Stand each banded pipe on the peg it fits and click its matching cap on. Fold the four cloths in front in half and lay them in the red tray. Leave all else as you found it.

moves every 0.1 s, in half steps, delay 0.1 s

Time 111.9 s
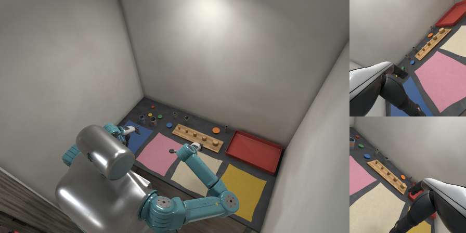C549 R506767409500600500554500584096t515488623i521606624m504606625e535741332 L411775449500600500446500416096t515512623i521394624m504394625e350776406

hold
R500504500e498510502 L500504500
R500516500e493532503 L502516502e492510508
R500530500e489554504 L502534502498500502500e489522512
R500544502e489568504 L501550504e492534506
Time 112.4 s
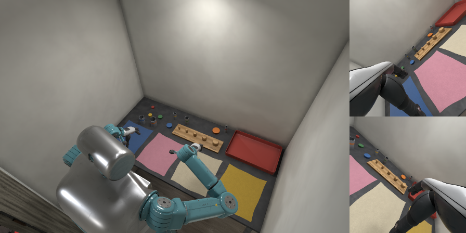C549 R506770409500600500554500584096t515488623i521606624m504606625e535744332 L411777450500600500446500416096t515512623i521394624m504394625e349777407

R502554502e489572504 L501562504498500502500e495544497
R500552500e491568504 L502562502498500502500e497546497
R500548500500500500500e493564505 L502558502496500501500e500546500
R500544500e494560507 L502554502495500503500e502544502
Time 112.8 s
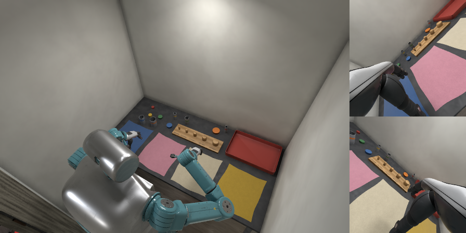C549 R506781409500600500554500584096t515488623i521606624m504606625e532759333 L411790450498600497446497416096t515512623i521394624m504394625e348785407

R500542500e496556507 L502552502e502542502
R500540500e496556509 L502550502498500502500e502542502
R500540500e496558509 L502552502498500502500e502544502
R500542500e496558509 L502554502497500503500e503544505
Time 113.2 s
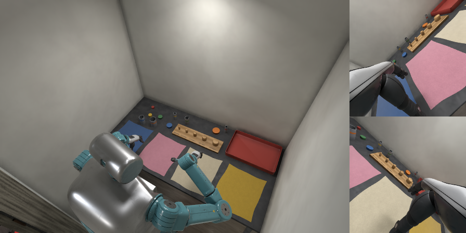C549 R506790409500600500554500584096t515488623i521606624m504606625e531771334 L411802451497600495446494416096t515512623i521394624m504394625e348795408

R500542500e494560509 L502556502495500503500e503544503
R500540500e492562510 L502554502e503544503
R498532500e492560517 L502544502498500502500e506544510
R500518498e490550518 L502526500e508534512
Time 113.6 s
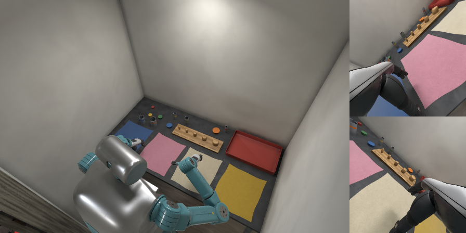C549 R506799409500600500554500584096t515488623i521606624m504606625e530785336 L412813451495600492446491416096t515512623i521394624m504394625e348804408

R500504500e490528510
hold
hold
L500504500
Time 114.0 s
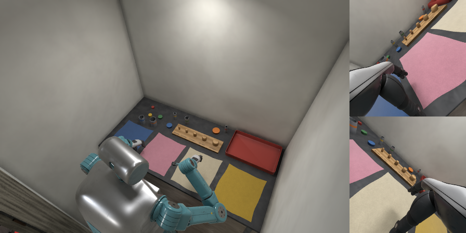C549 R506799409500600500554500584096t515488623i521606624m504606625e528791338 L412815451495600492446491416096t515512623i521394624m504394625e349808410

hold
B502500500
B512499500
B526498500
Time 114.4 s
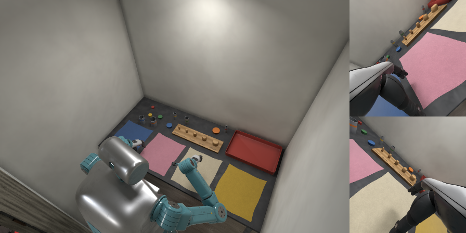C549 R507800409500600500554500584096t515488623i521606624m504606625e529791338 L412815451495600492446491416096t515512623i521394624m504394625e349808410

B540498501
B550498501
B555497501
B556497501
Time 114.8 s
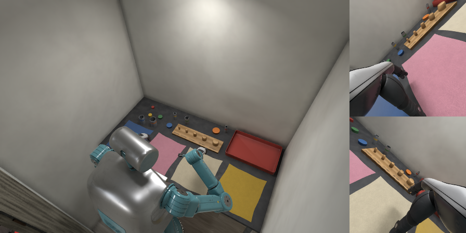C549 R517800425500600500554500584096t515488623i521606624m504606625e538791351 L423815467495600492446490416096t515512623i521394624m504394625e358808423

B552497501
B544497500
B532498500
B517499500
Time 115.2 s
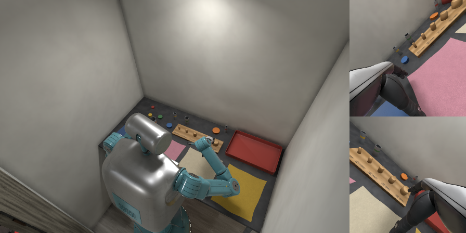C549 R531800443500600500554501584096t515488623i521606624m504606625e552791370 L436816485495600492446490416096t515512623i521394624m504394625e372808441

hold
L497498497500500500500
hold
hold
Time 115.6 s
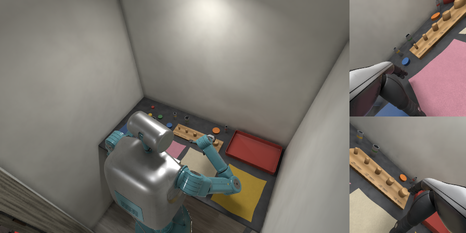C549 R532800444500600500554500584096t515488623i521606624m504606625e554791374 L437815486495600492446490416096t515512623i521394624m504394625e375808445

hold
hold
R505500507500494498500t500502501i500498501m500498500 L499494504t500498501i500502501m500502500
R511500515501488496500t500507501i500493501m500492500 L498486510502502498500t500493501i500507501m500508500
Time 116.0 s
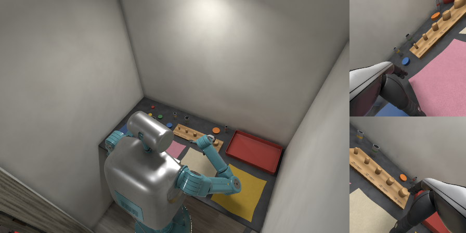C549 R532800445500600500553500585096t515488623i521606624m504606625e554791374 L437815486495599492446490416096t515512623i521394624m504394625e375808445

R517498524499480496500t500511501i500489501m500488500 L497480516503504497500t500489501i500511501m500512500
R522496530499476494500t500512500i500487500m500488500 L497478516503504497500t500493500i500511500m500512500
R525496536500472492500t500512500i500489500m500488500 L497486512502502498500t500495500i500504500m500505500
R525498536502470492500t500512500i500489500m500488500
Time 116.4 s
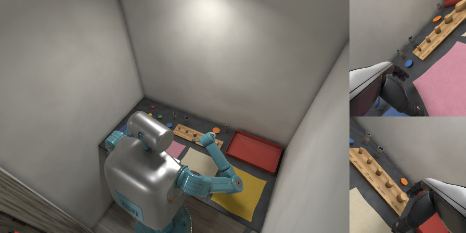C549 R536800450504600499540499592077t515500624i521592625m504594625e556789374 L436811490496600494444493417080t515502624i521407625m504406625e375807448

R517498524501480494500t500514500i500488500m500488500 L500500500t500489501i500506501m500503500
Rt500513500i500488500m500488500 Lt500497500i500502500m500502500
Rt500505500i500498500m500499500 Lt500492500i500504500m500503500
Rt501516498i500491499m500495499 Lt500502499i500499499m500501500
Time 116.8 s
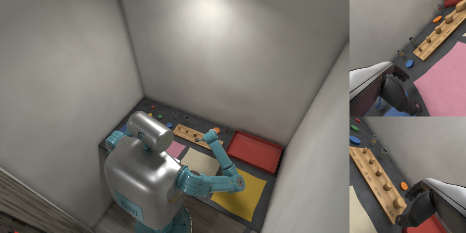C549 R539799455508600500529497596048t515516624i521578626m504579625e558786374 L436811490496600494444493417071t515496625i521410626m504409625e375807448

Rt500501500i500498500m500497500 Lm499500500
Rt500507499i500493499m500495499 Lt500504500i500498500m500499500
Rt499495500i500501500m500498500
R498502498t500497500
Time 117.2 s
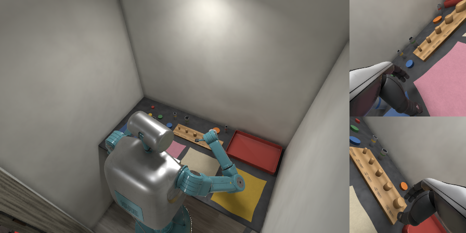C549 R539799454508600501529497596037t515522624i521573625m504576625e558786374 L436811490496600494444493417073t515497624i521409625m504409625e375807448

Rt500496501
hold
hold
R506500508500494498500 L501496506
R511500515499486496500 L501490515502502498500
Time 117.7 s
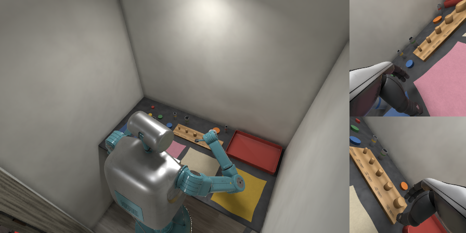C549 R539799454508600501529497596042t515518624i521575625m504575625e558786374 L436811490496600494444493417074t515498624i521408626m504408625e375807448

R515498524499480494500 L499486522505504497500
R520498529499476494500 L498484528505504497500
R525498534499472494500 L496482534505504497500
R528498539500468492500 L498480538505504497500
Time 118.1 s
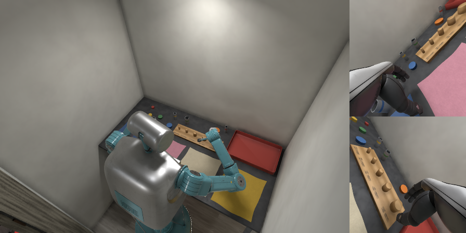C549 R542799459511599501515497599042t515518625i521575625m504575625e560784375 L436808494498600496442496418074t515498624i521408626m504408625e375806451

R528500541500466490500 L496478544505506497500
R528500541502466490500 L495480550505506497500
R528498539502466490500 L494484554502506498500
R528498539500466490500 L492488556500506498500
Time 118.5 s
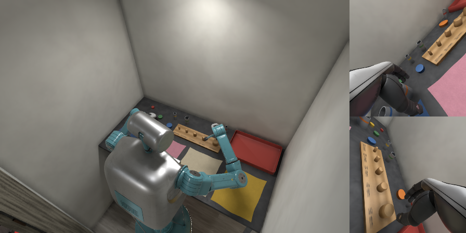C549 R548799468517598505491497600042t515518625i521575625m504575625e561780378 L436804504500600500439500421074t515498624i521408626m504408625e375803457

R530498540500466492500 L492492554500508500500
R530498540500468492500 L491494549502508500500
R533502544500470490500 L494494546502506500500
R536504549502472490500 L493494541500504500500
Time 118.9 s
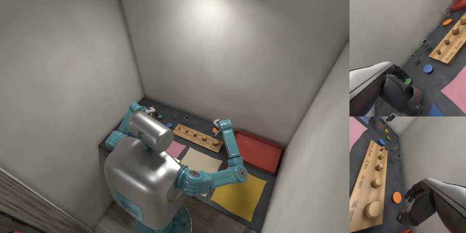C549 R555799476522597509466499594042t515518625i521575625m504575625e562776383 L434802515500600500435500424074t515498624i521408626m504408625e375800463

R543508555501478494500 L494498536500504500500
R547512556501484494500 L496502528
R545514553503488495500 L498510518502502500500
R541514548503490497500 L498516510
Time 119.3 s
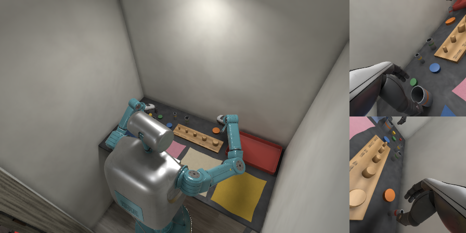C549 R564800488525596514451501587042t515518625i521575625m504575625e559771393 L433802523500600500433500426074t515498624i521408626m504408625e375797466

R528520533 L499520504500502500500
R515526518500498498500 L500518502
R508526508 L500516500
R502522502 L500512500
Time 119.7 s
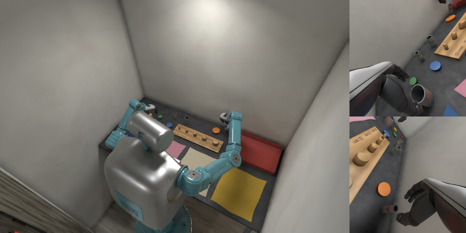C549 R570804495526595516447500584042t515518625i521575625m504575625e556768401 L432805524500600500432500427074t515498624i521408626m504408625e375798465

R500514500
hold
hold
R500510498 L500510498
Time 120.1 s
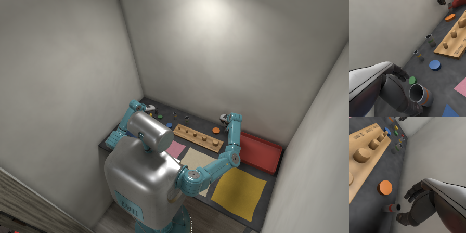C549 R570807496526595516446500584042t515518625i521575625m504575625e555769401 L432807524500600500432500427074t515498624i521408626m504408625e375798464

R500520498 L500520498
R500528498 L500528498
R500530500 L500530500
R500528500 L498528500
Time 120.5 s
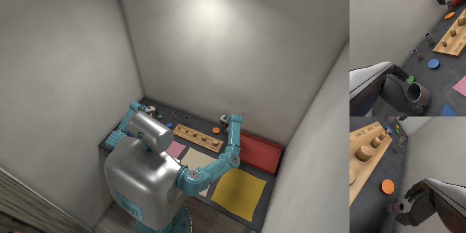C549 R570811495526595516447500585042t515518625i521575625m504575625e554771401 L432810524500600500432500427074t515498624i521408626m504408625e374800462

R500528500 L498528500
R500524500 L500522500
R500518500 L500516500
L500508500
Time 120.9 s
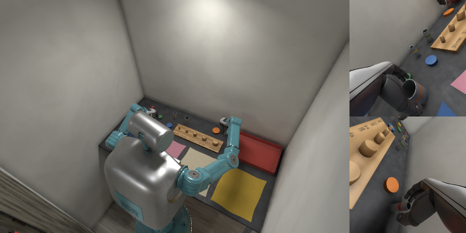C549 R570817495526595516447500585042t515518625i521575625m504575625e553773401 L432816524500600500432500427074t515498624i521408626m504408625e373801460

L500504500
hold
hold
R500500500
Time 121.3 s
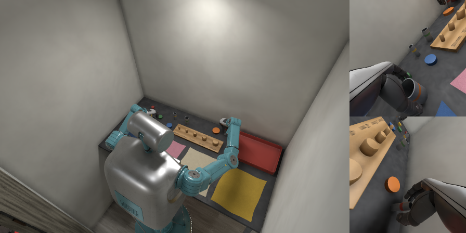C549 R570818496526595516447500585042t515518625i521575625m504575625e553773401 L432817524500600500432500427074t515498624i521408626m504408625e373801459

hold
Rt500506500i500496500m500496500 Lt500495500i500504500m500505500
hold
Rt500506500i500496500m500496500 Lt500495500i500504500m500505500
Rt500505500i500496501m500496501 Lt500495500i500504500m500505500
Rt500504500i500496501m500496501 Lt500495500i500504500m500505500
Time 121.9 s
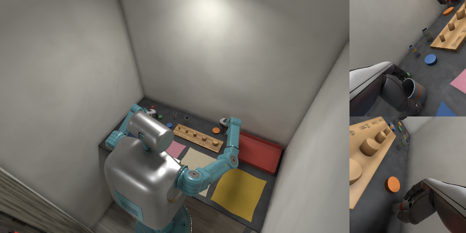C549 R570818495526595516447500585032t515524625i521571625m504571625e553773401 L432817524500600500432500427065t515493624i521413626m504414625e373801459

Rt500504500i500495500m500495500 Li500504500m500505500
Rt500505500i500493500m500494500 Lt500496500i500504500m500505500
Rt500505500i500493500m500494500 Lt500496500i500504500m500505500
Rt500504500i500494500m500495500 Lt500496500i500505500m500505500
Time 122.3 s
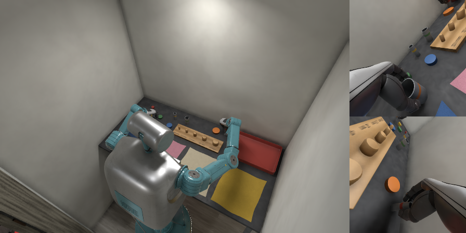C549 R570818495526595516447500585020t516530625i521564626m504565626e553773401 L432817524500600500432500427054t515488624i521418626m504420625e373801459

Rt500505500i500493500m500494500 Lt500496500i500505500m500505500
Rt500500499i500498499m500494499 Lt500496500i500505500m500505500
Rt500500499m500494499 Lt500496500i500505500m500505500
Rt500507498i500494498m500499499 Lt500501500i500505500m500500499
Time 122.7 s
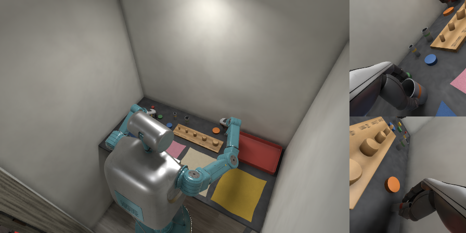C549 R570818495526595516447500585015t515530625i521560626m504559626e553773401 L432817524500600500432500427045t516485624i521423626m504425626e373801459

Rt501516496i499490498m500499499 Lt500498500i500502500m500501500
Rt501518495i499489497m500498498 Lt500490499i500505499m500503499
Rt502516496m500496498 Lt501481497i500509498m500506499
Rt502514496 Lt501480496i500511497m500507498
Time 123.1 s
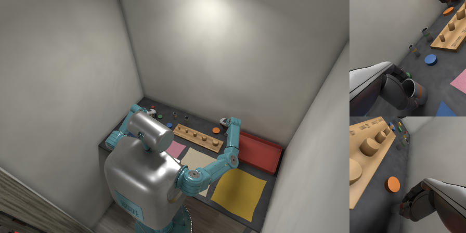C549 R570818495526595516447500585012t514532624i521559626m504560625e553773401 L432817524500600500432500427043t515484625i521425626m504425625e373801459

Lt501480496i499512497m500508498
Lm500509498
hold
hold
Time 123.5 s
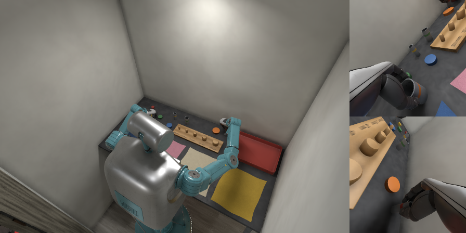C549 R570818495526595516447500585012t514532624i521559626m504560625e553773401 L432817524500600500432500427042t516483624i521426625m504426625e373801459

R500488500
R498472498
R498454498
R497442497
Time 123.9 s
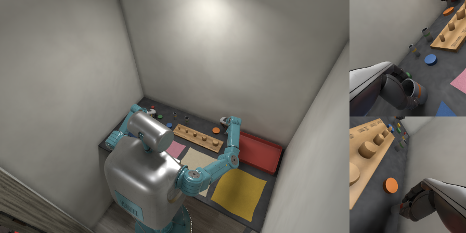C549 R570814495526595516447500584012t514532624i521559626m504560625e554772401 L432817524500600500432500427042t516483624i521426625m504426625e373801459

R491434496
R480432498
R459444501
R439464507e502494500
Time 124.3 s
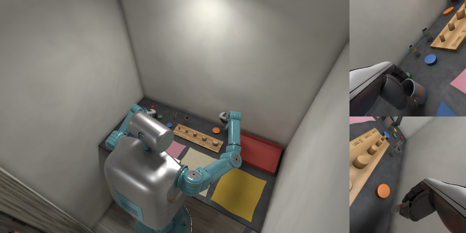C549 R567800495526595516447500585012t514532624i521559626m504560625e556769400 L432817524500600500432500427042t516483624i521426625m504426625e373801459

R422484511
R411494513t503515495i499489496m501495498
R403500513t503516495i499488496
R403500513t503518494i499487495m500494497
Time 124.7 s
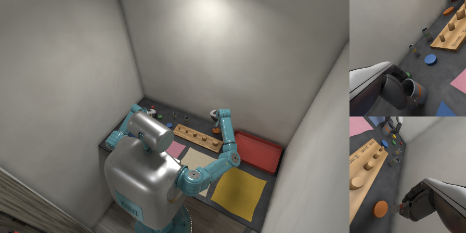C549 R550797497526595516447501585012t515532624i521559626m504560625e555769402 L432817524500600500432500427042t516483624i521426625m504426625e373801459

R403500513t503520493i499486494
R403502513i499486495
R405502514m501494498
R405500514t503517495i500489496m501495498
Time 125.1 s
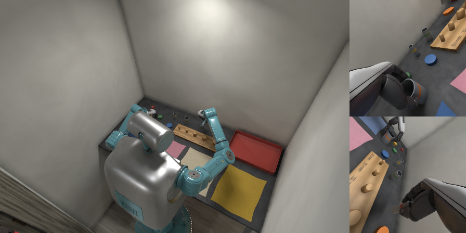C549 R529797500526595516447501585011t515533624i521559626m503559625e549772407 L432817524500600500432500427042t516483624i521426625m504426625e373801459

R405500514t502513496i500490496m501496498
R403500513
R403500513
R407500512t502514496m500496499
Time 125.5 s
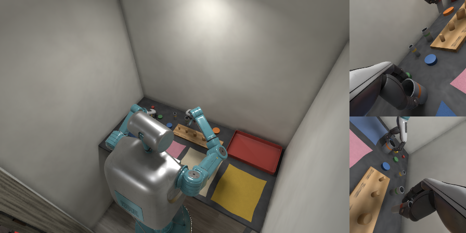C549 R508797502526595516447501585011t515533624i522559626m504559625e540773413 L432817524500600500432500427042t516483624i521426625m504426625e373801459

R413500511 Lt499481496i500512498
R420500511e461486526
R430502509e474476523
R443504508502498500500t502515496i499489497m501495498e482476518
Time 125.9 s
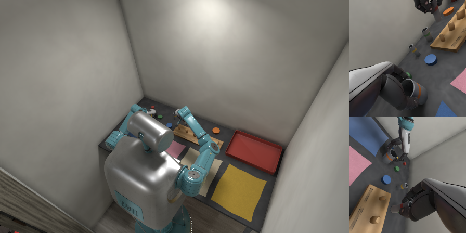C549 R490797505526595516447501585011t515533624i522559626m504559625e530772420 L432817524500600500432500427042t515483624i521426625m504426625e373801459

R464514506t502514496i499490497e493482513
R483522502e503486507
R496526501e506492501
R500520500e506496499
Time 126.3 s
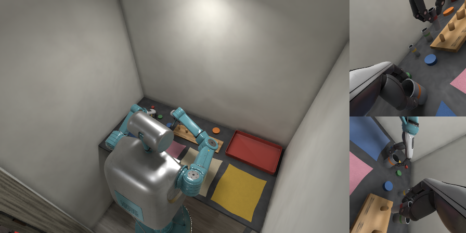C549 R483801506526595517446500584011t516533625i522559626m504559625e528768423 L432817524500600500432500427042t514483624i521426625m504426625e373801459

Lt502481496
hold
R500500500
hold
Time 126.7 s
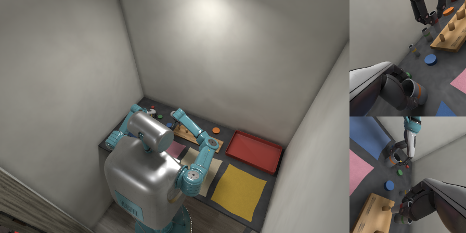C549 R483803506526595517446500584011t516533625i522559626m504559625e529767422 L432817524500600500432500427042t515483624i521426625m504426625e373801459

hold
R500502500497500503500
R500504500496500507500e506494499
R500506500498500510500e511490498
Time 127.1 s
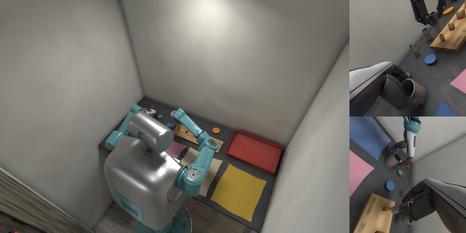C549 R483803506524596516446500584011t516533625i522559626m504559625e529767422 L432817524500600500432500427042t515483624i521426625m504426625e373801459

R502506500498502510500e511492498 Le507504497
R504504501495502511500
R502504500495500511500
R500504500
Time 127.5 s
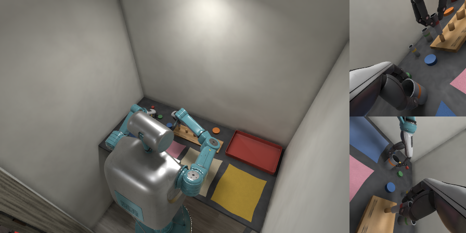C549 R483804506517598513447498585011t516533625i522559626m504559625e530766422 L432817524500600500432500427042t515483624i521426625m504426625e374802459

R500504500499500506500
hold
hold
hold
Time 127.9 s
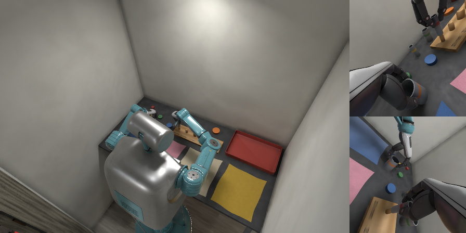C549 R483805506513598512447497585011t516533625i522559626m504559625e531767421 L432817524500600500432500427042t515483624i521426625m504426625e374802459

R500504498
R500510498
R500512500
R500512500
R500512500
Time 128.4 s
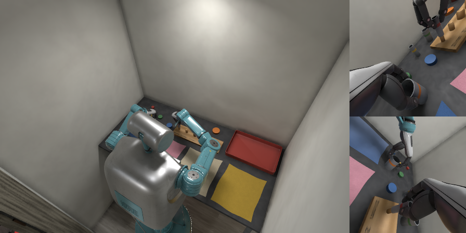C549 R483806506513598512447497585011t516533625i522559626m504559625e531768421 L432817524500600500432500427042t515483624i521426625m504426625e374802459

R500512500
R500512500
R498512500
R500514500
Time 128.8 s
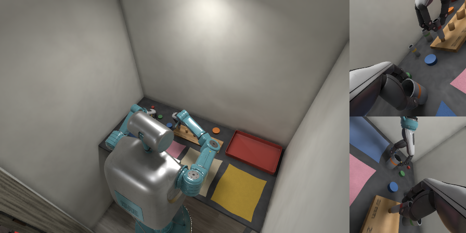C549 R483809506514598512447497585011t516533625i522559626m504559625e530769421 L432817524500600500432500427042t515483624i521426625m504426625e374802459

R500512500
R500512500
R500512500
R500512500
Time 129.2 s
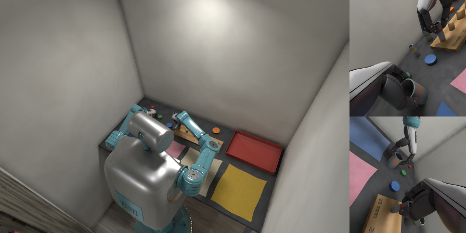C549 R483812505513598512447497585011t516533625i522559626m504559625e530770420 L432817524500600500432500427042t515483624i521426625m504426625e374802459

R500510500
hold
hold
R500502500t500510497i499492497m500497499
Rt500504499i500497499m500499499
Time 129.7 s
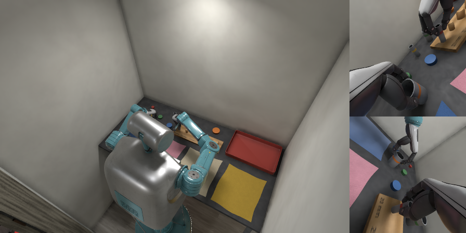C549 R483814505514598512447497585011t516533625i522559626m504559625e530771420 L432817524500600500432500427042t515483624i521426625m504426625e374802459

R500504500t500499500i500501500m500501500 Lt502481496i499511498m501509497
Ri500501500m500501500
Rt501498500i500502500m500502500
Rt500498500i500502500m500503500
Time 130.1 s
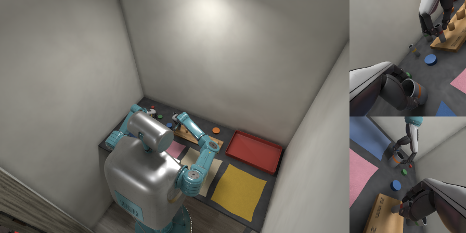C549 R483814506513598512447497585015t515531625i522560626m504561625e530771420 L432817524500600500432500427042t516483624i521426625m504426625e374802459

Rt500495500i500507500m500506500
Rt500490500i499512499m500511500
Rt500492500m500509500
hold
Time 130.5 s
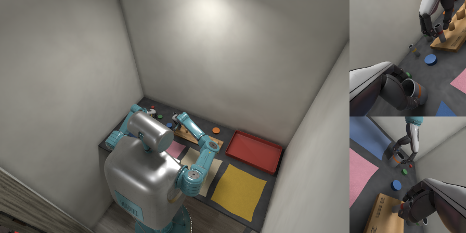C549 R483814505514598512447497585026t515526625i522567626m504567625e530771420 L432817524500600500432500427042t516483624i521426625m504426625e374802459

Ri500502500
hold
Ri500499500
hold
Rt500501500
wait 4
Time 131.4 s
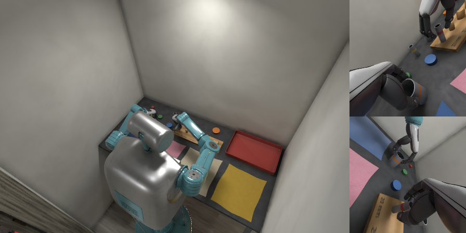C549 R483814506514598512447497585036t516522625i521572625m504573625e530771420 L432817524500600500432500427042t516483624i521426625m504426625e374802459

hold
R500488500
R500476500 Lt500480496
R500466500
R500464500
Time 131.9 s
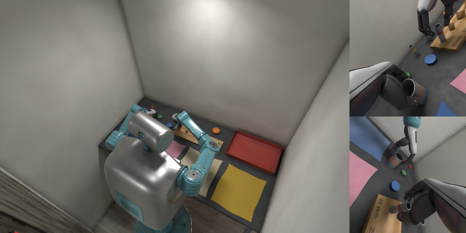C549 R483811505513598512447497585036t516522625i521572625m504573625e530770420 L432817524500600500432500427042t516483624i521426625m504426625e374802459

R500464500
R500468500
R500480502
hold
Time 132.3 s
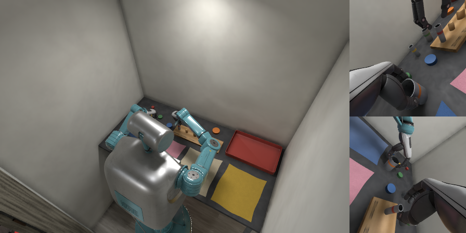C549 R483804506513598512447497585036t516522625i521572625m504573625e531767421 L432817524500600500432500427042t516483624i521426625m504426625e374802459

R500500500
hold
R502498498t500498500i500502500m500502500
R517494496t500492500i500508500m500508500
R536486494t500487500i500513500m500513500
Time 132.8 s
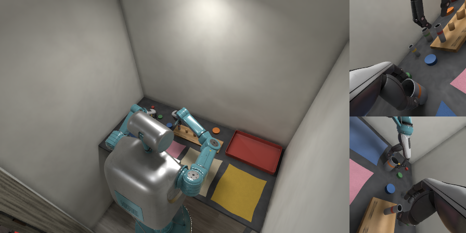C549 R483803505513598512447497585038t515521625i521573625m504574625e531767421 L432817524500600500432500427042t516483624i521426625m504426625e374802459

R557482490t500483500i500516500m500516500
R571482487498502502500i500512500e546488477
R580492489497504503500e549490474
R588504491497508505500 Lt499481496
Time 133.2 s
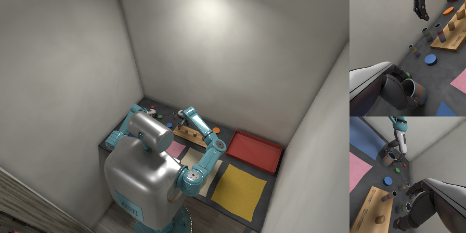C549 R496800503513599511448497585071t515504625i521590625m504590625e538765418 L432817524500600500432500427042t516483624i521426625m504426625e374802459

R594514492495510505500
R596518493494512507500
R596520493494512507500
R594520494496512507500
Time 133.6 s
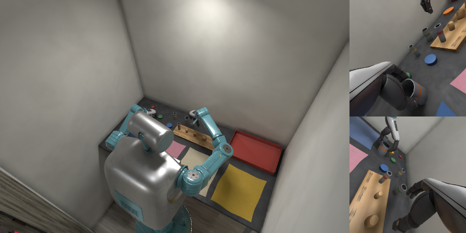C549 R516803501509599507454498589073t515502625i521591625m504591625e547766412 L432817524500600500432500427042t515483624i521426625m504426625e374802459

R594520494496512507500
R594520492494512507500
R594520492495512505500
R592520494495512505500
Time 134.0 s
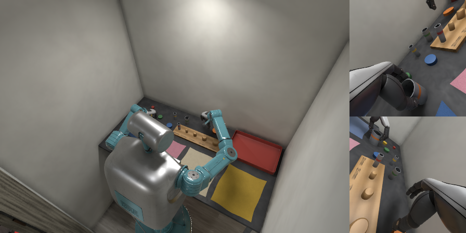C549 R536807500504600503462499593073t515502625i521591625m504591625e552766407 L432817524500600500432500427042t515483624i521426625m504426625e374802459

R579526495497510505500 Lt501480496
R562532497497510503500
R537540498498506502500
R518544500
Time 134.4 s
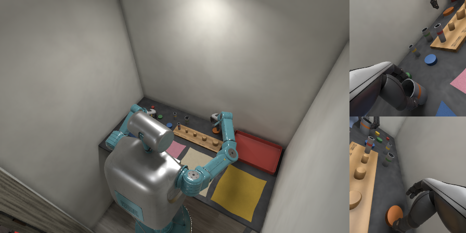C549 R551813499500600500469500595074t515502625i521591625m504591625e552766406 L432817524500600500432500427042t515483624i521426625m504426625e374802459

R506546499
R502542498
R500532500
R500524500
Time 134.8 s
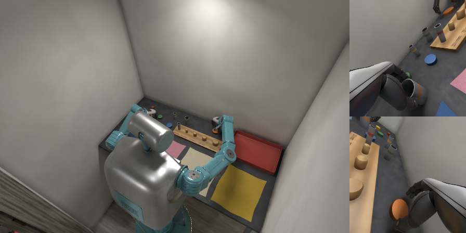C549 R553822499500600500470500595074t515502625i521591625m504591625e550769407 L432817524500600500432500427042t515483624i521426625m504426625e374802459

Lt502480496
R500504500
hold
hold
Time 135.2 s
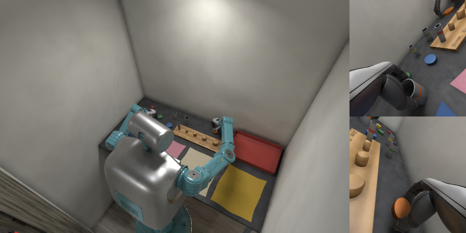C549 R553824499500600500470500595074t515502625i521591625m504591625e549771407 L432817524500600500432500427042t515483624i521426625m504426625e374802459

R500504500
R500510500
R500512500
R500510500
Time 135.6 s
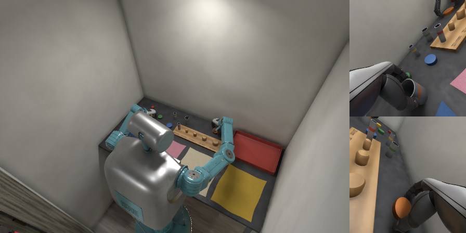C549 R553826499501600500470500595074t515502625i521591625m504591625e549771407 L432817524500600500432500427042t515483624i521426625m504426625e374802459

R500510500
R500510500
hold
hold
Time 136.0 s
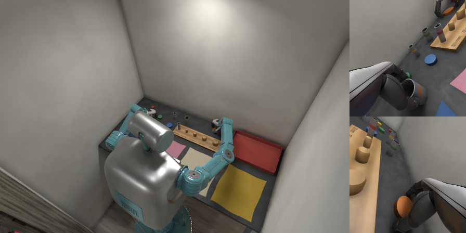C549 R553828499501600500470500595074t515502625i521591625m504591625e548772407 L432817524500600500432500427042t515483624i521426625m504426625e374802459

hold
Rt500503500i500495500m500495500
hold
Ri500495500m500495500
Rt500503500i500495500m500495500
Rt500503500i500495500m500495500
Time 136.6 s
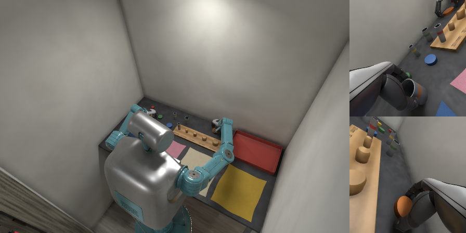C549 R553828499501600500470500595066t516505625i521586625m504586625e548772407 L432817524500600500432500427042t515483624i521426625m504426625e374802459

Rt500503500i500495500m500495500
Rt500503500i500495500m500495500
Rt500503500i500495500m500495500
Rt500503500i500495500m500495500
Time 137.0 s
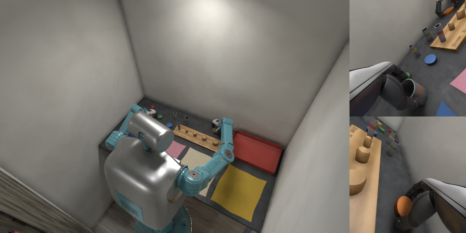C549 R553828499501600500470500595056t516508625i521580625m504580625e548772407 L432817524500600500432500427042t515483624i521426625m504426625e374802459

Rt500504500i500495500m500495500
Ri500495500m500495500
Rt499500500i500499500m500499500
Rt500510499i500495499m500498499
Rt501519498i500490498m500495498
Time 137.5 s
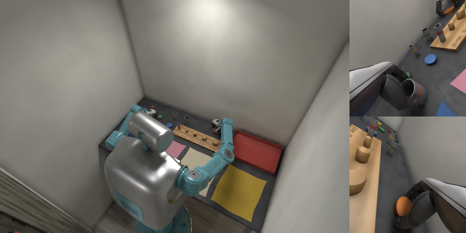C549 R553828499501600500470500595051t515509625i521575626m504575626e548772407 L432817524500600500432500427042t515483624i521426625m504426625e374802459

Rt502525496i499486497m500492498
hold
Rt501525496i499483497m501490498
hold
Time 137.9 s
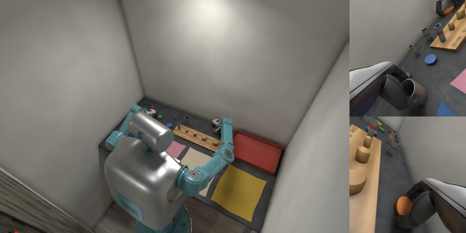C549 R553828499501600500470500595048t516512624i521575625m504575625e548772407 L432817524500600500432500427042t515483624i521426625m504426625e374802459

Ri500482496
hold
hold
R500494500 L500486500
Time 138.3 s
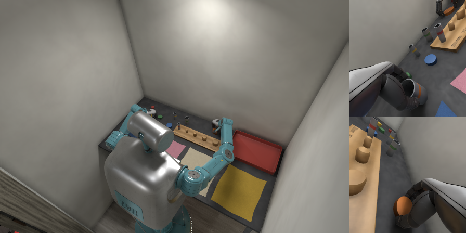C549 R553828499501600500470500595047t515512625i522574626m504574626e548772407 L432817524500600500432500427042t515483624i521426625m504426625e374802459

R500486500 L500470500
R500476500 L500452500
R500470500 L502436498
R502462500e515480495 L504422499
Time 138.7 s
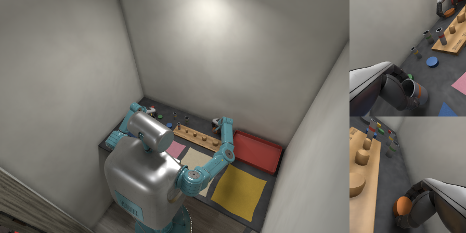C549 R553825499501600500470500595047t515512625i522574626m504574626e549771407 L432812524500600500432500427042t515483624i521426625m504426625e374800462

R502456500 L510418494
R500448500t502526495i499484496 L526430483500504500500
R500442498500500502500 L547448474500508500500e514470538
R503440497500502502500 L568470464500510500500e519474533
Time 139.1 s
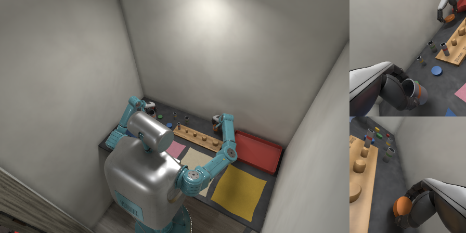C549 R553816499501600500470500595047t515512624i522574626m504574626e552767406 L435795522500600500431500428042t515483624i521426625m504426625e378795470

R506442493500504500500 L581486457500512500500e524480530
R511452486500506500500 L589494452498512500500e540490523
R519462478500508500500 L589494450498512498500
R526472467500512500500 L589494450498512498500
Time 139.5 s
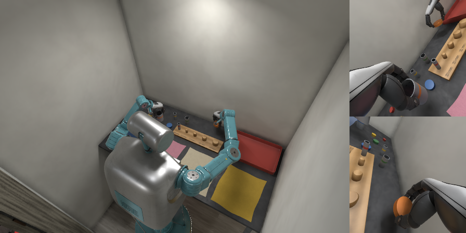C549 R554804497500600500472500596047t515512624i522574625m504574626e556762404 L451791514499600500425500433042t516483624i521426625m504426625e384790477

R532482460500516500500 L589494450500514500500
R539488455500518502500t503526496m500490497 L589494450500514500500
R541492452500518502500 L589494450500512498500
R542494450500520500500 L591494453500512498500
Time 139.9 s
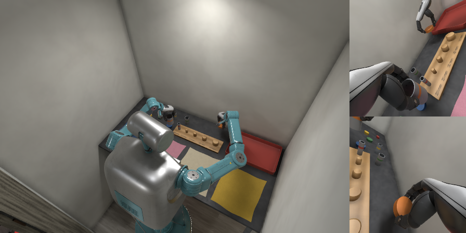C549 R561799489500600500483500599047t515512624i522574625m504574626e562762395 L471790503499600500419499441042t516483624i521426625m504426625e399790479

R540494450500520500500 L590496455500512500500
R540494450498520500500 L590500455500510500500
R542494450498520500500 L592502457500508498500e565484494
R542494450500520500500 L594504457500508498500e554468508
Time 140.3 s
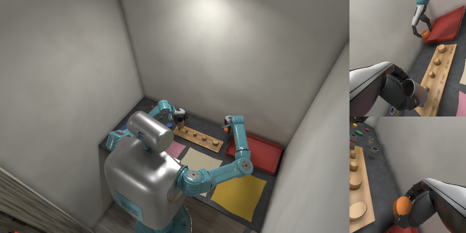C549 R570798478500600500498500600047t516512624i522574625m504574625e568763384 L490789493499600500415499448042t516483624i521426625m504426625e415788478

R542492450500520500500 L593506459500508498500e547452519
R540494450500518502500 L591506459500508498500e547444519
R540494451500518502500 L591506459498508498500e554450506
R537494455500518500500 L591504459498508498500e567466486
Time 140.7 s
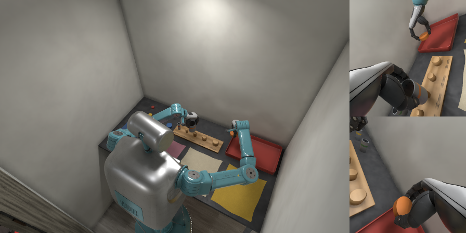C549 R579796468500600500512500599047t516512624i522574625m504574625e571762373 L510790484499600501412500453042t516483624i521426625m504426625e427779481

R536494457498518500500 L593504459498508498500e572476469
R533496460498516500500 L593506459500508498500e571466469
R529494463500514500500 L591506459500508498500e564448478
R525496469500512500500 L584506461500506498500e558440480
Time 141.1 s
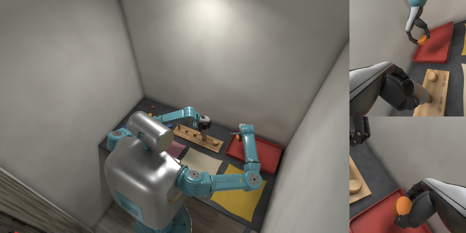C549 R587795458500600500525500597047t516512624i522574625m504574625e573760365 L530792475499600500409500458042t516483624i521426625m504426625e442771476

R525496473500510500500 L575508468498506498500e550446476
R520496476500510500500 L554516477e535464479
R517496477500508500500 L534528487e519480488
R514498483500506500500 L518536494e507492497
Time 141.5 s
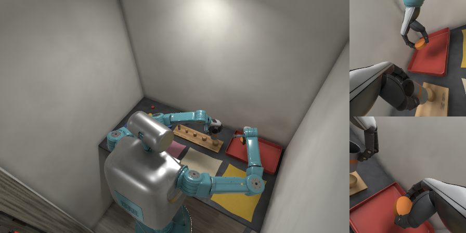C549 R592794452500600500533500594047t516512624i522574625m504574625e574759359 L546794468499600500408500462042t516483624i521426625m504426625e453760471

R513498487500506500500 L506536499e499498504
R508500490500506500500 L500530500500502500500e497500505
R506498491 L498520502e497498503
L500510502e498498502
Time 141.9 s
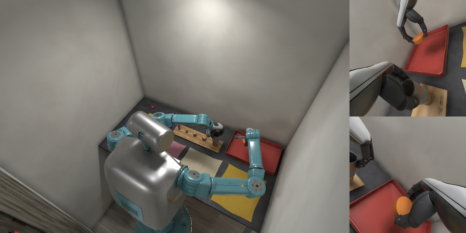C549 R594794449500600500538500593047t516512624i522574625m504574625e574758356 L548801467500600500407500462042t516483624i521426625m504426625e454759471

L500504500
hold
L500500500
R500500500
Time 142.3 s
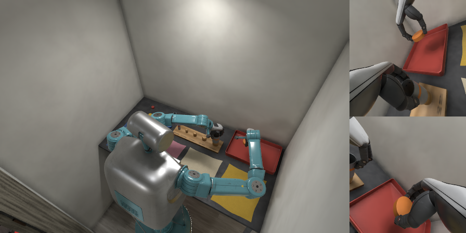C549 R595794448500600500538500592047t516512624i522574625m504574625e574758355 L548803468500600500407500463042t516483624i521426625m504426625e454759471

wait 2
Rt501526495 L502506500
L502512498500500502500e504494499
L502514498e504490499
L502512500e502492500
L500514500e502494500
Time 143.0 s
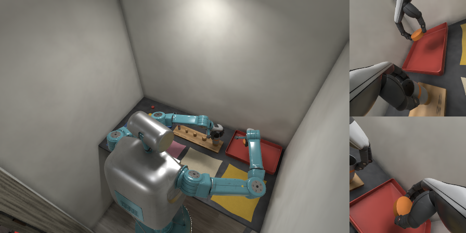C549 R595794448500600500538500592047t516512624i522574625m504574625e574758356 L549805467499600500407499463042t516483624i521426625m504426625e454758471

L500514500e500496500
L500514500e500496502
L500514500e502498500
L500514500e500502500
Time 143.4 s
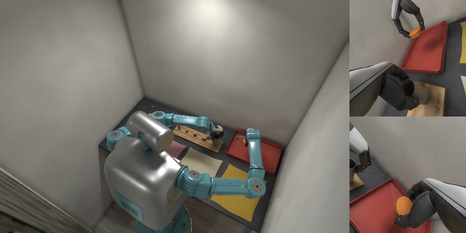C549 R595794448500600500538500592047t516512624i522574625m504574625e574758355 L549808467499600500407499463042t516483624i521426625m504426625e454757471

L500514500
L498516500
L500514500
L500512500
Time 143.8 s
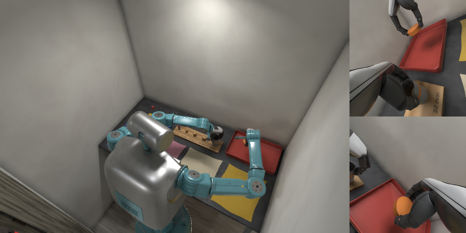C549 R595794448500600500538500592047t516512624i522574625m504574625e574758355 L549811467499600500407499463042t516483624i521426625m504426625e454758471

L500510500
L500508500
hold
hold
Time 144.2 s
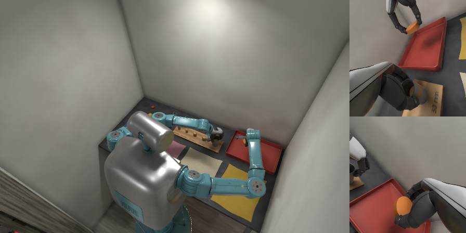C549 R595794448500600500538500592047t516512624i522574625m504574625e574758355 L549813467499600500407499463042t516483624i521426625m504426625e454759471

Lt500485498i500508499m500507498
Lt500495500i500503500m500502500
Lt500501500i500499500m500499500
Lt500501500i500499500m500499500
Lt500501500i500498500m500498500
Lt500502500i500498500m500498500
Lt500505500i500493500m500493500
Rt500526496i498483496 Lt500507500i500492500m500492500
Lt500504500
hold
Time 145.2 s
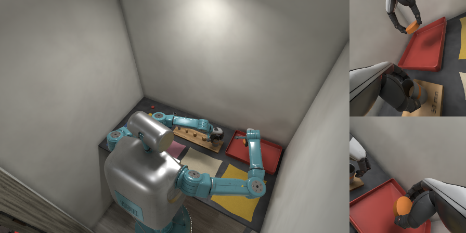C549 R595794448500600500538500592047t516512624i521574625m504574625e574758355 L549813467499600500407499463055t515490624i521419625m504419625e454759471

hold
hold
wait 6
R496500501 L500486500
R491500504 L500468500
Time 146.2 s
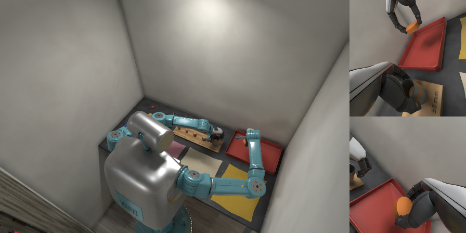C549 R595794448500600500538500592047t515511624i520574625m504574625e574758355 L549813467499600500407499463060t515491624i521416625m504416625e454759471

R487502505 L498450502
R484502507 L493440503500498500500
R482502508 L477444511500496500500e481464529
R479500510 L454456521500496500500e463466545
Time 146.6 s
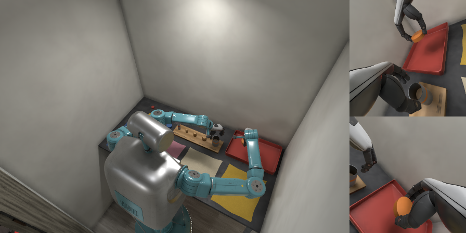C549 R592794450500600500538500592047t515511624i520574625m504574625e574759356 L547802468499600500408499462060t515491624i521416625m504416625e454755473

R477502511 L431476534500494500500e442482557
R473502512 L416492539500490500500e427498560
R471502512e500498508 L409500541500490502500e420504556
R468500513 L408500543500490502500e418504547
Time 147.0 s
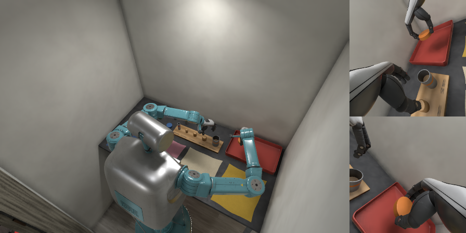C549 R586795452500600500538500592047t515511624i520574625m504574625e574760358 L532798475500600501410500457060t515491624i521416625m504416625e442751484

R466500515 L408500543498490500500e415502542
R464502516 L406502543498490500500
R461504518 L408502543500490502500
R461502518 L408500543500490502500
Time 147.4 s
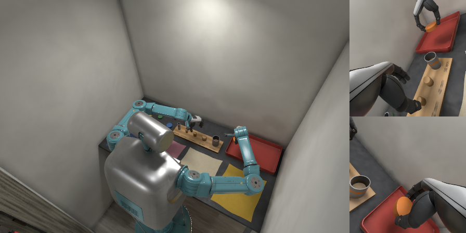C549 R579795455500600500538500592047t515511624i520574625m504574625e574760360 L512798484500600500413500450060t515491624i521416625m504416625e423752493

R462502516 L409502541500490502500
R462502516 L409502541500490500500e407494512
R461502518 L408500543500490500500e406490506
R462502516 L408500543500490502500e406492499
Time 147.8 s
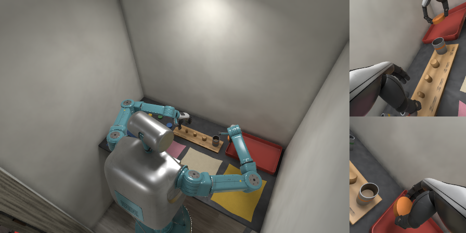C549 R571795459500600500538500592047t515511624i520574625m504574625e573762365 L493798493501600501417501444060t515491624i521416625m504416625e403752497

R462502516 L409502541500488502500e410496492
R464504516 L411502542500486500500e411494486
R464502516 L410504543500484500500e410490482
R464502516 L408506543500482502500
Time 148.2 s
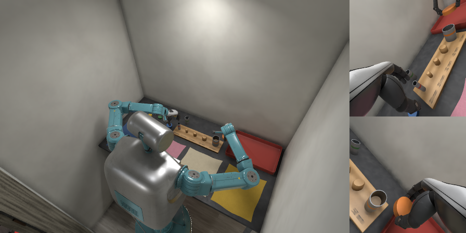C549 R563796462500600500538500592047t515511624i520574625m504574625e571763370 L473798502501600501423501436060t515491624i521416625m504416625e383750496

R466502515 L408506543500482502500
R468502515 L410506543500482500500
R468502513 L410504543500482500500
R471502512 L409506541498482502500
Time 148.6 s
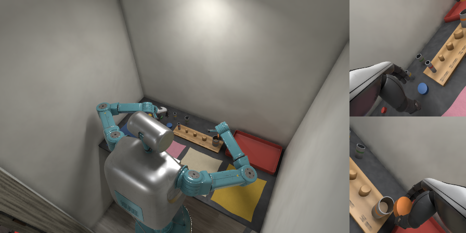C549 R555796465500600500538500592047t515511624i520574625m504574625e570765375 L453799511500600501432501426060t515491624i521416625m504416625e365749489

R475502511 L408506543500482500500
R477504509 L410504543500480500500
R482506508 L410506543500480500500
R486510507 L410506543500482502500
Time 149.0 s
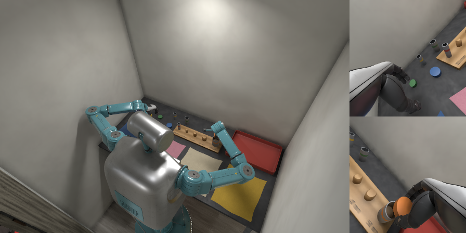C549 R550797468500600500538500592047t515511624i520574625m504574625e568766379 L434800520501600500443500418060t515491624i521416625m504416625e351746480

R491514504 L410506543500482502500
R495516503 L413506540500482500500
R498516502 L429518533500486500500
R500516500 L450530524500490500500
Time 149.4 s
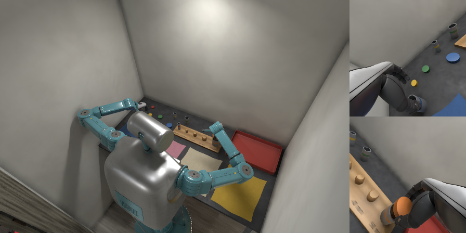C549 R548800469500600500538500592047t515511624i520574625m504574625e567768380 L415802529500600500455500411060t515491624i521416625m504416625e342743472

R500514500 L470542514502494500500
R500512500 L487550505
R500510500 L495548503
R502510500 L500542500
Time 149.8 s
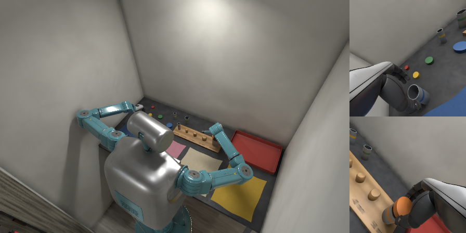C549 R548803469500600500538500592047t515511624i520574625m504574625e567769380 L409811532500600500458500409060t515491624i521416625m504416625e340743470

R502508500 L500532500
R500506500 L500520500
L500510500
hold
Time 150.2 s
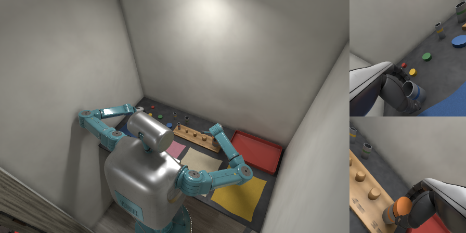C549 R548804469500600500538500592047t515511624i520574625m504574625e567770379 L409817532500600500458500409060t515491624i521416625m504416625e341745471

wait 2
Lt500493500i500505500m500505500
hold
Li500505500m500505500
Lt500496500i500505500m500505500
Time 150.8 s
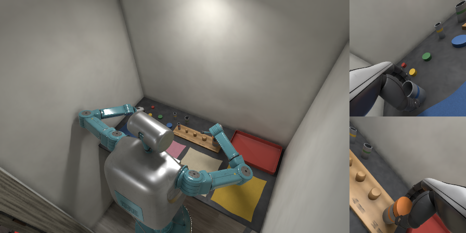C549 R548804469500600500538500592047t515511624i520574625m504574625e567770379 L409817532500600501458500409050t515486624i521420625m504420625e341745471

Lt500496500i500505500m500505500
Li500505500m500505500
Lt500496500i500505500m500505500
Lt500496500i500505500m500505500
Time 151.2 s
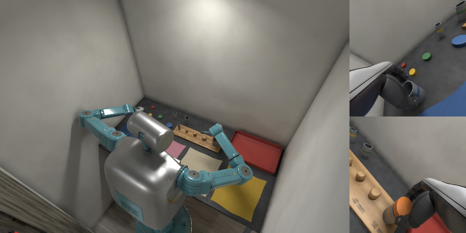C549 R548804469500600500538500592047t515511624i520574625m504574625e567770379 L409817532500600501458501409041t515482624i521426625m504426625e341745471

Lt500496500i500505500m500505500
Lt500499500i500505500m500505500
Li500501500m500501500
Lt500492499i500504499m500501499
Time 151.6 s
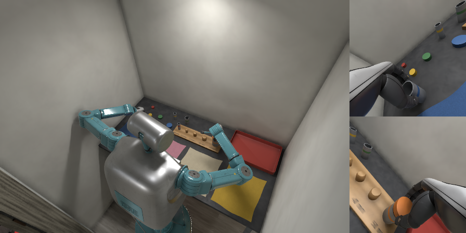C549 R548804469500600500538500592047t515511624i520574625m504574625e567770379 L409817532500600501458501409035t515481625i521430626m504431626e341745471

Lt501484497i500508498m500503499
Lt501480495i500511497m500505498
Li499512497m500506498
Lt501481496i499513497m500507498
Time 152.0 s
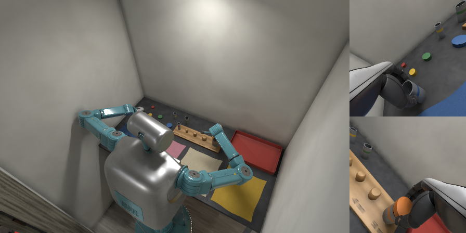C549 R548804469500600500538500592047t515511624i520574625m504574625e567770379 L409817532500600501458501409032t515478624i522430625m504430625e341745471

hold
hold
R500502498
R498506498
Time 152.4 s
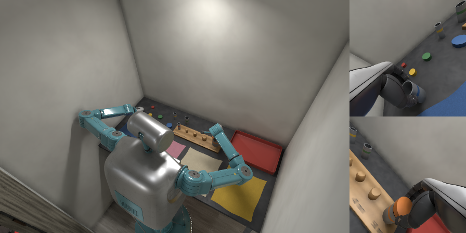C549 R548804469500600500538500592047t515511624i520574625m504574625e567770379 L409817532500600501458500409032t515478624i521430626m503431625e341745471

R498508500502500500500
R500508500
R500508500
R500508500
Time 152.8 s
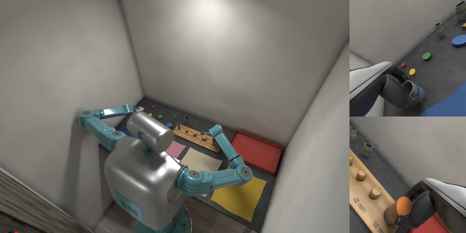C549 R548806468500600501538499592047t515511624i520574625m504574625e566771378 L409817532500600501458500409032t515478624i521430626m503431625e341745471

R500506500
R500506500
hold
R500502500
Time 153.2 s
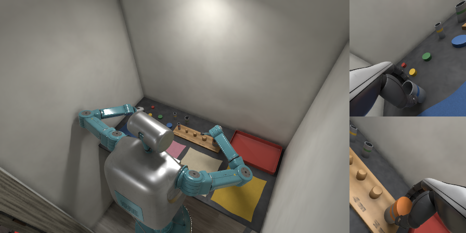C549 R548807468500600501538499592047t515511624i520574625m504574625e566771378 L409817532500600501458501409032t515478624i521430626m503431625e341745471

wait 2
R500502500t502537491i500477493m501487496
R500504500t502541489i500474492m501486496
R500504500t503542488i500473491m501485495
R500504500
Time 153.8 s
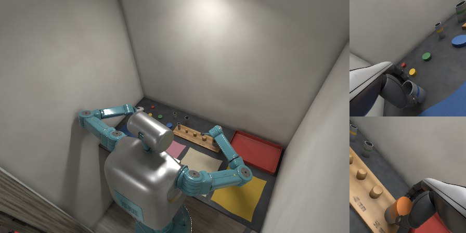C549 R548808469500600501538499592047t514512624i522573625m504574625e566772378 L409817532500600501458501409032t515478624i521430626m503431625e341745471

R500504500m500484495
R500504500
R500504500
hold
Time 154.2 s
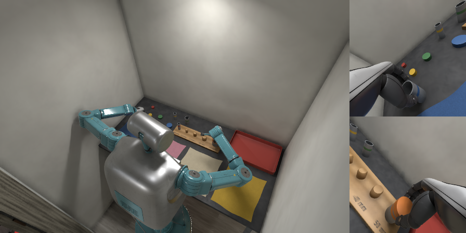C549 R548809469500600501538499592046t514512624i523573625m504574625e566772378 L409817532500600501458501409032t515478624i521430626m503431625e341745471

hold
Rt505542488
hold
hold
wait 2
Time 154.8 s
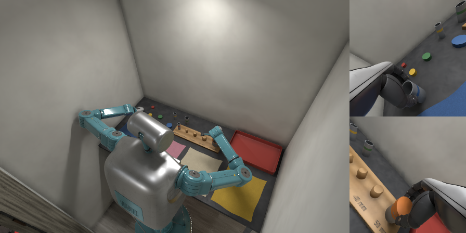C549 R548809469500600501538499592046t515512624i523573625m504573625e566772378 L409817532500600501458501409032t515478624i521430626m503431625e341745471

hold
hold
R500504500t506542488
hold
R500506500
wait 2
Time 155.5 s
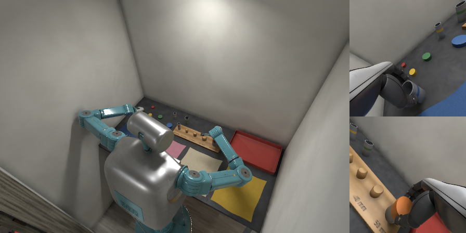C549 R548809469500600501538499592046t516512625i523573625m504573625e566772378 L409817532500600501458501409032t515478624i521430626m503431625e341745471

R498508500
hold
R498510500
R500512500
hold
hold
hold
R498512498
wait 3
R498508500
R498504500
R500500500e504492501
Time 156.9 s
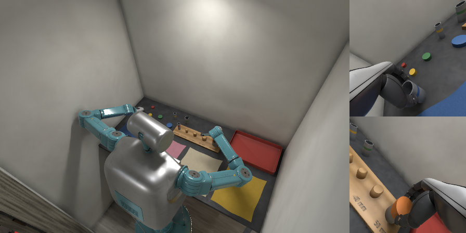C549 R548809469500600501538499592046t516512625i523573625m504573625e566772378 L409817532500600501458501409032t515478624i521430626m503431625e341745471

R500496500
R500494500
R498492500
hold
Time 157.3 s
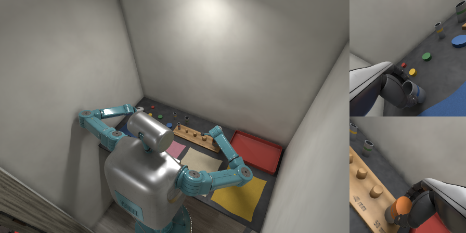C549 R548808469500600501538499592046t517512625i523573625m504573625e566771378 L409817532500600501458500409032t515478624i521430626m503431625e341745471

hold
hold
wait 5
R500494500
R502490498
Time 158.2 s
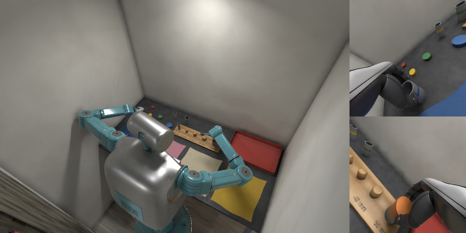C549 R548808469500600501538499592046t517512625i523573625m504573625e567771378 L409817532500600501458501409032t515478624i521430626m503431625e341745471

R502488498t502542488m501486496
R500490500
R500490500
R500492500
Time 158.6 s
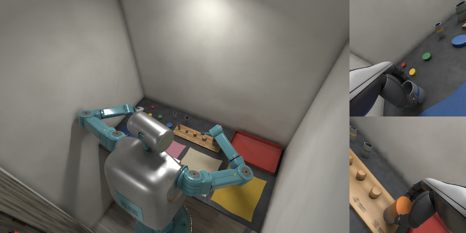C549 R548806468500600501538499592046t516512625i523573625m504573625e567770378 L409817532500600501458501409032t515478624i521430626m503431625e341745471

hold
R500498500
hold
hold
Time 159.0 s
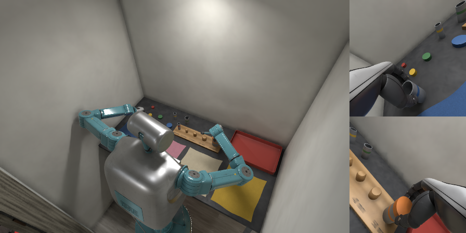C549 R548805468500600501538499592046t516512625i523573625m505573626e567770378 L409817532500600501458501409032t515478624i521430626m503431625e341745471

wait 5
R500504500498500498500
R500506502
R500506502498500498500
R500506500 Lt502481495i499513496m501506498
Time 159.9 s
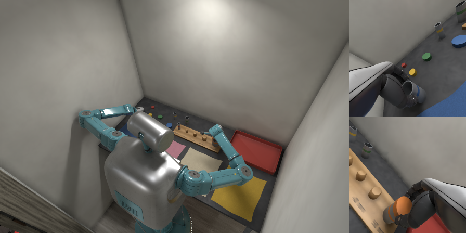C549 R548805468501600500538500592046t516512625i523573625m505573626e567770379 L409817532500600501458501409032t515478624i521430626m503431625e341745471

R500508500500500498500
R502510500
R500508500
R500508500
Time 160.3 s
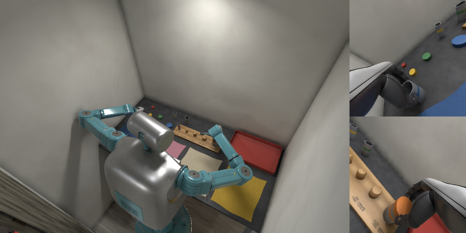C549 R548807469502600500538499593046t516512625i523573625m505573626e566771379 L409817532500600501458501409032t515478624i520430625m504431625e341745471

R500508500t504542488i497473491
R500508500
R500508500
R500510500
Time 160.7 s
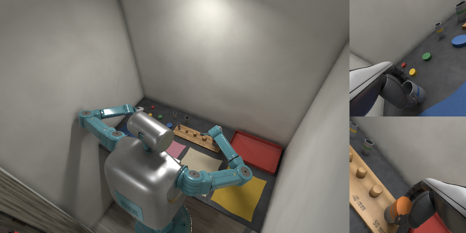C549 R548809469502600500538499593046t516512625i521573625m504573625e566771379 L409817532500600501458500409032t515478624i520430625m504431625e341745471

R500510500
R500510500
R500512500
hold
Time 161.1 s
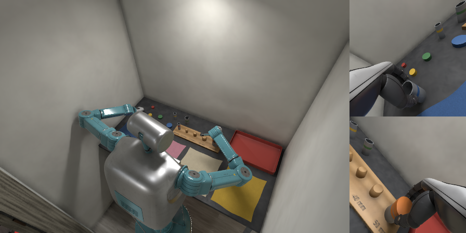C549 R548809469502600501538499593046t517512625i520573625m504573625e566772379 L409817532500600501458501409032t515478624i520430625m504431625e341745471

hold
R500512498
R500514498
R500516498
R500518498
Rt502542488i500473492
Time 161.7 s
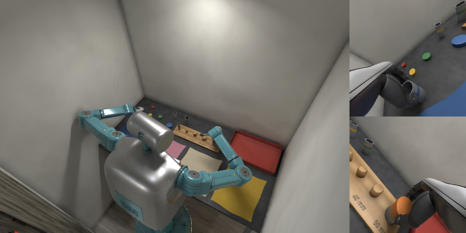C549 R548810469502600501538499593046t517511625i520573625m504573625e566772378 L409817531500600501458501409032t515478624i520430625m504431625e341745471

hold
hold
hold
R500520500
hold
R500522498t501543488i499474492m501486495
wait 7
R500518498
R500514498
R500510498
R500504498
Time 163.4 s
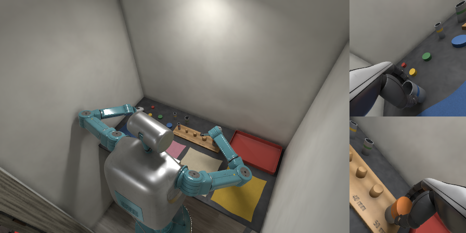C549 R548810469502600500538499592046t516511624i520573625m504572625e566772379 L409817532500600501458501409032t515478624i520430625m504431625e341745471

R500500498
R500498498
R500494500
R500490500
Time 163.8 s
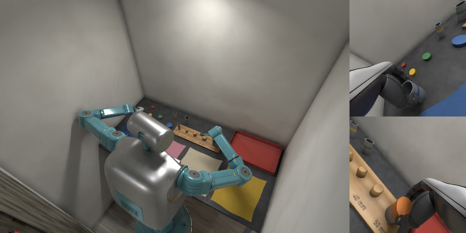C549 R548809469502600500538499592046t516511624i521573625m504573625e566772379 L409817532500600501458501409032t515478624i520430625m504431625e341745471

hold
Rt504542488
hold
hold
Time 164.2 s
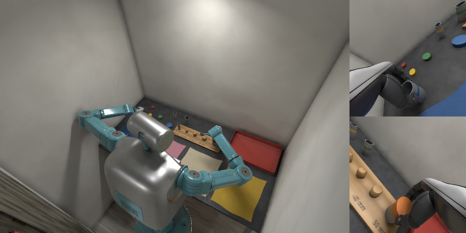C549 R548808469502600500538499592046t516511624i521573625m504573625e566771379 L409817532500600501458501409032t515478624i520430625m504431625e341745471

hold
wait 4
R500502500
R500506500
R500508500
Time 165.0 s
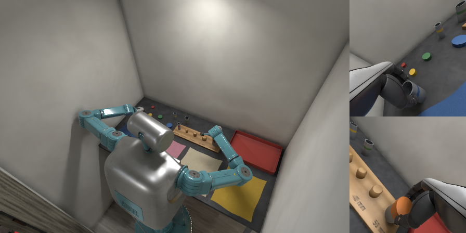C549 R548808469502600500538499592046t516511624i521573625m504573625e566771379 L409817532500600501458501409032t515478624i520430625m504431625e341745471

R500508500
hold
hold
Rt502533493i500480495m500489497
Rt500511499i500493499m500496499
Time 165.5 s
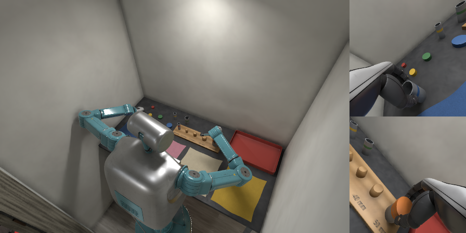C549 R548809469502600500538499592046t516511624i520573625m504573625e566772378 L409817532500600501458501409032t515478624i520430625m504431625e341745471

Rt500499500i500501500m500501500
R500502500t500499500
Rt500499500i499502500m500502500
Rt500498500i500502500m500502500
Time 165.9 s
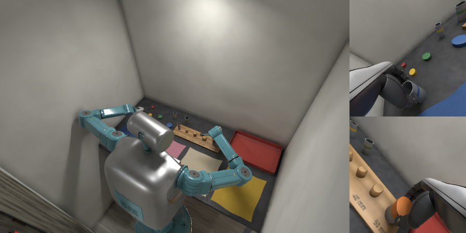C549 R548809469502600500538499592051t516509624i521575625m504575625e566772378 L409817532500600501458501409032t515478624i520430625m504431625e341745471

Rt500496500i500506500m500507500
Rt499494500i500511500m500511500
Rt499498500i500509500
Rt499501500
hold
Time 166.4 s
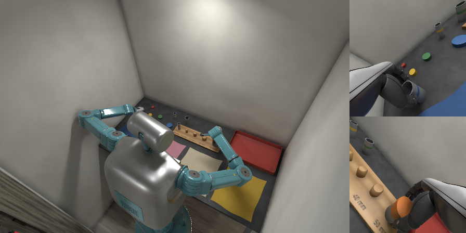C549 R548810469502600500538499593066t516504624i521585626m504585626e566772378 L409817532500600501458501409032t515478624i520430625m504431625e341745471

Rt500502500
hold
Rt500501500
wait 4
R500496500 L500488498
R500492500 L502472498
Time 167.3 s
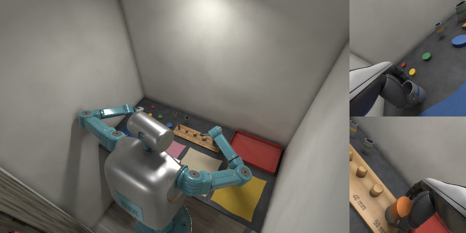C549 R548810469502600500538499592064t515507624i521586625m504586625e566772378 L409817532500600500458500409032t515478624i520430625m504431625e341745471

R500490500 L502452498
R500488500 L505436497
R500484500 L507420495
R500482500 L512412492
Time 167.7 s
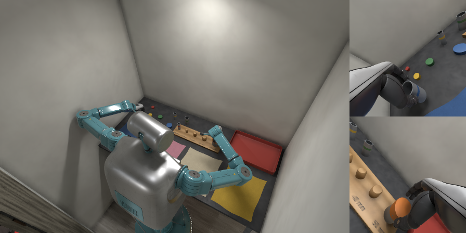C549 R548807469502600500538499592064t515507624i521586625m504586625e566771379 L410806531500600501458501409032t515478624i520430625m504431625e340743470

R500480500 L528424486498502500500
R500476500 L544442479498504500500
R502476498 L564466471500508502500
R505476497 L580486465500512502500e539506544
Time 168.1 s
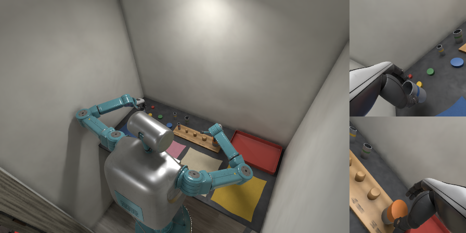C549 R548802469502600500538499593064t515507624i521586625m504586625e567770380 L417791528500600500456500410032t515478624i520430625m504431625e341741470

R510476494500498500500 L590496463500512500500e547506547
R512478490500494500500 L593498461500512498500
R518482485500492500500 L592500457500514500500
R522486482500492502500 L592500457500514500500
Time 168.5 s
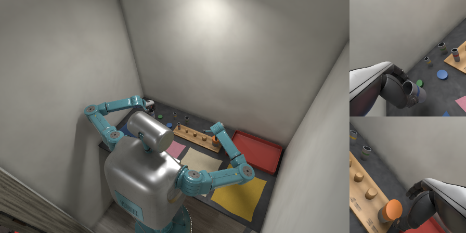C549 R550798467502600500535499594064t515507624i521586625m504586625e568767378 L436790519500600500448500415032t515478624i520430625m504431625e350743480

R527490481500490502500 L593500459500512500500
R529494480500490500500e514484466 L594500457500512500500e579508542
R530496478500490500500 L594500457500512498500e580504538
R529494480500490502500 L593500459500514498500
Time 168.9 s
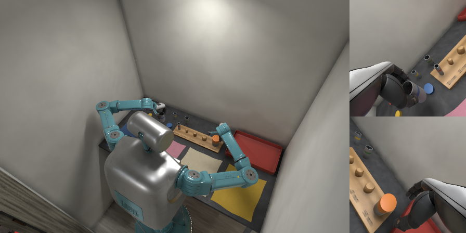C549 R556796463502600500529499596064t515507624i521586625m504586625e571764372 L456790510500600500440500420032t515478624i520430625m504431625e366746490

R527496481500490502500 L593500459500514500500
R524496483500490500500 L591500459500512500500
R522496482500492500500 L592500457500512500500
R522494482500492500500 L593500459500512500500e592500510
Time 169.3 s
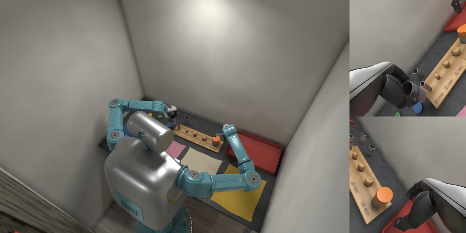C549 R562795459501600500521499598064t515507624i521586625m504586625e572762366 L476790501500600500433500426032t515478624i520430625m504431625e385747496

R522496484500492500500 L593500459500514498500
R520496486500492502500 L591500459500514498500
R520496486500494502500 L592500457500512500500
R517498487500494500500 L594500457500512500500
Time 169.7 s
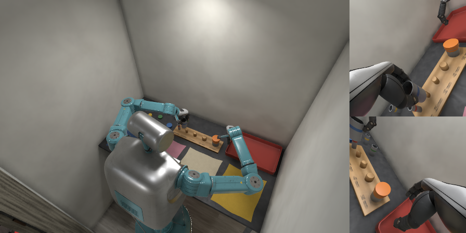C549 R566794455500600500516500599064t515507624i521586625m504586625e573760362 L496790493500600500426500433032t515478624i520430625m504431625e405748497

R517498489500494500500 L591500459500512498500e586494480
R514498491500494500500 L589500460500512498500t501481495i500512497
R512496490500496500500 L580508465500510498500
R510498490500496500500 L568522470500508498500
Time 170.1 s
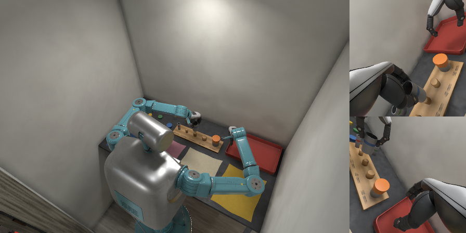C549 R569793453500600500512500599064t515507624i521586625m504586625e574759359 L516790484500600500420500440032t515478624i521430625m504431625e425747493

R510498492500496500500 L552536479500506498500
R510498494 L538542486
R507498495500498500500 L526540492
R507498495 L520534494
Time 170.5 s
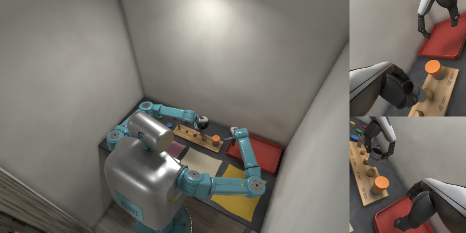C549 R572793451500600500509500600064t515507624i521586625m504586625e574759357 L526798480500600500418500442031t515478624i521430625m504432625e435751488

R505500497500498500500 L513526495
R503500497 L509518496
L506510499
L502504500
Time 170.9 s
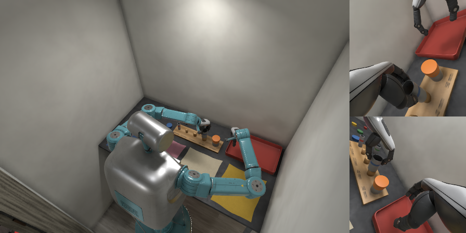C549 R572793451500600500508500600064t515507624i521586625m504586625e574758356 L529803479500600500418500442031t515478624i521430625m504432625e438754486

hold
hold
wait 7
L500502500498500500500
L500504502497500497500
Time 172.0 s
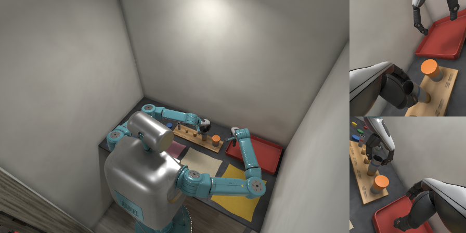C549 R572793451500600500508500600064t515507624i521586625m504586625e574758356 L529803479501600500418501442031t515478624i521430625m504432625e438755486

L499508504497500497500
L498510502497500497500t503481495i500513497m500505499
L500512500e498500502
L500512500
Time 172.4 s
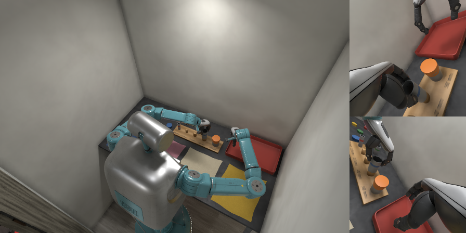C549 R572793451500600500508500600064t515507624i521586625m504586625e574758356 L529805479502600498418501442031t515478624i521430625m504432625e437756486

L500514500
L500516500
L500516500
L500516498
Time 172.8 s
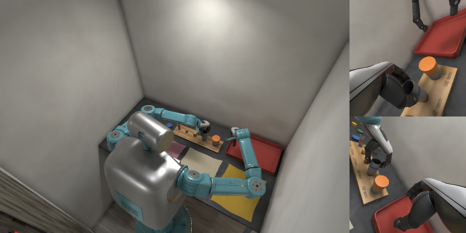C549 R572793451500600500508500600064t515507624i521586625m504586625e574758356 L529808479503600498418501442031t516477624i522430625m504432625e437757486

L500516498
L500516500
L500514500
L500512500
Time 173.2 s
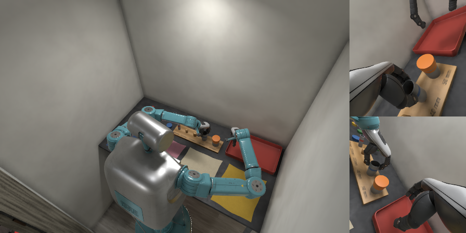C549 R572793451500600500508500600064t515507624i521586625m504586625e574758356 L529811479502600498418501442031t516477624i522430625m504432625e437759485

L500508500
hold
hold
Lt502486497i499510498m500504499
Lt501495499i500504499m500501499
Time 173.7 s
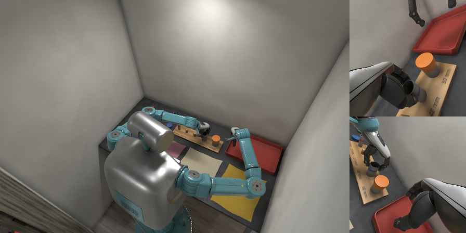C549 R572793451500600500508500600064t515507624i521586625m504586625e574758356 L529813479503600498418501442031t516477624i522430625m504432625e437760485

Lt500501500i500499500m500499500
L500502500t500501500i500499500
Lt500501500i500498500m500498500
Lt500502500i500498500m500497500
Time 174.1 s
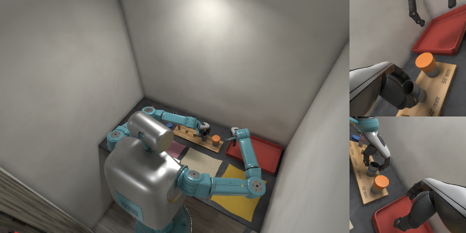C549 R572793451500600500508500600064t515507624i521586625m504586625e574758356 L529813479503600498418501442035t516480624i522428626m504431625e437760485

Lt500505500i500494500m500493500
Lt500507500i500493500m500491500
Lt500505500
Lt500502500i499498500
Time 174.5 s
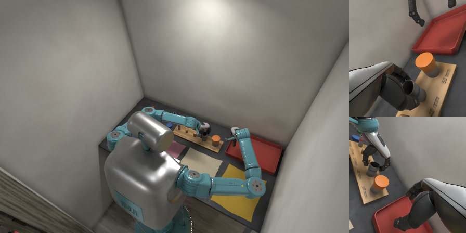C549 R572793451500600500508500600064t515507624i521586625m504586625e574758356 L529813479503600498418501442047t516485624i522422626m504423625e437760485

hold
hold
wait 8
L500484500t500505500i500495500m500495500
L500466500
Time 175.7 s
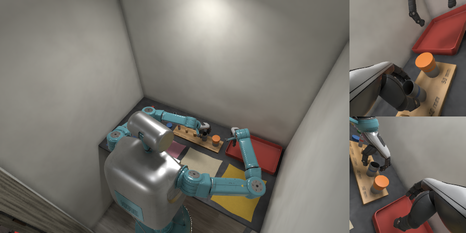C549 R572793451500600500508500600064t515507624i521586625m504586625e574758356 L529813479502600498418501442050t515486624i521421626m504420625e437760485

L498448502
L493440505
L472450516e475468521
L448466531
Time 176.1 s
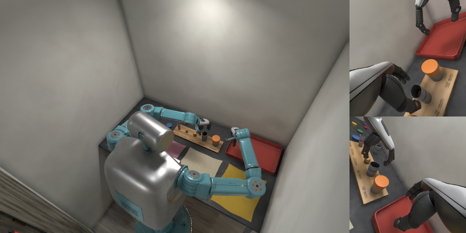C549 R572793451500600500508500600064t515507624i521586625m504586625e574758356 L528802480503600498418501442059t515491624i521416626m504416625e436755487

L429482544500498502500
L417494549
L413502552502498502500
L413502552e411494523
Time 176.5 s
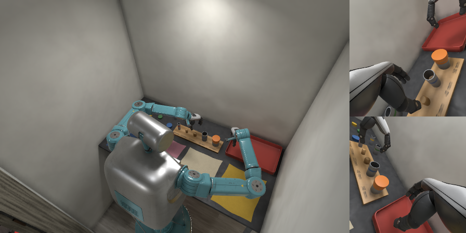C549 R572793451500600500508500600064t515507624i521586625m504586625e574758356 L512798489502600498419501442059t515491624i521416626m504416625e422753493

L413500552e410490517
L413500552500498502500e410492511
L413500550e411494505
L415500551e412492499
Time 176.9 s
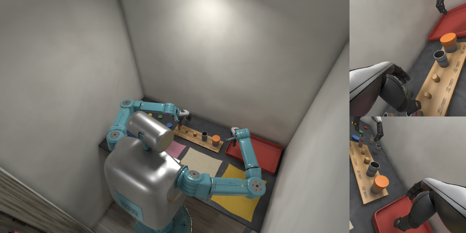C549 R572793451500600500508500600064t515507624i521586625m504586625e574758356 L493798500501600499419501441059t515491624i521416626m504416625e402752497

L414500553502500502500
L413500552502498502500
L415502551
L422510546
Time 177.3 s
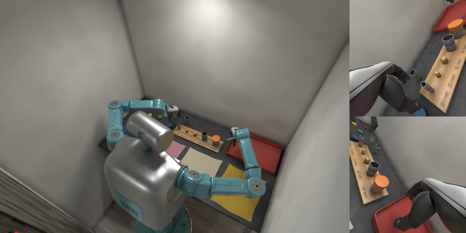C549 R572793451500600500508500600064t515507624i521586625m504586625e574758356 L474798511501600500420500440059t515491624i521416626m504416625e383750496

L444536532
L467562519
L486578509502498502500e495522495
L497580503
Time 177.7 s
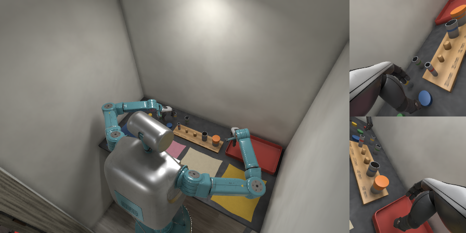C549 R572793451500600500508500600064t515507624i521586625m504586625e574758356 L464808517500600500420500440059t515491624i521416626m504416625e372752492

L502572500500500500500
L500562500
L498550500
L500540498
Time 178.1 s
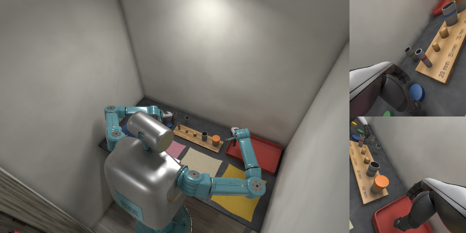C549 R572793451500600500508500600064t515507624i521586625m504586625e574758356 L464822518500600500420500440059t515491624i521416626m504416625e374757491

L502530498
L500518500
L500508500
hold
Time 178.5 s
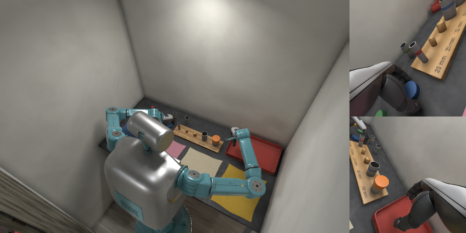C549 R572793451500600500508500600064t515507624i521586625m504586625e574758356 L464828517500600500420500440059t515491624i521416626m504416625e375761491

L500500500
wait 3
Lt500493500i500504500m500505500
hold
Li500505500m500505500
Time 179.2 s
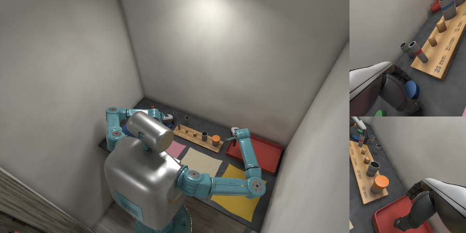C549 R572793451500600500508500600064t515507624i521586625m504586625e574758356 L464828517500600500420500440054t515488624i521418626m504418625e375761491

Lt500496500i500505500m500505500
Lt500496500i500505500m500505500
Li500506500m500505500
Lt500496500i500506500m500505500
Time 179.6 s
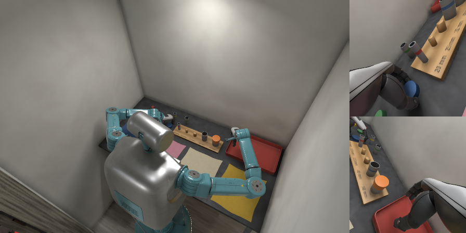C549 R572793451500600500508500600064t515507624i521586625m504586625e574758356 L464828518500600500420500440043t516482624i521424626m504424625e375761491

Lt500501500i500506500m500505500
Lt499500500i500502500m501500500
Lt501485497i500509498m500503499
Lt502469492i500517495m500507497
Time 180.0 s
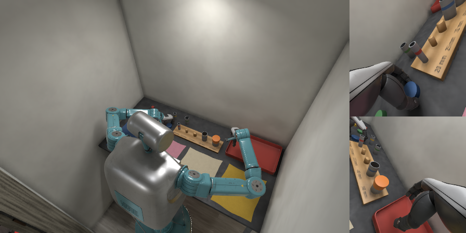C549 R572793451500600500508500600064t515507624i521586625m504586625e574758356 L464828518500600500420500440041t515484625i521428626m504427625e375761491

Lt504460486i499524492m500513496
Lt504463487
Lt504462487i499526492m501514496
hold
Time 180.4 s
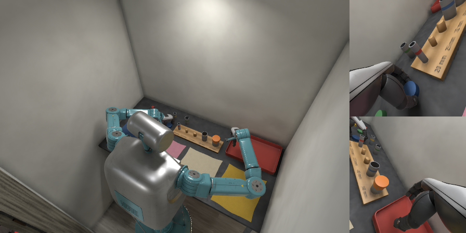C549 R572793451500600500508500600064t515507624i521586625m504586625e574758356 L464828518500600500420500440036t515479624i521428625m504427625e375761491

hold
hold
L500488500
L500472500
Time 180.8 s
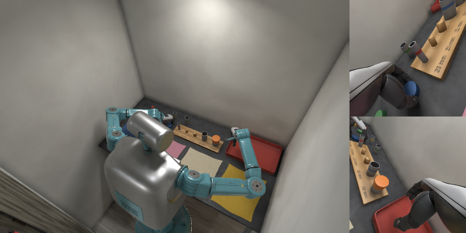C549 R572793451500600500508500600064t515507624i521586625m504586625e574758356 L464828517500600500420500440036t515480624i523429626m504428625e375761491

L500454500
L500442500
L500424500e492462506
L500414500
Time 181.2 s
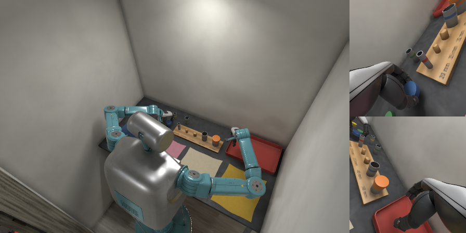C549 R572793451500600500508500600064t515507624i521586625m504586625e574758356 L464817518500600500420500440036t515480624i523429626m504428625e373757491

L505412497
L514420491
L538446478
L561474464500502500500t505462486i497525491
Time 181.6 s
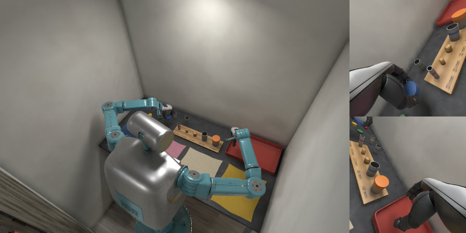C549 R572792451500600500508500600064t515507624i521586625m504586625e574758356 L466799516500600500420500439036t515480624i523429626m504428625e373750493

L576492455
L583498451e580502516
L585498449e585500513
L583500449500502500500e587502507
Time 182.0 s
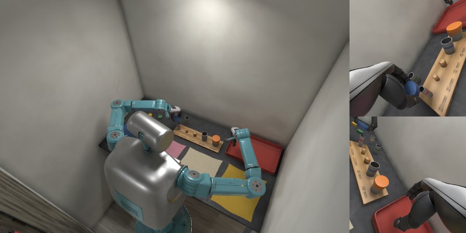C549 R572792451500600500508500600064t515507624i521586625m504586625e574758356 L482797507500600500420500440036t517480624i520429625m504428625e387750496

L583500451
L583500451
L583500449
L583500449500502500500
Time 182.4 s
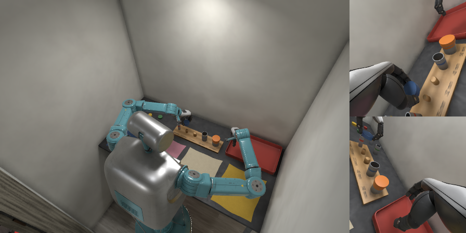C549 R572793451500600500508500600064t515507624i521586625m504586625e574758356 L500797496500600500419500441036t517480624i520429625m504428625e406751497

L583500449e587498478
L581500450500502498500e584496474
L574500455e576498472
L566500460t502462486
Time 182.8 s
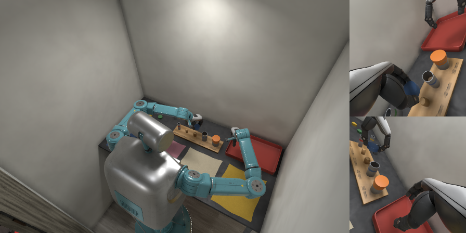C549 R572793451500600500508500600064t515507624i521586625m504586625e574758356 L518797485500600500419500442036t517480624i520429625m504428625e425751492

L554504467
L542512477
L523522487
L510528494500502500500
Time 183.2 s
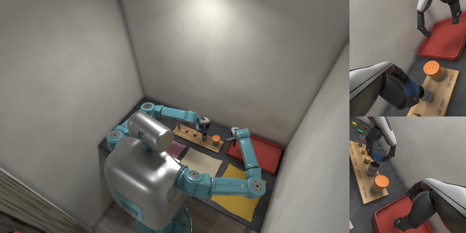C549 R572793451500600500508500600064t515507624i521586625m504586625e574758356 L529799479500600500419500442036t517480624i520429625m504428625e437752487

L500526498
L500520500
hold
L500504500
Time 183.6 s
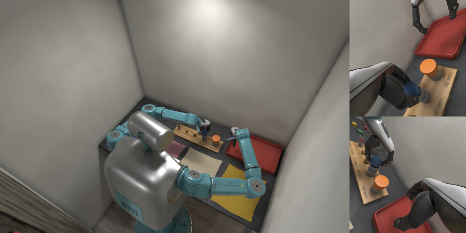C549 R572793451500600500508500600064t515507624i521586625m504586625e574758356 L529804479500600500418500443036t517480624i520429625m504428625e438755485

Lt501462486
hold
hold
hold
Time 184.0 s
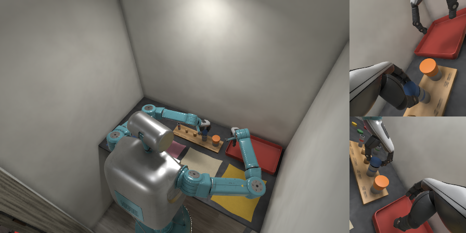C549 R572793451500600500508500600064t515507624i521586625m504586625e574758356 L529804479500600500418500443036t515480624i520429625m504428625e438755485

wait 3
L500502500
L502506500
L504508501
L502508500
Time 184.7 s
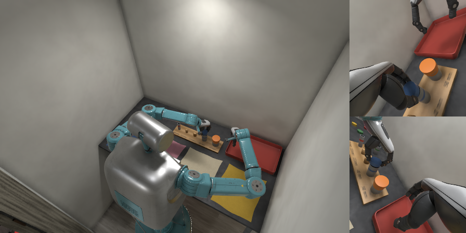C549 R572793451500600500508500600064t515507624i521586625m504586625e574758356 L529805479500600500418500443036t515480624i520429625m504428625e438755485

L502506500
L500506500
L500508500
L500508500
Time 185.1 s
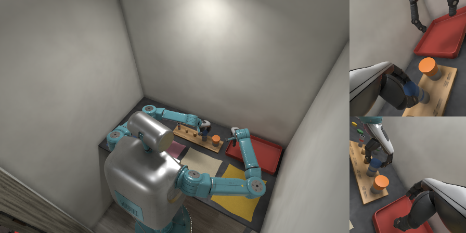C549 R572793451500600500508500600064t515507624i521586625m504586625e574758356 L530806479500600500418500443036t515480624i520429625m504428625e439756485

L500506500
L500506500
hold
L500502500
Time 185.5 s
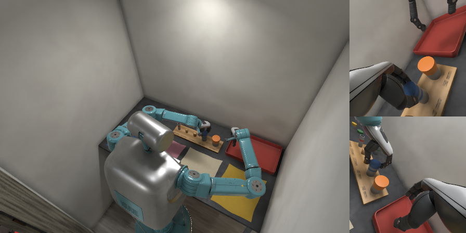C549 R572793451500600500508500600064t515507624i521586625m504586625e574758356 L530808479500600500418500443036t515480624i520429625m504428625e439757485

hold
hold
L500504498
L500506498
L500508500
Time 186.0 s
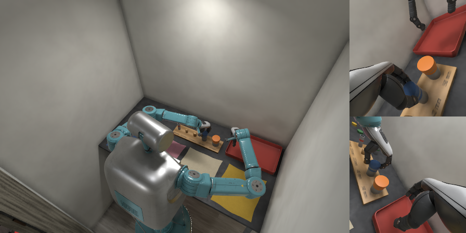C549 R572793451500600500508500600064t515507624i521586625m504586625e574758356 L530809479500600500418500443036t515480624i520429625m504428625e439757485

L500508500
L500508500
L500512500
L500514500
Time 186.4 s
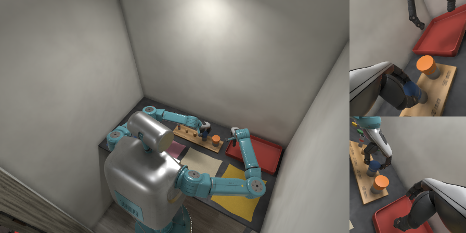C549 R572792451500600500508500600064t515507624i521586625m504586625e574758356 L530809479500600500418500443036t514480624i520429625m504428625e439758484

L500516500
L500518500
L498520500t505461486i500524492
hold
L498520500500500502500
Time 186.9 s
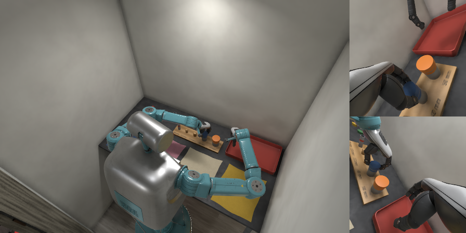C549 R572792451500600500508500600064t515507624i521586625m504586625e574758356 L530810479501600500418501442036t514480624i521430625m504429625e439759484

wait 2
L500514500e500498500
L500508500
L500504500
R502500500 L498498500
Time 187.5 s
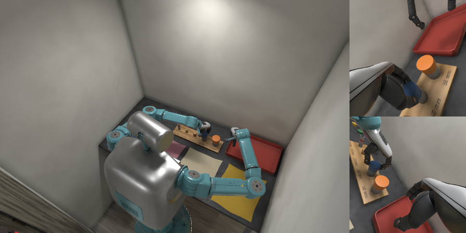C549 R572793451500600500508500600064t515507624i521586625m504586625e574758356 L530810479500600500418500442036t515480624i521430625m504429625e439757484

L498494500
L500490500
hold
L500496500
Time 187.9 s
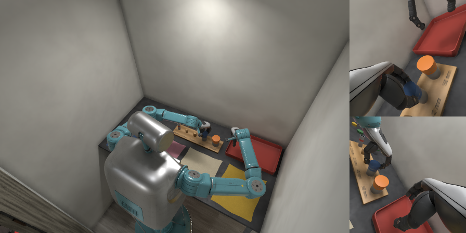C549 R573793451500600500508500600064t515507624i521586625m504586625e574758356 L530809479500600500418500442036t515480624i521430625m504428625e439757485

hold
hold
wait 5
L500504500
L500506500
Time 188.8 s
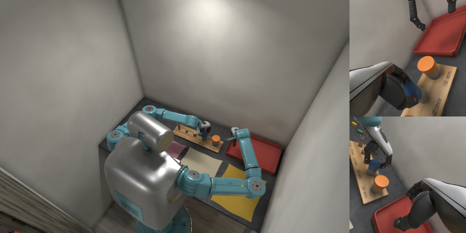C549 R573792451500600500508500600064t515507624i521586625m504586625e574758356 L530808479500600500418500442036t515480624i521430625m504428625e439757485

L500508500
L500508498
hold
L500502500
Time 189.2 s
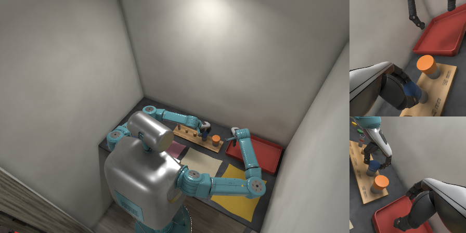C549 R573793451500600500508500600064t515507624i521586625m504586625e574758356 L530810479500600500418500442036t515480624i521430625m504428625e439757484

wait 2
Lt502479495i499513497m500507498
Lt500499500i500501500m500501500
Lt500501500i500499500m500499500
Lt500501500i500499500m500498500
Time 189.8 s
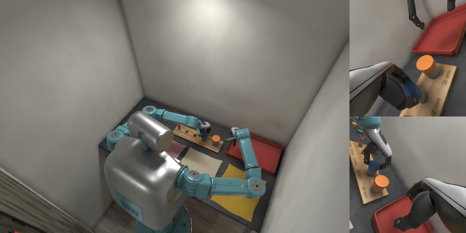C549 R573792451500600500508500600064t515507624i521586625m504586625e574758356 L530810479500600500418500442037t515481624i521429625m504428625e439758484

Lt500501500i500498500m500498500
Lt500502500i500498500m500497500
Lt500507500i500491500m500492500
Lt500505500i500493500m500494500
Lt500502500
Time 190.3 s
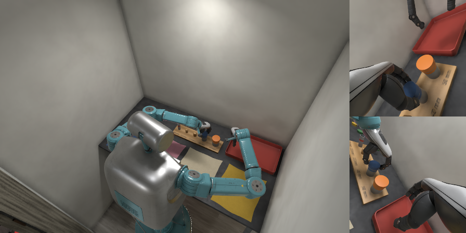C549 R573793451500600500508500600064t515507624i521586625m504586625e574758356 L530810479500600500418500442046t515485624i521425626m504423625e439758484

hold
hold
Lt500499500
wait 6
L500486500t500497500i500502500m500501500
L500470500t501492500i500505500m500503500
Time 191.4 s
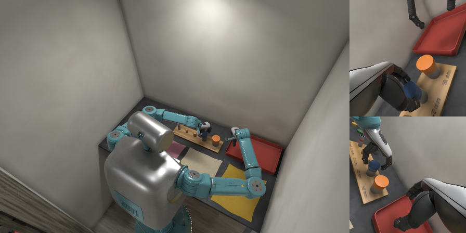C549 R573793451500600500508500600064t515507624i521586625m504586625e574758356 L530810479500600500418500442052t515487624i521420626m504420625e439758484

L497454503t500497500i500502500m500501500
L491450512500498500500t500501500i500499500
L476462536500496500500e475474521
L460478559500496500500
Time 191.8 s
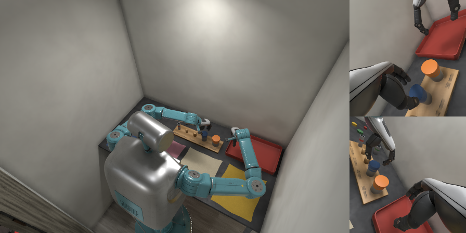C549 R573793451500600500508500600064t515507624i521586625m504586625e574758356 L529801480500600500418500442046t515483624i521422626m504421625e438754486

L451490573500494500500
L445496580500494500500t500501500
L445500582500494500500
L445502582500494500500e442494522
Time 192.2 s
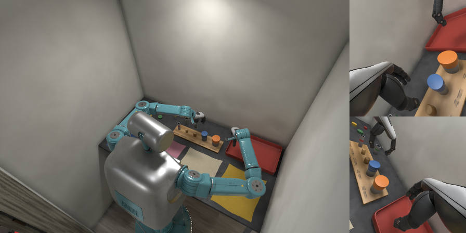C549 R573793451500600500508500600064t515507624i521586625m504586625e574758356 L519798494500600500421500439049t515485624i521421626m504421625e427752492

L445502580500494500500
L443500580500494500500
L446504578500494500500
L452510569500494500500
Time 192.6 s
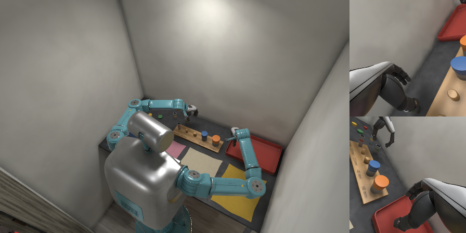C549 R573793451500600500508500600064t515507624i521586625m504586625e574758356 L507798511500600500424500436049t515485624i521421626m504421625e414751496

L467530548
L482548527500496502500
L493558511
L500556502500500500500e503520495
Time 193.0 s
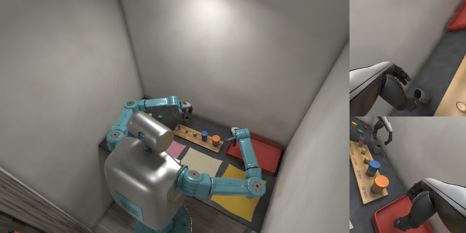C549 R573793451500600500508500600064t515507624i521586625m504586625e574758356 L499804522500600500426500433049t515485624i521421626m504421625e408754496

L500548500
L500538500
L500528498
L500518500
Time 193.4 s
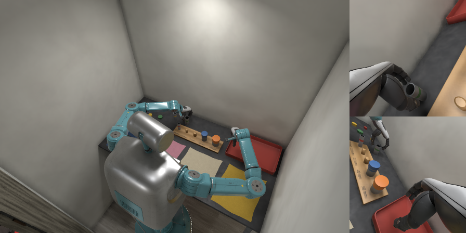C549 R573792451500600500508500600064t515507624i521586625m504586625e574758356 L499815523500600500426500433049t515485624i521421626m504421625e409758495

L500508500
hold
hold
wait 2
Lt500495500i500505500m500505500
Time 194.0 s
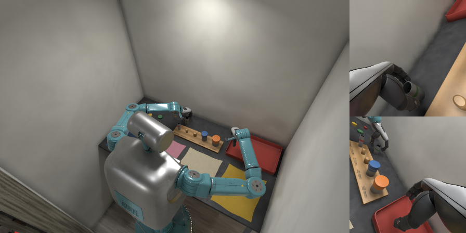C549 R573793451500600500508500600064t515507624i521586625m504586625e574758356 L499817523500600500426500433049t515485624i521421626m504421625e409759495

hold
Lt500495500i500505500m500505500
Lt500496500i500506500m500505500
Lt500496500i500506500m500505500
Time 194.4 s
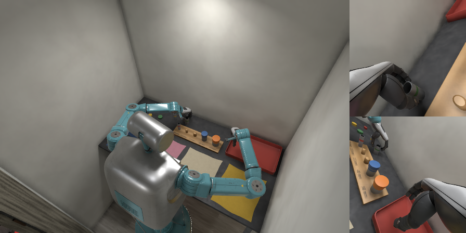C549 R573793451500600500508500600064t515507624i521586625m504586625e574758356 L499817523500600500426500433039t515481624i521426626m504426625e409759495

Lt500496500i500506500m500505500
Lt500496500i500506500m500505500
Lt500495500i500506500m500505500
Lt500495500i500506500m500505500
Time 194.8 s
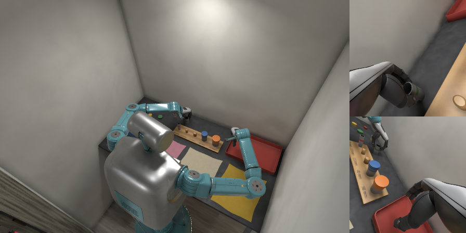C549 R573793451500600500508500600064t515507624i521586625m504586625e574758356 L499817523500600500426500433029t515477625i521433626m504432625e409759495

Lt500501500i500501500m500505500
Lt500501500i500500499m500505500
Lt501493498i500506498m500501499
Lt501484497i499510498m500501499
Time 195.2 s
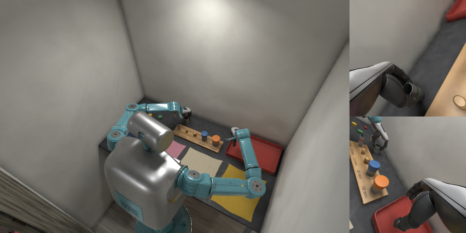C549 R573793451500600500508500600064t515507624i521586625m504586625e574758356 L499817523500600500426500433027t515478625i521434626m504437626e409759495

Lt501485497
Lt501485497i499510498m500503499
Li500512496m501504498
Lt501486496m501505498
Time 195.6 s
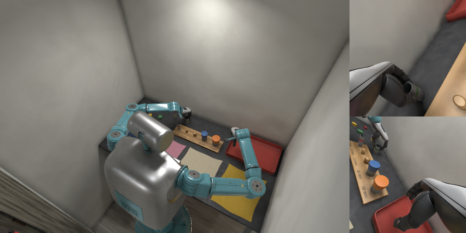C549 R573793451500600500508500600064t515507624i521586625m504586625e574758356 L499817523500600500426500433024t515474625i521435626m504435625e409759495

Lt501485496i499512496
hold
L500494500t502483496
L500482500
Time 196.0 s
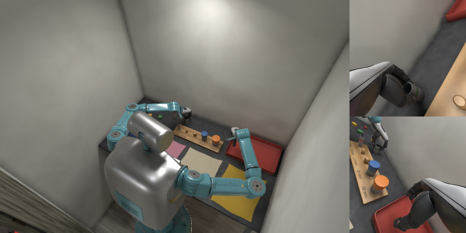C549 R573793451500600500508500600064t515507624i521586625m504586625e574758356 L499817523500600500426500433024t515475624i521436626m504436625e409759495

L500464500
L500450500t502482495i499512496
L503438497
L504432491i499513496e501464506
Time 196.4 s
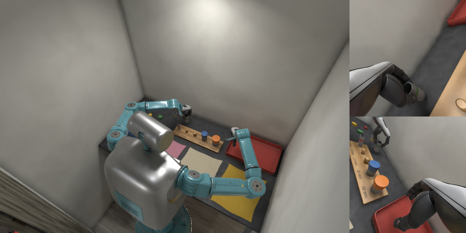C549 R573793451500600500508500600064t515507624i521586625m504586625e574758356 L499809522500600500426500433024t515475624i521435626m504436625e409757496

L510442472t502482495e507468506
L521466443t502481495m500505498e516482502
L531486425i499514496
L533496417
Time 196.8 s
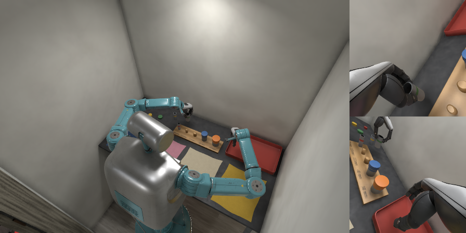C549 R573793451500600500508500600064t515507624i521586625m504586625e574758356 L503799514500600500426500433023t515475624i521435626m504436625e410751497

L533500417
L530500423
L525500432
L523502442
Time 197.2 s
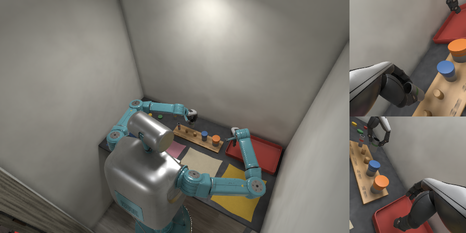C549 R573793451500600500508500600064t515507624i521586625m504586625e574758356 L509798497500600500426500433023t515475624i521435626m504436625e418752495

L518506457
L510514472
L505518487e507504495
L501518496e502502498
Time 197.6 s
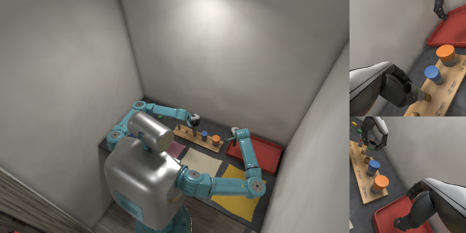C549 R573793451500600500508500600064t515507624i521586625m504586625e574758356 L512800489500600500426500433023t515475624i521435626m504436625e423753493

L500512500
hold
hold
hold
hold
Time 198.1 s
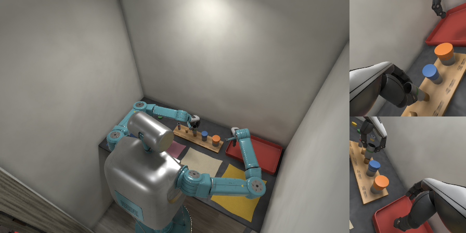C549 R573793451500600500508500600064t515507624i521586625m504586625e574758356 L513802489500600500426500433023t515475624i521435626m504436625e423754493

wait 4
L502502500498500500500
L502506502497500497500
L502508502497500497500
L502508502496500499500
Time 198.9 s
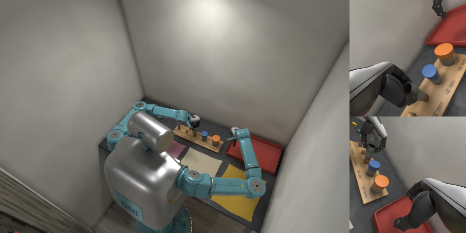C549 R573793451500600500508500600064t515507624i521586625m504586625e574758356 L513803489501600498426500433023t515475624i521435626m504436625e423754493

L502510500
L500512498498500500500
L500514500
L500514502
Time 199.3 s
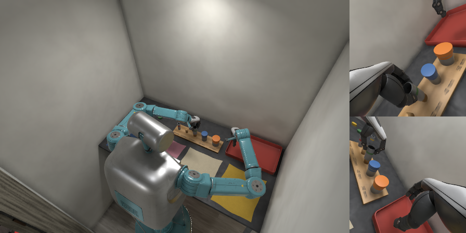C549 R573793451500600500508500600064t515507624i521586625m504586625e574758356 L513805489501600496426499433023t515475624i521435626m504436625e423756493

L500514500
L500514498
L500514500i500515495
L500514500
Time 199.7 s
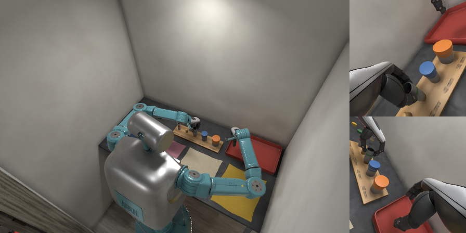C549 R573793451500600500508500600064t515507624i521586625m504586625e574758356 L513808489501600496426499433023t515475624i521435626m504436625e423758492

L500514500
L500514500
L500514500
L500512500
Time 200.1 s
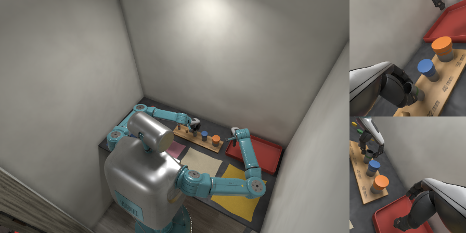C549 R573793451500600500508500600064t515507624i521586625m504586625e574758356 L513812489501600497426499433023t515475624i522436626m504436625e423759492

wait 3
L500500500t501490498i499507498m500502499
Lt501500500i500501500m500501500
Lt500501500i500499500m500499500
Lt500501500i500498500m500498500
L500502500t500501500i500498500m500497500
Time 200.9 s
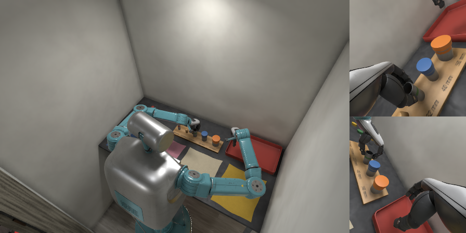C549 R573793451500600500508500600064t515507624i521586625m504586625e574758356 L513813489501600496426499433027t515477625i522434626m504435625e423760492

Lt500502500i500498500m500497500
Lt500508499i500490499m500491500
Lt500506499i499492499
Lt500503500
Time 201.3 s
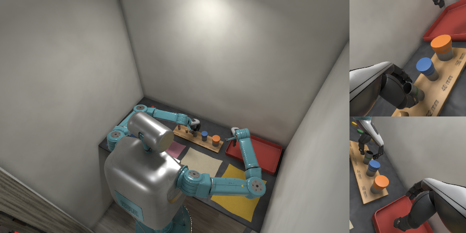C549 R573793451500600500508500600064t515507624i521586625m504586625e574758356 L513813489501600496426499433037t515481624i522428626m504429625e423760492

hold
hold
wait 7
L500484500t500505500i500495500m500494500
L500466500i500494500
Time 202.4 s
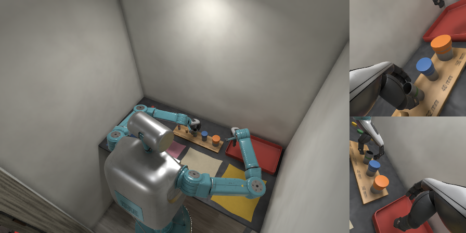C549 R573793451500600500508500600064t515507624i521586625m504586625e574758356 L513813489501600496426499433042t515482624i521425625m504425625e423760491

L498448502t500505500e498470508
L493442505500500500500e493464511
L475448521500498500500e474470515
L453464537e451480516
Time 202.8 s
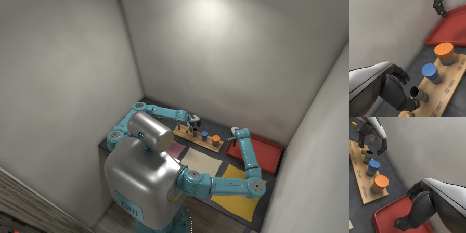C549 R573793451500600500508500600064t515507624i521586625m504586625e574758356 L513803489502600497426499433053t515487624i521419625m504419625e422755493

L435482551502496500500e431488517
L424496557e421492515
L421502562500496502500
L420500564500496502500
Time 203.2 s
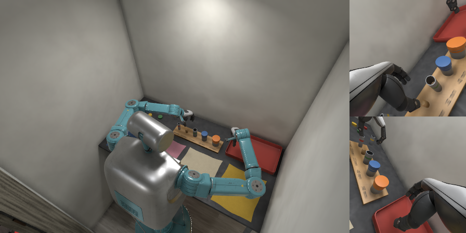C549 R573793451500600500508500600064t515507624i521586625m504586625e574758356 L500798499502600498427500431053t515488624i521419625m504419625e408752496

L421500562502496500500
L421500562502496500500
L421500560500496502500
L421500562500496502500e430486491
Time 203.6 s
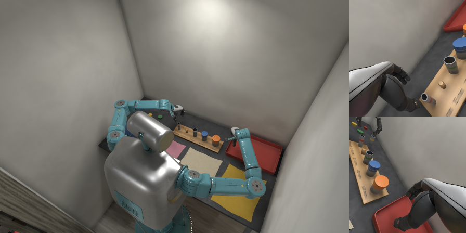C549 R573793451500600500508500600064t515507624i521586625m504586625e574758356 L482798513501600499430500429053t515488624i521419625m504419625e391751497

L421500562502496500500e433484487
L421500562502496500500
L419502562502494502500
L419502562
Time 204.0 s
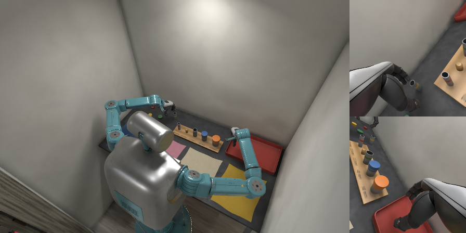C549 R573792451500600500508500600064t515507624i521586625m504586625e574758356 L465798526501600499431500427053t515488624i521419625m504419625e376749494

L423502561502496500500
L428508558502496500500
L448534542
L470562522500498500500
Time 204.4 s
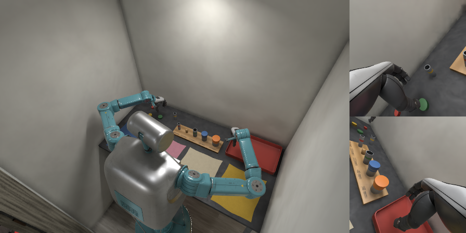C549 R573793451500600500508500600064t515507624i521586625m504586625e574758356 L449799539500600500434500425053t515488624i521419625m504419625e366748490

L488578510
L497580503e508520502
L500572500
L502562498
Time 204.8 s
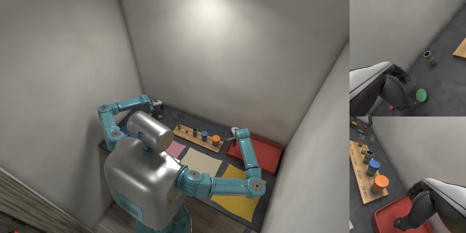C549 R573793451500600500508500600064t515507624i521586625m504586625e574758356 L444814542500600500435500424053t515488624i521419625m504419625e366752489

L500550498
L500540500
L500528500
L500520500
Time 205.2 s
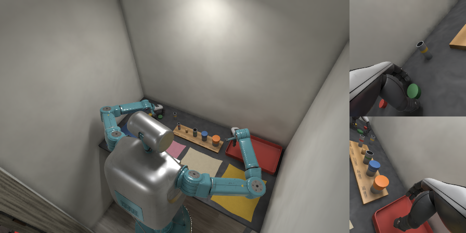C549 R573792451500600500508500600064t515507624i521586625m504586625e574758356 L445825542500600500435500424053t515488624i521419625m504419625e368757489

hold
hold
hold
Lt500493500i500505500m500505500
hold
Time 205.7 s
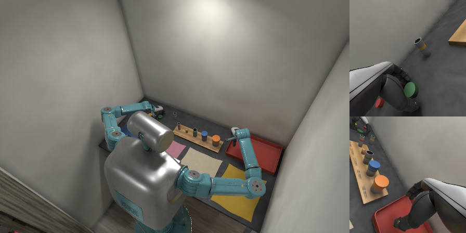C549 R573793451500600500508500600064t515507624i521586625m504586625e574758356 L445828542500600500435500424053t515488624i521419625m504419625e368758489

Li500505500m500505500
Lt500495500i500504500m500505500
Lt500496500i500504500m500505500
Lt500496500i500504500m500505500
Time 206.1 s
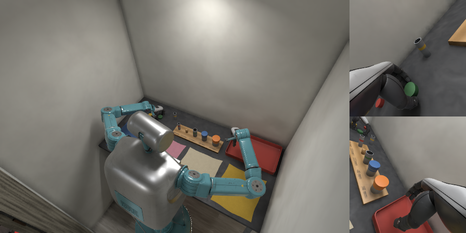C549 R573793451500600500508500600064t515507624i521586625m504586625e574758356 L445828542500600500435500424041t515481625i521425625m504425625e368758489

Lt500496500i500504500m500505500
Lt500496500i500504500m500505500
Lt500500499i500504500m501500500
Lt500493498m500502499
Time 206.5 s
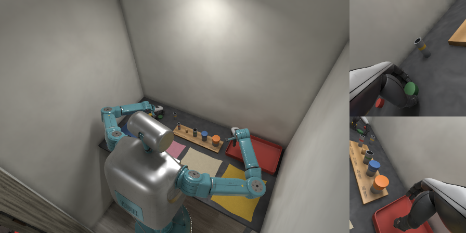C549 R573793451500600500508500600064t515507624i521586625m504586625e574758356 L445828542500600500435500424033t515478625i521429625m504430625e368758489

Lt502477494i499512497m500507498
Lt504465488i499520494m500512496
Lt504463485i499523492m500513495
Lt504466487m501514495
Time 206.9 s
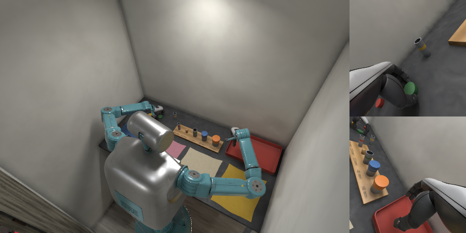C549 R573793451500600500508500600064t515507624i521586625m504586625e574758356 L445828542500600500435500424029t515475624i521430625m504430625e368758489

Lt502474491i499518494m501512496
Lt502475492i499517495m501511496
hold
L500494500t502474491
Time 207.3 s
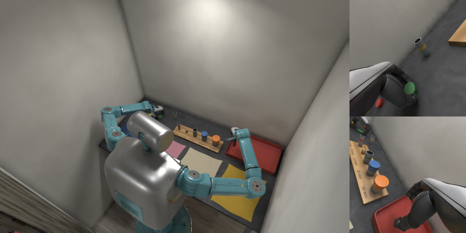C549 R573793451500600500508500600064t515507624i521586625m504586625e574758356 L445828542500600500435500424029t515475624i521431625m504431625e368758489

L500482500
L500464500
L500448500
L502432500
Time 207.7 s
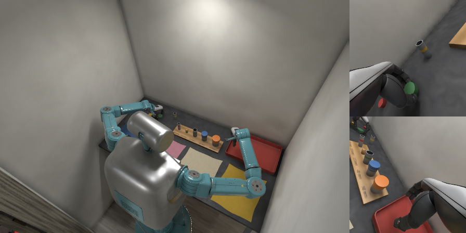C549 R573793451500600500508500600064t515507624i521586625m504586625e574758356 L444824542500600500435500424029t515475624i521431625m504431625e367756489

L500418500
L503412497
L508414494e497466503
L522430484
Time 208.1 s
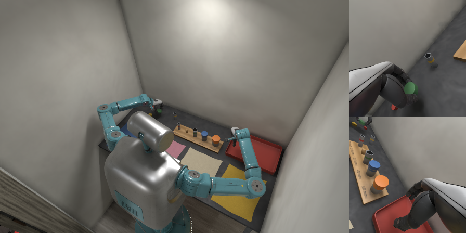C549 R573793451500600500508500600064t515507624i521586625m504586625e574758356 L445808541500600500435500424029t515475624i521431625m504431625e365751489

L544460467500502502500
L564484451500504502500
L574494443500504500500
L575498439500504500500t503472490i499518494m500511496
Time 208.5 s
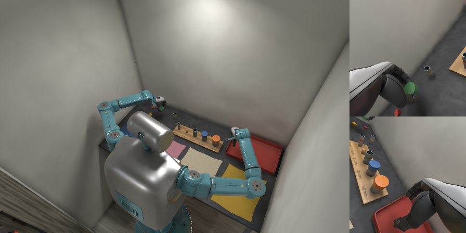C549 R573793451500600500508500600064t515507624i521586625m504586625e574758356 L453798535500600500434500425029t515475624i521431625m504431625e369748491

L575502439500504500500t504468489i499520494m500513496
L577502441500504500500t504465486i499523492m501514495e560502517
L577500439498504500500t504463485m501515495
L577498439500504500500t504466487i498521493m501513495
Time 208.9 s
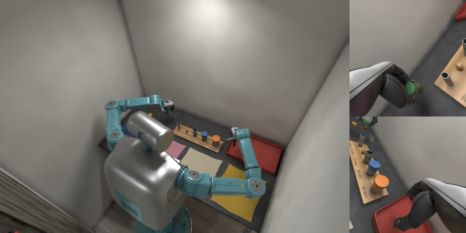C549 R573793451500600500508500600064t515507624i521586625m504586625e574758356 L470798522500600500432500427028t515475624i522431625m504431625e380749495

L577500439500504500500t503472490i498517494m500511496
L577502441500506500500t503473491i499517495
L575500441i499516495e575502502
L575500441500504498500t503473491e576500499
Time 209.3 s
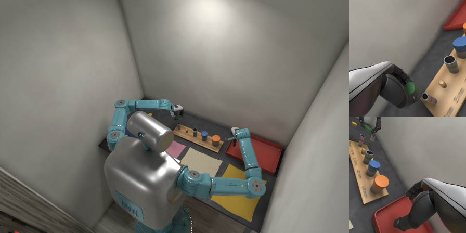C549 R573793451500600500508500600064t515507624i521586625m504586625e574758356 L486797509500600500429500430029t515475624i521431625m504431625e396751497

L575500441500504498500e579502493
L572500442500504500500
L567500447500504500500
L555502457
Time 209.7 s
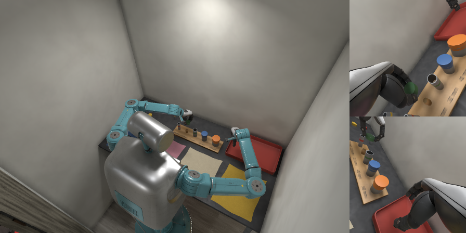C549 R573792451500600500508500600064t515507624i521586625m504586625e574758356 L502797497500600500427500431029t515475624i520431625m503431625e413751496

L542508466500502500500
L530518478
L515526489500502498500
L503528495
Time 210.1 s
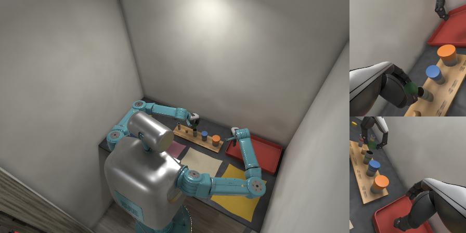C549 R573793451500600500508500600064t515507624i521586625m504586625e574758356 L512799489499600500426500433029t515475624i520431625m503431625e423753493

L500522500
L500514500
L500506500
Lt501474491
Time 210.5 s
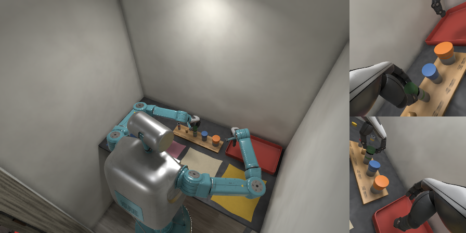C549 R573793451500600500508500600064t515507624i521586625m504586625e574758356 L513804489500600500426500433029t515475624i520431625m503431625e423756492

hold
hold
hold
hold
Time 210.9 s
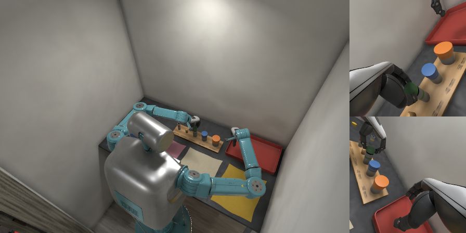C549 R573793451500600500508500600064t515507624i521586625m504586625e574758356 L513804489500600500426500433029t515475624i520431625m503431625e423756492

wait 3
L500504500
L502508498
L502510498e504496499
L500508498
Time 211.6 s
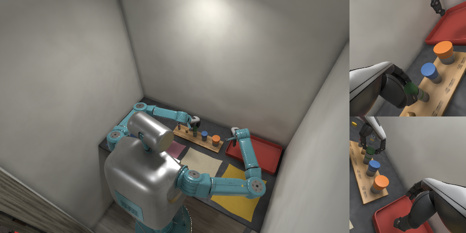C549 R573793451500600500508500600064t515507624i521586625m504586625e574758356 L513805488500600500426501433029t515475624i520431625m503431625e423756492

L500508498
L500510500
L500508500
L500508500
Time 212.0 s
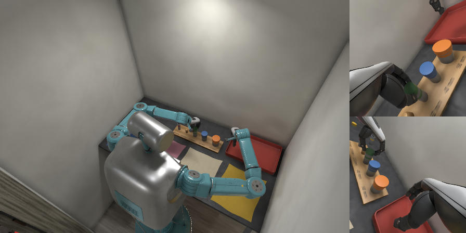C549 R573793451500600500508500600064t515507624i521586625m504586625e574758356 L513807488500600500426501433029t515475624i520431625m503431625e423756492

hold
hold
hold
L500504500
L500508500
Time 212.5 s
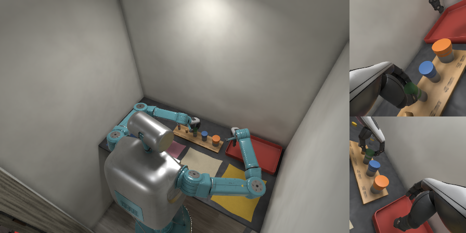C549 R573793451500600500508500600064t515507624i521586625m504586625e574758356 L513808488500600500426501433029t515475624i520431625m503431625e423757492

L500508500
L500508500
L500508500
L500510500t502472491i500518495
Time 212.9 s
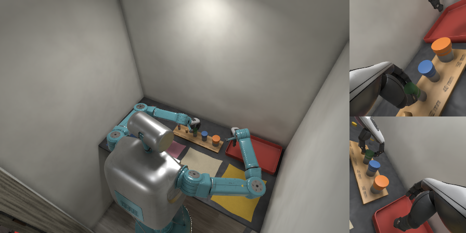C549 R573793451500600500508500600064t515507624i521586625m504586625e574758356 L513809488501600500426501433029t515475624i520431625m503431625e423758492

L500512500500500502500t503468489i500520494m501512496
L498516500t503464486i500522492m501513495
L498518500t504463485i499523492m501514495
L498520500
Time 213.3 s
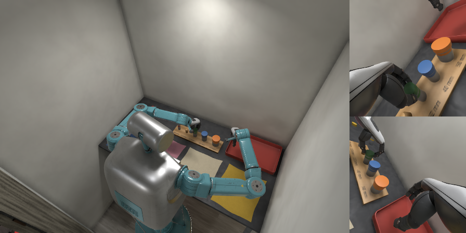C549 R572792451500600500508500600064t515507624i521586625m504586625e574758356 L513810488500600501426501433028t514475624i522432625m504431625e424758492

hold
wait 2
L498514502
L498508502
L498502500
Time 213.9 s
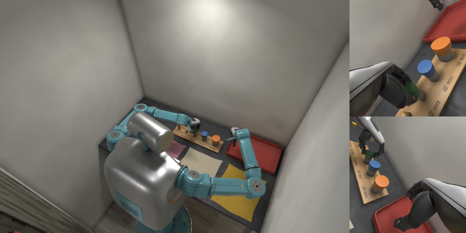C549 R572793450500600500508500600064t515507624i521586625m504586625e574758356 L513810488500600501426501433028t514475624i522432625m504432625e424758492

L500498500
L500494500
L500490500t504465487i499520494m501513496
Lt503473491i499516495m501511496
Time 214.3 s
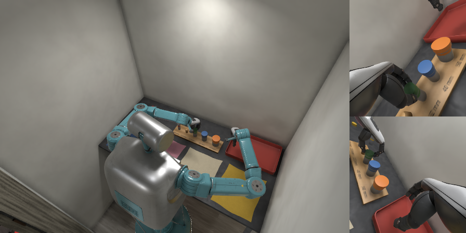C549 R573793451500600500508500600064t515507624i521586625m504586625e574758356 L513809488500600500426500433028t514475624i522432625m504431625e424758492

L500496500i499515496m501510497
Lm500511496
hold
hold
hold
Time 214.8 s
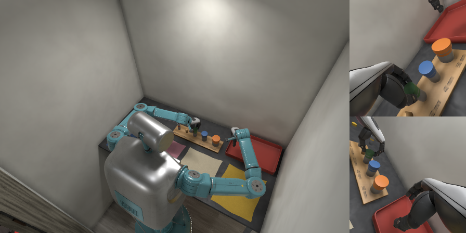C549 R573792451500600500508500600064t515507624i521586625m504586625e574758356 L513808488500600500426500433029t514475624i522431625m504431625e424757492

hold
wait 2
L500504500
L500506500
L500508500
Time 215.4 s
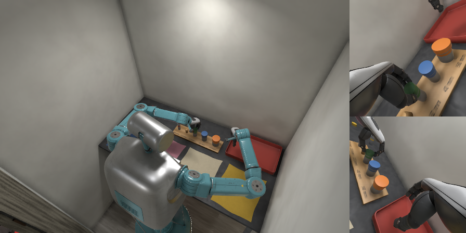C549 R573793451500600500508500600064t515507624i521586625m504586625e574758356 L513809488500600500426500433029t514475624i522431625m504431625e424757492

L500508500t504474492i499517495
hold
hold
Lt501486497i499508498m500505499
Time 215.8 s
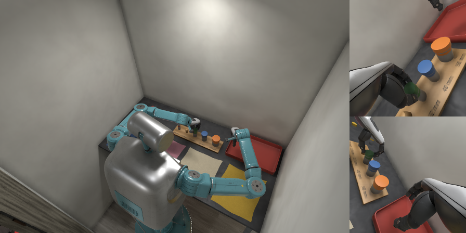C549 R573792451500600500508500600064t515507624i521586625m504586625e574758356 L513809488500600500426500433029t515475624i522431625m504431625e424758492

Lt499500500i500499500m500500501
Lm500499500
Lt500501500i500498500m500498500
Lt500501500i500498500m500497500
Lt500502500i500497500m500497500
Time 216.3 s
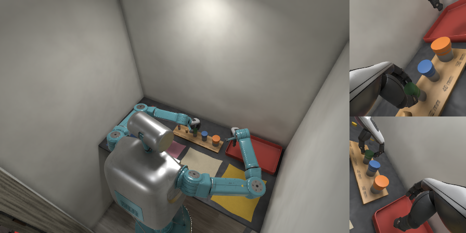C549 R573793451500600500508500600064t515507624i521586625m504586625e574758356 L513810488500600500426500433033t514478625i522429625m503429625e424758492

Lt501507499i500494500m500494500
Lt501505500m500496500
Li499498500
Li499500500
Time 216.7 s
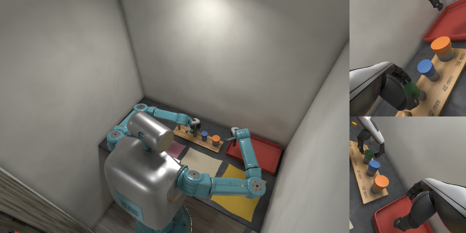C549 R573793451500600500508500600064t515507624i521586625m504586625e574758356 L513810488500600500426500433044t515484624i521424625m503424625e424758492

Lt500499500m501500500
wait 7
L500486500
L500470502
L497456503
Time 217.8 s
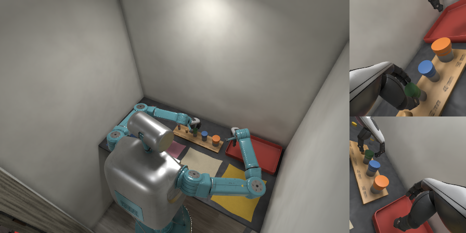C549 R573793451500600500508500600064t515507624i521586625m504586625e574758356 L513808488500600500426500433043t515483624i521424625m504424625e424758492

L492452510
L477462530500498500500e475472513
L460476550500496500500
L448490566500494500500
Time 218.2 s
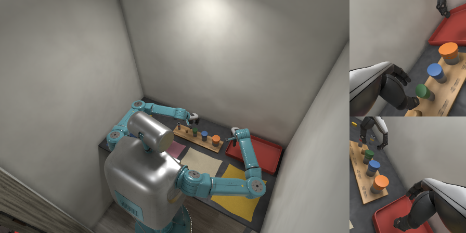C549 R573792451500600500508500600064t515507624i521586625m504586625e574758356 L510799493500600500426500432043t515483624i521424625m504424625e421753494

L445498574500494500500
L442502577500494500500
L442500577500494500500
L442500577500494500500e443490506
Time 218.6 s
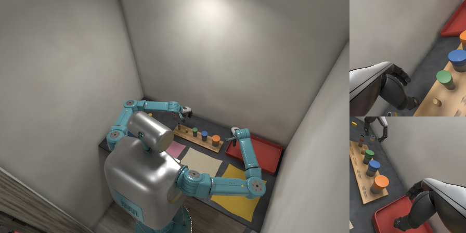C549 R573793451500600500508500600064t515507624i521586625m504586625e574758356 L497798509500600500429500429043t515483624i521424625m504424625e408752496

L442500575500494500500
L440500577500494500500
L440502575
L445506570500496500500
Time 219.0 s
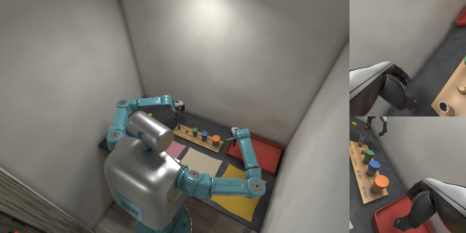C549 R573793451500600500508500600064t515507624i521586625m504586625e574758356 L485798525500600500432500426043t515483624i521424625m504424625e396750497

L454512561500494500500
L470532541
L485550521
L494556507e500518498
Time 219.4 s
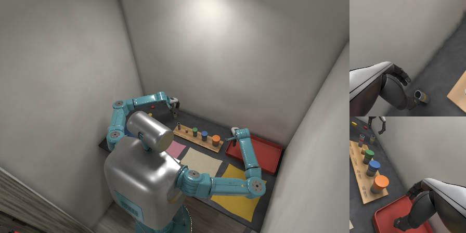C549 R573793451500600500508500600064t515507624i521586625m504586625e574758356 L476803536500600500434500425043t515483624i521424625m504424625e390752496

L498554502e502516498
L500546500
L500536500
L500526498
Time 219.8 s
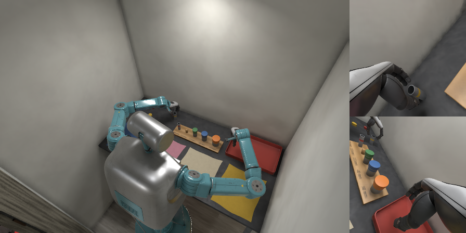C549 R573793451500600500508500600064t515507624i521586625m504586625e574758356 L476814536500600500434500425043t515483624i521424625m504424625e390756496

L502516498
L502510500
L500504500
hold
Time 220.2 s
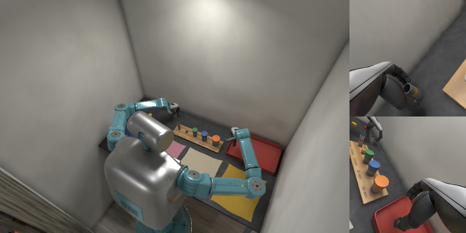C549 R573793451500600500508500600064t515507624i521586625m504586625e574758356 L476817536500600500434500425043t515483624i521424625m504424625e391758495

hold
Lt500497500i500502500m500503500
Lt500495500i500505500m500505500
Lm500505500
Lt500496500i500505500m500505500
Lt500496500i500504500m500505500
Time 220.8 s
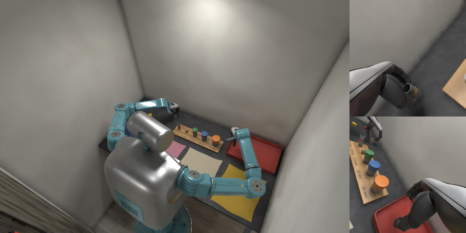C549 R573793451500600500508500600064t515507624i521586625m504586625e574758356 L476817536500600500434500424036t515479624i521428625m504428625e391758495

Lt500496500i500504500m500505500
Lt500496500i500504500m500505500
Lt500496500i500504500m500505500
Lt500496500i500504500m500505500
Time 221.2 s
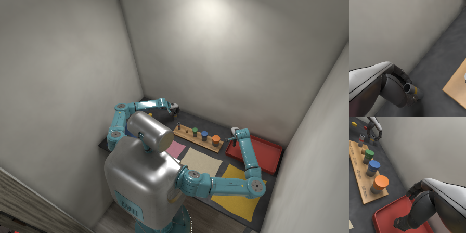C549 R573793451500600500508500600064t515507624i521586625m504586625e574758356 L476817536500600500434500424026t516475624i521433625m504434625e391758495

Lt500495500i500505500m500505500
Lt499495500i500505500m500506500
Lt500497499i500501499m500501499
Lt500490497i500505498m500503498
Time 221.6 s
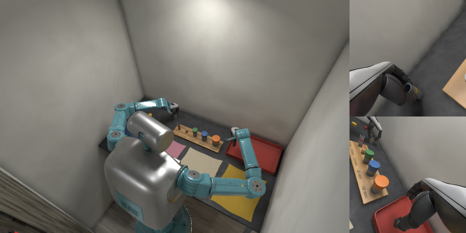C549 R573793451500600500508500600064t515507624i521586625m504586625e574758356 L476817536500600500434500424019t516472625i521437626m504439626e391758495

Lt501483495i500509497m500505497
Lt501481494i499511497m500506497
Lm500507497
Li499511496
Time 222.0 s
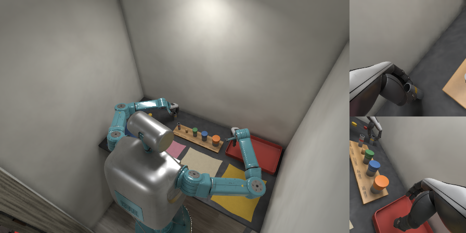C549 R573793451500600500508500600064t515507624i521586625m504586625e574758356 L476817536500600500434500424016t516470624i521437625m504439625e391758495

Li500512496
hold
L500498500
L500486500
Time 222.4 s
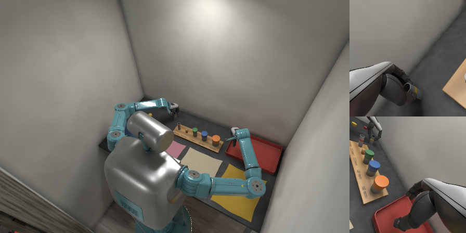C549 R573793451500600500508500600064t515507624i521586625m504586625e574758356 L476817536500600500434500424016t516470624i521438625m504439625e391758495

L500472500
L500454500
L500440500
L500422500
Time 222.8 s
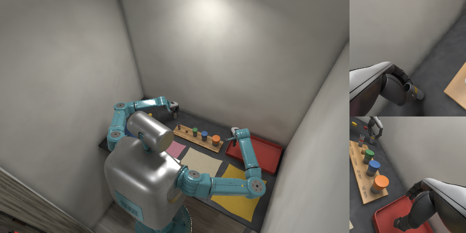C549 R573793451500600500508500600064t515507624i521586625m504586625e574758356 L476812536500600500434500425016t516470624i522438625m504439625e390756496

L500414498e499458506
L509422486
L520440467
L533466444
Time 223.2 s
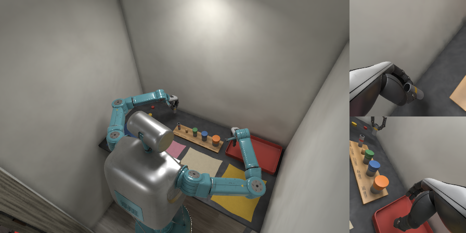C549 R573792451500600500508500600064t515507624i521586625m504586625e574758356 L476795535500600500434500424016t516470624i522438625m504439625e390748497

L541488425
L547498416
L548500414e545496502
L548500414
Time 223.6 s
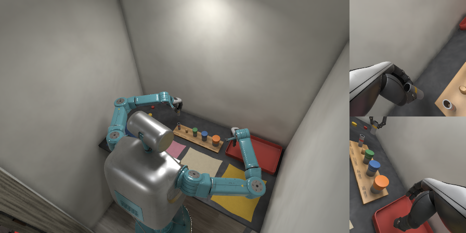C549 R573793451500600500508500600064t515507624i521586625m504586625e574758356 L485790521500600500435500424016t516470624i522438625m504439625e395747498

L547500418
L541508427
L534514440
L521526460
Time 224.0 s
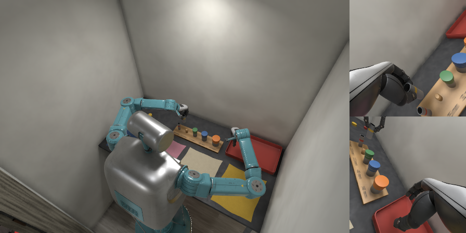C549 R573793451500600500508500600064t515507624i521586625m504586625e574758356 L495791503500600500434500424016t516470624i522438625m504439625e406747497

L511538478
L504542493
L502538500e502512498
L500530500
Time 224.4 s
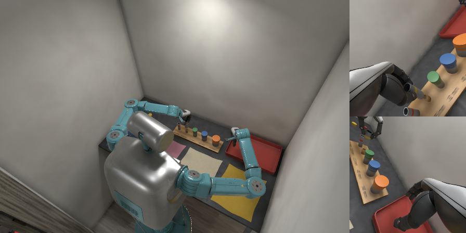C549 R573793451500600500508500600064t515507624i521586625m504586625e574758356 L498798498500600500435500424016t516470624i522438625m504439625e410752496

L500518500
L500510500
hold
hold
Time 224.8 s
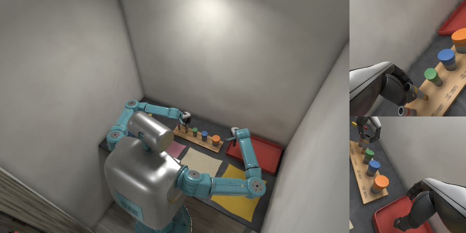C549 R573793451500600500508500600064t515507624i521586625m504586625e574758356 L498802498500600500434500424016t516470624i522438625m504439625e410753496

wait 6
L498506500
L498512500500500498500
L498514502
L498514502500500498500
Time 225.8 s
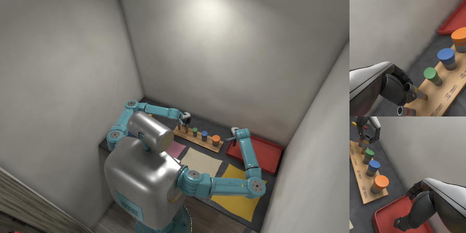C549 R573793451500600500508500600064t515507624i521586625m504586625e574758356 L498804497501600500434501424016t516470624i522438625m504439625e409754496

L500514500
L500514498
L500514500
L500514500
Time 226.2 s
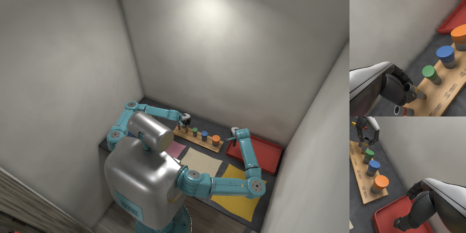C549 R573793451500600500508500600064t515507624i521586625m504586625e574758356 L498807498502600500434501424016t516470624i522438625m504439625e409756496

L500514500
L500514500
L500514500
L500514500
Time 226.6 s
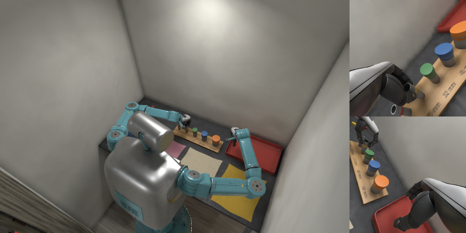C549 R573793451500600500508500600064t515507624i521586625m504586625e574758356 L498810498502600500434501424016t516470624i522438625m504439625e409757495

L500514500
L500512500
hold
L500502500
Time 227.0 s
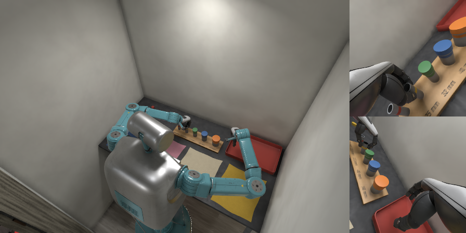C549 R573793451500600500508500600064t515507624i521586625m504586625e574758356 L498813498502600500434501424016t516470624i522438625m504439625e409759495

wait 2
Lt501491498i499506498m501504499
Lt500501500i500501500m500501500
Li500499500m500499500
Lt500501500i500498500m500498500
Lt500501500i500498500m500497500
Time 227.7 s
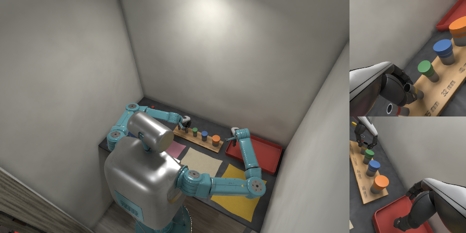C549 R573793451500600500508500600064t515507624i521586625m504586625e574758356 L498813498502600500434501424019t516472624i522436625m504438626e409759495

Lt500502500i500497500m500497500
Lt500509500i500492500m500490500
Lt500508500
Lt500505500
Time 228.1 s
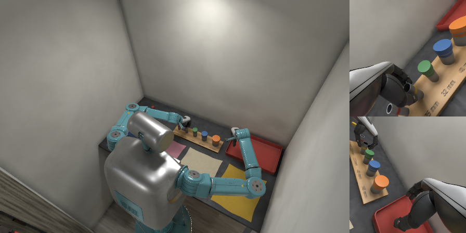C549 R573793451500600500508500600064t515507624i521586625m504586625e574758356 L498813498502600500434501424030t516477624i522431625m504431626e409759495

hold
hold
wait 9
L500486500t500505500i500494500m500495500
L500470500
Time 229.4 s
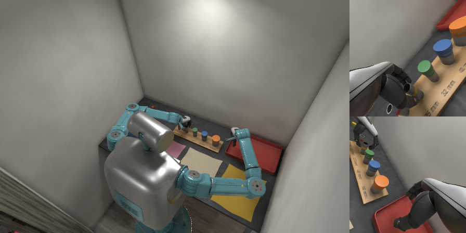C549 R573793451500600500508500600064t515507624i521586625m504586625e574758356 L498813498502600500434501424037t515480624i522427625m504427626e409759495

L500452500
L495444503e496466507
L478448516500498500500e479464510
L459460530500496500500
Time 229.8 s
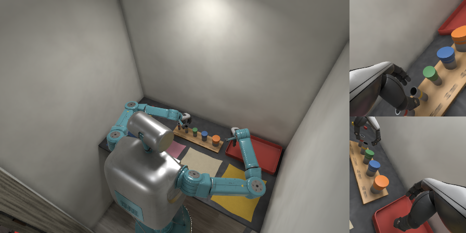C549 R573793451500600500508500600064t515507624i521586625m504586625e574758356 L497804498502600500435502424047t515484624i522422625m504422626e408754496

L439478544500494502500
L425492551500492502500
L420500554500492500500
L420502556500492500500
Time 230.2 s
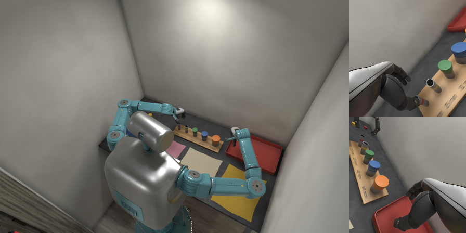C549 R573793451500600500508500600064t515507624i521586625m504586625e574758356 L485798506501600500438501422047t515484624i522421625m504422626e396751497

L420502556500492502500e425488489
L420500556500492502500e427484486
L420500556500492500500
L420500554500492500500
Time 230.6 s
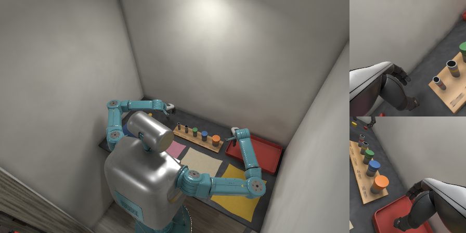C549 R573792451500600500508500600064t515507624i521586625m504586625e574758356 L468798518501600500442501418047t515484624i522421625m504422626e379749495

L420500556500492502500
L420500556500492502500
L420500554500494500500
L420500554500492500500
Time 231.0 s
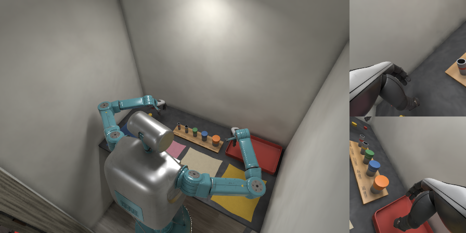C549 R573793451500600500508500600064t515507624i521586625m504586625e574758356 L451798530500600500447500415047t515484624i522421625m504422626e366748490

L420500556500492500500
L422502556500492502500
L425506553500494502500e475490484
L435516545500494500500e477490485
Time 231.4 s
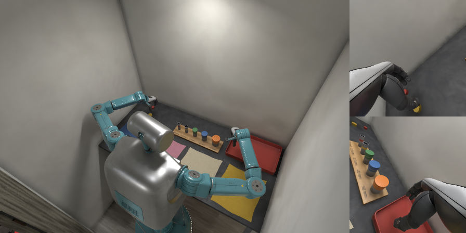C549 R573793451500600500508500600064t515507624i521586625m504586625e574758356 L433798542500600500452500412047t515484624i522421625m504422626e357746485

L457542529
L479568514
L493578505
L500574502502498500500
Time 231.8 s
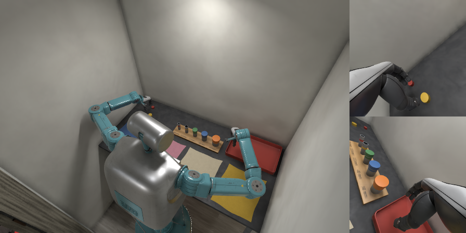C549 R573793451500600500508500600064t515507624i521586625m504586625e574758356 L423807548500600500454500411047t515484624i522421625m504422626e355747483

L500566500
L500558500
L500548500500500500500
L500538500
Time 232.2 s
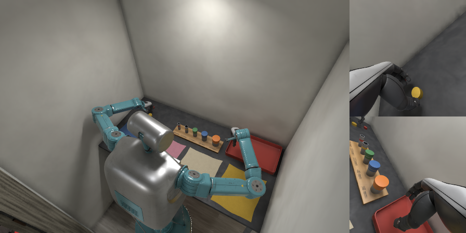C549 R573793451500600500508500600064t515507624i521586625m504586625e574758356 L423821549500600500455500411047t515484624i522421625m504422626e357751484

L500526500
L500516500
L500508500
hold
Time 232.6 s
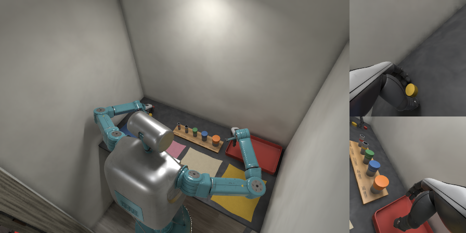C549 R573793451500600500508500600064t515507624i521586625m504586625e574758356 L423828549500600500455500411047t515484624i522421625m504422626e358754485

hold
Lt500496500i499503500m500503500
Lt500493500i499505500m500506500
hold
Lt500495500i500505500m500506500
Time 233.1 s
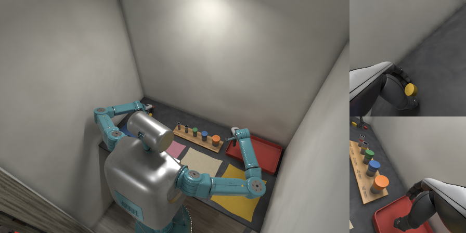C549 R573793451500600500508500600064t515507624i521586625m504586625e574758356 L423828549500600500455500411039t515480624i521425625m504426626e358754485

Lt500496500i500505500m500506500
Lt500496500i500505500m500506500
Lt500496500i500505500m500506500
Lt500496500i500505500m500506500
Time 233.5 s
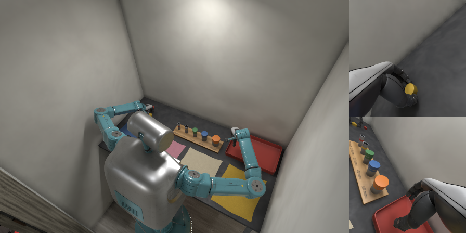C549 R573793451500600500508500600064t515507624i521586625m504586625e574758356 L423828549500600500455500411028t516475624i521431625m504433626e358754485

Lt499500500i500505500m500501500
Li500505500m500500499
Lt500491498i500504499m500504498
Lt502475493i500512496m501509497
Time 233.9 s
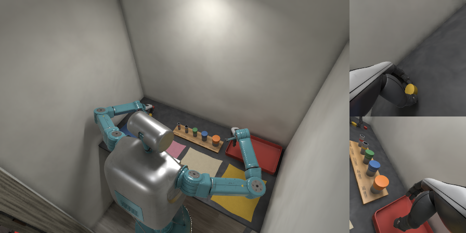C549 R573793451500600500508500600064t515507624i521586625m504586625e574758356 L423828549500600500455500411026t515476625i521435626m504434625e358754485

Lt503470489i499515494m501511496
Lt503472490i499516494
Li499517494m500512496
hold
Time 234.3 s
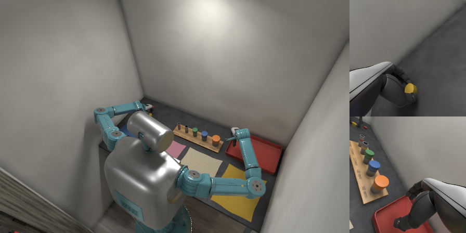C549 R573793451500600500508500600064t515507624i521586625m504586625e574758356 L423828549500600500455500411021t515472624i521435625m504435625e358754485

Lt503472490i499518494
hold
Lt503471489i499519493m501512495
L500498500t504469488m501513495
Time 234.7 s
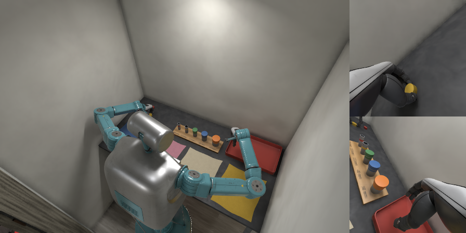C549 R573793451500600500508500600064t515507624i521586625m504586625e574758356 L423828549500600500455500411021t515472624i521435625m503436626e358754485

L500488500i499520493
L500472500t504468487i499520492
L500454500
L500438500
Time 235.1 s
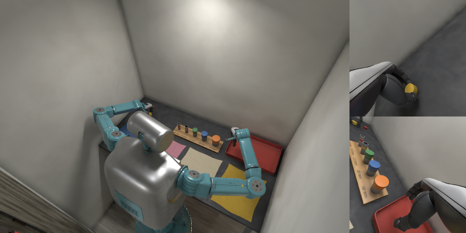C549 R573793451500600500508500600064t515507624i521586625m504586625e574758356 L423824549500600500455500411021t516472624i521435625m503436626e358753484

L500422500
L500410498
L507412495
L517422489500502500500e500476502
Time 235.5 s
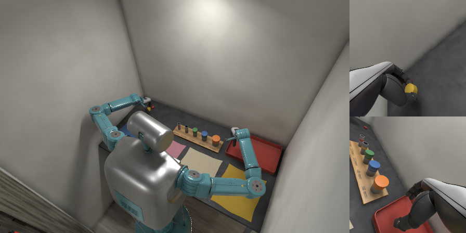C549 R573793451500600500508500600064t515507624i521586625m504586625e574758356 L423807548500600500455500411021t516472624i522436625m503436626e355748483

L541450472498504500500t503467486i498521492m501514494e508480508
L563476457498506500500e521494515
L577494448500508502500i499521492
L582500445500508500500t504465485i500522491
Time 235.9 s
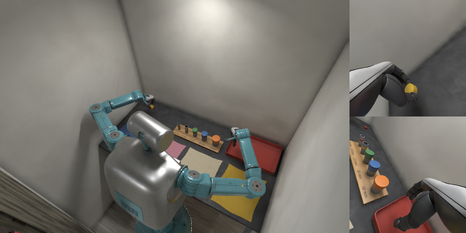C549 R573792451500600500508500600064t515507624i521586625m504586625e574758356 L433797542500600500452500412021t516472624i520435625m503436626e356745485

L583500443500508500500t504464484i500523490m502515493
L583500443500508500500i499524490
L582500445500508500500
L582500445500508500500e558504525
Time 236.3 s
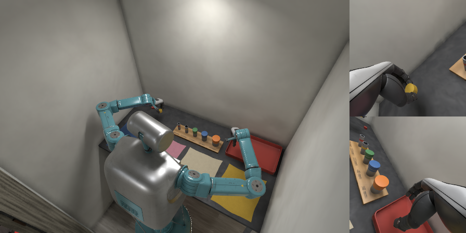C549 R573793451500600500508500600064t515507624i521586625m504586625e574758356 L451797529500600500447500415020t516472624i523436625m504436626e365747490

L583500443500508500500e562500524
L583500443500508500500
L583500443498508500500
L582500445498508500500
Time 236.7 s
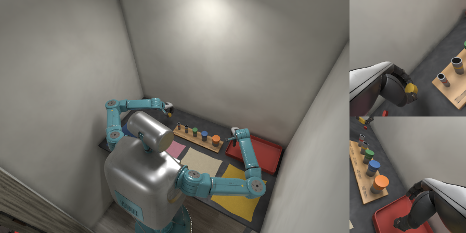C549 R573792451500600500508500600064t515507624i521586625m504586625e574758356 L469797517500600500442500419020t516472624i523436625m505436626e379748495

L580500444500508500500
L580500444500508498500e578502507
L575500449500506498500
L568502454500506500500
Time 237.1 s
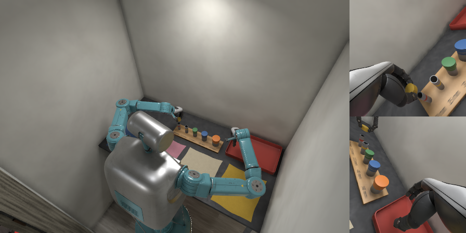C549 R573793451500600500508500600064t515507624i521586625m504586625e574758356 L486797505500600500438500422020t516472624i523436625m505436626e396750497

L556504461500506500500
L541510470
L524520483500502498500t505463484
L510530494
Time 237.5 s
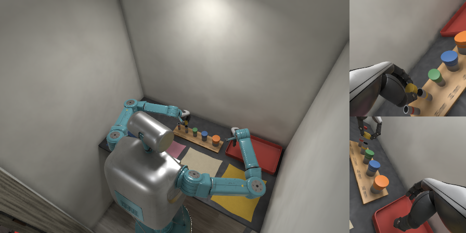C549 R573793451500600500508500600064t515507624i521586625m504586625e574758356 L497799498500600500435500424020t516472624i523436625m505436626e408751497

L502528498500502500500
L500520500
L500510500
hold
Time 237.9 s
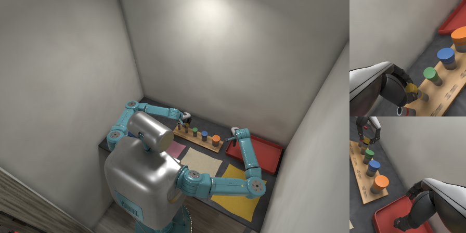C549 R573793451500600500508500600064t515507624i521586625m504586625e574758356 L498804498500600500434500425020t516472624i523436625m505436626e410754496

hold
L500500500
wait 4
L500504500
L498508502t506463483
L498510502
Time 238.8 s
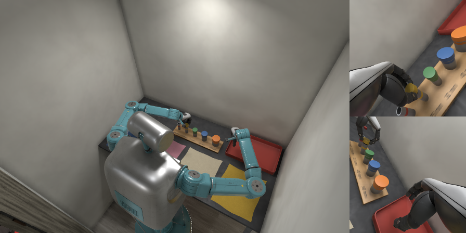C549 R573793451500600500508500600064t515507624i521586625m504586625e574758356 L498805498500600500434500425020t516472624i523436625m505436626e410755496

L500508502
L500508500e502496500
L500510500
L500508500
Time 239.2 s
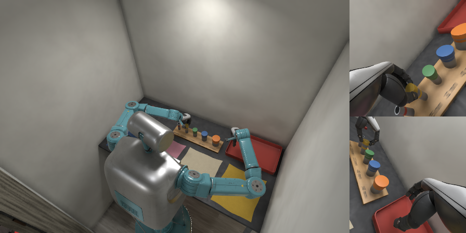C549 R573793451500600500508500600064t515507624i521586625m504586625e574758356 L498807498500600500434500425020t518472624i523436625m505437625e409755496

L500508500
L500506500
hold
hold
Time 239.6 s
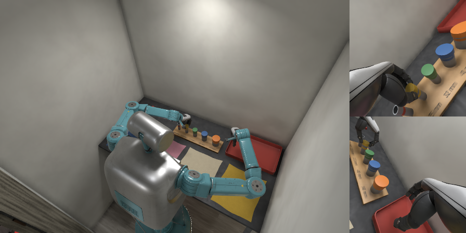C549 R573793451500600500508500600064t515507624i521586625m504586625e574758356 L498808498500600500434500425020t518472624i523436625m505437625e409756496

hold
L500502500
L500506500
L500508500
L500508500
L500508500
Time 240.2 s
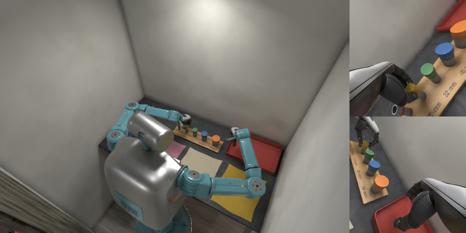C549 R573793451500600500508500600064t515507624i521586625m504586625e574758356 L498809498500600500434500425020t518472624i523436625m505437625e409756496

L500512498
L500514500
L498518500t503463484m500515493
L498520500
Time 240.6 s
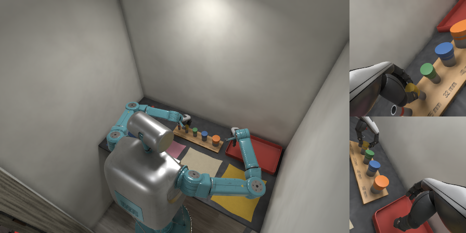C549 R572792451500600500508500600064t515507624i521586625m504586625e574758356 L498810498501600501434501425020t518472624i523436625m505437625e409757495

L498520500
hold
L498520500t502463483i497522491m501513495
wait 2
L498514500
L498508500
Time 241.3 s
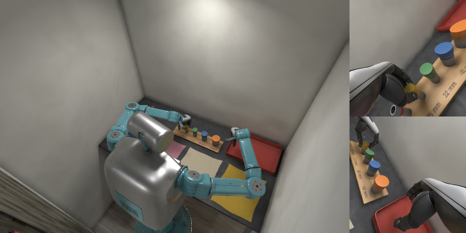C549 R572792450500600500508500600064t515507624i521586625m504586625e574758356 L498810498501600501434501425020t517472624i522436625m504437625e409757495

L498504500
L498498500
L500494500
L500490500
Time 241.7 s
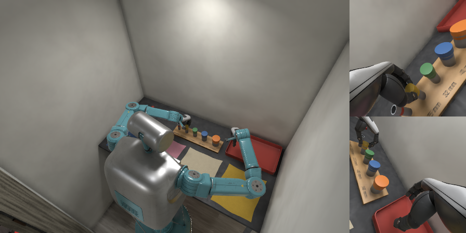C549 R573793451500600500508500600064t515507624i521586625m504586625e574758356 L498810498500600500434500425020t517472624i522436625m504437625e409757496

L500492500
hold
hold
hold
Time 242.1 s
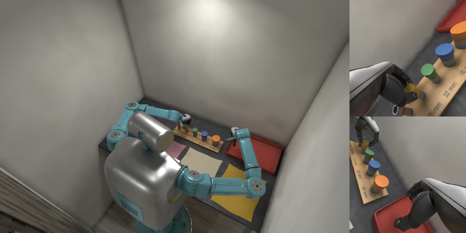C549 R573792451500600500508500600064t515507624i521586625m504586625e574758356 L498808498500600500434500425020t517472624i522436625m504437625e409756496

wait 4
L500502500
L500506500
L500508500
L500508500
hold
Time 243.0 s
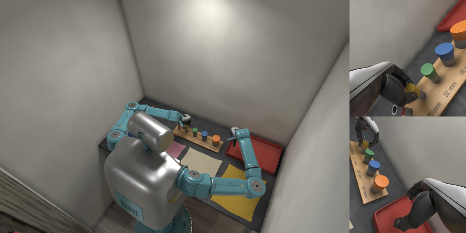C549 R573793451500600500508500600064t515507624i521586625m504586625e574758356 L498809498500600500434500425020t517472624i522436625m504437625e409757496

hold
Lt502471489i498518493m500511495
Lt501490498i499506499m500504499
Lt500501500i500499500m500499500
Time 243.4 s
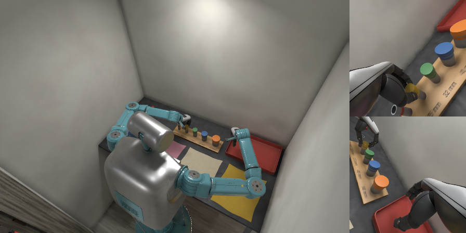C549 R573793451500600500508500600064t515507624i521586625m504586625e574758356 L498809498500600500434500425021t517472624i521436625m503437625e409757495

Lt500501500i501499500
Lt500501500i501498500m501498500
Lt500501500i500498500m500498500
Lt500505500i500494500m500493500
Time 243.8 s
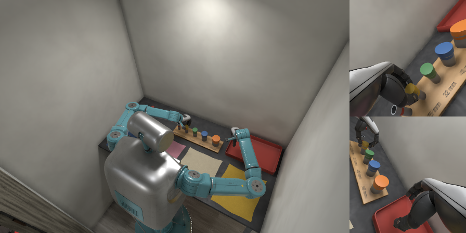C549 R573793451500600500508500600064t515507624i521586625m504586625e574758356 L498810498500600500434500425026t517475625i522433625m504435625e409757495

Lt499507500i499492500m500491500
Lt499505500i499495500m500494500
Lt499502500
Lt499499500
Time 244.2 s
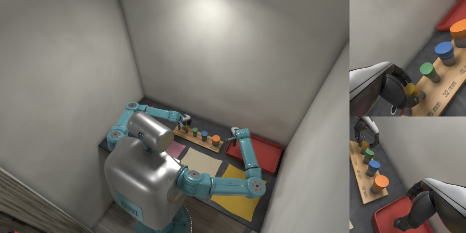C549 R573793451500600500508500600064t515507624i521586625m504586625e574758356 L498810498500600500434500425038t516480625i521426625m504427626e409757495

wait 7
L500484500t500503500i500497500m500497500
L500468500
L495454505500498500500i500498500
L487450513e488468508
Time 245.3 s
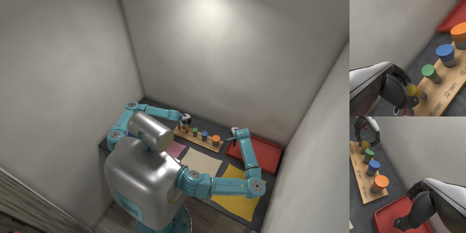C549 R573793451500600500508500600064t515507624i521586625m504586625e574758356 L498806498500600500434500425042t515481625i521424625m504424626e409755496

L468462534500496500500e468470507
L449480554500492500500
L436494568500490500500
L430500573500490500500
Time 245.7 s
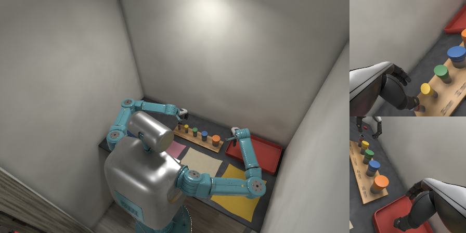C549 R573792451500600500508500600064t515507624i521586625m504586625e574758356 L491798505500600500437500422043t515482625i521424625m504424626e402750497

L430500575500490500500
L428500574500490502500
L430500575500490500500e442488493
L430500575500490500500
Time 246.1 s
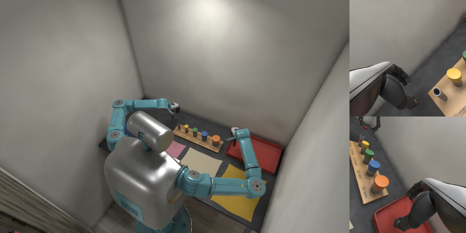C549 R573793451500600500508500600064t515507624i521586625m504586625e574758356 L476798520500600500443500418043t515482625i521424625m504424626e388750496

L430500575500490500500
L430500573500490500500
L430500573500490500500
L428500574500488500500
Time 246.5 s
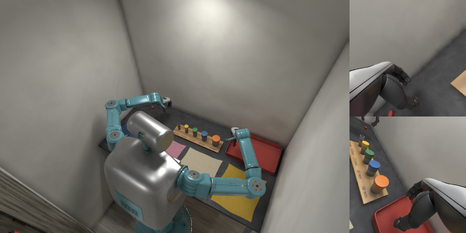C549 R573793451500600500508500600064t515507624i521586625m504586625e574758356 L461798536500600500449500414043t515482625i521424625m504424626e378748494

L428500574502488500500
L430500575502490500500e479490493
L430500573500490500500
L430498573500490500500
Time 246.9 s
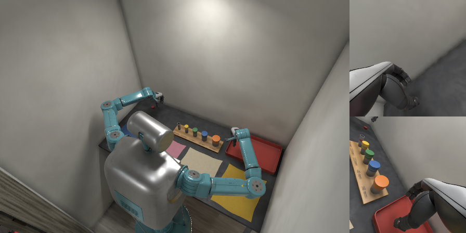C549 R573793451500600500508500600064t515507624i521586625m504586625e574758356 L445799552500600500456500410043t515482625i521424625m504424626e372747492

L431504571500490500500
L438510568502490500500
L454534549
L474560527502496500500
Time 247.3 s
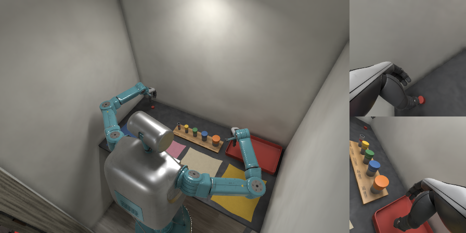C549 R573793451500600500508500600064t515507624i521586625m504586625e574758356 L431799567500600500463500407043t515482625i521424625m504424626e371748492

L489576512
L497580503
L500574498e514522503
L500564500
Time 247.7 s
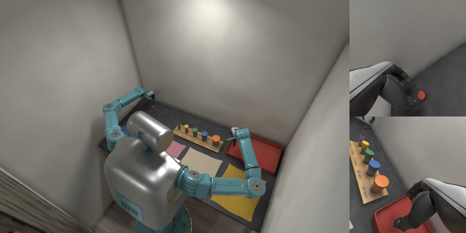C549 R573793451500600500508500600064t515507624i521586625m504586625e574758356 L427814571500600500465500407043t515482625i521424625m504424626e374753492

L500548500500500500500
L500540498
L500528500
L500520500
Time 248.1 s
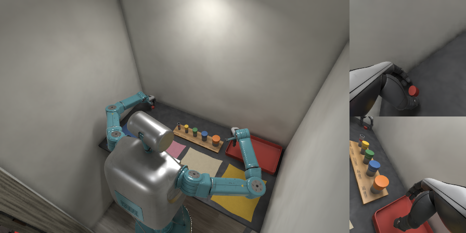C549 R573793451500600500508500600064t515507624i521586625m504586625e574758356 L427825571500600500464500407043t515482625i521424625m504424626e376757492

L502510500
hold
hold
hold
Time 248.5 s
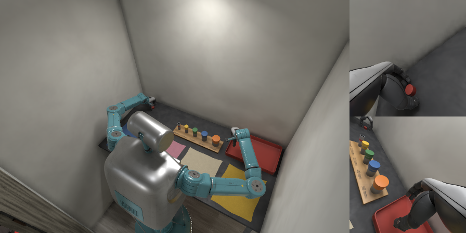C549 R573793451500600500508500600064t515507624i521586625m504586625e574758356 L427828571500600500464500407043t515482625i521424625m504424626e377759492

Lt500494500i500505500m500506500
hold
Lt500494500i500505500m500506500
Lt500495500i500505500m500506500
Lt500495500i500505500m500506500
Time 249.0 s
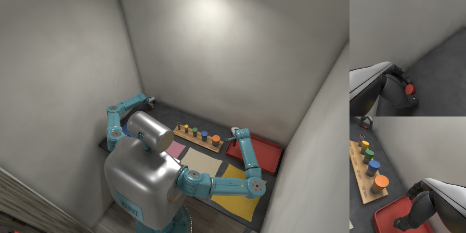C549 R573793451500600500508500600064t515507624i521586625m504586625e574758356 L427828571500600500464500407032t516477625i521429625m504430626e377758492

Lt499495500i500505500m500506500
Lt499495500i500505500m500506500
Lt500495500i500505500m500506500
Lt500500499i500505500m500501500
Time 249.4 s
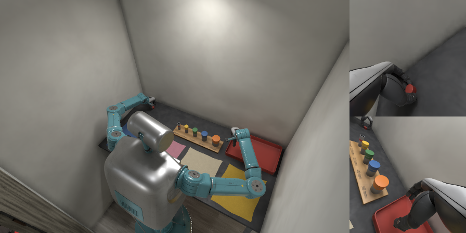C549 R573793451500600500508500600064t515507624i521586625m504586625e574758356 L427828571500600500464500407020t515472625i521435625m504436626e377758492

Lt500497499i500501500m500502499
Lt501483495i499509497m500506497
Lt503470489i499516493m501510495
Li499517493
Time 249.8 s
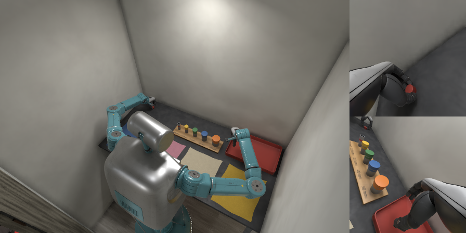C549 R573793451500600500508500600064t515507624i521586625m504586625e574758356 L427828571500600500464500407017t515470624i521437625m504438626e377758492

Lm501510496
Li499516494
hold
hold
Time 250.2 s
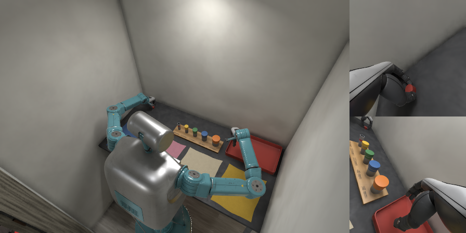C549 R573793451500600500508500600064t515507624i521586625m504586625e574758356 L427828571500600500464500407016t515469624i521438625m504438625e377758492

L500488500
L500474500
L500456500
L500442500
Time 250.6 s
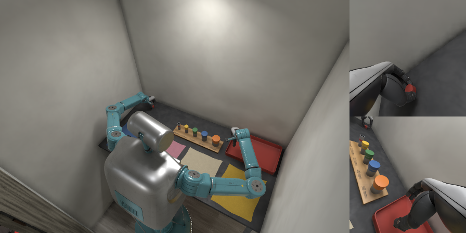C549 R573793451500600500508500600064t515507624i521586625m504586625e574758356 L427824571500600500464500407016t515469624i521438625m504438625e376757492

L500426500
L500414498
L503414495
L511422488500502500500
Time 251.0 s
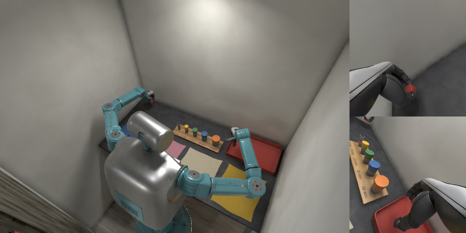C549 R573793451500600500508500600064t515507624i521586625m504586625e574758356 L427808571500600500465500406016t515469624i521438625m504438625e373752492

L530448468500504500500e490474500
L547474447498506500500
L558492433498510500500
L561500430500510500500t504470488i499519493m500512495
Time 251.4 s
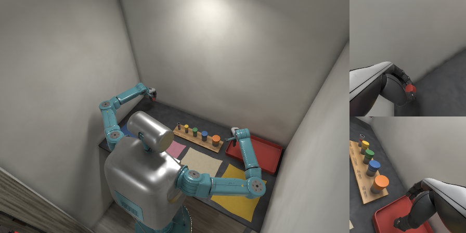C549 R573793451500600500508500600064t515507624i521586625m504586625e574758356 L435798562500600500461500408016t515469624i521438625m504438625e370747492

L561502428500510500500t504467485i499521491m500513494
L563500428498510500500t505464483i498523490m501514494
L563500428498510500500i498523490
L564500426500510500500e523496509
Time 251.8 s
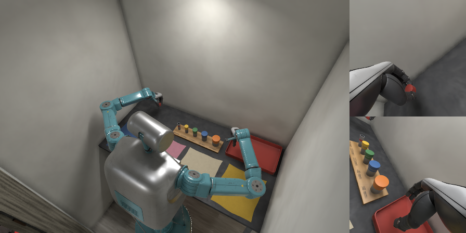C549 R573793451500600500508500600064t515507624i521586625m504586625e574758356 L448798547500600500454500411016t515469624i518437625m503438625e371748492

L564500426500510500500t504464483
L561500428500510500500
L561502428498510500500
L563500428498510500500i495520491m501516493
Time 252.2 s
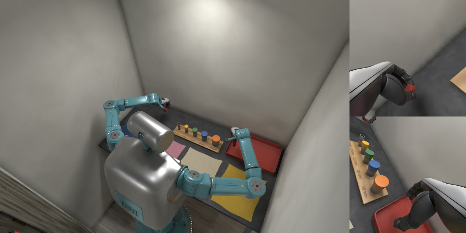C549 R573793451500600500508500600064t515507624i521586625m504586625e574758356 L462798531500600501448501415013t515467624i525441624m504437626e376748494

L563500428498508502500t504469487i495517493
L561500430500508502500t505473489i496515494m501515493
L555500437500510500500t504475490i498514494e550502507
L550500443500508500500e544498506
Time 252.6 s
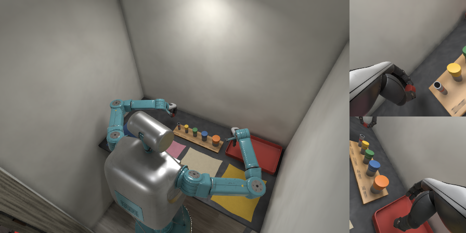C549 R573793451500600500508500600064t515507624i521586625m504586625e574758356 L475798516499600500443500418014t515467624i522440624m503436626e386750496

L541504452500506500500i498513494m501514493
L533510460500506500500t504476491i498513495m501514494
L520518476
L508524490
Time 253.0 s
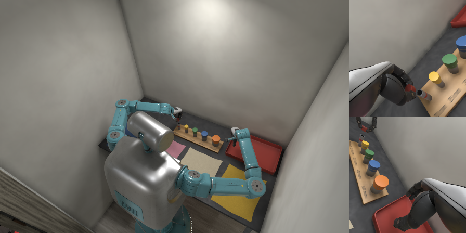C549 R573793451500600500508500600064t515507624i521586625m504586625e574758356 L483800506500600500439500421014t515468624i522439624m502437626e395750497

L502524498
L500518500
L500510500
hold
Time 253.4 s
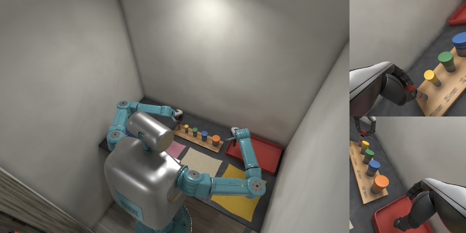C549 R573793451500600500508500600064t515507624i521586625m504586625e574758356 L484804506500600500439500421014t516468624i522439625m502437626e396753497

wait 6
L500504500
L500506500
L500508498
L500508498t502476491i498515494m503513494
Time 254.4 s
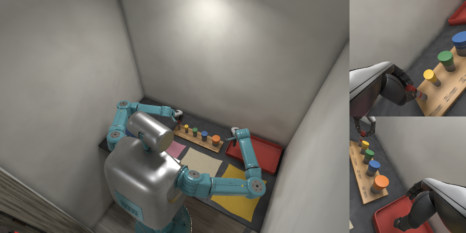C549 R573793451500600500508500600064t515507624i521586625m504586625e574758356 L484805506500600500439500421014t516468624i522439625m502437626e396754497

L500508500
L500508500
L500508500
L500508500
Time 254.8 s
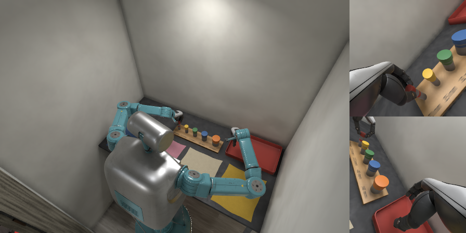C549 R573793451500600500508500600064t515507624i521586625m504586625e574758356 L484806506500600500439500421015t516469624i522439624m504437626e396754497

L500508500
L500506500
hold
hold
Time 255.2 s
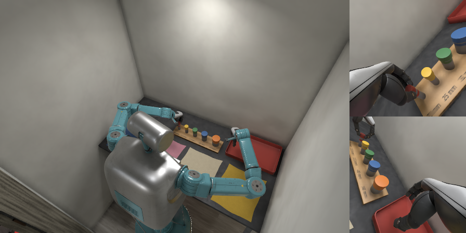C549 R573793451500600500508500600064t515507624i521586625m504586625e574758356 L484808506500600500439500421015t516469624i522440624m504437626e396755496

L500500500
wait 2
L500504500
L500506500
L500508500
L500508500
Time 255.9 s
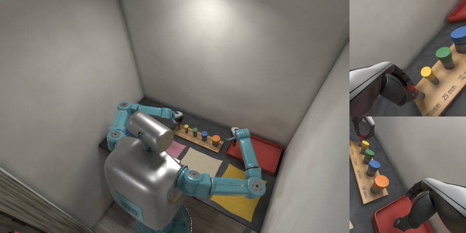C549 R573793451500600500508500600064t515507624i521586625m504586625e574758356 L484809506500600500439500421015t516469624i522440624m504437626e396756496

L500510500
L498514500t502471488i498516494m500515493
L498516500t503468486i498518493m500516492
L498518500t503464483i498520491m501517491
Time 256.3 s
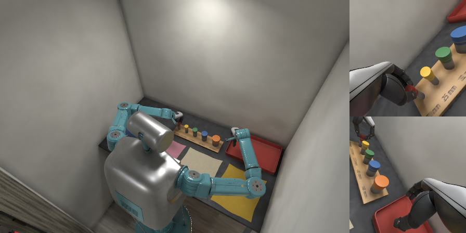C549 R573792451500600500508500600064t515507624i521586625m504586625e574758356 L484810506500600501439501421015t516469624i522440624m504437626e396756496

L498520500
L496522499
hold
Lt504464483m501514495
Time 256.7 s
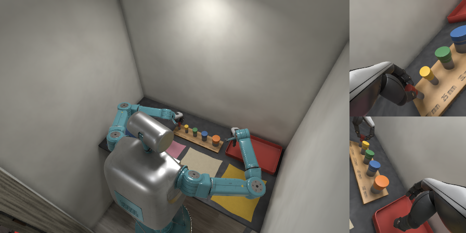C549 R572792450500600500508500600064t515507624i521586625m504586625e574758356 L484810506501600501439501421013t516468624i524441624m504438625e396757496

L498520502
hold
hold
L498516502
L498510502e500494502
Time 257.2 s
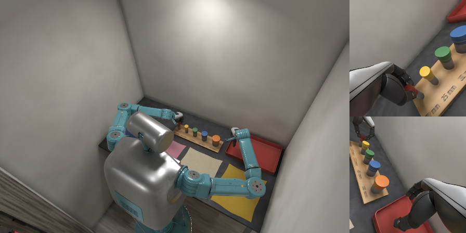C549 R572792450500600500508500600064t515507624i521586625m504586625e574758356 L484810506501600501439501421013t516468624i524441624m504437625e396757496

L498504502
L498500502
L498494500
L498492500
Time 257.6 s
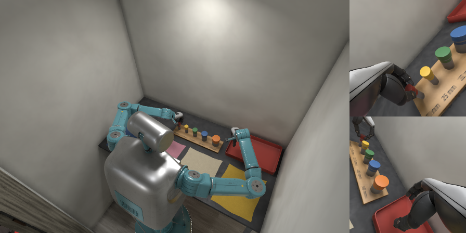C549 R573793451500600500508500600064t515507624i521586625m504586625e574758356 L484810506500600500439500421013t515468624i524441624m504437626e396755496

L500492500t505471488i496515494m501514494
Lt504475490i496512495m501513494
hold
Li497514495
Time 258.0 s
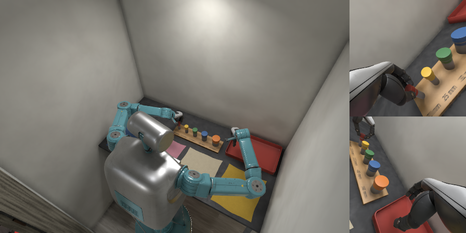C549 R573792451500600500508500600064t515507624i521586625m504586625e574758356 L484808506500600500439500421014t514468624i523440624m503436626e396755497

hold
hold
hold
L498502498
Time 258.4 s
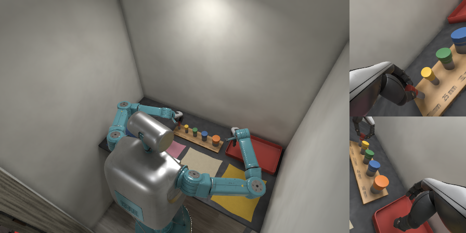C549 R573792451500600500508500600064t515507624i521586625m504586625e574758356 L484808506500600500439500421015t515468624i522439625m503436626e396755497

hold
hold
hold
hold
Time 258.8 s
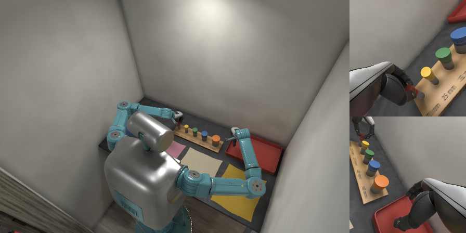C549 R573793451500600500508500600064t515507624i521586625m504586625e574758356 L484808505500600500439500421015t516468624i522439625m503436626e396755496

hold
L500500500t502476491i498515494
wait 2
L500504500
L500506500
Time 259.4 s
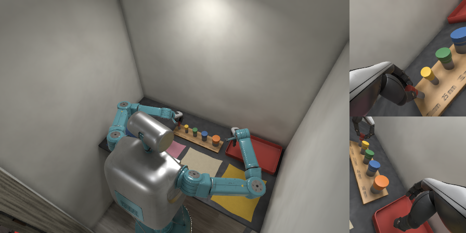C549 R573793451500600500508500600064t515507624i521586625m504586625e574758356 L484808505500600500439500421015t516468624i521439625m503437626e396755497

L500508500t501475490m501512495
L500506500
hold
Lt502472488i499517493m501513494
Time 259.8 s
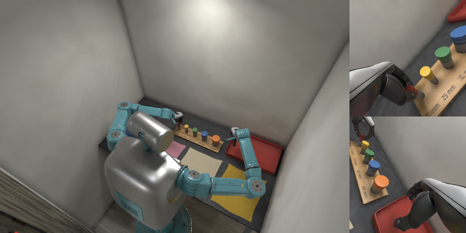C549 R573792451500600500508500600064t515507624i521586625m504586625e574758356 L484810506500600500439500421015t515468624i521439624m503437626e396756496

Lt502468486i499519492m502514494
Lt503465483i499521490m502515493
Lt502473489i499516493m502512495
Lt500491497i499505498m500504498
Lt500501500i499499500m499500500
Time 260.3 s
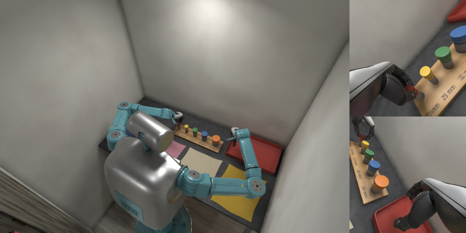C549 R573793451500600500508500600064t515507624i521586625m504586625e574758356 L484810506500600500439500421014t515468624i523441624m504436626e396756496

Lt500501500i499498500m499499500
Lt500501500i499498500m500498500
Lt500501500i499498500m500498500
Lt500506500i500494501m500494500
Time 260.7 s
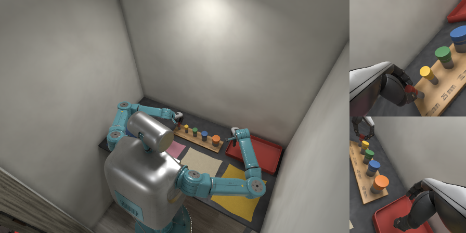C549 R573793451500600500508500600064t515507624i521586625m504586625e574758356 L484810505500600500439500421019t515471624i522437624m502435626e396756496

Lt500510500i500489501m501493500
Lt500507500
L500500500i500496500
Lm501500499
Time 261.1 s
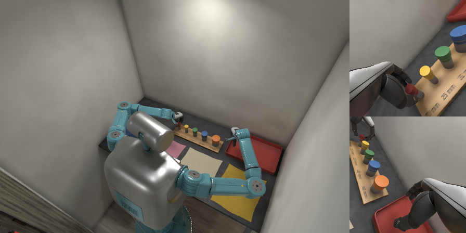C549 R573793451500600500508500600064t515507624i521586625m504586625e574758356 L484810506500600500439500421035t515478624i521428625m503428626e396756496

hold
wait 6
R487502503500504500500t500505500i500495500m501495500 L500488500t500506500i500494500m500493500
R472504506500508500500 L500474500t500507500i500493500
R455506508500512500500t500505500m500495500 L500460500
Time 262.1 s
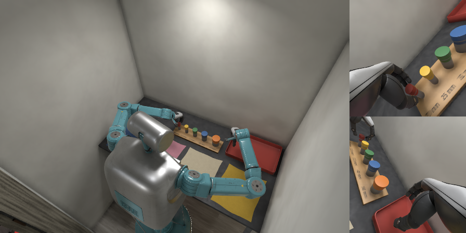C549 R572793451500600500509500600063t515508624i521585625m504586626e574759356 L484809505500600500439500421038t515480624i521427625m504427625e396755496

R442506512500518500500t500504500i500497500m500496500 L501454496
R427508514500522500500t500509499i500494499m500497499 L506454483500498500500
R418510517500524500500t500501500i500498500m500499500 L510462465500494500500
R416510518502526500500t500507499i500495499m500497499 L517478451500492498500
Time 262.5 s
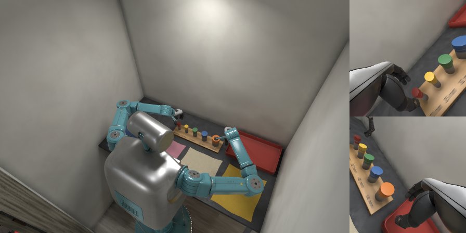C549 R560794453500600500522500598050t516514624i521579625m504580625e573761360 L484800504500600500439500421049t515486624i521421625m504421625e396752497

R418510517502526500500t499498500i501502500m500501500e485520558 L519494441502490498500e543498499
R427510514500522500500 L520502439502490500500e548500498
R435506514500518500500i500503501m500501501 L519502445500492500500
R444506512500516500500 L515502452500494500500
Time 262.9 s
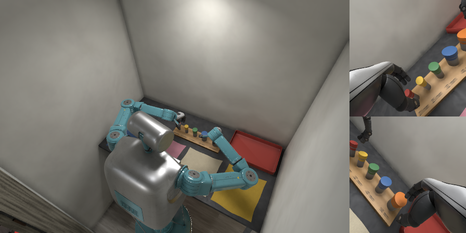C549 R543796457501600501539499592047t515516624i521578625m504579625e570766372 L488797492501600502445502417050t515486624i521421625m504421625e405751497

R455504510502514498500 L511502459500494500500
R464504506502512498500 L509502467500496500500
R472504506500508500500 L508502475500496500500
R485502505
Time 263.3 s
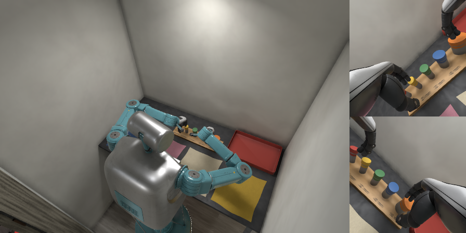C549 R532797459501600502549497587050t515515624i521580626m504579626e566770382 L491798483501600502448502414050t515486624i521421625m504421625e412752496

L503500497
R500500498500500500500
hold
R500500500 L500498500
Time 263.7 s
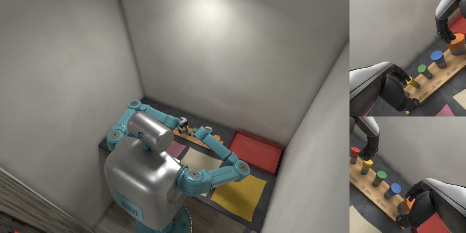C549 R530797459501600502550498586050t515515624i521580626m504579626e565770384 L492798482501600502449502414050t515486624i521421625m504421625e414753495

R500490500e490506500 L500490500e497514493
R500472500e478504497 L500472498e496526483
R498456500e472496496 L498456498502500498500e494522474
R498448498e470488497 L498448498e496512470
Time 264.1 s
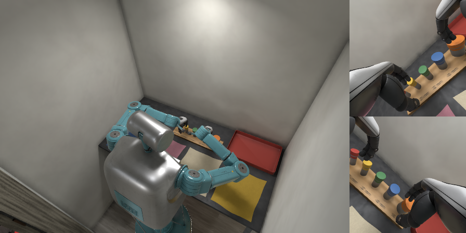C549 R530795459501600502550498587050t515515624i521580626m504579626e562771384 L492795482501600502449502414050t515486624i521421625m504421625e414755494

R500450500e472484498 L500450500e498504471
R502454500e474480496 L502456502e500498471
R500460500e477478495 L500460502e500496471
R500462500e474480496 L500462500e501500469
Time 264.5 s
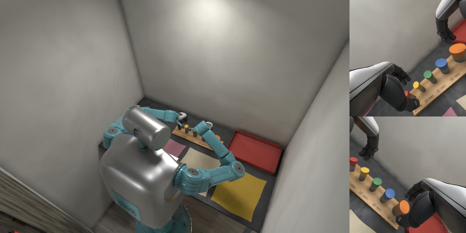C549 R530783459501600502550498587050t515515624i521580626m504579626e557767383 L491784482501600502449503414050t515486624i521421625m504421625e413756488

R500470500e473486494 L500470500e502504466
R500486502e471498493 L502486500500500502500e502516466
Re480506496 Le503518476
L500502500500500500500
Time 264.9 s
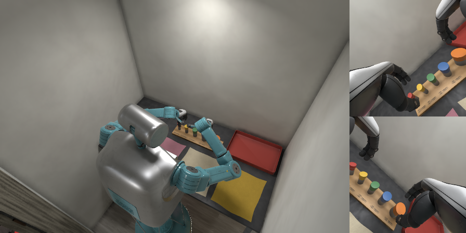C549 R530777459501600502550498587050t515515624i521580626m504579626e551765382 L491777482501600502449502414050t515486624i521421625m504421625e414757481

hold
hold
hold
B495497500
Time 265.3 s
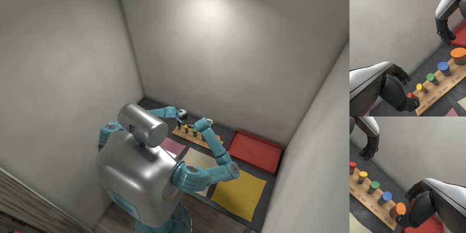C549 R530778459501600502550498587050t515515624i521580626m504579626e550765382 L491778482501600502449502414050t515486624i521421625m504421625e414759480

B486491500
B474483499
B464475499
B456470499
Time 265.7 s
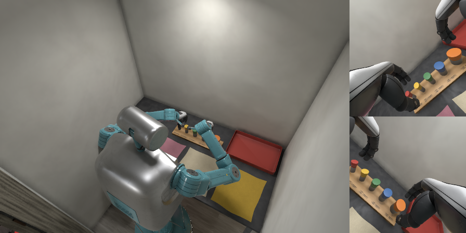C549 R530778453501600501550498586050t515515624i521580626m504579626e550765375 L492778475501600502449502414050t515486624i521421625m504421625e414759473

B453468499
B453468499
R500500500 B456470499
B462474499
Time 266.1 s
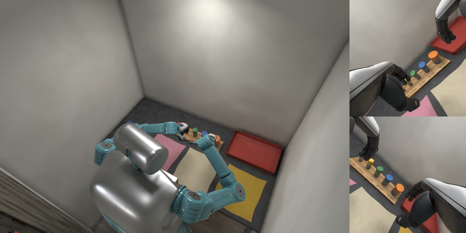C549 R531777427501600502550498586050t515515624i521580626m504579626e551765350 L493778450501600502449502414050t515486624i521421625m504421625e415759448

B472481499
B484489500
hold
hold
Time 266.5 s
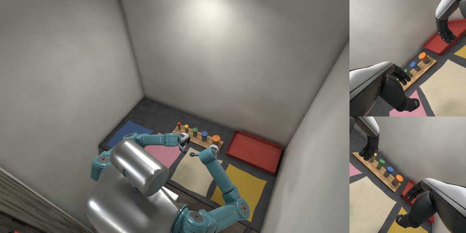C549 R532777410501600502551497586050t515515624i521580626m504579626e551765333 L493777433501600503449503414050t515486624i521421625m504421625e416759432

hold
hold
hold
hold
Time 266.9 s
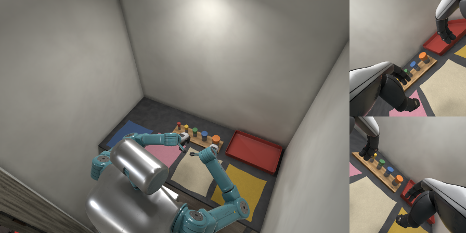C549 R532778412501600502551498586050t515515624i521580626m504579626e551765334 L493778434501600502449502414050t515486624i521421625m504421625e416759433

hold
R498516500 L498516500
R498532498 L498532498
R498550498 L497550497
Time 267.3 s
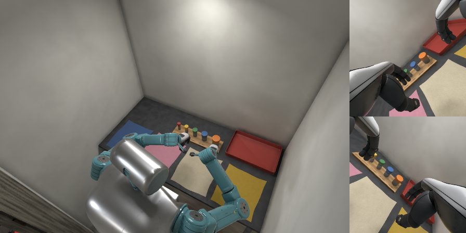C549 R532779411501600502551498586050t515515624i521580626m504579626e551766333 L493779434501600502449502414050t515486624i521421625m504421625e415759432

R497564495 L497562497
R495576495 L497576495
R493584494 L495584495
R495586495 L495586495e475528484
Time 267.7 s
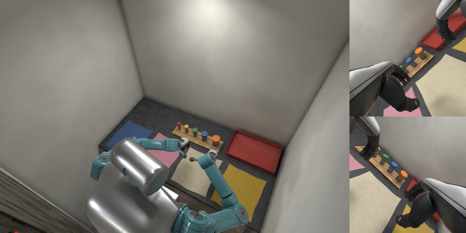C549 R531792411501600502551498586050t515515624i521580626m504579626e549771328 L492792433501600502449502414050t515486624i521421625m504421625e411765429

R495580495 L495580497e479522485
R497570495 L495570497
R497562495 L497560495
R497552497500502500500 L497552495
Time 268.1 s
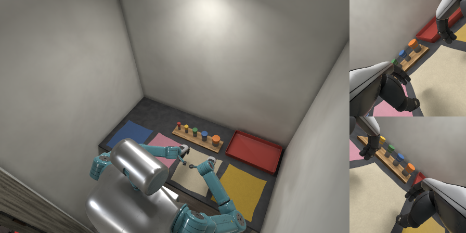C549 R530809410501600502551498586050t515515624i521580626m504579626e546776321 L491809433501600502449502414050t515486624i521421625m504421625e407771425

R497542497 L498542498
R497532497e497504493 L498532500
R498524498 L498524498
R500512500 L498512500
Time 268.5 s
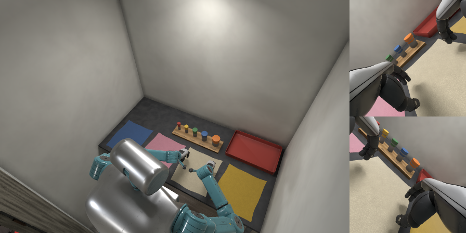C549 R529818409501600501551498586050t515515624i521580626m504579626e544779319 L491818432501600502449502414050t515486624i521421625m504421625e405774423

R500504500 L500504500
hold
L500500500
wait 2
L500500502
R502498502
L502498502
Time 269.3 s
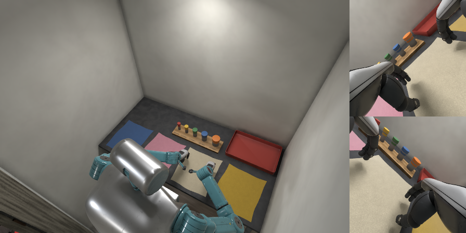C549 R529820409501600502551498586050t515515624i521580626m504579626e544779319 L491820432501600502449502414050t515486624i521421625m504421625e405774422

hold
L500500500
hold
Re488510497
Re463528492
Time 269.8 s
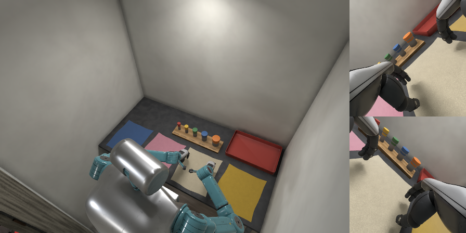C549 R530820409501600502551498586050t515515624i521580626m504579626e544779319 L491820432501600502449502414050t515486624i521421625m504421625e405774422

Re443540487
Re435542490
Re430538494
Re427534498
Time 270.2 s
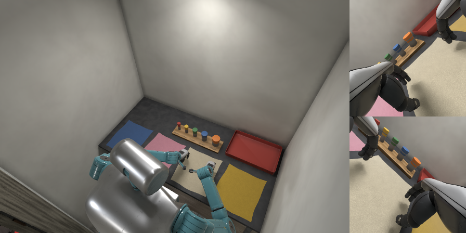C549 R530820409501600502551498586050t515515624i521580626m504579626e533786317 L491820432501600502449502414050t515486624i521421625m504421625e405774422

Re424528501
Re440520503
hold
hold
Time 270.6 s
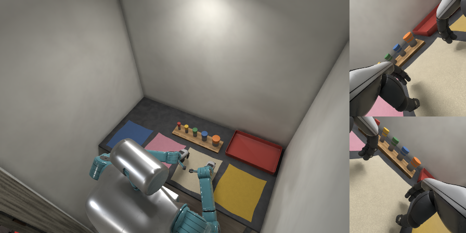C549 R530820409501600501551498586050t515515624i521580626m504579626e519792317 L491820432501600502449502414050t515486624i521421625m504421625e405774422

hold
hold
R500510500 L500508500
R500518500e510498494 L502518498
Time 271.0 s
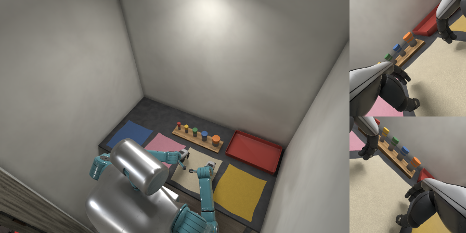C549 R530820409501600502551498586050t515515624i521580626m504579626e518792317 L491820432501600502449502414050t515486624i521421625m504421625e405774422

R500522498e516496491 L502522498
R500522500e516496493 L502522498
R500524500 L500522498
R500522498 L500522500
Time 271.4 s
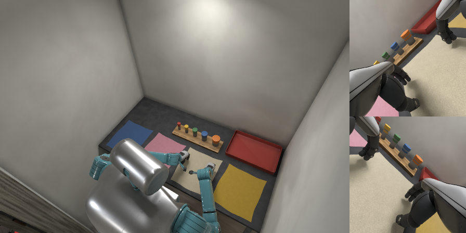C549 R530825409501600501551498586050t515515624i521580626m504579626e520791316 L491825432501600502449502414050t515486624i521421625m504421625e405775421

R500518498 L500518500
R500516500 L500514498
L500508500
hold
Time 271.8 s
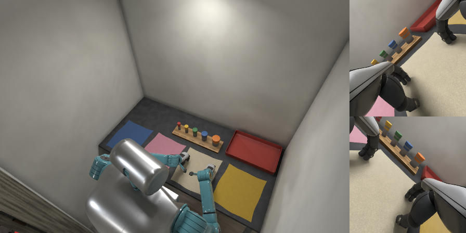C549 R530828409501600502551498586050t514514624i521580626m504579626e520792315 L491828432501600502449502414050t514486624i521421625m504421625e405776420

Rt501500501 Lt501500500
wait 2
Rt501505500i500495500m500494500 Lt500495500i500505500m500504500
hold
Ri500494500m500494500 Li500505500m500504500
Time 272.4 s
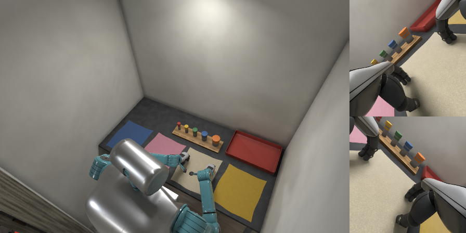C549 R530828409501600501551498586047t514515625i521577626m504576626e520792315 L491828432501600502449502414047t515485624i521423625m504423625e405776420

Rt501505500i500494500m500494500 Lt500495500i500505500m500504500
Rt501505500i500494500m500494500 Li500504500m500504500
Ri500494500m500494500 Li500504500m500504500
Rt501506500i500494500m500494500 Lt500495500i500504500m500504500
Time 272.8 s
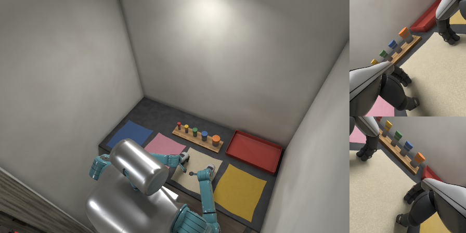C549 R530828409501600501551498586038t514516625i521570626m504569626e520792315 L491828432501600502449502414040t515483624i521429625m504428625e405776420

Rt501507500i500494500m500494500 Li500504500m500504500
Rt501502500i500494500m500494500 Lt500494500i500504500m500504500
Ri500493499m500494499 Lt500494500i500504500m500504500
Ri500493499m500494499 L502504502t500493500i500504500m500504500
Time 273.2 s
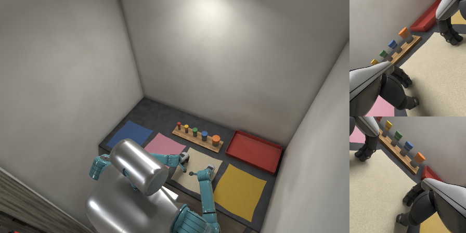C549 R530828409501600501551498586031t514516625i521563626m504561626e520792315 L491828432501600502449502414033t515482625i521434625m504433625e405776420

Ri500494500m500494500 Lt501498499i500504500m500504500
Rm500495500 Lt501498499i500504500m500504500
Ri500496500m500495500 Li500504500m500504500
Ri500494500m500495500 Li500504500m500504500
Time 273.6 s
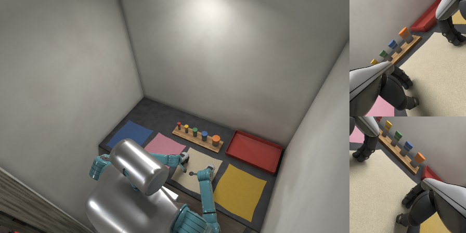C549 R530828409501600501551498586025t514516625i521556626m504555625e520792315 L491828432501600502449502414029t515482624i521438625m504438625e405776420

Ri500494500m500495500 Li500505500m500504500
Ri500494499m500495500 Lt501498500i500505500m500504500
Rt501513499i500494498m500498499 Li500505500m500504500
Rt503529494i499486494m500494496 Li500505500m500504500
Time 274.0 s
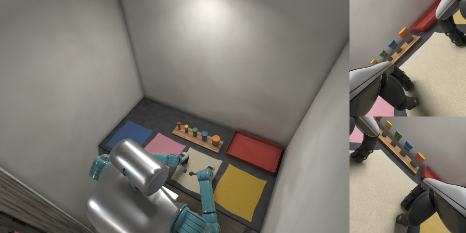C549 R530828409501600501551498586018t514516625i521549625m504549626e520792315 L491828432501600502449502414024t515483624i521444625m504442625e405776420

Rt501510499i500499500m500499500 Li500505500m500504500
Rt502519495i498492497m500494498 Li500505499m500505500
Rt500499502i500504502m500501502 Li500506499m500505500
Rt500502502 Lm500505500
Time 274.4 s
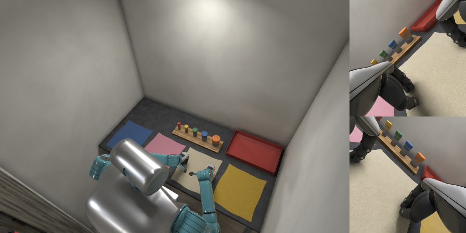C549 R530828409501600501551498586000t515533623i520544623m504544624e520792315 L491828432501600502449502414019t515483624i521450625m504448625e405776420

Rt500502502 Lm500505500
Rt500505501 Lt501488499i499504499m500502499
Rt500507500i500501500 Lt502472494i498513494m500506496
Rt500508499 Lt504459487i497521489m501510494
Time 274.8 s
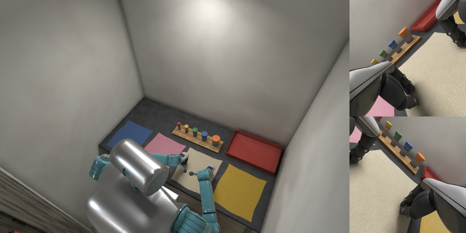C549 R530828409501600502551498586000t515535625i521546624m504546625e520792315 L491828432501600502449502414010t515479624i521455624m504453625e405776420

Rt500509499 Lt504464485i497520488m501511494
Rt501518494i499493497m500496498 Lt500503503i502496502m500497504
Rt504532486i497484492m501491495 Lt501500503m500495504
Rt506542477i496477486m501488492 Lt501498502
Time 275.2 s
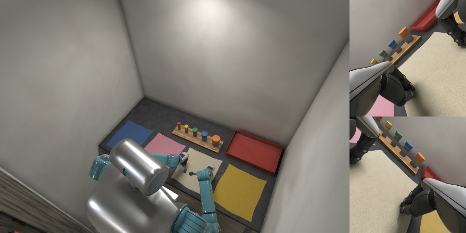C549 R529828409501600501551498586000t514538625i521545624m504545625e520792315 L491828432501600502449502414000t514465623i521456624m504457624e405777420

Rt506539478i496478487m502490493 Lt501494501
Rt507537479 Lt501493500
Rm501490494 Lt501493500
Lt501491499
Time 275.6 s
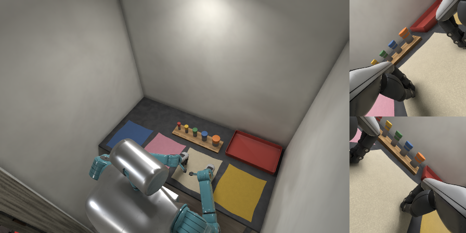C549 R530828409501600502551498586000t513542623i521544624m504544624e520792315 L491828432501600502449502414000t514463625i522453625m504453625e405776420

Lt502490499
Rt507535480 Lt503484495i498507497m500504498
Rm501489493 Lt505470487i497516492m501509495
Lt506460477i496524486m502513492
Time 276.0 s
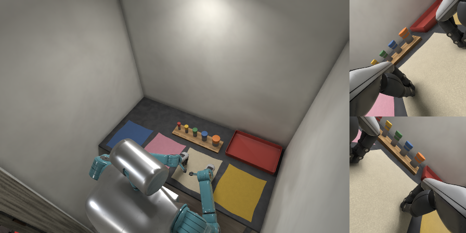C549 R530828409501600502551498586000t513542624i521544624m504545624e520792315 L491828432501600502449502414000t514460626i521453625m504453626e405776420

L500504502t507461477i496525486
Lt507463478
Lt507466480i496524486
hold
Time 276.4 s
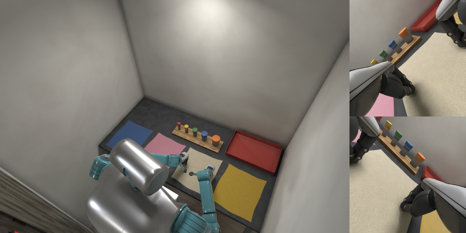C549 R530828409501600502551498586000t513543623i521545624m504545624e520792315 L491828432501600502449502414000t512454623i521455624m503454625e405777420

Li496522487
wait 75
R500496500 L500496500
R500492500 L500492500
R500488500 L500488500
R500486500 L500486500e500492508
R500488500 L500486500e502492509
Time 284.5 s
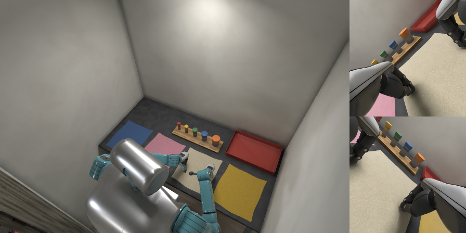C549 R530827409501600502551498586000t513543623i521545624m504545624e520792315 L491827432501600502449502414000t512454623i521455624m503454625e405776420

R500490500t502497501i500506502m500506501 L502488500t503503501i500494502m501496500
R500492500t501497501i501507502m499506502 Lt502504501i501494502m501495501
Rt501497500m499506501 Li501495501m500496500
Rt501511495i500494497m499499499 L500500500t501494497i500503498m500501499
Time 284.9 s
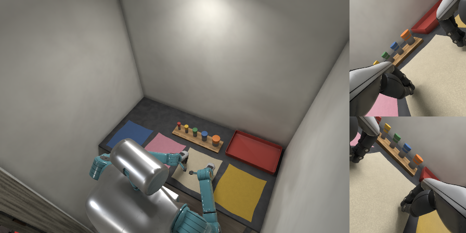C549 R530825409501600502551498586000t514541624i522549625m504548625e521791315 L491825432501600502449502414000t513457624i522450625m504450625e405775421

Rt502513495i499492497m500497498 Li500503499m500502499
Rt503525488i498484492m501492496 Lt501497499i500501500m500501500
Rt503518492i498488495m501494497 Lt501499500
Rt502500500i501504501m500507502 Lt500512503i501489503m499488503
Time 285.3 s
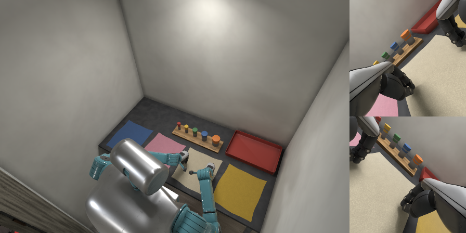C549 R530824409501600502551498586000t513545622i521549625m503550625e521791315 L491825432501600502449502414000t513457623i523450625m503449626e405775421

Rt501466505i503535504m499534505 Lt500537503i502465503m499464504
Rt498446503i502552502m499549503 Lt501552499i503449499m500452501
Rt500446499i499549497m501548498 Lt501544497i499462497m502457497
Ri498528495 Li497473495
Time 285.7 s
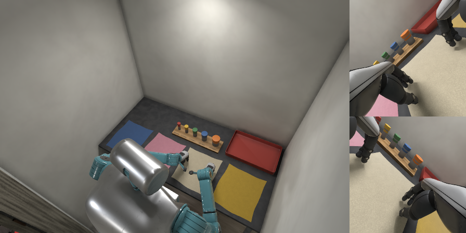C549 R530824409501600502551498586044t513519627i524579629m501579630e521791315 L491825432501600502449502414053t513488627i525421629m502418630e405775421

Rt502486497m502512497
Lt501502500
Rt501499500i499502499 Lt501501500
hold
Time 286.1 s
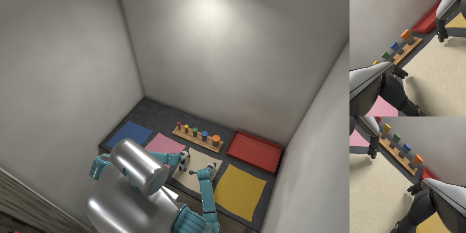C549 R530824409501600502551498586096t514487623i522606624m503606626e521791315 L491825432501600502449502414096t514512623i522396625m504394626e405775421

Rt501501500i499500500
hold
hold
R502506502 L500506502
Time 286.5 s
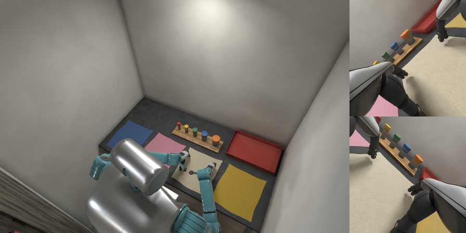C549 R530824409501600502551498586096t515487622i521606624m504607626e521791315 L491825432501600502449502414096t515512623i522396625m504394626e405775421

R503514505500498500500 L500512502500498500500
R503516507 L500516502
R503514505 L502514500
R502512502 L502512500
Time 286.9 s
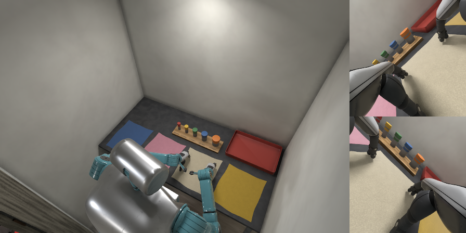C549 R530827410501600501551498586096t515488623i521606624m504607626e521791316 L491827432501600502450502414096t515512623i522396625m504394626e405776421

R500510500 L500510502
hold
hold
Rm501500499 Lm500500499
hold
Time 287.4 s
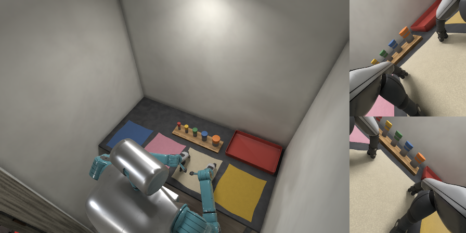C549 R530829410501600502551498586096t515488623i521606624m504607626e520791316 L491829433501600502450502414096t515513623i522396625m504394626e405776420

hold
Rt501500500m500499500
Rt501506501i500493501m500496500 Lt500497501i500503501m500504500
Rt500512501i500488501m500491500 Lt500492502i500508501m500509501
Rt500515502i500486501m500487501 Lt500488501i500511500m500513500
Ri500495500m500487501 Lm500512500
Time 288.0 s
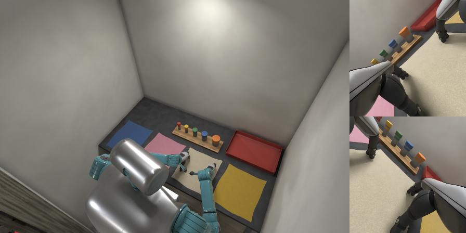C549 R530829410501600502551498586091t515493623i521596625m504601625e520791316 L491828432501600502450502414094t515510624i521402627m504399625e405776420

Ri500496500m500494500 L500502500t500489500i500505498m500505500
Rt501500500m500495500 Lt500494500i500500499m500503500
Rt501502501i500494501 Lt500491501i500504500m500503500
Rt501521502i500483500m500491500 Lt501477500i499514500m500509499
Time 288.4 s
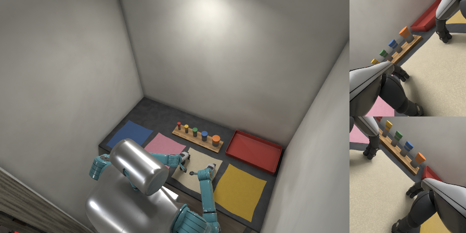C549 R530828410501600501551498586079t514497625i521591625m504592625e521791316 L491828432501600502450502414077t515501624i521408625m504408625e405776420

Rt502538499i499474498m500486499 Lt501467498i499521499m500512499
Rt503541496i499476496m500486498 Lt501474498i500514499
Rt501498498i500515500m500506500 Lt500511500i500489500m500494501
Rt501485497 Lt499526501
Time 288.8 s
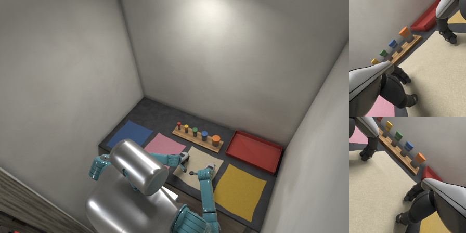C549 R530828410501600501551499586035t515522626i520565623m504578624e521791316 L491828432501600502450502414036t516474623i521426625m504419624e405776420

Rt501477497 Lt499529500
R500500500500500500500t501480497 L500500500t500523498
Rt500484498 Lt500517497
Rt500495500 Lt500508498
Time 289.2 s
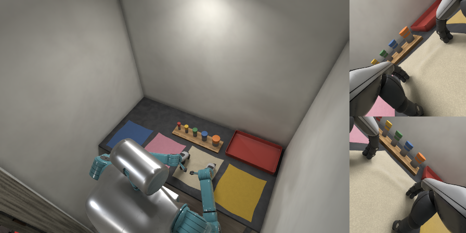C549 R530828410501600501551499586076t516499623i521590626m504590625e521791316 L491828433501600502450502414078t515504624i521410625m504410625e405776420

Rt499504502 Lt500494501
Rt500508502 Lt500489502
Rt500506501
R500498500 L500498500
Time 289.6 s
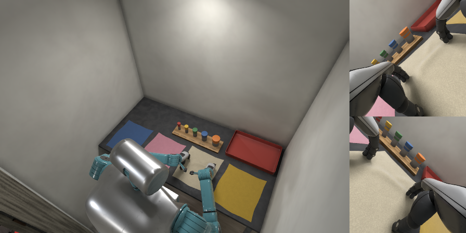C549 R530828410501600501551498586074t515501624i521590625m504590625e521791316 L492828433501600502450502414075t515500624i521410625m504410625e405776420

R500494500 L500494500t500498500
R500490500 L500490500
R500490500 L500490500
R500494500
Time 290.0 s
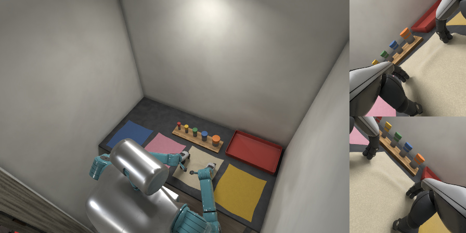C549 R530827410501600501551498586072t515503624i521590625m504590625e521791316 L492827433501600502449502414072t515497624i521410625m504410625e405776421

L500498502
hold
hold
R502498502i500501500m500501500
R503498505t500494500i500506500m500506500 L503500503t500505500i500494500m500494500
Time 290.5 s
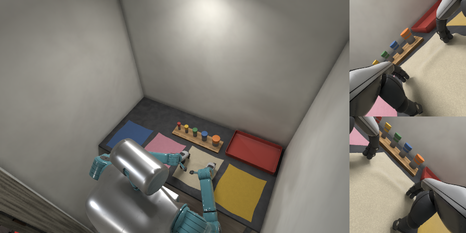C549 R530826410501600501551498586072t515503624i521590625m504590625e521791316 L492826433501600502450502414072t515497624i521410625m504410625e405776421

R505500507500502500500t500489500i500511500m500511500 L506498508t500511500i500492501m500489500
R506500510i500509500 L508498512498502500500i500492501
R508498510 L508498512i500494500
R508500510498502502500t500499500e510494512 L508500512498502502500
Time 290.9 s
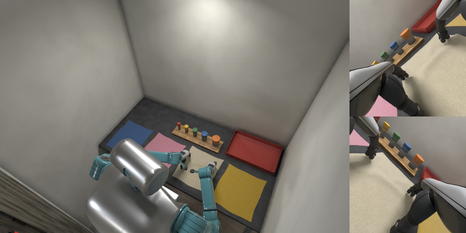C549 R531826412501600501551498586093t515492624i521601626m504600625e521791318 L493826435501600501449502414092t515508624i521401626m504400626e406775421

R506502508e516492512 L508500510
R505504505e517494506 L506502508500502500500
R502508502e514494501 L505506505
R502508502e508496500 L502508502
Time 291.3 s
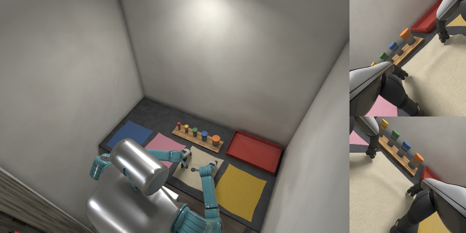C549 R533826413500600500552500585094t515492624i521601626m504601625e524790320 L494826437500600501448501415094t515508624i521399626m504399625e407774422

R502506500 L502508500
R500504500 L500506500
L500502500
hold
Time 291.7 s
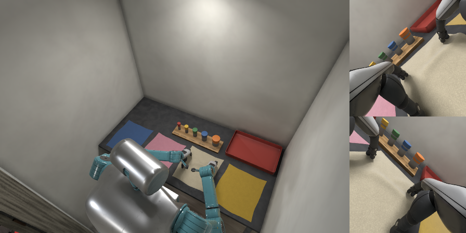C549 R533827414500600500552500585094t515492624i521601626m504601625e525789320 L494828437501600501448501415094t515508624i521399626m504399625e408774422

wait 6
R500502500 L500502500
R500504500
R500504498 L500504500
hold
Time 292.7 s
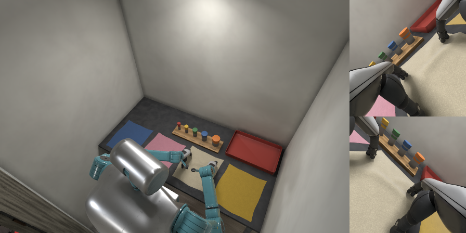C549 R533828414500600500552500585094t515492624i521601626m504601625e525789320 L494828437501600501448501415094t515508624i521399626m504399625e408775421

R500502500
hold
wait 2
Rt500504500i500495500m500495500 Lt500495500i500504500m500505500
hold
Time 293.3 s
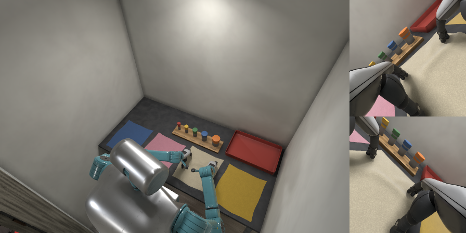C549 R533828413500600500552500585094t515492624i521601626m504601625e524789320 L494828437501600501448501415094t515508624i521399626m504399625e408775421

Rt500504500m500495500 Lt500496500i500504500m500505500
Rt500504500i500497500m500495501 Lt500496500i500503500m500504500
Rt500501500i500501500m500499500 Li500503500
Rt500515501i500491501m500494500 Lt500496501i500501500m500501500
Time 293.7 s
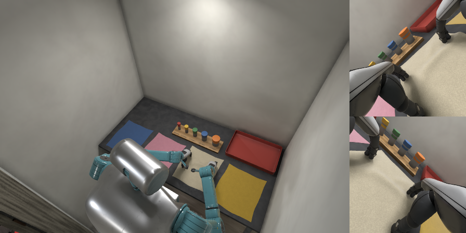C549 R533828414500600500552499585083t515498625i521595626m504596625e524789320 L494828437501600501448501415081t515502625i521405626m504405625e408775421

Rt501531500i500480501m500489500 Lt501484501i500509501m500505500
Rt502541496i499473499m500485499 Lt500499500i500499500m500501500
Rt502531496i500481498m500488499 Lt500490500i500506500m500504500
Rt502524493i500481495m500481498 Lt500508499i500497499m500498500
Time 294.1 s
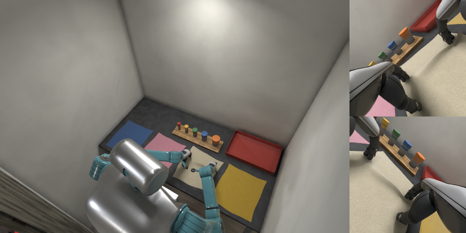C549 R533828413500600500552500585035t516528624i520573626m504583625e524789320 L494828437501600501448501415070t515494625i521408626m504408625e408775421

Rt500506497i500490497m500484499 Lt500506499
Rt499497500i500496499 Lt500508499
Rt498492503m500495501 Lt500503500
Rt499492503i500503502 Lt500501500
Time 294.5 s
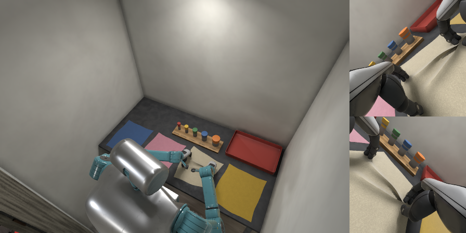C549 R533828413500600500552500585012t517537621i521562623m504567624e524789320 L494828437501600501448501415077t515500624i521407626m504407625e408775421

Rt499494502
Rm500499500
Rt499490502i500508501m500507501
Rt500485501i500513500m500514500
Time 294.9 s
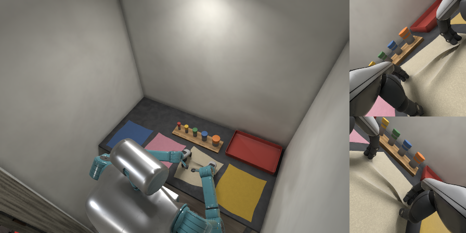C549 R533828413500600500552499585020t515530623i521564625m504566625e524789320 L494828437501600501448501415078t515500625i521407626m504407625e408775421

Rt500482501i500517501m500522500
Rt500476500i500518500m500518500
R500500500t500473498i500517500m500515500
Rt500475497m500508500
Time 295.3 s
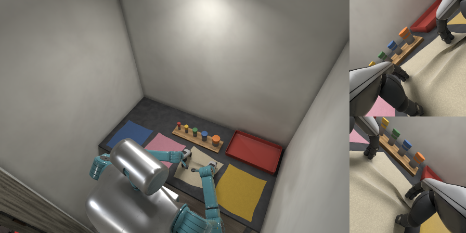C549 R533828413500600500552500585061t515510625i521585626m504588625e524789320 L494828437501600501448501415078t515500625i521407626m504407625e408775421

Rt500487498m500505500
Rt500502501
Rt500508502
hold
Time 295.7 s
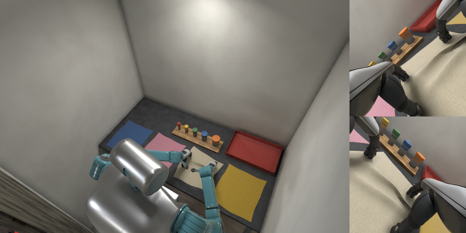C549 R533828413500600500552500585084t515494623i521593625m504593625e524789320 L494828437501600501448501415078t515500625i521407626m504407625e408775421

hold
hold
R500498500504500499500t500501500 L500498500502500498500
R498494498507500495500 L498494498507500495500
R498492498510500494500 L498494498510500494500
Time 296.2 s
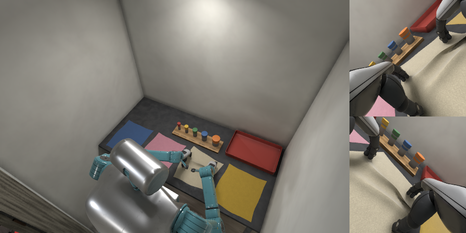C549 R533828414501600501552498585078t515500624i521593625m504594625e524789319 L494828437501600501448502415078t515500625i521407626m504407625e408775421

R498494498510500494500 L498494498510500494500
R498494498510500494500 L498494498510500494500
R498494498510500494500 L498494498510500494500
R498496498510500494500 L498496498510500494500
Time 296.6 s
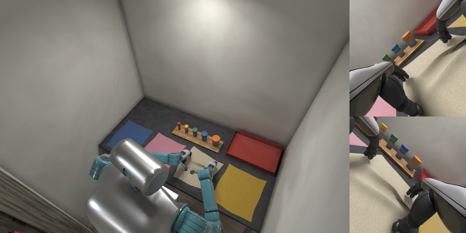C549 R533826413505600508552490585078t515500624i521593625m504594625e524790316 L494826437506599509448510415078t515500625i521407626m504407625e406776420

R498498498510500494500 L498498498510500494500
R498498498510500494500 L498498498507500495500
R498498498507500495500 L498498498507500495500
R500500500505500497500 L500502500
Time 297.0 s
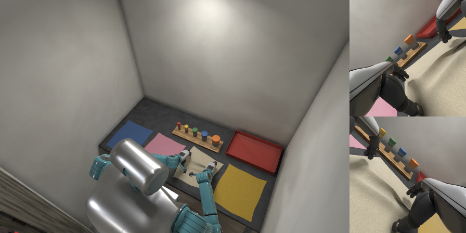C549 R532826413509598515551482584078t515500624i521593625m504594625e522791312 L494826437510598515448518416078t515500625i521407626m504407625e404777419

R500506500 L500506500502500498500
hold
hold
hold
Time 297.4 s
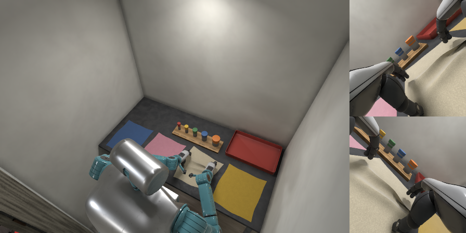C549 R532826413511598517551480584078t515500624i521593625m504594625e522791311 L494826437511598517449521417078t515500625i521407626m504407625e403777419

R495502493 L498502498
R490502488 L497502497
R487502485 L495502495
R485502484t500497500 L495502495
R485502482 L495502493
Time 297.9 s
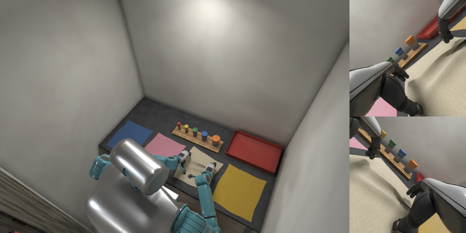C549 R531826411511598517551479584076t515502625i521593625m504594625e521792310 L494826436511598517449521417076t515498625i521407626m504407625e403778419

R485502482t500496500 L495502493t500502499
R485502482 L495502493t500503499
R485502482t501495499 L495502495t500504499
R485502482
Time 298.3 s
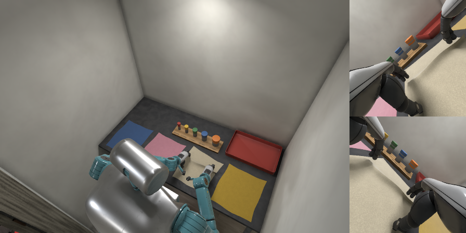C549 R528826408511598517551479584076t515503625i521593625m504594625e520792306 L493826435511598517449520417075t515497624i521407626m504407625e402778418

R485502484t501495499 L497500497t500505500
R487502487t501495499 L497500495
R490502488 L497502497t500505500
hold
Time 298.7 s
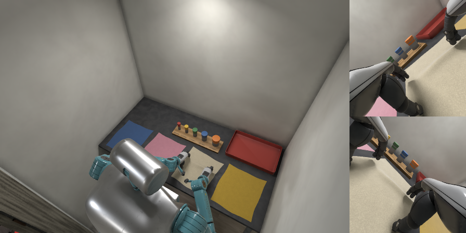C549 R525826404511598517551479584078t515501624i521593625m504594625e518793303 L492826434511598517449521417077t515499624i521407626m504407625e402778418

R498502498t500496500
hold
hold
R500496498 L498496498
R500490498 L498490498t499505499
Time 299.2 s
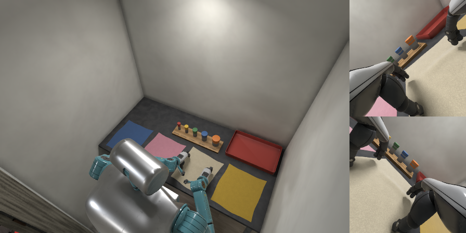C549 R524826403511598517551480584078t515500624i521593625m504594625e518793302 L492826434511598517449520417077t516499625i521407626m504407625e401778418

R500490500t500499500 L500490500t499502499
Rt500502500 L502494502t500498500
Rt500503500
Lt500497501
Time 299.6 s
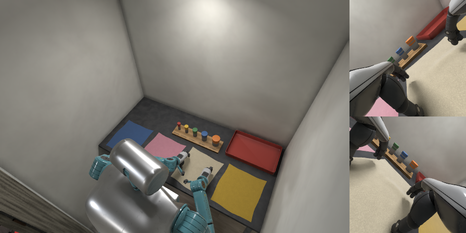C549 R524825403511598517551480584081t515498624i521593625m504594625e518793302 L492825434511598517449521417080t515503624i521407626m504407625e401778418

Rt500503500i500497500m500497500 Lt500496500i500502500m500503500
R503500503498502502500t500508500i500491500m500491500 L502500500498500502500t500491500i500508500m500508500
R505500505495504503500t500504500i500499500m500497500 L502502502495502503500t500498500i501500500m500501500
R506502508495504505500t500512500i500494500m500497500 L502502502493504505500t500489500i500507500m500504499
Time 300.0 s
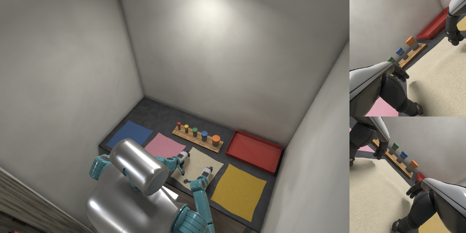C549 R525824403510598517551480583073t515502624i521590625m504591625e518793303 L492824434511598517449520417072t515497624i521410626m504410625e402778418

R506502508493504505500t500502500i500498500m500498500 L501502504493504505500t500498500i500501500m500502500e505488513
R506502508493504505500t500505500i500495500m500495500 L503502503493504505500t500496500i500504500m500505500
R506502508493504505500i500497500m500495500 L503502503493504505500t500498500i500504500m500505501
R508502508493504505500t500511500i500493500m500497500 L502502500492506506500t501487500i500508500m500504500
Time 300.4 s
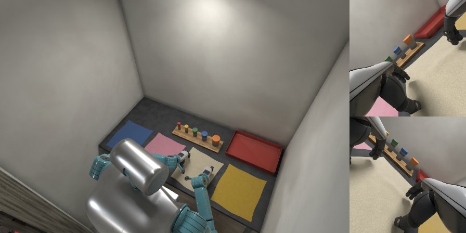C549 R526825405508599512555486583061t516509624i521585625m504586625e518793307 L492825434508599512446514417062t515491624i521414626m504414625e402776421

R508502508493504505500t501525497i500484499m500493499 L502502502492506506500t500499500i500501500m500502500
R506502508492504506500t500505500i500496500m500497500e508496520 L501502504493504505500t500494499i500504499m500503499
R506502508492504506500t499492500i501505500m500500501e508496520 L503502503493504505500t500505500i500499500m499500500
R507502506493504505500t499485501m500503500e504496519 L503502503493504505500t500503500
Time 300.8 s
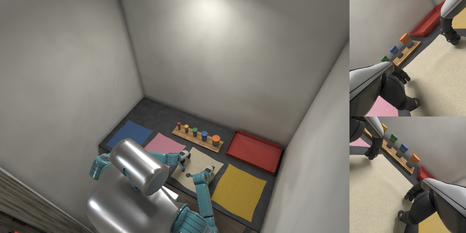C549 R527825406504600506557493582035t516526623i521573625m504580625e519792311 L493825434504600506442507419052t515486624i521418625m504418625e403775422

R507502506493504505500i500505500m500502500e502498519 L502502502493504505500i500498500m500499500
R505504505495504503500e501498515 L500504502495502503500
R503506505498502502500 L500506500498502502500
hold
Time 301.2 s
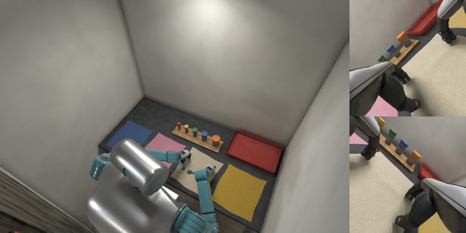C549 R529826407501600501560499580055t515512624i521582625m504582625e519792315 L493826435501600501440502420055t515488624i521418625m504418625e404774423

L500502500
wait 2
R500502500t500498500i500502500m500502500 Lt500503500i500497500m500497500
Rt500494500i500506500m500506500 L500502500t500506500i500494500m500494500
R500504500 L500504500t500506500
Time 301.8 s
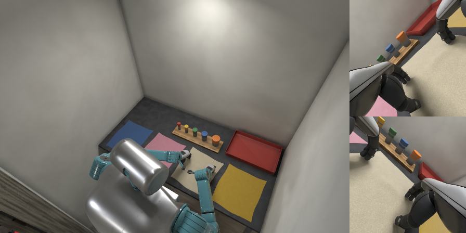C549 R529827408501600501560499580056t515511624i521582625m504583625e519792315 L493827435501600501440501420056t515489624i521417625m504417625e404774423

R500504500 L500504500
R500504500 L500504500
R500504500i500501500 L500504500
R500504500 L500504500
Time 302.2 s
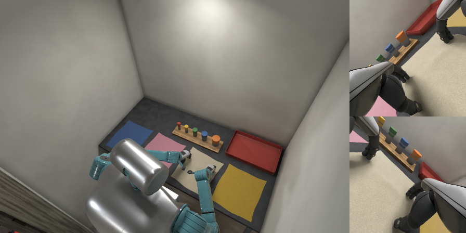C549 R529827408501600501560499580067t515506624i521588625m504588625e519792315 L493827435501600501440501420067t515494624i521412625m504412625e404774423

R500504500
L500502500
R500502498 L500502500
L500502500
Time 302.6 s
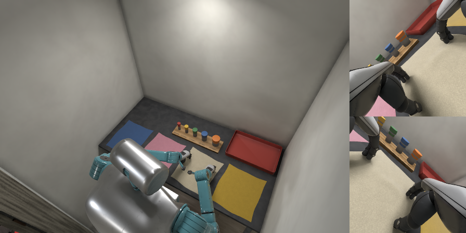C549 R529828408501600501560499580067t515506624i521588625m504588625e519792315 L493828435501600501440501420067t515494624i521412625m504412625e404774423

R502502500 L500502500
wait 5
L500502498
hold
hold
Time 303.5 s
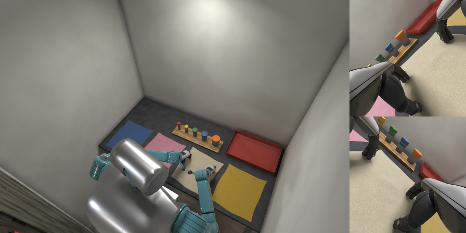C549 R529828408500600501560499580068t515505624i521588625m504588625e519792315 L493828435501600501440501420067t515494624i521412625m504412625e404774422

Rm499501500
hold
Rt500503500i500497500m500498500 Lt501497500i500504500m500503500
Rt500506500i500495500m500495500 Lt501495500i500506500m500505500
Ri500495500
Rt500506500i500495500m500495500 Lt501495500i500505500m500505500
R500502500t500505500i500495500m500495500 Lt501495500i500505500m500505500
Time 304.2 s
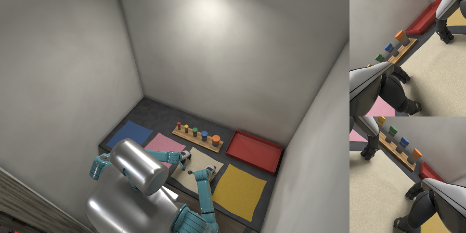C549 R529828408501600501560499580062t515507624i521584625m504585625e519792315 L493828434501600501439501420061t515493624i521417625m504416625e404774422

Rt500505500i500495500m500495500 Li500505500m500505500
Rt500505500i500495500m500495500 Lt500495500i500505500m500505500
Rt500505500i500495500m500495500 Lt500494500i500505500m500505500
Rt500505500i500495500m500495500 Li500505500m500505500
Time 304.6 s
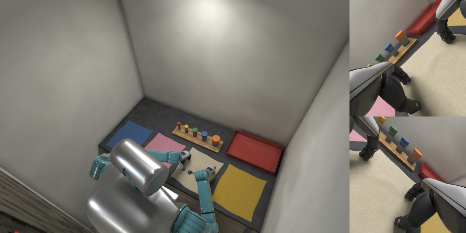C549 R529828407500600501560499580054t515510624i521578625m504580625e519792315 L493828434501600501439501420054t515491624i521423625m504420625e404774422

Rt500505500i500495500m500495500 Li500504500m500505500
Rt500505500i500495500m500495500 Lt501494500i500504500m500505500
Rt500505500i500495500m500495500 Li500504500m500505500
Rt500506500i500495500m500495500 Lt500494500i500504500m500505500
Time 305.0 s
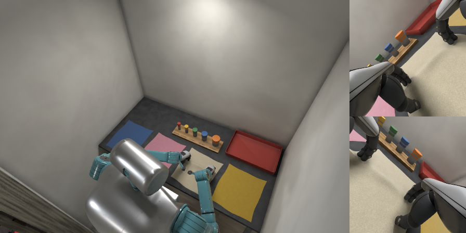C549 R529828407500600501560499580046t515512624i521572625m504575625e519792315 L493828434501600501439501420046t515489624i521428625m504426625e404774422

Ri500495500m500495500 Lt500494500i500504500m500505500
Rt500506500i500495500m500495500 Lt500494500i500504500m500505500
Rt500506500i500495500m500495500 Lt500494500i500505500m500505500
Rt500507500i500495500m500495500 Lt501493500i500505500m500505500
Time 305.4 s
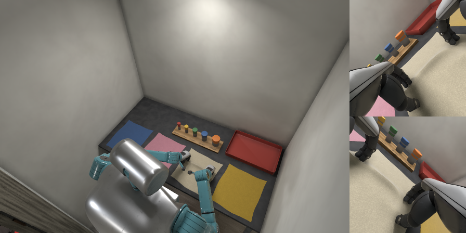C549 R529828407500600501560499580039t515514625i521566625m504569625e519792315 L493828434501600501439501420039t515486624i521433625m504431625e404774422

Ri500495500m500494500 Li500505500m500505500
Rt500502500i500494500m500494500 Lt500493500i500506500m500505500
Ri500494500m500494500 Lt500493500i500506500m500505500
Ri500494500m500494500 Lt500493500i500507500m500505500
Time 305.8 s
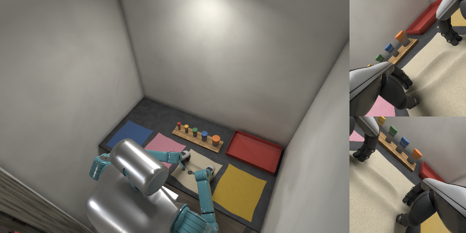C549 R529828407500600501560499580031t515516625i521561626m504563626e519792315 L493828434501600501440501420028t515481625i521437626m504438625e404774422

Ri500493499m500494499 Lt500493499i500507499m500505500
Ri500493499m500494499 Lt500493499i500508499m500505500
Ri500493499m500494499 Lt500493500i500507499m500505500
Ri500494499m500495500 Li500506500m500505500
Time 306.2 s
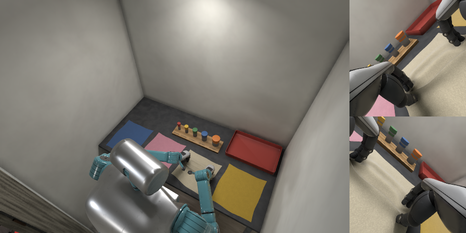C549 R529828408501600501560499580025t515516625i521554626m504557625e519792315 L493828434501600501440501420015t515474624i521444626m504444625e404774422

Ri500494499m500495500 Lt500495500i500506499m500505500
Rm500495500 Lt500493499i500507498m500505500
Rm500495500 Lt500492500i500503499m500505500
Rt501509499i500499499m500500499
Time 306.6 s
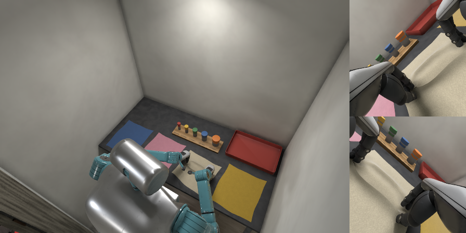C549 R529828408501600501560499580019t515516625i521549625m504551625e519792315 L493828435501600501440501420005t515470625i522449626m504450626e404774422

Rt501514499i499496499m500499499 Lt500494499i499503499m500502499
Rt501515498i499495498m500499499 Lt501489496i499508497m500505497
Lt501487496i499509497m500506497
Rt500509498i500495498m500496499
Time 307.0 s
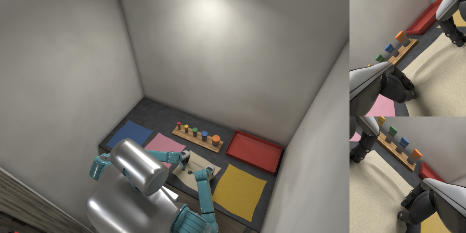C549 R529828408500600501560499580008t515525624i521546624m504549625e519792315 L493828434501600501439501420002t515467625i521450625m504451626e404774422

hold
Rt500506499
Rm501498500
Rt500507499m501497500
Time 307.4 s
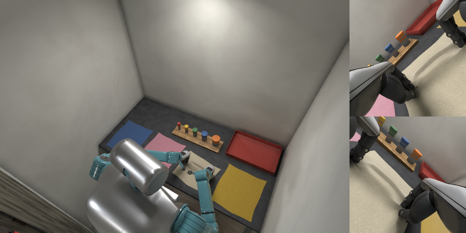C549 R529828407500600501560499580002t516528624i521544623m504547624e519792315 L493828434501600501440501420000t515467625i521452625m504452626e404774422

L498504502500500502500
R502500500
R502498500i499497499m500498499 L500502502
R500496500 L500498502
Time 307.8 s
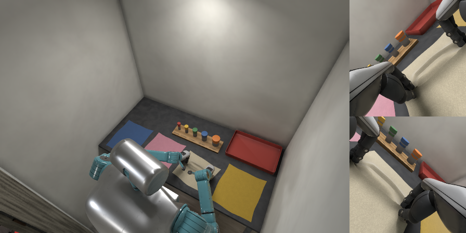C549 R529828407500600501560499580001t516529624i521544623m505545625e519792315 L493828434501600501439501420000t515467625i522452625m503452626e405774422

R500494500 L500496502
R500492500t500507499 L500492502
R500488500 L500488500
R500486502 L500486500
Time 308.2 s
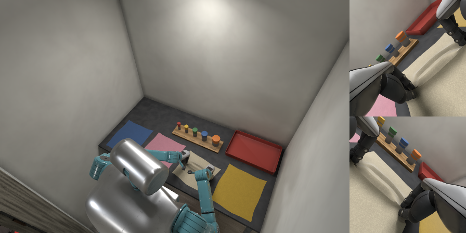C549 R529827407501600501560499580001t516529624i521544624m504545625e519792315 L493827435500600501440501420000t515467625i522452625m503452626e405774423

R500484502t500508498 L500484500
R500482500 L500482500
R500480500 L500480500
R500478500 L500478500
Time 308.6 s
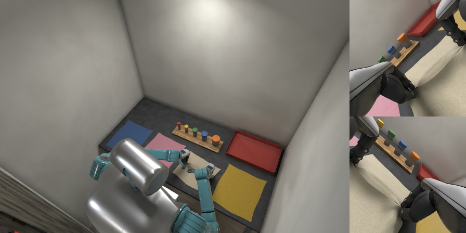C549 R529823408501600501560499580000t516530624i521545624m504545625e519792316 L493823434500600501439501420000t515467625i522452625m504452626e405773424

R500478500 L500478500
R500478500 L500478500
R500480500 L500478500
R500484500 L500482500
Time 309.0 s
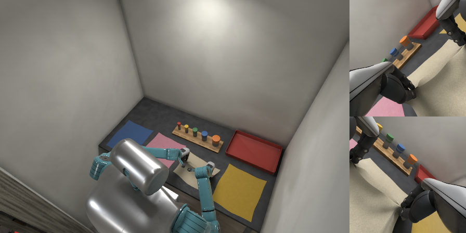C549 R529818408501600501560499580000t516530624i521545624m504545625e520791317 L493818434500600501440501420000t515467625i522452625m504452626e405772425

R500488500 L500488500
R500492500
hold
hold
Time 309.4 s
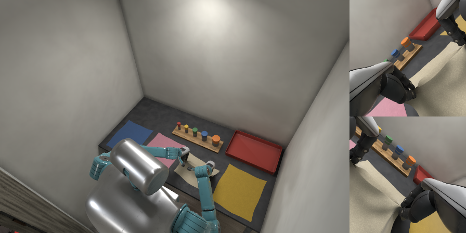C549 R529816407501600501560499580000t516530624i521545624m504545625e520791318 L493816434500600501440501420000t515467625i522452625m504452626e405771425

hold
hold
hold
R500502498
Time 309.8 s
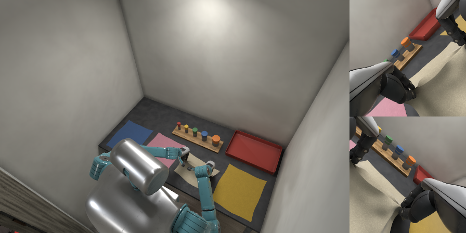C549 R529816407501600501560499580000t516530624i521545624m504545625e520791318 L493816434500600501440501420000t515467625i522452625m504452626e405771425

hold
hold
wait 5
R500484500 L500484502
R500468500e522490513 L500466502e503486513
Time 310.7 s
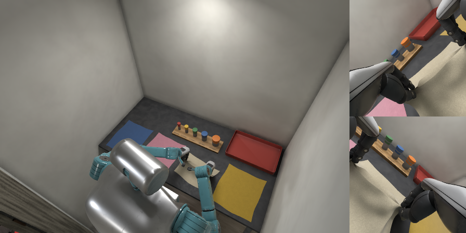C549 R529816407501600501560499580000t516530624i521545624m504545625e520791318 L493816434500600501439501420000t515467625i522452625m504452626e405771425

R500456502e535484518 L500456500e505482515
R502452500e528484523 L500452500e507482514
R500448500498500502500 L500450500e510482512
R502448502 L502448502
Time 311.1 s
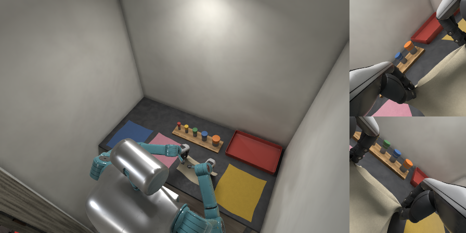C549 R529808407501600501560499580000t516530624i521545624m504545625e525789321 L493808435501600501440501420000t515467625i522452625m504452626e406768428

R503450507 L503450505
R506454510 L506452510
R509456514e524478532 L511456515498500502500
R514458520e535470535 L514458521
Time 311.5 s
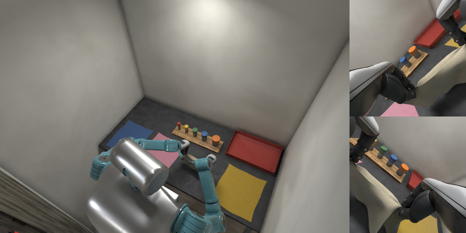C549 R530797408500600500560500580000t516530624i521545624m504545625e527786327 L494797436500600501440501420000t515467625i522452625m504452626e408764430

R517460524e529470535 L517460524
R518462529 L518462529
R517464526 L517466526
R515470524e519476527 L515470524
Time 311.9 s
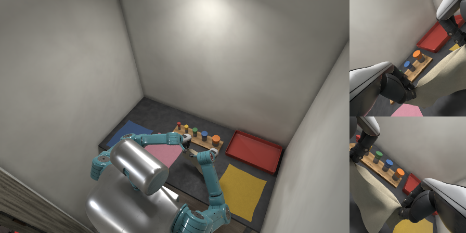C549 R533788413500600500560500580000t516530624i521545624m504545625e533780335 L497788441500600500440500420000t515467625i522452625m504452626e412759433

R512476519e522476519 L512476519
R510484512e520480513 L508484512
R505490507e511490505 L503492505
hold
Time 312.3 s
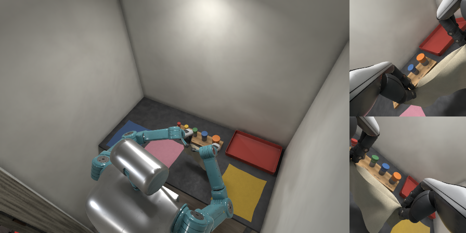C549 R535783418500600500560500580000t516530624i521545624m504545625e536775339 L500783445500600500440500420000t515467625i522452625m504452626e415756434

R500500500
hold
L500500500
hold
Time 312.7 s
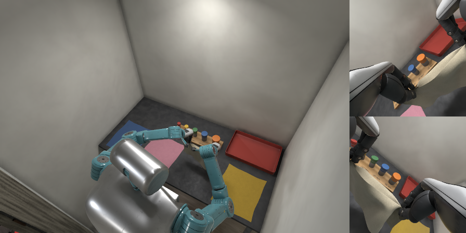C549 R536783418500600500560500580000t516530624i521545624m504545625e537775340 L500783445500600500440500420000t515467625i522452625m504452626e415756434

hold
hold
hold
hold
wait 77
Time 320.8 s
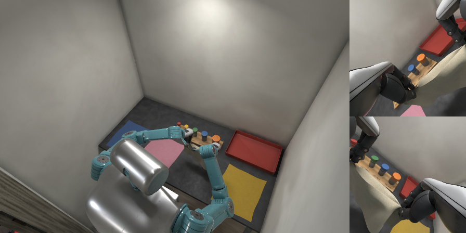C549 R536783418500600500560500580000t516530624i521545624m504545625e537775340 L500783445500600500440500420000t515467625i522452625m504452626e415756434

hold
hold
hold
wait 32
Re491506502
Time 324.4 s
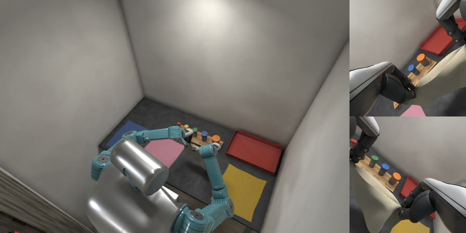C549 R536783418500600500560500580000t516530624i521545624m504545625e537775340 L500783445500600500440500420000t515467625i522452625m504452626e415756434

Re470516506
Re453522510
Re446524511
Re455518508
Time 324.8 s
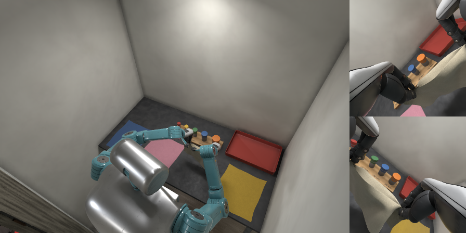C549 R536783418500600500560500580000t516530624i521545624m504545625e531778341 L500783445500600500440500420000t515467625i522452625m504452626e415756434

hold
hold
hold
hold
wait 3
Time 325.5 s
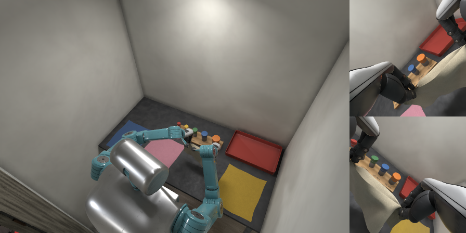C549 R536783418500600500560500580000t516530624i521545624m504545625e525780342 L500783445500600500440500420000t515467625i522452625m504452626e415756434

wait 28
B502500498
B510497490
B524493476
B538489462
B548486452
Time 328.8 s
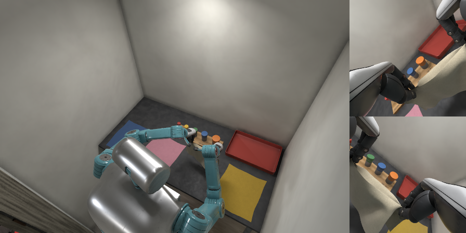C549 R542782417501600500563499578000t516530624i521545624m504545625e530780342 L507782446500600500437500423000t515467625i522452625m504452626e422756438

B552485448
B552485448
B547486452
B538489461
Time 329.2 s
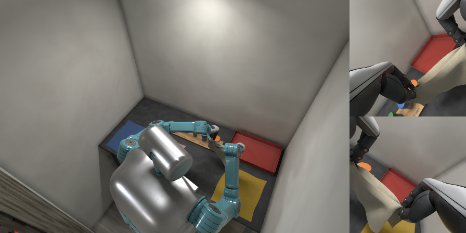C549 R574783415500600500574500567000t516530624i521545624m504545625e549780343 L544783449500600500426500433000t515467625i522452625m504452626e458756454

B525493474
B510497489
L494496499500500498500
hold
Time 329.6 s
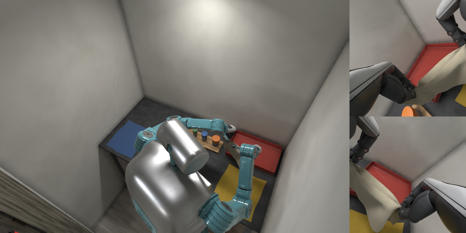C549 R591783412500600500580500560000t516530624i521545624m504545625e560780341 L564783448499600500420499440000t515467625i522452625m504452626e479756460

hold
hold
hold
hold
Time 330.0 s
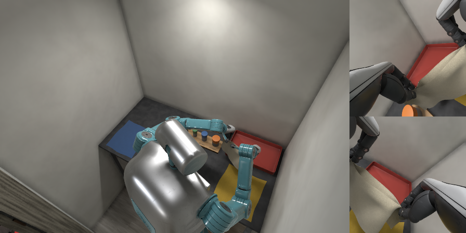C549 R590783412500600500580500561000t516530624i521545624m504545625e560780341 L563783447500600500420500440000t515467625i522452625m504452626e478756460

hold
hold
hold
hold
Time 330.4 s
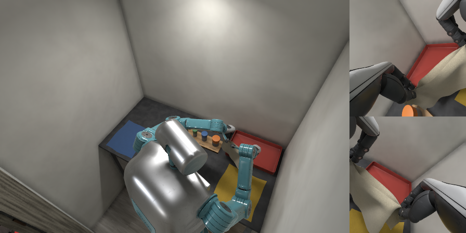C549 R590783412500600500580500561000t516530624i521545624m504545625e560780341 L563783447500600500420500440000t515467625i522452625m504452626e478756460

hold
hold
hold
hold
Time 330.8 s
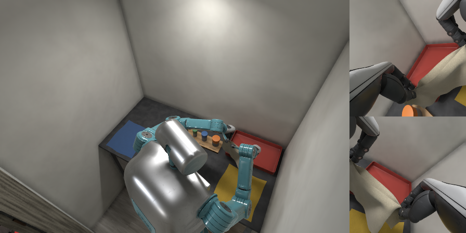C549 R590783412500600500580500561000t516530624i521545624m504545625e560780341 L563783448500600500420500440000t515467625i522452625m504452626e478756460

hold
hold
hold
hold
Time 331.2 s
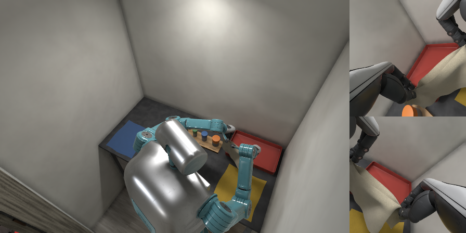C549 R590783412500600500580500561000t516530624i521545624m504545625e560780341 L563783448500600500420500440000t515467625i522452625m504452626e478756460

hold
hold
hold
R511500507502498498500e515492495 L507500504502498498500
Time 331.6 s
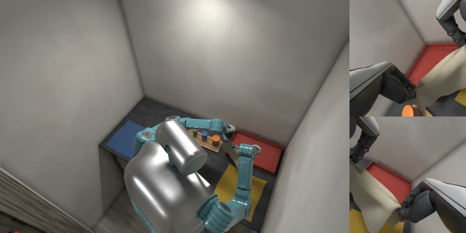C549 R590783412500600500580500561000t516530624i521545624m504545625e560780341 L563783447500600500420500440000t515467625i522452625m504452626e478756460

R523500515503494497500e531484489 L516500510503494497500
R536500522503492495500e539478488 L528500514505492495500
R543500528505490495500e541474489 L533500518505490495500
R545500528507490495500e542472487 L536500520506488493500
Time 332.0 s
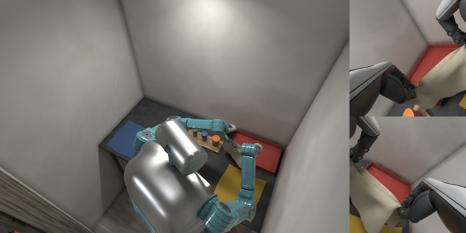C549 R594783415502600501577497563000t516530624i521545624m504545625e565777340 L566783449502600502422503437000t515467625i522452625m504452626e480756459

R545500528508490494500e538472488 L536500520506488493500
R546500531508488494500e528478496 L536500520508488494500
R546498531508488494500 L536500520508488492500
R547498529508490494500 L536500520508488492500
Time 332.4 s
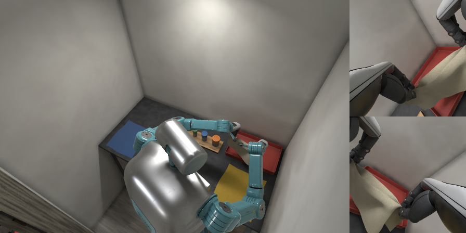C549 R604783421506600506572491569000t516530624i521545624m504545625e573771338 L574783454506600507429509431000t515467625i522452625m504452626e485754456

R545500528508490494500 L536500522508488494500
R544500530508488494500 L534500522508488494500
R544502532508488494500 L534502524508490492500
R541502536508490494500 L531504525508490492500
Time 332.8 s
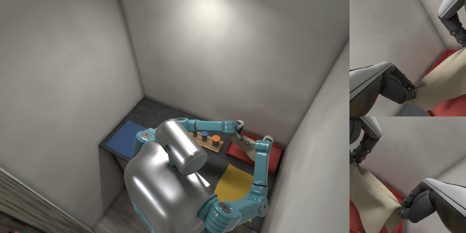C549 R614783428510599512565485574000t516530624i521545624m504545625e575768340 L582783459510599513436516425000t515467625i522452625m504452626e491753452

R537504537508490494500 L531504527510490494500
R536504539508490494500 L530504529510490494500
R536506539510490494500 L528506529510490492500
R536506541510490494500 L528506529510490492500
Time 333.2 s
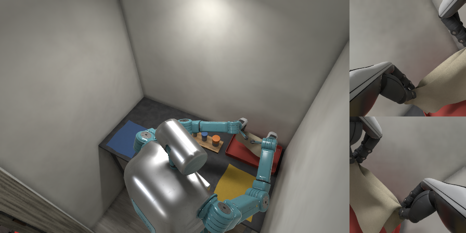C549 R623783436513598517559478578000t516530624i521545624m504545625e577763345 L589784465513597520443524422000t515467625i522452625m504452626e496751449

R536504541510492492500 L528506529508490494500
R534506540510492492500 L525512526508492494500
R532508538510490494500 L522518521507494495500e520484484
R528516533507492495500 L515524516505496497500e517482489
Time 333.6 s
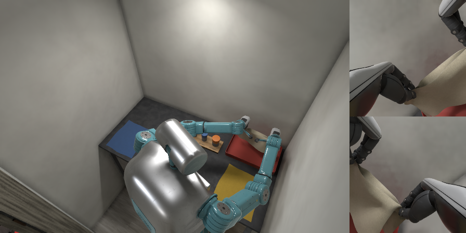C549 R631784445516595525552470580000t516530624i521545624m504545625e577757351 L595785472516595527450531420000t515467625i522452625m504452626e501749444

R521524525505494495500 L510526512503496497500e510486492
R513532517 L505526507e506494493
R506534510 L501524504e503498495
R503528505 L502520502e503500495
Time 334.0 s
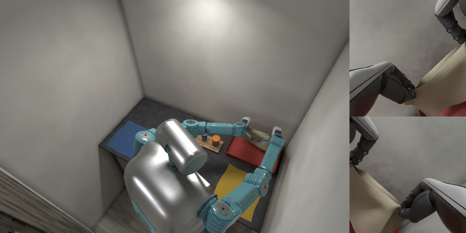C549 R636789451517594529548466581000t516530624i521545624m504545625e576751358 L597791474517594530452534419000t515467625i522452625m504452626e504746442

R502520502 L502514500e503498497
L500506500
L500502500
R500500502
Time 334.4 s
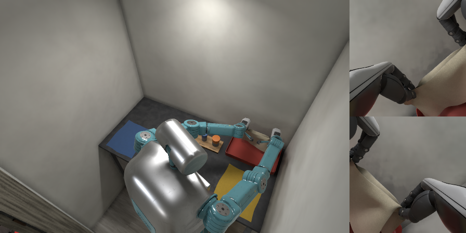C549 R636794452518594529548466581000t516530624i521545624m504545625e575749360 L597794475517594530452534419000t515467625i522452625m504452626e504746441

hold
R500500500
hold
hold
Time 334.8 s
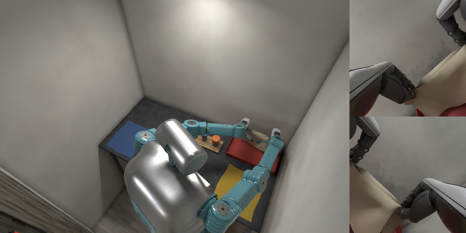C549 R636794452518594529548466581000t516530624i521545624m504545625e575749360 L597794475517594530452534419000t515467625i522452625m504452626e504746441

hold
hold
hold
hold
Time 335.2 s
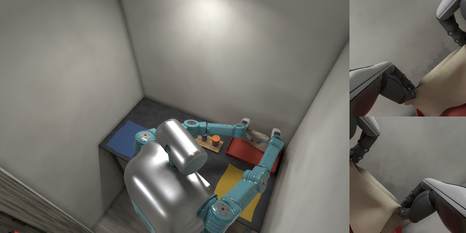C549 R636794452518594529548466581000t516530624i521545624m504545625e575749360 L597794475517594530452534419000t515467625i522452625m504452626e504746441

hold
hold
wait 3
R500502500
R497510495 L497510495
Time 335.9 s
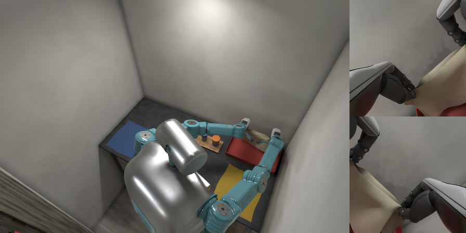C549 R636794452518594529548466581000t516530624i521545624m504545625e575749360 L597794475517594530452534419000t515467625i522452625m504452626e504746441

R494518490502500498500 L494520488502500498500
R491526486 L491524486e493506505
R491524484502500498500 L489524483502500498500e492506506
R488522481504500499500 L487522483502500498500
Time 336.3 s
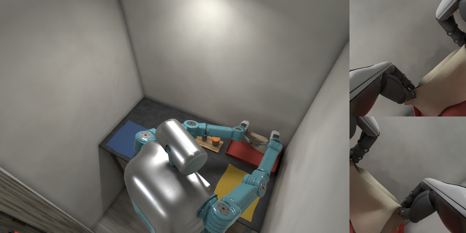C549 R635798450518593530548464580000t516530624i521545624m504545625e575754357 L596798472518593531452536420000t515467625i522452625m504452626e503748441

R488524479505500497500 L486524480504500499500
R488522479 L488522479
R488522479504500499500 L488522479502500498500
R488522479504500499500 L488520481503500497500
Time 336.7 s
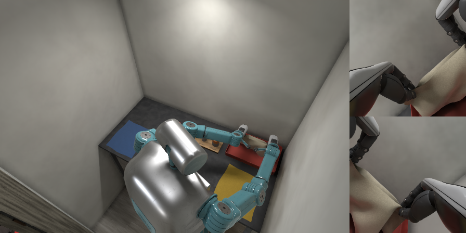C549 R632802445520592533547462579000t516530624i521545624m504545625e574762350 L594803468519592533453538421000t515467625i522452625m504452626e501751442

R486522479502500498500 L486522480504500499500
R488520479502500498500 L488522479504500499500
R488522479505500497500 L488522479
R488522479 L486522479502500498500
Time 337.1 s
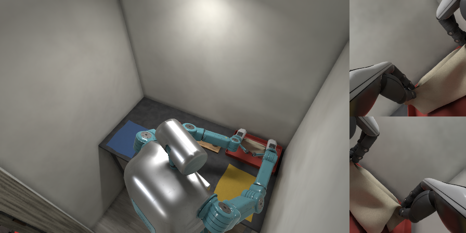C549 R630807441521591535547459578000t516530624i521545624m504545625e572769344 L591807464521591536453541422000t515467625i522452625m504452626e499755441

R486522479502500498500 L486522480503500497500
R486522479502500498500 L488522479505500497500
R488522481504500499500 L488522479
R490518481504500499500 L490518481502500498500
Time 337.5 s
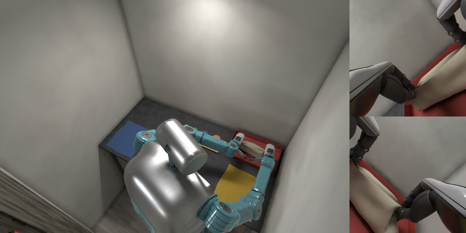C549 R627812436522590537546456577000t516530624i521545624m504545625e569774338 L588812459523590538454544423000t515467625i522452625m504452626e498758440

R491516486502500498500 L491514486502500498500
R495510493 L494508492
R498504498
L500502500
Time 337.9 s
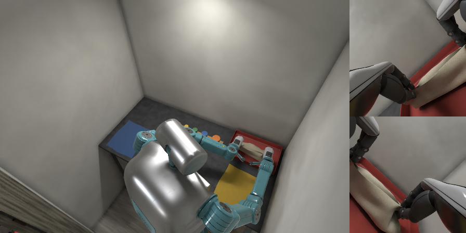C549 R626814434523589539546455577000t516530624i521545624m504545625e568777335 L587814457523589539455545423000t515467625i522452625m504452626e497761439

hold
R500498500
hold
hold
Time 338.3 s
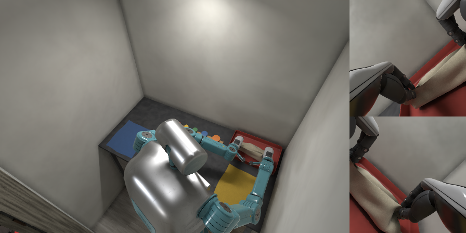C549 R625814434523589539546455577000t516530624i521545624m504545625e568777334 L587814457523589539455545423000t515467625i522452625m504452626e497761439

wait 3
Re483508511
Re473512519
Re471512520
hold
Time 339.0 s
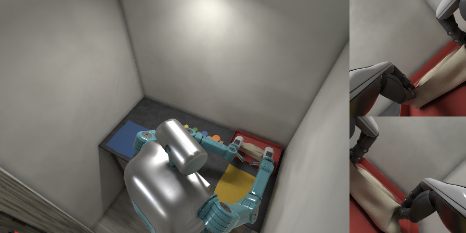C549 R625814434523589539546455577000t516530624i521545624m504545625e565779336 L587814457523589539455545423000t515467625i522452625m504452626e497761439

hold
hold
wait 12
L500498500
R500498500e495510503 Le499506506
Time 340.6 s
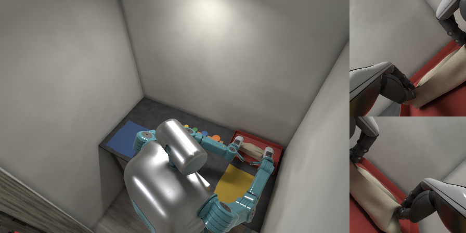C549 R625814434523589539546455577000t516530624i521545624m504545625e563779338 L587814457523589539455545423000t515467625i522452625m504452626e497761439

Re495522503 Le499514512
Re498532500 Le500520518
Re502536498 Le501522521
R502500500e502532498 Le502520519
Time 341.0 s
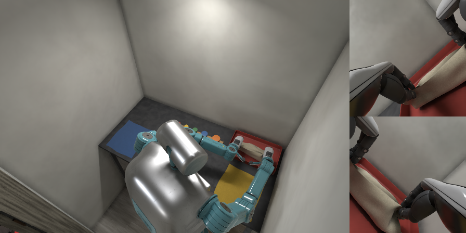C549 R625814434523589539546455577000t516530624i521545624m504545625e562783338 L587814457523589539455545423000t515467625i522452625m504452626e497763441

R500502500e502524500 L500500500e501516515
R500500500e502512500
hold
hold
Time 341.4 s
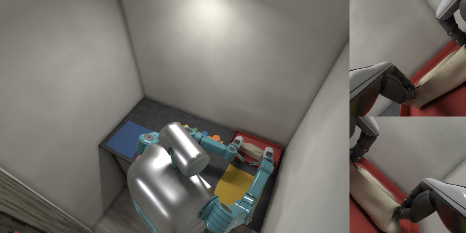C549 R625814434523589539546455577000t516530624i521545624m504545625e563789338 L587814457523589539454545423000t515467625i522452625m504452626e497767444

hold
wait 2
R500498500 L500498500
Re502514500 Le502508509
R500498500e504528501 Le502516517
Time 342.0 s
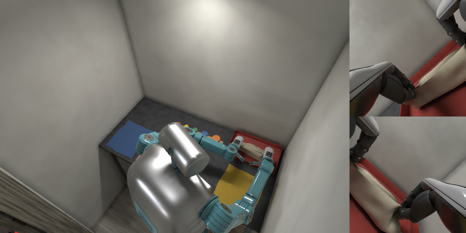C549 R625814434523589539546455577000t516530624i521545624m504545625e563789338 L587814457523589539454545423000t515467625i522452625m504452626e497767444

Re506536501 Le504524519
Re506536501 Le503524521
Re507538504 Le506526520
Re507536504 Le506526518
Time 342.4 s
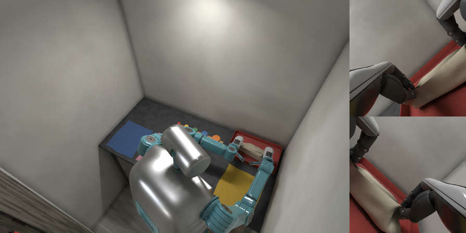C549 R625814434523589539546455577000t516530624i521545624m504545625e564795338 L587814457523589539455545423000t515467625i522452625m504452626e497771448

R502502500e507530504 L502502502e505522515
Re505520503 Le504514509
hold
hold
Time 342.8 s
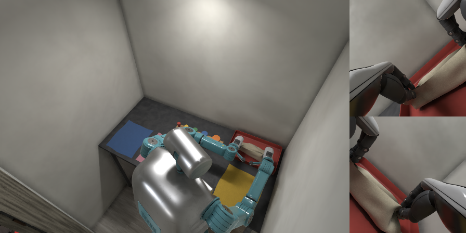C549 R626814434523589539546455577000t516530624i521545624m504545625e565802339 L587814457523589539455545423000t515467625i522452625m504452626e498776451

hold
hold
hold
R498486500498500502500e515494495 L498488498498500502500
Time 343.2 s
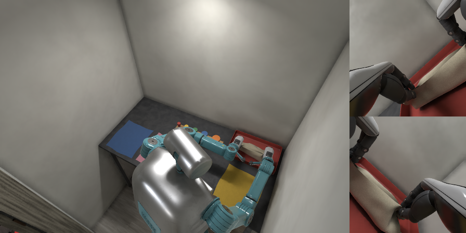C549 R626814434523589539546455577000t516530624i521545624m504545625e565802339 L587814457523589539455545423000t515467625i522452625m504452626e498776451

R498470500495500503500e530486492 L498472498495500503500
R500456498493500503500e538478494 L500460500495500503500
R500452500493500505500e539472499 L500456500493500505500
R498450500493500505500e534470505 L498454500493500505500
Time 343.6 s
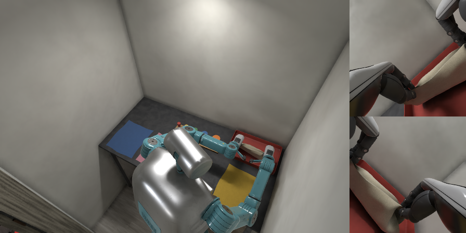C549 R625809434522591536546458578000t516530624i521545624m504545625e570799338 L587809457522590537454543422000t515467625i522452625m504452626e499774453

R498450498491500504500e526472514 L498454500493500505500
R500450498490498506500 L500454500493500505500
R498450500492498506500 L500454500492500506500
R497454495493502505500 L499454496492500506500
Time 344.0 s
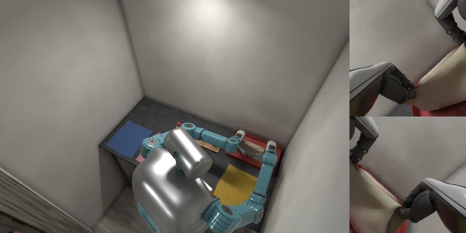C549 R625798433518593531547464580000t516530624i521545624m504545625e576793341 L586799456519593532452537420000t515467625i522452625m504452626e500769455

R492460488491504504500 L495458495493500505500
R484472478490506506500 L492468490491504504500
R476484468490508508500 L487478485490506506500
R473490463490508508500 L484484478490508508500
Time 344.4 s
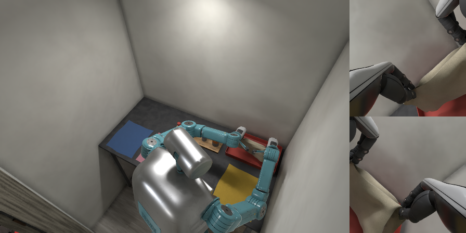C549 R623790430516596524551471581000t516530624i521545624m504545625e579789343 L585791455516595526450530419000t515467625i522452625m504452626e501765456

R473490463490508508500 L481488473490510508500
R474490461488510508500 L481490473490510508500
R474492461488510508500 L481492473490510508500e496494507
R474496461490508506500 L481494473490508506500e496492507
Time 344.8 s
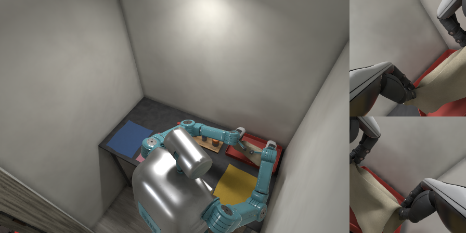C549 R617788422512598516557480579000t516530624i521545624m504545625e579790341 L581788449512598518443521420000t515467625i522452625m504452626e500764457

R473500463493506505500 L480496471493506505500e496490509
R473508465 L476502468495504505500e496486509
R476516468 L476510468e498484510
R488526479500498502500 L481518473e498488508
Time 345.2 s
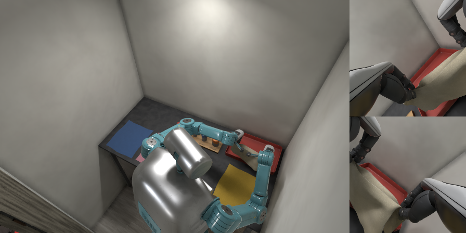C549 R611788414509599511562486577000t516530624i521545624m504545625e578792338 L577787443509599512439515422000t515467625i522452625m504452626e499762459

R501536496500496502500 L488526481500498500500e500500502
R512538511500494500500 L499534496500494500500
R518534520500492498500 L507538506500494500500
R523530528500492498500 L515536516500492500500
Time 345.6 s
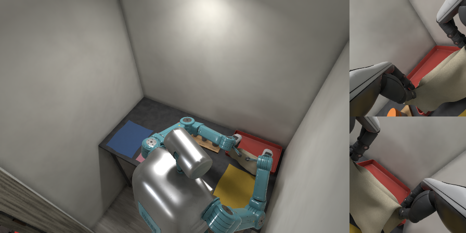C549 R611794412508599511560486579000t516530624i521545624m504545625e576796334 L574793439508599512440515421000t515467625i522452625m504452626e499762459

R526526532502492498500 L519532523500492498500
R525522534502492498500 L521528525502492498500
R524518532502492498500 L519524525502492498500
R519516525502494498500 L516518520502492498500
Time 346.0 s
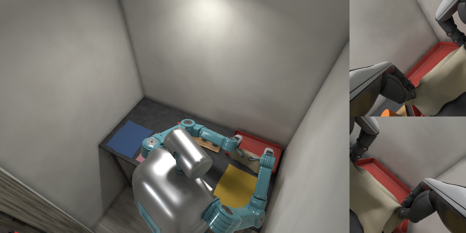C549 R616800419509599513555485582000t516530624i521545624m504545625e577795336 L578800443508599513445515418000t515467625i522452625m504452626e500765457

R515512518502496498500 L511514515
R506506510502498498500 L506506508502498498500
R501502504 L501502504
L500500500
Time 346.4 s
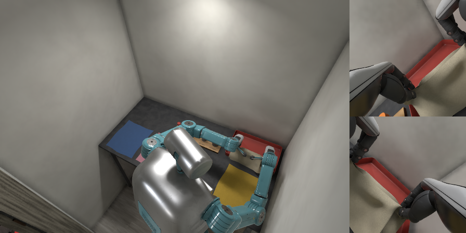C549 R619803423509599514552483584000t516530624i521545624m504545625e577794338 L581803446508599515448517416000t515467625i522452625m504452626e500766456

hold
hold
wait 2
Re488506510
R500498500e475512521
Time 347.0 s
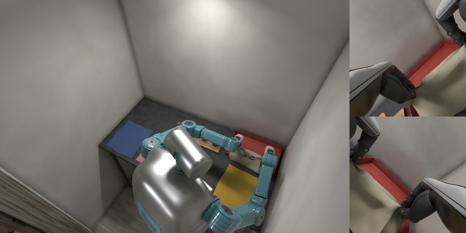C549 R619803423509599514552483584000t516530624i521545624m504545625e577794338 L581803446509598515448517416000t515467625i522452625m504452626e500766456

Re472512523
R500500500
hold
hold
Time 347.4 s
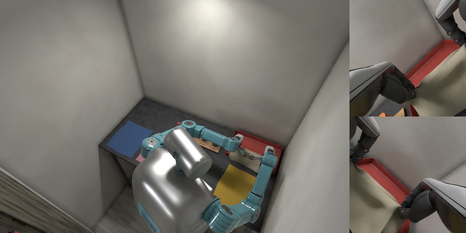C549 R619803423509599515552483584000t516530624i521545624m504545625e573796341 L581803446509598515448517416000t515467625i522452625m504452626e500765456

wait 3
R505506507 L505506507
R511514517e508494500 L509514516500500498500
R513516523502498498500e517488496 L512518521
R514516521e520486494 L514518521
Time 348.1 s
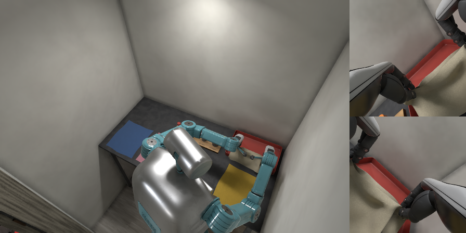C549 R620804425509599514552483584000t516530624i521545624m504545625e573795342 L582804448509598515448518416000t515467625i522452625m504452626e500766456

R514516521e519484496 L514516521502498500500
R514518521e512486503 L514518521
R514518521 L514518521500498498500
R511518523 L512518521
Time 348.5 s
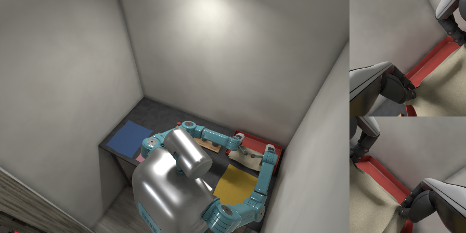C549 R623808429510598515551482584000t516530624i521545624m504545625e577792342 L584808453509598516449518416000t515467625i522452625m504452626e501767455

R511518523502498498500e508488510 L512516521
R514518521e514484503 L513516523
R516518520e512484509 L514518521502500498500
R513516523e510484512 L512518521
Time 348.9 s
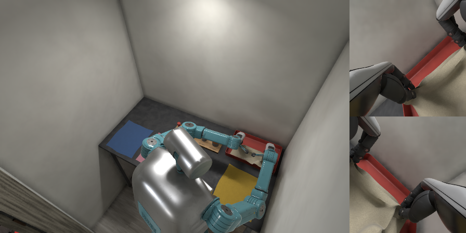C549 R626812434510598516550481585000t516530624i521545624m504545625e579789344 L587812457509598516450518416000t515467625i522452625m504452626e501767454

R511516523e512482511 L512518521
R513516523502500498500e507482514 L513516523
R516516522 L514516521
R513516523 L514516521502500498500
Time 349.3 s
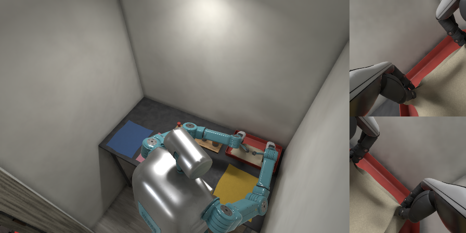C549 R629815439510598517550481584000t516530624i521545624m504545625e581785347 L590815462510598517450519416000t515467625i522452625m504452626e502768453

R513516523 L513518523
R513518523502500498500 L513518523
R514516521 L514516521
R514516521 L514514521
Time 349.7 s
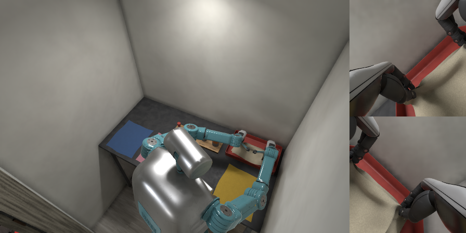C549 R632819444510598517550480584000t516530624i521545624m504545625e580782352 L593819467510598518450520416000t515467625i522452625m504452626e503768451

R513514523 L513514523
R513516523 L513514523
R512512519 L510512519
R509508514 L508508512
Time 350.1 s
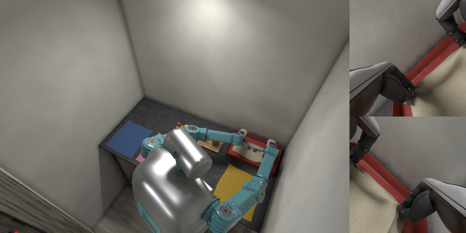C549 R634823449511598518550479584000t516530624i521545624m504545625e579776360 L596822472510598518450520416000t515467625i522452625m504452626e506768448

R505504507 L505504507
R502502502 L502502502
hold
hold
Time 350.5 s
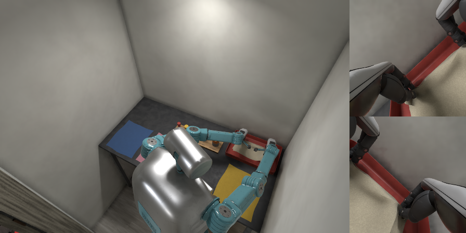C549 R636824451511598518550479584000t516530624i521545624m504545625e578772364 L597824474510598518450521416000t515467625i522452625m504452626e507768446

hold
Rt500506498i500499499m500501499 Lt501490497i499504498m501502498
Rt500501499i501510502m499510500 Lt500498499i500493501m500492500
Rt499495500i501521502m500519501 Lt500506499i500482501m500479501
Rt500493501i500523502m500522502 Lt500509499i500480501m500484500
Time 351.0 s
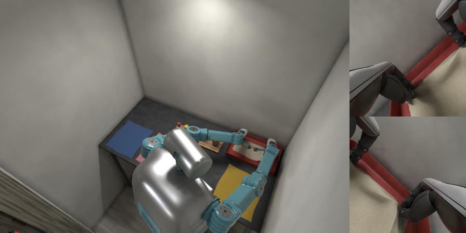C549 R636824451511598518550479584003t516530624i521547624m504551625e578772364 L597824474510598518450521416002t515467625i521451625m504448625e507768446

Ri500519500m500515500 Lt500510500i500482500m500485500
Ri500510499m500508499 Li500490499
Rt500499500
hold
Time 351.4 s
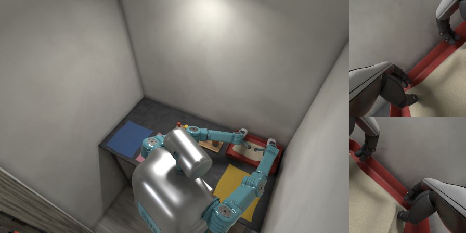C549 R636824451511598518550479584031t515523625i521569625m504569625e578772364 L597824474510598518450521416031t515476624i521430626m504430626e507768446

Ri500501500
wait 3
R500490500 L500490500
R498480498 L500480498
R498474498 L498474498
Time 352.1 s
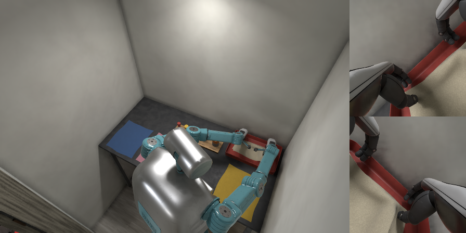C549 R636823451511598518550479584032t515523625i521570625m504570625e578772363 L597823474510598518450521416032t515477624i521430625m504429626e507768447

R498472498 L497472497
R498472498 L498472500e499484514
R498474498 L498474498e499482512
R498476498 L500476498
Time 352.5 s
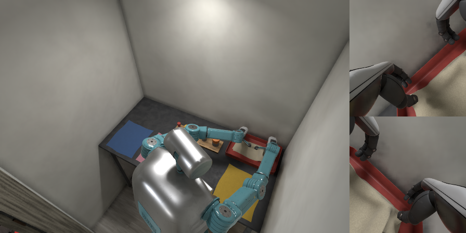C549 R635817451511598518550479584032t515523625i521570625m504570625e580773361 L596817473510598518450521416032t515477624i521430625m504429626e506766449

R500480498 L500482498
R500490498 L500490500
hold
hold
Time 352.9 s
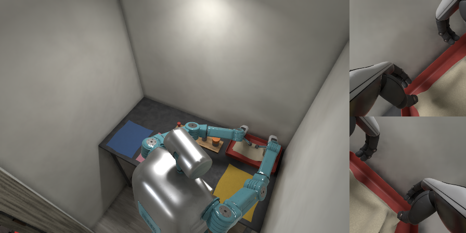C549 R635813450511598518550479584032t515523625i521570625m504570625e580773360 L596813473510598518450521416032t515477624i521430625m504429626e506764450

hold
B496501498
B487504490
B474508480
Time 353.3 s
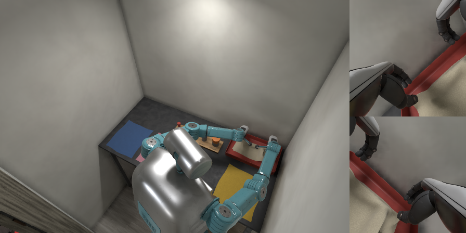C549 R635814449511598518550479584032t515523625i521570625m504570625e580773359 L596814472510598518449520416032t515477624i521430625m504429626e505764450

B461512471
B451514463
B445516459
L498498500 B444518457
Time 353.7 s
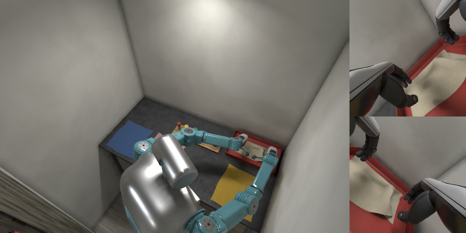C549 R626813425513598517558479579032t515523625i521570625m504570625e566773344 L590813451512598517441521422032t515477624i521430625m504429626e499764440

B446518459
B452515463
B461512469
B472508478
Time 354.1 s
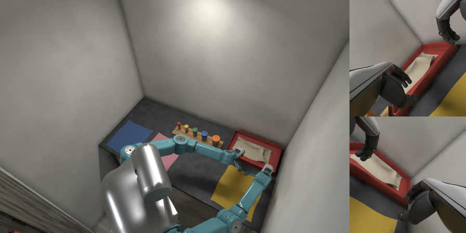C549 R612813396515598515567479571032t515523625i521570625m504570625e541773322 L579813427514598515433521429032t515477624i521430625m504429626e487764427

B485504489
hold
hold
hold
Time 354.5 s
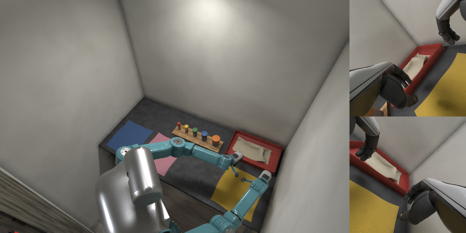C549 R608813389515598515569479569032t515523625i521570625m504570625e532773316 L576813421515598515430521431032t515477624i521430625m504429626e483764423

hold
hold
hold
hold
R494502492498498502500t500494500i500506500m500506500 L490502490498498502500t500505500i500495500m500495499
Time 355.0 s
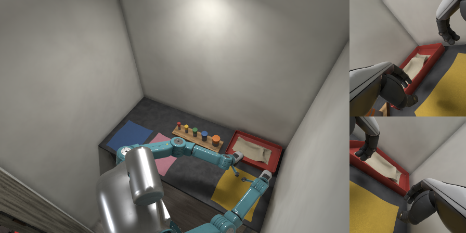C549 R608813390515598515569479569032t515523625i521570625m504570625e533773316 L576813422514598515430521431032t515477624i521430625m504429626e483764423

R487506483495494503500t500489500i500511500m500511500 L478506479497494503500t500510500i500489500m500490499
R481510475495490505500t500484500i500516500m500516500 L470508471495492505500t500515500i500485500m500485500
R477512472494490507500t500487500i500513500m500513500 L467510466493490505500t500514500i500487500m500487500
R476510468492490506500 L463512463493490505500
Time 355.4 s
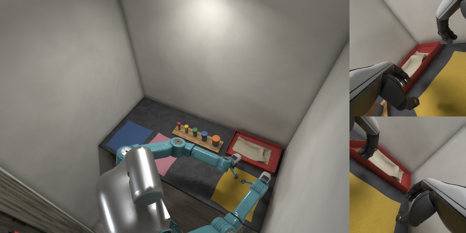C549 R605814386513598513567482572052t515514625i521581625m504580625e532776313 L572814417512598513432518428050t515486624i521420625m504420625e482765423

R474512468492488506500 L463512463494490507500
R474512468492488506500 L463510465494490507500
R476512468492488506500 L463510463492490506500
R476512470492488506500 L463510463492488506500e499508494
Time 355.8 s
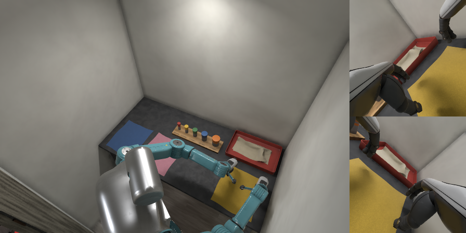C549 R600817379508599508561489578067t515506625i521588625m504588625e532780306 L564817409508599509437512423067t515495624i521412625m504412625e481768423

R476514470492490506500 L463512463494490507500e500508492
R479518473494492507500 L467514466495492505500e498512491
R484520480495494505500 L470516469495492505500
R491520486495498503500 L479520475495494505500
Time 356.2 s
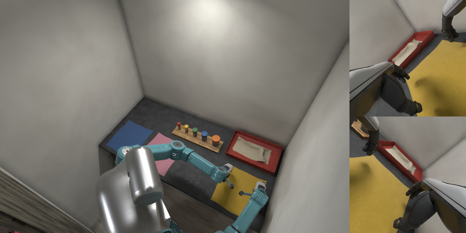C549 R595820373503600503556496583068t515506625i521588625m504588625e532783300 L556819402503600504443506418067t515495624i521412625m504412625e480771422

R494522490497500503500 L485526482495498505500
R495516493 L492524490
R497512495498500502500 L495516493498500502500
R498506498 L497508495
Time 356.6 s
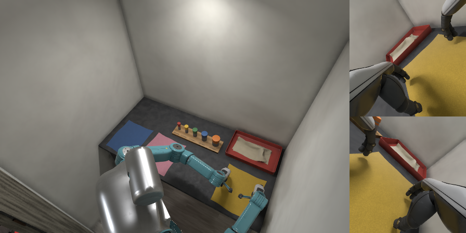C549 R593824370501600501555499584068t515506625i521588625m504588625e531785299 L553824397501600501445501417067t515495624i521412625m504412625e479774420

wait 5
L502500500
hold
hold
hold
R500504500 L500504500
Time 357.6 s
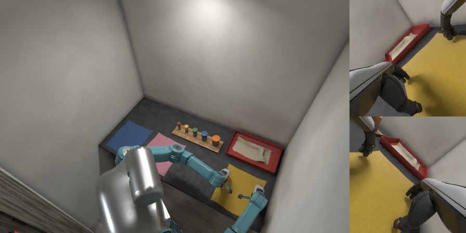C549 R593825370500600500555500584068t515506625i521588625m504588625e531785299 L552825397500600501445501416067t515495624i521412625m504412625e479774419

R500508498 L498508498
R498510498 L498510498
R499510496 L498510498
R498508498 L498508498
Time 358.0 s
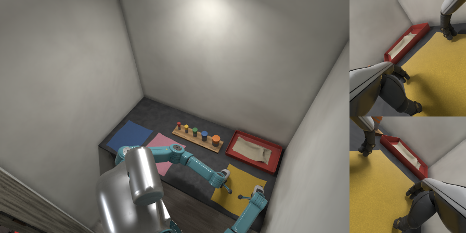C549 R593826370500600500555500584068t515506625i521588625m504588625e530785299 L552826397500600501445501416067t515495624i521412625m504412625e479775419

R500508498 L498506498
R500506500 L500506498
R500504500 L500506500
R500502500 L500504500
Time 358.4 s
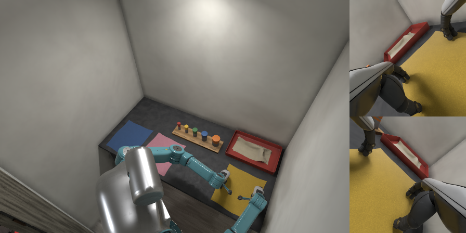C549 R593828369500600500555500584068t515506625i521588625m504588625e530786298 L552828396500600501445501416067t515495624i521412625m504412625e479776418

R500502500
L500502500
hold
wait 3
R500502500502500498500
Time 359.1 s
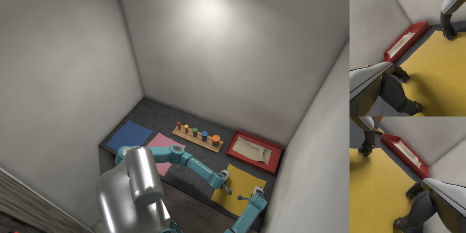C549 R593828369500600500555500584068t515506625i521588625m504588625e530786298 L552828396500600501445501416067t515495624i521412625m504412625e479776418

hold
hold
R500502500
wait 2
Rt500505500i500495500m500495500 Lt500494500i500505500m500505500
hold
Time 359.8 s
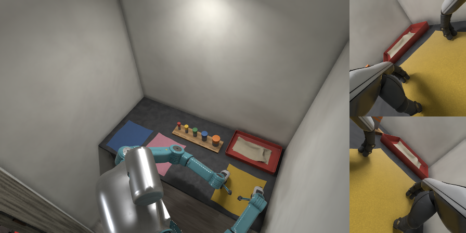C549 R593828369501600501555499584068t515505625i521588625m504588625e530786298 L552828396500600501445501416067t515495624i521412625m504412625e479776418

Ri500495500m500495500 Li500505500m500505500
Rt500505500i500495500m500495500 Lt500495500i500505500m500505500
Ri500495500m500495500 Li500505500m500505500
Rt500505500i500495500m500495500 Lt500496500i500505500m500505500
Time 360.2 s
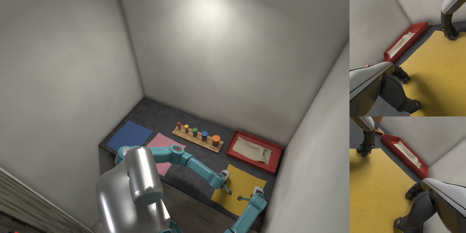C549 R593828369501600501555499584061t515507624i521582625m504582625e530786298 L552828396500600501445501416056t515490624i521418625m504417625e479776418

Rt500505500i500495500m500495500 Lt500496500i500505500m500505500
Rt500505500i500495500m500495500 Lt500496500i500505500m500505500
Rt500505500i500495500m500496500 Lt500496500i500505500m500505500
Rt500505500i500495500m500496500 Lt500496500i500505500m500505500
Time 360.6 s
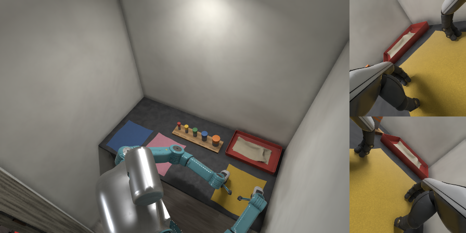C549 R593828369501600501555499584052t515509624i521576625m504576625e530786298 L552828396500600501445501416045t515485624i521424625m504424625e479776418

Rt500506500i500495500m500496500 Lt500496500i500505500m500505500
Ri500495500m500496500 Lt500496500i500505500m500505500
Rt500506500i500495500m500496500 Lt500495500i500505500m500505500
Rt500506500i500495500m500496500 Lt500495500i500505500m500505500
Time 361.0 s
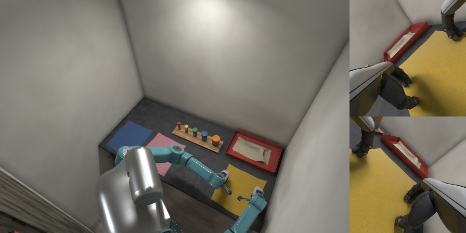C549 R593828369501600501555499584044t515511624i521570625m504571625e530786298 L552828396500600501445501416035t515481625i521430625m504430625e479776418

Rt500506500i500495500m500496500 Lt500495500i500505500m500505500
Rt500507500i500495500m500496500 Lt500495500i500505500m500505500
Ri500495500m500496500 Lt500494500i500506500m500505500
Rt500507500i500495500m500496500 Lt500494500i500506500m500505500
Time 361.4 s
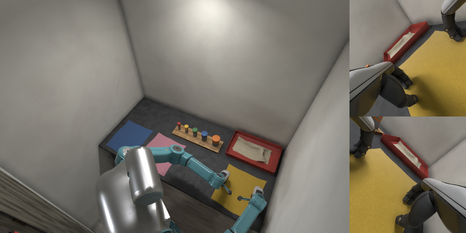C549 R593828369501600501555499584036t515514625i521564625m504566625e530786298 L552828396500600501445501416025t515476625i521436626m504436625e479776418

Rt501508500i500495500m500496500 L500502500t500494500i500506500m500505500
Rt501508500i500495500m500496501 Lt500494499i500507499m500505500
Rt500509499i500494500m500496500 Lt500493499i500509499m500505500
Rt500505499i500494500m500495500 Lt500493500i500503499m500505500
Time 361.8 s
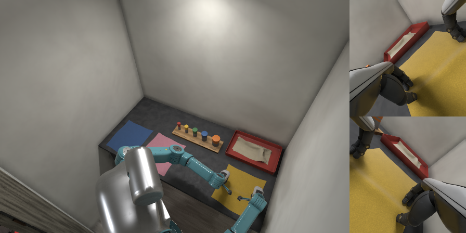C549 R593828369501600501555499584027t515517625i521558626m504561625e530786298 L552828396500600501445501416014t515471625i521440626m504442625e479776418

Ri500494500m500494500 Lm500505500
Ri500494499m500495500 Lt500494500m500505500
Ri500493498m500495500 Lt500491499m500506500
Rm500494500 Lt500496499m500506500
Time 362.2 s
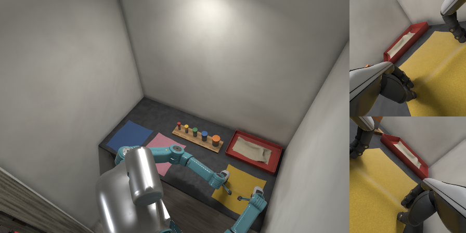C549 R593828369501600501555499584017t515521624i521551626m504555626e530786298 L552828396500600500445500417007t515468626i521444625m504448626e479776418

Lt500491497i499504499m501502498
Rm500494499 Lt501487496i499507498m501503497
Rt500506500i500501501m500498499
Rt501510499i499498499m500498498 Lm500504498
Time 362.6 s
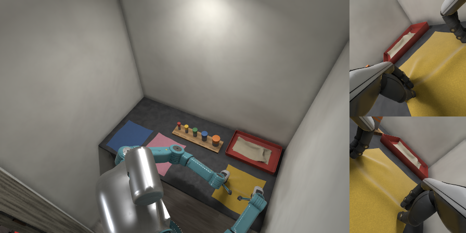C549 R593828370501600501555498584011t515522624i521546624m504550626e530786298 L552828396500600501445501417002t515464625i521445625m504449626e479776418

Rt501512498i499496498m500498498
Rt501512498i499495498m500496499 L498506500500500500500
hold
hold
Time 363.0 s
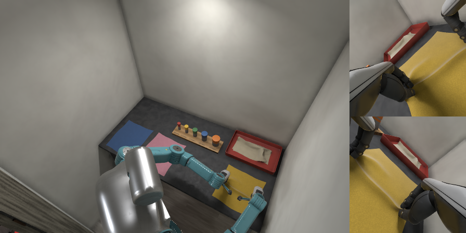C549 R593828370501600501555498584002t515528624i520542623m504548624e530786298 L552828396501600501445501416000t515461624i521445625m504448626e479776418

Rm500497499
Rt500508498
R500500498 L498502500
R500498498 L498500500
R500494500 L500496500
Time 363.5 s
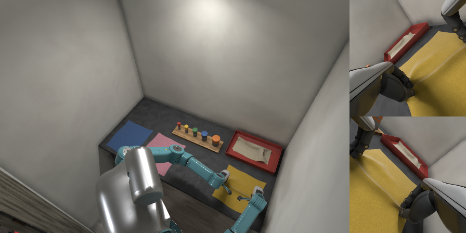C549 R593828370501600501555498584000t515530624i520544623m504546624e530786298 L552828396501600501445501416000t515461624i521445625m504448626e479776418

R500492500 L500494500
R502494500
L500498500
hold
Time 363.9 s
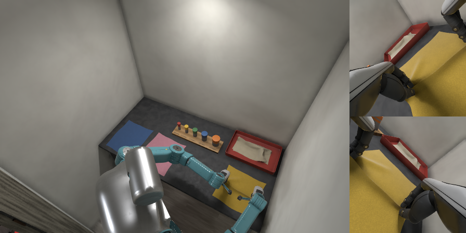C549 R593827369501600501555498584000t515530624i520544623m504546624e530786298 L552827396501600501445501417000t515461624i521446625m504448626e479776419

hold
Rt501506499i501500500m500501500 L502500502t500494498i500503499m501502499
R502500502t500501500i501510503m500510502 Lt500503500i500495500m500494500
Rt500496501i501521503m500516501 L501500504t500513500i500487500m500486499
R502500502t500493501i500523503m501519501 L503500505t500516500i500484500m500482500
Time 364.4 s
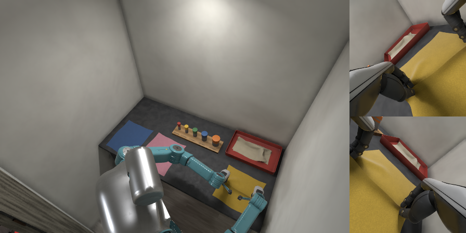C549 R593827370501600501555498584001t515531624i521545624m504548625e530786298 L552827396501600501445501416000t515461624i521445625m504447626e479776419

R502500502i500518501m501514500 Lm500486500
R502500502498500502500t500496500i500510499m500510500 L503500503
R502500502
R502500502 L503500505
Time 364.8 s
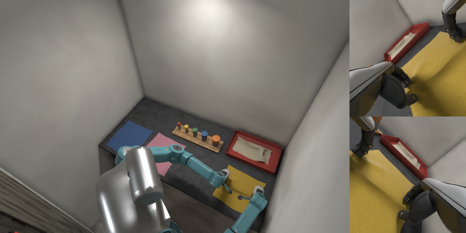C549 R593827370501600501555499584028t515525625i521568627m504567625e530785299 L553827397501600501445501416031t515476624i521429625m504430625e479775419

L503500505
R502500502
L502500502
hold
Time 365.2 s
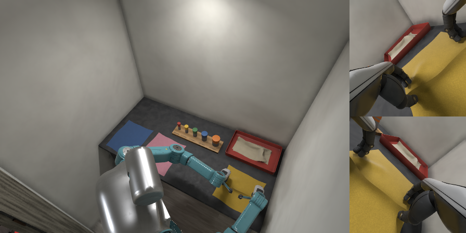C549 R593827371500600500555500584031t515524624i521570626m504570625e531784300 L553827398501600501445501416032t515477624i521429625m504429625e479775419

hold
hold
R500502500 L500502500500500502500
R500506500 L500506500
R500508500 L500506498
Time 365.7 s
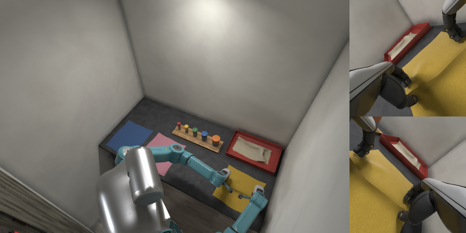C549 R594827371500600500555500584031t515524624i521570626m504570625e531784300 L554827398500600501445501416032t515477624i521429625m504429625e479775419

R500506500 L500506500498500500500
R500504500 L500504500
hold
R500502500 L500502500
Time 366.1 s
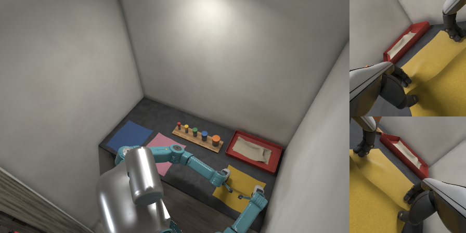C549 R594828371500600500555500584031t515524624i521570626m504570625e530785300 L554828398500600500445500416032t515477624i521429625m504429625e479776419

hold
L500502500
hold
hold
R500502500
Ri500500499
R500504498 L498502500
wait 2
Ri500500501
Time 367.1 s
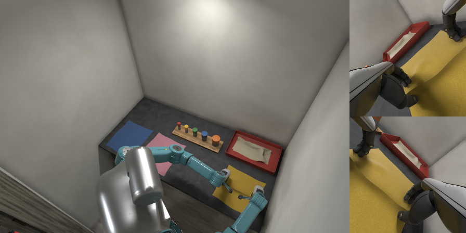C549 R594828371500600500555500584031t515524624i521570625m504570625e530785300 L553828398500600500445500417033t515477624i521429625m504429625e479776419

hold
Rt500502500m500497500 Lt500498500i500502500m500503500
R498504498t500504500i500494500m500495500 L498502498t500496500i500504500m500505500
R497504495m500495500 L499502496
R497504495t500505500i500493500m500495500 L497502495t500496500i500504500m500505500
R497504493t500504500i500492499m500495500 L495504493i500504500m500506499
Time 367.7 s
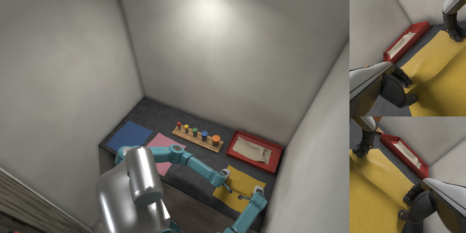C549 R593828371501600501555499584024t515527624i521568626m504565625e530785300 L553828398500600500445500416026t516474624i521433625m504431626e479776419

R495506493t500504500i500492499m500495500 Lt499497500i500504500
R495506493t500504500i500491499m500495500 L495504493t499497500i500504500m500501499
R495504493t500504500i500498499m500495500 L495502493i500504500
R497504493t500504500m500495500 L497502493t500497500i500501500m500498500
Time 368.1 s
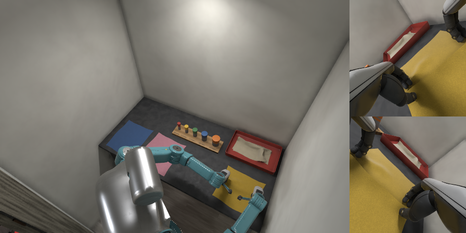C549 R593828370501600501555499584014t515532624i522562626m504559626e530786298 L553828397500600500445500416020t515470624i521435626m504435625e479776419

R497506493t500504500m500494500 L497504493t500497501
R497504493t500504500m500494500 L497504493
R495506493t500504500i500501500m500499499 L497504493t500496500
R495506493t500504500 L497504493t500495500
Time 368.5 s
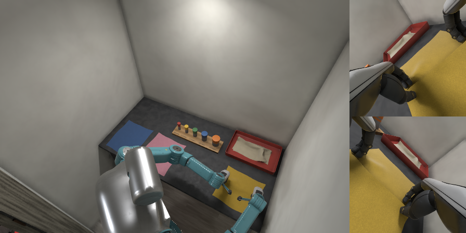C549 R592828369501600501555499584007t516536624i522562625m504555626e530786297 L552828396500600500445500416018t515467625i521434626m504433625e479776418

Rt499505500 L497504493t500495500
Rt499504500 Lt500495500
Rt499504500 Lt500495499
Rt500505500 Lt500494499
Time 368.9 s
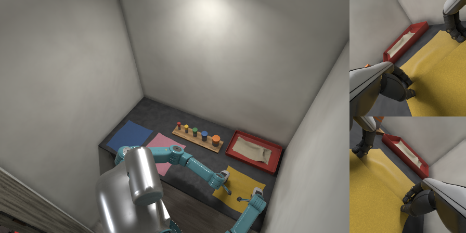C549 R592828368500600500555499584004t515541625i522563625m504557625e529787296 L552828395500600500445500416014t515462625i521433626m504433625e479777418

Rt500506500
Rt500503499i499499500m500498500 Lt500496500
Rt500508497i499496499m501496499 Lt500496500
Rt500511496i499493499m501493498
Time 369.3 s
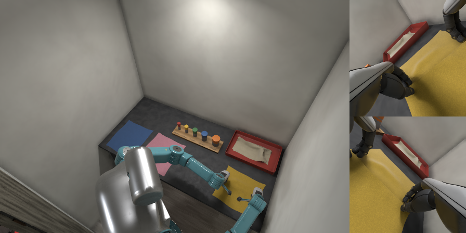C549 R592828368500600500555500584003t516542626i521562625m504557626e529787296 L552828395500600500445500416008t515457624i521433626m504433625e479777418

Ri500494499 Lt500497500
hold
Rm500497499 Lt500500499i500505499
Lt501496498i500508498m500502500
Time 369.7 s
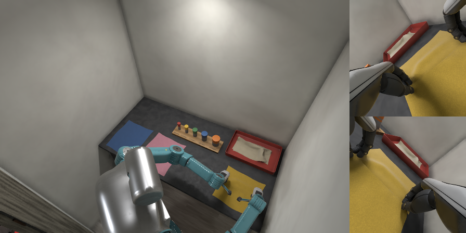C549 R591828368500600500555500584000t516546624i521557624m504553625e529787296 L552828395500600500445500416006t515455625i521433626m504433625e479777418

Lt501494497
Li500507498
Lt500496498
hold
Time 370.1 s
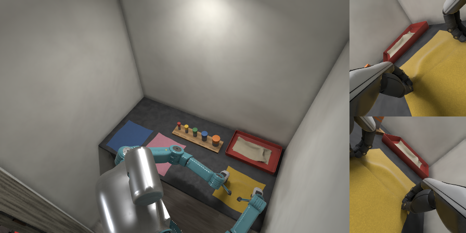C549 R592828368500600500555500584000t516546624i521557624m504553625e529787296 L552828395500600500445500416000t516450622i521439625m504435625e479777418

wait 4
R502502500t500504499i500501500m500500499 L500500500t500502501i499500500m500499500
R502500500t499488502i500512502m500513502 L500498500t500517504i500490502m500491501
Rt499470502i500525502m500526502 L502496500t500532504i500478502m500482501
Rt500465501i500528501m500528501 Lt501535502i500474501m500481501
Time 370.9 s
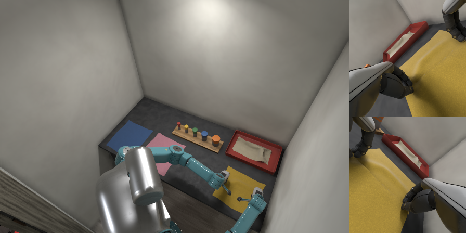C549 R592828368500600500555500584004t516542625i521564626m504560626e530787296 L551828395500600500445500417011t515459624i521435625m504430625e479777418

Rt500464498i500520499m500522499 Lt500532499i500480499m500485500
Rt500470495m500519497 Lt499519498i500491499
Rt500478495m500515497 Lt499509498
Rt499494499m500511498
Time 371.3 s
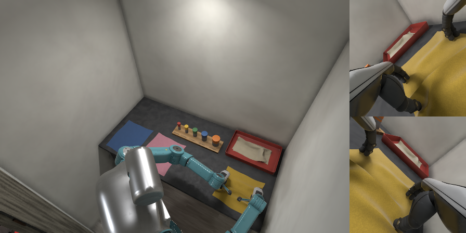C549 R592828368500600500555500584072t516501624i521588625m504589625e530787296 L552828395500600500445500416066t515494625i521412625m504412626e479776418

Rt500505501m500499500
Rt500509502m500494501
Rm500494502 Lt500500501
Rm500497501
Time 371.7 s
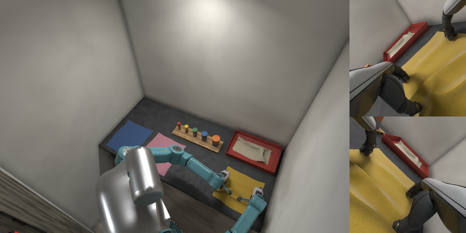C549 R592828368500600500555500584071t515503624i521588625m504590624e529787296 L552828395500600500445500416068t515495624i521411625m504412626e479776418

hold
hold
R500498500
hold
hold
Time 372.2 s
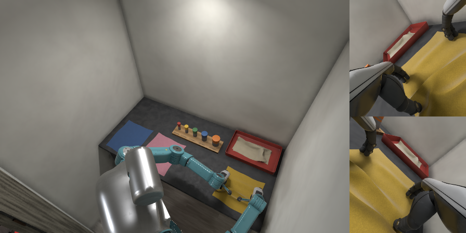C549 R592828368500600500555500584069t515505624i521588625m504589625e530787296 L552828395500600500445500416068t515495625i521411625m504412626e479776418

hold
R502498502 L500500500502500500500e503494503
R502498502502500498500 L502498502502500498500e503492503
R501498504 L502496502502500498500
R503496503502500498500 L502496502502500498500
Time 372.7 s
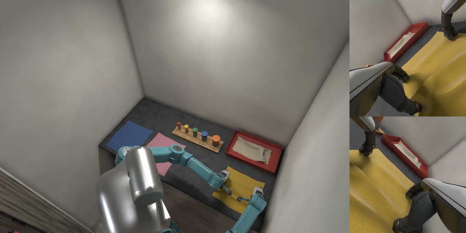C549 R592828368501600501555499584069t515505624i521588625m504589625e530787297 L552828396500600501445501416068t515495625i521411625m504412626e479776419

R503496505502500498500 L502496502503500497500
R503496505505500497500 L502496502505500497500
R501496504 L502496502
R503496503502500498500 L502498502502500498500
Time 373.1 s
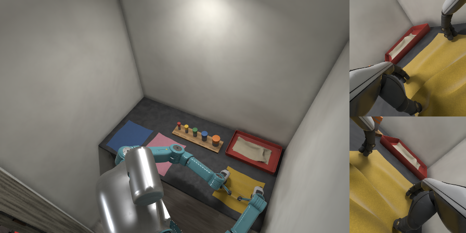C549 R593827369502600503555496584069t515505624i521588625m504589625e529787297 L552827396502600503445504417068t515495625i521411625m504412626e479775419

R503496503502500498500 L503498503502500498500
R503498505502500498500 L502496502502500498500
R503498503503500497500 L502496502503500497500
R503496505505500497500 L501496504505500497500
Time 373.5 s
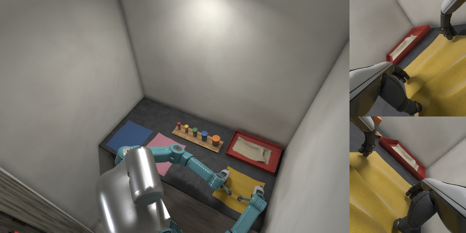C549 R593826370503600505555494583069t515505624i521588625m504589625e529787297 L553826397503600505445506417068t515495625i521411625m504412626e479775419

R501496504 L502498502
R502496502502500498500 L502496500502500498500
R503496503502500498500 L502496502502500498500
R503498503502500498500 L502496502502500498500
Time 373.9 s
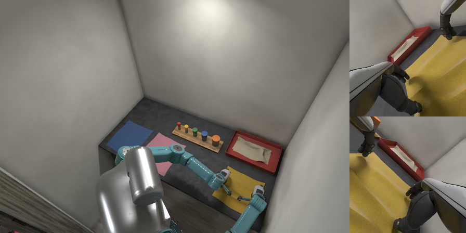C549 R594825371505600507555491583069t515505624i521588625m504589625e529787296 L553825397505600507445509417068t515495625i521411625m504412626e479775419

R501498504502500498500 L502498502502500498500
hold
hold
hold
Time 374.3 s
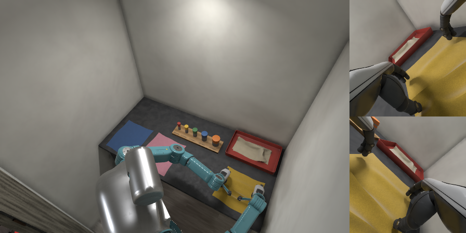C549 R594825372506599509555489583069t515505624i521588625m504589625e529787297 L553825398506599509445511417068t515495625i521411625m504412626e479775419

R497490495 L497492495
R494482488 L494484490
R490484481 L489484483
R484492478 L486492479
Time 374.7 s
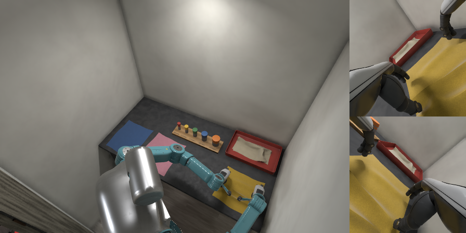C549 R593822370506599509555489583069t515505624i521588625m504589625e529787295 L552823396506599509445511417068t515495625i521411625m504412626e480774419

R483498476 L483498474
R483500474 L483500474
R483502474 L483500474
R485502476 L483502476e505494495
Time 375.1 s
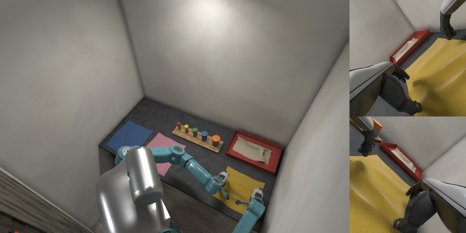C549 R590822365506599509555489583069t515505624i521588625m504589625e527790289 L549822391506599509445511417068t515495625i521411625m504412626e480775417

R486508479 L484508478e507490497
R488514481 L488514481e505496495
R491518486 L491518486e501504494
R494516490 L494514490
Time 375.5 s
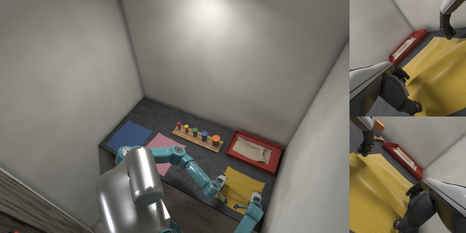C549 R587824360506599509555489583069t515505624i521588625m504589625e525792284 L546824386506599509445511417068t515495625i521411625m504412626e481774416

R497508495 L497508495
hold
hold
hold
R500504500 L500504500
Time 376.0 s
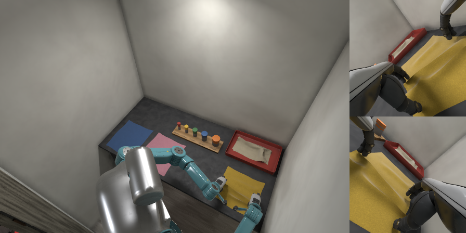C549 R586825359506599509555489583069t515505624i521588625m504589625e524794282 L545825386506599509445511417068t515495625i521411625m504412626e481775415

R500506500 L500506500
R500508500 L500508500
R500506500 L500506500
R498506500 L500506500
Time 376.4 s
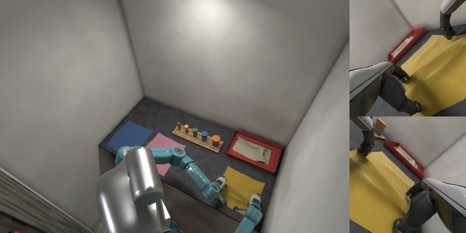C549 R586827359506599509555489583069t515505624i521588625m504589625e524794282 L545827386506599509445511417068t515495625i521411625m504412626e480776415

R498506500 L500506500
hold
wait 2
R495502493t500501501 L495504493
R491502486 L491504486t501501499
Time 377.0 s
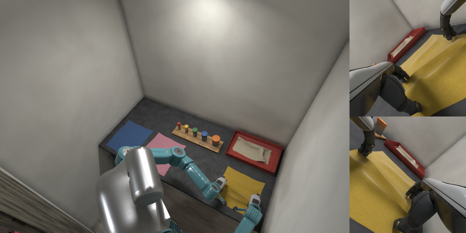C549 R586827359506599509555490583069t515505624i521588625m504589625e524794282 L546827385506599509445510417067t515494625i521411625m504412626e480776415

R490502481 L486504480
R488504481t500497500 L486504479
R488504479t500496500 L486502479t501504500
R488504479t500494500 L486502480t500505500
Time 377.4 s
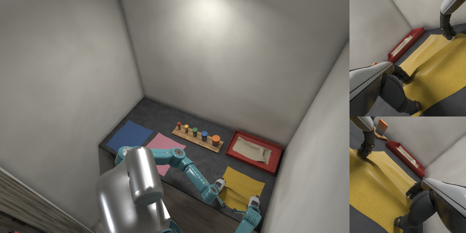C549 R584827356506599509555489583064t515509625i521588625m504589625e522795279 L543827382506599509445511417065t515492624i521411625m504412626e480777413

R488504479t500493499 L488502481t500505500
R488504481t500493499 L488502481
R490504481t500493499 L488502481t500505500
R491502484t500494499 L489502483t500505500
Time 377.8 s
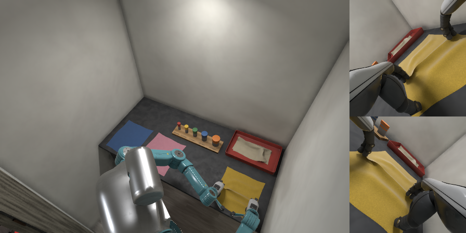C549 R582827352506599509555489583067t515507624i521588625m504589625e520796275 L541827379506599509445510417066t515493624i521411625m504412626e480778412

Rt500494500 Lt500505500
R499502496
hold
hold
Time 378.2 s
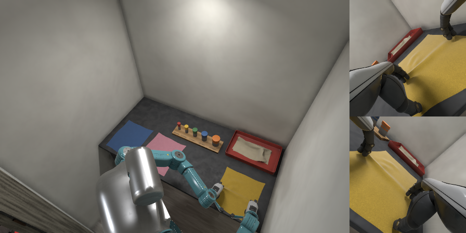C549 R580827350506599509555489583070t515504624i521588625m504589625e520796272 L540827377506599509445510417068t515495624i521411625m504412626e480779410

R498498498 L498498498
R498494498t499497500 L498494498
R500494500t500499500 L500494500t500501500
Rt500503500 Lt500498500
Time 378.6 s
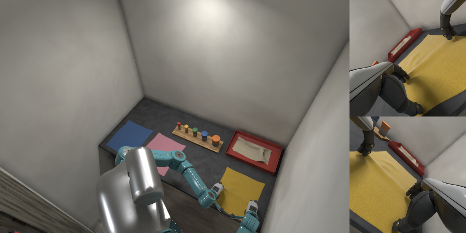C549 R580827350506599509555490583072t515501624i521588625m504589625e520796272 L539827376506599509445510417071t515498624i521411625m504412626e480779410

Rt500504500 Lt500497500
hold
R500498502t500502500i500497500m500497500 L502498500t500497500i500502500m500503500
R503488505498500502500t500505500i500495500m500495500 L503490505498500502500t500494500i500504500m500505500e506484508
R508480512i500495500m500495500 L506480510i500504500m500505500e509474514
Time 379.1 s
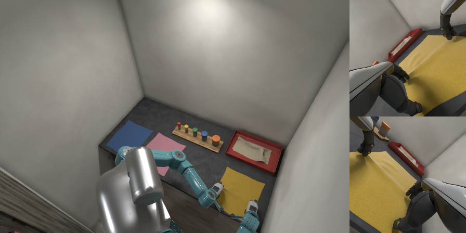C549 R580826350506599509555489583068t515505624i521588625m504588625e520796272 L540826376506599509445511417068t515495624i521412625m504412626e480778410

R512480521495500503500t500505500i500495500m500495500 L511480517495500503500t500494500i500505500m500505500e510472521
R515486526t500504500 L514486521495500505500t500499500i500501500m500501500e507476522
R520490531495500503500m500499500 L518492529495500505500t500495500i500503500m500502499e505476524
R521496533493500505500t500501500m500499500 L520494531495500503500t500498500m500501500e505474524
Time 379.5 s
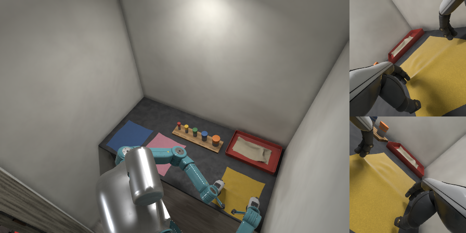C549 R583822354504600506555493583057t515510624i521582625m504582625e524793277 L541823380504600506445507417057t516489624i521417625m504418626e482773414

R523498534t500502500i500498500m500499500 L520498531495500503500t500497500m500502500e501480521
R521500533498500502500t500501500i501500500 L520500531495500503500t499500500m500500501e498488518
R522500531498500502500i500501500 L520502529m500499500
R520504531i500501500 L519504527498500500500t500501500m500499500
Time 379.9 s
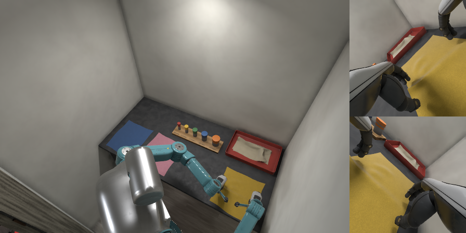C549 R587822361501600502555497584054t515512624i521580625m504581625e528790287 L546822386501600502445502417053t515487624i521418625m504419626e483769419

R515512524 L512512521498500500500
R511516517 L508518512
R505520507498500500500 L503520505
R502518502 L500516500
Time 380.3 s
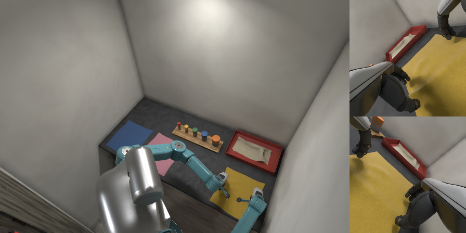C549 R590824366501600501555498584054t515512624i521581625m504581625e529787293 L548824391501600501445501417054t515488624i521418625m504418626e482769420

R500510500 L500510500
hold
hold
R500504500 L500502500
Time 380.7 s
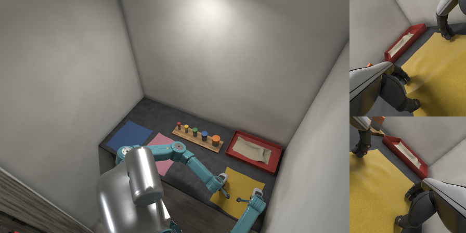C549 R591826367501600501555499584054t515512624i521581625m504581625e529788294 L549827391501600501445501417054t515488624i521418625m504418626e481770420

R500508498 L500506500
R500508500 L502508502
R500506500 L502506502
R500506500502500500500 L500504500
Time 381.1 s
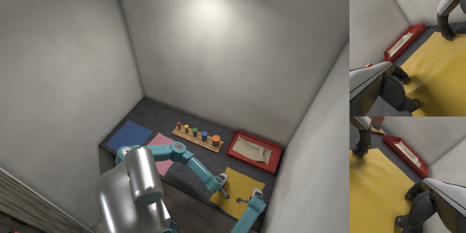C549 R591828366501600501555499584054t515512624i521581625m504581625e529788294 L549828391501600501445501417054t515488624i521418625m504418626e481771419

hold
L500502500
R500504500
L500502500
Lm500501500
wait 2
L498502498t500506501i500495500m500494500
Rt500501500 Lt500512500i500490500m500488499
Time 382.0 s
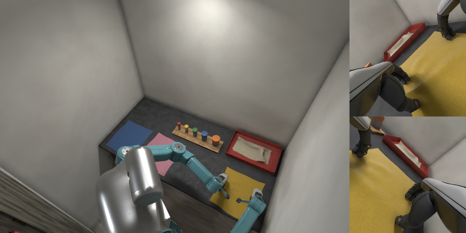C549 R591828366501600501555499584054t515512624i521581625m504581625e529788294 L549828391501600501445501417054t515488624i521418625m504418626e481771419

L497502495t500514500m500487499
L495504493t500514499m500494500
L495502493t500510499m500500501
L497502493
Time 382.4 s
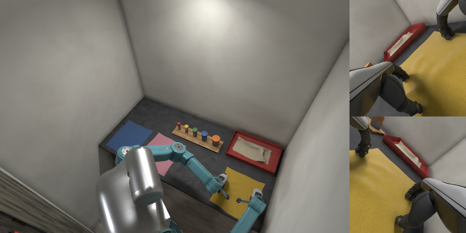C549 R591828366500600501555499584054t515512624i521581625m504581625e529788294 L548828390501600501445501417075t515498625i521409626m504406625e481771419

Rt499501500 L497502495t500502500m500501500
L497502495t500492501i500503500m500503500
Lt500488501i500505500m500504500
Lt500489501
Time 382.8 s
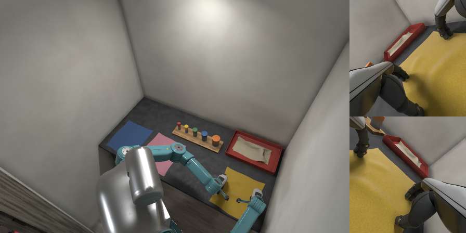C549 R591828366500600501555499584054t515512624i521581625m504581625e529788294 L547828389501600501445502417079t515502624i521409626m504406625e481772419

R500504500
L502502502t500492500i500502500m500503500
Lt500495500i500501500
Rt500501500 Lt500497500i500499500
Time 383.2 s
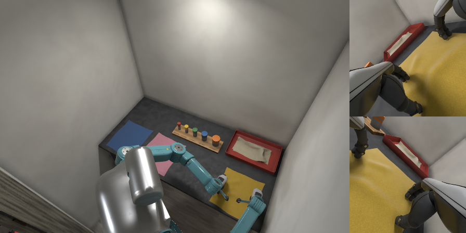C549 R590828366501600501555499584054t515512624i521581625m504581625e529788294 L547828388501600501445501417069t515496625i521414626m504408626e481771418

Li501500500m500502500
hold
Lt500499500i500499500
R500500500 L502498502
R500494500 L502494502
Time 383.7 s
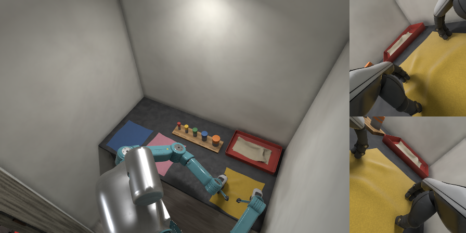C549 R590828366500600501555499584054t515512624i521581625m504581625e529788294 L547828389501600501445501417068t515495625i521413626m504410625e481772419

R500492500 L502492502500500500500
L500492500t500503500i500496500m500498500
R500498500t500499500 L500496500
hold
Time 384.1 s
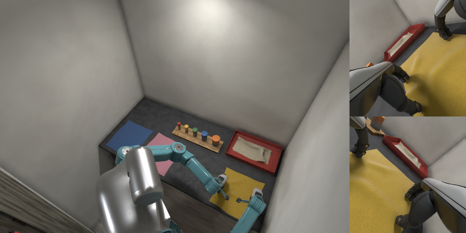C549 R590827366501600501555499584053t515513624i521581625m504581625e529788294 L547827389501600501445501417069t515495625i521411626m504410626e481771419

hold
hold
Rt500501500 L503500505t500496500i500505500m500506500
R502500500t500505500i500497500m500498500 L505500507t500490500i500511500m500511500
Rt500502500i500498500 L505500507t500490500i500511500m500512500
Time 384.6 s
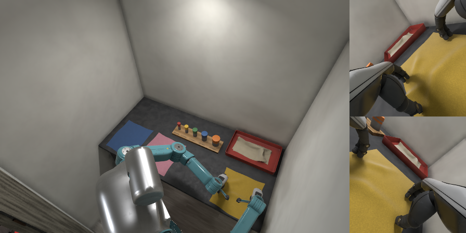C549 R590827366501600501555498584054t515513624i521581625m504581625e529788294 L548827389501600501445501417068t515495625i521412626m504412626e481771419

R502498502t500502500m500499500 L505500507t500490500i500505500m500505500
Rt500506500i500496500m500498500 L506500508t500498500i500504500m500504500
R502500502t500501500i500499500m500499500 L506500508t500498500i500503500
R502500502t500505500i500496500m500498500 L505500507t500501500i500501500m500501500
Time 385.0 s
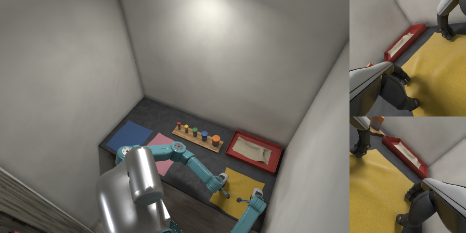C549 R591827367501600501555499584046t515517624i521578625m504579625e529788294 L549827391501600501445501417050t515486625i521421626m504421626e481771419

Rt500498500i499500500 L504500509t500495499i500503499m500502499
R500498502498500500500i499500500 L505500507t500500499i500501500m500501500
Ri500501500 L505500507t500496500i500504500m500502500
Rt500499500 Lt500501500i500499500m500499500
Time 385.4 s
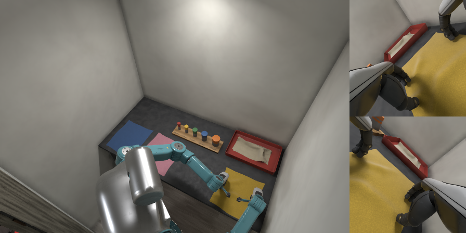C549 R591827367501600501555499584045t515517624i520577625m504577625e529787295 L550827393501600501445501417045t515484624i521423625m504423625e481770420

Li500499500m500499500
Lt500501500m500499500
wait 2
R500504500 L500504500
R500506500 L500506500
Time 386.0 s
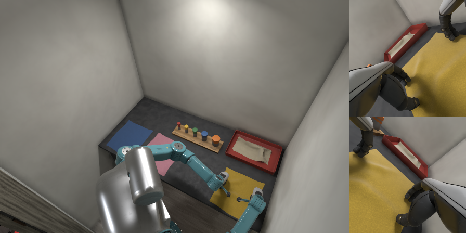C549 R591827367501600501555499584046t515516624i521577625m504577625e529787295 L550827393501600501445501417046t515484624i521423625m504422625e481770420

R500508500 L500508498
R500506500 L500506498
R500506500 L500504500
L500504500
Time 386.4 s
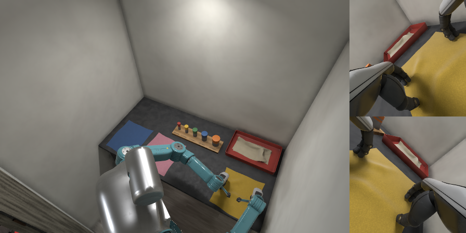C549 R591828367501600501555499584046t515516624i521577625m504577625e529788295 L550828393501600501445501417046t515484624i521423625m504422625e481771420

R500504500
hold
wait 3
Rt500505500i500495500m500495500 Lt500495500i500505500m500505500
hold
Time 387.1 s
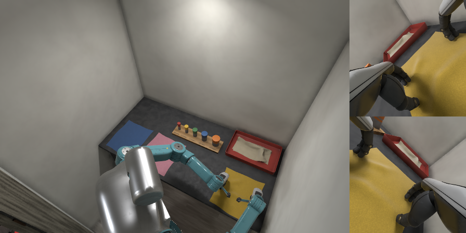C549 R591828367501600500555499584046t515516624i521577625m504577625e529788295 L550828393501600501445501417046t515484624i521423625m504422625e481771420

Ri500495500m500495500 Lt500495500i500505500m500505500
Rt500505500i500495500m500495500 L500504502t500495500i500505500m500505500
Rt500506500i500495500m500495500 Lt500495500i500505500m500505500
Ri500495500m500495500 Lt500495500i500505500m500505500
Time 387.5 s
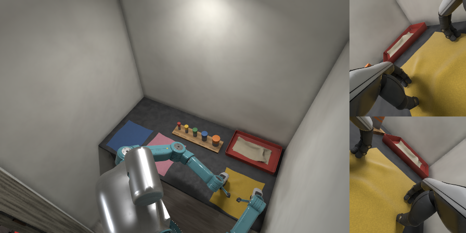C549 R591828367501600500555499584038t515517625i521570625m504570625e529788295 L550828392501600500445501417037t515482625i521430625m504429625e481771420

Rt500501500i500495500m500495500 Lt500494500i500505500m500505500
Ri500495500m500495500 Lt500498500i500505500m500505500
Ri500495500m500495500 Li500505500m500505500
Ri500495500m500495500 Li500505500m500505500
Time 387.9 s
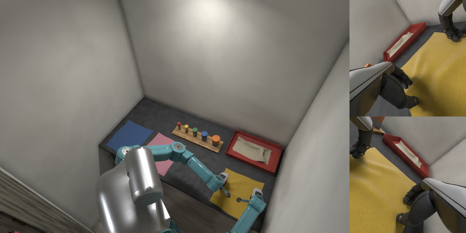C549 R591828367501600500555499584032t515517625i521564625m504564625e529787295 L550828392501600500445501417031t515482625i521436626m504435625e481771420

Ri500495500m500495500 Li500506500m500506500
Ri500494500m500495500 Li500506500m500506500
Ri500494500m500495500 Li500506500m500506500
Ri500494500m500495500 Li500507499m500506499
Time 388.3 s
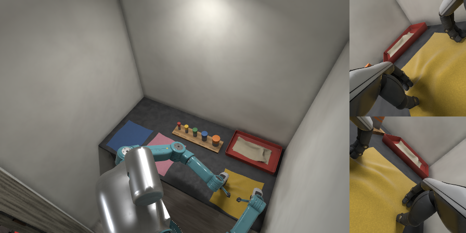C549 R591828367501600500555499584026t515517625i521558626m504558625e529787295 L550828393501600501445501417026t515482625i521441626m504440626e481771420

Ri500494500m500495500 Li500507499m500507499
Ri500494500m500495500 Li500507499m500507499
Ri500493499m500495500 Li500506500m500506500
Ri500494498m500495499 Li500505499m500505500
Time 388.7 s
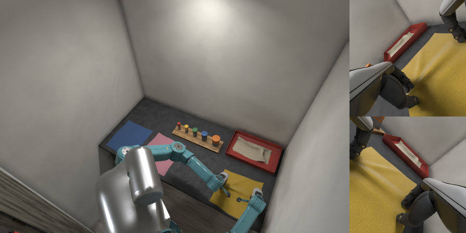C549 R591828367501600500555499584020t515517625i521552626m504552626e529788295 L550828393501600501445501417018t515481625i521448625m504448625e481771420

Rt501507499i500498499m500499499 Lt500495500
Rt501511499i500498499m500499499 Lt500490499m500501499
Rt501515498i499496499m500499499 Lt501485497i499504498m500502498
Rt500507500i500501501m500499501 Li499505498m500503498
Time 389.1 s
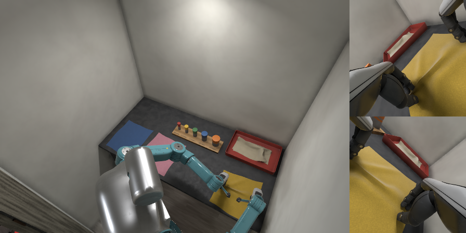C549 R591828367501600500555499584011t515522625i521547624m504549625e529788295 L550828392501600501445501417010t515478625i521452625m504451625e481771420

Rt500508500i500501501m500497501
Rt500504500i501502501m500501501
Rt500510498i500497499m500499499 Lt500494499
Rt501513497i499495498m500498498
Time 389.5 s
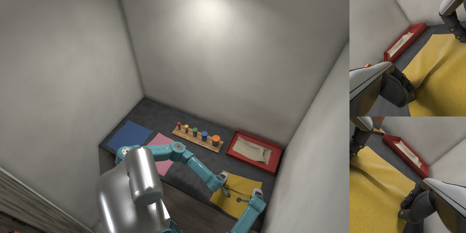C549 R591828367501600500555499584006t515526625i521547625m504548625e529788295 L550828393501600501445501417001t515470623i520454624m504453624e481771420

Ri499495498m500497499 Li500503499
Lm501502500
Li500504499
Lt501494499
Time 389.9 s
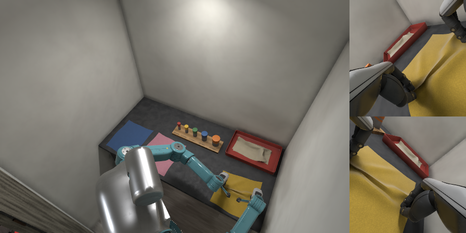C549 R591828367501600500555499584000t515534623i520544624m504545624e529788295 L550828393501600501445501417001t515470624i521454624m504454624e481771420

Rt501506499m500499500 Lt501493499
Li499504499m500502500
Lt500492498
Rt501506499m500499500
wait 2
R500498500t501507498
R500492500
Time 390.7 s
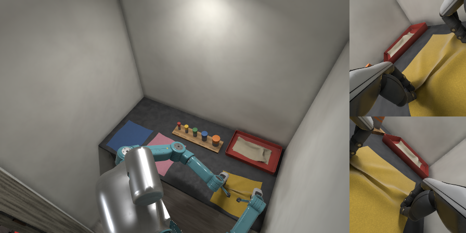C549 R591828367501600501555499584000t515534624i521545624m504544624e529788295 L550828393501600501445501417000t515470624i520455624m505455625e481771420

R502484500
R502482500
R502488500
R500496500
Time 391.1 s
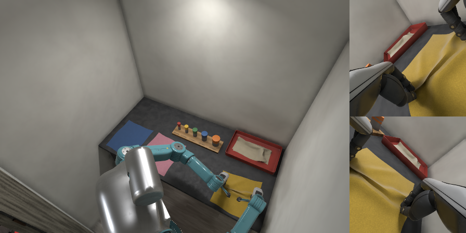C549 R591826367501600501555499584000t515535624i521545624m504544624e530787295 L550828393501600501445501417000t515470624i520455624m505455625e481771420

hold
Ri500500499m500504499
Rt500502499i500502500m500505500
R502500500t500497500i501509502m500510501
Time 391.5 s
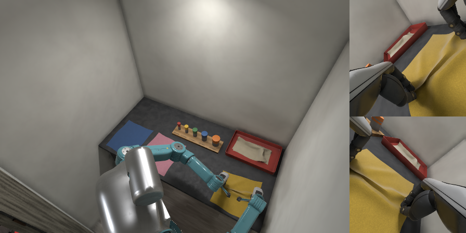C549 R591825367501600501555499584000t515536623i521546624m504546624e530787295 L550828393501600501445501417000t515470624i520455624m505455625e481771420

R502500502t500487501i501520502m499521502
Rt500481501i500526501m500522501
R502500502t500483501i499519500m500522500
R502498502i500514499
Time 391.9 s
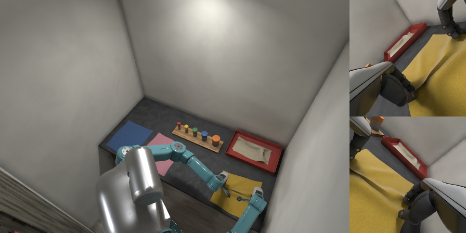C549 R591825367501600501555499584030t515523624i521568626m504568625e530787295 L550828393501600501445501417000t515470624i520455624m505455625e481771420

R502498502
R502498502500500502500i500504500m500503500
R502500502
R502500502
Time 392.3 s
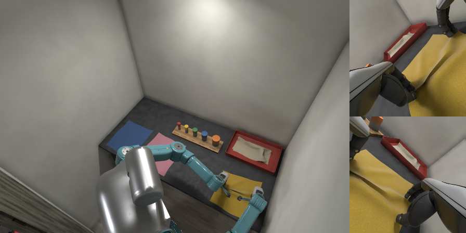C549 R591824368500600500555500584047t515516625i521578625m504578625e530786296 L550828393501600501445501417000t515470624i520455624m505455625e481771420

R502500502498500500500
hold
R502498500
R502498500
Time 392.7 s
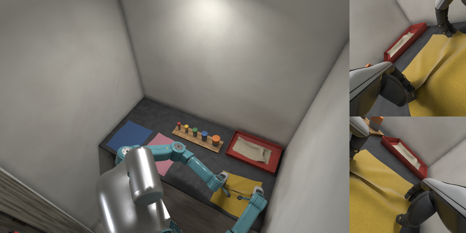C549 R591824368500600500555500584047t515516625i521578626m504578625e530786297 L550828393501600501445501417000t515470624i520455624m505455625e481771420

R502498502
R502500502500500502500
hold
R502500500
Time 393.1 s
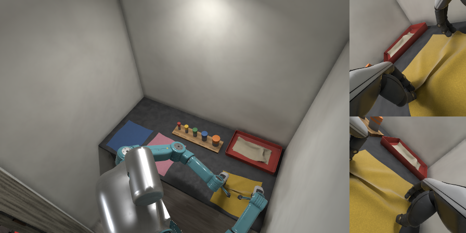C549 R592824368499600499555501584047t515516625i521578626m504578625e531785297 L550828393501600501445501417000t515470624i520455624m505455625e481771420

hold
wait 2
R500506500
R500510500
R500512500
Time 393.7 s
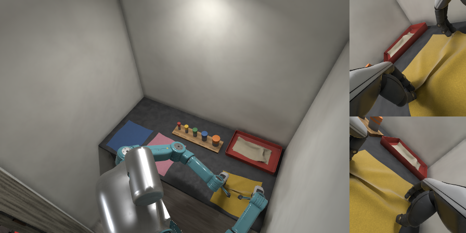C549 R592824368499600499555501584047t515516625i521578626m504578625e531785297 L550828393501600501445501417000t515470624i520455624m505455625e481771420

R500512500
hold
hold
hold
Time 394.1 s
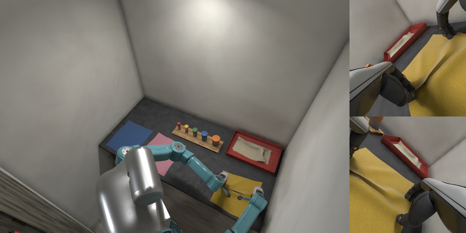C549 R592827368499600499555501584047t515516625i521578626m504578625e530786297 L550828393501600501445501417000t515470624i520455624m505455625e481771420

R500504500
R500506500
R500508502
R502506502
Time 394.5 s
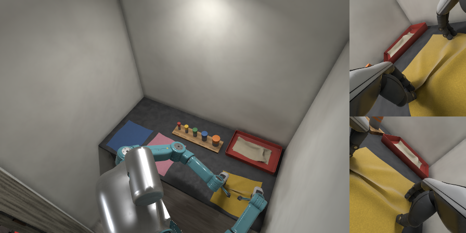C549 R592827368499600499555501584047t515516625i521578626m504578625e530786297 L550828393501600501445501417000t515470624i520455624m505455625e481771420

R502506500498500500500
hold
R500502500
R500504500
hold
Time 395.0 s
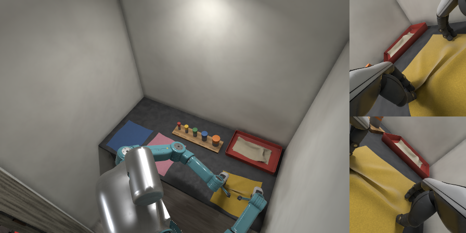C549 R592828369500600499555501584047t515516625i521578626m504578625e530786298 L550828393501600501445501417000t515470624i520455624m505455625e481771420

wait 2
R498502498t500506500i500495500m500495500
R497502495
R497504495t500506500i500495500
R497504495t500505500i500494500m500495500
R497504495t500505500m500495500
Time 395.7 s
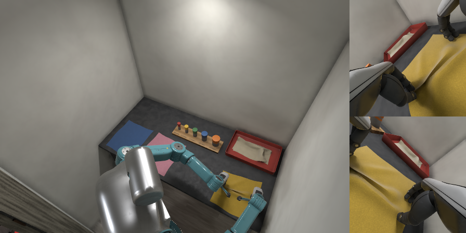C549 R591828368500600499555501584039t515521625i521576626m504573625e530786297 L550828393501600501445501417000t515470624i520455624m505455625e481771420

R497504493t500505499i500493499
R497504493t500505499i500493499m500495500
R497504493t500504500i500493499m500495500
R497504493m500495500
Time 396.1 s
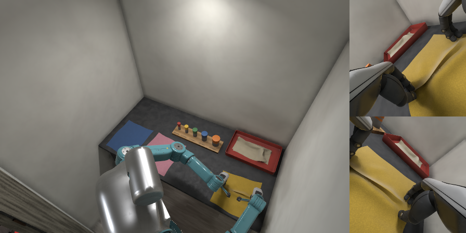C549 R591828367500600499555501584028t515527624i521571626m504568625e529787296 L550828393501600501445501417000t515470624i520455624m505455625e481771420

R497502495t500503500i500495500m500495500
R497502495t500504500i500495500m500495500
R497502495t500504500i500495500m500495500
R497504495t500504500i500494500m500495500
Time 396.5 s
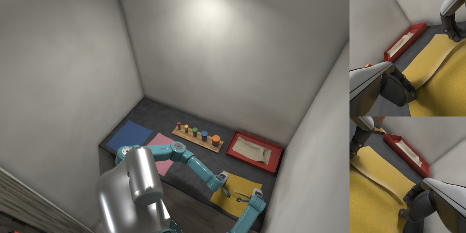C549 R590828366500600499555501584019t515530624i521566626m504562625e529787295 L550828393501600501445501417000t515470624i520455624m505455625e481771420

R497504495t500504500i500494500m500495500
R495504493t500504500i500493499m500495500
R495504493t500504500i500492499m500495500
R497504493t500504500i500492499m500495500
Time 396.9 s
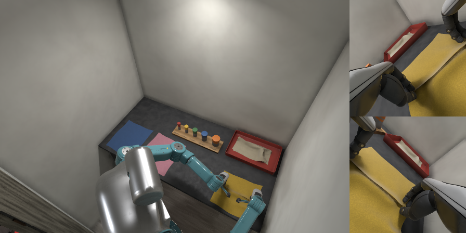C549 R590828365500600499555501584009t515535624i521562626m504556625e529788294 L550828393501600501445501417000t515470624i520455624m505455625e481771420

R497504495t500504500m500495500
Rt500504500i500493499m500495500
Rt500504500i500498499m500495500
Rt500505500
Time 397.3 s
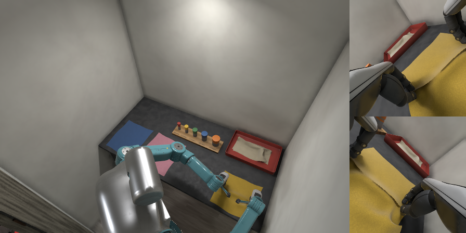C549 R589828365500600499555501584000t516539624i521557626m504550626e529789293 L550828393501600501445501417000t515470624i520455624m505455625e481771420

R500504498t499505500
Rt499505500
hold
Rt500505498i500497499m500497498
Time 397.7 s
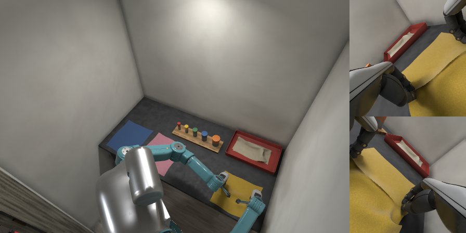C549 R589828365500600499555501584000t515543625i521556625m504548626e529788293 L550828393501600501445501417000t515470624i520455624m505455625e481771420

Rt501510496i499493498m500496497
Rm500496498
Rt500509497
hold
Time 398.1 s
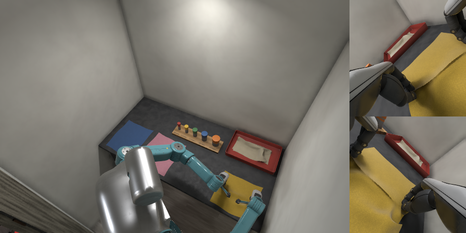C549 R589828364499600498555502584000t516545624i521554625m504547625e529788293 L550828393501600501445501417000t515470624i520455624m505455625e481771420

hold
R502498500 L498502500e502494500
R502496500 L498498500e503492503
R502494502
L500498498
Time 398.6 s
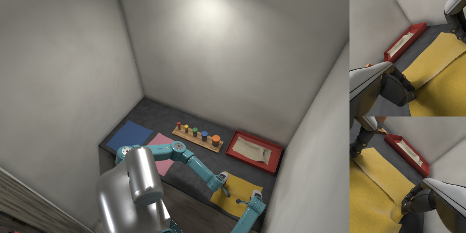C549 R589828364499600498555502584000t515545625i521554625m504546625e529788293 L550828393501600501445501417000t515469624i520455624m505455625e481770420

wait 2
R500500500
hold
Lt501493499i500503499
R500500498t500500499i500501500m500505500 L498498498t501496500i501497501m499495501
R498498498t500485501i500512501m500517501 L497498497t500501500i501485503m499484502
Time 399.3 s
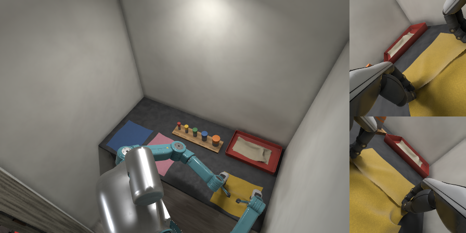C549 R589827364499600499555502584000t515545625i521554625m504546625e529788293 L550828393501600501445501417000t515469624i520455624m505456625e481770420

R498498498502500500500t500477500i500515500m499525500 L497498495t500506501i500479502m500480501
R498498498t500476500i500517500m501518500 L497498495i500479501m500485500
Rm501513500 L497498493t500505500i500489498m500489499
R498496500500500498500m501506500 L497498495t500502500i500494499
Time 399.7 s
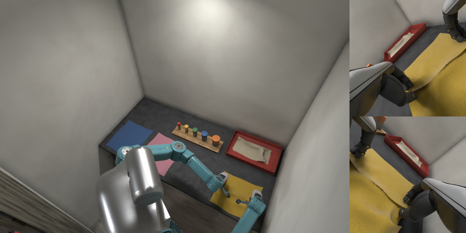C549 R589827364499600499555501584027t515526625i521569625m503568625e529789292 L549827392501600501445501417019t515472625i521438626m504438626e482770420

R498496498m500504500 L495496495
L495496495
R498498498 L497498495
R498498498 L497498495
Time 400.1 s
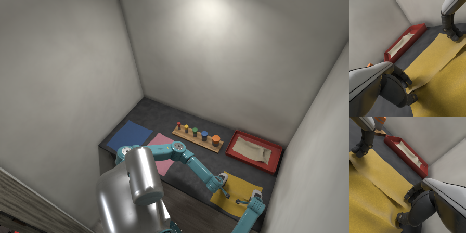C549 R589826364500600500555500584040t515519624i521574625m504574625e528789291 L548826391501600501445501417027t515474625i521433625m504432625e482770420

R498496498502500500500 L497498493
L497498493
R500498498 L497498495
L497498497
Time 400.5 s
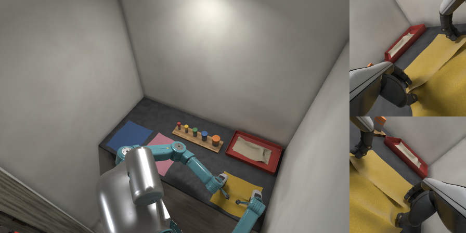C549 R588825363500600500555500584040t515519624i521574625m504574625e528789291 L548826389501600501445501417027t515474625i521432625m504432625e482770419

hold
R498500500
L500500500
R500500500
hold
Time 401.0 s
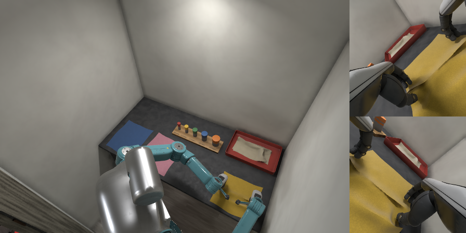C549 R588825363500600500555500584040t515519624i521574625m504574625e528789290 L548825389501600501445501417027t515474625i521432625m504432625e482770419

hold
R496504501 L498502498
R493506505500500498500 L498506498
R491508504 L498508498500500502500
R493508503 L498508500
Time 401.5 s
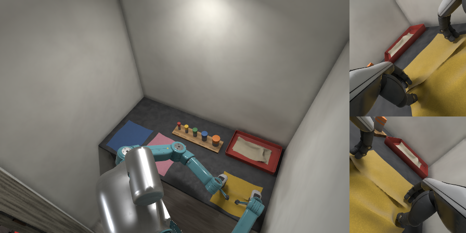C549 R587826364501600501555499584040t515519624i521574625m504574625e528790290 L547826389501600501445501417027t515474625i521432625m504432625e482770419

R496508501 L500508500
R498508502 L500508500
R500506500 L500506500
R500508500t500501500 L500506500
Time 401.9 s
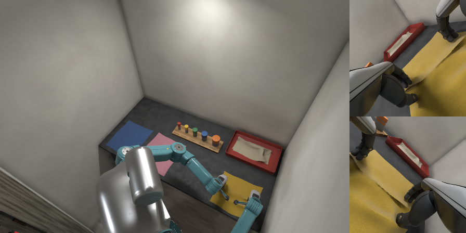C549 R586827364501600501555499584041t515518624i521574625m504574625e527791290 L547828388500600501445500417027t515474625i521432625m504432625e482771419

hold
R500504500
L500502500
Rt500502500
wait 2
Rt500496500i500506500m500506500 Lt500506500i501494500m500495501
Rt500488500i500511500m500511500 Lt500513499i501487499m500490500
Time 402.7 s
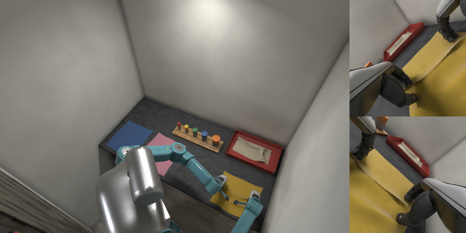C549 R587828364501600500555499584041t515519624i521574625m504574625e527791290 L547828388500600501445501417027t515474625i521432625m504432625e481771418

Rt500480500i500516500m500516500 Lt500521499i501479499m500485500
Rt500475499i500515500m500516500 Lt501526498i500476498m500479499
Rt500478498 Lt501527497i499484500m501476499
Rt500484497 Lt500512500i499494501m501479499
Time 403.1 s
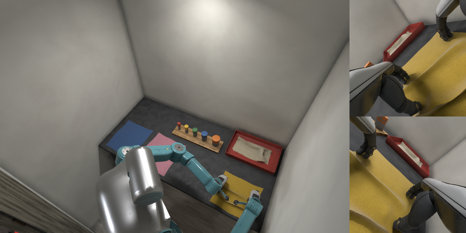C549 R587828364501600501555499584077t515499625i521592626m504590625e527791290 L547828388500600501445500417071t516497624i522409624m504414625e481771418

Rt500493498m500505500 Lt499499501m501486499
Rt500505501m500505500 Lt499493502m500501501
Rm500501500 Lt500494501i500501500m499507501
Rt500511502i500497500m500497500 Lt500496501i500503500m499504501
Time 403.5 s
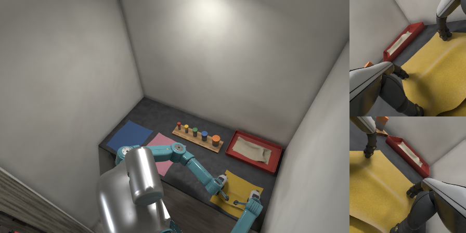C549 R587828364501600501555499584087t515492623i521594626m504594625e527791290 L547828388500600501445500417083t515501624i521406625m505400624e481771418

Rt500512502i500495500m500495500 Lt500492501i500506501m500503501
Lt500491501i500506501m500503501
Rt500507501i500497500m500496500
Rt500504500i500499500 Lm500503500
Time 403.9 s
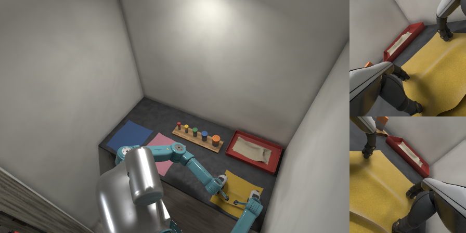C549 R586828364501600500555499584074t515501625i521590626m504590625e527791290 L547828388500600501445501417071t515495625i521412626m504404626e481771418

Rt500502500 Li500502500
Ri500501500 Lt500499500i500501500
Li500500499
Rt500501500 Lt500501499
Li500499499
Lm500501500
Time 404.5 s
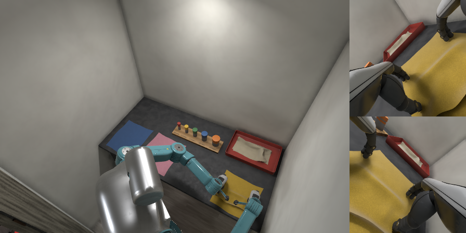C549 R587828364501600500555499584073t515501625i521590626m504589625e527791290 L547828389500600501445501417069t515494625i521413625m504405625e481771418

Li500501500m500502500
Rt500501500 Lm500503500
L500502500498500500500
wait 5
R500498500 L500498498
R500494500 L500494498
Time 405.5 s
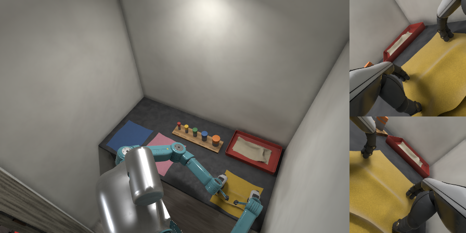C549 R587828364501600500555499584073t515501624i521590626m504589625e527791290 L547828389500600500445501417069t515494624i521414625m504406625e481771419

R502492500 L500492500t500504500i500495500m500502500
R502492500t500499500i500504500m500505500 L500494502t500506500i500493500m500499500
Rt500498500m500506500
hold
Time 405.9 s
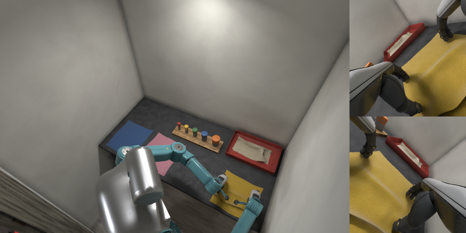C549 R587827364501600501555499584073t515501625i521591626m504589625e527790290 L547827388500600500445500417073t515497624i521410625m504408625e481771419

R500500500
Ri500501500
Rt501502500i500498500m500497500 Lt500497500i500503500m500503500
R497500497t501504500i500496500m500495500 L498500498t500498500i500501500m500501500
R495500495m500495500 L499498496t501494501i500504501m500502500
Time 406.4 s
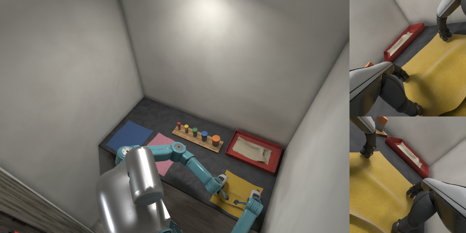C549 R587827364501600501555499584077t515500625i521593626m504593625e527790290 L547827389500600500445500417075t515499624i521408625m504408625e481771419

R495500493t500501500i501500500m500499500 L497498493t500497500i500503500m500503500
R495500493500500502500t500504500i500498500m500499500 L497500495t500497500m500501500
R495500493t500501500 L495500495t500501499i500499499m500502500
R495498493t500502500i500499500m500499500 L495500495t500499500i500499500
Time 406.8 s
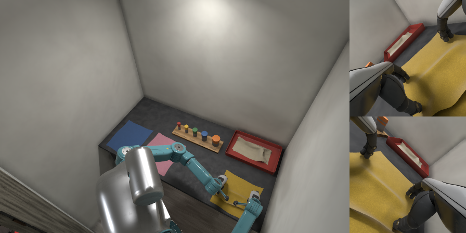C549 R586827362500600500555500584070t515504625i521590626m504589625e527791289 L546827387500600500445500417068t515495625i521412626m504410625e481771419

R494498492t500506500i500496500m500497500 L497500493t500500499i500501500
R494500492t500501500i500499500m500499500 L497500495t500499500
R496500491 L497500495i500501500
R497500493m500501500
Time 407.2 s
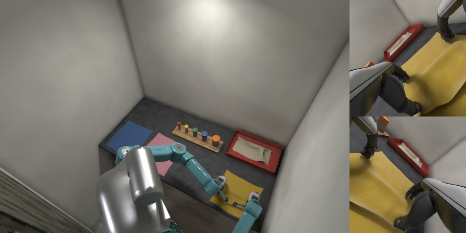C549 R584827361500600500555500584065t515507625i521587626m504587625e526792287 L546827386500600500445500417067t515494624i521412625m504411625e481771418

L498500498
R498500500t500499500
hold
hold
hold
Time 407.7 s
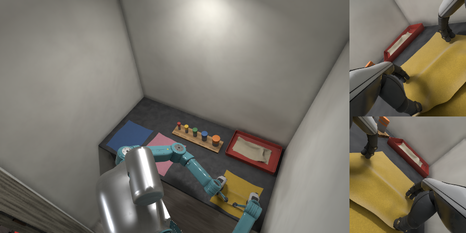C549 R584826360500600500555500584067t515506625i521588626m504588625e526792286 L545827386500600500445500417067t515494624i521412625m504411625e481771418

R500504500498500500500 L500502500
R500506500 L500504500
R500506500 L500506500502500498500
R500506500 L500506500
R500506500 L500504500500500500500
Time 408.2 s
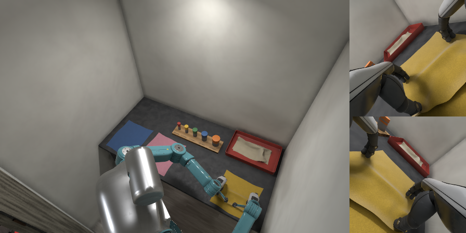C549 R584827360500600499555500584067t515506625i521588626m504588625e526792286 L545827386501600501445501417067t515494624i521412625m504411625e481772418

R500504500 L500504500
R500502500
R500504500
hold
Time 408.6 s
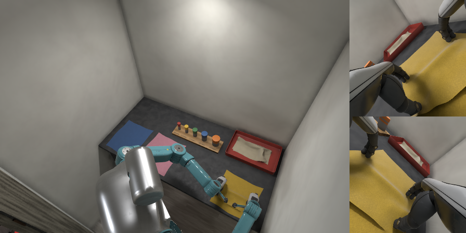C549 R584828360500600500555500584068t515505625i521588626m504588625e526792286 L545828386501600501445501417067t515494624i521412625m504411625e481772418

R500502500500500502500
L502502500
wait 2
Rt500502500i500498500m500497501 Lt500497500i500503500m500503500
R500504500500500500500t500504500i500496500m500495501 Lt500495500i500505500m500505500
Ri500496500m500495500
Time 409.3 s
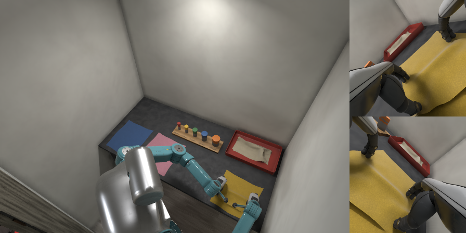C549 R584828360500600500555500583067t515505625i521588626m504588625e526792286 L545828386501600501445501417067t515494624i521412625m504412625e481772418

R498504498t500504500i500496500m500495500 Lt500495500i500505500m500505500
Rt500504500i500495500m500495500 Lt500495500i500505500m500505500
Rt500504500i500495500 Lt500495500i500505500m500505500
Rt500504500i500495500m501495500 Lt500495500i500505500m500505500
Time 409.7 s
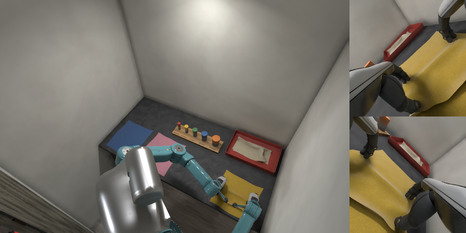C549 R584828360500600500555500584059t515510625i521582626m504585625e525792286 L546828386501600501445501417057t515490624i521419625m504416625e481772418

Rt500504500i500495500m501495500 Lt500495500i500505500m500505500
Rt500504500i500495500 Li500505500m500505500
Rt500504500i500495500m500495500 Lt500496500i500505500m500505500
Rt500504500i500494500m500495500 Lt500496500i500505500m500505500
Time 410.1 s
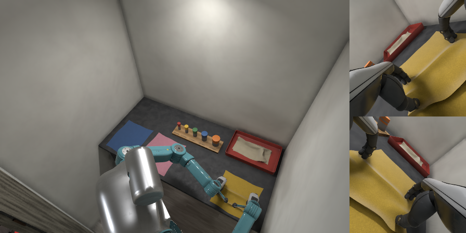C549 R584828360500600500555500584051t515514625i521576626m504584626e525792286 L546828386501600501445501417048t515485624i521424625m504420625e481772418

Rt500504500i500494500m500495500 Lt500496500i500505500m500505500
Rt500504500i500494500m500494500 Lt500496500i500505500m500505500
Rt500504500i500494500 Lt500495500i500506500m500505500
Rt500504500i500494500m500494500 Li500506500m500505500
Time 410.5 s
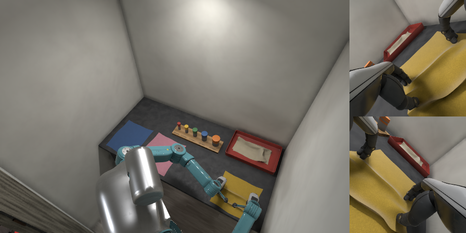C549 R584828360500600500555500584042t515518625i521570626m504581626e525792286 L546828386501600501445501417040t515482624i521429626m504425625e481772418

Rt500505500i500493500m500494500 Lt500495500i500507500m500505500
Rt500505500i500492500m500494500 L498502498t500495500i500508499m500505500
Rt500505500i500496499m500494500 Lt500495500i500503499m500505500
Rt500505500m500494500 Lt500495500m500505500
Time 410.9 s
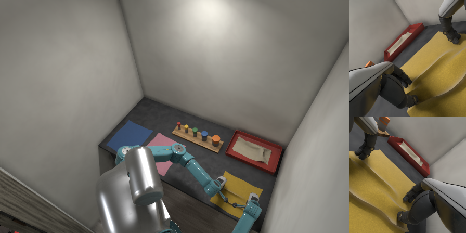C549 R584828360500600500555500583032t516523625i521566627m504574626e526792286 L546828386501600501445501417029t515477624i521433626m504431625e481772418

Rt500505500m500494500 Lt500495500m500505500
Rt499505499m500494499 Lt500495500m500505500
Rt499506500 Lt500494500m500506500
Rm500499499 Lt500493500m500506500
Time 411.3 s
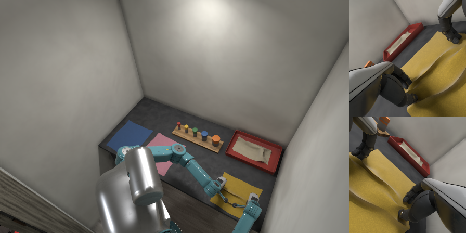C549 R584828360500600500555500584023t516528625i521564625m504569626e525792286 L545828385500600500445501417023t515474625i521434625m504437626e481772418

R500504498500500500500t500504500 Lt500492499m500506499
R502504500t500506500 Lt500497499m500506499
Rt500506499 Lm500506500
Rt500503499i500498500
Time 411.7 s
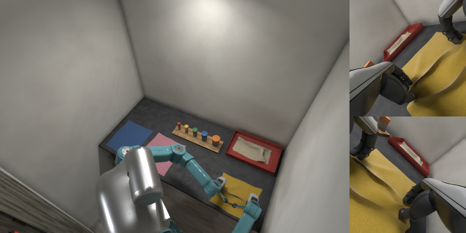C549 R584828360500600500555500583020t515531625i521564625m504568625e525792286 L545828385500600500445501417015t515470625i521434625m504444625e481772418

Rt500508498i500495499m500497500 Lm500505500
Rt500510497i500494499 Lm500506500
Lm500506500
Ri500497499m500498499 Lt500495499i500503499m500501499
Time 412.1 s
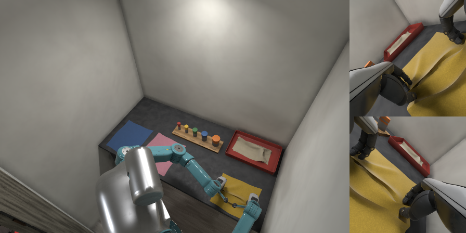C549 R584828360500600500555500583013t515534624i521559625m504566625e526792286 L545828386501600501445501417013t515470625i521434625m504449626e481772418

Rt500504499 Lt501491498i500506499m500501498
Rm500499500 Lt501490498m500501498
hold
Li500502499
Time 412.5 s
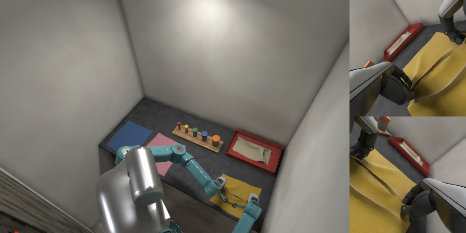C549 R584828360500600500555500584006t515540623i521558624m504564624e525792286 L545828386500600501445501417005t516465623i521439625m504451625e481772418

Ri500498499m500499500 Lt500496499i500502500m500503499
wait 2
Lt500495499
Li500502499m501504499
R500500500 L500500500
R500498500 L500498500
R500494500 L500496500
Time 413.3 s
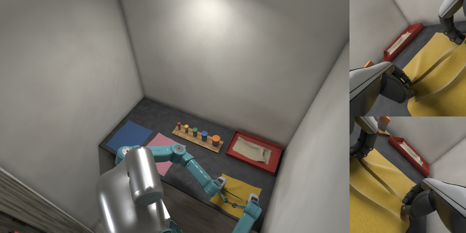C549 R584828360500600500555500584005t515540623i521558624m504564625e525792286 L545828386501600501445501417001t517463624i521442624m504451626e481772418

R502492500 L500494500
R502490500 L502490500m500504498
R500490500 L502488500t499495498
R500486500 L500486500
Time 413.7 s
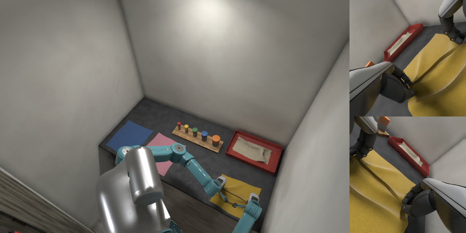C549 R584827360500600500555500584003t515542622i521556623m504563624e526792286 L545827386500600501445501417001t517462624i521442624m504451626e481772418

R500484500 L500486500e505486505
R500482500t500501500 L500482500e505486505
R500480500 L500480500e503490503
R500478500 L500476500e502490502
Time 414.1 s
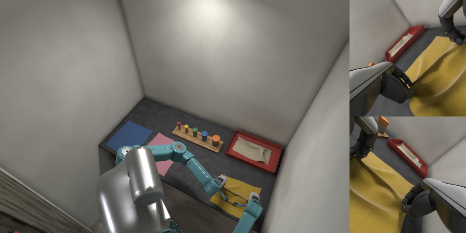C549 R584824360500600500555500583003t515542622i521556623m504563624e527791286 L545824386501600501445501417001t516462623i521442624m504451626e482769419

R500476500t500502499i500499500 L500476502e503488503
R500472500 L500474500
R500472500 L500472500
R500472500 L500470500
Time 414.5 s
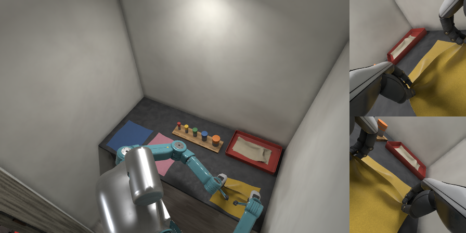C549 R584818360500600500555500584002t515542622i521557624m504563624e528789286 L545818386501600501445501417001t516462623i521442624m504451626e483767419

R500472500 L500472500
R500474500 L500476500
R500480500 L500482500
R500490500 L500490500
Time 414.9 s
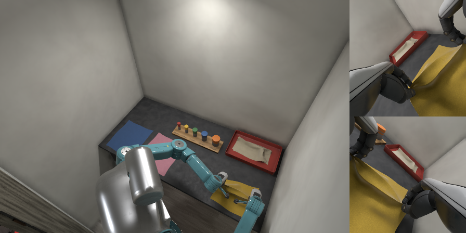C549 R584812360500600500555500584002t515542622i521556624m504563624e530787286 L545812386501600501445501417001t516462623i521442624m504451626e483765420

hold
hold
hold
hold
R497490495500504498500 L500490502502504498500
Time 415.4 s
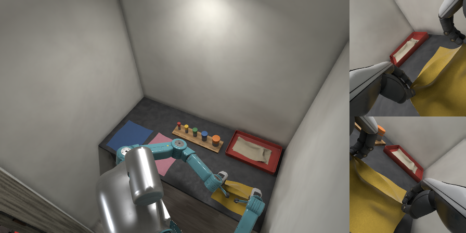C549 R584811360500600500555500584002t515542622i521556624m504563624e530787286 L545811386501600501445501417001t516462623i521442624m504451626e484764420

R494478492503510497500 L502478502502510498500
R490470488505514497500 L503470503503512497500
R487468487505514497500 L503466503503514497500
R487466487503514497500 L505464503505516497500
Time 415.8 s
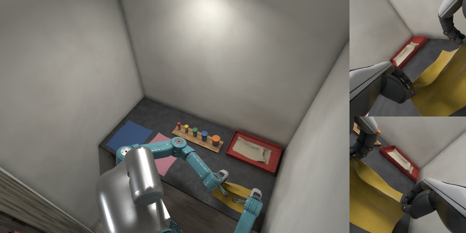C549 R582806358502600502561497579002t515542622i521556624m504563624e529788284 L546806386503600503439504421001t516462623i521442624m504451626e484762422

R489464487503514497500 L505464503505516497500e500474516
R489464485505516497500 L503464503503514495500e500474516
R487464485505516495500 L503464503503514495500
R487464487505514495500 L505464503505514497500
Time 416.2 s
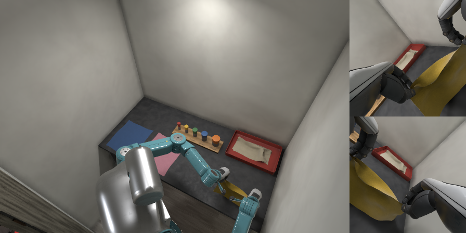C549 R580798355506600505570492571002t515542622i521556624m504563624e529788282 L547798387506600505431508428001t516462623i521442624m504451626e484757425

R489464487503514497500 L503466503505516497500
R490466488503514497500 L503468503503514497500
R490468488503514497500 L503470505503512497500
R492476490502510498500 L503474503503510497500
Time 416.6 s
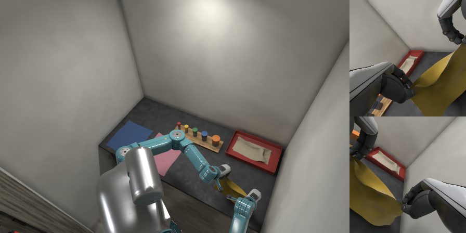C549 R578791352510599507576488563002t515542622i521556624m504563624e529788280 L548791388509599507424512436001t516462623i521442624m504451626e483753428

R494482492502508498500 L502482500502508498500
R497490497 L502490500
L500496500500502500500
R500500500 L500500500
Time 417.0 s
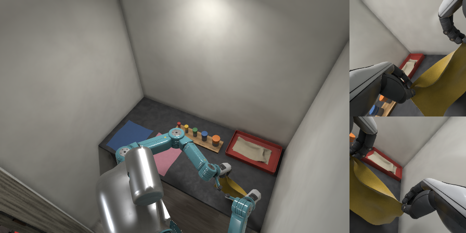C549 R576788351511599508579486559002t515542622i521556624m504563624e529788280 L549788388511599508421513440001t516462623i521442624m504451626e483751430

hold
hold
hold
hold
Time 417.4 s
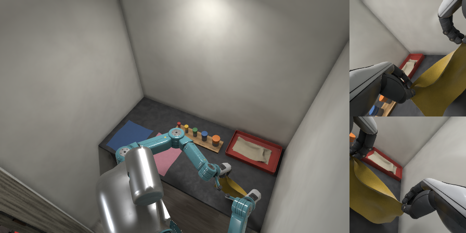C549 R576788351511599508579486560002t515542622i521556624m504563624e529788280 L548788388511599508421514441001t516462623i521442624m504451626e483751430

hold
hold
hold
hold
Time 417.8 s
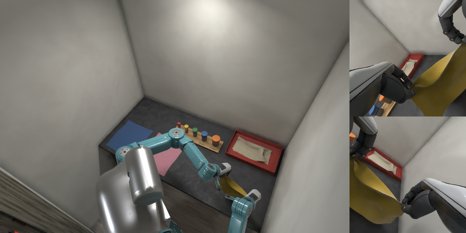C549 R576788351511599508579486560002t515542622i521556624m504563624e529788280 L548788388511599508421514440001t516462623i521442624m504451626e483751430

R502500498 L500500502
R503500497 L497500503
R503500495 L497500505
R503500495 L497500505
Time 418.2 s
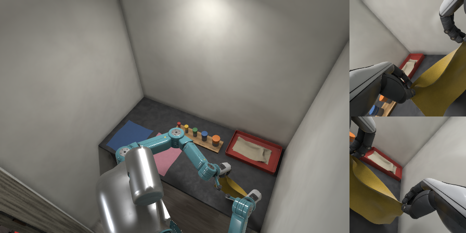C549 R577788351511599508579486560002t515542622i521556624m504563624e529788280 L548788389511599508421514441001t516462623i521442624m504451626e482751430

hold
hold
hold
hold
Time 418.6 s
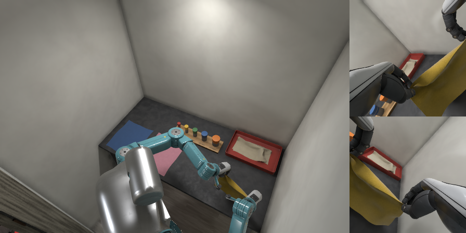C549 R577788350511599508579486560002t515542622i521556624m504563624e529787279 L548788389511599508421514440001t516462623i521442624m504451626e482751431

hold
hold
hold
hold
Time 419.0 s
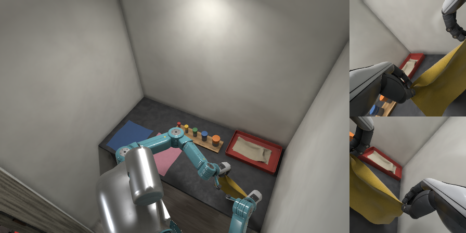C549 R577788350511599508579486560002t515542622i521556624m504563624e529787279 L548788389511599508421514440001t516462623i521442624m504451626e482751431

Re489516522
Re478530544
Re474534554
R500500500e474528554
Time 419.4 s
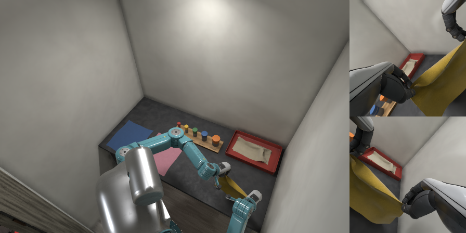C549 R577788350511599508579486560002t515542622i521556624m504563624e527791284 L548788389511599508421514440001t516462623i521442624m504451626e482751431

Re481520541
hold
hold
hold
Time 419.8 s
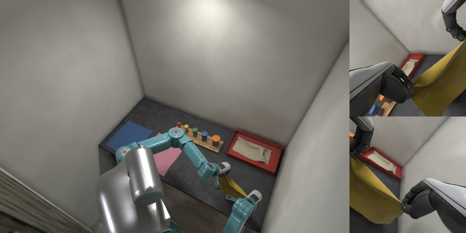C549 R577788350511599508579486560002t515542622i521556624m504563624e523795292 L548788389511599508421513440001t516462623i521442624m504451626e482751431

hold
B502500501
B509499506
B522498516
B536497526
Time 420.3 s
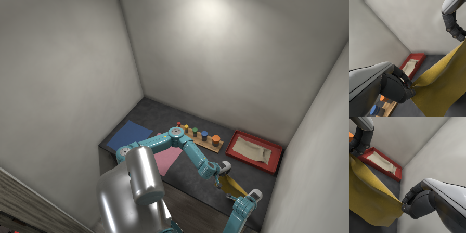C549 R579787353511599509578486561002t515542622i521556624m504563624e525795293 L549787391511599508422514439001t516462623i521442624m504451626e483751432

B547496534
B555496539
B558496541
B557496541
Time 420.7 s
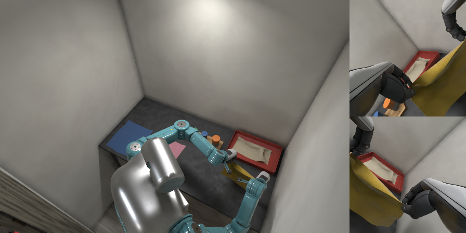C549 R596787378510599510571486569002t515542622i521556624m504563624e546795311 L562788413510599509429514431001t516462623i521442624m504451626e491751445

B552496538
B544496532
B532497524
B518498514
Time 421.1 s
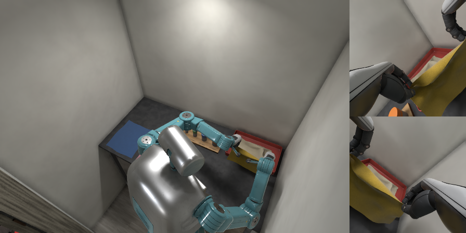C549 R611788406509599510563487576002t515542622i521556624m504563624e569795334 L573788437509599510437513424001t516462623i521442624m504451626e498751461

hold
hold
hold
hold
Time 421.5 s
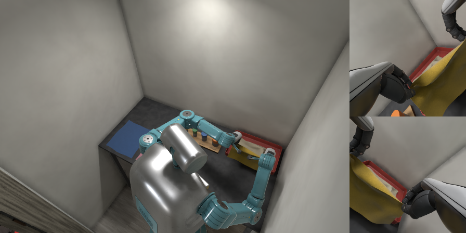C549 R611787409509599511562486577002t515542622i521556624m504563624e573795340 L573787440509599510438514423001t516462623i521442624m504451626e500751465

hold
hold
hold
hold
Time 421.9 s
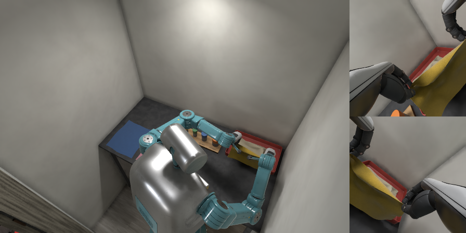C549 R612787409509599511562486577002t515542622i521556624m504563624e573795339 L574788440509599510438514423001t516462623i521442624m504451626e500751465

hold
hold
hold
hold
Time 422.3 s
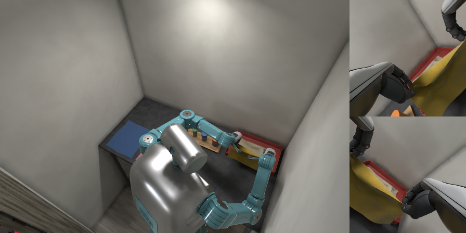C549 R612787409509599511562486577002t515542622i521556624m504563624e573795339 L574788440509599510438514423001t516462623i521442624m504451626e500751465

hold
hold
hold
hold
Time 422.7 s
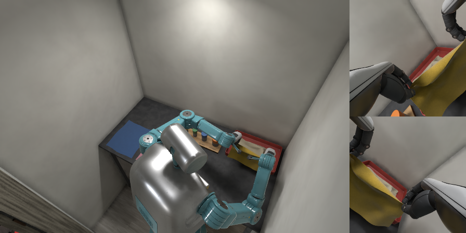C549 R612787409509599511562486577002t515542622i521556624m504563624e573795339 L574788440509599510438514423001t516462623i521442624m504451626e500751465

hold
hold
hold
hold
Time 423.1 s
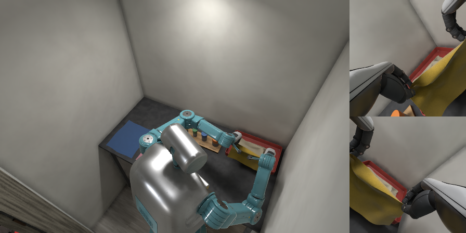C549 R612787409509599511562486577002t515542622i521556624m504563624e573795339 L574788440509599510438514423001t516462623i521442624m504451626e500751465

hold
hold
hold
hold
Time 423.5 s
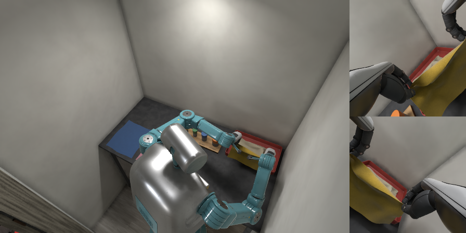C549 R612787409509599511562486577002t515542622i521556624m504563624e573795339 L574788440509599510438514423001t516462623i521442624m504451626e500751465

hold
hold
hold
hold
R498508500500498500500 L494504490500496500500
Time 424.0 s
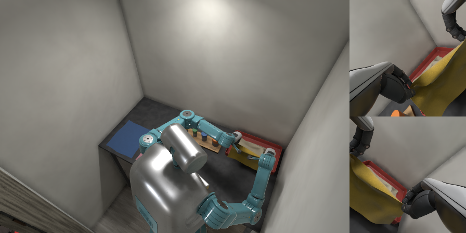C549 R612787409509599511562486577002t515542622i521556624m504563624e573795339 L574788440509599510438514423001t516462623i521442624m504451626e500751465

R497514497500494500500 L486510480498492502500
R497518497500494500500 L483514476498490502500e508498490
R498522500500496500500 L483514476498490502500e510486492
R500524502500498502500 L483514476498490502500e512480492
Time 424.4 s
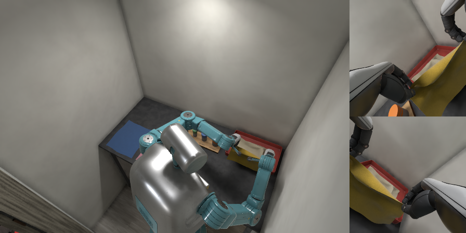C549 R611790409508599511560486579002t515542622i521556624m504563624e572796338 L571790437508599510441512420001t516462623i521442624m504451626e501752463

R502524502498498502500 L483516476497492503500e512482490
R503520503 L484518478497492503500e510484490
R505518505500496500500 L486522480498492502500e511484488
R506516510 L488524481498492502500e511486488
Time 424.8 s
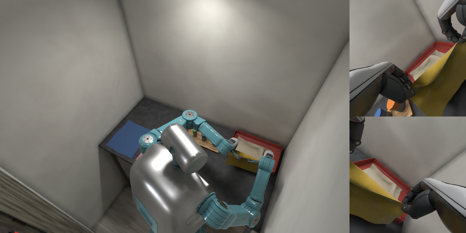C549 R611795409508599510559487580002t515542622i521556624m504563624e571798337 L568793432506599508447510416001t516462623i521442624m504451626e503748461

R510514512500496500500 L491524484498494502500e511488488
R511512515502496498500 L496522491498494502500e506496491
R513510515502496498500 L500520500
R511510515502498498500 L508516512500498500500
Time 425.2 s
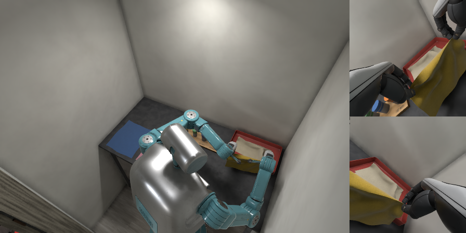C549 R613798412507599511556487582002t515542622i521556624m504563624e571798337 L566798428504600507451508413001t516462623i521442624m504451626e505746459

R513510517502498498500 L514514521
R513508517502498498500 L517510524502500498500
R513508515502498498500 L517508526505500497500
R513508515502498498500 L519506527
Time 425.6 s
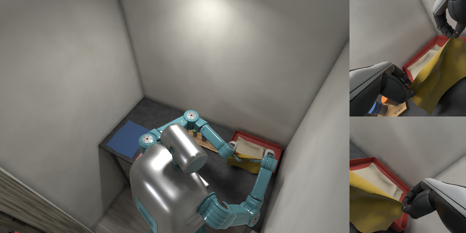C549 R616800416508599512554485583002t515542622i521556624m504563624e571797338 L568801432504600508452509413001t516462623i521442624m504451626e505747459

R513508517 L518506529502502498500
R513510517500498498500 L518506529502502498500
R513510517502498498500 L518506529502502498500
R513508517502498498500 L521504527502502498500
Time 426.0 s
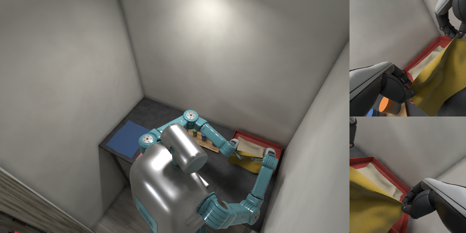C549 R619802419509599513553484583002t515542622i521556624m504563624e571796340 L572803438506599510451512413001t516462623i521442624m504451626e504748460

R511508517 L521504527505502497500
R511510517500498498500 L519506527
R511510517 L517506526502502498500
R511510517502498500500 L519506527502502498500
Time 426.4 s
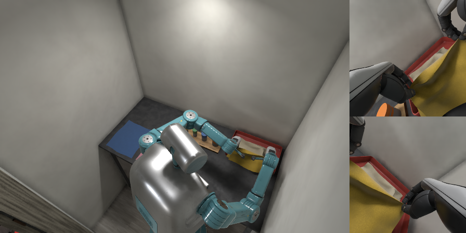C549 R621804423509598514552483584002t515542622i521556624m504563624e572795342 L577804444507599512450514414001t516462623i521442624m504451626e503748461

R511512517 L519510527503502497500
R511512517 L517512526
R509512516500498498500 L515514526502500498500
R507510514 L513514523502500498500
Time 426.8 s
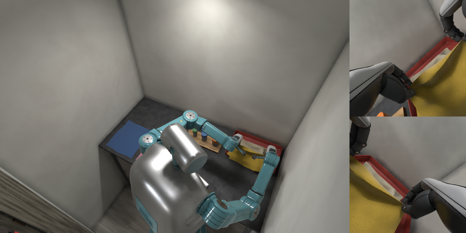C549 R623806426509598515551482584002t515542622i521557624m504563624e572794344 L580806450508599514450516415001t516462623i521442624m504451626e503749461

R506508510 L511512517502500498500
L506506510
R502500502 L501502504
L500500500500500498500
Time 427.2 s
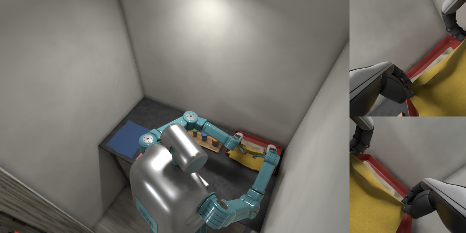C549 R625808429510598516550482585002t515542622i521557624m504563624e572793346 L583808454509598515450518415001t516462623i521442624m504451626e503751461

hold
hold
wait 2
R498500498
L498498500
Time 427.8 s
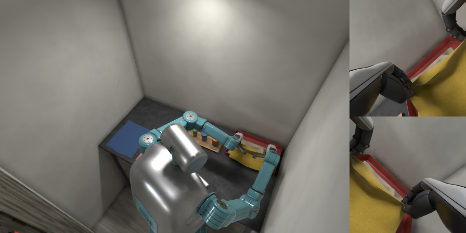C549 R625808429510598516550482585002t515542622i521557624m504563624e572793346 L583808454510598516450518415001t516462623i521442624m504451626e503751461

hold
hold
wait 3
R504506509 L505506507
R509514516e509492506 L511514517
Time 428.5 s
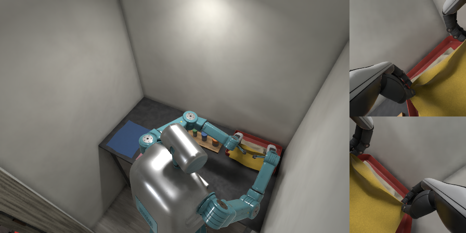C549 R625808429510598516550482584002t515542622i521557624m504563624e572793346 L582808454510598515450518415001t516462623i521442624m504451626e503751461

R512518521e516488503 L514518521502500500500
R516516522502500500500e513486507 L514518521
R513516523 L514516521
R513516523502500498500 L513516523500500498500
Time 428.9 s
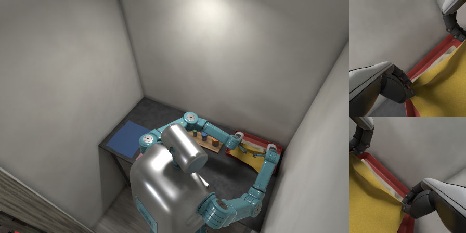C549 R627811433509598516550482584002t515542622i521557624m504563624e574791347 L585811458509598516450519416001t516462623i521442624m504451626e503753460

R513518523e506488512 L513516523
R514516521e513482507 L514516521502500498500
R514516520502500498500e510484510 L514518521
R514516521 L513518523
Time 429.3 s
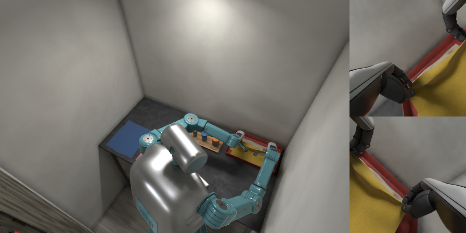C549 R630815438510598516550481584002t515542622i521557624m504563624e576788350 L588815463510598517450520416001t516462623i521442624m504451626e504755459

R513518523 L513516523
R513516523 L513516523500500498500
R511516523 L514516521
R514514521 L512516521
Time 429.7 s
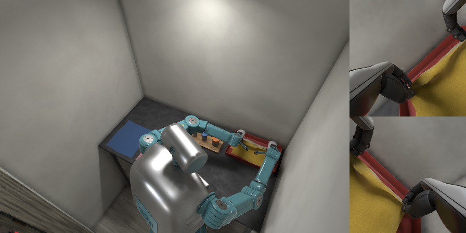C549 R633819443510598518550480584002t515542622i521557624m504563624e576784355 L591818468510598517450520416001t516462623i521442624m504451626e505757457

R510514519 L510512519
R507510514 L507510514
R505504507 L505506507
hold
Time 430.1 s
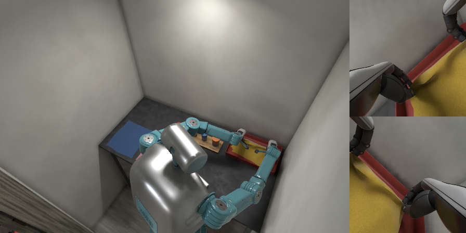C549 R635821447510598518550480584002t515542622i521557624m504563624e576780360 L593821472511598517450520416001t516462623i521442624m504451626e506759455

hold
hold
Rt501499500i499500500
Rt500492501i500505501m500503500
Rt500484502i500511501m500506501
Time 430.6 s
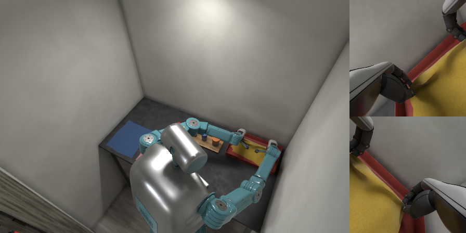C549 R635821447510598518550480584003t515542622i521557624m504563624e576780360 L593821472511598518450521416001t516462623i521442624m504451626e506759455

Rt500483502i500513501m500507501
hold
hold
hold
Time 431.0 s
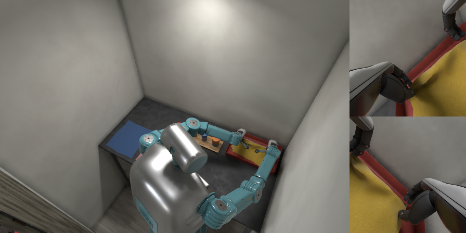C549 R635821447510598518550480584030t515525624i521570625m504570625e576780360 L593821472511598518450521416001t516462623i521442624m504451626e506759455

hold
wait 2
R501488496500502500500
R500474492500504500500
R497468487500508500500
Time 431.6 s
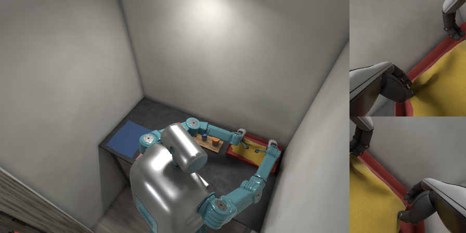C549 R635820446511598518550480584031t515524624i521570625m504570625e576780360 L593821472511598518450521416001t516462623i521442624m504451626e506759455

R494472480500512500500
R494482474500514498500
R493492468502514498500e500526465
R494500464502514498500e499528461
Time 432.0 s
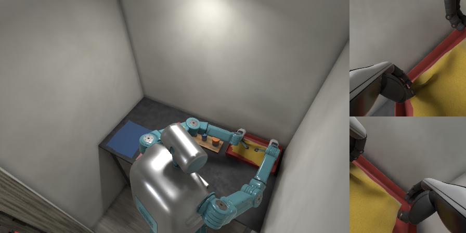C549 R634815442513598517557479580031t515524624i521570625m504571625e576784355 L593821472511598518450521416001t516462623i521442624m504451626e506759455

R496508462502514498500
R496516464502514498500
R497518469502512498500
R498524473500508498500
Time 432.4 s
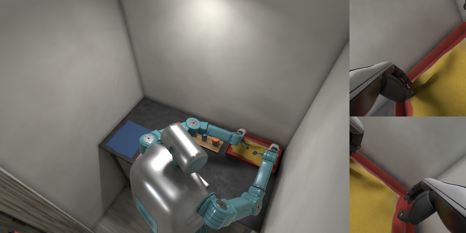C549 R633816435516597518564476573031t515524624i521570625m504571625e575790347 L593821472511598518450521416001t516462623i521442624m504451626e506759455

R496528481500506500500
R497526487500504500500
R498518491500504500500
R499508496
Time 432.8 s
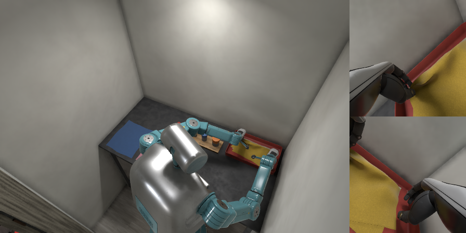C549 R633821430517597517568476569031t515524624i521570625m504571625e572794343 L593821472511598518450521416001t516462623i521442624m504451626e506759455

hold
hold
R494504499
R490508500
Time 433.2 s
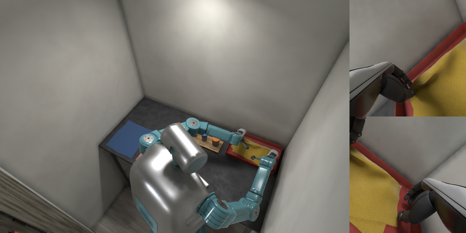C549 R633822429517597517569476569031t515524624i521570625m504571625e572795343 L593821472511598518450521416001t516462623i521442624m504451626e506759455

R490510500
R492508500
R496506501
R498506500
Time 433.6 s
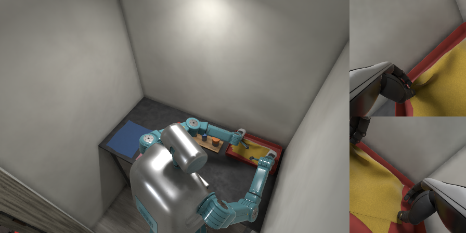C549 R631824429517597517569476569031t515524624i521570625m504571625e570796342 L593821472511598518450521416001t516462623i521442624m504451626e506759455

R500506500
R500504500
hold
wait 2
R500502500
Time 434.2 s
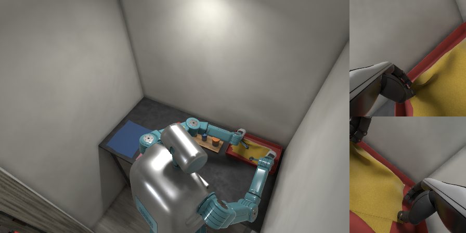C549 R631825429517597517569476569031t515524624i521570625m504571625e570797342 L593821472511598518450521416001t516462623i521442624m504451626e506759455

R500504500
R500504500
R500504500t500499500
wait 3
R498502498
R497502497
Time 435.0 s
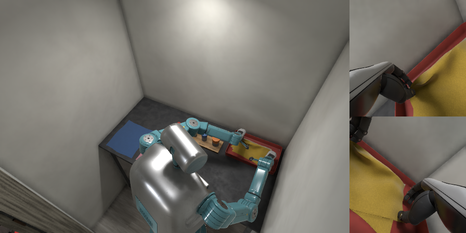C549 R631826429517597517569476569031t515524624i521570625m504571625e570797342 L593821472511598518450521416001t516462623i521442624m504451626e506759455

R495502495t500498501
R493502494
R491502494t499497501
R489502493
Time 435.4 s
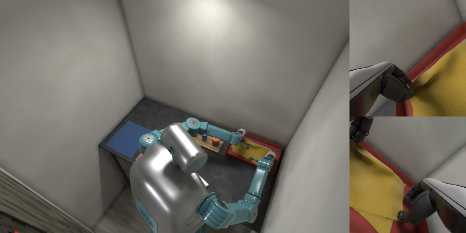C549 R629826429517597517569476569031t515525624i521570625m504571625e569797341 L593821472511598518450521416001t516462623i521442624m504451626e506759455

R492502492
R494504492t500497500
R495504497
Rt500496500
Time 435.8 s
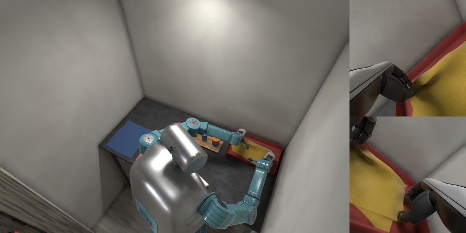C549 R628826427517597517569476569031t515524625i521570625m504571625e569799340 L593821472511598518450521416001t516462623i521442624m504451626e506759455

R500502500
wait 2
R502502500
R504502501
R507502504
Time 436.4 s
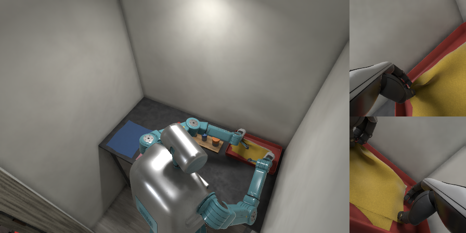C549 R627826427517597517569476569032t515523624i521570625m504571625e568799340 L593821472511598518450521416001t516462623i521442624m504451626e506759455

R511504507
R514504509t500498500
R514504511t500499500
R514504511
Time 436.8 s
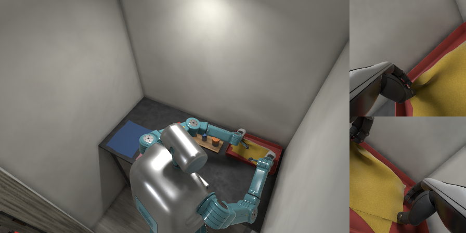C549 R630826429517597517569476569034t515521624i521570625m504571625e569798341 L593821472511598518450521416001t516462623i521442624m504451626e506759455

R514504511t500500501
R512504509t500501501
R510504508
R509504506
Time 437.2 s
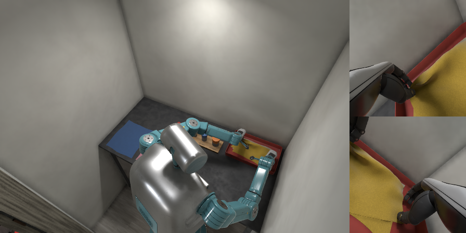C549 R632825431517597517569476569033t515522625i521570625m504571625e571796344 L593821472511598518450521416001t516462623i521442624m504451626e506759455

R505504505t500501500
R503504503
hold
Rt501500499
hold
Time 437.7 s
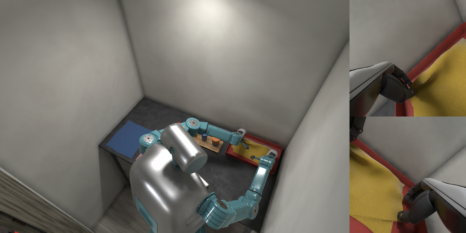C549 R633826432517597517569476569032t515524625i521570625m504571625e571795345 L593821472511598518450521416001t516462623i521442624m504451626e506759455

hold
Rt500499500
hold
Li500501500
R500496500t500499501 Lt499500500i500498501m500498500
R500492500t500498501 Lt499508501i500492501m500487500
R502490500t500499500 Lt499514501i500489501m500482500
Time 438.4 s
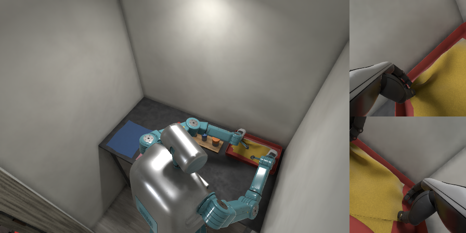C549 R633826432517597517569476569032t515523624i521570625m504571625e571795345 L593821472511598518450521416001t516462623i521441624m504451626e506759455

R502490500 Lt499513501i500490501
R500494500t500501500 Lm500489500
hold
hold
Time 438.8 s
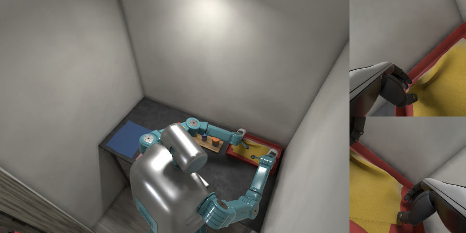C549 R633824432517597517569476569033t515523624i521570625m504571625e571794345 L593821472511598518450521416028t515475624i521430626m504433625e506759455

R500500500
L500498500
R497498497500498500500 L500488500502500500500
R493498496 L500476498502500498500e500480508
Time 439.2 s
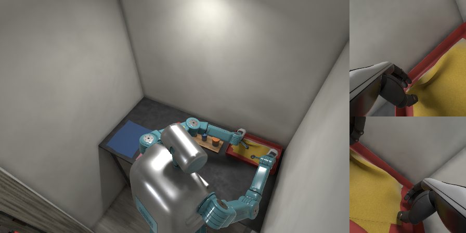C549 R633824432517597517569476569032t515523625i521570625m504571625e571794345 L593821472511598518450521416031t515476625i521430626m504430625e506759455

R489498493500498500500 L495468493505500497500
R485496493500498500500 L490466488505500497500
R483496492500496500500 L484474480505500497500
R484496490 L481484475507500497500
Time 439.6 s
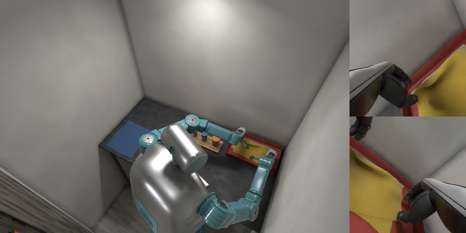C549 R630823430517597517567476570032t515523625i521570625m504571625e571796343 L592814470513597521451525417031t515476625i521430626m504430625e505755457

R483498492500498500500 L478496470507500497500
R483500492500496500500 L476506468507500497500
R485502493 L474512470505500497500
R487504493500498502500 L476516470505500497500
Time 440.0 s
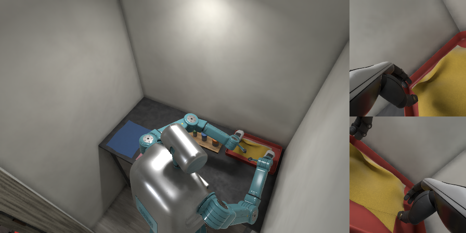C549 R627822428517597518565475572032t515523625i521570625m504571625e570798340 L587814464515595526451530418031t515476625i521430626m504430625e503755460

R487506493500498502500 L479522475505500497500
R489506493500496500500 L484528478e501512494
R493504494 L489532485502500498500e502512490
R493502496 L493530486
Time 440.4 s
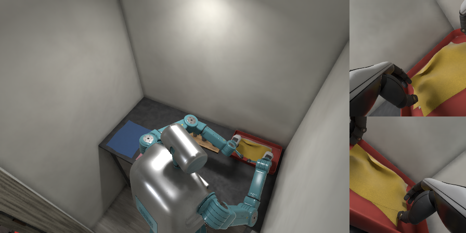C549 R624824427516597518564476573032t515523625i521570625m504571625e569799338 L583819459517594528452533419031t515476625i521430626m504430625e502758460

R494502499 L494524490
R494504499 L495516495
R498502500500498500500 L497508497502500500500
hold
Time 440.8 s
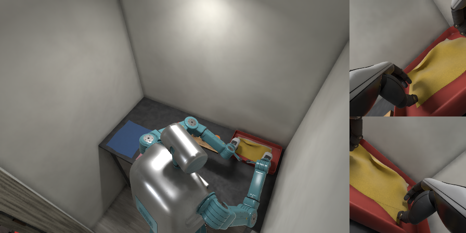C549 R623824426516597518564476573032t515523625i521570625m504571625e568799337 L582823457518594529452534419031t515476625i521430626m504430625e502760458

L500500500
hold
hold
R500502500 L502504500
R500506502 L502508502
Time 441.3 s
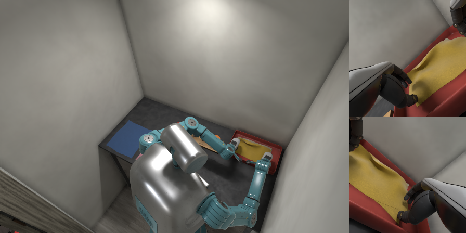C549 R623824426516597518563476574032t515523625i521570625m504571625e568799337 L582823457518594530452535419031t515476625i521430626m504430625e502761458

R500508502 L502508502
R500508502 L500506500
R500506500 L500506498
R500504500
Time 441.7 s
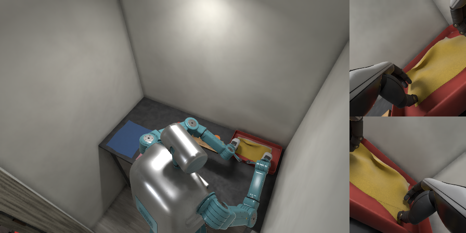C549 R623826427516597518563476574032t515523625i521570625m504571625e568800337 L582825457518594530452535419031t515476625i521430626m504430625e502761458

hold
L500504500
hold
hold
Lt501502500
Rt499499500 L500502502
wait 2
R502502500t500498500
R504502501 L500502502
R504502499 Lt500502501
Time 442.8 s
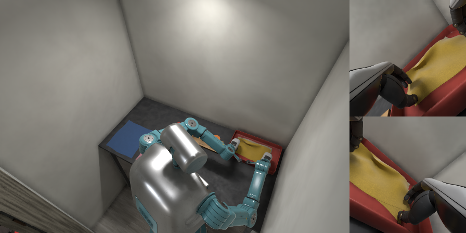C549 R623826427516597518563476574032t515524624i521570625m504571625e568800337 L582825457518594530452534419031t515476624i521430626m504430625e502762457

R506502499 L499502504
R509502498t499499500 L497502503
R509502498 L497504505t500502500
R509502498 L497504505t499503500
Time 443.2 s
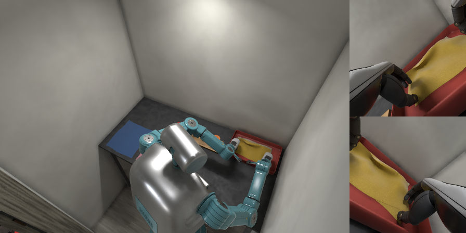C549 R624826427516597518563476574032t515523624i521570625m504571625e569799337 L582825458518594530452534419031t516476625i521430626m504430625e502762458

R509502498 L497504505
R509502498 L497504505
R509502498 L497504505t498503500
R509502498 L497504505
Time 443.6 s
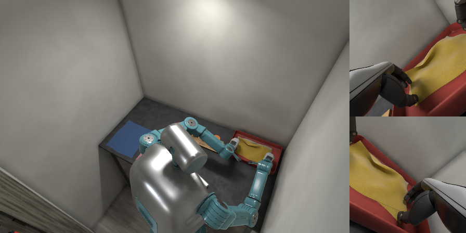C549 R626826426516597518563476574032t515523624i521570625m504571625e569799337 L581825458518594530452534419031t516477624i521430626m504430625e502762459

R509502498 L497504505
R507502497 L497502505
R507502497 L497502505
hold
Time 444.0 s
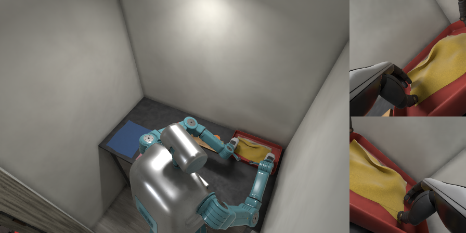C549 R627826426516597518563476574032t515523624i521570625m504571625e570798337 L581825459518594529452534419032t516477624i521430626m504430625e501762459

Lt498502501
R502502500 L500504502
hold
Lt498502500
hold
Rt498500500 Lt498502500
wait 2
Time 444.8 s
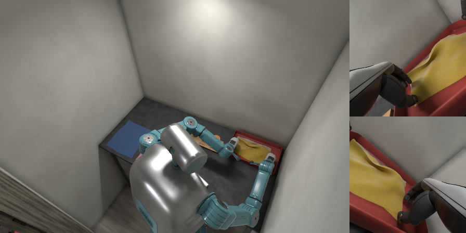C549 R628826425516597518563476574032t515523624i521570625m504571625e570798337 L580825460518594530452534419032t515477624i521430626m504430625e501762460

hold
Lt499502500
Rt500499501
hold
L500502502
R500498500 L500498502
R500492500 L500492502t500501500
R500484502 L500484500t500501500
R498476502t501500499 L500476498t501499500
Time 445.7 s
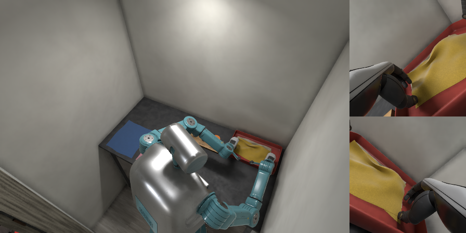C549 R628825425516597518563476574032t514523625i521570625m504571625e570798337 L580824460517594530452534419033t514478624i521430626m504430625e501761460

R497470503 L502470498
R495466505 L504468499e503476507
R493468505 L502470498
R493474505 L502474498
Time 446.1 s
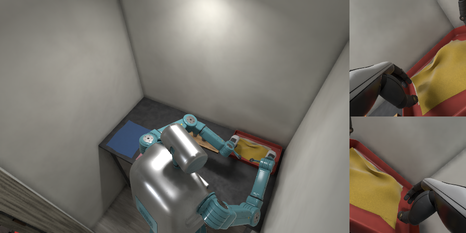C549 R627818426516597518563476574032t515523624i521570625m504571625e571797337 L581818460518594530452535419032t515477624i521430626m504430625e501758461

R497484503 L502484498
hold
hold
R498498500t500499500i500501500m500501500 L500498500m500499500
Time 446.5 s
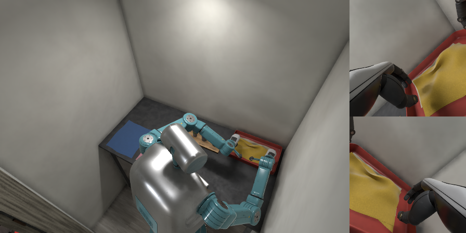C549 R627815427516597518563476574032t515523624i521570625m504571625e572796338 L581815459518594530452535419032t515477624i521430626m504430625e501756462

R496486501500502502500t500493500i500507500m500507500 L499486494495502503500t500505500i500494500m500494500
R491470504498502502500t500488500i500512500m500512500 L496470489491504504500t500511500i500489500m500488500
R486456507498502502500t500484500i500516500m500516500 L496456483488504506500t500516500i500484500m500484500
R482448506497502503500 L492450480488506508500t500513500i500487500m500487500
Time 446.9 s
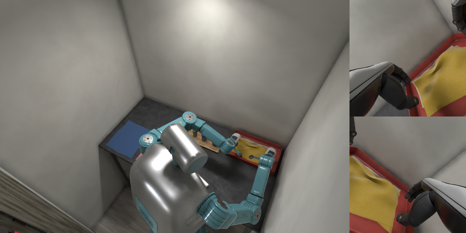C549 R625811427515597517564477573049t515515624i521579625m504579626e573795339 L581811457516595525450530419047t515484624i521422626m504422626e501754463

R478448505497502503500 L491448477490508508500e495464513
R474452506498502502500t500497500 L489452477490508506500e495464511
R474458505 L488458479492506506500
R477466503500502500500 L489466485495506505500
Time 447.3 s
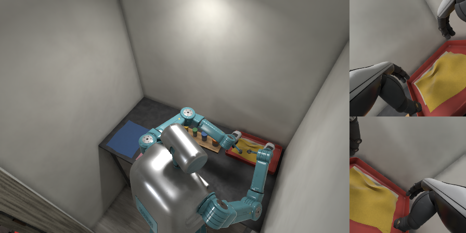C549 R620800428514598516566479572067t515506624i521588625m504588625e574793343 L578800452513598517444521420067t515494624i521412626m504412626e499747466

R483474502 L492474488495506503500
R487482501 L494482490495504503500
R494490501 L495490495
L498496498
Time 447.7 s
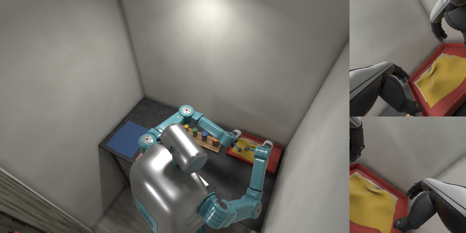C549 R617795429514598516566479572068t515505624i521588625m504588625e574792345 L577795450511598514441517421067t515494624i521412626m504412626e498744467

hold
hold
B497502503
B491506511
B481513523
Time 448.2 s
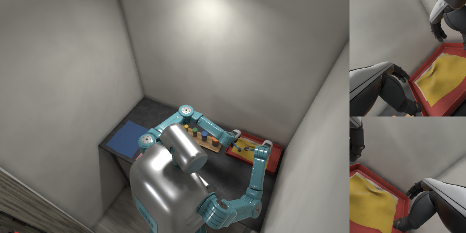C549 R616795429514598516566479572068t515505624i521588625m504588625e574792346 L575795450510599514442517421067t515494624i521412626m504412626e497743467

B472519535
B463524546
B456528554
B451531560
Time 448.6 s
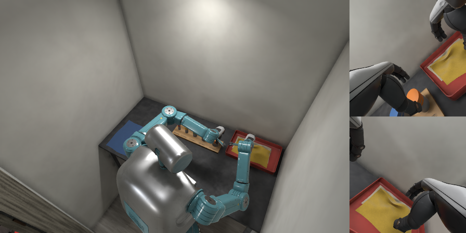C549 R589795444512598517557479580068t515505624i521588625m504588625e561792354 L547795460508599515452517414067t515494624i521412626m504412626e472743468

R496498499 B448533565
B446534567
B447533566
B450532562
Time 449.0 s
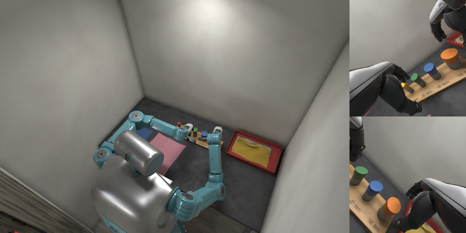C549 R541795461508598519539479589068t515505624i521588625m504588625e532792367 L496795468506599516470517406067t515494624i521412626m504412626e423743461

B454529557
B460526550
B468521541
B476516530
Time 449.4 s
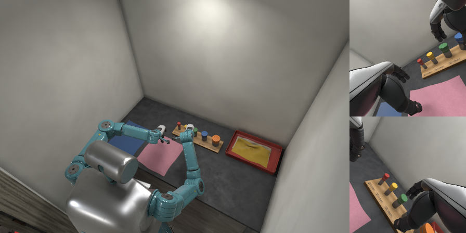C549 R499795468505598520524479595068t515505624i521588625m504588625e504792374 L454795467503598517486517403067t515494624i521412626m504412626e380743447

B486509519
B495503507
hold
hold
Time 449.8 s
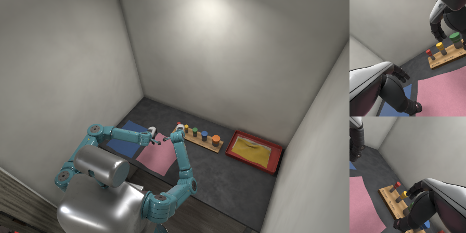C549 R488795468504598521519479596068t515505624i521588625m504588625e495792375 L442795465502598517491517402067t515494624i521412626m504412626e366743440

hold
hold
hold
R500502500 L500502500
R494506492498504502500 L495508503498504500500
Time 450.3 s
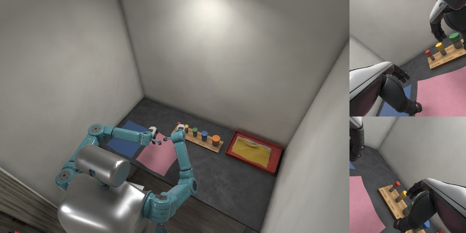C549 R488795468504598521519479596068t515505624i521588625m504588625e495792375 L443795465502598517491517402067t515494624i521412626m504412626e367743440

R485514482496508501500 L490514506498510502500
R479524475495512503500 L484522509495516503500
R474530470493516503500 L482528508493520503500
R471534465491520502500e483520486 L479534510493522503500
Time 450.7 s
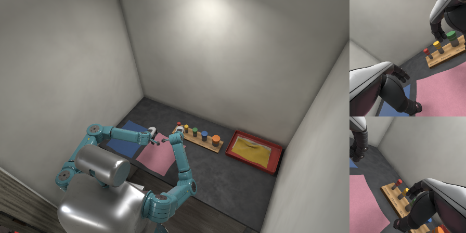C549 R485798465504598518525481595068t515505624i521588625m504588625e493794374 L441798466502599515484515403067t515494624i521412626m504412626e363745441

R468534462491520504500e497512487 L479534512494524501500
R466536462491520504500e495512487 L479534514493524503500
R468536462489520504500e484516488 L479534514493524503500
R468536460489520504500e490512490 L479534514491524502500
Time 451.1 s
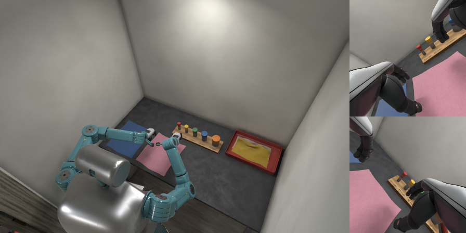C549 R479805457503599512539488591068t515505624i521588625m504588625e491798370 L437805469502599510467510406067t515494624i521412626m504412626e354747442

R468536462491518504500e494510488 L477534511491522502500
R471538465491518504500e489512487 L479534512493522503500
R472536469491514504500e490512490 L479536510494522501500
R479538477493510503500e494510488 L482538506496516501500
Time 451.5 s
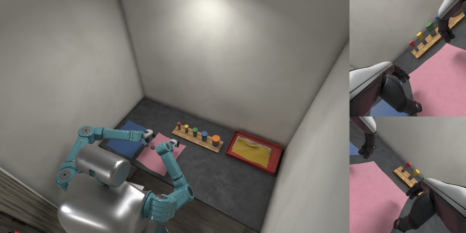C549 R472813448502600505552495585068t515505624i521588625m504588625e488801368 L432812471501600504451504413067t515494624i521412626m504412626e347749442

R487538485 L485540501496508501500
R494534492498500502500 L491538496
R495530497 L491534494
R496524499 L495526497500498500500
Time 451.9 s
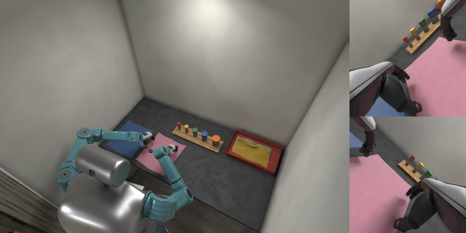C549 R469821444500600501555499583068t515505624i521588625m504588625e487803365 L429821471501600501444501417067t515494624i521412626m504412626e344753441

R496516499 L497518497
R498508498 L498508498
hold
hold
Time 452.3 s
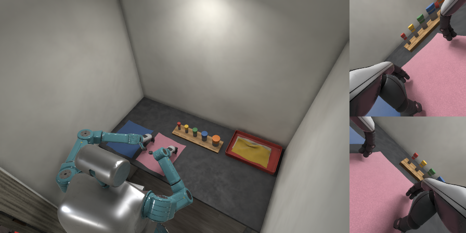C549 R468825444500600501555499583068t515505624i521588625m504588625e487804363 L428825470501600501445501416067t515494624i521412626m504412626e344756440

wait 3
R502500502 L502500502
hold
R502500502
hold
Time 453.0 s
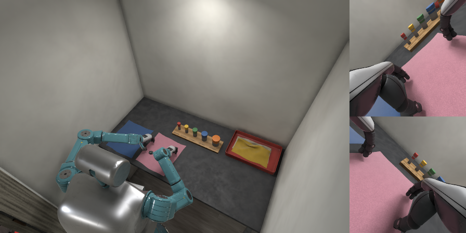C549 R468825444500600501555499583068t515505624i521588625m504588625e487804363 L428825471501600501445501416067t515494624i521412626m504412626e344756440

hold
R500504500 L500506500
R500508500 L502510500
R500512500 L502510500
R502510500 L500510500
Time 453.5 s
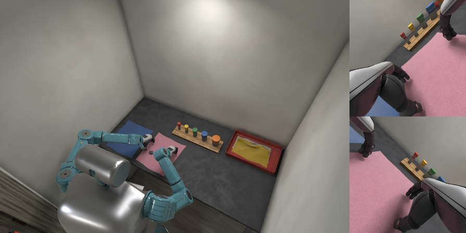C549 R468826444500600501555499583068t515505624i521588625m504588625e487804363 L428826471501600501445501416067t515494624i521412626m504412626e344756440

R502508500 L500508500
R500506500498500500500 L500506500e506496501
R500506500 L500506500
R500504500
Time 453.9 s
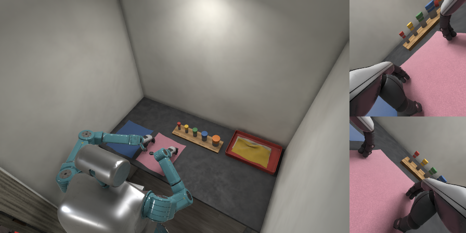C549 R468828444500600500555500583068t515505624i521588625m504588625e487804362 L428828471501600501445501416067t515494624i521412626m504412626e345757440

R500504500 L500504500
hold
R500502500 L500502500
L500504500
Lm501500500
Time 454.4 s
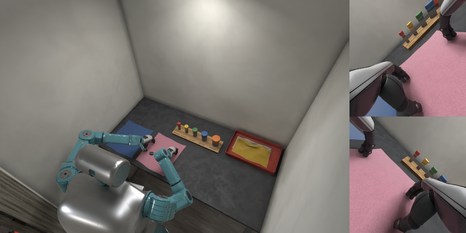C549 R468828444500600500555500583068t515505624i521588625m504588625e487804362 L428828471501600501445501416067t515495624i521412626m504412625e345757440

R500502500
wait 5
R500502500t500506500i500494500m500495500 Lt500495500i500503500m500505500
hold
Rt500506500i500494500
Rt500505500i500495500m500495500 Lt500495500i500503500m500505500
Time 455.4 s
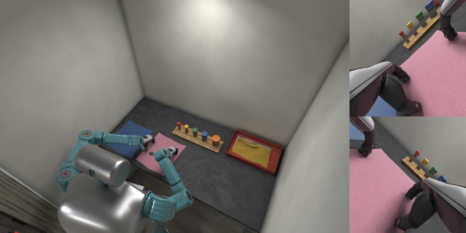C549 R468828445501600500555499583060t515510624i521583625m504586625e487804362 L428828471501600501445501416064t515493624i521414626m504414625e345757440

Rt500505500i500495500m500495500 L500504500i500503500m500505500
Ri500495500m500495500 Lt500495500i500503500m500505500
Rt500504500i500495500m500495500 Lt500495500i500504500m500505500
Rt500504500i500495500m500495500 Li500504500m500505500
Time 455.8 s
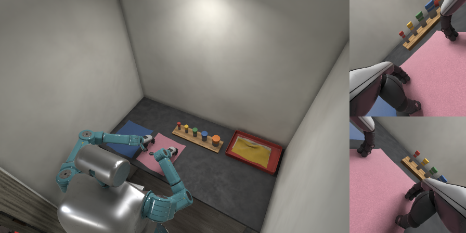C549 R468828444501600500555499583052t515514624i521577625m504583625e487804362 L428828471501600501445501416059t515491624i521417626m504416625e345757440

Rt500504500i500495500m500495500 Lt500495500i500504500m500505500
Rt500504500i500495500m500495500 Li500505500m500505500
Rt500504500i500496500m500495500 Lt500495500i500505500m500505500
Rt500504500i500495500m500495500 Li500506500m500505500
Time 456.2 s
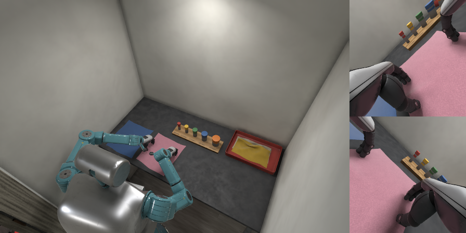C549 R468828444501600500555499583043t515517624i521571625m504580626e487804362 L428828471501600501445501416052t515488624i521423626m504419626e345757440

Rt500504500i500496500m500494500 Lt500495500i500506500m500506500
Rt500504500i500496500 Li500507500
Rt500504500i500495500m500494499 Lt500495500i500507500m500506500
Rt500504500m500494499 Lt500495500i500508500m500506500
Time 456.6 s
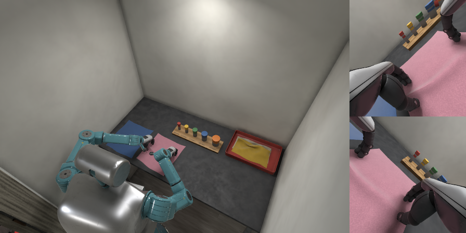C549 R468828445501600500555499583035t515521624i521566625m504577626e487804362 L428828471501600501445501416044t515485624i521428626m504424626e345757440

Rt500505500i500495500m500494500 Lt500495500i500504499m500506500
Ri500495500m500495500 Lt500495500m500506500
Rt500505500i500495500m500495500 Lt500495500m500506500
Rt500506500i500495500m500495500 Lt501495500m500506500
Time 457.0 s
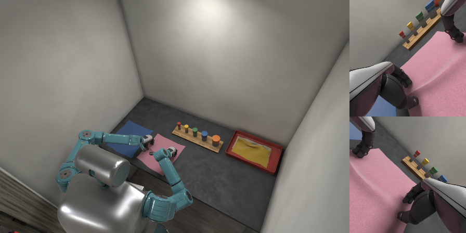C549 R468828444500600500555500584027t515523625i521560625m504570625e487804362 L428828471501600501445501416033t515480625i521432625m504431626e345757440

Rt500507500i500495500m500495500 Lt501494500m500506499
Rt500503499i500495500m500495500 Lt500494500m500507499
Ri500495500m500495500 Lt500493499m500506499
Ri500494500m500495500 Lt500493499m500505500
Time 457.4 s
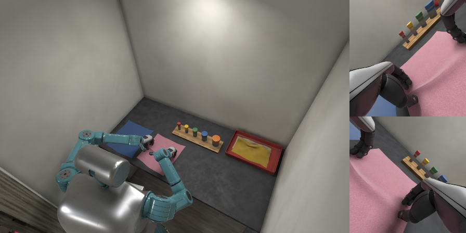C549 R468828444500600500555500584019t515525625i521554626m504564625e487804362 L428828471501600501445501416027t515478625i521432625m504438625e345757440

Ri500494499m500495500 Lt501497499m500505500
Ri500494499m500495500 Lm500505500
Rm500495500 Lm500505500
Rm500494499 Lt500498500m500505500
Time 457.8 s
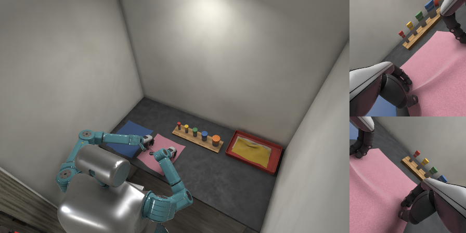C549 R468828445500600500555500583012t515527624i521548625m504559626e487804362 L428828471501600500445501416024t515478625i521432625m504444625e345757440

Rm500494499 Lm500505500
Rm500494500 Lm500506500
Rm500495500 Lm500506500
Rt500503500i501501500m500499499 Lt500497499m500504499
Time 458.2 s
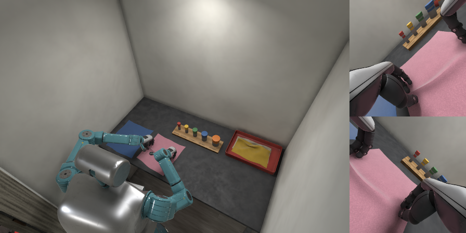C549 R468828445500600500555499583007t515527624i521545624m504554626e487804362 L428828471501600501445501417022t515477625i521432625m504448626e345757440

Rt501508499i500498499m500499498 Lt501493499i500503500m500502499
Rt501511499i500497499m500498499 Lt501489498i500506499m500502498
Rt501509498
Rt501508498m500498500 Lt500493499i500504499m500503499
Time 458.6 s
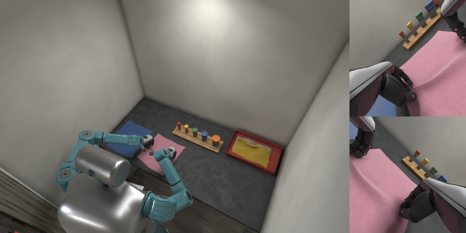C549 R468828444500600500555500584001t515531624i521542622m504552624e487804362 L428828471501600501445501417010t516469623i521436625m504451625e345757440

Rt500503501i500504502m500499501 Li500503499
Rt500504501m500496501
Rt500505500 Lt500497500i500502500m500503500
Rt500508500 Lt500497499i500502500
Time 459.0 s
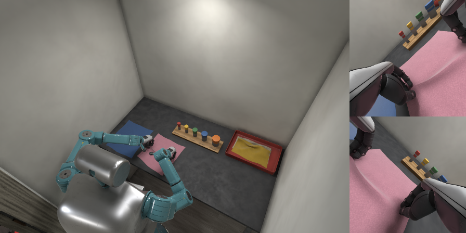C549 R468828444500600500555500583000t515533625i521545624m504549626e487804362 L428828471501600501445501417004t516466623i521439624m504452625e345757440

R502502500 Lm501504499
R502498500t501505498m500499499 Lt500496499i500502500
R502492500t501510497i500497499m500498499
R502486502t501511496i500495498m500497498
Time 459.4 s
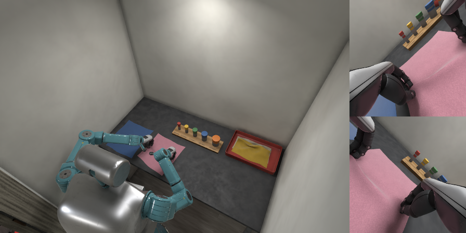C549 R468828444500600500555500583000t515536625i521546624m504546625e487804362 L428828471501600501445501417002t515465623i521441624m505453625e345757440

R500488502t501511497m500498499 Li500501500
Lt500496499
Li500501500
Rt501506499i499501500m500503500 L500500500
Rt501505499
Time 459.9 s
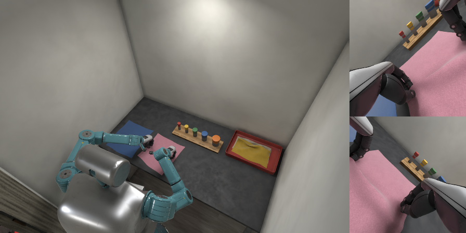C549 R468826444500600500555500583000t515538624i522547624m504545625e487804363 L428828471501600501445501416001t515464623i521443624m505453625e345757440

hold
Rt501507497i499497498
Rt501507497m500499499
hold
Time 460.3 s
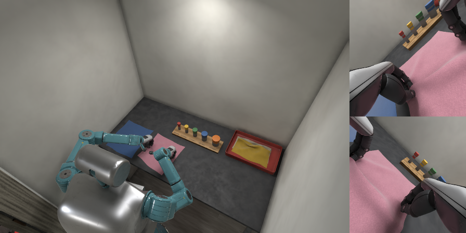C549 R468826445500600500555500583000t515540624i521550625m504549625e487804363 L428828471501600501445501416001t515464623i521443624m505453625e345757440

Rt501500499i500502501m500505501
Rt500483502i501520503m500521503
Rt500468501i502532502m498535502
Rt500467500i500534499m501528500
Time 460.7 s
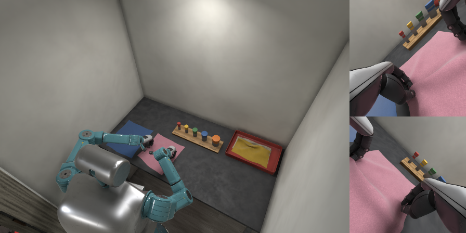C549 R468826445500600500555500583002t515538624i521555626m504555626e487804363 L428828471501600501445501416001t515464623i521443624m505453625e345757440

Rt500478499m501516499
Rm501510498
Rt500497500m500507499
hold
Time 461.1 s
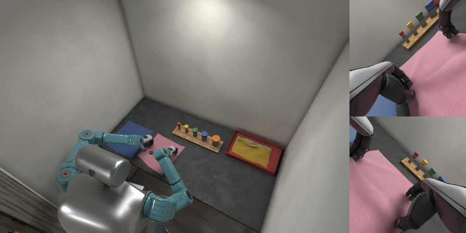C549 R468826445500600500555500583065t515506624i521588625m504584626e487804363 L428828471501600501445501416001t515464623i521443624m505453625e345757440

hold
hold
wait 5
R496504501
R496508501
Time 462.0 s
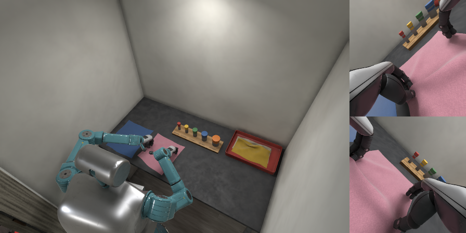C549 R468826445500600500555500583068t515505624i521588625m504589625e487804363 L428828471501600501445501416001t515464623i521443624m505453625e345757440

R496508501
R498508502
R498506502502500498500
R500506502
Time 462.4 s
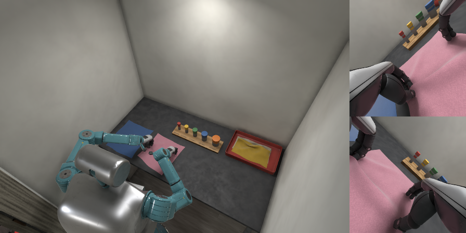C549 R467828445500600500555500583068t515505624i521588625m504589625e486804363 L428828471501600501445501416001t515464623i521443624m505453625e345757440

R500504500500500500500
hold
R500502500
hold
hold
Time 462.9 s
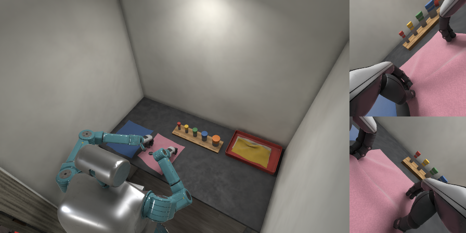C549 R467828445501600500555499583068t515505624i521588625m504589625e486804363 L428828471501600501445501416001t515464623i521443624m505453625e345757440

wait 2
Rt500505500i500494500m500495500
hold
Rm500495500
Rt500505500i500495500m500495500
Ri500495500m500495500
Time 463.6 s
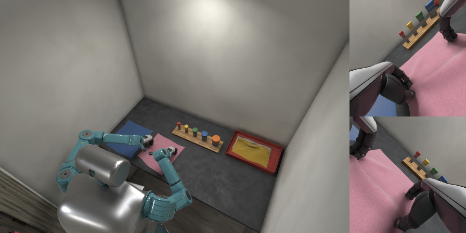C549 R467828445501600500555499583061t515507624i521583625m504584625e486804363 L428828471501600501445501416001t515464623i521443624m505453625e345757440

Rt500505500i500495500m500495500
Rt500505500i500495500m500495500
Ri500495500m500495500
Rt500505500i500495500m500495500
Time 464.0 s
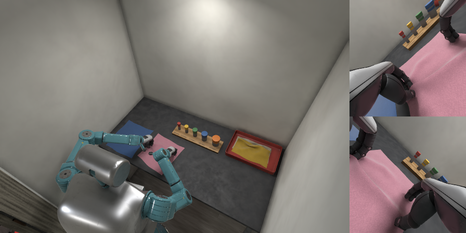C549 R467828445501600500555499583053t515510624i521576625m504579625e486804363 L428828471501600501445501416001t515464623i521443624m505453625e345757440

Rt500505500i500495500m500495500
Rt500505500i500495500m500495500
Rt500505500i500495500m500495500
Rt500506500i500495500m500495500
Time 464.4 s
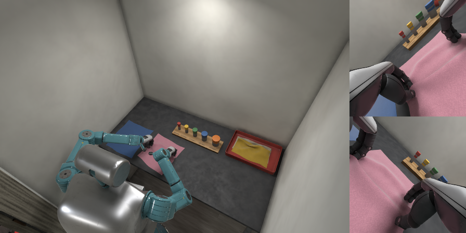C549 R467828445500600500555499583045t515511624i521570625m504574625e486804363 L428828471501600501445501416001t515464623i521443624m505453625e345757440

Ri500495500m500495500
Rt501506500i500495500m500495500
Rt501507500i500495500m500495500
Ri500495500m500495500
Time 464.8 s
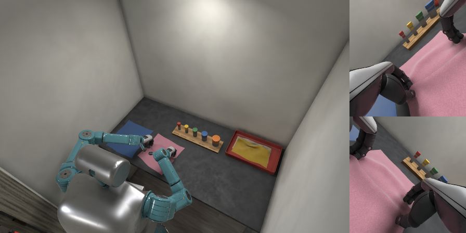C549 R467828445500600500555499583038t515513625i521564625m504568625e486804363 L428828471501600501445501416001t515464623i521443624m505453625e345757440

Rt500507500i500495500m500495500
Rt500508500i500495500m500495500
Rt500508500i500494500m500495500
Rt500509500i500494500m500495500
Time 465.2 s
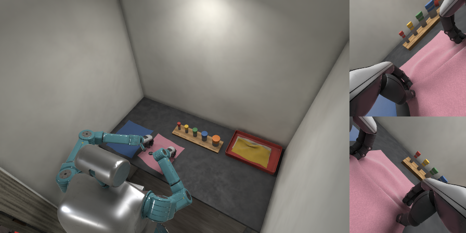C549 R467828445500600500555499583028t515517625i521560626m504562625e486804363 L428828471501600501445501416001t515464623i521443624m505453625e345757440

Rt501509500i500493500m500495500
Rt501509499i500492499m500495500
Rt500510499i500491498m500494500
Rt500505499i500492498m500494500
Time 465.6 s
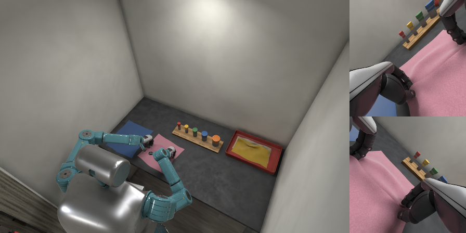C549 R467828445500600501555499583015t515525625i521553626m504556626e486804363 L428828471501600501445501416001t515464623i521443624m505453625e345757440

Rm500494500
Rm500494500
Rt500504500m500498499
Rt501509499i499497499m500497498
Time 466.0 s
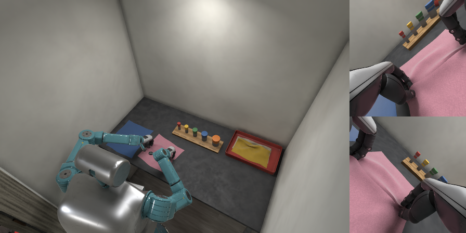C549 R467828445501600501555499583006t515528624i521547625m504550626e486804363 L428828471501600501445501416001t515464623i521443624m505453625e345757440

Rt501512498i499495498m500497498
Ri499495498m500496498
Rt501510498m501495498
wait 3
R502502500 L500498500
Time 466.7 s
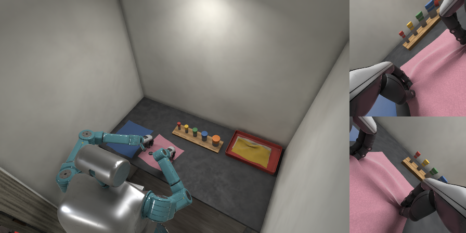C549 R467828445501600501555499584001t515532625i521546624m504550626e486804363 L428828471501600501445501416001t515464623i521443624m505453625e345757440

R502498500 L500494500
R502494500 L500490502i500501500
R500488500 L500488502
R500482498 L500484500
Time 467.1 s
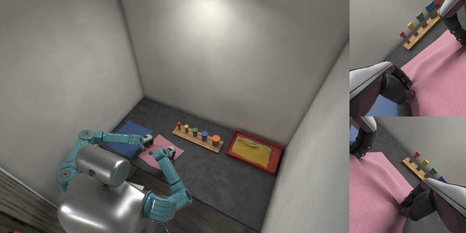C549 R467827445501600501555499583000t515532625i521547624m505549625e486804363 L428827471501600501445501416001t515464623i521443624m505453625e345756440

R500480498 L500480500t500496499
R502476500 L498476500
R500474500 L498472502
R500470500 L500470502
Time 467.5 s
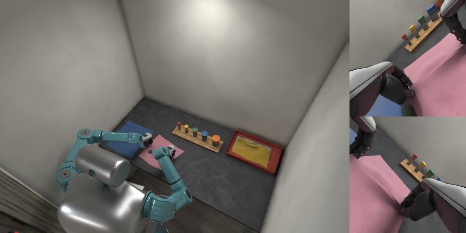C549 R468822445501600501555499583000t515532625i521547625m505549625e486803364 L428822471501600501445501416001t515464623i521443624m505453625e344754441

R500468500e515484518 L500470500
R502468500e524478520 L500468500
R502470498e519482517 L498468500
R500472498 L498472500
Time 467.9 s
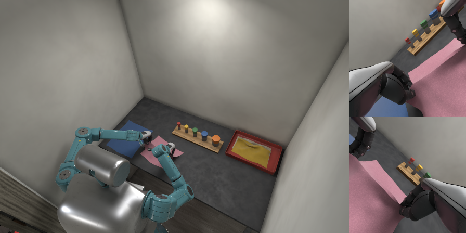C549 R468816445501600501555499583000t515532625i521547625m505548625e489800368 L428815471501600501445501416001t515464623i521443624m505453625e343751441

R500476500 L498476502
R502486500 L500486502
hold
hold
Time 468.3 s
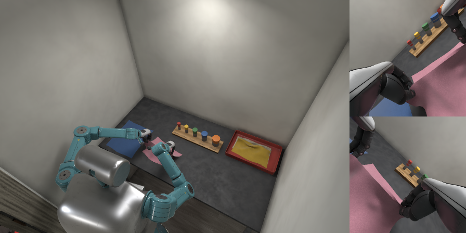C549 R468812445501600501555499583000t515532625i521547625m505548625e489799370 L428811471501600501445501416001t515464623i521444624m505453625e342748441

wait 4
R504488499502498498500 L503488495502496498500
R510476500502494498500 L507474487505492497500e506484501
R514468501505492497500 L510464484507492497500
R514466501505492497500 L510462482505490497500
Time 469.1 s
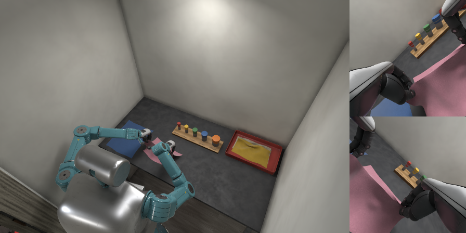C549 R469809445501600502554498584000t515532625i521547625m505548625e490798370 L428809470502600502448503415001t515464623i521444624m505453625e343747442

R514464501505492497500 L510462482505490497500
R514464503505490497500 L513462480505490497500
R516466502505490497500 L513466480504490499500
R518470502505492497500 L513468480504488499500
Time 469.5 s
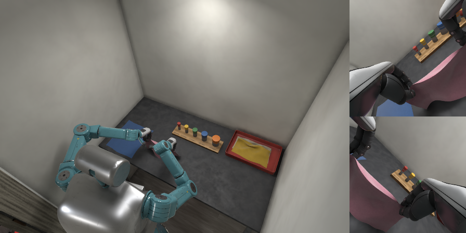C549 R472801445503600506548493588000t515532625i521547625m505548625e494795371 L431800466504600507454508412001t515464623i521444624m505453625e344743442

R518472504504490499500 L513474478504488499500
R520476504504490499500 L515478477502488498500
R522482503502488498500 L515484477500486500500
R522486503502488500500 L516488475500484500500
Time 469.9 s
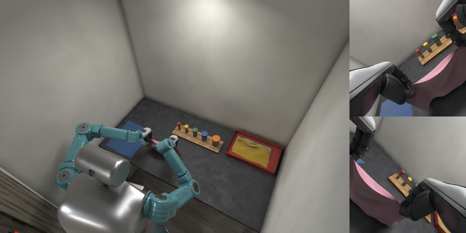C549 R476795446504599509541490591000t515532625i521547625m505548625e498793371 L434794462504599510462511408001t515464623i521444624m505453625e349741442

R524490503502488500500 L516490475500484500500e537490498
R524490503502486500500 L518492475500486500500
R526490504502486498500 L518492475500486500500
R526492504502486498500 L518492475500484500500
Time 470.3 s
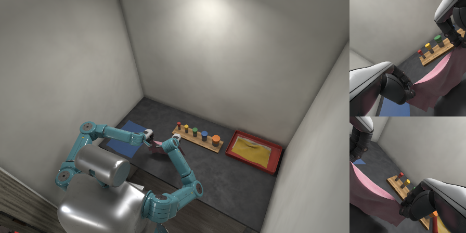C549 R481793447503599511532488594000t515532625i521547625m505548625e502792369 L437792457503599510473511404001t515464623i521444624m505453625e357740442

R526492504500488500500 L516492475500484502500
R524492503500488500500 L516492475500486502500
R525490506502486500500 L516490475500486500500
R525490506502486500500 L516490475500484500500
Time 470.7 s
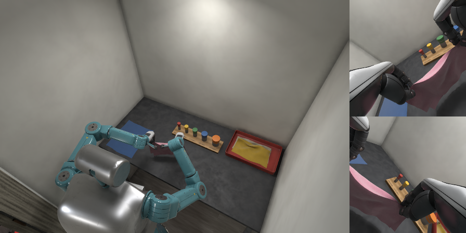C549 R486791448503599512523488597000t515532625i521547625m505548625e506790367 L441790451502599510484510402001t515464623i521444624m505453625e365739440

R524490503502488500500 L516492475500486500500
R520492502502490500500 L515494477502488500500
R518494502502492498500 L512494482502490500500
R514496501500492498500 L509494486500492500500t500496499
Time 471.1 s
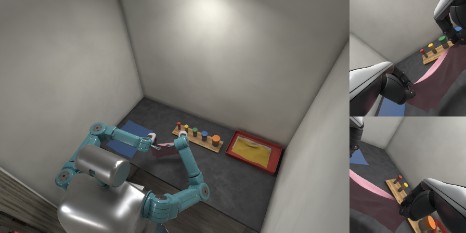C549 R491789449501599514514486598000t515532625i521547625m505548625e510788365 L444789446501599511494511401000t515464623i521444624m505453625e372739438

R506498501500496500500
L502500498500498500500
hold
hold
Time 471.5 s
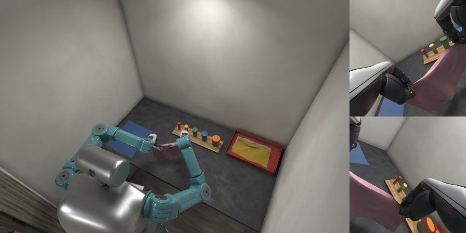C549 R493788449502599514510486598000t515532625i521547625m505548625e511787364 L445788444500599511498511401000t516464623i521444624m505453625e375739437

hold
hold
hold
hold
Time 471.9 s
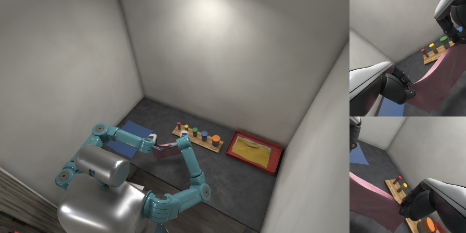C549 R493788449502599514511486598000t515532625i521547625m505548625e511787364 L445788444500599511498511401000t516464623i521444624m505453625e375739437

hold
hold
hold
hold
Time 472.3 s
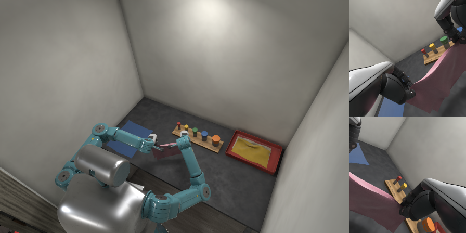C549 R493788449502599514511486598000t515532625i521547625m505548625e511788364 L445788444500599511498511401000t516464623i521444624m505453625e375739437

hold
hold
hold
hold
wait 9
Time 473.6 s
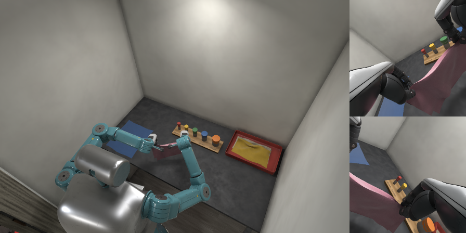C549 R493788449502599514511486598000t515532625i521547625m505548625e511788364 L445788444500599511498511401000t516463623i521444624m505453625e375739437

hold
hold
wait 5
Re484512507
Re460528514
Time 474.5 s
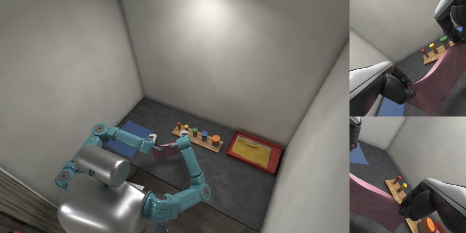C549 R493788449502599514511486598000t515532625i521547625m505548625e511787364 L445788444500599511498511401000t516464623i521444624m505453625e375739437

Re445534518
R500500500e440532519
Re438528521
Re453518516
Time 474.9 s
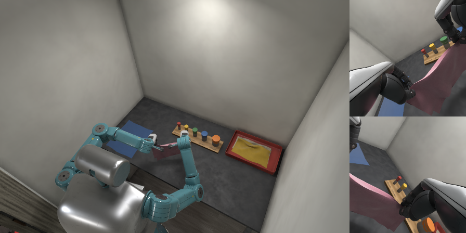C549 R493788449501599514511486598000t515532625i521547625m505548625e501794368 L445788444500599511498511401000t516464623i521444624m505453625e375739437

hold
hold
hold
hold
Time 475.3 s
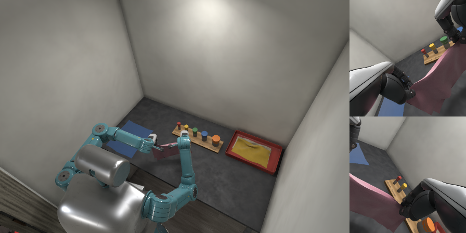C549 R493788449501599514511486598000t515532625i521547625m505548625e495796370 L445788444500599511498511401000t516464623i521444624m505453625e375739437

hold
hold
hold
hold
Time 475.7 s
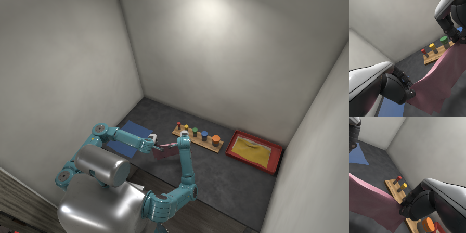C549 R493788449502599514511486598000t515532625i521547625m505548625e495796370 L445788444500599511498511401000t516464623i521444624m505453625e375739437

hold
hold
hold
hold
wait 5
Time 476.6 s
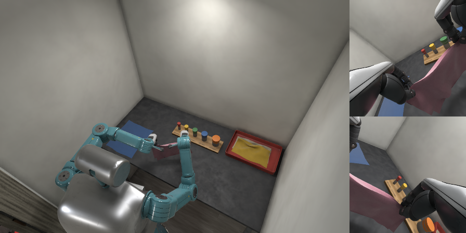C549 R493788449502599514511486598000t515532625i521547625m505548625e495796370 L445788444500599511498511401000t516464623i521444624m505453625e375739437

hold
hold
hold
hold
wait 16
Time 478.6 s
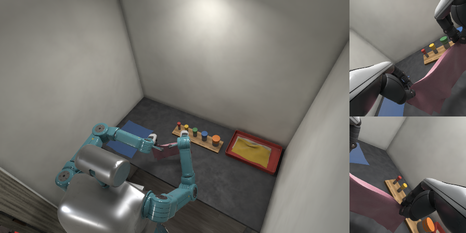C549 R493788449502599514511486598000t515532625i521547625m505548625e495796370 L445788444500599511498511401000t516464623i521444624m505453625e375739437

hold
hold
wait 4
B505496494
B514490482
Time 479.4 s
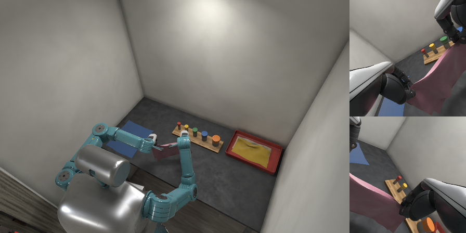C549 R493788449502599514511486598000t515532625i521547625m505548625e495796370 L445788444500599511498511401000t516464623i521444624m505453625e375739437

B523482470
B531475459
B538469450
B543465443
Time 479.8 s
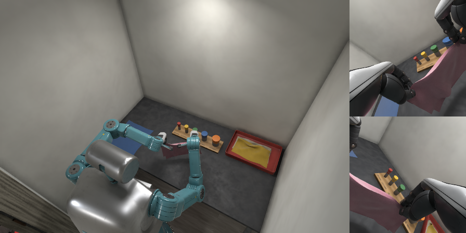C549 R512788447503599514519486597000t515532625i521547625m505548625e508796368 L465788447501599511490511401000t516464623i521444624m505453625e395740445

B546461438
B548459435
B548459435
B546461437
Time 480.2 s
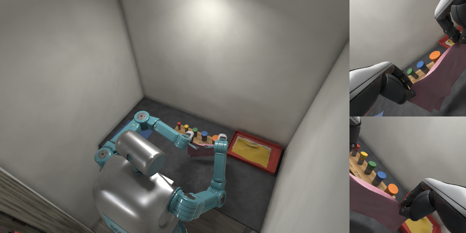C549 R556788437505599513537486592000t515532625i521547625m505548625e536796360 L509788445503599511471511405000t516464623i521444624m505453625e440740457

B543464442
B538469449
B532475457
B524481467
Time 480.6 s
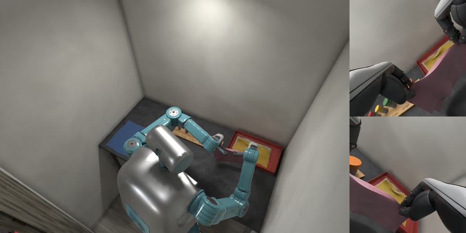C549 R595789419507599512553486584000t515532625i521547625m505548625e562796347 L550788436505599510455511412000t516464623i521444624m505453625e484739461

B516488479
B507495491
hold
hold
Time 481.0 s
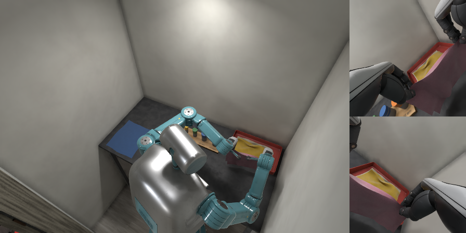C549 R610789411508599511559486580000t515532625i521547625m505548625e571796341 L566788431505599510448511415000t516464623i521444624m505453625e502739460

hold
hold
hold
hold
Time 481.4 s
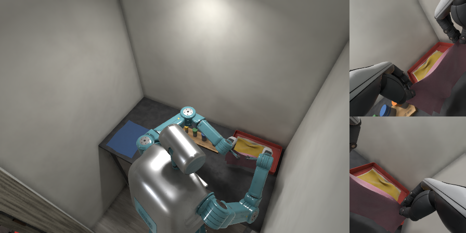C549 R609788411508599511559486580000t515532625i521547625m505548625e570796341 L565788431506599510448511415000t516464623i521444624m505453625e501740460

hold
hold
hold
hold
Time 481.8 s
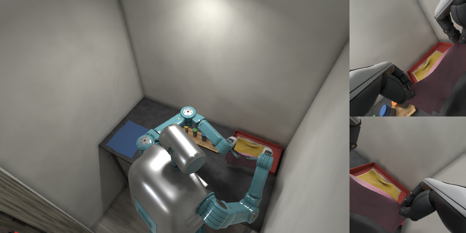C549 R609788411508599511559486580000t515532625i521547625m505548625e570796341 L565788431506599510448511415000t516464623i521444624m505453625e501740460

hold
hold
hold
hold
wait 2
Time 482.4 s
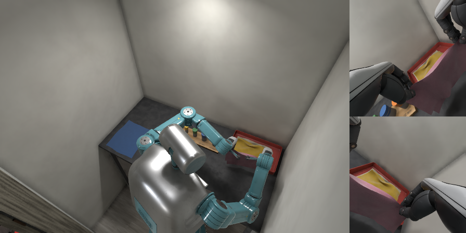C549 R609788411508599511559486580000t515532625i521547625m505548625e570796341 L565788431506599510448511415000t516464623i521444624m505453625e501739460

hold
hold
hold
hold
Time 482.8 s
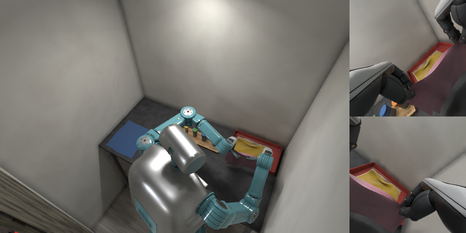C549 R609788411508599511559486580000t515532625i521547625m505548625e570796341 L565788431506599510448511415000t516464623i521444624m505453625e501739460

hold
hold
hold
hold
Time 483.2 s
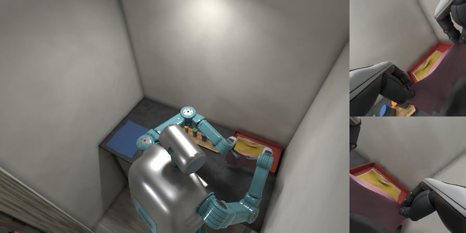C549 R609788411508599511559486580000t515532625i521547625m505548625e570796341 L565788431506599510448511415000t516464623i521444624m505453625e501739460

hold
hold
hold
hold
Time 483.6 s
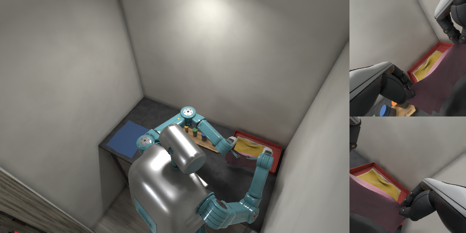C549 R609788411508599511559486580000t515532625i521547625m505548625e570796341 L565788431506599510448511415000t516464623i521444624m505453625e501739460

hold
hold
hold
hold
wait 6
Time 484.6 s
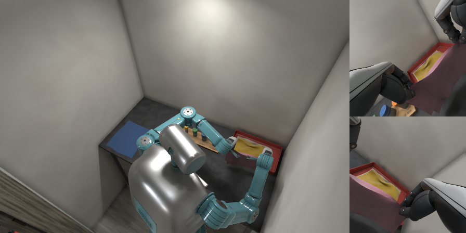C549 R609788411508599511559486580000t515532625i521547625m505548625e570796341 L565788431506599510448511415000t516464623i521444624m505453625e501739460

hold
hold
hold
hold
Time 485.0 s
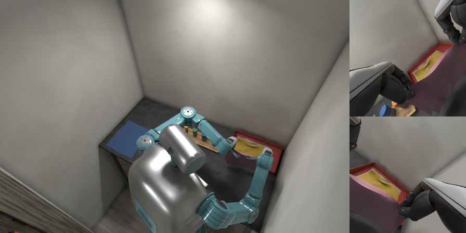C549 R609788411508599511559486580000t515532625i521547625m505548625e570796341 L565788431506599510448511415000t516464623i521444624m505453625e501739460

hold
hold
hold
hold
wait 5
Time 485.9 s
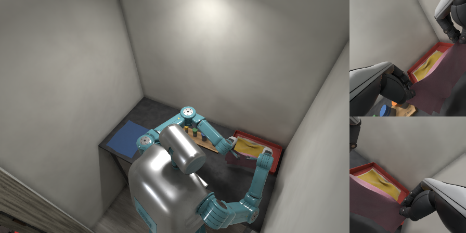C549 R609788411508599511559486580000t515532625i521547625m505548625e570796341 L565788431506599510448511415000t516464623i521444624m505453625e501739460

hold
hold
hold
hold
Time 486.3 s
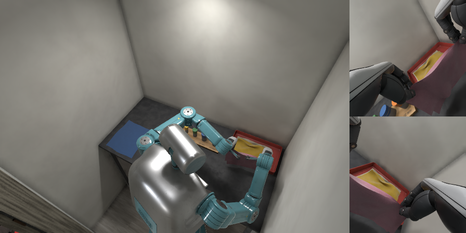C549 R609788411508599511559486580000t515532625i521547625m505548625e570796341 L565788431506599510448511415000t516464623i521444624m505453625e501739460

hold
hold
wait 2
R502510500 L503510505
R502520502 L506522510
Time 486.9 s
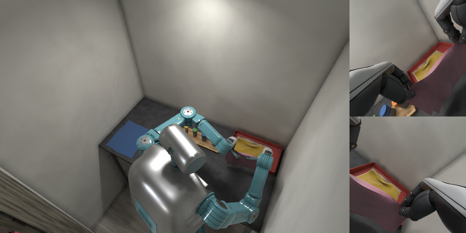C549 R609788411508599511559486580000t515532625i521547625m505548625e570796341 L565788431506599510448511415000t516464623i521444624m505453625e501739460

R503526503 L510526512
R505524505500498500500 L511524515
R505524505 L510522519
R506524508 L512520521
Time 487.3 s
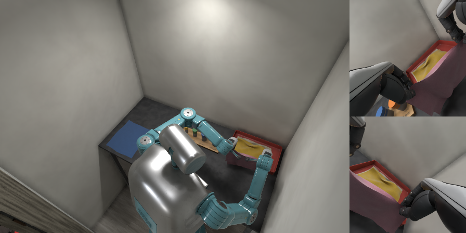C549 R610794412508599511558486580000t515532625i521547625m505548625e569798340 L567793434506599510448511415000t516464623i521444624m505453625e501742460

R508522510502500498500 L514518521500502498500
R510520512502498498500 L514518521
R511518515 L514516521502502498500
R511518515500498498500 L513516523
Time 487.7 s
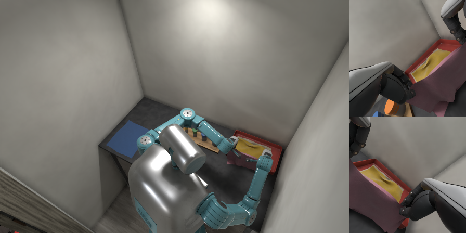C549 R611798414509599512557485581000t515532625i521547625m505548625e568799339 L570797439506599510448512416000t516464623i521444624m505453625e500744462

R513516515 L515514524502502498500
R513514517502500498500 L515514524
R512512519 L513514523502502498500
R512512519 L513514523e497500503
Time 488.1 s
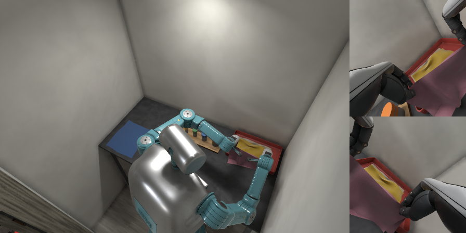C549 R614802418509599513557484581000t515532625i521547625m505548625e567799340 L573800444507599511447513416000t516464623i521444624m505453625e499746462

R514512520502500498500 L515514524502502498500e498498502
R515512518 L516512522500504498500
R513512517 L516512522500504498500
R512512519 L515514524502502498500
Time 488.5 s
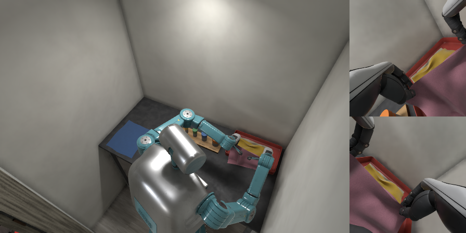C549 R617804422510599514557483581000t515532625i521547625m505548625e567798342 L577803449508599512445515418000t516464623i521444624m505453625e499746463

R512512519 L515514524502502498500
R512512519502502498500e507494504 L516514522502502498500
R512514519e513494499 L515514524502502498500
R513516517500502498500e512492501 L515512524502504498500
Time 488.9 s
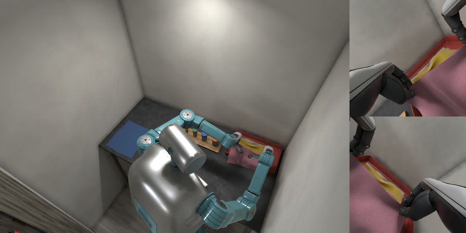C549 R619807426510598515557482580000t515532625i521547625m505548625e568797344 L580806454509599514444516419000t516464623i521444624m505453625e498748462

R513514517500502498500 L515512524
R512512519502502498500 L515512524500502498500
R510514519502502500500 L516514522500504498500
R512516519e507490506 L515514524502504498500
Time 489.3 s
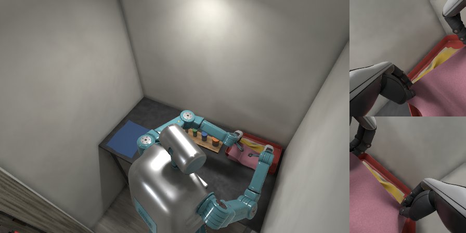C549 R622810430511598515558481579000t515532625i521547625m505548625e570795346 L583809459510598514442518420000t516464623i521444624m505453625e499750462

R512514519500502498500e512488503 L515514524
R513514517500504498500e512488503 L516514522502502498500
R511516517e507490506 L515514524502504498500
R510514519502502498500e506490508 L515514524500504498500
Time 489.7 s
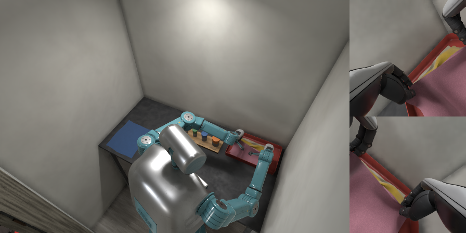C549 R625813434512598515560481578000t515532625i521547625m505548625e572793347 L587812464511598516441519422000t516464623i521444624m505453625e499752461

R510514519502502498500e506490508 L516514522500504498500
R513514517502504498500e508488510 L516514522
R512514519e508488512 L516512522500502498500
R510514519e508486512 L515512524500504498500
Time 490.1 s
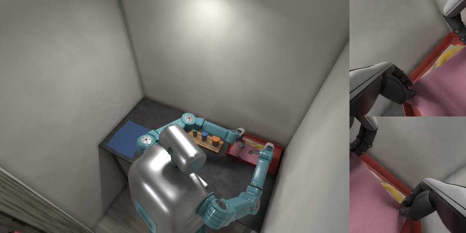C549 R627817438513598516561479576000t515532625i521547625m505548625e573790349 L590815469512598516439520423000t516464623i521444624m505453625e500754460

R510512519500502500500e507484514 L515514524
R511512517e505484513 L515512524
R509510514500502500500e503488513 L512510519502502500500
R508508510 L509506514
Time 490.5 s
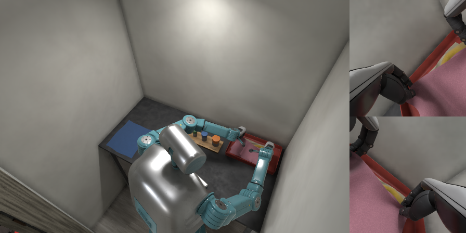C549 R629819442513598516562480576000t515532625i521547625m505548625e574787352 L593818474513598516438520424000t516464623i521444624m505453625e501756458

R505504505 L505504507
hold
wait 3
L500500502
L498500502
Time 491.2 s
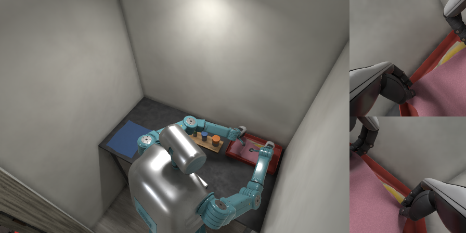C549 R630820443513598516562479575000t515532625i521547625m505548625e575786354 L594819475513598516437521425000t516464623i521444624m505453625e502756456

hold
hold
hold
R502500498 L498504498
R504502499 L497506495
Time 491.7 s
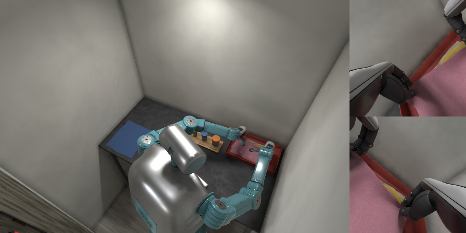C549 R630820443513598516562479575000t515532625i521547625m505548625e575786354 L594819475513598516437521425000t516464623i521444624m505453625e502756457

R506502499 L495506495
R506502499 L495506497
hold
L498502500
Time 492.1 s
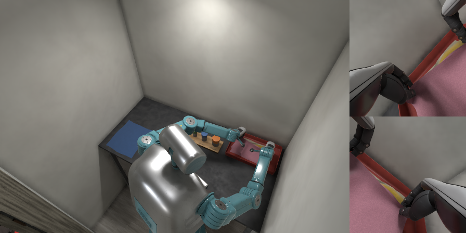C549 R631821443513598516562480575000t515532625i521547625m505548625e575785354 L593820474513598516437521425000t516464623i521444624m505453626e501757457

hold
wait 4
Rt500505498i500501500m499503500 Lt499500500i500497501m499497500
Rt500497500i501515503m499514501 Lt499507501i500491501m499486501
Rt500492500i500521501m500519501 Lt499513501i500487501m500482500
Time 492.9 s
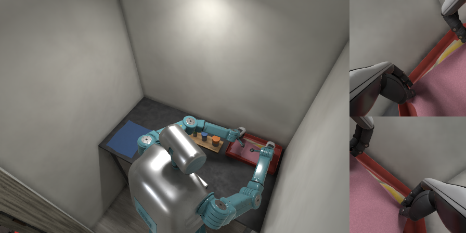C549 R631821443513598516562479575001t515532624i521547625m504550625e575785354 L593820474513598516437521425002t516464623i521442625m504451626e501757457

Rt500490500i500522501m500514499 Lt499512501i500489500m500480500
Rt500493500i500516499m500511499 Lm500488499
Ri500507499
hold
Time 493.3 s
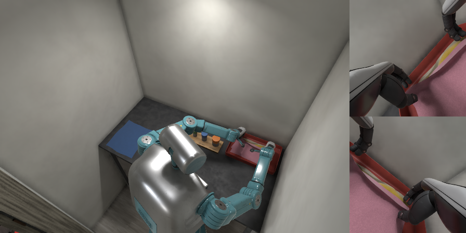C549 R631821443513598516562479575030t515524624i521570626m504568625e575785354 L593820474513598516437521425030t515476624i521430625m504430625e501757457

hold
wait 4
R500490500500502500500 L500490500
R500480500 L500480500
R498472500502504500500 L498472498
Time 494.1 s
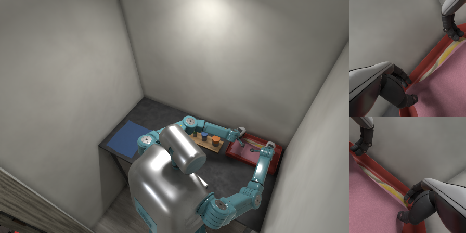C549 R631820443513598515563480575032t515523624i521571626m504571625e575785354 L593819474513598516437521425031t515477624i521430625m504430625e501757457

R498470498 L499470496
R497470497500502500500 L497470495e498478510
R497472497500502500500 L495474495500498500500e498478510
R497476497500502500500 L495478495
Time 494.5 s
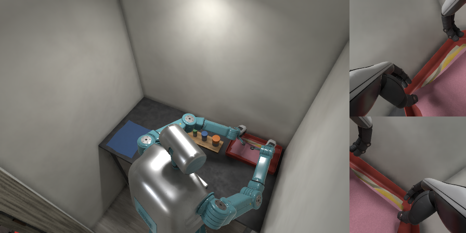C549 R631814443514598516564479574032t515523624i521571626m504571625e576785354 L593813473513598516437521425031t515477624i521430625m504430625e500753459

R497482497 L497484495498498500500
L500488498
R498496500
hold
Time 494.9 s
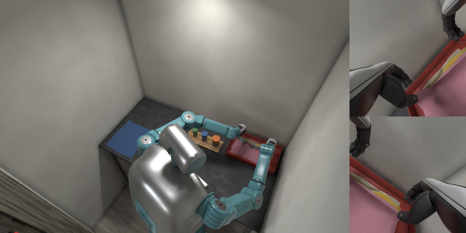C549 R630810442514598516565479573032t515523624i521571626m504571625e576785353 L592809473513598516438521424031t515477624i521430625m504430625e500751461

R500500500
R500500500500502500500t500498500i500502500m500502500 L498500498t500503500i500497500m500497500
R495490497t500492500i500508500m500508500 L492492490t500508500i500492500m500492500
R487478493500504500500t500487500i500513500m500513500 L484480482500498500500t500514500i500487500m500487500
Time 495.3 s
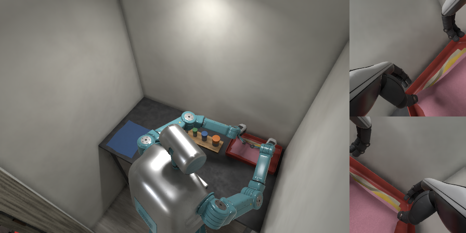C549 R630810442514598516565479573033t515523624i521571626m504571625e576785353 L592809472513598516438521424032t515477624i521429625m504429625e500751461

R480470487500506500500t500484500i500515500m500515500 L477472472t500516500i500485500m500485500
R474464486500508500500 L475468466
R473464484498508500500 L472466461500498502500t500506500
R469468481498506500500 L472468461e494474509
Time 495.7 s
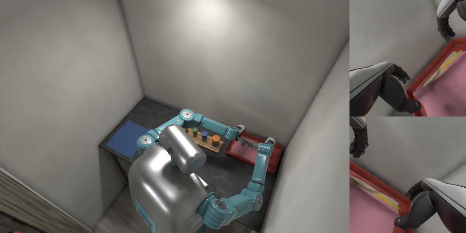C549 R626804440515598515568479570064t515508625i521586626m504586625e576786352 L588804467513598516439521424064t515493625i521413625m504413625e498748464

R469472481500506500500 L474472459498500502500
R471476483500506502500 L474476461497502503500
R474482486500506502500 L477480466497502503500
R476484488500506500500 L481482473
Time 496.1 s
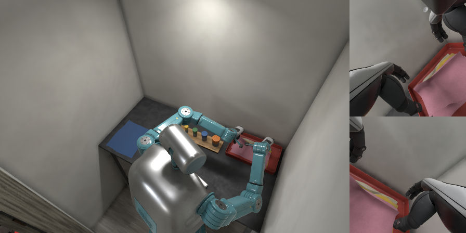C549 R620797436515598514572479567068t515505624i521588626m504588625e575788350 L582798458512598515439519423068t515495625i521412625m504412625e496743466

R482488490 L486488479498500502500
R487490493498502500500 L489490483
hold
R498498500 L498498498500502502500
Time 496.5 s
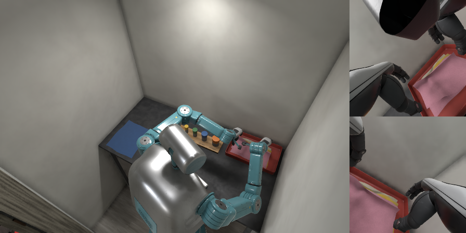C549 R616795433516598514574479564068t515505624i521588626m504588625e575789350 L579795453512598514438518423068t515495625i521412625m504412625e496742466

hold
L500500500500500500500
hold
hold
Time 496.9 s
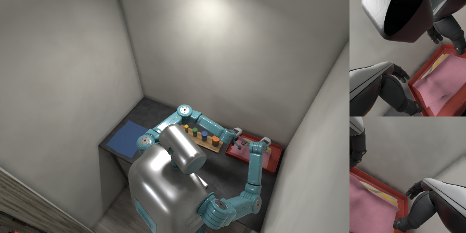C549 R615794433516598513574479564068t515505624i521588626m504588625e575789350 L578794453511598513438517424068t515495625i521412625m504412625e496742466

B499500501
B497502506
B494506514
B490511525
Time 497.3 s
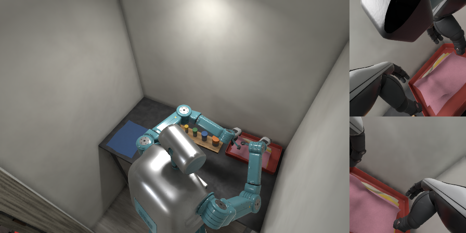C549 R614794435516598514573479565068t515505624i521588626m504588625e574789350 L576794454511598514439517423068t515495625i521412625m504412625e494742466

B485515535
B480518545
B477521553
B474523560
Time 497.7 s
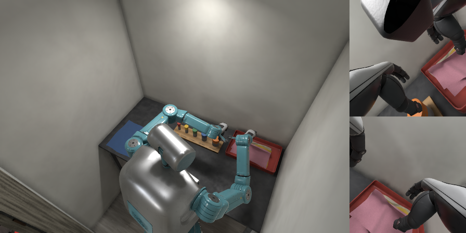C549 R593794452514598515564479574068t515505624i521588626m504588625e565789362 L553794466509598515449517416068t515495625i521412625m504412625e474742469

B471525566
B468527571
B467529575
B466530577
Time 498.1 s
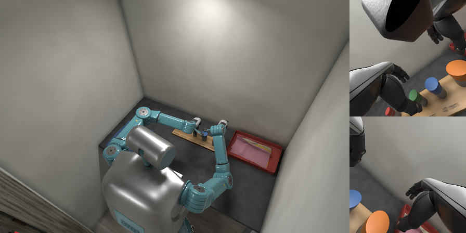C549 R552794475511598518548479585068t515505624i521588626m504588625e544789380 L510794481506598516467517407068t515495625i521412625m504412625e433742467

B466529577
B466529576
B467528574
B469527571
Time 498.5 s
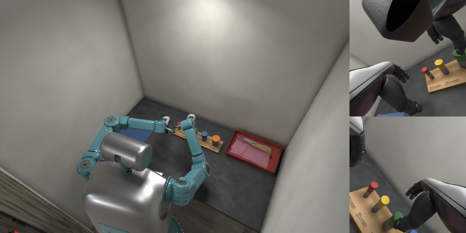C549 R500794490506598520526479594068t515505624i521588626m504588625e516789397 L459794486502598517490517402068t515495625i521412625m504412625e387742454

L502500500 B471525566
B474523559
B477520552
B481517544
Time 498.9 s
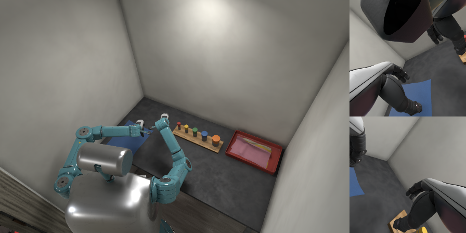C549 R456794493502598521507479598068t515505624i521588626m504588625e489789405 L416794481499598517509518402068t515495625i521412625m504412625e351742435

B486514535
B490510525
R502502500500500502500 B494506514
hold
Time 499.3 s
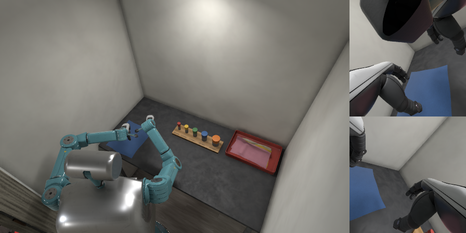C549 R434794491500598521497479598068t515505624i521588626m504588625e473789407 L396794475497598517519517403068t515495625i521412625m504412625e333742421

R502500500
hold
hold
hold
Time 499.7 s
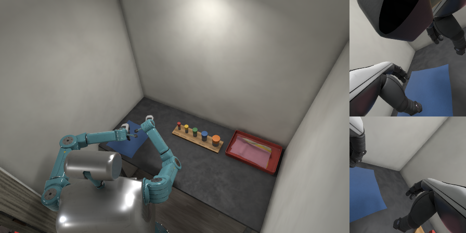C549 R434794491499598521497479598068t515505624i521588626m504588625e472789407 L396794475497598517519517403068t515495625i521412625m504412625e332742420

hold
R500504500498502500500 L490506510498506500500
R500508498498504500500 L479512520498512500500
R501512496496506499500 L467520529496518499500
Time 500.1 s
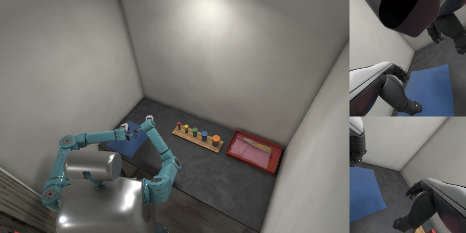C549 R434795491500598520498480598068t515505624i521588626m504588625e472789407 L394795477497599517516517403068t515495625i521412625m504412625e331742420

R501516494496508501500 L461524536496522499500
R501520494494510501500 L456526541494524501500
R497522493494512501500 L455528543494526501500
R484526490494514501500e489502502 L460528542494526499500
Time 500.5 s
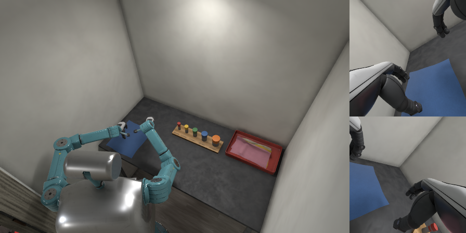C549 R434798490501599516505484599068t515505624i521588626m504588625e471790406 L386800484499599513500513401068t515495625i521412625m504412625e323744418

R471532485494518501500e491496504 L465530539494526499500
R463534483492520500500e490492508 L471532539494526501500
R459536483491520502500e478494507 L471532539494526501500
R457538482491520502500e463502502 L473534537496526501500
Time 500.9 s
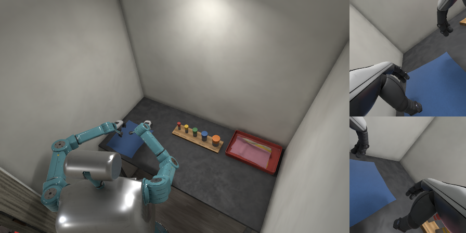C549 R428805487502599511518489598068t515505624i521588626m504588625e468789407 L379807493501600508481508402068t515495625i521412625m504412625e319747417

R455536482491522502500e453506498 L473532537496524501500
R449538482493522503500e445504498 L474532533496522501500
R444540485494522501500 L477534530496520501500
R445540488494520501500 L480534526498518502500
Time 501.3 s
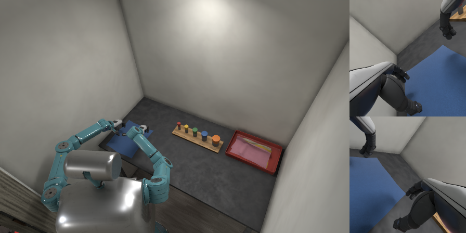C549 R418814483501600505534495594068t515505624i521588626m504588625e459790407 L373814500502600503464504407068t515495625i521412625m504412625e322751417

R453536491495518503500e461486508 L483534521497514503500
R464534496495512503500e483482513 L486534515497510503500
R478530499498506502500e493484513 L489530512500506502500
R485526501e496490507 L490526508
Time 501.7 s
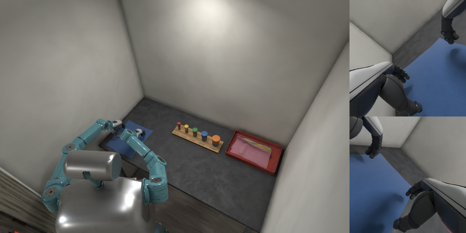C549 R408821481501600501544499590068t515505624i521588626m504588625e450787408 L369822504501600501456501410068t515495625i521412625m504412625e330757418

R493520503e499494506 L493520505
R497510503500500502500 L498512502500500500500
hold
R500500500
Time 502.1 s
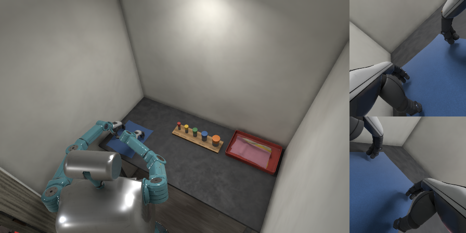C549 R407825481500600501545499589068t515505624i521588626m504588625e450786409 L368825505501600501455501411068t515495625i521412625m504412625e334760418

hold
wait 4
L502498502
hold
hold
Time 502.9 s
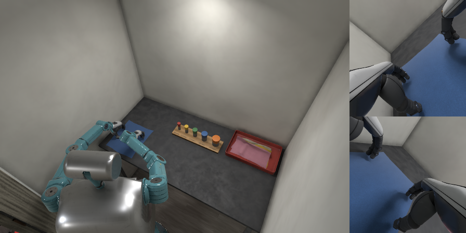C549 R407825481500600501545499589068t515505624i521588626m504588625e450786409 L368825505500600501455501411068t515495625i521412625m504412625e334760418

hold
R500504500 L500504500
R502508502e505494505 L502510500
R502510502e506492508 L502512500
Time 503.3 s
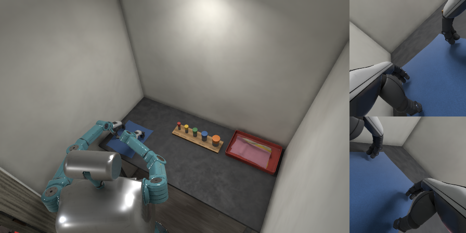C549 R407825481500600501545499589068t515505624i521588626m504588625e450786409 L368825505500600501455501411068t515495625i521412625m504412625e335760418

R503510503e506494508 L502510500
R502508500 L500508500
R502506502 L500508500
R500504500 L500506500
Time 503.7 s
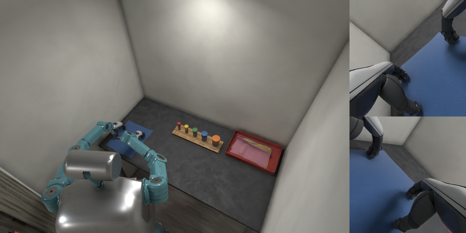C549 R407827482500600501545499589068t515505624i521588626m504588625e451785410 L368827505500600501455501411068t515495625i521412625m504412625e337761417

R500504500 L500504500
R500504500 L500502502
L500502502
R500502500 L500502500
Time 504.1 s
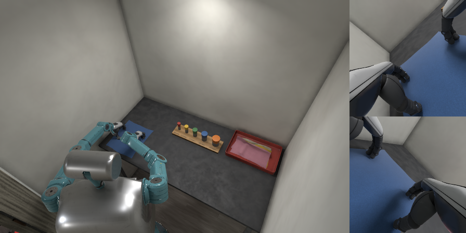C549 R407828482500600501545499589068t515505624i521588626m504588625e451785410 L369828505500600501455501411068t515495625i521412625m504412625e338762417

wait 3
Rm501501501
hold
hold
Rt500505500i500496500m500495500 Lt500496499i500506500m500505500
Lt500496500
R500502500498500500500 Lt500495500i500506500m500505500
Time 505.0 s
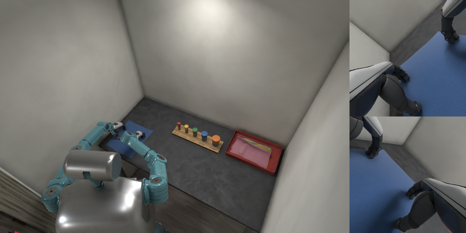C549 R407828482500600501545499589065t515507624i521586626m504587626e451785410 L368828505500600501455501411063t515493624i521415625m504414625e338762417

Rt500504500i500496500m500495500 Lt500494500i500506500m500505500
Rt500504500i500496500m500495500 Lt500495500i500505500m500505500
R498502500500500500500t500504500i500495500m500495500 Lt500495500i500505500m500505500
Rt500504500i500495500m500495500 Lt500495500i500505500m500505500
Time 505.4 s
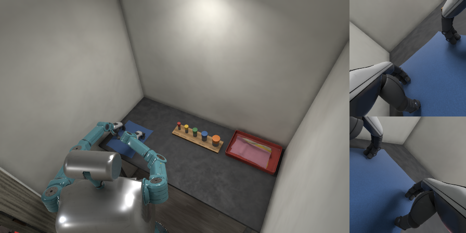C549 R407828482500600500545499589057t515511624i521581626m504584626e451785410 L368828505500600501455501411052t515488624i521422625m504420625e338762417

Rt500504500i500495500m500495500 L500502500i500505500m500505500
Rt500504500i500495500m500495500 Lt500496500i500504500m500505500
Rt500504500i500494500m500495500 Lt500495500i500504500m500505500
Rt501504500i500494500m500494500 Li500504500m500505500
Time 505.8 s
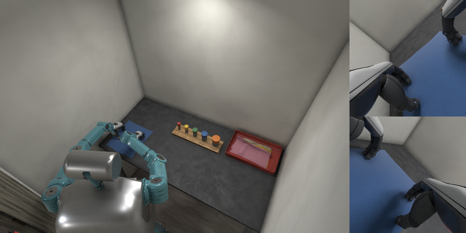C549 R407828482501600500545499589049t515513624i521575626m504580626e451785410 L368828505500600501455501411044t515486624i521427625m504426625e338762417

Rt501505500i500494500 Lt500495500i500504500m500505500
Ri500494500m500494500 Lt500494500i500504500m500505500
Rt500505500i500494500m500494500 L500502502500500500500i500504500m500505500
Rt500505500i500494500m500494500 Lt500494500i500504500m500505500
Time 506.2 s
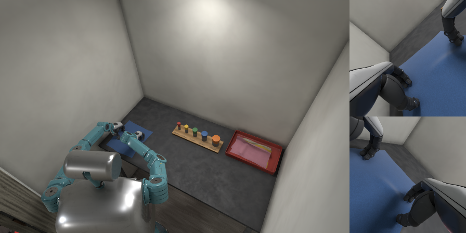C549 R407828482501600501545499589040t515517625i521568626m504576626e451785410 L368828505500600501455501411037t515484625i521432625m504432625e338762417

Rt500505500i500493500m500493499 Lt500493499i500504500m500505500
Rt500505500i500493500m500493499 L502502500i500504500m500505500
Rt500506499i500493499m500493499 Lt500493499i500504500m500505500
Rt500506500i500492499m500495500 Lt500495500i500504500m500505500
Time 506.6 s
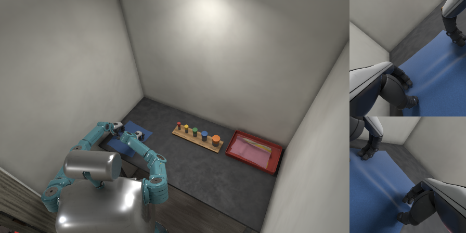C549 R407828482501600501545499589029t515521625i521561626m504569625e451785410 L368828505500600501455501411026t515479624i521437625m504438625e339762417

Rt500506500i500492499m500495500 Lt500496500i500504500m500505500
Rt500505500m500495500 Lt500496500i500504500m500505500
Rt500507500i500495500m500495500 Lt500495500i500504500m500506500
Rt500508500i500495500m500495500 Lt500495500i500504500m500506499
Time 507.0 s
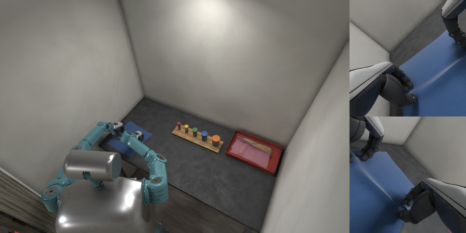C549 R407828482500600500545500589018t515525625i521553625m504562625e450785410 L369828505500600501455501411017t515474624i521442625m504442626e339762417

Rt500508499i500494499m500495500 Lt500495500i500505500m500507499
Rt500509499m500495500 Lt500494500i500505500m500500499
Rt500508499m500495500 Li500505500
Rm500495500 Lt499493500i500505500
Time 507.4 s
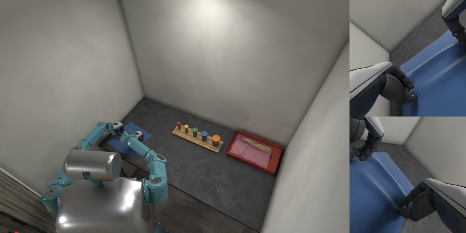C549 R407828482500600500545500589006t515531625i522549625m504556625e450785410 L369828505500600501455501411009t516471625i521447626m504447625e339762417

Rt500502500m500495500 Lt499498499i500505499
Rm500495500 Lt499494499i500502499m500501500
Rm500494499 Lt500490497i500505498m500503499
Rt501506499i499497499m500499499 Lt500487497i500505498m501504499
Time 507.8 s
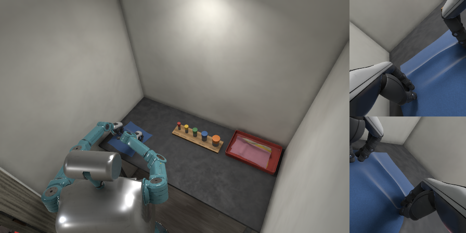C549 R407828482500600500545499589003t515532625i522549625m504551626e451785410 L369828505500600501455501411007t516470625i521450625m504445625e339761417

Rt501511498i499494498m500498499
Rt501513496i499492497m500498498
Li499506498
Rt501512497
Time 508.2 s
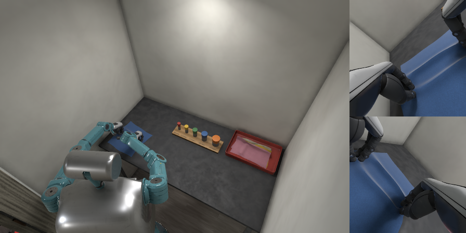C549 R407828482500600501545499589001t515534625i522550625m504550625e450785410 L368828505500600501455501411002t516467624i522449626m505448624e339761417

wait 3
Rm501498500
R500502500 L500502500
R500496500 L500496500
R500490500 L500490500
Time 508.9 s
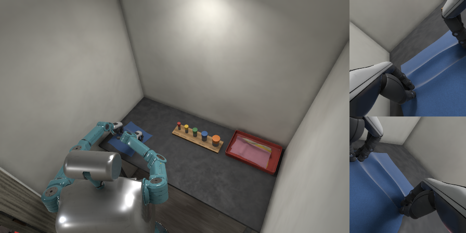C549 R407828482500600501545499589000t515535625i522550626m504549625e451785410 L368828505500600501455501411002t515466624i521449626m505448624e338761417

R500484500m500498499 L500484500i499506498m500501500
R500480500t501511497 L502480500
R500480500 L500480500
R500486500m500497499 L500486500t501493498i500506498
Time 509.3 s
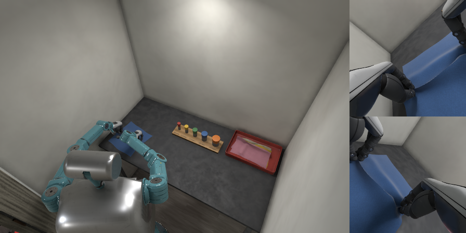C549 R407825482500600500545499589000t515536625i522549625m504549625e451784411 L368825505500600501455501411000t515464624i521450625m505449624e335760418

hold
Li500506498
hold
Lm500501500
Li499506498
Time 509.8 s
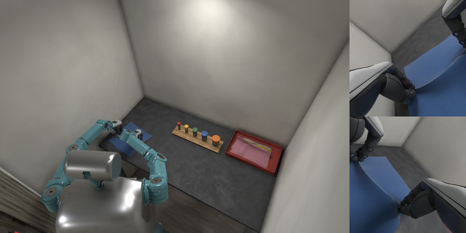C549 R407823482500600500545499589000t515536625i522549625m504549625e451784411 L368823505500600501455501411000t515464624i522451625m505449624e334759418

Lt500492498
hold
hold
Li499507497
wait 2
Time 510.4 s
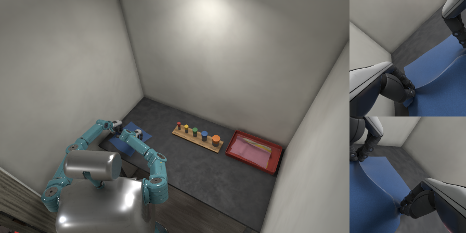C549 R407823482500600500545499589000t515536625i522549625m504549625e451784411 L368823505500600501455501411000t515463624i522450625m505450624e334759418

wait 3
Ri498493497 Lt501493498
Rt501504498i499501500m500505500 Lt501500499i499499500m499494501
Rt500489500i500518502m500517501 Lt500514501i500482502m499484502
Rt501478500i500528502m500529502 Lt500524500i500473501m500474501
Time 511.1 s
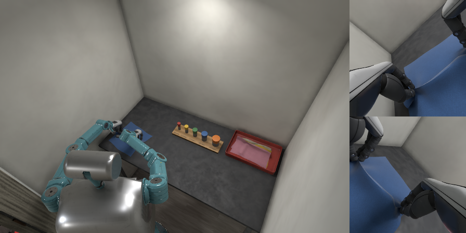C549 R407823482500600500545499589000t514535625i521549625m504551625e451784411 L368823505500600501455501411000t515463624i522449626m504447625e334759418

Rt500476500i500530500m500528500 Lt500524501i500472500m500474500
Rt500484499i499520498 Lt500515500i499482499
Li499491499
Lm500497500
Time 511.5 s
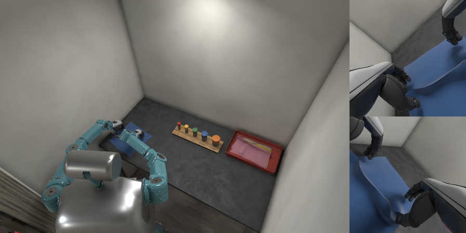C549 R407823482500600500545499589053t515513625i521580626m504581626e451784411 L368823505500600501455501411052t515487625i521420626m504419625e334759418

hold
hold
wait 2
R500492500t500496500i500504500m500504500 L500492500t500503500i500497500m500497500
R500484500t500491500i500509500m500509500 L500484498
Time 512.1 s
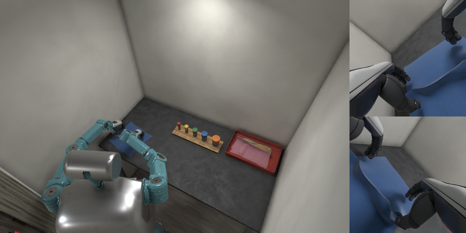C549 R407823482501600500545499589056t515511624i521582625m504582626e451784411 L369823505500600501455501411056t515489625i521418626m504418625e334759418

R497478495 L501478496
R492476488 L499478494
R486476480 L497478493
R481478475 L494482490
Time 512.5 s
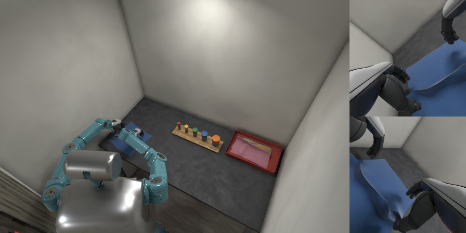C549 R406818480500600501545499589073t515503624i521591625m504591626e451783411 L368818504500600501455501411061t515491625i521415626m504415625e330757418

R483486476 L494488490e477484501
R486494480 L495494493
R492498488
L500500498
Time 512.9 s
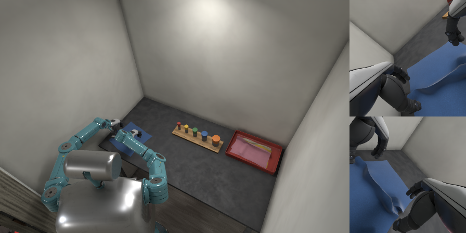C549 R403816475500600501545499589073t515503624i521591625m504591626e450784411 L367816503500600501455501411061t515491625i521415626m504415625e325754418

hold
hold
B501499500
B505494497
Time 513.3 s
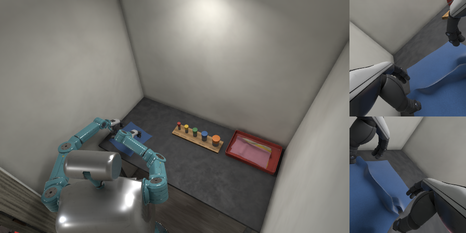C549 R403815475501600500545499589073t515503624i521591625m504591626e450784411 L367816503500600501455501411061t515491625i521415626m504415625e325754418

B511486494
B513483493
B509489495
hold
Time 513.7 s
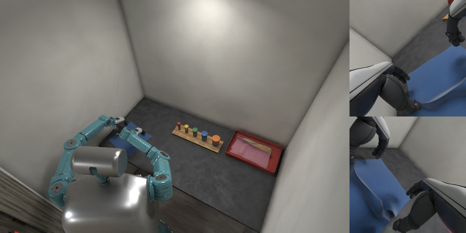C549 R411816480500600500546500589073t515503624i521591625m504591626e455784414 L376816508500600501454501411061t515491625i521415626m504415625e331754423

R493496496
hold
hold
hold
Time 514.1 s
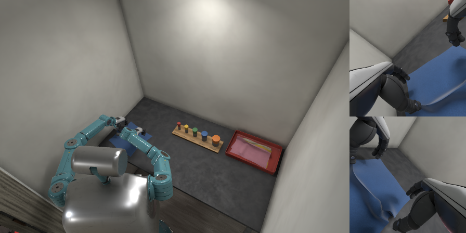C549 R411815480500600500546499589073t515503624i521591625m504591626e456784415 L376816508500600501454501411061t515491625i521415626m504415625e332754424

hold
R493506496500502500500 L492506498500504500500
R487514495500506500500e489496502 L484514498500506500500
R481522494500508500500e488490506 L478518497500506500500
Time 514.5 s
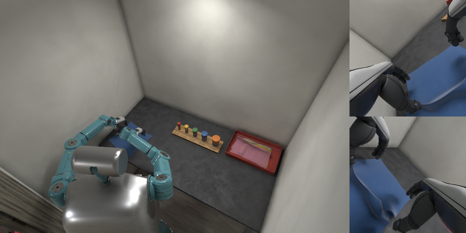C549 R410816479500600500548500588073t515503624i521591625m504591626e456784414 L375817508500600501452501412061t515491625i521415626m504415625e332754424

R480522496500508500500e488488506 L480518498500508500500
R485524495500506500500e491492502 L486522499
R491526496e494498501 L490526498500504500500
R494522499500502500500e498498502 L494522499
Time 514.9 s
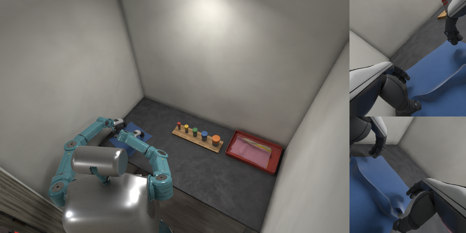C549 R406821478501600500552499585073t515503624i521591625m504591626e453782415 L371821507500600501448501414061t515491625i521415626m504415625e330757423

R496516499e500498502 L496516499
R498508500e502498502 L500508500
hold
hold
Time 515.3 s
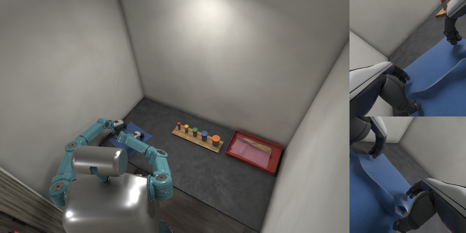C549 R406824478501600500553499585073t515503624i521591625m504591626e453782416 L371824507500600501448501415061t515491625i521415626m504415625e331759422

hold
R500504500 L500504500
R500510500e503496503 L500510500
R500512500e505494503 L500512500
R502510502e505494503 L500512500
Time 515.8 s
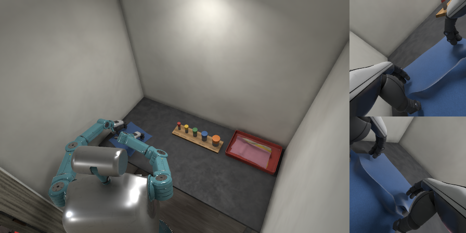C549 R406825478501600500552499585073t515503624i521591625m504591626e453781416 L371825507500600501448501415061t515491625i521415626m504415625e331760422

R500510500e503496503 L500510500
R500508500e505494503 L500510500
R500506500e505494505 L500506500
R500504500e505492505 L500504500
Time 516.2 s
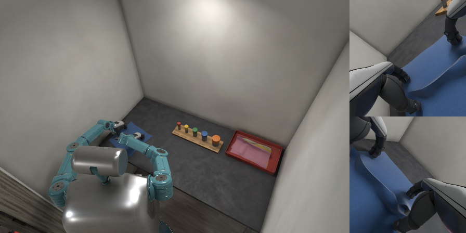C549 R406827478501600500553499585073t515503624i521591625m504591626e454780417 L371827507500600501448501415061t515491625i521415626m504415625e333761422

R500504500e503492505 L500504500
Re503492505
R500502500 L500502500
Re503492505
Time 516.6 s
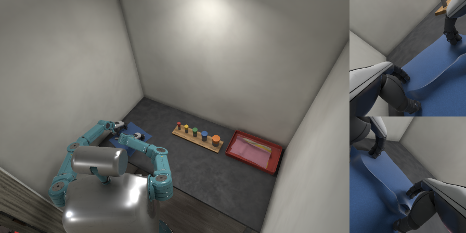C549 R406828478501600500553499585073t515503624i521591625m504591626e455778418 L371828507500600501448501415061t515491625i521415626m504415625e333761422

R500502500 L500502500
hold
Rm500501500 L500502500498500500500m500499500
hold
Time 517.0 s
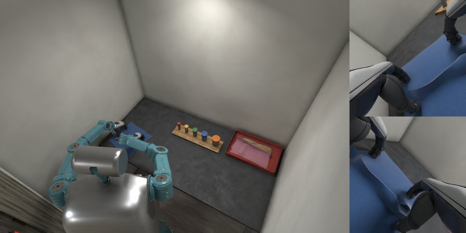C549 R406828478501600501553499585073t515503624i521591625m504591625e455777418 L371828507500600501448501415061t515491625i521415626m504415625e333761422

hold
Rt500498500i500502500m500503500 L498502500t500503500i500497500m500496501
R502502502500498500500t500493500i500508500m500509499 L498502498500498500500t500509500i500492500m500490500
R501502504500494500500t500488499i500513499m500517499 L497502497500494500500t500510500m500488500
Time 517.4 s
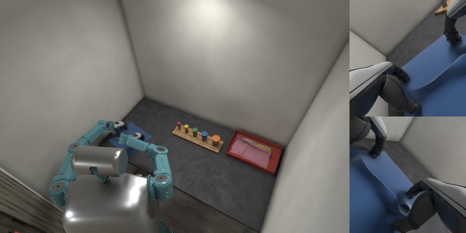C549 R406828478501600501553499585074t515502624i521591625m504591625e455777418 L371828507501600500448501415062t515492625i521414626m504415625e334761422

R501502504500492502500t501488499i500512499m500520499 L497502497500494500500t500506500m500488500
R501500504500492502500t501490498m500516499 L497502497500492500500m500491500
R503500507500492500500m500504500 L495502495500492500500
R503500507502492500500t500499500m500496501 L495502495500492500500t501498500m500501500
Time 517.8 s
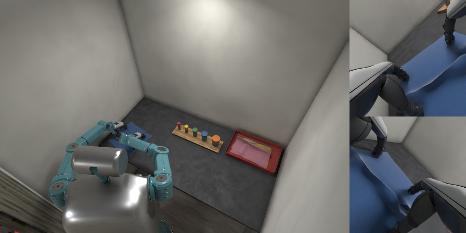C549 R406828479500600500548500588096t515489623i521606624m504612624e457778419 L370828506501600501452501413079t515500625i521407626m504404625e331761422

R501500504502492500500m500494501 L495502493500492500500t501495500i500503500m500507500
R501500504500492500500m500495501 L495502495500492500500t501494500i500504500
R501500504500494500500 L497502495500492500500t501495500i500504500m500506500
R501500504500496500500 L498502498500494500500i500503500m500505500
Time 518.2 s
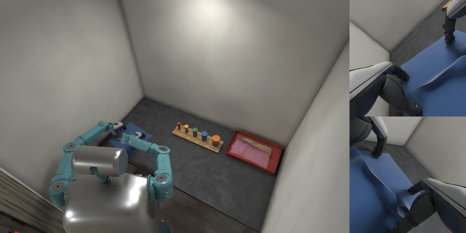C549 R406828480500600501543499590096t515487623i521606624m504608625e459778419 L369828505500600501457501410072t514495625i521409626m504407625e328760421

R502500502500496500500m500499500 L498502498
Lt501499500m500504500
hold
Lt501500500
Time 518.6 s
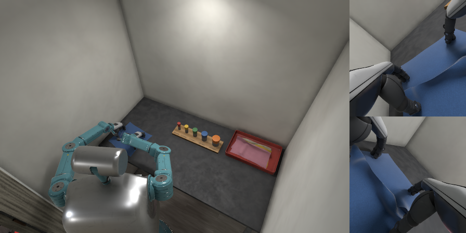C549 R407828481500600501541499591096t515487623i521606624m504606625e459778419 L369828505500600501459501409066t514493624i521412626m504411625e327759421

hold
Lt501501500
hold
Rt500503501i500498501m500498500 L500500500
R498494500500502500500t500508501i500492501m500492500 L500494500500502500500
R498488498498506500500t500511501i500489501m500488500 L500490500500506500500
R499490496498508500500t500507501i500491500 L500490500500508500500t501504500i500497500m500498500
R499498494500510500500t500505500 L502496500500510500500t500506500i500494500m500494500
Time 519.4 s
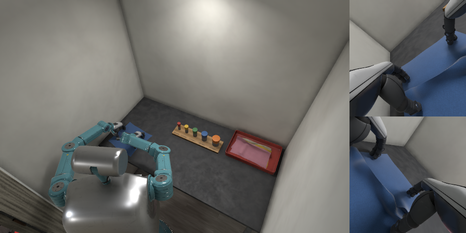C549 R406827480500600501543499590084t515497624i521595627m504597625e459777419 L369827505500600501456501410066t515494624i521412626m504412625e326759421

R499502494500512500500 L504500501500510500500
R497500495500512500500t500504500i500501500m500499500 L504500501500510500500
R497500495500510500500t500501500e489492502 L502500502500510500500
R499502494500510500500e493490505 L503502503500510498500
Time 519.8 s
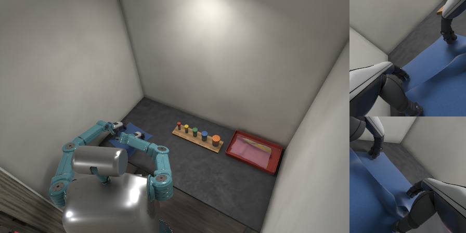C549 R406827479500600501550499586078t515501624i521594626m504594625e457777419 L369827505500600501450501413077t515499625i521407626m504407625e327760421

R499502496500508500500i500499500e495490505 L504502501500510498500
R499502496500508500500e493492503 L502504500500508500500
Re496496501
hold
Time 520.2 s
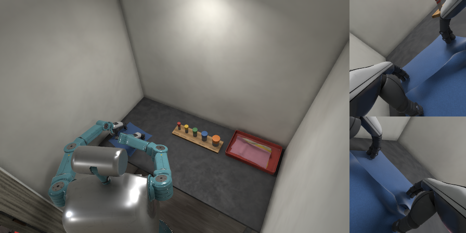C549 R406827478500600501556499583078t516500624i521593626m504593625e455775420 L370827505501600501444501417077t515499625i521406626m504406625e329761421

L500500500
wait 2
Rt500505500i500496500m500495500 Lt500496500i500503500m500505501
hold
Ri500496500m500495500 Lt500496500i500503500m500505500
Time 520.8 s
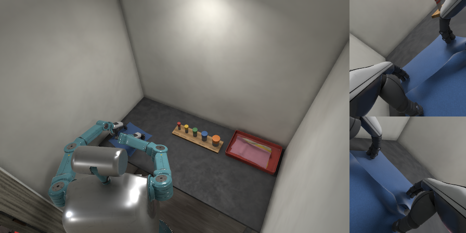C549 R406827478500600501556499583076t516501625i521592626m504592625e455775420 L370827505501600501445501417076t515499625i521407626m504407625e329761421

Rt500504500i500496500m500495500 Lt500496500i500503500m500505500
Rt500504500i500496500m500495500 Lt500496500i500503500m500505500
Rt500504500i500496500m500495500 Lt500496500i500503500m500505500
Rt500504500i500496500m500495500 Lt500496500i500503500m500505500
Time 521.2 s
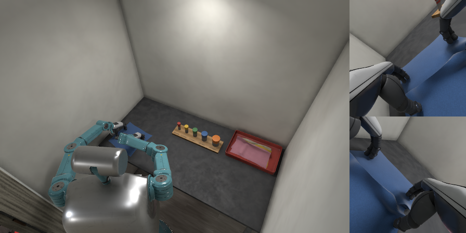C549 R406827478500600501556499583064t516507624i521587626m504586625e455775420 L370827505501600501445501417066t515494624i521411626m504414626e329761421

Rt500504500i500496500m500495500 Lt500496500i500503500m500505500
Rt500504500i500496500m500495500 Lt500496500i500503500m500505500
Rt500504500i500495500m500495500 Lt500496500i500504500m500505500
Rt499504500i501495500m500495500 Lt500496500m500506500
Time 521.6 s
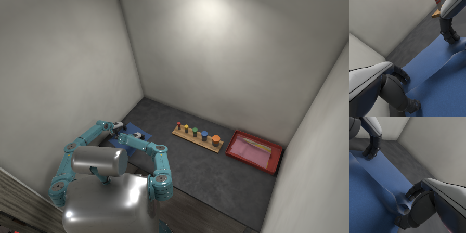C549 R406827478500600501556499583054t516511624i521582626m504580626e455775420 L370827505501600501445501417056t515489625i521415626m505420626e329761421

Rt499504500i501495500m500495500 Lt500496500i500504500m500506500
Rt500504500i500495500m500495500 Lt500496500i500504500m500506500
Rt500504500i500495500m500495500 Lt500496500i500504500m500506500
Rt500504500i500494500m500495500 Lt500496500i500505500m500506500
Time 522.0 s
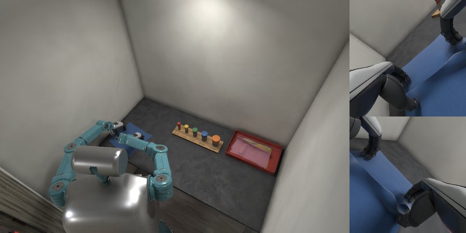C549 R406827478500600501556499583044t515516624i521576626m504573625e455775420 L370827505501600501445501417046t515485625i521419626m505427626e329761421

Rt500504500i500494500m500495500 Lt500496500i500505500m500506500
Rt500505500i500494500m500495500 Lt500496500i500506500m500506500
Rt500505500i500494500m500494500 Lt500495500i500506500m500506500
Rt500505500i500494500m500494500 Lt500495500i500506500m500506500
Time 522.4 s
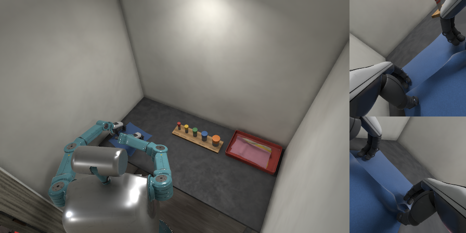C549 R406827478500600501556499583032t515520625i521569626m504567626e455775420 L370827505501600501445501417035t515480625i521425626m505435626e329761421

Rt500505500i500494500m500494500 Lt500495500i500506500m499506500
Rt500505500i500494500m500494500 Lt500495500i500507500m499506500
Rt500505500i500494500m500494500 Lt500495500i500507500m500506500
Rt500506500i500494500m500494500 Lt500495500i500507500m500506500
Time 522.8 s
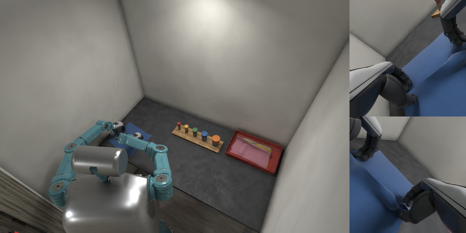C549 R406827478500600501556499583020t515526625i521561626m504560626e455775420 L370827505501600501445501417022t515475625i521433626m504442626e329761421

Rt500506500i500494500m500494500 Lt500494500i500507500m500506500
Rt500506500i500493500m500494500 Lt500494500i500507500m500506500
Rt500506499i500493499m500494499 Lt500494499i500507499m500506499
Rt500506499i500492498m500493499 Lt500494499i500507499
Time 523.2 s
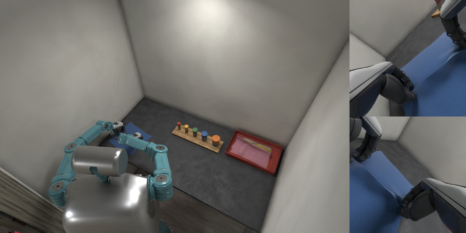C549 R406827478500600501556499583007t515532625i521555626m504553626e455775420 L370827505501600501445501417007t515468625i521441626m504449626e329761421

Rt500507499 Lt500495500i500506500
Li500505500
Rt500503499i499499499m500497498 Lt500496500i500506499
Rt500507498i499496499m500495498 Lt500495500
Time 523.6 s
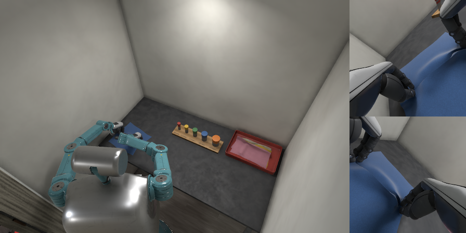C549 R406827478500600501556499583000t515535625i522550625m504550627e455775420 L370827505501600501445501417000t515462624i521448626m504453625e329761421

Rt500510497i499493498m501494497 Lt500494500
Lt500494500
Lt500493499i500503499
Rt501511497 Lt500494499i500503499
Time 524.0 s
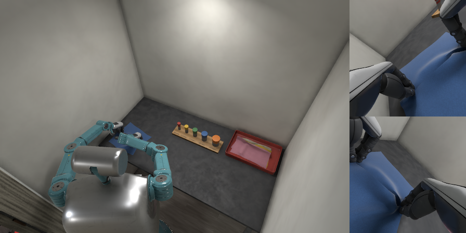C549 R406827478500600501556499583000t515535625i521549625m504549626e455775420 L370827505501600501445501417000t515460626i521450626m504453625e329761421

Lt501492497i500506498m501503499
Lt501489496i499508497m501504498
hold
hold
hold
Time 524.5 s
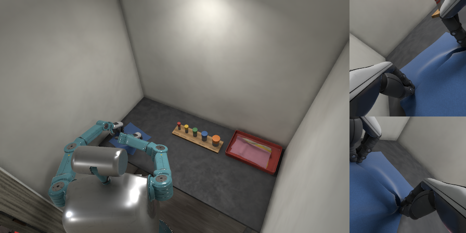C549 R406827478500600501556499583000t515534625i521548625m504549626e455775420 L370827505501600501445501417000t515458625i522450626m505453625e329761421

R498498500 L500494500
R498490500 L500488500
R500484500 L500482500
R502480500 L500480500
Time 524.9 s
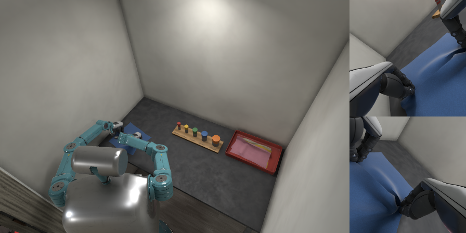C549 R406826478500600501556499583000t515535625i521548625m505548626e455775420 L370826505501600501445501417000t515458625i521450626m505453625e328760421

R500478500 L500478500
R500476500 L500476500
R500480500 L500478500
R500484500 L500484500t500499499i500499500m500496500
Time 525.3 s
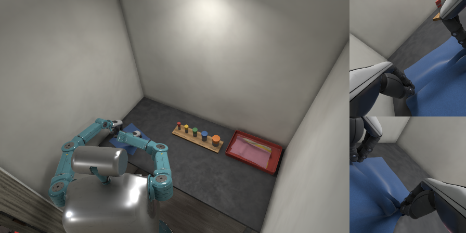C549 R406821478500600501556499583000t515537624i521545624m505547625e456773421 L370821505501600501445501417000t515458625i521450626m505453625e327758422

hold
L500498500t500497499i499501499m500498500
Lt500494499i499504499
R500500500
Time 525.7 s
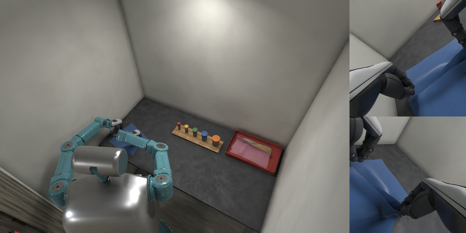C549 R406819478500600501556499583000t515537624i521546624m505547625e456772421 L370819505501600501445501417000t515459625i521448626m505450625e326757422

Lt501495499i500504499
Lt501498499i500503499
Li500502499
hold
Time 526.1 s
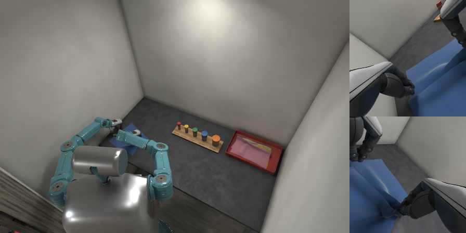C549 R406819478500600501556499583000t515537624i521546624m505547625e456772421 L370819505501600501445501417000t515458625i521449626m505450626e326757422

hold
hold
Lt500496499
Li500499500
hold
Lt501497499
hold
hold
hold
Lt500496499
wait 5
Li501498500
hold
Lt500497498
Lt500498499
Lt500497499
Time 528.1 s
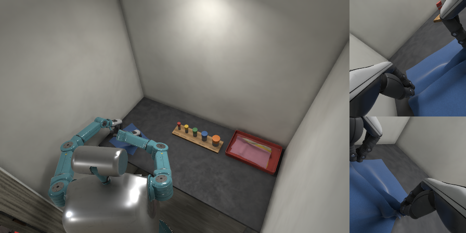C549 R406819478500600501556499583000t515537624i521546624m505547625e456772421 L370819505501600501445501417000t514460625i522451625m505450625e326757422

Lt501496499i500499500
hold
Li500498500
hold
hold
Lt500497499
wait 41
Li501497500
hold
hold
hold
hold
Li500498500
hold
hold
hold
hold
hold
hold
hold
hold
hold
hold
hold
hold
hold
hold
hold
hold
hold
hold
hold
hold
hold
hold
hold
hold
hold
hold
hold
R501500504 L500498500t500498499i501496501m500499500
R504502509 L500494500t500509501i502485503m499489501
R506504512 L498492502t500526501i502470503m499477502
R507506516 L498492502t500533499i501463500m500468500
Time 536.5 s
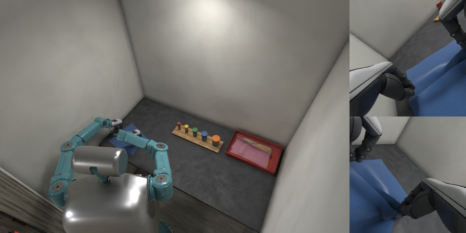C549 R406819479500600501556499583000t515537624i521546624m505547626e456772421 L370819505501600501445501417000t514461624i522449626m504448626e326756422

R508508518e499490506 Lt501526499i499472498m500477499
R508510520e499486506 L500496500t501513498i498488496m500484498
R509512523e497488505 L498496502i499495498m500493499
R507514522e495490505 Lt500501500
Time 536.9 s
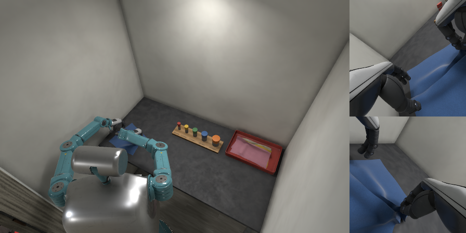C549 R408821483501600500556499583000t515537624i521546624m505547626e456770422 L369818505501600501445501417061t515493624i522415626m504417626e325756422

R508514520e495490505
R508512520e493490503
R506510518e491492502 Lt500499500i499500500
R505510513e493492503
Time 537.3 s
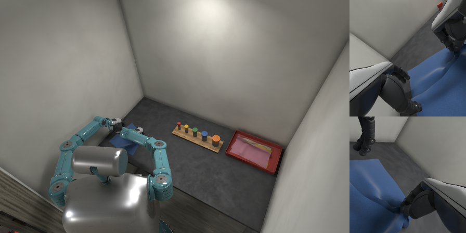C549 R409824487500600500556499583000t515537624i521546624m505547626e454768423 L369817506501600501445501417065t515494624i522413626m504414625e325756422

R504508509e497492503
R503504507e499492504
hold
hold
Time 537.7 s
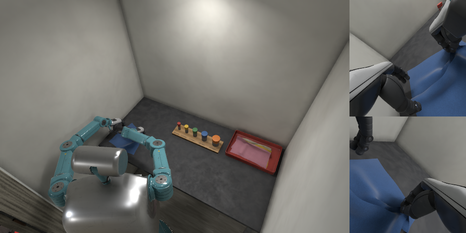C549 R410826490500600501556499583000t515537624i521546624m505547626e453766423 L369817506501600501445501417064t515493624i521413626m504414625e325756422

hold
R497494493 L502500500500502500500
R495486487 L506500501500504500500
R493482484 L506502499500506500500
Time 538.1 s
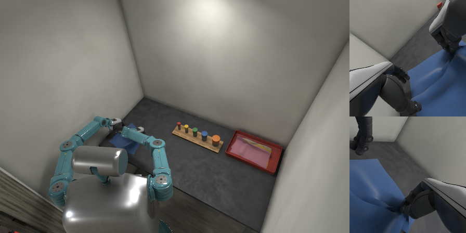C549 R410825489500600501556499583000t515537624i521546624m505547626e454766423 L369817506501600501444501417064t515493624i521413626m504414625e325756422

R491482484 L506502499500506500500
R490484481 L506502501500506500500
R492486480 L506504501500506500500
R493488478 L506504501500506500500
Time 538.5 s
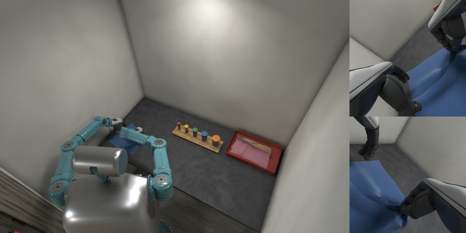C549 R408822486500600501556499583000t515537624i521546624m505547626e455766424 L371818506501600501440501420064t515493624i521413626m504414625e327757422

R493488478 L506504499500506500500
R494488480 L504504499500506500500
R495490485 L502506500
L502504500500502500500
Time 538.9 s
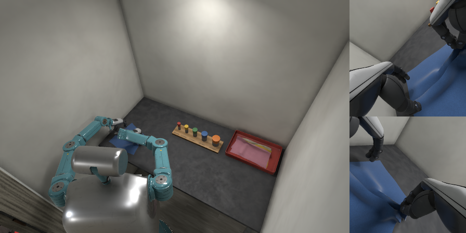C549 R407819481500600501556499583000t515537624i521545624m505548626e457766424 L372818506501600501437501422064t515493624i521413626m504414625e329757422

hold
hold
hold
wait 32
L497500497t501498500m500501500
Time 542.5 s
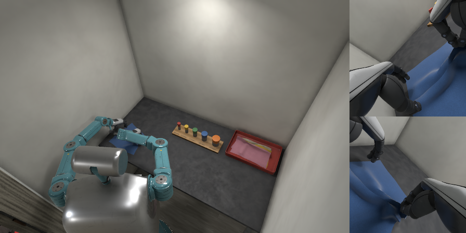C549 R407818480500600501556499583000t515537624i521546624m505548626e457766424 L372819506501600501436501423064t515493624i521413626m504414625e330758423

L495502493t501493500i500505500m500507500
L494504490500498500500t500487500i500511500m500512500
L494504488t500488500i500511500m500512500e480492498
L494504490t500489500i500511500m500512500
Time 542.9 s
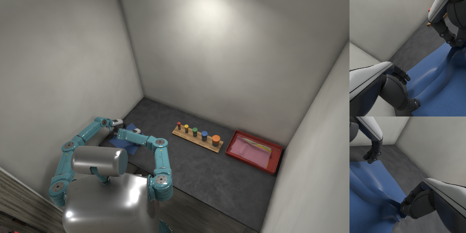C549 R407818480500600501556499583000t515537624i521546624m505548626e457766424 L371819504501600501437501423048t515484624i521421626m504422625e327758422

L494502492500498500500t500491500i500513500m500511500
L497502493t500492500i500506500m500505500
Lt500498500i500506500m500504500
Lt500497500m500502500
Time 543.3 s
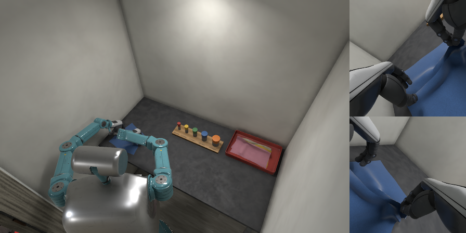C549 R407818480500600501556499583000t515537624i521546624m505548626e457766424 L370820503501600501438501422026t515474624i521432626m504433625e324757421

Lt500499500i500504499
Li500501500
L500504502t500498500i500502500m500501500
L500510502i500499500
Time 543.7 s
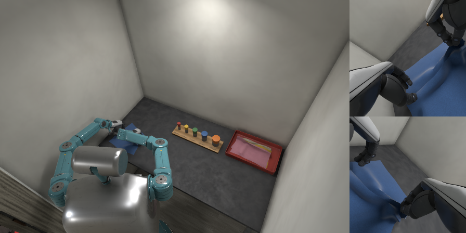C549 R407818480500600501556499583000t515537624i521546624m505548626e457766424 L370820503501600501437501422022t515473624i521435626m504435625e324757421

L500516500
L502518500i500499500
L502518502m500499500
L502516502
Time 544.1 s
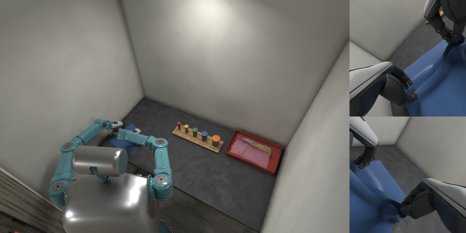C549 R407818480500600501556499583000t515537624i521546624m505548626e457766424 L370823503501600501437501422020t515471624i521435625m504436625e325758421

L502514502
L501514504
L503512505
L503510503
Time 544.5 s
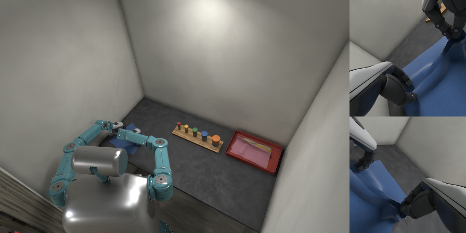C549 R407818480500600501556499583000t515537624i521546624m505548626e457766424 L371826504501600501438501422021t515471624i521435626m504435625e328760421

L502508502
L500508502
L500506502
L500504500
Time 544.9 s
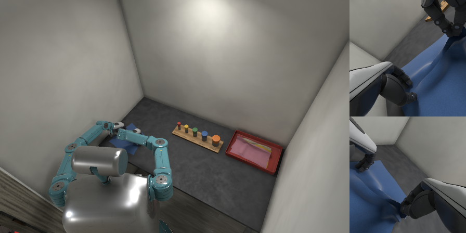C549 R407818480500600501556499583000t515538624i521546624m505548626e457766424 L371828504501600501437501422021t515471624i521435626m504435625e330762421

hold
L500502500
hold
hold
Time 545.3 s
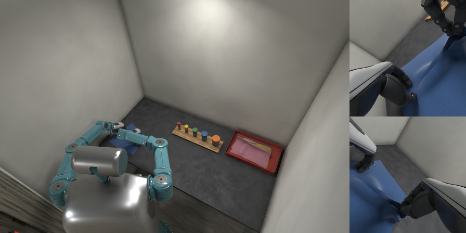C549 R407818480500600501556499583000t515538624i521546624m505548626e457766424 L371828504501600501438501422021t515471624i521435626m504435625e331762421

hold
hold
hold
hold
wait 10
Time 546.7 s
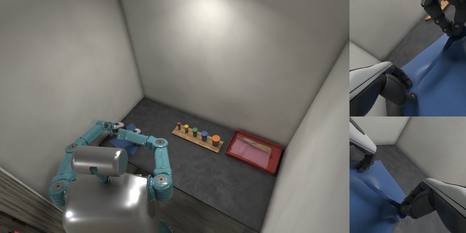C549 R407818480500600501556499583000t515538624i521546624m504548626e457766424 L371828504501600501438501422021t515471624i521435626m504435625e331762422

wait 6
Lt500501500
hold
hold
hold
hold
hold
Lt500495500i500506500m500505500
hold
Li500507500m500505500
Lt500495500i500507500m500505500
Lt500494500i500507500m500505500
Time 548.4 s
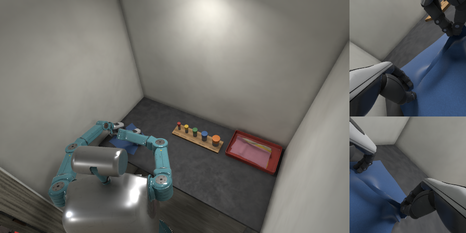C549 R407818480500600501556499583000t515538624i521546624m504548626e457766424 L371828504501600501438501422013t515469625i521441626m504440625e331762422

R500500500 Li500508499m500505500
Lt500495500i500509499m500505500
Lt500494500i500509498m500505500
Lt500494500m500506500
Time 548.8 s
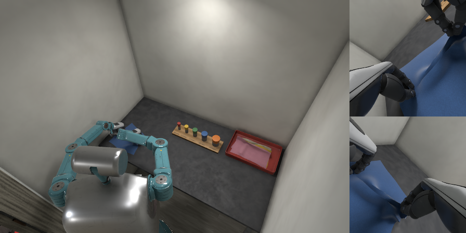C549 R407818480500600501556499583000t515538624i521546624m504548626e457766424 L371828504501600501438501422001t515463625i521449626m504446626e331762422

Lt500493500i500504499m500506500
Lt500491499m500505499
Li500501500m500502499
Lt501490496i499505498m500503498
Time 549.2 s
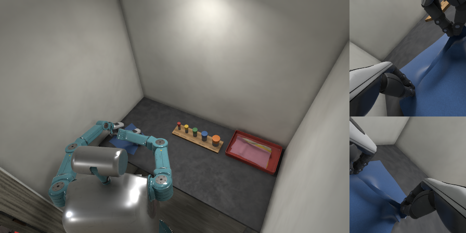C549 R407818480500600501556499583000t515538624i521546624m504548626e457766424 L371828504501600501437501422000t515461626i521451625m504450626e331762422

Lt501485495i499508497m501506497
Lm501506498
hold
hold
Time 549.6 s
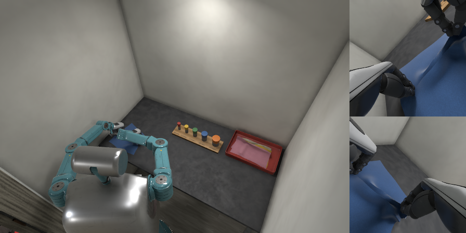C549 R407818480500600501556499583000t515538624i521546624m504548626e457766424 L371828504501600501437501422000t514460626i522453625m504454625e331762422

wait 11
L500498502
L500490502
L500484500500500500500
L500478500
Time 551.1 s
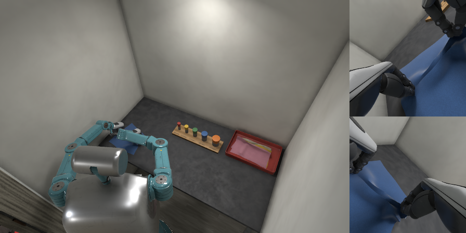C549 R407818480500600501556499583000t515538624i521546624m504548626e457766424 L371827504501600501438501422000t514459626i522452625m505454625e330761422

L500476500
L500476500
L500480500
L500484500t501496499i499498500m500496500
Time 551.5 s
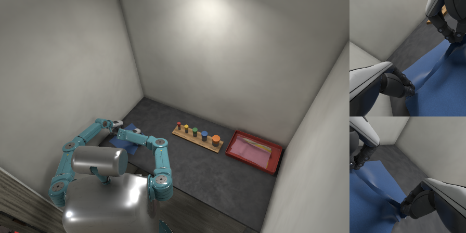C549 R407818480500600501556499583000t515538624i521546624m504548626e457766424 L371822504500600501438501422000t514459626i522452625m505454625e328759422

Lt501497499
L500498500
Li500499500
Lt501496498
hold
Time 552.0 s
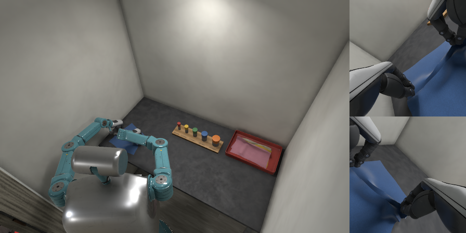C549 R407818480500600501556499583000t515538624i521546624m504548626e457766424 L371820504501600501438501422000t514461626i521451625m504450625e327758422

hold
Lt501495499m500501500
Lt501494499
hold
Lt501496498i501498500
Lm500500499
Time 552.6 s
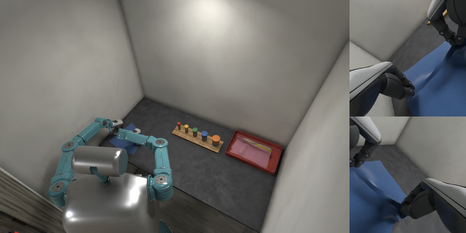C549 R407818480500600501556499583000t515538624i521546624m504548626e457766424 L371820504501600501437501422000t514460625i521452625m504450625e327758422

hold
hold
Lt501494499i500499500
Lm500501500
hold
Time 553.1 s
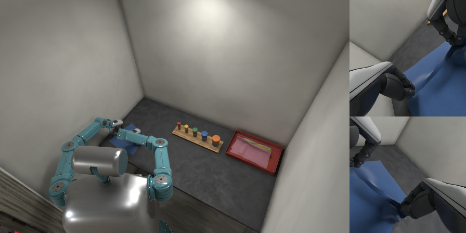C549 R407818480500600501556499583000t515538624i521546624m504548626e457766424 L371820504501600501437501422000t514461625i521452625m504450625e327758422

Lt501496498i500498500m499500500
Li500497500
hold
Lt501494499i501498500
Lt501494499i501499500m501501500
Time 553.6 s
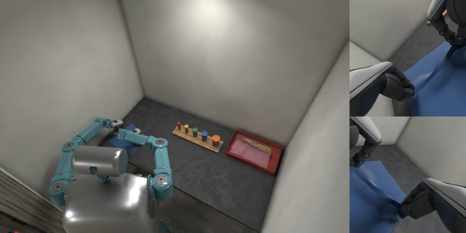C549 R407818480500600501556499583000t515538624i521546624m504548626e457766424 L371820504501600501437501422000t514461624i521452625m504450625e327758422

L502500502t501500500i501493501m500495501
L503504503t500517501i502475504m500485502
L505506503500498500500t501533500i501465502m500468501
L505506505t501533499i501465500m500467500
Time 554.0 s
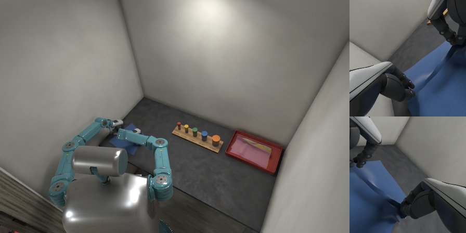C549 R407818480500600501556499583000t515538624i521546624m504548626e457766424 L371821505501600500438501422012t514468625i522441628m504441626e328758422

L503504505500498500500i499478498
L503504505500498500500t500509499i499489497
L503506505500498500500
L505506505500498500500
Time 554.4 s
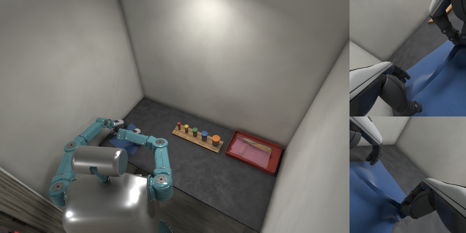C549 R407818480500600501556499583000t515538624i521546624m504548626e457766424 L372822506501600501439501421068t515495624i522412626m504412626e330759422

L503504505500498500500
L503504503500498500500t501499500i499500500
L503504503
hold
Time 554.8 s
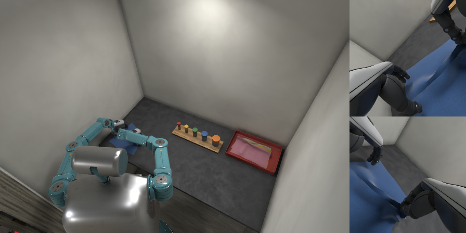C549 R407818480500600501556499583000t515538624i521546624m504548626e457766424 L373823506501600500440501420068t515495624i521411625m504412626e333759423

hold
hold
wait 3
L500506500
L500512500
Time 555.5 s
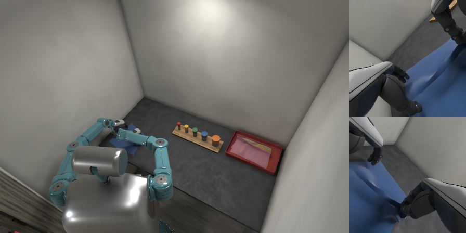C549 R407818480500600501556499583000t515538624i521546624m504548626e457766424 L373823507501600500440501420068t515495624i521411625m504412626e333759423

L500516498
L500514500
L502512500
L502510500
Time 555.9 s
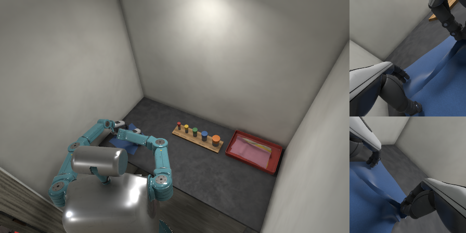C549 R407818480500600501556499583000t515538624i521546624m504548626e457766424 L373826507501600500440501420068t515495624i521411625m504412626e335761423

L500508500
L500506500
L500506500
hold
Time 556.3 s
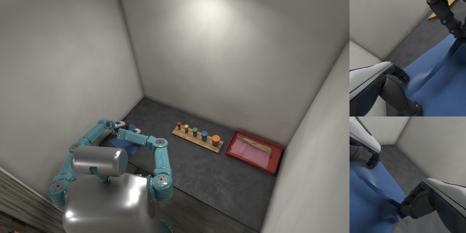C549 R407818480500600501556499583000t515538624i521546624m504548626e457766424 L373828507501600500440501420068t515495624i521411625m504412626e336762422

hold
L498502500
Lm501499500
hold
L500502500
Lm500499499
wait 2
Lt500497500i500503500m500503500
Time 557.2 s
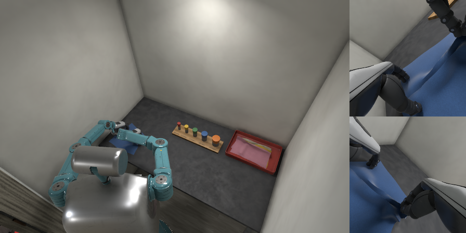C549 R407818480500600501556499583000t515538624i521546624m504548626e457766424 L373828507500600500440501420068t515495624i521411625m504411625e336762422

Lt500495500i500505500m500505501
hold
Lt500495500i500505500m500505500
Lt500496500i500505500m500505500
Lt500496500i500505500m500505500
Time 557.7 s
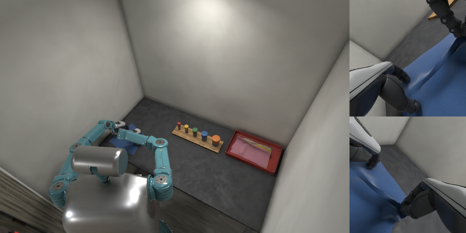C549 R407818480500600501556499583000t515538624i521546624m504548626e457766424 L373828507501600501440501420058t515490624i521417625m504415625e336762422

Lt500496500i500505500m500505500
Lt500496500i500505500m500505500
Lt500496500i500505500m500505500
Lt500496500i500505500m500505500
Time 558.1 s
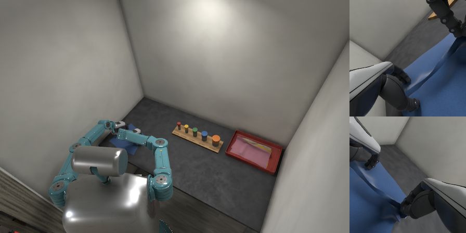C549 R407818480500600501556499583000t515538624i521546624m504548626e457766424 L373828507501600501440501420050t515486624i521423625m504419625e336762422

Lt500496500i500505500m500505500
Lt500496500i500505500m500505500
Lt500496500i500505500m500505500
Lt500496500i500505500m500505500
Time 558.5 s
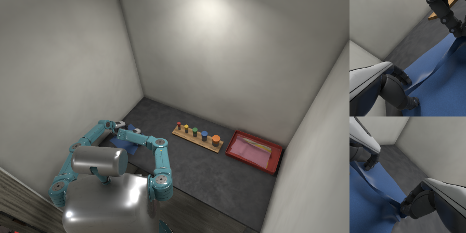C549 R407818480500600501556499583000t515538624i521546624m504548626e457766424 L373828507501600501440501420041t515482624i521430625m504422626e336762422

Lt500495500i500505500m500506500
Lt500495500i500505500
Lt500495500i500505500m500506500
Lt500495500i500505500m500506500
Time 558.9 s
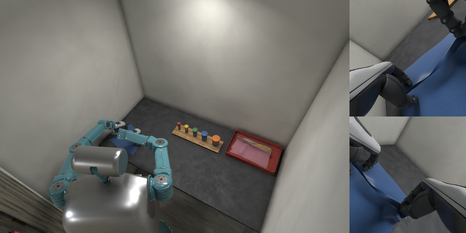C549 R407818480500600501556499583000t515538624i521546624m504548626e457766424 L373828507501600501440501420031t515478625i521436626m504426626e336762422

Lt500495500i500505500m500506500
Lt500495500i500506500m500507499
Lt500495500i500506500m500507499
Lt500495500i500506500m500507499
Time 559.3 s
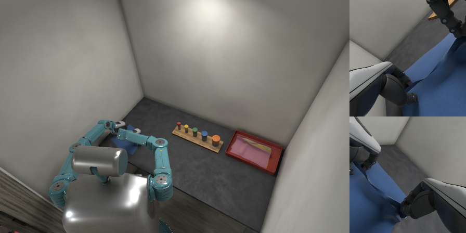C549 R407818480500600501556499583000t515538624i521546624m504548626e457766424 L373828507501600501440501420020t515472625i521442626m504431626e336762422

Lt500494500i500506500m500506500
Lt500494500i500508499m500505500
Lt500494500i500509498m500505500
Lt500493500m500505500
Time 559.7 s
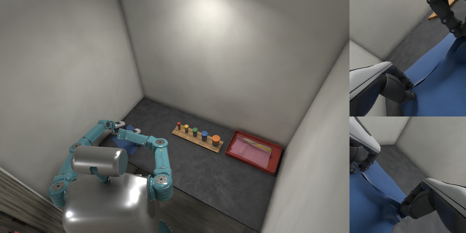C549 R407818480500600501556499583000t515538624i521546624m504548626e457766424 L373828507501600501440501420010t515468625i521447627m504439625e336762422

L500504500t500492499m500505500
Lt500497499i500503499m500505500
Lm500505500
Lm500506500
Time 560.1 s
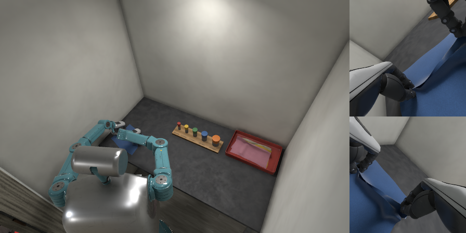C549 R407818480500600501556499583000t515538624i521546624m504548626e457766424 L373828507501600500440501420004t515466626i522449626m504444626e336762422

Lm500506500
Lm500506499
Lt500492498i499504499m500502499
Lt501487497i499507498m500502498
Lt501486496i499508497m500502498
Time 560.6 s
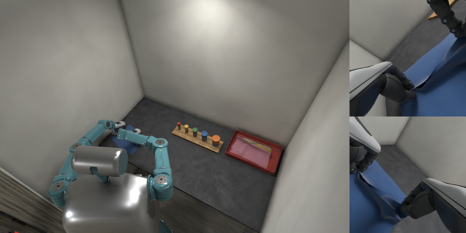C549 R407818480500600501556499583000t515538624i521546624m504548626e457766424 L373828507501600501440501420002t515467625i521450625m504449626e336762422

Lm500503498
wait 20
L498500498
L498496498
L500490500
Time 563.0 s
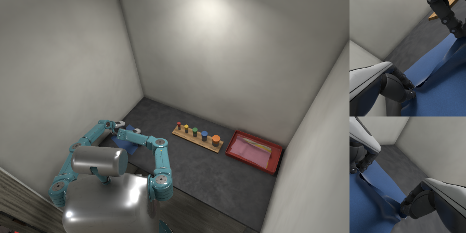C549 R407818480500600501556499583000t514538624i521546624m504548626e457766424 L373828507501600500440501420001t515466625i522451625m504448625e336762422

R500498498 L500484500
R502496498 L500478500
R502494498 L500476498
R502494498 L500474498
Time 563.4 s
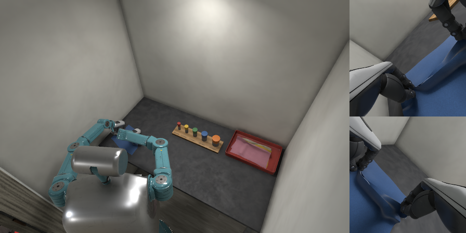C549 R407818480500600501556499583000t514538624i521546624m504548626e458766424 L373825506501600500440501420000t515465625i522451625m504448625e334761423

R502492498 L498474498e483478502
R504490499 L498472498
R505488497 L498472500
R505488497 L498474498
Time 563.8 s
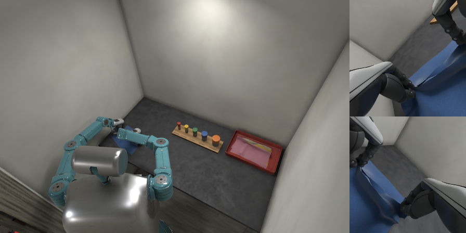C549 R407816479500600501556499583000t515538624i521546624m504548626e459765424 L373819506500600501440501420000t515465625i522451625m504448625e330756423

R505488497 L498476498
R502490498 L498480500
R500492498 L500484500
hold
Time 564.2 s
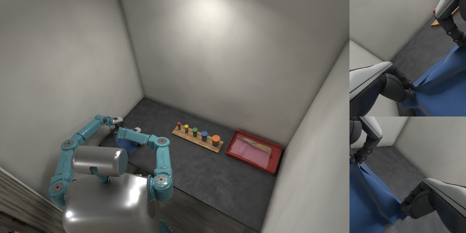C549 R408813479500600501556499583000t515538624i521545624m504548626e460764425 L372814506501600501440501420000t515465625i522451625m504448625e328754423

L500498500
hold
hold
hold
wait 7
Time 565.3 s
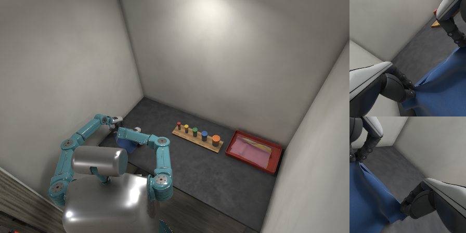C549 R408813479500600501556499583000t514538624i521546624m505547625e460764425 L373813506501600500440501420000t515465625i522451625m504448625e328753423

hold
hold
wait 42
Rt502508498i499497499
hold
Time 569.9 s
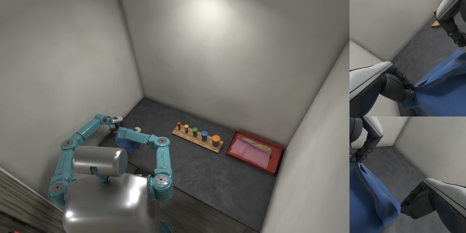C549 R408813479500600501556499583000t514538624i521546624m505546625e460764425 L373813506501600500440501420000t515465625i522451625m504448625e328753423

hold
Ri500499499m500502499
hold
Ri500498499
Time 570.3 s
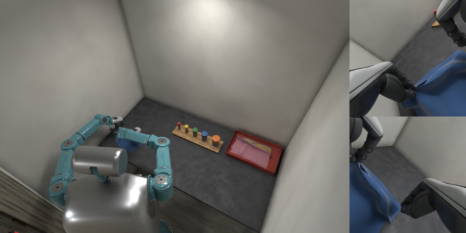C549 R408813479500600501556499583000t514539624i521547624m505547624e460764425 L373813506501600500440501420000t515465625i522451625m504448625e328753423

Rt502505498i500500499m500501500
Rt502503499i500502500
hold
R503500503t501497500i501512503m499507502
R506500508502500498500t501481501i502526504m499524503
R508498510t501469501i502538502m500534502
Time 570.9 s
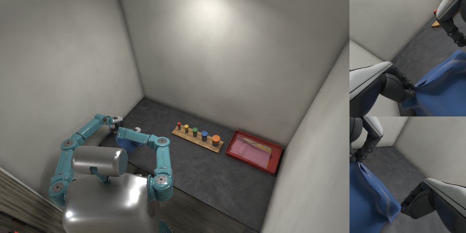C549 R408813479500600501556499583000t514537624i521548625m504550625e460764425 L373813506501600500440501420000t515465625i522451625m504448625e328753423

R508500510502498498500t500471500i500532500m500526500
R510500512503498497500t500482499i499517497m501517498
R513500515505498497500i499510497m500509498
R515498518505498497500i500505498m500506499
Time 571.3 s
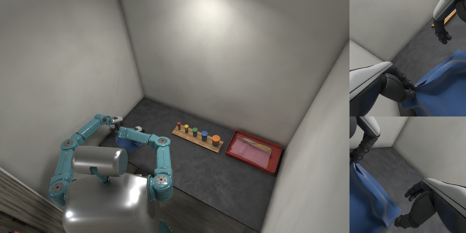C549 R410813481502600503555497583061t514507625i522584627m504583626e461764425 L373813506501600500440501420000t515465625i522451625m504448625e328753423

R516498520505498497500i500503499
R516498520505498497500t501500500
R516500520505498497500
R514504520507498497500
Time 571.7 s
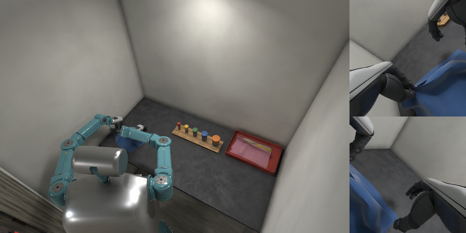C549 R414813485504600506554492584068t515505624i521588625m504588625e462763425 L373813506501600500440501420000t515465625i522451625m504448625e328753423

R512506519507498497500
R511510515e502496500
R510512512503500497500
R506514510505500497500
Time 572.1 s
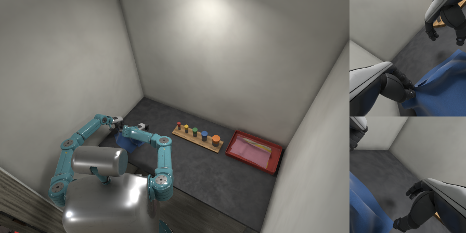C549 R417814490506599510552488584068t515505624i521588625m504588625e463763425 L372813506500600500440501420000t515465625i522451625m504448625e328753423

R505516507504498499500
R505516507502498498500
R503516505
R499516504502498498500
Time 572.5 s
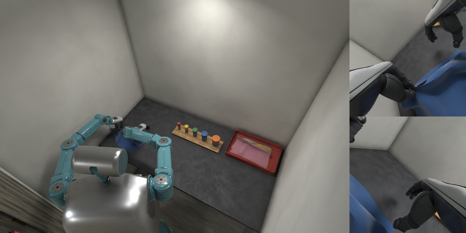C549 R418817492508599512552485584068t515505624i521588625m504588625e463764425 L373813506501600500440501420000t515465625i522451625m504448625e328753423

R501516504
R501514504
R502510502502500500500
R502510502502500498500
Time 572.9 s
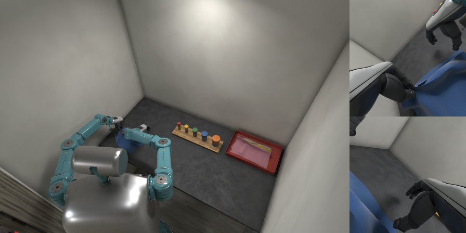C549 R418820493508599513551484585068t515505624i521588625m504588625e462766424 L373813506501600500440501420000t515465625i522451625m504448625e328753423

R502510502
R500508502
R500506502
hold
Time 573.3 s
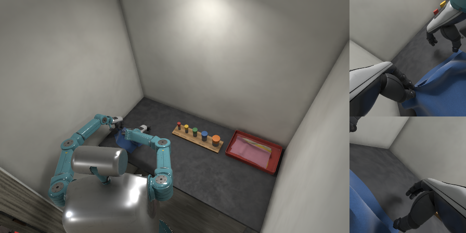C549 R418822493509599514551483584068t515505624i521588625m504588625e461767424 L373813506501600500440501420000t515465625i522451625m504448625e328753423

hold
hold
R502506500
R502512502
R502514502
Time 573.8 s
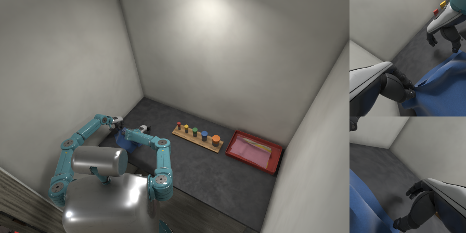C549 R418823493509599514551483585068t515505624i521588625m504588625e461767424 L373813506501600500440501420000t515465625i522451625m504448625e328753423

R500512500
R500512500
R500510500
hold
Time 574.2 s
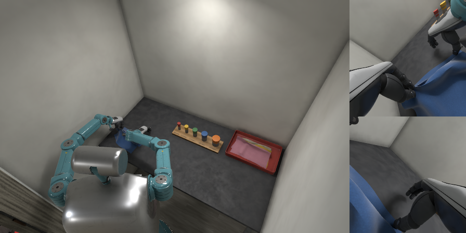C549 R419826493509599514551483585068t515505624i521588625m504588625e460768423 L373813506501600500440501420000t515465625i522451625m504448625e328753423

R500502500
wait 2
R501502504502496498500
R502502511504494499500
R505500515505492497500
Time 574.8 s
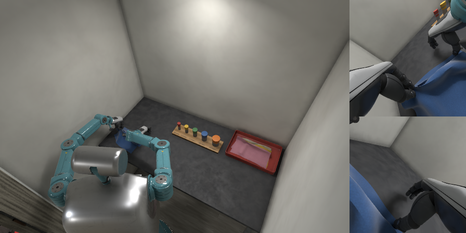C549 R419826494509598515550483585069t515505624i521588625m504588625e461769423 L373813506501600500440501420000t515465625i522451625m504448625e328753423

R506500518505490497500t501503500
R506500518505490497500
R504500517507488497500t501504500
R504500519507486497500t501504500
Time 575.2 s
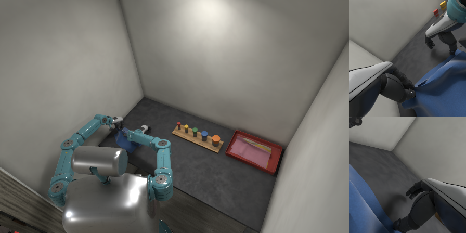C549 R419826497509598518544480588070t515503624i521588625m504588625e462768423 L373813506501600500440501420000t515465625i522451625m504448625e328753423

R505500522507486497500
R505500524507486497500t501504501
R503500523507486497500t500504501
R501500523507486497500e503492503
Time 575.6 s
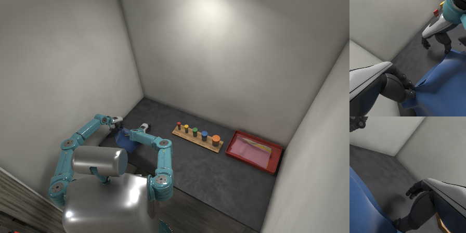C549 R420826501509597523534475591069t515504624i521588625m504588625e464768424 L373813506501600500440501420000t515465625i522451625m504448625e328753423

R499500524509486498500e501494504
R498502526509486498500t500504500
R499502524507486497500t501504500
R499502524507486497500
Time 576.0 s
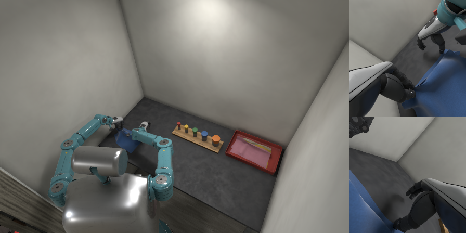C549 R419825506507596528524471593069t514504625i521588625m504588625e465767424 L373813506501600500440501420000t515465625i522451625m504448625e328753423

R497500522508488500500
R498500520508488500500t501504500
R496500520506490499500
R496500518506490499500
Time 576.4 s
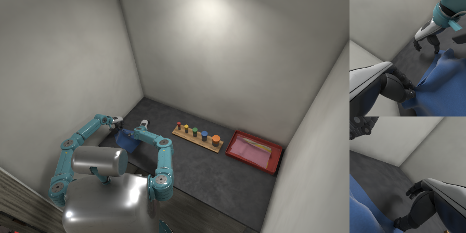C549 R419825511505594533515466593066t515507624i521588625m504588625e465767424 L373813506501600500440501420000t515465625i522451625m504448625e328753423

R495500515506492499500t501501500
R497500514504494499500t501500500
R495500511502494500500t500499500
R498502508
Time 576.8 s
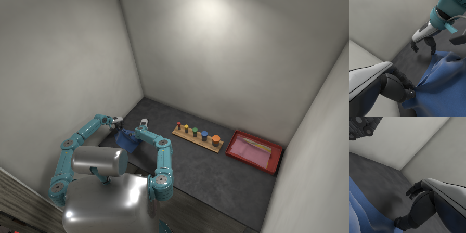C549 R418825515504593537509463593065t515508624i521588625m504588625e463767424 L373813506501600500440501420000t515465625i522451625m504448625e328753423

Rt500499500
hold
hold
R499502506502496498500t501500500
R500502510504492499500
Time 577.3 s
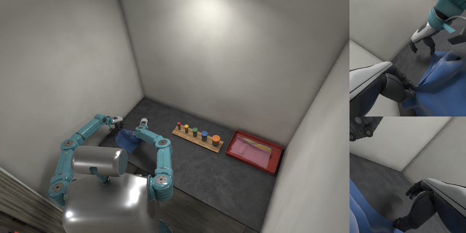C549 R418824515503593537508463593067t515506624i521588625m504588625e463767424 L373813506501600500440501420000t515465625i522451625m504448625e328753423

R499502514504490501500
R498502516504488501500t501501501
R498502518504486499500
R500504520504486499500
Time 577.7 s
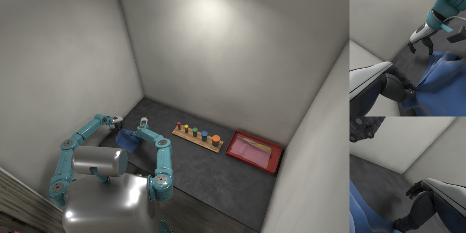C549 R417824518500592539501461592070t515503624i521588625m504588625e463767424 L373813506501600500440501420000t515465625i522451625m504448625e328753423

R499504522506486501500t500505500
R498504520506486501500
R496506520506488501500t499506500
R496504518506490501500
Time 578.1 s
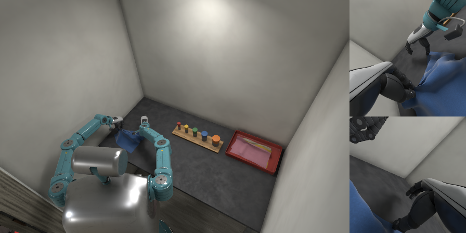C549 R416824522496591541491459591069t516504624i521588625m504588625e461767424 L373813506501600500440501420000t515465625i522451625m504448625e328753423

R497504516504490499500t500505500
R497502514504492499500
R498502510504496501500
hold
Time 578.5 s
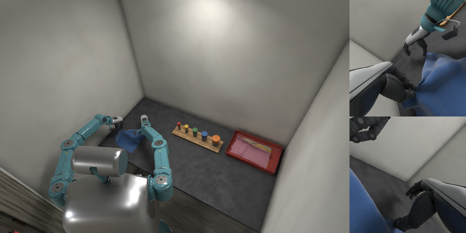C549 R415824525493590542485457589066t515507624i521588625m504588625e457767424 L373813506501600500440501420000t515465625i522451625m504448625e328753423

Rt500501500
hold
Rt500499500
R502498500t500502500i500496500m500497500
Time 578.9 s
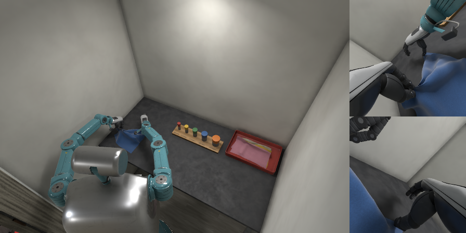C549 R415824525492590543484456589065t515508624i521588625m504588625e456767423 L373813506501600500440501420000t515465625i522451625m504448625e328753423

R502488500496502499500t500503500i500497500m500499500
R504478499492506498500t500508500i500495500m500498500
R502472490488510499500t500501500i500499500
R499474477484512498500t500498500m500498500
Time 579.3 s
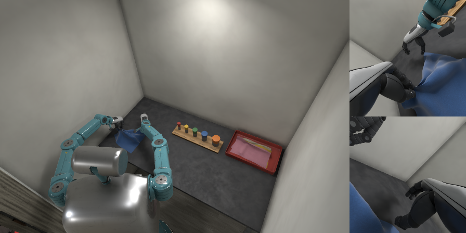C549 R416821525494592540487460591058t515512624i521584625m504587625e458765424 L372813506501600500440501420000t515465625i522451625m504448625e328753423

R495478466482512498500m500498500e530470511
R492486455482512500500e529472508
R492490451482512500500
R493490449482512498500
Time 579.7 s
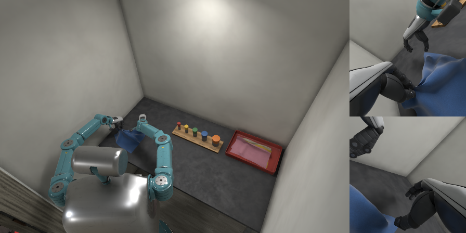C549 R415817517498596528495471596060t515509624i521584625m504585625e464760426 L372813506501600500440501420000t515465625i522451625m504448625e328753423

R491492449482512498500
R488494452482514500500
R484498453482514500500
R478504452484516500500
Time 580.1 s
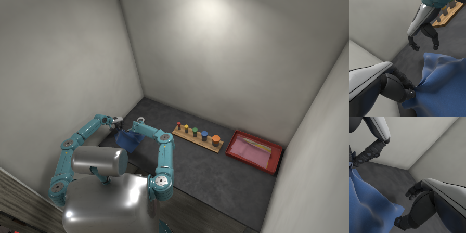C549 R413816505500599516505484599060t515509624i521584625m504585625e467757427 L373813506501600500440501420000t515465625i522451625m504448625e328753423

R474510451485516501500
R474514453487516501500
R478512460489514502500e482500500
R479510467491512502500
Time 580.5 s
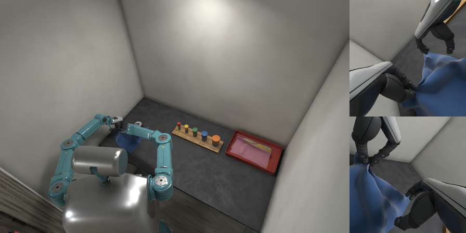C549 R408818495501600506516494598060t515509624i521584625m504585625e464758427 L373813506501600500440501420000t515465625i522451625m504448625e328753423

R485508476494510501500
R489506483494506501500
R494504490
hold
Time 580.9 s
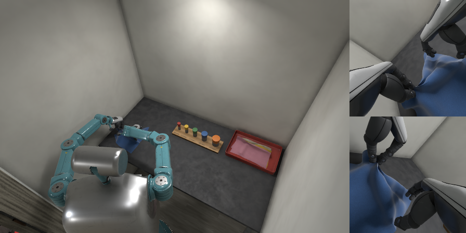C549 R405819490500600501522499598060t515509624i521584625m504585625e461758427 L372813506501600500440501420000t515465625i522451625m504448625e328753423

R500500500
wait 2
R500502500500504500500
R500506502500508500500
R498508502500508500500
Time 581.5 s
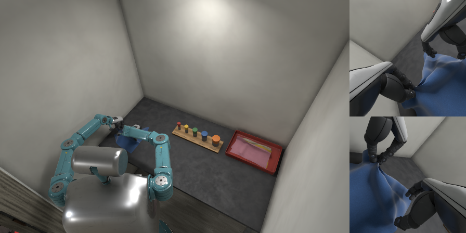C549 R405820490500600501524499597060t515509624i521584625m504585625e461758427 L373813506501600500440501420000t515465625i522451625m504448625e328753423

R498508502500508500500
R498506502500508500500
R498506502500508500500
R500506502500508500500
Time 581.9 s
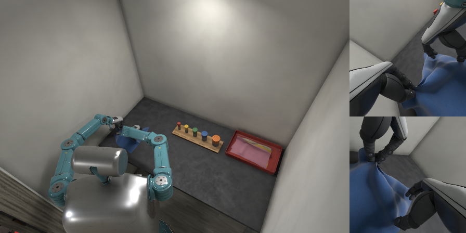C549 R404821490500600501530499595060t515509624i521584625m504585625e458759426 L373813506501600500440501420000t515465625i522451625m504448625e328753423

R498508500500508500500
R498508502500510500500
R498508502500510500500
R500508502500508498500
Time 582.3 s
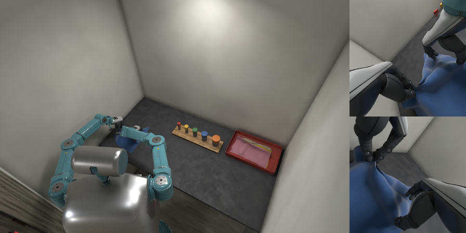C549 R404823490500600501536499593060t515509624i521584625m504585625e455760425 L373813506501600500440501420000t515465625i522451625m504448625e328753423

R500510500500508498500
R498512500500508500500
R498512500500508500500
R500512502502508500500
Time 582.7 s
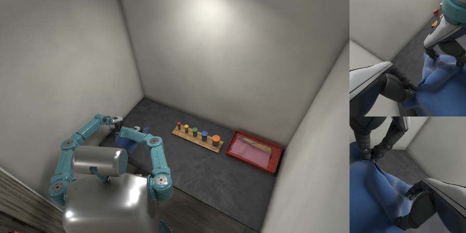C549 R404825490501600500542499591060t515509624i521584625m504585625e451761424 L373813506501600500440501420000t515465625i522451625m504448625e328753423

R500512502502506500500
R500514500
R498516500
hold
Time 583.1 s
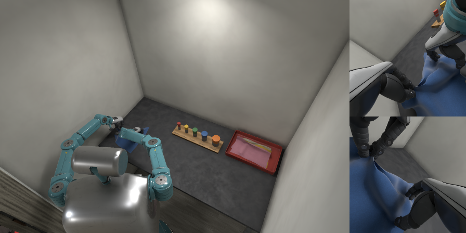C549 R404828491500600501545499589060t515509624i521584625m504585625e449763423 L373813506501600500440501420000t515465625i522451625m504448625e328753423

R500502500
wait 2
Rt500506500i500494500m500494500
Rt500512500i500488500m500489500
Rt500512500i500488500m500488500
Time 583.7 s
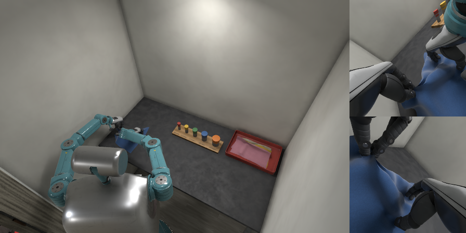C549 R403828491500600501545499589059t515510624i521583625m504584625e448763423 L373813506501600500440501420000t515465625i522451625m504448625e328753423

Rt501512500i500488500m500488500
Rt501501500i500499500m500499500
Rt501506499i500497499m500499499
Rt501510498i500496499m500499499
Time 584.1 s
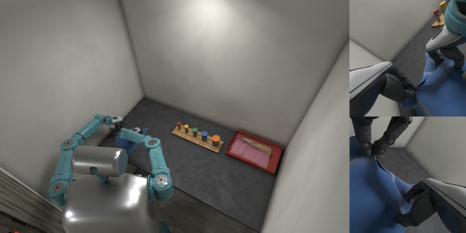C549 R403828490500600501545499589039t514516625i521570625m504570625e448763423 L373813506501600500440501420000t515465625i522451625m504448625e328753423

hold
Rt501508499m500498500
Rt500505500i500498500m500498500
Rt500504500i500498500m500498500
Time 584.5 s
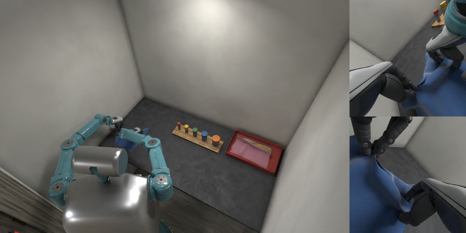C549 R403828491500600501545499589029t515523623i521566624m504570624e448763423 L373813506501600500440501420000t515465625i522451625m504448625e328753423

Rt500505500i500497500m500497500
Rm500497500
Rt500506499i500497500m500497500
Ri500497500m500497500
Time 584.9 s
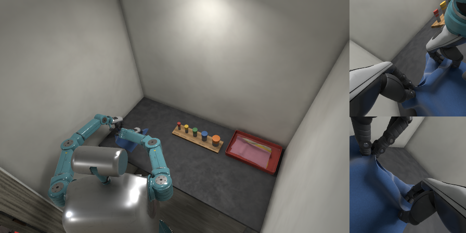C549 R403828490500600501545499589025t515525624i521564624m504567625e448763423 L373813506501600500440501420000t515465625i522451625m504448625e328753423

Rt500505499
Rt500504500i500497500m500498500
R500500500t500504500m500498500
Ri500497499m500498500
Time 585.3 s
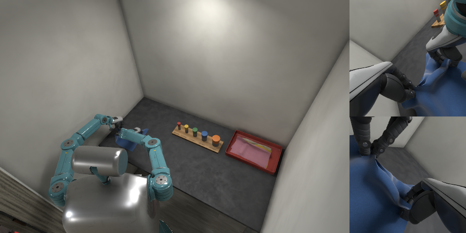C549 R404828491501600501545499589017t515530623i521561625m504564625e448763423 L373813506501600500440501420000t515465625i522451625m504448625e328753423

Rm500498500
Rt500501500i500499500m500498500
Rt500499500
Ri500501501
hold
Rt500499501
Rt500498501
Rm500500501
Rt500502499i500498499m500499500
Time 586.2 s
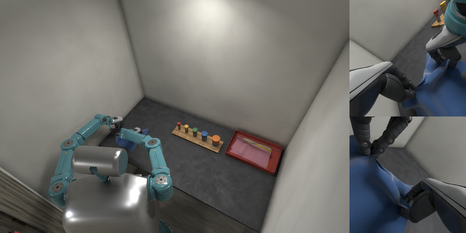C549 R404828491501600501545499589014t515531624i521559625m504561625e448763423 L373813506501600500440501420000t515465625i522451625m504448625e328753423

Rt500505499i500496499m500498500
Rt500506499
Rm500498499
Ri500498500
Rt500502500i500498500m500498500
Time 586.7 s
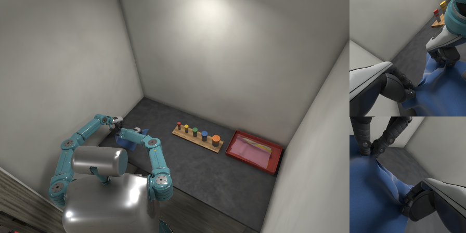C549 R403828491501600501545499589005t516537623i521555624m504558624e448763423 L373813506501600500440501420000t515465625i522451625m504448625e328753423

hold
Rt500502500i499498500m500498500
Ri499498500m500498500
Rt500503499i500497499m500497499
hold
R500498500
R500492500
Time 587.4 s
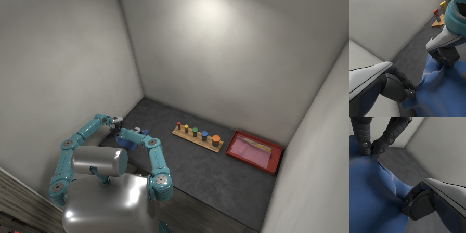C549 R403828491501600501545499589002t516538623i521553624m504556624e448763423 L373813506501600500440501420000t515465625i522451625m504448625e328753423

R502486498
R502486498
R504488499m500499500
R505488497
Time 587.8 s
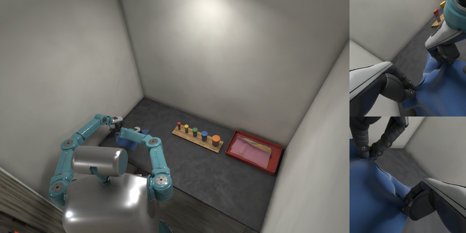C549 R404826490501600501545499589002t516538623i521553624m504555624e450762424 L373813506501600500440501420000t515465625i522451625m504448625e328753423

R505488495
R505488495
R507488495
R507488495
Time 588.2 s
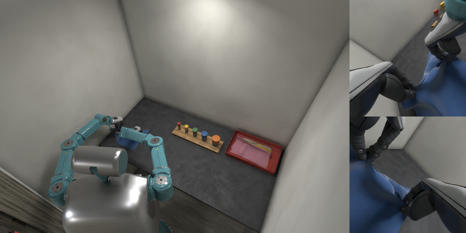C549 R405823490501600501545499589002t516538623i521553624m504555624e452761425 L373813506501600500440501420000t515465625i522451625m504448625e328753423

R507488495
R505488495e511488507
R505488495498500500500
R507490495
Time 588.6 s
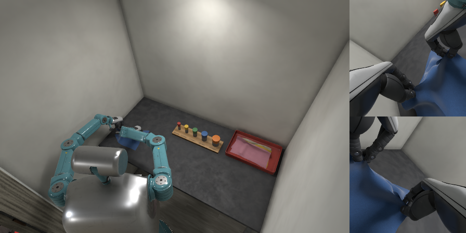C549 R406821489500600501545498589002t516538623i521553624m504555624e455760426 L373813506501600500440501420000t515465625i522451625m504448625e328753423

R505492497
hold
hold
hold
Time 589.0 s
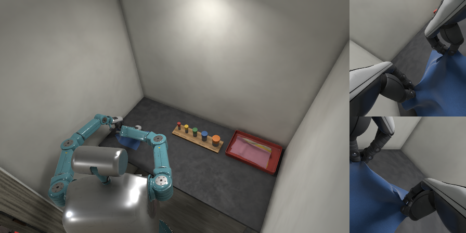C549 R407819488501600501545499589002t516538623i521553624m504555624e457759426 L373813506501600500440501420000t515465625i522451625m504448625e328753423

R500500498
R503490497 L502494498500502500500
R507478495502502500500 L504490499500504498500
R510468494 L507484497500506498500
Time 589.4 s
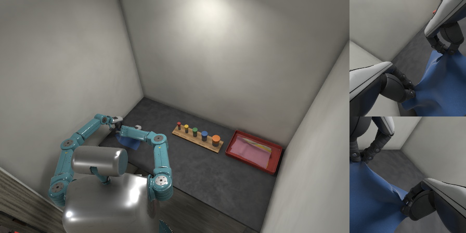C549 R408818487501600501545499589002t516538623i521553624m504555624e458758426 L373812506501600500439501421000t515465625i522451625m504448625e327753423

R512462492502502498500 L509480496501508496500
R516458491502500498500 L511476496
R520458492502496498500 L512474492500500498500
R522460495502492498500 L515470489500494498500
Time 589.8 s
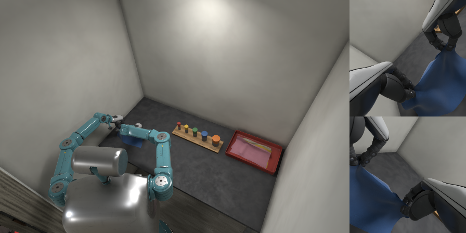C549 R411810486501600503545497589002t516538623i521553624m504555624e463755427 L375808505503600501436503423000t515465625i522451625m504448625e327752423

R523462497502490498500e536474504 L518466485501488496500
R523462497502490498500 L520464484501486496500
R526462495503488497500 L518464485503488497500
R526462495503488497500 L520466484503488497500
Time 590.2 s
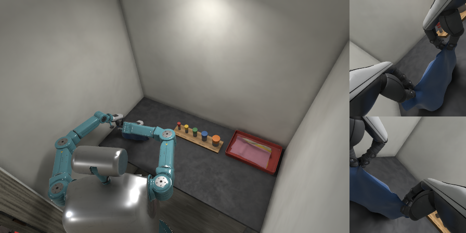C549 R415801485502600506539494592002t516538623i521553624m504555624e471750428 L379801502505600502443505418000t515465625i522451625m504448625e322747422

R525464497504488499500 L518466482501486496500e486468497
R524468495504488499500 L521468480500486498500
R526470494504488499500 L522472476502486498500
R526474492502488500500 L523476472502486498500
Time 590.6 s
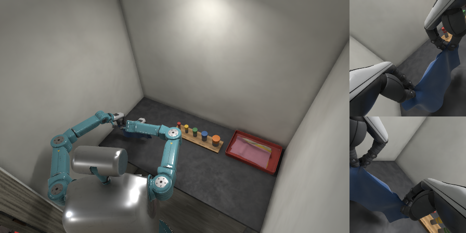C549 R421794484503600509530490595002t516538623i521553624m504555624e479746428 L383794498506600505451507413000t515465625i522451625m504448625e320741421

R526478492502488500500 L525476471502486498500
R525480491504486499500 L526478467502486498500
R526480494504488499500 L526480467502486498500
R526478492502488500500 L525480469502486498500
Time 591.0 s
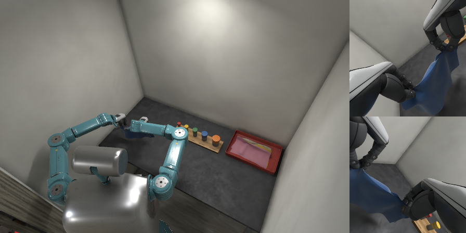C549 R427789483502599512520488597002t516538623i521553624m504555624e488744426 L389789491507599508461510408000t515465625i522451625m504448625e318737421

R526478492502488500500 L525478469502486498500
R526480492504488501500e538484484 L526478467500486498500
R526480492504488499500 L526480467500486498500
R526478492504488499500 L528480467502486498500
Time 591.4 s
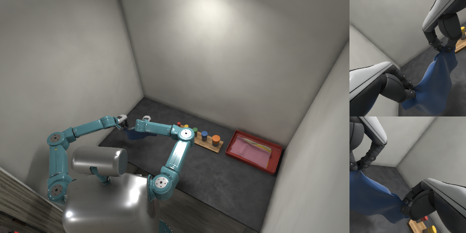C549 R432784481501599515512485598002t516538623i521553624m504555624e497742422 L394784485508599510471512405000t515465625i522451625m504448625e319734421

R526480492502488500500 L527480469502486498500
R526480492502488500500 L525478469502486498500e520478504
R526478492504488499500 L526478467502486498500
R526478492504488499500 L526478467502486498500
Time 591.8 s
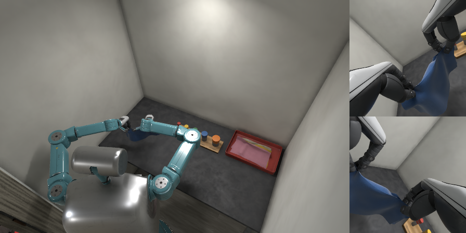C549 R438780479500598517503483598002t516538623i521553624m504555624e505740418 L400780478508599513482514403000t515465625i522451625m504448625e322731422

R526478492504488501500 L525480469502486500500
R526480492504488501500 L525480469502486500500
R526480492502488500500 L526480467502486498500
R525480491502486498500 L525478469502486498500
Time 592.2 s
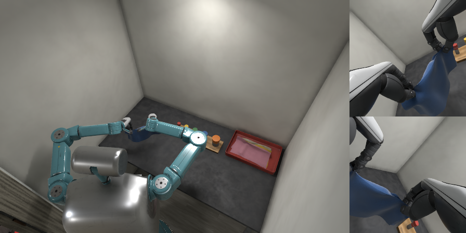C549 R444775477498598520494479598002t516538623i521553624m504555624e512739413 L405775471507599516492516402000t515465625i522451625m504448625e327728423

R526478492504488499500 L525478469502486498500
R525480491504488501500 L525480469502486498500
R524482493504488501500 L523482472502486498500
R517486496502492500500 L517486477502490500500
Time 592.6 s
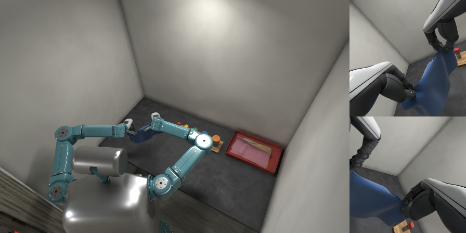C549 R449771476496597523485477596002t516538623i521553624m504555624e519738408 L411771464507598518503518402000t515465625i522451625m504448625e334725424

R513490497502494500500 L514490485500494500500
R507494497 L506496491500496500500
hold
L500500500
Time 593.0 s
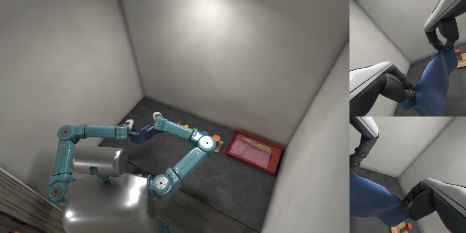C549 R451769475495597524481475595002t516538623i521553624m504555624e522737404 L413769462506598519508519402000t515465625i522451625m504448625e338723424

hold
hold
hold
Re497518503
Re494542507
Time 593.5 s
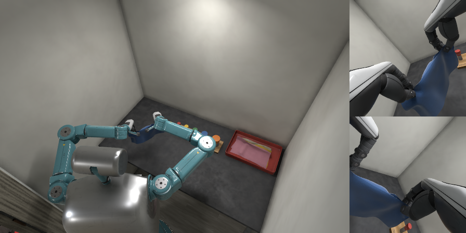C549 R451769475495597524481476595002t516538623i521553624m504555624e522737404 L413769462506598519508519402000t515465625i522451625m504448625e339723424

Re490558510 Le501494496
R500500502500500498500e486562509
Re479564510
Re477564509
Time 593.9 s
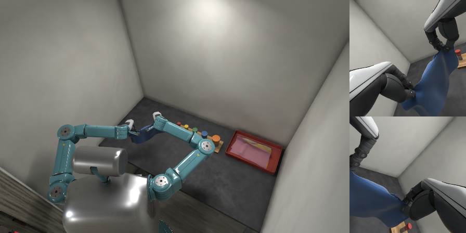C549 R451769475495597524481476595002t516538623i521553624m504555624e520748406 L413769462506598519507519402000t515465625i522451625m504448625e339722424

R500502500e474566508
Re465568509
Re459568507
Re451566508
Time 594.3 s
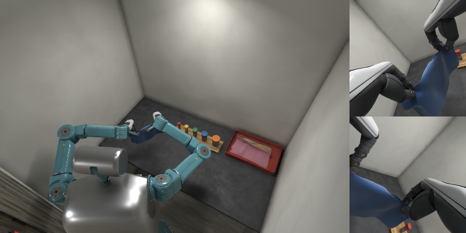C549 R451769475495597524481476595002t516537623i521553624m504555624e514762408 L413769462506598519507519402000t515465625i522451625m504448625e339722424

Re445566508
Re437564506
Re431558507
Re425552506
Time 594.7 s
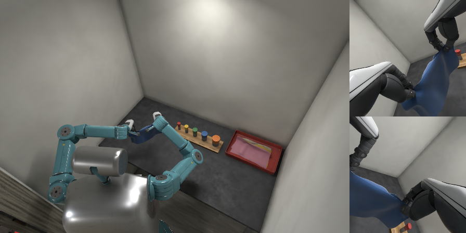C549 R451769475495597524481476595002t516537623i521553624m504555624e503776409 L413769462506598519507519402000t515465625i522451625m504448625e339722424

Re421548505
Re430536503
hold
hold
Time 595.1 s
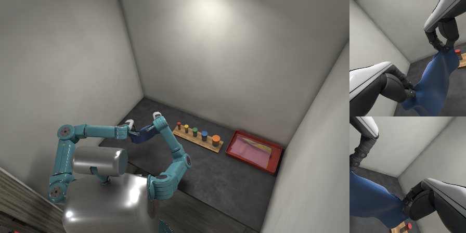C549 R451769475495597524481476595002t516537623i521553624m504555624e487786410 L413769462506598519508519402000t515465625i522451625m504448625e339722424

hold
hold
hold
hold
Re482508500
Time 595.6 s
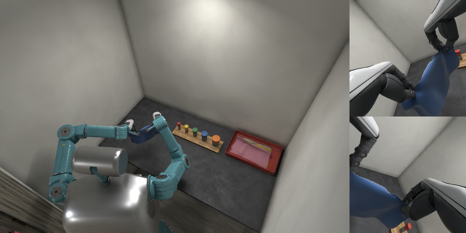C549 R451769475496597524481476595002t516537623i521553624m504555624e486787410 L413769462506598519507519402000t515465625i522451625m504448625e339722424

Re459514499
R500500500e449516499
Re455512500
hold
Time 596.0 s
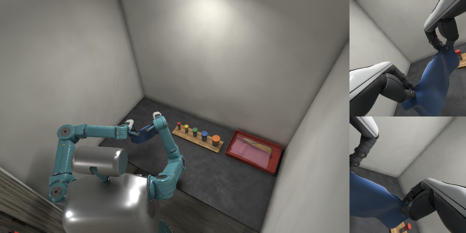C549 R451769475495597524481475595002t516537623i521553624m504555624e479789410 L413769462506598519507519402000t515465625i522451625m504448625e339722424

hold
hold
hold
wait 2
B502498494
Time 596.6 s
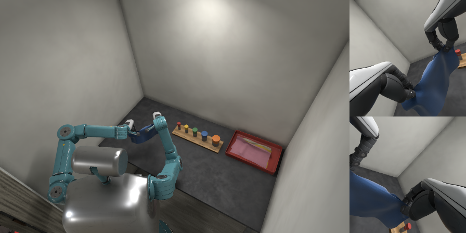C549 R451769475496597524481476595002t516537623i521553624m504555624e476790410 L413769462506598519507519402000t515465625i522451625m504448625e339722424

B506494485
B510489474
B514485464
B517481454
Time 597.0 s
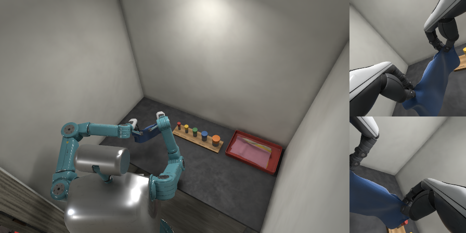C549 R460769475497597524485476596002t516537623i521553624m504555624e482790409 L421769464507598519503519402000t515465625i522451625m504448625e345722429

B520477446
B522474439
B524472433
B526469428
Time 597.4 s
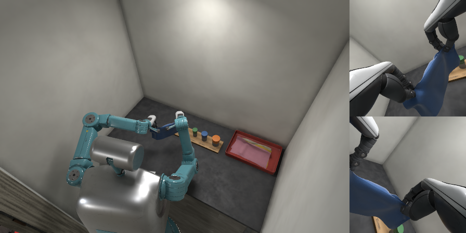C549 R492769473501597524501476597002t516537623i521553624m504555624e503790404 L452769468509598518487519403000t515465625i522451625m504448625e372722446

B527468425
B527467423
B527467423
B527468425
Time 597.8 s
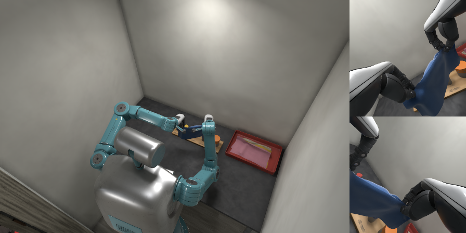C549 R537769462506597524523476594002t516538623i521553624m504555624e532790392 L497769466513598515465519408000t515465625i522451625m504448625e414722462

B526469428
B525471432
B523474437
B520477444
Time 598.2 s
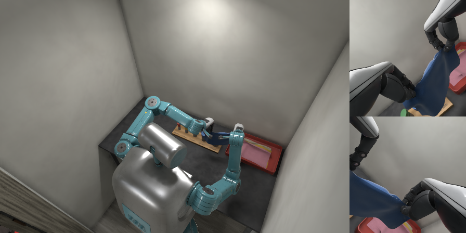C549 R578769440511597522544476587002t515538623i521553624m504555624e557790373 L539769453516598512446519418000t515465625i522451625m504448625e457722469

B517480453
B514484462
B511489471
B507493482
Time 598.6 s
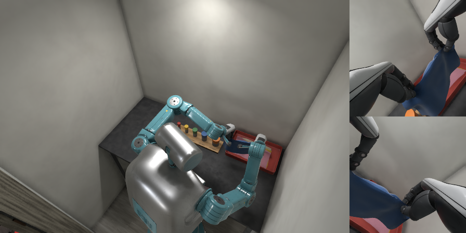C549 R601769421514597520556476579002t515538623i521553624m504555624e570790358 L565769439518598509434519427000t515465625i522451625m504448625e486722467

B503497493
hold
hold
hold
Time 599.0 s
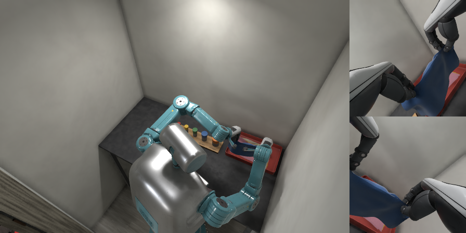C549 R606769416515597519559476577002t515538623i521553624m504555624e573790354 L570769436518598509431519430000t515465625i522451625m504448625e493722467

hold
hold
hold
hold
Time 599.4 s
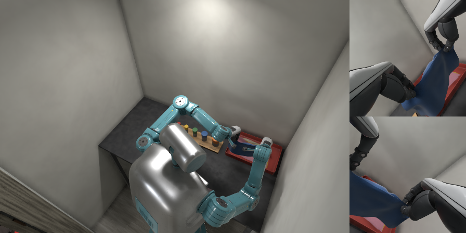C549 R606769416515597519559476577002t515538623i521553624m504555624e573790354 L570769436518598509431519430000t515465625i522451625m504448625e493722467

hold
hold
R500512498e506504483 L500512498
R503524495498500502500e511508468 L503524495
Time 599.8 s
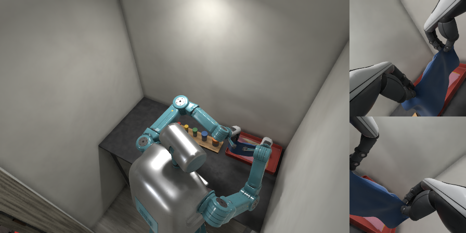C549 R606769416515597519559476577002t515538623i521553624m504555624e573790354 L570769436518598509431519430000t515465625i522451625m504448625e493722467

R506530491e505512470 L506530493500502502500
R504532493497500503500e495514478 L506530493498502502500
R502532492 L504532493
R504532493498502502500 L504532493498502500500
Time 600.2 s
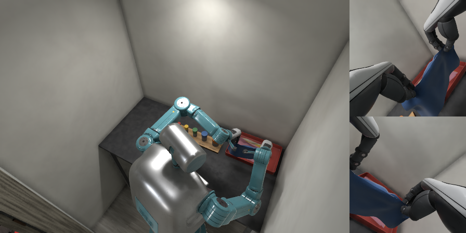C549 R606775415514597518559478577002t515538623i521553624m504555624e574792349 L571775435517598508431518430000t515465625i522451625m504448625e494725466

R504532491498502502500 L504532493
R504532493497500503500 L503532495500502502500
R504532493497500503500 L504532493500502502500
R504532493 L504532493
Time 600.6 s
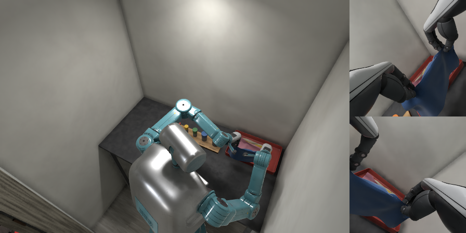C549 R607781413512598516560480577002t515538623i521553624m504555624e572795345 L572782433517598507430517431000t515465625i522451625m504448625e496729466

R504532493498502502500 L503532495498502500500
R503532495 L503532495498502502500
R503532497498500502500 L503532497
R503532497497500503500 L502532498e505514497
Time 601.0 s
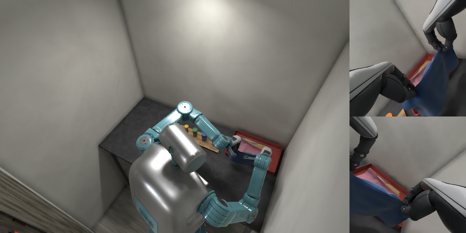C549 R608788412511598514561482577002t515537623i521553624m504555624e569798342 L573788432516598506429516432000t515465625i522451625m504448625e497734465

R502532498497500503500 L502532500e505510497
R504532501498500502500 L504532501498500502500
R505530503 L505530503
R506528508500498500500 L506526508
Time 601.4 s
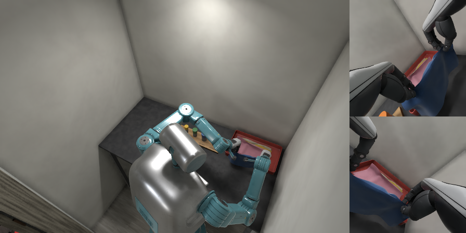C549 R608795411509599512561485578002t515537623i521553624m504555624e568801339 L573795432516599505429515431000t515465625i522451625m504448625e498737464

R508524512500496500500 L509524514500498500500
R511520517 L512522519
R514518520500496498500 L516518522
R514516521502496498500 L515516524500498500500
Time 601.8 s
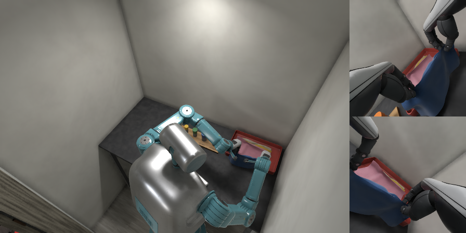C549 R610801414509599512560485579002t515537623i521553624m504555624e567802339 L575801435515599505429514431000t515465625i522451625m504448625e498740464

R514514521 L515514524
R516514522502498498500 L515514524502498500500
R515512524502496498500 L517512526502496498500
R515512524 L517512524502496498500e506502493
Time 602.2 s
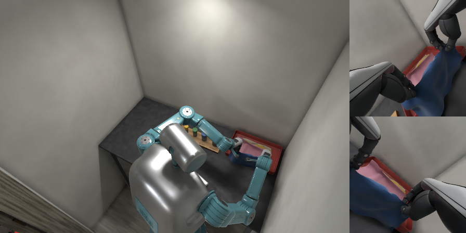C549 R613804418509599513558484580002t515537623i521553624m504555624e567801341 L579804440514599505430514430000t515465625i522451625m504448625e498743464

R515512524500496498500 L517512524
R515510524 L517510526502498498500
R517510524502498498500 L517510526502496498500
R517510524 L517510526
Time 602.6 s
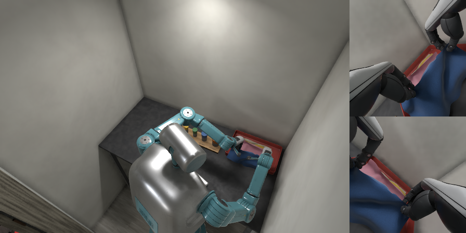C549 R617807424510599514556483581002t515537623i521553624m504555624e568799343 L582807445515599507432516428000t515465625i522451625m504448625e499744463

R517510524502498498500 L517510526502498498500
R517510526e512486509 L517510526
R517510526e520482504 L517510524502500498500
R517510524e517484508 L517510524502500498500
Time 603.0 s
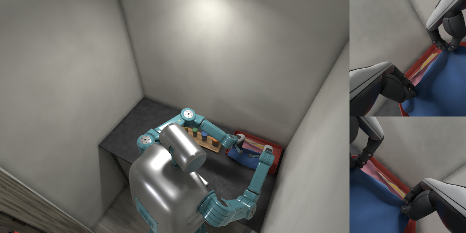C549 R620809429510598515555482582002t515537623i521553624m504555624e569797346 L586809451516598509433517427000t515465625i522451625m504448625e499746463

R517510524502498500500 L517512526
R517510526502498498500 L517510526503498497500
R517510526 L517510526
R515510524502500498500e508486512 L517510524
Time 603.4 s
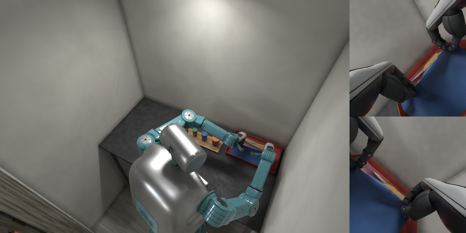C549 R624811435510598516554481582002t515538623i521553624m504555624e572794349 L590811457517598511434519427000t515465625i522451625m504448625e500748462

R514508520e513486505 L514510521502500498500
R511508515502500498500e512488501 L511506515
L506504510
hold
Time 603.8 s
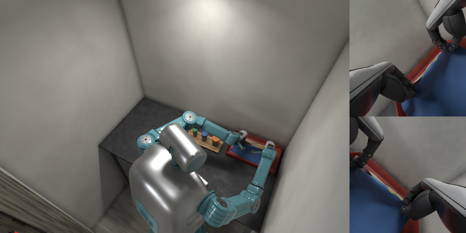C549 R627813439511598517554480582002t515538623i521553624m504555624e574791351 L593813461517598512434520427000t515465625i522451625m504448625e501750460

hold
hold
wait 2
L498498500
hold
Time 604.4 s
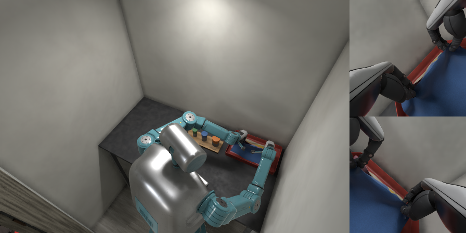C549 R627813440511598518553479582002t515538623i521553624m504555624e574791351 L593813462518598512434521427000t515465625i522451625m504448625e501750460

hold
hold
R503504505 L502504502
R505506507 L503508507500500498500
R505506507502500498500 L505510507
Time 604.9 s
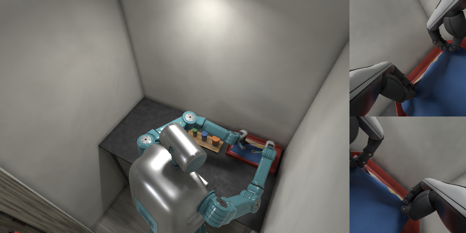C549 R627814440511598517554479582002t515538623i521553624m504555624e574790351 L593813462518598512434521427000t515465625i522451625m504448625e501750460

R505504507 L505508507502500498500
R505506507 L505508505
R505504507 L505506507
L503504505
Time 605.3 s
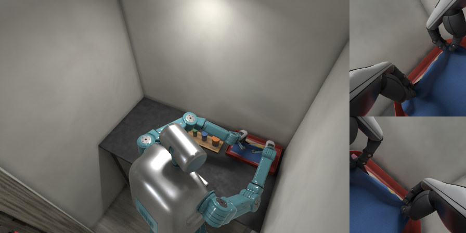C549 R628815442512598519553478582002t515538623i521553624m504555624e574790352 L594815464519597513435522428000t515465625i522451625m504448625e501752459

hold
hold
R502502502 L502500502t501489497i499507497
Rt500499500i500502500m500503500 Lt501494498i499500499m500498499
R503500505t500492501i500511501m500510501 L501500504t500504499i500486502m500488500
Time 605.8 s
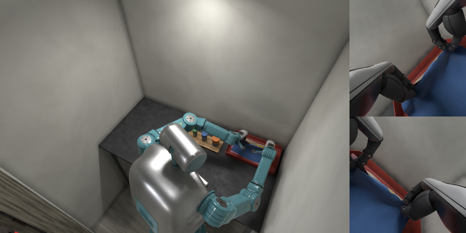C549 R629815442512598519553478582002t515538623i521553624m504555624e574790353 L594816464519597513435522428000t515465625i522451625m504448625e502752459

Rt500486502i500516502m500514501e509492498 L503500505t500510500i500480501m500486500
R503500505i500514501m500512500 L503500505t500512500i500478500m500484501
Rm500507500e509492496 L503500503i500489498
R501498506t500497500 L503500503t500504500i500494499m500495500
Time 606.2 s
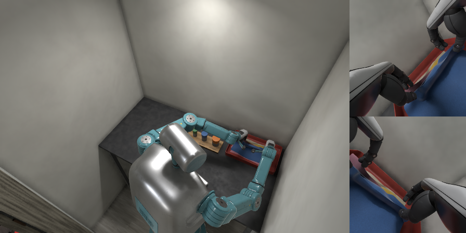C549 R629815443512598518553478582026t515526625i521567625m504568625e575788353 L595816465519597513435522428022t515473625i521436627m504434625e502752459

R503498505 L503500503
R503500505 L503500503
R503500503 L503500505
R503500505 L501500504
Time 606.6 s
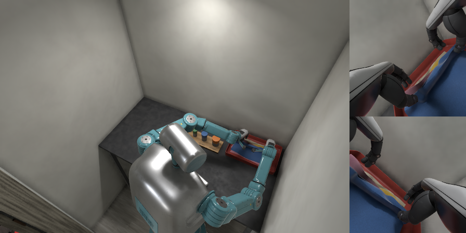C549 R630815444512598519553478582031t515524625i521570625m504570625e576787354 L596816466519597513435522428032t515477625i521430626m504430625e502752458

R503498505 L501500504
R503498505 L503500505
L503500505
R502500502
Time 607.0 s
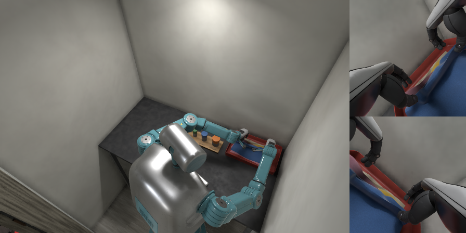C549 R631815445512598518553478582031t515524625i521570625m504570625e576786355 L596816467519597513435522428032t515477625i521430626m504430625e502752458

hold
L500500500
Le502492498
hold
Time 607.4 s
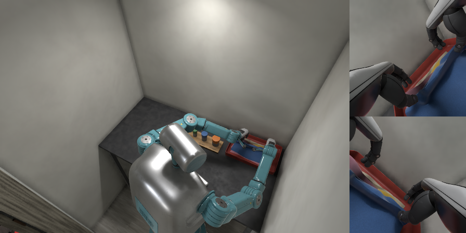C549 R631815445512598519553478582031t515524625i521570625m504570625e576786355 L596816467519597513435522428032t515477625i521430626m504430625e502753458

hold
R498490498 L496488499
R497478493500502500500 L492474498
R496468491498504502500 L486466497498500502500
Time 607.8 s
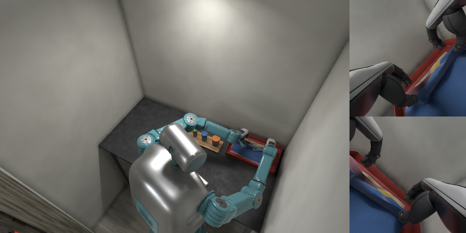C549 R631814445512598519553478582031t515524625i521570625m504570625e577786355 L596815467519597513435522428032t515477625i521430626m504430625e502751458

R494466490498504502500 L481466494497500503500
R492466488500506500500 L477466493
R489470485500506500500 L476468488499498504500
R485472484500506500500 L474470488
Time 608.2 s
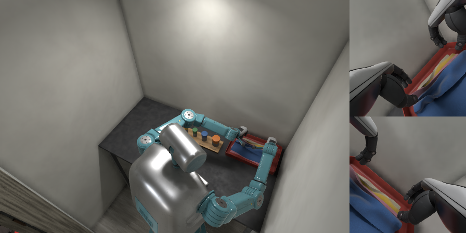C549 R629807443512598518556479580031t515524625i521570625m504570625e577786354 L592808466518598512434521427032t515477625i521430626m504430625e499746463

R485472484500506500500 L472472488497498503500
R485472484498506502500 L472472488e486472515
R487474487498506502500 L476474488499498504500
R488480489500504500500 L482478490
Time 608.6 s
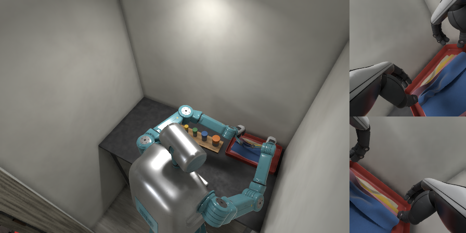C549 R626801439513598517560479577031t515524625i521570625m504570625e577787352 L586801463516598511435519426032t515477625i521430626m504430625e496741466

R492488492500502500500 L485484493
R497492495500502500500
L498498500
R500500500 L500500500
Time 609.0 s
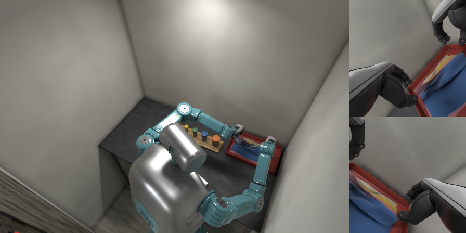C549 R624798437513598516562479576031t515524625i521570625m504570625e577787351 L583798462515598511435518426032t515477625i521430626m504430625e495738468

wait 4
R500500502
hold
hold
hold
R494512501502498498500
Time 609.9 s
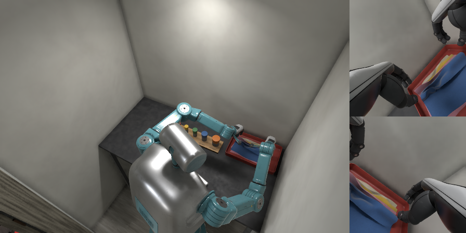C549 R624798438513598516562479576031t515524625i521570625m504570625e577787351 L583798462514598511435518426032t515477625i521430626m504430625e495738468

R489524504
R487532503502496498500
R485532505505496497500
R485534505505496497500
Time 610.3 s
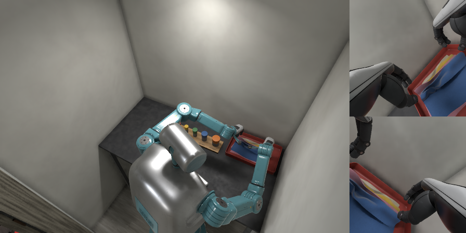C549 R623802438514597518560477576031t515524625i521570625m504570625e576790350 L583798462514598511435518426032t515477625i521430626m504430625e495738468

R485536505505496497500
R487534505505496497500
R487534505505496497500
R487534505503496497500
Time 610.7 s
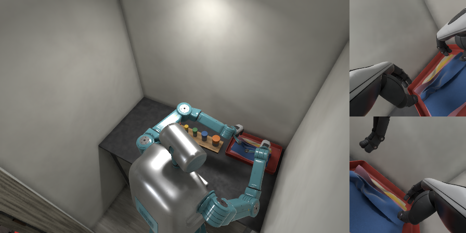C549 R619809439516596522557473577031t515524625i521570625m504570625e572794347 L583798462514598511435518426032t515477625i521430626m504430625e495738468

R487536503503496497500
R491536502
R496536501502500498500
R498536502
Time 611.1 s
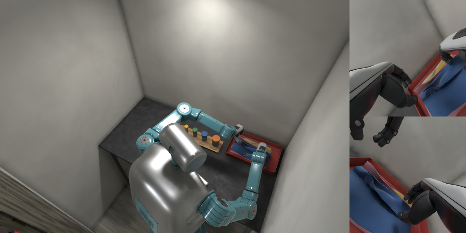C549 R617817440517595524555470578031t515524625i521570625m504570625e569797345 L583798462514598511435518426032t515477625i521430626m504430625e495738468

R500532500
R500524500
R500516500
R500508500
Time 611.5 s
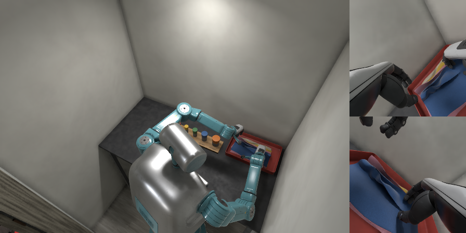C549 R617823440517595525555470578031t515524625i521570625m504570625e567799344 L583798462514598511435518426032t515477625i521430626m504430625e495738468

hold
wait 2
R500502500
R500504500t500499500
R500506500
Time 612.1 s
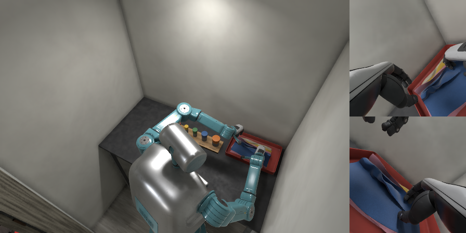C549 R617824440518595525555469578031t515524624i521570625m504570625e567799344 L583798462514598511435518426032t515477625i521430626m504430625e495738468

hold
R500506500
hold
hold
Rt500498500
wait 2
R503504503493500505500t500491500i500506500m500506500
R506502508486500509500t500483500i500512500m500511500
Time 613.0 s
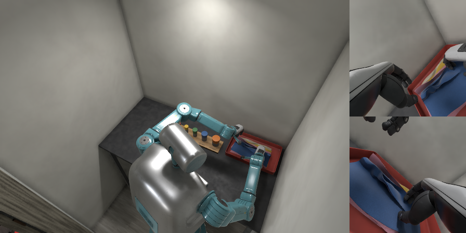C549 R617825440517595524555470578031t515524624i521570625m504571625e567800344 L583798461514598511435518426032t515477625i521430626m504430625e495738468

R508504510485500511500t500479500i500513500m500513500
R506504510488500510500t500480499
R505504507490500506500t500484499
R503504505495500505500m500503500
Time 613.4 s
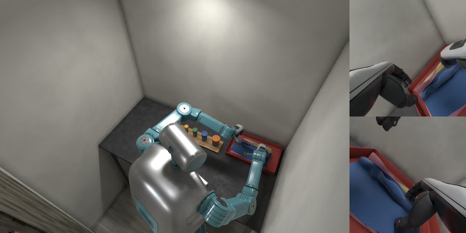C549 R618825442510598515557482580062t515506624i521583625m504583625e570795350 L583798462514598511435518426032t515477625i521430626m504430625e495738468

R503504505497500503500t500495500i500499500m500501500e513488505
R505504505498500502500t500507501i500496500m500498500e516486502
R505502505498500502500t500512501i500494500m500497500e514486503
R505502505498500502500t500512501m500497500e509488504
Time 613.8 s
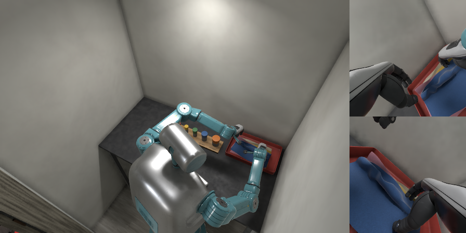C549 R619825443508599512557486581064t515503624i521581625m504583625e572792352 L583798461514598511435518426032t515477625i521430626m504430625e495738468

Rt500510500i500496500m500497500e506494501
Rt500506500m500496500
Rt500503500i500498500
Ri500498500m500496500
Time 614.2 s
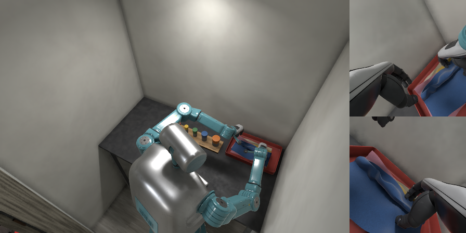C549 R619825444507599511557487581050t515513624i521577625m504579625e574790353 L583798461514598511435518426032t515477625i521430626m504430625e495738468

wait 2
Ri500499500
hold
Rt500496500i500506501m500505501
Rt500488500i500516501m500515501
R502500502t500484500i500521500m500520500
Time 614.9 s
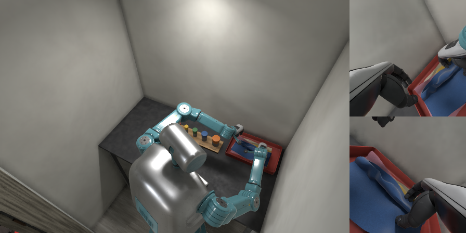C549 R619825444508599511557487581052t515512624i521578626m504579626e574790353 L583798462514598511435518426032t515477625i521430626m504430625e495738468

R503500505t500485499i500516499m500517499
R503502505t500488499
R503502505t500492499m500503500
R503502505t501494499
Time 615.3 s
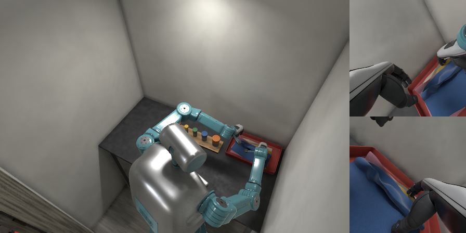C549 R620825444507599511557487581087t515496624i521597625m504598625e574790353 L583798462514598511435518426032t515477625i521430626m504430625e495738468

R503500505500500502500m500499500
R503500505498500502500t501499500
R503500505
R503500505t500502501
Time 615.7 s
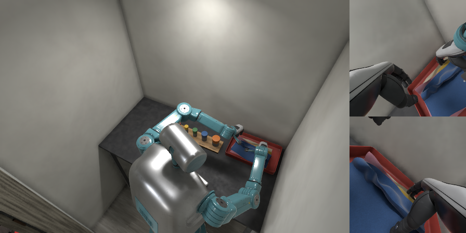C549 R620825445507599510557488581091t515492623i521597625m504597625e574788355 L583798462514598511435518426032t515477625i521430626m504430625e495738468

R503500503500500500500t500503501
R503500505t500504501
hold
R502500502t500504500
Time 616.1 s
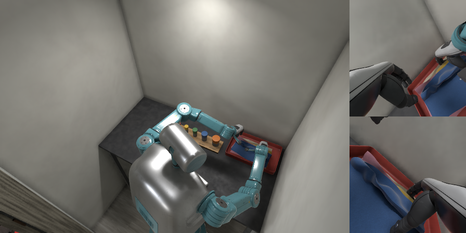C549 R621825446507599509557488581088t515494624i521597625m504597625e574787356 L583798462514598511435518426032t515477625i521430626m504430625e495738468

hold
Rt500503500
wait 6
R500494500t499500500 L500502500
R500486500 L502504498
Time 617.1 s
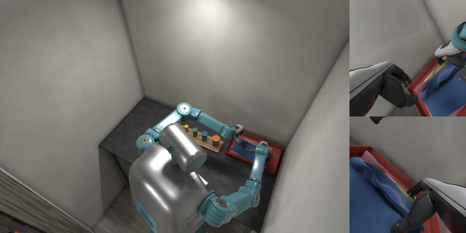C549 R621825446507599510557488581085t515497624i521597625m504597625e574787357 L583798462514598511435518426032t515477625i521430626m504430625e495738468

R500480498 L502506498
R498478498t500499500 L502508498
R498478500 L502508498
R500480500498500502500 L502506498
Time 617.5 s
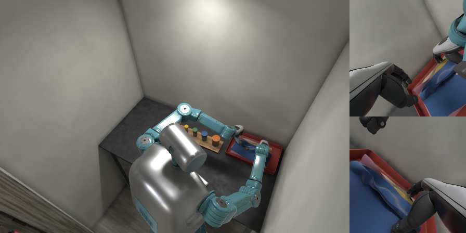C549 R621821446507599510557488581085t515497624i521597625m504597625e575787356 L584799461514598511435518426032t515477625i521430626m504430625e495739467

R500488498
hold
hold
hold
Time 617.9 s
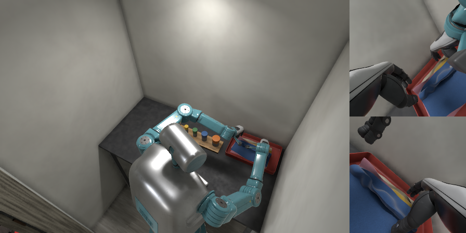C549 R621819446506599509557489581086t515496624i521597625m504597625e576786357 L584800461514598511435518426032t515477625i521430626m504430625e496740467

R499496494502502498500t501506500i500494500m500494500 L500506498500502498500t500494500i500506500m500505500
R499494487505504495500t501512500i500488500m500488500 L501510494501504496500
R497492485507504495500t500512500i500488500m500488500 L500514492503506495500t500494500i500506500m500505500
R497492485507504495500t500512500i500488500m500488500 L500514492503506495500t500497499i500503499m500501499
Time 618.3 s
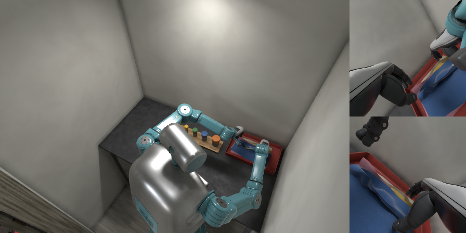C549 R621818444508599511558486580070t515504624i521589625m504589625e576787354 L584801460516598512434520427022t515472625i521435626m504434625e495740467

R497492485505504495500t500511500i500488500m500488500 L501514494503504495500t501489497i499507498m500503499
R497492485505504495500t500511500i500488500m500488500 L502514492503504495500t500498499i500502499m500501500
R497492485505504495500t500510500i500488500m500488500 L502514492503506495500t501492498i500505499m500503500
R497492485505504497500t500509500i500488500m500488500 L502512492503506495500t501489496i500508497m500505498
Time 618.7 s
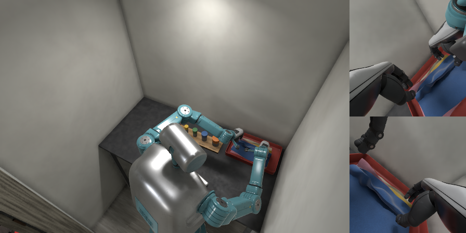C549 R620816441512598515560480577042t515517624i521574625m504575625e575791350 L584804459521597513432524430012t516466623i521440624m504436625e495743468

R499494485505504497500t500509500i500495500m500493500 L502512492503506495500t500504501i500497501m500500501
R499494485507502495500t500509500i500495500m500495500 L502514492503504495500m500499501
R497496485507502495500t500502499i500497499m500499499 L501516494503504495500
R497498485505504495500t501509498i499490498m500495499 L501516494503504497500i500497501m500499500e503506497
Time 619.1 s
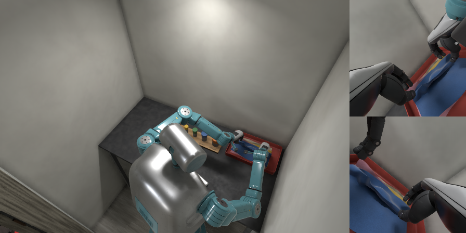C549 R620814438516597520561475575023t515527625i521565625m504565625e574793345 L585807457525596515431529433014t516467623i521439625m504437625e494745468

R499502487505504495500t500502500i500499500m500498500 L501518494503504497500e503506497
R498504489505502495500t500508498i500497499m500498499 L503518495503502495500
R498506489505500495500t499498501i500503501m500501501 L503522495503502495500
R498508489508500494500t500503500i500498500m500499500 L505522497505502495500
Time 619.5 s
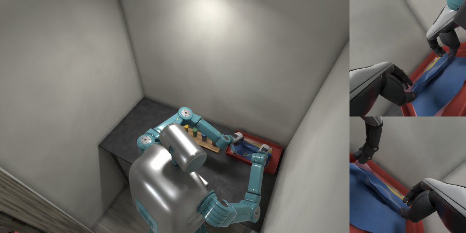C549 R620815436520595523562470573013t515533623i521561624m504562624e572796341 L586811456529594517431532436017t515469624i521437626m504437625e495747467

R500510490508502494500t501510497i500493498m500496499 L505522497505502495500
R500510492505502495500t500498500i500502500m500501500 L503522497503500495500
R500510492505502495500t500495501i500504501m500502501 L503522497503500495500
R498514491505500495500 L503522497503502497500
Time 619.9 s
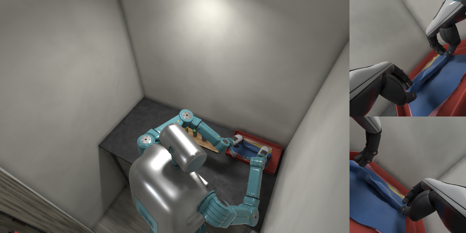C549 R620816434524593527561464570010t516536623i521559624m504561624e570799337 L587815456532593519431537437017t515469624i521437626m504437625e496751466

R499514496 L503520497502502498500
R498514498502500498500 L500518498502500498500
R500510500 L500512500
hold
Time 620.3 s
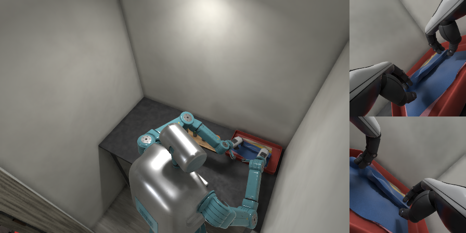C549 R620819433526592530560461569018t515530624i521563625m504563625e569801335 L587819455534592521431539439017t515469624i521437626m504437625e496755465

hold
hold
R498506500 L500506500e503496497
R498512498 L500512500
R498514498 L498514500
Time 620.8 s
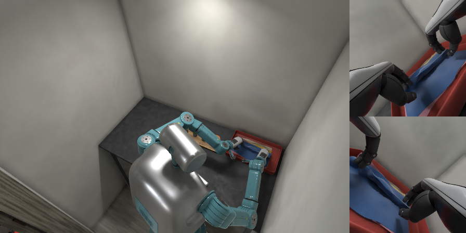C549 R620820433526592530560461569018t515530624i521563625m504563625e568801335 L587820455534592521431539439017t515469624i521437626m504437625e496755464

R498514498 L498514498
R498514498 L500514498
R498514498 L500514498
R498512498 L500512500
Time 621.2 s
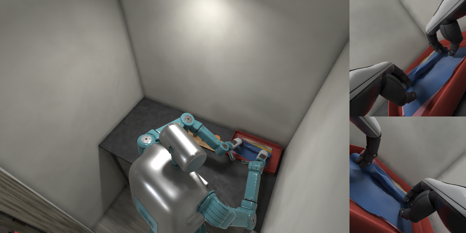C549 R619823432526592530560461569018t515530624i521563625m504563625e567802334 L587823455534592521431539439017t515469624i521437626m504437625e497757463

R498510500 L500508500
R500506500 L498506500
hold
L500502500t499501501
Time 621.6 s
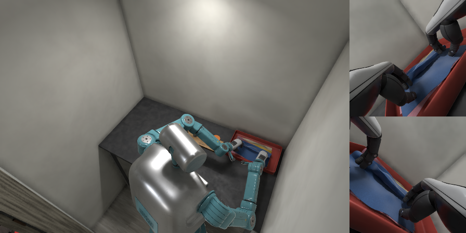C549 R619825432526592530560461569017t515530624i521563625m504563625e566802334 L587825455534592521431539439017t516469624i521437626m504437625e497758463

R500502500
Rt499500501 Lt499502501
hold
R500502500500500502500t499496501i500503500m500503500 Lt499505501i500498500m500498500
R503502503495498503500t500488500i500509500m500509500 L503502503497498503500t499512500i500492500m500492500
R505500505492496506500t500480500i500514500m500514500 L505500505492496506500t500520500i500487500m500487500
R505502505492494506500t500473499i500517500m500517500 L505502505492496508500t500527499i500483500m500483500
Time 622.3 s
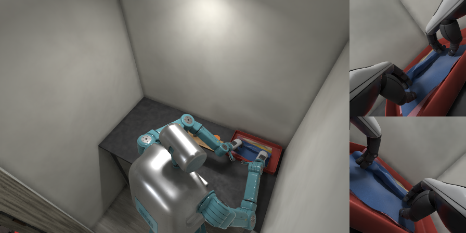C549 R619825432525593529560462570021t515530624i521566625m504567625e567802334 L587825455533592520431538438020t515470624i521434626m504434625e497758463

R505502505492494506500t500473498i500513500m500513500 L505502505494496509500t500528498i500486500m500486500
R505506505492496506500t500476498i500508500 L505504505494498507500t500525498
R505508505492498506500t500481498 L505506505495498505500t500520498
R503510505493498505500t500490500i500499500m500499500 L503508505495498505500t500510500i500501500m500501500
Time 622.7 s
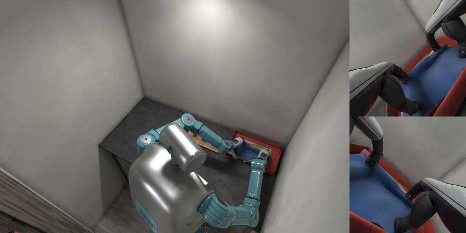C549 R620824433519595525559469574061t515507623i521583625m504583626e571798337 L588824456527595516431531434060t515492623i521417626m504417625e498757462

R503510505495498503500t500509501i500492499m500496499 L503510503495498505500t500491501i500507499m500504499
R503510505495498503500t501523501i500486499m500492499 L503508503497498505500t500477500i500513498m500508499
R505508505495496503500t501531498i500483498m500491498 L505508505497498503500t501470498i500517498m500509499
R506506508t501522498m500492499 L506504508498498502500t501478497m500508499
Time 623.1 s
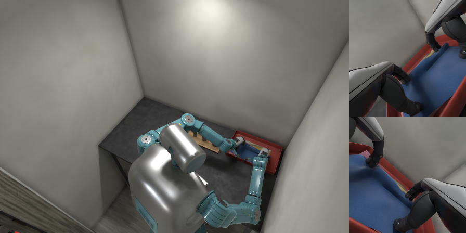C549 R620824434516597520559474576053t515510624i521576625m504580625e572797339 L588824456523596513431525432052t516489624i521423625m504420624e498756462

R505502505498498502500t500510498i500493499m500492499 L507500506498498502500t500491499m500508500
R503498505t500501500i500497500m500493500 L505498503t499517502i500485502m500493501
R503498505498498502500t499497501i500499501m500495501 L505498505500500502500t499522503i500481502m500488502
R503498507498498502500t499496501m500497501 L503500507497498503500m500488501
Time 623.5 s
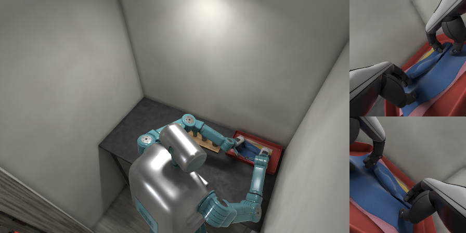C549 R621825435514597518558477578021t516531622i521564623m504570624e574795341 L590825458521597511431523431027t516473623i521432624m504428624e499756461

R503500505497498503500t499496501m500497501 L503500505t500511500e505492497
R503500505 L503502503498500502500t500507500
R505500505498498502500t500498501 L505502503498500502500
Rm500499500 L503500503t500504500
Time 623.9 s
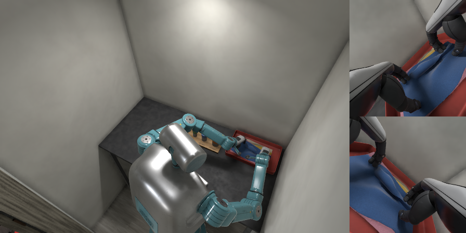C549 R622825436512598517557479579024t515526623i521564624m504566625e575794343 L590825459520598510432521430059t515491624i521416625m504416625e500755460

hold
Rt500499500i500500501m500499500 Lt500501499
hold
R500500500
Ri500499500 Lt500499500
hold
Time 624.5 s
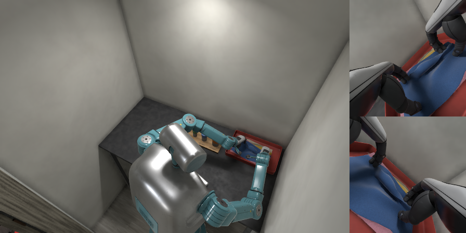C549 R622825437511598516557480580025t515524624i521564625m504565625e575793343 L591824459519598509432520430061t515493624i521416625m504416625e500755460

R500502500
R500504500 Lt499498501
R500504500
R500504500
hold
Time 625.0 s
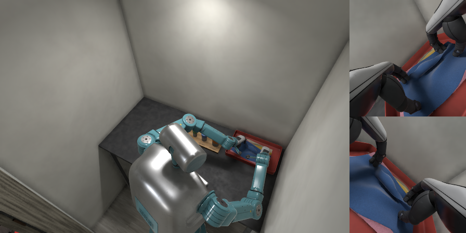C549 R622825437512598516557480580024t515525624i521564625m504565625e575793343 L591824459519598509432520430060t515491625i521416625m504416625e500755460

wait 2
Ri500508500m500508500
Ri499514502m500511502 Lt500499499
Rm500513503
Ri499514501m500513503
Ri500514500m500514502
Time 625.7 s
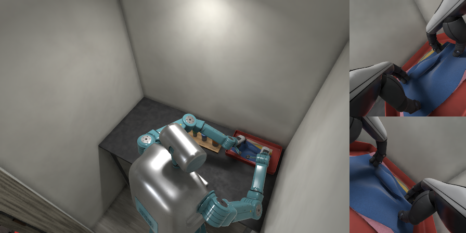C549 R622825437511598516557480580035t515525624i520575627m504575627e575793343 L591824459519598509432520430059t515490624i521416625m504416625e500755460

Ri501514499m500514501
Ri501510499m500513500 Lt500501501
Ri500507500m500511499
Ri500504500m500510498
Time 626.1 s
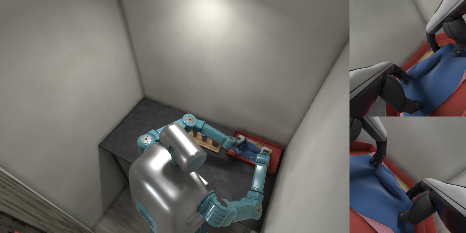C549 R622825437511598516557480580051t515525624i521591626m504591629e575793343 L591825459519598509432520430059t515490624i521416625m504416625e500755460

Ri500504500m500510498
Ri500506499m500509498
hold
Ri500506499m500503499 Lt501500499
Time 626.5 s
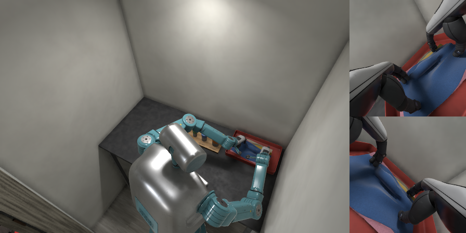C549 R622825437511598516557480580060t515525624i521598626m504603626e575793343 L591824459519598509432520430059t515491625i521416625m504416625e500755460

Ri500505498
Li500492500m500492500
Li500495501m500486501
Li500494500m500486500
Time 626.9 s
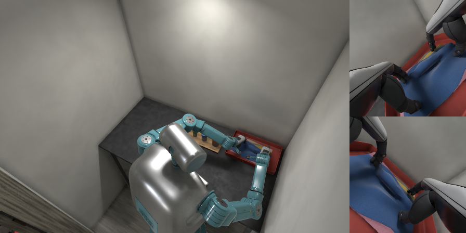C549 R622825437511598516557480580064t515525624i521601626m504606626e575793344 L591824459519598509432520430063t515490624i521412626m504412626e500755460

Li500495500m500486499
Li500494500m500487499
hold
Li500495500m500494500
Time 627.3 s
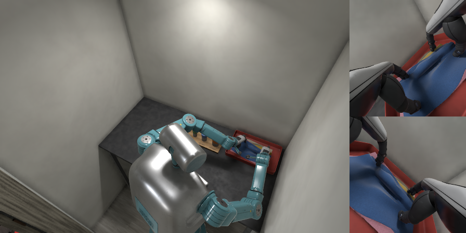C549 R622825437511598516557480580064t515525624i521601626m504606626e575793344 L591825459519598509432520430076t516491624i521405626m504394625e500755460

Li500495499
Li500494499
Li500494499
hold
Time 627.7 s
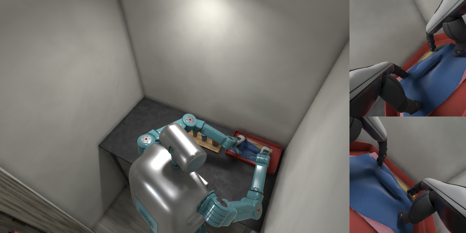C549 R622825437511598516557480580064t515525624i521601626m504606626e575793344 L591825459519598509432520430081t516491624i521398625m504390625e500755460

Li500495498
Li500496498
R500500500 L500498500
R500490500 L500490500i500499500
R500478500 L498480502i500502501
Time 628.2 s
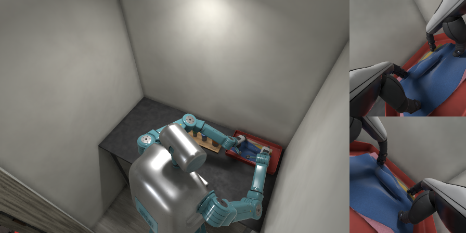C549 R622825437511598516557480580064t515525624i521601626m504606626e575793343 L591824459519598509432520430084t516491624i521392623m504390625e500755460

R500466500 L498470502i500501501
R500460500 L498462502i500499499
R502460502 L493460503502498502500i500498499
R502460502500502500500 L489462504
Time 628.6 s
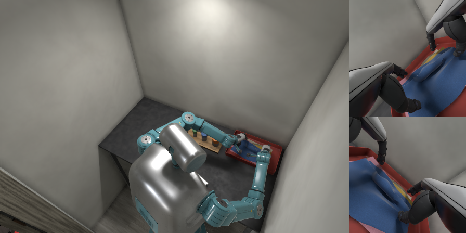C549 R622819437511598516557480580064t515525624i521601626m504606626e576792344 L590818459519598509432520430084t516491624i521393624m504390625e499752462

R500460502500504500500 L485464501500498502500i500502501e493470513
R500460502500504500500 L485462503500498502500i500502501
R500462502500504500500 L483462502499498504500
R500464502500504498500 L483464502501498504500i500499499
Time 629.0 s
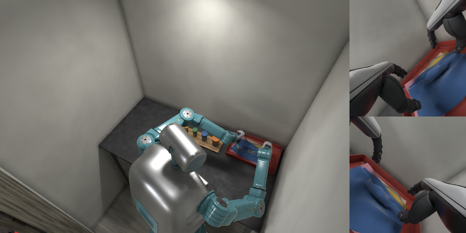C549 R622810437512598516559480578064t515525624i521601626m504606625e578789345 L587810460518598510433519429084t516491624i521393624m504390625e497746465

R500464502500504498500 L483466504501496504500i500498499
R500466502502504500500e511486505 L485468503i500499500
R500474502 L487474501500498502500i500502501
R500482502500502500500 L491480502i500501500
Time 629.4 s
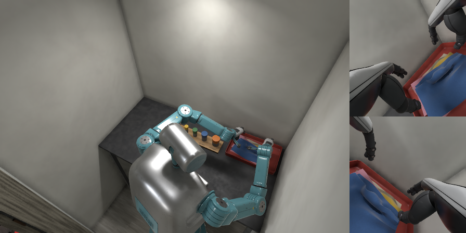C549 R622803438513598516561479576064t515525624i521601626m504606626e579787347 L584803460515598510433518428084t516491624i521391623m504390625e495741467

R498490500 L496490499i500499500
R500496500 Li500499500
L500500500
Li500499500
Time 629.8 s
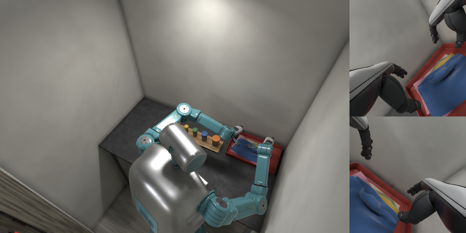C549 R622800438513598516562479576064t515525624i521601626m504606626e580786347 L582800460515598510434518427084t516491624i521391623m504390625e494740468

hold
hold
R500508500t500499501i500497500m500495500 L506508501500500502500t499496501i500507502m500509500
R498514498498500502500i500492500m500489500 L511514505498500502500i500513502m500515500
R498520498495500503500t500499500i500492499m500488500 L513518505496502501500i500512501
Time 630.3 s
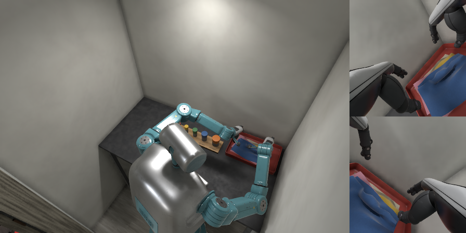C549 R622801438513598516562479576063t515524624i521600626m504605625e580786347 L583801461514598510434517427082t516490624i521394624m504392625e495740468

R500520498m500488500 L513518505i500509500m500511500
R500520498497500503500i501494499m500488500 L514518503498502502500i500509499m500512500
R500518498i501489500m500488500 L513518505498502502500i500511500m500512500e508506492
R500518498498500502500i500487500m500488500 L513518505i500511500m500510500e508506492
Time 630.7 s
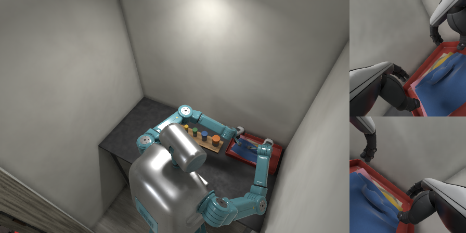C549 R622805437511598514562482576052t515523624i521591625m504590625e580787347 L586804462513599508433515428062t515487625i521409626m504409625e496743466

R498518498496500501500i500488500m500488500 L513518505496500499500t501494499i500501500m500499500e508510492
R500518498495500503500i500488500m500488500 L514520503496502501500t500501500i500501500m500502500
R500518500497500503500t500504499i500497499m500499499 L511518505498502502500t500498500i500504500m500503500
R500518500498500502500t500499500i500499500m500498500 L511518505498502502500t501490499i500511499m500508499
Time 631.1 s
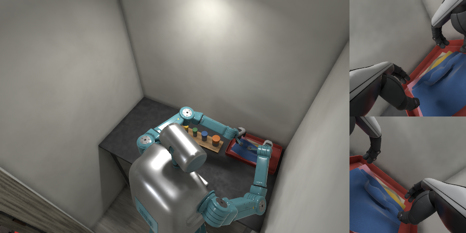C549 R622809437509599511562485577036t515523624i521575625m504574626e579787347 L589809462513599505432512428053t515484624i521416626m504415625e498745464

R498518498498500502500i500499500m500499500 L513518505496500501500t500501500i500501500m500501500
R500518498498500502500t501507498i500492499m500494499 L513520505t500504500i500498500m500499500
R500520498498500502500t500499500i500499500m500498500 L512518503498502500500m500498500
R500520500498500502500t500503500i500499500m500499500 L508520502
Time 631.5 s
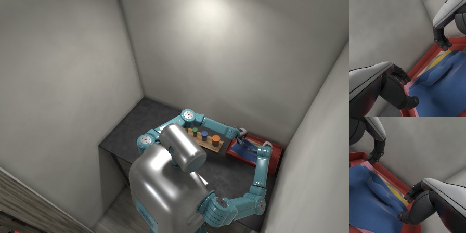C549 R622813436508599510563488577032t515525624i521571625m504572625e578788347 L591813463512599503431510428047t515483624i521421625m504420625e500748462

R500520500t500509498i500495499m500497499 L505520503
R500520500500500502500t500501500i500499500m500499500 L503520503500500500500
R498518500t500495501 L502518500
R498510500i500503501m500502501
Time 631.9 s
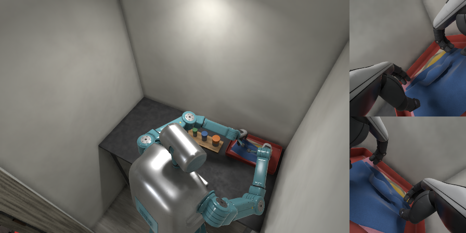C549 R622817436507599508563489577021t516532622i521567624m504569624e578789347 L593817464512599502431509429052t515487625i521420625m504419625e501751460

R500504500
L500500500
hold
hold
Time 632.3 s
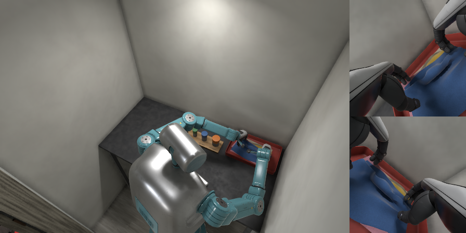C549 R622818436507599508563489577032t515524624i521570625m504571625e577789347 L593818464512599502431510429052t515487625i521420625m504419625e501752460

R500506500 L500508500
R500514500 L500516500
R500520500 L500520500
R500520500 L500518500
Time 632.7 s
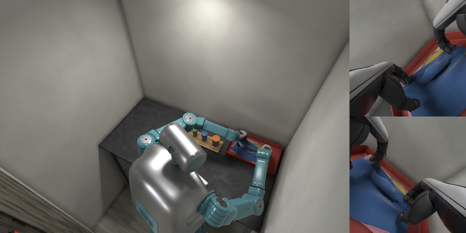C549 R622820436507599508563489577032t515523624i521570625m504571625e577790347 L593820464512599502431510429052t515487625i521420625m504419625e501753460

R500520500 L500518500
R500520500 L500518500
R500516500 L500518500
R500514498 L500514500
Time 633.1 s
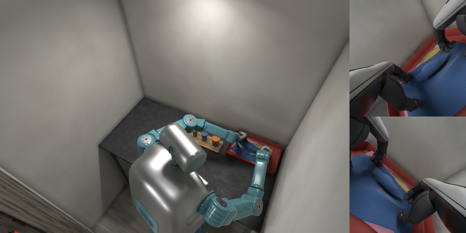C549 R622825436506599508563489577032t515523624i521570625m504571625e576791347 L593824464512599502431510428052t515487625i521420625m504419625e501755459

L500508500
hold
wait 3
Ri500509500m500508500
Ri500514501m500511501
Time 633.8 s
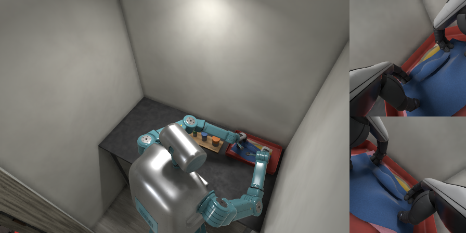C549 R622825436507599509563489577032t515523624i521570625m504571625e576791347 L593825464512599502431509429051t515486624i521420625m504419625e501756458

Ri499514501m500513502
Ri500514500m500514502
Ri500514499m500514501
Ri501514498m500514500
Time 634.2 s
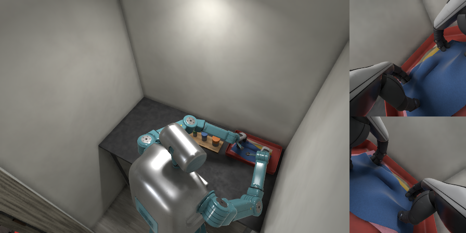C549 R622826436507599508563489577046t515524624i521586626m504584627e576791347 L593825464512599502431509429051t515486624i521420625m504419625e501756458

Ri501514497m500514499
Ri501513497m500514499
Ri501512497m500514498
Ri501509497m500514497 Lt500501499
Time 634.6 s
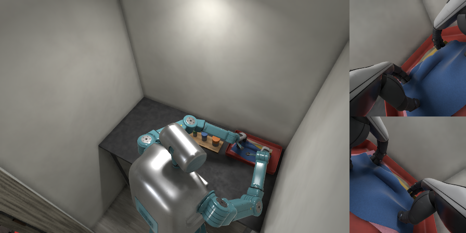C549 R622826436507599508563489577063t515524624i522604623m504601627e576791347 L593825464512599502431509429051t515486624i521420625m504419625e501756458

Ri500507497m500514496
Ri500506498m500512497
Ri500503499m500509498 Lt500501500
Ri500503499m500506499
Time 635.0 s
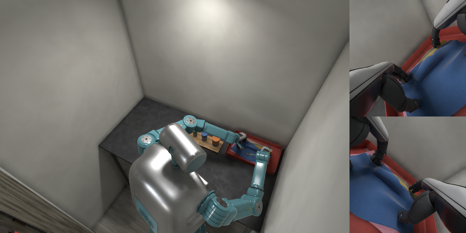C549 R622826436507599508563489577077t515524624i522615620m504618623e576791347 L593825464512599502431509429052t515487624i521420625m504419625e501756458

Ri500504498m500503499 Lt500501501
Li500491500m500491500
Li499495501m500486501
Li500486499m500486501
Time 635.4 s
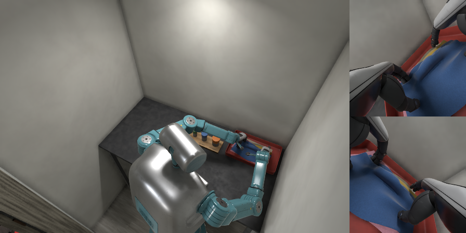C549 R622826436507599508563489577082t515524624i522620618m504623622e576791347 L593825464512599502431509429056t515487624i521416626m504415625e501756458

Li501486498m500486499
Li501486498m500486499
Li501489498m500486498
Li500492498m500487498
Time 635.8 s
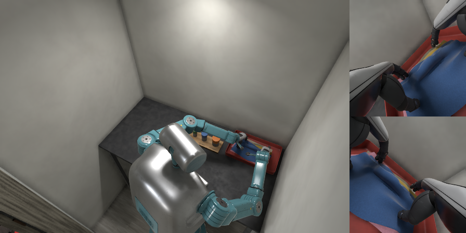C549 R622826436507599508563489577082t515524624i522620618m504623622e576791347 L593825464511599502431509429072t515486624i522400624m504397625e501756458

Li500493498m500490498
Li500495499m500492499
Lm500495499
Li500497500m500495500
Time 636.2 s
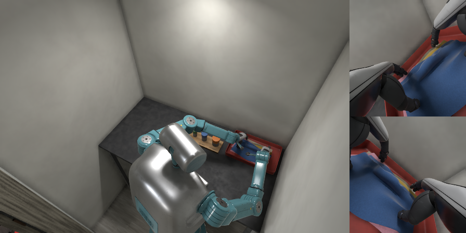C549 R622826436507599508563489577082t515524624i522620618m504623622e576791347 L593825464511599502431509429083t515487624i522392622m504384623e501756458

Li500496499
Li500495498
Li501494497
hold
Li500498499
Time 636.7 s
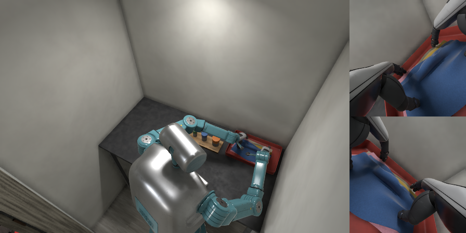C549 R622826436507599508563489577082t515524624i522620618m504623622e576791347 L593825464511599502431509429088t515486624i522385620m504380623e501756458

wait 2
R500490502 L500492500
R500480502 L498482500e501482506
R500470502 L498472500500500500500
R498468500 L498470500
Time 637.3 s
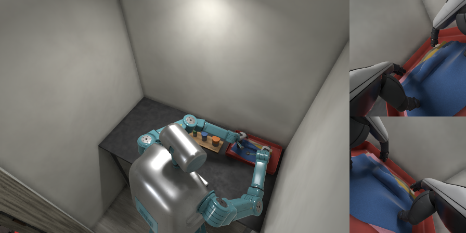C549 R622824436507599508563489577083t515524624i522620618m504623622e576791347 L593824464511599502431509429090t515487624i522384619m504380623e501755459

R498470500 L498470500
R498472502 L498474500
R500482502 L500482500
hold
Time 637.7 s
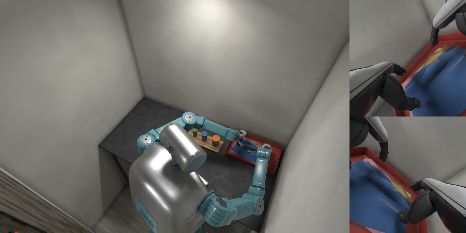C549 R621817436507599508563489577083t515523624i522620618m504623622e577789347 L592817464511599502431509428090t515488625i522384619m504380623e500751461

R500500500 L500500500
hold
R498498500t500480500i499479507m500472504 L496498499t500508500i499520506m500529502
R488492497500502500500t500474500i499476508m500475504 L484490497t500514500i499521506m500525502
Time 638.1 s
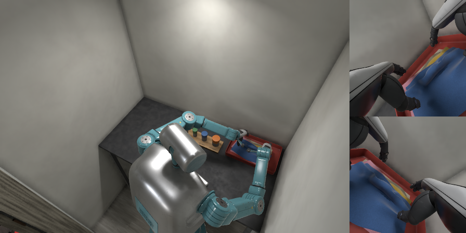C549 R621816436507599508563489577083t515523624i522619618m504623622e577789348 L592817464511599502431509429090t515488625i522385620m504381623e500751461

R479484495500504498500t500472500i499486506m500484502 L471480493t500518500i499511505m500513501
R471476493500504498500t500482499i500502501m500504500 L459474489502500500500t501515500i500497501m500492500
R469472493502506498500t500488498i500506499 L454470488t500512498i500493499e472470533
R467472493 L452470487502498500500e473468531
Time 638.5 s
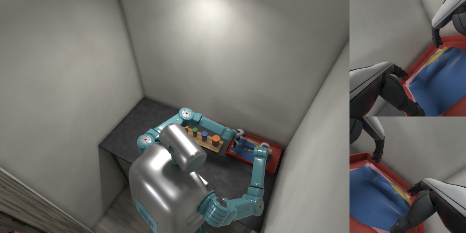C549 R616812435508599509565488575096t515492624i522604625m504604626e577790347 L585812462512599503431510429094t515507624i521398625m504397626e496748466

R467472493500504500500 L451468489502498502500t500504499
R467472493500506498500 L451468489502500502500
R467470493500506498500 L452468487502500502500
R465472492500506500500 L450470487503498503500
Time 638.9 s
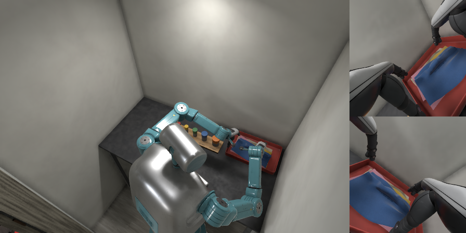C549 R609806433509599510568486572096t515488623i521605624m504607626e576792346 L575805459511599505431511428096t515512623i521395624m504394626e490741472

R467472493502506500500 L452470487
R467472493502504498500 L452468487502500500500e474472517
R467472493500504498500 L452468487502500500500
R466472495500504498500 L452470487
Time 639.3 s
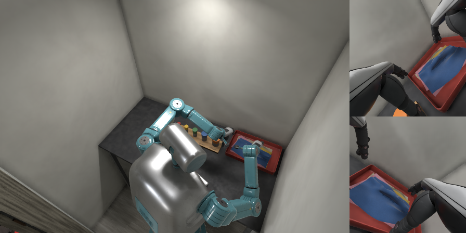C549 R602800432511599511570485570096t515488623i521605624m504607626e575793347 L564798456511599507432513428096t515512623i521395624m504394626e484736476

R466472495500506498500 L452470487502498502500
R466472495500506500500 L451468489503498503500
R467472493500506500500e500492510 L453468490
R471474493500504498500 L457474488502500502500
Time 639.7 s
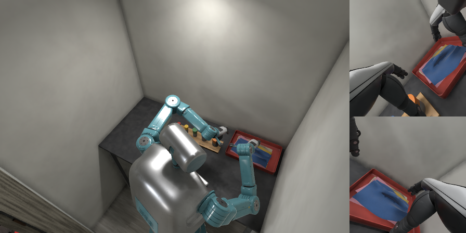C549 R595794430512599511573484566096t515488623i521605624m504607626e573793349 L554792454510599509432514428096t515512623i521395624m504394626e478732479

R475478494500504498500 L463476490502500500500
R480484496 L473482494
R486488497500502500500 L480488496
R494494499 L490494498502498502500
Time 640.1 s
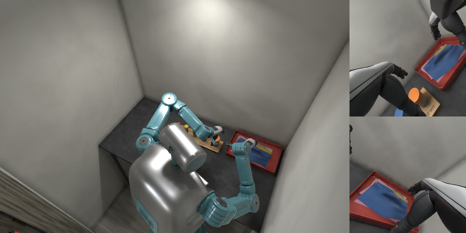C549 R590789429513598511574482565096t515488623i521605624m504607626e573792351 L546787452510599510432514428096t515512623i521395624m504394626e474729481

R498498500 L496498499
L500500500500500500500
L500500500
hold
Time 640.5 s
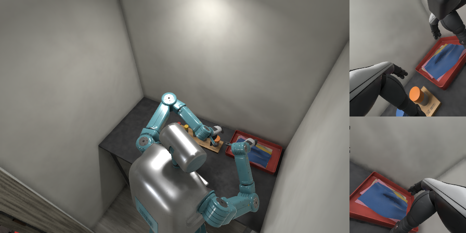C549 R589789429513598511575483564096t515488623i521605624m504607626e573791352 L545786452510599510432514428096t515512623i521395624m504394626e474728481

hold
hold
hold
hold
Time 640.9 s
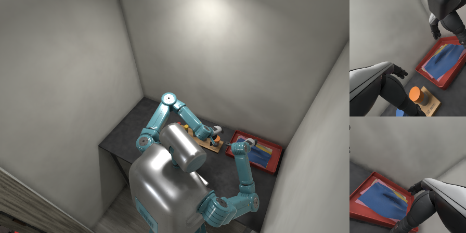C549 R589789429513598511575483564096t515488623i521605624m504607626e573791352 L545786452510599510432514428096t515512623i521395624m504394626e474728481

hold
hold
hold
hold
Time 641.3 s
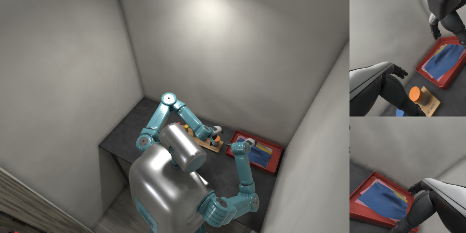C549 R589789429513598511575483564096t515488623i521605624m504607626e573791352 L545786452510599510432514428096t515512623i521395624m504394626e474728481

done
